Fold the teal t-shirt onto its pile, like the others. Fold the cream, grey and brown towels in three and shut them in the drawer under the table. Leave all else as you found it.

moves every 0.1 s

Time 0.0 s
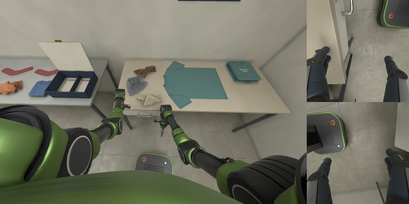C559 R522737325500600500515500599126t500425646i512574647m488574647e548653264 L430731360500600500485500401126t500575645i512426647m488426647e442646297

R501499499t500501500i500499500m500499500 L501499499t500499500i500501500m500501500
R500499500501499501500t500509500i500491500m500491500 L501498500501501500500t500491500i500509500m500509500
R500497501502498502500t500512500i500488500m500488500 L502496500502502499500t500488500i500512500m500512500
R499496503504497503500t500511499i500489499m500489499 L504495502504503498500t500489500i500511500m500511500
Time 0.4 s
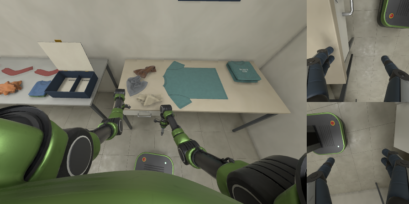C559 R522737326499600501514499599111t500435646i512563647m488563647e548653264 L430731360501600501484501401112t500565646i512436647m488436647e442646296

R499495506505496504500t500510499i500490499m500490499 L505494504504504498500t500489500i500511500m500511500
R498494510506495504500t500511500i500489500m500489500 L506494506505506497500t500489500i500511500m500511500
R498493514507494505500t500512500i500488500m500488500 L507494508505507497500t500489500i500511500m500511500
R497491517508493506500t500512500i500488500m500488500 L509493509506509496500t500489500i500511500m500511500
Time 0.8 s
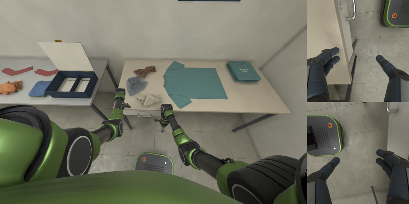C559 R521735330494599508508493599084t500449645i512550647m488550647e549653263 L432729363504600506478507403086t500552646i512449647m488449647e443647294

R497489518509492507500t500512500i500488500m500488500 L510492510507510496500t500489500i500511500m500511500
R497487520510491508500t500512500i500488500m500488500 L511490510508511496500t500489500i500511500m500511500
R497486521511490508500t500512500i500488500m500488500 L512489511509512496500t500489500i500511500m500511500
R497484522513488508500t500512500i500488500m500488500 L513487510509514495500t500489500i500512500m500512500
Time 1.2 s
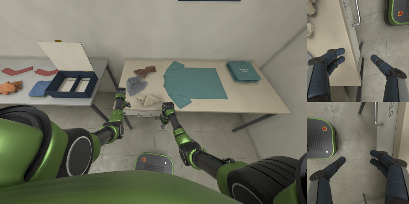C559 R519731337483597518499482598055t500463646i512535647m488535647e550653263 L436726367510598514466517408059t500538646i512463647m488463647e444649291

R497481524514487508500t500504500i500497500m500497500 L514485511510515495500i500507500m500507500
R497479524515486508500t500513497i500490498m500490498 L515483511510516495500t500492498i500507499m500507499
R498477525515484508500t500502500i500498500m500498500 L516482510511518496500t500496500i500504500m500504500
R499476524516483507500t500512497i500491498m500491498 L517481508511519496500t500491498i500507499m500507499
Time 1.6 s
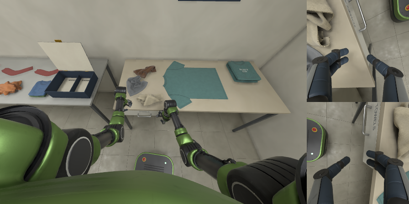C559 R518724346471591530485465592039t500472645i512528646m488528646e551654262 L441721371519595523450529418043t500530645i512470647m488470647e445650288

R500474522516483506500t500499501i500501501m500501501 L517480506511519496500t500483495i500514497m500514497
R501473520516483505500t500497501i500501501m500501501 L517479505510519496500t500496499i500504499m500504499
R502473518516482504500t500495502i500502501m500502501 L516478503510519497500t500506502i500496501m500496501
R503473517515482503500 L516478501509520498500i500493502m500493502
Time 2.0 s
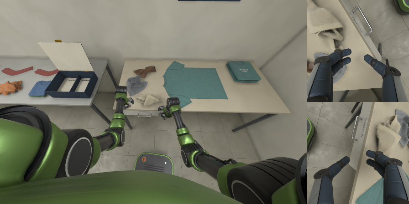C559 R518715353458583538470448580039t500471645i512528647m488528647e552654261 L446714373529592528435540435034t500525645i512475646m488475646e446652283

R504473515515482503500 L516478500509520499500
R505472513515482502500 L516478498509520499500
R506473511515481501500 L515478497509520499500
R506473509514481499500 L514478494508520500500
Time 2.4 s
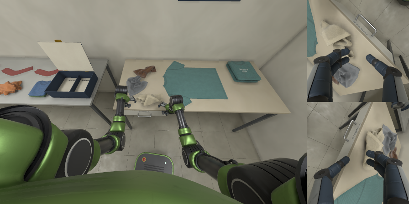C559 R519706358448575541455435562040t500471646i512528647m488528647e553654260 L452707373537588529423547456040t500529645i512472647m488472647e447654278

R507474508514481499500 L514478493508520501500
R508475506514482498500 L513478492508520501500
R510476505513482497500 L512479491508519502500
R510476503513482496500 L511479490507519502500
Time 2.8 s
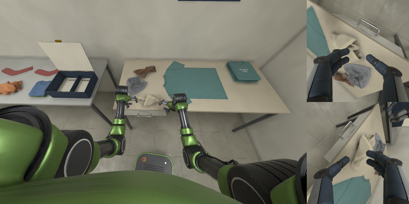C559 R522697360441570540443429540040t500471646i512528647m488528647e554655259 L456700370542586528415548479040t500529645i512472647m488472647e447655273

R511477502512482495500 L511479488507519503500
R512478500512482495500 L510479487506520503500
R513479499511482494500 L510480485506520504500
R514480498511482493500 L508481484506519504500
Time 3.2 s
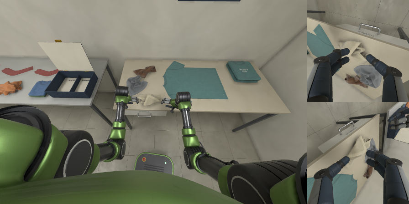C559 R526690360437569537432429517040t500471646i512528647m488528647e555655258 L459693366544586524411545502040t500529645i512472647m488472647e448656268

R515480497511482492500 L508481484506519504500
R516481495510482491500 L506481483506519505500
R517483494510482491500 L506481483505519505500
R518484494509483490500 L505482482505518506500
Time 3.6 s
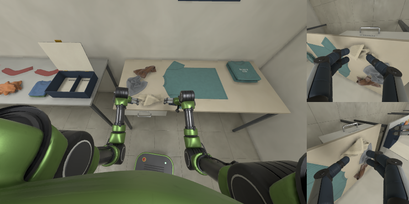C559 R531684359437571532424435494040t500471646i512528647m488528647e556655257 L461687361544587520411539525040t500529645i512472647m488472647e448657263

R519485493508483490500 L504483482505518506500
R520485493507483489500 L503484481504518506500
R521486492507483488500 L502484480504518507500
R522487491507484488500 L501484480504518507500
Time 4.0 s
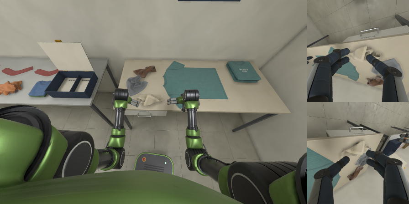C559 R538680357441576526420447473040t500471646i512528647m488528647e556655256 L462682355541590516416531545040t500529645i512472647m488472647e448657258

R522488490506484487500 L501485479504517508500
R523489490505484487500 L500485479503517508500
R524489490504484486500 L499486478503517508500
R525490489504485486500 L498486479502517508500
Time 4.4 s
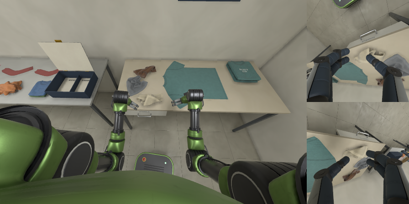C559 R545676354449583520419461455040t500471646i512528647m488528647e557656255 L462677348536593512424521562040t500529645i512472647m488472647e447658253

R526490488503485486500 L497487479502517509500
R527490488503486485500 L496488479502516509500
R528490487502486485500 L495488479502516509500
R528491487501486485500 L495489478502516509500
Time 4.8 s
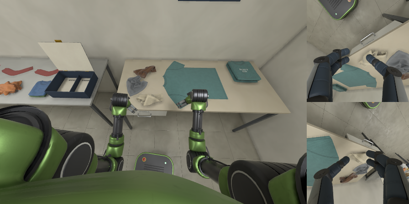C559 R555673350460591515423476441040t500471646i512528647m488528647e558656253 L460673341527596508435512575040t500529645i512472647m488472647e447658248

R529491486500486485500 L494489479501516510500
R529492486500486485500 L494490479501516510500
R528492486499487485500 L493491480500515510500
R527493487499488485500 L493492481500514509500
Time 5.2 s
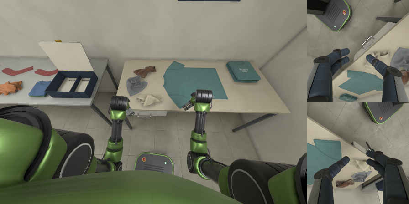C559 R565671345474596510430488429040t500471646i512528647m488528647e558656252 L458670335517598505449505586040t500529645i512472647m488472647e446657243

R525493488498489486500 L493493482500512508500
R523494488498491488500 L494494484499511508500
R521495489497492489500 L494495486499510507500
R519496489497493490500 L494496487499509507500
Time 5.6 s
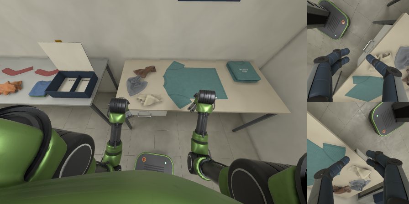C559 R573669342487599505437496422040t500471646i512528647m488528647e559656251 L456668330509600502460501592040t500529645i512472647m488472647e445657240

R517496490497493491500 L494497488499508506500
R515497491497494492500 L495499489499508506500
R513497492498495493500 L496499491498507505500
R511498493498496494500 L496499492499505504500
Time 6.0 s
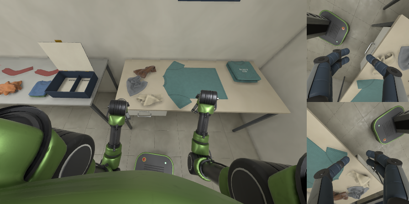C559 R578668339496600501442499418040t500471646i512528647m488528647e559656251 L454668327503600500469500595040t500529645i512472647m488472647e444656237

R509498494498496495500 L497500494499504503500
R506499496 L498500495499503502500
hold
L499500498
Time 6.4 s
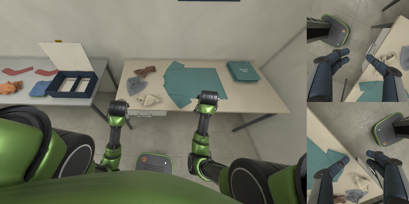C559 R580668338500600500445499417040t500471646i512528647m488528647e559657250 L453668325500600499472501596040t500529645i512472647m488472647e444656236

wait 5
R500499498 L500499498
hold
hold
hold
hold
B501498500
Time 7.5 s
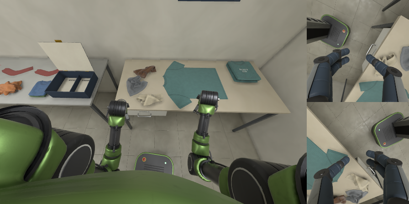C559 R580668338500600500445499417040t500471646i512528647m488528647e559657250 L453668325500600499472501596040t500529645i512472647m488472647e444656236

B504494501
R500499499 B508487502
B512480503
B516474504
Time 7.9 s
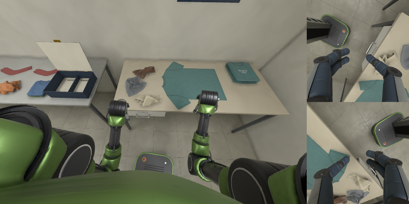C559 R581668338500600500445500417040t500471646i512528647m488528647e559657250 L454668325501600499472501596040t500529645i512472647m488472647e444656236

B519468505
B523462505
B526457506
B529453507
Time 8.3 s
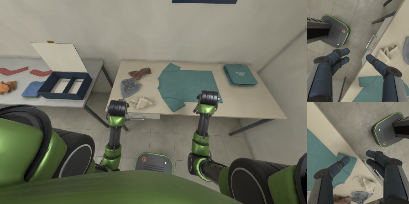C559 R580668338500600500445500417040t500471646i512528647m488528647e557657249 L453668325500600499472501596040t500529645i512472647m488472647e442656235

B531449508
B534445508
B536441508
B538439508
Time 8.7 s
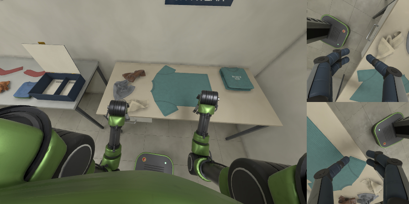C559 R580668338500600500445500417040t500471646i512528647m488528647e556657249 L453668325500600499472501596040t500529645i512472647m488472647e441656235

B538437509
B539437509
B539436509
B539437509
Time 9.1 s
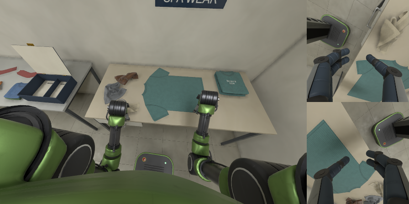C559 R580668338500600500445499417040t500471646i512528647m488528647e555657249 L453668325500600499472501596040t500529645i512472647m488472647e440656234

B538438510
B537439509
B536441508
B534445508
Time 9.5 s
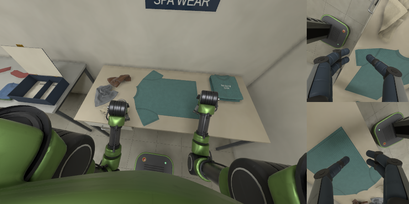C559 R580668338500600500445499417040t500471646i512528647m488528647e555657249 L453668325500600499472501596040t500529645i512472647m488472647e440656234

B531449508
B529453507
B526458506
B523463505
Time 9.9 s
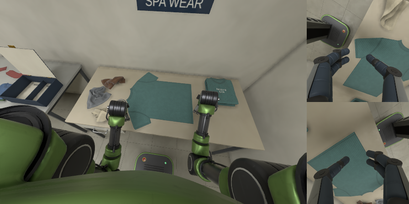C559 R580668337500600499445499417040t500471646i512528647m488528647e556657249 L453668325500600499472501596040t500529645i512472647m488472647e441656234

B519469504
B515475504
B511481503
B507487502
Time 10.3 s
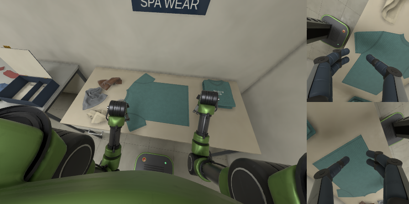C559 R580668337500600499445499417040t500471646i512528647m488528647e557657249 L453668325500600499472501596040t500529645i512472647m488472647e442656235

B504494501
hold
hold
L498500499
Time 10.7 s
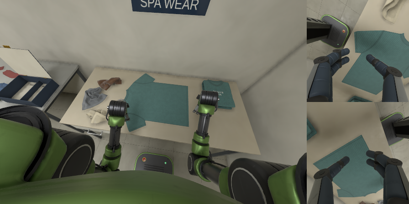C559 R580668338500600500445500417040t500471646i512528647m488528647e559657250 L453668325500600499472501596040t500529645i512472647m488472647e444656235

hold
hold
hold
R500502499 L500502499
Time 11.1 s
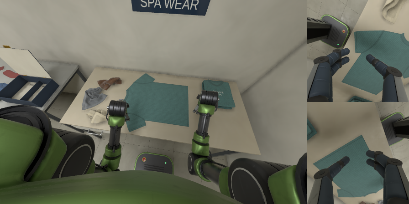C559 R580668338500600499445499417040t500471646i512528647m488528647e558657250 L453668325500600499472501596040t500529645i512472647m488472647e444656235

R499506499e500507500 L500507499e500507501
R499513498e500514500 L499514499e500515501
R500520499e500522501 L500520499e500523501
R500527499e500526499 L500526499e500525499
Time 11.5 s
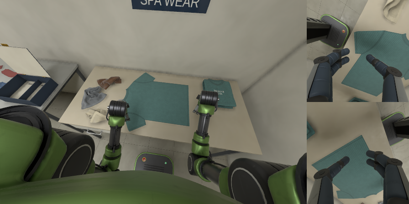C559 R580668338500600500445500417040t500471646i512528647m488528647e559656250 L453668325500600499472501596040t500529645i512472647m488472647e444655235

R500532500e500527498 L500531499e499526497
R500531499e500527498 L500531499e500526497
R500528498e500527499 L500528499e500526499
R500526498e500527500 L500526499e500527500
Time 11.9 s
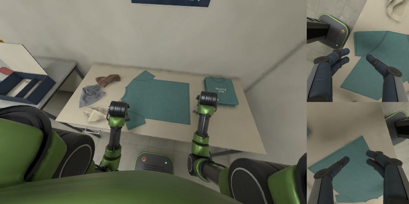C559 R580670338500600500445499417040t500471646i512528647m488528647e559656249 L453670325500600499472501596040t500529645i512472647m488472647e444655234

R500526499e500527500 L500526499e500527500
R500527499e500527500 L500527499e500527500
R500526499e500527501 L500526499e500527501
R500526499e500527501 L500526499e500527501
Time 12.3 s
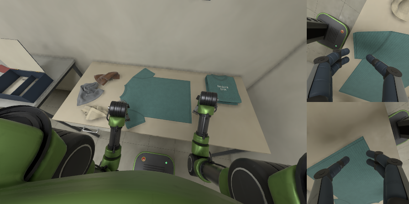C559 R580670338500600500445499417040t500471646i512528647m488528647e559656249 L453670325500600499472501596040t500529645i512472647m488472647e444655234

R500525499e500527501 L499526499e500527501
R500525499e500527501 L499526499e500527501
R499527499e500527500 L499527499e500527500
R499527499e500527500 L500527499e500527500
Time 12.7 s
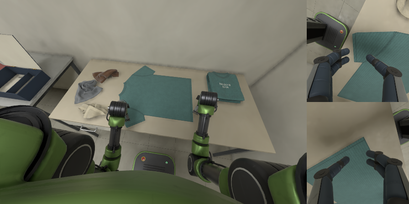C559 R580670338500600500445500417040t500471646i512528647m488528647e559656249 L453670325500600499472501596040t500529645i512472647m488472647e444655234

R500526499e500527501 L500526499e500527501
R500526499e500527501 L500526499e500527501
R500525499e500527501 L500524499e500527502
R500522499e500526503 L500521499e501527504
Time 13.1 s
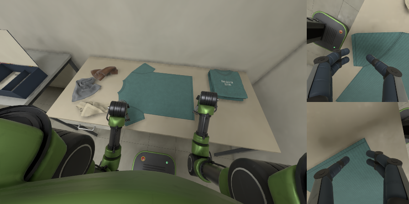C559 R580670338500600499445499417040t500471646i512528647m488528647e559656249 L453669325500600499472501596040t500529645i512472647m488472647e444655235

R500516499e501522504 L500516499e501524505
hold
hold
hold
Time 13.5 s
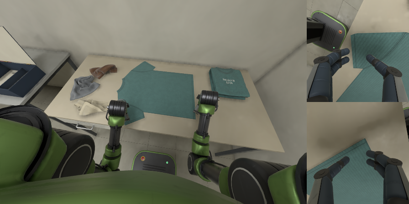C559 R580668338500600500445499417040t500471646i512528647m488528647e559657250 L453668325500600499472501596040t500529645i512472647m488472647e444656236

hold
R499503499 L500503499
R499506499500499500500 L500506499
R498510498500498500500 L500510500
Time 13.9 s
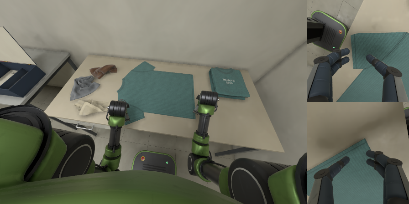C559 R580669338500600499445499416040t500471646i512528647m488528647e559657250 L453669325500600499472501596040t500529645i512472647m488472647e444656235

R498513497 L499513500500499500500
R497515497500497500500 L499516500
R497517497500497500500 L499517499
R497518497500497500500 L499518500501499500500
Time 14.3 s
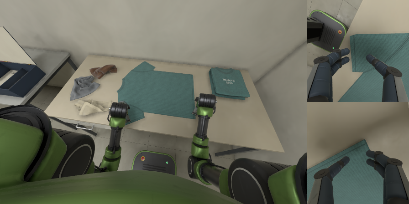C559 R579674337500600499448499415040t500471646i512528647m488528647e558657247 L453674325500600499471501596040t500529645i512472647m488472647e444656233

R497518497501497500500 L500518500
R497518497501497500500 L500518500
R497518497501497500500 L500518500
R497518497500497500500 L499518499500499500500
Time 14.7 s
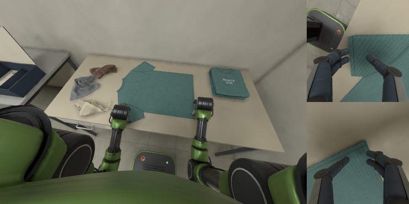C559 R578680336500600500451500413040t500471646i512528647m488528647e558657243 L453680326500600500470500595040t500529645i512472647m488472647e443655230

R497518497500497500500 L499518499
R497517497500497500500 L499517500501499500500
R497516497501497500500 L500517500501499500500
R498513498 L500514500
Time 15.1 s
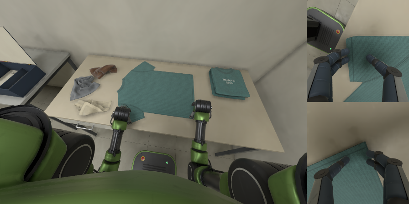C559 R577686336500600500454500411040t500471646i512528647m488528647e557658240 L453686326500600500469500595040t500529645i512472647m488472647e443654228

R498510498501498500500 L500510500
L499505499
R500502499500499500500
R500500499
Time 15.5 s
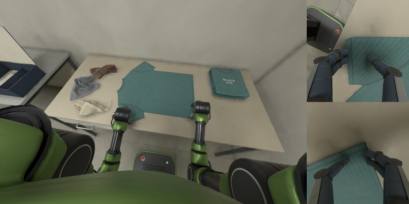C559 R577688336500600500455500411040t500471646i512528647m488528647e557658238 L453688326500600500469500595040t500529645i512472647m488472647e442654227

L500500499
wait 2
R500501499 L500501499
R500502499 L500502499
hold
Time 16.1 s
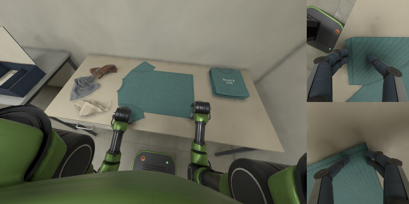C559 R577689336500600500455500411040t500471646i512528647m488528647e557658238 L453689326500600500469500595040t500529645i512472647m488472647e442654227

hold
hold
R500501499 L500501499
R500502499 L500502499
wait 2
R500501500t500504500i500496500m500496500 L499502501t500496500i500504500m500504500
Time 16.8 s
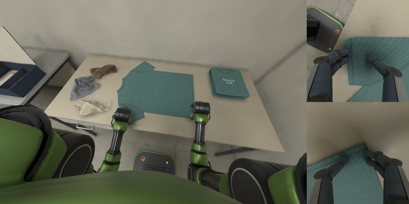C559 R577689336500600500455500411039t500471646i512528646m488528646e557658238 L453689326500600500469500595039t500529645i512472647m488472647e442654227

R501501501t500505500i500495500m500495500 L499502502t500495500i500505500m500505500
R501501502t500505500 L499502503t500495500
R501501503t500505500i500495500m500495500 L499502503t500495500i500505500m500505500
R501501503t500505500i500495500m500495500 L498501503t500495500i500505500m500505500
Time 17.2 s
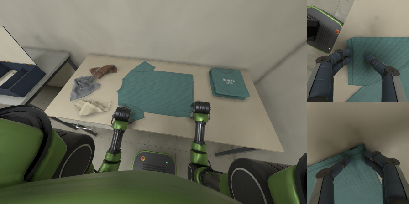C559 R577689337500600500455500411030t500476646i512523646m488523646e557658239 L453689327500600500469500595029t500523645i512477646m488477646e443654228

R501501503t500505500i500495500m500495500 L498501503t500495500
R502501502t500505500i500495500m500495500 Lt500495500i500504500m500504500
R502501502t500505500i500495500m500495500 L499501502t500495500i500504500m500504500
R502501502t500505500i500495500m500495500 L499501503t500495500i500504501m500504501
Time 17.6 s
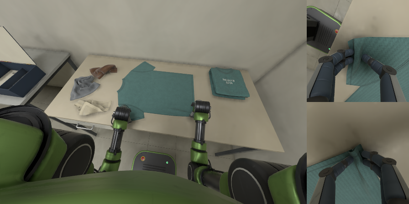C559 R578689338500600500455500411018t500482645i512517646m488518647e557658240 L452689328500600500469500595018t500518646i512482646m488482646e443655229

R501501502t500505500i500495500m500495500 L499501503t500495500i500504501m500504501
R501501502t500505500i500495500m500495500 L499501503t500495500i500504500m500504500
R501501502t500505500i500495500m500495500 L499502503t500495500i500505500m500505500
R502501502t500505500i500495500m500495500 L499502503t500495500i500505500m500505500
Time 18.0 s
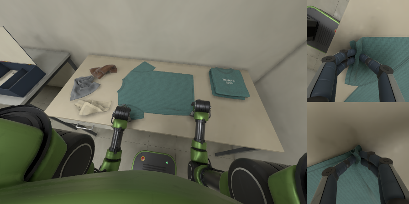C559 R578689339500600500455500411007t500487646i512511647m488513647e557658241 L452689329500600500469500595008t500512646i512487646m488487646e443655230

R502501502t500505500i500495500m500494500 L499502503t500495500i500504500m500505500
R502501502t500505500i500495500m500494500 L499502502t500494500i500505500m500505500
R502502502t500505500i500494500m500494500 L499502502t500494500i500505500m500505500
R501502502t500506499i500494499m500493499 Lt500494499i500505500m500505500
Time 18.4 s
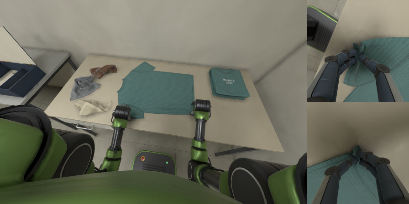C559 R579689340500600500455500411000t500491646i512508648m488509648e557657242 L451689330500600500469500595000t500507646i512491647m488491647e444655231

Rt500501499i500493499m500492499 L499502501t500498499i500506500m500501500
Rt500507497i500493497m500493497 Lt500499499i500506499m500501499
Rt500518491i500485493m500486493 Lt500492497i500505498m500506498
Rt500527485i500479489m500480489 Lt500482491i500512494m500514494
Rt500529482i500477487m500477487 Lt500473484i500519490m500521490
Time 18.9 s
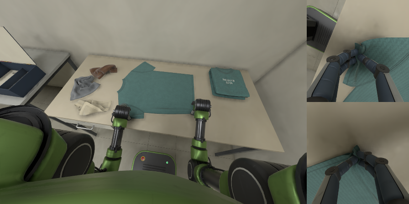C559 R579689340500600500455500411000t500492646i512506648m488506647e558657243 L451689331500600500469500595000t500506646i512493647m488492647e444655231

Lt500471481i500522488m500523488
Rt500528483 Lt500472482
Rm500478488
Li500521489
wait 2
R500501499 L500500499
R500500499 L500498499
R500499499 L500495499
R501498499 L500491500
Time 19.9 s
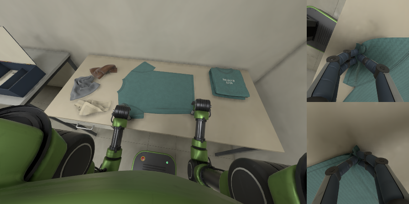C559 R579689340500600500455500411000t500492646i512506647m488506647e558657242 L451688330500600500469500595000t500506646i512493647m488492647e444655231

R501497499 L500488501500501500500
R501495500 L500486501
R500494500 L500484502500501500500
R500493501 L500482504500501500500
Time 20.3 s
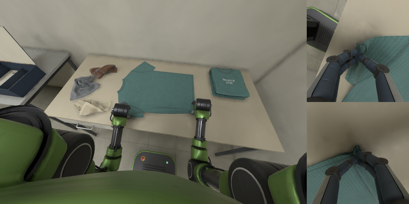C559 R579687340500600500455500411000t500492646i512506647m488506647e558657243 L451684331500600500470500595000t500506646i512493647m488492647e444656233

R500493501500499500500 L501480506
R501492503 L501478508500502500500
R501491504 L502476511
R501491505 L502476514500502500500
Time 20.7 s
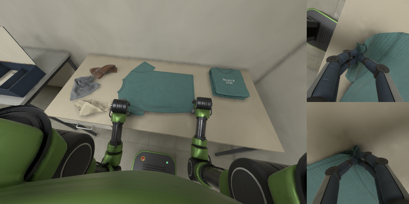C559 R579685341500600500456500410000t500492646i512506647m488506647e558657245 L452676334500600500471500596000t500506646i512493647m488492647e445657239

R501491505 L503476517500502500500
R501491506 L503476520500502500500
R501491507500499500500 L504476522500502500500
R501491507 L504477524500502500500
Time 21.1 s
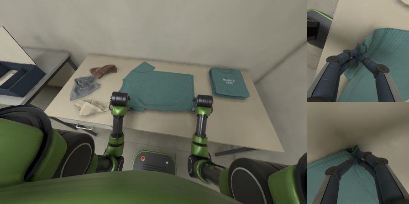C559 R580682344500600500456500410000t500492646i512506647m488505647e558657248 L453669341500600500473500596000t500506646i512493647m488492647e447658249

R501492508 L504479526
R502493508 L504480528500502500500
R502493510 L505482530
R502493510 L505484531500502500500
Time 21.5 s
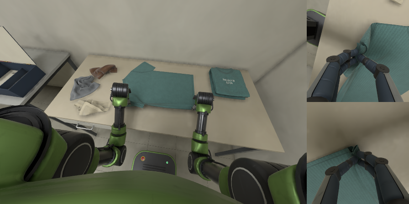C559 R580680347500600500457500410000t500492646i512506647m488505647e559656251 L454662351500600500475500597000t500506646i512493647m488492647e449657262

R502494511500499500500 L505485532
R502494511 L505487533501502500500
R502495511 L506489534501502500500
R502495511 L506491535501502500500
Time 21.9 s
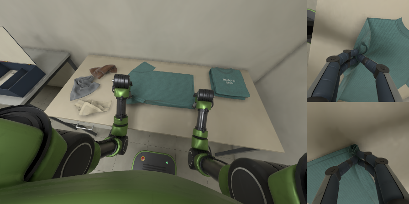C559 R581678350500600500457500410000t500492646i512506647m488505647e560656255 L456658362500600500477500597000t500506646i512493647m488492646e450655275

R502496511 L506492536500502500500
R502497512501499500500 L506494537500502500500
R501498512 L506496537
R502498512 L506498536501502500500
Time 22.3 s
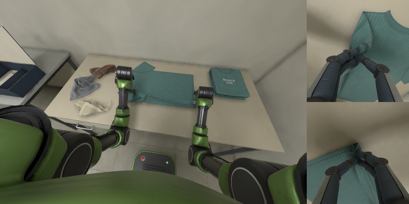C559 R581677355500600500458500409000t500492646i512506647m488505647e560655259 L458657374500600499479501598000t500506646i512493647m488492646e452651286

R502498512 L506500536
R502499512 L505503536501502500500
R502500512500499500500 L505505535501502500500
R502501511 L505507535
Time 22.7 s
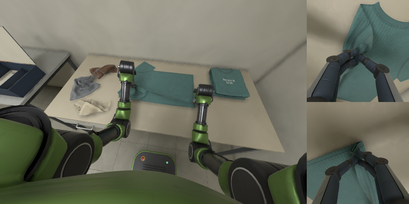C559 R582677359500600500459500409000t500492646i512506647m488505647e561653263 L460658387500600500482500598000t500506646i512493647m488492646e453647295

R502502511 L505508534501502500500
R501502510 L505510532
R501503510 L505512530500502500500
R501503509 L505513529501502499500
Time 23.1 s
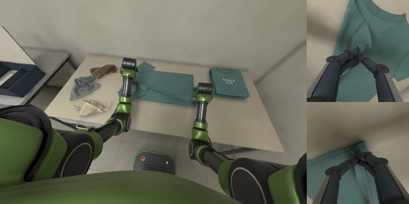C559 R582678362500600500459500409000t500492646i512506647m488505647e562652266 L462662398500600499484501599000t500506646i512493647m488492646e454643302

R502504509500499500500 L505515528501502499500
R502504508 L504517526501502500500
R501505507 L504519524501502500500
R501505507 L504520522501502500500
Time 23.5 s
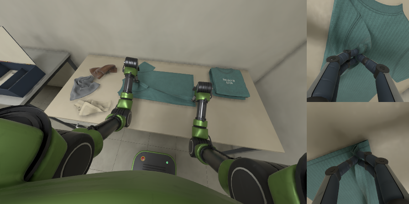C559 R583680365500600500460499408000t500492646i512506647m488505647e562652268 L464668407500600500486500599000t500506646i512493647m488492646e455639307

R501506506501499500500 L503521520501502500500
R501506506 L502521518
R501507504 L502521515501502500500
R500506503 L502521511
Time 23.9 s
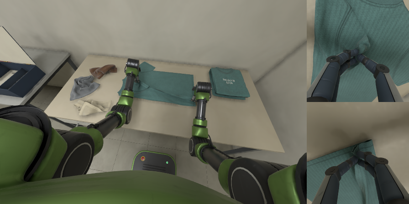C559 R583683367500600500461500408000t500492646i512506647m488505647e562651269 L464675413500600500488500599000t500506646i512493647m488492646e455636311

R500506502 L501519508
R500505502 L501518506500501500500
R500505501 L500516504500501500500
R500505500500499500500 L500515502
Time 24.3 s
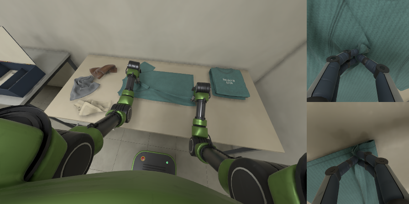C559 R583685368500600500461500408000t500492646i512506647m488505647e562651269 L465682415500600500489500599000t500506646i512493647m488492646e455635312

R500504500 L500513501501501500500
R500503499 L500511500
R500502499 L500509500501501500500
R500502499 L500507499
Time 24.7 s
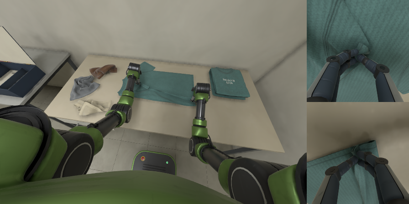C559 R583686368500600500461500408000t500492646i512506647m488505647e562651269 L465685416500600500490500600000t500506646i512493647m488492646e455635312

L500504499
hold
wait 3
R500499500 L500499500
R501499501t500521487i500483490m500484491 L500499502t500479487i500515492m500516492
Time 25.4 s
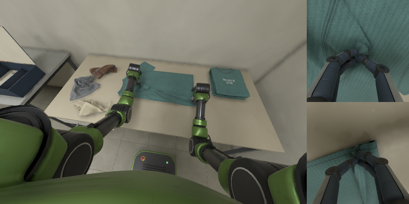C559 R583686369500600500461500408000t500492646i512506647m488505647e562651269 L465686416500600500490500600000t500506646i512493647m488492646e455635312

R501499503t500502496i500501497m500502497 L500499503t500499495i500499497m500499497
R501499503t500483499i500518499m500518499 L500499503t500518500i500483500m500484500
R500499503t500478501i500521500m500522500 L500499503t500523501i500479501m500480501
R500499503t500479502i500521501m500520501 L501498503t500522501i500480501m500481501
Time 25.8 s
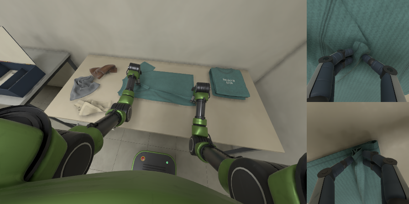C559 R584686370500600500461500408029t500476645i512522646m488522646e563651270 L465686417500600500490500600029t500523645i512478647m488478646e455634313

R500499503t500490501i500510500m500510501 L501498503t500511500i500490500m500490500
R501499503t500497500 L501498503t500503500i500497500m500497500
R501498503 L500499502
R501498503t500501500 L500499502
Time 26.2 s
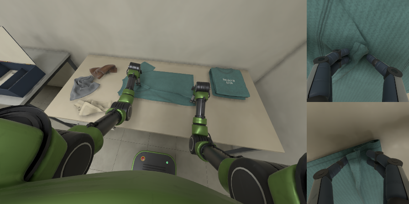C559 R584686371500600500461500408041t500470645i512528646m488528647e563650271 L465686418500600500490500600041t500529645i512472647m488472646e456633314

R500499503 L500499502
R500499502 L501499503
R500499502 L501498503
R501499503 L501498503
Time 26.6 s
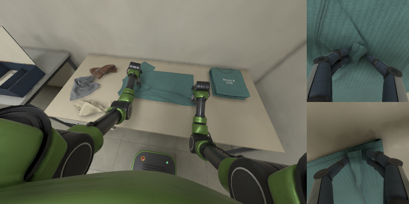C559 R584686372500600500461500408040t500471645i512528646m488528647e563650272 L466686419500600500490500600040t500529645i512472647m488472646e456632315

R501499503 L500498503
R501499504 L500498503
R501497507 L500496504
R501495512 L501492505
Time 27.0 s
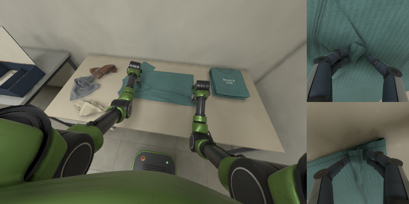C559 R585686374500600500461500408040t500471645i512528646m488528647e563649274 L466685421500600500490500600040t500529645i512472647m488472646e456631317

R502492518 L501487506
R503489522 L501481507
R503485521 L501478505
R503481517 L501476504
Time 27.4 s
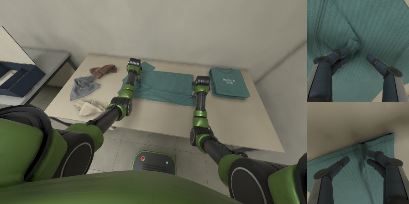C559 R585682381500600500461500408040t500471645i512528646m488528647e564646280 L466680423500600500490500600040t500529645i512472647m488472646e456628319

R502477513 L500475502
R502473510 L500474501
R501470507 L500474500
R501467505 L500474500
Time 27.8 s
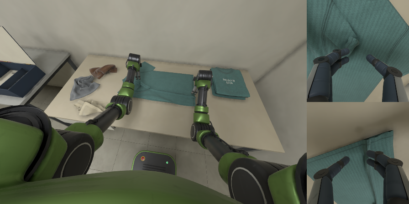C559 R586673385500600500461500408040t500471645i512528646m488528647e565642286 L466672424500600501490499600040t500529645i512472647m488472646e456627320

R500470503 L500477499
R500475502 L500481499
R500484500 L500488499
hold
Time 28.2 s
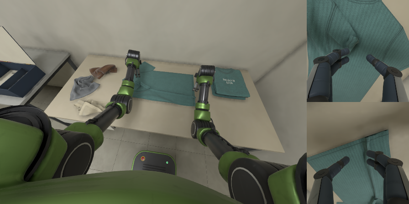C559 R586666386500600500461500408040t500471645i512528646m488528647e566640289 L466666424500600501490499600040t500529645i512472647m488472646e457626321

hold
hold
hold
B502500500
B508500500
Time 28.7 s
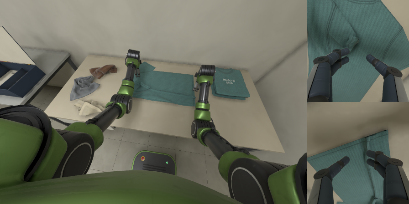C559 R586666386500600500461500408040t500471645i512528646m488528647e566640289 L466666424500600501490499600040t500529645i512472647m488472646e457626322

B516500500
B525500500
L500502502499500500500 B534500500
L500501501 B541500499
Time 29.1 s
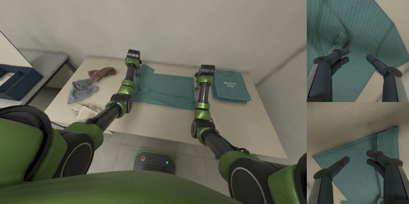C559 R586666386500600500461500408040t500471645i512528646m488528647e566640288 L466666425500600500490500600040t500529645i512472647m488472646e456625321

B546500499
B549500500
B551500500
B552500499
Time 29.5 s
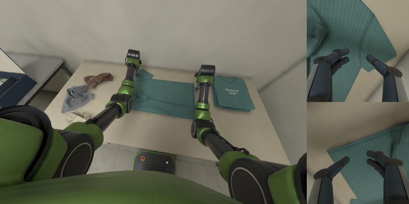C559 R586666386500600500461500408040t500471645i512528646m488528647e565640286 L466666424500600500490500600040t500529645i512472647m488472646e456625319

B551500499
B549500500
B545500500
B539500500
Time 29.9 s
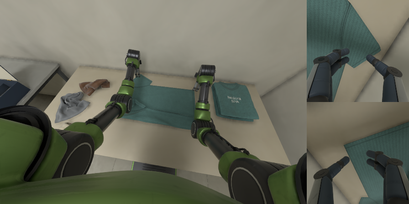C559 R586666385500600500461500408040t500471645i512528646m488528647e565640286 L466666424500600500490500600040t500529645i512472647m488472646e456625319

B532500500
B525500500
B516500499
B507500500
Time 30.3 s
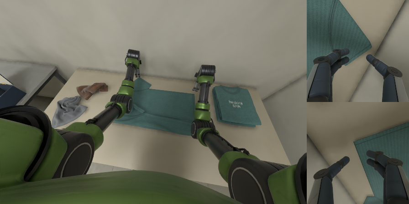C559 R586666385500600500461500408040t500471645i512528646m488528647e565640287 L466666423500600500490500600040t500529645i512472647m488472646e456626320

hold
hold
hold
hold
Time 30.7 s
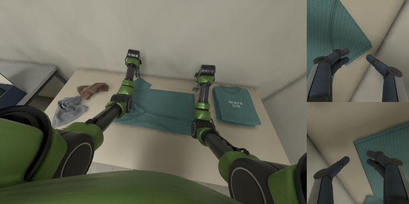C559 R586665386500600500461500408040t500471645i512528646m488528647e566640289 L466666424500600500490500600040t500529645i512472647m488472646e457626322

hold
hold
hold
hold
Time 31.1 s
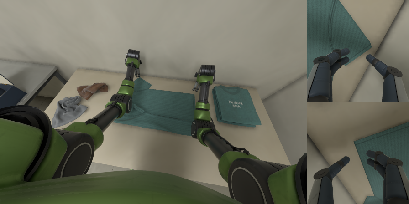C559 R586666386500600500461500408040t500471645i512528646m488528647e566640289 L466666424500600500490500600040t500529645i512472647m488472646e456625322

hold
hold
hold
R499502497 L500502500
R498505495500501500500 L501505502
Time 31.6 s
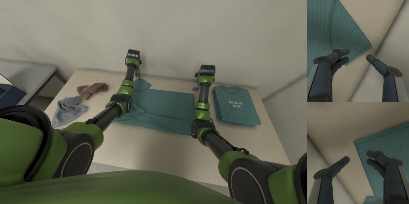C559 R586666385500600500461500408040t500471645i512528646m488528647e566640289 L466666424500600500490500600040t500529645i512472647m488472646e457625322

R497511492 L502511504
R496516490500502500500 L502516506
R496520489500503500500 L502520506500499500500
R496521490 L502521506
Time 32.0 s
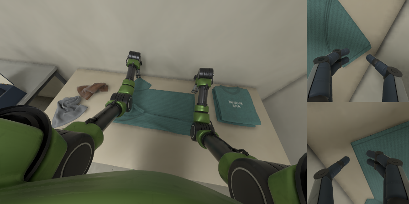C559 R585671383500600500460500409040t500471645i512528646m488528647e565643286 L467671426500600500490500600040t500529645i512472647m488472646e457624323

R496521491500503500500 L502521505
R497522493 L502521503
R498522494500503499500 L502521502501499500500
R498522496 L501521501
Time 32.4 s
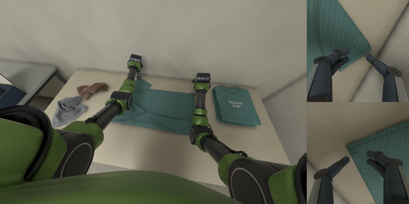C559 R584678381500600500457500410040t500471645i512528646m488528647e564645282 L468679428500600499489501599040t500529645i512472647m488472646e457622324

R499522497 L500521500
R499522498500501500500 L500521499
R500519498 L500517499
R500515499 L500513499
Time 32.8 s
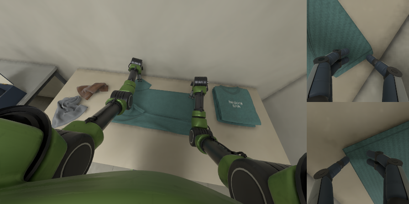C559 R584686380500600500455500411040t500471645i512528646m488528647e563646280 L468686428500600500489500599040t500529645i512472647m488472646e458621325

R500510499 L500509499
R500507499 L500506498
R500504499 L500504498
R500503499 L500503498
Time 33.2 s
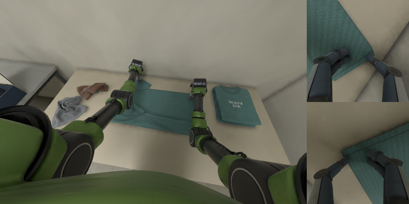C559 R584689380500600500455500411040t500471645i512528646m488528647e563646280 L468689428500600500489500599040t500529645i512472647m488472646e458621325

hold
Rm500499500
hold
Ri500500501
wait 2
R499501498t500505500i500495500m500495500 L500500497t500495500i500505500m500505500
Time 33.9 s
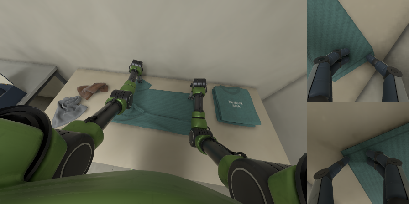C559 R584689380500600500455500411040t500471645i512528647m488528647e563646280 L468689429500600500489500599040t500529645i512472647m488472646e458621326

R499501497 L500500496
R498501496t500505500i500495500m500495500 L500500495t500495500i500505500
Rt500505500i500495500m500495500 L500500495t500495500i500505500m500505500
R498501496t500505500i500495500m500495500 L500500496t500495500i500505500m500505500
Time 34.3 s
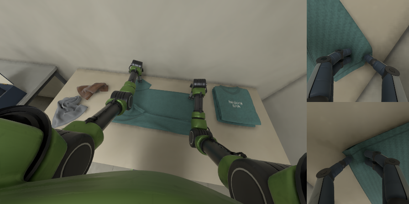C559 R584689380500600500455500411029t500477645i512523647m488523647e563647279 L468689428500600500489500599029t500523645i512478647m488477646e458622325

R498501496t500505500i500495500m500495500 L500500496t500495500i500505500m500505500
R498501496t500505500i500495500m500495500 L500500496t500495500i500505500m500505500
R499501496t500505500i500495500m500495500 L500500495t500495500i500505500m500505500
R499501496t500505500i500495500m500495500 L500500495t500495500i500505500m500505500
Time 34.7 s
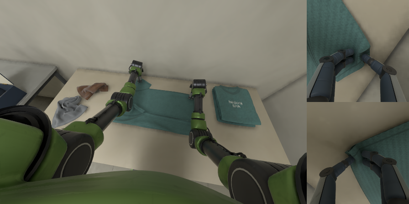C559 R583689379500600500455500411017t500483645i512517646m488517646e563647278 L468689427500600500489500599018t500517645i512483647m488483647e458623324

R498501495t500505500i500495500m500495500 L501500495t500496500i500505500m500505500
R498501495t500505500i500495500m500495500 L501500495t500496500i500505500m500505500
R498501495t500505500i500495500m500495500 Lt500496500i500505500m500505500
R499500496t500505500i500496500m500496500 L500500496t500496500i500505500m500505500
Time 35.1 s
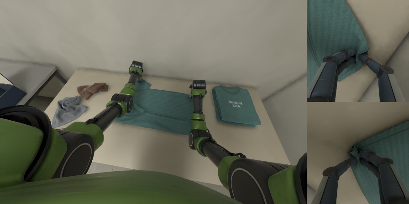C559 R583689378500600500455500411006t500489646i512512646m488512646e562648277 L468689425500600500489500599007t500512645i512488647m488488647e458625322

R499501496t500505500i500495500m500495500 L500500496t500496500i500505500m500505500
R499501496t500506500i500495500m500495500 L500500495t500496500i500505500m500505500
R498501496t500506500i500495500m500495500 L500500495t500495500i500506500m500505500
Rt500501499i500494500m500494500 Lt500495500i500506500m500506500
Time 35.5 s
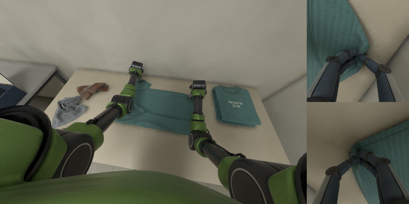C559 R582689377500600500455500411000t500492647i512509647m488509647e562648276 L468689424500600500489500599000t500509646i512493647m488492647e458626321

R499502497i500493499m500493499 Lt500496500i500506500m500506500
Ri500492499m500492499 Lt500497499i500503499m500503499
Rt500510496i500494497m500494497 Lt500486494i500511495m500511495
Rt500521490i500487493m500487493 Lt500476487i500519490m500519490
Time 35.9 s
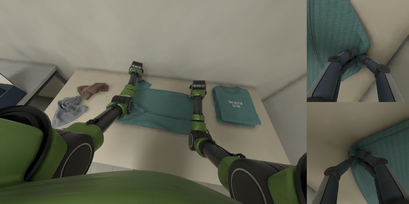C559 R582689376500600500455500411000t500489647i512506648m488506648e562648276 L468689424500600500489500599000t500508647i512495648m488494648e458627321

Rt500530483i500480488m500481488 Lt500470481i500524486m500524486
Rt500531482i500478488m500478488
Ri500478488m500478488 Lm500523487
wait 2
R500500499 L500499499
R500499499 L500497499
R500498499 L500494498
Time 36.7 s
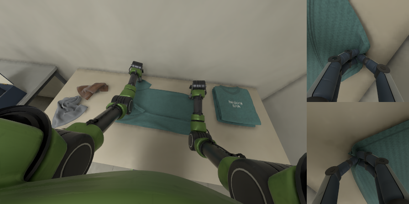C559 R582689376500600500455500411000t500492646i512505647m488505647e562648276 L468689424500600500489500599000t500507646i512495647m488495647e458627321

R500497499 L499491498
R500496498 L499487497i500523487
R500495498 L499486496
R500494497 L499483496
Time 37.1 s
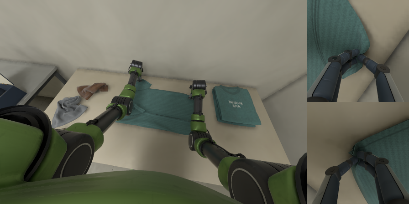C559 R582688376500600500455500411000t500493646i512505647m488505647e562648276 L468685423500600500489500599000t500507646i512495647m488495647e457628320

R500493497500499500500 L499482494
R500492496 L499480493500499500500
R500491496 L499479490
R499491495 L498477487
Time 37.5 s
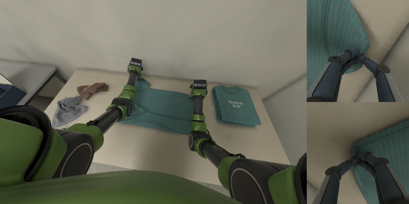C559 R582686375500600500456500410000t500493646i512505647m488505647e562648275 L468679421500600500488500599000t500507646i512495647m488495647e457629318

R499491493 L498476484
R499490492 L497475481
R499490491500499500500 L497476479
R499490491 L496477476
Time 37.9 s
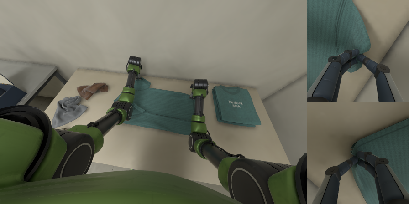C559 R581683373500600500456500410000t500493646i512505647m488505647e562649274 L467672416500600501488499599000t500507646i512495647m488495647e457633314

R499491490 L496478475499499500500
R499492489 L496479472
R498492488 L496481471
R498493487500499500500 L495482469
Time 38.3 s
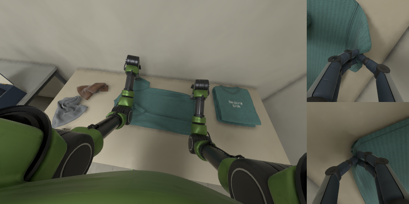C559 R581680370500600500457500410000t500493646i512505647m488505647e562650272 L466665407500600500487500599000t500507646i512495647m488495647e456638309

R498493487 L495484467
R498494487 L494485466
R498494486 L495487465
R498495486 L494489464500499500500
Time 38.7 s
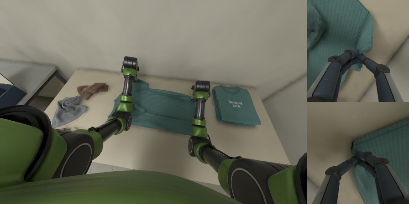C559 R580678366500600500458500409000t500493646i512505647m488505647e561651269 L464660397500600500487500599000t500507646i512495647m488495647e455642302

R498495486500499500500 L494490463
R498496485 L494492462
R498497485 L494494462
R498498485 L494496461
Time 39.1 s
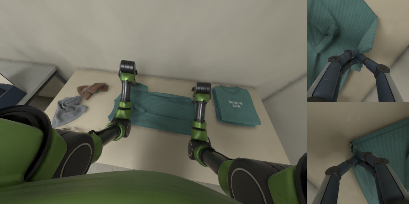C559 R580677361500600500458500409000t500493646i512505647m488505647e561653265 L462657385500600501486499599000t500507646i512495647m488495647e454647294

R498498485 L494498461
R498499485500499500500 L495500462499499500500
R498499485 L495502462
R498501486 L495504463
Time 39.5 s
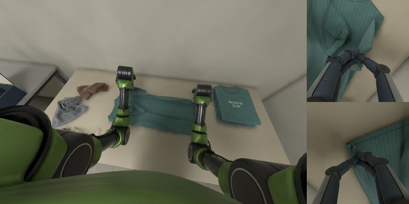C559 R579677357500600500459500409000t500493646i512505647m488505647e560654261 L460657372500600500486500599000t500507646i512495647m488495647e452651285

R498501486 L494506463
R498502486 L494507465
R498502486 L494509466
R498504487500499500500 L495511467
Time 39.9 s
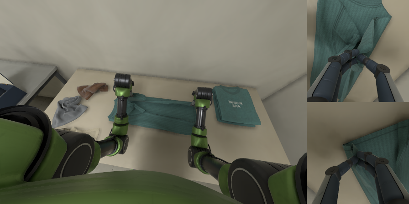C559 R578677352500600500459500409000t500493646i512505647m488505647e560655257 L458659361500600500485500599000t500507646i512495647m488495647e451655274

R498504488 L495513468
R498505488 L496515470500499500500
R499505489 L496516472
R499505490 L496518474
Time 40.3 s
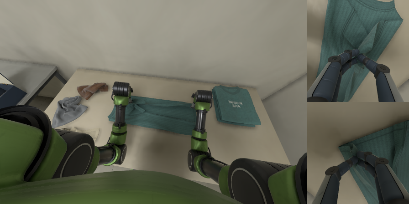C559 R578679349500600500460500408000t500493646i512505647m488505647e559656253 L457664351500600500485500599000t500507646i512495647m488495647e449657263

R499506490500499500500 L496519477
R499506491 L497520479
R499507492 L497521481
R499507493 L498521483
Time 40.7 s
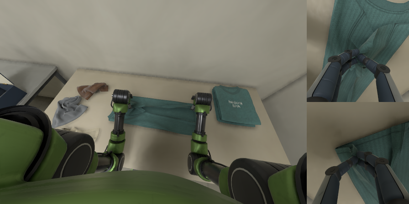C559 R578681346500600500461500408000t500493646i512505647m488505647e559657250 L456671344500600500485500599000t500507646i512495647m488495647e447658252

R499507495 L498521486500499500500
R499507496 L498519490
R499506497 L499518492
R500506497500499500500 L499516494
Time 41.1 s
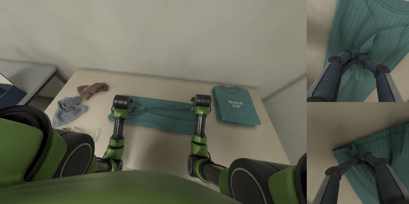C559 R577684345500600500461500408000t500493646i512505647m488505647e558657248 L455678340500600500484500599000t500507646i512495647m488495647e446657245

R500505497 L499515495
R500504498 L499513497
R500503499 L500511498
R500503499 L500508498
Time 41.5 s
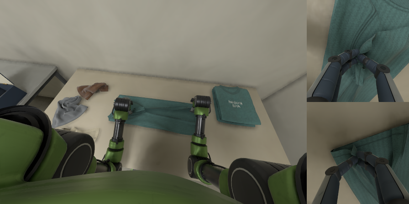C559 R577685344500600500462500408000t500493646i512505647m488505647e558657247 L455682339500600500484500599000t500507646i512495647m488495647e446657242

L500506498
R500501499 L500504499
L500502499
hold
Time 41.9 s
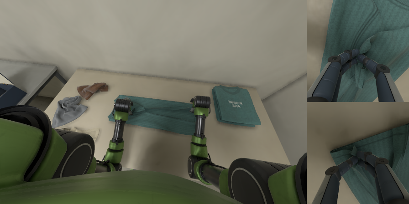C559 R577686344500600500462500408000t500493646i512505647m488505647e558657247 L455684339500600500484500599000t500507646i512495647m488495647e445657241

hold
hold
R499499498 L499499498
R499499497t500520488i500486492m500486492 L499499497t500480487i500516491m500515491
R499499496t500500497i500504498m500504498 L499499496t500500496i500496497m500496497
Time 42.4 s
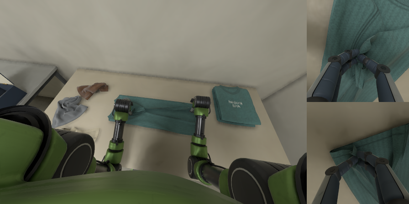C559 R577686344500600500462500408000t500493645i512506646m488506646e558657247 L455684338500600500484500599000t500507645i512495647m488495647e445657240

R500499495t500482500i500519500m500519500 L499499496t500518499i500481499m500481499
R500499495t500478501i500522501m500522501 L499499495t500522501i500478500m500477501
R499499495t500479501i500519501m500519501 L499499495t500521502i500480501m500479501
R499500496t500491500i500509500m500509500 L500499495t500509501i500490501m500490501
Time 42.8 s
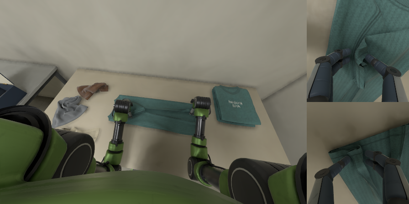C559 R577686343500600500462500408039t500471645i512527647m488527647e558657245 L455684337500600500484500599039t500529645i512474646m488473646e445657239

R499500496t500498500i500503500 L500499496m500497500
R499499496 L500499496
R499499495 L499499496m500501500
R499499495 L499499495
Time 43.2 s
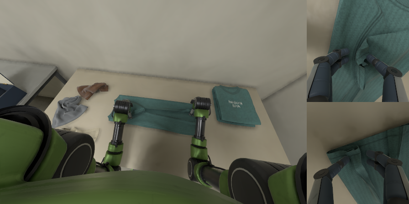C559 R577686341500600500462500408040t500471646i512528647m488528646e558657244 L455684336500600500484500599041t500530646i512472647m488472647e445657238

R500499495 L499499495
R500499496 L499499495
R500499496 L499499496
R499499496 L499499496
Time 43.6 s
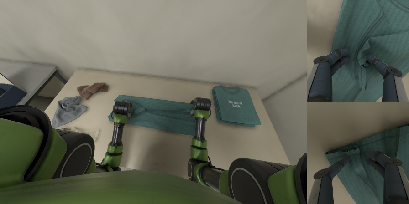C559 R577686340500600500462500408040t500471646i512528647m488528646e558657243 L454684335500600500484500599041t500530646i512472647m488472647e445656237

R499499494 L499499495
R498498491 L499498492
R498496486 L499497488
R497492480 L498493483
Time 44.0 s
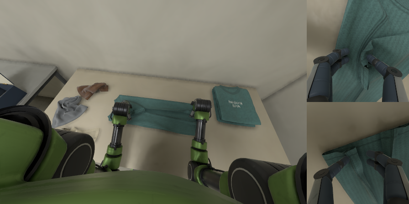C559 R576685337500600500462500408040t500471646i512528647m488528646e557658241 L454683332500600500484500599041t500530646i512472647m488472647e445656235

R497489475 L497490479
R497485476 L497486481
R497482481 L498484484
R498478486 L498481489
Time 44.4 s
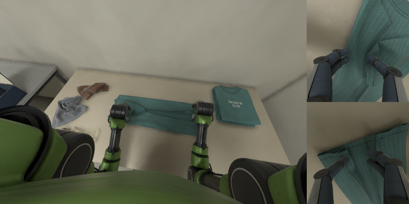C559 R575680330500600500462500408040t500471646i512528647m488528646e556658236 L453679327500600500484500599041t500530646i512472647m488472647e444655230

R498475489 L499478491
R498470491 L499475493
R499468493 L499472494
R499470495 L499474496
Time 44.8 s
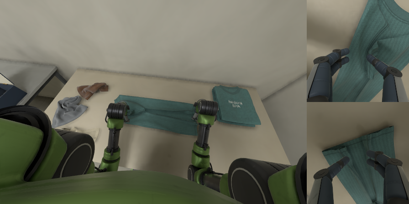C559 R575671328500600500462500408040t500471646i512528647m488528646e557658237 L453671324500600500484500599041t500530646i512472647m488472647e444655231

R500476497 L499479498
R500484498 L500487499
R500492499
hold
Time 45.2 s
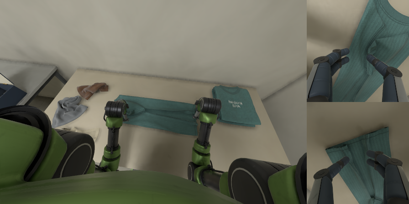C559 R575666327500600500462500408040t500471646i512528647m488528646e557658240 L453666324500600500484500599041t500530646i512472647m488472647e444656234

hold
hold
B499501494
B496504483
B494507470
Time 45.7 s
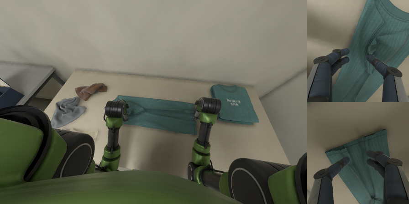C559 R574666327500600500462500408040t500471646i512528647m488528646e557658240 L453666324500600500484500599041t500530646i512472647m488472647e444656233

B491510459
B489513449
B487515439
B486517431
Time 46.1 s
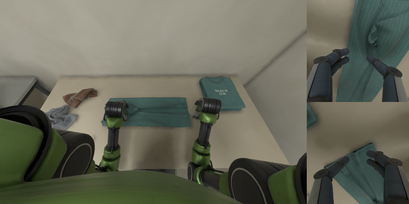C559 R575666327500600500462500408040t500471646i512528647m488528646e557658242 L453666324500600500484500599041t500530646i512472647m488472647e445656233

B485518426
B484519422
B484519419
B484520419
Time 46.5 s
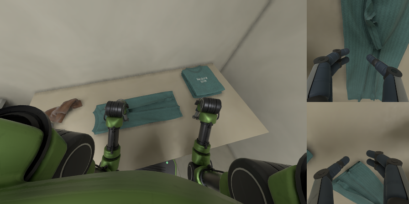C559 R575666327500600500462500408040t500471646i512528647m488528646e558658243 L453666324500600500484500599041t500530646i512472647m488472647e445656234

B485519422
B485518426
B486516432
B487515440
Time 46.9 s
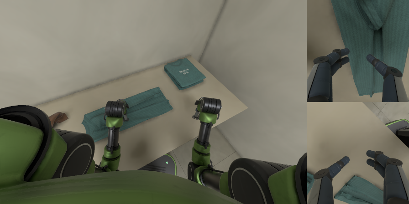C559 R575666327500600500462500408040t500471646i512528647m488528646e558658242 L453666324500600500484500599041t500530646i512472647m488472647e445656234

B490512449
B492510459
B494507471
B496504484
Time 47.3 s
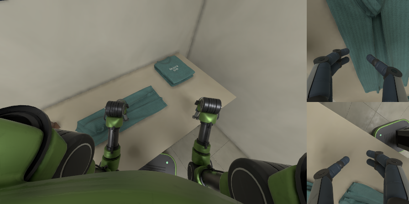C559 R575666327500600500462500408040t500471646i512528647m488528646e557658241 L453666324500600500484500599041t500530646i512472647m488472647e445656234

hold
hold
hold
R499499499t500497500i500502500m500502500 L503500500500498498500t500502500i500498500m500497500
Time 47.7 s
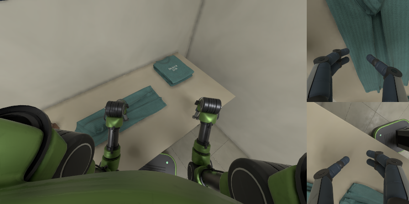C559 R575666327500600500462500408040t500471646i512528647m488528646e557658240 L453666324500600500484500599041t500530646i512472647m488472647e444656234

R498499498 L506500500500496496500
R497499499500501500500t500498500 L509501502501494494500m500498500
R497501500 L512501505501493492500
R496501502500502501500 L514502509501491490500
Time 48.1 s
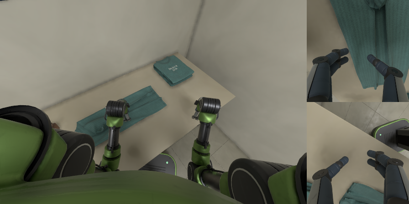C559 R574666327500600500461500408044t500468646i512530647m488530646e557658240 L456667326507600501477501597045t500531646i512470647m488470647e444656235

R496502504499502501500 L517502511501489488500
R495502505499502501500 L519503513501487486500
R494502505499502501500 L521502515501485484500
R493502505499502501500 L523501518500484483500
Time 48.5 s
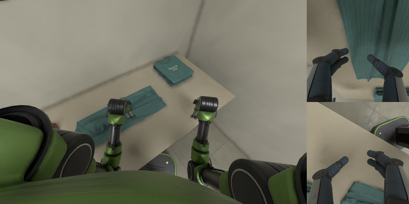C559 R572667329499600499459498409044t500468646i512530647m488530646e557657242 L463668330523597504463505593045t500531646i512470647m488470647e445657238

R492503506499503501500 L525500520500482481500
R492503507499503501500 L527499523500480479500
R491504508499503501500 L528498526500478478500
R490504508499503501500 L528496529499476476500
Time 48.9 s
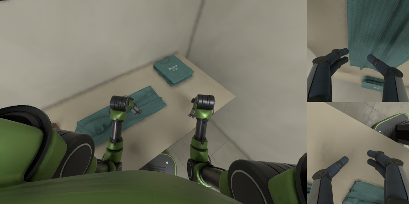C559 R569668332497600497456497410044t500468646i512530647m488530646e557657244 L473667339543589511445516582045t500531646i512470647m488470647e446657243

R489504509499503501500 L528494532499475475500
R489504509499504501500 L527492534499474474500
R488503509498504501500 L525491535498474474500
R488503509498504501500 L522490536497474474500
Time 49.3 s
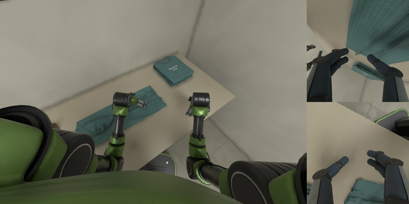C559 R566669335496600496452494412044t500468646i512530647m488530646e557657247 L482665350562574525431537563045t500531646i512470647m488470647e447658249

R488503509499504501500 L520489537497473474500
R488503509499504501500 L517488537497473474500
R487503508499504501500 L514487537496473475500
R487502508499504500500 L511487537495473475500
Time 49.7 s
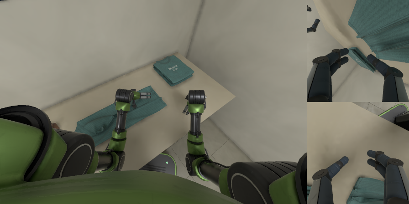C559 R561671338495600494448493415044t500468646i512530647m488530646e556656251 L488661363571556543430560538045t500531646i512470647m488470647e448658255

R487503508499503500500 L508488538494472475500
R487503509499504500500 L506489538494472475500
R487503509 L503489537494472475500
R487502508500504500500 L501490537494472475500
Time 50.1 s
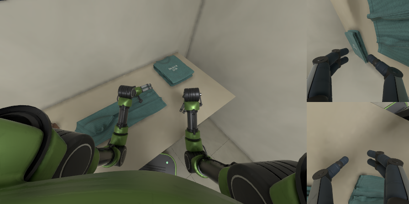C559 R557672341495600493445492417044t500468646i512530647m488530646e555656254 L490657377567539562442580512045t500531646i512470647m488470647e449657262

R487502508500504500500 L498491536493472475500
R487502508500504500500 L496492535492472476500
R486502508500504500500 L494494533491472476500
R486502508499504500500 L492496532491472476500
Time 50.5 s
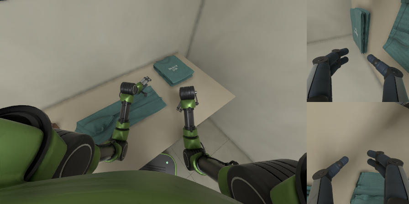C559 R553673344495600493441491420044t500468646i512530647m488530646e554655257 L488654389554529579467594489045t500531646i512470647m488470647e450656268

R486502507499504500500 L490498531491472476500
R486502507500504500500 L489499529490472477500
R486501507500504500500 L488501527490472477500
R486501507500504500500 L488503524489472477500
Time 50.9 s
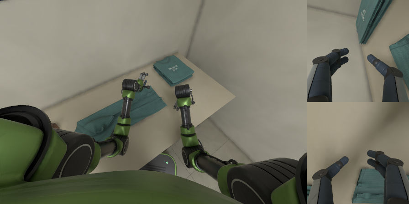C559 R548673347494600493437491423044t500468646i512530647m488530646e553654260 L484654399533527590499596472045t500531646i512470647m488470647e451655274

R486501507500504500500 L487505523489472477500
R485501507500503499500 L488507520488472477500
R485501507500504499500 L487508518487472478500
R485501507 L488510515487472478500
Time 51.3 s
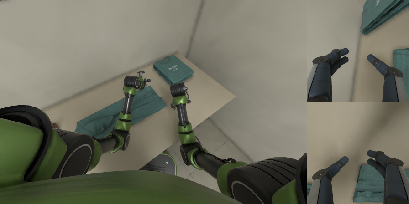C559 R543674349495600493434491426044t500468646i512530647m488530646e551653263 L480657407511534593534587464045t500531646i512470647m488470647e453653280

R485501507501504500500 L489511513486472478500
R485500507501504500500 L491513511486472478500
R484501506501504499500 L492513508486472478500
R485500506501504499500 L493514505485472479500
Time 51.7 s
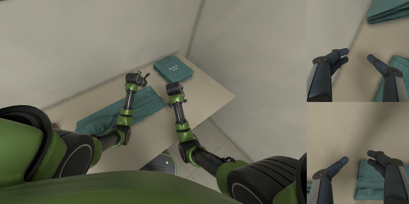C559 R538674352495600494430492429044t500468646i512530647m488530646e549652266 L476662410492548587565569468045t500531646i512470647m488470647e454651286

R485500506501504499500 L495514503484472479500
R485500506501504499500 L498514501484472479500
R484500506501504499500 L500514499484472479500
R484500505501503499500 L502514497483472480500
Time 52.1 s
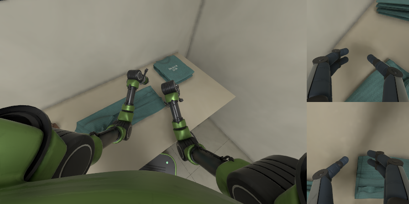C559 R533675354496600495427494432044t500468646i512530647m488530646e546651268 L475667411480567572587545483045t500531646i512470647m488470647e455648292

R484499505501503499500 L504514494482472480500
R484500505501503499500 L507512493482472480500
R484499505501504499500 L510511491482472480500
R485499505502504499500 L512509491482473481500
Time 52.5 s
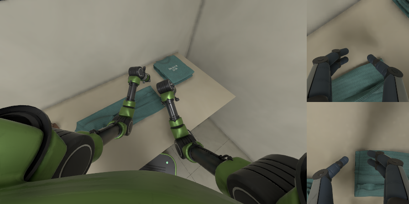C559 R528675356498600496424496435044t500468646i512530647m488530646e544650271 L477672408477585548597522506045t500531646i512470647m488470647e456645298

R485499504502503499500 L514508490482474483500
R486499503502503499500 L515505490483476484500
R487499503501503499500 L515503490484478485500
R488499503501503499500 L515501490486480486500
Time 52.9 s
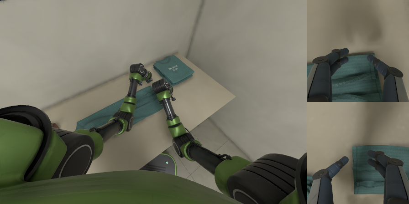C559 R523675358499600498422498437044t500468646i512530647m488530646e541649272 L482675404484596525595508530045t500531646i512470647m488470647e458642303

R489499502 L515501491487482488500
R491499502501502499500 L514499492488484489500
R492499501 L513499493489486490500
R493499501501502500500 L512498494491488492500
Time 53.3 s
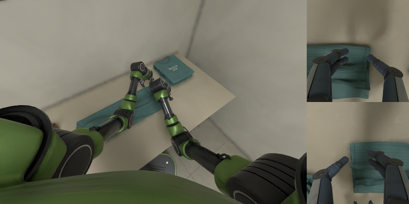C559 R520675359500600499421499439044t500468646i512530647m488530646e539648274 L487675402493599509589502546045t500531646i512470647m488470647e458640305

R493498501 L511497495492490493500
R495499501501501500500 L509497495493492494500
R496499500 L507497496494493495500
L504498497
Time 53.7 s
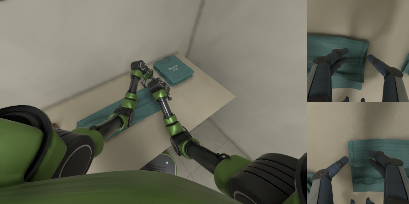C559 R518674359500600500420500440044t500468646i512530647m488530646e538647275 L490674400499600501584500555045t500531646i512470647m488470647e459639307

R499499499
hold
L501499499
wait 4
R501499499 L501499499
hold
hold
R501503499 L502502499
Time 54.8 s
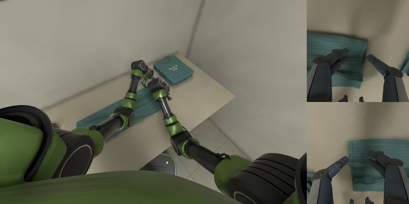C559 R518674359500600500420500440044t500468646i512530647m488530646e538647275 L490674400500600500583500555045t500531646i512470647m488470647e459638308

R501507498 L502506499
R501512498 L502511499
R501515498 L502515499
R501518499 L502518499
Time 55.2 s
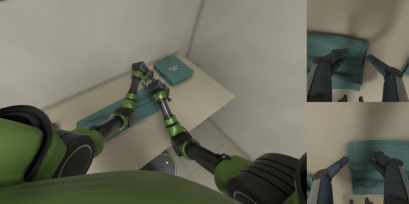C559 R518678359500600499420500440044t500468646i512530647m488530646e539648274 L491678400500600500583500555045t500531646i512470647m488470647e459639307

R500519499 L502519499
R500519499 L501519499
R500518499 L501518499
R501516499 L500516499
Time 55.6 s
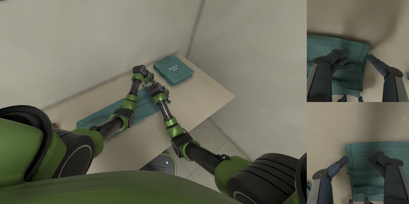C559 R518685359500600499420500440044t500468646i512530647m488530646e539648272 L491685400500600500583500555045t500531646i512470647m488470647e459639306

R501513499 L500513499
R501509499 L500509499
R500507499 L500506499
R500505499 L500505499
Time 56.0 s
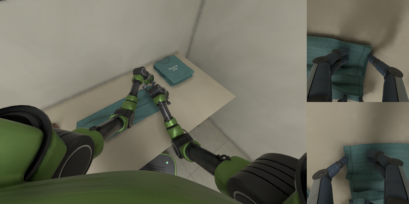C559 R518688359500600500420500440044t500468646i512530647m488530646e540649271 L491688400500600500583500555045t500531646i512470647m488470647e459639306

hold
R500502499 L500502499
Li500499500
Ri500501500
Rm500501501 Lm500499500
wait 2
R500502498t500505500i500496500m500495500 L499501498t500495500i500505500m500504500
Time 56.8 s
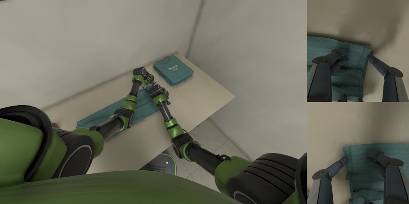C559 R518689359500600500420500440044t500468646i512530646m488530647e540649272 L491689401500600500583500555045t500531646i512470646m488470646e459639307

R499502498
R498502497t500505500i500495500m500495500 L498501497t500495500m500504500
R498501497t500505500i500495500m500495500 L498501497t500494500i500505500m500504500
R498501497t500505500m500495500 L497501497t500494500i500505500m500504500
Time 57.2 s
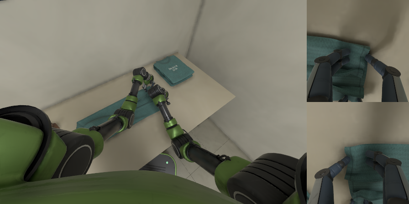C559 R517689359500600500420499440034t500474645i512525646m488525646e540649272 L491689400500600500583500555034t500525646i512475646m488474646e459640306

R498502497t500505500i500496500m500495500 L497501497t500494499m500504500
R497502497t500505500i500496500m500495500 L497501497t500494500i500505501m500504501
R497501497t500505500i500496500 Lt500495500i500504500m500504500
R498501497t500505500i500496500m500496500 L498501497t500495500i500505500m500504500
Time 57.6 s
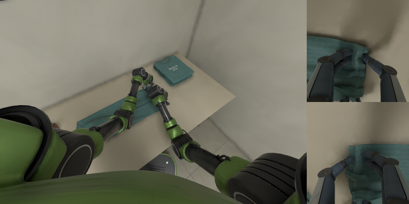C559 R516689358500600500420500440023t500480645i512521646m488520646e539649271 L490689400500600500583500556023t500518646i512479647m488478646e458640305

R498501497t500505500i500496500m500496500 L498501497t500495500i500505500m500505500
R498501497t500505500i500496500m500496500 L497501497t500495500i500505500
R498501497t500505500i500496501m500496501 L497501497t500495500i500505500m500504500
R498502497t500505500i500496501m500496501 L497501497t500495500i500505500m500504500
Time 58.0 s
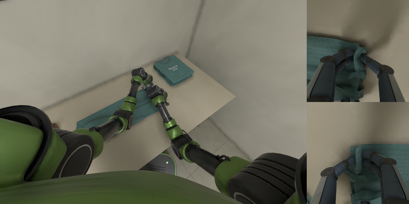C559 R516689358500600500420500440015t500485646i512517646m488517646e539649271 L489689399500600500583500555013t500513646i512484647m488483646e458641305

R498502496t500505500i500496500m500495500 L497501497t500494500i500505500m500504501
R497502496t500506500i500494500m500494500 L497501497t500494500i500505500m500504501
R497502496t500506500i500494500m500494500 L497501497t500493499i500506500m500505500
Rt500501500i500494500m500494500 L497502497t500498499i500506500m500506500
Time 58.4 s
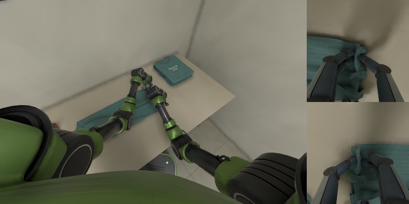C559 R514688357500600500420500440007t500489647i512513647m488512647e539649271 L488688398500600500583500555007t500511647i512487648m488486647e457641304

R498503497t500500499i500494499m500493499 L497502497i500507499m500506499
R498503497i500493499m500493499 Li500503499m500507499
Ri500493499m500493499 Lm500507499
Rm500498499
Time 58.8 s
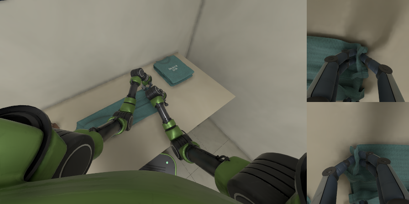C559 R514688356500600500420500440006t500485647i512509647m488508648e539649270 L487688398500600500583500555007t500513647i512489647m488490647e457642304

Ri500493499 Lm500504499
Rt500509496i500494497m500493497 Lt500485494i500510496m500509496
Rt500519491i500487493m500485494 Lt500476487i500517492m500516492
Rt500527485i500480489m500478489 Lt500469481i500523488m500522488
Rt500529484i500478488m500477488
Rt500528484 Lt500471483i500522489
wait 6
R500499499501500500500 L499498499
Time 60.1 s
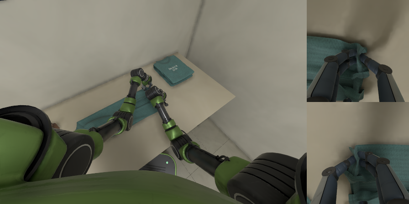C559 R514689356500600500420500440003t500487645i512507646m488507647e539649270 L487689398500600500583500555003t500511646i512490646m488492647e457642304

R500495499 L499494499
R499489499502500501500 L498488499
R498483499502500502500 L497482500
R497478499503500502500 L496478500
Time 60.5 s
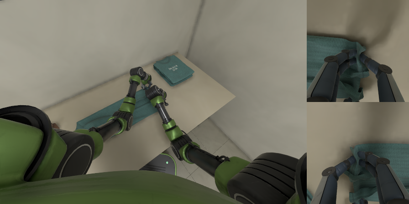C559 R513685356498600502420500440003t500487645i512507647m488507646e539649269 L486685398500600500583500555003t500511646i512490646m488492647e457642303

R496476499504500502500 L496475500
R495476499504500502500 L495476499
R494477499504500503500 L494476499
R494477499504501503500 L493477499
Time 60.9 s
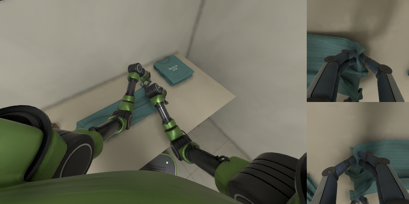C559 R511677356496600506420500440003t500487645i512507647m488507646e538649269 L484677398500600500583500555003t500511646i512490646m488492647e456641304

R493477499504501503500 L492477499
R491477499504500502500 L490477499
R490478498504500502500 L489477498
R489479498504500502500 L488478498
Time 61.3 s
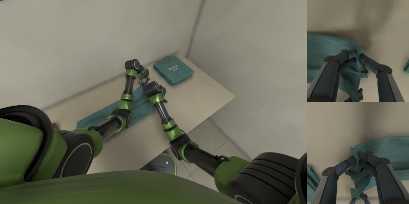C559 R508670356493599511420501440003t500487645i512507647m488507646e537649270 L481670398500600500583500555003t500511646i512490646m488492647e455640306

R489480498503500503500 L489480498
R491484498503500502500 L491483498
R494488498502500502500 L493487498
R497493498
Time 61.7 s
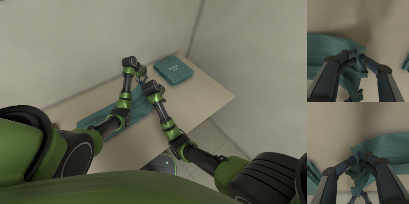C559 R505665356491599514420501440003t500487645i512507647m488507646e536648270 L478665397500600500583500555003t500511646i512490646m488492647e454639307

L498496498
hold
hold
hold
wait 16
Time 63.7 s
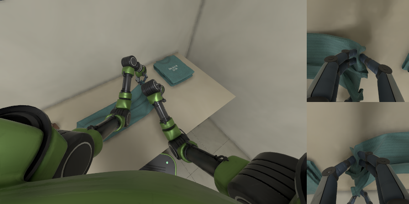C559 R505664356490599514420501440003t500487645i512507647m488507647e536648271 L478664397500600500583500555003t500511646i512490646m488492647e454639307

hold
hold
hold
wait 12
B497503499
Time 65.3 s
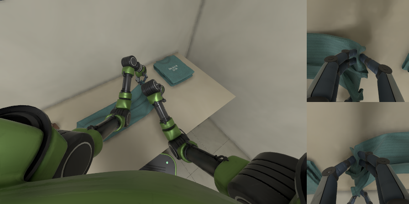C559 R505664356490599514420501440003t500487645i512507647m488507647e536648271 L478664397500600500583500555003t500511646i512490646m488492647e454639307

B492508499
B485514500
B479520500
B472527500
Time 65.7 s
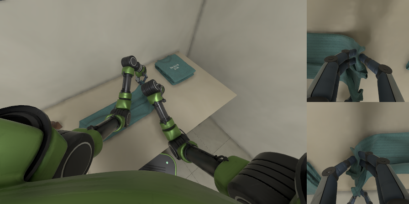C559 R504664355490598514420500440003t500487645i512507647m488507647e535648270 L477664396500600500583500555003t500511646i512490646m488492647e453639306

B466533500
B461538501
B457541500
B454545500
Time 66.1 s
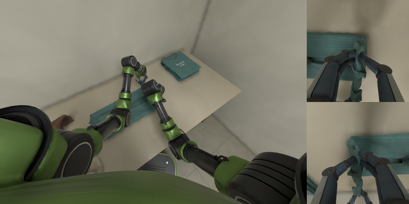C559 R505664355490598514420501440003t500487645i512507647m488507647e535648270 L477664397500600500583500555003t500511646i512491646m488492647e453639306

B451547500
B449549501
B448550500
B448551500
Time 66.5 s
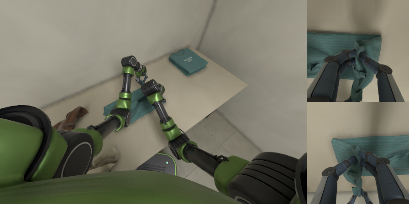C559 R505664356490599514420501440003t500487645i512507647m488507647e535648270 L477664397500600500583500555003t500511646i512491646m488492646e453639307

B449550500
B450547500
B453544500
B457541500
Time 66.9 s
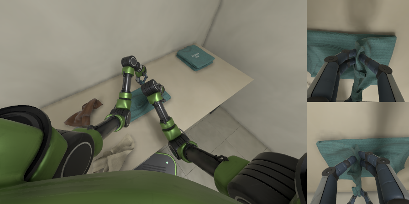C559 R505664356491599514420501440003t500487645i512507647m488507647e536648271 L478664397500600500583500555003t500511646i512491646m488492646e454639307

B462538500
R501500500 B467533500
B472527500
B478520500
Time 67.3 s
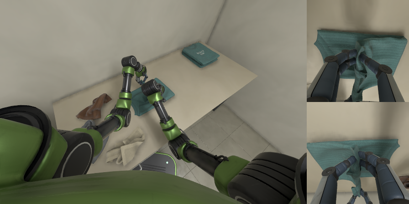C559 R506664356491599514420501440003t500487645i512507647m488507647e537648271 L478664398500600500583500555003t500511646i512491646m488492646e455639308

B485514500
B492508500
hold
hold
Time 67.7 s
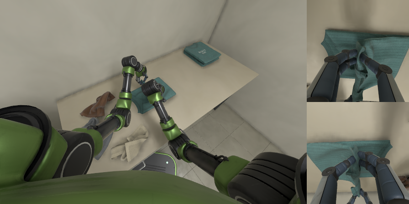C559 R505664356490599514420501440003t500487645i512507647m488507647e536648271 L478664398500600500583500555003t500511646i512491646m488492646e455639308

hold
hold
hold
hold
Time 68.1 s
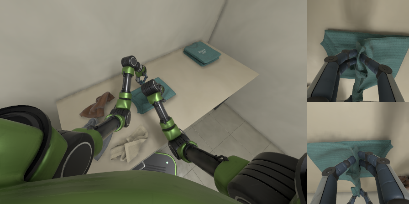C559 R505664356490598514420501440003t500487645i512507647m488507647e535648271 L478664397500600500583500555003t500511646i512491646m488492646e454639307

hold
hold
hold
hold
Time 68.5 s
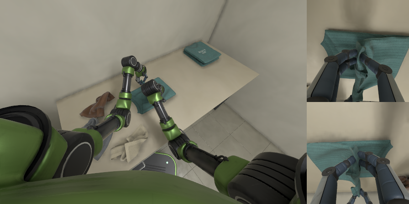C559 R505664356490599514420501440003t500487645i512507647m488507647e535648271 L478664397500600500583500555003t500511646i512491646m488492646e454639307

hold
R498501498 L498501498
R495503498 L495503498
R491507497499500499500 L491506497
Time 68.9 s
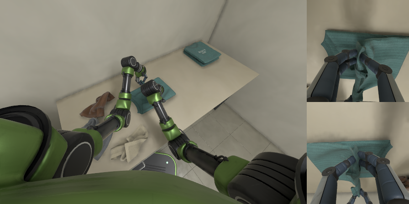C559 R504665356490599514420501440003t500487645i512507647m488507647e535648271 L477665397500600500583500555003t500511646i512491646m488492646e453640307

R488509496 L488508496
R485512495498500499500 L485511495
R484513495 L484513494
R483514494499500499500 L483514494
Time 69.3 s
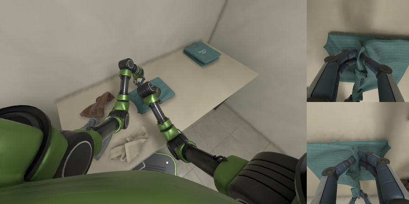C559 R499669354492599512420501440003t500487645i512507647m488507646e534648270 L472669396500600500583500555003t500511646i512491646m488492646e452641305

R484515494499500499500 L484515493
R485515494498500499500 L485515494
R486516494498500499500 L485516493
R486516494498500499500 L486517493
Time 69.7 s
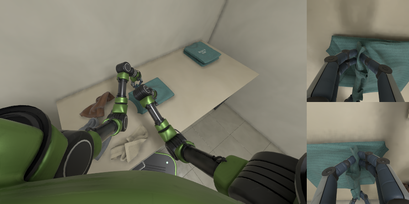C559 R494675353493599510420501440003t500487645i512507647m488507646e532647270 L466674394500600500583500555003t500511646i512491646m488492646e449643302

R487517493498500498500 L487517493
R487517493497500498500 L487517493
R488517493497500498500 L488517493
R489516494497500499500 L489517494
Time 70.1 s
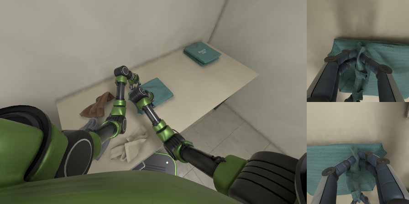C559 R489681351496600507420501440003t500487645i512507647m488507646e530647270 L462680392500600500583500555003t500511646i512491646m488492646e448645298

R491515495498500499500 L490516494
R493512496498500499500 L492513495
R495509496 L495509496
R497505497 L498505497
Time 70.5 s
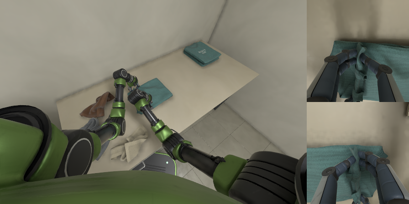C559 R487685350497600505420500440003t500487645i512507647m488507647e528646271 L459685391500600500583500555003t500511646i512491646m488492646e447646296

R499503498
L500501499
L500500499
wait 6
R500500498m500478489 L499499498
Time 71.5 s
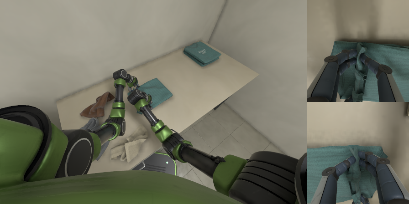C559 R487685350497600505420500440003t500487645i512507647m488507647e528646271 L459685391500600500583500555003t500511646i512491646m488492646e446647296

R498500498t500520490i500487493m500486493 L498500498t500480488i500514493m500513493
R497500497t500499498i500507499m500507499 L497500497t500502497i500494499m500493499
R497500497t500480500i500524500m500525500 L497500497t500521499i500477500m500478500
R497500496t500475501i500527500m500527500 L497499497t500526501i500475501m500475501
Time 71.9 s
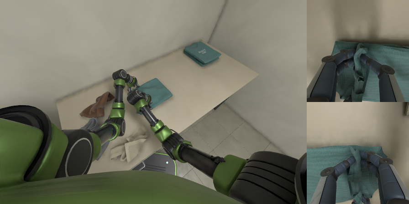C559 R486686349497600505420500440015t500483644i512515646m488515646e528646270 L458686390500600500583500555015t500516644i512484646m488484646e446647295

R497499497t500475501i500523500m500523500 L498499497t500526500i500478500m500478500
R498499497t500489500i500511500m500510500 L498499497t500512500i500490500m500489500
R498499497t500498500i500503500 L498499496t500502500i500497500m500496500
R498499497t500502500 L497499497
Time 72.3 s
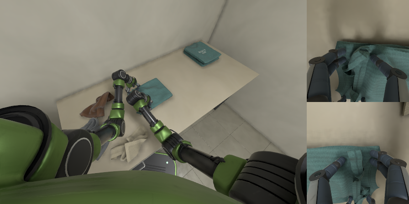C559 R485686348497600505420500440057t500461645i512536647m488536647e527646270 L457686389500600500583500555058t500539645i512464646m488464647e446647295

R497499497t500503500i500497500m500497500 L497499497t500497500i500502500m500503500
R497499497t500506499i500494499m500494499 L497499497t500494499i500506499m500506499
R497500497t500508499i500493499m500493499 L497499497t500492499i500507499m500508499
R498500496t500505499 L497499496t500494499m500505499
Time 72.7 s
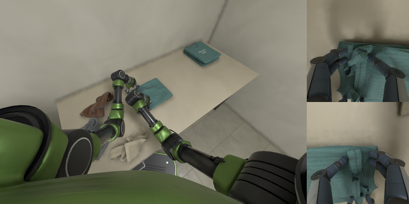C559 R483686348497600505420500440046t500467645i512531646m488531646e527646270 L456686389500600500583500555047t500533645i512469646m488469646e446648294

R498500496t500503500i500497500m500497500 Lt500504501i500496501m500495501
R497499496m500498500 L498499497i500494501
R497499497 L498499497
R497499497 L497499497m500498500
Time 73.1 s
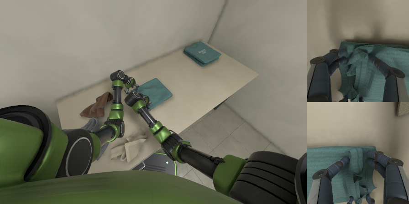C559 R482686347497600505420500440041t500470645i512528646m488528646e526646270 L455686388500600500583500555054t500536646i512465647m488465647e445648294

R497500497 L497499497
R497500497 L497499497
R497499496t500499501 L497499496
R496499495 L495499495
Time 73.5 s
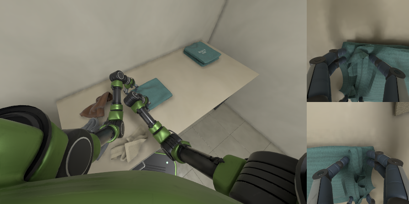C559 R481686346497600505420500440041t500469645i512528646m488528646e526646270 L454686387500600500583500555055t500537646i512465647m488465647e445648293

R494499494 L493499494
R492499493 L492499493
R491499493 L491499492
R491499493i500500501 L491499492
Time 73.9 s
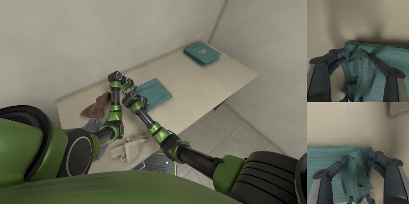C559 R479686344497600505420500440042t500468646i512528646m488528646e525645269 L451686385500600500583500555055t500537646i512465647m488465647e444649291

R491499493 L491499493
R491499493 L491499493
R491499492 L492499493
R491499492 L492499492
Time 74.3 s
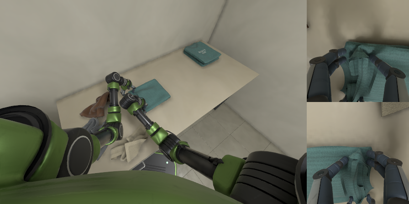C559 R476686342497600505420500440042t500468646i512528647m488528646e523645269 L448686383500600500583500556055t500537646i512465647m488465647e443650290

R492499492 L492499492
R494496494501499500500 L493496494
R496493496502499501500 L495492496
R497488497503499502500 L497488497
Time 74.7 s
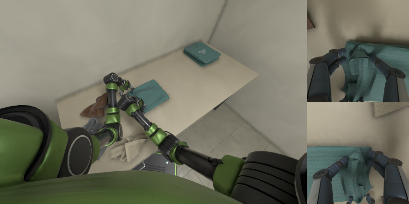C559 R473685340497600505420501440042t500468646i512528647m488528646e523645268 L445685381500600500583500555055t500537646i512465647m488465647e443650288

R498486496503499502500 L497485497
R498484496503498502500 L497484497
R497484496504498502500 L497483497
R497485496503498502500t500495500i500507500m500508501 L498485496
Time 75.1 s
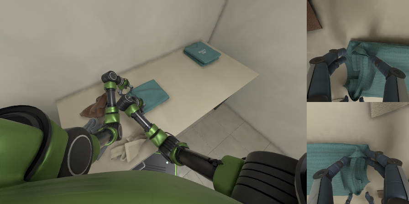C559 R472680340494599509421501438042t500469646i512528647m488528646e523646267 L444680381500600500583500555055t500537646i512465647m488465647e442650289

R498488497503499502500 L498487497
R500492498
hold
hold
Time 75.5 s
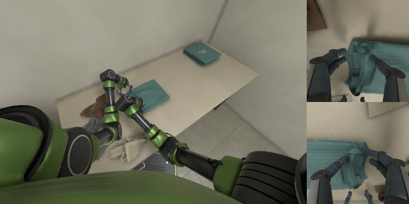C559 R471677339492599512422501438054t500464646i512535647m488535647e523646266 L444677380500600500583500555055t500537646i512465647m488465647e442649290

L501498499
hold
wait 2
R501499499500500499500 L501500500501500500500
R501500499499500498500 L501502501501500499500
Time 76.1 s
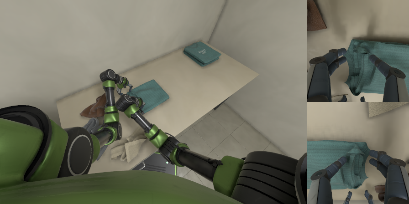C559 R471677339493599511422501438054t500464646i512535647m488535647e523646266 L444677380500600500583500555055t500537646i512465647m488465647e442649290

R501502499498501496500 L502505502502500498500
R501504499497502494500 L502507502502500497500
R501506499497503493500 L502508502503500496500
R501508499497503493500 L502509502503499496500
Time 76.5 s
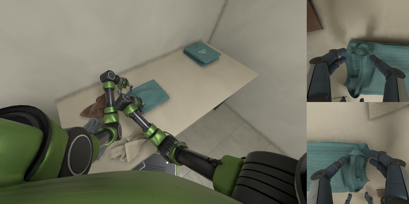C559 R472678339499600509421504439054t500464646i512535647m488535647e521644268 L444679381503600502583496555055t500537646i512465647m488465647e441650289

R501510499497503493500 L502510501503500496500
R501511499497503493500 L502511500502500497500
R501513499 L501512500
R501515499 L501513499
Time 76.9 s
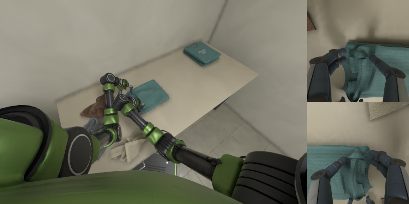C559 R472682339507600505419508442054t500464646i512535647m488535647e518642270 L445683382507600505583492555055t500537646i512465647m488465647e441650287

R501515499 L501512499
R501512499 L501509499
R501508499 L501505499
hold
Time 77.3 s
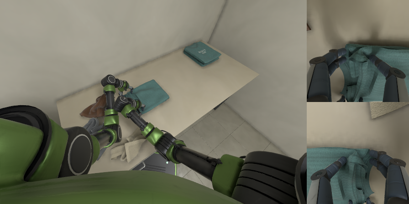C559 R472687339507600505419509442054t500464646i512535647m488535647e518642269 L445687382507600505583491555055t500537646i512465647m488465647e441651287

R500501499
hold
hold
R501500499 L501500499
R501501499 L501501499
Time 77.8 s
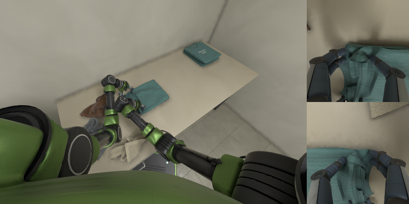C559 R472687339507600505419509442054t500464646i512535647m488535647e518642269 L445687382507600505583491555055t500537646i512465647m488465647e441651286

R501502499 L500502499
R501502499 L500502499
hold
hold
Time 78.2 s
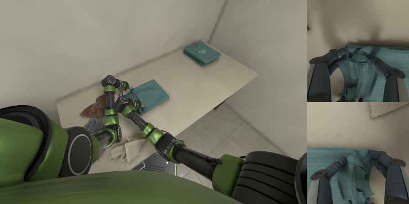C559 R472688339507600505419509442054t500464646i512535647m488535647e518643269 L444688382507600505583491555055t500537646i512465647m488465647e441651286

hold
R501501499 L501501499
R501502499t500499500 L501502499
R501503499 L501502499
Rt500499499
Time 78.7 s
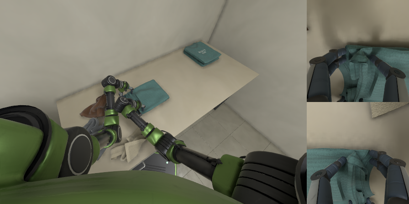C559 R472688339507600505419509442055t500463646i512535647m488535647e518643269 L445688382507600505583491555055t500537646i512465647m488465647e441651286

hold
R501501499
hold
Lm500499500
Rt500502501i500497500m500498500 Lt500497500i500502500m500502500
R502501500t500505501i500495500m500495500 Lt500495500i500505500m500505500
R503501500i500495500 L502500500t500495500
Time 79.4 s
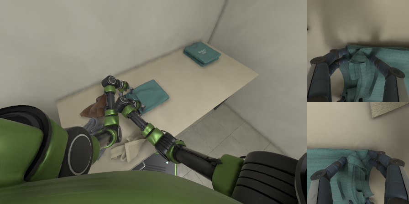C559 R472688339507600505419509442050t500465646i512532647m488533647e518643269 L445688382507600505583491555051t500535646i512467647m488467647e441651286

R504501501t500505500i500495500m500495500 L503501501t500495500i500505500m500505500
R504501501t500505500i500495500m500495500 L504501501t500495500i500505500m500505500
R504501501t500505500i500494500m500495500 L504501501t500495500i500505500m500505500
R504501501t500505500i500495500m500495500 L504500501t500495500i500505500m500505500
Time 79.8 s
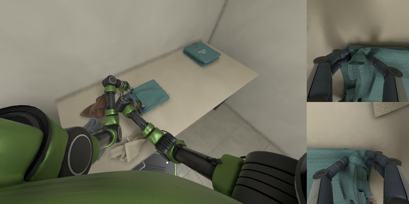C559 R473688340507600505419509442040t500469646i512526647m488528647e519643270 L446688383507600505583491555041t500530646i512473647m488473647e442651287

R504501501t500505500i500494500m500495500 L504500501t500494500i500505500m500505500
R504501501t500505500i500494500m500495500 L504501501i500505500m500505500
R504501501t500505500i500494500m500495500 L504501501t500494500i500505500m500505500
R504502501t500506500i500494500m500495500 L504501501t500494500i500505500m500505500
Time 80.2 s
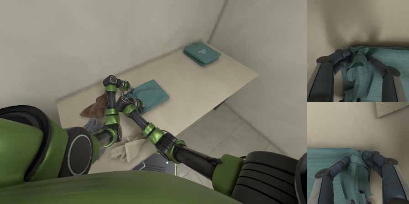C559 R474688341507600505419509442031t500473646i512520647m488523647e519643270 L447688384507600505583491555031t500525646i512478647m488478647e442651287

R504502501t500506500i500494500m500495500 L504501501t500494500i500505500m500505500
R505502502t500506500i500494500m500494500 L504501501t500494500i500506500m500505500
R505502502t500501500i500493500m500494500 L503501501t500494500i500506500m500506500
R505502502i500493499m500494499 L503502501t500494500i500506500m500506500
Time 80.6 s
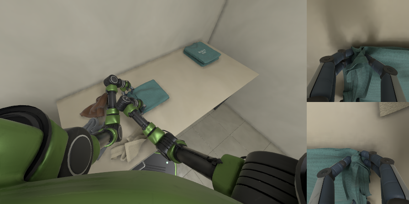C559 R475688342507600505419509442024t500476646i512515648m488520647e520643270 L448688385507600505583491555021t500521646i512482647m488483647e442650288

R504502501i500492499m500493499 L504502501t500498499i500507499m500506499
R504502501i500492499m500493499 L504502501i500507499m500506499
R504502502i500493499 L504502502i500507499m500506499
R505502502i500493500m500494500 L504501502i500507499m500506500
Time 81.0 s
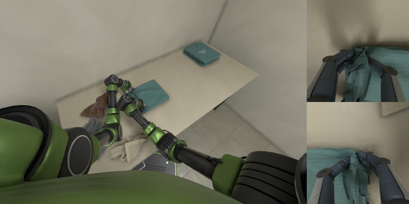C559 R476688342507600505419509442018t500476646i512508647m488515647e520643270 L449688385507600505583491555016t500520645i512487647m488488647e442650289

R505502502i500494500m500494500 L505501502t500501500i500507499
R505502502i500493499m500494499 L505501502i500507499m500506499
Rm500493499 Li500507499m500507499
Rm500493499 Li500507499m500507499
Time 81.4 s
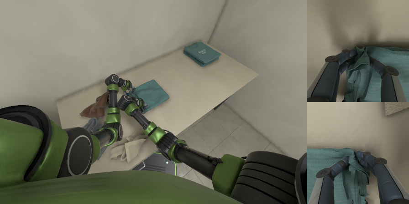C559 R477688343507600505419509442015t500475646i512504648m488511647e521643271 L450688386507600505583491555014t500522645i512491648m488492647e443650289

Rm500493499 Lt500499500i500508499m500507499
Rm500493499 Lt500499500i500508499m500507499
Rm500493499 Lt500497499i500505498m500504498
Rm500492499 Lt500485495i500513493m500512494
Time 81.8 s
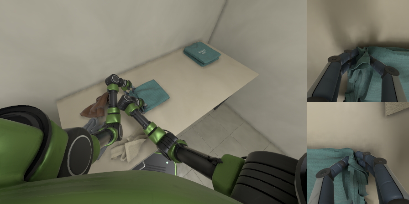C559 R477688343507600505419509442014t500474646i512503647m488507648e521643271 L450688386507600505583491555012t500523646i512494648m488495647e443650289

Rt500504499i500496498m500495498 Lt500475490i500520489m500519490
Rt500515495i500488494m500488494 Lt500472487i500522487m500521488
Rt500525490i500481490m500481490 Li500520489
R502502499t500528487i500479488m500478488
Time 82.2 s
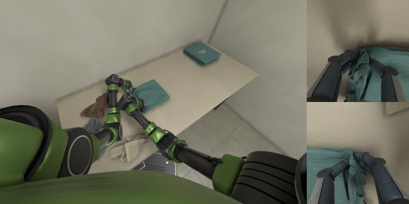C559 R477688343507600505419509442004t500480644i512500646m488503646e521643270 L450688386507600505583491555004t500519644i512497646m488498645e443650289

Rt500525489 L501501499m500518490
Rm500481489
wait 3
R502501499
R502498499 L501498499
R502494499500500501500 L501494499
R503488499501500502500 L502489500499500501500
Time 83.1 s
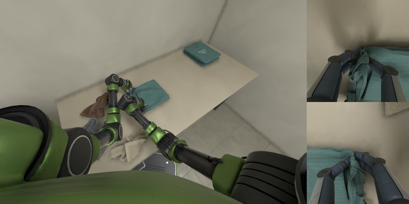C559 R477688343507600505419508442003t500481644i512500646m488502646e521643270 L450688386507600505583491555004t500519644i512497646m488498645e443650289

R503482500502500504500 L503483501499500502500t500476489
R504477501502500505500 L503478501499500503500
R505475501502500505500 L504475501
R506475501503500505500 L505475501499500502500
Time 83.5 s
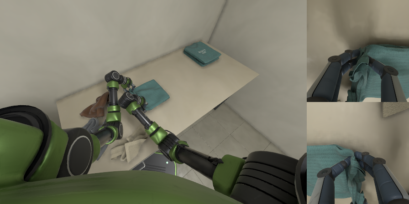C559 R478680343501600507419505442003t500481644i512500646m488502646e523644269 L451681386505600503583494556004t500519644i512497646m488498645e443649291

R507475502504500504500 L506475503
R508476503504500504500 L507475504499500502500
R509476504504500504500 L508476504
R511477505504500505500 L510476505499500502500
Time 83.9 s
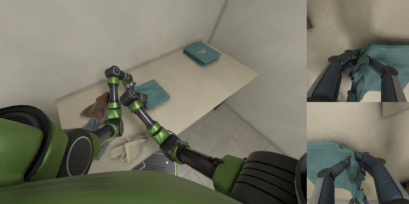C559 R480672345496599512419504442003t500481644i512500646m488502646e525645269 L453673387503600502583496556004t500519644i512497646m488498645e444647295

R513477506504500505500 L511476506
R514478507504500505500 L512476507499500501500
R515478508504500504500 L513477507499500501500
R515480508504500504500 L513479507499500501500
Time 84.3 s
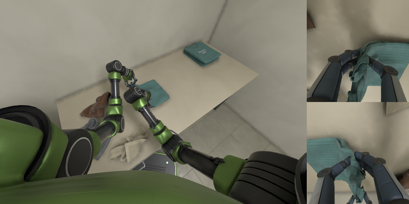C559 R484665348491598516419502442003t500481644i512500646m488502646e527646269 L456666390501600501583498556004t500519644i512497646m488498645e445645299

R514482508504500504500 L513481507499500501500
R512486506503500503500 L512484506
R510489505503500502500 L509488505500500501500
R507493502 L506492502
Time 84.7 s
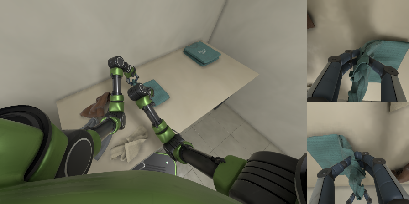C559 R488661350487597520419501442003t500481644i512500646m488502646e529647269 L460661392500600500583500556004t500519644i512497646m488498645e446642304

R504496500501500501500
hold
R501499499
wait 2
R501498499 L501498499
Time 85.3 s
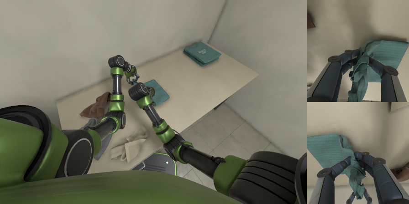C559 R488660350487597520419501442003t500481644i512500646m488502646e529647269 L460660392500600500583500556004t500519644i512497646m488498645e447642304

R501493499e500493501 L501493499e500492502
R501485499e500485500 L500485499e500484502
R500476499e500477501 L500476499e500476502
R501469498e499473502 L500469499e500472503
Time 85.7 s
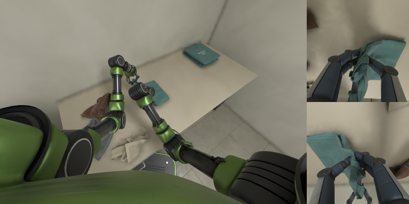C559 R488660350487597520419501442003t500481644i512500646m488502646e529648269 L460660392500600500583500556004t500519644i512497646m488498645e447643304

R501466498e498472502 L501466499e500470504
R501468499e499472502 L501467499e500471503
R501471499e500472501 L501470499e500472502
R501473499e500473501 L501473498e500472501
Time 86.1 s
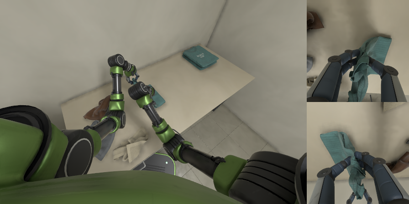C559 R488659350487597520419501442003t500481644i512500646m488502646e529648270 L460659392500600500583500556004t500519644i512497646m488498645e447642305

R501472499e500473501 L501472498e500472502
R501473499e500473501 L501473498e500472501
R501473499e500473501 L501472499e500472502
R501473499e500473501 L501472499e500472502
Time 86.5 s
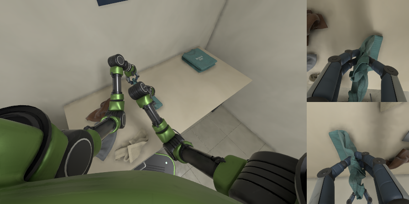C559 R488659350487597520419501442003t500481644i512500646m488502646e529648270 L460659392500600500583500556004t500519644i512497646m488498645e447642305

R501473498e500473500 L501473499e500472502
R500475498e501473499 L501476499e500473500
R500481498e502476498 L501481499e500476499
R501489499
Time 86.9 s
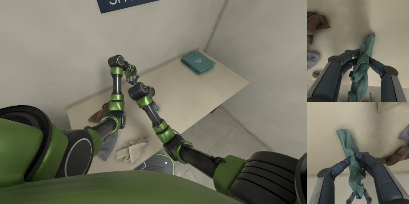C559 R488660350487597520419501442003t500481644i512500646m488502646e529648269 L460660392500600500583500556004t500519644i512497646m488498645e447642304

hold
hold
hold
hold
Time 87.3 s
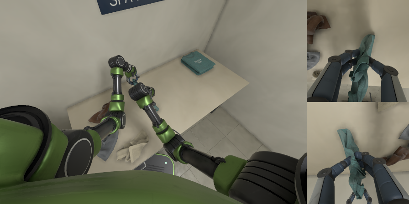C559 R488661350487597520419501442003t500481644i512500646m488502646e529647269 L460661392500600500583500556004t500519644i512497646m488498645e447642304

hold
hold
R501497498 L501496498
R502496498 L501495498
R503494498500499500500 L502493497
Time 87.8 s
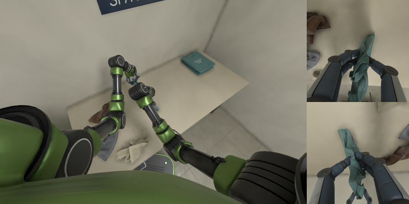C559 R489660350487597520419501442003t500481644i512500646m488502646e529647269 L460660392500600501583500556004t500519644i512497646m488498645e447642304

R505492497 L503492496
R507490497500499499500 L505490495
R509489496500499499500 L506488494501500500500
R511487496500499499500 L507487493
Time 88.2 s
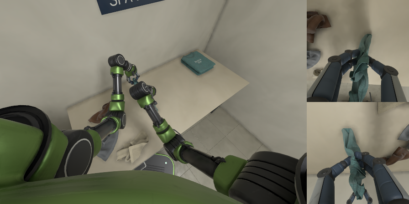C559 R491657349487597520419501441003t500481644i512500646m488502646e530647269 L461657391500600501583499556004t500519644i512497646m488498645e447642304

R513486495500498499500 L507486491501499500500
R515484495500498498500 L509484490501499500500
R518483494500497498500 L511483489502499499500
R520483493500497498500 L512482487502499499500
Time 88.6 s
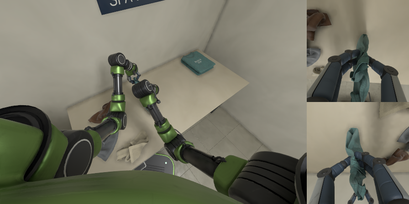C559 R495652348488597519421503439003t500481644i512500646m488502646e531647270 L464652388500600503582498557004t500519644i512497646m488498645e448642303

R521483493500497498500 L513483486502499499500
R522483493500497497500 L514483485502499500500
R523483493500497497500 L514483485502498500500
R524484493499497497500 L515483484503498500500
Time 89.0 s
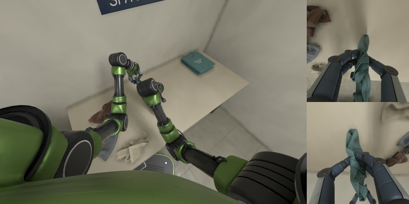C559 R503647346490598519423505436003t500481644i512500646m488502646e532648270 L468647384501600505581496558004t500519644i512497646m488498645e450643302

R525484493500497497500 L515484484
R525485493500496497500 L516485483503499499500
R525485492500495497500 L516485483502499499500
R526486492500495497500 L517486482502499499500
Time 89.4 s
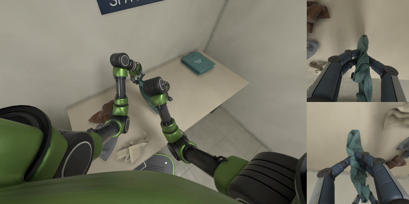C559 R511642344492598518427507432003t500481644i512500646m488502646e535648270 L473642379501600508580494559004t500519644i512497646m488498645e452644299

R527486492500495496500 L517486482502498499500
R527487492500495496500 L518487481503498499500
R527487492500495496500 L518487481503498500500
R527488492500496497500 L519487480503498500500
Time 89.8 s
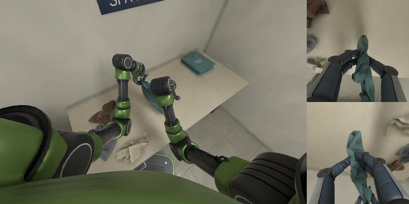C559 R519638342495598518431510428003t500481644i512500646m488502646e537649269 L479638373502599511579492561004t500519644i512497646m488498645e454646297

R528488492500496497500 L519488480503499500500
R528489493500496496500 L519489480503499499500
R528489493500496496500 L519489480503499499500
R528490492500496496500 L520490479503498499500
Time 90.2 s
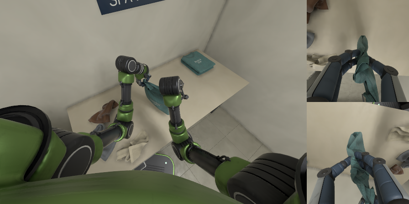C559 R529634340498598517435512425003t500481644i512500646m488502646e540650269 L485634367502599515578489561004t500519644i512497646m488498645e457647294

R528491492500496496500 L520490478503498499500
R529491492500496496500 L521491478503498499500
R529491493500496496500 L522491477503498499500
R529492493499496496500 L522492477503498499500
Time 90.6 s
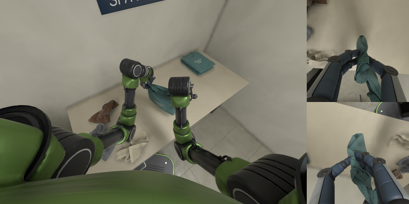C559 R538631338501599517439514422003t500481644i512500646m488502646e543650269 L492631360503598518576486563004t500519644i512497646m488498645e460648291

R528492493499496496500 L522492477503498499500
R529493492499496496500 L522493477503498500500
R529493492499496496500 L523493477504498500500
R529495492499496496500 L523494476504499499500
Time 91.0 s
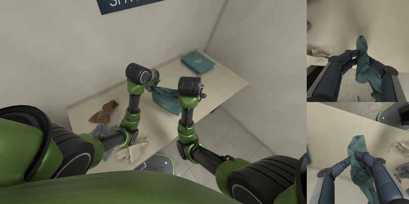C559 R548629336505599516444516419002t500481644i512500646m488502645e546651269 L500629353503597522575483564004t500519644i512497646m488498645e464649287

R528495493499496497500 L523495476504499499500
R526496493499497497500 L521496477503499499500
R524496494499497497500 L520497479503498499500
R521497495499497497500 L518497482
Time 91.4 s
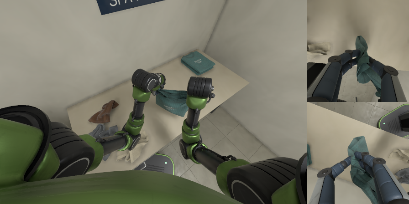C559 R556628334507599515447516417002t500481644i512500646m488502645e550651269 L507628346503596526574480565004t500519644i512497646m488498645e466651282

R519498495499497497500 L517498483502498499500
R516498495500497497500 L514498485502499500500
R514498496500497498500 L512499487502499500500
R511498496500498498500 L509498489
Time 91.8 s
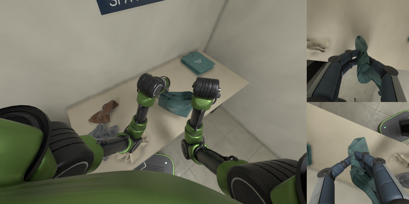C559 R562628333509599514451517415002t500481644i512500646m488502645e552652269 L512628341503596528573479565004t500519644i512497646m488498645e469651279

R508499497 L507499492
R505500498500499499500 L504499495501500499500
hold
L500499498
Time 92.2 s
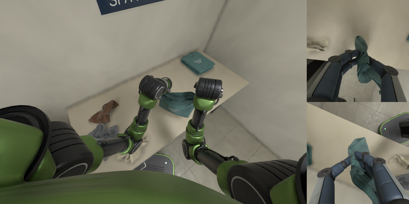C559 R564628333510598514452517414002t500481644i512500646m488502645e553652268 L513628340503596529572478565004t500519644i512497646m488499645e469651278

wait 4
R499499499 L498499499
hold
hold
hold
R499499498
hold
hold
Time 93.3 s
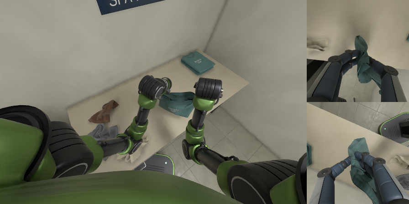C559 R564628332510598514452517414002t500481644i512500646m488502645e553652268 L513628340503596529572478565004t500519644i512497646m488499645e469651278

hold
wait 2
B500499500
B502497501
R500499499 B504493503
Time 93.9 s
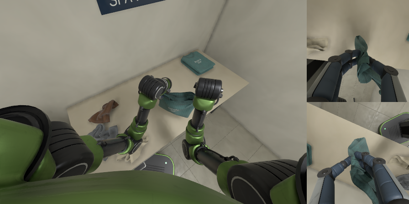C559 R564628333510598514452517414002t500481644i512500646m488502645e553652269 L513628340504596529572478565004t500519644i512497646m488499645e469651278

B506488506
L501500500 B507483508
B510479509
B512475510
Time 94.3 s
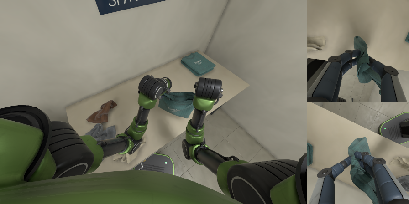C559 R564628333510598514452517414002t500481644i512500646m488502645e552652268 L513628340504596529572478565004t500519644i512497646m488499645e468651277

B514471513
B515467515
B517463516
B519460517
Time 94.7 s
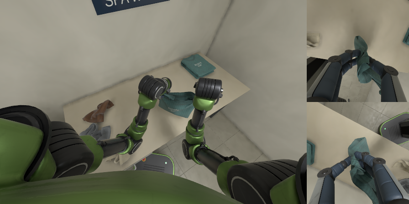C559 R564628333510598514452517414002t500481644i512500646m488502645e552652268 L513628340504596529572478565004t500519644i512498646m488499645e468651277

B522457519
B523453521
B525449523
B526447524
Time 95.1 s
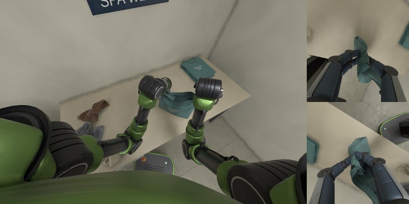C559 R564628333510598514452517414002t500481644i512500646m488502645e551652267 L513628340504596529572478565004t500519644i512498646m488499645e467651277

B528444524
B528442525
B530439527
B531437528
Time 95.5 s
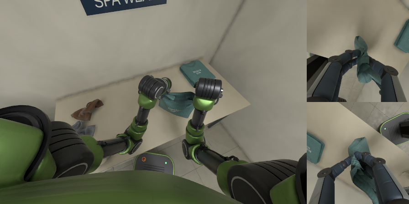C559 R564628333510598514452517414002t500481644i512500646m488502645e550652267 L513628340504596529572478565004t500518644i512498646m488499645e466651277

B532435529
B533434530
B534433530
B534432530
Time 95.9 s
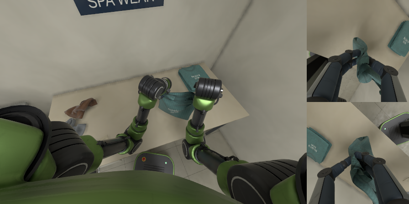C559 R564628333510598514452517414002t500482644i512500646m488502645e550652267 L513628340504596529572478565003t500518644i512498646m488499645e466651277

B534431531
B535430531
B535429531
B535429531
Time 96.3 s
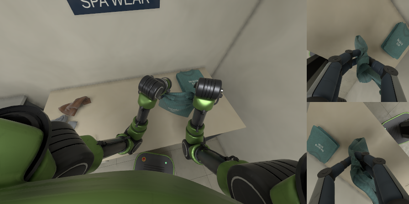C559 R564628333510598514452517414002t500482644i512500646m488502645e550652267 L513628340504596529572478565003t500518644i512498646m488498645e466651277

B535430531
B535431531
B534432531
B534432530
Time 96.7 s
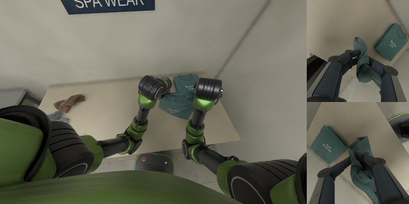C559 R563628333510599514452517414002t500482644i512500646m488502645e550652267 L513628340503596529572478565003t500518644i512498646m488498645e465651277

B533433529
B532435529
B531437528
B530439527
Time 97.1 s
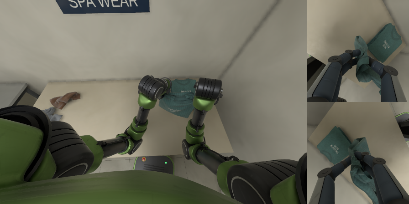C559 R563628333510598514452517414002t500482644i512500646m488502645e550652267 L513628340503596529572478565003t500518644i512498646m488498645e465651277

B529442526
B528444525
B526447524
B524449522
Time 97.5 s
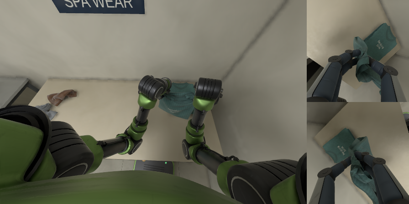C559 R563628332510599514452517414002t500482644i512500646m488502645e550652267 L513628340503596529572478565003t500518644i512498646m488498645e466651277

B523453521
B522456519
B520460518
B517463516
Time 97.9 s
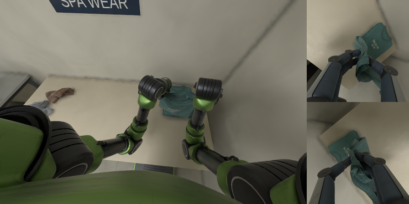C559 R563628332510599514452517414002t500482643i512500646m488502645e551652267 L513628340503596529572478565003t500518644i512498646m488498645e466651277

B516467515
B514470513
B512475511
B510479509
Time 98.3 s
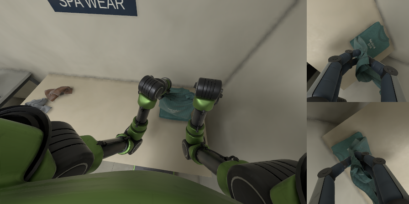C559 R563628332510599514452517414002t500482643i512500646m488502645e551652268 L513628340503596529572478565003t500518644i512498646m488498645e467651277

B508483507
B506487506
B504492504
hold
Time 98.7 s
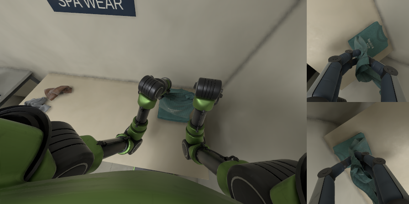C559 R563628332510599514452517414002t500482643i512500646m488502645e552652268 L513628340503596529572478565003t500518644i512498646m488498645e468651277

hold
hold
hold
hold
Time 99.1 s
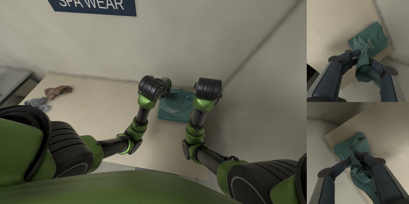C559 R564628332510598514452517414002t500482643i512500646m488502645e554652269 L513628340504596529572478565003t500518644i512498646m488498645e469651278

hold
hold
hold
hold
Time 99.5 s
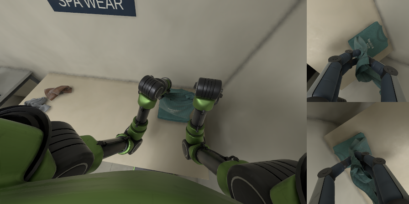C559 R563628332510598514452517414002t500482643i512500646m488502645e553652268 L513628340503596529572478565003t500518644i512498646m488498645e469651277

hold
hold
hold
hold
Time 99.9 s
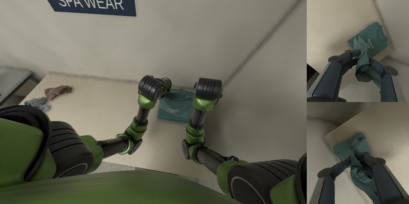C559 R564628332510598514452517414002t500482643i512500646m488502645e553652268 L513628340504596529572478565003t500518644i512498646m488498645e469651277

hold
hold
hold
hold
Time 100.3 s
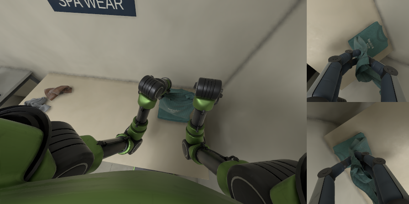C559 R564628332510598514452517414002t500482643i512500646m488502645e553652268 L513628340504596529572478565003t500518644i512498646m488498645e469651277

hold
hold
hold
R500500498 L500500496499499500500
R501501498499499500500 L501501493498499501500
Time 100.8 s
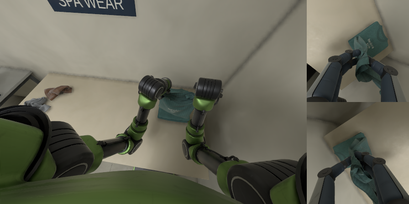C559 R564628332510598514452517414002t500482643i512500646m488502645e553652268 L513628340503596528572478566003t500518644i512498646m488498645e469651277

R503502498499498501500 L501502489497499502500
R504503497499498502500 L502503487496500503500
R504504497499498502500 L502504486495500503500
R503505497498497502500 L502504485495501504500
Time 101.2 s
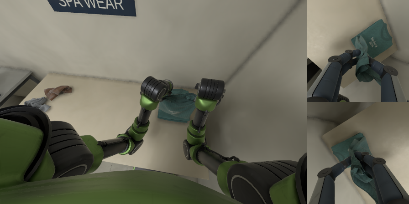C559 R565629332508599513454515413002t500482643i512500646m488502645e554652268 L514629336500597524573484567003t500518644i512498646m488498645e470651277

R503505497 L502505485496502504500
R503505497499497501500 L502505485496502504500
R503505498499497501500 L502505486497502504500
R503505498499497502500 L502505486497502504500
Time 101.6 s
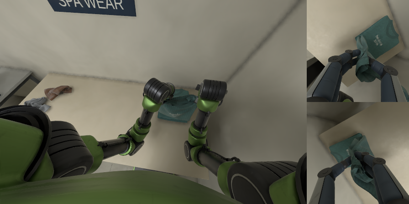C559 R566631331506599511456513411001t500482643i512500646m488502645e555653266 L515631331496598520575490565003t500518644i512498646m488498645e471651276

R503505498 L502505487497502504500
R502505497499498502500 L503505487496502504500
R502505497499498501500 L503505488496502504500
R502505497499498501500 L502505488497502504500
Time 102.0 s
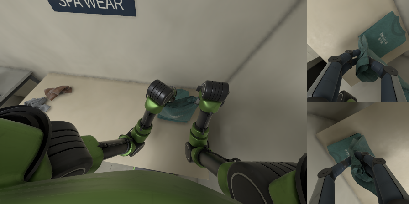C559 R567633331503599510458510410001t500482643i512500646m488502645e556653265 L516633327492598516577496564003t500518643i512498646m488498645e472651275

R502505498499498501500 L502505489497501503500
R501504498499498501500 L502505489498501503500
R501503498 L501504491498501502500
L501503493499501502500
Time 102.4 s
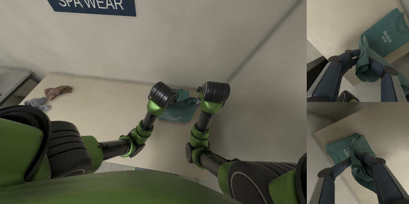C559 R567635331502600509460509409001t500482643i512500646m488502645e557654263 L516635324489598514578500563003t500518643i512497646m488498645e473651274

R500501499 L500501496499501501500
R500500499500500500500 L499500497
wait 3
R499499499500500500500
hold
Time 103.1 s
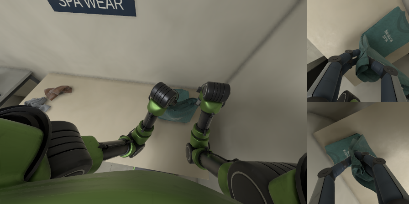C559 R567635330502600509460509409001t500482643i512500646m488502645e557654263 L517635324488598513578501562003t500518643i512497646m488498645e473651274

hold
hold
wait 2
R500501500 L499501501
R500502500 L499502502
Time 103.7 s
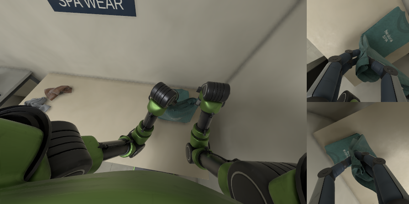C559 R567636331501600508460508409001t500482643i512500646m488502645e557654263 L517636324488598513578501562003t500518643i512497646m488498645e473651274

R500505501499500500500 L500505505500500499500
R501506502 L500506506500501498500
R501508503 L500508509500501497500
R501510504499500500500 L499510510500501497500
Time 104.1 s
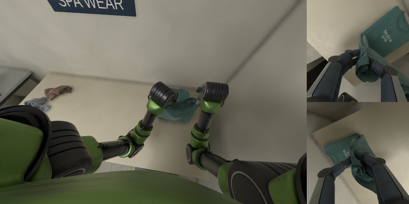C559 R568638332501600507460507409001t500482643i512500646m488502645e557654262 L517638326490599513579500562003t500518643i512497646m488498645e471652274

R501512506 L500512513499501496500
R501513507499500500500 L500514515499501495500
R502514509499500500500 L501515518498501494500
R502516511498500500500 L501517520498500494500
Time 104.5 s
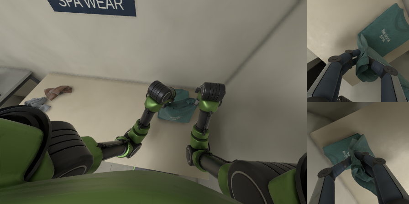C559 R568643334501600506460506408001t500482643i512500646m488502645e557654260 L518643332496599511579497561003t500518643i512497646m488498645e468653274

R502517513 L501518523497499495500
R503518515499499500500 L502519525497498497500
R503519517499499500500 L502519527498497498500
R504519519499498500500 L503519527498496499500
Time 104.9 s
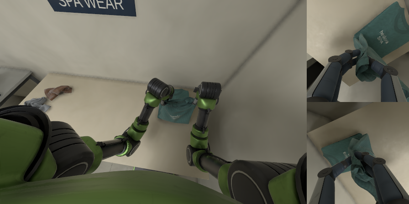C559 R569649340501600503461504408001t500482643i512500646m488502645e558654260 L519649340499600508578496563003t500518643i512498646m488498645e466653275

R503519521 L503519528498496499500
R503519522499498500500 L503519529498496499500
R503519523 L503519530499496499500
R504519524499499500500 L503519529499496499500
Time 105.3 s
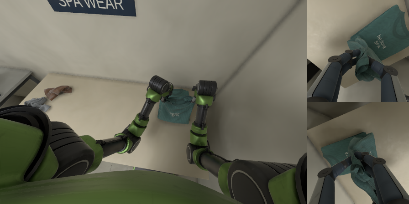C559 R571656347501600502463502407001t500482643i512500646m488502645e558654262 L520656350499600505575497567003t500518643i512498646m488498645e466652279

R503519524 L503519529499496499500
R503519524499499500500i500480488 L503519529499496499500
R503519524500498500500 L503519529499496499500
R503519524500498500500 L503519528499496499500
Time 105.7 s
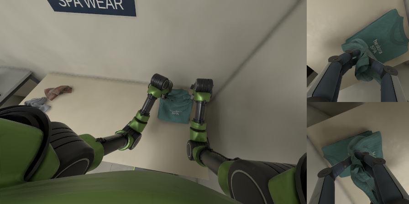C559 R572662356500600500464500407001t500482643i512500646m488502645e559653266 L521663360500600503571498570003t500518643i512498646m488498645e467650283

R503520523500498500500 L503519527499496499500
R503519523 L503520526499497500500
R503520522500499500500 L502520525499497500500
R503520522 L503520525500497499500
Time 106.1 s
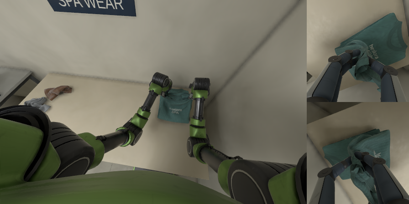C559 R573669364500600500465500406001t500482643i512500646m488502645e559651269 L522669369500600501569500573003t500518643i512498646m488498645e469648287

R503520522 L503520525500496499500
R503520522501499500500 L503520525500496499500
R503520522 L502520524500496499500
R504520522 L503520524500497499500
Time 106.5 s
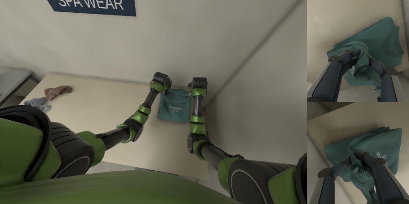C559 R574677371500600500466500406001t500482643i512500646m488502645e560650273 L524676378501600500566500575003t500518643i512498646m488498645e470646292

R503520522500499500500 L503521523500497499500
R503521522 L503521524500497499500
R503521522 L502521523500497499500
R503521522501499500500 L502521523500497499500
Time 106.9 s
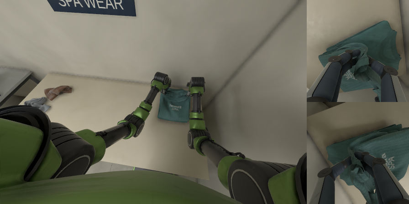C559 R576684379500600499467499406001t500482643i512500646m488502645e561647278 L525684386501600499563500577003t500518643i512498646m488498645e472642297

R503520522 L502521523500497499500
R503521521501498499500 L503521523501496499500
R503521521 L503521523501496499500
R503521521501498500500 L503521522501496499500
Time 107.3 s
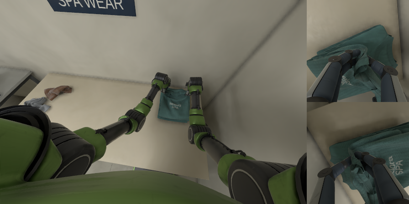C559 R577691387500600499469499405001t500482643i512500646m488502645e561644284 L526691394502600499560499580003t500517643i512498646m488498645e474638302

R503520521 L502520522500497499500
R503520520501499500500 L502520520500497499500
R502519518 L502518519500497499500
R502517516501498499500 L502517517500496499500
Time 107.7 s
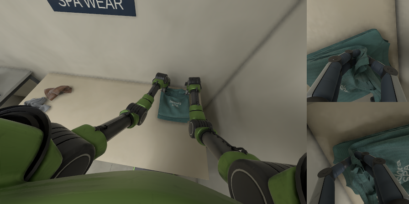C559 R578698393500600499470499405001t500482643i512500646m488502645e562640290 L527698401503600499557499582003t500518643i512498646m488498645e476632309

R501515514 L501515515500496499500
R501513512 L501513513500496499500
R501511510 L500511511
R501509508 L500509509501497499500
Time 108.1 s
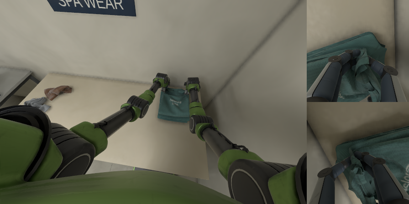C559 R578703398501600500471500404001t500482643i512500646m488502645e563636295 L528703406504600498554500584003t500518643i512498646m488498645e479624316

R501508507501499500500 L500508506503498499500
R501507506 L500506504504498498500
L500504502
L499503501502499499500
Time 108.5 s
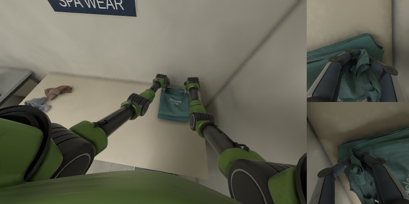C559 R579704401500600500472500404001t500482643i512500646m488502645e564633299 L528705408506600501552496585003t500518644i512498646m488498645e480622319

hold
hold
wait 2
R500503500500500500500
R500503501t500518492i500485492m500487493 L500501500501500500500t500481492i500514492m500513493
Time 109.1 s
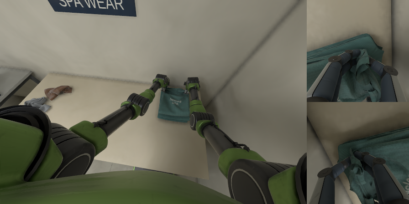C559 R579704401500600500472500404001t500482643i512500646m488502645e564633299 L528705408506600502552495585003t500518644i512498646m488498645e480621319

R500502502t500505498i500505498m500505499 L500500502502500499500t500494498i500496498m500495499
R501501503t500491501i500519500m500521501 L500500503503499499500t500509501i500480500m500479501
R501500503t500486502i500524501m500522501 L500499503t500514502i500474501m500478502
R500499502t500485502i500528501m500527501 L500499502502499500500t500515502i500475501m500473502
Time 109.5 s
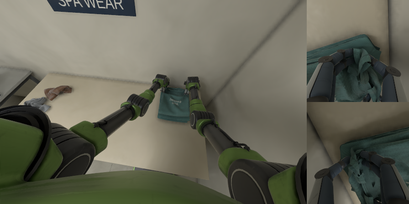C559 R579704401500600500472500404029t500472645i512518646m488518645e564632299 L528705409507600504551493586031t500528645i512477646m488483645e479622317

R499497501i500525500m500523501 L500497500502500499500t500509501i500484500m500476501
R499497500t500498500i500519499m500519500 L499497499502500499500t500502500i500495500m500479500
R499497501500500500500i500512499m500513500 L499497499502500499500i500501500m500485500
R500497502t500504499i500497500m500498500 L499497501t500498499i500501500m500494500
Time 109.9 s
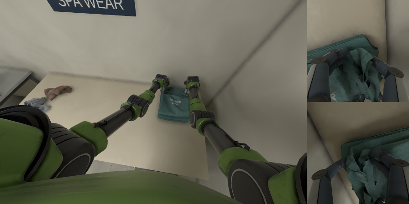C559 R579704402500600500472500404054t500468645i512539645m488539646e564631300 L528704410508599506551491586050t500532646i512468647m488462646e479623317

R500496503t500512497i500485499m500485499 L500498502502500499500t500492498i500505499m500508500
R500496503t500521494i500477497m500477497 L500497502t500485496i500510498m500516499
R500496503t500522492i500477495m500477495 L500497502502499499500t500482495i500514497m500519498
R500496503t500513496i500485497m500485497 L499496502502499499500t500489497i500510498
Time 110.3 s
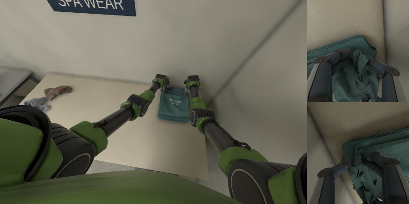C559 R579703403500600500472500404010t500489639i512516642m488517643e564630302 L529704411509599508550489586022t500517641i512479644m488477645e479623317

R500496503t500502501i500494500m500494500 L499497501t500496501i500505500m500507500
Rt500496504i500500502m500499502 L499497500502500500500t500501502
Rt500496504i500502502m500501502 Lt500502502i500500501m500501501
Rt500497503i500502502 Lt500502502i500500501
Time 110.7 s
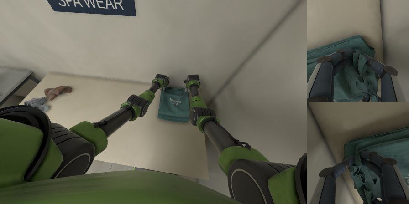C559 R579703404500600500472500404013t500485643i512515644m488516645e564628303 L529703412509599510550487586020t500517643i512480645m488479646e479623317

Rt500497502m500501501 Lt500502501i500499501
Ri500501501 Lm500501500
L499499498t500501501
Rt500499501 Lm500500501
Rt500499501i500501501m500500501 Lt500501501
Rt500499501
R500499499 L499499499
R500499500i500499500
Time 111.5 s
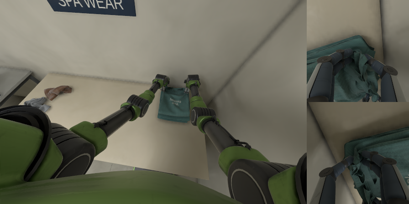C559 R579703405500600500472500404019t500482645i512518646m488517647e564628303 L529703412509599510550487585024t500520645i512479646m488479647e479623317

L499498500
R500499501 L499498500
L499498501
R499499501 L499499501
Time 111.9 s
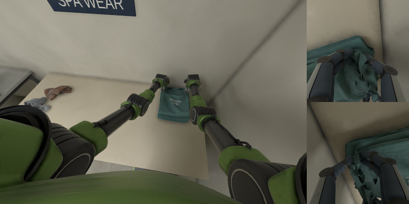C559 R580703405500600500472500404018t500482646i512517646m488517647e564627304 L529703413509599510550487585024t500520645i512479646m488479647e479622318

R499499501
L500498501501500499500
R500498502 L500498501502499499500
R500498503 L500498502503499498500
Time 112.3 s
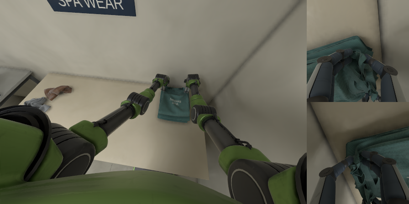C559 R580703406500600500472500404018t500482646i512517646m488517647e564626305 L529703414509599511550486586024t500520645i512479646m488478647e480620319

R501498505 L499498503504499498500
R501498505 L499498504504499498500
R500498505 L499498504505499498500
R500498505 L500498504505499498500
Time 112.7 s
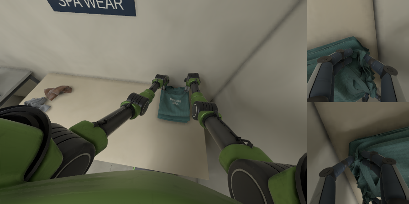C559 R580702408500600500472500404018t500482646i512517646m488517647e565622308 L529703416511598516548481585024t500520645i512479646m488479647e479621318

R500498505 L500498504505499498500
R500498505502500500500 L500498504505499498500
R500498504503499500500 L500498504505499498500
R500498504504499500500 L499498504505499498500
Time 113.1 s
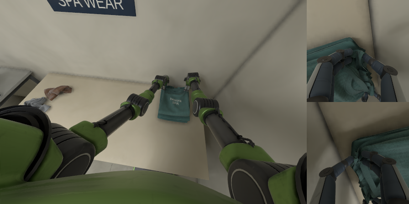C559 R580702411500600502472502404018t500482646i512517646m488517647e565618311 L530703418513597521547475585024t500520645i512479646m488479647e479622318

R501498504504499500500 L500498504505499498500
R501497504504500499500 L499498503505499498500
R500494503 L500495503503499499500
R500491501500500500500 L500491502500500500500
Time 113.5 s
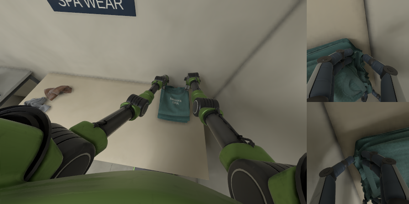C559 R581702413501600506472506404018t500482646i512517646m488517647e565618311 L530702420515596525546471584024t500520645i512479646m488479647e479623317

R499485500498500500500 L500484502496501501500
R500479500496501501500 L500479501493502503500
R499476499496501500500 L499475500492502503500t500508500i500494501m500494500
R499474498496501500500t500498500i500503500m500503500 L499475498492502504500t500511500i500490501m500490500
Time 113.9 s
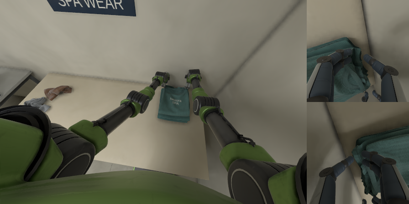C559 R581696413500600502472502404018t500482646i512517646m488517647e565617312 L530696421512598518548478585031t500524646i512477646m488476647e479619320

R499475494t500489500i500511500m500511500 L498475495492502504500m500492500
R498475491t500487500i500513500m500513500 L498475492492503503500t500505500
R498476488 L498476488494503502500
R497478485 L497476486497503501500
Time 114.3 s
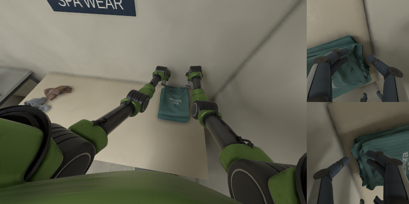C559 R580688411500600500471500404043t500469646i512529646m488529647e565621309 L530689419510599510551486585044t500531646i512470647m488470647e479618321

R497481485 L497481485499503500500
R498485487 L497485487
R498490491 L498491491
hold
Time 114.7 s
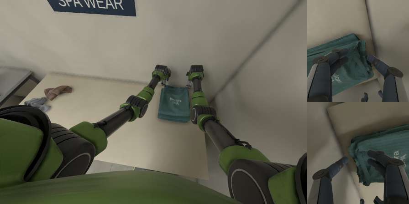C559 R580683408500600500471500404045t500468646i512530646m488530647e564627304 L529684415510599510553487584044t500531646i512470647m488470647e478624317

hold
hold
hold
hold
R498499496501500500500t500508500i500493500m500492500 L501498495500501500500t500492500i500508500m500508500
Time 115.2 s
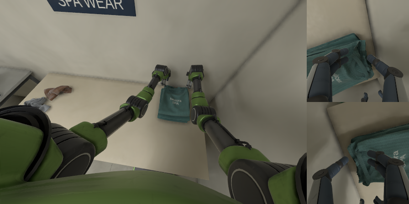C559 R580683407500600500471500404045t500468646i512530646m488530647e564627304 L529684415510599509553487584044t500531646i512470647m488470647e477624316

R495500493t500512500i500488500m500488500 L503499492500502501500t500488500i500513500m500513500
R491502489502500500500t500512500i500488500m500488500 L506501487500503501500t500488500i500513500m500513500
R488503486503500500500t500502500i500499500m500499500 L509503483500503502500t500496499i500503499m500504499
R487506484503500499500t500508497i500494498m500493498 L510505479500504502500t500488496i500510497m500510497
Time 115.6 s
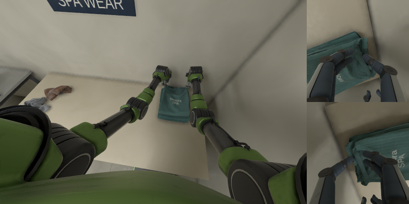C559 R578684405500600502471502404023t500480646i512520647m488519647e563631300 L531685412509599509555488582021t500519645i512482647m488482647e478626314

R487508482504500499500t500504500i500497500m500496500 L511506479501504502500t500497499i500503499m500503499
R487510482504500499500 L510508479501504502500t500490497i500509498m500509498
R488511483504500500500t500499500i500501500m500499500 L509510481500503502500t500502502i500499501m500499501
R489512484504500500500t500510496i500492498m500491497 L507511482500503502500t500497499i500503499m500503499
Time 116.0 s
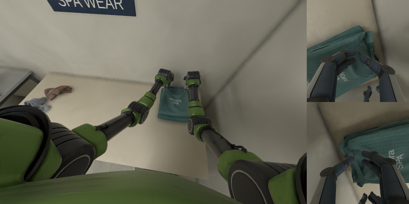C559 R573687400501600506472507404016t500484645i512517646m488516647e561638293 L535687406507599509559488580006t500512643i512488645m488489645e479630310

R492513485504500500500t500501500i500498500m500499500 L504513484500502502500t500504502i500497501m500496501
R494515486t500503499i500497499m500497499 L502514485501502502500i500498501m500497501
R496517487502500499500t500495502i500502501m500503501 L500516486
R497520487i500501501 L499519487t500502501
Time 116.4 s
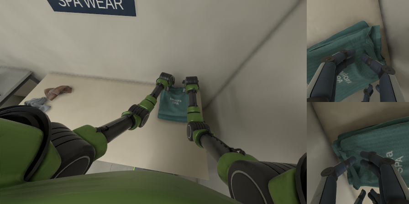C559 R571692395501600510472510405009t500487644i512514645m488512645e560642286 L536692401505599510561489578013t500515645i512486646m488485646e479633306

R497521489m500503501 L498521489500500500500
R498520493 L498520493
R499516498 L499516498
R500511503 L500511503500499500500
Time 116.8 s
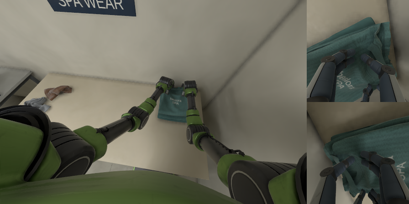C559 R571699393502599510472510405014t500484645i512515646m488515646e559644284 L536699398505599509561490578014t500516645i512486646m488485646e478634305

R501506507 L500507507
R501503510 L500503510
R501500512 L501501511500499500500
R501500512 L501499513500498500500
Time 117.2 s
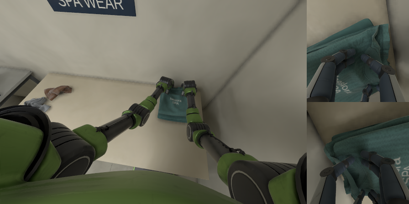C559 R571701396502599510472510405014t500484645i512515646m488515646e559642287 L536701402504599509561490579014t500516645i512486646m488485646e480631308

R502499513 L501499512
R502499513 L501499513500498500500
R502499513 L501499512
R501499513 L501499512501498499500
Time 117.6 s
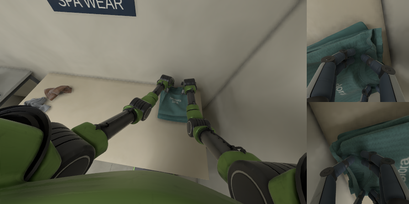C559 R572701401502599510472510405014t500484645i512515646m488515646e560638292 L537701406504600509559490580014t500516645i512486646m488485646e483624314

R501499512 L501499512502498499500
R501498513 L501499512505498497500
R501498513 L501498511507498496500
R502499513 L500498510509498496500
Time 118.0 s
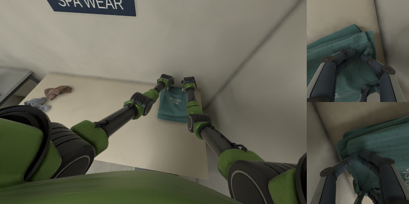C559 R573701405502599510472510405014t500484645i512515646m488515646e560634297 L537702411506599513557486581014t500516645i512486646m488485646e484619317

R502499513 L500498511509498495500
R502499512 L500499511510498495500
R501499513 L500499511510498494500
R501499513 L500499510511498494500
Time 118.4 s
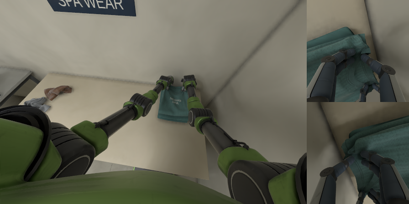C559 R573701410502599510472510405014t500484645i512515646m488515646e561628303 L538701415511596524554474580014t500516645i512486646m488485646e483621317

R501499512 L499499510512497493500
R501499512501499500500 L499499509513497492500
R501498511502499500500 L500498509514497492500
R501494509 L500494507
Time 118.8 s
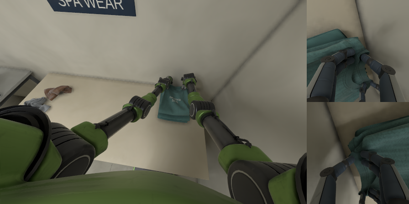C559 R574702415502599511472511405014t500484645i512515646m488515646e562621310 L538702420518591537548459577014t500516645i512485646m488485646e481624315

R501488506501500500500 L500489507504499498500
R501481505 L501482505498501502500
R501477503499501500500 L501476504493501505500
R500474500 L501474501489502507500
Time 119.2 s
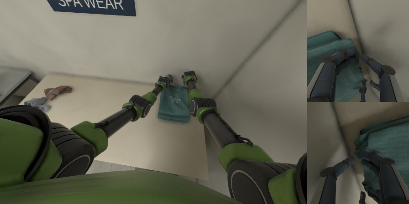C559 R575697418502599511472511405014t500484645i512515646m488515646e562618311 L539697422518591538549458577014t500516645i512485646m488485646e482622316

R499474496 L500473498487502508500
R498474491 L499473493485503508500
R498474487 L498473488484503508500
R497475482 L497473483484504508500
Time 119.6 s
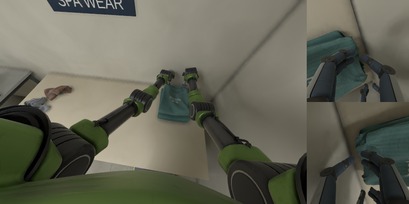C559 R574689416502599511471511405014t500484645i512515646m488515646e562624307 L539689421510597523554475581014t500516645i512485646m488485646e484615320

R496477479 L496475480486504508500
R496481479 L497479479490504506500
R496485481 L497484481
R498491487 L497491487
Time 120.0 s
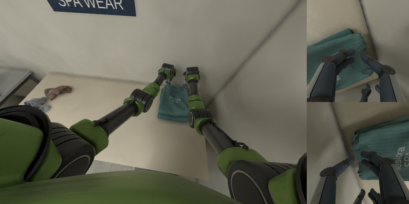C559 R573682410502599511471511405014t500484645i512515646m488515646e561631300 L538682415504599510559490580014t500516645i512485646m488485646e484616320

hold
R499498497 L498498497
hold
hold
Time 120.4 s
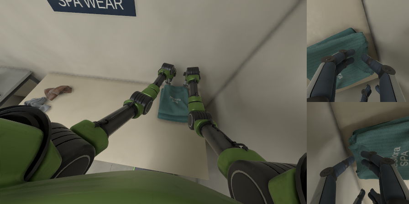C559 R573681409502599511471511405014t500484645i512515646m488515646e561632299 L538682414504599509559490580014t500516645i512485646m488485646e484618318

hold
L499498498
Rt500495500i500505500m500505500 L498498498t500505500i500495500m500496500
R499499495t500487500i500513500m500513500 L495499498t500513500i500487500m500487500
R499499491 L490499498500500499500
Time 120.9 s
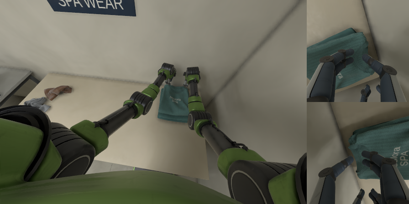C559 R573681408502599511471511405024t500479645i512520647m488520646e561633299 L537681414504599509559490580024t500521646i512481646m488481646e484619318

R500499487500501500500 L483500498500499498500
R501500485500502500500 L478500499
R503502482499502500500 L473501500500499497500
R504502479499502500500 L469501501501499497500
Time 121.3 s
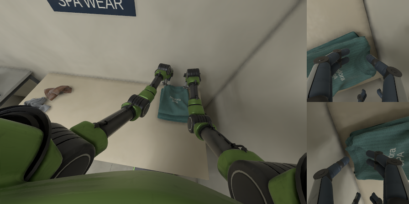C559 R574682404502599511470511405040t500471645i512528647m488528646e561636295 L532682414506599509558489581040t500529646i512472646m488472646e479623316

R506503474498503500500 L463502501501499496500
R506503471499503500500 L459502500501499495500
R506503468499504500500 L455502499502499495500
R506503466499504500500 L453502497502499495500
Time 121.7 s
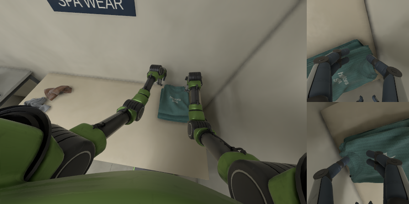C559 R576683395502600509467509406040t500471645i512528647m488528646e561641288 L519683415511599511556485581040t500529646i512472646m488472646e471630313

R506502464498504500500 L453501495502499495500
R506501463498504500500 L454500494503499495500
R505500462498504500500 L454500492503499495500
R505499461498504500500 L455500490503498495500
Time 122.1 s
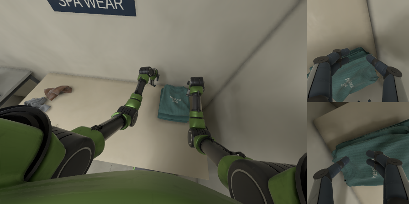C559 R578684384502600508462508408040t500471645i512528647m488528646e561647278 L504683413516598514554479581040t500529646i512472646m488472646e462638307

R505498461498504500500 L455500489504498495500
R504497460498504500500 L457500487504498495500
R503497459498504500500 L458500486505499496500
R503496459499504500500 L459500484505499496500
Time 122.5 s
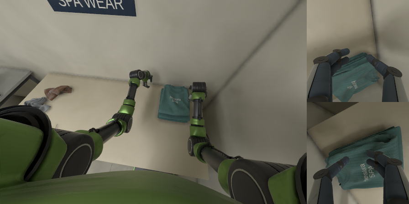C559 R579683371502600506458506409040t500471645i512528647m488528646e560652268 L489683410522596519551472581040t500529646i512472646m488472646e455644300

R503495458499504500500 L460499483506499496500
R503494458498504500500 L460499481506498495500
R502493457498504500500 L462499480506498496500
R501493457498504501500 L463499479507498496500
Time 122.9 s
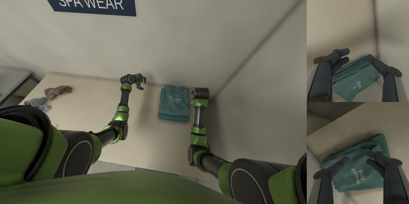C559 R580681357503600504454505411040t500471645i512528647m488528646e559655258 L476683405526593526548464580040t500529646i512472646m488472646e449649290

R501492456498504501500 L465499478507498496500
R500491456498504501500 L465498477507498496500
R500490455498504500500 L467498476508498497500
R499489455498504500500 L468497475508498497500
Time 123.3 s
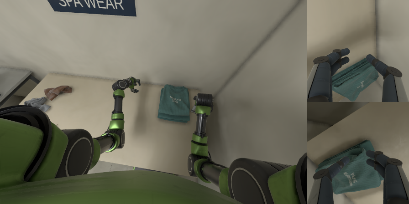C559 R580679343502600503450503414040t500471645i512528647m488528646e558657247 L465683398529589534544455578040t500529646i512472646m488472646e446654279

R499488455499504501500 L470497474509498497500
R499487454499504501500 L471496474509498497500
R498487455499505501500 L473495473509497498500
R498486456498505501500 L475494474508497498500
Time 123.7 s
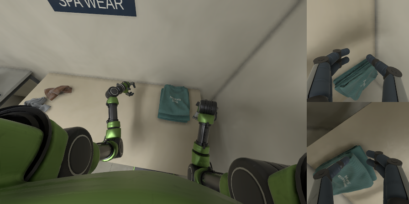C559 R580674328501600502446502416040t500471645i512528647m488528646e557658236 L455682390531584544541446574040t500529646i512472646m488472646e445656268

R497487460498504501500 L478494475508497499500
R498487464498503501500 L481495477507498499500
R498489470499503500500 L485495480507498499500
R498490474 L488495483506498499500
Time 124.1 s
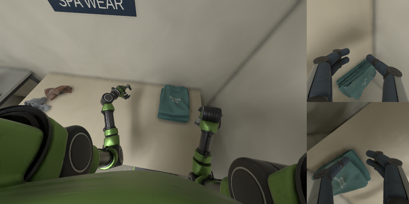C559 R579670316500600500442501418040t500471645i512528647m488528646e555657228 L448680383531579552538439570040t500529646i512472646m488472646e446657258

R498492479499502500500 L491496487
R498494484 L493496490503499500500
R499497490499501501500 L496498493
hold
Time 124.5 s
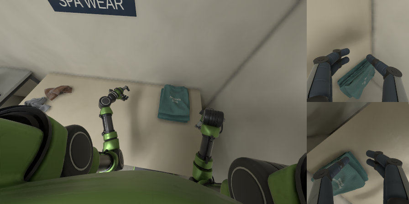C559 R579668310500600500441500420040t500471645i512528647m488528646e554657224 L445679379531577556536436568040t500529646i512472646m488472646e447658254

R500499498 L500499498501500500500
L500499499
hold
hold
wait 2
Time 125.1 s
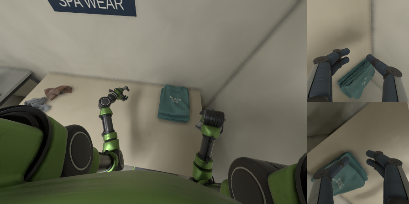C559 R578668310500600500440499420040t500471645i512528647m488528646e554657223 L445678379531577556536436567040t500529646i512472646m488472646e447658254

R501500500 L501500499
hold
hold
hold
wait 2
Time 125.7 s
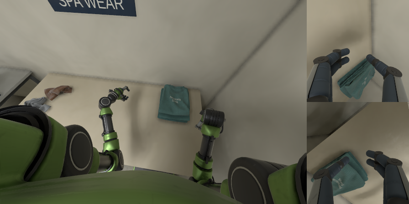C559 R579668310500600499440499420040t500471645i512528647m488528646e554657224 L445679379531577556536436567040t500529646i512472646m488472646e447658253

B497504502
B494510503
L499499499 B491516505
L497499498 B488521506
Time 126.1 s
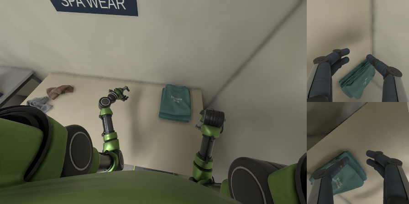C559 R578668310499600499440499420040t500471645i512528647m488528646e553657223 L445678378530577556537436567040t500529646i512472646m488472646e445658253

B484526508
B481530509
B478535511
B475539512
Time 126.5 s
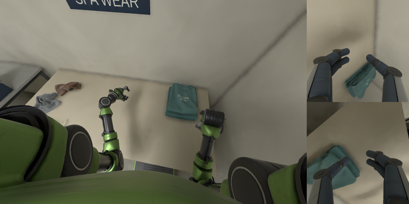C559 R578668310500600499440499420040t500471645i512528647m488528646e554657223 L445678379531577556536436567040t500529646i512472646m488472646e446658253

B473543513
B471547514
B468551516
B466554517
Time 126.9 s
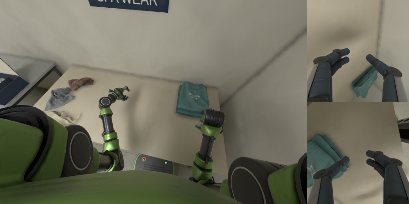C559 R578668310500600499440499420040t500471645i512528647m488528646e553657223 L445679379531577556537436567040t500529646i512472646m488472646e446658253

B464557518
B463559518
B461561519
B460563519
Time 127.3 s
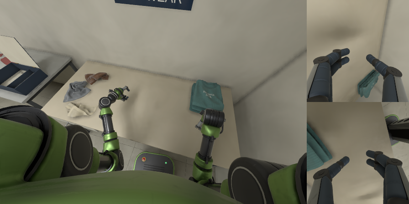C559 R579668310500600499440499420040t500471645i512528647m488528646e554657223 L445679379531577556536436567040t500529646i512472646m488472646e447658253

B460564520
B459565520
B459565520
B459565520
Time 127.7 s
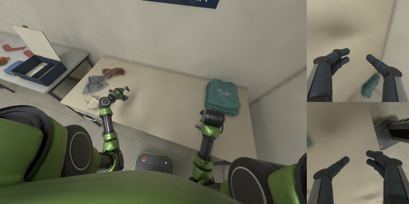C559 R579668310500600499440499420040t500471645i512528647m488528646e554657223 L446679379531577556536436567040t500529646i512472646m488472646e447658253

B460564520
B460563519
B461562519
B462560519
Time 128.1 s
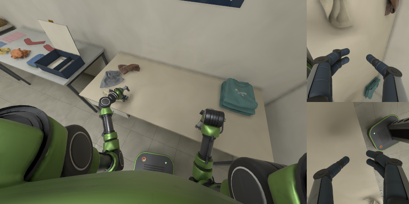C559 R579668310500600499440499420040t500471645i512528647m488528646e554657224 L446679379531577556536436567040t500529646i512472646m488472646e447658253

B463558518
B465556517
B467553516
B469549515
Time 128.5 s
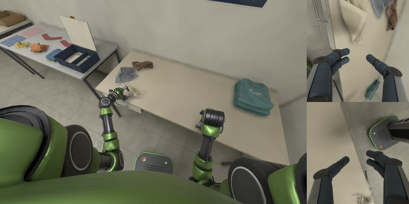C559 R579668310500600499440500420040t500471645i512528647m488528646e555657224 L446679379531577556536436567040t500529646i512472646m488472646e448658254

B471545514
B474541513
B477537511
B480533510
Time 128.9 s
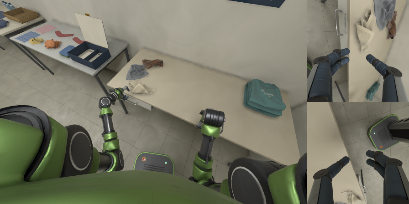C559 R579668310500600500440500420040t500471645i512528647m488528646e555657224 L446679379531577556536436567040t500529646i512472646m488472646e448658254

B483528509
B486523507
B489518505
B492513504
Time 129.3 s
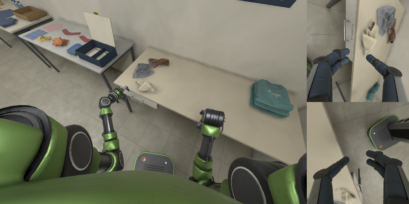C559 R579668310500600500440500420040t500471645i512528647m488528646e555657224 L446679379531577556536436567040t500529646i512472646m488472646e448658254

B496507502
hold
hold
hold
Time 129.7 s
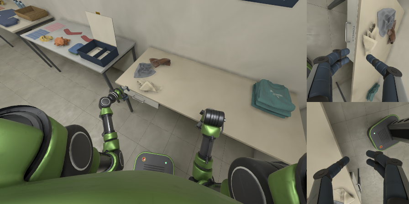C559 R579668310500600499440499420040t500471645i512528647m488528646e554657224 L446679379531577556536436567040t500529646i512472646m488472646e447658254

hold
hold
hold
hold
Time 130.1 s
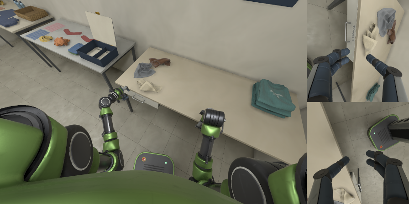C559 R579668310500600500440499420040t500471645i512528647m488528646e554657224 L446679379531577556536436567040t500529646i512472646m488472646e447658253

hold
hold
R500501499 L500500499
R500505499e500505500 L500505499e500505500
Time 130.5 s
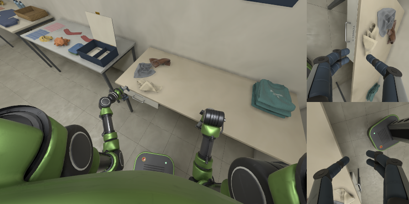C559 R579668310500600499440499420040t500471645i512528647m488528646e554657224 L445679379531577556536436567040t500529646i512472646m488472646e447658253

R500512498e500513500 L500512499e500513500
R500520499e500521500 L500521499e500521500
R500528499e500525498 L500528499e500525500
R500531499e499526497 L500531499e500527500
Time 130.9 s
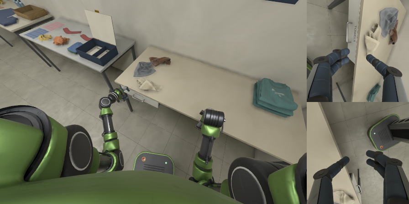C559 R579669310500600500440499420040t500471645i512528647m488528646e554657223 L446679379531577556536436567040t500529646i512472646m488472646e447658254

R500530499e500527498 L500530499e500527500
R500529499e500527499 L500529499e500527500
R500528499e500527500 L500527499e500527500
R500527499e500527500 L500526499e500527500
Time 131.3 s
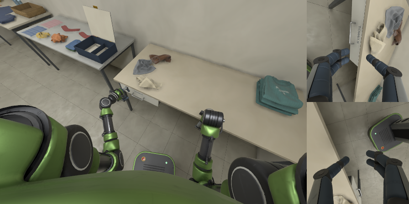C559 R579670310500600499440499420040t500471645i512528647m488528646e554657223 L446680379531577556536436567040t500529646i512472646m488472646e447658253

R500525499e500527501 L500525499e500527500
R500525499e500527501 L500525499e500527500
R500526499e500527500 L500526499e500527500
R500526499e500527500 L500526499e500527500
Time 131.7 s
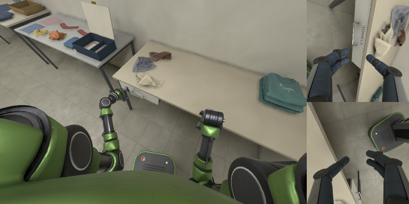C559 R579670310500600500440499420040t500471645i512528647m488528646e554657223 L446680379531577556536436567040t500529646i512472646m488472646e447658253

R500524499e500527501 L500524499e500527500
R500519499e501527505 L500519499e500527501
R500512499e501519504 L500511499e500518501
hold
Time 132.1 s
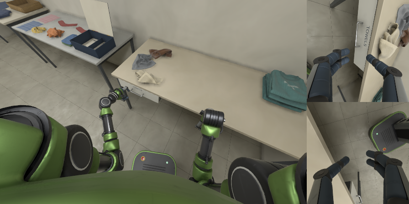C559 R579668310500600499440499420040t500471645i512528647m488528646e554657224 L446679379531577556536436567040t500529646i512472646m488472646e447658253

hold
hold
L500502500t500498500i500502500m500502500
L499506502501500499500t500496499
L498510505503500499500t500498500
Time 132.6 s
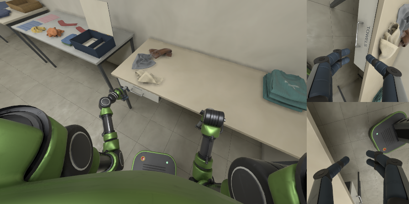C559 R579668310500600499440499420040t500471645i512528647m488528646e554657224 L445679379531576556536436567037t500527645i512474646m488473646e447658254

L497514507504500498500t500495499i500503500m500503500
L497518509505500498500t500501500i500500501m500501500
L498520511505500497500i500499500
L499522512506500497500i500499500m500499500
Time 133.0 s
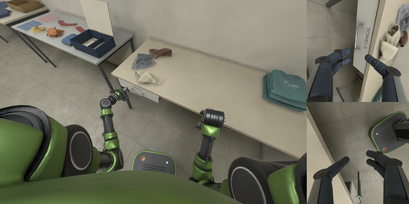C559 R579668310500600499440499420040t500471645i512528647m488528646e554657224 L445685382533573560535432564035t500526645i512474647m488475646e446658255

L499523513506500497500
L500523513506500497500
L501523513505500497500
L502523513505500497500
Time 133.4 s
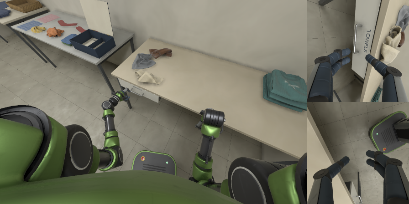C559 R579668310500600499440499420040t500471645i512528647m488528646e554657224 L445692387536567565532426559036t500527645i512474647m488474646e445657259

L504523513505500497500
L505523513505500498500
L506523514505500498500
L507523514
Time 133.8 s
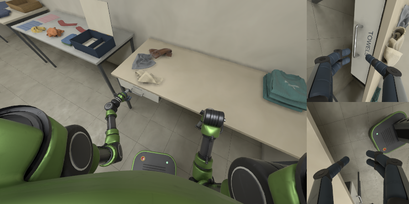C559 R579668310500600499440499420040t500471645i512528647m488528646e554657224 L446700392538563568530422555036t500527645i512474647m488474646e444657264

L507522515
L507521514
L508519513
L507515510
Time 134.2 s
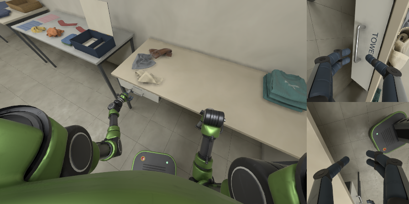C559 R579668310500600499440499420040t500471645i512528647m488528646e554657223 L449708397538561569530421554036t500527645i512474647m488474646e442656271

L505511507
L503505504
L502502501
hold
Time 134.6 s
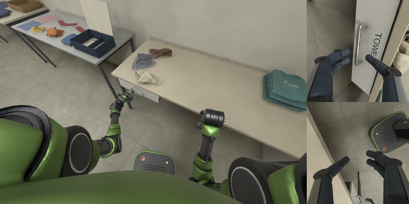C559 R579668310500600499440499420040t500471645i512528647m488528646e554657223 L450711399538561569530421554036t500527645i512474647m488474646e442655274

hold
L501501501
L502503503
L504506506
L505507509
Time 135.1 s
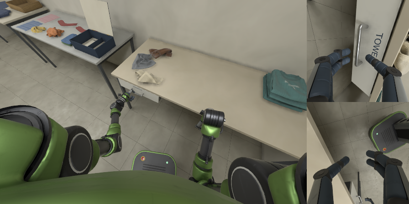C559 R579668310500600499440499420040t500471645i512528647m488528646e554657223 L451712400538561569530421554036t500527645i512474647m488474646e442655276

L506509510
L506509511
L507509511
L507509511
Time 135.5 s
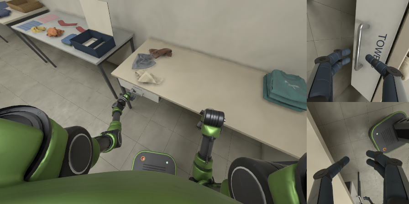C559 R579668310500600499440499420040t500471645i512528647m488528646e554657223 L453715404538561569529421554036t500527645i512474647m488474646e441653281

L507510511
L506510511
L505508509
L504505507
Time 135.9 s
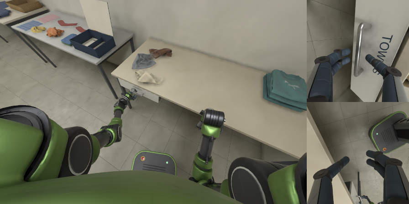C559 R579668310500600499440499420040t500471645i512528647m488528646e554657223 L455718407538561569529421554036t500527645i512474647m488474646e441650288

hold
hold
hold
hold
Lt500496500i500505500m500504500
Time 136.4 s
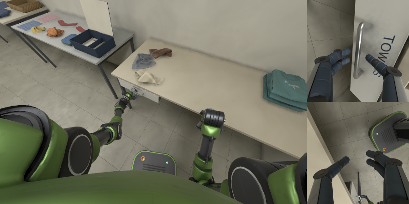C559 R579668310500600499440499420040t500471645i512528647m488528646e554657223 L455719408538561569530421554036t500527645i512474647m488474646e441649290

hold
Lt500496500i500505500m500504500
Lt500496500i500505500m500504500
Lt500496500i500505500m500504500
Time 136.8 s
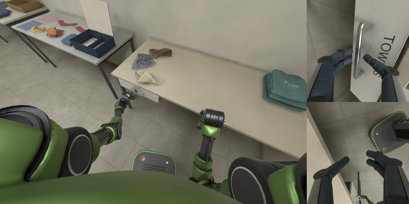C559 R579668310500600499440499420040t500471645i512528647m488528646e554657223 L455719408538562569530421554025t500522645i512481647m488479646e441649290

Lt500496500i500505500m500504500
Lt500496500i500505500m500504500
Lt500496500i500505500m500504500
Lt500496500i500505500m500504500
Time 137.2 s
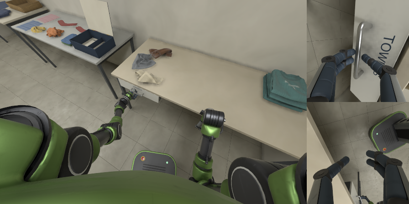C559 R579668310500600499440499420040t500471645i512528647m488528646e554657223 L455719408538562569530421554015t500517645i512486647m488484646e441649290

Lt500496500i500505500m500504500
Lt500496501i500505500m500504501
Lt500496500i500500499m500504500
Lt500495500i500500499m500505500
Lt500501500m500506500
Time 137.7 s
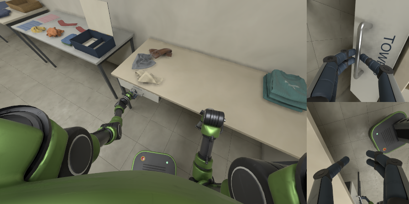C559 R579668310500600499440499420040t500471645i512528647m488528646e554657223 L455719408538562569530421554008t500512646i512488647m488488647e441649290

Lt500491496i500510497m500508497
Lt500481490i500518493m500515492
Lt500474485i500522490m500520489
L500498499
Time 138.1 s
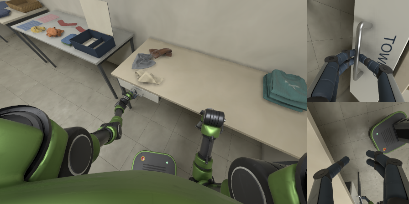C559 R579668310500600499440499420040t500471645i512528647m488528646e554657223 L456720408538562569530421554000t500503641i512494645m488494645e441649290

Lt500479488i500520490m500519490
Lt500488493m500514493
hold
hold
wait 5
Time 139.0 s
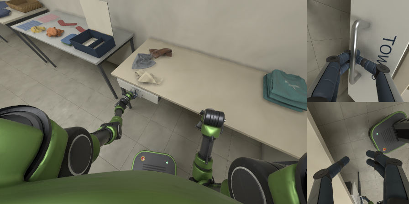C559 R579668310500600499440499420040t500471645i512528647m488528646e554657223 L456720408538561569529421554000t500498639i512496644m488496644e441649290

hold
Lm500515493
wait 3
L499497497
L497497495t500488493
L496497493i500516492
L496497491m500515492
L496497491
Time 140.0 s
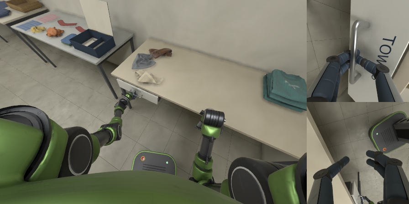C559 R579668309500600499440499420040t500471645i512528647m488528646e554657223 L455720407538561569529421554000t500498639i512496644m488496644e441650289

L495497491
L495497491
L495497491
L495497491
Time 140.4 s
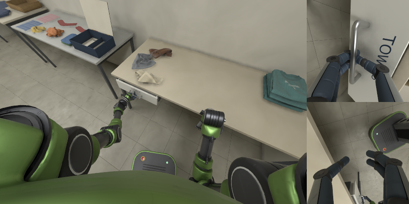C559 R579668309500600499440499420040t500471645i512528647m488528646e554657223 L454720405538561569529421554000t500498639i512496644m488496644e441651286

L496498491
L497497493
hold
Lm500516492
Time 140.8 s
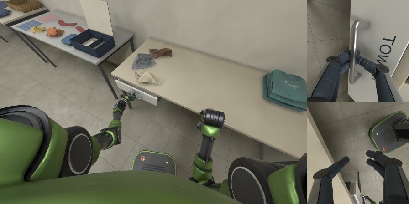C559 R579668310500600499440499420040t500471645i512528647m488528646e554657223 L453720403538561569529421554000t500498639i512496644m488496644e441652284

hold
hold
L498498496
L497498494
L496498491
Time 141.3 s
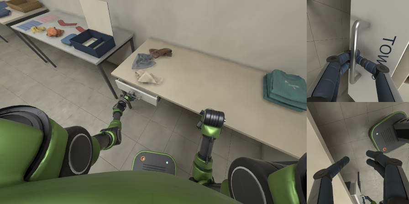C559 R579668310500600499440499420040t500471645i512528647m488528646e554657223 L452720402538561569529421554000t500498639i512496644m488496644e441652283

L495497489t500488493
L493497487
L492498485
L490498482i500517492
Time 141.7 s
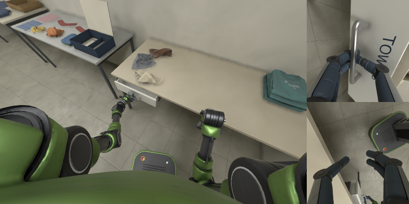C559 R579668310500600499440499420040t500471645i512528647m488528646e554657223 L450720399538561569529421554000t500498639i512496645m488496645e441653280

L490498480
L489498479t500487492i500517491
L489498478
L489498478
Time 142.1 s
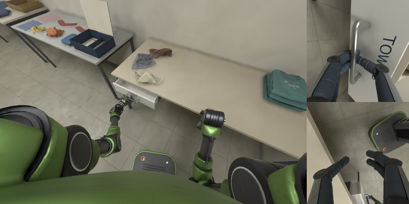C559 R579668310500600499440499420040t500471645i512528647m488528646e554657223 L447720393538561569529421554000t500498639i512497645m488496645e441655274

L489498478m500516492
L489498478
L489498478
L489498478i500517491
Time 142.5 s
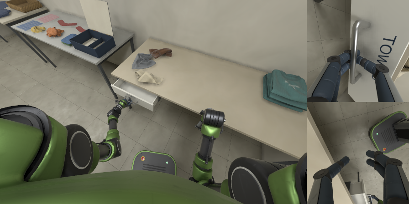C559 R579668310500600499440499420040t500471645i512528647m488528646e554657223 L444720386538561569529421554000t500498639i512497645m488496645e442656268

L489498478
L489498479
L489498479
L489498479
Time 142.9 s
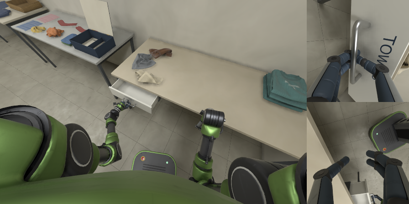C559 R579668310500600499440499420040t500471645i512528647m488528646e554657223 L440720380538561569529421554000t500498640i512497645m488497645e443657263

L489498479
L489498479
L490499479
L490499479
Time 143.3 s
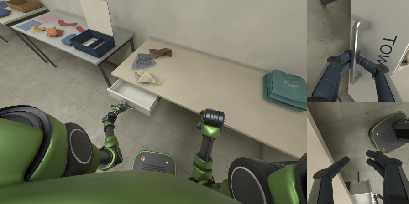C559 R579668310500600499440499420040t500471645i512528647m488528646e554657223 L436720374538561569529421554000t500498640i512497645m488497645e444657259

L490499479
L489499479
L489498479
L490498480
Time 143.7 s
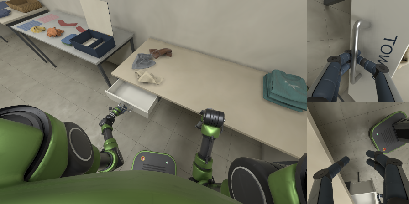C559 R579668310500600499440499420040t500471645i512528647m488528646e554657223 L433720368538561569529421554000t500498640i512497645m488497645e445658255

L491499482
L493499485
L494499487
L495498490
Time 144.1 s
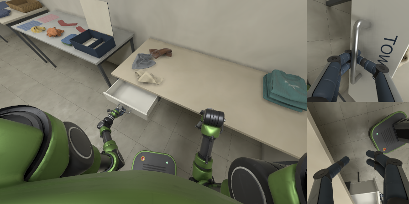C559 R579668310500600499440499420040t500471645i512528647m488528646e554657223 L431720363538561569530421554000t500498640i512498645m488497644e447658253

L496498492
L498498494
hold
hold
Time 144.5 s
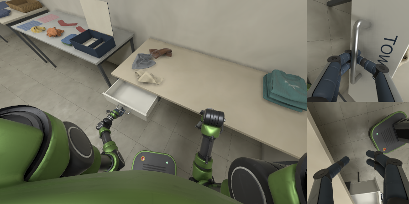C559 R579668310500600499440499420040t500471645i512528647m488528646e554657223 L430720362538561569530421554000t500498640i512498645m488497644e447658252

hold
L499499497t500488493i500515492m500514492
L498499496t500492496i500512494m500511495
L497498493t500494497i500510495m500509495
L496498491t500495498i500509496m500508496
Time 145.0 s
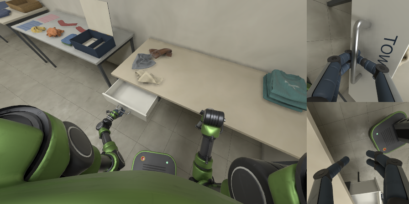C559 R579668310500600499440499420040t500471645i512528647m488528646e554657223 L429720361538561569530421554000t500499640i512497645m488497645e447658252

L495498490t500496499i500508497m500507497
L495499490t500497499i500507497m500506497
L495499489
L495499489t500497499m500507497
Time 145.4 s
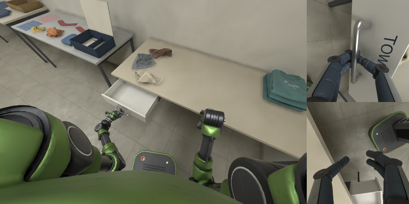C559 R579668310500600499440499420040t500471645i512528647m488528646e554657223 L427720358538561569530421554000t500499641i512497646m488496645e448658251

L495499489m500506497
L495498490
L495498490t500497499i500507497
L495499490
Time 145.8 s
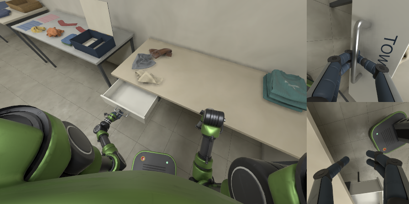C559 R579668310500600499440499420040t500471645i512528647m488528646e554657223 L426720355538561569529421554000t500500641i512497646m488496645e449658250

L496499491
L497499493
L498498495
hold
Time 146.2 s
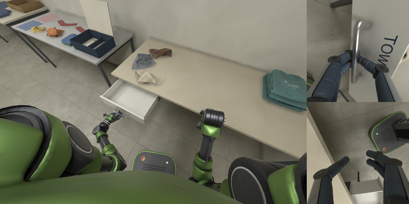C559 R579668310500600499440499420040t500471645i512528647m488528646e554657224 L425720353538561569530421554000t500500642i512497646m488496645e450658250

hold
hold
L499499497
L498499496
L497499494
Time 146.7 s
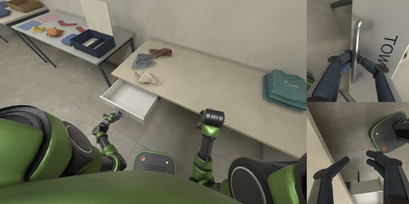C559 R579668310500600499440499420040t500471645i512528647m488528646e554657223 L425720352538561569530421554000t500500642i512497646m488496645e450658250

L496498492
L495498490
L495498489
L495499489
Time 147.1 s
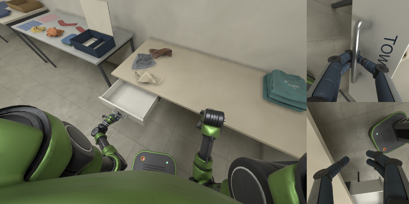C559 R579668310500600499440499420040t500471645i512528647m488528646e554657223 L423720350538561569529421554000t500500642i512497646m488496645e450658249

L495499490
L495499490
L495498490
L495498489
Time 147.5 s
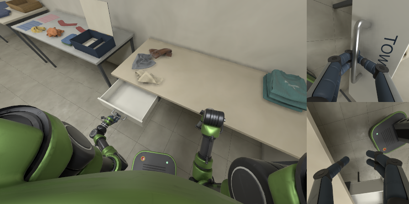C559 R579668310500600499440499420040t500471645i512528647m488528646e554657224 L421720347538561569530421554000t500500642i512497646m488496645e451658249

L495499490
L495499491
L497498493
L498498495
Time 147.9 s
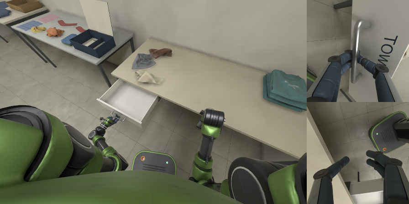C559 R579668310500600499440499420040t500471645i512528647m488528646e554657224 L420720345538561569530421554000t500500642i512497646m488496645e452658249

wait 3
Lt500500501i500504498m500504499
Lt500504502i500500499m500501500
Lt500510503i500494500m500494501
Lt500519503i500486500m500486500
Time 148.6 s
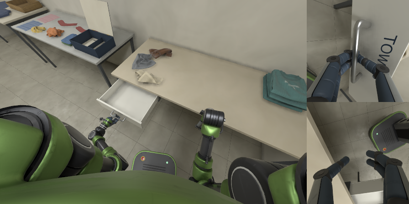C559 R579668310500600499440499420040t500471645i512528647m488528646e554657224 L420720344538561569530421554000t500505643i512493646m488493646e452657249

L500499499t500526503i500479500m500478500
Lt500523501i500479500m500479500
hold
Lt500512501i500492500
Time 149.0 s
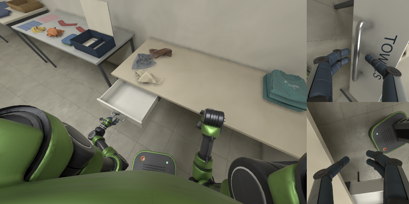C559 R579668310500600499440499420040t500471645i512528647m488528646e554657224 L420720344538562569530421554039t500527645i512472646m488471646e452657249

Lt500509501
Lt500508501
Lt500507501
Lt500506501
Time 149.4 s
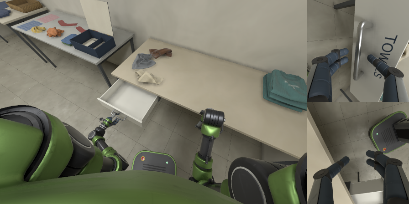C559 R579668310500600499440499420040t500471645i512528647m488528646e554657224 L420720344538562569530421554045t500532645i512470646m488470646e452657249

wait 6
Lt500503500
hold
hold
hold
Lt500502501
hold
hold
hold
L498498496t500502500
L496495492
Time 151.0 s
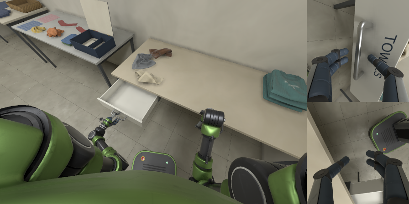C559 R579668310500600499440499420040t500471645i512528647m488528646e554657224 L420720344538561569530421554047t500533646i512470646m488470646e452657249

L493491486t500501500
L491488482t500498500
L489484480
L489481479
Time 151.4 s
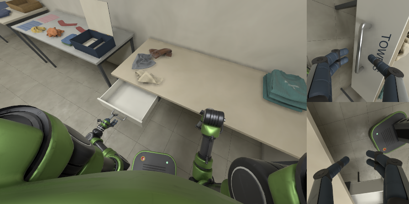C559 R579668310500600499440499420040t500471645i512528647m488528646e554657224 L417716339538561569530421554046t500533646i512470646m488470646e454657248

L492474482498500501500
L495469486495500503500
L498463491493500504500
L499460493492500504500
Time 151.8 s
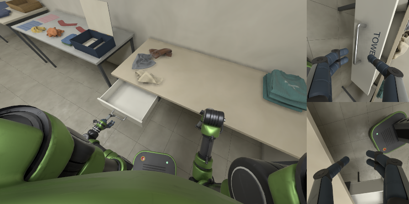C559 R579668310500600499440499420040t500471645i512528647m488528646e554657224 L415707334536565566532424557046t500532646i512470646m488470646e459657245

L500457495492500504500
L500457496492500504500
R500499499 L501459497492500505500
L501463498491501505500
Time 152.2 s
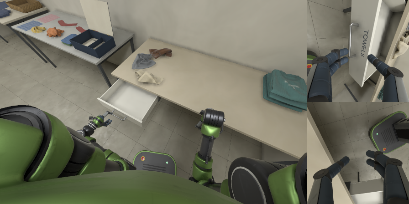C559 R579668310500600499440499420040t500471645i512528647m488528646e554657224 L414693332533573560535432564046t500532646i512470646m488470646e463656243

L502466500491502506500
L503469503491502506500
L506470506491502506500
L508471510491503506500
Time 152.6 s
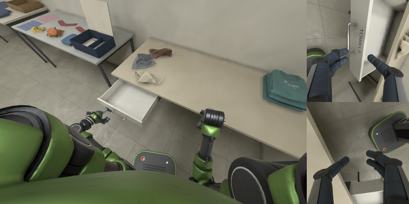C559 R579668310500600499440499420040t500471645i512528647m488528646e554657224 L415683333528581551541442570046t500532646i512470646m488470646e462656242

L510472513491503506500
L512473516491503507500
L514474519491503507500
L517475522491503507500
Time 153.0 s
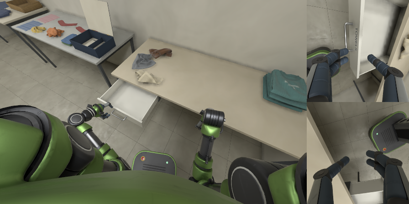C559 R579668310500600499440499420040t500471645i512528647m488528646e554657224 L419674338523589540548454575046t500532646i512470646m488470646e456657244

L519476525491503506500
L521478528491503506500
L523479530491503506500
L524480532491503506500
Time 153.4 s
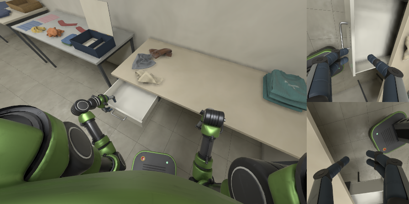C559 R579668310500600499440499420040t500471645i512528647m488528646e554657224 L426667347517594529553466577046t500532646i512470646m488470646e448658251

L524483532491502506500
L523486530492502506500
L521489527494502505500
L518490523495502504500
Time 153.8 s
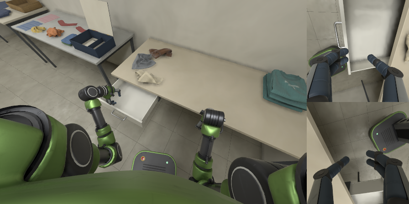C559 R579668310500600499440499420040t500471645i512528647m488528646e554657224 L433662357511597519557478579046t500532646i512470646m488470646e443657263

L514493518496502503500
L510495514497501502500
L506497508
hold
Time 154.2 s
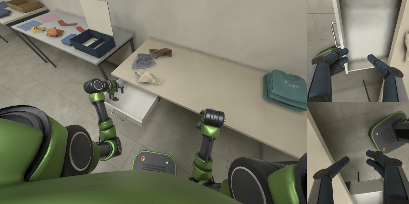C559 R579668310500600499440499420040t500471645i512528647m488528646e554657223 L437661362509598515559483579046t500532646i512470646m488470646e442656271

hold
hold
hold
B504503497
B512509492
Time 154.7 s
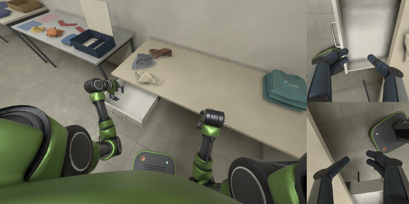C559 R579668310500600500440500420040t500471645i512528647m488528646e554657224 L437660363509598515559483579046t500532646i512470646m488470646e442656271

B521515486
B530521481
B538526476
B545531471
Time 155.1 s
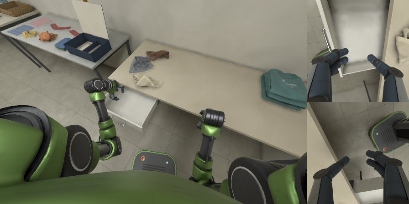C559 R579668311500600500440500420040t500471645i512528647m488528646e554657225 L437660363508598516559482579046t500532646i512470646m488470646e442656272

B550534467
B554537465
B556539463
B558540462
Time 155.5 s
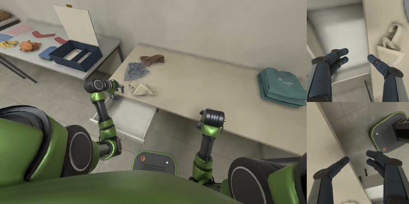C559 R579668310500600500440499420040t500471645i512528647m488528646e554657224 L437660363509598515559483579046t500532646i512470646m488470646e442656271

B558539462
B557538464
B553536466
B549533468
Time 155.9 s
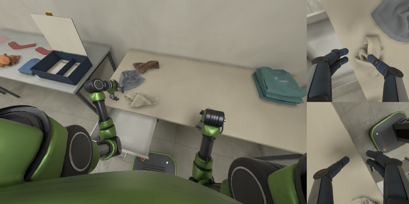C559 R579668310500600499440499420040t500471645i512528647m488528646e555657223 L437661362509598515559483579046t500532646i512470646m488470646e442656270

B543530471
B536525476
B527520482
B519514487
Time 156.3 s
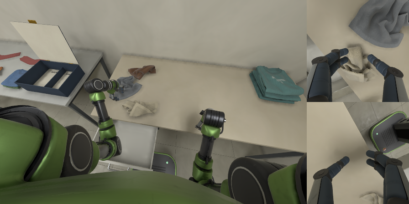C559 R579668309500600499440499420040t500471645i512528647m488528646e555657222 L438661362509598515559483579046t500532646i512470646m488470646e443656269

B510508493
hold
hold
hold
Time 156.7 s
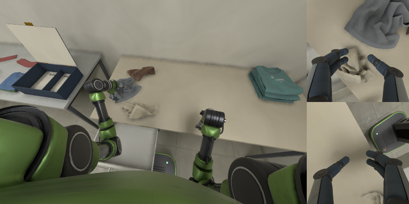C559 R579668309500600500440500420040t500471645i512528647m488528646e554657223 L437660362509598515559483579046t500532646i512470646m488470646e442656270

hold
hold
hold
hold
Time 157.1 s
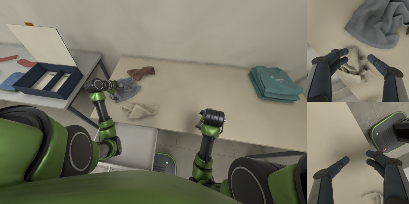C559 R579668310500600499440499420040t500471645i512528647m488528646e554657223 L437661363509598515559483579046t500532646i512470646m488470646e442656271

hold
R497499500 L502499498t500497499i500502500m500502500
R493499503 L503500498499500500500t500494499i500503500m500504500
R488499506500499500500 L505500497t500498500i500502500m500502500
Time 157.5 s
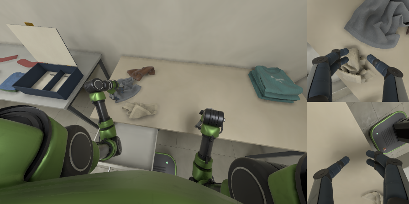C559 R578668310500600500440500420040t500471645i512528647m488528646e554657224 L438660363509598515559483579042t500530645i512471646m488471646e442656271

R483499508500498500500 L507500496498499500500t500494499i500504499m500504499
R479498510500498500500 L509500495498499499500t500501500i500500501m500499500
R474498512500498500500 L511500494497499499500m500499500
R470498515500497500500 L512501493497499499500i500499501
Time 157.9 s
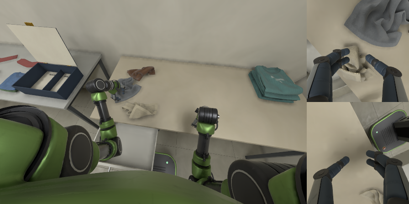C559 R571668314500600499442500419040t500471645i512528647m488528646e556657226 L440661361509599513558484580039t500528645i512472647m488472646e443656270

R467498517500497500500 L514501493497499499500
R465498518501497500500 L515501493497499500500
R464497518501497501500 L515501493496499499500
R464498518500497501500 L515501492496499499500
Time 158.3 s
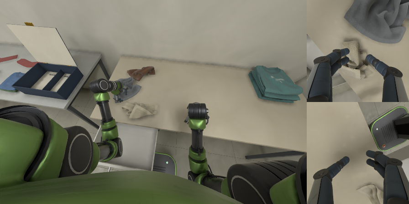C559 R560667320501600500445500417040t500471645i512528647m488528646e557658233 L445661359509599509557487581040t500529645i512472647m488472646e444656269

R464498519500497501500 L515501492496499499500
R465499519500497500500 L515501492497499499500
R465499519500496500500 L515500492496499499500
R465499520501496500500 L515500492496499499500
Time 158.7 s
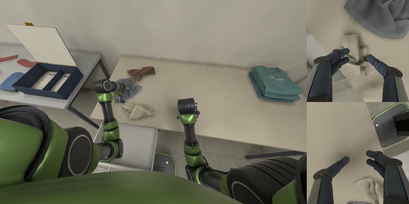C559 R548667326501600499448500415040t500471645i512528647m488528646e555658241 L450662357510599505556490582040t500529645i512472647m488472646e445656268

R465499520501496501500 L515500492496499500500
R466499520501497501500 L516501493497499500500
R466499520500497501500 L515501493497499499500
R466499520500497501500 L515501492496499499500
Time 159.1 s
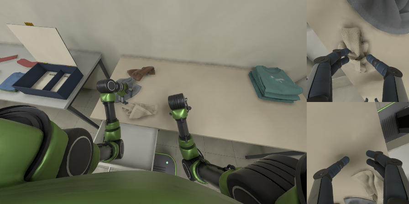C559 R537667333500600500451500413040t500471645i512528647m488528646e552657249 L455662354511599501555494583040t500529645i512472647m488472646e446656268

R466499519500497500500 L515501492496499499500
R466500519 L516501492496499499500
R467501520 L515501492496499499500
R467503520 L515501492496499499500
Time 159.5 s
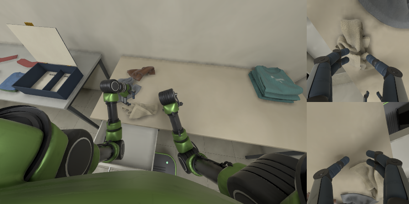C559 R525667340501600500454500411040t500471645i512528647m488528646e547655257 L460663352512599496554497584040t500529645i512472647m488472646e447656268

R468506521 L515501492496499499500
R468510521501501501500 L516501492496499499500
R469512521 L516501492497499500500
R471513520501502501500 L514501493497499500500
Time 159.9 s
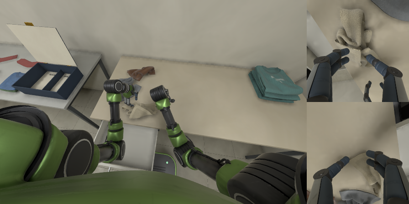C559 R515670348500600500453500412040t500471645i512528647m488528646e542652263 L465663349513599492553500585040t500529645i512472647m488472646e448656267

R473513518 L513501493497499499500
R478512515 L511500494497499499500
R481510512 L510500495
R486508509 L508500496498499500500
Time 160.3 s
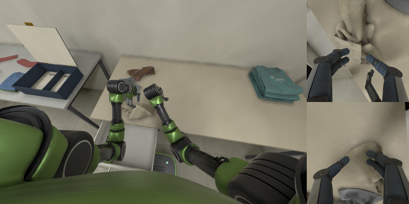C559 R506674353500600500452500412040t500471645i512528647m488528646e538650268 L469664347513598489552503585040t500529645i512472647m488472646e448656267

R490505507 L506500497
R494503504500501500500
hold
hold
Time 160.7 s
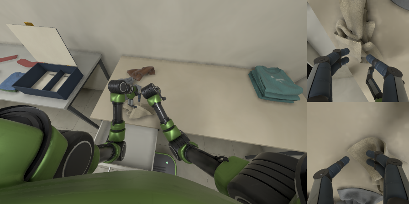C559 R503676356500600500451500413040t500471645i512528647m488528646e536649270 L470664347513598487551504586040t500529645i512472647m488472646e449656267

hold
hold
R501502499 L501502498
R501506499 L502505498
R501510499 L502510497
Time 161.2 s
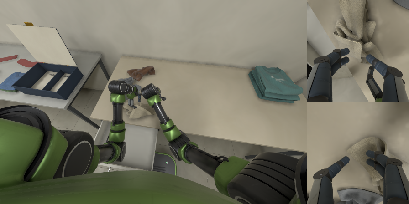C559 R503677356500600500451500413040t500471645i512528647m488528646e536649270 L470665347513598487552504586040t500529645i512472647m488472646e449657266

R501513499 L503513497
R500515499 L502515497
R500516499 L502516498
R500516499 L501516499
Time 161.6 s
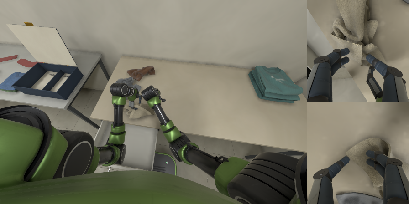C559 R503682356500600500451500413040t500471645i512528647m488528646e537649269 L471670346513598487552504586040t500529645i512472647m488472646e448657263

R501516499 L500516499
R501514499 L500514499
R501511499 L500511499
R501508499 L501509499
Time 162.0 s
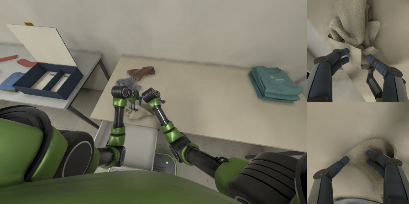C559 R503687356500600500451500413040t500471645i512528647m488528646e538650268 L471675346513598487552504586040t500529645i512472647m488472646e448657261

R500506499 L501506499
R500505499 L501505499
R500503499
L500502499
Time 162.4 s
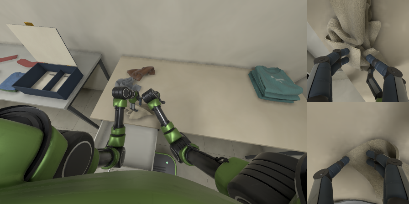C559 R503689356500600500451500413040t500471645i512528646m488528646e538650267 L471677346513598487552504586040t500529645i512472647m488472646e448657260

hold
hold
hold
R500500498t500504500i500496500m500496500 Lt500497500i500505499m500503500
R500500497i500495500 L500499498t500496500i500506499m500504500
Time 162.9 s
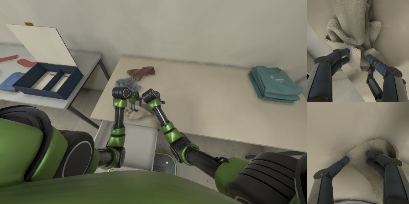C559 R503689356500600500451500413036t500473645i512526646m488526646e538650267 L471677346513598487552504586037t500528645i512474647m488473646e448657260

R499500496t500504500m500496500
R499500496t500504500i500495500m500496500 Lt500496500i500505500m500504500
R499500496t500504500i500495500m500496500 L500499498t500496500i500504500m500504500
R499500497t500504500m500496500 Lt500496500i500504500m500504500
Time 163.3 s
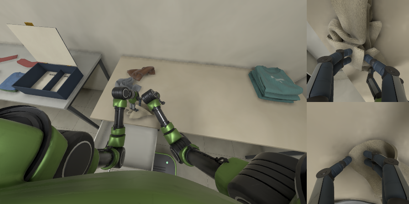C559 R503689355500600500451500413026t500477645i512520646m488521646e538650267 L471677346513598487552504586027t500523645i512479646m488478646e448657260

R499500497t500504500i500496500m500496500 L500499498t500496500i500504500m500504500
R499500497t500504500i500496500m500496500 L500499498t500496500i500504500m500504500
R499500496t500504500i500496500m500496500 Lt500496500i500504500m500504500
R499500496t500504500i500496500m500496500 L500500498t500496500i500505500m500504500
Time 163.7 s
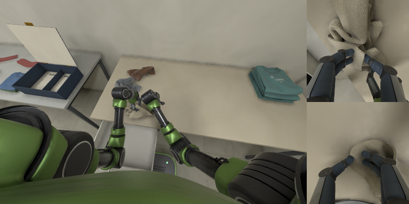C559 R502689354500600500451500413017t500482645i512516646m488517646e538651266 L471677346513598487552504586018t500518645i512484646m488482646e448657259

R499500496t500504500i500496500m500496500 L500500498t500496500m500504500
R499500496t500504500i500496500m500496500 L500499498t500496500i500505500m500504500
R499500496t500504500i500496500m500496500 L500499498t500496500i500505500m500504500
R499500496t500504500i500496500m500496500 L500499498t500496500i500505500m500504500
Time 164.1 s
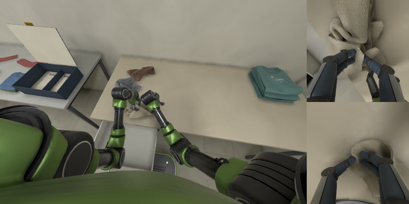C559 R502689353500600500451500413008t500486645i512512646m488512646e538651266 L470677345513598487552504586009t500513645i512489647m488487646e448657259

R499500496t500504500i500496500m500496500 Lt500496500i500505500m500504500
Rt500504500i500496500m500496500 L500499498t500496500i500505500m500504500
Rt500505500i500496500m500496500 Lt500496500i500506500m500505500
R500500498t500505500i500495500m500496500 Lt500495500i500506499m500505500
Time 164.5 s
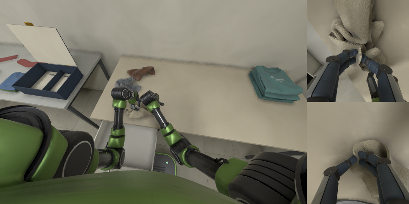C559 R501689352500600500451500413001t500490646i512508647m488509646e538651265 L470677345513598488552504586003t500511646i512492648m488490647e448657259

Rt500505500i500495500m500496500 Lt500494500i500508499m500506500
Rt500501499i500494499m500495500 L500500499t500499499m500507499
Rt500501499i500493499m500494500 Li500504498m500508498
Ri500493499m500494499 Lm500509498
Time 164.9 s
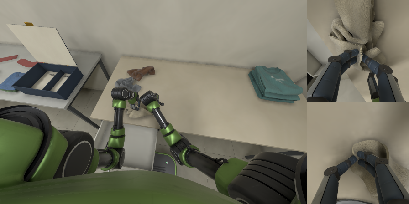C559 R501688352500600500451500413000t500488647i512506648m488506647e538651265 L470677345513598488552504586003t500513647i512494648m488493648e448657259

Rt500503499i500497499m500498499 Lt500485494i500512494m500510495
Rt500514494i500490495m500491496 Lt500475488i500519491m500516491
Rt500524488i500483491m500484492 Lt500468482i500525487m500522487
Rt500530482i500477487m500478488 L501499499
hold
Rt500528483 Lt500471483
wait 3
R501498499 L500498499
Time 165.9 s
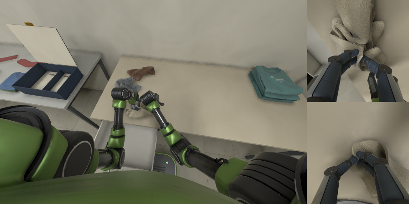C559 R501689352500600500451500413000t500491646i512504647m488505647e538651265 L470677345513598487552504586000t500511646i512495648m488493647e448657258

R501496499 L500496499
R501493499 L500493499501500500500
R501490499 L501491499
R501487499500501500500 L501488499501500501500
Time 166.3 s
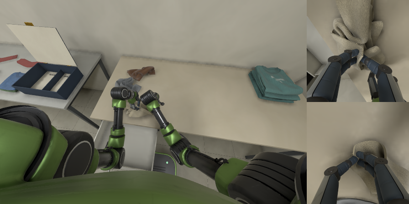C559 R502686352500600500451500413000t500491646i512504647m488505647e538651265 L470675345513598488552503586000t500510646i512495648m488493647e448657259

R501485499 L501486499501500501500
R501482499500502500500 L500484499502500501500
R502480499 L500483498502500501500
R503478499501502500500 L500481499502500502500
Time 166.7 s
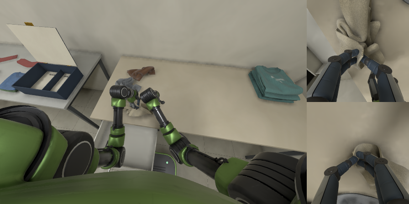C559 R502681352500600500450500414000t500491646i512504647m488505647e537650266 L470670345512599490551502586000t500510646i512495648m488493647e448657260

R503476498i500479488 L501479499502500502500
R504476498501503500500 L501478499502500502500
R504475498502504500500 L501478499503500501500
R506475498504505500500 L502479498503500501500
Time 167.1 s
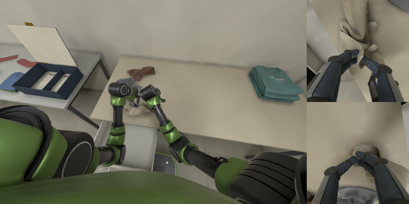C559 R503673351500600502447502415000t500491645i512504647m488505647e536650268 L470663345510599493551501586000t500510646i512495648m488493647e448657263

R506475497505505500500 L502479499504500501500
R507475496505505500500 L503479499504500501500
R508476496504505500500 L503479499504500501500
R510476496504505500500 L504479499504500501500
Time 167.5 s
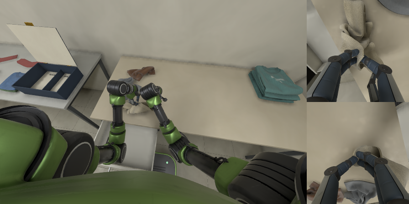C559 R505665351500600507442506419000t500491645i512504647m488505647e536650268 L471656345509600497551498586000t500510646i512495648m488493647e449657265

R511476496504505500500 L505479499504500501500
R512475495505505500500 L506479499504500501500
R512475495505506500500 L506479499504500501500
R513475495505506500500 L506480499504500501500
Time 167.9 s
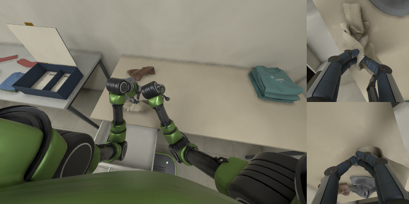C559 R509657350501599513437510423000t500491645i512504647m488505647e536650267 L472650345508600502552494586000t500510646i512495648m488493647e450656268

R514476495504506500500 L507480500504501501500
R515476495504505500500 L508479500504501501500
R516476494504505500500 L508480500504502501500
R517476494505505500500 L509480500504502502500
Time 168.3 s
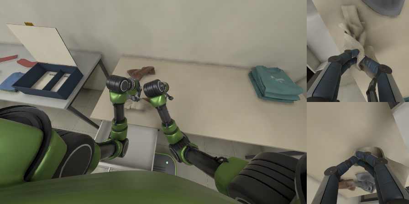C559 R514649348501598518432514428000t500491645i512504647m488505647e537650268 L475643345507600506553491584000t500510646i512495647m488493647e451655272

R518476494505505500500 L509480500504502502500
R519476494505505500500 L510480500504502502500
R520475493504505500500 L510480500505502501500
R521475493504505500500 L510480500505502501500
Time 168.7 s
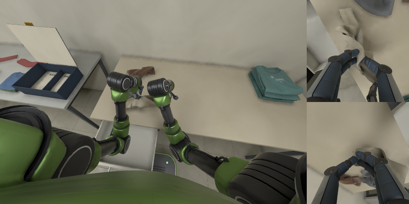C559 R520641347502597523428517432000t500491645i512504646m488505647e537650268 L478637346505599511555488583000t500510646i512495647m488493647e453654276

R521476493504506500500 L511480500505502502500
R522476493505506500500 L511480500504501502500
R523476492505506500500 L512481500504501502500
R523477492505505500500 L512482500504501501500
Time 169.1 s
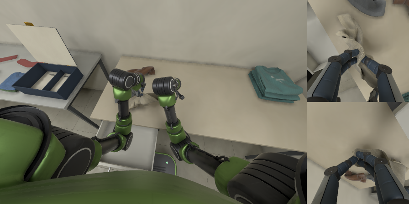C559 R527633345503596528424521438000t500491645i512504646m488505647e538649270 L481630346503599516557485581000t500510646i512495648m488494647e456653281

R522478493504504500500 L511483500504501501500
R520481493503504500500 L510484501504500501500
R518483494503504500500 L509486500503500501500
R515485494503504500500 L509488500503500501500
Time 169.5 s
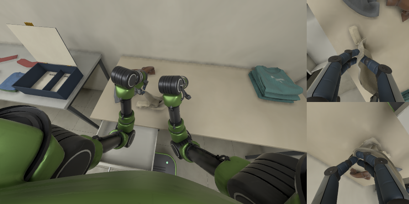C559 R534627343504595532421523443000t500491645i512504646m488504647e539649271 L485625347502598520557482580000t500510645i512496647m488494647e459651285

R513487495 L507490500502500501500
R511489496502502499500 L506492500502500501500
R509492497 L504494500
R505495498501501500500 L503496499
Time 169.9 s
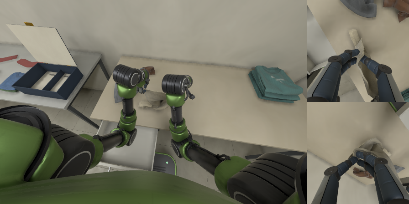C559 R537623342506594533420524445000t500491645i512503646m488504647e539648272 L486623347501598522557481580000t500510645i512496647m488494647e462650287

hold
hold
hold
hold
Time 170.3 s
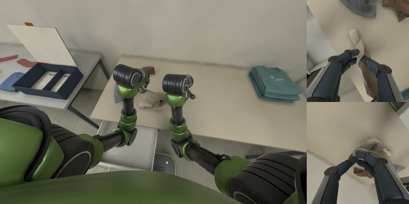C559 R537623342505594534420524445000t500491645i512503646m488504647e539648273 L487623347501598522557481580000t500510645i512496647m488494647e462650287

hold
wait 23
B499498500
B497490500
R501499498 B494479499
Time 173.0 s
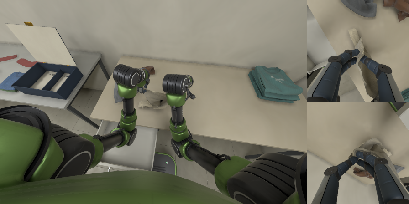C559 R538623342506594534420524445000t500491645i512503646m488504647e540648272 L487623347502598522557481580000t500510645i512496647m488494647e463650286

B490468499
L506498497 B486458499
B484450499
B482443498
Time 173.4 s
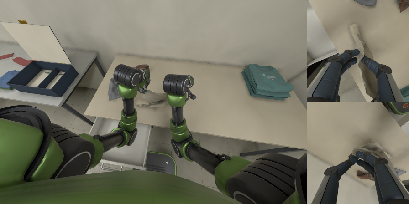C559 R538623341505594534420524445000t500491645i512503646m488504647e540648272 L487623347502598522557481580000t500510645i512496647m488494647e463650287

R500500499 B480438498
B479435498
B479434498
B480435498
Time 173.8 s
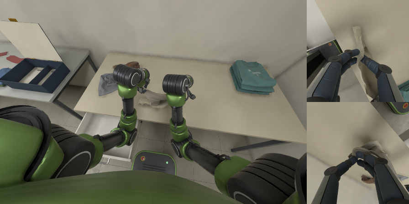C559 R538623342505594534420524445000t500491645i512503646m488504647e539648273 L487623347502598522557481580000t500510645i512496647m488494647e462650287

B480438498
B482443498
B484450499
B487458499
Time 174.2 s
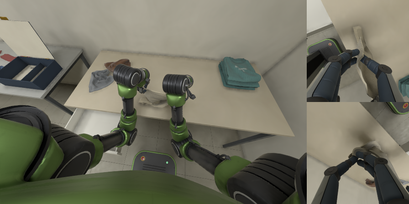C559 R537623342505594534420524445000t500491645i512503646m488504647e538648273 L486623348501597522557481580000t500510645i512496647m488494647e461650288

B489467499
B493477499
B496489500
hold
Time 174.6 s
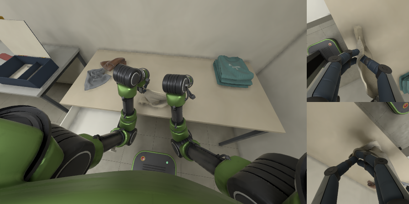C559 R537623342505594534420524445000t500491645i512503646m488504647e538648273 L486623348501597522557481580000t500510645i512496647m488494647e460650288

hold
hold
hold
hold
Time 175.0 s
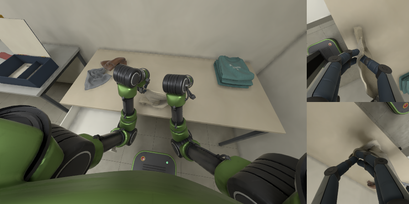C559 R538623342505594534420524445000t500491645i512503646m488504647e540648272 L487623347502598522557481580000t500510645i512496647m488494647e463650287

hold
hold
hold
hold
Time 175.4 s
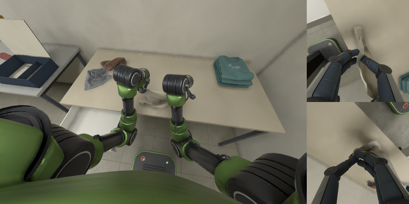C559 R537623342505594534420524445000t500491645i512503646m488504647e539648273 L487623347501598522557481580000t500510645i512496647m488494647e462650287

hold
hold
hold
B498500500
B489500500
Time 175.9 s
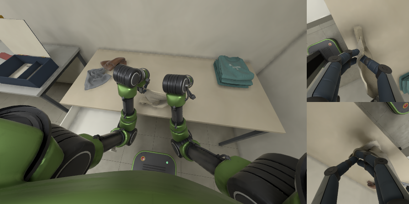C559 R537623342505594534420524445000t500491645i512503646m488504647e539648272 L487623347501598522557481580000t500510645i512496647m488494647e462650287

B474500501
B458500501
B448500502
B444500502
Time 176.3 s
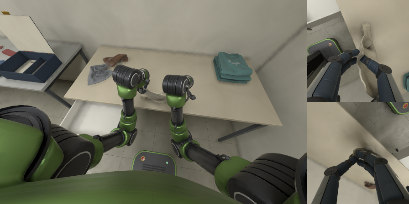C559 R537623341505594534420524445000t500491645i512503646m488504647e539648275 L487623346502597522557481580000t500510645i512496647m488494647e462650289

B448500502
B457500501
B472500500
hold
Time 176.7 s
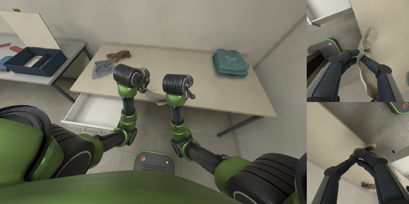C559 R538623343505594534420524445000t500491645i512503646m488504647e540648276 L487622348502597523557481580000t500510645i512496647m488494647e462650290

hold
hold
hold
hold
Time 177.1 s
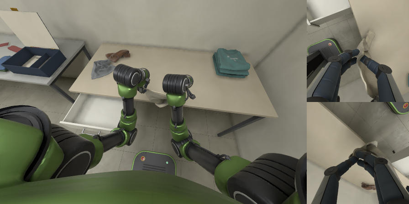C559 R538623341505594533420524445000t500491645i512503646m488504647e539648272 L487623347501598522557481580000t500510645i512496647m488494647e462650286

hold
hold
hold
hold
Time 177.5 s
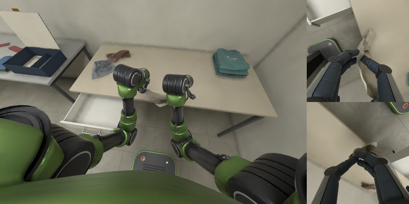C559 R538623342505594534420524445000t500491645i512503646m488504647e539648273 L487623347501598522557481580000t500510645i512496647m488494647e462650287

hold
hold
hold
hold
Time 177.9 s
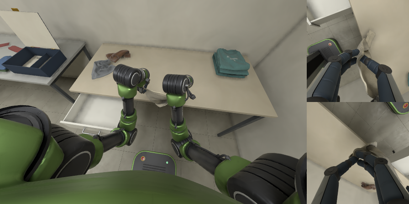C559 R538623342505594534420524445000t500491645i512503646m488504647e539648273 L487623347501598522557481580000t500510645i512496647m488494647e462650287

hold
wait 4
R500501498500501500500 L500501498
R500504497 L500504497
R501507496501503501500 L500507496
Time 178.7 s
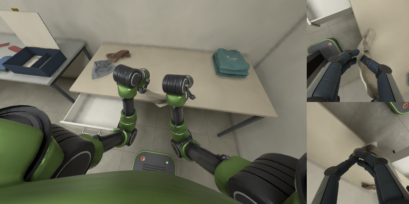C559 R538623342506594534419524446000t500491645i512503646m488504647e539649272 L487623347501598522557481580000t500510645i512496647m488494647e462650286

R501509494501504502500 L500509495
R501512493501505502500 L499512494499500500500
R501515492501506502500 L499515493
R501518491501507503500 L499518492
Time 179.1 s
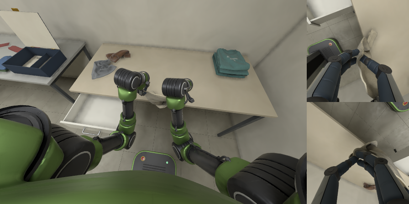C559 R538627340505594534416523450000t500491645i512503646m488504647e541650268 L486627346501598521557482580000t500510645i512496647m488494647e460652282

R501519491502507503500 L499519491499500500500
R501520490502507503500 L499520491
R501520490502507503500 L499520491499500500500
R501520490502507503500 L499521491
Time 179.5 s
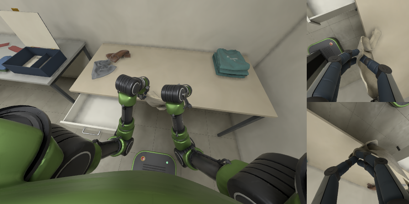C559 R538634337505593536412521458000t500491645i512503646m488504647e544653262 L486634343501598520557483580000t500510645i512496647m488494647e457654274

R501520490501507503500 L499520491499500500500
R501520490501507503500 L499520491
R501520490501507503500 L499520491499500499500
R501521490502506503500 L498521491
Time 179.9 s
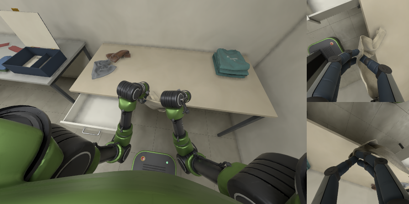C559 R538641334505593537408518465000t500491645i512503646m488504647e547655255 L486641341502598519557484580000t500510645i512496647m488494647e453656266

R501520490502506504500 L498520491499500499500
R501520490502506504500 L499520491499500500500
R501520490501507504500 L499520491499500500500
R501521490501506503500 L499521491498500500500
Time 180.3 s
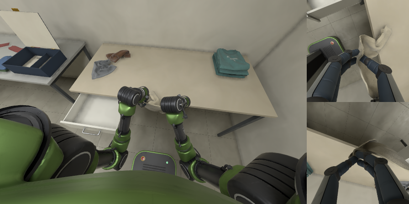C559 R539648331503592538405515472000t500491645i512503646m488504647e550657248 L485648338502598518557484581000t500510645i512496647m488494647e450657259

R501521490501506504500 L499521491
R501520490502506504500 L499520491
R501519490502506504500 L499520491499500499500
R501519491501506503500 L499519491
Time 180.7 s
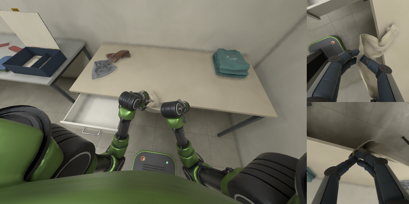C559 R539655328502592540403511479000t500492645i512503646m488504647e553657242 L485655335502599516557486581000t500510645i512496647m488494647e447658251

R501518491501506503500 L499518492499500499500
R501516492501505503500 L499516493
R501514493501505503500 L499514494499500500500
R500510495 L499511495
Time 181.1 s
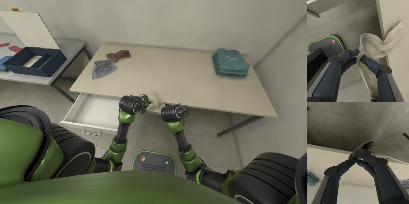C559 R539661326502591541401508486000t500492645i512503646m488504647e556658237 L485661333503599515557486581000t500510645i512496647m488494647e444657246

R500507496500503502500 L500508496
R500504497 L500504497
hold
hold
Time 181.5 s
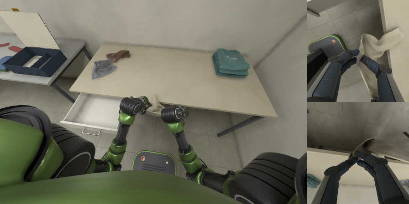C559 R539663325501591540401506488000t500492645i512503646m488504647e557658236 L484663332503599514557487581000t500510645i512496647m488494647e444657244

hold
hold
hold
R500499499501500500500
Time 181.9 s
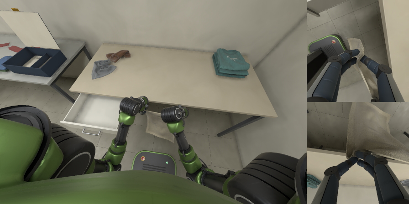C559 R539663325501591540401506488000t500492645i512503646m488504647e557658236 L484663332503599514557486581000t500510645i512496647m488494647e444657244

hold
hold
hold
hold
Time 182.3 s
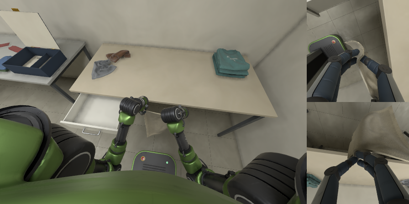C559 R539663325501591541401507488000t500492645i512503646m488504647e557658236 L484663332503599514557487581000t500510645i512496647m488494647e444657244

hold
hold
hold
hold
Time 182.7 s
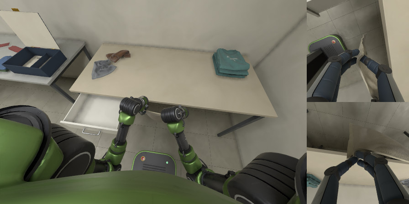C559 R539663325501591541401507488000t500492645i512503646m488504647e557658236 L484663332503599514557486581000t500510645i512496647m488494647e444657244

hold
hold
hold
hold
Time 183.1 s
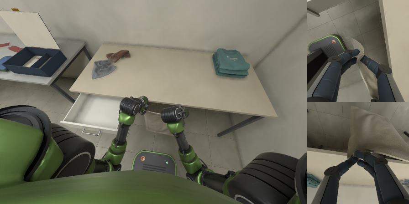C559 R539663325501591541401507488000t500492645i512503646m488504647e557658236 L484663332503599514557487581000t500510645i512496647m488494647e444657244

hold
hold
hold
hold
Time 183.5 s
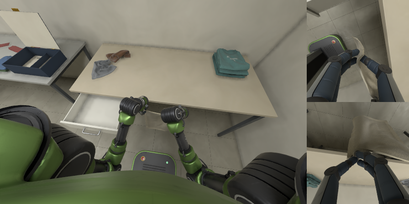C559 R539663325501591541401507488000t500492645i512503646m488504647e557658236 L484663332503599514557486581000t500510645i512496647m488494647e444657244

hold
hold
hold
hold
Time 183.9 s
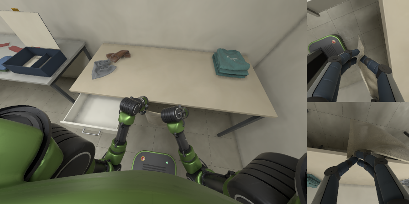C559 R539663325501591541401507488000t500492645i512503646m488504647e557658236 L484663332503599514557486581000t500510645i512496647m488494647e444657244

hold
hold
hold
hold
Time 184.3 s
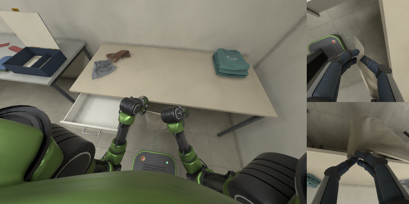C559 R539663325501591541401507488000t500492645i512503646m488504647e557658236 L484663332503599514557487581000t500510645i512496647m488494647e444657244

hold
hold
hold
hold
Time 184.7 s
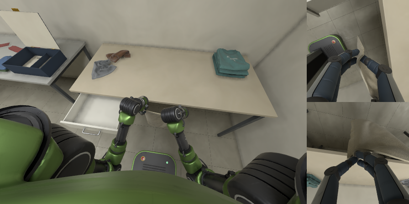C559 R539663325501591541401507488000t500492645i512503646m488504647e557658236 L484663332503599514557486581000t500510645i512496647m488494647e444657244

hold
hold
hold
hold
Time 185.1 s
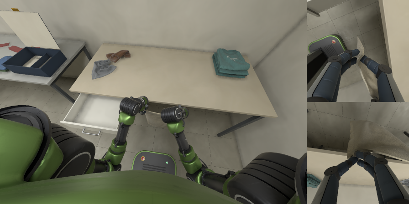C559 R539663325501591541401507488000t500492645i512503646m488504647e557658236 L484663332503599514557487581000t500510645i512496647m488494647e444657244

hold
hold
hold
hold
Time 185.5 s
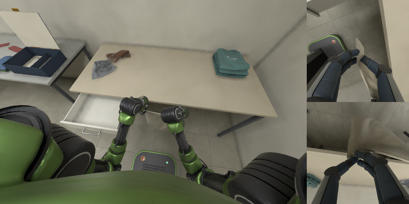C559 R539663325501591541401507488000t500492645i512503646m488504647e557658236 L484663332503599514557486581000t500510645i512496647m488494647e444657244

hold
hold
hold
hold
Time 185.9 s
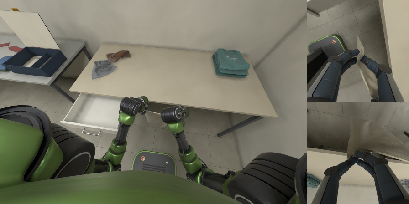C559 R539663325501591541401507488000t500492645i512503646m488504647e557658236 L484663332503599514557487581000t500510645i512495647m488494647e444657244

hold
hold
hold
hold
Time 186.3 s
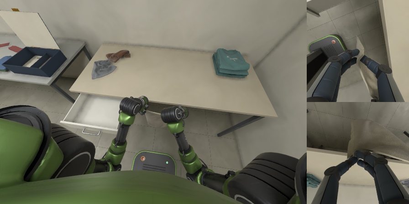C559 R539663325501591541401507488000t500492645i512503646m488504647e557658236 L484663332503599514557486581000t500510645i512495647m488494647e444657244

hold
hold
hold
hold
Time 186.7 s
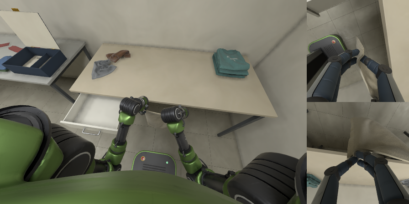C559 R539663325501591541401507488000t500492645i512503646m488504647e557658236 L484663332503599514557486581000t500510645i512495647m488494647e444657244

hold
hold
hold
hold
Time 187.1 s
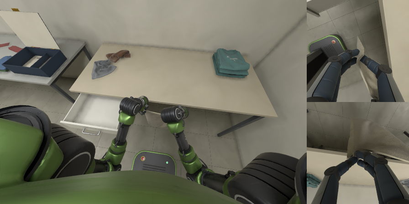C559 R539663325501591541401507488000t500492645i512503646m488504647e557658236 L484663332503599514557487581000t500510645i512495647m488494647e444657244

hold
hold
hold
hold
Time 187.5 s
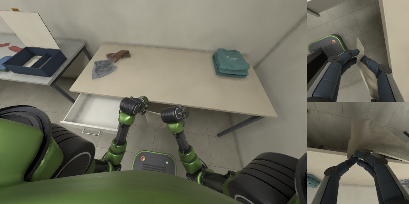C559 R539663325501591541401507488000t500492645i512503646m488504647e557658236 L484663332503599514557486581000t500510645i512495647m488494647e444657244

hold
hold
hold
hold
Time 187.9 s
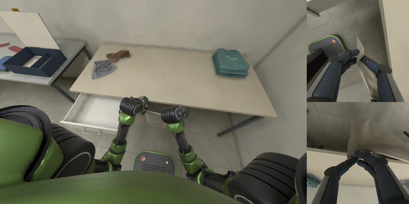C559 R539663325501591541401507488000t500492645i512503646m488504647e557658236 L484663332503599514557487581000t500510645i512495647m488494647e444657244

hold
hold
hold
B504500500
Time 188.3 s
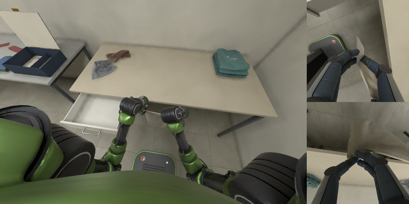C559 R539663325501591541401507488000t500492645i512503646m488504647e557658236 L484663332503599514557486581000t500510645i512495647m488494647e444657244

B513500500
B526500500
B538500500
L501502504499500500500 B548500500
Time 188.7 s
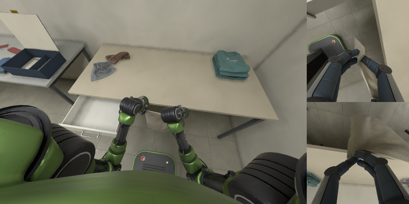C559 R539662326501591542401507488000t500492645i512503646m488504647e557658238 L485663333503599515557486581000t500510645i512495647m488494647e444657246

B555499500
L500500501 B559499500
B560500500
B556500499
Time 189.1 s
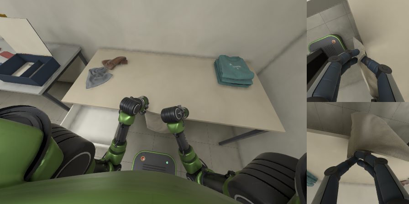C559 R539663325501591541401506488000t500492645i512503646m488504647e556658235 L484663332503599514557487581000t500510645i512495647m488494647e443657244

B550500499
B541500500
B531500500
B517499500
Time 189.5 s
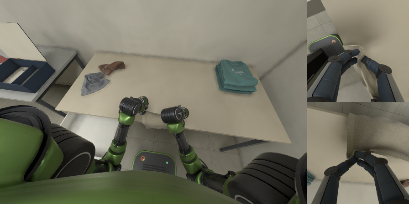C559 R539663324501591541401506488000t500492645i512503646m488504647e557658234 L484663331503599514557487581000t500510645i512495647m488494647e443657242

hold
hold
hold
hold
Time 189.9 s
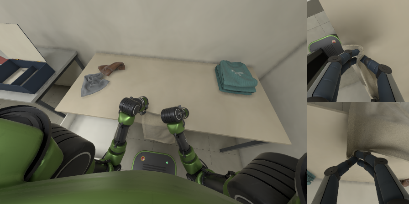C559 R539662325501591541401507488000t500492645i512503646m488504647e557658236 L484663332503599514557486581000t500510645i512495647m488494647e443657244

hold
hold
hold
hold
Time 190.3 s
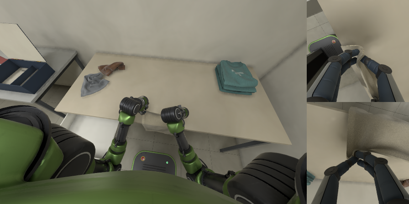C559 R539663325501591541401506488000t500492645i512503646m488504647e557658235 L484663332503599514557487581000t500510645i512495647m488494647e444657244

hold
hold
hold
hold
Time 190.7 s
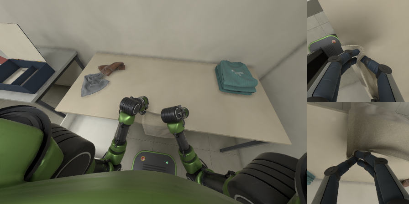C559 R539663325501591541401507488000t500492645i512503646m488504647e557658236 L484663332503599514557487581000t500510645i512495647m488494647e444657244

hold
R500499501 L500499501
R501499504 L501499504
R501499509 L501499509
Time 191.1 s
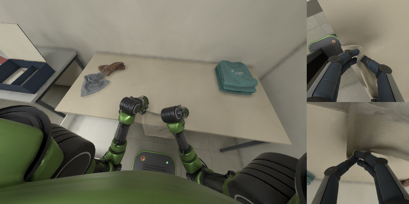C559 R539663326501591541401507488000t500492645i512503646m488504647e556658236 L485663333503599514557487581000t500510645i512495647m488494647e444657245

R502500513499501500500 L502500514499499500500
R502500517 L502500518
R503500521498501500500 L503500521499499500500
R503500524498501500500 L503500524499499501500
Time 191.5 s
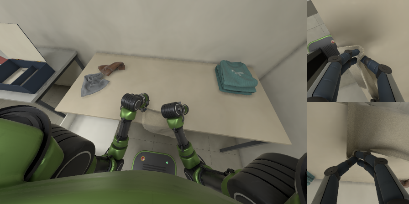C559 R540663331501592540401506489000t500492645i512503646m488504647e554658241 L485663338503599513556488582000t500509645i512495647m488494647e446658250

R504500527 L504500527498499501500
R504500529498502500500 L504500530
R505500530 L504499531498499500500
R504499530498502500500 L504499531
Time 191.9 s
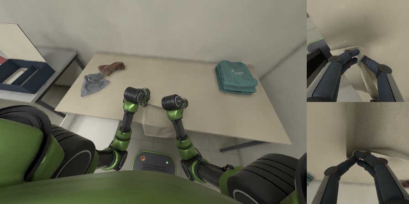C559 R541663341502593537401506490000t500492645i512503646m488504647e551657250 L486663348502599511555490583000t500509645i512496647m488494647e450657260

R504499529 L505499530499499500500
R504499529499501500500 L505500530499499500500
R504500529499501500500 L504500530499499500500
R504500530498501500500 L504500530498499500500
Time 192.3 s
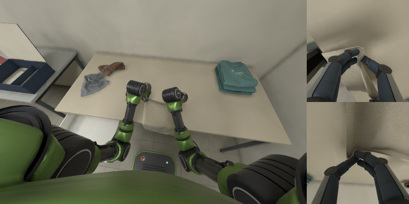C559 R543663351502593535401506492000t500492645i512503646m488504647e549655258 L488663358502600509555492583000t500509645i512496647m488494647e454656270

R504500530498502500500 L504499530
R504499530498502500500 L504499530498499501500
R504499530 L504499530
R504499530498501500500 L504500530499499501500
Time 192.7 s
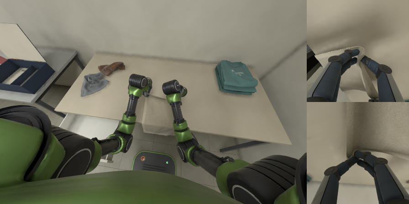C559 R544664361503594533400506493000t500492645i512503646m488504647e547651268 L489664368501600506554494584000t500509645i512496647m488494647e456653279

R505500529498501501500 L505500530499499500500
R504500529498501501500 L505500530499499500500
R504500529499502500500 L504499530499499500500
R504499530499502500500 L504499530499499500500
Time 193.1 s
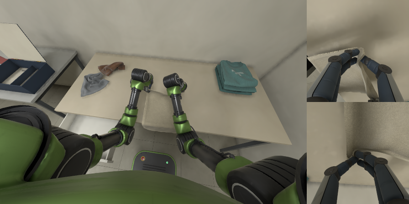C559 R545664371503595530400505495000t500492645i512503646m488504647e546647277 L491664379501600504553496585000t500509645i512496647m488494647e459650288

R504499530499502500500 L504499530499499500500
R504499530498501500500 L505499531498499500500
R505500529498501500500 L505499530
R504500527498501500500 L504499528499499501500
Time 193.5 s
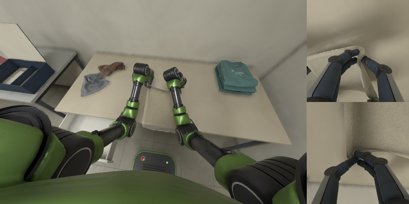C559 R547664381504596528400505496000t500492645i512503646m488504647e545642286 L492664389501600502552498585000t500509645i512496647m488494647e461645297

R504500524 L503500525499499501500
R503499520499501500500 L503500521
R503499517 L502499517499499500500
R502499514 L502499514
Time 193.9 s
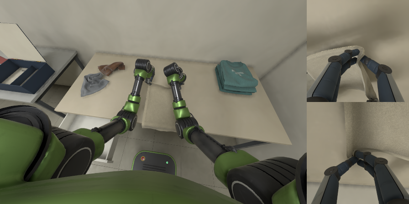C559 R548664389504596526400505497000t500492645i512503646m488504647e545637292 L493664397500600500551500586000t500509645i512496647m488494647e462640304

R501499510500501500500 L501499510
L501499506
hold
hold
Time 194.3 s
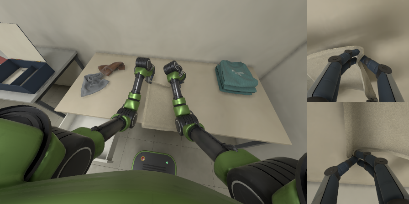C559 R548664391504597526400505498000t500492645i512503646m488504647e544635295 L494664400500600500551500586000t500509645i512496647m488494647e463638306

hold
hold
hold
hold
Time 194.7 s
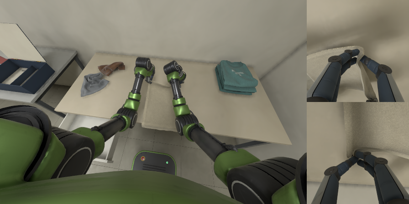C559 R548664392504596526400505498000t500492645i512503646m488504647e544635295 L494664400500600500551500586000t500509645i512496647m488494647e463638306

hold
hold
R501500502 L501499501
R501500504 L501500504
R502500509501500500500 L502500509
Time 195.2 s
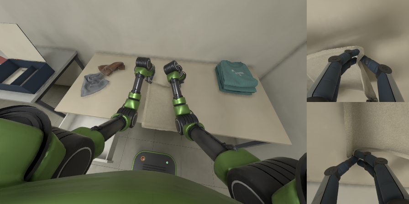C559 R548665393504597526400505498000t500492645i512503646m488504647e544635295 L494664401500600500551500586000t500509645i512496647m488494647e463638307

R502500512 L502500512
R503501515502500500500 L502501515
R503501516503500500500 L502501516
R503501517 L502501517
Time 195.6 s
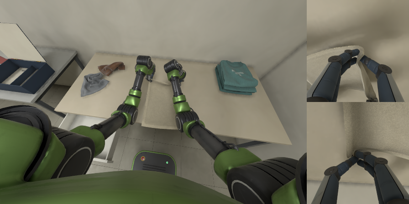C559 R549665398504596528400505498000t500492645i512503646m488504647e544632298 L495665406500600500551500586000t500509645i512496647m488494647e464635310

R503501517503500500500 L503501517
R503501517 L503501517
R503501517503500500500 L503501517
R503501517503500500500 L503501517
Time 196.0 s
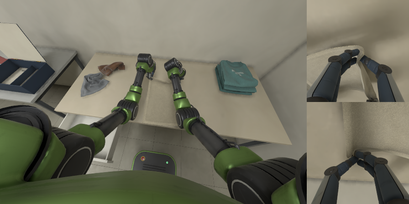C559 R550666404504595530400505498000t500492645i512503646m488504647e545629302 L496666412500600500551500586000t500509645i512496647m488494647e465631315

R503502516503500499500 L503501517
R502501516 L503501516
R502501515502500500500 L502501515
R502500513502500500500 L502501512
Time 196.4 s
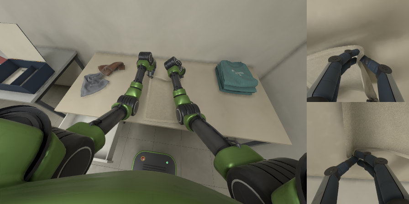C559 R551667410505594533400506498000t500492645i512503646m488504647e544625305 L496667418500600500551500586000t500509645i512496647m488494647e465626319

R502501508502500500500 L501500510
R501499504 L501499505
hold
hold
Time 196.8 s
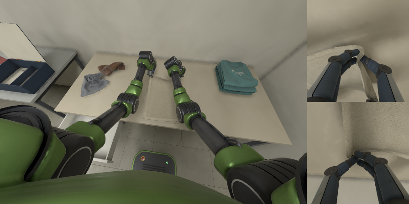C559 R551667412505594534400506498000t500492645i512503646m488504647e545623307 L497667420500600500551500586000t500509645i512496647m488494647e466624321

R500499499
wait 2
R500499497 L500499497
R500499494 L500499494501499500500
R499499491 L499499490
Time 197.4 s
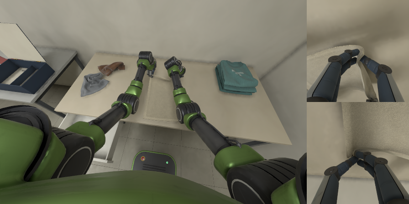C559 R551667411505594534400506498000t500492645i512503646m488504647e545624306 L497667419500600501550500586000t500509645i512496647m488494647e466624321

R498499488501499500500 L498499487502499500500
R498499486 L498499485503500500500
R498500483 L498499483503500499500
R498500481 L497500480504500499500
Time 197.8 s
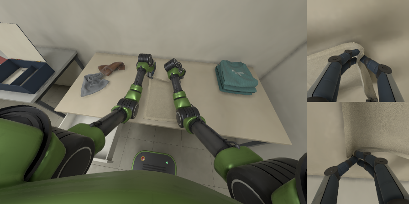C559 R550667407505594535400506497000t500492645i512503646m488504647e545628303 L496667415501600504550496586000t500509645i512496647m488494647e465629316

R497500479501499499500 L497499478504499499500
R497500478 L497499476505499500500
R497500477 L497499476505499500500
R497501477 L497500476505499499500
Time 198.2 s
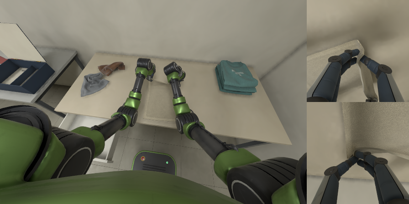C559 R549667400505593536400507497000t500492645i512503646m488504647e545634297 L495667407501600510549491587000t500509645i512496647m488494647e463637308

R497501478501499500500 L496500476504499499500
R497501479 L496499477504499499500
R497502479501499499500 L497499477505499499500
R498502479501499499500 L497499478505499499500
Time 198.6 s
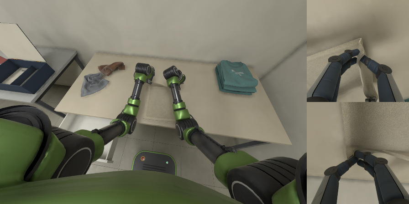C559 R548668393505593537400507496000t500492645i512503646m488504647e545639290 L494667400502599515548486587000t500509645i512496647m488494647e461643300

R498502480501498499500 L497501478505499499500
R498503480502497498500 L497502479506499499500
R498505481502496498500 L498504479507500499500
R498506481502496498500 L498506479507500500500
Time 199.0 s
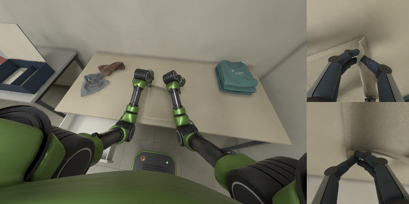C559 R547669387506592539401509492000t500492645i512503646m488504647e545643284 L493668394503597522547479586000t500509645i512496647m488494647e459648291

R498508481502496498500 L498508480507500500500
R498510482502496498500 L498511481507500499500
R499511482502496498500 L498512481507500499500
R499511483502496498500 L497513481507500499500
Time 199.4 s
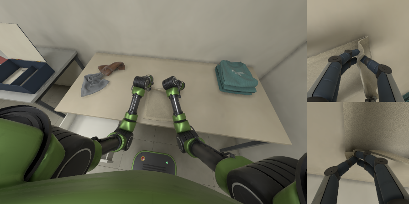C559 R547673381506591541401512488000t500492645i512503646m488504647e546648277 L492671388504595530547472584000t500509645i512496647m488494647e457653281

R499512483502496498500 L497514482507500499500
R498512484502495497500 L498514483507500499500
R498512485502496497500 L498514483507500499500
R499513485502496498500 L499514484507500499500
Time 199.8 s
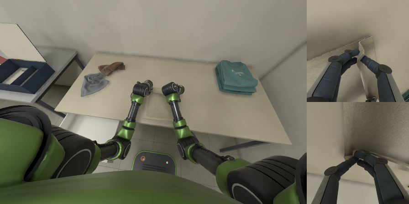C559 R546677376507590543403515483000t500492645i512503646m488504647e547651269 L491676383505593537547465581000t500509645i512496647m488494647e454656271

R499513486502496498500 L498515484507500499500
R499514486502496498500 L499515485506500499500
R499514487501496498500 L498515486506500499500
R499514488501497498500 L499515487506500499500
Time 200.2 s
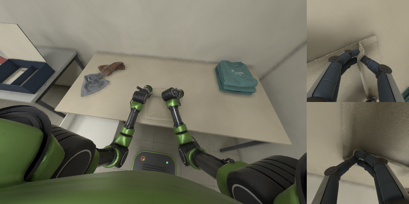C559 R546682372507589545404518479000t500492645i512503646m488504647e549653263 L491681378506590544546459578000t500509645i512496647m488494647e451657262

R499512490501497499500 L499514489505500499500
R499511492501498499500 L499512490505500499500
R499509493501498499500 L499510492
R500508495 L499508494503500499500
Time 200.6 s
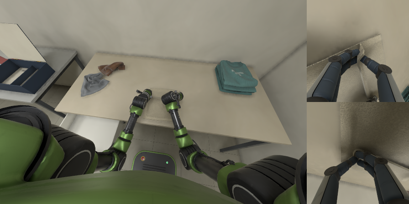C559 R546685370507588546405519477000t500492645i512503646m488504646e549654259 L491685375507587548546454576000t500509645i512496647m488494647e449658256

R500506495 L500506495502500500500
R500504497
R500501498500499500500 L500501498501500500500
hold
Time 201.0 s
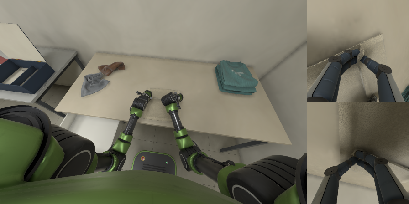C559 R546687369507588546405519476000t500492645i512503646m488504646e550655258 L491687375507587549546453576000t500509645i512496647m488494647e448658254

hold
R500500499
hold
R500500497 L500499498
R499500494 L500500496
R499501491 L499500494
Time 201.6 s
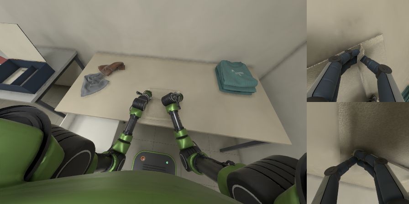C559 R545687369506588546405519476000t500492645i512503646m488504646e550655257 L491687374507587549546453576000t500509645i512496647m488494647e448658253

R499501489 L499501492
R499501490 L499500493
hold
R500501497
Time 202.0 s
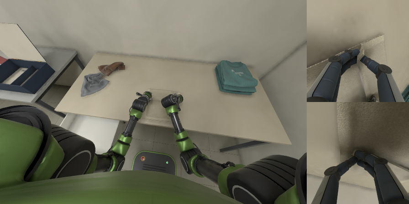C559 R545687366506588546405519476000t500492645i512503646m488504646e551656255 L490687372507587549546453576000t500509645i512496647m488494647e447658252

hold
L500500499
hold
Rt500526485i500480489m500480489 Lt500473484m500522488
R501500499t500516491i500490494m500490494 L500499498t500483490i500512492m500512493
R502500500t500496498i500510499m500509499 L500498497t500503498i500492498m500493498
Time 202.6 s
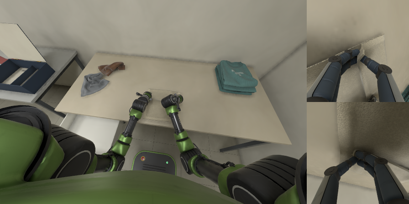C559 R545687366506588546405519476000t500492645i512503646m488504647e551656255 L490687372507587549546453576000t500509645i512496647m488493647e447658251

R503499500t500481501i500523501m500520500 L500498496t500518500i500478499m500480499
R503499500t500478501i500524501m500523500 L499498496t500521501i500477500m500479500
R503498500t500482501i500524501 L499498496
R503499500t500493500i500520501m500509500 L499499496t500507500i500492500m500489501
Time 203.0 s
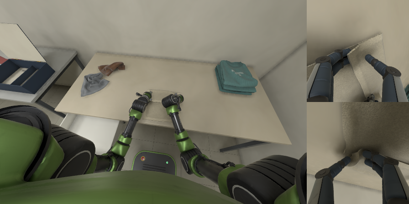C559 R546687366506588546405519476034t500472645i512522645m488525646e551656255 L490686371507587550546453575036t500528645i512474646m488477645e447658251

Rt500499500i500517501m500503500 L499500496t500501500i500498500m500491501
R502500501 L500500495
R502500501t500503500i500502502m500498500 L500500495m500493501
R503500501t500507498i500494501m500494499 L500500495m500493501
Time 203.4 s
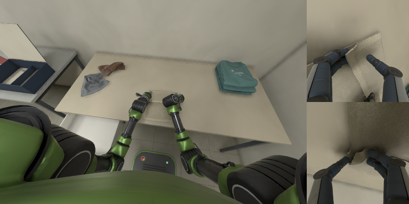C559 R547686366506589546405519476041t500471645i512531645m488528646e551656255 L490686370507587550546453575040t500529645i512472646m488473646e446658250

Rt500499500i500498501m500500501 L499500496m500493502
R503500501i500498501 L499500496
R503499500t500496501 L500500496
R504499500 L500500495
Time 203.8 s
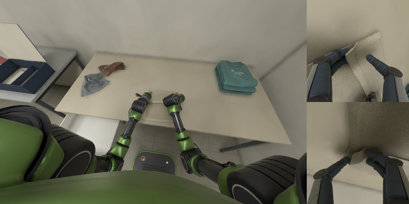C559 R548686367506589546405519476039t500471645i512527646m488527647e551656255 L490686369507587549546453576041t500529645i512472646m488471646e446658249

R504499500i500501501 L500500495
R504498500i500501501 L500499495
R502495499 L500499495
R501491497499500499500i500500501 L499497494499500500500m500496501
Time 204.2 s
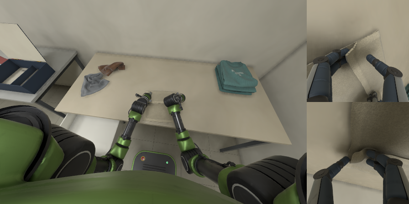C559 R549685367506589546405519476040t500471645i512529647m488527647e551656255 L490685368507587549546453576041t500529645i512472646m488470647e446658248

R500484494498500500500 L499495493498501501500
R499480491497500500500 L499493491497501501500m500497501
R498480488496498500500 L499491488496502501500m500499500
R498483486495495499500i500500499 L498490486496502501500m500503499
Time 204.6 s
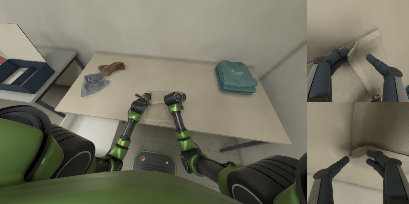C559 R549680364506590543405519475040t500471645i512528647m488527647e551655255 L489684365507588547547456577042t500529645i512472646m488468648e445657247

R498486484494491499500 L498489484495502502500m500504499
R499489483493488498500 L498489483494502502500
R499491482493486498500 L499489483493501502500
R499493481493485498500 L499490483493501502500
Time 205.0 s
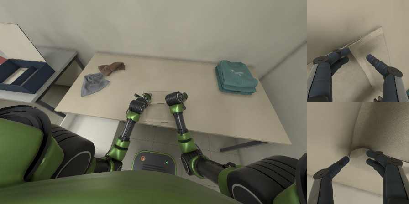C559 R548676359503593537409518462040t500471645i512528646m488527647e552656253 L488680360506591541549462578041t500529645i512472646m488471647e445657246

R499494481493485498500 L499491483492501502500
R499494481493485497500 L499491483492501501500
R499494481493485497500 L499491483491501501500
R498495481492484498500 L499491483491501501500
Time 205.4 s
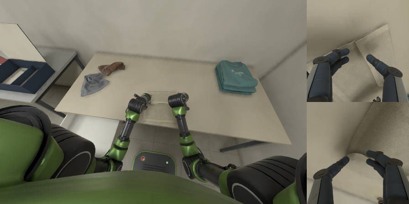C559 R547674353500596530418517446040t500471645i512528646m488527647e553657249 L488677354505594532551470581041t500529645i512472646m488471647e445657246

R498495481492484498500 L499492483491501502500
R499495480492484498500 L499492483492501502500
R499496480493485498500 L499493483492501502500
R500496480493485498500 L499493483492502501500
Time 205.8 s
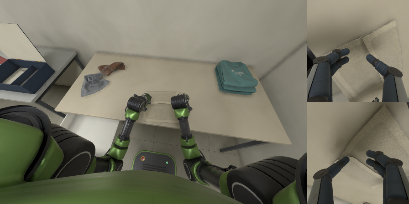C559 R547673346498598520429513430040t500471645i512528646m488527647e554657246 L488675349503597523552479582041t500529645i512472646m488471647e445658248

R499497480493485498500 L500493483491503501500
R500497479493485497500 L500493483491503501500
R499498479493485497500 L500494484492503502500
R499498479493485498500 L501495484492503502500
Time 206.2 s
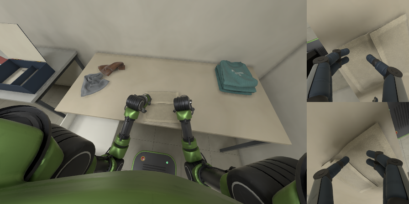C559 R547672339498599512443509418040t500471645i512528646m488527647e555657243 L488673343503599513555487582041t500529645i512472646m488471647e446658250

R499498480493485498500 L501496484492503502500
R500499481493486498500 L501496485492503501500
R500499483494488498500 L501497487493503501500
R500499486495490498500 L501498489495502501500
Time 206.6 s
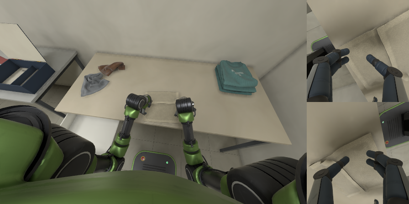C559 R546672333499600504457503410040t500471645i512528646m488527647e555658240 L488672338501600505558495581041t500529645i512472646m488471647e447658251

R500499488496492499500 L501498491496502501500
R500499491497494499500 L500499493497501501500
R500500494498496500500
hold
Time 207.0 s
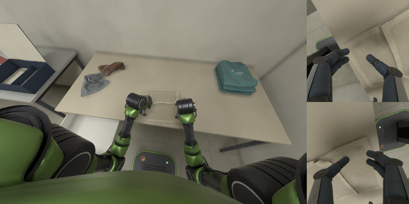C559 R546672330500600500465500406040t500471645i512528646m488527647e556658239 L488672336500600501560499580041t500529645i512472646m488471647e447658252

hold
R500499499
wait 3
R499501498500499500500 L502501496
R498504496500497500500 L504504492500501500500
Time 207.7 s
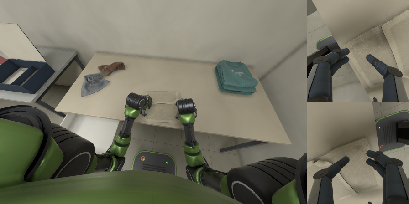C559 R546672330500600500465500406040t500471645i512528646m488527647e556658239 L488672336500600501560499580041t500529645i512472646m488471647e447658252

R496507494500495500500 L507508488500502500500
R495510492500493500500 L508512485500503500500
R495513492501492500500 L508515485500503499500
R496516493501492500500 L507517487500503499500
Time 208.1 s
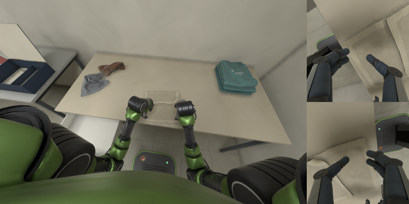C559 R545675328500600500472500404040t500471645i512528646m488527647e557658235 L490675332500600501562500579041t500529645i512472646m488471647e445658248

R497518495500492500500 L506518490
R498519496500492500500 L504519493
R499521498500494500500 L502520496
R499521499 L501520498
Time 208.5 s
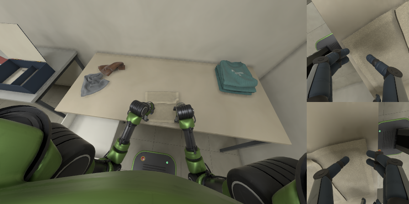C559 R544681327500600500481500402040t500471645i512528646m488527647e558658231 L492682329501600500563499578041t500529645i512472646m488471647e443657244

R500519499 L500518499
R500516499 L500515499500499500500
R500512499 L500511499
R500508499 L500508499
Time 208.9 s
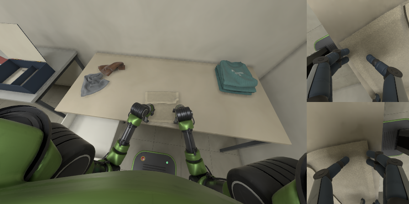C559 R544687327500600500482500402040t500471645i512528646m488527647e558657229 L492687329500600500562500578041t500529645i512472646m488471647e442657243

R500505499 L500505499
R500503499
R500502499 L499502499
Rm500501499
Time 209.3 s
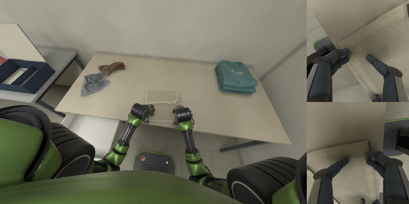C559 R544689327500600500482500402040t500471645i512528646m488528647e558657228 L492689329501600500562499578041t500529645i512472646m488471647e442657242

hold
L500500499i500500501
Ri500499500
Lm500501500
Rt500505500i500496500m500496500 Lt500496500i500505500m500505500
R500501500 L501500501
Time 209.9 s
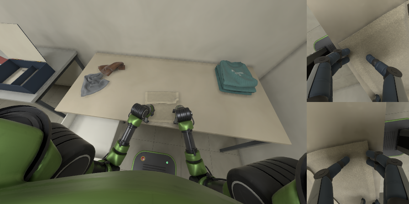C559 R544689327500600500482500402036t500473645i512527646m488526646e558657228 L492689329500600500562500578036t500527645i512474647m488474647e442657242

R500501502i500496500 Lt500496500i500505500m500505500
Rt500505500i500496500m500496500 L502500502t500496500i500505500m500505500
R501501503i500496500 L502500502t500496500i500505500m500505500
R501501503t500504501i500496501m500497501 L502500502t500496500i500505500m500505500
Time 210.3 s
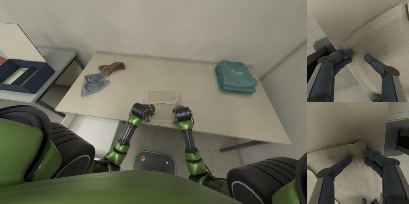C559 R544689328500600500482500402027t500478645i512522646m488522646e558657229 L493689330500600500562500578026t500523645i512480647m488480647e442657243

R501501503t500504501i500496501m500497501 L502500502t500496500i500505500m500505500
R501501502t500505500i500496500m500496500 L502500502t500496500i500505500m500505500
R501501502t500506500i500495500m500495500 L503500502t500496500i500505500m500505500
R500501502t500506500i500495500m500495500 L503501502t500496500i500505500m500505500
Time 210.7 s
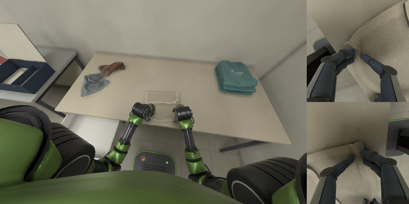C559 R545689329500600500482500402016t500484646i512517647m488518646e558657230 L494689331500600500562500578016t500518645i512486647m488485647e443657244

R500501503t500505500i500495500m500496500 L502501502t500496500i500505500m500505500
R500501503t500506500i500495500m500495500 L502500502t500496500i500505500m500505500
Rt500506500i500495500m500495500 L502500502t500496500i500505500m500505500
R500502502t500505500i500495500 L502501502t500496500i500505500m500505500
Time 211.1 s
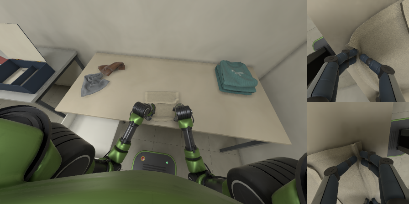C559 R545689330500600500482500402005t500490646i512512647m488513647e557658231 L494689332501600500562499578006t500514645i512491647m488490647e443657245

R500502502t500506500i500495500m500495500 L502501502t500496500i500505500m500506500
R501502502t500506500i500494500m500495500 L502501502t500496500i500505500m500506499
R501502502t500502499i500494499m500494499 Lt500495500i500505500m500506499
Ri500498499m500493499 Lt500495500i500506500m500507499
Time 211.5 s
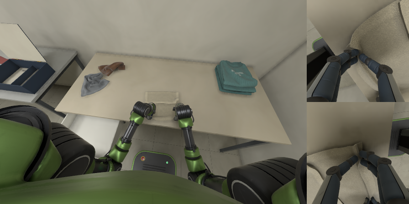C559 R545688331500600500482500402002t500492647i512511648m488512647e557658233 L495689333501600500562499578001t500512646i512494648m488493648e444657246

Rm500493499 Lt500494498i500506498m500506498
Rm500493499 Lt500483492i500515493m500515493
Rt500507497i500494498m500495498 Lt500473485i500522488m500523488
Rt500517492i500486495m500487494 Lt500471483i500524487m500524487
Rt500526485i500479490m500480490
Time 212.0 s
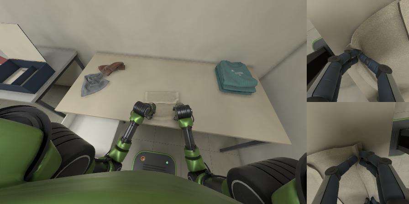C559 R545689331500600500482500402001t500492646i512510647m488509647e557658233 L495689333501600500562499578000t500511646i512495647m488495648e444657246

Rt500528483i500478489m500478488 Lt500471483m500524487
Rt500527483
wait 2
R500500500 L500500500
R500499500 L500498500499501500500
R500497500 L500496500
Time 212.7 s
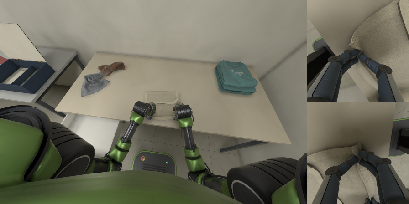C559 R545688331500600500482500402000t500493645i512509646m488509647e557658233 L495688333501600500563500578000t500511646i512495647m488495647e444657246

R500494500499500500500 L500493500
R500491500 L500490501
R500489501 L500488501499501500500
R500488502499500500500 L500487502
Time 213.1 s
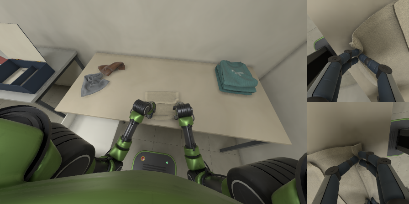C559 R545686331500600499482499402000t500493645i512509646m488509647e557658234 L495685333501600499563500577000t500511646i512495647m488495647e445658248

R500486504 L500486504
R500485506498500501500 L500484506499500501500
R500483508 L500482509498500501500
R501483510498500500500 L500482511
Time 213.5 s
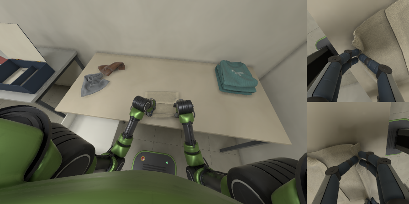C559 R545681333499600497482497402000t500493645i512509646m488509647e556658238 L495680335500600497563502577000t500511646i512495647m488495647e447658252

R501483512498500500500 L501482512498500501500
R501484513498500500500 L501483514498499501500
R500485515498500500500 L501483516
R500486516498500500500 L500485517498499501500
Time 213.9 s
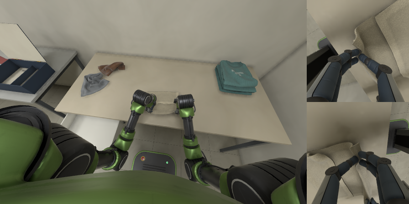C559 R545676338499600495482495402000t500493645i512509646m488509647e555657246 L495675340499600495563504578000t500511646i512495647m488495647e451657259

R501487518498500500500 L500486518
R501488519498500500500 L501487520498499501500
R501488520498500500500 L501488521499498501500
R501490520498500501500 L501490522499498501500
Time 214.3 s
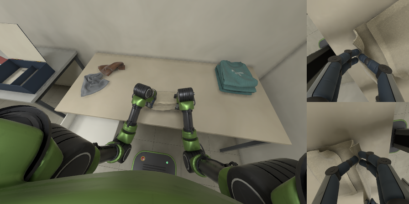C559 R546672344499600492482492402000t500493645i512509646m488509647e554656255 L496671347498600493562507579000t500511646i512495647m488495647e454656267

R501491521498500501500 L501492522499498501500
R501493522 L501493523498498501500
R501495522498500500500 L501494524498498501500
R501496523 L501496524498498501500
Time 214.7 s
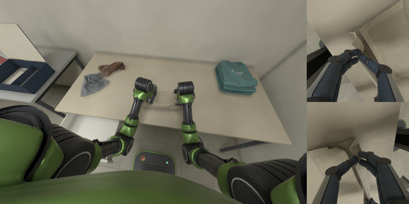C559 R546670352498599490482489402000t500493645i512509646m488509647e553653264 L496669355497600491560509580000t500511646i512495647m488495647e457654275

R501498522499500500500 L501498524499498501500
R501499522499500500500 L501500523499498501500
R501501522498500500500 L501501523499498501500
R501502521 L501502523499498501500
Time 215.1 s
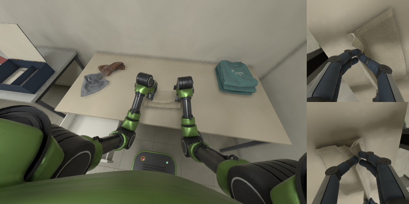C559 R546670360498599487482487402000t500493645i512509646m488509647e552651271 L496669363496599489558511581000t500511646i512495647m488495647e460652283

R501504521498500501500 L501504522498498501500
R501505520 L501506521
R500507519499500501500 L500508520498498501500
R500508518499500500500 L500509519499498500500
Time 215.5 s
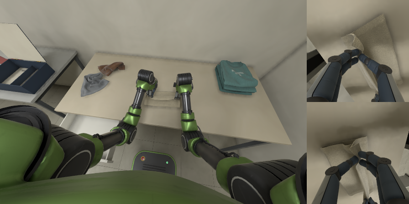C559 R547672366497599485482485403000t500493645i512509646m488509647e552648277 L497671370495599486556514582000t500511646i512495647m488495647e461649289

R500510516498500500500 L501510518499498500500
R501511515 L501512516499498500500
R501512513498500500500 L501513514498498501500
R501513512 L500514512
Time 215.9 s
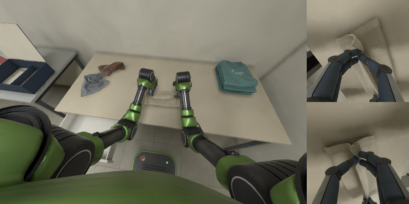C559 R547676371497598483482483403000t500493645i512509646m488509647e552645282 L497675375495599484554516583000t500511646i512495647m488495647e462647293

R501514510499500500500 L500515510499498501500
R500513508499500500500 L500514508499498501500
R500513506499500500500 L500513506
R500512504 L500512505499499500500
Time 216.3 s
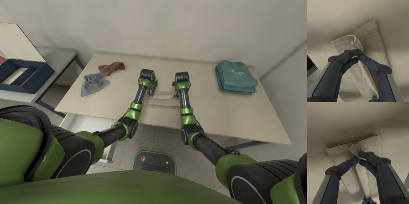C559 R547681374497598481482481403000t500493645i512509646m488509647e552644284 L497680378495598482552518583000t500511646i512495648m488495647e463646295

R500511502499500501500 L500512503
R500509501 L500510502499500500500
R500508500 L500509500
R500506500499500500500 L500507500
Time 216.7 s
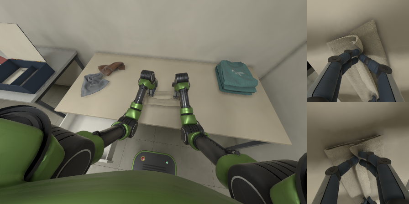C559 R547684375497598480482480404000t500493645i512509646m488509647e552644285 L497684379495598481552519583000t500511646i512495647m488495647e463645296

R500504500 L500505499
R500502499 L500503499
L500501499500499500500
hold
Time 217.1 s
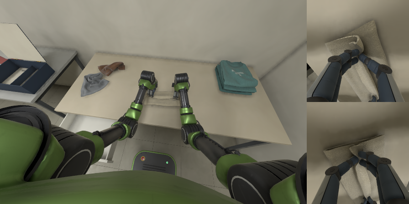C559 R547685375497598479482479404000t500493645i512509646m488509647e552643285 L497685379495598481552519584000t500511646i512495647m488495647e463645295

R500500499
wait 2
R500499500t500522487i500483492m500482491 L500499500t500476486i500519489m500519489
R500499501t500504495i500498497m500497496 L500499501t500493494i500502496m500502496
R500498502t500483500i500515500m500515499 L500499502t500513499i500482499m500482499
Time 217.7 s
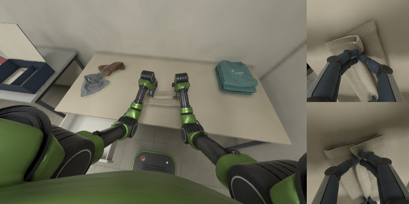C559 R547685376497598479482479404001t500492644i512510645m488510646e552643285 L497685380495598481551519584000t500511644i512494646m488494646e463645296

R500498502t500476501i500521501m500521500 L500498502t500521501i500480500m500480500
R500498502t500475502i500523501m500521501 L500498502t500523502i500475501m500475501
R500498502t500487501i500512501m500511501 L500497502t500512500i500486500m500486500
R500498502t500496500i500504500 L500498503t500504500i500493500
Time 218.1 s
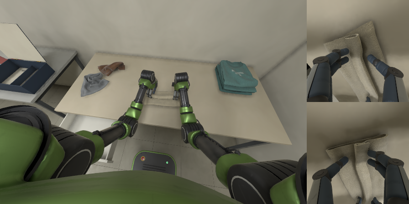C559 R547685377497598479482479404046t500468646i512531647m488531647e552643286 L497684381495598481551519584045t500532645i512470647m488470647e463645296

R500498503 L500498503
R501498503i500499500 L500498503
R501498503 L500498503t500499500
R500498503 L500498503
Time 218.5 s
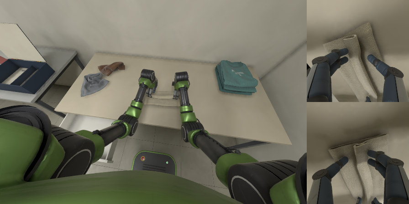C559 R547684378497598479482479404046t500468645i512531647m488531647e552642287 L497684382495598481551519584046t500532646i512469647m488469646e463644298

R500498503 L500498503
R500498503 L500498502
R500498503 L500498502
R500498502 L500498503
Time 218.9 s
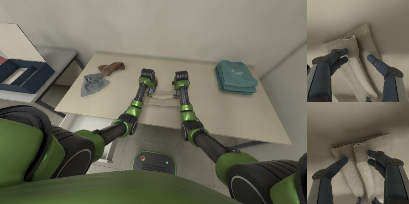C559 R547684379497598479482479404045t500468645i512531647m488531647e552641288 L497684383495598481551519584045t500532645i512469647m488469646e464643299

R500498502 L500498503
R500498502 L500498503
R500498503 L500498502
R500498503 L500498503
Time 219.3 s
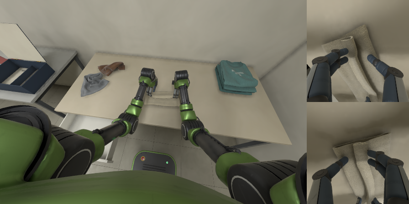C559 R547683380497598479482479404045t500468645i512531647m488531647e552640289 L497683384495598481551519584045t500532645i512469647m488469646e464643300

R500498503 L500498502
hold
L500499500
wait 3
R500499502 L500499501
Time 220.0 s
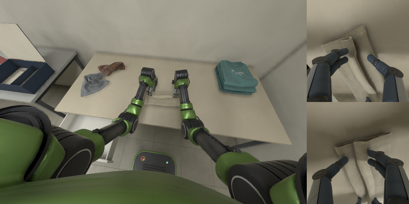C559 R547683381497598479482479404045t500468645i512531647m488531647e552640290 L497683385495598481551519584045t500532645i512469647m488469646e464642301

R500499504 L500499504
R500499506 L500499506
R500499506 L500499507
R500499506 L500499507
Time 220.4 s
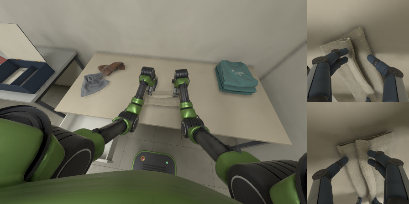C559 R547683383497598479482479404045t500468645i512531647m488531647e552639292 L497683387495598481551519584045t500532645i512469647m488469646e464641302

R500499506 L500499506
R500499507 L500499506
R500499507 L500499507500500500500
R501499507 L500499507
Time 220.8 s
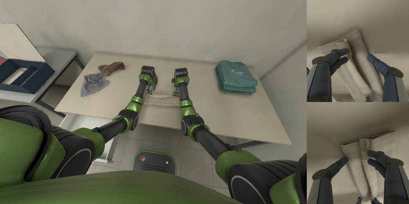C559 R547683385497598479482479404045t500468645i512531647m488531647e552637294 L497683389495598481551519584045t500532645i512469647m488469646e465640304

R501499507 L500499507
R501499506 L500499506
R500499506 L500499506
R500499506 L501499506
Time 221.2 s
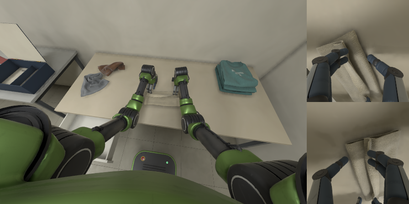C559 R548683388497598479482479404045t500468645i512531647m488531647e552635296 L498683392495598480551520584045t500532645i512469647m488469646e465638306

R500499506 L501499506
R500499504 L500499504
L500499502
hold
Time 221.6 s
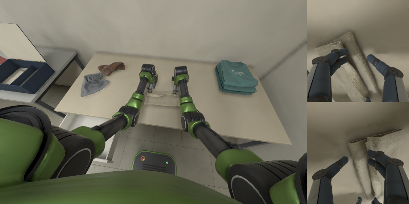C559 R548683390497598479482479404045t500468645i512531647m488531647e552633298 L498683394495598480551519584045t500532645i512469647m488469646e465637308

hold
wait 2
R500499499501500500500 L499497497501500500500
R500499499502500500500 L499495495503500499500
R500499499503500499500 L499494492506500499500
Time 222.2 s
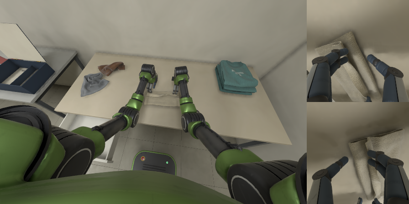C559 R548683390497598481482480404045t500468645i512531647m488531647e552634297 L498682393495598482551518584045t500532645i512469647m488469646e465637307

R499499498504500499500 L499492489509500498500
R499499498505501499500 L499492486511500498500
R500498498505501499500 L498493484511499497500
R500499499505501499500 L498495483511499497500
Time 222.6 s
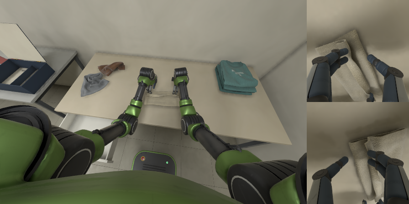C559 R547683390498599486481485403045t500468645i512531647m488531647e552636295 L497680389498600494551506586045t500532645i512469647m488469646e463643299

R500499499505500499500 L498496483511499497500
R499499499506500499500 L499498483512500498500
R500499498506500500500 L499499483512500498500
R500499498506501500500 L499501481511500498500
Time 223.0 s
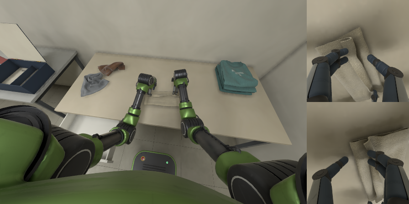C559 R547683390499600492481492402045t500468645i512531647m488531647e552639292 L497679384501600508551493586045t500532645i512469647m488469646e460649288

R500499498505501499500 L499503480511499498500
R500499499505501499500 L499506481510499498500
R499499499505500499500 L499509485509500499500
R499499499504500499500 L499510493506500499500
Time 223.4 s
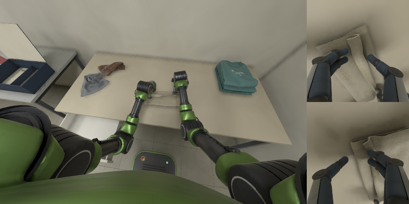C559 R547683390500600498480498402045t500468645i512531647m488531647e552641289 L497681379503598519550482585045t500532645i512469647m488469646e457654277

R499500499503500499500 L500510500
R500500500503500500500 L500506505
R500500500503500500500 L500504507
R501500501503500500500 L500501509
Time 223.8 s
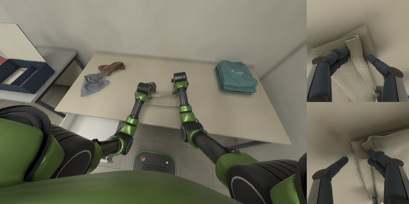C559 R547683390500600501480501402045t500468645i512531647m488531647e552642287 L497684381503598520550481584045t500532645i512469647m488469646e456654276

R501500501503501500500 L501500511
R500501502503501499500 L501500512
R500501502503501499500 L501500512
R500501503503500499500 L501500512
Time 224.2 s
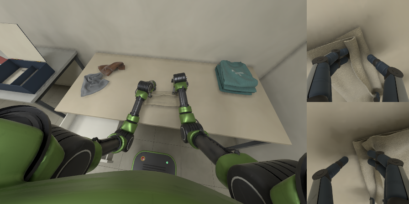C559 R547683391501600504479504402045t500468645i512531647m488531647e551642287 L497684385503598521550481584045t500532645i512469647m488469646e457653279

R500500503504500500500 L500499511
R500500504504500500500 L500499511
R501500504504500500500 L500499511
R501500504504501499500 L501499512
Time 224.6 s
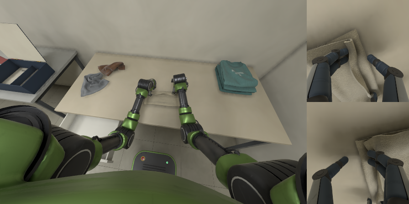C559 R548684393501600509480509403045t500468645i512531647m488531647e551643286 L497684389503598520550481584046t500532645i512469647m488469646e458652283

R501500504504501499500 L501500511
R500499505 L501499512
R500499505503500500500 L500499511
R500499506503500500500 L500499511
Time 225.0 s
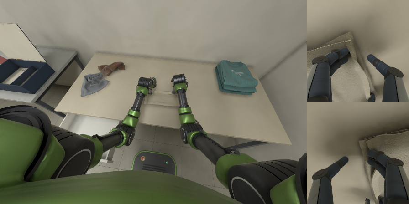C559 R548684395502599512479512403045t500468645i512531647m488531647e551643286 L497684393503598520550481584046t500532645i512469647m488469646e459650286

R500499506 L500499511
R500498507 L501498511
R500497507 L501498511
R501497508 L501496511
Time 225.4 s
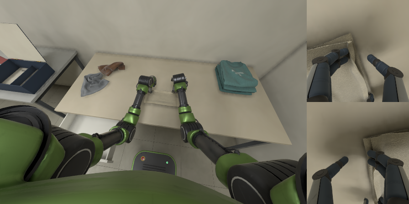C559 R548684397502599514479514403045t500468645i512531647m488531647e551642287 L498684397503598520550481584046t500532645i512469647m488469646e460649290

R501497508 L500494510
R501497508 L500494509
R500497506 L500494507
R500493504 L500491505
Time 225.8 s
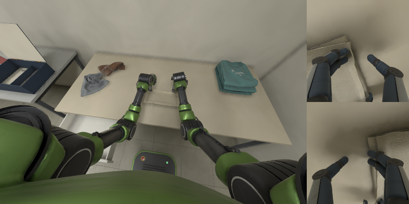C559 R548683400502599513479513403045t500468645i512531647m488531647e551640289 L498682400503598521550481584046t500532645i512469647m488469646e461647293

R500488502 L500488502
R500483501 L500483501
R500479501 L500480501
R500477501 L501477501
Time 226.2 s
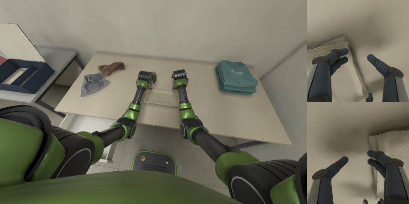C559 R548677401502599514479514403045t500468645i512531647m488531647e551639291 L498677401503598521550481584046t500532645i512469647m488469646e461646294

R500477501 L501477501
R501479501 L501479501
R501482501 L500482501
R500488500
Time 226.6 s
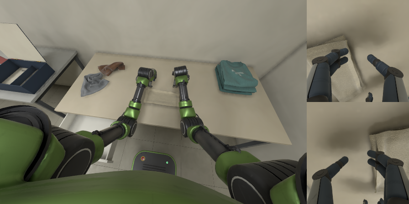C559 R548671402502599514479514403045t500468645i512531647m488531647e551638293 L498671402503598521550481584046t500532645i512469647m488469646e462645296

hold
L500497499
L500498499
hold
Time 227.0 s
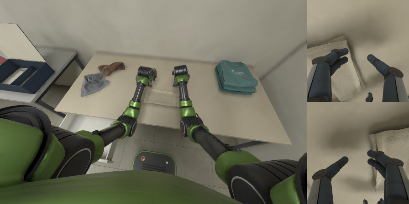C559 R548670402502599514479514403045t500468645i512531647m488531647e551638293 L498670402503598521550481584046t500532645i512469647m488469646e462645297

hold
R500500498500502500500 L500500498500502500500
R501500496500505500500 L499500497500504501500
R500500493500508501500 L498500495499506501500
R500500491501511502500 L498500494499508501500
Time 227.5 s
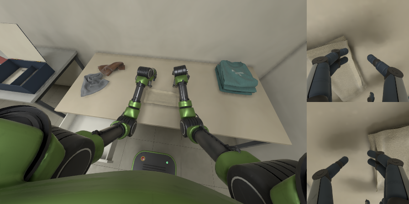C559 R548670400502599513473513405045t500468645i512531647m488531647e551638292 L498670401503598520554482582046t500532645i512469647m488469646e462645297

R500500489501514502500 L498501492499511501500
R501501488501516502500 L497501491499513502500
R501501486500519502500 L497501490499515502500
R501502485500520503500 L496502489498516503500
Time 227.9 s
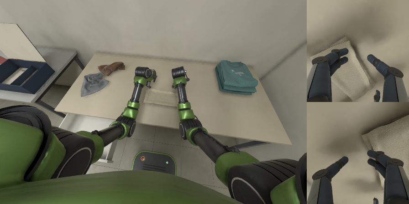C559 R548671397502599514455513412045t500468645i512531647m488531647e550640290 L497670399504598518566484573046t500532645i512469647m488469646e460645296

R501502484500522503500 L496502489498517503500
R500502484501522503500 L496502489498517503500
R500502484500522503500 L496502489498517502500
R501502484500522503500 L496502488498517502500
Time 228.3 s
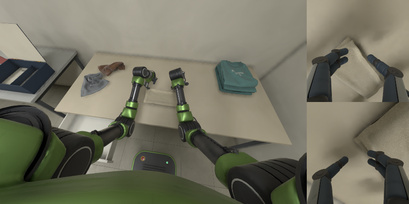C559 R548672392501599514434512426045t500468645i512531647m488531647e549641288 L495671395504599515580488559046t500532645i512469647m488469646e459646296

R501501484500522502500 L496502488498518502500
R501501484500522502500 L497502489498518502500
R500501484500521503500 L497502489498517502500
R500502484500521503500 L497502489498517502500
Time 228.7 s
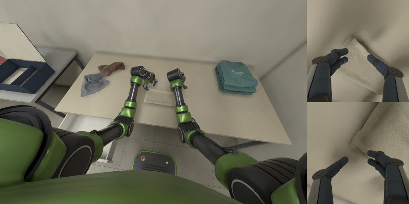C559 R549673387502599514417509445045t500468645i512531647m488531647e548642287 L494672392504599513590491542046t500532645i512469647m488469646e458645297

R501502484500521503500 L496502489498517503500
R501502484500522503500 L496502489498517503500
R501502484500522503500 L496501489498517503500
R501502484500522503500 L497501489498517502500
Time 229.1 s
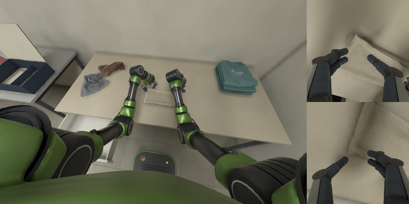C559 R549674382502599514406506467045t500468645i512531647m488531647e547642286 L493673388503599510597495524046t500532645i512469647m488469646e457645297

R501502484500522503500 L497501489498517502500
R501502484500522503500 L497502488498517502500
R500502484500521502500 L497502489498517503500
R500501485500519502500 L497502489498516503500
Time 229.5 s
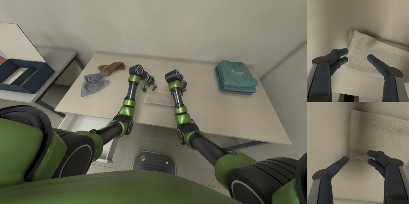C559 R549674377502599514400503492045t500468645i512531647m488531647e547643285 L492674385502600507600497504046t500532645i512469647m488469646e457645298

R500501487500517502500 L497501491499514502500
R501501489500514502500 L497501492499511501500
R501501491500511502500 L498500494499509501500
R501500493500508501500 L499500495499506501500
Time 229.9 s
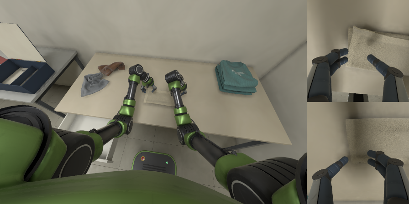C559 R549675373502599514400501508045t500468645i512531647m488531647e547643285 L491675382501600506600499491046t500532645i512469647m488469646e457644299

R500500496500505501500 L500500497499504501500
hold
hold
L500499499
hold
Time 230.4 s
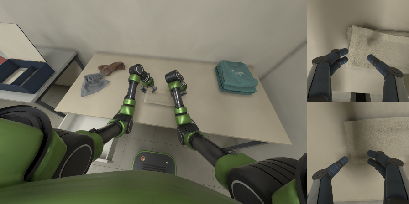C559 R549675373502599514401500511045t500468645i512531647m488531647e547643285 L491675382501600505599500489046t500532645i512469647m488469646e457644300

hold
R501501499499500500500 L499502499
R502504499497499500500 L499505499499501500500
R503508499496499500500 L498510499498502501500
R503511500494498501500 L498513500497502501500
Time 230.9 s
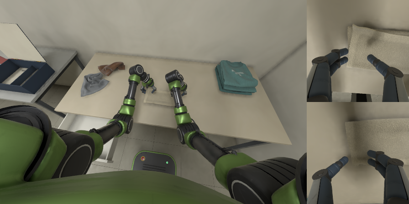C559 R550677373502599511401501510045t500468645i512531647m488531647e547642286 L490677382501600504599500487046t500532645i512469647m488469646e457644300

R503514500494498501500 L498515500497502501500
R502516500494498501500 L499517500497502500500
R501518499 L500518499
R501519499497499500500 L500518499
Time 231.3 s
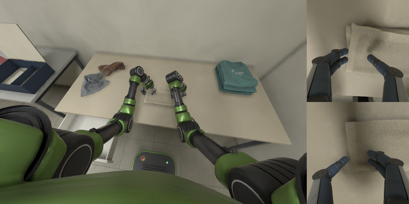C559 R550683373501600504400500508045t500468645i512531647m488531647e547641287 L490683382500600500599500485046t500532645i512469647m488469646e457643301

R501518499 L500516498
R500515499 L500513499
R500511499 L500510499
R500508499 L500507499
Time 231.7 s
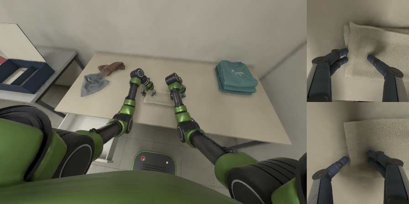C559 R550687373501600503400501508045t500468645i512530646m488531647e547641288 L490687382500600500599500485045t500531645i512469647m488469646e456644300

R500506499 L500505499
R500506499i500501500 L500505499
R500506499500500500500 Lm500500501
R501505499 Lt500501500
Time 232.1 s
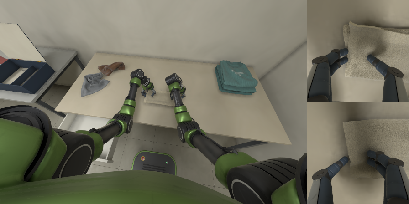C559 R550688374500600504400500507044t500468645i512529646m488530646e547641288 L490688383501600501599499485045t500531645i512469647m488469646e457644301

Ri500502501
hold
Ri500502502
Lt500501501
R500504499t500505500i500497501m500496501 Lt500496501i500505500m500505500
R499505499i500496501 L502504499
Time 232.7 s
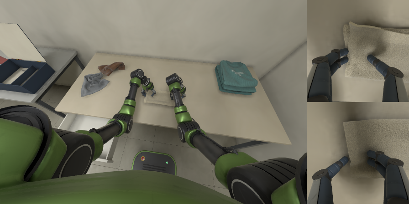C559 R550688374499600504400499507043t500469645i512529646m488530646e548641288 L490688383501600501599499485044t500531645i512470647m488470647e457644301

R498505499t500505500m500495500 L503504499t500495500i500505500m500505500
R498505499t500505500i500496500m500495500 L503504499t500494500i500505500m500505500
R498505499t500505500i500496500m500495500 L503504499t500494500i500505500m500505500
R498505499t500505500i500496500 L503504499i500505500m500505500
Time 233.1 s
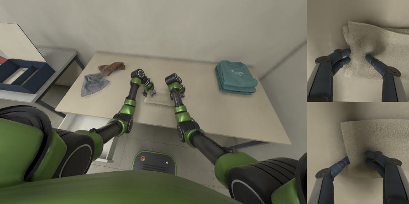C559 R549688374499600504400499507032t500476645i512525646m488525646e547641289 L491688383501600501599499485034t500527646i512476646m488476647e457644301

R498505499t500505500i500497501m500496500 L503504498t500494500i500505500m500505500
R498505499t500505500i500497501m500496500 L503504498t500500499i500505500m500505500
R498505499t500505500i500497501m500496500 L503504498t500501500i500505500m500505500
R497505499t500505500i500497501m500496501 L504504499i500505500m500505500
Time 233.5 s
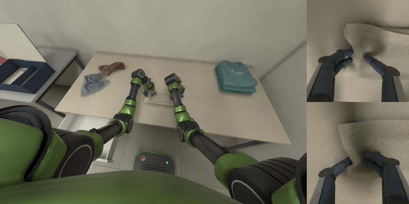C559 R548688374500600504400499507023t500481646i512521646m488521646e547641289 L492688383501600501599499485026t500524645i512481646m488481646e457644301

R497505499t500505500i500497501m500496501 L504504498i500505500m500505500
R498505499t500505500i500497501m500496501 L505503498i500505500m500504500
R498505499t500505500i500497501m500496500 L505504498i500505500m500504500
R498505499t500506500i500497501m500496500 L505504498i500505500m500504500
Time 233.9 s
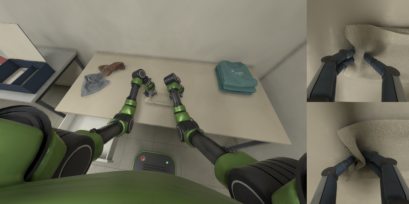C559 R547688374500600504400500507014t500486646i512517646m488517646e546641289 L493688382501600501599499485022t500524645i512486647m488485646e458644301

R497505499t500506499i500497501m500496500 L505504498i500505500m500505500
R498505499t500506499i500497501m500496500 L505504498i500505500
R498505499t500506500i500498501m500497501 L505504498i500506500m500505500
R498505499i500498501m500497501 Li500506500m500505500
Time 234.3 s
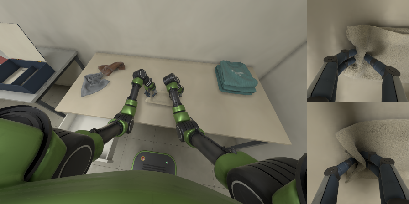C559 R546688374500600504400500507006t500490646i512513645m488513646e546641289 L494688382501600501599499485019t500525645i512489647m488488647e458644301

R498505499t500501499i500497501m500496500 L504504498i500507499m500505500
Rm500495500 Li500507499m500506500
Ri500497501m500495500 Li500507499m500506499
Ri500497501 Li500502499m500507499
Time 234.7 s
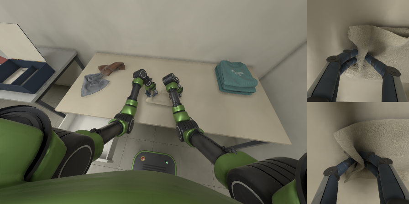C559 R546688374500600504400500507005t500488647i512510646m488510646e546640289 L495688382501600501599499485017t500526646i512493648m488492647e459644301

Ri500497501m500501500 Lt500494498i500506497m500505497
Rt500509497i500498500m500496499 Lt500483494i500514493m500513494
Rt500519491i500491496m500489495 Lt500474489i500521489m500519490
Rt500527485i500484492m500481492 Lt500473488i500522488m500520489
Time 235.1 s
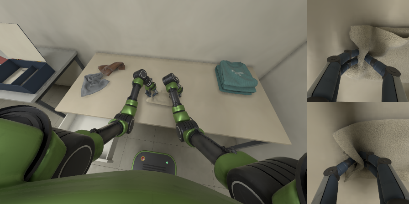C559 R545688374500600504400500508003t500489646i512508646m488510646e545640289 L495688382501600501599499485010t500523644i512496646m488496645e458644301

Rt500528483i500482491m500479490 Lt500475490i500520489m500518490
hold
Lt500477491
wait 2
R501502499 L500501499
R501499499501500499500 L500498499
R501494499502500499500 L500493499501500500500
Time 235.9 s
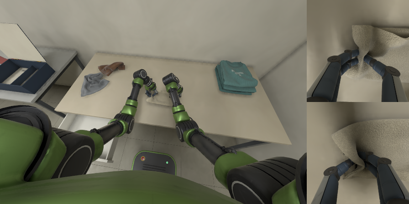C559 R545688374500600504400500508000t500491645i512507644m488509646e545641289 L495688382501600500599499485008t500521643i512496646m488496645e458644301

R501489498503500499500 L500488499
R500484498503500500500 L500484498502500500500
R500480497504500499500 L500481498503500500500
R500479497505500499500 L500480497504500500500
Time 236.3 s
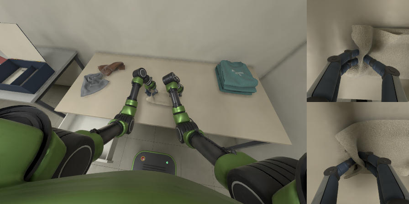C559 R545683373501600507400500508000t500491645i512507644m488509646e545642287 L495683381501600502599500485007t500520643i512496646m488496645e458644299

R500479497506500499500 L500480497504499500500
R499480496506499499500 L500480495504499500500
R499481494506499499500 L500481494503499499500
R499482492506499499500 L499481492503499499500
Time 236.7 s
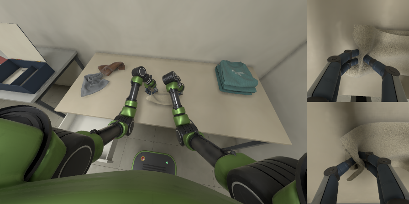C559 R545677372502599514400501507000t500491645i512507644m488509646e545643284 L495677380501600507599500486007t500520643i512496646m488496645e458645298

R499482491506499499500 L499481491504499499500
R498482489506499499500 L498482489504499499500
R498483488506499499500 L498483487504499499500
R498483486507499499500 L497483486504499499500
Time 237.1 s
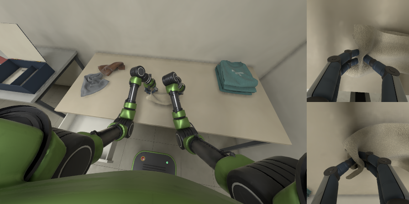C559 R545671370503598521400502506000t500491645i512507644m488509646e545646280 L494671377502599511599499487007t500520643i512496646m488496645e457647294

R498485486506499498500 L497483485504499500500
R498486486506499499500 L497485485503499500500
R498488486505499499500 L498487486503499500500
R499490489504499499500 L498490488
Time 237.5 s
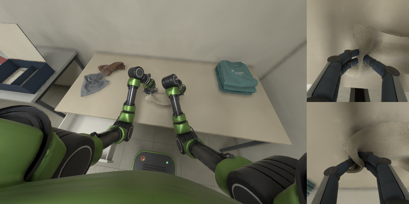C559 R544666366504596528400503505000t500491645i512507644m488509646e545648275 L493666373502599516599500488007t500520643i512496646m488496645e457649291

R499493491503500499500 L499492491
L499495495501500500500
L500498497
hold
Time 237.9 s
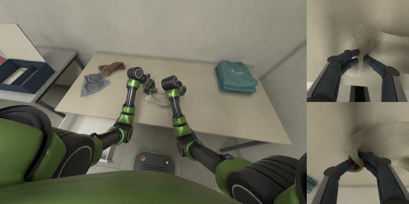C559 R544664364505595531400503505000t500491645i512507644m488509646e545649273 L493664371502599517599500488007t500520643i512496646m488496645e456649289

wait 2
L500499499
hold
B500501500
B497504500
B494510500
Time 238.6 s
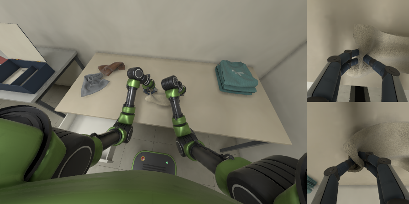C559 R543665363504595530400503505000t500491645i512507644m488509646e545649272 L493664371502599517599500488007t500520643i512496646m488496645e456649289

B490516500
B486522500
B481528500
B478533500
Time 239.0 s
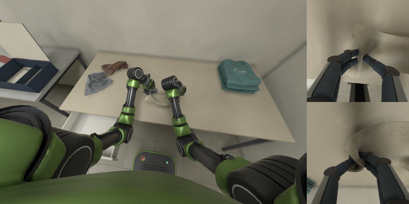C559 R543665363504595530400503505000t500491645i512507644m488509646e545649272 L493664371502599517599500488007t500520643i512496646m488496645e455650288

B476538500
B473543500
B470547500
B467551501
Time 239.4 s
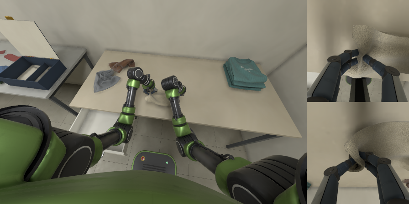C559 R543665363504595530400503505000t500491645i512507644m488509646e545649272 L493664371502599517599500488007t500520643i512496646m488496645e456649289

B465554501
B463558500
B461560500
B460562500
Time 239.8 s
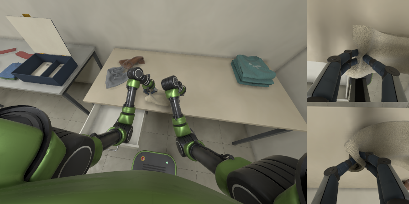C559 R543665363505595530400503505000t500491645i512507644m488509646e545649272 L493664371502599517599500488007t500520643i512496646m488496645e456650289

B459562501
B459563501
B459564500
B460564500
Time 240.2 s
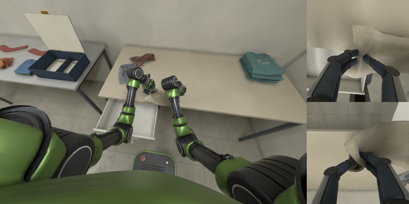C559 R544665364505595531400503505000t500491645i512507644m488509646e545649273 L493664371502599517599500488007t500520643i512496646m488496645e456650289

B460562500
B461560501
B463558500
B465555500
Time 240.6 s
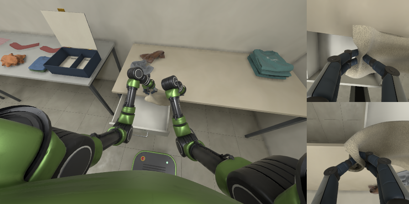C559 R544664364505595531400503505000t500491645i512507644m488509646e546649273 L493664371502598517599500488007t500520643i512496646m488496645e457649289

B466552500
B468548501
B471544500
B475540500
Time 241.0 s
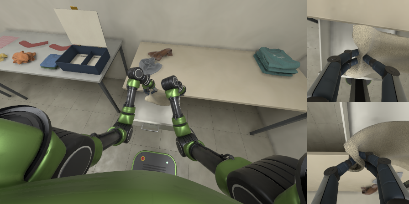C559 R544664364505595531400503505000t500491645i512507644m488509646e546649273 L493664371502598517599500488007t500520643i512496646m488496645e457649289

B478535500
B481529501
B485523500
B489518500
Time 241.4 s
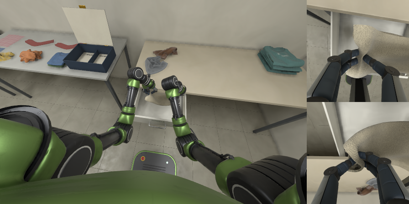C559 R544664364505595531400503505000t500491645i512507644m488509646e546649273 L493664371502599517599499488007t500520643i512496646m488496645e457649289

B492512500
B496506500
hold
hold
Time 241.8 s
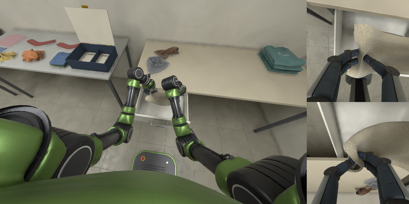C559 R544664364505595531400503505000t500491645i512507644m488509646e546649273 L493664371502598517599500488007t500520643i512496646m488496645e457649290

hold
hold
hold
hold
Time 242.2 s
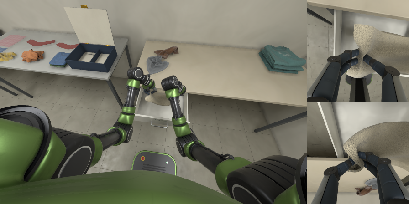C559 R544665364505595531400503505000t500491645i512507644m488509646e545649273 L493664371502599517599500488007t500520643i512496646m488496645e456649289

hold
hold
R501501500 L501501500
R500503500 L500503500
R500506501499500500500 L500506501
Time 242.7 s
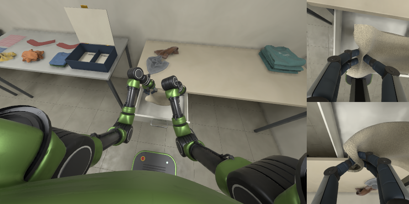C559 R544665364505595530400503505000t500491645i512507644m488509646e545649273 L493665371502599517599500488007t500520643i512496646m488496645e456649289

R501508501498500500500 L500508502499500500500
R501510502 L501511503
R502512503498500501500 L501512503
R501514504498500501500 L501515504499500500500
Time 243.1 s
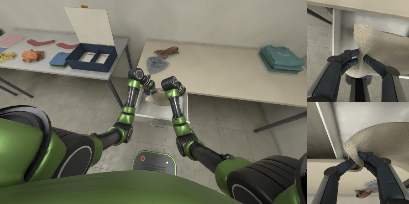C559 R544668365504596528400503505000t500491645i512507644m488509646e546649273 L493668372502599516599500488007t500520643i512496646m488496645e456649289

R502516504497501501500 L501517504
R502518504497501500500 L501519505499500500500
R502520504496501500500 L501521505499501500500
R502521504496500501500 L501522505
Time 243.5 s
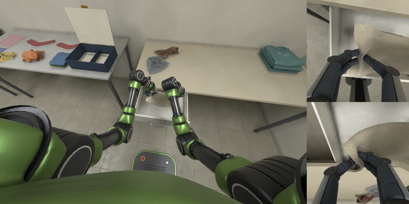C559 R544674366504597525400503506000t500491645i512507644m488509646e546649274 L493675374502599515599500488007t500520643i512496646m488496645e456649289

R501522504496500501500 L501522505499501500500
R501522504496500501500 L501522504499500500500
R501522504 L500522504499500500500
R502522504497500501500 L500522503498500501500
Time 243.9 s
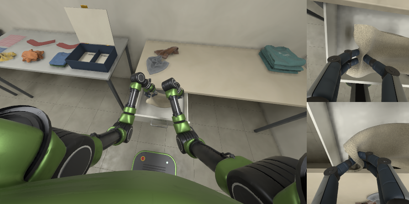C559 R545682368503598520400502506000t500491645i512507644m488509646e546648276 L494682376502599513599500487007t500520643i512496646m488496645e456649289

R502522503496501501500 L500522503
R502522503496501501500 L501522503
R501522503496500500500 L501523503499500500500
R501523502497500500500 L501523502499501500500
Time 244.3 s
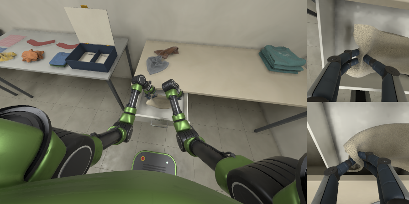C559 R545690369502599515400501506000t500491645i512507644m488509646e546647278 L494690377501599511599500487007t500520643i512496646m488496645e456649290

R501523502497500501500 L500523501
R501523502497501501500 L500523501499501500500
R501523503497501501500 L500523501
R500523502497501500500 L500523502499500500500
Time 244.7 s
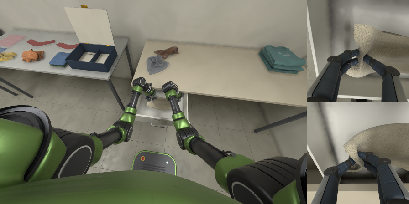C559 R546698370502599512400501507000t500491645i512507644m488509646e546646280 L494698378501600510599500486007t500520643i512496646m488496645e456649291

R500523502 L500523501498500500500
R500522501498501500500 L500523501498501500500
R500522501498500501500 L500522499
R501522499497500501500 L500521498499501500500
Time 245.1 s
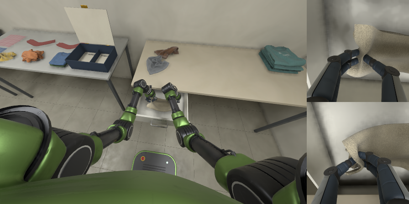C559 R545706371501600509400501508000t500491645i512507644m488509646e546644283 L494706378501600507599500485007t500520643i512496646m488496645e457648292

R500522497 L500521496
R500521493498501500500 L500520493499500501500
R499521490498501500500 L499520490498500501500
R498520486498500500500 L498519486
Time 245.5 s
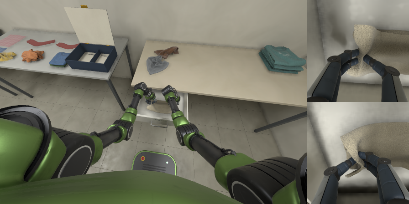C559 R545714369501600506400501508000t500491645i512507644m488509646e546643284 L494713377501600506599500485007t500520643i512496646m488496645e457648292

R498519484498500500500 L498519484498500500500
R497517483498500501500 L498517483498500500500
R498515484498500501500 L498515485498500500500
R498513485498500501500 L498512487498500500500
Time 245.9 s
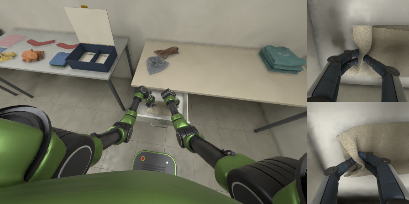C559 R545720364500600503400500508000t500491645i512507644m488509646e546645282 L493720372500600503599500485007t500520643i512496646m488496645e456649289

R499511487498500500500 L498511488498500500500
R499510489498500500500 L498510489498500500500
R499509489498500500500 L499509490
R499509490 L499508491498500501500
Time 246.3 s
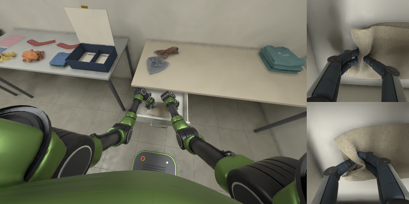C559 R544722362500600502400500508000t500492644i512506644m488509645e546646281 L493722369501600502599500485007t500520643i512496646m488496645e456650288

R499509491498500500500 L499508493
R500509493 L499508495
hold
hold
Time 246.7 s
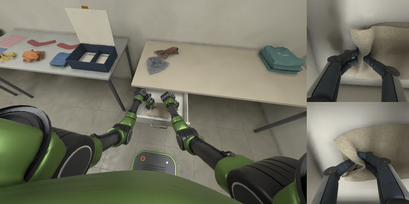C559 R544722361500600501400500508000t500492644i512506644m488508645e546646281 L493723368500600501599500485007t500520643i512496646m488496645e456650288

hold
R500505496t500521488i500488494m500485493 L500504498t500481493i500515492m500513493
R500502496t500502497i500504500m500501499 L500501498t500495498i500497498m500496499
R500499496t500480501i500522503m500520502 L500499498t500511502i500476501m500478502
R501497497t500472502i500526503m500525502 L499496498t500517503i500471501m500471502
R501496498t500472501i500530502m500529502 Lt500519503i500471500m500471501
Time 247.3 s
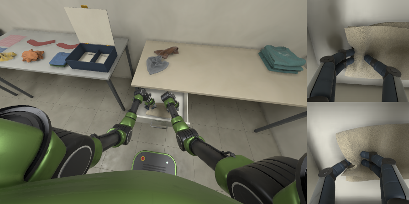C559 R544722360500600500400500508026t500476645i512519645m488520645e546647279 L492722367500600500599500485031t500527644i512479647m488479646e455651287

R501498498t500486500i500526501m500524501 L498498498t500516502i500478499m500477499
Rt500496500i500520500m500518500 L498499499t500511500i500490499m500491499
R502500498t500501500m500512499 Lt500507500i500500501m500501500
R503500499m500506500 L498499500i500504501
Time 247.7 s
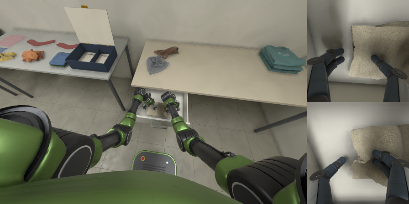C559 R544721359500600500400500508064t500462645i512544646m488544646e546647278 L492721367500600500599500485065t500542645i512460646m488461646e455651286

R504500498i500502500m500501500 L497499500t500501500i500504500
R504500498i500499500m500498500 L496499500t500499500i500503500
R504500498i500497501m500496501 L496499500t500497500
R505500499i500495501m500494501 L496499500t500496500
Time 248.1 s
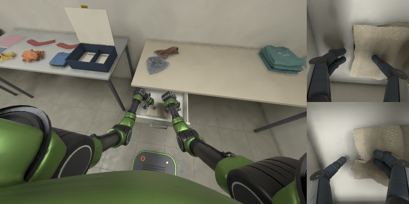C559 R545721359500600500400500508064t500463645i512545646m488545646e547647278 L491721367500600500599500485061t500542645i512464647m488464646e455651286

R505500499i500493501m500493501 L496499500t500496500
R505500499i500493500m500492500 L496500500t500496500
R505500498i500493500m500493500 L496499500t500496500
R505500498i500494500m500494500 L497499499
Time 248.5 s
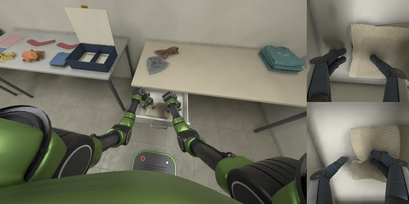C559 R547721359500600500400500508057t500463645i512538646m488537647e547647277 L489721367500600500599500485057t500538645i512465647m488464646e455651286

R505499498m500495500 L497499499
R505499499 L497499499
R505500499i500498500 L496499500
R505500499 L496499500
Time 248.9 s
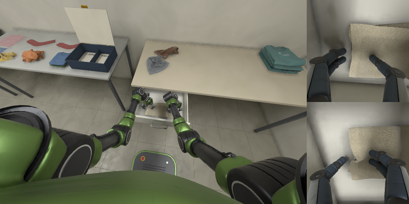C559 R548721359500600500400500508054t500463645i512534647m488534647e548648277 L488721368500600500599500485055t500536645i512465647m488464646e454651286

R505500498m500499500 L496499500
R505499498m500500499 L496499500
R505499498i500500501 L497499500
R505496499i500501500m500501500 L497496500
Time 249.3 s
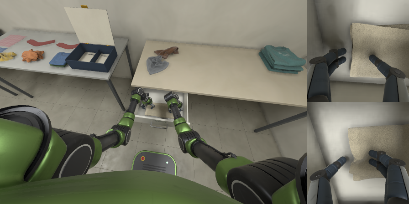C559 R550721358500600500400500508054t500463645i512534647m488534646e549648276 L487721368500600500599500485055t500536645i512465647m488464646e454651286

R504493499501500500500i500501500 L497493500501500500500
R505488498502500500500 L497488499
R506484497 L496483499502500500500
R506479498503499499500i500501500m500501500 L496479499503500499500t500501500
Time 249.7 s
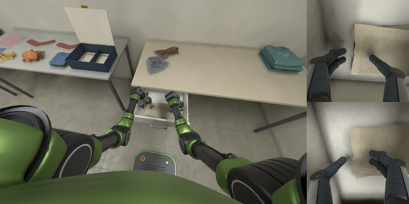C559 R551718358500600501400500508055t500463645i512535647m488535646e549649274 L486717368500600501599500485055t500536645i512465647m488464646e453651285

R505477499503498499500 L497477500503499499500
R503476500504497499500 L498477500503497499500
R502477500504496499500 L499477501502496500500
R501477501504495499500 L499477501502495500500
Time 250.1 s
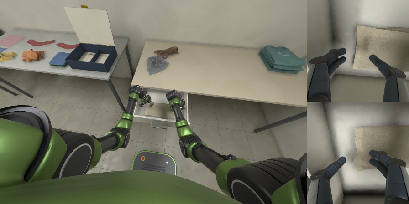C559 R553710358501600506400500505055t500463645i512535647m488536646e550651271 L485710368501600505599500488056t500537645i512465647m488464646e452652282

R501477502504495499500 L499477502502495499500
R501477502504495499500 L500477502502495499500
R500477503504495499500 L500477503502495499500
R500478503505495498500 L500478503502494500500
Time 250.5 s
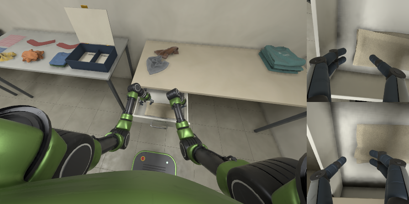C559 R553702359501599510400501499055t500463645i512535647m488536646e550652268 L485702369501600507600499493056t500537645i512465647m488464646e452653281

R500479504505494498500 L500478504502494500500
R501480503504495498500 L501480504502495499500
R501482503503495499500 L501481504502495499500
R500485503503496499500 L501485503
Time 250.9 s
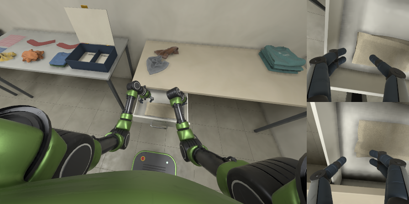C559 R553696361503599515400504493055t500463645i512535647m488536646e550652267 L485696371502600509600498500056t500537645i512465647m488464646e452653281

R500489502 L501489503501497500500
R500493501 L501493501
hold
hold
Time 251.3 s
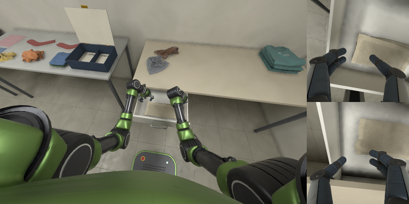C559 R553693361503599517400504491055t500463645i512535647m488536646e550652266 L485693372501599510600498502056t500537645i512465647m488464646e452653282

hold
R500496499500498500500t500504500i500496500m500496500 L500497499501499500500t500496500i500504500m500504500
R500492499500496500500t500505500i500495500m500495500 L499493499501497500500t500495500i500505500m500505500
R500487499500493499500t500505500i500495500 L499489500500495499500t500495500i500505500m500505500
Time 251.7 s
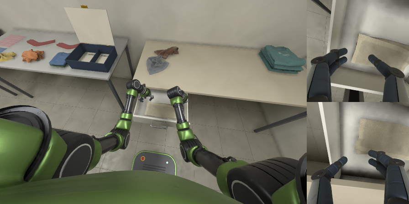C559 R553692361502599517401504489048t500467645i512532647m488532646e550652266 L485692372501599511600498504049t500533645i512468647m488467646e452653281

R500482500499491499500t500505500i500495500m500495500 L498484500500493499500t500495500i500505500m500505500
R500478500499489498500t500504499i500497499m500497499 L498480500500490499500i500503500m500502500
R500474501499487498500t500512497i500491498m500491498 L498477501500488499500t500489497i500509498m500508498
R501472501498485498500t500503500i500497500m500498500 L498476501500487499500t500496499i500503499m500503499
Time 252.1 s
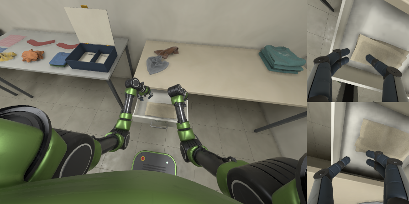C559 R553685362502599516403506476033t500475644i512525646m488526645e551652266 L484685372501599511599497515034t500525644i512475646m488473646e452653281

R501472502498484498500t500508499i500493499m500494500 L499475501500487498500t500502500i500499500m500500501
R501474502498483498500t500495502i500503501m500503501 L499475501500486498500m500498501
R501477502498483498500t500495501 L500477501500486498500t500503501
R500479503498482498500 L500479502499485499500
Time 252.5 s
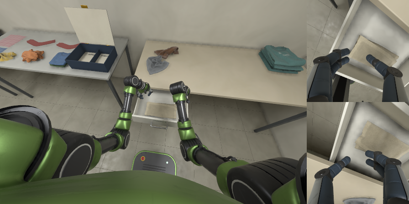C559 R553676363502599514410507457037t500473645i512526646m488527646e551652267 L484678373502599511595495531040t500529645i512472646m488472646e452653281

R499481504497482499500 L501481502498485500500
R498482505497481499500 L502482502498484500500
R497483506497481499500 L503482503498483500500
R495484507497480499500 L503483504498483499500
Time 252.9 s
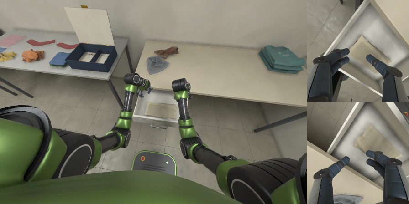C559 R553670365500599510421507438039t500471645i512527647m488528646e551651269 L485672374500600508587496548040t500529645i512472646m488472646e453652283

R494484509497480499500 L504483504497483499500
R492485510497480499500 L505485504497483499500
R491486511497481499500 L506486504497483500500
R490487512497481500500 L507486505498483500500
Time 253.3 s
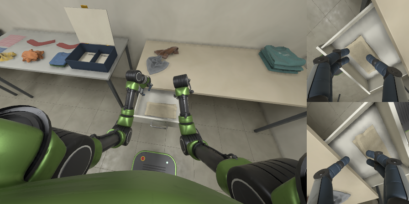C559 R550666368500600506438505422039t500471645i512527647m488528646e551649273 L486667376500600505576497565040t500529645i512472646m488472646e455651286

R490489512496481500500 L507487505498484500500
R490490513496481500500 L508489505498484500500
R489492513497482499500 L508490506497485500500
R490494512498484499500 L507492505498486500500
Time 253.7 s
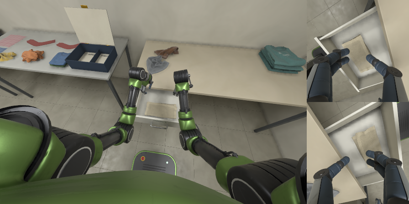C559 R546663373500600502456501410039t500471645i512527647m488528646e550647279 L489663378499600502563499577040t500529645i512472646m488472646e457649289

R490496511498486499500 L507493504498488500500
R493497508498489500500 L505495503499491500500
R494498506499492500500 L504497502499493500500
hold
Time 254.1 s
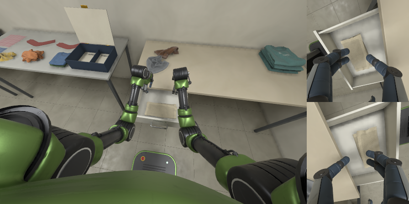C559 R544662376500600499467500405039t500471645i512527647m488528646e549645282 L490662379499600500555501584040t500529645i512472646m488472646e459648291

hold
hold
hold
B501499501
B503495504
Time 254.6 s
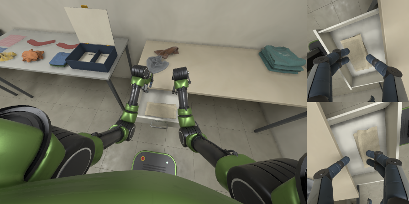C559 R544662376500600500468500405039t500471645i512527647m488528646e549645283 L491662379499600500554501584040t500529645i512472646m488472646e460648292

B507489508
L502499500 B512482513
L503499500500500500500 B516476517
B520471521
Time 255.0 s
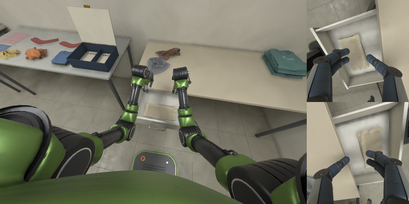C559 R544662376500600500468500405039t500471645i512527647m488528646e549645282 L491662379500600500554500584040t500529645i512472646m488472646e459648292

B523466525
L500499499 B527461529
B530456532
B533452535
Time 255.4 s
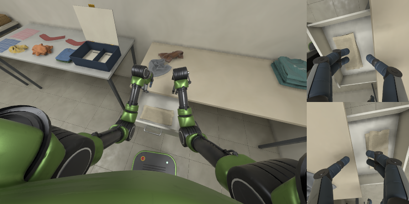C559 R544662376500600500468500405039t500471645i512527647m488528646e548645281 L491662379500600500554500584040t500529645i512472646m488472646e458648292

B535449538
B538446541
B540443542
B542441544
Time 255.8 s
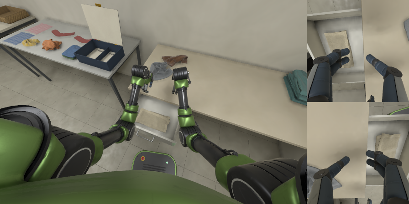C559 R544662376500600500468500405039t500471645i512527647m488528646e547645281 L491662379500600500554500584040t500529645i512472646m488472646e457648291

B543440545
B544439546
B543438546
B543438546
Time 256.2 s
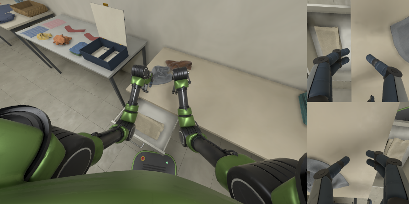C559 R544662376500600500468500405039t500471645i512527647m488528646e547645280 L491662379500600500554500584040t500529645i512472646m488472646e457648291

B543439545
B542441544
B540443543
B538446541
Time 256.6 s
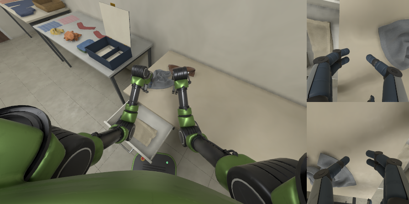C559 R544662376500600500468500405039t500471645i512527647m488528646e547645280 L490662379500600500554501584040t500529645i512472646m488472646e457648291

B536449538
B533452535
B530456533
B527460529
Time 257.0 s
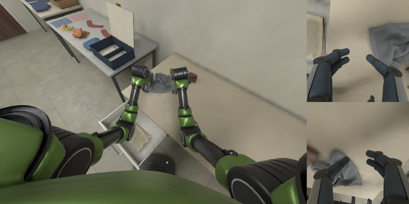C559 R543662376500600500468500405039t500471645i512527647m488528646e547645281 L490662379500600500554501584040t500529645i512472646m488472646e457648291

B524465525
B520470522
B516476518
B512482513
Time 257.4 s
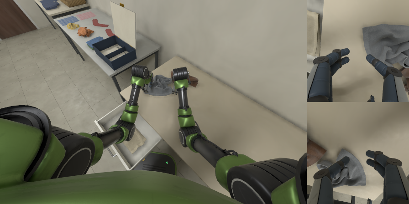C559 R543662376500600500468500405039t500471645i512527647m488528646e548645281 L490662379499600500554501584040t500529645i512472646m488472646e458648291

B508488509
hold
hold
hold
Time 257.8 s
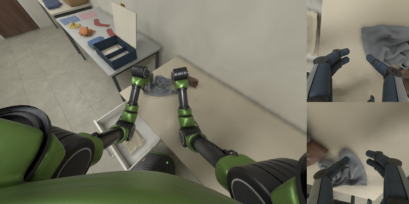C559 R544662376500600500468500405039t500471645i512527647m488528646e549645282 L490662379500600500554500584040t500529645i512472646m488472646e459648291

hold
hold
hold
hold
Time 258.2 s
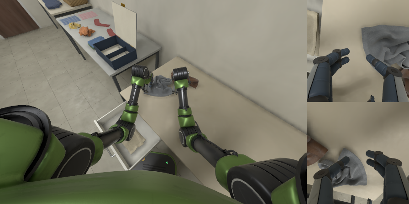C559 R544662376500600500468500405039t500471645i512527647m488528646e549645282 L491662379500600500554501584040t500529645i512472646m488472646e459648292

hold
hold
R499501502 L499501502
R498503507500499500500 L499504506500499500500
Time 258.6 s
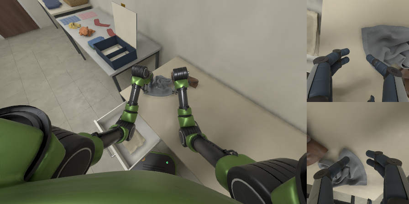C559 R544662376500600500468500405039t500471645i512527647m488528646e549645283 L491662380500600500554500584040t500529645i512472646m488472646e459648292

R496506513 L498507511
R494509517500498500500 L498510515500498500500
R492513520 L497513518
R492514521501498500500 L496516519501498500500
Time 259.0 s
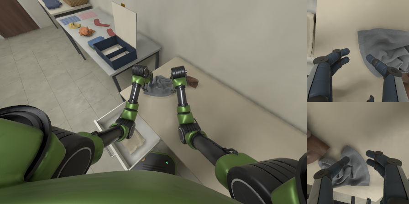C559 R542666382500600499470500405039t500471645i512527647m488528646e549643286 L490666385500600499552501585040t500529645i512472646m488472646e459647294

R492516520501498500500 L496517518501498500500
R493517518501497500500 L497518517501497500500
R494518516 L498518514
R495520514500497500500 L498519512500497500500
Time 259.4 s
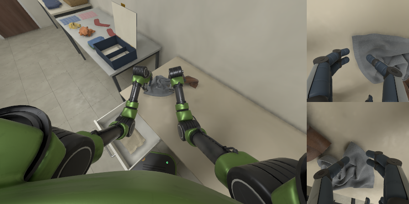C559 R539672389500600500472500404039t500471645i512527647m488528646e548640289 L489672390500600500550501587040t500529645i512472646m488472646e459645296

R496520512 L498520509
R497521509501497500500 L498520508501497500500
R498521505 L499521505
R499521502501498500500 L500521502501498500500
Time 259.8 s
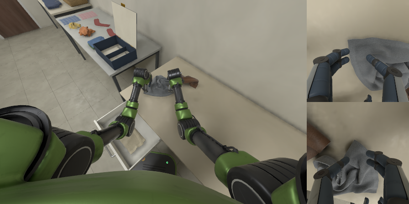C559 R538679392500600500475500403039t500471645i512527647m488528646e547639291 L488679393500600500547500588040t500529645i512472646m488472646e459645297

R499521500 L500521500
R500521500 L500520499
R500517499 L500517499
R500513499 L500513499
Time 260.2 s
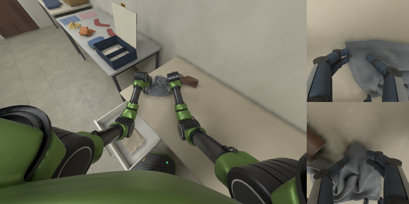C559 R538686392500600500476500403039t500471645i512527647m488528646e547640290 L488686393500600500547500588040t500529645i512472646m488472646e459646295

R500509499 L500508499
R500507499 L500506499
R500505499 L500504499
L500503499
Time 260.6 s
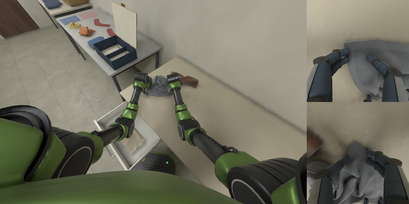C559 R538688392500600500476500403039t500471645i512527647m488528646e548640290 L488688393500600500547500588040t500529645i512472646m488472646e459646295

R501502499
hold
Ri500501500
hold
Rm500500501
hold
Rt500504500i500495500m500495500 L501500500t500495500i500504500m500504500
L501500501
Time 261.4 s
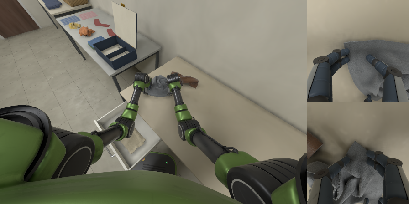C559 R538688393500600501476501403038t500472645i512527647m488527647e548640290 L488689394500600500547500588038t500528645i512473646m488473646e459646295

Rt500504500i500495500m500494500 L502500502i500504500m500504500
R500501499t500504500i500495500m500495500 L502500502t500496500i500504500m500504500
Rt500504500i500495500m500495500 L502500502t500496500i500504500m500504500
Rt500504500i500495500m500495500 L501500502t500496500i500504500m500504500
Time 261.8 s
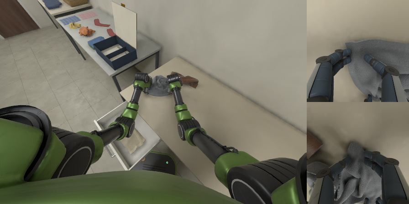C559 R538689392500600500476501403027t500477645i512521646m488521647e548640290 L489689395500600500547500588028t500522645i512478646m488478646e459646296

Rt500504500i500495500m500495500 L501500502t500496500i500504500m500504500
Rt500504500i500495500m500495500 L501500502t500496500i500504500m500504500
Rt500504500i500495500m500495500 L502500502t500496500i500504500m500504500
Rt500504500i500495500m500495500 L502501502t500496500i500504500m500504500
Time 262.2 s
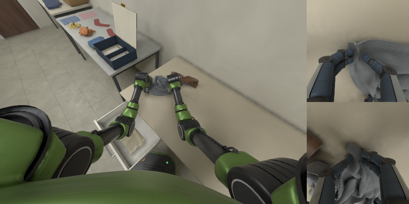C559 R538689393500600501476501403017t500481645i512515646m488516646e548640290 L489689396500600500547500588019t500518645i512482646m488482646e459645297

Rt500504500i500495500m500495500 L502501502t500496500i500504500m500504500
Rt500504500i500495500m500495500 L501501502t500496500i500504500m500504500
Rt500504500i500495500m500495500 L501500502t500496500i500504500m500504500
Rt500504500i500495500m500495500 L501500502t500496500i500504500m500504500
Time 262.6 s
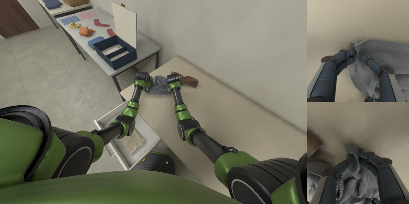C559 R538689393500600501476501403007t500486645i512510647m488510647e548640290 L490689397500600500547500588010t500513645i512487646m488486646e460645298

Rt500504500i500495500m500495500 L502501502t500496500i500504500m500505500
Rt500505500i500495500m500495500 L502501502t500496500i500504500m500505500
Rt500501500i500494500m500494500 Lt500496500i500504500m500506500
Ri500493499m500493499 L501501501t500495500i500505500m500506499
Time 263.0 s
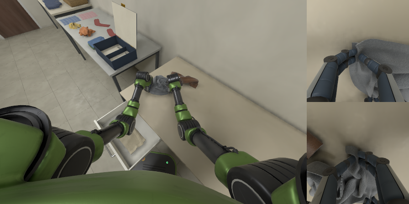C559 R538688393500600501476501403004t500486647i512507648m488507648e548640290 L490688397500600500547500588005t500510646i512490647m488488648e460644299

Rt500503499i500495499m500495499 Lt500495500i500506500m500508499
Rt500514494i500491495m500491495 Lt500499500m500503499
Rt500524488i500483491m500483491 Lt500500499
Rt500531483i500478487m500478487 Lt500487494i500511495m500512495
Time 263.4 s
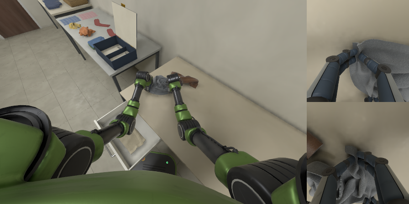C559 R538688393500600501476501403002t500486646i512505647m488505647e548640290 L490688398500600500547500588004t500511647i512491648m488489648e460644299

Lt500477488i500517491m500519491
Lt500470482i500523487m500525487
Li500522488m500523488
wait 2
R500498499 L500499498
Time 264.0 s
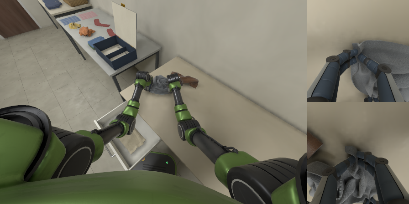C559 R538688393500600501476501403002t500486646i512505647m488505647e548640290 L490688398500600501547500588000t500509646i512493647m488492647e460644299

R500495499 L500496498
R500489499 L500491499
R500484499 L500487499
R500478499 L500482499
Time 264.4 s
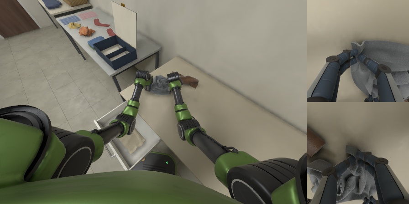C559 R538685392500600500476500403002t500486646i512505647m488505647e548640290 L490686397500600500547500588000t500509646i512492647m488493646e460644299

R500477498 L500479499
R500477498500501501500 L500478499
R501480498501503501500 L500479499
R501481497502505500500 L500481498501501500500
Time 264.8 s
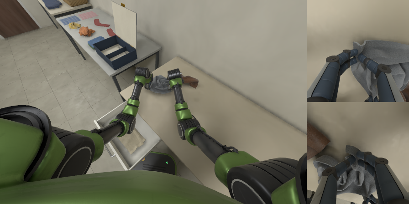C559 R538678392500600501474501403002t500486646i512505647m488505647e547639290 L490679397500600500547500588000t500509645i512493647m488493646e460643300

R501483495502506500500 L500482496
R500483492502507500500 L500482493502501499500
R501484490503508500500 L500483491502501499500
R501484488503508500500 L500484489
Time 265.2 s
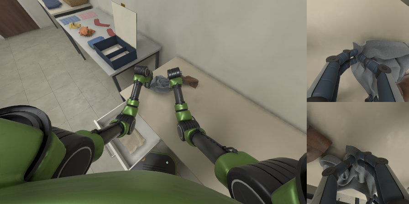C559 R538673390500600504466504406001t500486646i512505647m488505647e547640289 L490673395501600503548497588000t500509645i512493647m488493646e460644299

R501484486503508500500 L500485487501502500500
R501485483502507501500 L500485485502502500500
R502486481503507501500 L500485483
R502486479503508501500 L499486480502501500500
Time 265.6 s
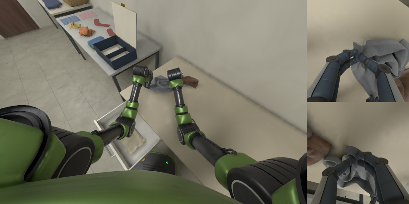C559 R539668385499600507459507409001t500486646i512505647m488505647e547643285 L490669391501600505549496587000t500509645i512493647m488493646e460646296

R502487477503508500500 L499487478501501500500
R501488475502508500500 L499487476502501500500
R502489473502507500500 L499487474502502500500
R502489471502508500500 L499488472
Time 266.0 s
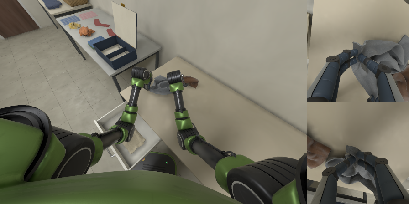C559 R539664377500599511451509413001t500487646i512505647m488505647e547646280 L490664383501600507551493586000t500509645i512493647m488493646e459648291

R503490469503508500500 L499489470501502500500
R502491467502508500500 L499490468501501500500
R502491465502507500500 L499491466502501500500
R502492463502507500500 L499491465502501500500
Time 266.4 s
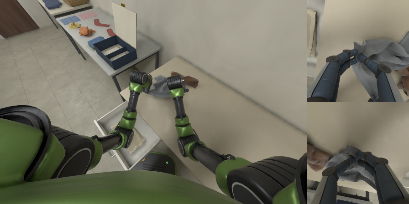C559 R540661366501599514443512419001t500487646i512505647m488505647e547650272 L489661373501600509552492585000t500509645i512493647m488493646e457652283

R503493461503508501500 L499492463502502500500
R503494459503508501500 L499493461
R503494458502508501500 L499494459501502500500
R503495457502507500500 L499494458501502500500
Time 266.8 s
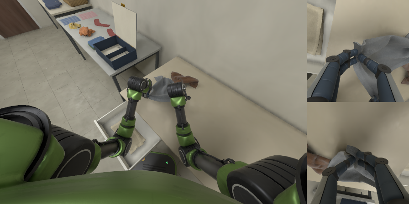C559 R541659353501599517436514424001t500487646i512505647m488505647e549654262 L489659360501599511554490584000t500508645i512493647m488493646e455655274

R503496457502507500500 L498495458501503500500
R503497459502507500500 L498496460502503500500
R503498462502506500500 L499498463501503500500
R503498467501505500500 L499499468501503500500
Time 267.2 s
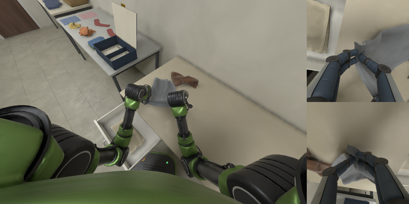C559 R542658340503598520431516430001t500487646i512505647m488505647e551656252 L488658348502599513556488582000t500508645i512493647m488493646e452657264

R502499471501504500500 L499499473
R502499477501504500500t500529484 L499499478501502500500
R501500482 L499499483
R501500489 L500500489500501500500
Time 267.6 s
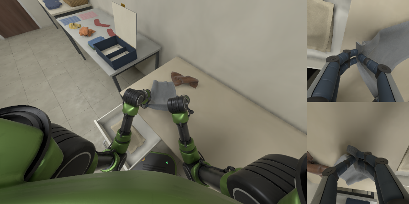C559 R543658333503598521428517433001t500487646i512505647m488505647e553657245 L488658341502599514558487581000t500508645i512493647m488493646e449658257

hold
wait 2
R500499499
hold
hold
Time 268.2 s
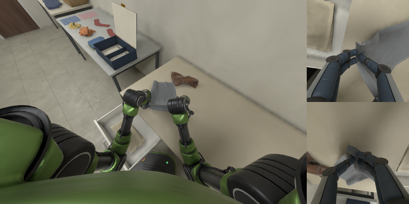C559 R543658332503598521428517433001t500487646i512505647m488505647e553657244 L488658340502599514558488580000t500508645i512493647m488493646e449658256

hold
R500499499
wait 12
B499499497
B498497488
L500499498 B495494475
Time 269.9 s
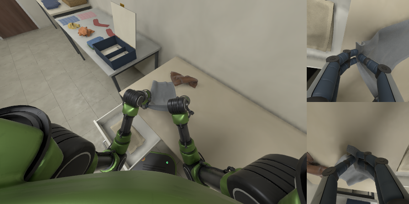C559 R543658332503598520428517433001t500487646i512505647m488505647e554657244 L489658340502599514558488580000t500508645i512493647m488493646e450658256

R501499498 B492490462
B490487450
B488485440
B486484432
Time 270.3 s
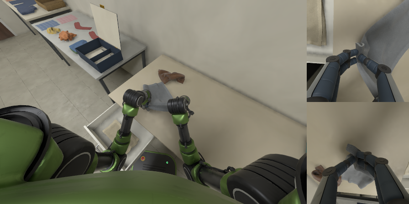C559 R543658332503598520428517433001t500487646i512505647m488505647e553657244 L488658340502599514558488580000t500508645i512493647m488493646e449658256

B485482427
B484481422
B483480420
B483481420
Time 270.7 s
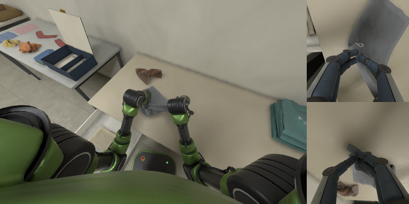C559 R543658332503598520428517433000t500488645i512505647m488505647e553657243 L488658340502599514558488580000t500508645i512493647m488493646e449658255

B484481424
B485483428
B487484435
B489487444
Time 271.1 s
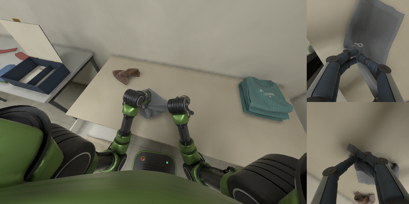C559 R542658332503598521428516433000t500488645i512505647m488505647e553657244 L488658340502599514558488580000t500508645i512493647m488493646e448658256

B491489455
B493492466
B496494479
B498497491
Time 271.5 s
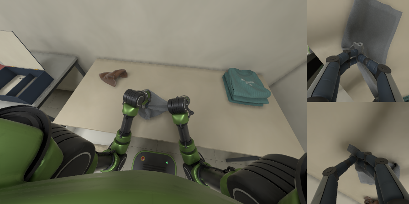C559 R542658332503598521428516433000t500488645i512505647m488505647e553657244 L488658340502599514558488580000t500508645i512493647m488493646e449658256

B494499499
B484498501
B473496501
B462495500
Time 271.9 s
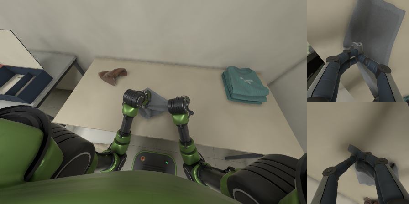C559 R543658331503598520428516433000t500488645i512505647m488505647e554657241 L488658339502599513558488581000t500508645i512493647m488493646e449657253

B453494500
B445492499
B439491499
B435491500
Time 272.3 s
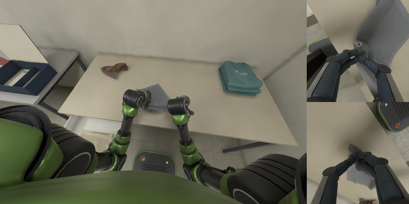C559 R543658331503598520428517433000t500488645i512505647m488505647e553657243 L488658340502599514558488580000t500508645i512493647m488493646e449658255

B432491500
B431490500
B431490499
B434491499
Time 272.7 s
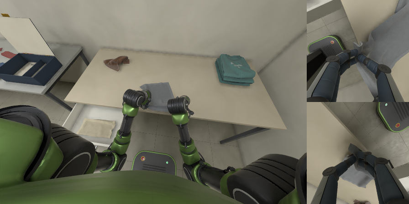C559 R543658332503598521428517433000t500488645i512505647m488505647e554657244 L488658340502599514558488580000t500508645i512493647m488493646e449658256

B439492499
B445493500
B453493500
B462494500
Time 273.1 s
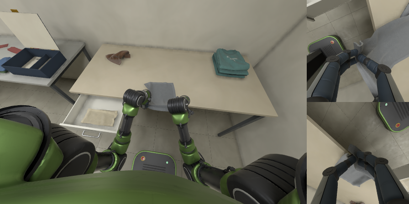C559 R543658333503598521428517433000t500488645i512505647m488505647e553657245 L488658341502599514558487580000t500508645i512493647m488493646e449658257

L500500501 B472496500
B482498500
hold
hold
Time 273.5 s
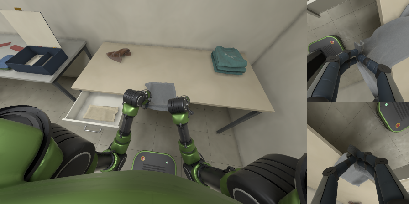C559 R543658333503598521428517433000t500488645i512505647m488505647e553657245 L488658341502599514558487580000t500508645i512493647m488493646e449658257

hold
hold
hold
hold
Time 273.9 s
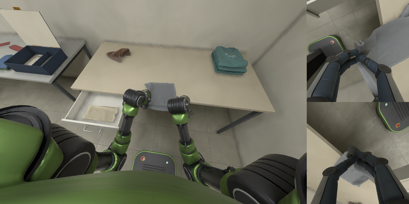C559 R543658332503598520428517433000t500488645i512505647m488505647e553657244 L488658340502599514558488580000t500508645i512493647m488493646e449658256

hold
hold
hold
hold
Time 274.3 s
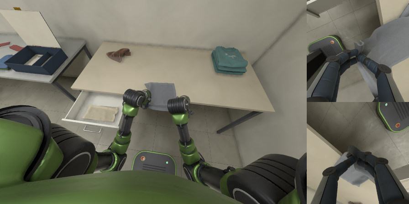C559 R543658332503598521428517433000t500488645i512505647m488505647e553657244 L488658340502599514558488580000t500508645i512493647m488493646e449658256

hold
hold
hold
hold
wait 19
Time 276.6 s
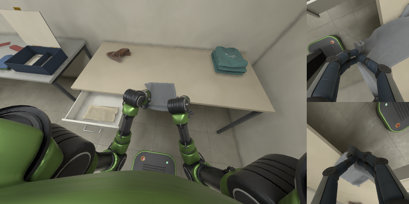C559 R543658332503598521428517433000t500488645i512505647m488505647e553657244 L488658340502599514558488580000t500508645i512493647m488493646e449658256

B492500500
B478500501
B462499501
B450499502
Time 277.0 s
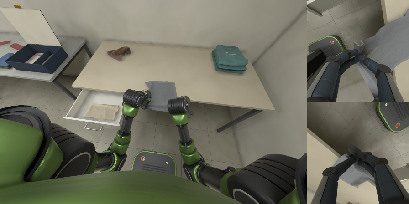C559 R542658330503598520428516433000t500488645i512505647m488505647e553657241 L488658338502599513558488581000t500508645i512493647m488493646e449657253

B444499502
B446499502
B454499502
B467500501
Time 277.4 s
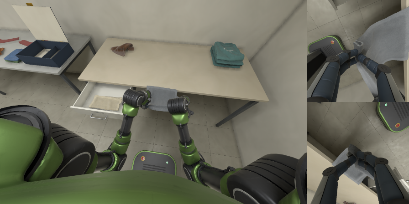C559 R543657333503598521428517433000t500488645i512505647m488505647e554657246 L488657341502599514558487580000t500508645i512493647m488493646e449658258

B484500500
hold
hold
hold
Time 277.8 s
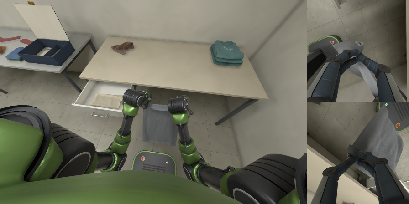C559 R543658332503598521428517433000t500488645i512505647m488505647e553657244 L488658340502599514558488580000t500508645i512493647m488493646e449658256

hold
hold
hold
hold
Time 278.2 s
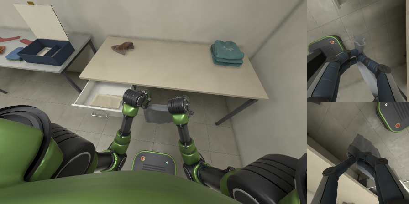C559 R543658332503598521428517433000t500488645i512505647m488505647e553657244 L488658340502599514558487580000t500508645i512493647m488493646e449658256

hold
hold
hold
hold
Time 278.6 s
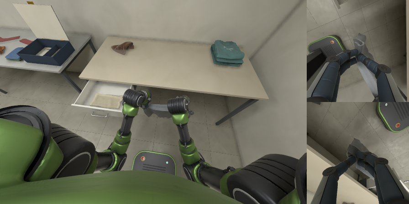C559 R543658332503598520428517433000t500488645i512505647m488505647e553657244 L488658340502599514558488580000t500508645i512493647m488493646e449658256

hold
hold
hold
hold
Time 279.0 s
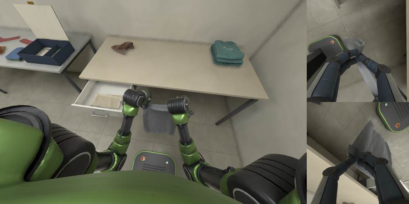C559 R543658332503598521428517433000t500488645i512505647m488505647e553657244 L488658340502599514558488580000t500508645i512493647m488493646e449658256

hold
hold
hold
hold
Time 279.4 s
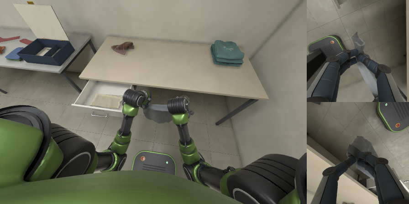C559 R543658332503598521428517433000t500488645i512505647m488505647e553657244 L488658340502599514558488580000t500508645i512493647m488493646e449658256

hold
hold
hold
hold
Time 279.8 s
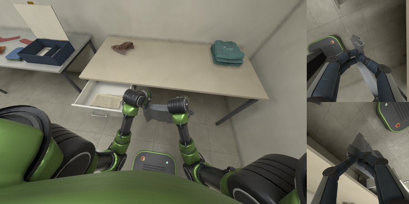C559 R543658332503598521428517433000t500488645i512505647m488505647e553657244 L488658340502599514558488580000t500508645i512493647m488493646e449658256

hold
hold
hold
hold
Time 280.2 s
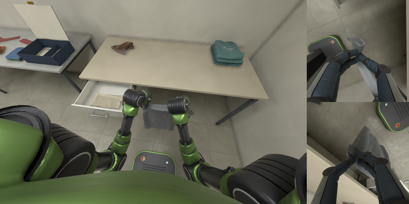C559 R543658332503598521428517433000t500488645i512505647m488505647e553657244 L488658340502599514558488580000t500508645i512493647m488493646e449658256

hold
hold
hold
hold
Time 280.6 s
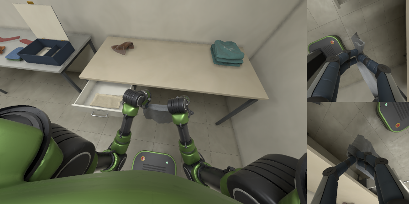C559 R543658332503598521428517433000t500488645i512505647m488505647e553657244 L488658340502599514558488580000t500508645i512493647m488493646e449658256

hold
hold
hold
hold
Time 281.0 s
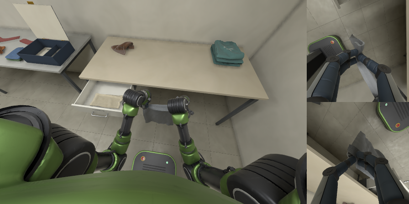C559 R543658332503598521428517433000t500488645i512505647m488505647e553657244 L488658340502599514558488580000t500508645i512493647m488493646e449658256

B504500500
B511500500
B520500500
B529500500
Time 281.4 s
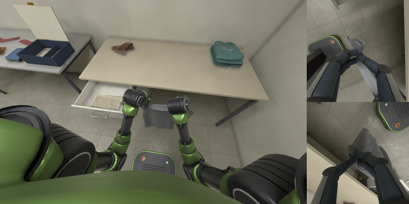C559 R543658333503598521428517433000t500488645i512505647m488505647e554657246 L488658341502599514558487580000t500508645i512493647m488493646e449658258

B537500500
B544500500
B550501500
B556501500
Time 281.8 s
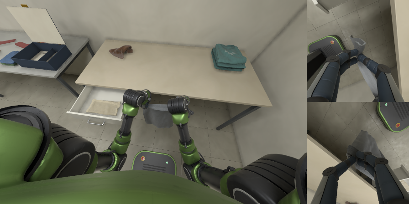C559 R543658332503598521428517433000t500488645i512505647m488505647e553657245 L488658341502599514558488580000t500508645i512493647m488493646e449658257

B560500500
B563500500
B564500500
B565500500
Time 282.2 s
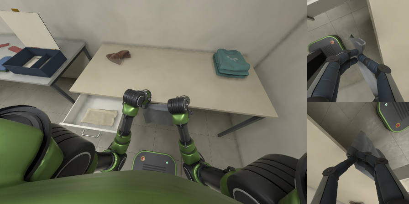C559 R543658332503598520428517433000t500488645i512505647m488505647e553657244 L488658340502599514558488580000t500508645i512493647m488493646e449658256

B564500500
B562501499
B559501499
B554500500
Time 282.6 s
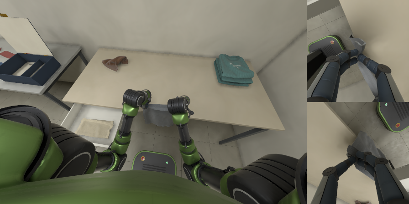C559 R543658332503598520428516433000t500488645i512505647m488505647e553657243 L488658340502599514558488580000t500508645i512493647m488493646e449658255

B548500500
B542500500
B535500500
B526500500
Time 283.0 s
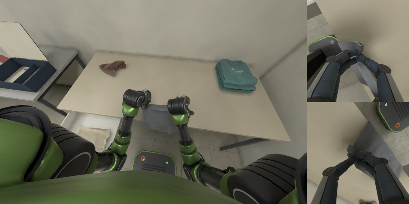C559 R542658331503598520428516433000t500488645i512505647m488505647e553657243 L488658340502599514558488580000t500508645i512493647m488493646e449658255

B517500500
B509500500
hold
hold
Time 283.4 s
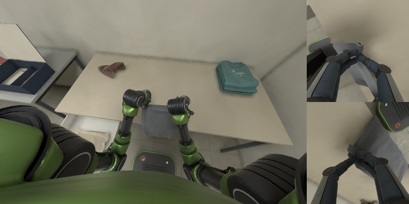C559 R542658331503598520428517433000t500488645i512505647m488505647e553657243 L488658339502599514558488580000t500508645i512493647m488493646e449658255

hold
hold
hold
hold
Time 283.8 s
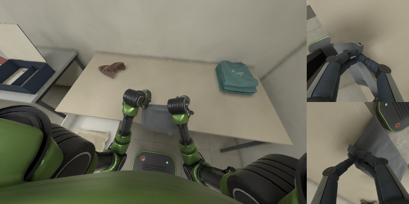C559 R543658332503598520428517433000t500488645i512505647m488505647e553657244 L488658340502599514558488580000t500508645i512493647m488493646e449658256

hold
hold
hold
hold
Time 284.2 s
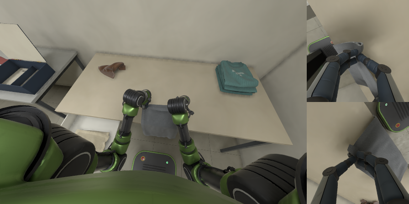C559 R543658332503598521428517433000t500488645i512505647m488505647e553657244 L488658340502599514558488580000t500508645i512493647m488493646e449658256

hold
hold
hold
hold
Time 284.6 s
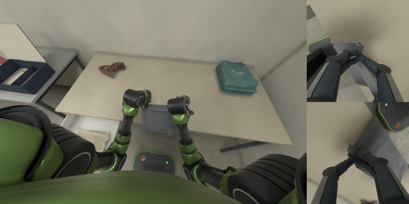C559 R543658332503598520428517433000t500488645i512505647m488505647e553657244 L488658340502599514558488580000t500508645i512493647m488493646e449658256

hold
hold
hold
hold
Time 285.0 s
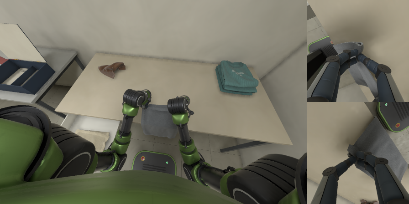C559 R543658332503598521428517433000t500488645i512505647m488505647e553657244 L488658340502599514558488580000t500508645i512493647m488493646e449658256

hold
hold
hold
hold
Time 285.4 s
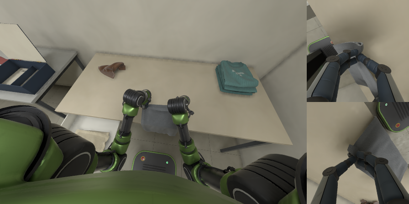C559 R543658332503598521428517433000t500488645i512505647m488505647e553657244 L488658340502599514558488580000t500508645i512493647m488493646e449658256

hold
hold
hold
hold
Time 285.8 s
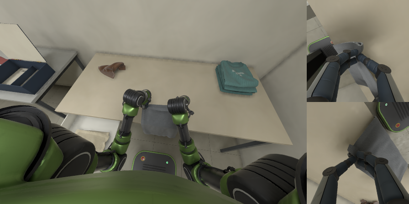C559 R543658332503598521428517433000t500488645i512505647m488505647e553657244 L488658340502599514558488580000t500508645i512493647m488493646e449658256

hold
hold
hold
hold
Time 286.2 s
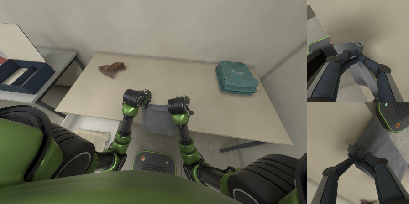C559 R543658332503598521428517433000t500488645i512505647m488505647e553657244 L488658340502599514558488580000t500508645i512493647m488493646e449658256

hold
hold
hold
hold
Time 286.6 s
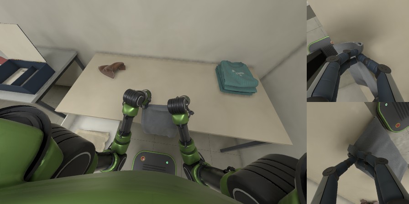C559 R543658332503598521428517433000t500488645i512505647m488505647e553657244 L488658340502599514558488580000t500508645i512493647m488493646e449658256

R501500503 L501500503
R501501507 L501501507501500500500
R503503513501500500500 L502503513
R504504518502500500500 L502504519502501500500
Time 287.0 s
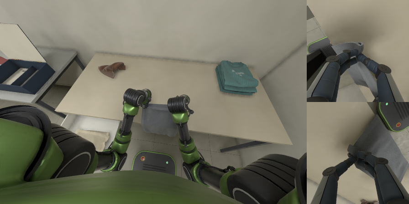C559 R543658334503598521428517433000t500488645i512505647m488505647e553657245 L489658342502599514558487580000t500508645i512493647m488493646e449658257

R505505524 L503505525503501500500
R505506529503500499500 L504505529504501500500
R506507534503499499500 L505506533504501500500
R507507536503499499500 L505507536504501499500
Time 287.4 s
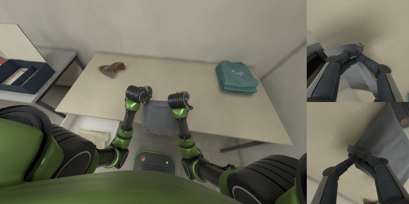C559 R545661343504597523428519433000t500488645i512505647m488505647e552657250 L490660352502598517559485579000t500508645i512493647m488493646e451657262

R507506538503499500500 L505507538504501499500
R507506538503500500500 L505506538505501499500
R507506538504500500500 L505505538505501500500
R507505538 L506505538505501500500
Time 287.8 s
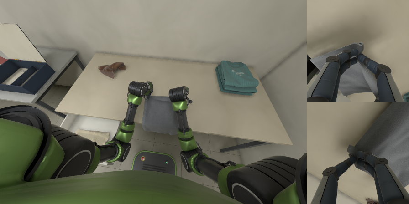C559 R547663356504597526429521433000t500488645i512505647m488505647e551655257 L492663364503598522560481578000t500508645i512493647m488493646e454656269

R506504538504499499500 L506504538505501500500
R506503538504499499500 L506504538505501500500
R506503538504499499500 L505503538505501499500
R506503538504500499500 L505503538505501499500
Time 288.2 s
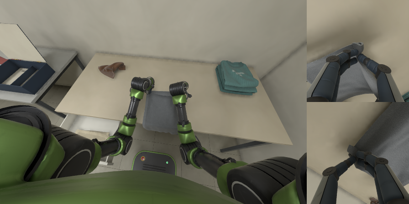C559 R549664369504596529430524433000t500488645i512505647m488505647e550653265 L494665378504596526561477576000t500508645i512493647m488493646e456654277

R507503538504500499500 L505502538505501500500
R506502538504500500500 L506502538505502500500
R506502538504500500500 L506502538505502500500
R506502538504500500500 L505502538505502500500
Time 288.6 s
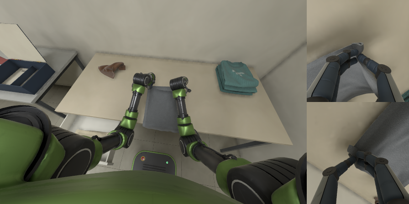C559 R551666383505594533430526434000t500488645i512505647m488505647e550650273 L496666391504595531562473574000t500508645i512493647m488493646e458651285

R506502539504499499500 L505502538505501500500
R506501538504499499500 L505501538505501500500
R505501537504499499500 L505501537505501499500
R505500534504500499500 L505500534505502499500
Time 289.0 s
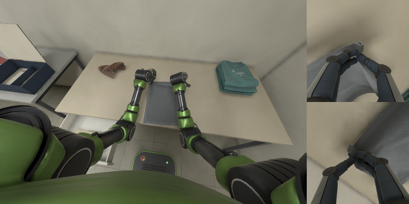C559 R553667396505593536431530434000t500488645i512505647m488505646e550645282 L497666404505593536563469572000t500508645i512493647m488493646e460647293

R505500530 L504500530504501500500
R504499525503500500500 L504499525504501500500
R503499519 L503499519
R502499514502500500500 L502499514503501500500
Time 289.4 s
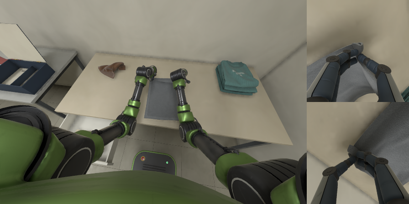C559 R554667405506592539431532435000t500488645i512505647m488505646e550641288 L499667413505592539563466570000t500508645i512493647m488493646e461644299

R501499508
L500499503
hold
R500499499501500500500
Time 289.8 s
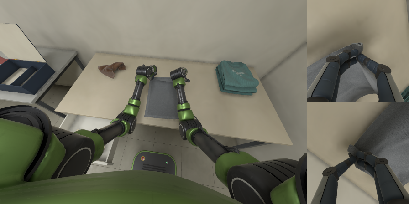C559 R555667407506592540431532435000t500488645i512505647m488505646e550640290 L499667415506591541564465569000t500508645i512493647m488493646e461643300

hold
L500499499
hold
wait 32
R500499496 L500499496
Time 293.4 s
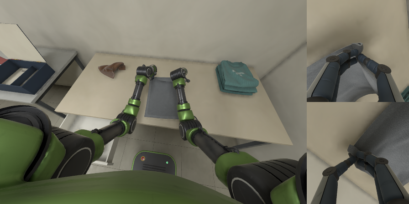C559 R555667407506591540431533436000t500488645i512505647m488505646e550640289 L499667415506591541564465569000t500508645i512493647m488493646e461643300

R500499494 L499499493
R499499490 L499499489
R499499487 L498499486
R499500483 L498499482
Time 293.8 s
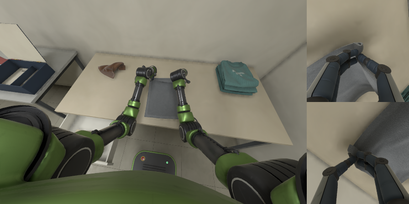C559 R554667404506591540431533436000t500488645i512505647m488505646e550642287 L499667412506591541564465569000t500508645i512493647m488493646e461644298

R499500481 L498500478
R499500479 L498500476
R499501478 L498501475
R499501479 L498501476
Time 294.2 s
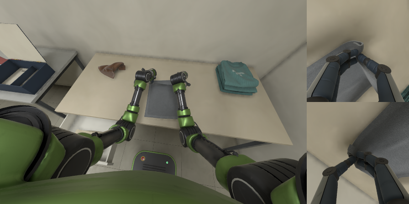C559 R554667398506591540431533436000t500488645i512505647m488505646e550645282 L498667405506591541564465569000t500508645i512493647m488493646e459648292

R498502480 L498501476
R499505480501500499500 L498503476
R499507481502500499500 L498504477501500500500
R499511481 L498508477502500500500
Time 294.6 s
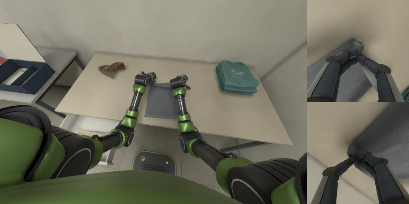C559 R553669392506591542431534436000t500488645i512505647m488505646e550648276 L498668397506591541564465568000t500508645i512493647m488493646e458651285

R499513482503500500500 L498511477503500499500
R499515483 L498513478
R499516484503500500500 L498514479503500499500
R499515485503500499500 L498515481503500500500
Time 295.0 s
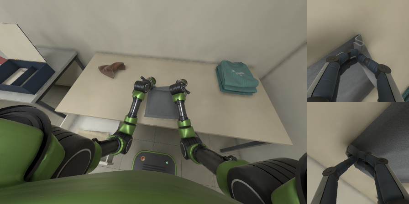C559 R553674387506590544431536437000t500488645i512504647m488505646e551651269 L497673390507590544563462567000t500508645i512493647m488493646e456654277

R499516486 L498516482503500500500
R499516486502500499500 L498517483
R500516487502500500500 L498517484502500500500
R500517487503500500500 L499518485503500500500
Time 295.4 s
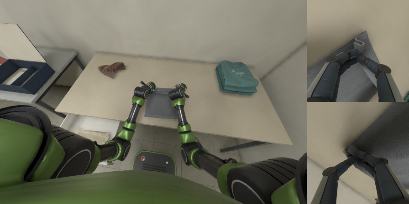C559 R553680383507588546432538438000t500488645i512504647m488505646e552654263 L496678385507588546563460566000t500508645i512493647m488493646e453656269

R500516489503500500500 L499518487
R500515490 L499517489503500500500
R500513492502500500500 L499516491
R500511494 L499512493
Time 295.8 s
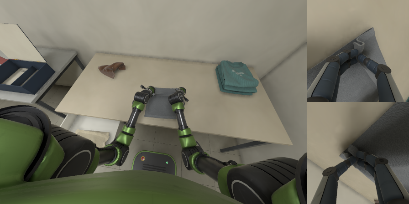C559 R552685380507587549432540439000t500488645i512504646m488505646e552655258 L496684382507587549563458565000t500508645i512493647m488493646e452657264

R500508496 L499509495501500500500
L499505497
hold
hold
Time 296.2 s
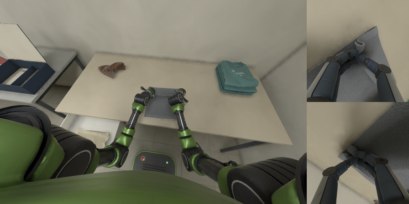C559 R552686379507587549432540439000t500488645i512504646m488505646e552655257 L496686381507587550563458565000t500508645i512493647m488493646e451657262

L500500499
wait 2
R500498497500501500500 L499498497500501500500
R500497494500502500500 L499496496500502501500
R500496491501503501500 L499495493500503501500
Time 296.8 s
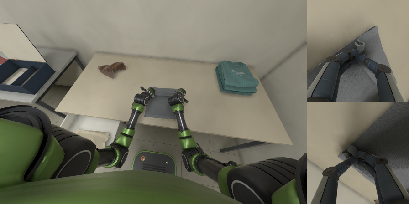C559 R552686378507587549431540440000t500488645i512504646m488505646e552655256 L496686381507587550564458564000t500508645i512493647m488493646e451657261

R500496489501504502500 L499495491501504502500
R500496487501504502500 L499496488501504502500
R499497486500504502500 L499498487501504502500
R499500484 L499500486500503502500
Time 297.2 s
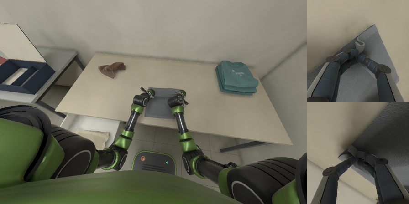C559 R552685374507587550427539443000t500488645i512504646m488505646e553656253 L496685377507586550568459561000t500508645i512493647m488494646e450657259

R499503484 L499502486
R499504485 L498504487
R499504488 L499504489
L499502493
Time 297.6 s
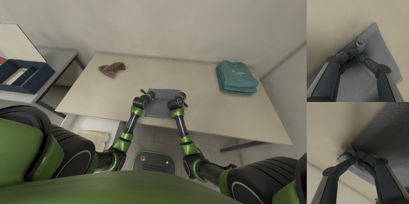C559 R552686370507587549427538443000t500488645i512504646m488505646e553657249 L496686373507586550569460560000t500508645i512493647m488494646e449658256

R500501496 L499501496
hold
hold
hold
R500499498t500527485i500480489m500480489 L500499497t500473484i500521489m500520490
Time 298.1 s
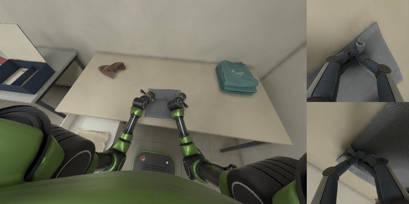C559 R551686369507587549427538443000t500488645i512504646m488505646e554657248 L495687373507587550569460561000t500508645i512493647m488494646e448658255

R500499496t500517490i500489493m500489493 L499498496t500483490i500511493m500510494
R500499495t500498498i500509499m500508499 L499498495t500504498i500493499m500493499
R500498494t500484500i500520500m500521500 L499498495t500519500i500481500m500480500
R500498495t500481501i500523500m500522500 L499498494t500522501i500479501m500479501
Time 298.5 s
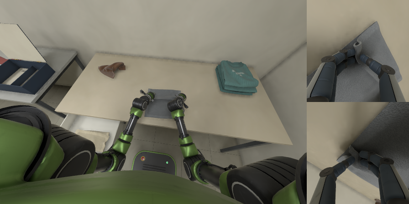C559 R552686368507587549427538444019t500480645i512517646m488517646e554657247 L495686372507586550569460560019t500518645i512482646m488482646e448658254

R499498495i500517501m500517501 L500498494
R499498495t500494500m500507500 L500498494t500507500i500493500
R499499495t500499500i500505500 L499499495t500501500i500499500m500495500
R499499495i500505501 L499499495m500495500
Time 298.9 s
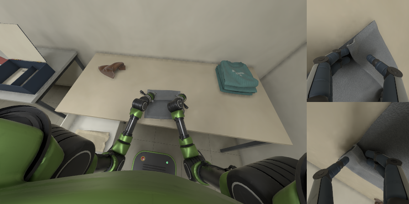C559 R551686367507587549427538443040t500470645i512527646m488528646e554657246 L495686370507586550569460560040t500530645i512472647m488473646e447658253

R499499495 L499499495
R499498494 L499499495m500496501
R499498494i500504501 L500498495
R500499494 L500498495
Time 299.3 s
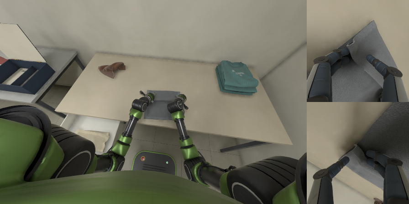C559 R551685365507587549427538444041t500471645i512529647m488528646e554657245 L495685369507587550569460560041t500529645i512472647m488471646e447658251

R500499495 L500498495
R500499496 L499499496m500498501
hold
hold
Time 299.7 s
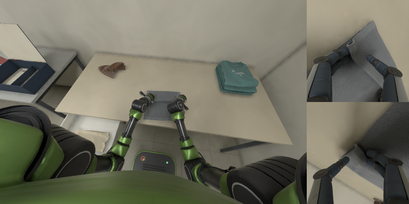C559 R551685364507587549427538443041t500471645i512529647m488528646e554657244 L495685368507587550569460560041t500529645i512472647m488471647e447658250

Ri500501500 Lm500499500
hold
Lm500499500
R500497499 L500497498m500499500
R499492497499499500500 L500494497499500500500m500500501
R499485495498499500500i500500501 L500488496498501500500m500500501
R499478493496498500500i500499500 L500482495497501501500m500501500
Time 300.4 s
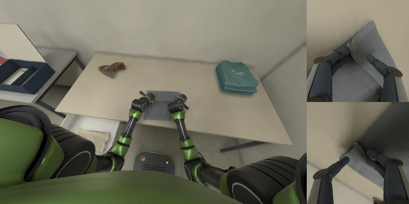C559 R551682363507587548427537442041t500471645i512530647m488528646e554657244 L495683367507587548569461561041t500529645i512472647m488471648e447658250

R499476491495497499500 L499478492496502501500
R498480488494495499500 L499478490496502502500m500501499
R498486485493493498500 L498482488495501502500
R498493483492490498500i500499500 L498488486493498501500
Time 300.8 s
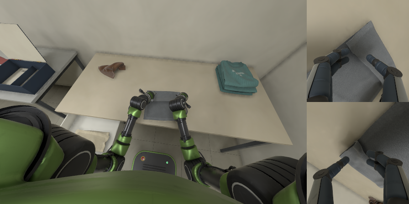C559 R550676359506591542432534436040t500471645i512529647m488528646e554657244 L494677364506590544571465561040t500529645i512472647m488472647e447658252

R498497482491488498500 L498494485492496500500
R498499482491487498500 L499498483491495500500
R498499481491487498500 L499499482491495500500
R498499480491487497500 L499499481490495500500
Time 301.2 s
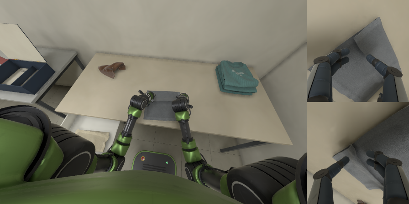C559 R549676353502594533443528423040t500471645i512528647m488528646e555657242 L494676358504594535567471568040t500529645i512472647m488472647e447658252

R498499479491487497500 L499499480490495500500
R498499479491487498500 L499500479491495500500
R498499478492487498500 L499500478491494500500
R498500477492487498500 L499500476491494500500
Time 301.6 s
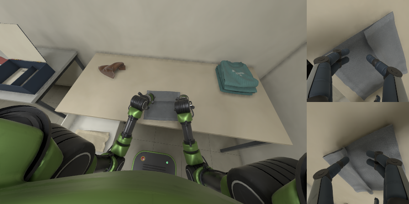C559 R549676346501597524456522413040t500471645i512528647m488528646e556658239 L493676351503597525563479575040t500529645i512472647m488472647e447658251

R497500476491486498500 L500500475491495500500
R497500475491486498500 L500500474491496500500
R497500476491487498500 L500501474491498500500
R498501477493489498500 L499500476492500500500
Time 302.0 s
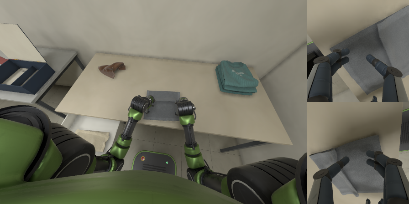C559 R548676338500599514470514405040t500471645i512528647m488528646e556658236 L493676343502599515559487579040t500529645i512472647m488472647e446658250

R498501480494491498500 L499500479493502500500
R499500485495493498500 L499500483495502500500
R499500489497495499500 L500500489497502500500
hold
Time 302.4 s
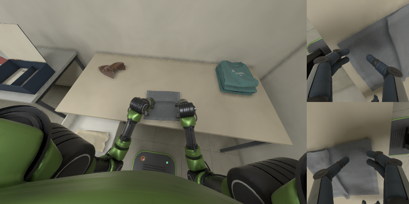C559 R547677333501600509478509403040t500471645i512528647m488528646e557658234 L493677338502600510561491579040t500529645i512472647m488472647e445658248

L500500497
hold
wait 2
R498500498499500500500 L500500497499500500500
R497501497498499500500 L500501494498500500500
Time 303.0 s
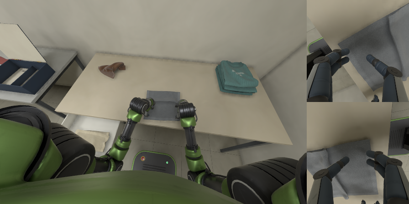C559 R547677333501600508479509403040t500471645i512528647m488528646e557658233 L493677337502600509561492579040t500529645i512472647m488472647e445658248

R495504495497499500500 L500503490497500500500
R494506493496498501500 L499505487496501501500
R494509493495498501500 L499508487495501501500
R495510494495498501500 L499509488495501501500
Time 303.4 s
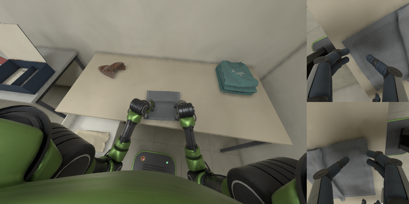C559 R545679331500600504481504402040t500471645i512528647m488528646e557658234 L493679333501600504562496578040t500529645i512472647m488472647e444657247

R496511496496499500500 L500511492496501501500
R498512497497499500500 L500512495497501501500
R499514498 L500515498498500500500
R500516499 L500516499
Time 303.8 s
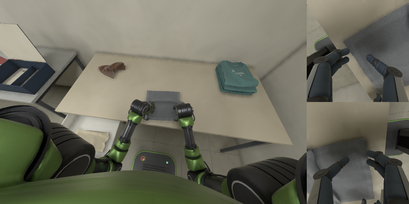C559 R545684330500600500482500402040t500471645i512528647m488528646e557658233 L493683332501600500563499578040t500529645i512472647m488472647e444657246

R500514499 L500515499
R500512499 L500513499500499500500
R500509499 L500510499
R500507499 L500507499
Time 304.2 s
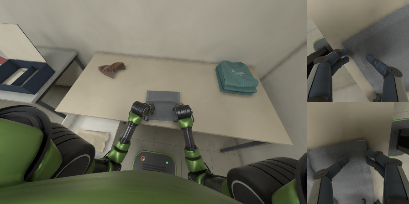C559 R545688330500600500482500402040t500471645i512528647m488528646e557658232 L493688332501600500562500579040t500529645i512472647m488472647e443657245

R500505499 L500505499
L500503499
hold
R500501500
Rm500500501
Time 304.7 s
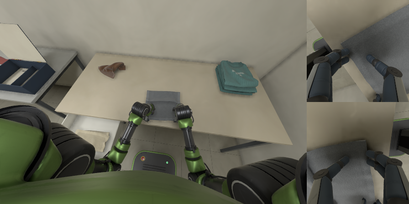C559 R545689330500600500482500402040t500471645i512528647m488528646e557658232 L493689332501600500562499579040t500529645i512472647m488472647e443657244

hold
R500500499
Li500499500
Rt500504500i500495500m500495500 L500500500t500495500i500505500m500505500
R500500501
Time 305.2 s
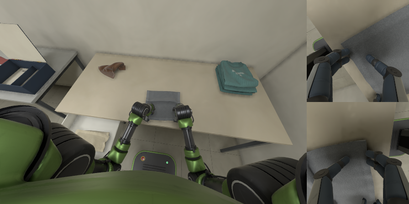C559 R545689330500600500482500402036t500473645i512526647m488526647e557658232 L493689332501600500562499579036t500527645i512474647m488474647e443657244

R500500502500500500500t500504500i500495500m500495500 L501500501t500495500i500505500m500505500
R500500503t500504500i500495500m500495500 L502500502t500495500i500505500m500505500
R500500503t500504500i500495500m500495500 L502500502t500495500i500505500m500505500
Rt500504500i500495500m500495500 L502500502t500495500i500505500m500505500
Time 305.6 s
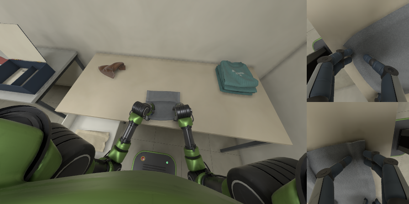C559 R545689332500600500482500402026t500477645i512520647m488520647e557658233 L493689332501600500562499579024t500521645i512480646m488480647e443657245

R501500502t500504500i500495500m500495500 L502500501t500495500i500505500m500505500
R501500502t500504500i500495500m500495500 L502500502t500495500i500505500m500505500
R501500503t500504500i500495500m500495500 Lt500495500i500505500m500505500
Rt500504500i500495500m500495500 L502500502t500495500i500505500m500505500
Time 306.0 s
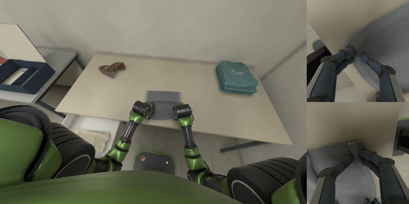C559 R545689333500600500482500402015t500482645i512515647m488515646e557658234 L494689333501600500562499579014t500516645i512485646m488485647e444657246

R501500502t500504500i500495500m500495500 L502500502t500495500i500505500m500505500
R501500502t500504500i500495500m500495500 L502500502t500495500i500505500m500506500
R501500503t500504500i500494500m500495500 L502500502t500495500i500505500m500506500
R500500503t500504500i500494499m500495500 Lt500495500i500505500m500506499
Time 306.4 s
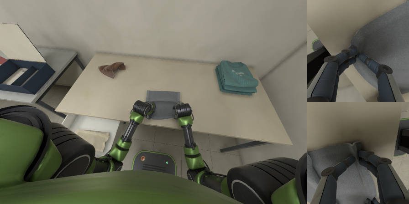C559 R545689334500600500482500402006t500486645i512510647m488510647e557658235 L495689334501600500562499579003t500511646i512491647m488490647e444657247

R500500503t500504500i500493499m500495500 L502500502t500494500i500505500m500507499
R500501503t500505500i500493499m500495500 Lt500494500i500505500m500506500
R501501502t500505500i500493499m500494500 L501501501t500493500i500506500m500506500
Rt500500499i500497498m500493499 Lt500498499i500507499m500506499
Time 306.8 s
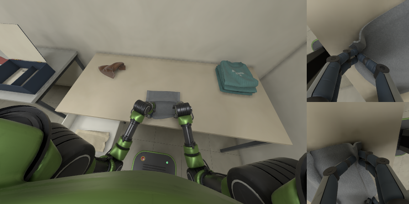C559 R545688335500600500482500402003t500488646i512509649m488507648e557658236 L495688335501600500562499579000t500507647i512492649m488494648e445658248

Rt500502499i500495498m500497499 Lt500491496i500508497m500507497
Rt500513495i500487495m500490495 L500502500t500481490i500516492m500515493
Rt500523489i500480491m500483491 Lt500472483i500523488m500521488
Rt500529483i500475486m500477487 Lt500470481i500525486m500523487
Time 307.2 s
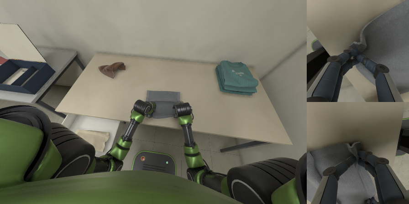C559 R545689335500600500482500402001t500488646i512507648m488506647e557658236 L495688335501600500562499579000t500503644i512495647m488499646e445658248

Rt500528484 Lm500520488
Ri500476487 Lt500476485
Li500520489
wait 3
L500497499i500519489
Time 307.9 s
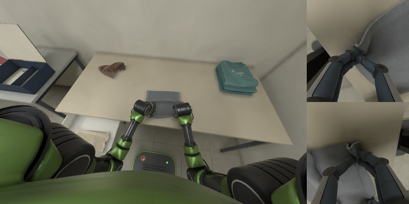C559 R545689335500600500482500402000t500489645i512506647m488506647e557658236 L495689335501600500562499579000t500501644i512498646m488499646e445658248

L499495499t500485490i500512493m500511493
L500492499t500507499i500492499m500491499
L499491499t500526502i500479500m500476501
R500501499 Lt500526502i500473501m500479501
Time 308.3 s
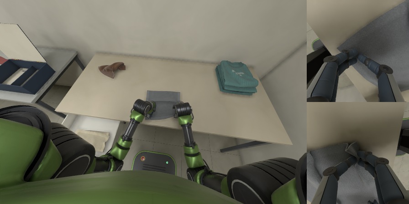C559 R545689335500600500482500402000t500489645i512506647m488505647e557658236 L495686335501600500562499579013t500516645i512486646m488486646e445658249

Rm500478488 L499495498t500523502m500478501
L499497497
L499498496t500505500
L499499496
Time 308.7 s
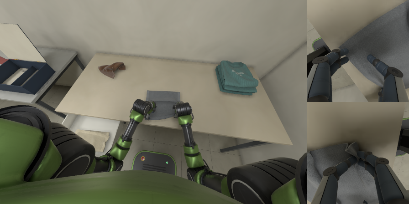C559 R545689335500600500482500402000t500489645i512506647m488505647e557658236 L495685334501600500562499579045t500531646i512470647m488470646e445658248

L498499496
L498499496
L498499497
L498499497
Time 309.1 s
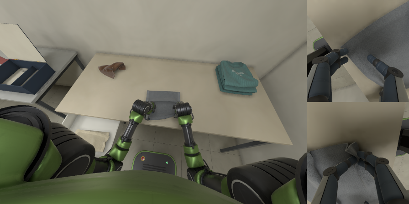C559 R545689335500600500482500402000t500489645i512506647m488505647e557658236 L494685333501600500562499579045t500532645i512470647m488469646e445657247

L499498497
L499498496
L499498496
hold
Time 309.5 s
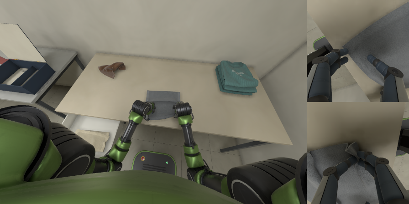C559 R545689335500600500482500402000t500489645i512506647m488505647e557658236 L494685332501600500562499579045t500532645i512470647m488469646e444657247

hold
hold
L501495502500501500500t500498500i500502500m500503500
L503491504500502500500t500495499i500504499
L504489505t500498500i500502500
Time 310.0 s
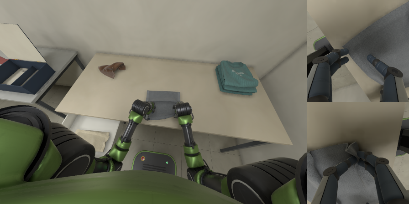C559 R545689335500600500482500402000t500489645i512506647m488505647e557658236 L494684333501600500562499578042t500530645i512471647m488471646e445657247

L504492504t500495499i500505499m500504500
L502500502t500501500i500500501m500500501
L501507500i500499500m500499500
L500514499t500502501
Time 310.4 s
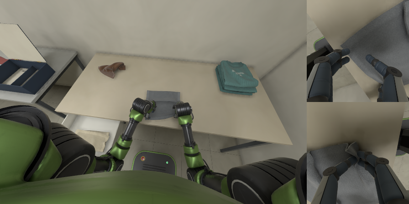C559 R545689335500600500482500402000t500489645i512506647m488505647e557658236 L495683334501600500563500578039t500528645i512473647m488473647e445658249

L500517499
L500515499
L500511500
L500506499
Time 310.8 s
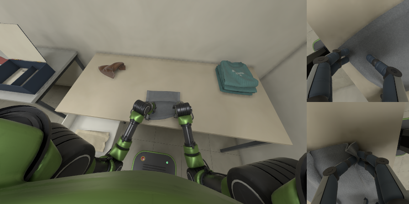C559 R545689335500600500482500402000t500489645i512506647m488505647e557658236 L495688334501600500563500578040t500529646i512472646m488472646e445658248

L500503500
L500502499500499500500
hold
hold
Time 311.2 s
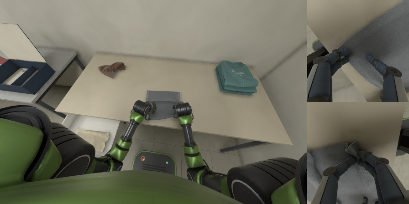C559 R545689335500600500482500402000t500489645i512506647m488505647e557658236 L495689334501600500563500578040t500529646i512472646m488472646e445657248

hold
L501501500t500495500i500504501m500504501
L501501501
L502501502t500494500i500505500m500505500
L502501502t500494500i500506500m500506500
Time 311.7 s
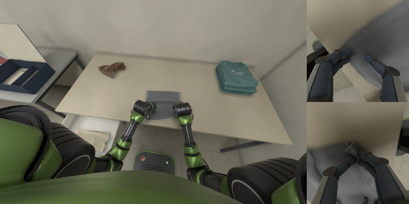C559 R545689335500600500482500402000t500489645i512506647m488505647e557658236 L495689335501600500562500578033t500525646i512475647m488475647e445658248

L502501502t500494500i500506500m500506500
L502501501t500494500i500505500m500505500
L502501501t500494500i500505500m500506500
L502501502t500494500i500505500m500505500
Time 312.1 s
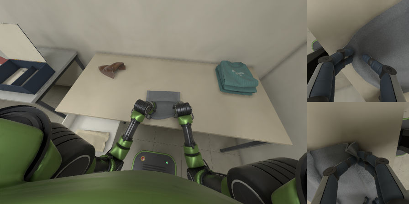C559 R545689335500600500482500402000t500489645i512506647m488505647e557658236 L496689335501600500562500578020t500518646i512481647m488481647e445658249

L502501502t500494500i500505500m500505500
L502501502t500494500i500505500m500505500
L502501502t500494499i500505500m500505500
Lt500493499i500505500m500505500
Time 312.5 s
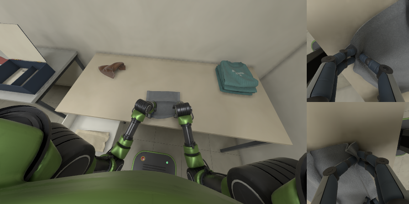C559 R545689335500600500482500402000t500489645i512506647m488505647e557658236 L497689336501600500562500578008t500512646i512487647m488487647e446658250

L501501502t500494500i500505500m500506500
L501501502t500495500i500505500m500506500
L502501502t500494500i500505500m500506500
L502501501t500493499i500505500m500507499
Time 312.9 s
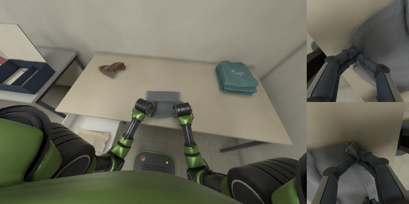C559 R545689335500600500482500402000t500489645i512506647m488505647e557658236 L497689337501600500562500578000t500507646i512492647m488491648e446658251

Lt500496499i500505500m500503499
Lt500498499i500506500
L500502500i500506499
Lt500487494i500508496m500512495
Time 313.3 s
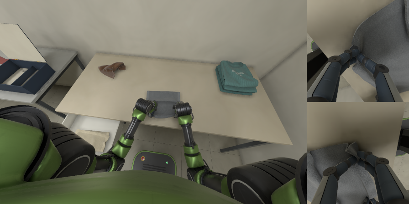C559 R545689335500600500482500402000t500489645i512506647m488505647e557658236 L498688337501600500562500578000t500506647i512496647m488490648e447658251

Lt500477488i500514492m500519491
Lt500470481i500520488m500526487
hold
Li500517490
Lt500473482
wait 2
R500497500 L500497500
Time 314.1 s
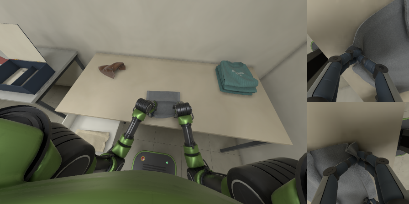C559 R545689335500600500482500402000t500489645i512506647m488505647e557658236 L498689338501600500562500578000t500503645i512499645m488490648e447658251

R501493500 L500493500
R501488502 L500488502
R501484503 L500484503
R500482504 L500482505
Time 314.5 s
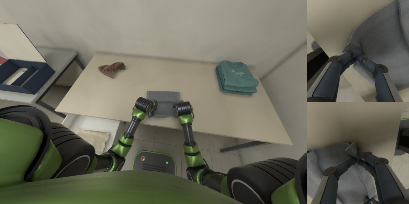C559 R546686335500600500482500402000t500490645i512506647m488505647e556658237 L498686338501600500562500578000t500502645i512500645m488490648e447658252

R501482506 L501482506
R501487505 L501487504t500475484
hold
R500497500 Lt500481487m500518489
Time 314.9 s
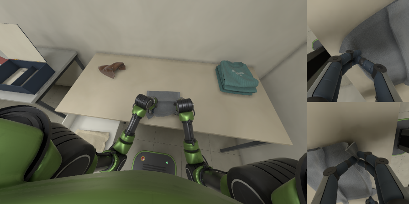C559 R546681337500600500482500402000t500490645i512506647m488505647e556658240 L498681340501600500562500578000t500497642i512500644m488497646e449658255

hold
R499499499
Lt500503501i500499501m500501500
hold
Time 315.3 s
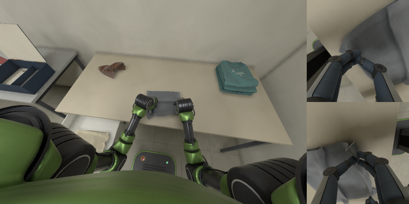C559 R546681337500600500482500402000t500490645i512506647m488505647e556658241 L498681340501600500562500578000t500498643i512499645m488497646e449658255

Lt500499499i500502499m500505498
L499500500m500505497
R500500500 Lt500500499i500501499m500504498
Lt500502500i500499500m500501499
Lt500505502i500497502m500499500
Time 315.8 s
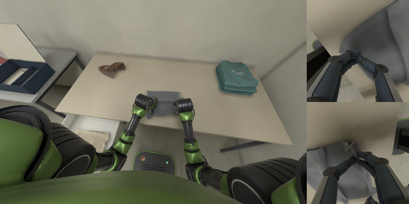C559 R546681337500600500482500402000t500490645i512506647m488505647e556658241 L498681340501600500562500578000t500500643i512499645m488496646e449658255

Lt500503501i500497501
Lt500503501i500497501
Lt500503501i500497501
Lt500507502i500494502m500497500
L499500497t500519503i500482503m500486501
L498500496t500531503i500472503m500479501
L498500496t500530501i500471501m500473500
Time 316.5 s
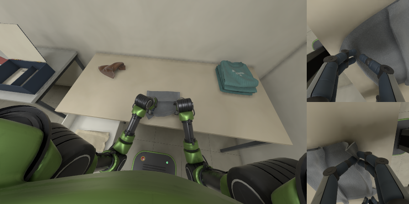C559 R546681337500600500482500402000t500490645i512506647m488505647e556658241 L498681339501600500562500578017t500518645i512484648m488485647e449658255

L498499496m500481500
L498499496t500508499
L497499496t500502500i500497500
L497499496m500499500
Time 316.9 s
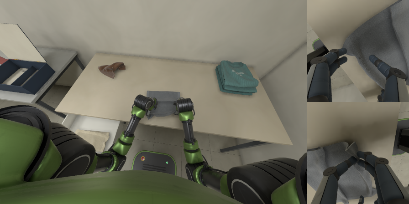C559 R546681337500600500482500402000t500490645i512506647m488505647e556658241 L497681338501600500562500578053t500536645i512466647m488467647e448658254

L497500496t500499501
L498501496t500499500i500501499
L498502497t500499500
L499503498t500499500
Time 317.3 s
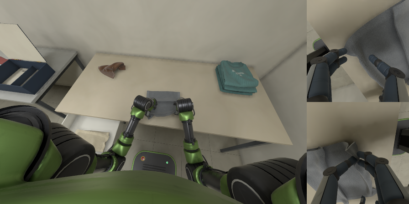C559 R546681337500600500482500402000t500490645i512506647m488505647e556658241 L496681337501600500562500578052t500535645i512467647m488466647e447658253

L499504498
L500505499
L500506499
L500506499
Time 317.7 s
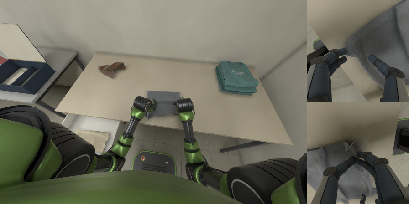C559 R546681337500600500482500402000t500490645i512506647m488505647e556658241 L496683337501600500562500578051t500535645i512467646m488466647e447658252

L500507499
L500507499
L500508499
L500508499
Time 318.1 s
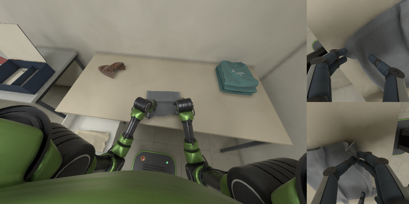C559 R546681337500600500482500402000t500490645i512506647m488505647e556658241 L496686337501600500562500578051t500535645i512467646m488466647e447658251

L500508499
L500508499
L500507499
hold
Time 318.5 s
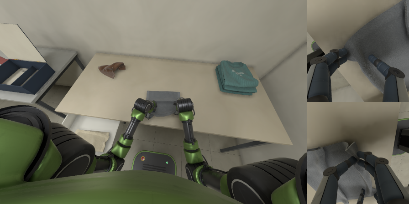C559 R546681337500600500482500402000t500490645i512506647m488505647e556658241 L496688337501600500562500578051t500535645i512467646m488466647e446658250

L500503499m500501499
hold
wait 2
L500501500t500495500i500504500m500504500
hold
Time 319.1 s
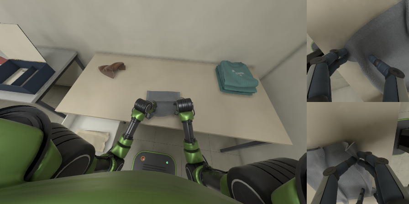C559 R546681337500600500482500402000t500490645i512506647m488505647e556658241 L496689337501600500562500578050t500534645i512467646m488467646e446658250

L501501501t500495500i500504500m500504500
L501501501t500495500i500504500m500504500
L501501501t500495500i500504500m500504500
L501501501t500495500i500504500m500504500
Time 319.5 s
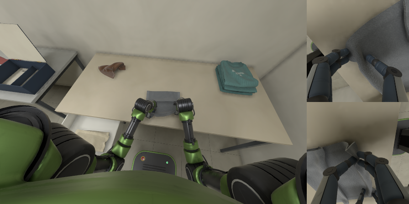C559 R546681337500600500482500402000t500490645i512506647m488505647e556658241 L497689338501600500562500578040t500528645i512471646m488472646e447658251

L501502501t500495500i500504500m500504500
L501502501t500495500i500504500m500504500
Lt500495500i500504500m500504500
L501501500t500495500i500504501m500504501
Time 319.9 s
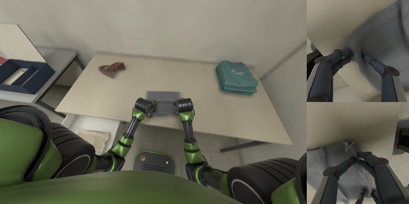C559 R546681337500600500482500402000t500490645i512506647m488505647e556658241 L497689339501600500562499578030t500523645i512476646m488476646e447658252

L501501501t500495500i500504501m500504501
L501502501t500495500i500504500m500504500
L501502501t500495500i500505500m500505500
L501502501t500495500i500505500m500505500
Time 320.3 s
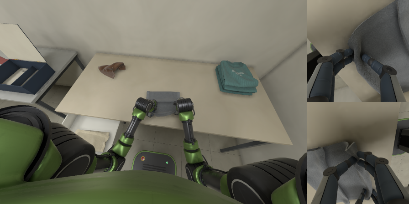C559 R546681337500600500482500402000t500490645i512506647m488505647e556658241 L498689339501600500562499578021t500518646i512480646m488480647e447658252

L501502501t500495500i500505500m500505500
L501502501t500495500i500505500m500505500
Lt500495500i500505500m500505500
L501502500t500495500i500505500m500505500
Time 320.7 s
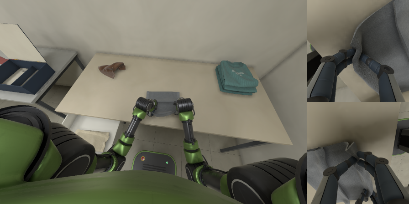C559 R546681337500600500482500402000t500490645i512506647m488505647e556658241 L498689340501600500562499578011t500513646i512486646m488486647e448658253

Lt500494500i500505500m500505500
Lt500494500i500505500m500505500
Lt500499500i500505500m500506500
Li500506499m500507499
Lt500499499i500507499m500508499
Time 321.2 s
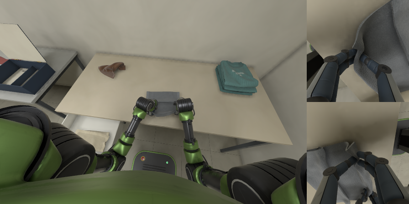C559 R546681337500600500482500402000t500490645i512506647m488505647e556658241 L498689340501600500562499578005t500512647i512490647m488491648e448658253

Li500507499m500508499
Li500504499m500502499
Lt500487494i500509496m500510495
Lt500477488i500517492m500517491
Lt500470482i500522488m500523487
Lt500471483m500523488
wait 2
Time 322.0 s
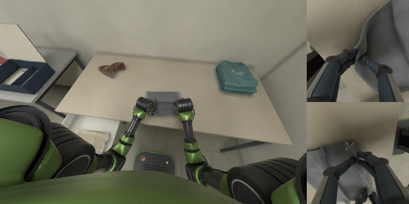C559 R546681337500600500482500402000t500490645i512506647m488505647e556658241 L498689340501600500562499578001t500511645i512492646m488493647e448658253

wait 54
R499499499 L499501499500501500500
R500498499 L499499499
R500496500 L499496499
R500494500 L499492500500501500500
R500493502 L499489501
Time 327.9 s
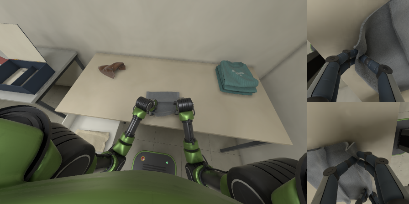C559 R546680337500600500482500402000t500490645i512506647m488505647e556657241 L498688340501600500563499577001t500511645i512493646m488493647e448658253

R500492503 L499486502
R500491505 L499485503
R500491506 L500484505500500501500
R500490508 L500484506
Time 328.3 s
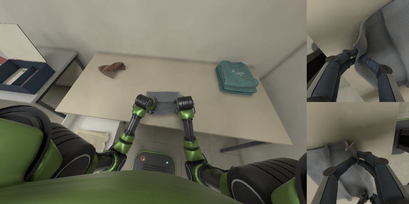C559 R546678339500600500482500402000t500490645i512506647m488505647e555657244 L498683341501600500564499577001t500511645i512493646m488493647e449658256

R500489511 L499484508501499501500
R500488516501500500500 L499484512
R501488521 L499483517502498500500
R501488526502500500500 L500484522
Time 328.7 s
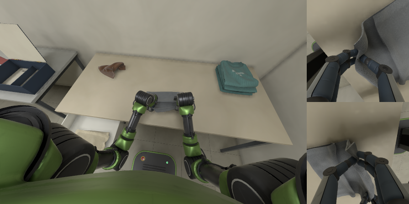C559 R546674344500600501482501402000t500490645i512506647m488505647e554657250 L498678345500600501563499578001t500511645i512493646m488493647e451657260

R501488530502500500500 L500485525502499500500
R501490531503500500500 L501489527
R501493531 L500492527502500500500
R501498531502500499500 L500497527502500499500
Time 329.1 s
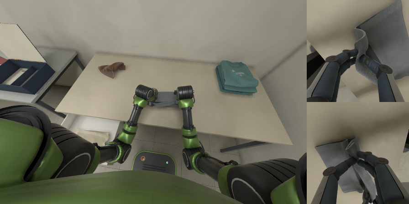C559 R546671354500600503482503402000t500490645i512505647m488505647e553655259 L498674354500600503562498578001t500511645i512493646m488493647e454656268

R500502531502500499500 L499501527503500499500
R500507531503500499500 L500505526
R500511530 L500507526503500500500
R500513528503500500500 L499509523
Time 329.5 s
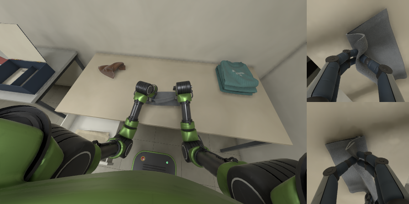C559 R546673365501600505482505402000t500490645i512505647m488505647e553652266 L498675363501600505562496578001t500511645i512493646m488493647e456655273

R500515525 L499511521503500500500
R500515520503500500500 L500512517
R500516516 L500512513
R501515512 L500512510
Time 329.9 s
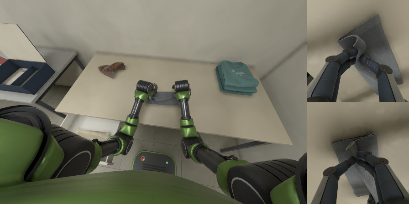C559 R546678373501600507482507402000t500489645i512505647m488505647e552651270 L498679369501600507562494578001t500511645i512493646m488493647e457654276

R501515509 L499512508502500499500
R501514507501500500500 L499512506
R500512505 L500510504
R500510502502500500500 L500508501
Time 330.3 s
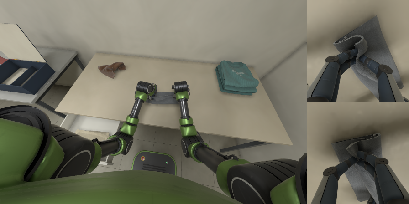C559 R547683376501600507482507402000t500489645i512505647m488505647e552651271 L498683372501600508562493578001t500511645i512493646m488493647e457654276

R500507501 L500506500
R500505500
hold
hold
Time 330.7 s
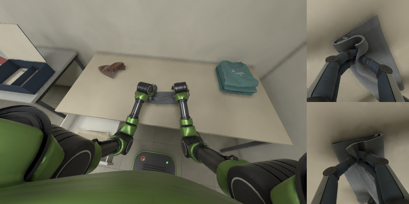C559 R547685376501600509482509402000t500489645i512505647m488505647e552651271 L498685373502600509562492578001t500511645i512493646m488494647e456654276

hold
R500500501t500526485i500478488m500479489 L501501501501500500500t500472484m500521489
R501500502501500499500t500516491i500489493m500490494 L502500502502500500500t500482490i500511494m500511493
R501500504502500499500t500496499i500509499m500510499 L502500504503500500500t500504498i500492499m500491499
R501500504503500499500t500481501i500523500m500520500 L502500504503500500500t500519500i500479500m500479500
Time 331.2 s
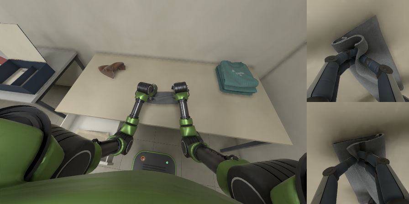C559 R547685377502600510482510402001t500489644i512508646m488507646e552651271 L499685373502599510562491578003t500511645i512490646m488492646e457654276

R501499504504500500500t500477501i500524500m500524500 L503500504503500500500t500522501i500477501m500476501
R501498504i500519500m500522501 L503499503503500499500t500518501i500479501m500477501
R501498504503500500500t500493500i500508500m500517500 L503499503504500499500t500507500i500485500m500483500
R501498504503500499500t500499500m500512500 L502499503t500501500i500490500m500487500
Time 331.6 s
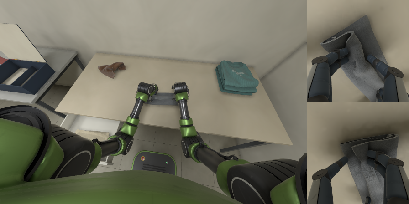C559 R547685379502599513482513403046t500468645i512531646m488531646e552651270 L500685375502599514562488578047t500532645i512468646m488469646e457654276

R501499505504500499500 L502500504503500500500
R501499505 L502499504503500500500
R501499505503499500500i500499500m500501500 L502499504504500500500i500499500m500497501
R501498505503500499500m500499501 L502499504504500499500i500501500m500499501
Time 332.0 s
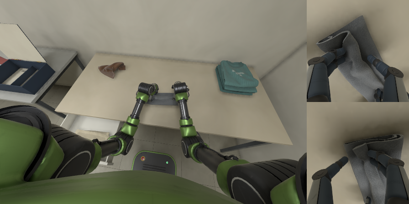C559 R547684381502599517482517403049t500468645i512531647m488537646e552651271 L500684376502599517562485577053t500532645i512462646m488462646e457654276

R500498505504500499500m500498501 L503500504504500499500i500503500m500501501
R500498504m500496501 L503499504i500505500m500503501
R501499506m500496500 L503499505i500506500m500504501
R501499507m500495500 L503499507i500506500m500504501
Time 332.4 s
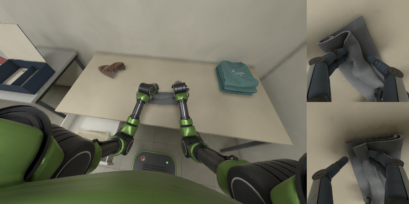C559 R548684383503598520482520404047t500468645i512531647m488534647e552651271 L501684378503598520562483577050t500532645i512465646m488465647e457654276

R502499509501500500500m500496500 L502500510i500506500m500504500
R501499510m500496500 L501500512501500500500m500504500
R502499512m500497500 L500500514i500504500
R501499513 L499499515
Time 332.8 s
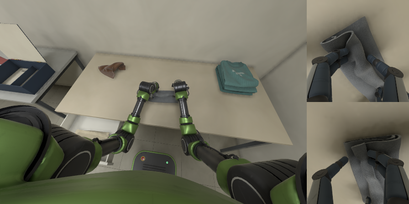C559 R548684386503598520482520404045t500468645i512531647m488531647e552650273 L502684382503598520562483577045t500532645i512470646m488470647e458653279

R502499513m500498500 L499500516
R501499513 L499500516
R502499513 L499500516
R501499513 L499500516
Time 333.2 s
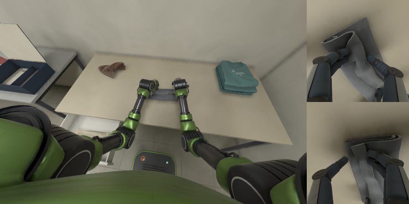C559 R549684391503598520482521404045t500468645i512531647m488529647e552648277 L501684387503598520562483577044t500532645i512471646m488470647e459651283

R502499514 L499500516i500500501
R501499514m500501500 L499500516
R502500514 L499500516i500499500m500499500
R502499513 L499499516
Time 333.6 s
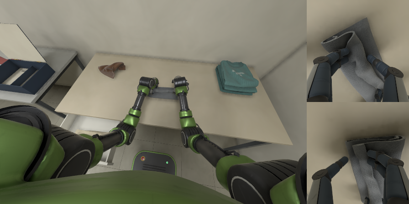C559 R549684396503598520482521404045t500468645i512531647m488530647e552645282 L501684393503598520562482577044t500532645i512471647m488470647e460649288

R502499512 L499500515
R501499511 L499499514i500499500m500499501
R501499509 L499500511m500499501
R501500507 L499500508i500499500
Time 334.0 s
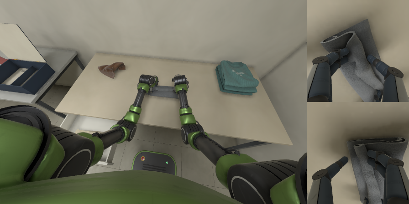C559 R550684400503598520482521404045t500468645i512531647m488530647e552643285 L501684398503598520562483577045t500532645i512470647m488470647e461647292

R501499504 Lm500499500
Rm500501500 L500500502i500499500
Li500499500
hold
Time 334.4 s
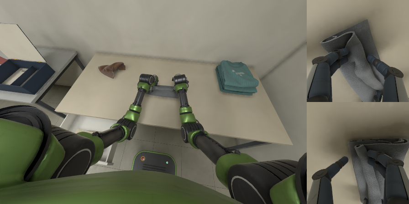C559 R550684401503598520482521404046t500468645i512531647m488531647e552643287 L501684399503598520562482577046t500532645i512469647m488469647e461647293

hold
R500498501t500496500i500504500m500505500 L501499501501501500500t500504500i500495500m500495500
R500497503t500493500i500507500m500509499 L502497502501502500500t500508500i500490500m500491500
R501495505501500500500i500507500m500510499 L503495505502502500500t500507500i500489500m500490500
R501495506502500500500m500508500 L503494506i500491500m500491500
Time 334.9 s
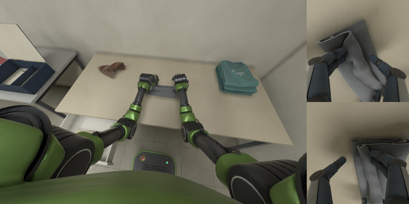C559 R550683402503598521482521404059t500462645i512537647m488539646e552642287 L502683400503598521563482575060t500538645i512461647m488462647e461646294

R501493507m500504500 L503492507502501500500
R501492507503500499500m500499500 L503490508503500499500
R501491507503500499500m500497500 L502489508503500499500i500502500m500499500
R501492506503500499500 L502489508503500499500i500504500m500502500
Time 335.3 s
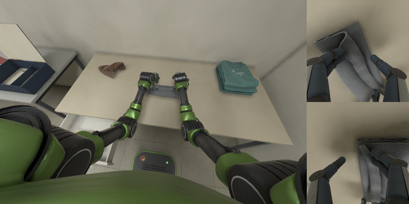C559 R551681405504597524482524405060t500461645i512538647m488539646e552641288 L503680403504597524563479575064t500539645i512458647m488457647e462645295

R501492506503500500500 L501489508503500500500i500504500m500504500
R501492506503500500500 L501489509504500500500m500504500
R501493506504500500500 L501490510504500500500
R501493507 L502491510504500499500
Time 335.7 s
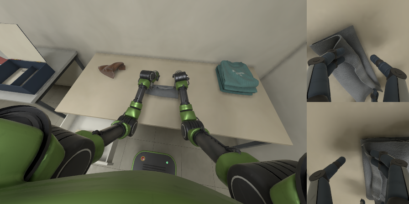C559 R551678407504596527482528405060t500461645i512538647m488539646e552641289 L503677406504596528563476574061t500539645i512461647m488461647e462644297

R501494507504500499500 L502493511503500499500
R501495508 L502494511503500499500
R501496508504500499500 L501496511503500500500
R501497508 L501497511503500500500
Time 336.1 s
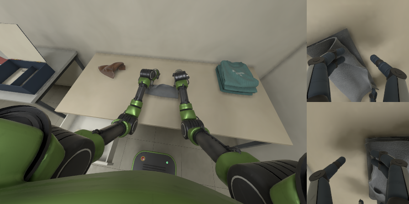C559 R551677410505595531483531407060t500461645i512538647m488539646e552640290 L504675410505595531563473573061t500539645i512461647m488461647e463643299

R501499507503500500500 L501499511503500500500
R502500508503500500500 L502501511504500499500
R502501508504500500500 L502503511504500499500
R501501508504500499500 L502504511504500499500
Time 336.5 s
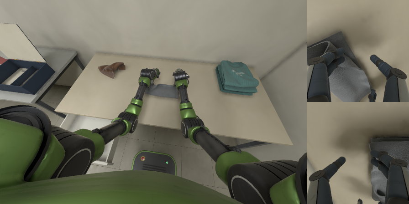C559 R552677413505594534483534408060t500461645i512538647m488539646e552639291 L504676415505594534563470572061t500539645i512461647m488461647e463642301

R501502507504500499500 L501504511
R500502507 L501505510503500500500
R501503506503500500500 L501505510503500500500
R501503506503500500500 L501505508503500500500
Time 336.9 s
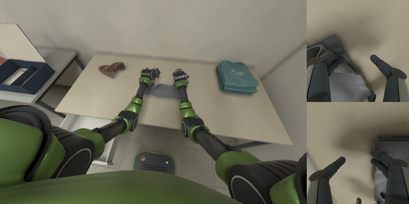C559 R552678416506593537483538409060t500461645i512538647m488539646e552638292 L505678418505593537563468571061t500539645i512461647m488461647e464641303

R501503505503500500500 L501504507503500499500
R500502504 L501504505
R500501502502500500500 L501503504502500500500
R500500501 L501502503502500500500
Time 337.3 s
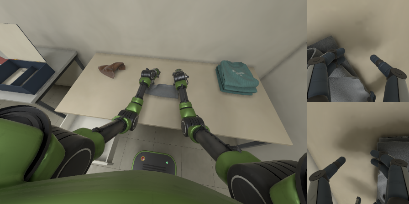C559 R552679417506592540483540410060t500461645i512538647m488539646e552638293 L505680421506592539562466570061t500539645i512461647m488461647e464640304

hold
hold
R500500499
hold
hold
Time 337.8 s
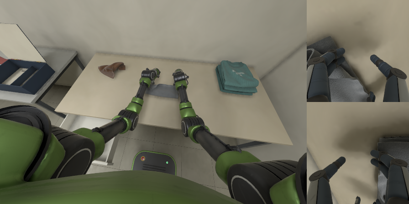C559 R552680418506591540483540410060t500461645i512538647m488539646e552638293 L505680421506591540562465570061t500539645i512461647m488461647e464640304

hold
hold
hold
R501498499
L499498499
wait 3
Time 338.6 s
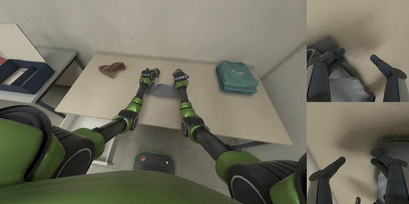C559 R553679418506591540483540410060t500461645i512538647m488539646e552638293 L505679421506591540562465570061t500539645i512461647m488461647e464640304

L500495497
L499491496
L499484493500501501500
L498480490500502501500
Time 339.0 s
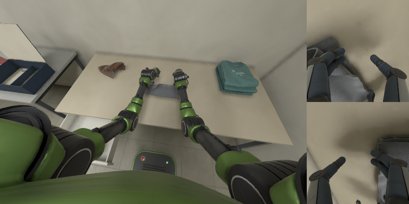C559 R553679418506591540483540410060t500461645i512538647m488539646e552638293 L505676420506591541563465569061t500539645i512461647m488461647e464640303

L497480487
L496485483500502501500
L496491479
L496495475
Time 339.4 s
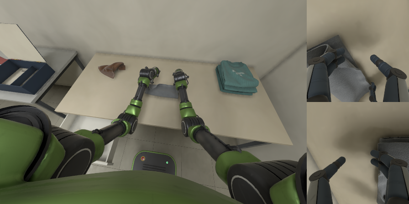C559 R553679418506591540483540410060t500461645i512538647m488539646e552638293 L504672414506591541565466568061t500539645i512461647m488461647e463643300

L495498471500501500500
L495498468
L495499466
L496499466
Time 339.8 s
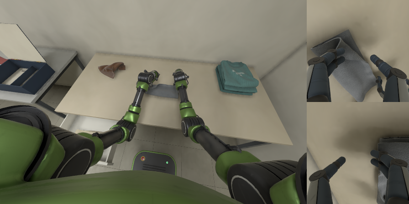C559 R553679418506591540483540410060t500461645i512538647m488539646e552638293 L502671404506591541565465568061t500539645i512461647m488461647e461648291

L496501468
L497502470
L498509472
L499516475
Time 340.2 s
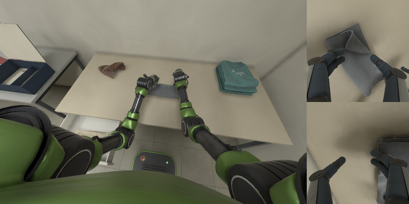C559 R553679418506591540483540410060t500461645i512538647m488539646e552638293 L501673395506591541565465567061t500539645i512461647m488461647e458652283

L499520483
L500520492
L501518499
L502514502
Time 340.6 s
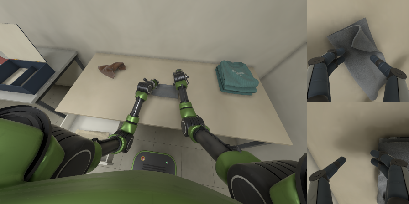C559 R553679418506591540483540410060t500461645i512538647m488539646e552638293 L501680392506591540565466568061t500539645i512461647m488461647e457653278

L501509503
L501503505
L501500507
L502499510
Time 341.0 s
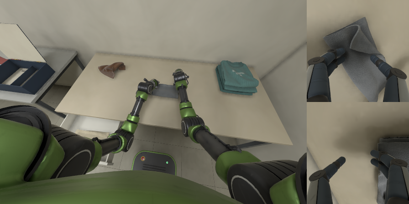C559 R553679418506591540483540410060t500461645i512538647m488539646e552638293 L502681394506591540565466568061t500539645i512461647m488461647e457653279

L502499512
L502500515
L502498517
L502497518
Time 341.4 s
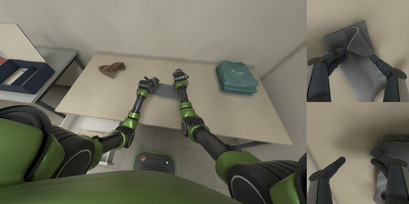C559 R553679418506591540483540410060t500461645i512538647m488539646e552638293 L502682399506591540565466568061t500539645i512461647m488461647e459651283

L501495518
L501493518
L500492518
L501491517
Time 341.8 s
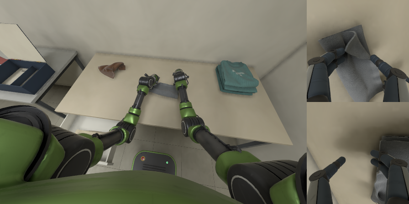C559 R553679418506591540483540410060t500461645i512538647m488539646e552638293 L503680406506591540565466568061t500539645i512461647m488461647e460649289

L500490517
L501491516
L500492517
L500496518
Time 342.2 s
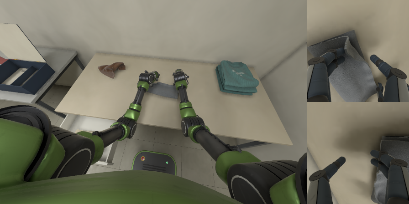C559 R553679418506591540483540410060t500461645i512538647m488539646e552638293 L503677411506591540565466568061t500539645i512461647m488461647e461646295

L500497519
L500499519
L500500519
L500501518
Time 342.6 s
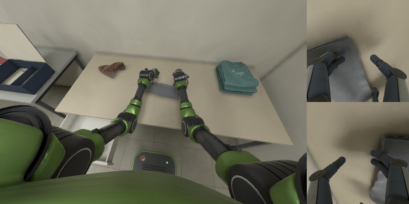C559 R553679418506591540483540410060t500461645i512538647m488539646e552638293 L503677418506591540565466568061t500539645i512461647m488461647e462642301

L500502517
L500503516
L500505514
L500505512
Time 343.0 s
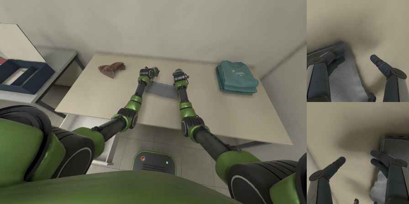C559 R553679418506591540483540410060t500461645i512538647m488539646e552638293 L503679424506591540565466568061t500539645i512461647m488461647e463639306

L500505508
L500503506
hold
hold
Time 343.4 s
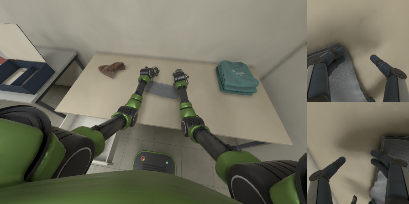C559 R553679418506591540483540410060t500461645i512538647m488539646e552638293 L503680426506591540565466568061t500539645i512461647m488461647e464637308

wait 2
R500497497500501500500t500505500i500495500m500495500 L499497498500501500500t500495500i500505500m500505500
R501495496499503501500 L498495497499502501500
R502491494499506502500t500505500i500495500m500495500 L497492496498503502500t500495500i500505500m500505500
R503488492498508503500t500504500i500496500m500495500 L497489494498505502500t500496500i500505500m500505500
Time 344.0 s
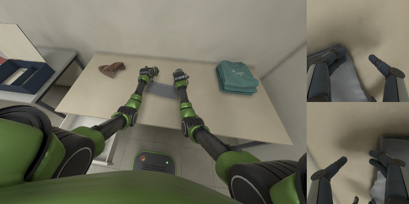C559 R553678417506592539480539410051t500466645i512534647m488534646e552638292 L502679426506592539567467567052t500535645i512466647m488466647e463637308

R503486490497510504500t500504500m500498500 L496486493497506503500t500493499i500505499m500505499
R504485488496512505500t500511498i500492499m500492499 L495485491496508503500t500498500i500503500m500503500
R504485487496514506500t500503500i500497500m500498500 L494483490496509504500t500493499i500505499m500505499
R504486486495516507500t500498500i500501500 L494485489495510505500t500502500i500500501m500500501
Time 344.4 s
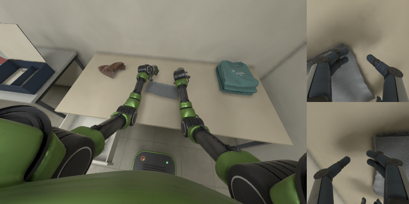C559 R554674413506594535466535412037t500474645i512528646m488528646e552638292 L501675423506593535573472562042t500529645i512470646m488470646e463637309

R502490485495518507500t500495501m500502501 L494488489495511505500i500499500m500499500
R500493485495519506500i500502500 L494492489495512505500
R499497485496520505500 L493495489495513504500i500499500m500499500
R499498485496520505500 L493498489495514504500
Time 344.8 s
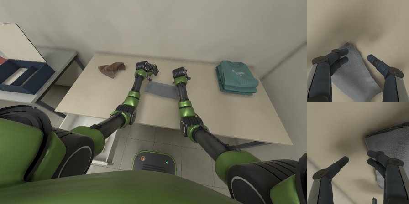C559 R554672409505596529446527420044t500469645i512530646m488530647e551638293 L499672420505595530582479553045t500532645i512470646m488470646e461636310

R498499485496520505500 L493499489495514503500
R498499485496520505500 L494499489495514503500
R498499485496520505500 L494499490496514503500
R498499485496521504500 L493499490496514504500
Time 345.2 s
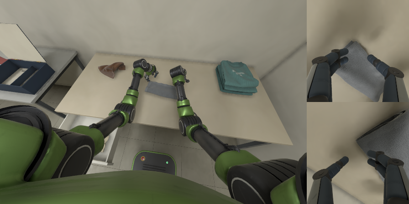C559 R554672404505597524428520434044t500469645i512530646m488530647e549637294 L497672416505597524590485540045t500532645i512470646m488470647e460634312

R498498485496521504500 L493499490496514504500
R497498485496521504500 L494498490495514504500
R497499485496520505500 L494499490495514504500
R498500486496520505500 L495499490495514504500
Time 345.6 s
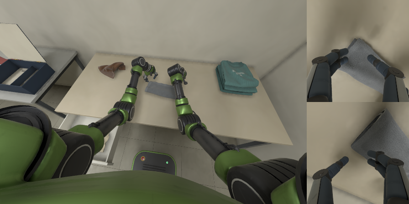C559 R553672399505598518413513452044t500469645i512530646m488530647e547635296 L495672413504598518596491525045t500532645i512470646m488470647e459633314

R498499486496520505500 L495499490496514504500
R498499487495520505500 L496498491496514503500
R497499487495520505500 L497499490495514503500
R497500488495520505500 L497500491495514503500
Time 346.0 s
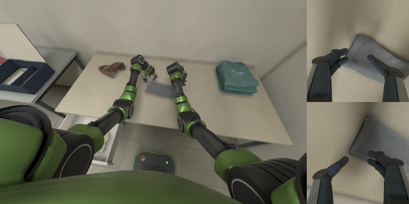C559 R552672395503599513404506473044t500469645i512530646m488530647e547633298 L493672410503599513599496510045t500532645i512470646m488470647e459630317

R497503488496520504500 L498503491495514503500
R497507489496520503500 L498508491496513502500
R497512490496519502500 L499512492496512502500
R497513491496517501500 L499514493497511501500
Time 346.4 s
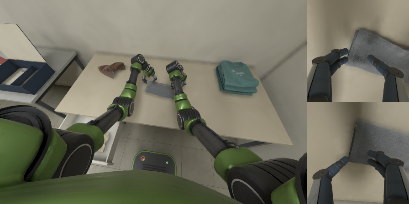C559 R551674391501600508400501496044t500469645i512530646m488530647e546630301 L492674407501600508600499494045t500532645i512470646m488470647e459628319

R498514492497514501500 L499513494497510501500
R498513493497512501500 L499513494497508501500
R499510495498509501500 L500510495498506501500
R499507496499507501500 L500507497499504501500
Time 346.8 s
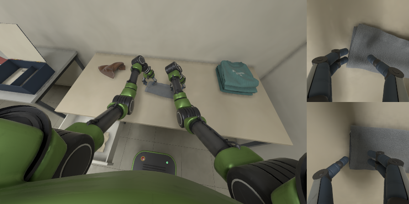C559 R550678389501600504401501511044t500469645i512530646m488530647e546628303 L492679406501600504599500484045t500532645i512470646m488470647e459626320

R500504497 L500504498499503500500
hold
hold
L500499498
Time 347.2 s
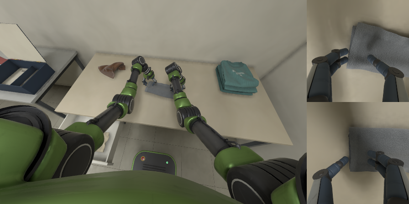C559 R550680389501600504401500514044t500469645i512530646m488530647e546628303 L492680406501600503598500482045t500532645i512470646m488470647e459625321

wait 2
R500500499499501500500 L501500499
R500501499499502500500 L501501499499501501500
R500502499499503500500 L501503499
R500504499499503501500 L500505499
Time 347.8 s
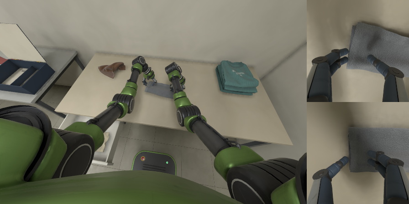C559 R550680389501600503401500516044t500469645i512530646m488530647e546627304 L492681406500600502598500481045t500532645i512470646m488470647e460625322

R500506499 L500507498499501500500
R500507499 L500508498
R500510498 L500509498
R500511499500500500500 L500510499
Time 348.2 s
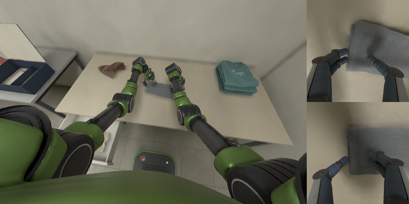C559 R550683389500600502402499518044t500469645i512530646m488530647e546626305 L492684405500600501598500480045t500532645i512470646m488470647e460624322

R501511498 L500510499
R501510499 L500509499
R501508499 L500507499
R500507499 L500505499
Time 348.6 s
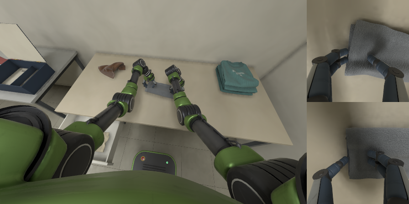C559 R550687389500600502402500518044t500469645i512530646m488531647e546626305 L492687405500600501598500480045t500532645i512470646m488470647e460624323

R500505499 L500504499t500500501
L500504499
hold
R501503498
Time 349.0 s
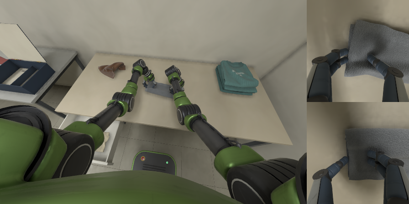C559 R550687389500600502402499518044t500469645i512530646m488530647e546625306 L492688406501600502598500480045t500532646i512470646m488470647e460623324

Ri500501501
L500502498
hold
Rm500501500
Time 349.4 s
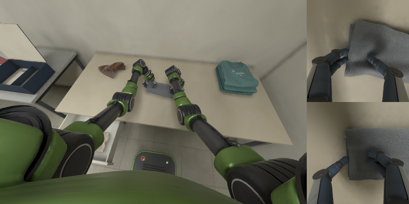C559 R550687389499600502402499518044t500469645i512530646m488530647e546626306 L492688406501600502598499480045t500532646i512470646m488470647e460623324

hold
R500503499t500505500i500495500m500495500 L501502498t500495500i500505500m500505500
R499503499 L502503498
R498503499t500505500 L503503498t500495500i500505500m500505500
R498503499t500505500i500495500m500495500 Lt500495500i500505500m500505500
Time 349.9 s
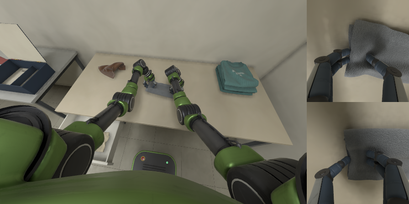C559 R549687389499600502402499518036t500474645i512527646m488527647e546625306 L493688406501600502598499480037t500528646i512474647m488474647e460623324

R498503499t500505500m500495500 L502502498t500495500i500505500m500505500
R498503499t500505500i500496500m500495500 L503502498t500495500i500505500m500505500
R498503499t500505500i500496500m500495500 L503503498t500495500i500505500m500505500
R498503499t500505500i500496500m500495500 L503503498t500494500i500505500m500505500
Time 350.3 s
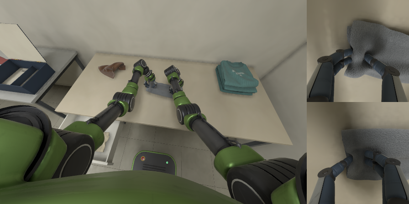C559 R548688390499600502402499518026t500480646i512523646m488523647e545625306 L494688406501600502598499480028t500524646i512480647m488479647e461623324

R497503499t500505500i500496501m500495500 L503503498t500495500i500505500m500505500
R497503499t500505500i500496501m500495500 L503503498t500494500i500505500m500505500
R497503499t500505500i500496501m500495500 L502503498t500499500i500505500m500505500
R498503499t500505500i500495500m500495500 L502503498t500501500i500506500m500505500
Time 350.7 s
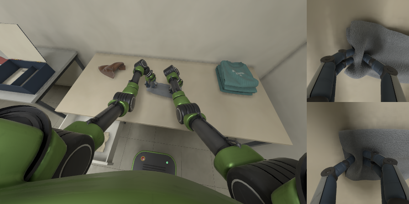C559 R547687390499600502402499518016t500485646i512519646m488519647e545624307 L495688406501600502598499480020t500521646i512484647m488484647e461623324

R498503499t500505500i500495500m500495500 L502503498i500506500m500506500
R498503499t500506500i500495500m500495500 L504503498i500507500m500506500
R498503499t500506499m500495500 L504503498i500507499m500506499
R498503499t500507499i500496500m500495500 L505503497i500508499m500507499
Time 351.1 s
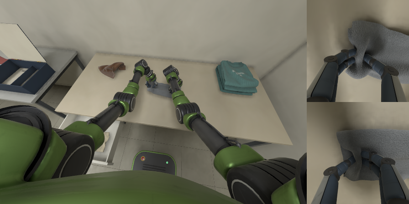C559 R546687390500600502402499518010t500488647i512515646m488516647e544624307 L496688406501600502598500480017t500522645i512489648m488488647e462623324

R497503499t500502499i500496500m500494500 L504503497i500508499m500507499
R497503499i500496500m500494499 L504503497i500508499
R497504499i500495500m500493499 Li500509498m500507499
Rm500493499 Li500504498m500507499
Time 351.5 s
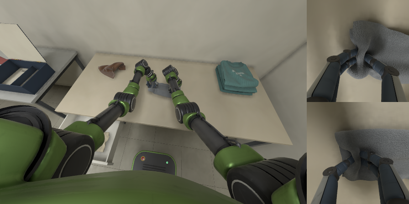C559 R545687390500600502402499518009t500486647i512512646m488512647e544623307 L497688406501600502598500480015t500524646i512492648m488491648e462623324

Ri500495500 Lm500507499
Ri500495500m500498499 L502504498m500505499
Ri500495500 Lt500489496i500512495m500510495
Rt500510496i500496498m500493497 Lt500479492i500519491m500517491
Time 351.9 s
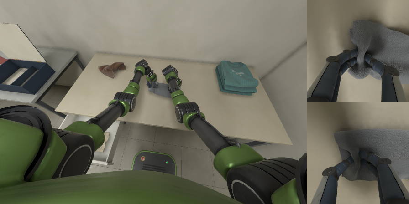C559 R545687390500600502402499518009t500485647i512510647m488512647e543623308 L497688406501600502598500480012t500523645i512494647m488494647e462623324

Rt500520490i500489494m500485494 Lt500472487i500525487m500522487
Rt500528484i500481490m500478490
Rt500529484i500480490m500476489 Lm500520489
Rm500477489 Li500522488
R501503498t500527485 Lt500475489
hold
R501502498 L500502498
R501499498 L500499497
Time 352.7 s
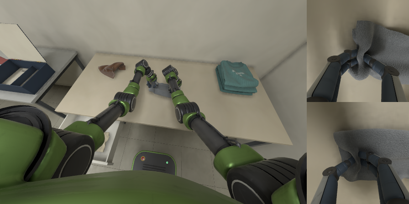C559 R545687390500600502402499518004t500489645i512509645m488510647e543623307 L497688405501600502598500480009t500521644i512495647m488496646e462623324

R501495498 L500495497
R500490497 L500490496
R500485496 L500485496
R500482495 L500481495
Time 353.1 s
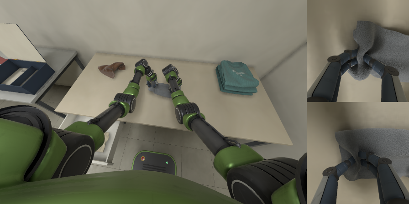C559 R545685389500600502402499518003t500489645i512508645m488510647e543624306 L497685404501600502598500480008t500520644i512495647m488496646e462624322

R500480494 L500480494
R500482494 L499482494
R499484494 L499484494
hold
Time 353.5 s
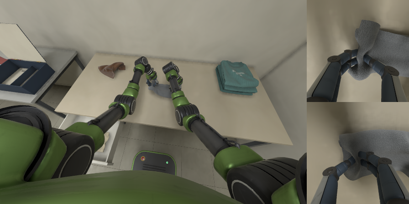C559 R545679388500600502402500518003t500489645i512508645m488510647e543626304 L497679403501600502598500480008t500520644i512495647m488496646e462626320

R500494497 L500494497
hold
hold
hold
R500496498 L500495497
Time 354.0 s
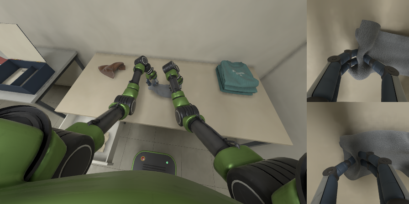C559 R545678387500600502402500518003t500489645i512508645m488510647e543626304 L497678402500600502598500480008t500520644i512495647m488496646e462626320

R500492497501499499500 L500491495501499500500
R500486495502498499500 L499484492502499500500
R501482492504498499500 L499480489503498500500
R501479490505497499500 L499477485503498499500
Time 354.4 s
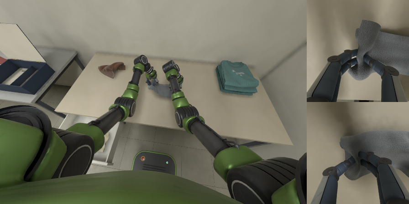C559 R545674386501600504401500516003t500489645i512508645m488510647e543628302 L496674401501600503598500481008t500520644i512495647m488496646e461629317

R501480487505495499500 L499478483503498499500
R500482487506494499500 L499482480503498499500
R501486485506494499500 L498486479503498500500
R501489483506495499500 L498490477504497500500
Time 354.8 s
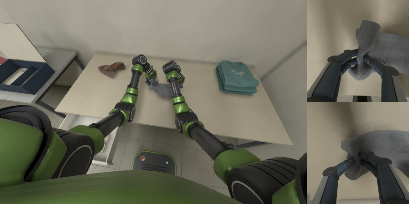C559 R545668383501599511401500511003t500489645i512508645m488510647e544634296 L496668395502600507599500483008t500520644i512495647m488496646e460634312

R501491481505496499500 L498492475504498500500
R501492479505496498500 L499493472503498499500
R501493478505496498500 L499493471503498499500
R500494476505496498500 L499494470503498499500
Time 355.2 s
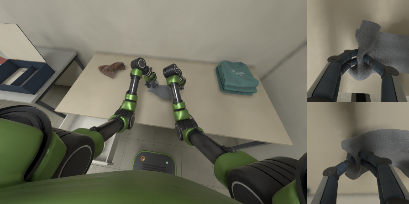C559 R545666377502599517400501506003t500489645i512508645m488510647e544640289 L495665387502599512599500486008t500520644i512495647m488496646e459641304

R500495474505497499500 L498496469503498499500
R500496474505497499500 L499497468503498500500
R501497475504497499500 L499498469503498500500
R501498479503498499500 L499498474
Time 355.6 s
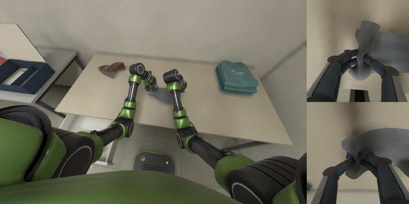C559 R545664369503597523400502502003t500489645i512508645m488510647e545646280 L495664377502599516599500488008t500520644i512495647m488496646e458647295

R500499484503499499500 L499499481502499499500
R500499490 L500499489
L500500494
R500499498
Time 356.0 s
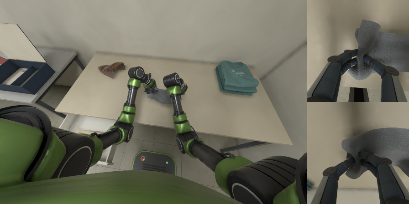C559 R545664365503597525400503502003t500489645i512508645m488510647e546648276 L495664372503598517599499489008t500520644i512495647m488496646e457649290

hold
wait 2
R500502498499500500500 L500501499
R500505498 L500505498499500501500
R500510498497500500500 L500510498498500501500
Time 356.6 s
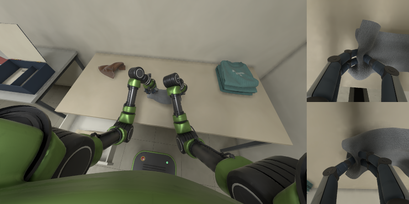C559 R545665365503597524400503502003t500489645i512508645m488510647e546648276 L495665372503599517599499489008t500520644i512495647m488496646e457649290

R500514497497500501500 L500514497497500501500
R500517497496501501500 L500517497497500500500
R500519496495501501500 L500518496497501500500
R500519496495501500500 L499519496497501500500
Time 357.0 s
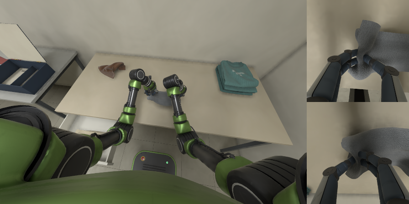C559 R545670364502598520400502503003t500489645i512509645m488510647e546648275 L495670371502599514599499488008t500520644i512495647m488496646e457649289

R500519496495501500500 L499519496497501501500
R500519497495502501500 L499519496497500501500
R500519497495502501500 L500519497497500501500
R500518497495502501500 L500519497496501501500
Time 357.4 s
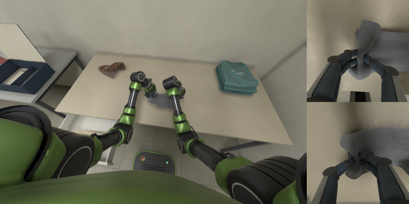C559 R545677363502599514400501505003t500489645i512508645m488510647e546648276 L494677370501600510599500487008t500520644i512495647m488496646e456650288

R500518497495502501500 L500519497496501500500
R500518497495502501500 L500519497496501500500
R500517498495502501500 L500518497
R500514498496501501500 L500515498498500501500
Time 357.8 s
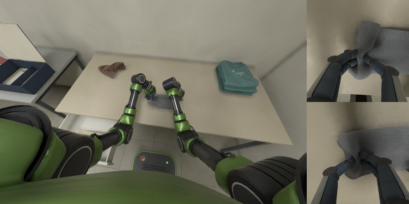C559 R545683362501600508400501507003t500489645i512508645m488510647e546647277 L494684370501600505599499486008t500520644i512495647m488496646e456650288

R500510498 L500510498498500501500
R500506498498500500500
L500502499
L500502499500500500500
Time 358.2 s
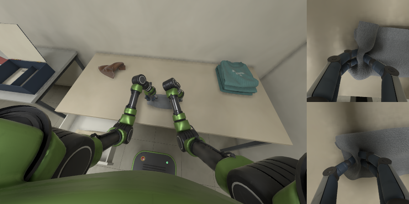C559 R545686362501600505400500507003t500489645i512508645m488510647e546647278 L494686370501600503599500486008t500520644i512495647m488496646e456650288

R500500499500500500500
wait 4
R500500500
R500501500
hold
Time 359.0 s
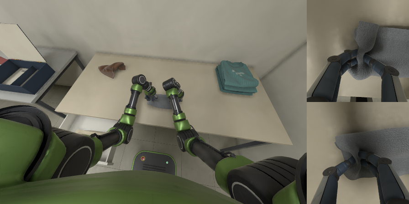C559 R545686362501600505400500507003t500489645i512508645m488510647e546647278 L494686370501600504599500486008t500520644i512495647m488496646e456650288

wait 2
R501499499t500526485i500482491
R502498499t500516491i500491495m500487494
R503498499t500496499i500508500m500506499
R504498499t500481501i500520501m500518500
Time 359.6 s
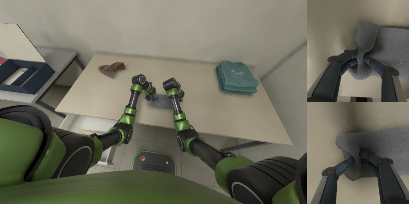C559 R546686362501600505400500507009t500486644i512513645m488514646e547647278 L494686370501600504599500486008t500520644i512495647m488496646e456650288

R504498498t500479501i500522501m500520500
R504498498t500482501i500520501m500517500
R504498498t500493500i500514500m500507500
R504498499t500499500i500509500
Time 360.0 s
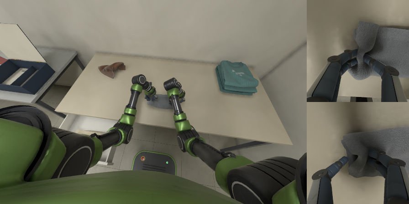C559 R547685362501600505400500507048t500467646i512535646m488531646e547647278 L494686370501600504599500486008t500520644i512495647m488496646e456650288

R504499499m500499500
R504499499i500499500
R504500499i500495500
R504499499i500494500
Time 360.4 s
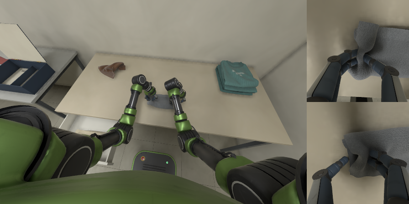C559 R548685362501600505400500507047t500468646i512534646m488531646e548647277 L494686370501600504599500486008t500520644i512495647m488496646e456650288

R504500499
R504499499
R504500498
R503499499
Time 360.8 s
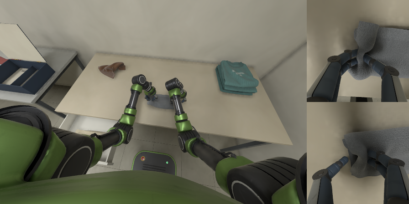C559 R550685362501600505400500507046t500468646i512532646m488531646e548648277 L494686370501600504599500486008t500520644i512495647m488496646e456650288

R502497499
R501493499
R501490499
R500488499
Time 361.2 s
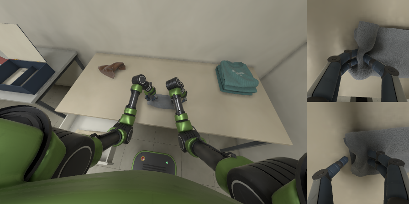C559 R550683362501600505400500507046t500468646i512531646m488531646e548648277 L494686370501600504599500486008t500520644i512495647m488496646e456650288

R500487499
R500488499
R500492499
hold
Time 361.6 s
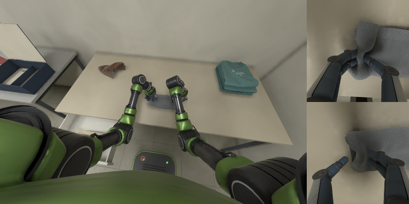C559 R550680361501600505400500507046t500468646i512531646m488531646e548647278 L494686370501600504599500486008t500520644i512495647m488496646e456650288

hold
hold
R498499500501498501500
R495500501501497501500
R492502503501497502500
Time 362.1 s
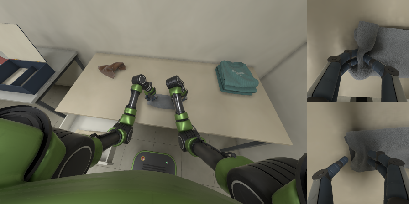C559 R549680362500600506400500505046t500468646i512531646m488531646e548647278 L494686370501600504599500486008t500520644i512495647m488496646e456650288

R490504503500498502500
R491505503499500502500
R494506502499501502500
R496508501499502502500
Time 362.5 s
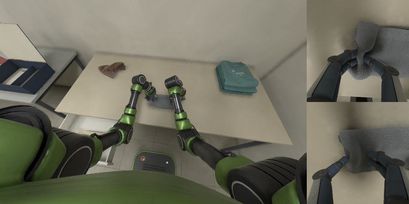C559 R546682363498600505400497505046t500468646i512531646m488531646e547647279 L494686370501600504599500486008t500520644i512495647m488496646e456650288

R498510501499503501500
R499512500
R499514500
R500513500
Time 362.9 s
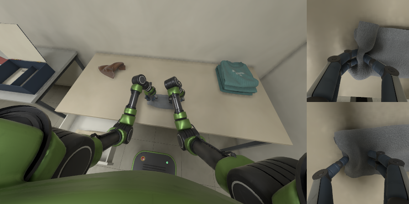C559 R546686363497600504400497507046t500468646i512531646m488531646e547646279 L494686370501600504599500486008t500520644i512495647m488496646e456650288

R500511500
hold
Ri500499501
hold
L500501499
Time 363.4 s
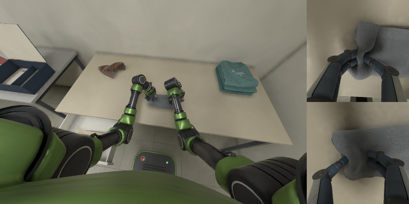C559 R546688364497600504400496507045t500468646i512531646m488530646e547647279 L495686370501600504599500486008t500520644i512495647m488496646e456650289

Rm500500501
hold
R500503499t500505500i500495501m500496501
R499503499i500495500m500495500
R498503499t500505500i500495500m500495500
R498503499t500505500i500495500m500494500
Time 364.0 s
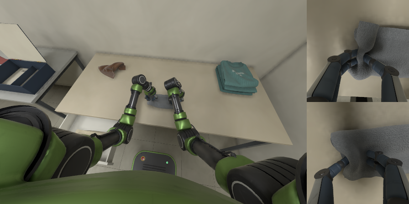C559 R545688364496600504400496507038t500473646i512528646m488527647e547646279 L495686370501600504599500486008t500520644i512495647m488496646e456650289

R498503499t500505500i500495500
R497503499t500505500m500495500
R497503499t500505500i500496500m500494500
R497503499t500505500i500496501
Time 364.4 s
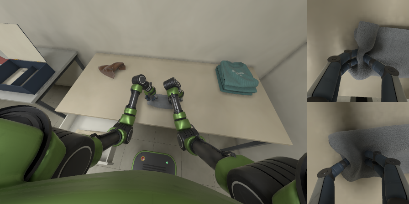C559 R544688364496600504400496507027t500478646i512523646m488523647e547646280 L495686370501600504599500486008t500520644i512495647m488496646e456650289

R498503499t500505500i500496501m500495500
R498503499t500505500i500496501m500494500
R498503499t500505500i500495500
R497503499t500505500i500495500m500494500
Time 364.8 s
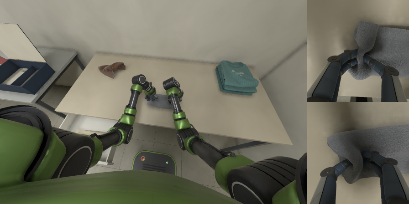C559 R543688364496600504400496507017t500484646i512519646m488518647e547646280 L495686370501600504599500486008t500520644i512495647m488496646e457650289

R497504499t500505500i500495500m500494500
R497504499t500506500m500494500
R498504499t500506500i500496501m500494500
R498504499t500506500i500496501m500494500
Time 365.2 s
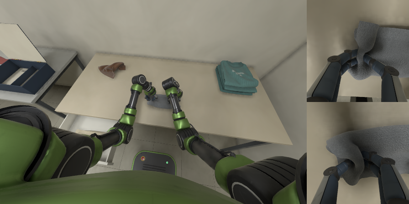C559 R542688364497600504400496507008t500489646i512515646m488514647e546646280 L495686370501600504599500486008t500520644i512495647m488496646e456650289

R497504499t500501499i500496500m500498499
R497504499i500495500
R497504499i500494500
Rt500503499
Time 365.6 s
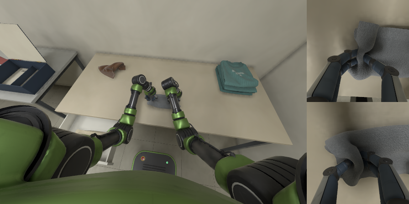C559 R541688364497600504400497507007t500487646i512511647m488512646e546646281 L494686370501600504599500486008t500520644i512495647m488496646e456650289

Rt500508497i500497499m500496499
Rt500519491i500489494m500488495
Rt500527485i500482491m500481492
Rt500527484i500481490m500479490
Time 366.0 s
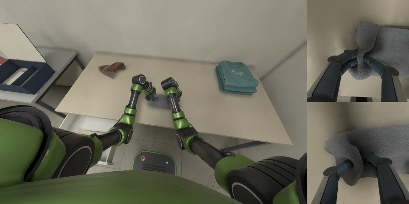C559 R541688364497600504400497507002t500491645i512509645m488511646e545646281 L495686370501600504599500486008t500520644i512495647m488496646e456650289

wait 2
Ri500482492
hold
R500502498 L500500499
R500499499 L500497499
R501493499501499499500 L500492499501500500500
R501485499503497498500 L500486499502499500500
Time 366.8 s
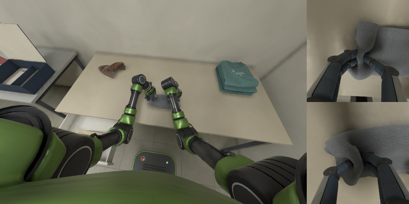C559 R541687364497600504400497507002t500491644i512509645m488511646e545646280 L494685370501600504599500486008t500520644i512495647m488496646e456650288

R501477498505496497500 L500480499
R500473498506495497500 L500476499502499500500
R500472498506495497500 L500475499503499499500
R500474499506496497500 L500476499504499499500
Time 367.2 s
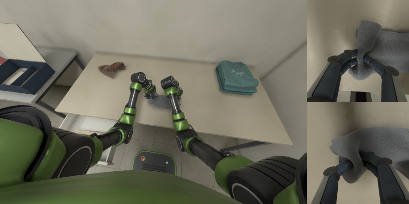C559 R541679364500599510400500502002t500491644i512509645m488511646e545647278 L494678370501600506599500487008t500520644i512495647m488496646e456650288

R500475499507497496500 L500477500504499499500
R501476498507498496500 L500477500505499500500
R501476498507499496500 L500477500505499500500
R500477498507499497500 L500478499505498499500
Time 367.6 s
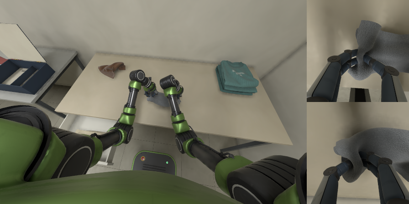C559 R541671364503598518400504499002t500491644i512509645m488510646e544648276 L494671370502599512599500488008t500520644i512495647m488496646e457650288

R500479498506499497500 L500479499505499499500
R500483498505500497500 L500483500504499499500
R501488499504500498500 L500488500
R500493499 L500493500
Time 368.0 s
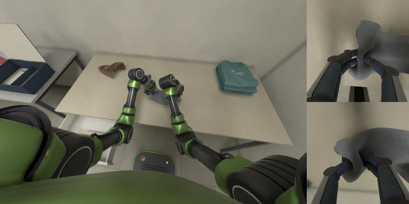C559 R541665364506597524400507499002t500491644i512509645m488510646e544648275 L494665370503599517599499489008t500520644i512495647m488496646e457650289

hold
hold
hold
hold
B498504500
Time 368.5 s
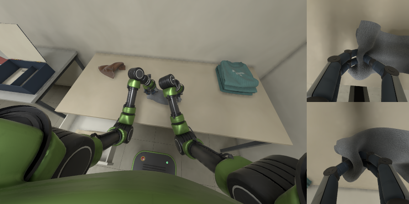C559 R541664364506597525400507499002t500491644i512509645m488510646e544648275 L494664370503599517599499489008t500520644i512495647m488496646e457650289

B494509500
B490516500
B486522500
B482528500
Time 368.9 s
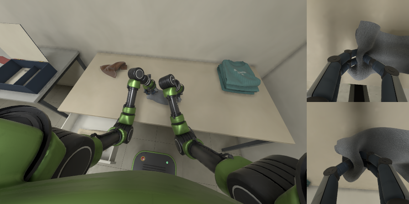C559 R541665364506597525400507499002t500491644i512509645m488510646e543648274 L494664370502599517599500489008t500520644i512495647m488496646e456650288

R498499499500500499500 B479533500
L499499499 B476538501
B473542501
B470547500
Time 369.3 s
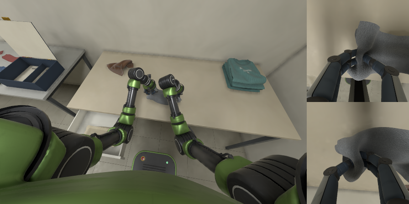C559 R541665364507597525400507499002t500491644i512509645m488510646e543648274 L494664370503599517599499489008t500520644i512495647m488496646e456650288

B467551500
B465555501
B463557501
B462560500
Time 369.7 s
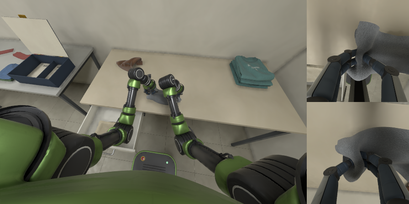C559 R541664364507597525400507499002t500491644i512509645m488510646e543648275 L494664370503599517599499489008t500520644i512495647m488496646e456650289

B461562500
B460563501
B459563501
B459563501
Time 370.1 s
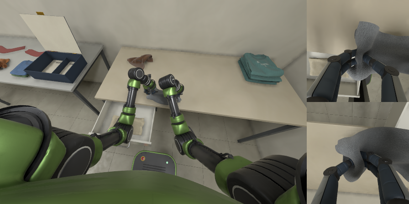C559 R541665364507597525400507499002t500491644i512509645m488510646e544648275 L494664370503599517599499489008t500520644i512495647m488496646e457650288

L500499498501499500500 B460563500
B461562500
B461561500
L501500500500500500500 B463558501
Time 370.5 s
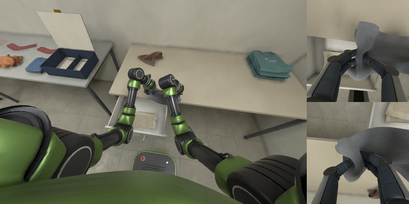C559 R541665364507597525400507499002t500491644i512509645m488510646e544648275 L495664370503598517599499489008t500520644i512495647m488496646e457650288

L501499499 B465555501
B467552501
B469548500
B472543500
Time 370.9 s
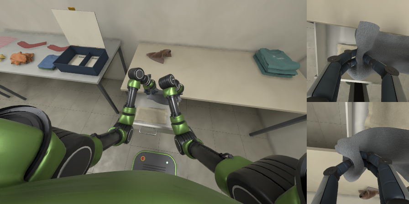C559 R541664364507597525400508499002t500491644i512509645m488510646e544648275 L495664370503598517599499489008t500520644i512495647m488496646e457650289

B475539500
B479534501
B482528500
B486522500
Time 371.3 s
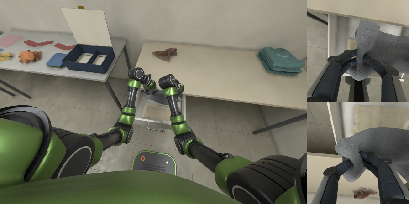C559 R542664364507597525400508499002t500491644i512509645m488510646e545648275 L495664371503598517599499489008t500520644i512495647m488496646e458650289

B489517500
B493511501
hold
hold
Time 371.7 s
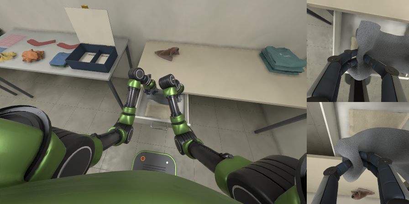C559 R542664364507597525400508499002t500491644i512509645m488510646e545648275 L495664371503598517599499489008t500520644i512495647m488496646e458650289

hold
hold
hold
hold
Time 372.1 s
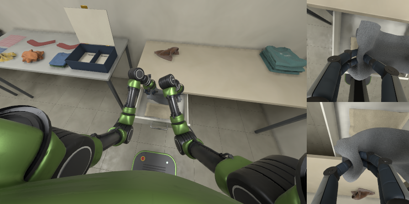C559 R541665364507597525400507499002t500491644i512509645m488510646e543648275 L494664370503598517599499489008t500520644i512495647m488496646e456650288

hold
hold
hold
R500502499 L500502499
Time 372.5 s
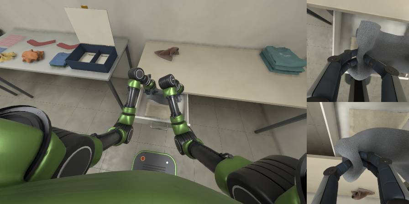C559 R541665364507597525400507499002t500491644i512509645m488510646e544648275 L495664370503598517599499489008t500520644i512495647m488496646e457650288

R500505498 L500505498
R500509497499501500500 L500509498499500500500
R500513497 L500512498
R500517497498501500500 L500516498498500500500
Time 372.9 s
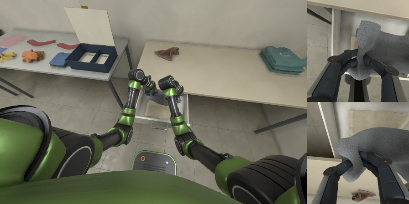C559 R541668363507597524400507500002t500491644i512509645m488510646e544648274 L495668370503599516599499489008t500520644i512495647m488496646e456650288

R501521496498501501500 L500520498
R500523496497501501500 L500523497498501501500
R500525495497502501500 L500526497
R500526496 L500527496498501501500
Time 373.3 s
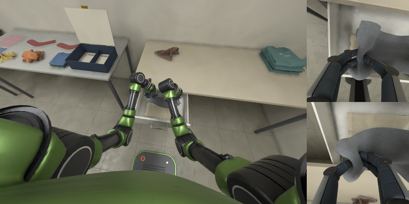C559 R541676362506598521400506501002t500491644i512509645m488510646e545649273 L494676369502599514599500488008t500520644i512495647m488496646e456651286

R501527496498502500500 L500527497498501500500
R500527496497502501500 L500526497498501500500
R500527496 L500526497498501500500
R500526496497502501500 L500527496498500501500
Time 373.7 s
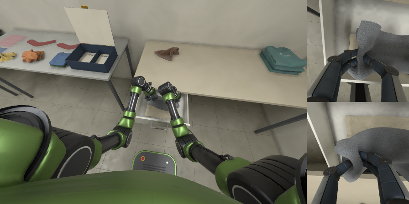C559 R541685361506598518400506503002t500491644i512509645m488510646e545650271 L494685369502599511599499486008t500520644i512495647m488496646e455652284

R500526496497501501500 L500527496498500501500
R500526496497501501500 L500527496498500501500
R500527496497501501500 L499526497498501500500
R500527496497502501500 L499526497498501500500
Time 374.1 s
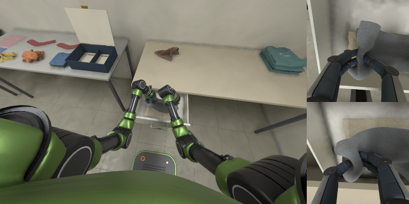C559 R541694360505599514400505504002t500491644i512509645m488510646e545650271 L494694368501600508599500486008t500520644i512495647m488496646e455652283

R500526497497502501500 L499526497
R500526497497502502500 L500527496498500500500
R500526497497501502500 L500527496498500501500
R500527496497501502500 L500527496
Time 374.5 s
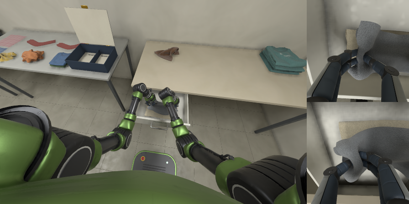C559 R541704359503599510400503506002t500491644i512509645m488510646e546650272 L494703367501600506599500485008t500520644i512495647m488496646e455652282

R500526496497501501500 L499526496499501501500
R500525495497501501500 L499525495499501500500
R499523495498501502500 L499524495499500500500
R499521495498501502500 L499521496499500500500
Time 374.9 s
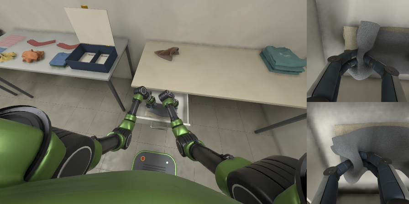C559 R540712358502600507400501507002t500491644i512509645m488510646e546649273 L494712365501600504599500485008t500520644i512495647m488496646e455652282

R500517495 L500518496
R500513496499501501500 L500513497499500500500
R500509497 L500509497
R500506498 L500505498
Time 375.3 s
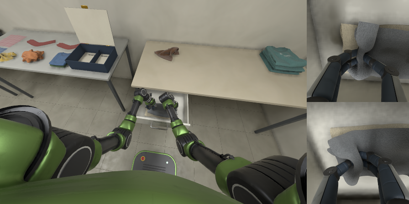C559 R540717357501600505400500508001t500491644i512509645m488510646e546649273 L494717365501600504599500485008t500520644i512495647m488496646e455652282

hold
hold
hold
R502499499t500525486i500483492m500481492 L499500499i500521489m500519490
R504499498t500513492i500493496m500491496 L497500500t500485494i500509494m500507495
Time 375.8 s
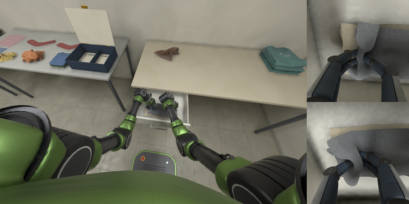C559 R541717357501600506400500508002t500491644i512509645m488511646e546649273 L494717365501600503599500485008t500520644i512495647m488496646e455652282

R505499498t500490500i500512501m500511501 L496499500t500503500i500486500m500485500
R506499498t500473501i500525501m500524501 L496499500t500516502i500472500m500472501
R506499498t500471501i500527501m500526500 L496499500t500519502i500474500m500474501
R505499498i500525500m500524499 L496499500t500518501i500477499m500478500
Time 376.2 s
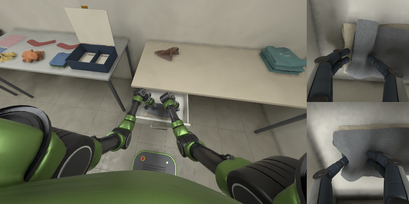C559 R542717357501600506400500508049t500466645i512532646m488532646e547650272 L492717365501600503599500485048t500535645i512470647m488470647e454652282

R505499498t500492500i500518499m500517499 L496499500t500513500i500489500m500489500
R505499498i500512499m500511499 L496498500i500496500m500496500
R505499498i500507500m500501501 L496499500
R505499499t500501500i500503500m500495501 L497499500t500501500
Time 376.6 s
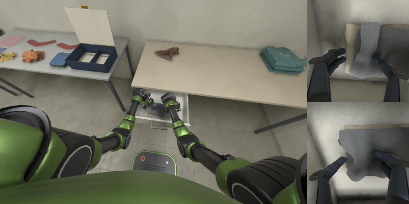C559 R544717356501600505400500508066t500461645i512545646m488544646e547650271 L491717365501600503599500485064t500544645i512463647m488463647e454652282

R505499499i500500501m500493501 L497499500t500499500
R506499499i500498501 L496499500t500498500
R506499498i500496501m500495500 L496499500t500497500
R506499498i500495501 L496499500t500495500
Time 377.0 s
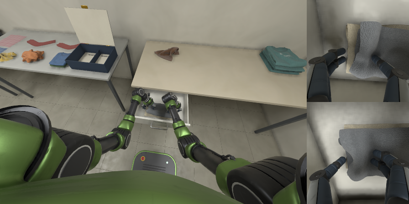C559 R546717356501600506400500508061t500462645i512543646m488538647e548650271 L490717365501600503599500485062t500542645i512463647m488463647e454653282

R506500498i500495500m500497500 L496499500
R506500498i500495500m500499500 L496499500t500496500
R505500498 L496500500t500497500
R505500498i500496500m500501500 L496500499t500497500
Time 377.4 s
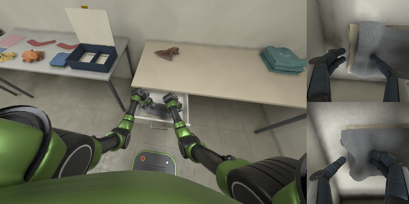C559 R548717356501600506400500508058t500462645i512539647m488536647e549651270 L488717366501600503599500485059t500539645i512463647m488463647e453653282

R505500498i500496500 L496500499
R506500498 L496499499
L497499500t500498500
Ri500497500
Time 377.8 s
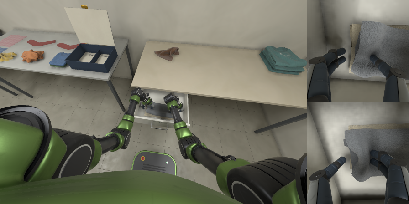C559 R549717356501600506400500508058t500462645i512537647m488538647e549651270 L487717366501600503599500485058t500538645i512463647m488463647e453653282

hold
Rm500499500
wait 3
R500494499 L500495499
R500488499m500498500 L500490499
R500480499 L500481499t500498500
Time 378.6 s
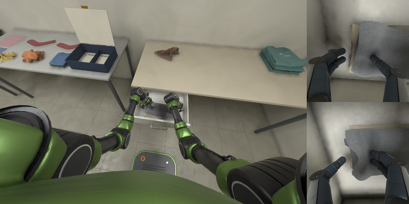C559 R549715355501600506400500508057t500462645i512536647m488537647e549651269 L487715366501600503599500485058t500538646i512463647m488463647e453653282

R500473499i500500499m500499500 L500475499
R500467500501498500500i500501500 L500468499501499500500t500501500
R500464500501496499500i500502500m500501500 L500465499501498500500
R501463499502494499500 L499464499502497499500
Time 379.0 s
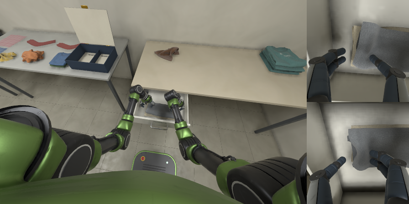C559 R549706355501600506400500507057t500462645i512536647m488536647e549651268 L487706366501600504599500486058t500537646i512463647m488463647e453653281

R501463499503493498500 L499464499502496499500
R502464499503493499500 L498464500503495499500
R503464499503492498500 L498464500503495499500
R504464500503492498500 L497464501503495499500
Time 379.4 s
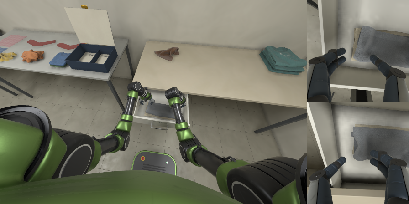C559 R550694356502600510400502498058t500462645i512537647m488537647e550652266 L487694366501600507600499491058t500538646i512463647m488463647e452653280

R504465500503492498500 L497464501503495499500
R504465500503492499500 L496464501503495500500
R505466500503492499500 L496465501503495500500
R505469500503492499500 L495467501503495499500
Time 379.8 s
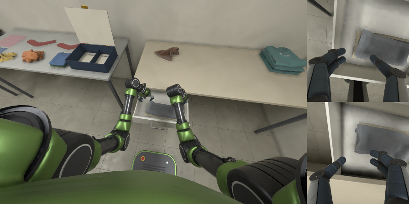C559 R551682356502599513401504489058t500462645i512537647m488537647e550653266 L485683367502599511600499497058t500538646i512463647m488463647e452653280

R505472500503493499500 L496471501502495499500
R504478500503494499500 L496476501502496499500
R504483500502496499500 L498482501
L498489500
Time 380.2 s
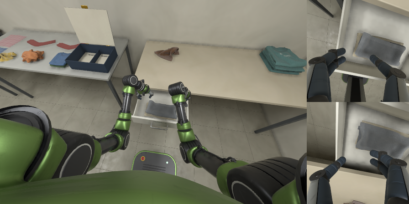C559 R553674356502599517402505482058t500462645i512537647m488537647e550653265 L484674367502599514600498501058t500538646i512463647m488463647e452653281

R501495500
hold
hold
hold
R500500499500498500500t500504500i500496500m500496500 L502501499500498500500t500499500m500501500
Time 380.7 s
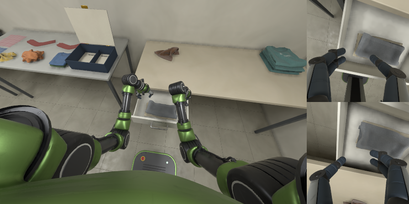C559 R553673356503599517402506481058t500462645i512537647m488537647e550652266 L484673367502599514600498501058t500538646i512463647m488463647e452653281

R499501499500495500500t500507499i500495499m500495499 L504502499500496500500t500496499i500503499m500503499
R499503499499492499500t500503500i500497500m500497500 L506504499499493500500t500499500i500501500m500501500
R498505500498489499500t500507499i500494499m500494499 L508506499499491499500i500501500
R496508501498485499500t500499501i500500501m500500501 L510510499498488499500
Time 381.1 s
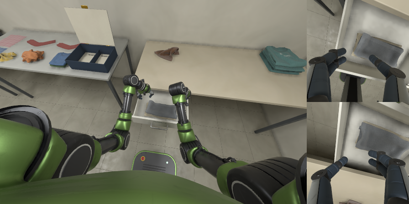C559 R553674357502599516404506474047t500468645i512532646m488532646e550653265 L485674368502599513600497508055t500536645i512464646m488464647e453653281

R495512501497482499500 L511513499498485499500
R494515501497480498500 L512515499498483499500
R494516501497479498500i500501500 L513517499498483499500
R493518502497479498500 L513519499498483499500
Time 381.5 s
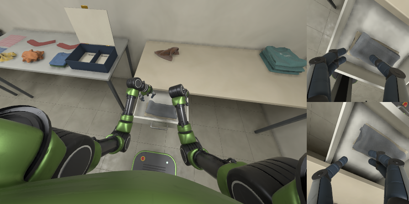C559 R551679357501599512412507453049t500466646i512533647m488533647e551654262 L489679367501599510597497526056t500537645i512464646m488464647e453654278

R492520502497479499500 L513521499498483499500
R492522502497480499500 L513522499498483499500
R491523502497479499500 L513523499498483499500
R491524502497479499500 L513524499498483498500
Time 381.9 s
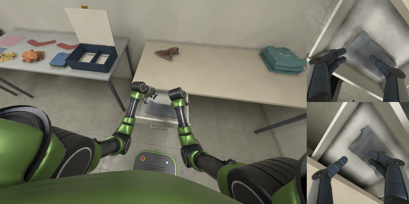C559 R548686358500600508426505433050t500466646i512533647m488533647e551654260 L493687367500600507590497544056t500537645i512464646m488464647e454654276

R490525502497479499500 L513525499498483498500
R490526502498480499500 L513526499498483499500
R490527502498480499500 L513527499498483499500
R489528502498481499500 L513528499498485499500
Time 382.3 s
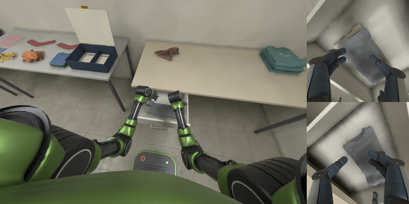C559 R545695359500600505444504418050t500466646i512533647m488533647e552655259 L498695367500600504579497561056t500537645i512464646m488464647e455655274

R487530503497482499500 L513530499498487499500
R486532503497484500500 L513533499498489500500
R486535503498486500500 L512534499498490500500
R490534501498489500500 L508533499498492500500
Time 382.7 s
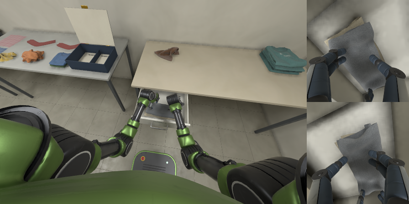C559 R540705360500600501461501408050t500466646i512533647m488533647e551655259 L502706367500600501569499572056t500537645i512464646m488464647e457655274

R494531500499492500500 L503529499499494500500
R499525499 L498523499
R503520498 L495517499
R505512498 L493510500
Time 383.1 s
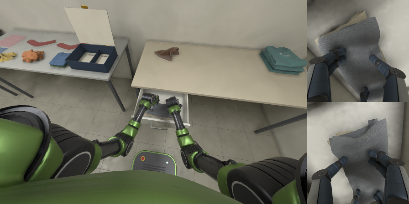C559 R539715360500600500467500405050t500466646i512533647m488533647e551654259 L502715367500600500566500575056t500537645i512464646m488464647e457654274

R506506498 L492505500
R508502498 L489502501
R511501497 L486501501
R514501497 L482501502
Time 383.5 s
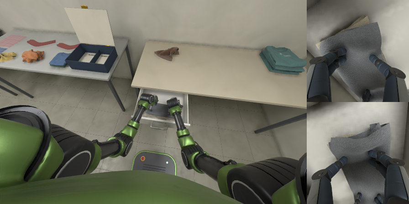C559 R541716360500600500467500406050t500466646i512533647m488533647e552655259 L499716368500600500566500576055t500537645i512465646m488465647e456655274

R517501497500499500500t500500499m500500499 L479501502
R518501497 L478501503
R519500496 L478500503i500498501m500499500
R520500496t500499500 L477500503
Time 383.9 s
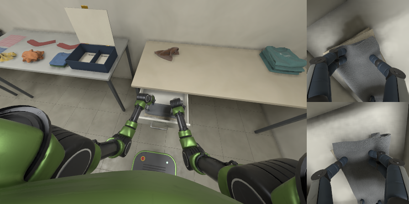C559 R547717359500600500468500405049t500467645i512533647m488533646e553655257 L493717369500600500566500576055t500537646i512465647m488466647e454655273

R521500496 L476500503i500499500m500498500
R521500496 L477500503i500501500m500498500
R521500496t500499501 L478499503m500499500
R518499496m500500501 L482498502
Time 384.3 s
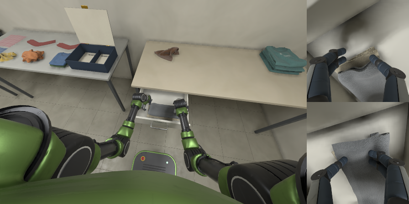C559 R554717358500600500468500405050t500466645i512533647m488533646e555656256 L485717370500600500566500575056t500537646i512464647m488464647e452655273

R514497497t500499501 L485496502
R510492498t500499500 L488492501
R507487499 L490487501
R505483499i500501500 L493482500
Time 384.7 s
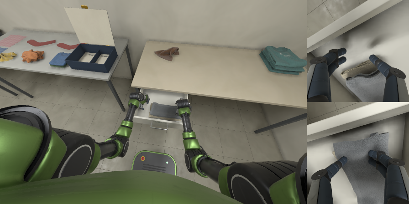C559 R558715358500600500468500405050t500465646i512533647m488533647e556656255 L480715371500600500566500575056t500537646i512465647m488464647e451655272

R503480499 L495480500
R502482499t500501500 L497482499
R501485499 L498485499
R501491499i500499500
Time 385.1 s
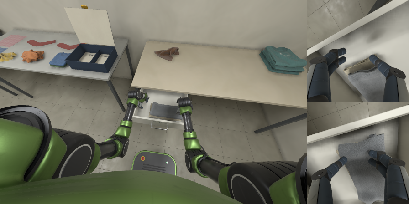C559 R559709358500600500468500405050t500466646i512534647m488533647e556656254 L479709371500600500566500575056t500537646i512465647m488464647e451655272

L500495500
hold
hold
hold
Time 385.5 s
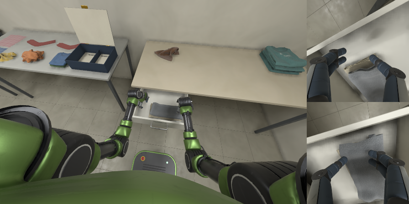C559 R559708357500600500468500405050t500466646i512533647m488533647e556656254 L479708371500600500566500575056t500537646i512465647m488464647e451655272

R499492499501501500500 L500493499
R500484499501502500500 L499484499501500500500
R500471498502503500500 L498472498502500500500
R501461497502504500500 L498462496503500500500
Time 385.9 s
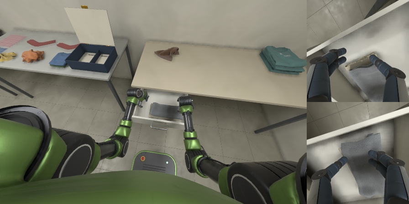C559 R559702357500600501466501406050t500466646i512533647m488533647e556656254 L478702371500600501566499575056t500537646i512465647m488464647e451655272

R501454495503505500500 L498455494503500500500
R501451494503506499500 L498451493503500500500
R501451492503506500500 L498451491503500499500
R501451491503507500500 L497451489
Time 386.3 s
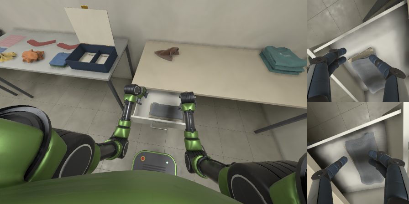C559 R559686356500600505460505409050t500466646i512533647m488533647e556656254 L478687369501600505566495575056t500537646i512465647m488464647e451656271

R502451487504507500500 L497452486502501500500
R501452483504507500500 L498452483502501500500
R502453479503507500500 L498453480502502500500
R502455476503507500500 L498454476502502500500
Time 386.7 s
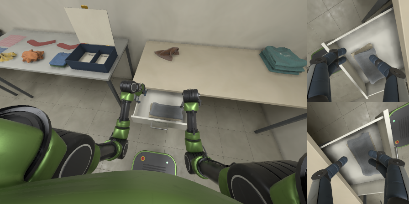C559 R560670350501600510452509413050t500466646i512533647m488533647e555656253 L477671363501600508567493574056t500537646i512465647m488464647e451656270

R502457474503507500500 L499456474
R502460473503507500500 L499459474502501500500
R502467476502506500500 L499467477
R501476481502505500500 L499475482501501500500
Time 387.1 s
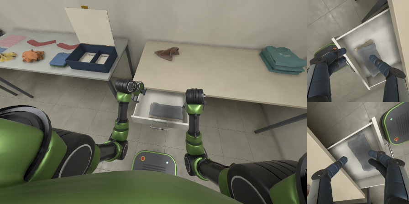C559 R560658342502599513446512417050t500466646i512533647m488533647e555656251 L477658356501599511568491573056t500537646i512465647m488464647e451656269

R501486488 L500486489
L500493494
hold
L500499499
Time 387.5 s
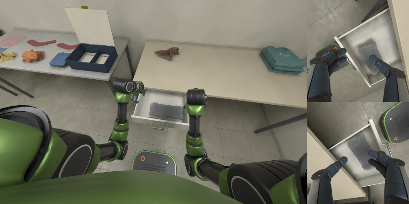C559 R561655340502599514444513418050t500466646i512533647m488533647e555656251 L477655354501599511568491573056t500537646i512465647m488464647e451656269

hold
hold
B502500500
B508502500
B516505500
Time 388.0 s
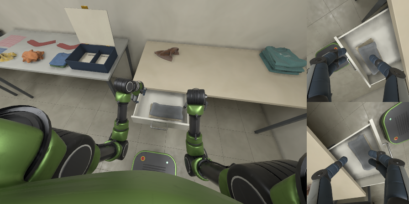C559 R561655341502599514444513418050t500466646i512533647m488533647e555656252 L477655354501599511568491573056t500537646i512465647m488464647e451656270

B525508500
B533510499
B540511499
B547513499
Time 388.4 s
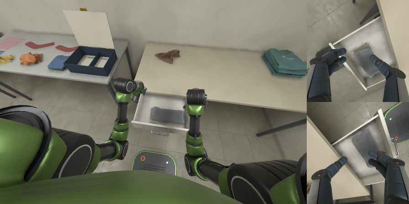C559 R561655341502599514444513418050t500466646i512533647m488533647e555656252 L477655354501599511568491573056t500537646i512465647m488464647e451656270

B552515500
B557517500
B560517499
B562518499
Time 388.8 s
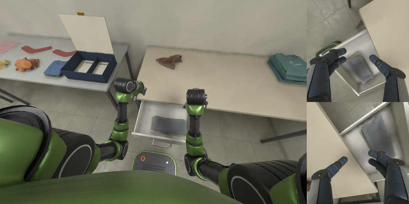C559 R561655341502599514444513418050t500466646i512533647m488533647e555656252 L477655354501599510568491573056t500537646i512465647m488464647e451656270

B563518499
B563518499
B562518499
B558517500
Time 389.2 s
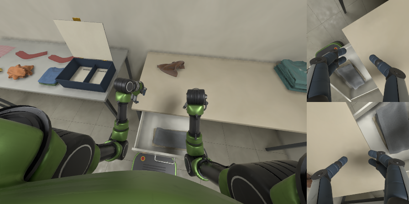C559 R561656340502599514444513418050t500466646i512533647m488533647e555656251 L477655354501599510568492573056t500537646i512465647m488464647e451656269

B554516500
B549514499
B544513499
B537511500
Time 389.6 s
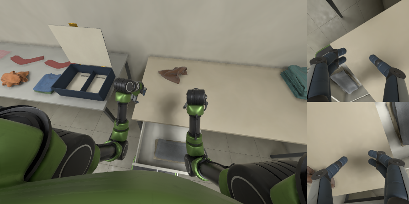C559 R561655340502599514444513418050t500466646i512533647m488533647e555656250 L477656353501599510568492573056t500537646i512465647m488464647e451656269

B529508500
B521506499
B512503500
hold
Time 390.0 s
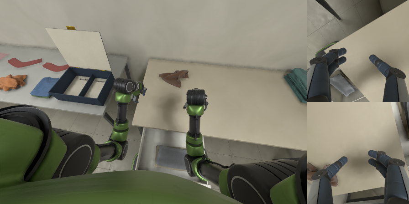C559 R561656339502599514444513418050t500466646i512533647m488533647e555656250 L477656353501599510568492573056t500537646i512465647m488464647e451656268

hold
hold
hold
hold
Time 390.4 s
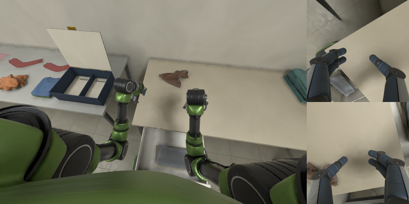C559 R561655341502599514444513418050t500466646i512533647m488533647e555656252 L477655354501599511568491573056t500537646i512465647m488464647e451656270

hold
hold
hold
hold
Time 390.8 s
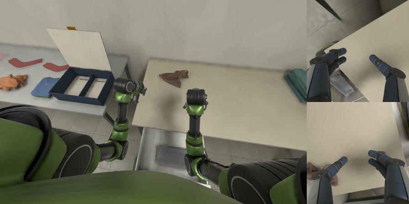C559 R561655340502599514444513418050t500466646i512533647m488533647e555656251 L477655354501599510568491573056t500537646i512465647m488464647e451656269

R500503499e500504501 L500503499e500504501
R500511500e500511501 L500511500e500511501
R500521500e500520500 L500521500e500520500
R500528499e500525498 L500528499e500526498
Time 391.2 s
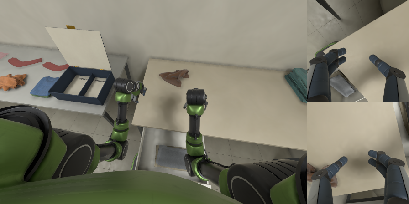C559 R561656341502599514444513418050t500466646i512533647m488533647e555656251 L477656354501599510568492573056t500537646i512465647m488464647e451656269

R500532499e500528497 L500531499e499528497
R500530499e500528498 L500530499e500528498
R500524499e500527502 L500524499e500527502
R500514499e500521505 L500515499e501521505
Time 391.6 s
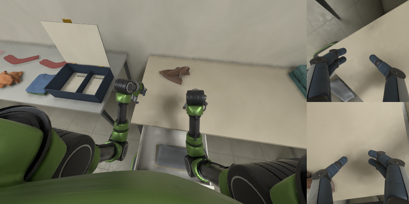C559 R561657340502599514444513418050t500466646i512533647m488533647e555657250 L477657354501599510568492573056t500537646i512465647m488464647e451656269

hold
hold
hold
hold
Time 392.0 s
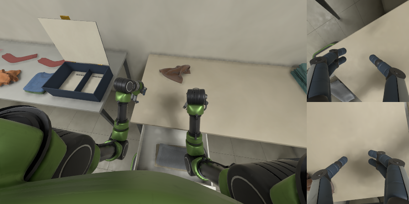C559 R561655340502599514444513418050t500466646i512533647m488533647e555656251 L477655354501599511568491573056t500537646i512465647m488464647e451656270

R499500504t500502500i500499500m500498500
R499500511500499500500t500507499i500495499m500494499
R499500520499498500500t500503499i500497499m500497499
R499500527499497500500t500501500i500499500m500499500
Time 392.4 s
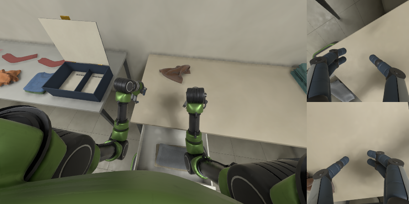C559 R560655344502599514445512417042t500470645i512530646m488529646e555656254 L477655354501599510568491573056t500537646i512465647m488464647e451656270

R498500535499497500500t500498500m500501500
R498500542499496500500
R497500546498496500500t500499500
R497500548498496500500
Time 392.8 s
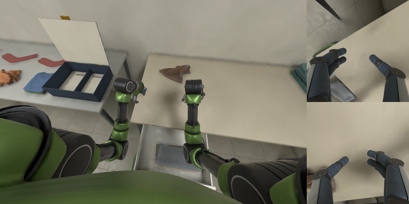C559 R560656357501599511449511415044t500469645i512530646m488530646e554653265 L477655354501599510568491573056t500537646i512465647m488464647e451656270

R497500549499496500500
R498500549499495500500
R498500548499495500500
R498500548499495499500
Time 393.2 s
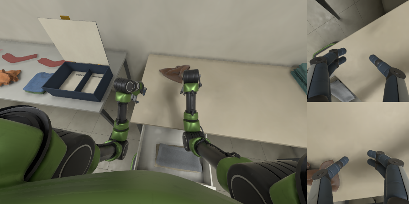C559 R559656373501600509453508412045t500469645i512531646m488530646e554647279 L477655354501599510568491573056t500537646i512465647m488464647e451656269

R498501547499496499500
R498501548499496500500
R498502548499496500500
R498502549498496500500
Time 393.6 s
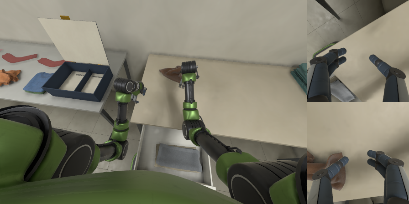C559 R558657389501600506458506410045t500469645i512531646m488530646e554639292 L477655354501599510568491573056t500537646i512465647m488464647e451656269

R498504551498496500500
R498506552497496501500
R499510550497496501500
R499513544497496501500
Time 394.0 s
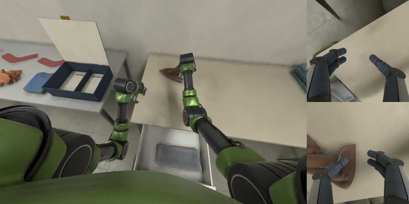C559 R558659407500600502462502408045t500469645i512531646m488530646e554626305 L477655353501599510568491573056t500537646i512465647m488464647e451656269

R499516533498496500500
R499517522
R500518512
R500517505
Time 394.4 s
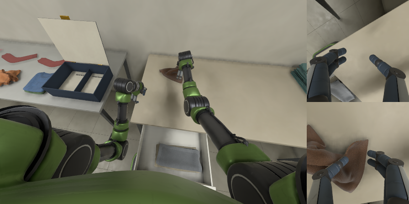C559 R558665416500600499465500406045t500469645i512530646m488530646e554617313 L477655353501599510568491573056t500537646i512465647m488464647e451656269

R500512502
hold
hold
hold
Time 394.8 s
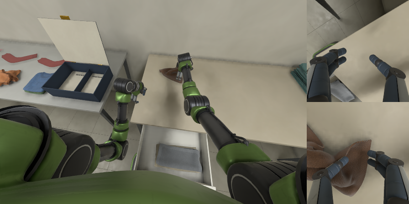C559 R557668417500600500465500406045t500469645i512531646m488530646e554616313 L477655353501599510568491573056t500537646i512465647m488464647e451656269

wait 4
R500498499
hold
hold
R497497500
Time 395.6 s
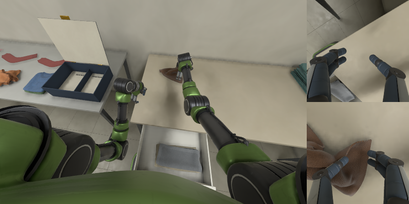C559 R557668417500600500465500406045t500469645i512530646m488530646e554616313 L477655353501599510568491573056t500537646i512465647m488464647e451656269

R494495501
R494495501
R496498500
R498504500
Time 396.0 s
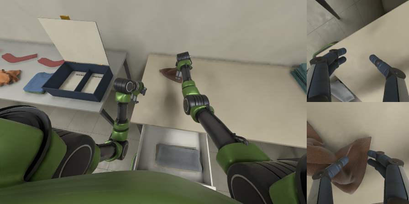C559 R556667417500600500465500406045t500469645i512530646m488530646e553615314 L477655353501599510568491573056t500537646i512465647m488464647e451656269

R499509499
R500513499
R500515499
R501513499
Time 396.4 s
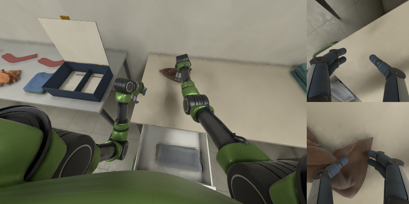C559 R555672418500600500465500406045t500469645i512530646m488530646e553615314 L477655353501599510568491573056t500537646i512465647m488464647e451656269

R501509499
R501505499
R500503498
R500502498
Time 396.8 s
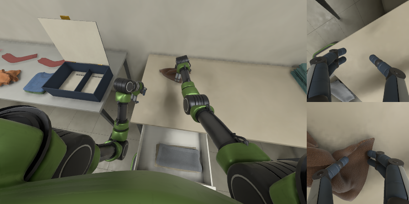C559 R556673418500600501465501406044t500469645i512530646m488530646e553615314 L477655353501599510568491573056t500537646i512465647m488464647e451656269

Rt500499501
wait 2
R500502499t500505500i500495500m500496500
hold
R501502500t500505500m500495500
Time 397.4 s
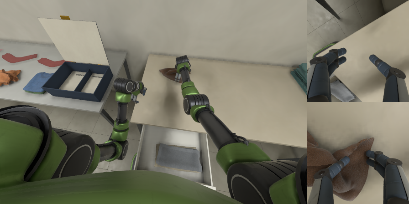C559 R556673418501600501465501406038t500472645i512527646m488527646e553615315 L477655353501599510568491573056t500537646i512465647m488464647e451656269

Rt500505500i500495500m500496500
R501502499t500505500m500496500
R501502499t500505500i500496500m500496500
Rt500505500i500496500m500496500
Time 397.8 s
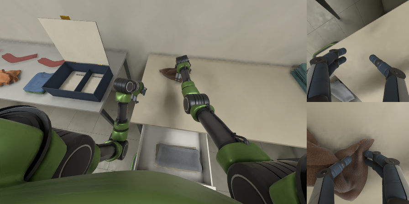C559 R556673419501600501465501406029t500477645i512522646m488523646e553614315 L477655353501599510568491573056t500537646i512465647m488464647e451656269

R501502499t500505500i500496500m500496500
Rt500505500i500496500m500496500
R500503499t500505500i500496500m500496500
R500503499t500505500i500496500m500496500
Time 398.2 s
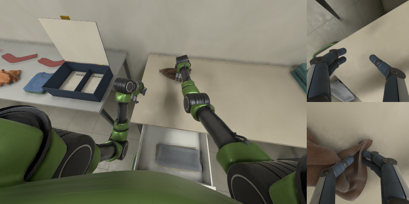C559 R556673419501600501465501406019t500482645i512518646m488518646e553613316 L477655353501599510568491573056t500537646i512465647m488464647e451656269

R500503499t500504500i500496500m500496500
R500503499t500504500i500496500m500496500
R501502499t500504500i500495500m500496500
R501502499499500501500t500504500i500495500m500496500
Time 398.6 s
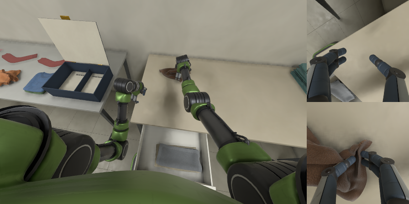C559 R556673420501600501465501406010t500487645i512514647m488514646e553612316 L477655354501599510568491573056t500537646i512465647m488464647e451656269

R501503499t500504500i500495500m500496500
R501503499t500504500i500495500m500496500
R500503499t500504500i500494499m500495500
Rt500500501i500493499m500495500
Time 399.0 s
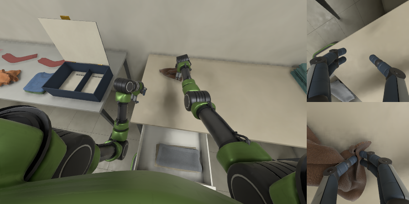C559 R557673420500600501465500406004t500489646i512511647m488510647e554611317 L477655354501599510568491573056t500537646i512465647m488464647e451656269

Rt500499500i500493499m500495500
Ri500493499m500494500
Ri500492499m500493500
Ri500492499m500493499
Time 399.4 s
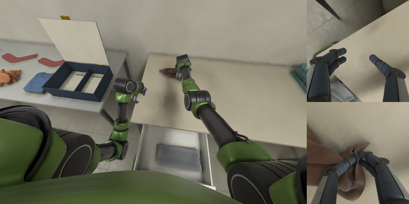C559 R557673421500600500465500406003t500487646i512507648m488507648e554610318 L477655354501599510568491573056t500537646i512465647m488464647e451656269

Ri500494499m500495499
Rt500512495i500490495m500490495
Rt500522489i500482490m500483491
Rt500529484i500477486m500478487
Rt500527485
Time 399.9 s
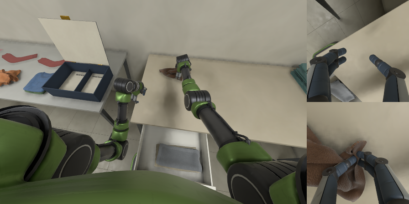C559 R556673421500600500465500406000t500489645i512505647m488504647e554610318 L477655354501599510568491573056t500537646i512465647m488464647e451656269

Ri500478488
hold
R501501497 Lt500495500i500505500m500505500
R501498495 L501499500
R502493493 L502499501t500497500i500503500m500502500
R502488490 L503499502t500489497i500509498m500508498
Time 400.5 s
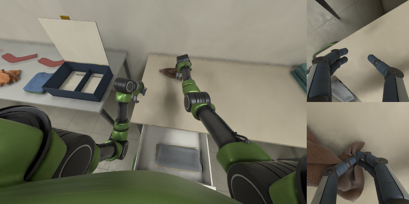C559 R557672419500600500465500406000t500489645i512504647m488504646e554612316 L477655354501599510568491573047t500532645i512469647m488468647e451656269

R503485487 L504499502t500499500i500501500m500501500
R504487484 L505498503
R506491480500499500500 L506498503m500498501
R507495478 L507498504
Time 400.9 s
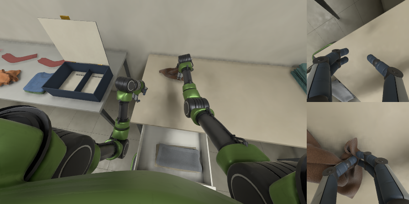C559 R558669414500600500465500406000t500489645i512504647m488504646e554619312 L479655355501599510568492573045t500531645i512470647m488470647e451656271

R508497476500499500500 L507498505
R508497475500499500500 L507498505
R509497473501499500500 L507498505
R509497472 L507498505499500500500
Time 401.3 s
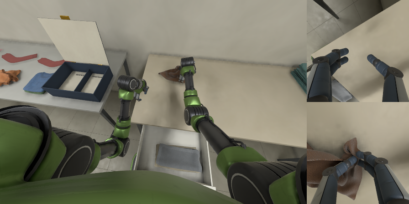C559 R561668406500600501467501406000t500489645i512504647m488504646e556627305 L481655357501599510568492573045t500532646i512470647m488469647e452655273

R509497471501499500500 L507498505
R510498471 L507498505
R510498471500498500500 L507499505
R511498470 L506498504
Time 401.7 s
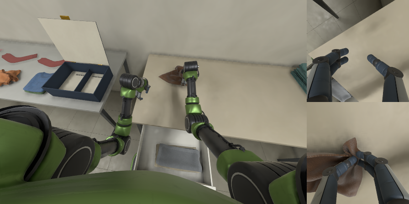C559 R564667397500600502468502405000t500489645i512504647m488504646e557635296 L483654359501600509568492573045t500532646i512470647m488469647e453654276

R511498468 L506498504
R512498467500499499500 L507498505500501500500
R512499465 L507498505
R513499465500499500500 L507498505
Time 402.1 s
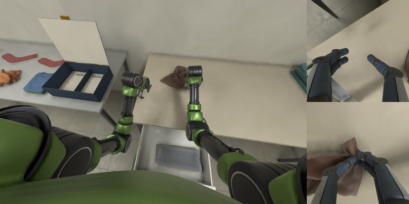C559 R568667386500600502469502405000t500489645i512504647m488504646e558642288 L485654361501600509569493572045t500532646i512470647m488469647e454654278

R514499464500499500500 L507498505
R515499463 L507498505
R514499462500500500500 L507498505
R514499463500502500500 L506498504
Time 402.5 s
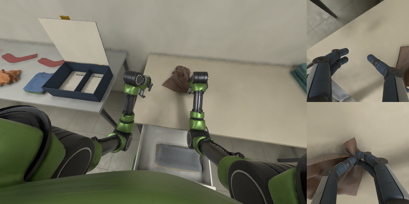C559 R573667374500600503470503405000t500489645i512504647m488504646e560647278 L488653363501600509569493572045t500532646i512470647m488469647e455653280

R513499465500503500500 L505498504
R512499469501504500500 L504499503
R510499474 L504499502
R507500480500503500500 L503499502
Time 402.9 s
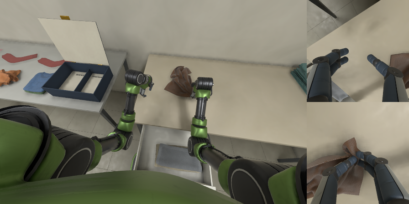C559 R577667364500600504466504406000t500489645i512504647m488504646e561651270 L489653364501600509569493572045t500532646i512470647m488469647e456652281

R505500486 L502499501
hold
hold
hold
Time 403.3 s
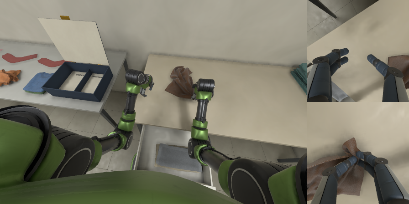C559 R578667362500600504465503406000t500489645i512504647m488504646e561652267 L490653365501600509569493572045t500532646i512470647m488469647e457652282

hold
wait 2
L505499502499500500500
L511499505
L520500509499499500500
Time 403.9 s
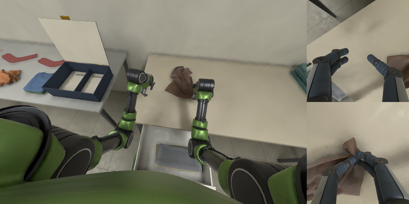C559 R578667362500600503465503406000t500489645i512504647m488504646e561652268 L492653366501600508569493572045t500532646i512470647m488469647e457652283

L527501512499498500500
L535501515499498500500
L540502518499498500500
L543503520499498500500
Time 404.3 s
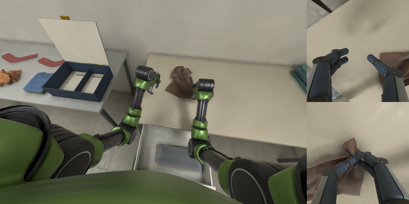C559 R578667362500600503465503406000t500489645i512504647m488504646e561652268 L503654371501600506567495574045t500532646i512470647m488469647e462649288

L542504520498498500500
L540505519498498500500
L538505518
L536506516499500499500
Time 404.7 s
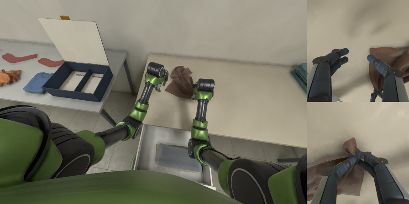C559 R578667362500600503465503406000t500489645i512504647m488504646e561652267 L517656378500600504565497576045t500532646i512470647m488469647e469644295

L533506516499501499500
L531508515499502500500
L528509514499502500500
L526511513499502500500
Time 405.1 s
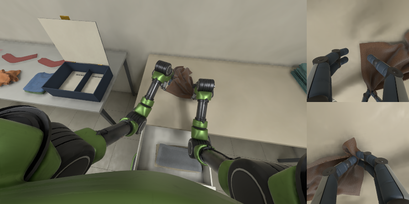C559 R577667362500600503465503406000t500489645i512504647m488504646e561652267 L527659383500600502567499574045t500532646i512470647m488469647e475639300

L525512513
L522516512499501500500
L520520511
L514522508499501499500
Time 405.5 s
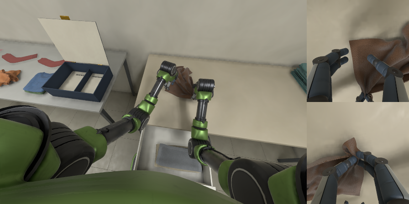C559 R577667362500600504465503406000t500489645i512504647m488504646e560652267 L535665387500600500568500574045t500532646i512470647m488469647e479635303

L508523504
L503521501500500499500
L500519499
L500515499
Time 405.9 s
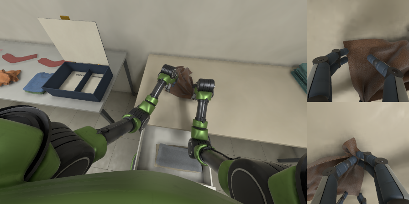C559 R577667362500600504465503406000t500489645i512504647m488504646e561652267 L536672388500600500568500573045t500532646i512470647m488469647e479635303

L499511499
L499507499
L499503499
hold
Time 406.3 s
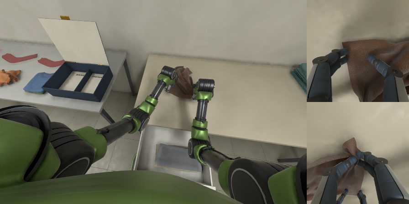C559 R578667362500600504465503406000t500489645i512504647m488504646e561652268 L536674388500600500568500573045t500532646i512470647m488470647e479636303

hold
Lt500495500i500505500m500505500
L500502500
Lt500495500i500505500m500505500
L500502500t500495500i500505500m500505500
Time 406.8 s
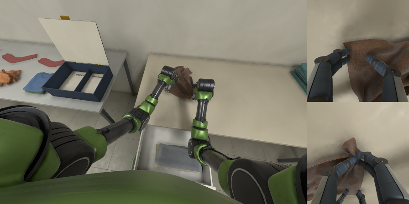C559 R578667362500600504465503406000t500489645i512504647m488504646e561652268 L537674388500600500568500573036t500527645i512474647m488474646e479635303

L500502500t500495500i500505500m500505500
L500502501t500495500i500505500m500505500
Lt500495500i500505500m500505500
L500502500t500495500i500505500m500504500
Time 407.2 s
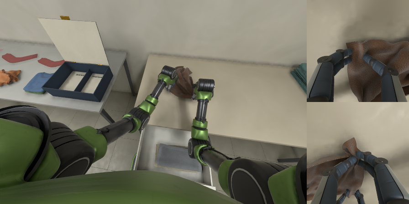C559 R578667362500600504465503406000t500489645i512504647m488504646e561652268 L537674389501600500568499573025t500521646i512480647m488479646e480635304

L500502500t500495500i500505500m500504500
L501502500t500495500i500505500m500504500
Lt500495500i500505500m500504500
L500502500t500495500i500505500m500504500
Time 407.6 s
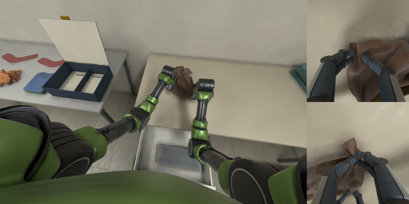C559 R578667362500600504465503406000t500489645i512504647m488504646e561652268 L537674389501600500568499573015t500516646i512485647m488483646e480635304

L500502500t500495500i500505500m500504500
L500502500t500495500i500505500m500504500
L500502500t500494500i500505500m500504501
L500503500t500499500i500506500m500504501
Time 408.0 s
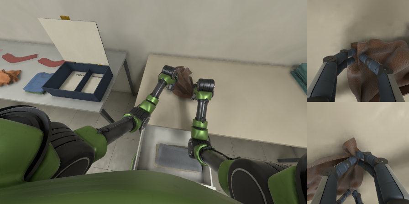C559 R578667362500600504465503406000t500489645i512504647m488504646e561652268 L538673390501600500568499573009t500512646i512487648m488486647e480634305

L500503500i500507499m500505500
L500503500i500503499m500507499
Lm500507499
L500503500
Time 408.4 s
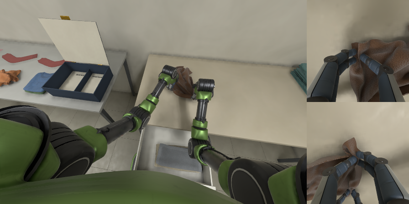C559 R578667362500600504465503406000t500489645i512504647m488504646e561652268 L538673390501600500568499573007t500514646i512489647m488491647e480634305

Lm500506499
Lt500498499m500501499
Lt500488495i500510496m500508496
Lt500479489i500517492m500516492
Lt500473484i500522489m500522489
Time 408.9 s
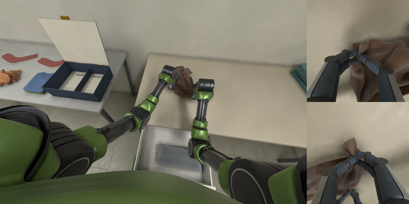C559 R578667362500600504465503406000t500489645i512504647m488504646e561652268 L538674390501600500568499573002t500511644i512492646m488492646e480634305

Lt500474485m500521490
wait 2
R500496500 L498498498
R501493500501501500500 L498493497
R502487501 L496485496501500500500
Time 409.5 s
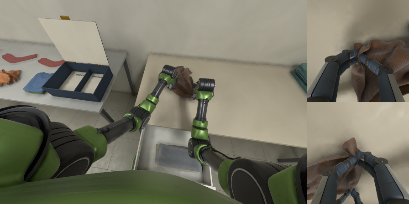C559 R578666362500600504464504407000t500489645i512504647m488504646e561652268 L538673390500600500568500573001t500511644i512493646m488493646e480634305

R503483501502502499500 L495477495502500500500
R503479501502502499500 L493470493504500500500
R502478501503502499500 L491467491504500500500
R500479500503502500500 L488470490503500500500
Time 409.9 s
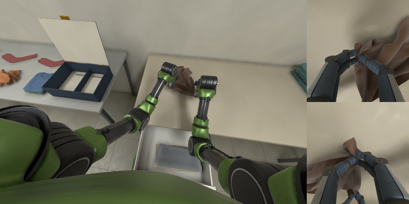C559 R579659362501600507462507408000t500489645i512504647m488504646e561651270 L536663388501600504568496573001t500511644i512493646m488493646e479635303

R497482499502502500500 L486474489503500500500
R494484499502503500500 L484478489
R491484498502503500500 L482480488502499499500
R489485497502503500500 L478482486502499499500
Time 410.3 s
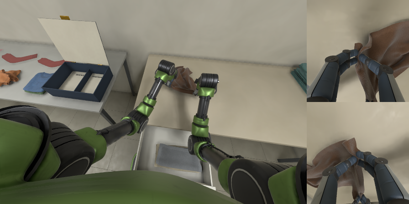C559 R577654362501600509460509409000t500489645i512504647m488504646e561650271 L531656384502600507568494573001t500511644i512493646m488493646e477638301

R486485497502502500500 L476483485502498499500
R482487496502502500500 L473483484502498500500
R480488495502502499500 L470485483502497500500
R477489494503502499500 L467486482502497500500
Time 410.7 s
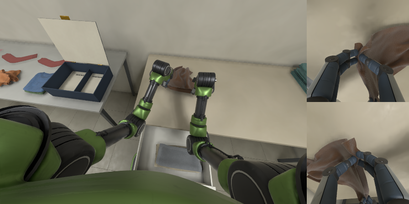C559 R571650361501599511458511410000t500489645i512504647m488504646e559650272 L522651379502600510566491575001t500511644i512493646m488493646e473642297

R474489494503503499500 L464487482501497500500
R470490493 L462489480501496500500
R468492492502503500500 L459490480501496500500
R466493491502503500500 L457492478502495500500
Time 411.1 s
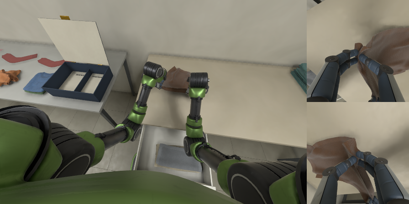C559 R561647360502599514456514411000t500489645i512504647m488504646e555651271 L511647372503599511563489577001t500511644i512493646m488493646e468646292

R464495490502503500500 L455493478
R466496490 L457495479501497501500
R469498491502502499500 L462497482501498501500
R476498493 L469498485501498501500
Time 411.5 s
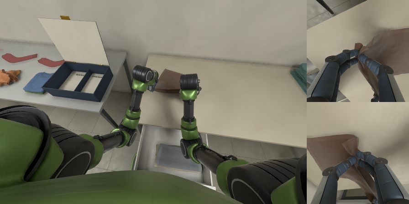C559 R549645357502599517454516413000t500489645i512504647m488504646e551651270 L498646366503599513560488579000t500511644i512493645m488494646e462650286

R483500494 L476499489
R491500496 L484499493
R497500497500501500500
hold
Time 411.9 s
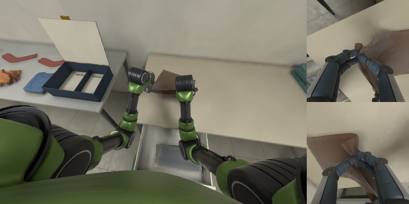C559 R545645356502598517453516413000t500489645i512504647m488504646e549651269 L494645364503599514559487579000t500511644i512493645m488494646e459651283

hold
R503500499
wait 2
R503498499 L498498500
R503495499e500495501 L498495500e500495500
R503490499e500489500 L498490500e499490500
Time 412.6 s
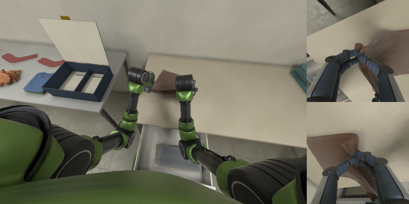C559 R545645356502598517453516413000t500489645i512504647m488504646e549652269 L493645364502599514560488579000t500511644i512493645m488494646e459652283

R503484499e501483500 L498484500e499484500
R503480499e501479500 L498480499e499479500
R503475499e500475501 L498475499e500475501
R503470499e500472503 L498470500e500472503
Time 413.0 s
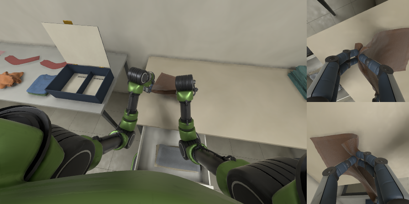C559 R545645356502598517453516413000t500489645i512504647m488504646e549652269 L493645364502599514560488579000t500511644i512493645m488494646e459653283

R503467499e500471504 L497467500e501471505
R503468499e500471504 L497467500e501471505
R503470499e500472502 L497470500e500472503
R503472499e500472501 L498472500e500472501
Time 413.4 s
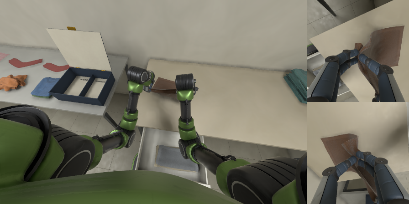C559 R545644356501598517453516413000t500489645i512504647m488504646e549652270 L493644364502599514559487579000t500511644i512493645m488494646e460652284

R503473499e500472500 L498473500e500472501
R503473499e500472500 L498472500e500472501
R503472499e500472501 L498472500e500472501
R503473498e501473500 L498473500e500472501
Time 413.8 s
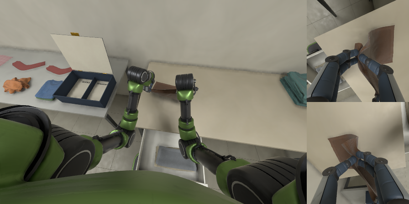C559 R545644356502598517453516413000t500489645i512504647m488504646e549652270 L493644364502599514559487579000t500511644i512493645m488494646e460652284

R503472498e500473501 L498472500e500473501
R503473498e500473500 L498473499e500473501
R503473499e501473500 L498473499e499473501
R503473499e500473501 L498473499e500473501
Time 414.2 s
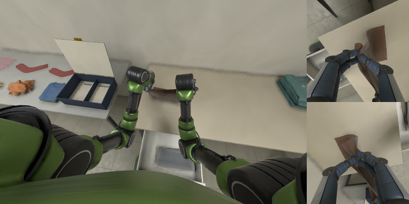C559 R545644356502598517453516413000t500489645i512504647m488504646e549652270 L493644364502599514559487579000t500511644i512493645m488494646e460652284

R503473499e500473501 L497473500e500473501
R503474499e501473500 L497473500e499473501
R503473499e501473500 L497473500e500472501
R503474498e501473499 L498474500e499473500
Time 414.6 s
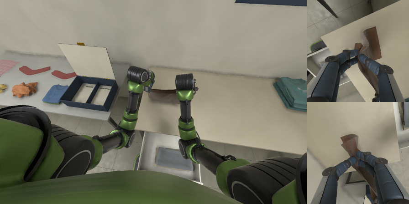C559 R545644356501598517453516413000t500489645i512504647m488504646e549652270 L493644364502599514559487579000t500511644i512493645m488494646e460652284

R503473498e501473500 L498473499e500473501
R503473498e500473501 L498472499e500473501
R503474499e501473500 L498473499e500473501
R503473499e500473501 L498473500e500472501
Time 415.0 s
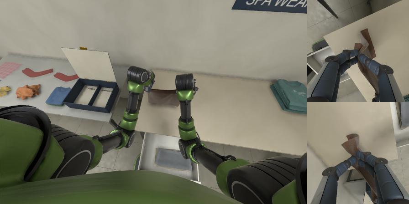C559 R545644356502598517453516413000t500489645i512504647m488504646e549652270 L493644364502599514559487579000t500511644i512493645m488494646e460652284

R503474499e501473500 L498474500e499473501
R503473498e501473501 L498473500e500473501
R503473498e501473500 L498473500e500473501
R503473498e501473500 L498473500e500473501
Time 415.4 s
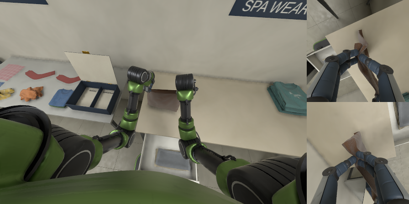C559 R545644356502598517453516413000t500489645i512504647m488504646e549652270 L493644364502599514559487579000t500511644i512493645m488494646e460652284

R503473499e501473500 L498473499e499473501
R503474499e501473500 L498474499e499473500
R503476499e501473499 L498476499e499473499
R503480498e501475497 L498479500e498475497
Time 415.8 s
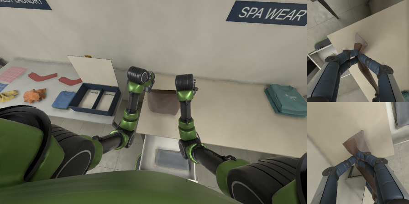C559 R545644356502598517453516413000t500489645i512504647m488504646e549652269 L493645364502599514559488579000t500511644i512493645m488494646e460652284

R503485498e501481497 L498484500e498480498
R503490498e501488499 L497490500e499487499
hold
hold
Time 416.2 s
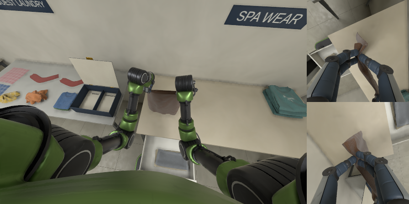C559 R545646356502598517453516413000t500489645i512504647m488504646e549651268 L493646364502599514560487579000t500511644i512493645m488494646e459652283

L498499500
hold
hold
hold
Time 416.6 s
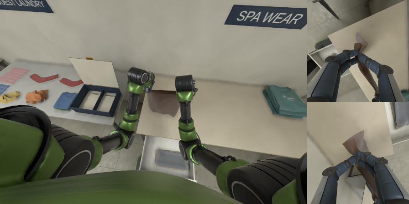C559 R545646356502598517453516413000t500489645i512504647m488504646e549651268 L493646364502599514560488579000t500511644i512493645m488494646e459652283

hold
R503499499
L499499499
R501499500 L500499499
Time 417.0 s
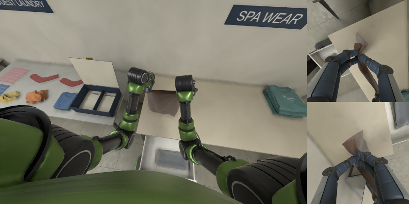C559 R545645356502598517453516413000t500489645i512504647m488504646e549651269 L494646364502599514559488579000t500511644i512493645m488494646e459652283

R500500500 L501499499
hold
L500499500
hold
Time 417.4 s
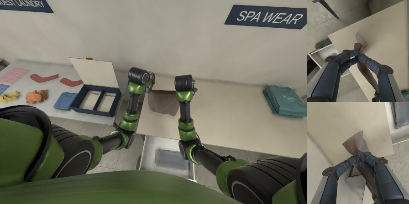C559 R545646356502598517453516413000t500489645i512504647m488504646e549651269 L494646364502599514559488579000t500511644i512493645m488494646e459651283

hold
hold
B499498500
B497493500
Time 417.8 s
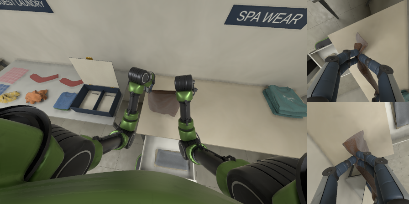C559 R545646356502598517453516413000t500489645i512504647m488504646e549651268 L494646364502599514559488579000t500511644i512493645m488494646e460651283

B494487500
B491481500
B488476500
B485470501
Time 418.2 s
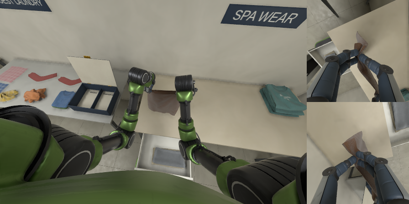C559 R545646356502598517453516413000t500489645i512504647m488504646e549651269 L495646363502599514559488579000t500511644i512493645m488494646e459651283

B483465501
B481459501
B478455500
B476451500
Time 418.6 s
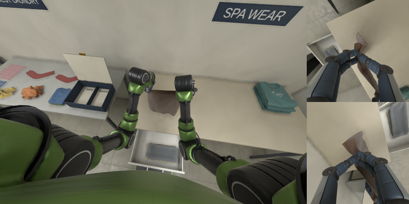C559 R545646356502599517453516413000t500489645i512504647m488504646e547651270 L494646363502599514559488579000t500511644i512493645m488494646e458651284

B474447501
B473443501
B471440501
B470437501
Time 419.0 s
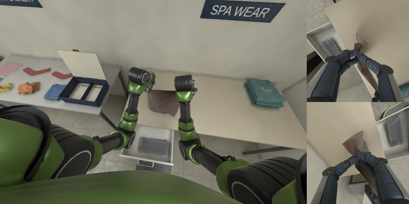C559 R545646356502598517453516413000t500489645i512504647m488504646e546651270 L494646364502599514559488579000t500511644i512493645m488494646e457651285

B469435501
B468433501
B467432500
B466431501
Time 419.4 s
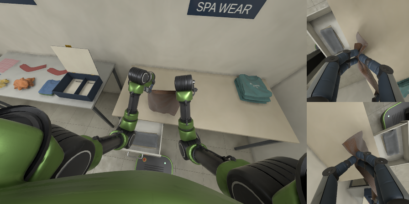C559 R545646356502598517453516413000t500489645i512504647m488504646e546651271 L494646364502599514559488579000t500511644i512493645m488494646e456651285

B467431501
B467431501
B467432501
B468434501
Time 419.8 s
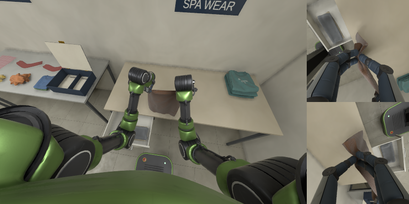C559 R545646356502598517453516413000t500489645i512504647m488504646e546651271 L494646364502599514560488579000t500511644i512493645m488494646e456651285

B469436501
B470438500
B471440501
B473443501
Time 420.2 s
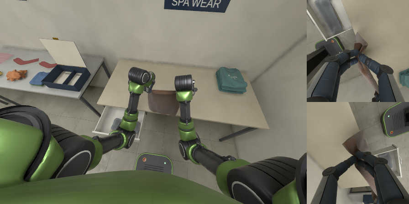C559 R545646357502598517453516413000t500489645i512504647m488504646e546651271 L494646364502599514560488579000t500511644i512493645m488494646e456651285

B475447501
B477452500
B479456500
B481461500
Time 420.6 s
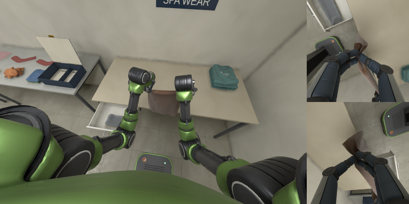C559 R545646357502598517453516413000t500489645i512504647m488504646e546651270 L494645364502599514560488579000t500511644i512493645m488494646e457651285

B483466501
B486471501
B489477500
B492483500
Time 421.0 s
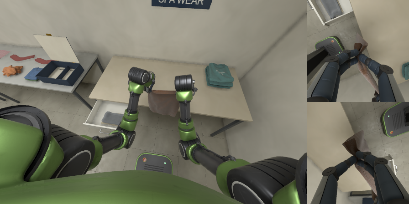C559 R544646357502598517453516413000t500489645i512504647m488504646e547651270 L494645364502599514560488579000t500511644i512493645m488494646e458651285

B494489500
B497494500
hold
hold
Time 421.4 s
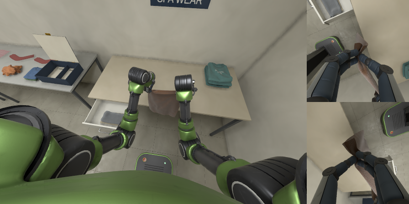C559 R545646357502598517453516413000t500489645i512504647m488504646e549651269 L494646364502599514559488579000t500511644i512493645m488494646e459651284

hold
hold
hold
R501499498500500500500 L501499498
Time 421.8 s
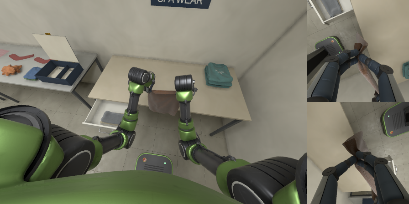C559 R545646356502598517453516413000t500489645i512504647m488504646e549651269 L494646364502599514560488579000t500511644i512493645m488494646e460651283

hold
R500502499 L500502499
R500506499e500506501 L499506500e500506501
R500512499e500512501 L499512499e500512502
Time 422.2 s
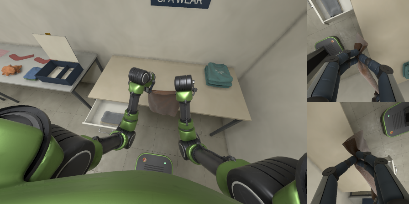C559 R545646356502599517453516413000t500489645i512504647m488504646e549651269 L494646364502599514559488579000t500511644i512493645m488494646e460651283

R501518499e500519502 L499518499e500519502
R501523499e500524501 L499523499e500523501
R501529499e501527498 L500528500e499526499
R501531499e501528497 L499531500e499527498
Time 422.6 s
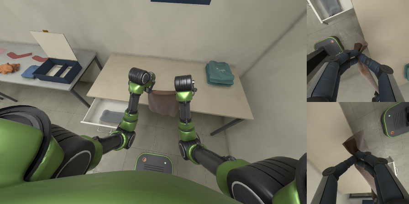C559 R544646357502598517453516413000t500489645i512504647m488504646e549650268 L494646364502599514559488579000t500511644i512493645m488494646e459650283

R501531499e501528497 L499531499e499527498
R501529498e501527499 L499529499e499527499
R501527498e501527500 L499527499e500527500
R501525499e500527501 L500525500e500526502
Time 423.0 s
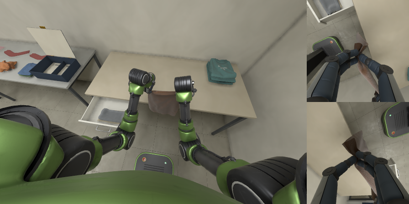C559 R545647356502599517453516413000t500489645i512504647m488504646e549651268 L494647364502599514560488579000t500511644i512493645m488494646e459651282

R501526499e500526501 L500526500e500526502
R501525499e500526501 L500525500e500526502
R501527499e500527500 L499527499e500526501
R501526499e500527501 L499526499e500527501
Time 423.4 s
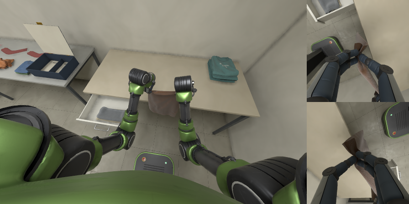C559 R544647357502599517453516413000t500489645i512504647m488504646e549651268 L494647364502599514560488579000t500511644i512493645m488494646e459651282

R501527499e500527500 L499527499e500527501
R501526499e500527501 L499525499e500526502
R501526499e500527500 L499526500e500526501
R501525499e500526501 L499525500e500526502
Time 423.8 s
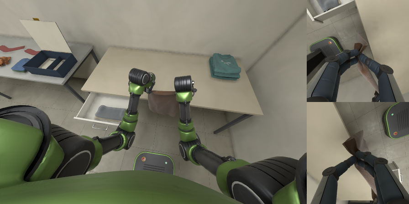C559 R544647357502599517453516413000t500489645i512504647m488504646e549651268 L494647364502599514560488579000t500511644i512493645m488494646e459651282

R501525499e500526501 L499526500e500526501
R501525499e500526501 L500526499e500526501
R501526499e500526501 L500525499e500526501
R501526498e500527500 L500526499e500526501
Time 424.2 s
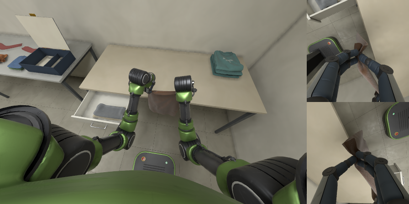C559 R544647357502599517453516413000t500489645i512504647m488504646e549651268 L494647364502599514560488579000t500511644i512493645m488494646e459651282

R501526498e500527500 L499525500e500526502
R501526499e500527501 L499526500e500526502
R501526499e500527501 L499526500e500527501
R501525499e500527502 L499525500e500527502
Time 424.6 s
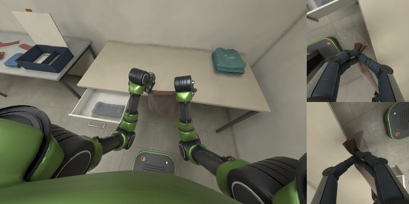C559 R544647357502599517453516413000t500489645i512504647m488504646e549650268 L494647364502599514560488579000t500511644i512493645m488494646e459651282

R501522499e500526504 L499522499e501526504
R501516499e499521504 L499516499e501521505
R501510499e500513503 L500510499e501513504
R501504499 L500504500
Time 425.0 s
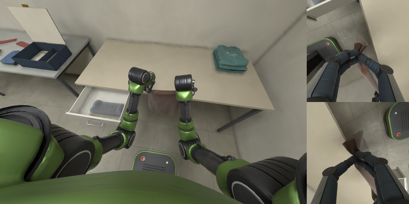C559 R545645356502599517453516413000t500489645i512504647m488504646e549651269 L494645364502599514559488579000t500511644i512493645m488494646e460651283

hold
hold
hold
hold
hold
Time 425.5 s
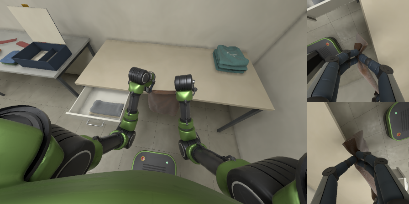C559 R545645357502599517453516413000t500489645i512504647m488504646e549651269 L494646364502599514559488579000t500511644i512493645m488494646e460651283

B505500500
B513500500
B523501500
B532501499
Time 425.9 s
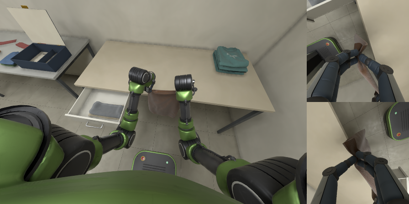C559 R545645357502598517453516413000t500489645i512504647m488504646e549651269 L494645365502599514559487579000t500511644i512493645m488494646e460651283

B541501499
L499501502 B548501499
B553501499
B556501499
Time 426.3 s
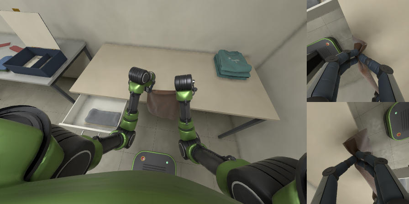C559 R545646357502599517453516413000t500489645i512504647m488504646e549651266 L494646364502599514559488579000t500511644i512493645m488494646e459651281

B558501499
B558501499
B557501499
B554501500
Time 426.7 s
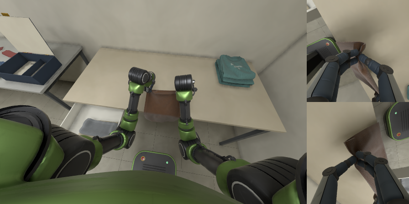C559 R545646356502599517453516413000t500489645i512504647m488504646e549651266 L494646364502599514559488579000t500511644i512493645m488494646e459651280

B549501500
B543501499
B536501499
B527501499
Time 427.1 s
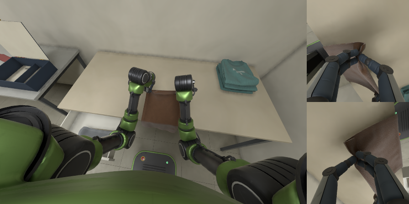C559 R544646356502599517453516413000t500489645i512504647m488504646e549651266 L494646363502599514559488579000t500511644i512493645m488494646e459651281

B517500500
B508500500
hold
hold
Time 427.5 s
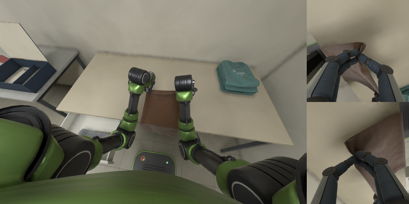C559 R544645356502599517453516413000t500489645i512504647m488504646e549651269 L494645363502599514559488579000t500511644i512493645m488494646e459651283

hold
hold
hold
hold
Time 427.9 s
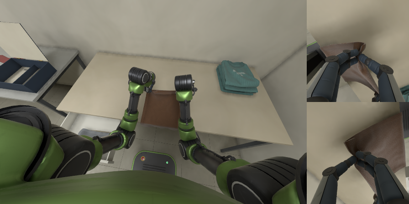C559 R545646356502599517453516413000t500489645i512504647m488504646e549651269 L494646364502599514559488579000t500511644i512493645m488494646e460651283

hold
hold
R500499499 L500499499
R500500500 L500500500
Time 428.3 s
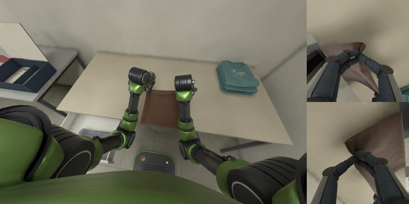C559 R544645357502599517453516413000t500489645i512504647m488504646e549651269 L494646364502599514559488579000t500511644i512493645m488494646e460651283

R500503502 L500503502
R501507505501500500500 L501506505501500500500
R502511508502501500500 L501511509502500500500
R503515512503501500500 L502515513503501500500
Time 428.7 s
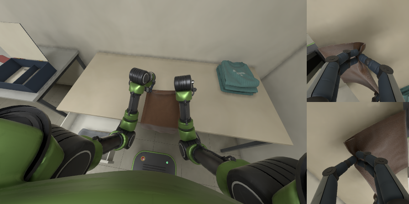C559 R545648359502598518453517413000t500489645i512504647m488504646e549651269 L495648366502599515560487579000t500511644i512493645m488494646e459652283

R503519516504502499500 L503519518504501500500
R504522520504502499500 L503522521504501499500
R504523523505502499500 L504523524505500499500
R504523525505502499500 L504523526505500499500
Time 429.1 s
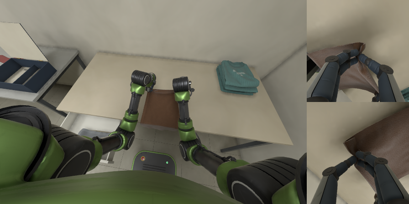C559 R546655366503597522451521415000t500489645i512504647m488504646e550652268 L496655373503598519560483578000t500511644i512493645m488494646e459652282

R504521526505502499500 L505521527505501500500
R504518526505502499500 L505518528506501500500
R505515527506502499500 L505514529506501499500
R505512528506502499500 L505512529506501499500
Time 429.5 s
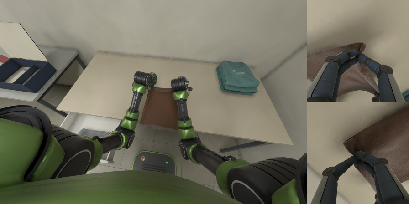C559 R547661375504596527450526417000t500489645i512504646m488504646e550651269 L498661382504597524561478576000t500511644i512493645m488494646e459652283

R505509529 L505509530505501499500t500475486
R505508530504501500500 L505508531505501500500
R505507531504501500500 L505507532505501500500
R505507532504501500500 L505507532505502500500
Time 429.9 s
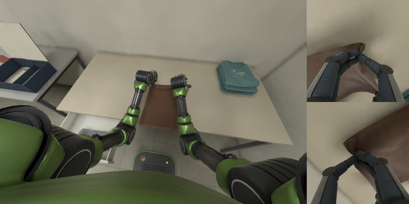C559 R548664385505595531449529419000t500489645i512504646m488504646e550649274 L499664393504596529562475574000t500510644i512493645m488494646e460650288

R506506532504501500500 L505506533505502500500
R506505532504501500500 L505505533505502499500
R506504533504501500500 L505504534505501499500
R505503533504501500500 L505503535505501499500
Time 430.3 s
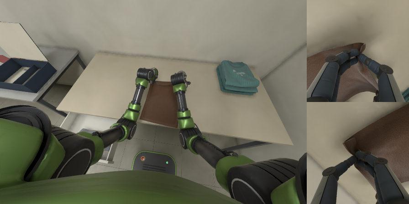C559 R550666396505594535448532421000t500489645i512504646m488504646e550646280 L501666404505594534563471572000t500510644i512493645m488494646e461647294

R506502534504501499500 L505503534505501500500
R505502532504501499500 L504502533505501500500
R505501529504501499500 L504501529505501500500
R504500524 L503501525
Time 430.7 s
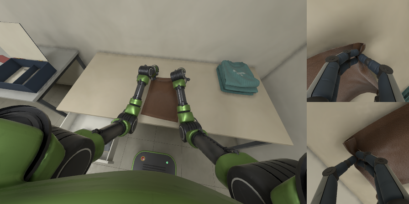C559 R552667407506592538448536423000t500489645i512504646m488504646e550642287 L503666415506592538564467570000t500510644i512494645m488494646e463643300

R504499518503501500500 L503500519503501500500
R503499513 L502499514
hold
L500499503
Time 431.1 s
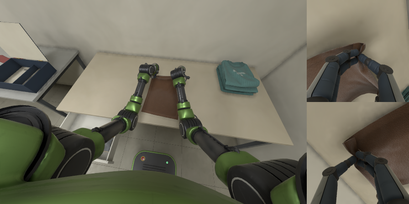C559 R553667412506591540447537424000t500489645i512504646m488504646e550639291 L503667419506592540564466569000t500510644i512494645m488494646e463640304

hold
hold
R500499497 L499499497
R499499494 L499499495
R499500491 L498499491
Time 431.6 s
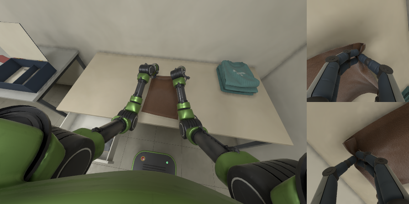C559 R552667411506591540447537424000t500489645i512504646m488504646e550639291 L503667419506592540564466569000t500510644i512494645m488494646e463640303

R498499487 L498499489501501500500
R498499484500501501500 L497499485
R497499481 L497500483
R496500479500502501500 L496500480500501501500
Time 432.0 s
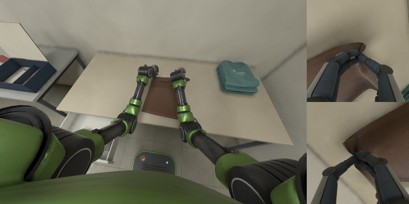C559 R552667406506591540446537424000t500489645i512504646m488504646e550642287 L502667414507591541565465568000t500510644i512494645m488494646e462643300

R496500477 L496501479
R496500476 L496500478500502501500
R496500475500501500500 L496500478
R496501475500502500500 L496500477
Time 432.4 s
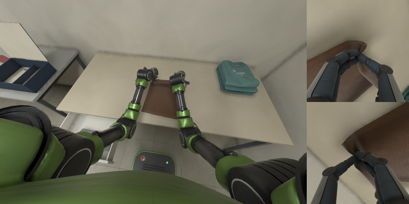C559 R550667398506591540445537425000t500489645i512504646m488504646e550646281 L501667407506591540567466566000t500510644i512494645m488494646e461646294

R496501475 L496502477
R495502476 L496504477
R495503476 L496505478
R495505476 L495506478
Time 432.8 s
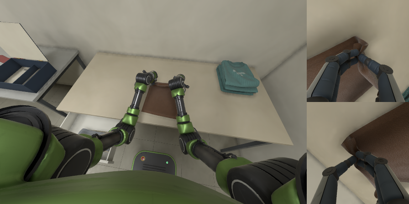C559 R548668391507591540444537426000t500489645i512504646m488504646e549649275 L500668400506591541567466566000t500510644i512494645m488494646e459649288

R496507475 L495507478
R496508476 L496509479
R496509476 L496510479
R496511477 L496510480
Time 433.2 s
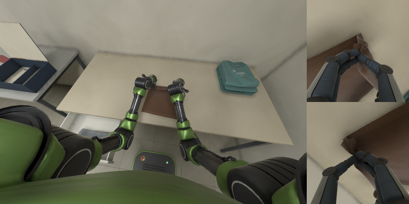C559 R547671383507591540444537426000t500489645i512504646m488504646e550652267 L498672393506591540567466566000t500510644i512494645m488494646e457652282

R496511478 L496511480
R496512478 L496512480
R496513478 L497513480
R496516479 L497515482
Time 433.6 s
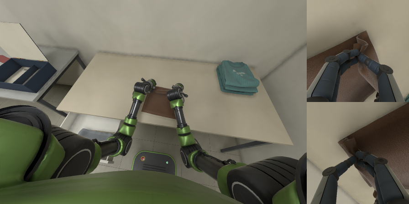C559 R546675376507591540444537426000t500489645i512504646m488504646e551654260 L497676387506591540567466566000t500510644i512494645m488494646e455654275

R497517482 L497516485
R498518487 L498517490
R499517493 L499517494
R500517496 L500515498
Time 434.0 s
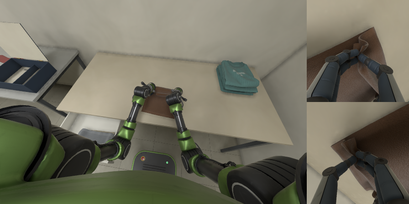C559 R545681372507591540444537426000t500489645i512504646m488504646e552656255 L497682384506591540567466566000t500510644i512494645m488494646e454656270

R501515499 L500513500
R501511500 L500510500
R501508500 L500508500
R500505500 L500505500
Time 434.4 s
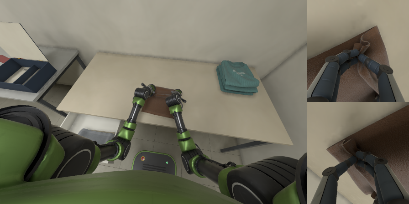C559 R545685372507591540444537426000t500489645i512504646m488504646e552656254 L497685384506591540567466566000t500510644i512494645m488494646e453656270

hold
hold
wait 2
R500498498t500523487i500483490m500482490 L499498498t500479488i500515492m500516491
R500497497t500508495i500498497m500498497 L499498497t500494495i500501497m500501497
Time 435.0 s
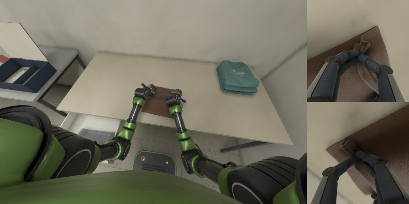C559 R545686372507591540444537426000t500489645i512504646m488504646e552656254 L497686385506591540567466566000t500510644i512494645m488494646e453656270

R500497496t500488500i500518500m500518500 L499497496t500513501i500484501m500483501
R500497495t500480501i500524500m500524500 L499497495t500521502i500477502m500477501
R499497495t500478502i500525501m500527501 L499496495t500523503i500478502m500476502
R499496495t500488501i500515500m500515500 L500497495t500513501i500488501m500487501
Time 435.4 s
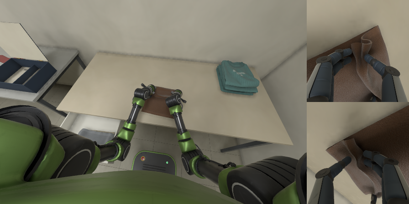C559 R545685371507591540444537426035t500472645i512525646m488525646e552656253 L496685383506591540567466566037t500528646i512474647m488474647e453656269

R499496495i500506500m500506500 L500497495t500504500m500495500
R499497495 L500497495i500499500
R499497495m500499500 L499496495
R499497495 L499496496
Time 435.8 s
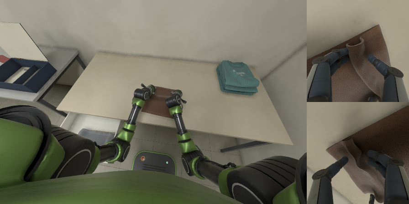C559 R545684370507591540444537426045t500468645i512531646m488531646e552656252 L496684382506591540567466566046t500532646i512470647m488469647e453656268

R499496495 L499496496
R499496496 L499497496
R500496496 L499497495
R500497496 L499497495
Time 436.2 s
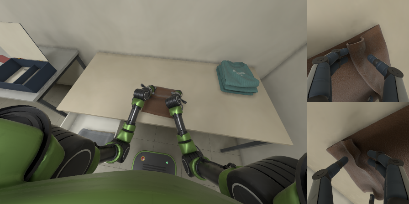C559 R544683369507591540444537426045t500468645i512531646m488530646e552656251 L496683381506591540567466566046t500532646i512470647m488469647e453656267

R500497495 L499496495
R499497495 L500496495
hold
hold
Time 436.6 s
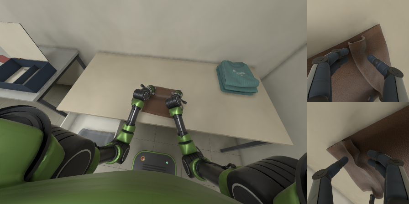C559 R544682368507591540444537426045t500468645i512531646m488530646e552656251 L496682380506591540567466566046t500532646i512470647m488469647e452656266

hold
hold
R500495498 L499495498499501500500
R500489496499499501500 L499490497499501501500
R499481494497499501500 L498483495497501501500
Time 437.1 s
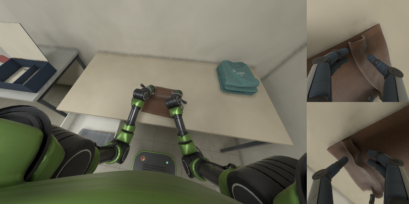C559 R544681367506592540444536425045t500468645i512531646m488530646e552656250 L496681379506592540567467566046t500532646i512470647m488469647e452656266

R499476491496499500500 L498478493496501501500
R498478489494498500500 L497479490495501501500
R498484486493496500500 L497482487494500501500
R498491484492494500500 L496489485493499501500
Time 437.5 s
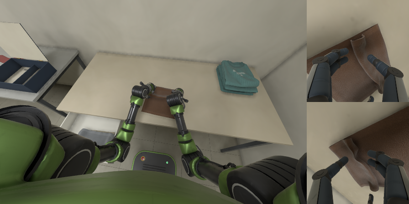C559 R544674364505594535446532422045t500468645i512531646m488530646e552656252 L495675376506594535568471567046t500532646i512470647m488469647e453656268

R498496482492492500500 L496494483492498501500
R497498481492491500500 L495498482492497501500
R497499479491491499500 L495500480491497501500
R497500478491491499500 L495500478491497501500
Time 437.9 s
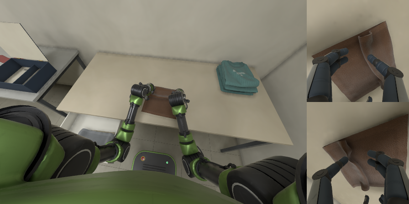C559 R543673358503597526454524415045t500468645i512531646m488530646e553656251 L493673371504596526566478571046t500532646i512470647m488469647e453656268

R497502476491491499500 L495501476491497501500
R496503475492491500500 L494502474491497501500
R496503474492491500500 L493503473491496501500
R496504472492491500500 L493504471491496501500
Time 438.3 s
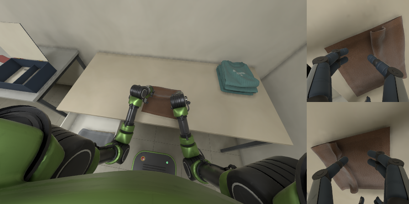C559 R541674350501599517463516408045t500468645i512531646m488530646e554657247 L491674362502599516564486576046t500532646i512470647m488469647e452657265

R496505471491491500500 L493505470492497501500
R496506472492492500500 L493507470492497501500
R496506474493493500500 L494507472493497500500
R496506479494494500500 L495506477494498500500
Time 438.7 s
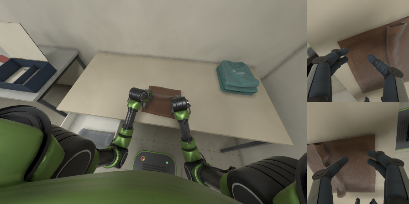C559 R540676340500600508472507404045t500468645i512531646m488530646e555657243 L489676353501600508561494579046t500532646i512470647m488469647e450657261

R497505484496495499500 L496504482496499500500
R498503490 L497502489
R499501495499499500500
L500500498
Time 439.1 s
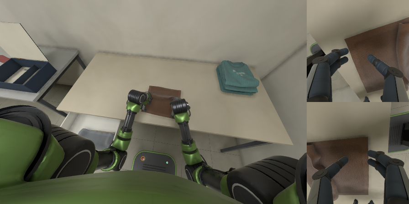C559 R539678336501600504476504403045t500468645i512531646m488530646e555658241 L488678348501600504560496580046t500532646i512470647m488469647e449657258

hold
hold
hold
R502498503t500503500i500497500m500498500 L501499503i500501500m500501500
R503497508t500506499i500496500m500496500 L503497507499500500500t500495499i500504499m500504499
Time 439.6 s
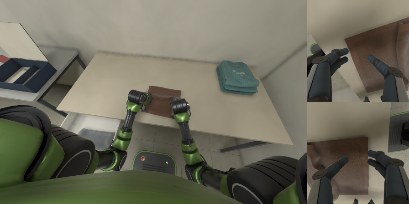C559 R539678337500600504476504403044t500469645i512530646m488530646e555658241 L488678348501600504560496580046t500532646i512470647m488469647e449657258

R505496515499499500500t500502500i500498500m500498500 L505496513t500497500i500502500m500503500
R507495521t500506498i500495499m500495499 L506495517t500494499i500505499m500505499
R509495527499498500500t500499500i500500501m500500501 L508495523499501500500t500500501i500500501m500501500
R511494532499498500500t500498501i500501501m500501501 L510494527t500501500i500499500m500499500
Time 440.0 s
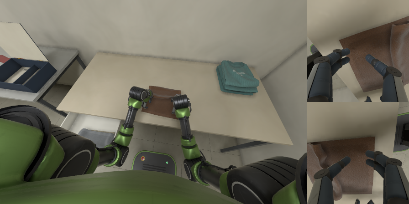C559 R541677343500600503477503403035t500474644i512526646m488526646e554657247 L490677354501600503560498580037t500527645i512473646m488473646e452657264

R511495535499498500500i500502500 L511494530499501500500
R512495537499498500500 L512495531499501501500
R512496537499498500500 L511496532499502501500
R511497537499498500500 L511497532
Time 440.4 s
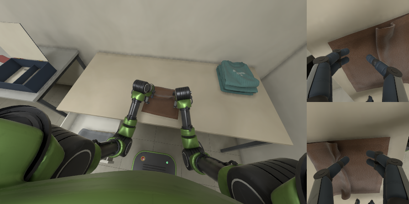C559 R545675355500600501479501402040t500471646i512528646m488528647e553655259 L494675364500600501562499579040t500529645i512472647m488472646e456654275

R511498536 L511498532
R510499536500499500500 L511500533500501500500
R511501538 L512501535
R511503539 L512503536
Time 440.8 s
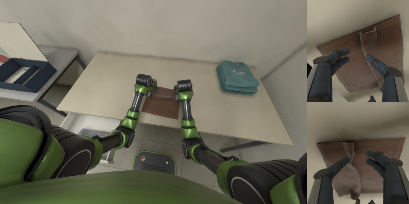C559 R549675367500600500481500402040t500471646i512528646m488528647e553651270 L498675375499600500563500578040t500529645i512472647m488472646e459651285

R510505536 L511505534
R509507531 L509507529
R506508520 L506508519
R503509511 L503509510
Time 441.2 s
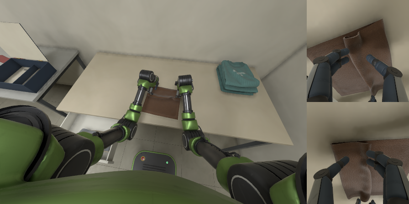C559 R552678378500600500481500402040t500471646i512528646m488528647e554647278 L501678385499600500563500578040t500529645i512472647m488472646e462646293

R501511503 L501510503
R500512500 L500512500
R500515499 L500515499
R500516499 L500516499
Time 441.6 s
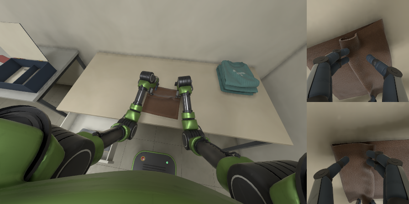C559 R552682380500600500481500402040t500471646i512528646m488528647e554647278 L501682387500600500563500578040t500529645i512472647m488472646e462647293

R500516499 L500515499
R500514499 L500514499
R500510499 L500511499
R500508499 L500509499
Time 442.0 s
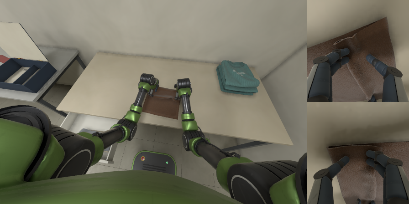C559 R552687379500600500481500402040t500471646i512528646m488528647e554648277 L501686387500600500563500578040t500529645i512472647m488472646e462647292

hold
Li500501500
Lm500499501
Ri500500501
hold
Rt500501500
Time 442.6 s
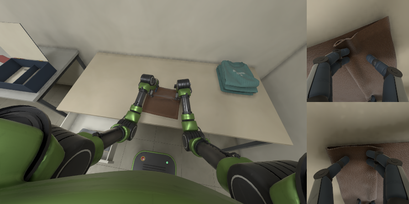C559 R552688380500600500481500402040t500471646i512528647m488528647e554648278 L501687387499600500563500578040t500529645i512472646m488473646e462647293

R500499499m500500499 L500500499m500498501
R500495499 L500496499
R500491499 L500491499i500500501
R500486500m500501500 L499487499
R500483499 L499484499
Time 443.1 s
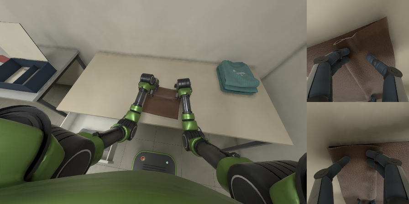C559 R552686379500600500481500402039t500471646i512528647m488528646e554648277 L501685386499600500563500578040t500529645i512472647m488472647e462647293

R500482499m500500501 L499482499
R500485499 L500485499m500500499
Li500500499
hold
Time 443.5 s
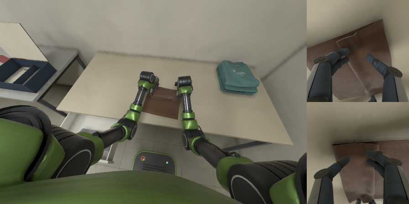C559 R552681380500600500481500402039t500471646i512528647m488528647e554647278 L501681387500600501563500578040t500529645i512472647m488472646e462647293

hold
hold
R499498495t500497500i500502500m500503500 L498498496t500503500i500497500m500498500
R497497490 L497496492
R495495484 L495495487500499500500t500502500i500498500
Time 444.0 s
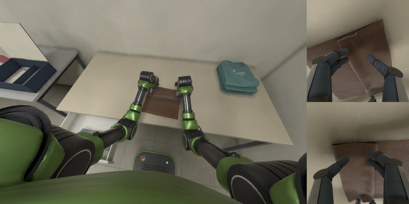C559 R552680378500600500481500402043t500469646i512529647m488530647e554648277 L501680386500600501563500578044t500531645i512470646m488470646e462647293

R494494479500501500500 L493495482
R493494473500502500500 L492494477
R492494469 L490494473500499500500
R491494465500502500500 L489494471499498500500
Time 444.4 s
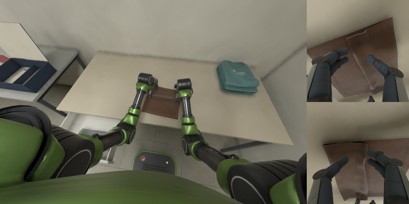C559 R550679371500600500479500402044t500469646i512530647m488531647e553650271 L498679379500600501562500578045t500532645i512470646m488470646e460650287

R490495464500502500500 L489495470
R490497464499502500500 L489496470499498500500
R490498465499502500500 L489498470
R491499465 L489499469500499500500
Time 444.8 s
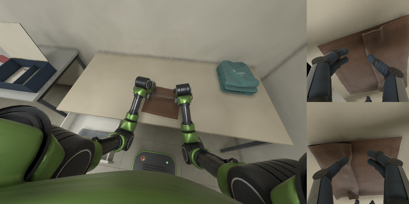C559 R547677359500600500477500403045t500469646i512530647m488531647e553654262 L495677370500600500560500580045t500532645i512470646m488470646e457653280

R491501464500501500500 L490501469
R491503463 L490503467
R490505462 L490505467
R491507464 L490507468
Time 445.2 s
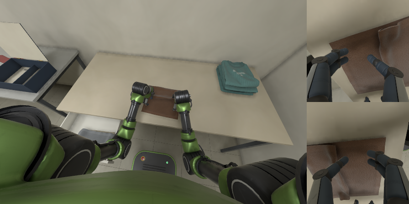C559 R544678348500600501476501403045t500469646i512530647m488531647e554656252 L491678359500600500560500580045t500532645i512470646m488470646e454656270

R492508466 L490508470
R493509472 L492509475
R494510478 L494510480
R497510486 L496510487
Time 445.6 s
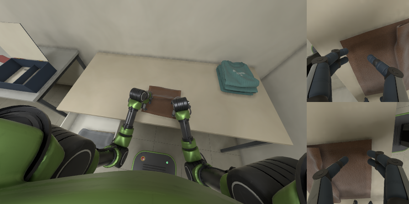C559 R541681338500600501476501403045t500469646i512530647m488531647e555657242 L488681351500600500560500580045t500532645i512470646m488470646e451657261

R498511492 L498511493
R500512497 L499511497
R500512499 L500512499
R500512499 L500512499
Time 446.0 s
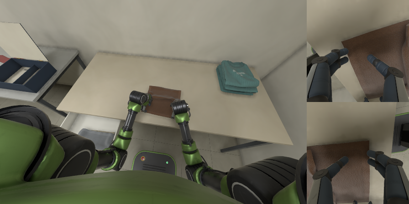C559 R541685336500600500476500403045t500469646i512530647m488531647e556658239 L488685349500600500560500580045t500532645i512470646m488470646e450657258

R500510499 L500510499
R500508499 L500508499
R500506499 L500506499
hold
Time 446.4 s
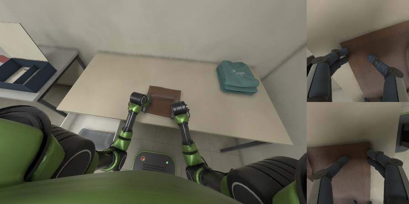C559 R541688336500600500476500403045t500469646i512530647m488531647e556658239 L488688349500600500560500580045t500532645i512470646m488470646e449657258

R500502499
Ri500501500
hold
Lm500499501
Ri500501500 Li500500501
Rt500505500i500495500m500495500 L500500500t500495500i500504500m500504500
R500501500 Li500505500m500505500
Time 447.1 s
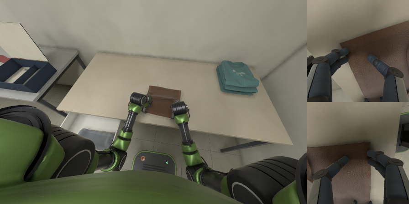C559 R541689336500600500476500403043t500469646i512529647m488530647e556658239 L488689349500600500560500580044t500531645i512470647m488470647e449658258

R500501501t500505500i500495500m500495500 L501501501i500505500m500505500
R501501502t500505500i500495500m500495500 L501501501t500495500i500505500m500505500
R501501502t500505500i500495500m500495500 L502501502i500505500m500505500
R501501502t500505500i500495500m500495500 Lt500496500i500505500m500505500
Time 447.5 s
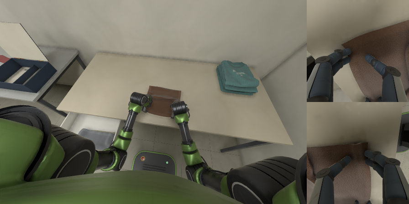C559 R541689337500600500476500403031t500476646i512523646m488524647e556658239 L488689350500600500560500580032t500525645i512476646m488476647e449657258

Rt500506500i500495500m500495500 L502501501t500495500i500505500m500505500
R500501501t500506500i500495500m500495500 L501501501i500505500m500505500
R500501501t500506500i500496500m500495500 L501501501t500495500i500505500m500505500
R501501502t500506500i500496500m500495500 L501501501t500495500i500505500m500505500
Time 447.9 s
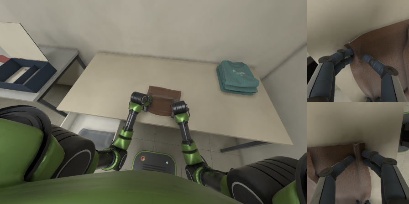C559 R541689338500600500476500403019t500482646i512518646m488519647e556658240 L489689351500600500560500580022t500521645i512482646m488482646e450657259

R501501502t500506500i500496500m500495500 L501501501t500495500i500505500m500505500
Rt500506499i500496500m500495500 L502501501t500495500i500505500m500505500
R501501501t500506499i500496500m500495500 L502501501t500495500i500505500m500505500
R501501501t500506500i500496500m500495500 L502501501t500495500i500505500m500505500
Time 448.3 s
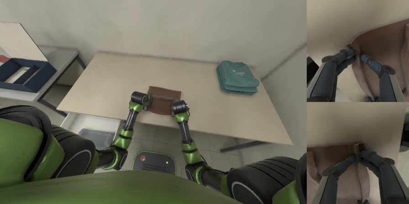C559 R541689339500600500476500403009t500488646i512514646m488514647e556658241 L489689351500600500560500580011t500515645i512487646m488487646e450657260

R501501502i500496500m500495500 L501501501t500495500i500505500m500505500
Rt500506500i500496500m500495500 L501501501t500495500i500505500m500505500
R500502502t500507499i500495500m500494499 L501501501t500495500i500505500m500505500
R500502502t500502499i500495500m500498499 L501501501t500494500i500505500m500506500
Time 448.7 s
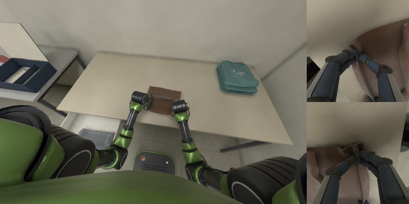C559 R541689339500600500476500403004t500491647i512512647m488512648e555658241 L490689352500600500560500580003t500511646i512492647m488491647e450657260

Ri500496500 L501502501t500499499i500506500m500507499
R501503501t500513494i500491496m500489496 Li500506500m500503499
Rt500524488i500484492m500482492 Lt500493497i500505498m500507497
Rt500530482i500478489m500476489 Lt500481492i500511493m500514493
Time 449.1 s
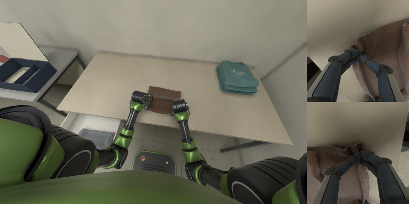C559 R542689340500600500476500403001t500492646i512511647m488511647e555658242 L490689353500600500560500580001t500512646i512495648m488493648e451657261

Lt500473486i500518489m500521489
Lt500471483i500521488m500523488
Lm500523488
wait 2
R500500499 L500499499
R500497499 L500497499
R500494499 L500493500
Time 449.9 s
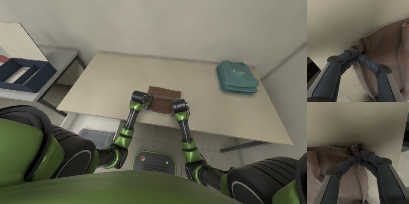C559 R542688340500600500476500403000t500493646i512511647m488510646e555657242 L490688352500600500560500580000t500509645i512495647m488494647e451657261

R500490500 L500490500
R500486501 L500486501
R500483502 L500483502t500473484
R501482504 L501481503
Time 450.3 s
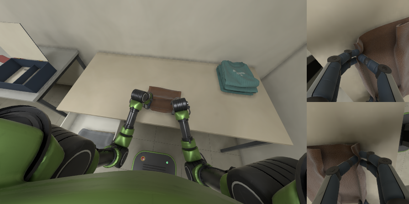C559 R541685340500600500476500403000t500493646i512510647m488509646e555657243 L490684353500600500560500580000t500509645i512495647m488494647e451657262

R501481506 L501480505
R502481508 L502481507
R502481510 L502482510
R503482514 L503482513
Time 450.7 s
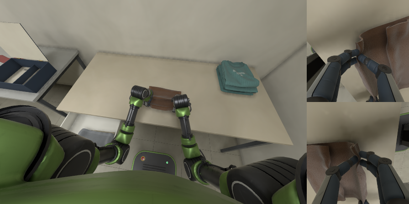C559 R542678343500600500476500403000t500493646i512510647m488509646e554657248 L491678355500600500560500580000t500509645i512495647m488494647e452656266

R504482519 L504482518
R505483524 L505483522
R506484527 L506485526
R507486529 L507487527
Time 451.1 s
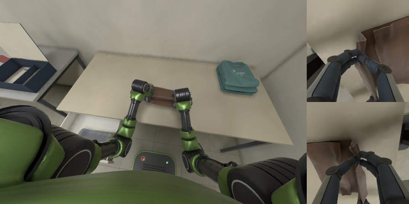C559 R543673350500600500476500403000t500493646i512510647m488509646e553655257 L492673362500600500560500580000t500509645i512495647m488494647e455655275

R507490529 L507490527
R506494528 L506494526
R506498527501500500500 L506498526501500500500
R506502527502500500500 L506503526502500500500
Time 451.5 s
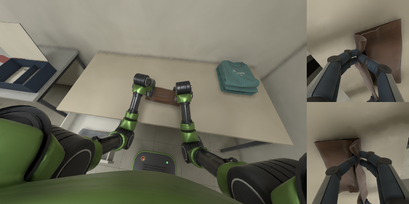C559 R546671360500600500476500403000t500493646i512510647m488509646e552653266 L494671371500600500560500580000t500509645i512495647m488494647e458652283

R506506527 L506506526
R506509527502500499500 L506509525502500499500
R506511526502500499500 L505511524502500499500
R505512523 L505512522
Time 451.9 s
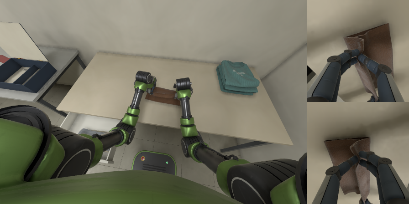C559 R548673369500600502476502403000t500493646i512510647m488509646e552650271 L496673380500600501560499580000t500509645i512495647m488494647e460649288

R505513520502500500500 L504513519503500500500
R504514517503500500500 L504513516
R503515514 L503514513
R502514511 L502514510
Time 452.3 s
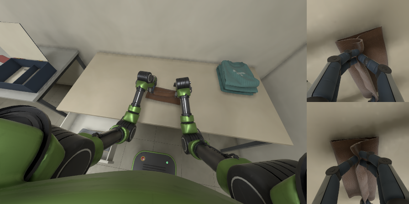C559 R549678376501600504476504403000t500493646i512510647m488509646e553649274 L498678386500600504560497580000t500509645i512495647m488494647e461648291

R502514509 L501514508502500499500
R502513506501500500500 L501512506
R501511504 L501511504
R500508502 L501508503
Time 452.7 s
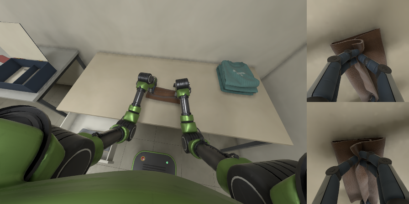C559 R550683378501600504476504403000t500493646i512510647m488509646e553649275 L498683389501600505560496580000t500509645i512495647m488494647e461648292

R500506501501500500500 L500506501
R500504501 L500503501
R500502500
hold
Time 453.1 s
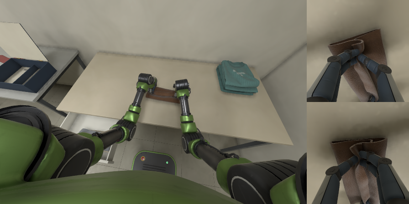C559 R550685379501600505476505403000t500493645i512510647m488509646e553649275 L498684389501600505560495580000t500509645i512495647m488494647e461648292

L500500499
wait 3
R500498498502500500500t500527484i500479490m500480490 L500498498502500500500t500474484i500520489m500522488
R500497498503500499500t500516490i500488494m500489494 L500497497503500500500t500484491i500510494m500511493
R500497497504500499500t500493498i500506499m500507499 L499497496504500500500t500506498i500490499m500491498
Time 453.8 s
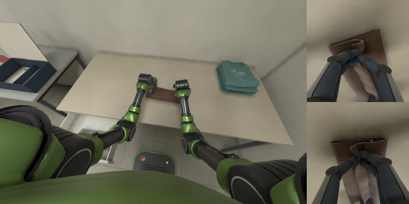C559 R550684379501600507476507403000t500493645i512511647m488509646e553649274 L498684389501600507560494580000t500509645i512495646m488494647e460648291

R500497496504500499500t500477500i500518500m500520500 L499496496504500499500t500521500i500480500m500480500
R499496496505500500500t500475501i500521501m500522501 L499497496505500499500t500525502i500476501m500476501
R499496496505500500500 L499496496505500499500i500480501m500482501
R499496497505500499500t500492500i500507500m500507500 L499496496505500499500t500507500i500490500m500492500
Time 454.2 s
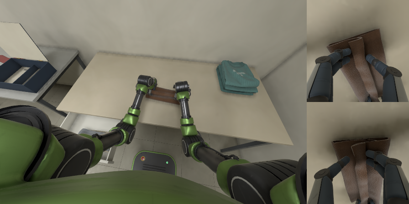C559 R550683378501599512476512404042t500470646i512529647m488529646e553651271 L498683388502599512560489579042t500531646i512473647m488472647e459650288

R500497496504500499500t500498500m500501500 L499497496504499499500
R500498497504500499500 L499498497504499499500t500499500
R500498497505500499500t500501500 L499498496504500500500
R499498497505500499500 L499498496505500500500
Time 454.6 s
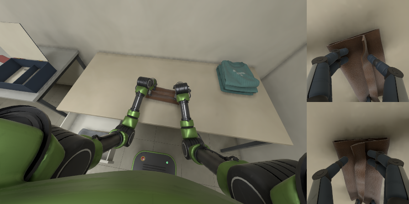C559 R550683378503599517477517404046t500468646i512531647m488530646e553652268 L498683387503599516560485579045t500532646i512469646m488470647e459651285

R499498496505500500500 L500498496505500500500
R499498496505500500500 L500498496505500499500
R500497496504500499500 L499498496505500499500
R500498496504500499500 L499498496505500499500
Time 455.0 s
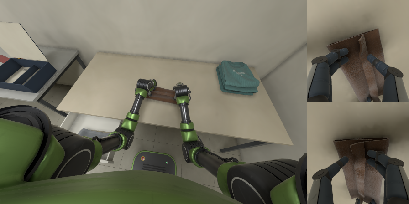C559 R549682377503597522477522405045t500468646i512531647m488530646e553653264 L498682387503598522560480578045t500532646i512469646m488470647e458652281

R500498497504500499500 L499498496504500499500
R500498497
R500499498502500500500
L500499499501500500500
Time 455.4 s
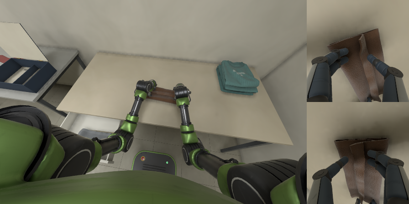C559 R550682376504597526477526406045t500468646i512531647m488530646e553654262 L497682386504597525559477577045t500532646i512469646m488470647e457653279

hold
R500499499
hold
hold
R500500500 L500500501
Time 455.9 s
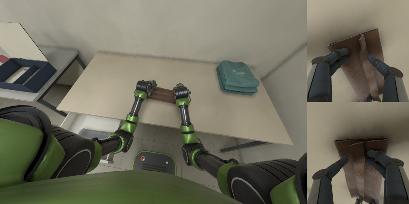C559 R550682376504597526477526406045t500468646i512531647m488530646e553654262 L498682386504597526559477577045t500532646i512469646m488470647e457653279

R500501500501500500500 L501500503501501500500
R500501501502500500500 L502500506
R501501501 L503500508502502500500
R501501502503500499500 L503500509503502500500
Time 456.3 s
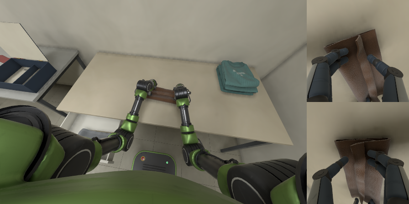C559 R550682377504596527477527407045t500468646i512531647m488530646e553654262 L498682388504596527561476576045t500532646i512469646m488470647e457653280

R502501503503500499500 L504500510503502500500
R502501504503500499500 L504500511503502500500
R502499506503500500500 L505499511503501500500
R502498508 L506499511
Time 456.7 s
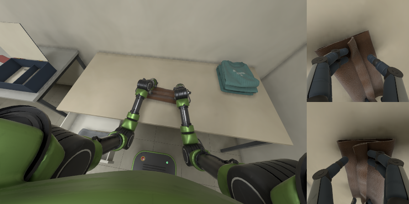C559 R550683379504595530477531408045t500468646i512531647m488530646e553654261 L500682392505595530562473574045t500532646i512469646m488470647e458652282

R502497510 L507499511
R502496512 L508499510
R502496513 L508498510
R502496514 L509498509
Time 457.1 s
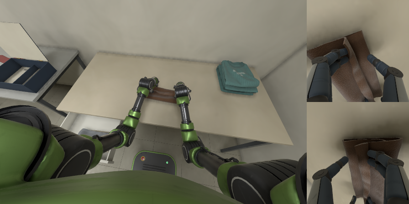C559 R551682383504595531477531408045t500468646i512531647m488530646e553653265 L502682396505595531562473574045t500532646i512469646m488470647e459651285

R502496513 L510498509
R503497513 L512498508
R503496513 L513498507
R503498513 L514499506
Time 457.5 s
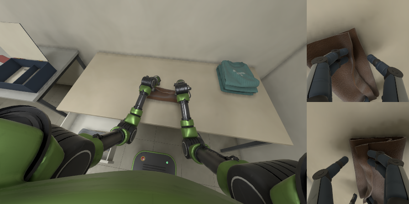C559 R552681387504595531477531408045t500468646i512531647m488530646e553651269 L506682399505595531562473574045t500532646i512469646m488470647e461649289

R503497514 L515499507
R503498514 L514499507
R503499515 L514499508
R503500515 L513498509
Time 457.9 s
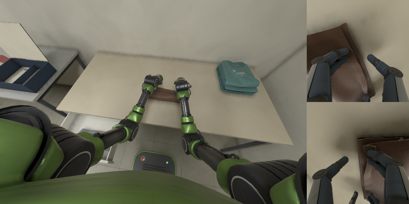C559 R553681393504595531477531408045t500468646i512531647m488530646e553650274 L511682402505595531562473574045t500532646i512469646m488470647e464647292

R503500515 L512499510
R503500514 L511499510
R502501513 L510499509
R502501511 L508499508
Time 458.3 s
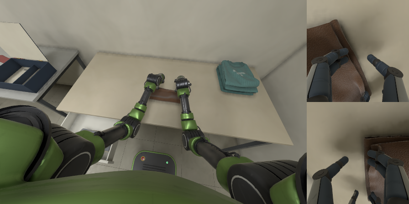C559 R554681397504595531477531408045t500468646i512531647m488530646e553647278 L515682405505595531562473574045t500532646i512469646m488470647e466644296

R502501509 L507498507
R502501507 L505499505
R501500505 L503499504
hold
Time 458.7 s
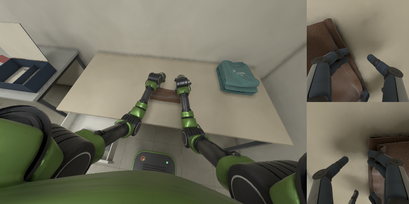C559 R555682400504595531477531408045t500468646i512531647m488530646e553646281 L516682407505595531562473574045t500532646i512469646m488470647e468643298

hold
L500499499
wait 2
R500497500500502500500 L499497500500501501500
R501494501499503501500 L498494501500502501500
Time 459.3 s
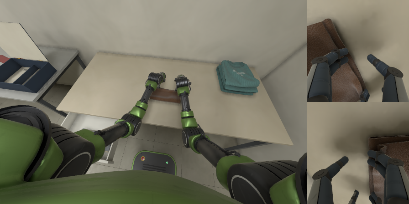C559 R555681400504595531476531408045t500468646i512531647m488530646e553646281 L516681407504595531562473573045t500532646i512469646m488470647e468643298

R502490503499505501500 L497490502499504501500
R503486505499506502500 L495488503499505501500
R503484506499508503500 L494485504499506502500
R503482506499510503500 L493484505499507502500
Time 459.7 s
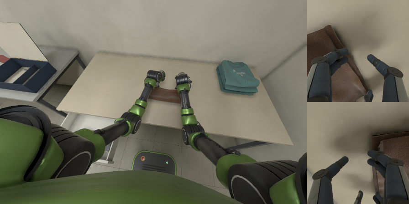C559 R556677402504596529468529410045t500468646i512531647m488530646e553644284 L515678409505595530567475570045t500532646i512469646m488470647e468642300

R503485503498513504500 L492485504498508503500
R502488501498515504500 L492488503497510503500
R501493498497517504500 L490491501497512503500
R500495495497518504500 L489493500497513503500
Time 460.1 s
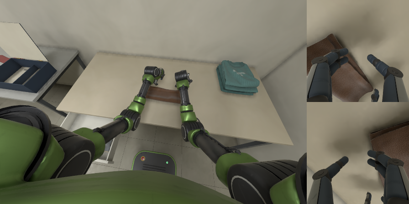C559 R556674403504596526452525416045t500468646i512531647m488530646e552642288 L512674410504596526576479562045t500532646i512469646m488470647e467639304

R499495493497519504500 L489495497497514503500
R499496490497519503500 L489496494497514503500
R498496489498519503500 L488496492497514503500
R498496487498518504500 L488496491497514503500
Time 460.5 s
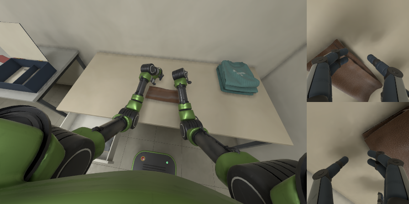C559 R556673400505597522434520428045t500468646i512531647m488530646e551640290 L508673408505597522585484550045t500532646i512469646m488470647e465638306

R497497486497518504500 L488496489497513503500
R497497484497518504500 L487497488497513503500
R496497484497519504500 L488497487497514503500
R496498483497519504500 L487497486497514503500
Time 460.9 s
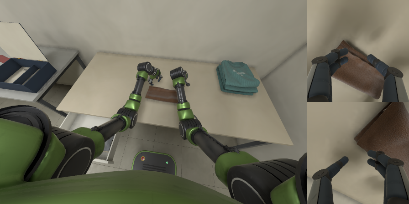C559 R555672395505598518419514443045t500468646i512531647m488530646e549639290 L504672404505598519593489536045t500532646i512469646m488470647e463639306

R496498483497519504500 L488497485497514503500
R496498482497519504500 L488498485497514503500
R496498482497518504500 L489499485497514503500
R496498483497518504500 L489499486497513503500
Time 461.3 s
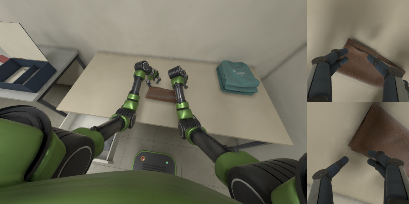C559 R554672389503599514408509461045t500468646i512531647m488530646e548639291 L500672400504599515598493521045t500532646i512469646m488470647e461639306

R496499484497518504500 L489499486497513504500
R496499485497519504500 L490499487496514504500
R496500486497519503500 L491500488496514503500
R496502487497518503500 L492501489496513502500
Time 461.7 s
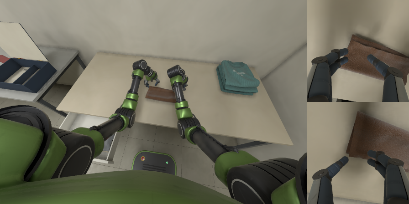C559 R552672384502599511402504482045t500468646i512531647m488530646e547638292 L497672396502599511600497506045t500532646i512469646m488470647e460639307

R495505487496518503500 L493505489496513502500
R494508488496517503500 L493507490496513502500
R494510489496516502500 L494510491496512502500
R494511490497514502500 L495510492496510501500
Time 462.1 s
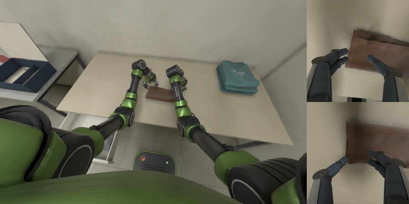C559 R550675380501600507400501501045t500468646i512531647m488530646e547637293 L495675392501600506600499491045t500532646i512469646m488470647e459638308

R495510492497512502500 L496510493496509501500
R496508493498510502500 L497508493497508501500
R497506494498508501500 L498507495498506501500
R497505495499506501500 L498505495498504500500
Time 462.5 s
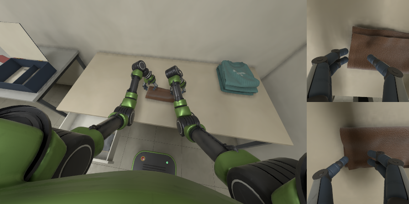C559 R549678378500600504401499513045t500468646i512531647m488530646e546636294 L494678391500600502598500483045t500532646i512469646m488470647e459637308

L499503497499502500500
R499501498500502500500
R500500499500501500500
hold
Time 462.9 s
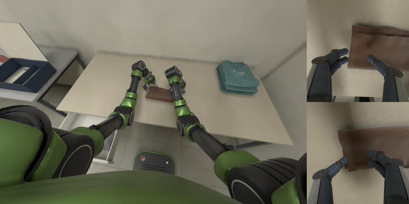C559 R548679378499600504401499515045t500468646i512531647m488530646e546636294 L493678390501600502598500482045t500532646i512469646m488470647e459637309

hold
R501501499t500501500i500499500 L501501498500501500500t500499500
R501503499500501501500t500504499i500497499m500497499 L503502497500501499500t500496499i500503500m500503500
R502506499t500501500i500499500m500500501 L504505495500501498500t500499500i500502500m500501500
R502508498500502502500t500504499i500497499m500497499 L505507495500501497500t500496499i500503499m500503499
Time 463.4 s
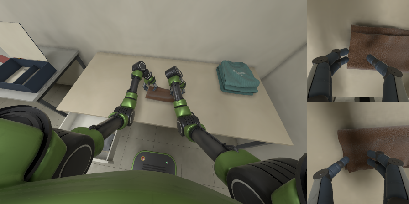C559 R549680378499600504401498516041t500471645i512529646m488529646e546636294 L494679390501600502598499481042t500529645i512471646m488471647e459638308

R502510498t500499500i500499500m500500501 L503509496t500501500i500501500m500499500
R501511499 L502510498500501498500m500499500
R500512499i500501501 L500511499i500499501
R500512499 L500513499
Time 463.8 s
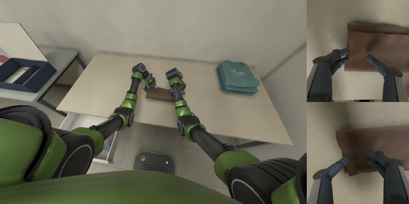C559 R549683378497600504402497517042t500470645i512529646m488529647e547636294 L495683389504600501598496480042t500530645i512471646m488471646e459638307

R500511499 L500512499
R500509499 L500510499
R500506499 L500508499
R500506499 L500506499
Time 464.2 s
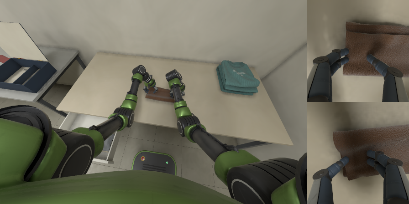C559 R549687378497600504402497517042t500470645i512529647m488529647e547637294 L495686389504600501598496480042t500530645i512471647m488471646e458639307

R500505499 L500505499
R500505499t500500501i500499500m500500499 L500504499
hold
Lm500500501
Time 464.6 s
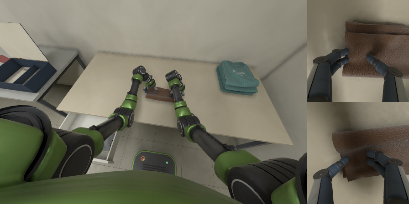C559 R549687379498600504402497517042t500470646i512529647m488529646e547637294 L495687390504600502598496480042t500530645i512471647m488471647e459639308

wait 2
R499504499t500505500i500495500m500496501 L501502499t500496500i500505500m500505500
R498504499 L503503498
R497504499t500505500i500495500m500496500 L504503498t500496500i500505500m500505500
R497504499t500505500i500495500m500494500 L504502498t500495500i500505500m500505500
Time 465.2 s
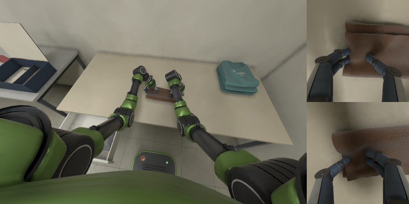C559 R548687379498600504402497517036t500473646i512526647m488526647e547637295 L496688390504600502598496480036t500527645i512475647m488475646e459639308

R497504500t500505500i500495500 L504502498i500505500m500505500
R497504500t500505500i500495500m500495500 L504502498t500495500i500505500m500505500
R497504500t500505500i500494500m500494500 L504502498t500495500i500505500m500505500
R497504499t500505500m500494500 L504503498t500495500i500505500m500505500
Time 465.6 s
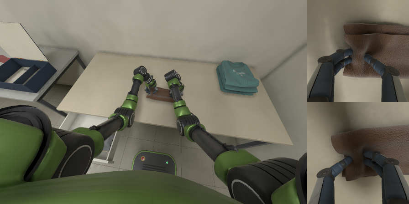C559 R547687379498600504402497517027t500478646i512522647m488522647e546636295 L497687389504600502598496480026t500523645i512480647m488479646e459639308

R497504499t500505500i500495500m500494500 Lt500495500i500505500m500505500
R497504499t500505500i500494500m500494500 L503503498t500495500i500505500m500505500
R497504499t500505500m500494500 L504503498t500495500i500505500m500505500
R497504499500500500500t500506500i500494500m500493500 L504503498t500499500i500506500m500505500
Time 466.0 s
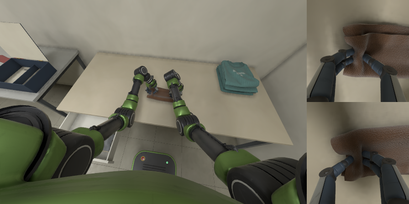C559 R546687379497600504402497517019t500481646i512517647m488517647e546636295 L498687389504600502598496479019t500519646i512484647m488483647e460639308

R497505499t500500499i500494499m500493499 L504503498i500506500m500505500
R497505499t500500499i500494499m500492499 L504503498i500507500m500506500
R497505499i500494499m500492499 L504503498i500507499
R498505499t500501500i500495500m500493499 L504503498i500508499m500507500
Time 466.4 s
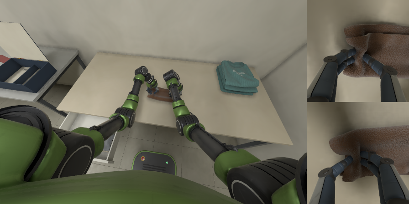C559 R545687380498600504402497517016t500479646i512513647m488512648e545636295 L499687389504600502598496480016t500520646i512488648m488486647e460639308

R498505499t500501500i500495500m500497499 Li500508499m500507499
Ri500494500 Li500503499m500507499
Ri500494499 Lt500493498i500507497m500506498
Rt500502499i500493499 Lt500482493i500515493m500513494
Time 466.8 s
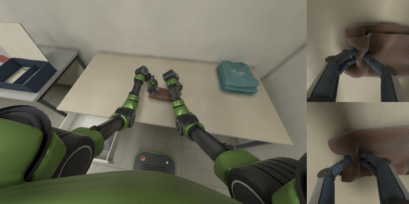C559 R544687380498600504402497517016t500477646i512510647m488510647e545635296 L499687389504600502598496480014t500521646i512490648m488490647e460639308

Rt500507498i500495498m500495498 Lt500473487i500522489m500520490
Rt500518493i500487494m500487494 Lt500472486i500523488m500521489
Rt500527488i500480490m500480491 Lt500474487
Rt500528487i500479489m500480490 Li500521489
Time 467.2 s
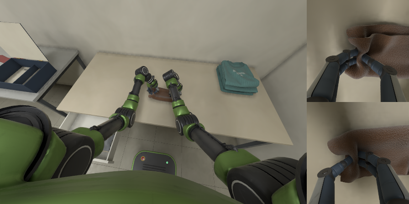C559 R544687380498600504402497517009t500481644i512508646m488506645e545635296 L499688389504600502598496480008t500517644i512493646m488492646e460639308

R501504498i500480490m500483492
hold
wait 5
R500499498500499500500 L501498498
R500495498501499499500 L501493498
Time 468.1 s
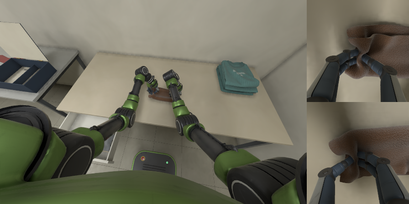C559 R544687379498600504401497517006t500482644i512506646m488505645e545636295 L499687389504600502598496480007t500517644i512494646m488492646e460639307

R500487497502498498500 L501486497501499501500
R500480496502498497500 L500479497502499501500
R500474495503497497500 L499474495503499501500
R500473495504497497500 L499472494503499501500
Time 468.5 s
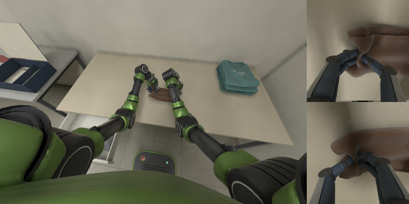C559 R544681378500600507401499514006t500483644i512506646m488505645e544637293 L499681387503600504598498481007t500517644i512494646m488492646e460639306

R500474493505496497500 L499474492503498500500
R500476491505496497500 L499475491504498500500
R499478488506496497500 L498477487505497500500
R498478486506496497500 L498478483505497500500
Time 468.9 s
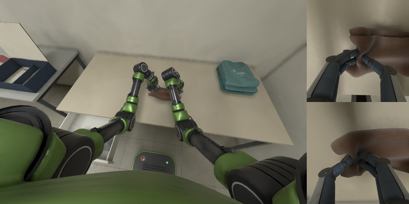C559 R544673376503599514400502510006t500483644i512506646m488505645e544640289 L499673384503600509599499483007t500517644i512494646m488492646e460642303

R498480482506495496500 L497480480505497500500
R498481480506495496500 L497481477505497500500
R497483477507495496500 L496483475504497500500
R497485477506496497500 L496486474504497500500
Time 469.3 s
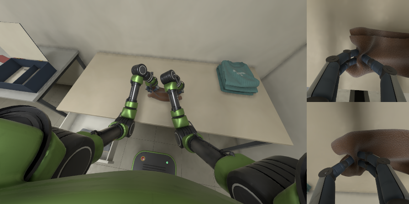C559 R543667370506597521400505504005t500483644i512506646m488505645e544644282 L498667377503599514599499487007t500517644i512494646m488492646e459646296

R497488480505496498500 L497489478503498500500
R499492484504497498500 L498492483
R499496490 L499495490501500500500
hold
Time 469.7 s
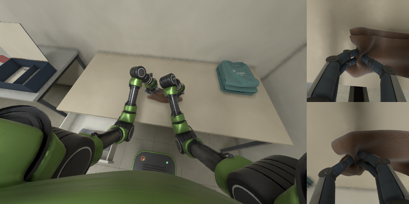C559 R543664365507596526400507501005t500483644i512507646m488505645e544648276 L497664373503599517599499488007t500517644i512494646m488492646e458648291

L500499497
hold
hold
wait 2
B498503500
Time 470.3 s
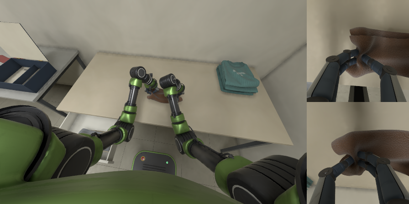C559 R543664365507596526400507501005t500483644i512507646m488505645e544648276 L497664372503599517599499488007t500517644i512494646m488492646e458649291

B495508500
B491514500
B487521500
B483527500
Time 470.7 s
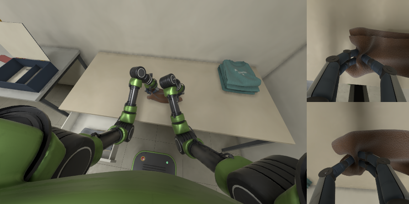C559 R542665365507596526400507501005t500484644i512507646m488505645e543648275 L496664372502599517599500488007t500517644i512494646m488492646e457649290

B480533499
B477538499
B473543500
B470548500
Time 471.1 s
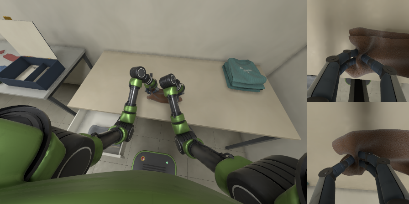C559 R542664365507596526400507501005t500483644i512507646m488505645e543648275 L497664372502599517599500488007t500517644i512494646m488492646e457649290

B468552500
B466555499
B464558499
B463561499
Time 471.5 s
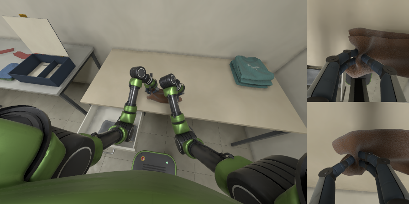C559 R542664365507596526400507501005t500484644i512507646m488505645e544648275 L497664372503599517599500488007t500517644i512494646m488492646e458649290

B461563500
B460563500
B460564499
B461564499
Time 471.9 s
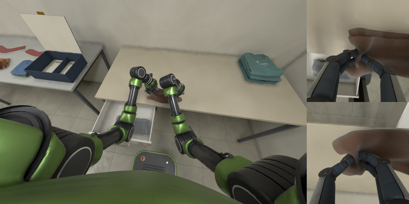C559 R543664365507596526400507501005t500484644i512507646m488505645e544648276 L497664372503599517599499488007t500517644i512494646m488492646e458649291

B461563499
B462561500
B463559500
R501499499 B465557500
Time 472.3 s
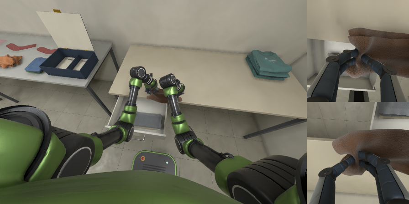C559 R543664365507596526400507501005t500483644i512507646m488505645e544648276 L497664372503599517599499488007t500517644i512494646m488492646e458649291

B467553499
B470549499
B472545499
B475541500
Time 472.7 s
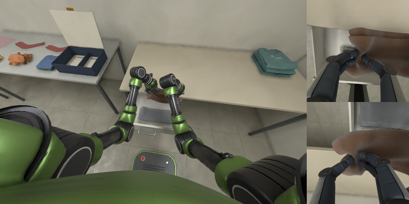C559 R543664365508596526400507501005t500483644i512507646m488505645e545648276 L497664372503599517599499488007t500517644i512494646m488492646e458649291

B478535500
B482529500
B486523500
B490517500
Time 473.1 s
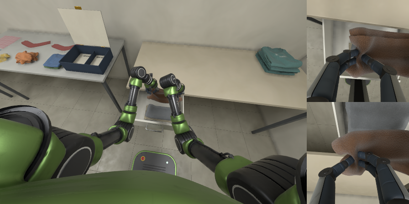C559 R543664365508596526400508501005t500483644i512507646m488505645e545648276 L497664372503599517599499488007t500517644i512494646m488492646e459649291

B493511500
hold
hold
hold
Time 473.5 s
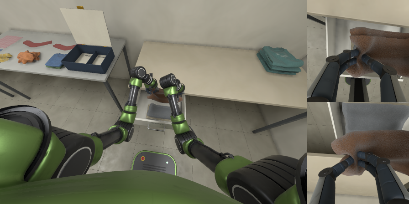C559 R543664365507596526400507501005t500483644i512507646m488505645e545648276 L497664372503599517599499488007t500517644i512494646m488492646e459649291

hold
hold
hold
R500502498 L500502498
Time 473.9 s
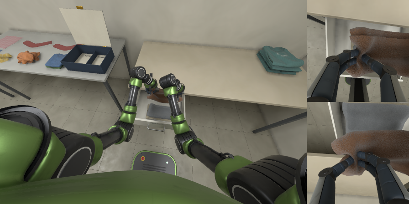C559 R543664365507596526400507501005t500483644i512507646m488505645e544648276 L497664372503599517599499488007t500517644i512494646m488492646e458649291

R501505497499500500500 L501505497
R501510495 L501509495499500500500
R501513494498500500500 L501512493
R501518492498501500500 L500517492498500500500
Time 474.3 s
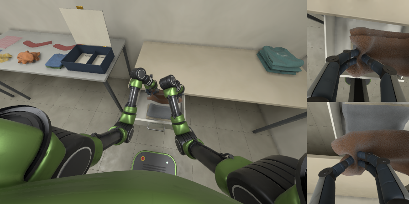C559 R543667364507597525400507501005t500483644i512507646m488505645e544648274 L497667371503599516599499488007t500517644i512494646m488492646e457649289

R501521491497501501500 L500521490
R501524490497501501500 L500524490498500501500
R501525490497501501500 L501525490498500501500
R501526490497501500500 L501526490498500501500
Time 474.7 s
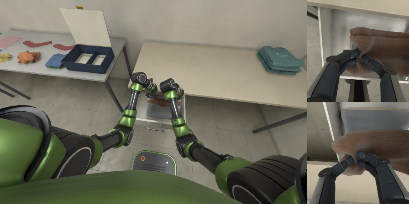C559 R543675361507598521400506502005t500483644i512507646m488505645e545650272 L497674368502599514599500487007t500517644i512494646m488492646e457651285

R501527490497501500500 L501527490498500500500
R500526491497500501500 L500526491498500500500
R500526492497501501500 L500526491498500500500
R501526492497501501500 L500526492498500501500
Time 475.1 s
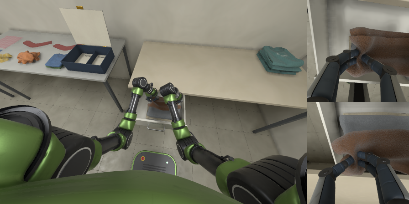C559 R543684358506598517400506503005t500484644i512507646m488505645e546651269 L497683365502599511599500487007t500517644i512494646m488492646e456652282

R501527493496502501500 L501527492498501501500
R501527493496502502500 L501527493498501500500
R501526494496502502500 L501527493498501500500
R501526494497502502500m500483491 L500527494498501500500
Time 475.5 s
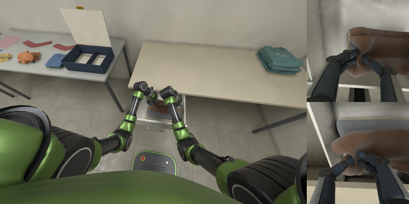C559 R543693356505599513400504505005t500484644i512507646m488505645e547651268 L498693363501600508599500487007t500517644i512494646m488492646e455653279

R500526494497502501500 L500527494498501500500
R500527493497503501500 L500528493498500500500
R500527494497503501500 L500527493498500501500
R500526494497503502500 L500527494498500501500
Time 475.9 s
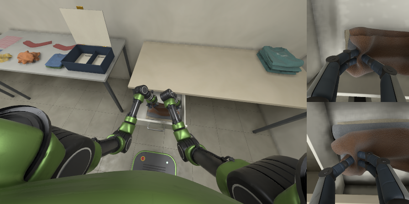C559 R543702354504600509400503507005t500484643i512507646m488505645e547652267 L498702361501600506599500486007t500517644i512494646m488492646e455654278

R500525495498502502500 L499525494
R500522495498502502500 L499523495499500500500
R500519496498502502500 L499519495
R500514497 L500515497
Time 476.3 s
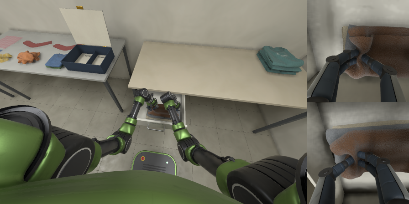C559 R543710353502600506400501510005t500484643i512507646m488505645e548652268 L497710360501600504599500486007t500517644i512494646m488492646e455654277

R500510498 L500511497
R500506498500501500500
L500503499
hold
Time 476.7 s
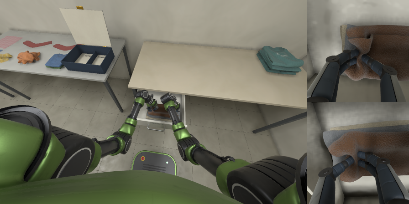C559 R543713353501600506401501511005t500484643i512507646m488505645e548651268 L497713359501600504599500486007t500517644i512494646m488492646e455654277

hold
hold
R501500499m500484491 L499500499t500476488
R503500499t500514493i500490494m500493495 L497500500t500484493i500510495m500510495
R504500499t500497500i500510500m500512501 L496500500499500500500t500502499i500490500m500490500
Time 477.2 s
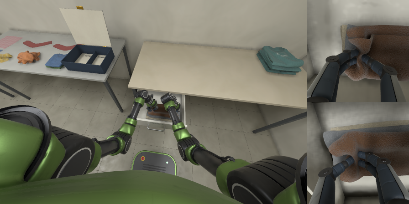C559 R544713353501600506401501511006t500484643i512508646m488507645e548651268 L497713359501600504599500486008t500517644i512493646m488492646e455654277

R504500499t500482502i500525501m500523502 L496500500t500517501i500478501m500477501
R504500499t500479503i500525501m500526502 L496500500t500520502i500475501m500474501
R504500498t500480502i500525500m500522501 L496499500t500519501i500477500m500477500
R504499498t500490501i500518499m500511500 L496499500t500513500i500488500m500490500
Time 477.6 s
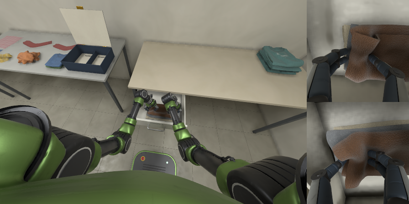C559 R545713352501600506401501511054t500462646i512534646m488533647e548652268 L496713359501600503599500486054t500537645i512467647m488465646e454654277

R503499498t500498500i500514499 L496498500t500508500i500496500m500497500
R503499499t500502500 L497499499m500501500
R503500499i500505500 L497499500t500501500
R504500499t500502500i500502500 L497500499t500499500
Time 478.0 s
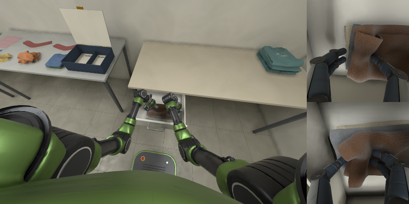C559 R546713352501600506401501511059t500463646i512542646m488536647e549652267 L494713360501600503599500486061t500542645i512465647m488464646e454654277

R504500498i500500501 L496499500t500498500
R504499498i500498501m500499500 L496499500t500497500
R504499498i500496501 L496499500t500496500
R504499499i500495501 L496500500t500495500
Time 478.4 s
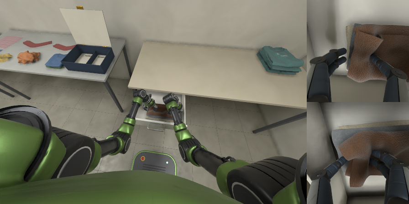C559 R547713352501600506401500511057t500464646i512541647m488535647e549652267 L493713360501600503599500486058t500540645i512465647m488465646e454654277

R504500499i500495500 L496500500t500495500
R504500499i500495500 L496500500
R504500499i500495500 L496499500t500496500
hold
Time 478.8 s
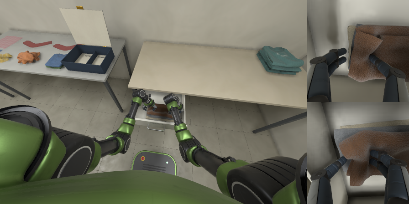C559 R549713352501600506401500511055t500464646i512536647m488536647e549652266 L492713360501600503599500486055t500537646i512465647m488465646e453654277

Ri500496500
Rm500498500 Lt500497500
Ri500497499 L500500499
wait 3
R502495502m500498499 L500495499
R504490505 L500489499
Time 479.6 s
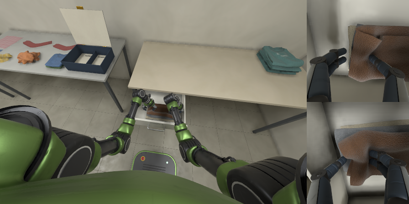C559 R549713352501600506401501511054t500464646i512534646m488535647e550652266 L492713360501600503599500486054t500536646i512465647m488465646e453654277

R506481507 L500481499
R508474506 L500475499
R509468504500498500500i500500501m500501501 L499473499500497500500t500499500
R509465500500495500500i500501501 L499472500501493500500t500501500
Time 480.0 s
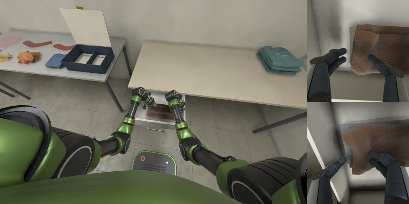C559 R551705354501600506401500511053t500464646i512533646m488534646e550652268 L492706360501600503599500487052t500534646i512465647m488465646e453654276

R508467498500490499500 L498473499501489499500t500502500
R507471497500485499500i500501500 L498474499501486499500
R506476497500482499500 L496476499501485499500
R506478498500480499500 L495477500500485499500
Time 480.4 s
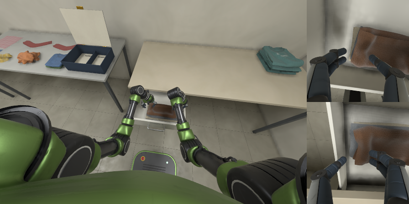C559 R554695354501600506400501496054t500464646i512535647m488535647e551653266 L491697360501600505600499501054t500536646i512465647m488465646e453655274

R506480498500480498500 L494478501501485499500
R506482497500480498500 L493479501501485499500
R506484497501480498500 L492481501501484499500
R505486497501480499500 L491483501501484500500
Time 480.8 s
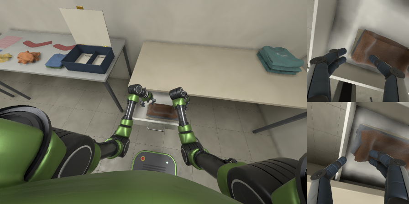C559 R556689353501600506404503473054t500464646i512535647m488535647e552654262 L489690361502600506598497518054t500536646i512465647m488465646e452655272

R504488497501480499500 L490485501500484499500
R503490497500480499500 L489488501501485499500
R502493498500481499500 L489491501501486499500
R501495498500484499500 L489494501501488500500
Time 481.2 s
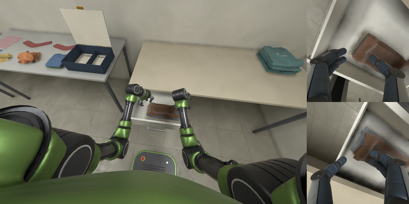C559 R557686353501600506413504452054t500464646i512535647m488535647e553655258 L485686361502600507593496536054t500536646i512465647m488465646e451656270

R501497498501487499500 L491496501500490500500
R501498498501491499500 L494497501500493500500
L496498500
R500499499500497500500
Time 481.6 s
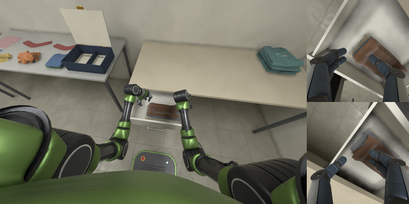C559 R557685352501600507419505441054t500464646i512535647m488535647e554655256 L483685362501600507590496544054t500536646i512465647m488465646e451656269

hold
hold
hold
R499500499500499500500i500501500m500501500 L502501499500498500500t500501500i500499500
R497501499500497500500 L505502499500497500500
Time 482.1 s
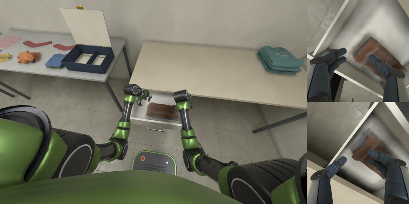C559 R557685352501600507420505440054t500464646i512535647m488535647e554655256 L483685362501600507589496545054t500536646i512465647m488465646e451656269

R494503499500494500500 L509504499500496500500
R492504500500492500500 L511505498500494500500
R489506500499489500500 L514507498499492500500
R487508500499487500500 L516509498499491500500
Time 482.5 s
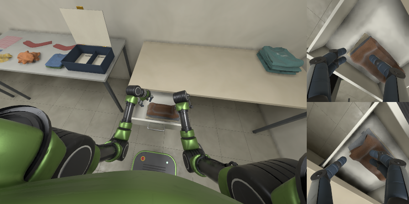C559 R555687353501600506425505434055t500464646i512535647m488535647e553656255 L486687362501600506586496551055t500536646i512464647m488465646e451656268

R486510500499486499500 L517512498499491500500
R486511500499486499500 L516514498499490499500
R486512500499486500500 L516515497499490499500
R486513500498486500500 L515515498499490499500
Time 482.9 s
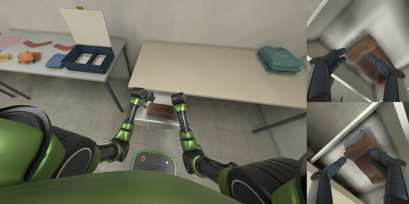C559 R550690353501600505437504422055t500464646i512535647m488535647e553656254 L491692361500600505580497560055t500536646i512464647m488465646e452656268

R486515500498485500500 L515517498499490500500
R486515501499485500500 L514517498499490500500
R485516501499485500500 L514518497499490500500
R485516501499486500500 L513518497499490500500
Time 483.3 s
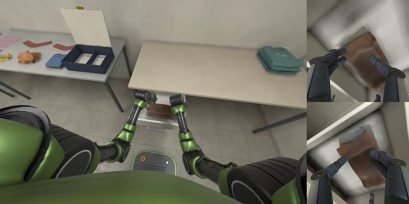C559 R545695353500600503451503413055t500464646i512535647m488535647e553656253 L496697361500600503573498569055t500536646i512464647m488465646e453656267

R484517501499487500500 L513520497499491500500
R484519501499488500500 L512521498499491500500
R484521501499488500500 L511523498498492500500
R486523501499489500500 L509524498498493500500
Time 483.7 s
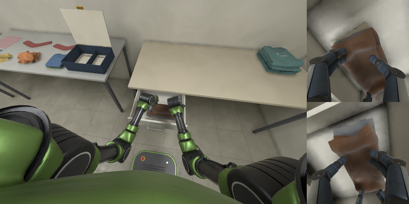C559 R540702354500600501465501406055t500464646i512535647m488535647e552656253 L500705360500600501565500576055t500536646i512464647m488465646e454656267

R490523501499492500500 L506524499
R495523500 L503522499
R499519499500498501500 L500518499
R502516499 L500514499
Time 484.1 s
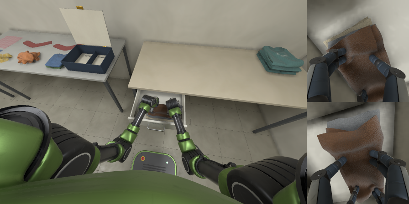C559 R537710354500600500472500404055t500464646i512536647m488535647e552656253 L502712360499600500562501578055t500536646i512464647m488465646e455656268

R504510499 L499509499m500499501
R506505499
R509502498
R512501497
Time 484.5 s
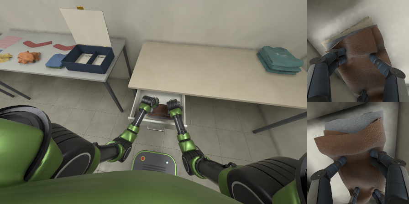C559 R539712354499600500472500404055t500464646i512535647m488536647e553656253 L502714360500600500562500578055t500536646i512464647m488465647e455656268

R515500497
R516500497t500499500
R517500497 Lm500498501
R518501497
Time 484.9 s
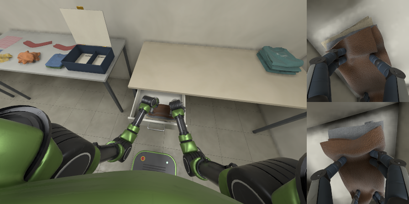C559 R544712354499600500472500404055t500464646i512536647m488536647e554656252 L502714360500600500562500578055t500537646i512464647m488465647e455656269

R519501496t500499499m500500499 Lm500498500
R520501496 L499502498m500497500
R521501496
R520502496t500499500
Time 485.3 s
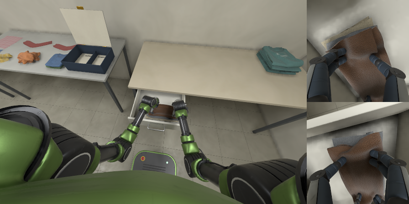C559 R549712353499600500472500404055t500463645i512536647m488535646e555657250 L502714360500600500562500579055t500537646i512465647m488466646e455656269

R517503497 L498501499
R513504497i500499500m500500501 L497499499m500496501
R509506498t500500501 L497497499
R506507498m500500501 L497496499
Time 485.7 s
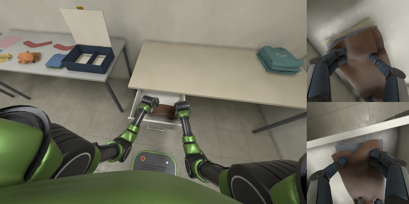C559 R554713352499600500472500404056t500463645i512536647m488535646e555657249 L502713360500600500562500579055t500537646i512465647m488466646e455656268

L497497499
Lm500495501
hold
L499500499
Ri500498499 Lt500499500
hold
Ri500498500 Lm500495501
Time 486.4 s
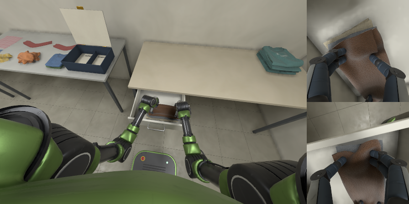C559 R554714352499600500471500404055t500463646i512536646m488535647e556657249 L502712360500600500562500579055t500537646i512464647m488465647e455656268

L496500500
L493500500
L488500501m500495500
L485501501
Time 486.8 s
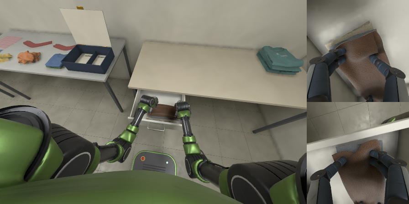C559 R554714352499600500471500404055t500463646i512536646m488535647e556657249 L500712361500600500562500579055t500536646i512464647m488464647e454656268

L482501501m500496500
L481501501
Ri500498501m500501501 L480500502
L480500502m500498500
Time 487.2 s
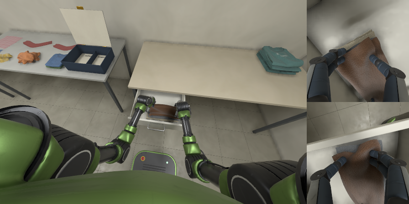C559 R554714352499600500472500404055t500463646i512535647m488535647e556657249 L494712361500600500562500578057t500537646i512464647m488461647e453656267

L480500502
Rm500501500 L481500502m500502500
L484499502m500503500
L487499501m500503500
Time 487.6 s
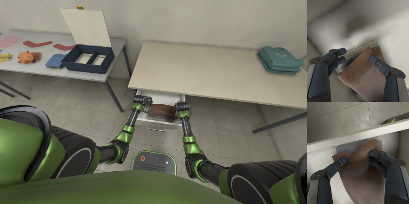C559 R555714352499600500472500404055t500463646i512535647m488535647e556657249 L488712362500600500562500578056t500537646i512464647m488462647e452657266

R500498499 L491496501
R500493499t500500499i500499500 L494492500m500502500
R500484499 L495484500
R501476499 L495476500
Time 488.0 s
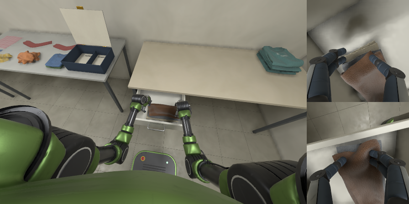C559 R555711352499600500472500404055t500463645i512535647m488535647e556657249 L485709362500600500562500578055t500536646i512464647m488464647e451657265

R501469499 L495471500
R501466499t500500501 L496469499501500500500
R502466498501501500500i500500499 L496469499
R503467498502502499500i500501500m500499500 L497470498502500499500
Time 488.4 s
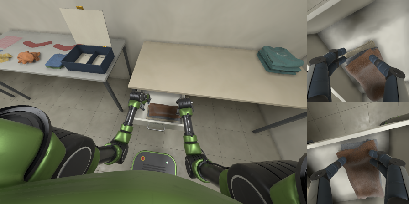C559 R555700352500600501471501404055t500463646i512534647m488536647e556657249 L484699362500600501562499578055t500536646i512464647m488465647e451657265

R506467497502503499500i500501500 L497469497502500499500
R507467496502503500500 L498469496502500499500
R509468495502503500500 L498469496502500500500
R510469494502503500500 L498470496502500500500
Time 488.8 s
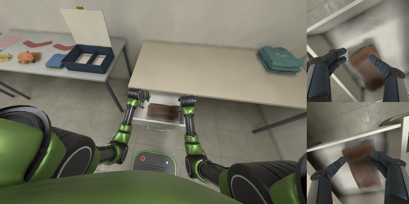C559 R558689351500600504468503405055t500463646i512535647m488535647e556657249 L483689362501600504562497578055t500536646i512464647m488465647e451657265

R510473495502503500500 L498474496502500500500
R508479496502503500500 L498480496
R505487497 L499488497501500500500
hold
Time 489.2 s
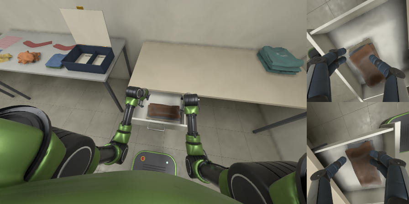C559 R560683350500600506465505406055t500463646i512535647m488535647e556657248 L482683361501600505562495578055t500536646i512464647m488465647e451657265

hold
hold
R499498495501500499500t500503500i500497500m500497500 L498498498
R498498490502499499500t500505500i500495500m500495500 L497497497
R496497484504499499500t500505500i500495500m500495500 L495495495
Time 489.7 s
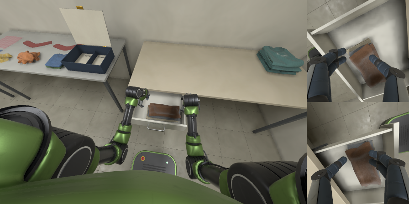C559 R560683348501600506465506406050t500466646i512533647m488533647e556657247 L482683360501600505562495578055t500536646i512464647m488465647e450657265

R494496479505498499500t500505500i500495500m500494500 L493494493500501500500
R492496474507498499500t500506500i500495500m500494500 L491493491500502500500
R490495470509498498500t500506500i500495500m500494500 L489492490
R489496466510498498500t500506500i500495500m500494500 L488490489501502500500
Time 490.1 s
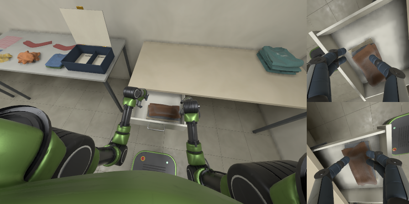C559 R558681341502599514467514406037t500472646i512527647m488526647e556658236 L479681358501600505563495577055t500536646i512464647m488465647e450657263

R487496463511497498500t500506500i500495500m500494500 L486489488501502500500
R487498463511497498500t500506500i500495500m500494500 L485488487501503501500
R487499464511497498500t500506500i500495500m500494500 L485489486
R487499466511497498500t500506500i500495500m500494500 L485489486500503500500
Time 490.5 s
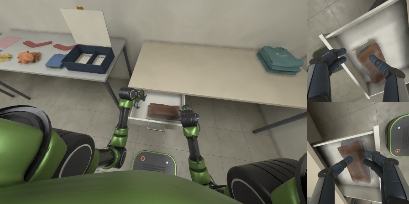C559 R554681330504596526471526408023t500480646i512521647m488519647e560656217 L475677354501600506565495575055t500536646i512464647m488465647e449657260

R487500467511497498500t500506500i500495500m500494500 L485489487500502500500
R487501469512497497500t500506500i500495500m500494500 L486489487500503500500
R486504470513497497500t500506500i500494500m500494500 L485489487
R485508470513497497500t500506500i500494500m500494500 L485488487501502500500
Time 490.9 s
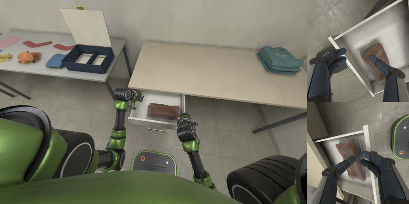C559 R549681320506592539475539412010t500487646i512515647m488512647e568650202 L470673350501600507567494574055t500536646i512464647m488465647e448658257

R484513470513498497500t500506500i500494500m500494500 L485488486501502500500
R483518471513498497500t500506500i500494500m500494500 L485489486500503500500
R482523472514498497500i500494500 L486489487500503501500
R483526476514497497500i500494499m500497499 L485489487
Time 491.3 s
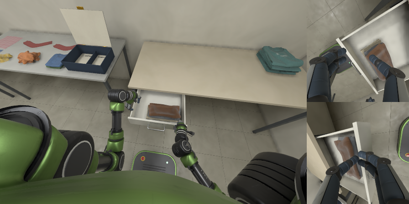C559 R544686311509585552479553418000t500494646i512508647m488506647e584644197 L465670346501600507570494572055t500536646i512464647m488465647e447658255

R483529479515497497500t500507497i500495498m500494498 L485489487500502501500
R485530484514498497500t500511495i500493497m500491496 L485489487500502500500
R486531489514498497500t500515492i500490495m500487494 L485489487500503500500
R488531495513498498500t500510495i500493497m500491496 L485489487501503500500
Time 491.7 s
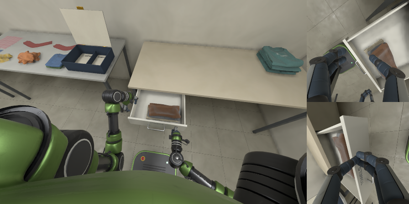C559 R539696305510575566483566427000t500498645i512504646m488503646e597643207 L460666342501600508571494570055t500536646i512464647m488465647e447658253

R490533499511499498500t500505498i500497499m500495498 L485489487
R493533503509499499500t500501499i500499500m500498499 L486489487500502500500
R494533505507500499500t500498500i500501500m500500499 L487490488500502500500
R496531507506500499500i500501500 L488491490500502500500
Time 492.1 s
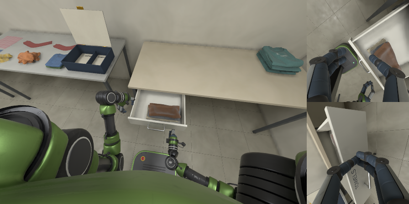C559 R536707306510566574485575435000t500496645i512505646m488504646e595646214 L455663338501600508573493568055t500536646i512464647m488465647e447658251

R497527507505500499500t500501499i500500499m500499499 L490493491
R499522507504500499500t500502499i500499499m500498499 L492494493500501500500
R500516505503500499500 L495496494500501500500
R500510503i500499500
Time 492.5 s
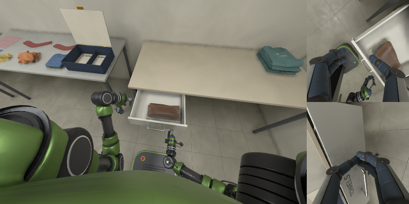C559 R535715308511562578486578440000t500496644i512505646m488504646e590649216 L453661336502600509574493567055t500536646i512464647m488465647e448658251

L498499498
L499499499
hold
hold
R500500502t500502500m500497500
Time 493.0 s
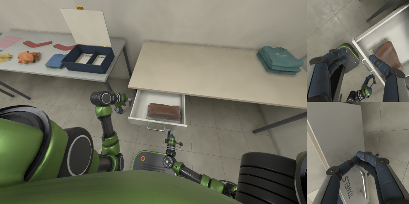C559 R535716309511561578486579440000t500496644i512505646m488504646e589650217 L452660335502600509574493566055t500536646i512464647m488465647e448658251

R500501504
R501501507
R501501509m500498499
R502501511t500501499
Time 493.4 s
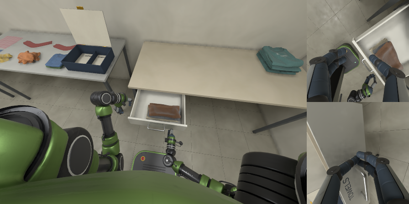C559 R536716311511562578486579440000t500496645i512505646m488504647e587650215 L452660335501600509574493566055t500536646i512464647m488465647e448658251

R502500514
R503500516501500500500
R503499519t500502499
R503499521t500503499m500498499
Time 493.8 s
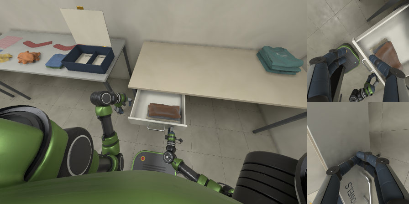C559 R537717316511561578486579440000t500497644i512505646m488504647e583651213 L452660335501600509574493566055t500536646i512464647m488465647e448658251

R503499524t500505498i500496499m500495498
R503500526t500514492i500488494m500487493
R503500527501500500500t500520487i500482491m500481490
R504500527t500517489i500484492m500484491
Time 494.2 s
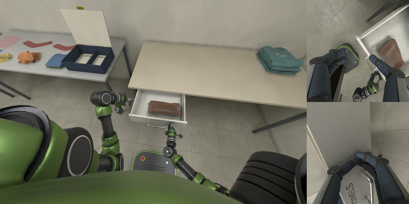C559 R538717324511561578486579441000t500500643i512504645m488503646e576653213 L452660335501600509574493566055t500536646i512464647m488465647e448658251

R504499527t500514492i500488494m500486493
R504499527t500510495i500492496m500489495
R504499526t500506498i500495498m500492497
R504499526501500500500t500503499i500498499m500495498
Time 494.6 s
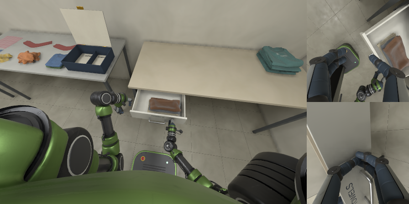C559 R539716333511560579486580441000t500499643i512504645m488503646e570654215 L452660335502600509574493566055t500536646i512464647m488465647e448658251

R504500526t500502500i500499500m500496499
R504500527t500500501m500497498
R504500527t500501500m500496498
R504500527t500500499i500498499m500497498
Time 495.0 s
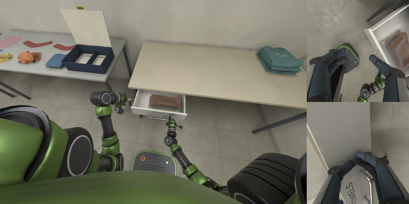C559 R540717342511560579486580442000t500499644i512505646m488504647e565656220 L452660335502600509574493566055t500536646i512464647m488465647e448658251

R504500526m500496499
R504500526501500500500t500503499i500496498m500494498
R504499526t500506497i500494497m500492496
R504499527i500493497m500492496
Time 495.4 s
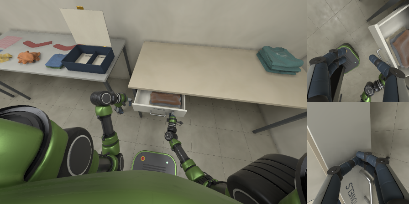C559 R542717351511559580486580442000t500499643i512505646m488504647e561657225 L452660335502600509574493566055t500536646i512464647m488465647e448658251

R504499527t500500501i500498499m500497498
R504499527t500502500m500495498
R504499526501500500500t500501500m500496498
R504500526
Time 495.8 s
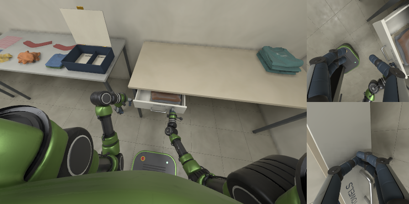C559 R543717360511559580486581442000t500500644i512506646m488504646e558658232 L452660335502600509574493566055t500536646i512464647m488465647e448658250

R504500526i500497499
R504499527t500502499i500496498m500494498
R504499527t500503498i500495498
R504499527t500504498i500494498m500493497
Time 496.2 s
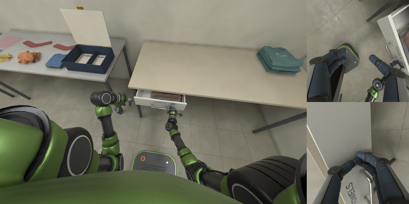C559 R544717369511559580487581443000t500500643i512505646m488504647e556658240 L452660335502600509574493566055t500536646i512464647m488465647e448658250

R504500526501500500500t500505498m500492497
R504499526t500502500i500497499m500495498
R504499525
R503499524t500498501i500499500m500498499
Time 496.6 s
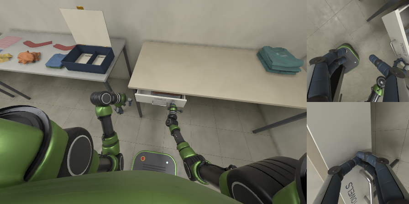C559 R546717377511558581487581443000t500500644i512505646m488504647e554657249 L452660335502600509574493566055t500536646i512464647m488465647e448658250

R503499522
R503499520t500499500
R503499518i500498499m500496499
R502499515501500500500t500501499i500497498m500495498
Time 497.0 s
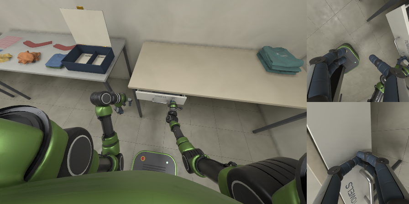C559 R547717384511558581487581443000t500499643i512506647m488504647e553655256 L452660335502600509574493566055t500536646i512464647m488465647e448658250

R502499513t500502499i500496498
R502500510t500501500i500497499
R501499508t500498501i500499500m500498499
Rt500500501i500498499m500497498
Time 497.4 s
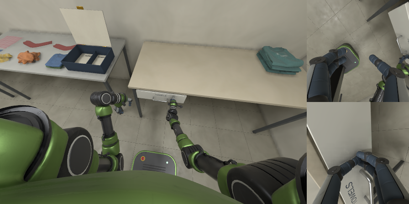C559 R547717388511557581487582444000t500499644i512505646m488504647e552654260 L452660335502600509574493566055t500536646i512464647m488465647e448658250

hold
Rt500501500m500496498
hold
Rt500501499i500497498
Rt500502499i500496498m500495498
Rt500503498i500495498m500494497
Rt500500501i500498499m500496498
Rt500498501i500499500m500498499
Ri500499500
Rt500497501i500500499m500499500
Rt500498500i500500499
Rm500499499
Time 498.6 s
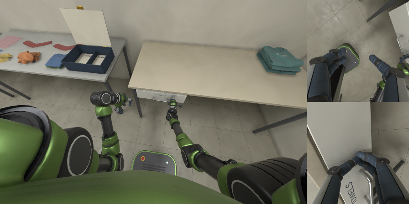C559 R547717389511557581487582444000t500498643i512506646m488505647e552654261 L452660335502600509574493566055t500536646i512464647m488465647e448658250

Ri500499500m500498499
R501500500
R501500503
R501499504
R501499504t500499500i500498499m500498499
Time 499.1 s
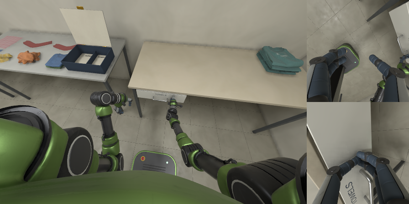C559 R547717389511557581487582444000t500498643i512506646m488504647e552654262 L452660335502600509574493566055t500536646i512464647m488465647e448658250

hold
Rt500498501i500499500m500499500
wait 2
R501499502t500499500i500498499m500498499
R501499504t500509494i500490495m500490494
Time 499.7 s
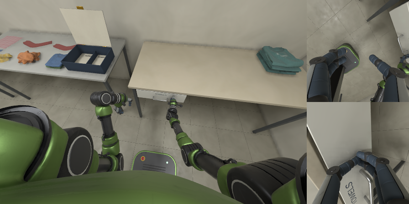C559 R547717390511557581487582444000t500498643i512505646m488504647e552654262 L452660335502600509574493566055t500536646i512464647m488465647e448658250

R501499504t500510494i500489495m500489494
R501500503t500513492i500488494m500486493
Rt500509496i500492496m500490496
Rt500505499i500495498m500493498
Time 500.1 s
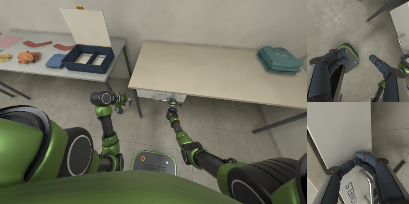C559 R547717391511557581487582444000t500500641i512503645m488503645e552653264 L452660335502600509574493566055t500536646i512464647m488465647e448658250

Rt500501501i500498499m500496499
Rt500501501i500499500m500497499
R501499501
R501499503
R501499504t500502500m500495498
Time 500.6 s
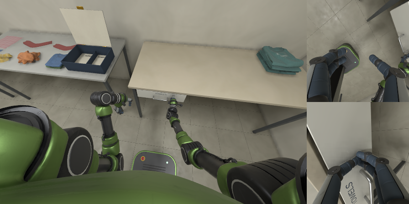C559 R548717392511557581487582444000t500499643i512505646m488504647e552653264 L452660335502600509574493566055t500536646i512464647m488465647e448658250

hold
hold
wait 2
R501500502
R501500505
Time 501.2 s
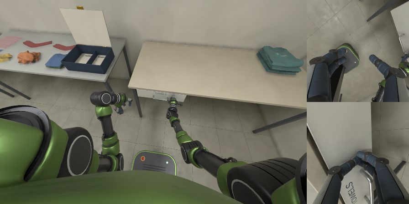C559 R548716392511557581487582444000t500500644i512505646m488504647e552653265 L452660335502600509574493566055t500536646i512464647m488465647e448658250

hold
hold
hold
hold
R500499500
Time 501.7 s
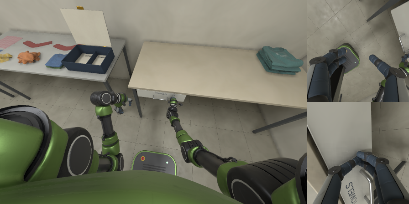C559 R548717393511558581487582444000t500500643i512506647m488504647e552653266 L452660335502600509574493566055t500536646i512464647m488465647e448658251

R500499495
R499500489
R498500482t500497501i500499499m500498499
R496499474
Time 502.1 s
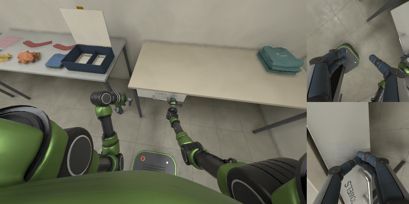C559 R547717390511558581487582444000t500499644i512506646m488504647e552654262 L452660335502600508574493566055t500536646i512464647m488465647e448658250

R496498471t500499500i500498499m500497499
R497499477t500502499i500496499m500496498
Rt500503498i500496498m500495497
Ri500496498
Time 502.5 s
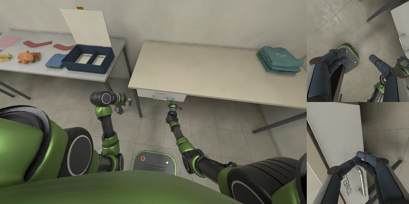C559 R546716383511557581487582444000t500499643i512505646m488504647e553656254 L452660335502600509574493566055t500536646i512464647m488465647e448658250

Rt500502499m500496498
Rt500499501i500499499m500498499
hold
R501498496t500492503i500505502m500505502 Lt500508500i500492500m500492500
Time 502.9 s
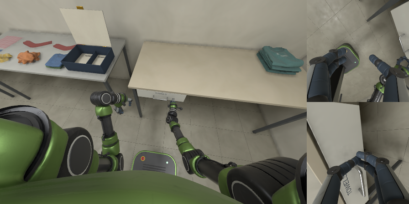C559 R546717383511557581487582444000t500498644i512505646m488504646e553656254 L452660335502600509574493566055t500536646i512464647m488465647e448658250

R503497491499501500500t500470508i500530507m500530507 Lt500517500i500484500m500484500
R506495484497501500500t500441506i500548506m500553505 Lt500524500i500477500m500476500
R508492477496500500500t500438499i500552501m500559499 Lt500526500i500478500m500474500
R511489469495500501500t500456494i500543494m500542494 Lt500520500i500477499m500477499
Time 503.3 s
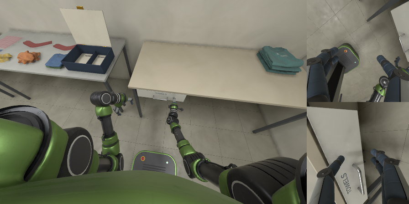C559 R548715378512560579486580442086t500446651i512548653m488551653e554657248 L452660335502600509574493566102t500560646i512442647m488441648e448658250

R514486462493500501500t500478494m500524494 Lm500485499
R516484458492500501500t500492497m500510496 Lt500507499i500491499
R518481456492500501500i500505498 Li500497500
R519479458491500502500 Lt500503500
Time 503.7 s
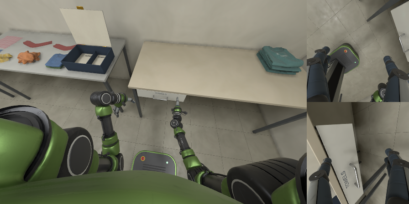C559 R553711365511566574485575435126t500425646i512573647m488573647e557658233 L452660335502600509574493566126t500574645i512426646m488426647e448658250

R519478462491501502500
R519478466490502502500
R518478470490503503500
R518478472489503503500
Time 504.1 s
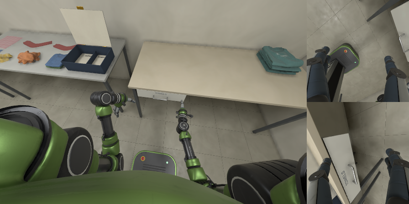C559 R559704353511575566482567428126t500425646i512574647m488574647e558656220 L452660335502600509574493566126t500575646i512426647m488426647e448658250

R518476472488503504500
R519475469487504504500
R520472469487504504500
R520471469486504504500
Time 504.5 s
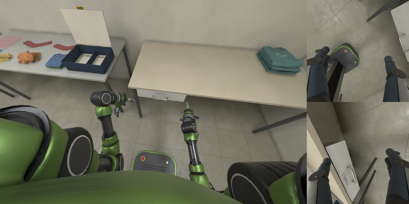C559 R566696344510583555475555420126t500425645i512574647m488574647e557655213 L452660335502600509574493566126t500575646i512426647m488426647e448658250

R521469470486503504500
R521468471486504504500
R521467473486504504500
R522466475486504504500
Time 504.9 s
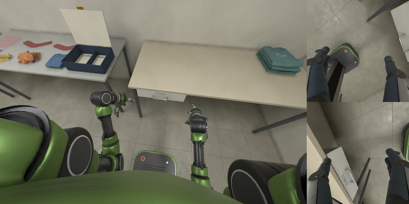C559 R573686334507591540469541414126t500425645i512574647m488574647e554654211 L452660335502600509574493566126t500575646i512426647m488426647e448658251

R522465477487505504500
R522465479487506504500
R520468483488507503500
R518471486490508503500
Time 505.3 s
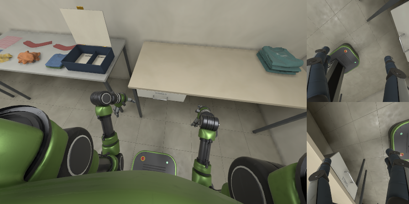C559 R580675326505596526462526411126t500425645i512574647m488574647e552656217 L452660335502600509574493566126t500575646i512426647m488426647e448658251

R514477490492507502500
R511482492494506502500
R507488495496504501500
hold
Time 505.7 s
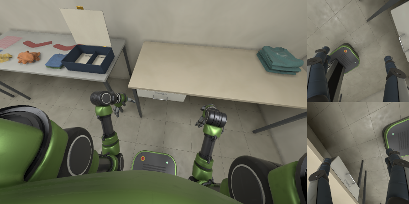C559 R584668323504598518455518412126t500425645i512574647m488574647e553657224 L452660335502600509574493566126t500575646i512426647m488426647e448658250

hold
hold
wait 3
R500500500
R500501500
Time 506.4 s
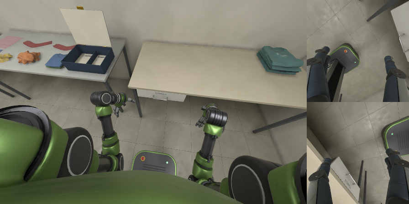C559 R584668323504598518455518413126t500425645i512574647m488574647e553657225 L452660335501600509574493566126t500575646i512426647m488426647e448658250

hold
hold
hold
hold
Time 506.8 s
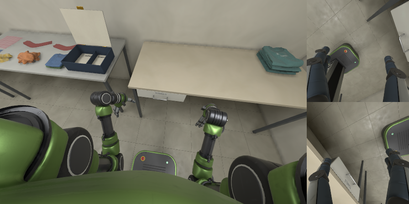C559 R584668324504598518455518413126t500425645i512574647m488574647e553657225 L452660335502600509574493566126t500575646i512426647m488426647e448658250

hold
hold
hold
hold
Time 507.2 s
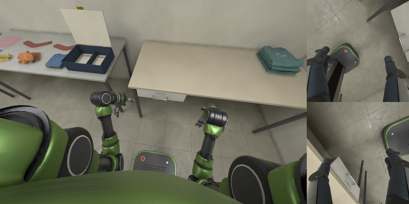C559 R584668324504598518455518413126t500425645i512574647m488574647e553657225 L452660335501600509574493566126t500575646i512426647m488426647e448658250

hold
hold
hold
hold
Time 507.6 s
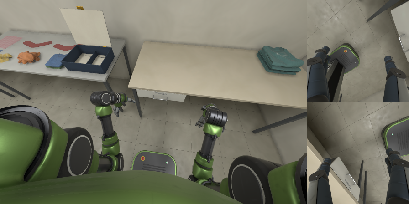C559 R584668324504598518455518413126t500425645i512574647m488574647e553657225 L452660335502600509574493566126t500575646i512426647m488426647e448658250

done
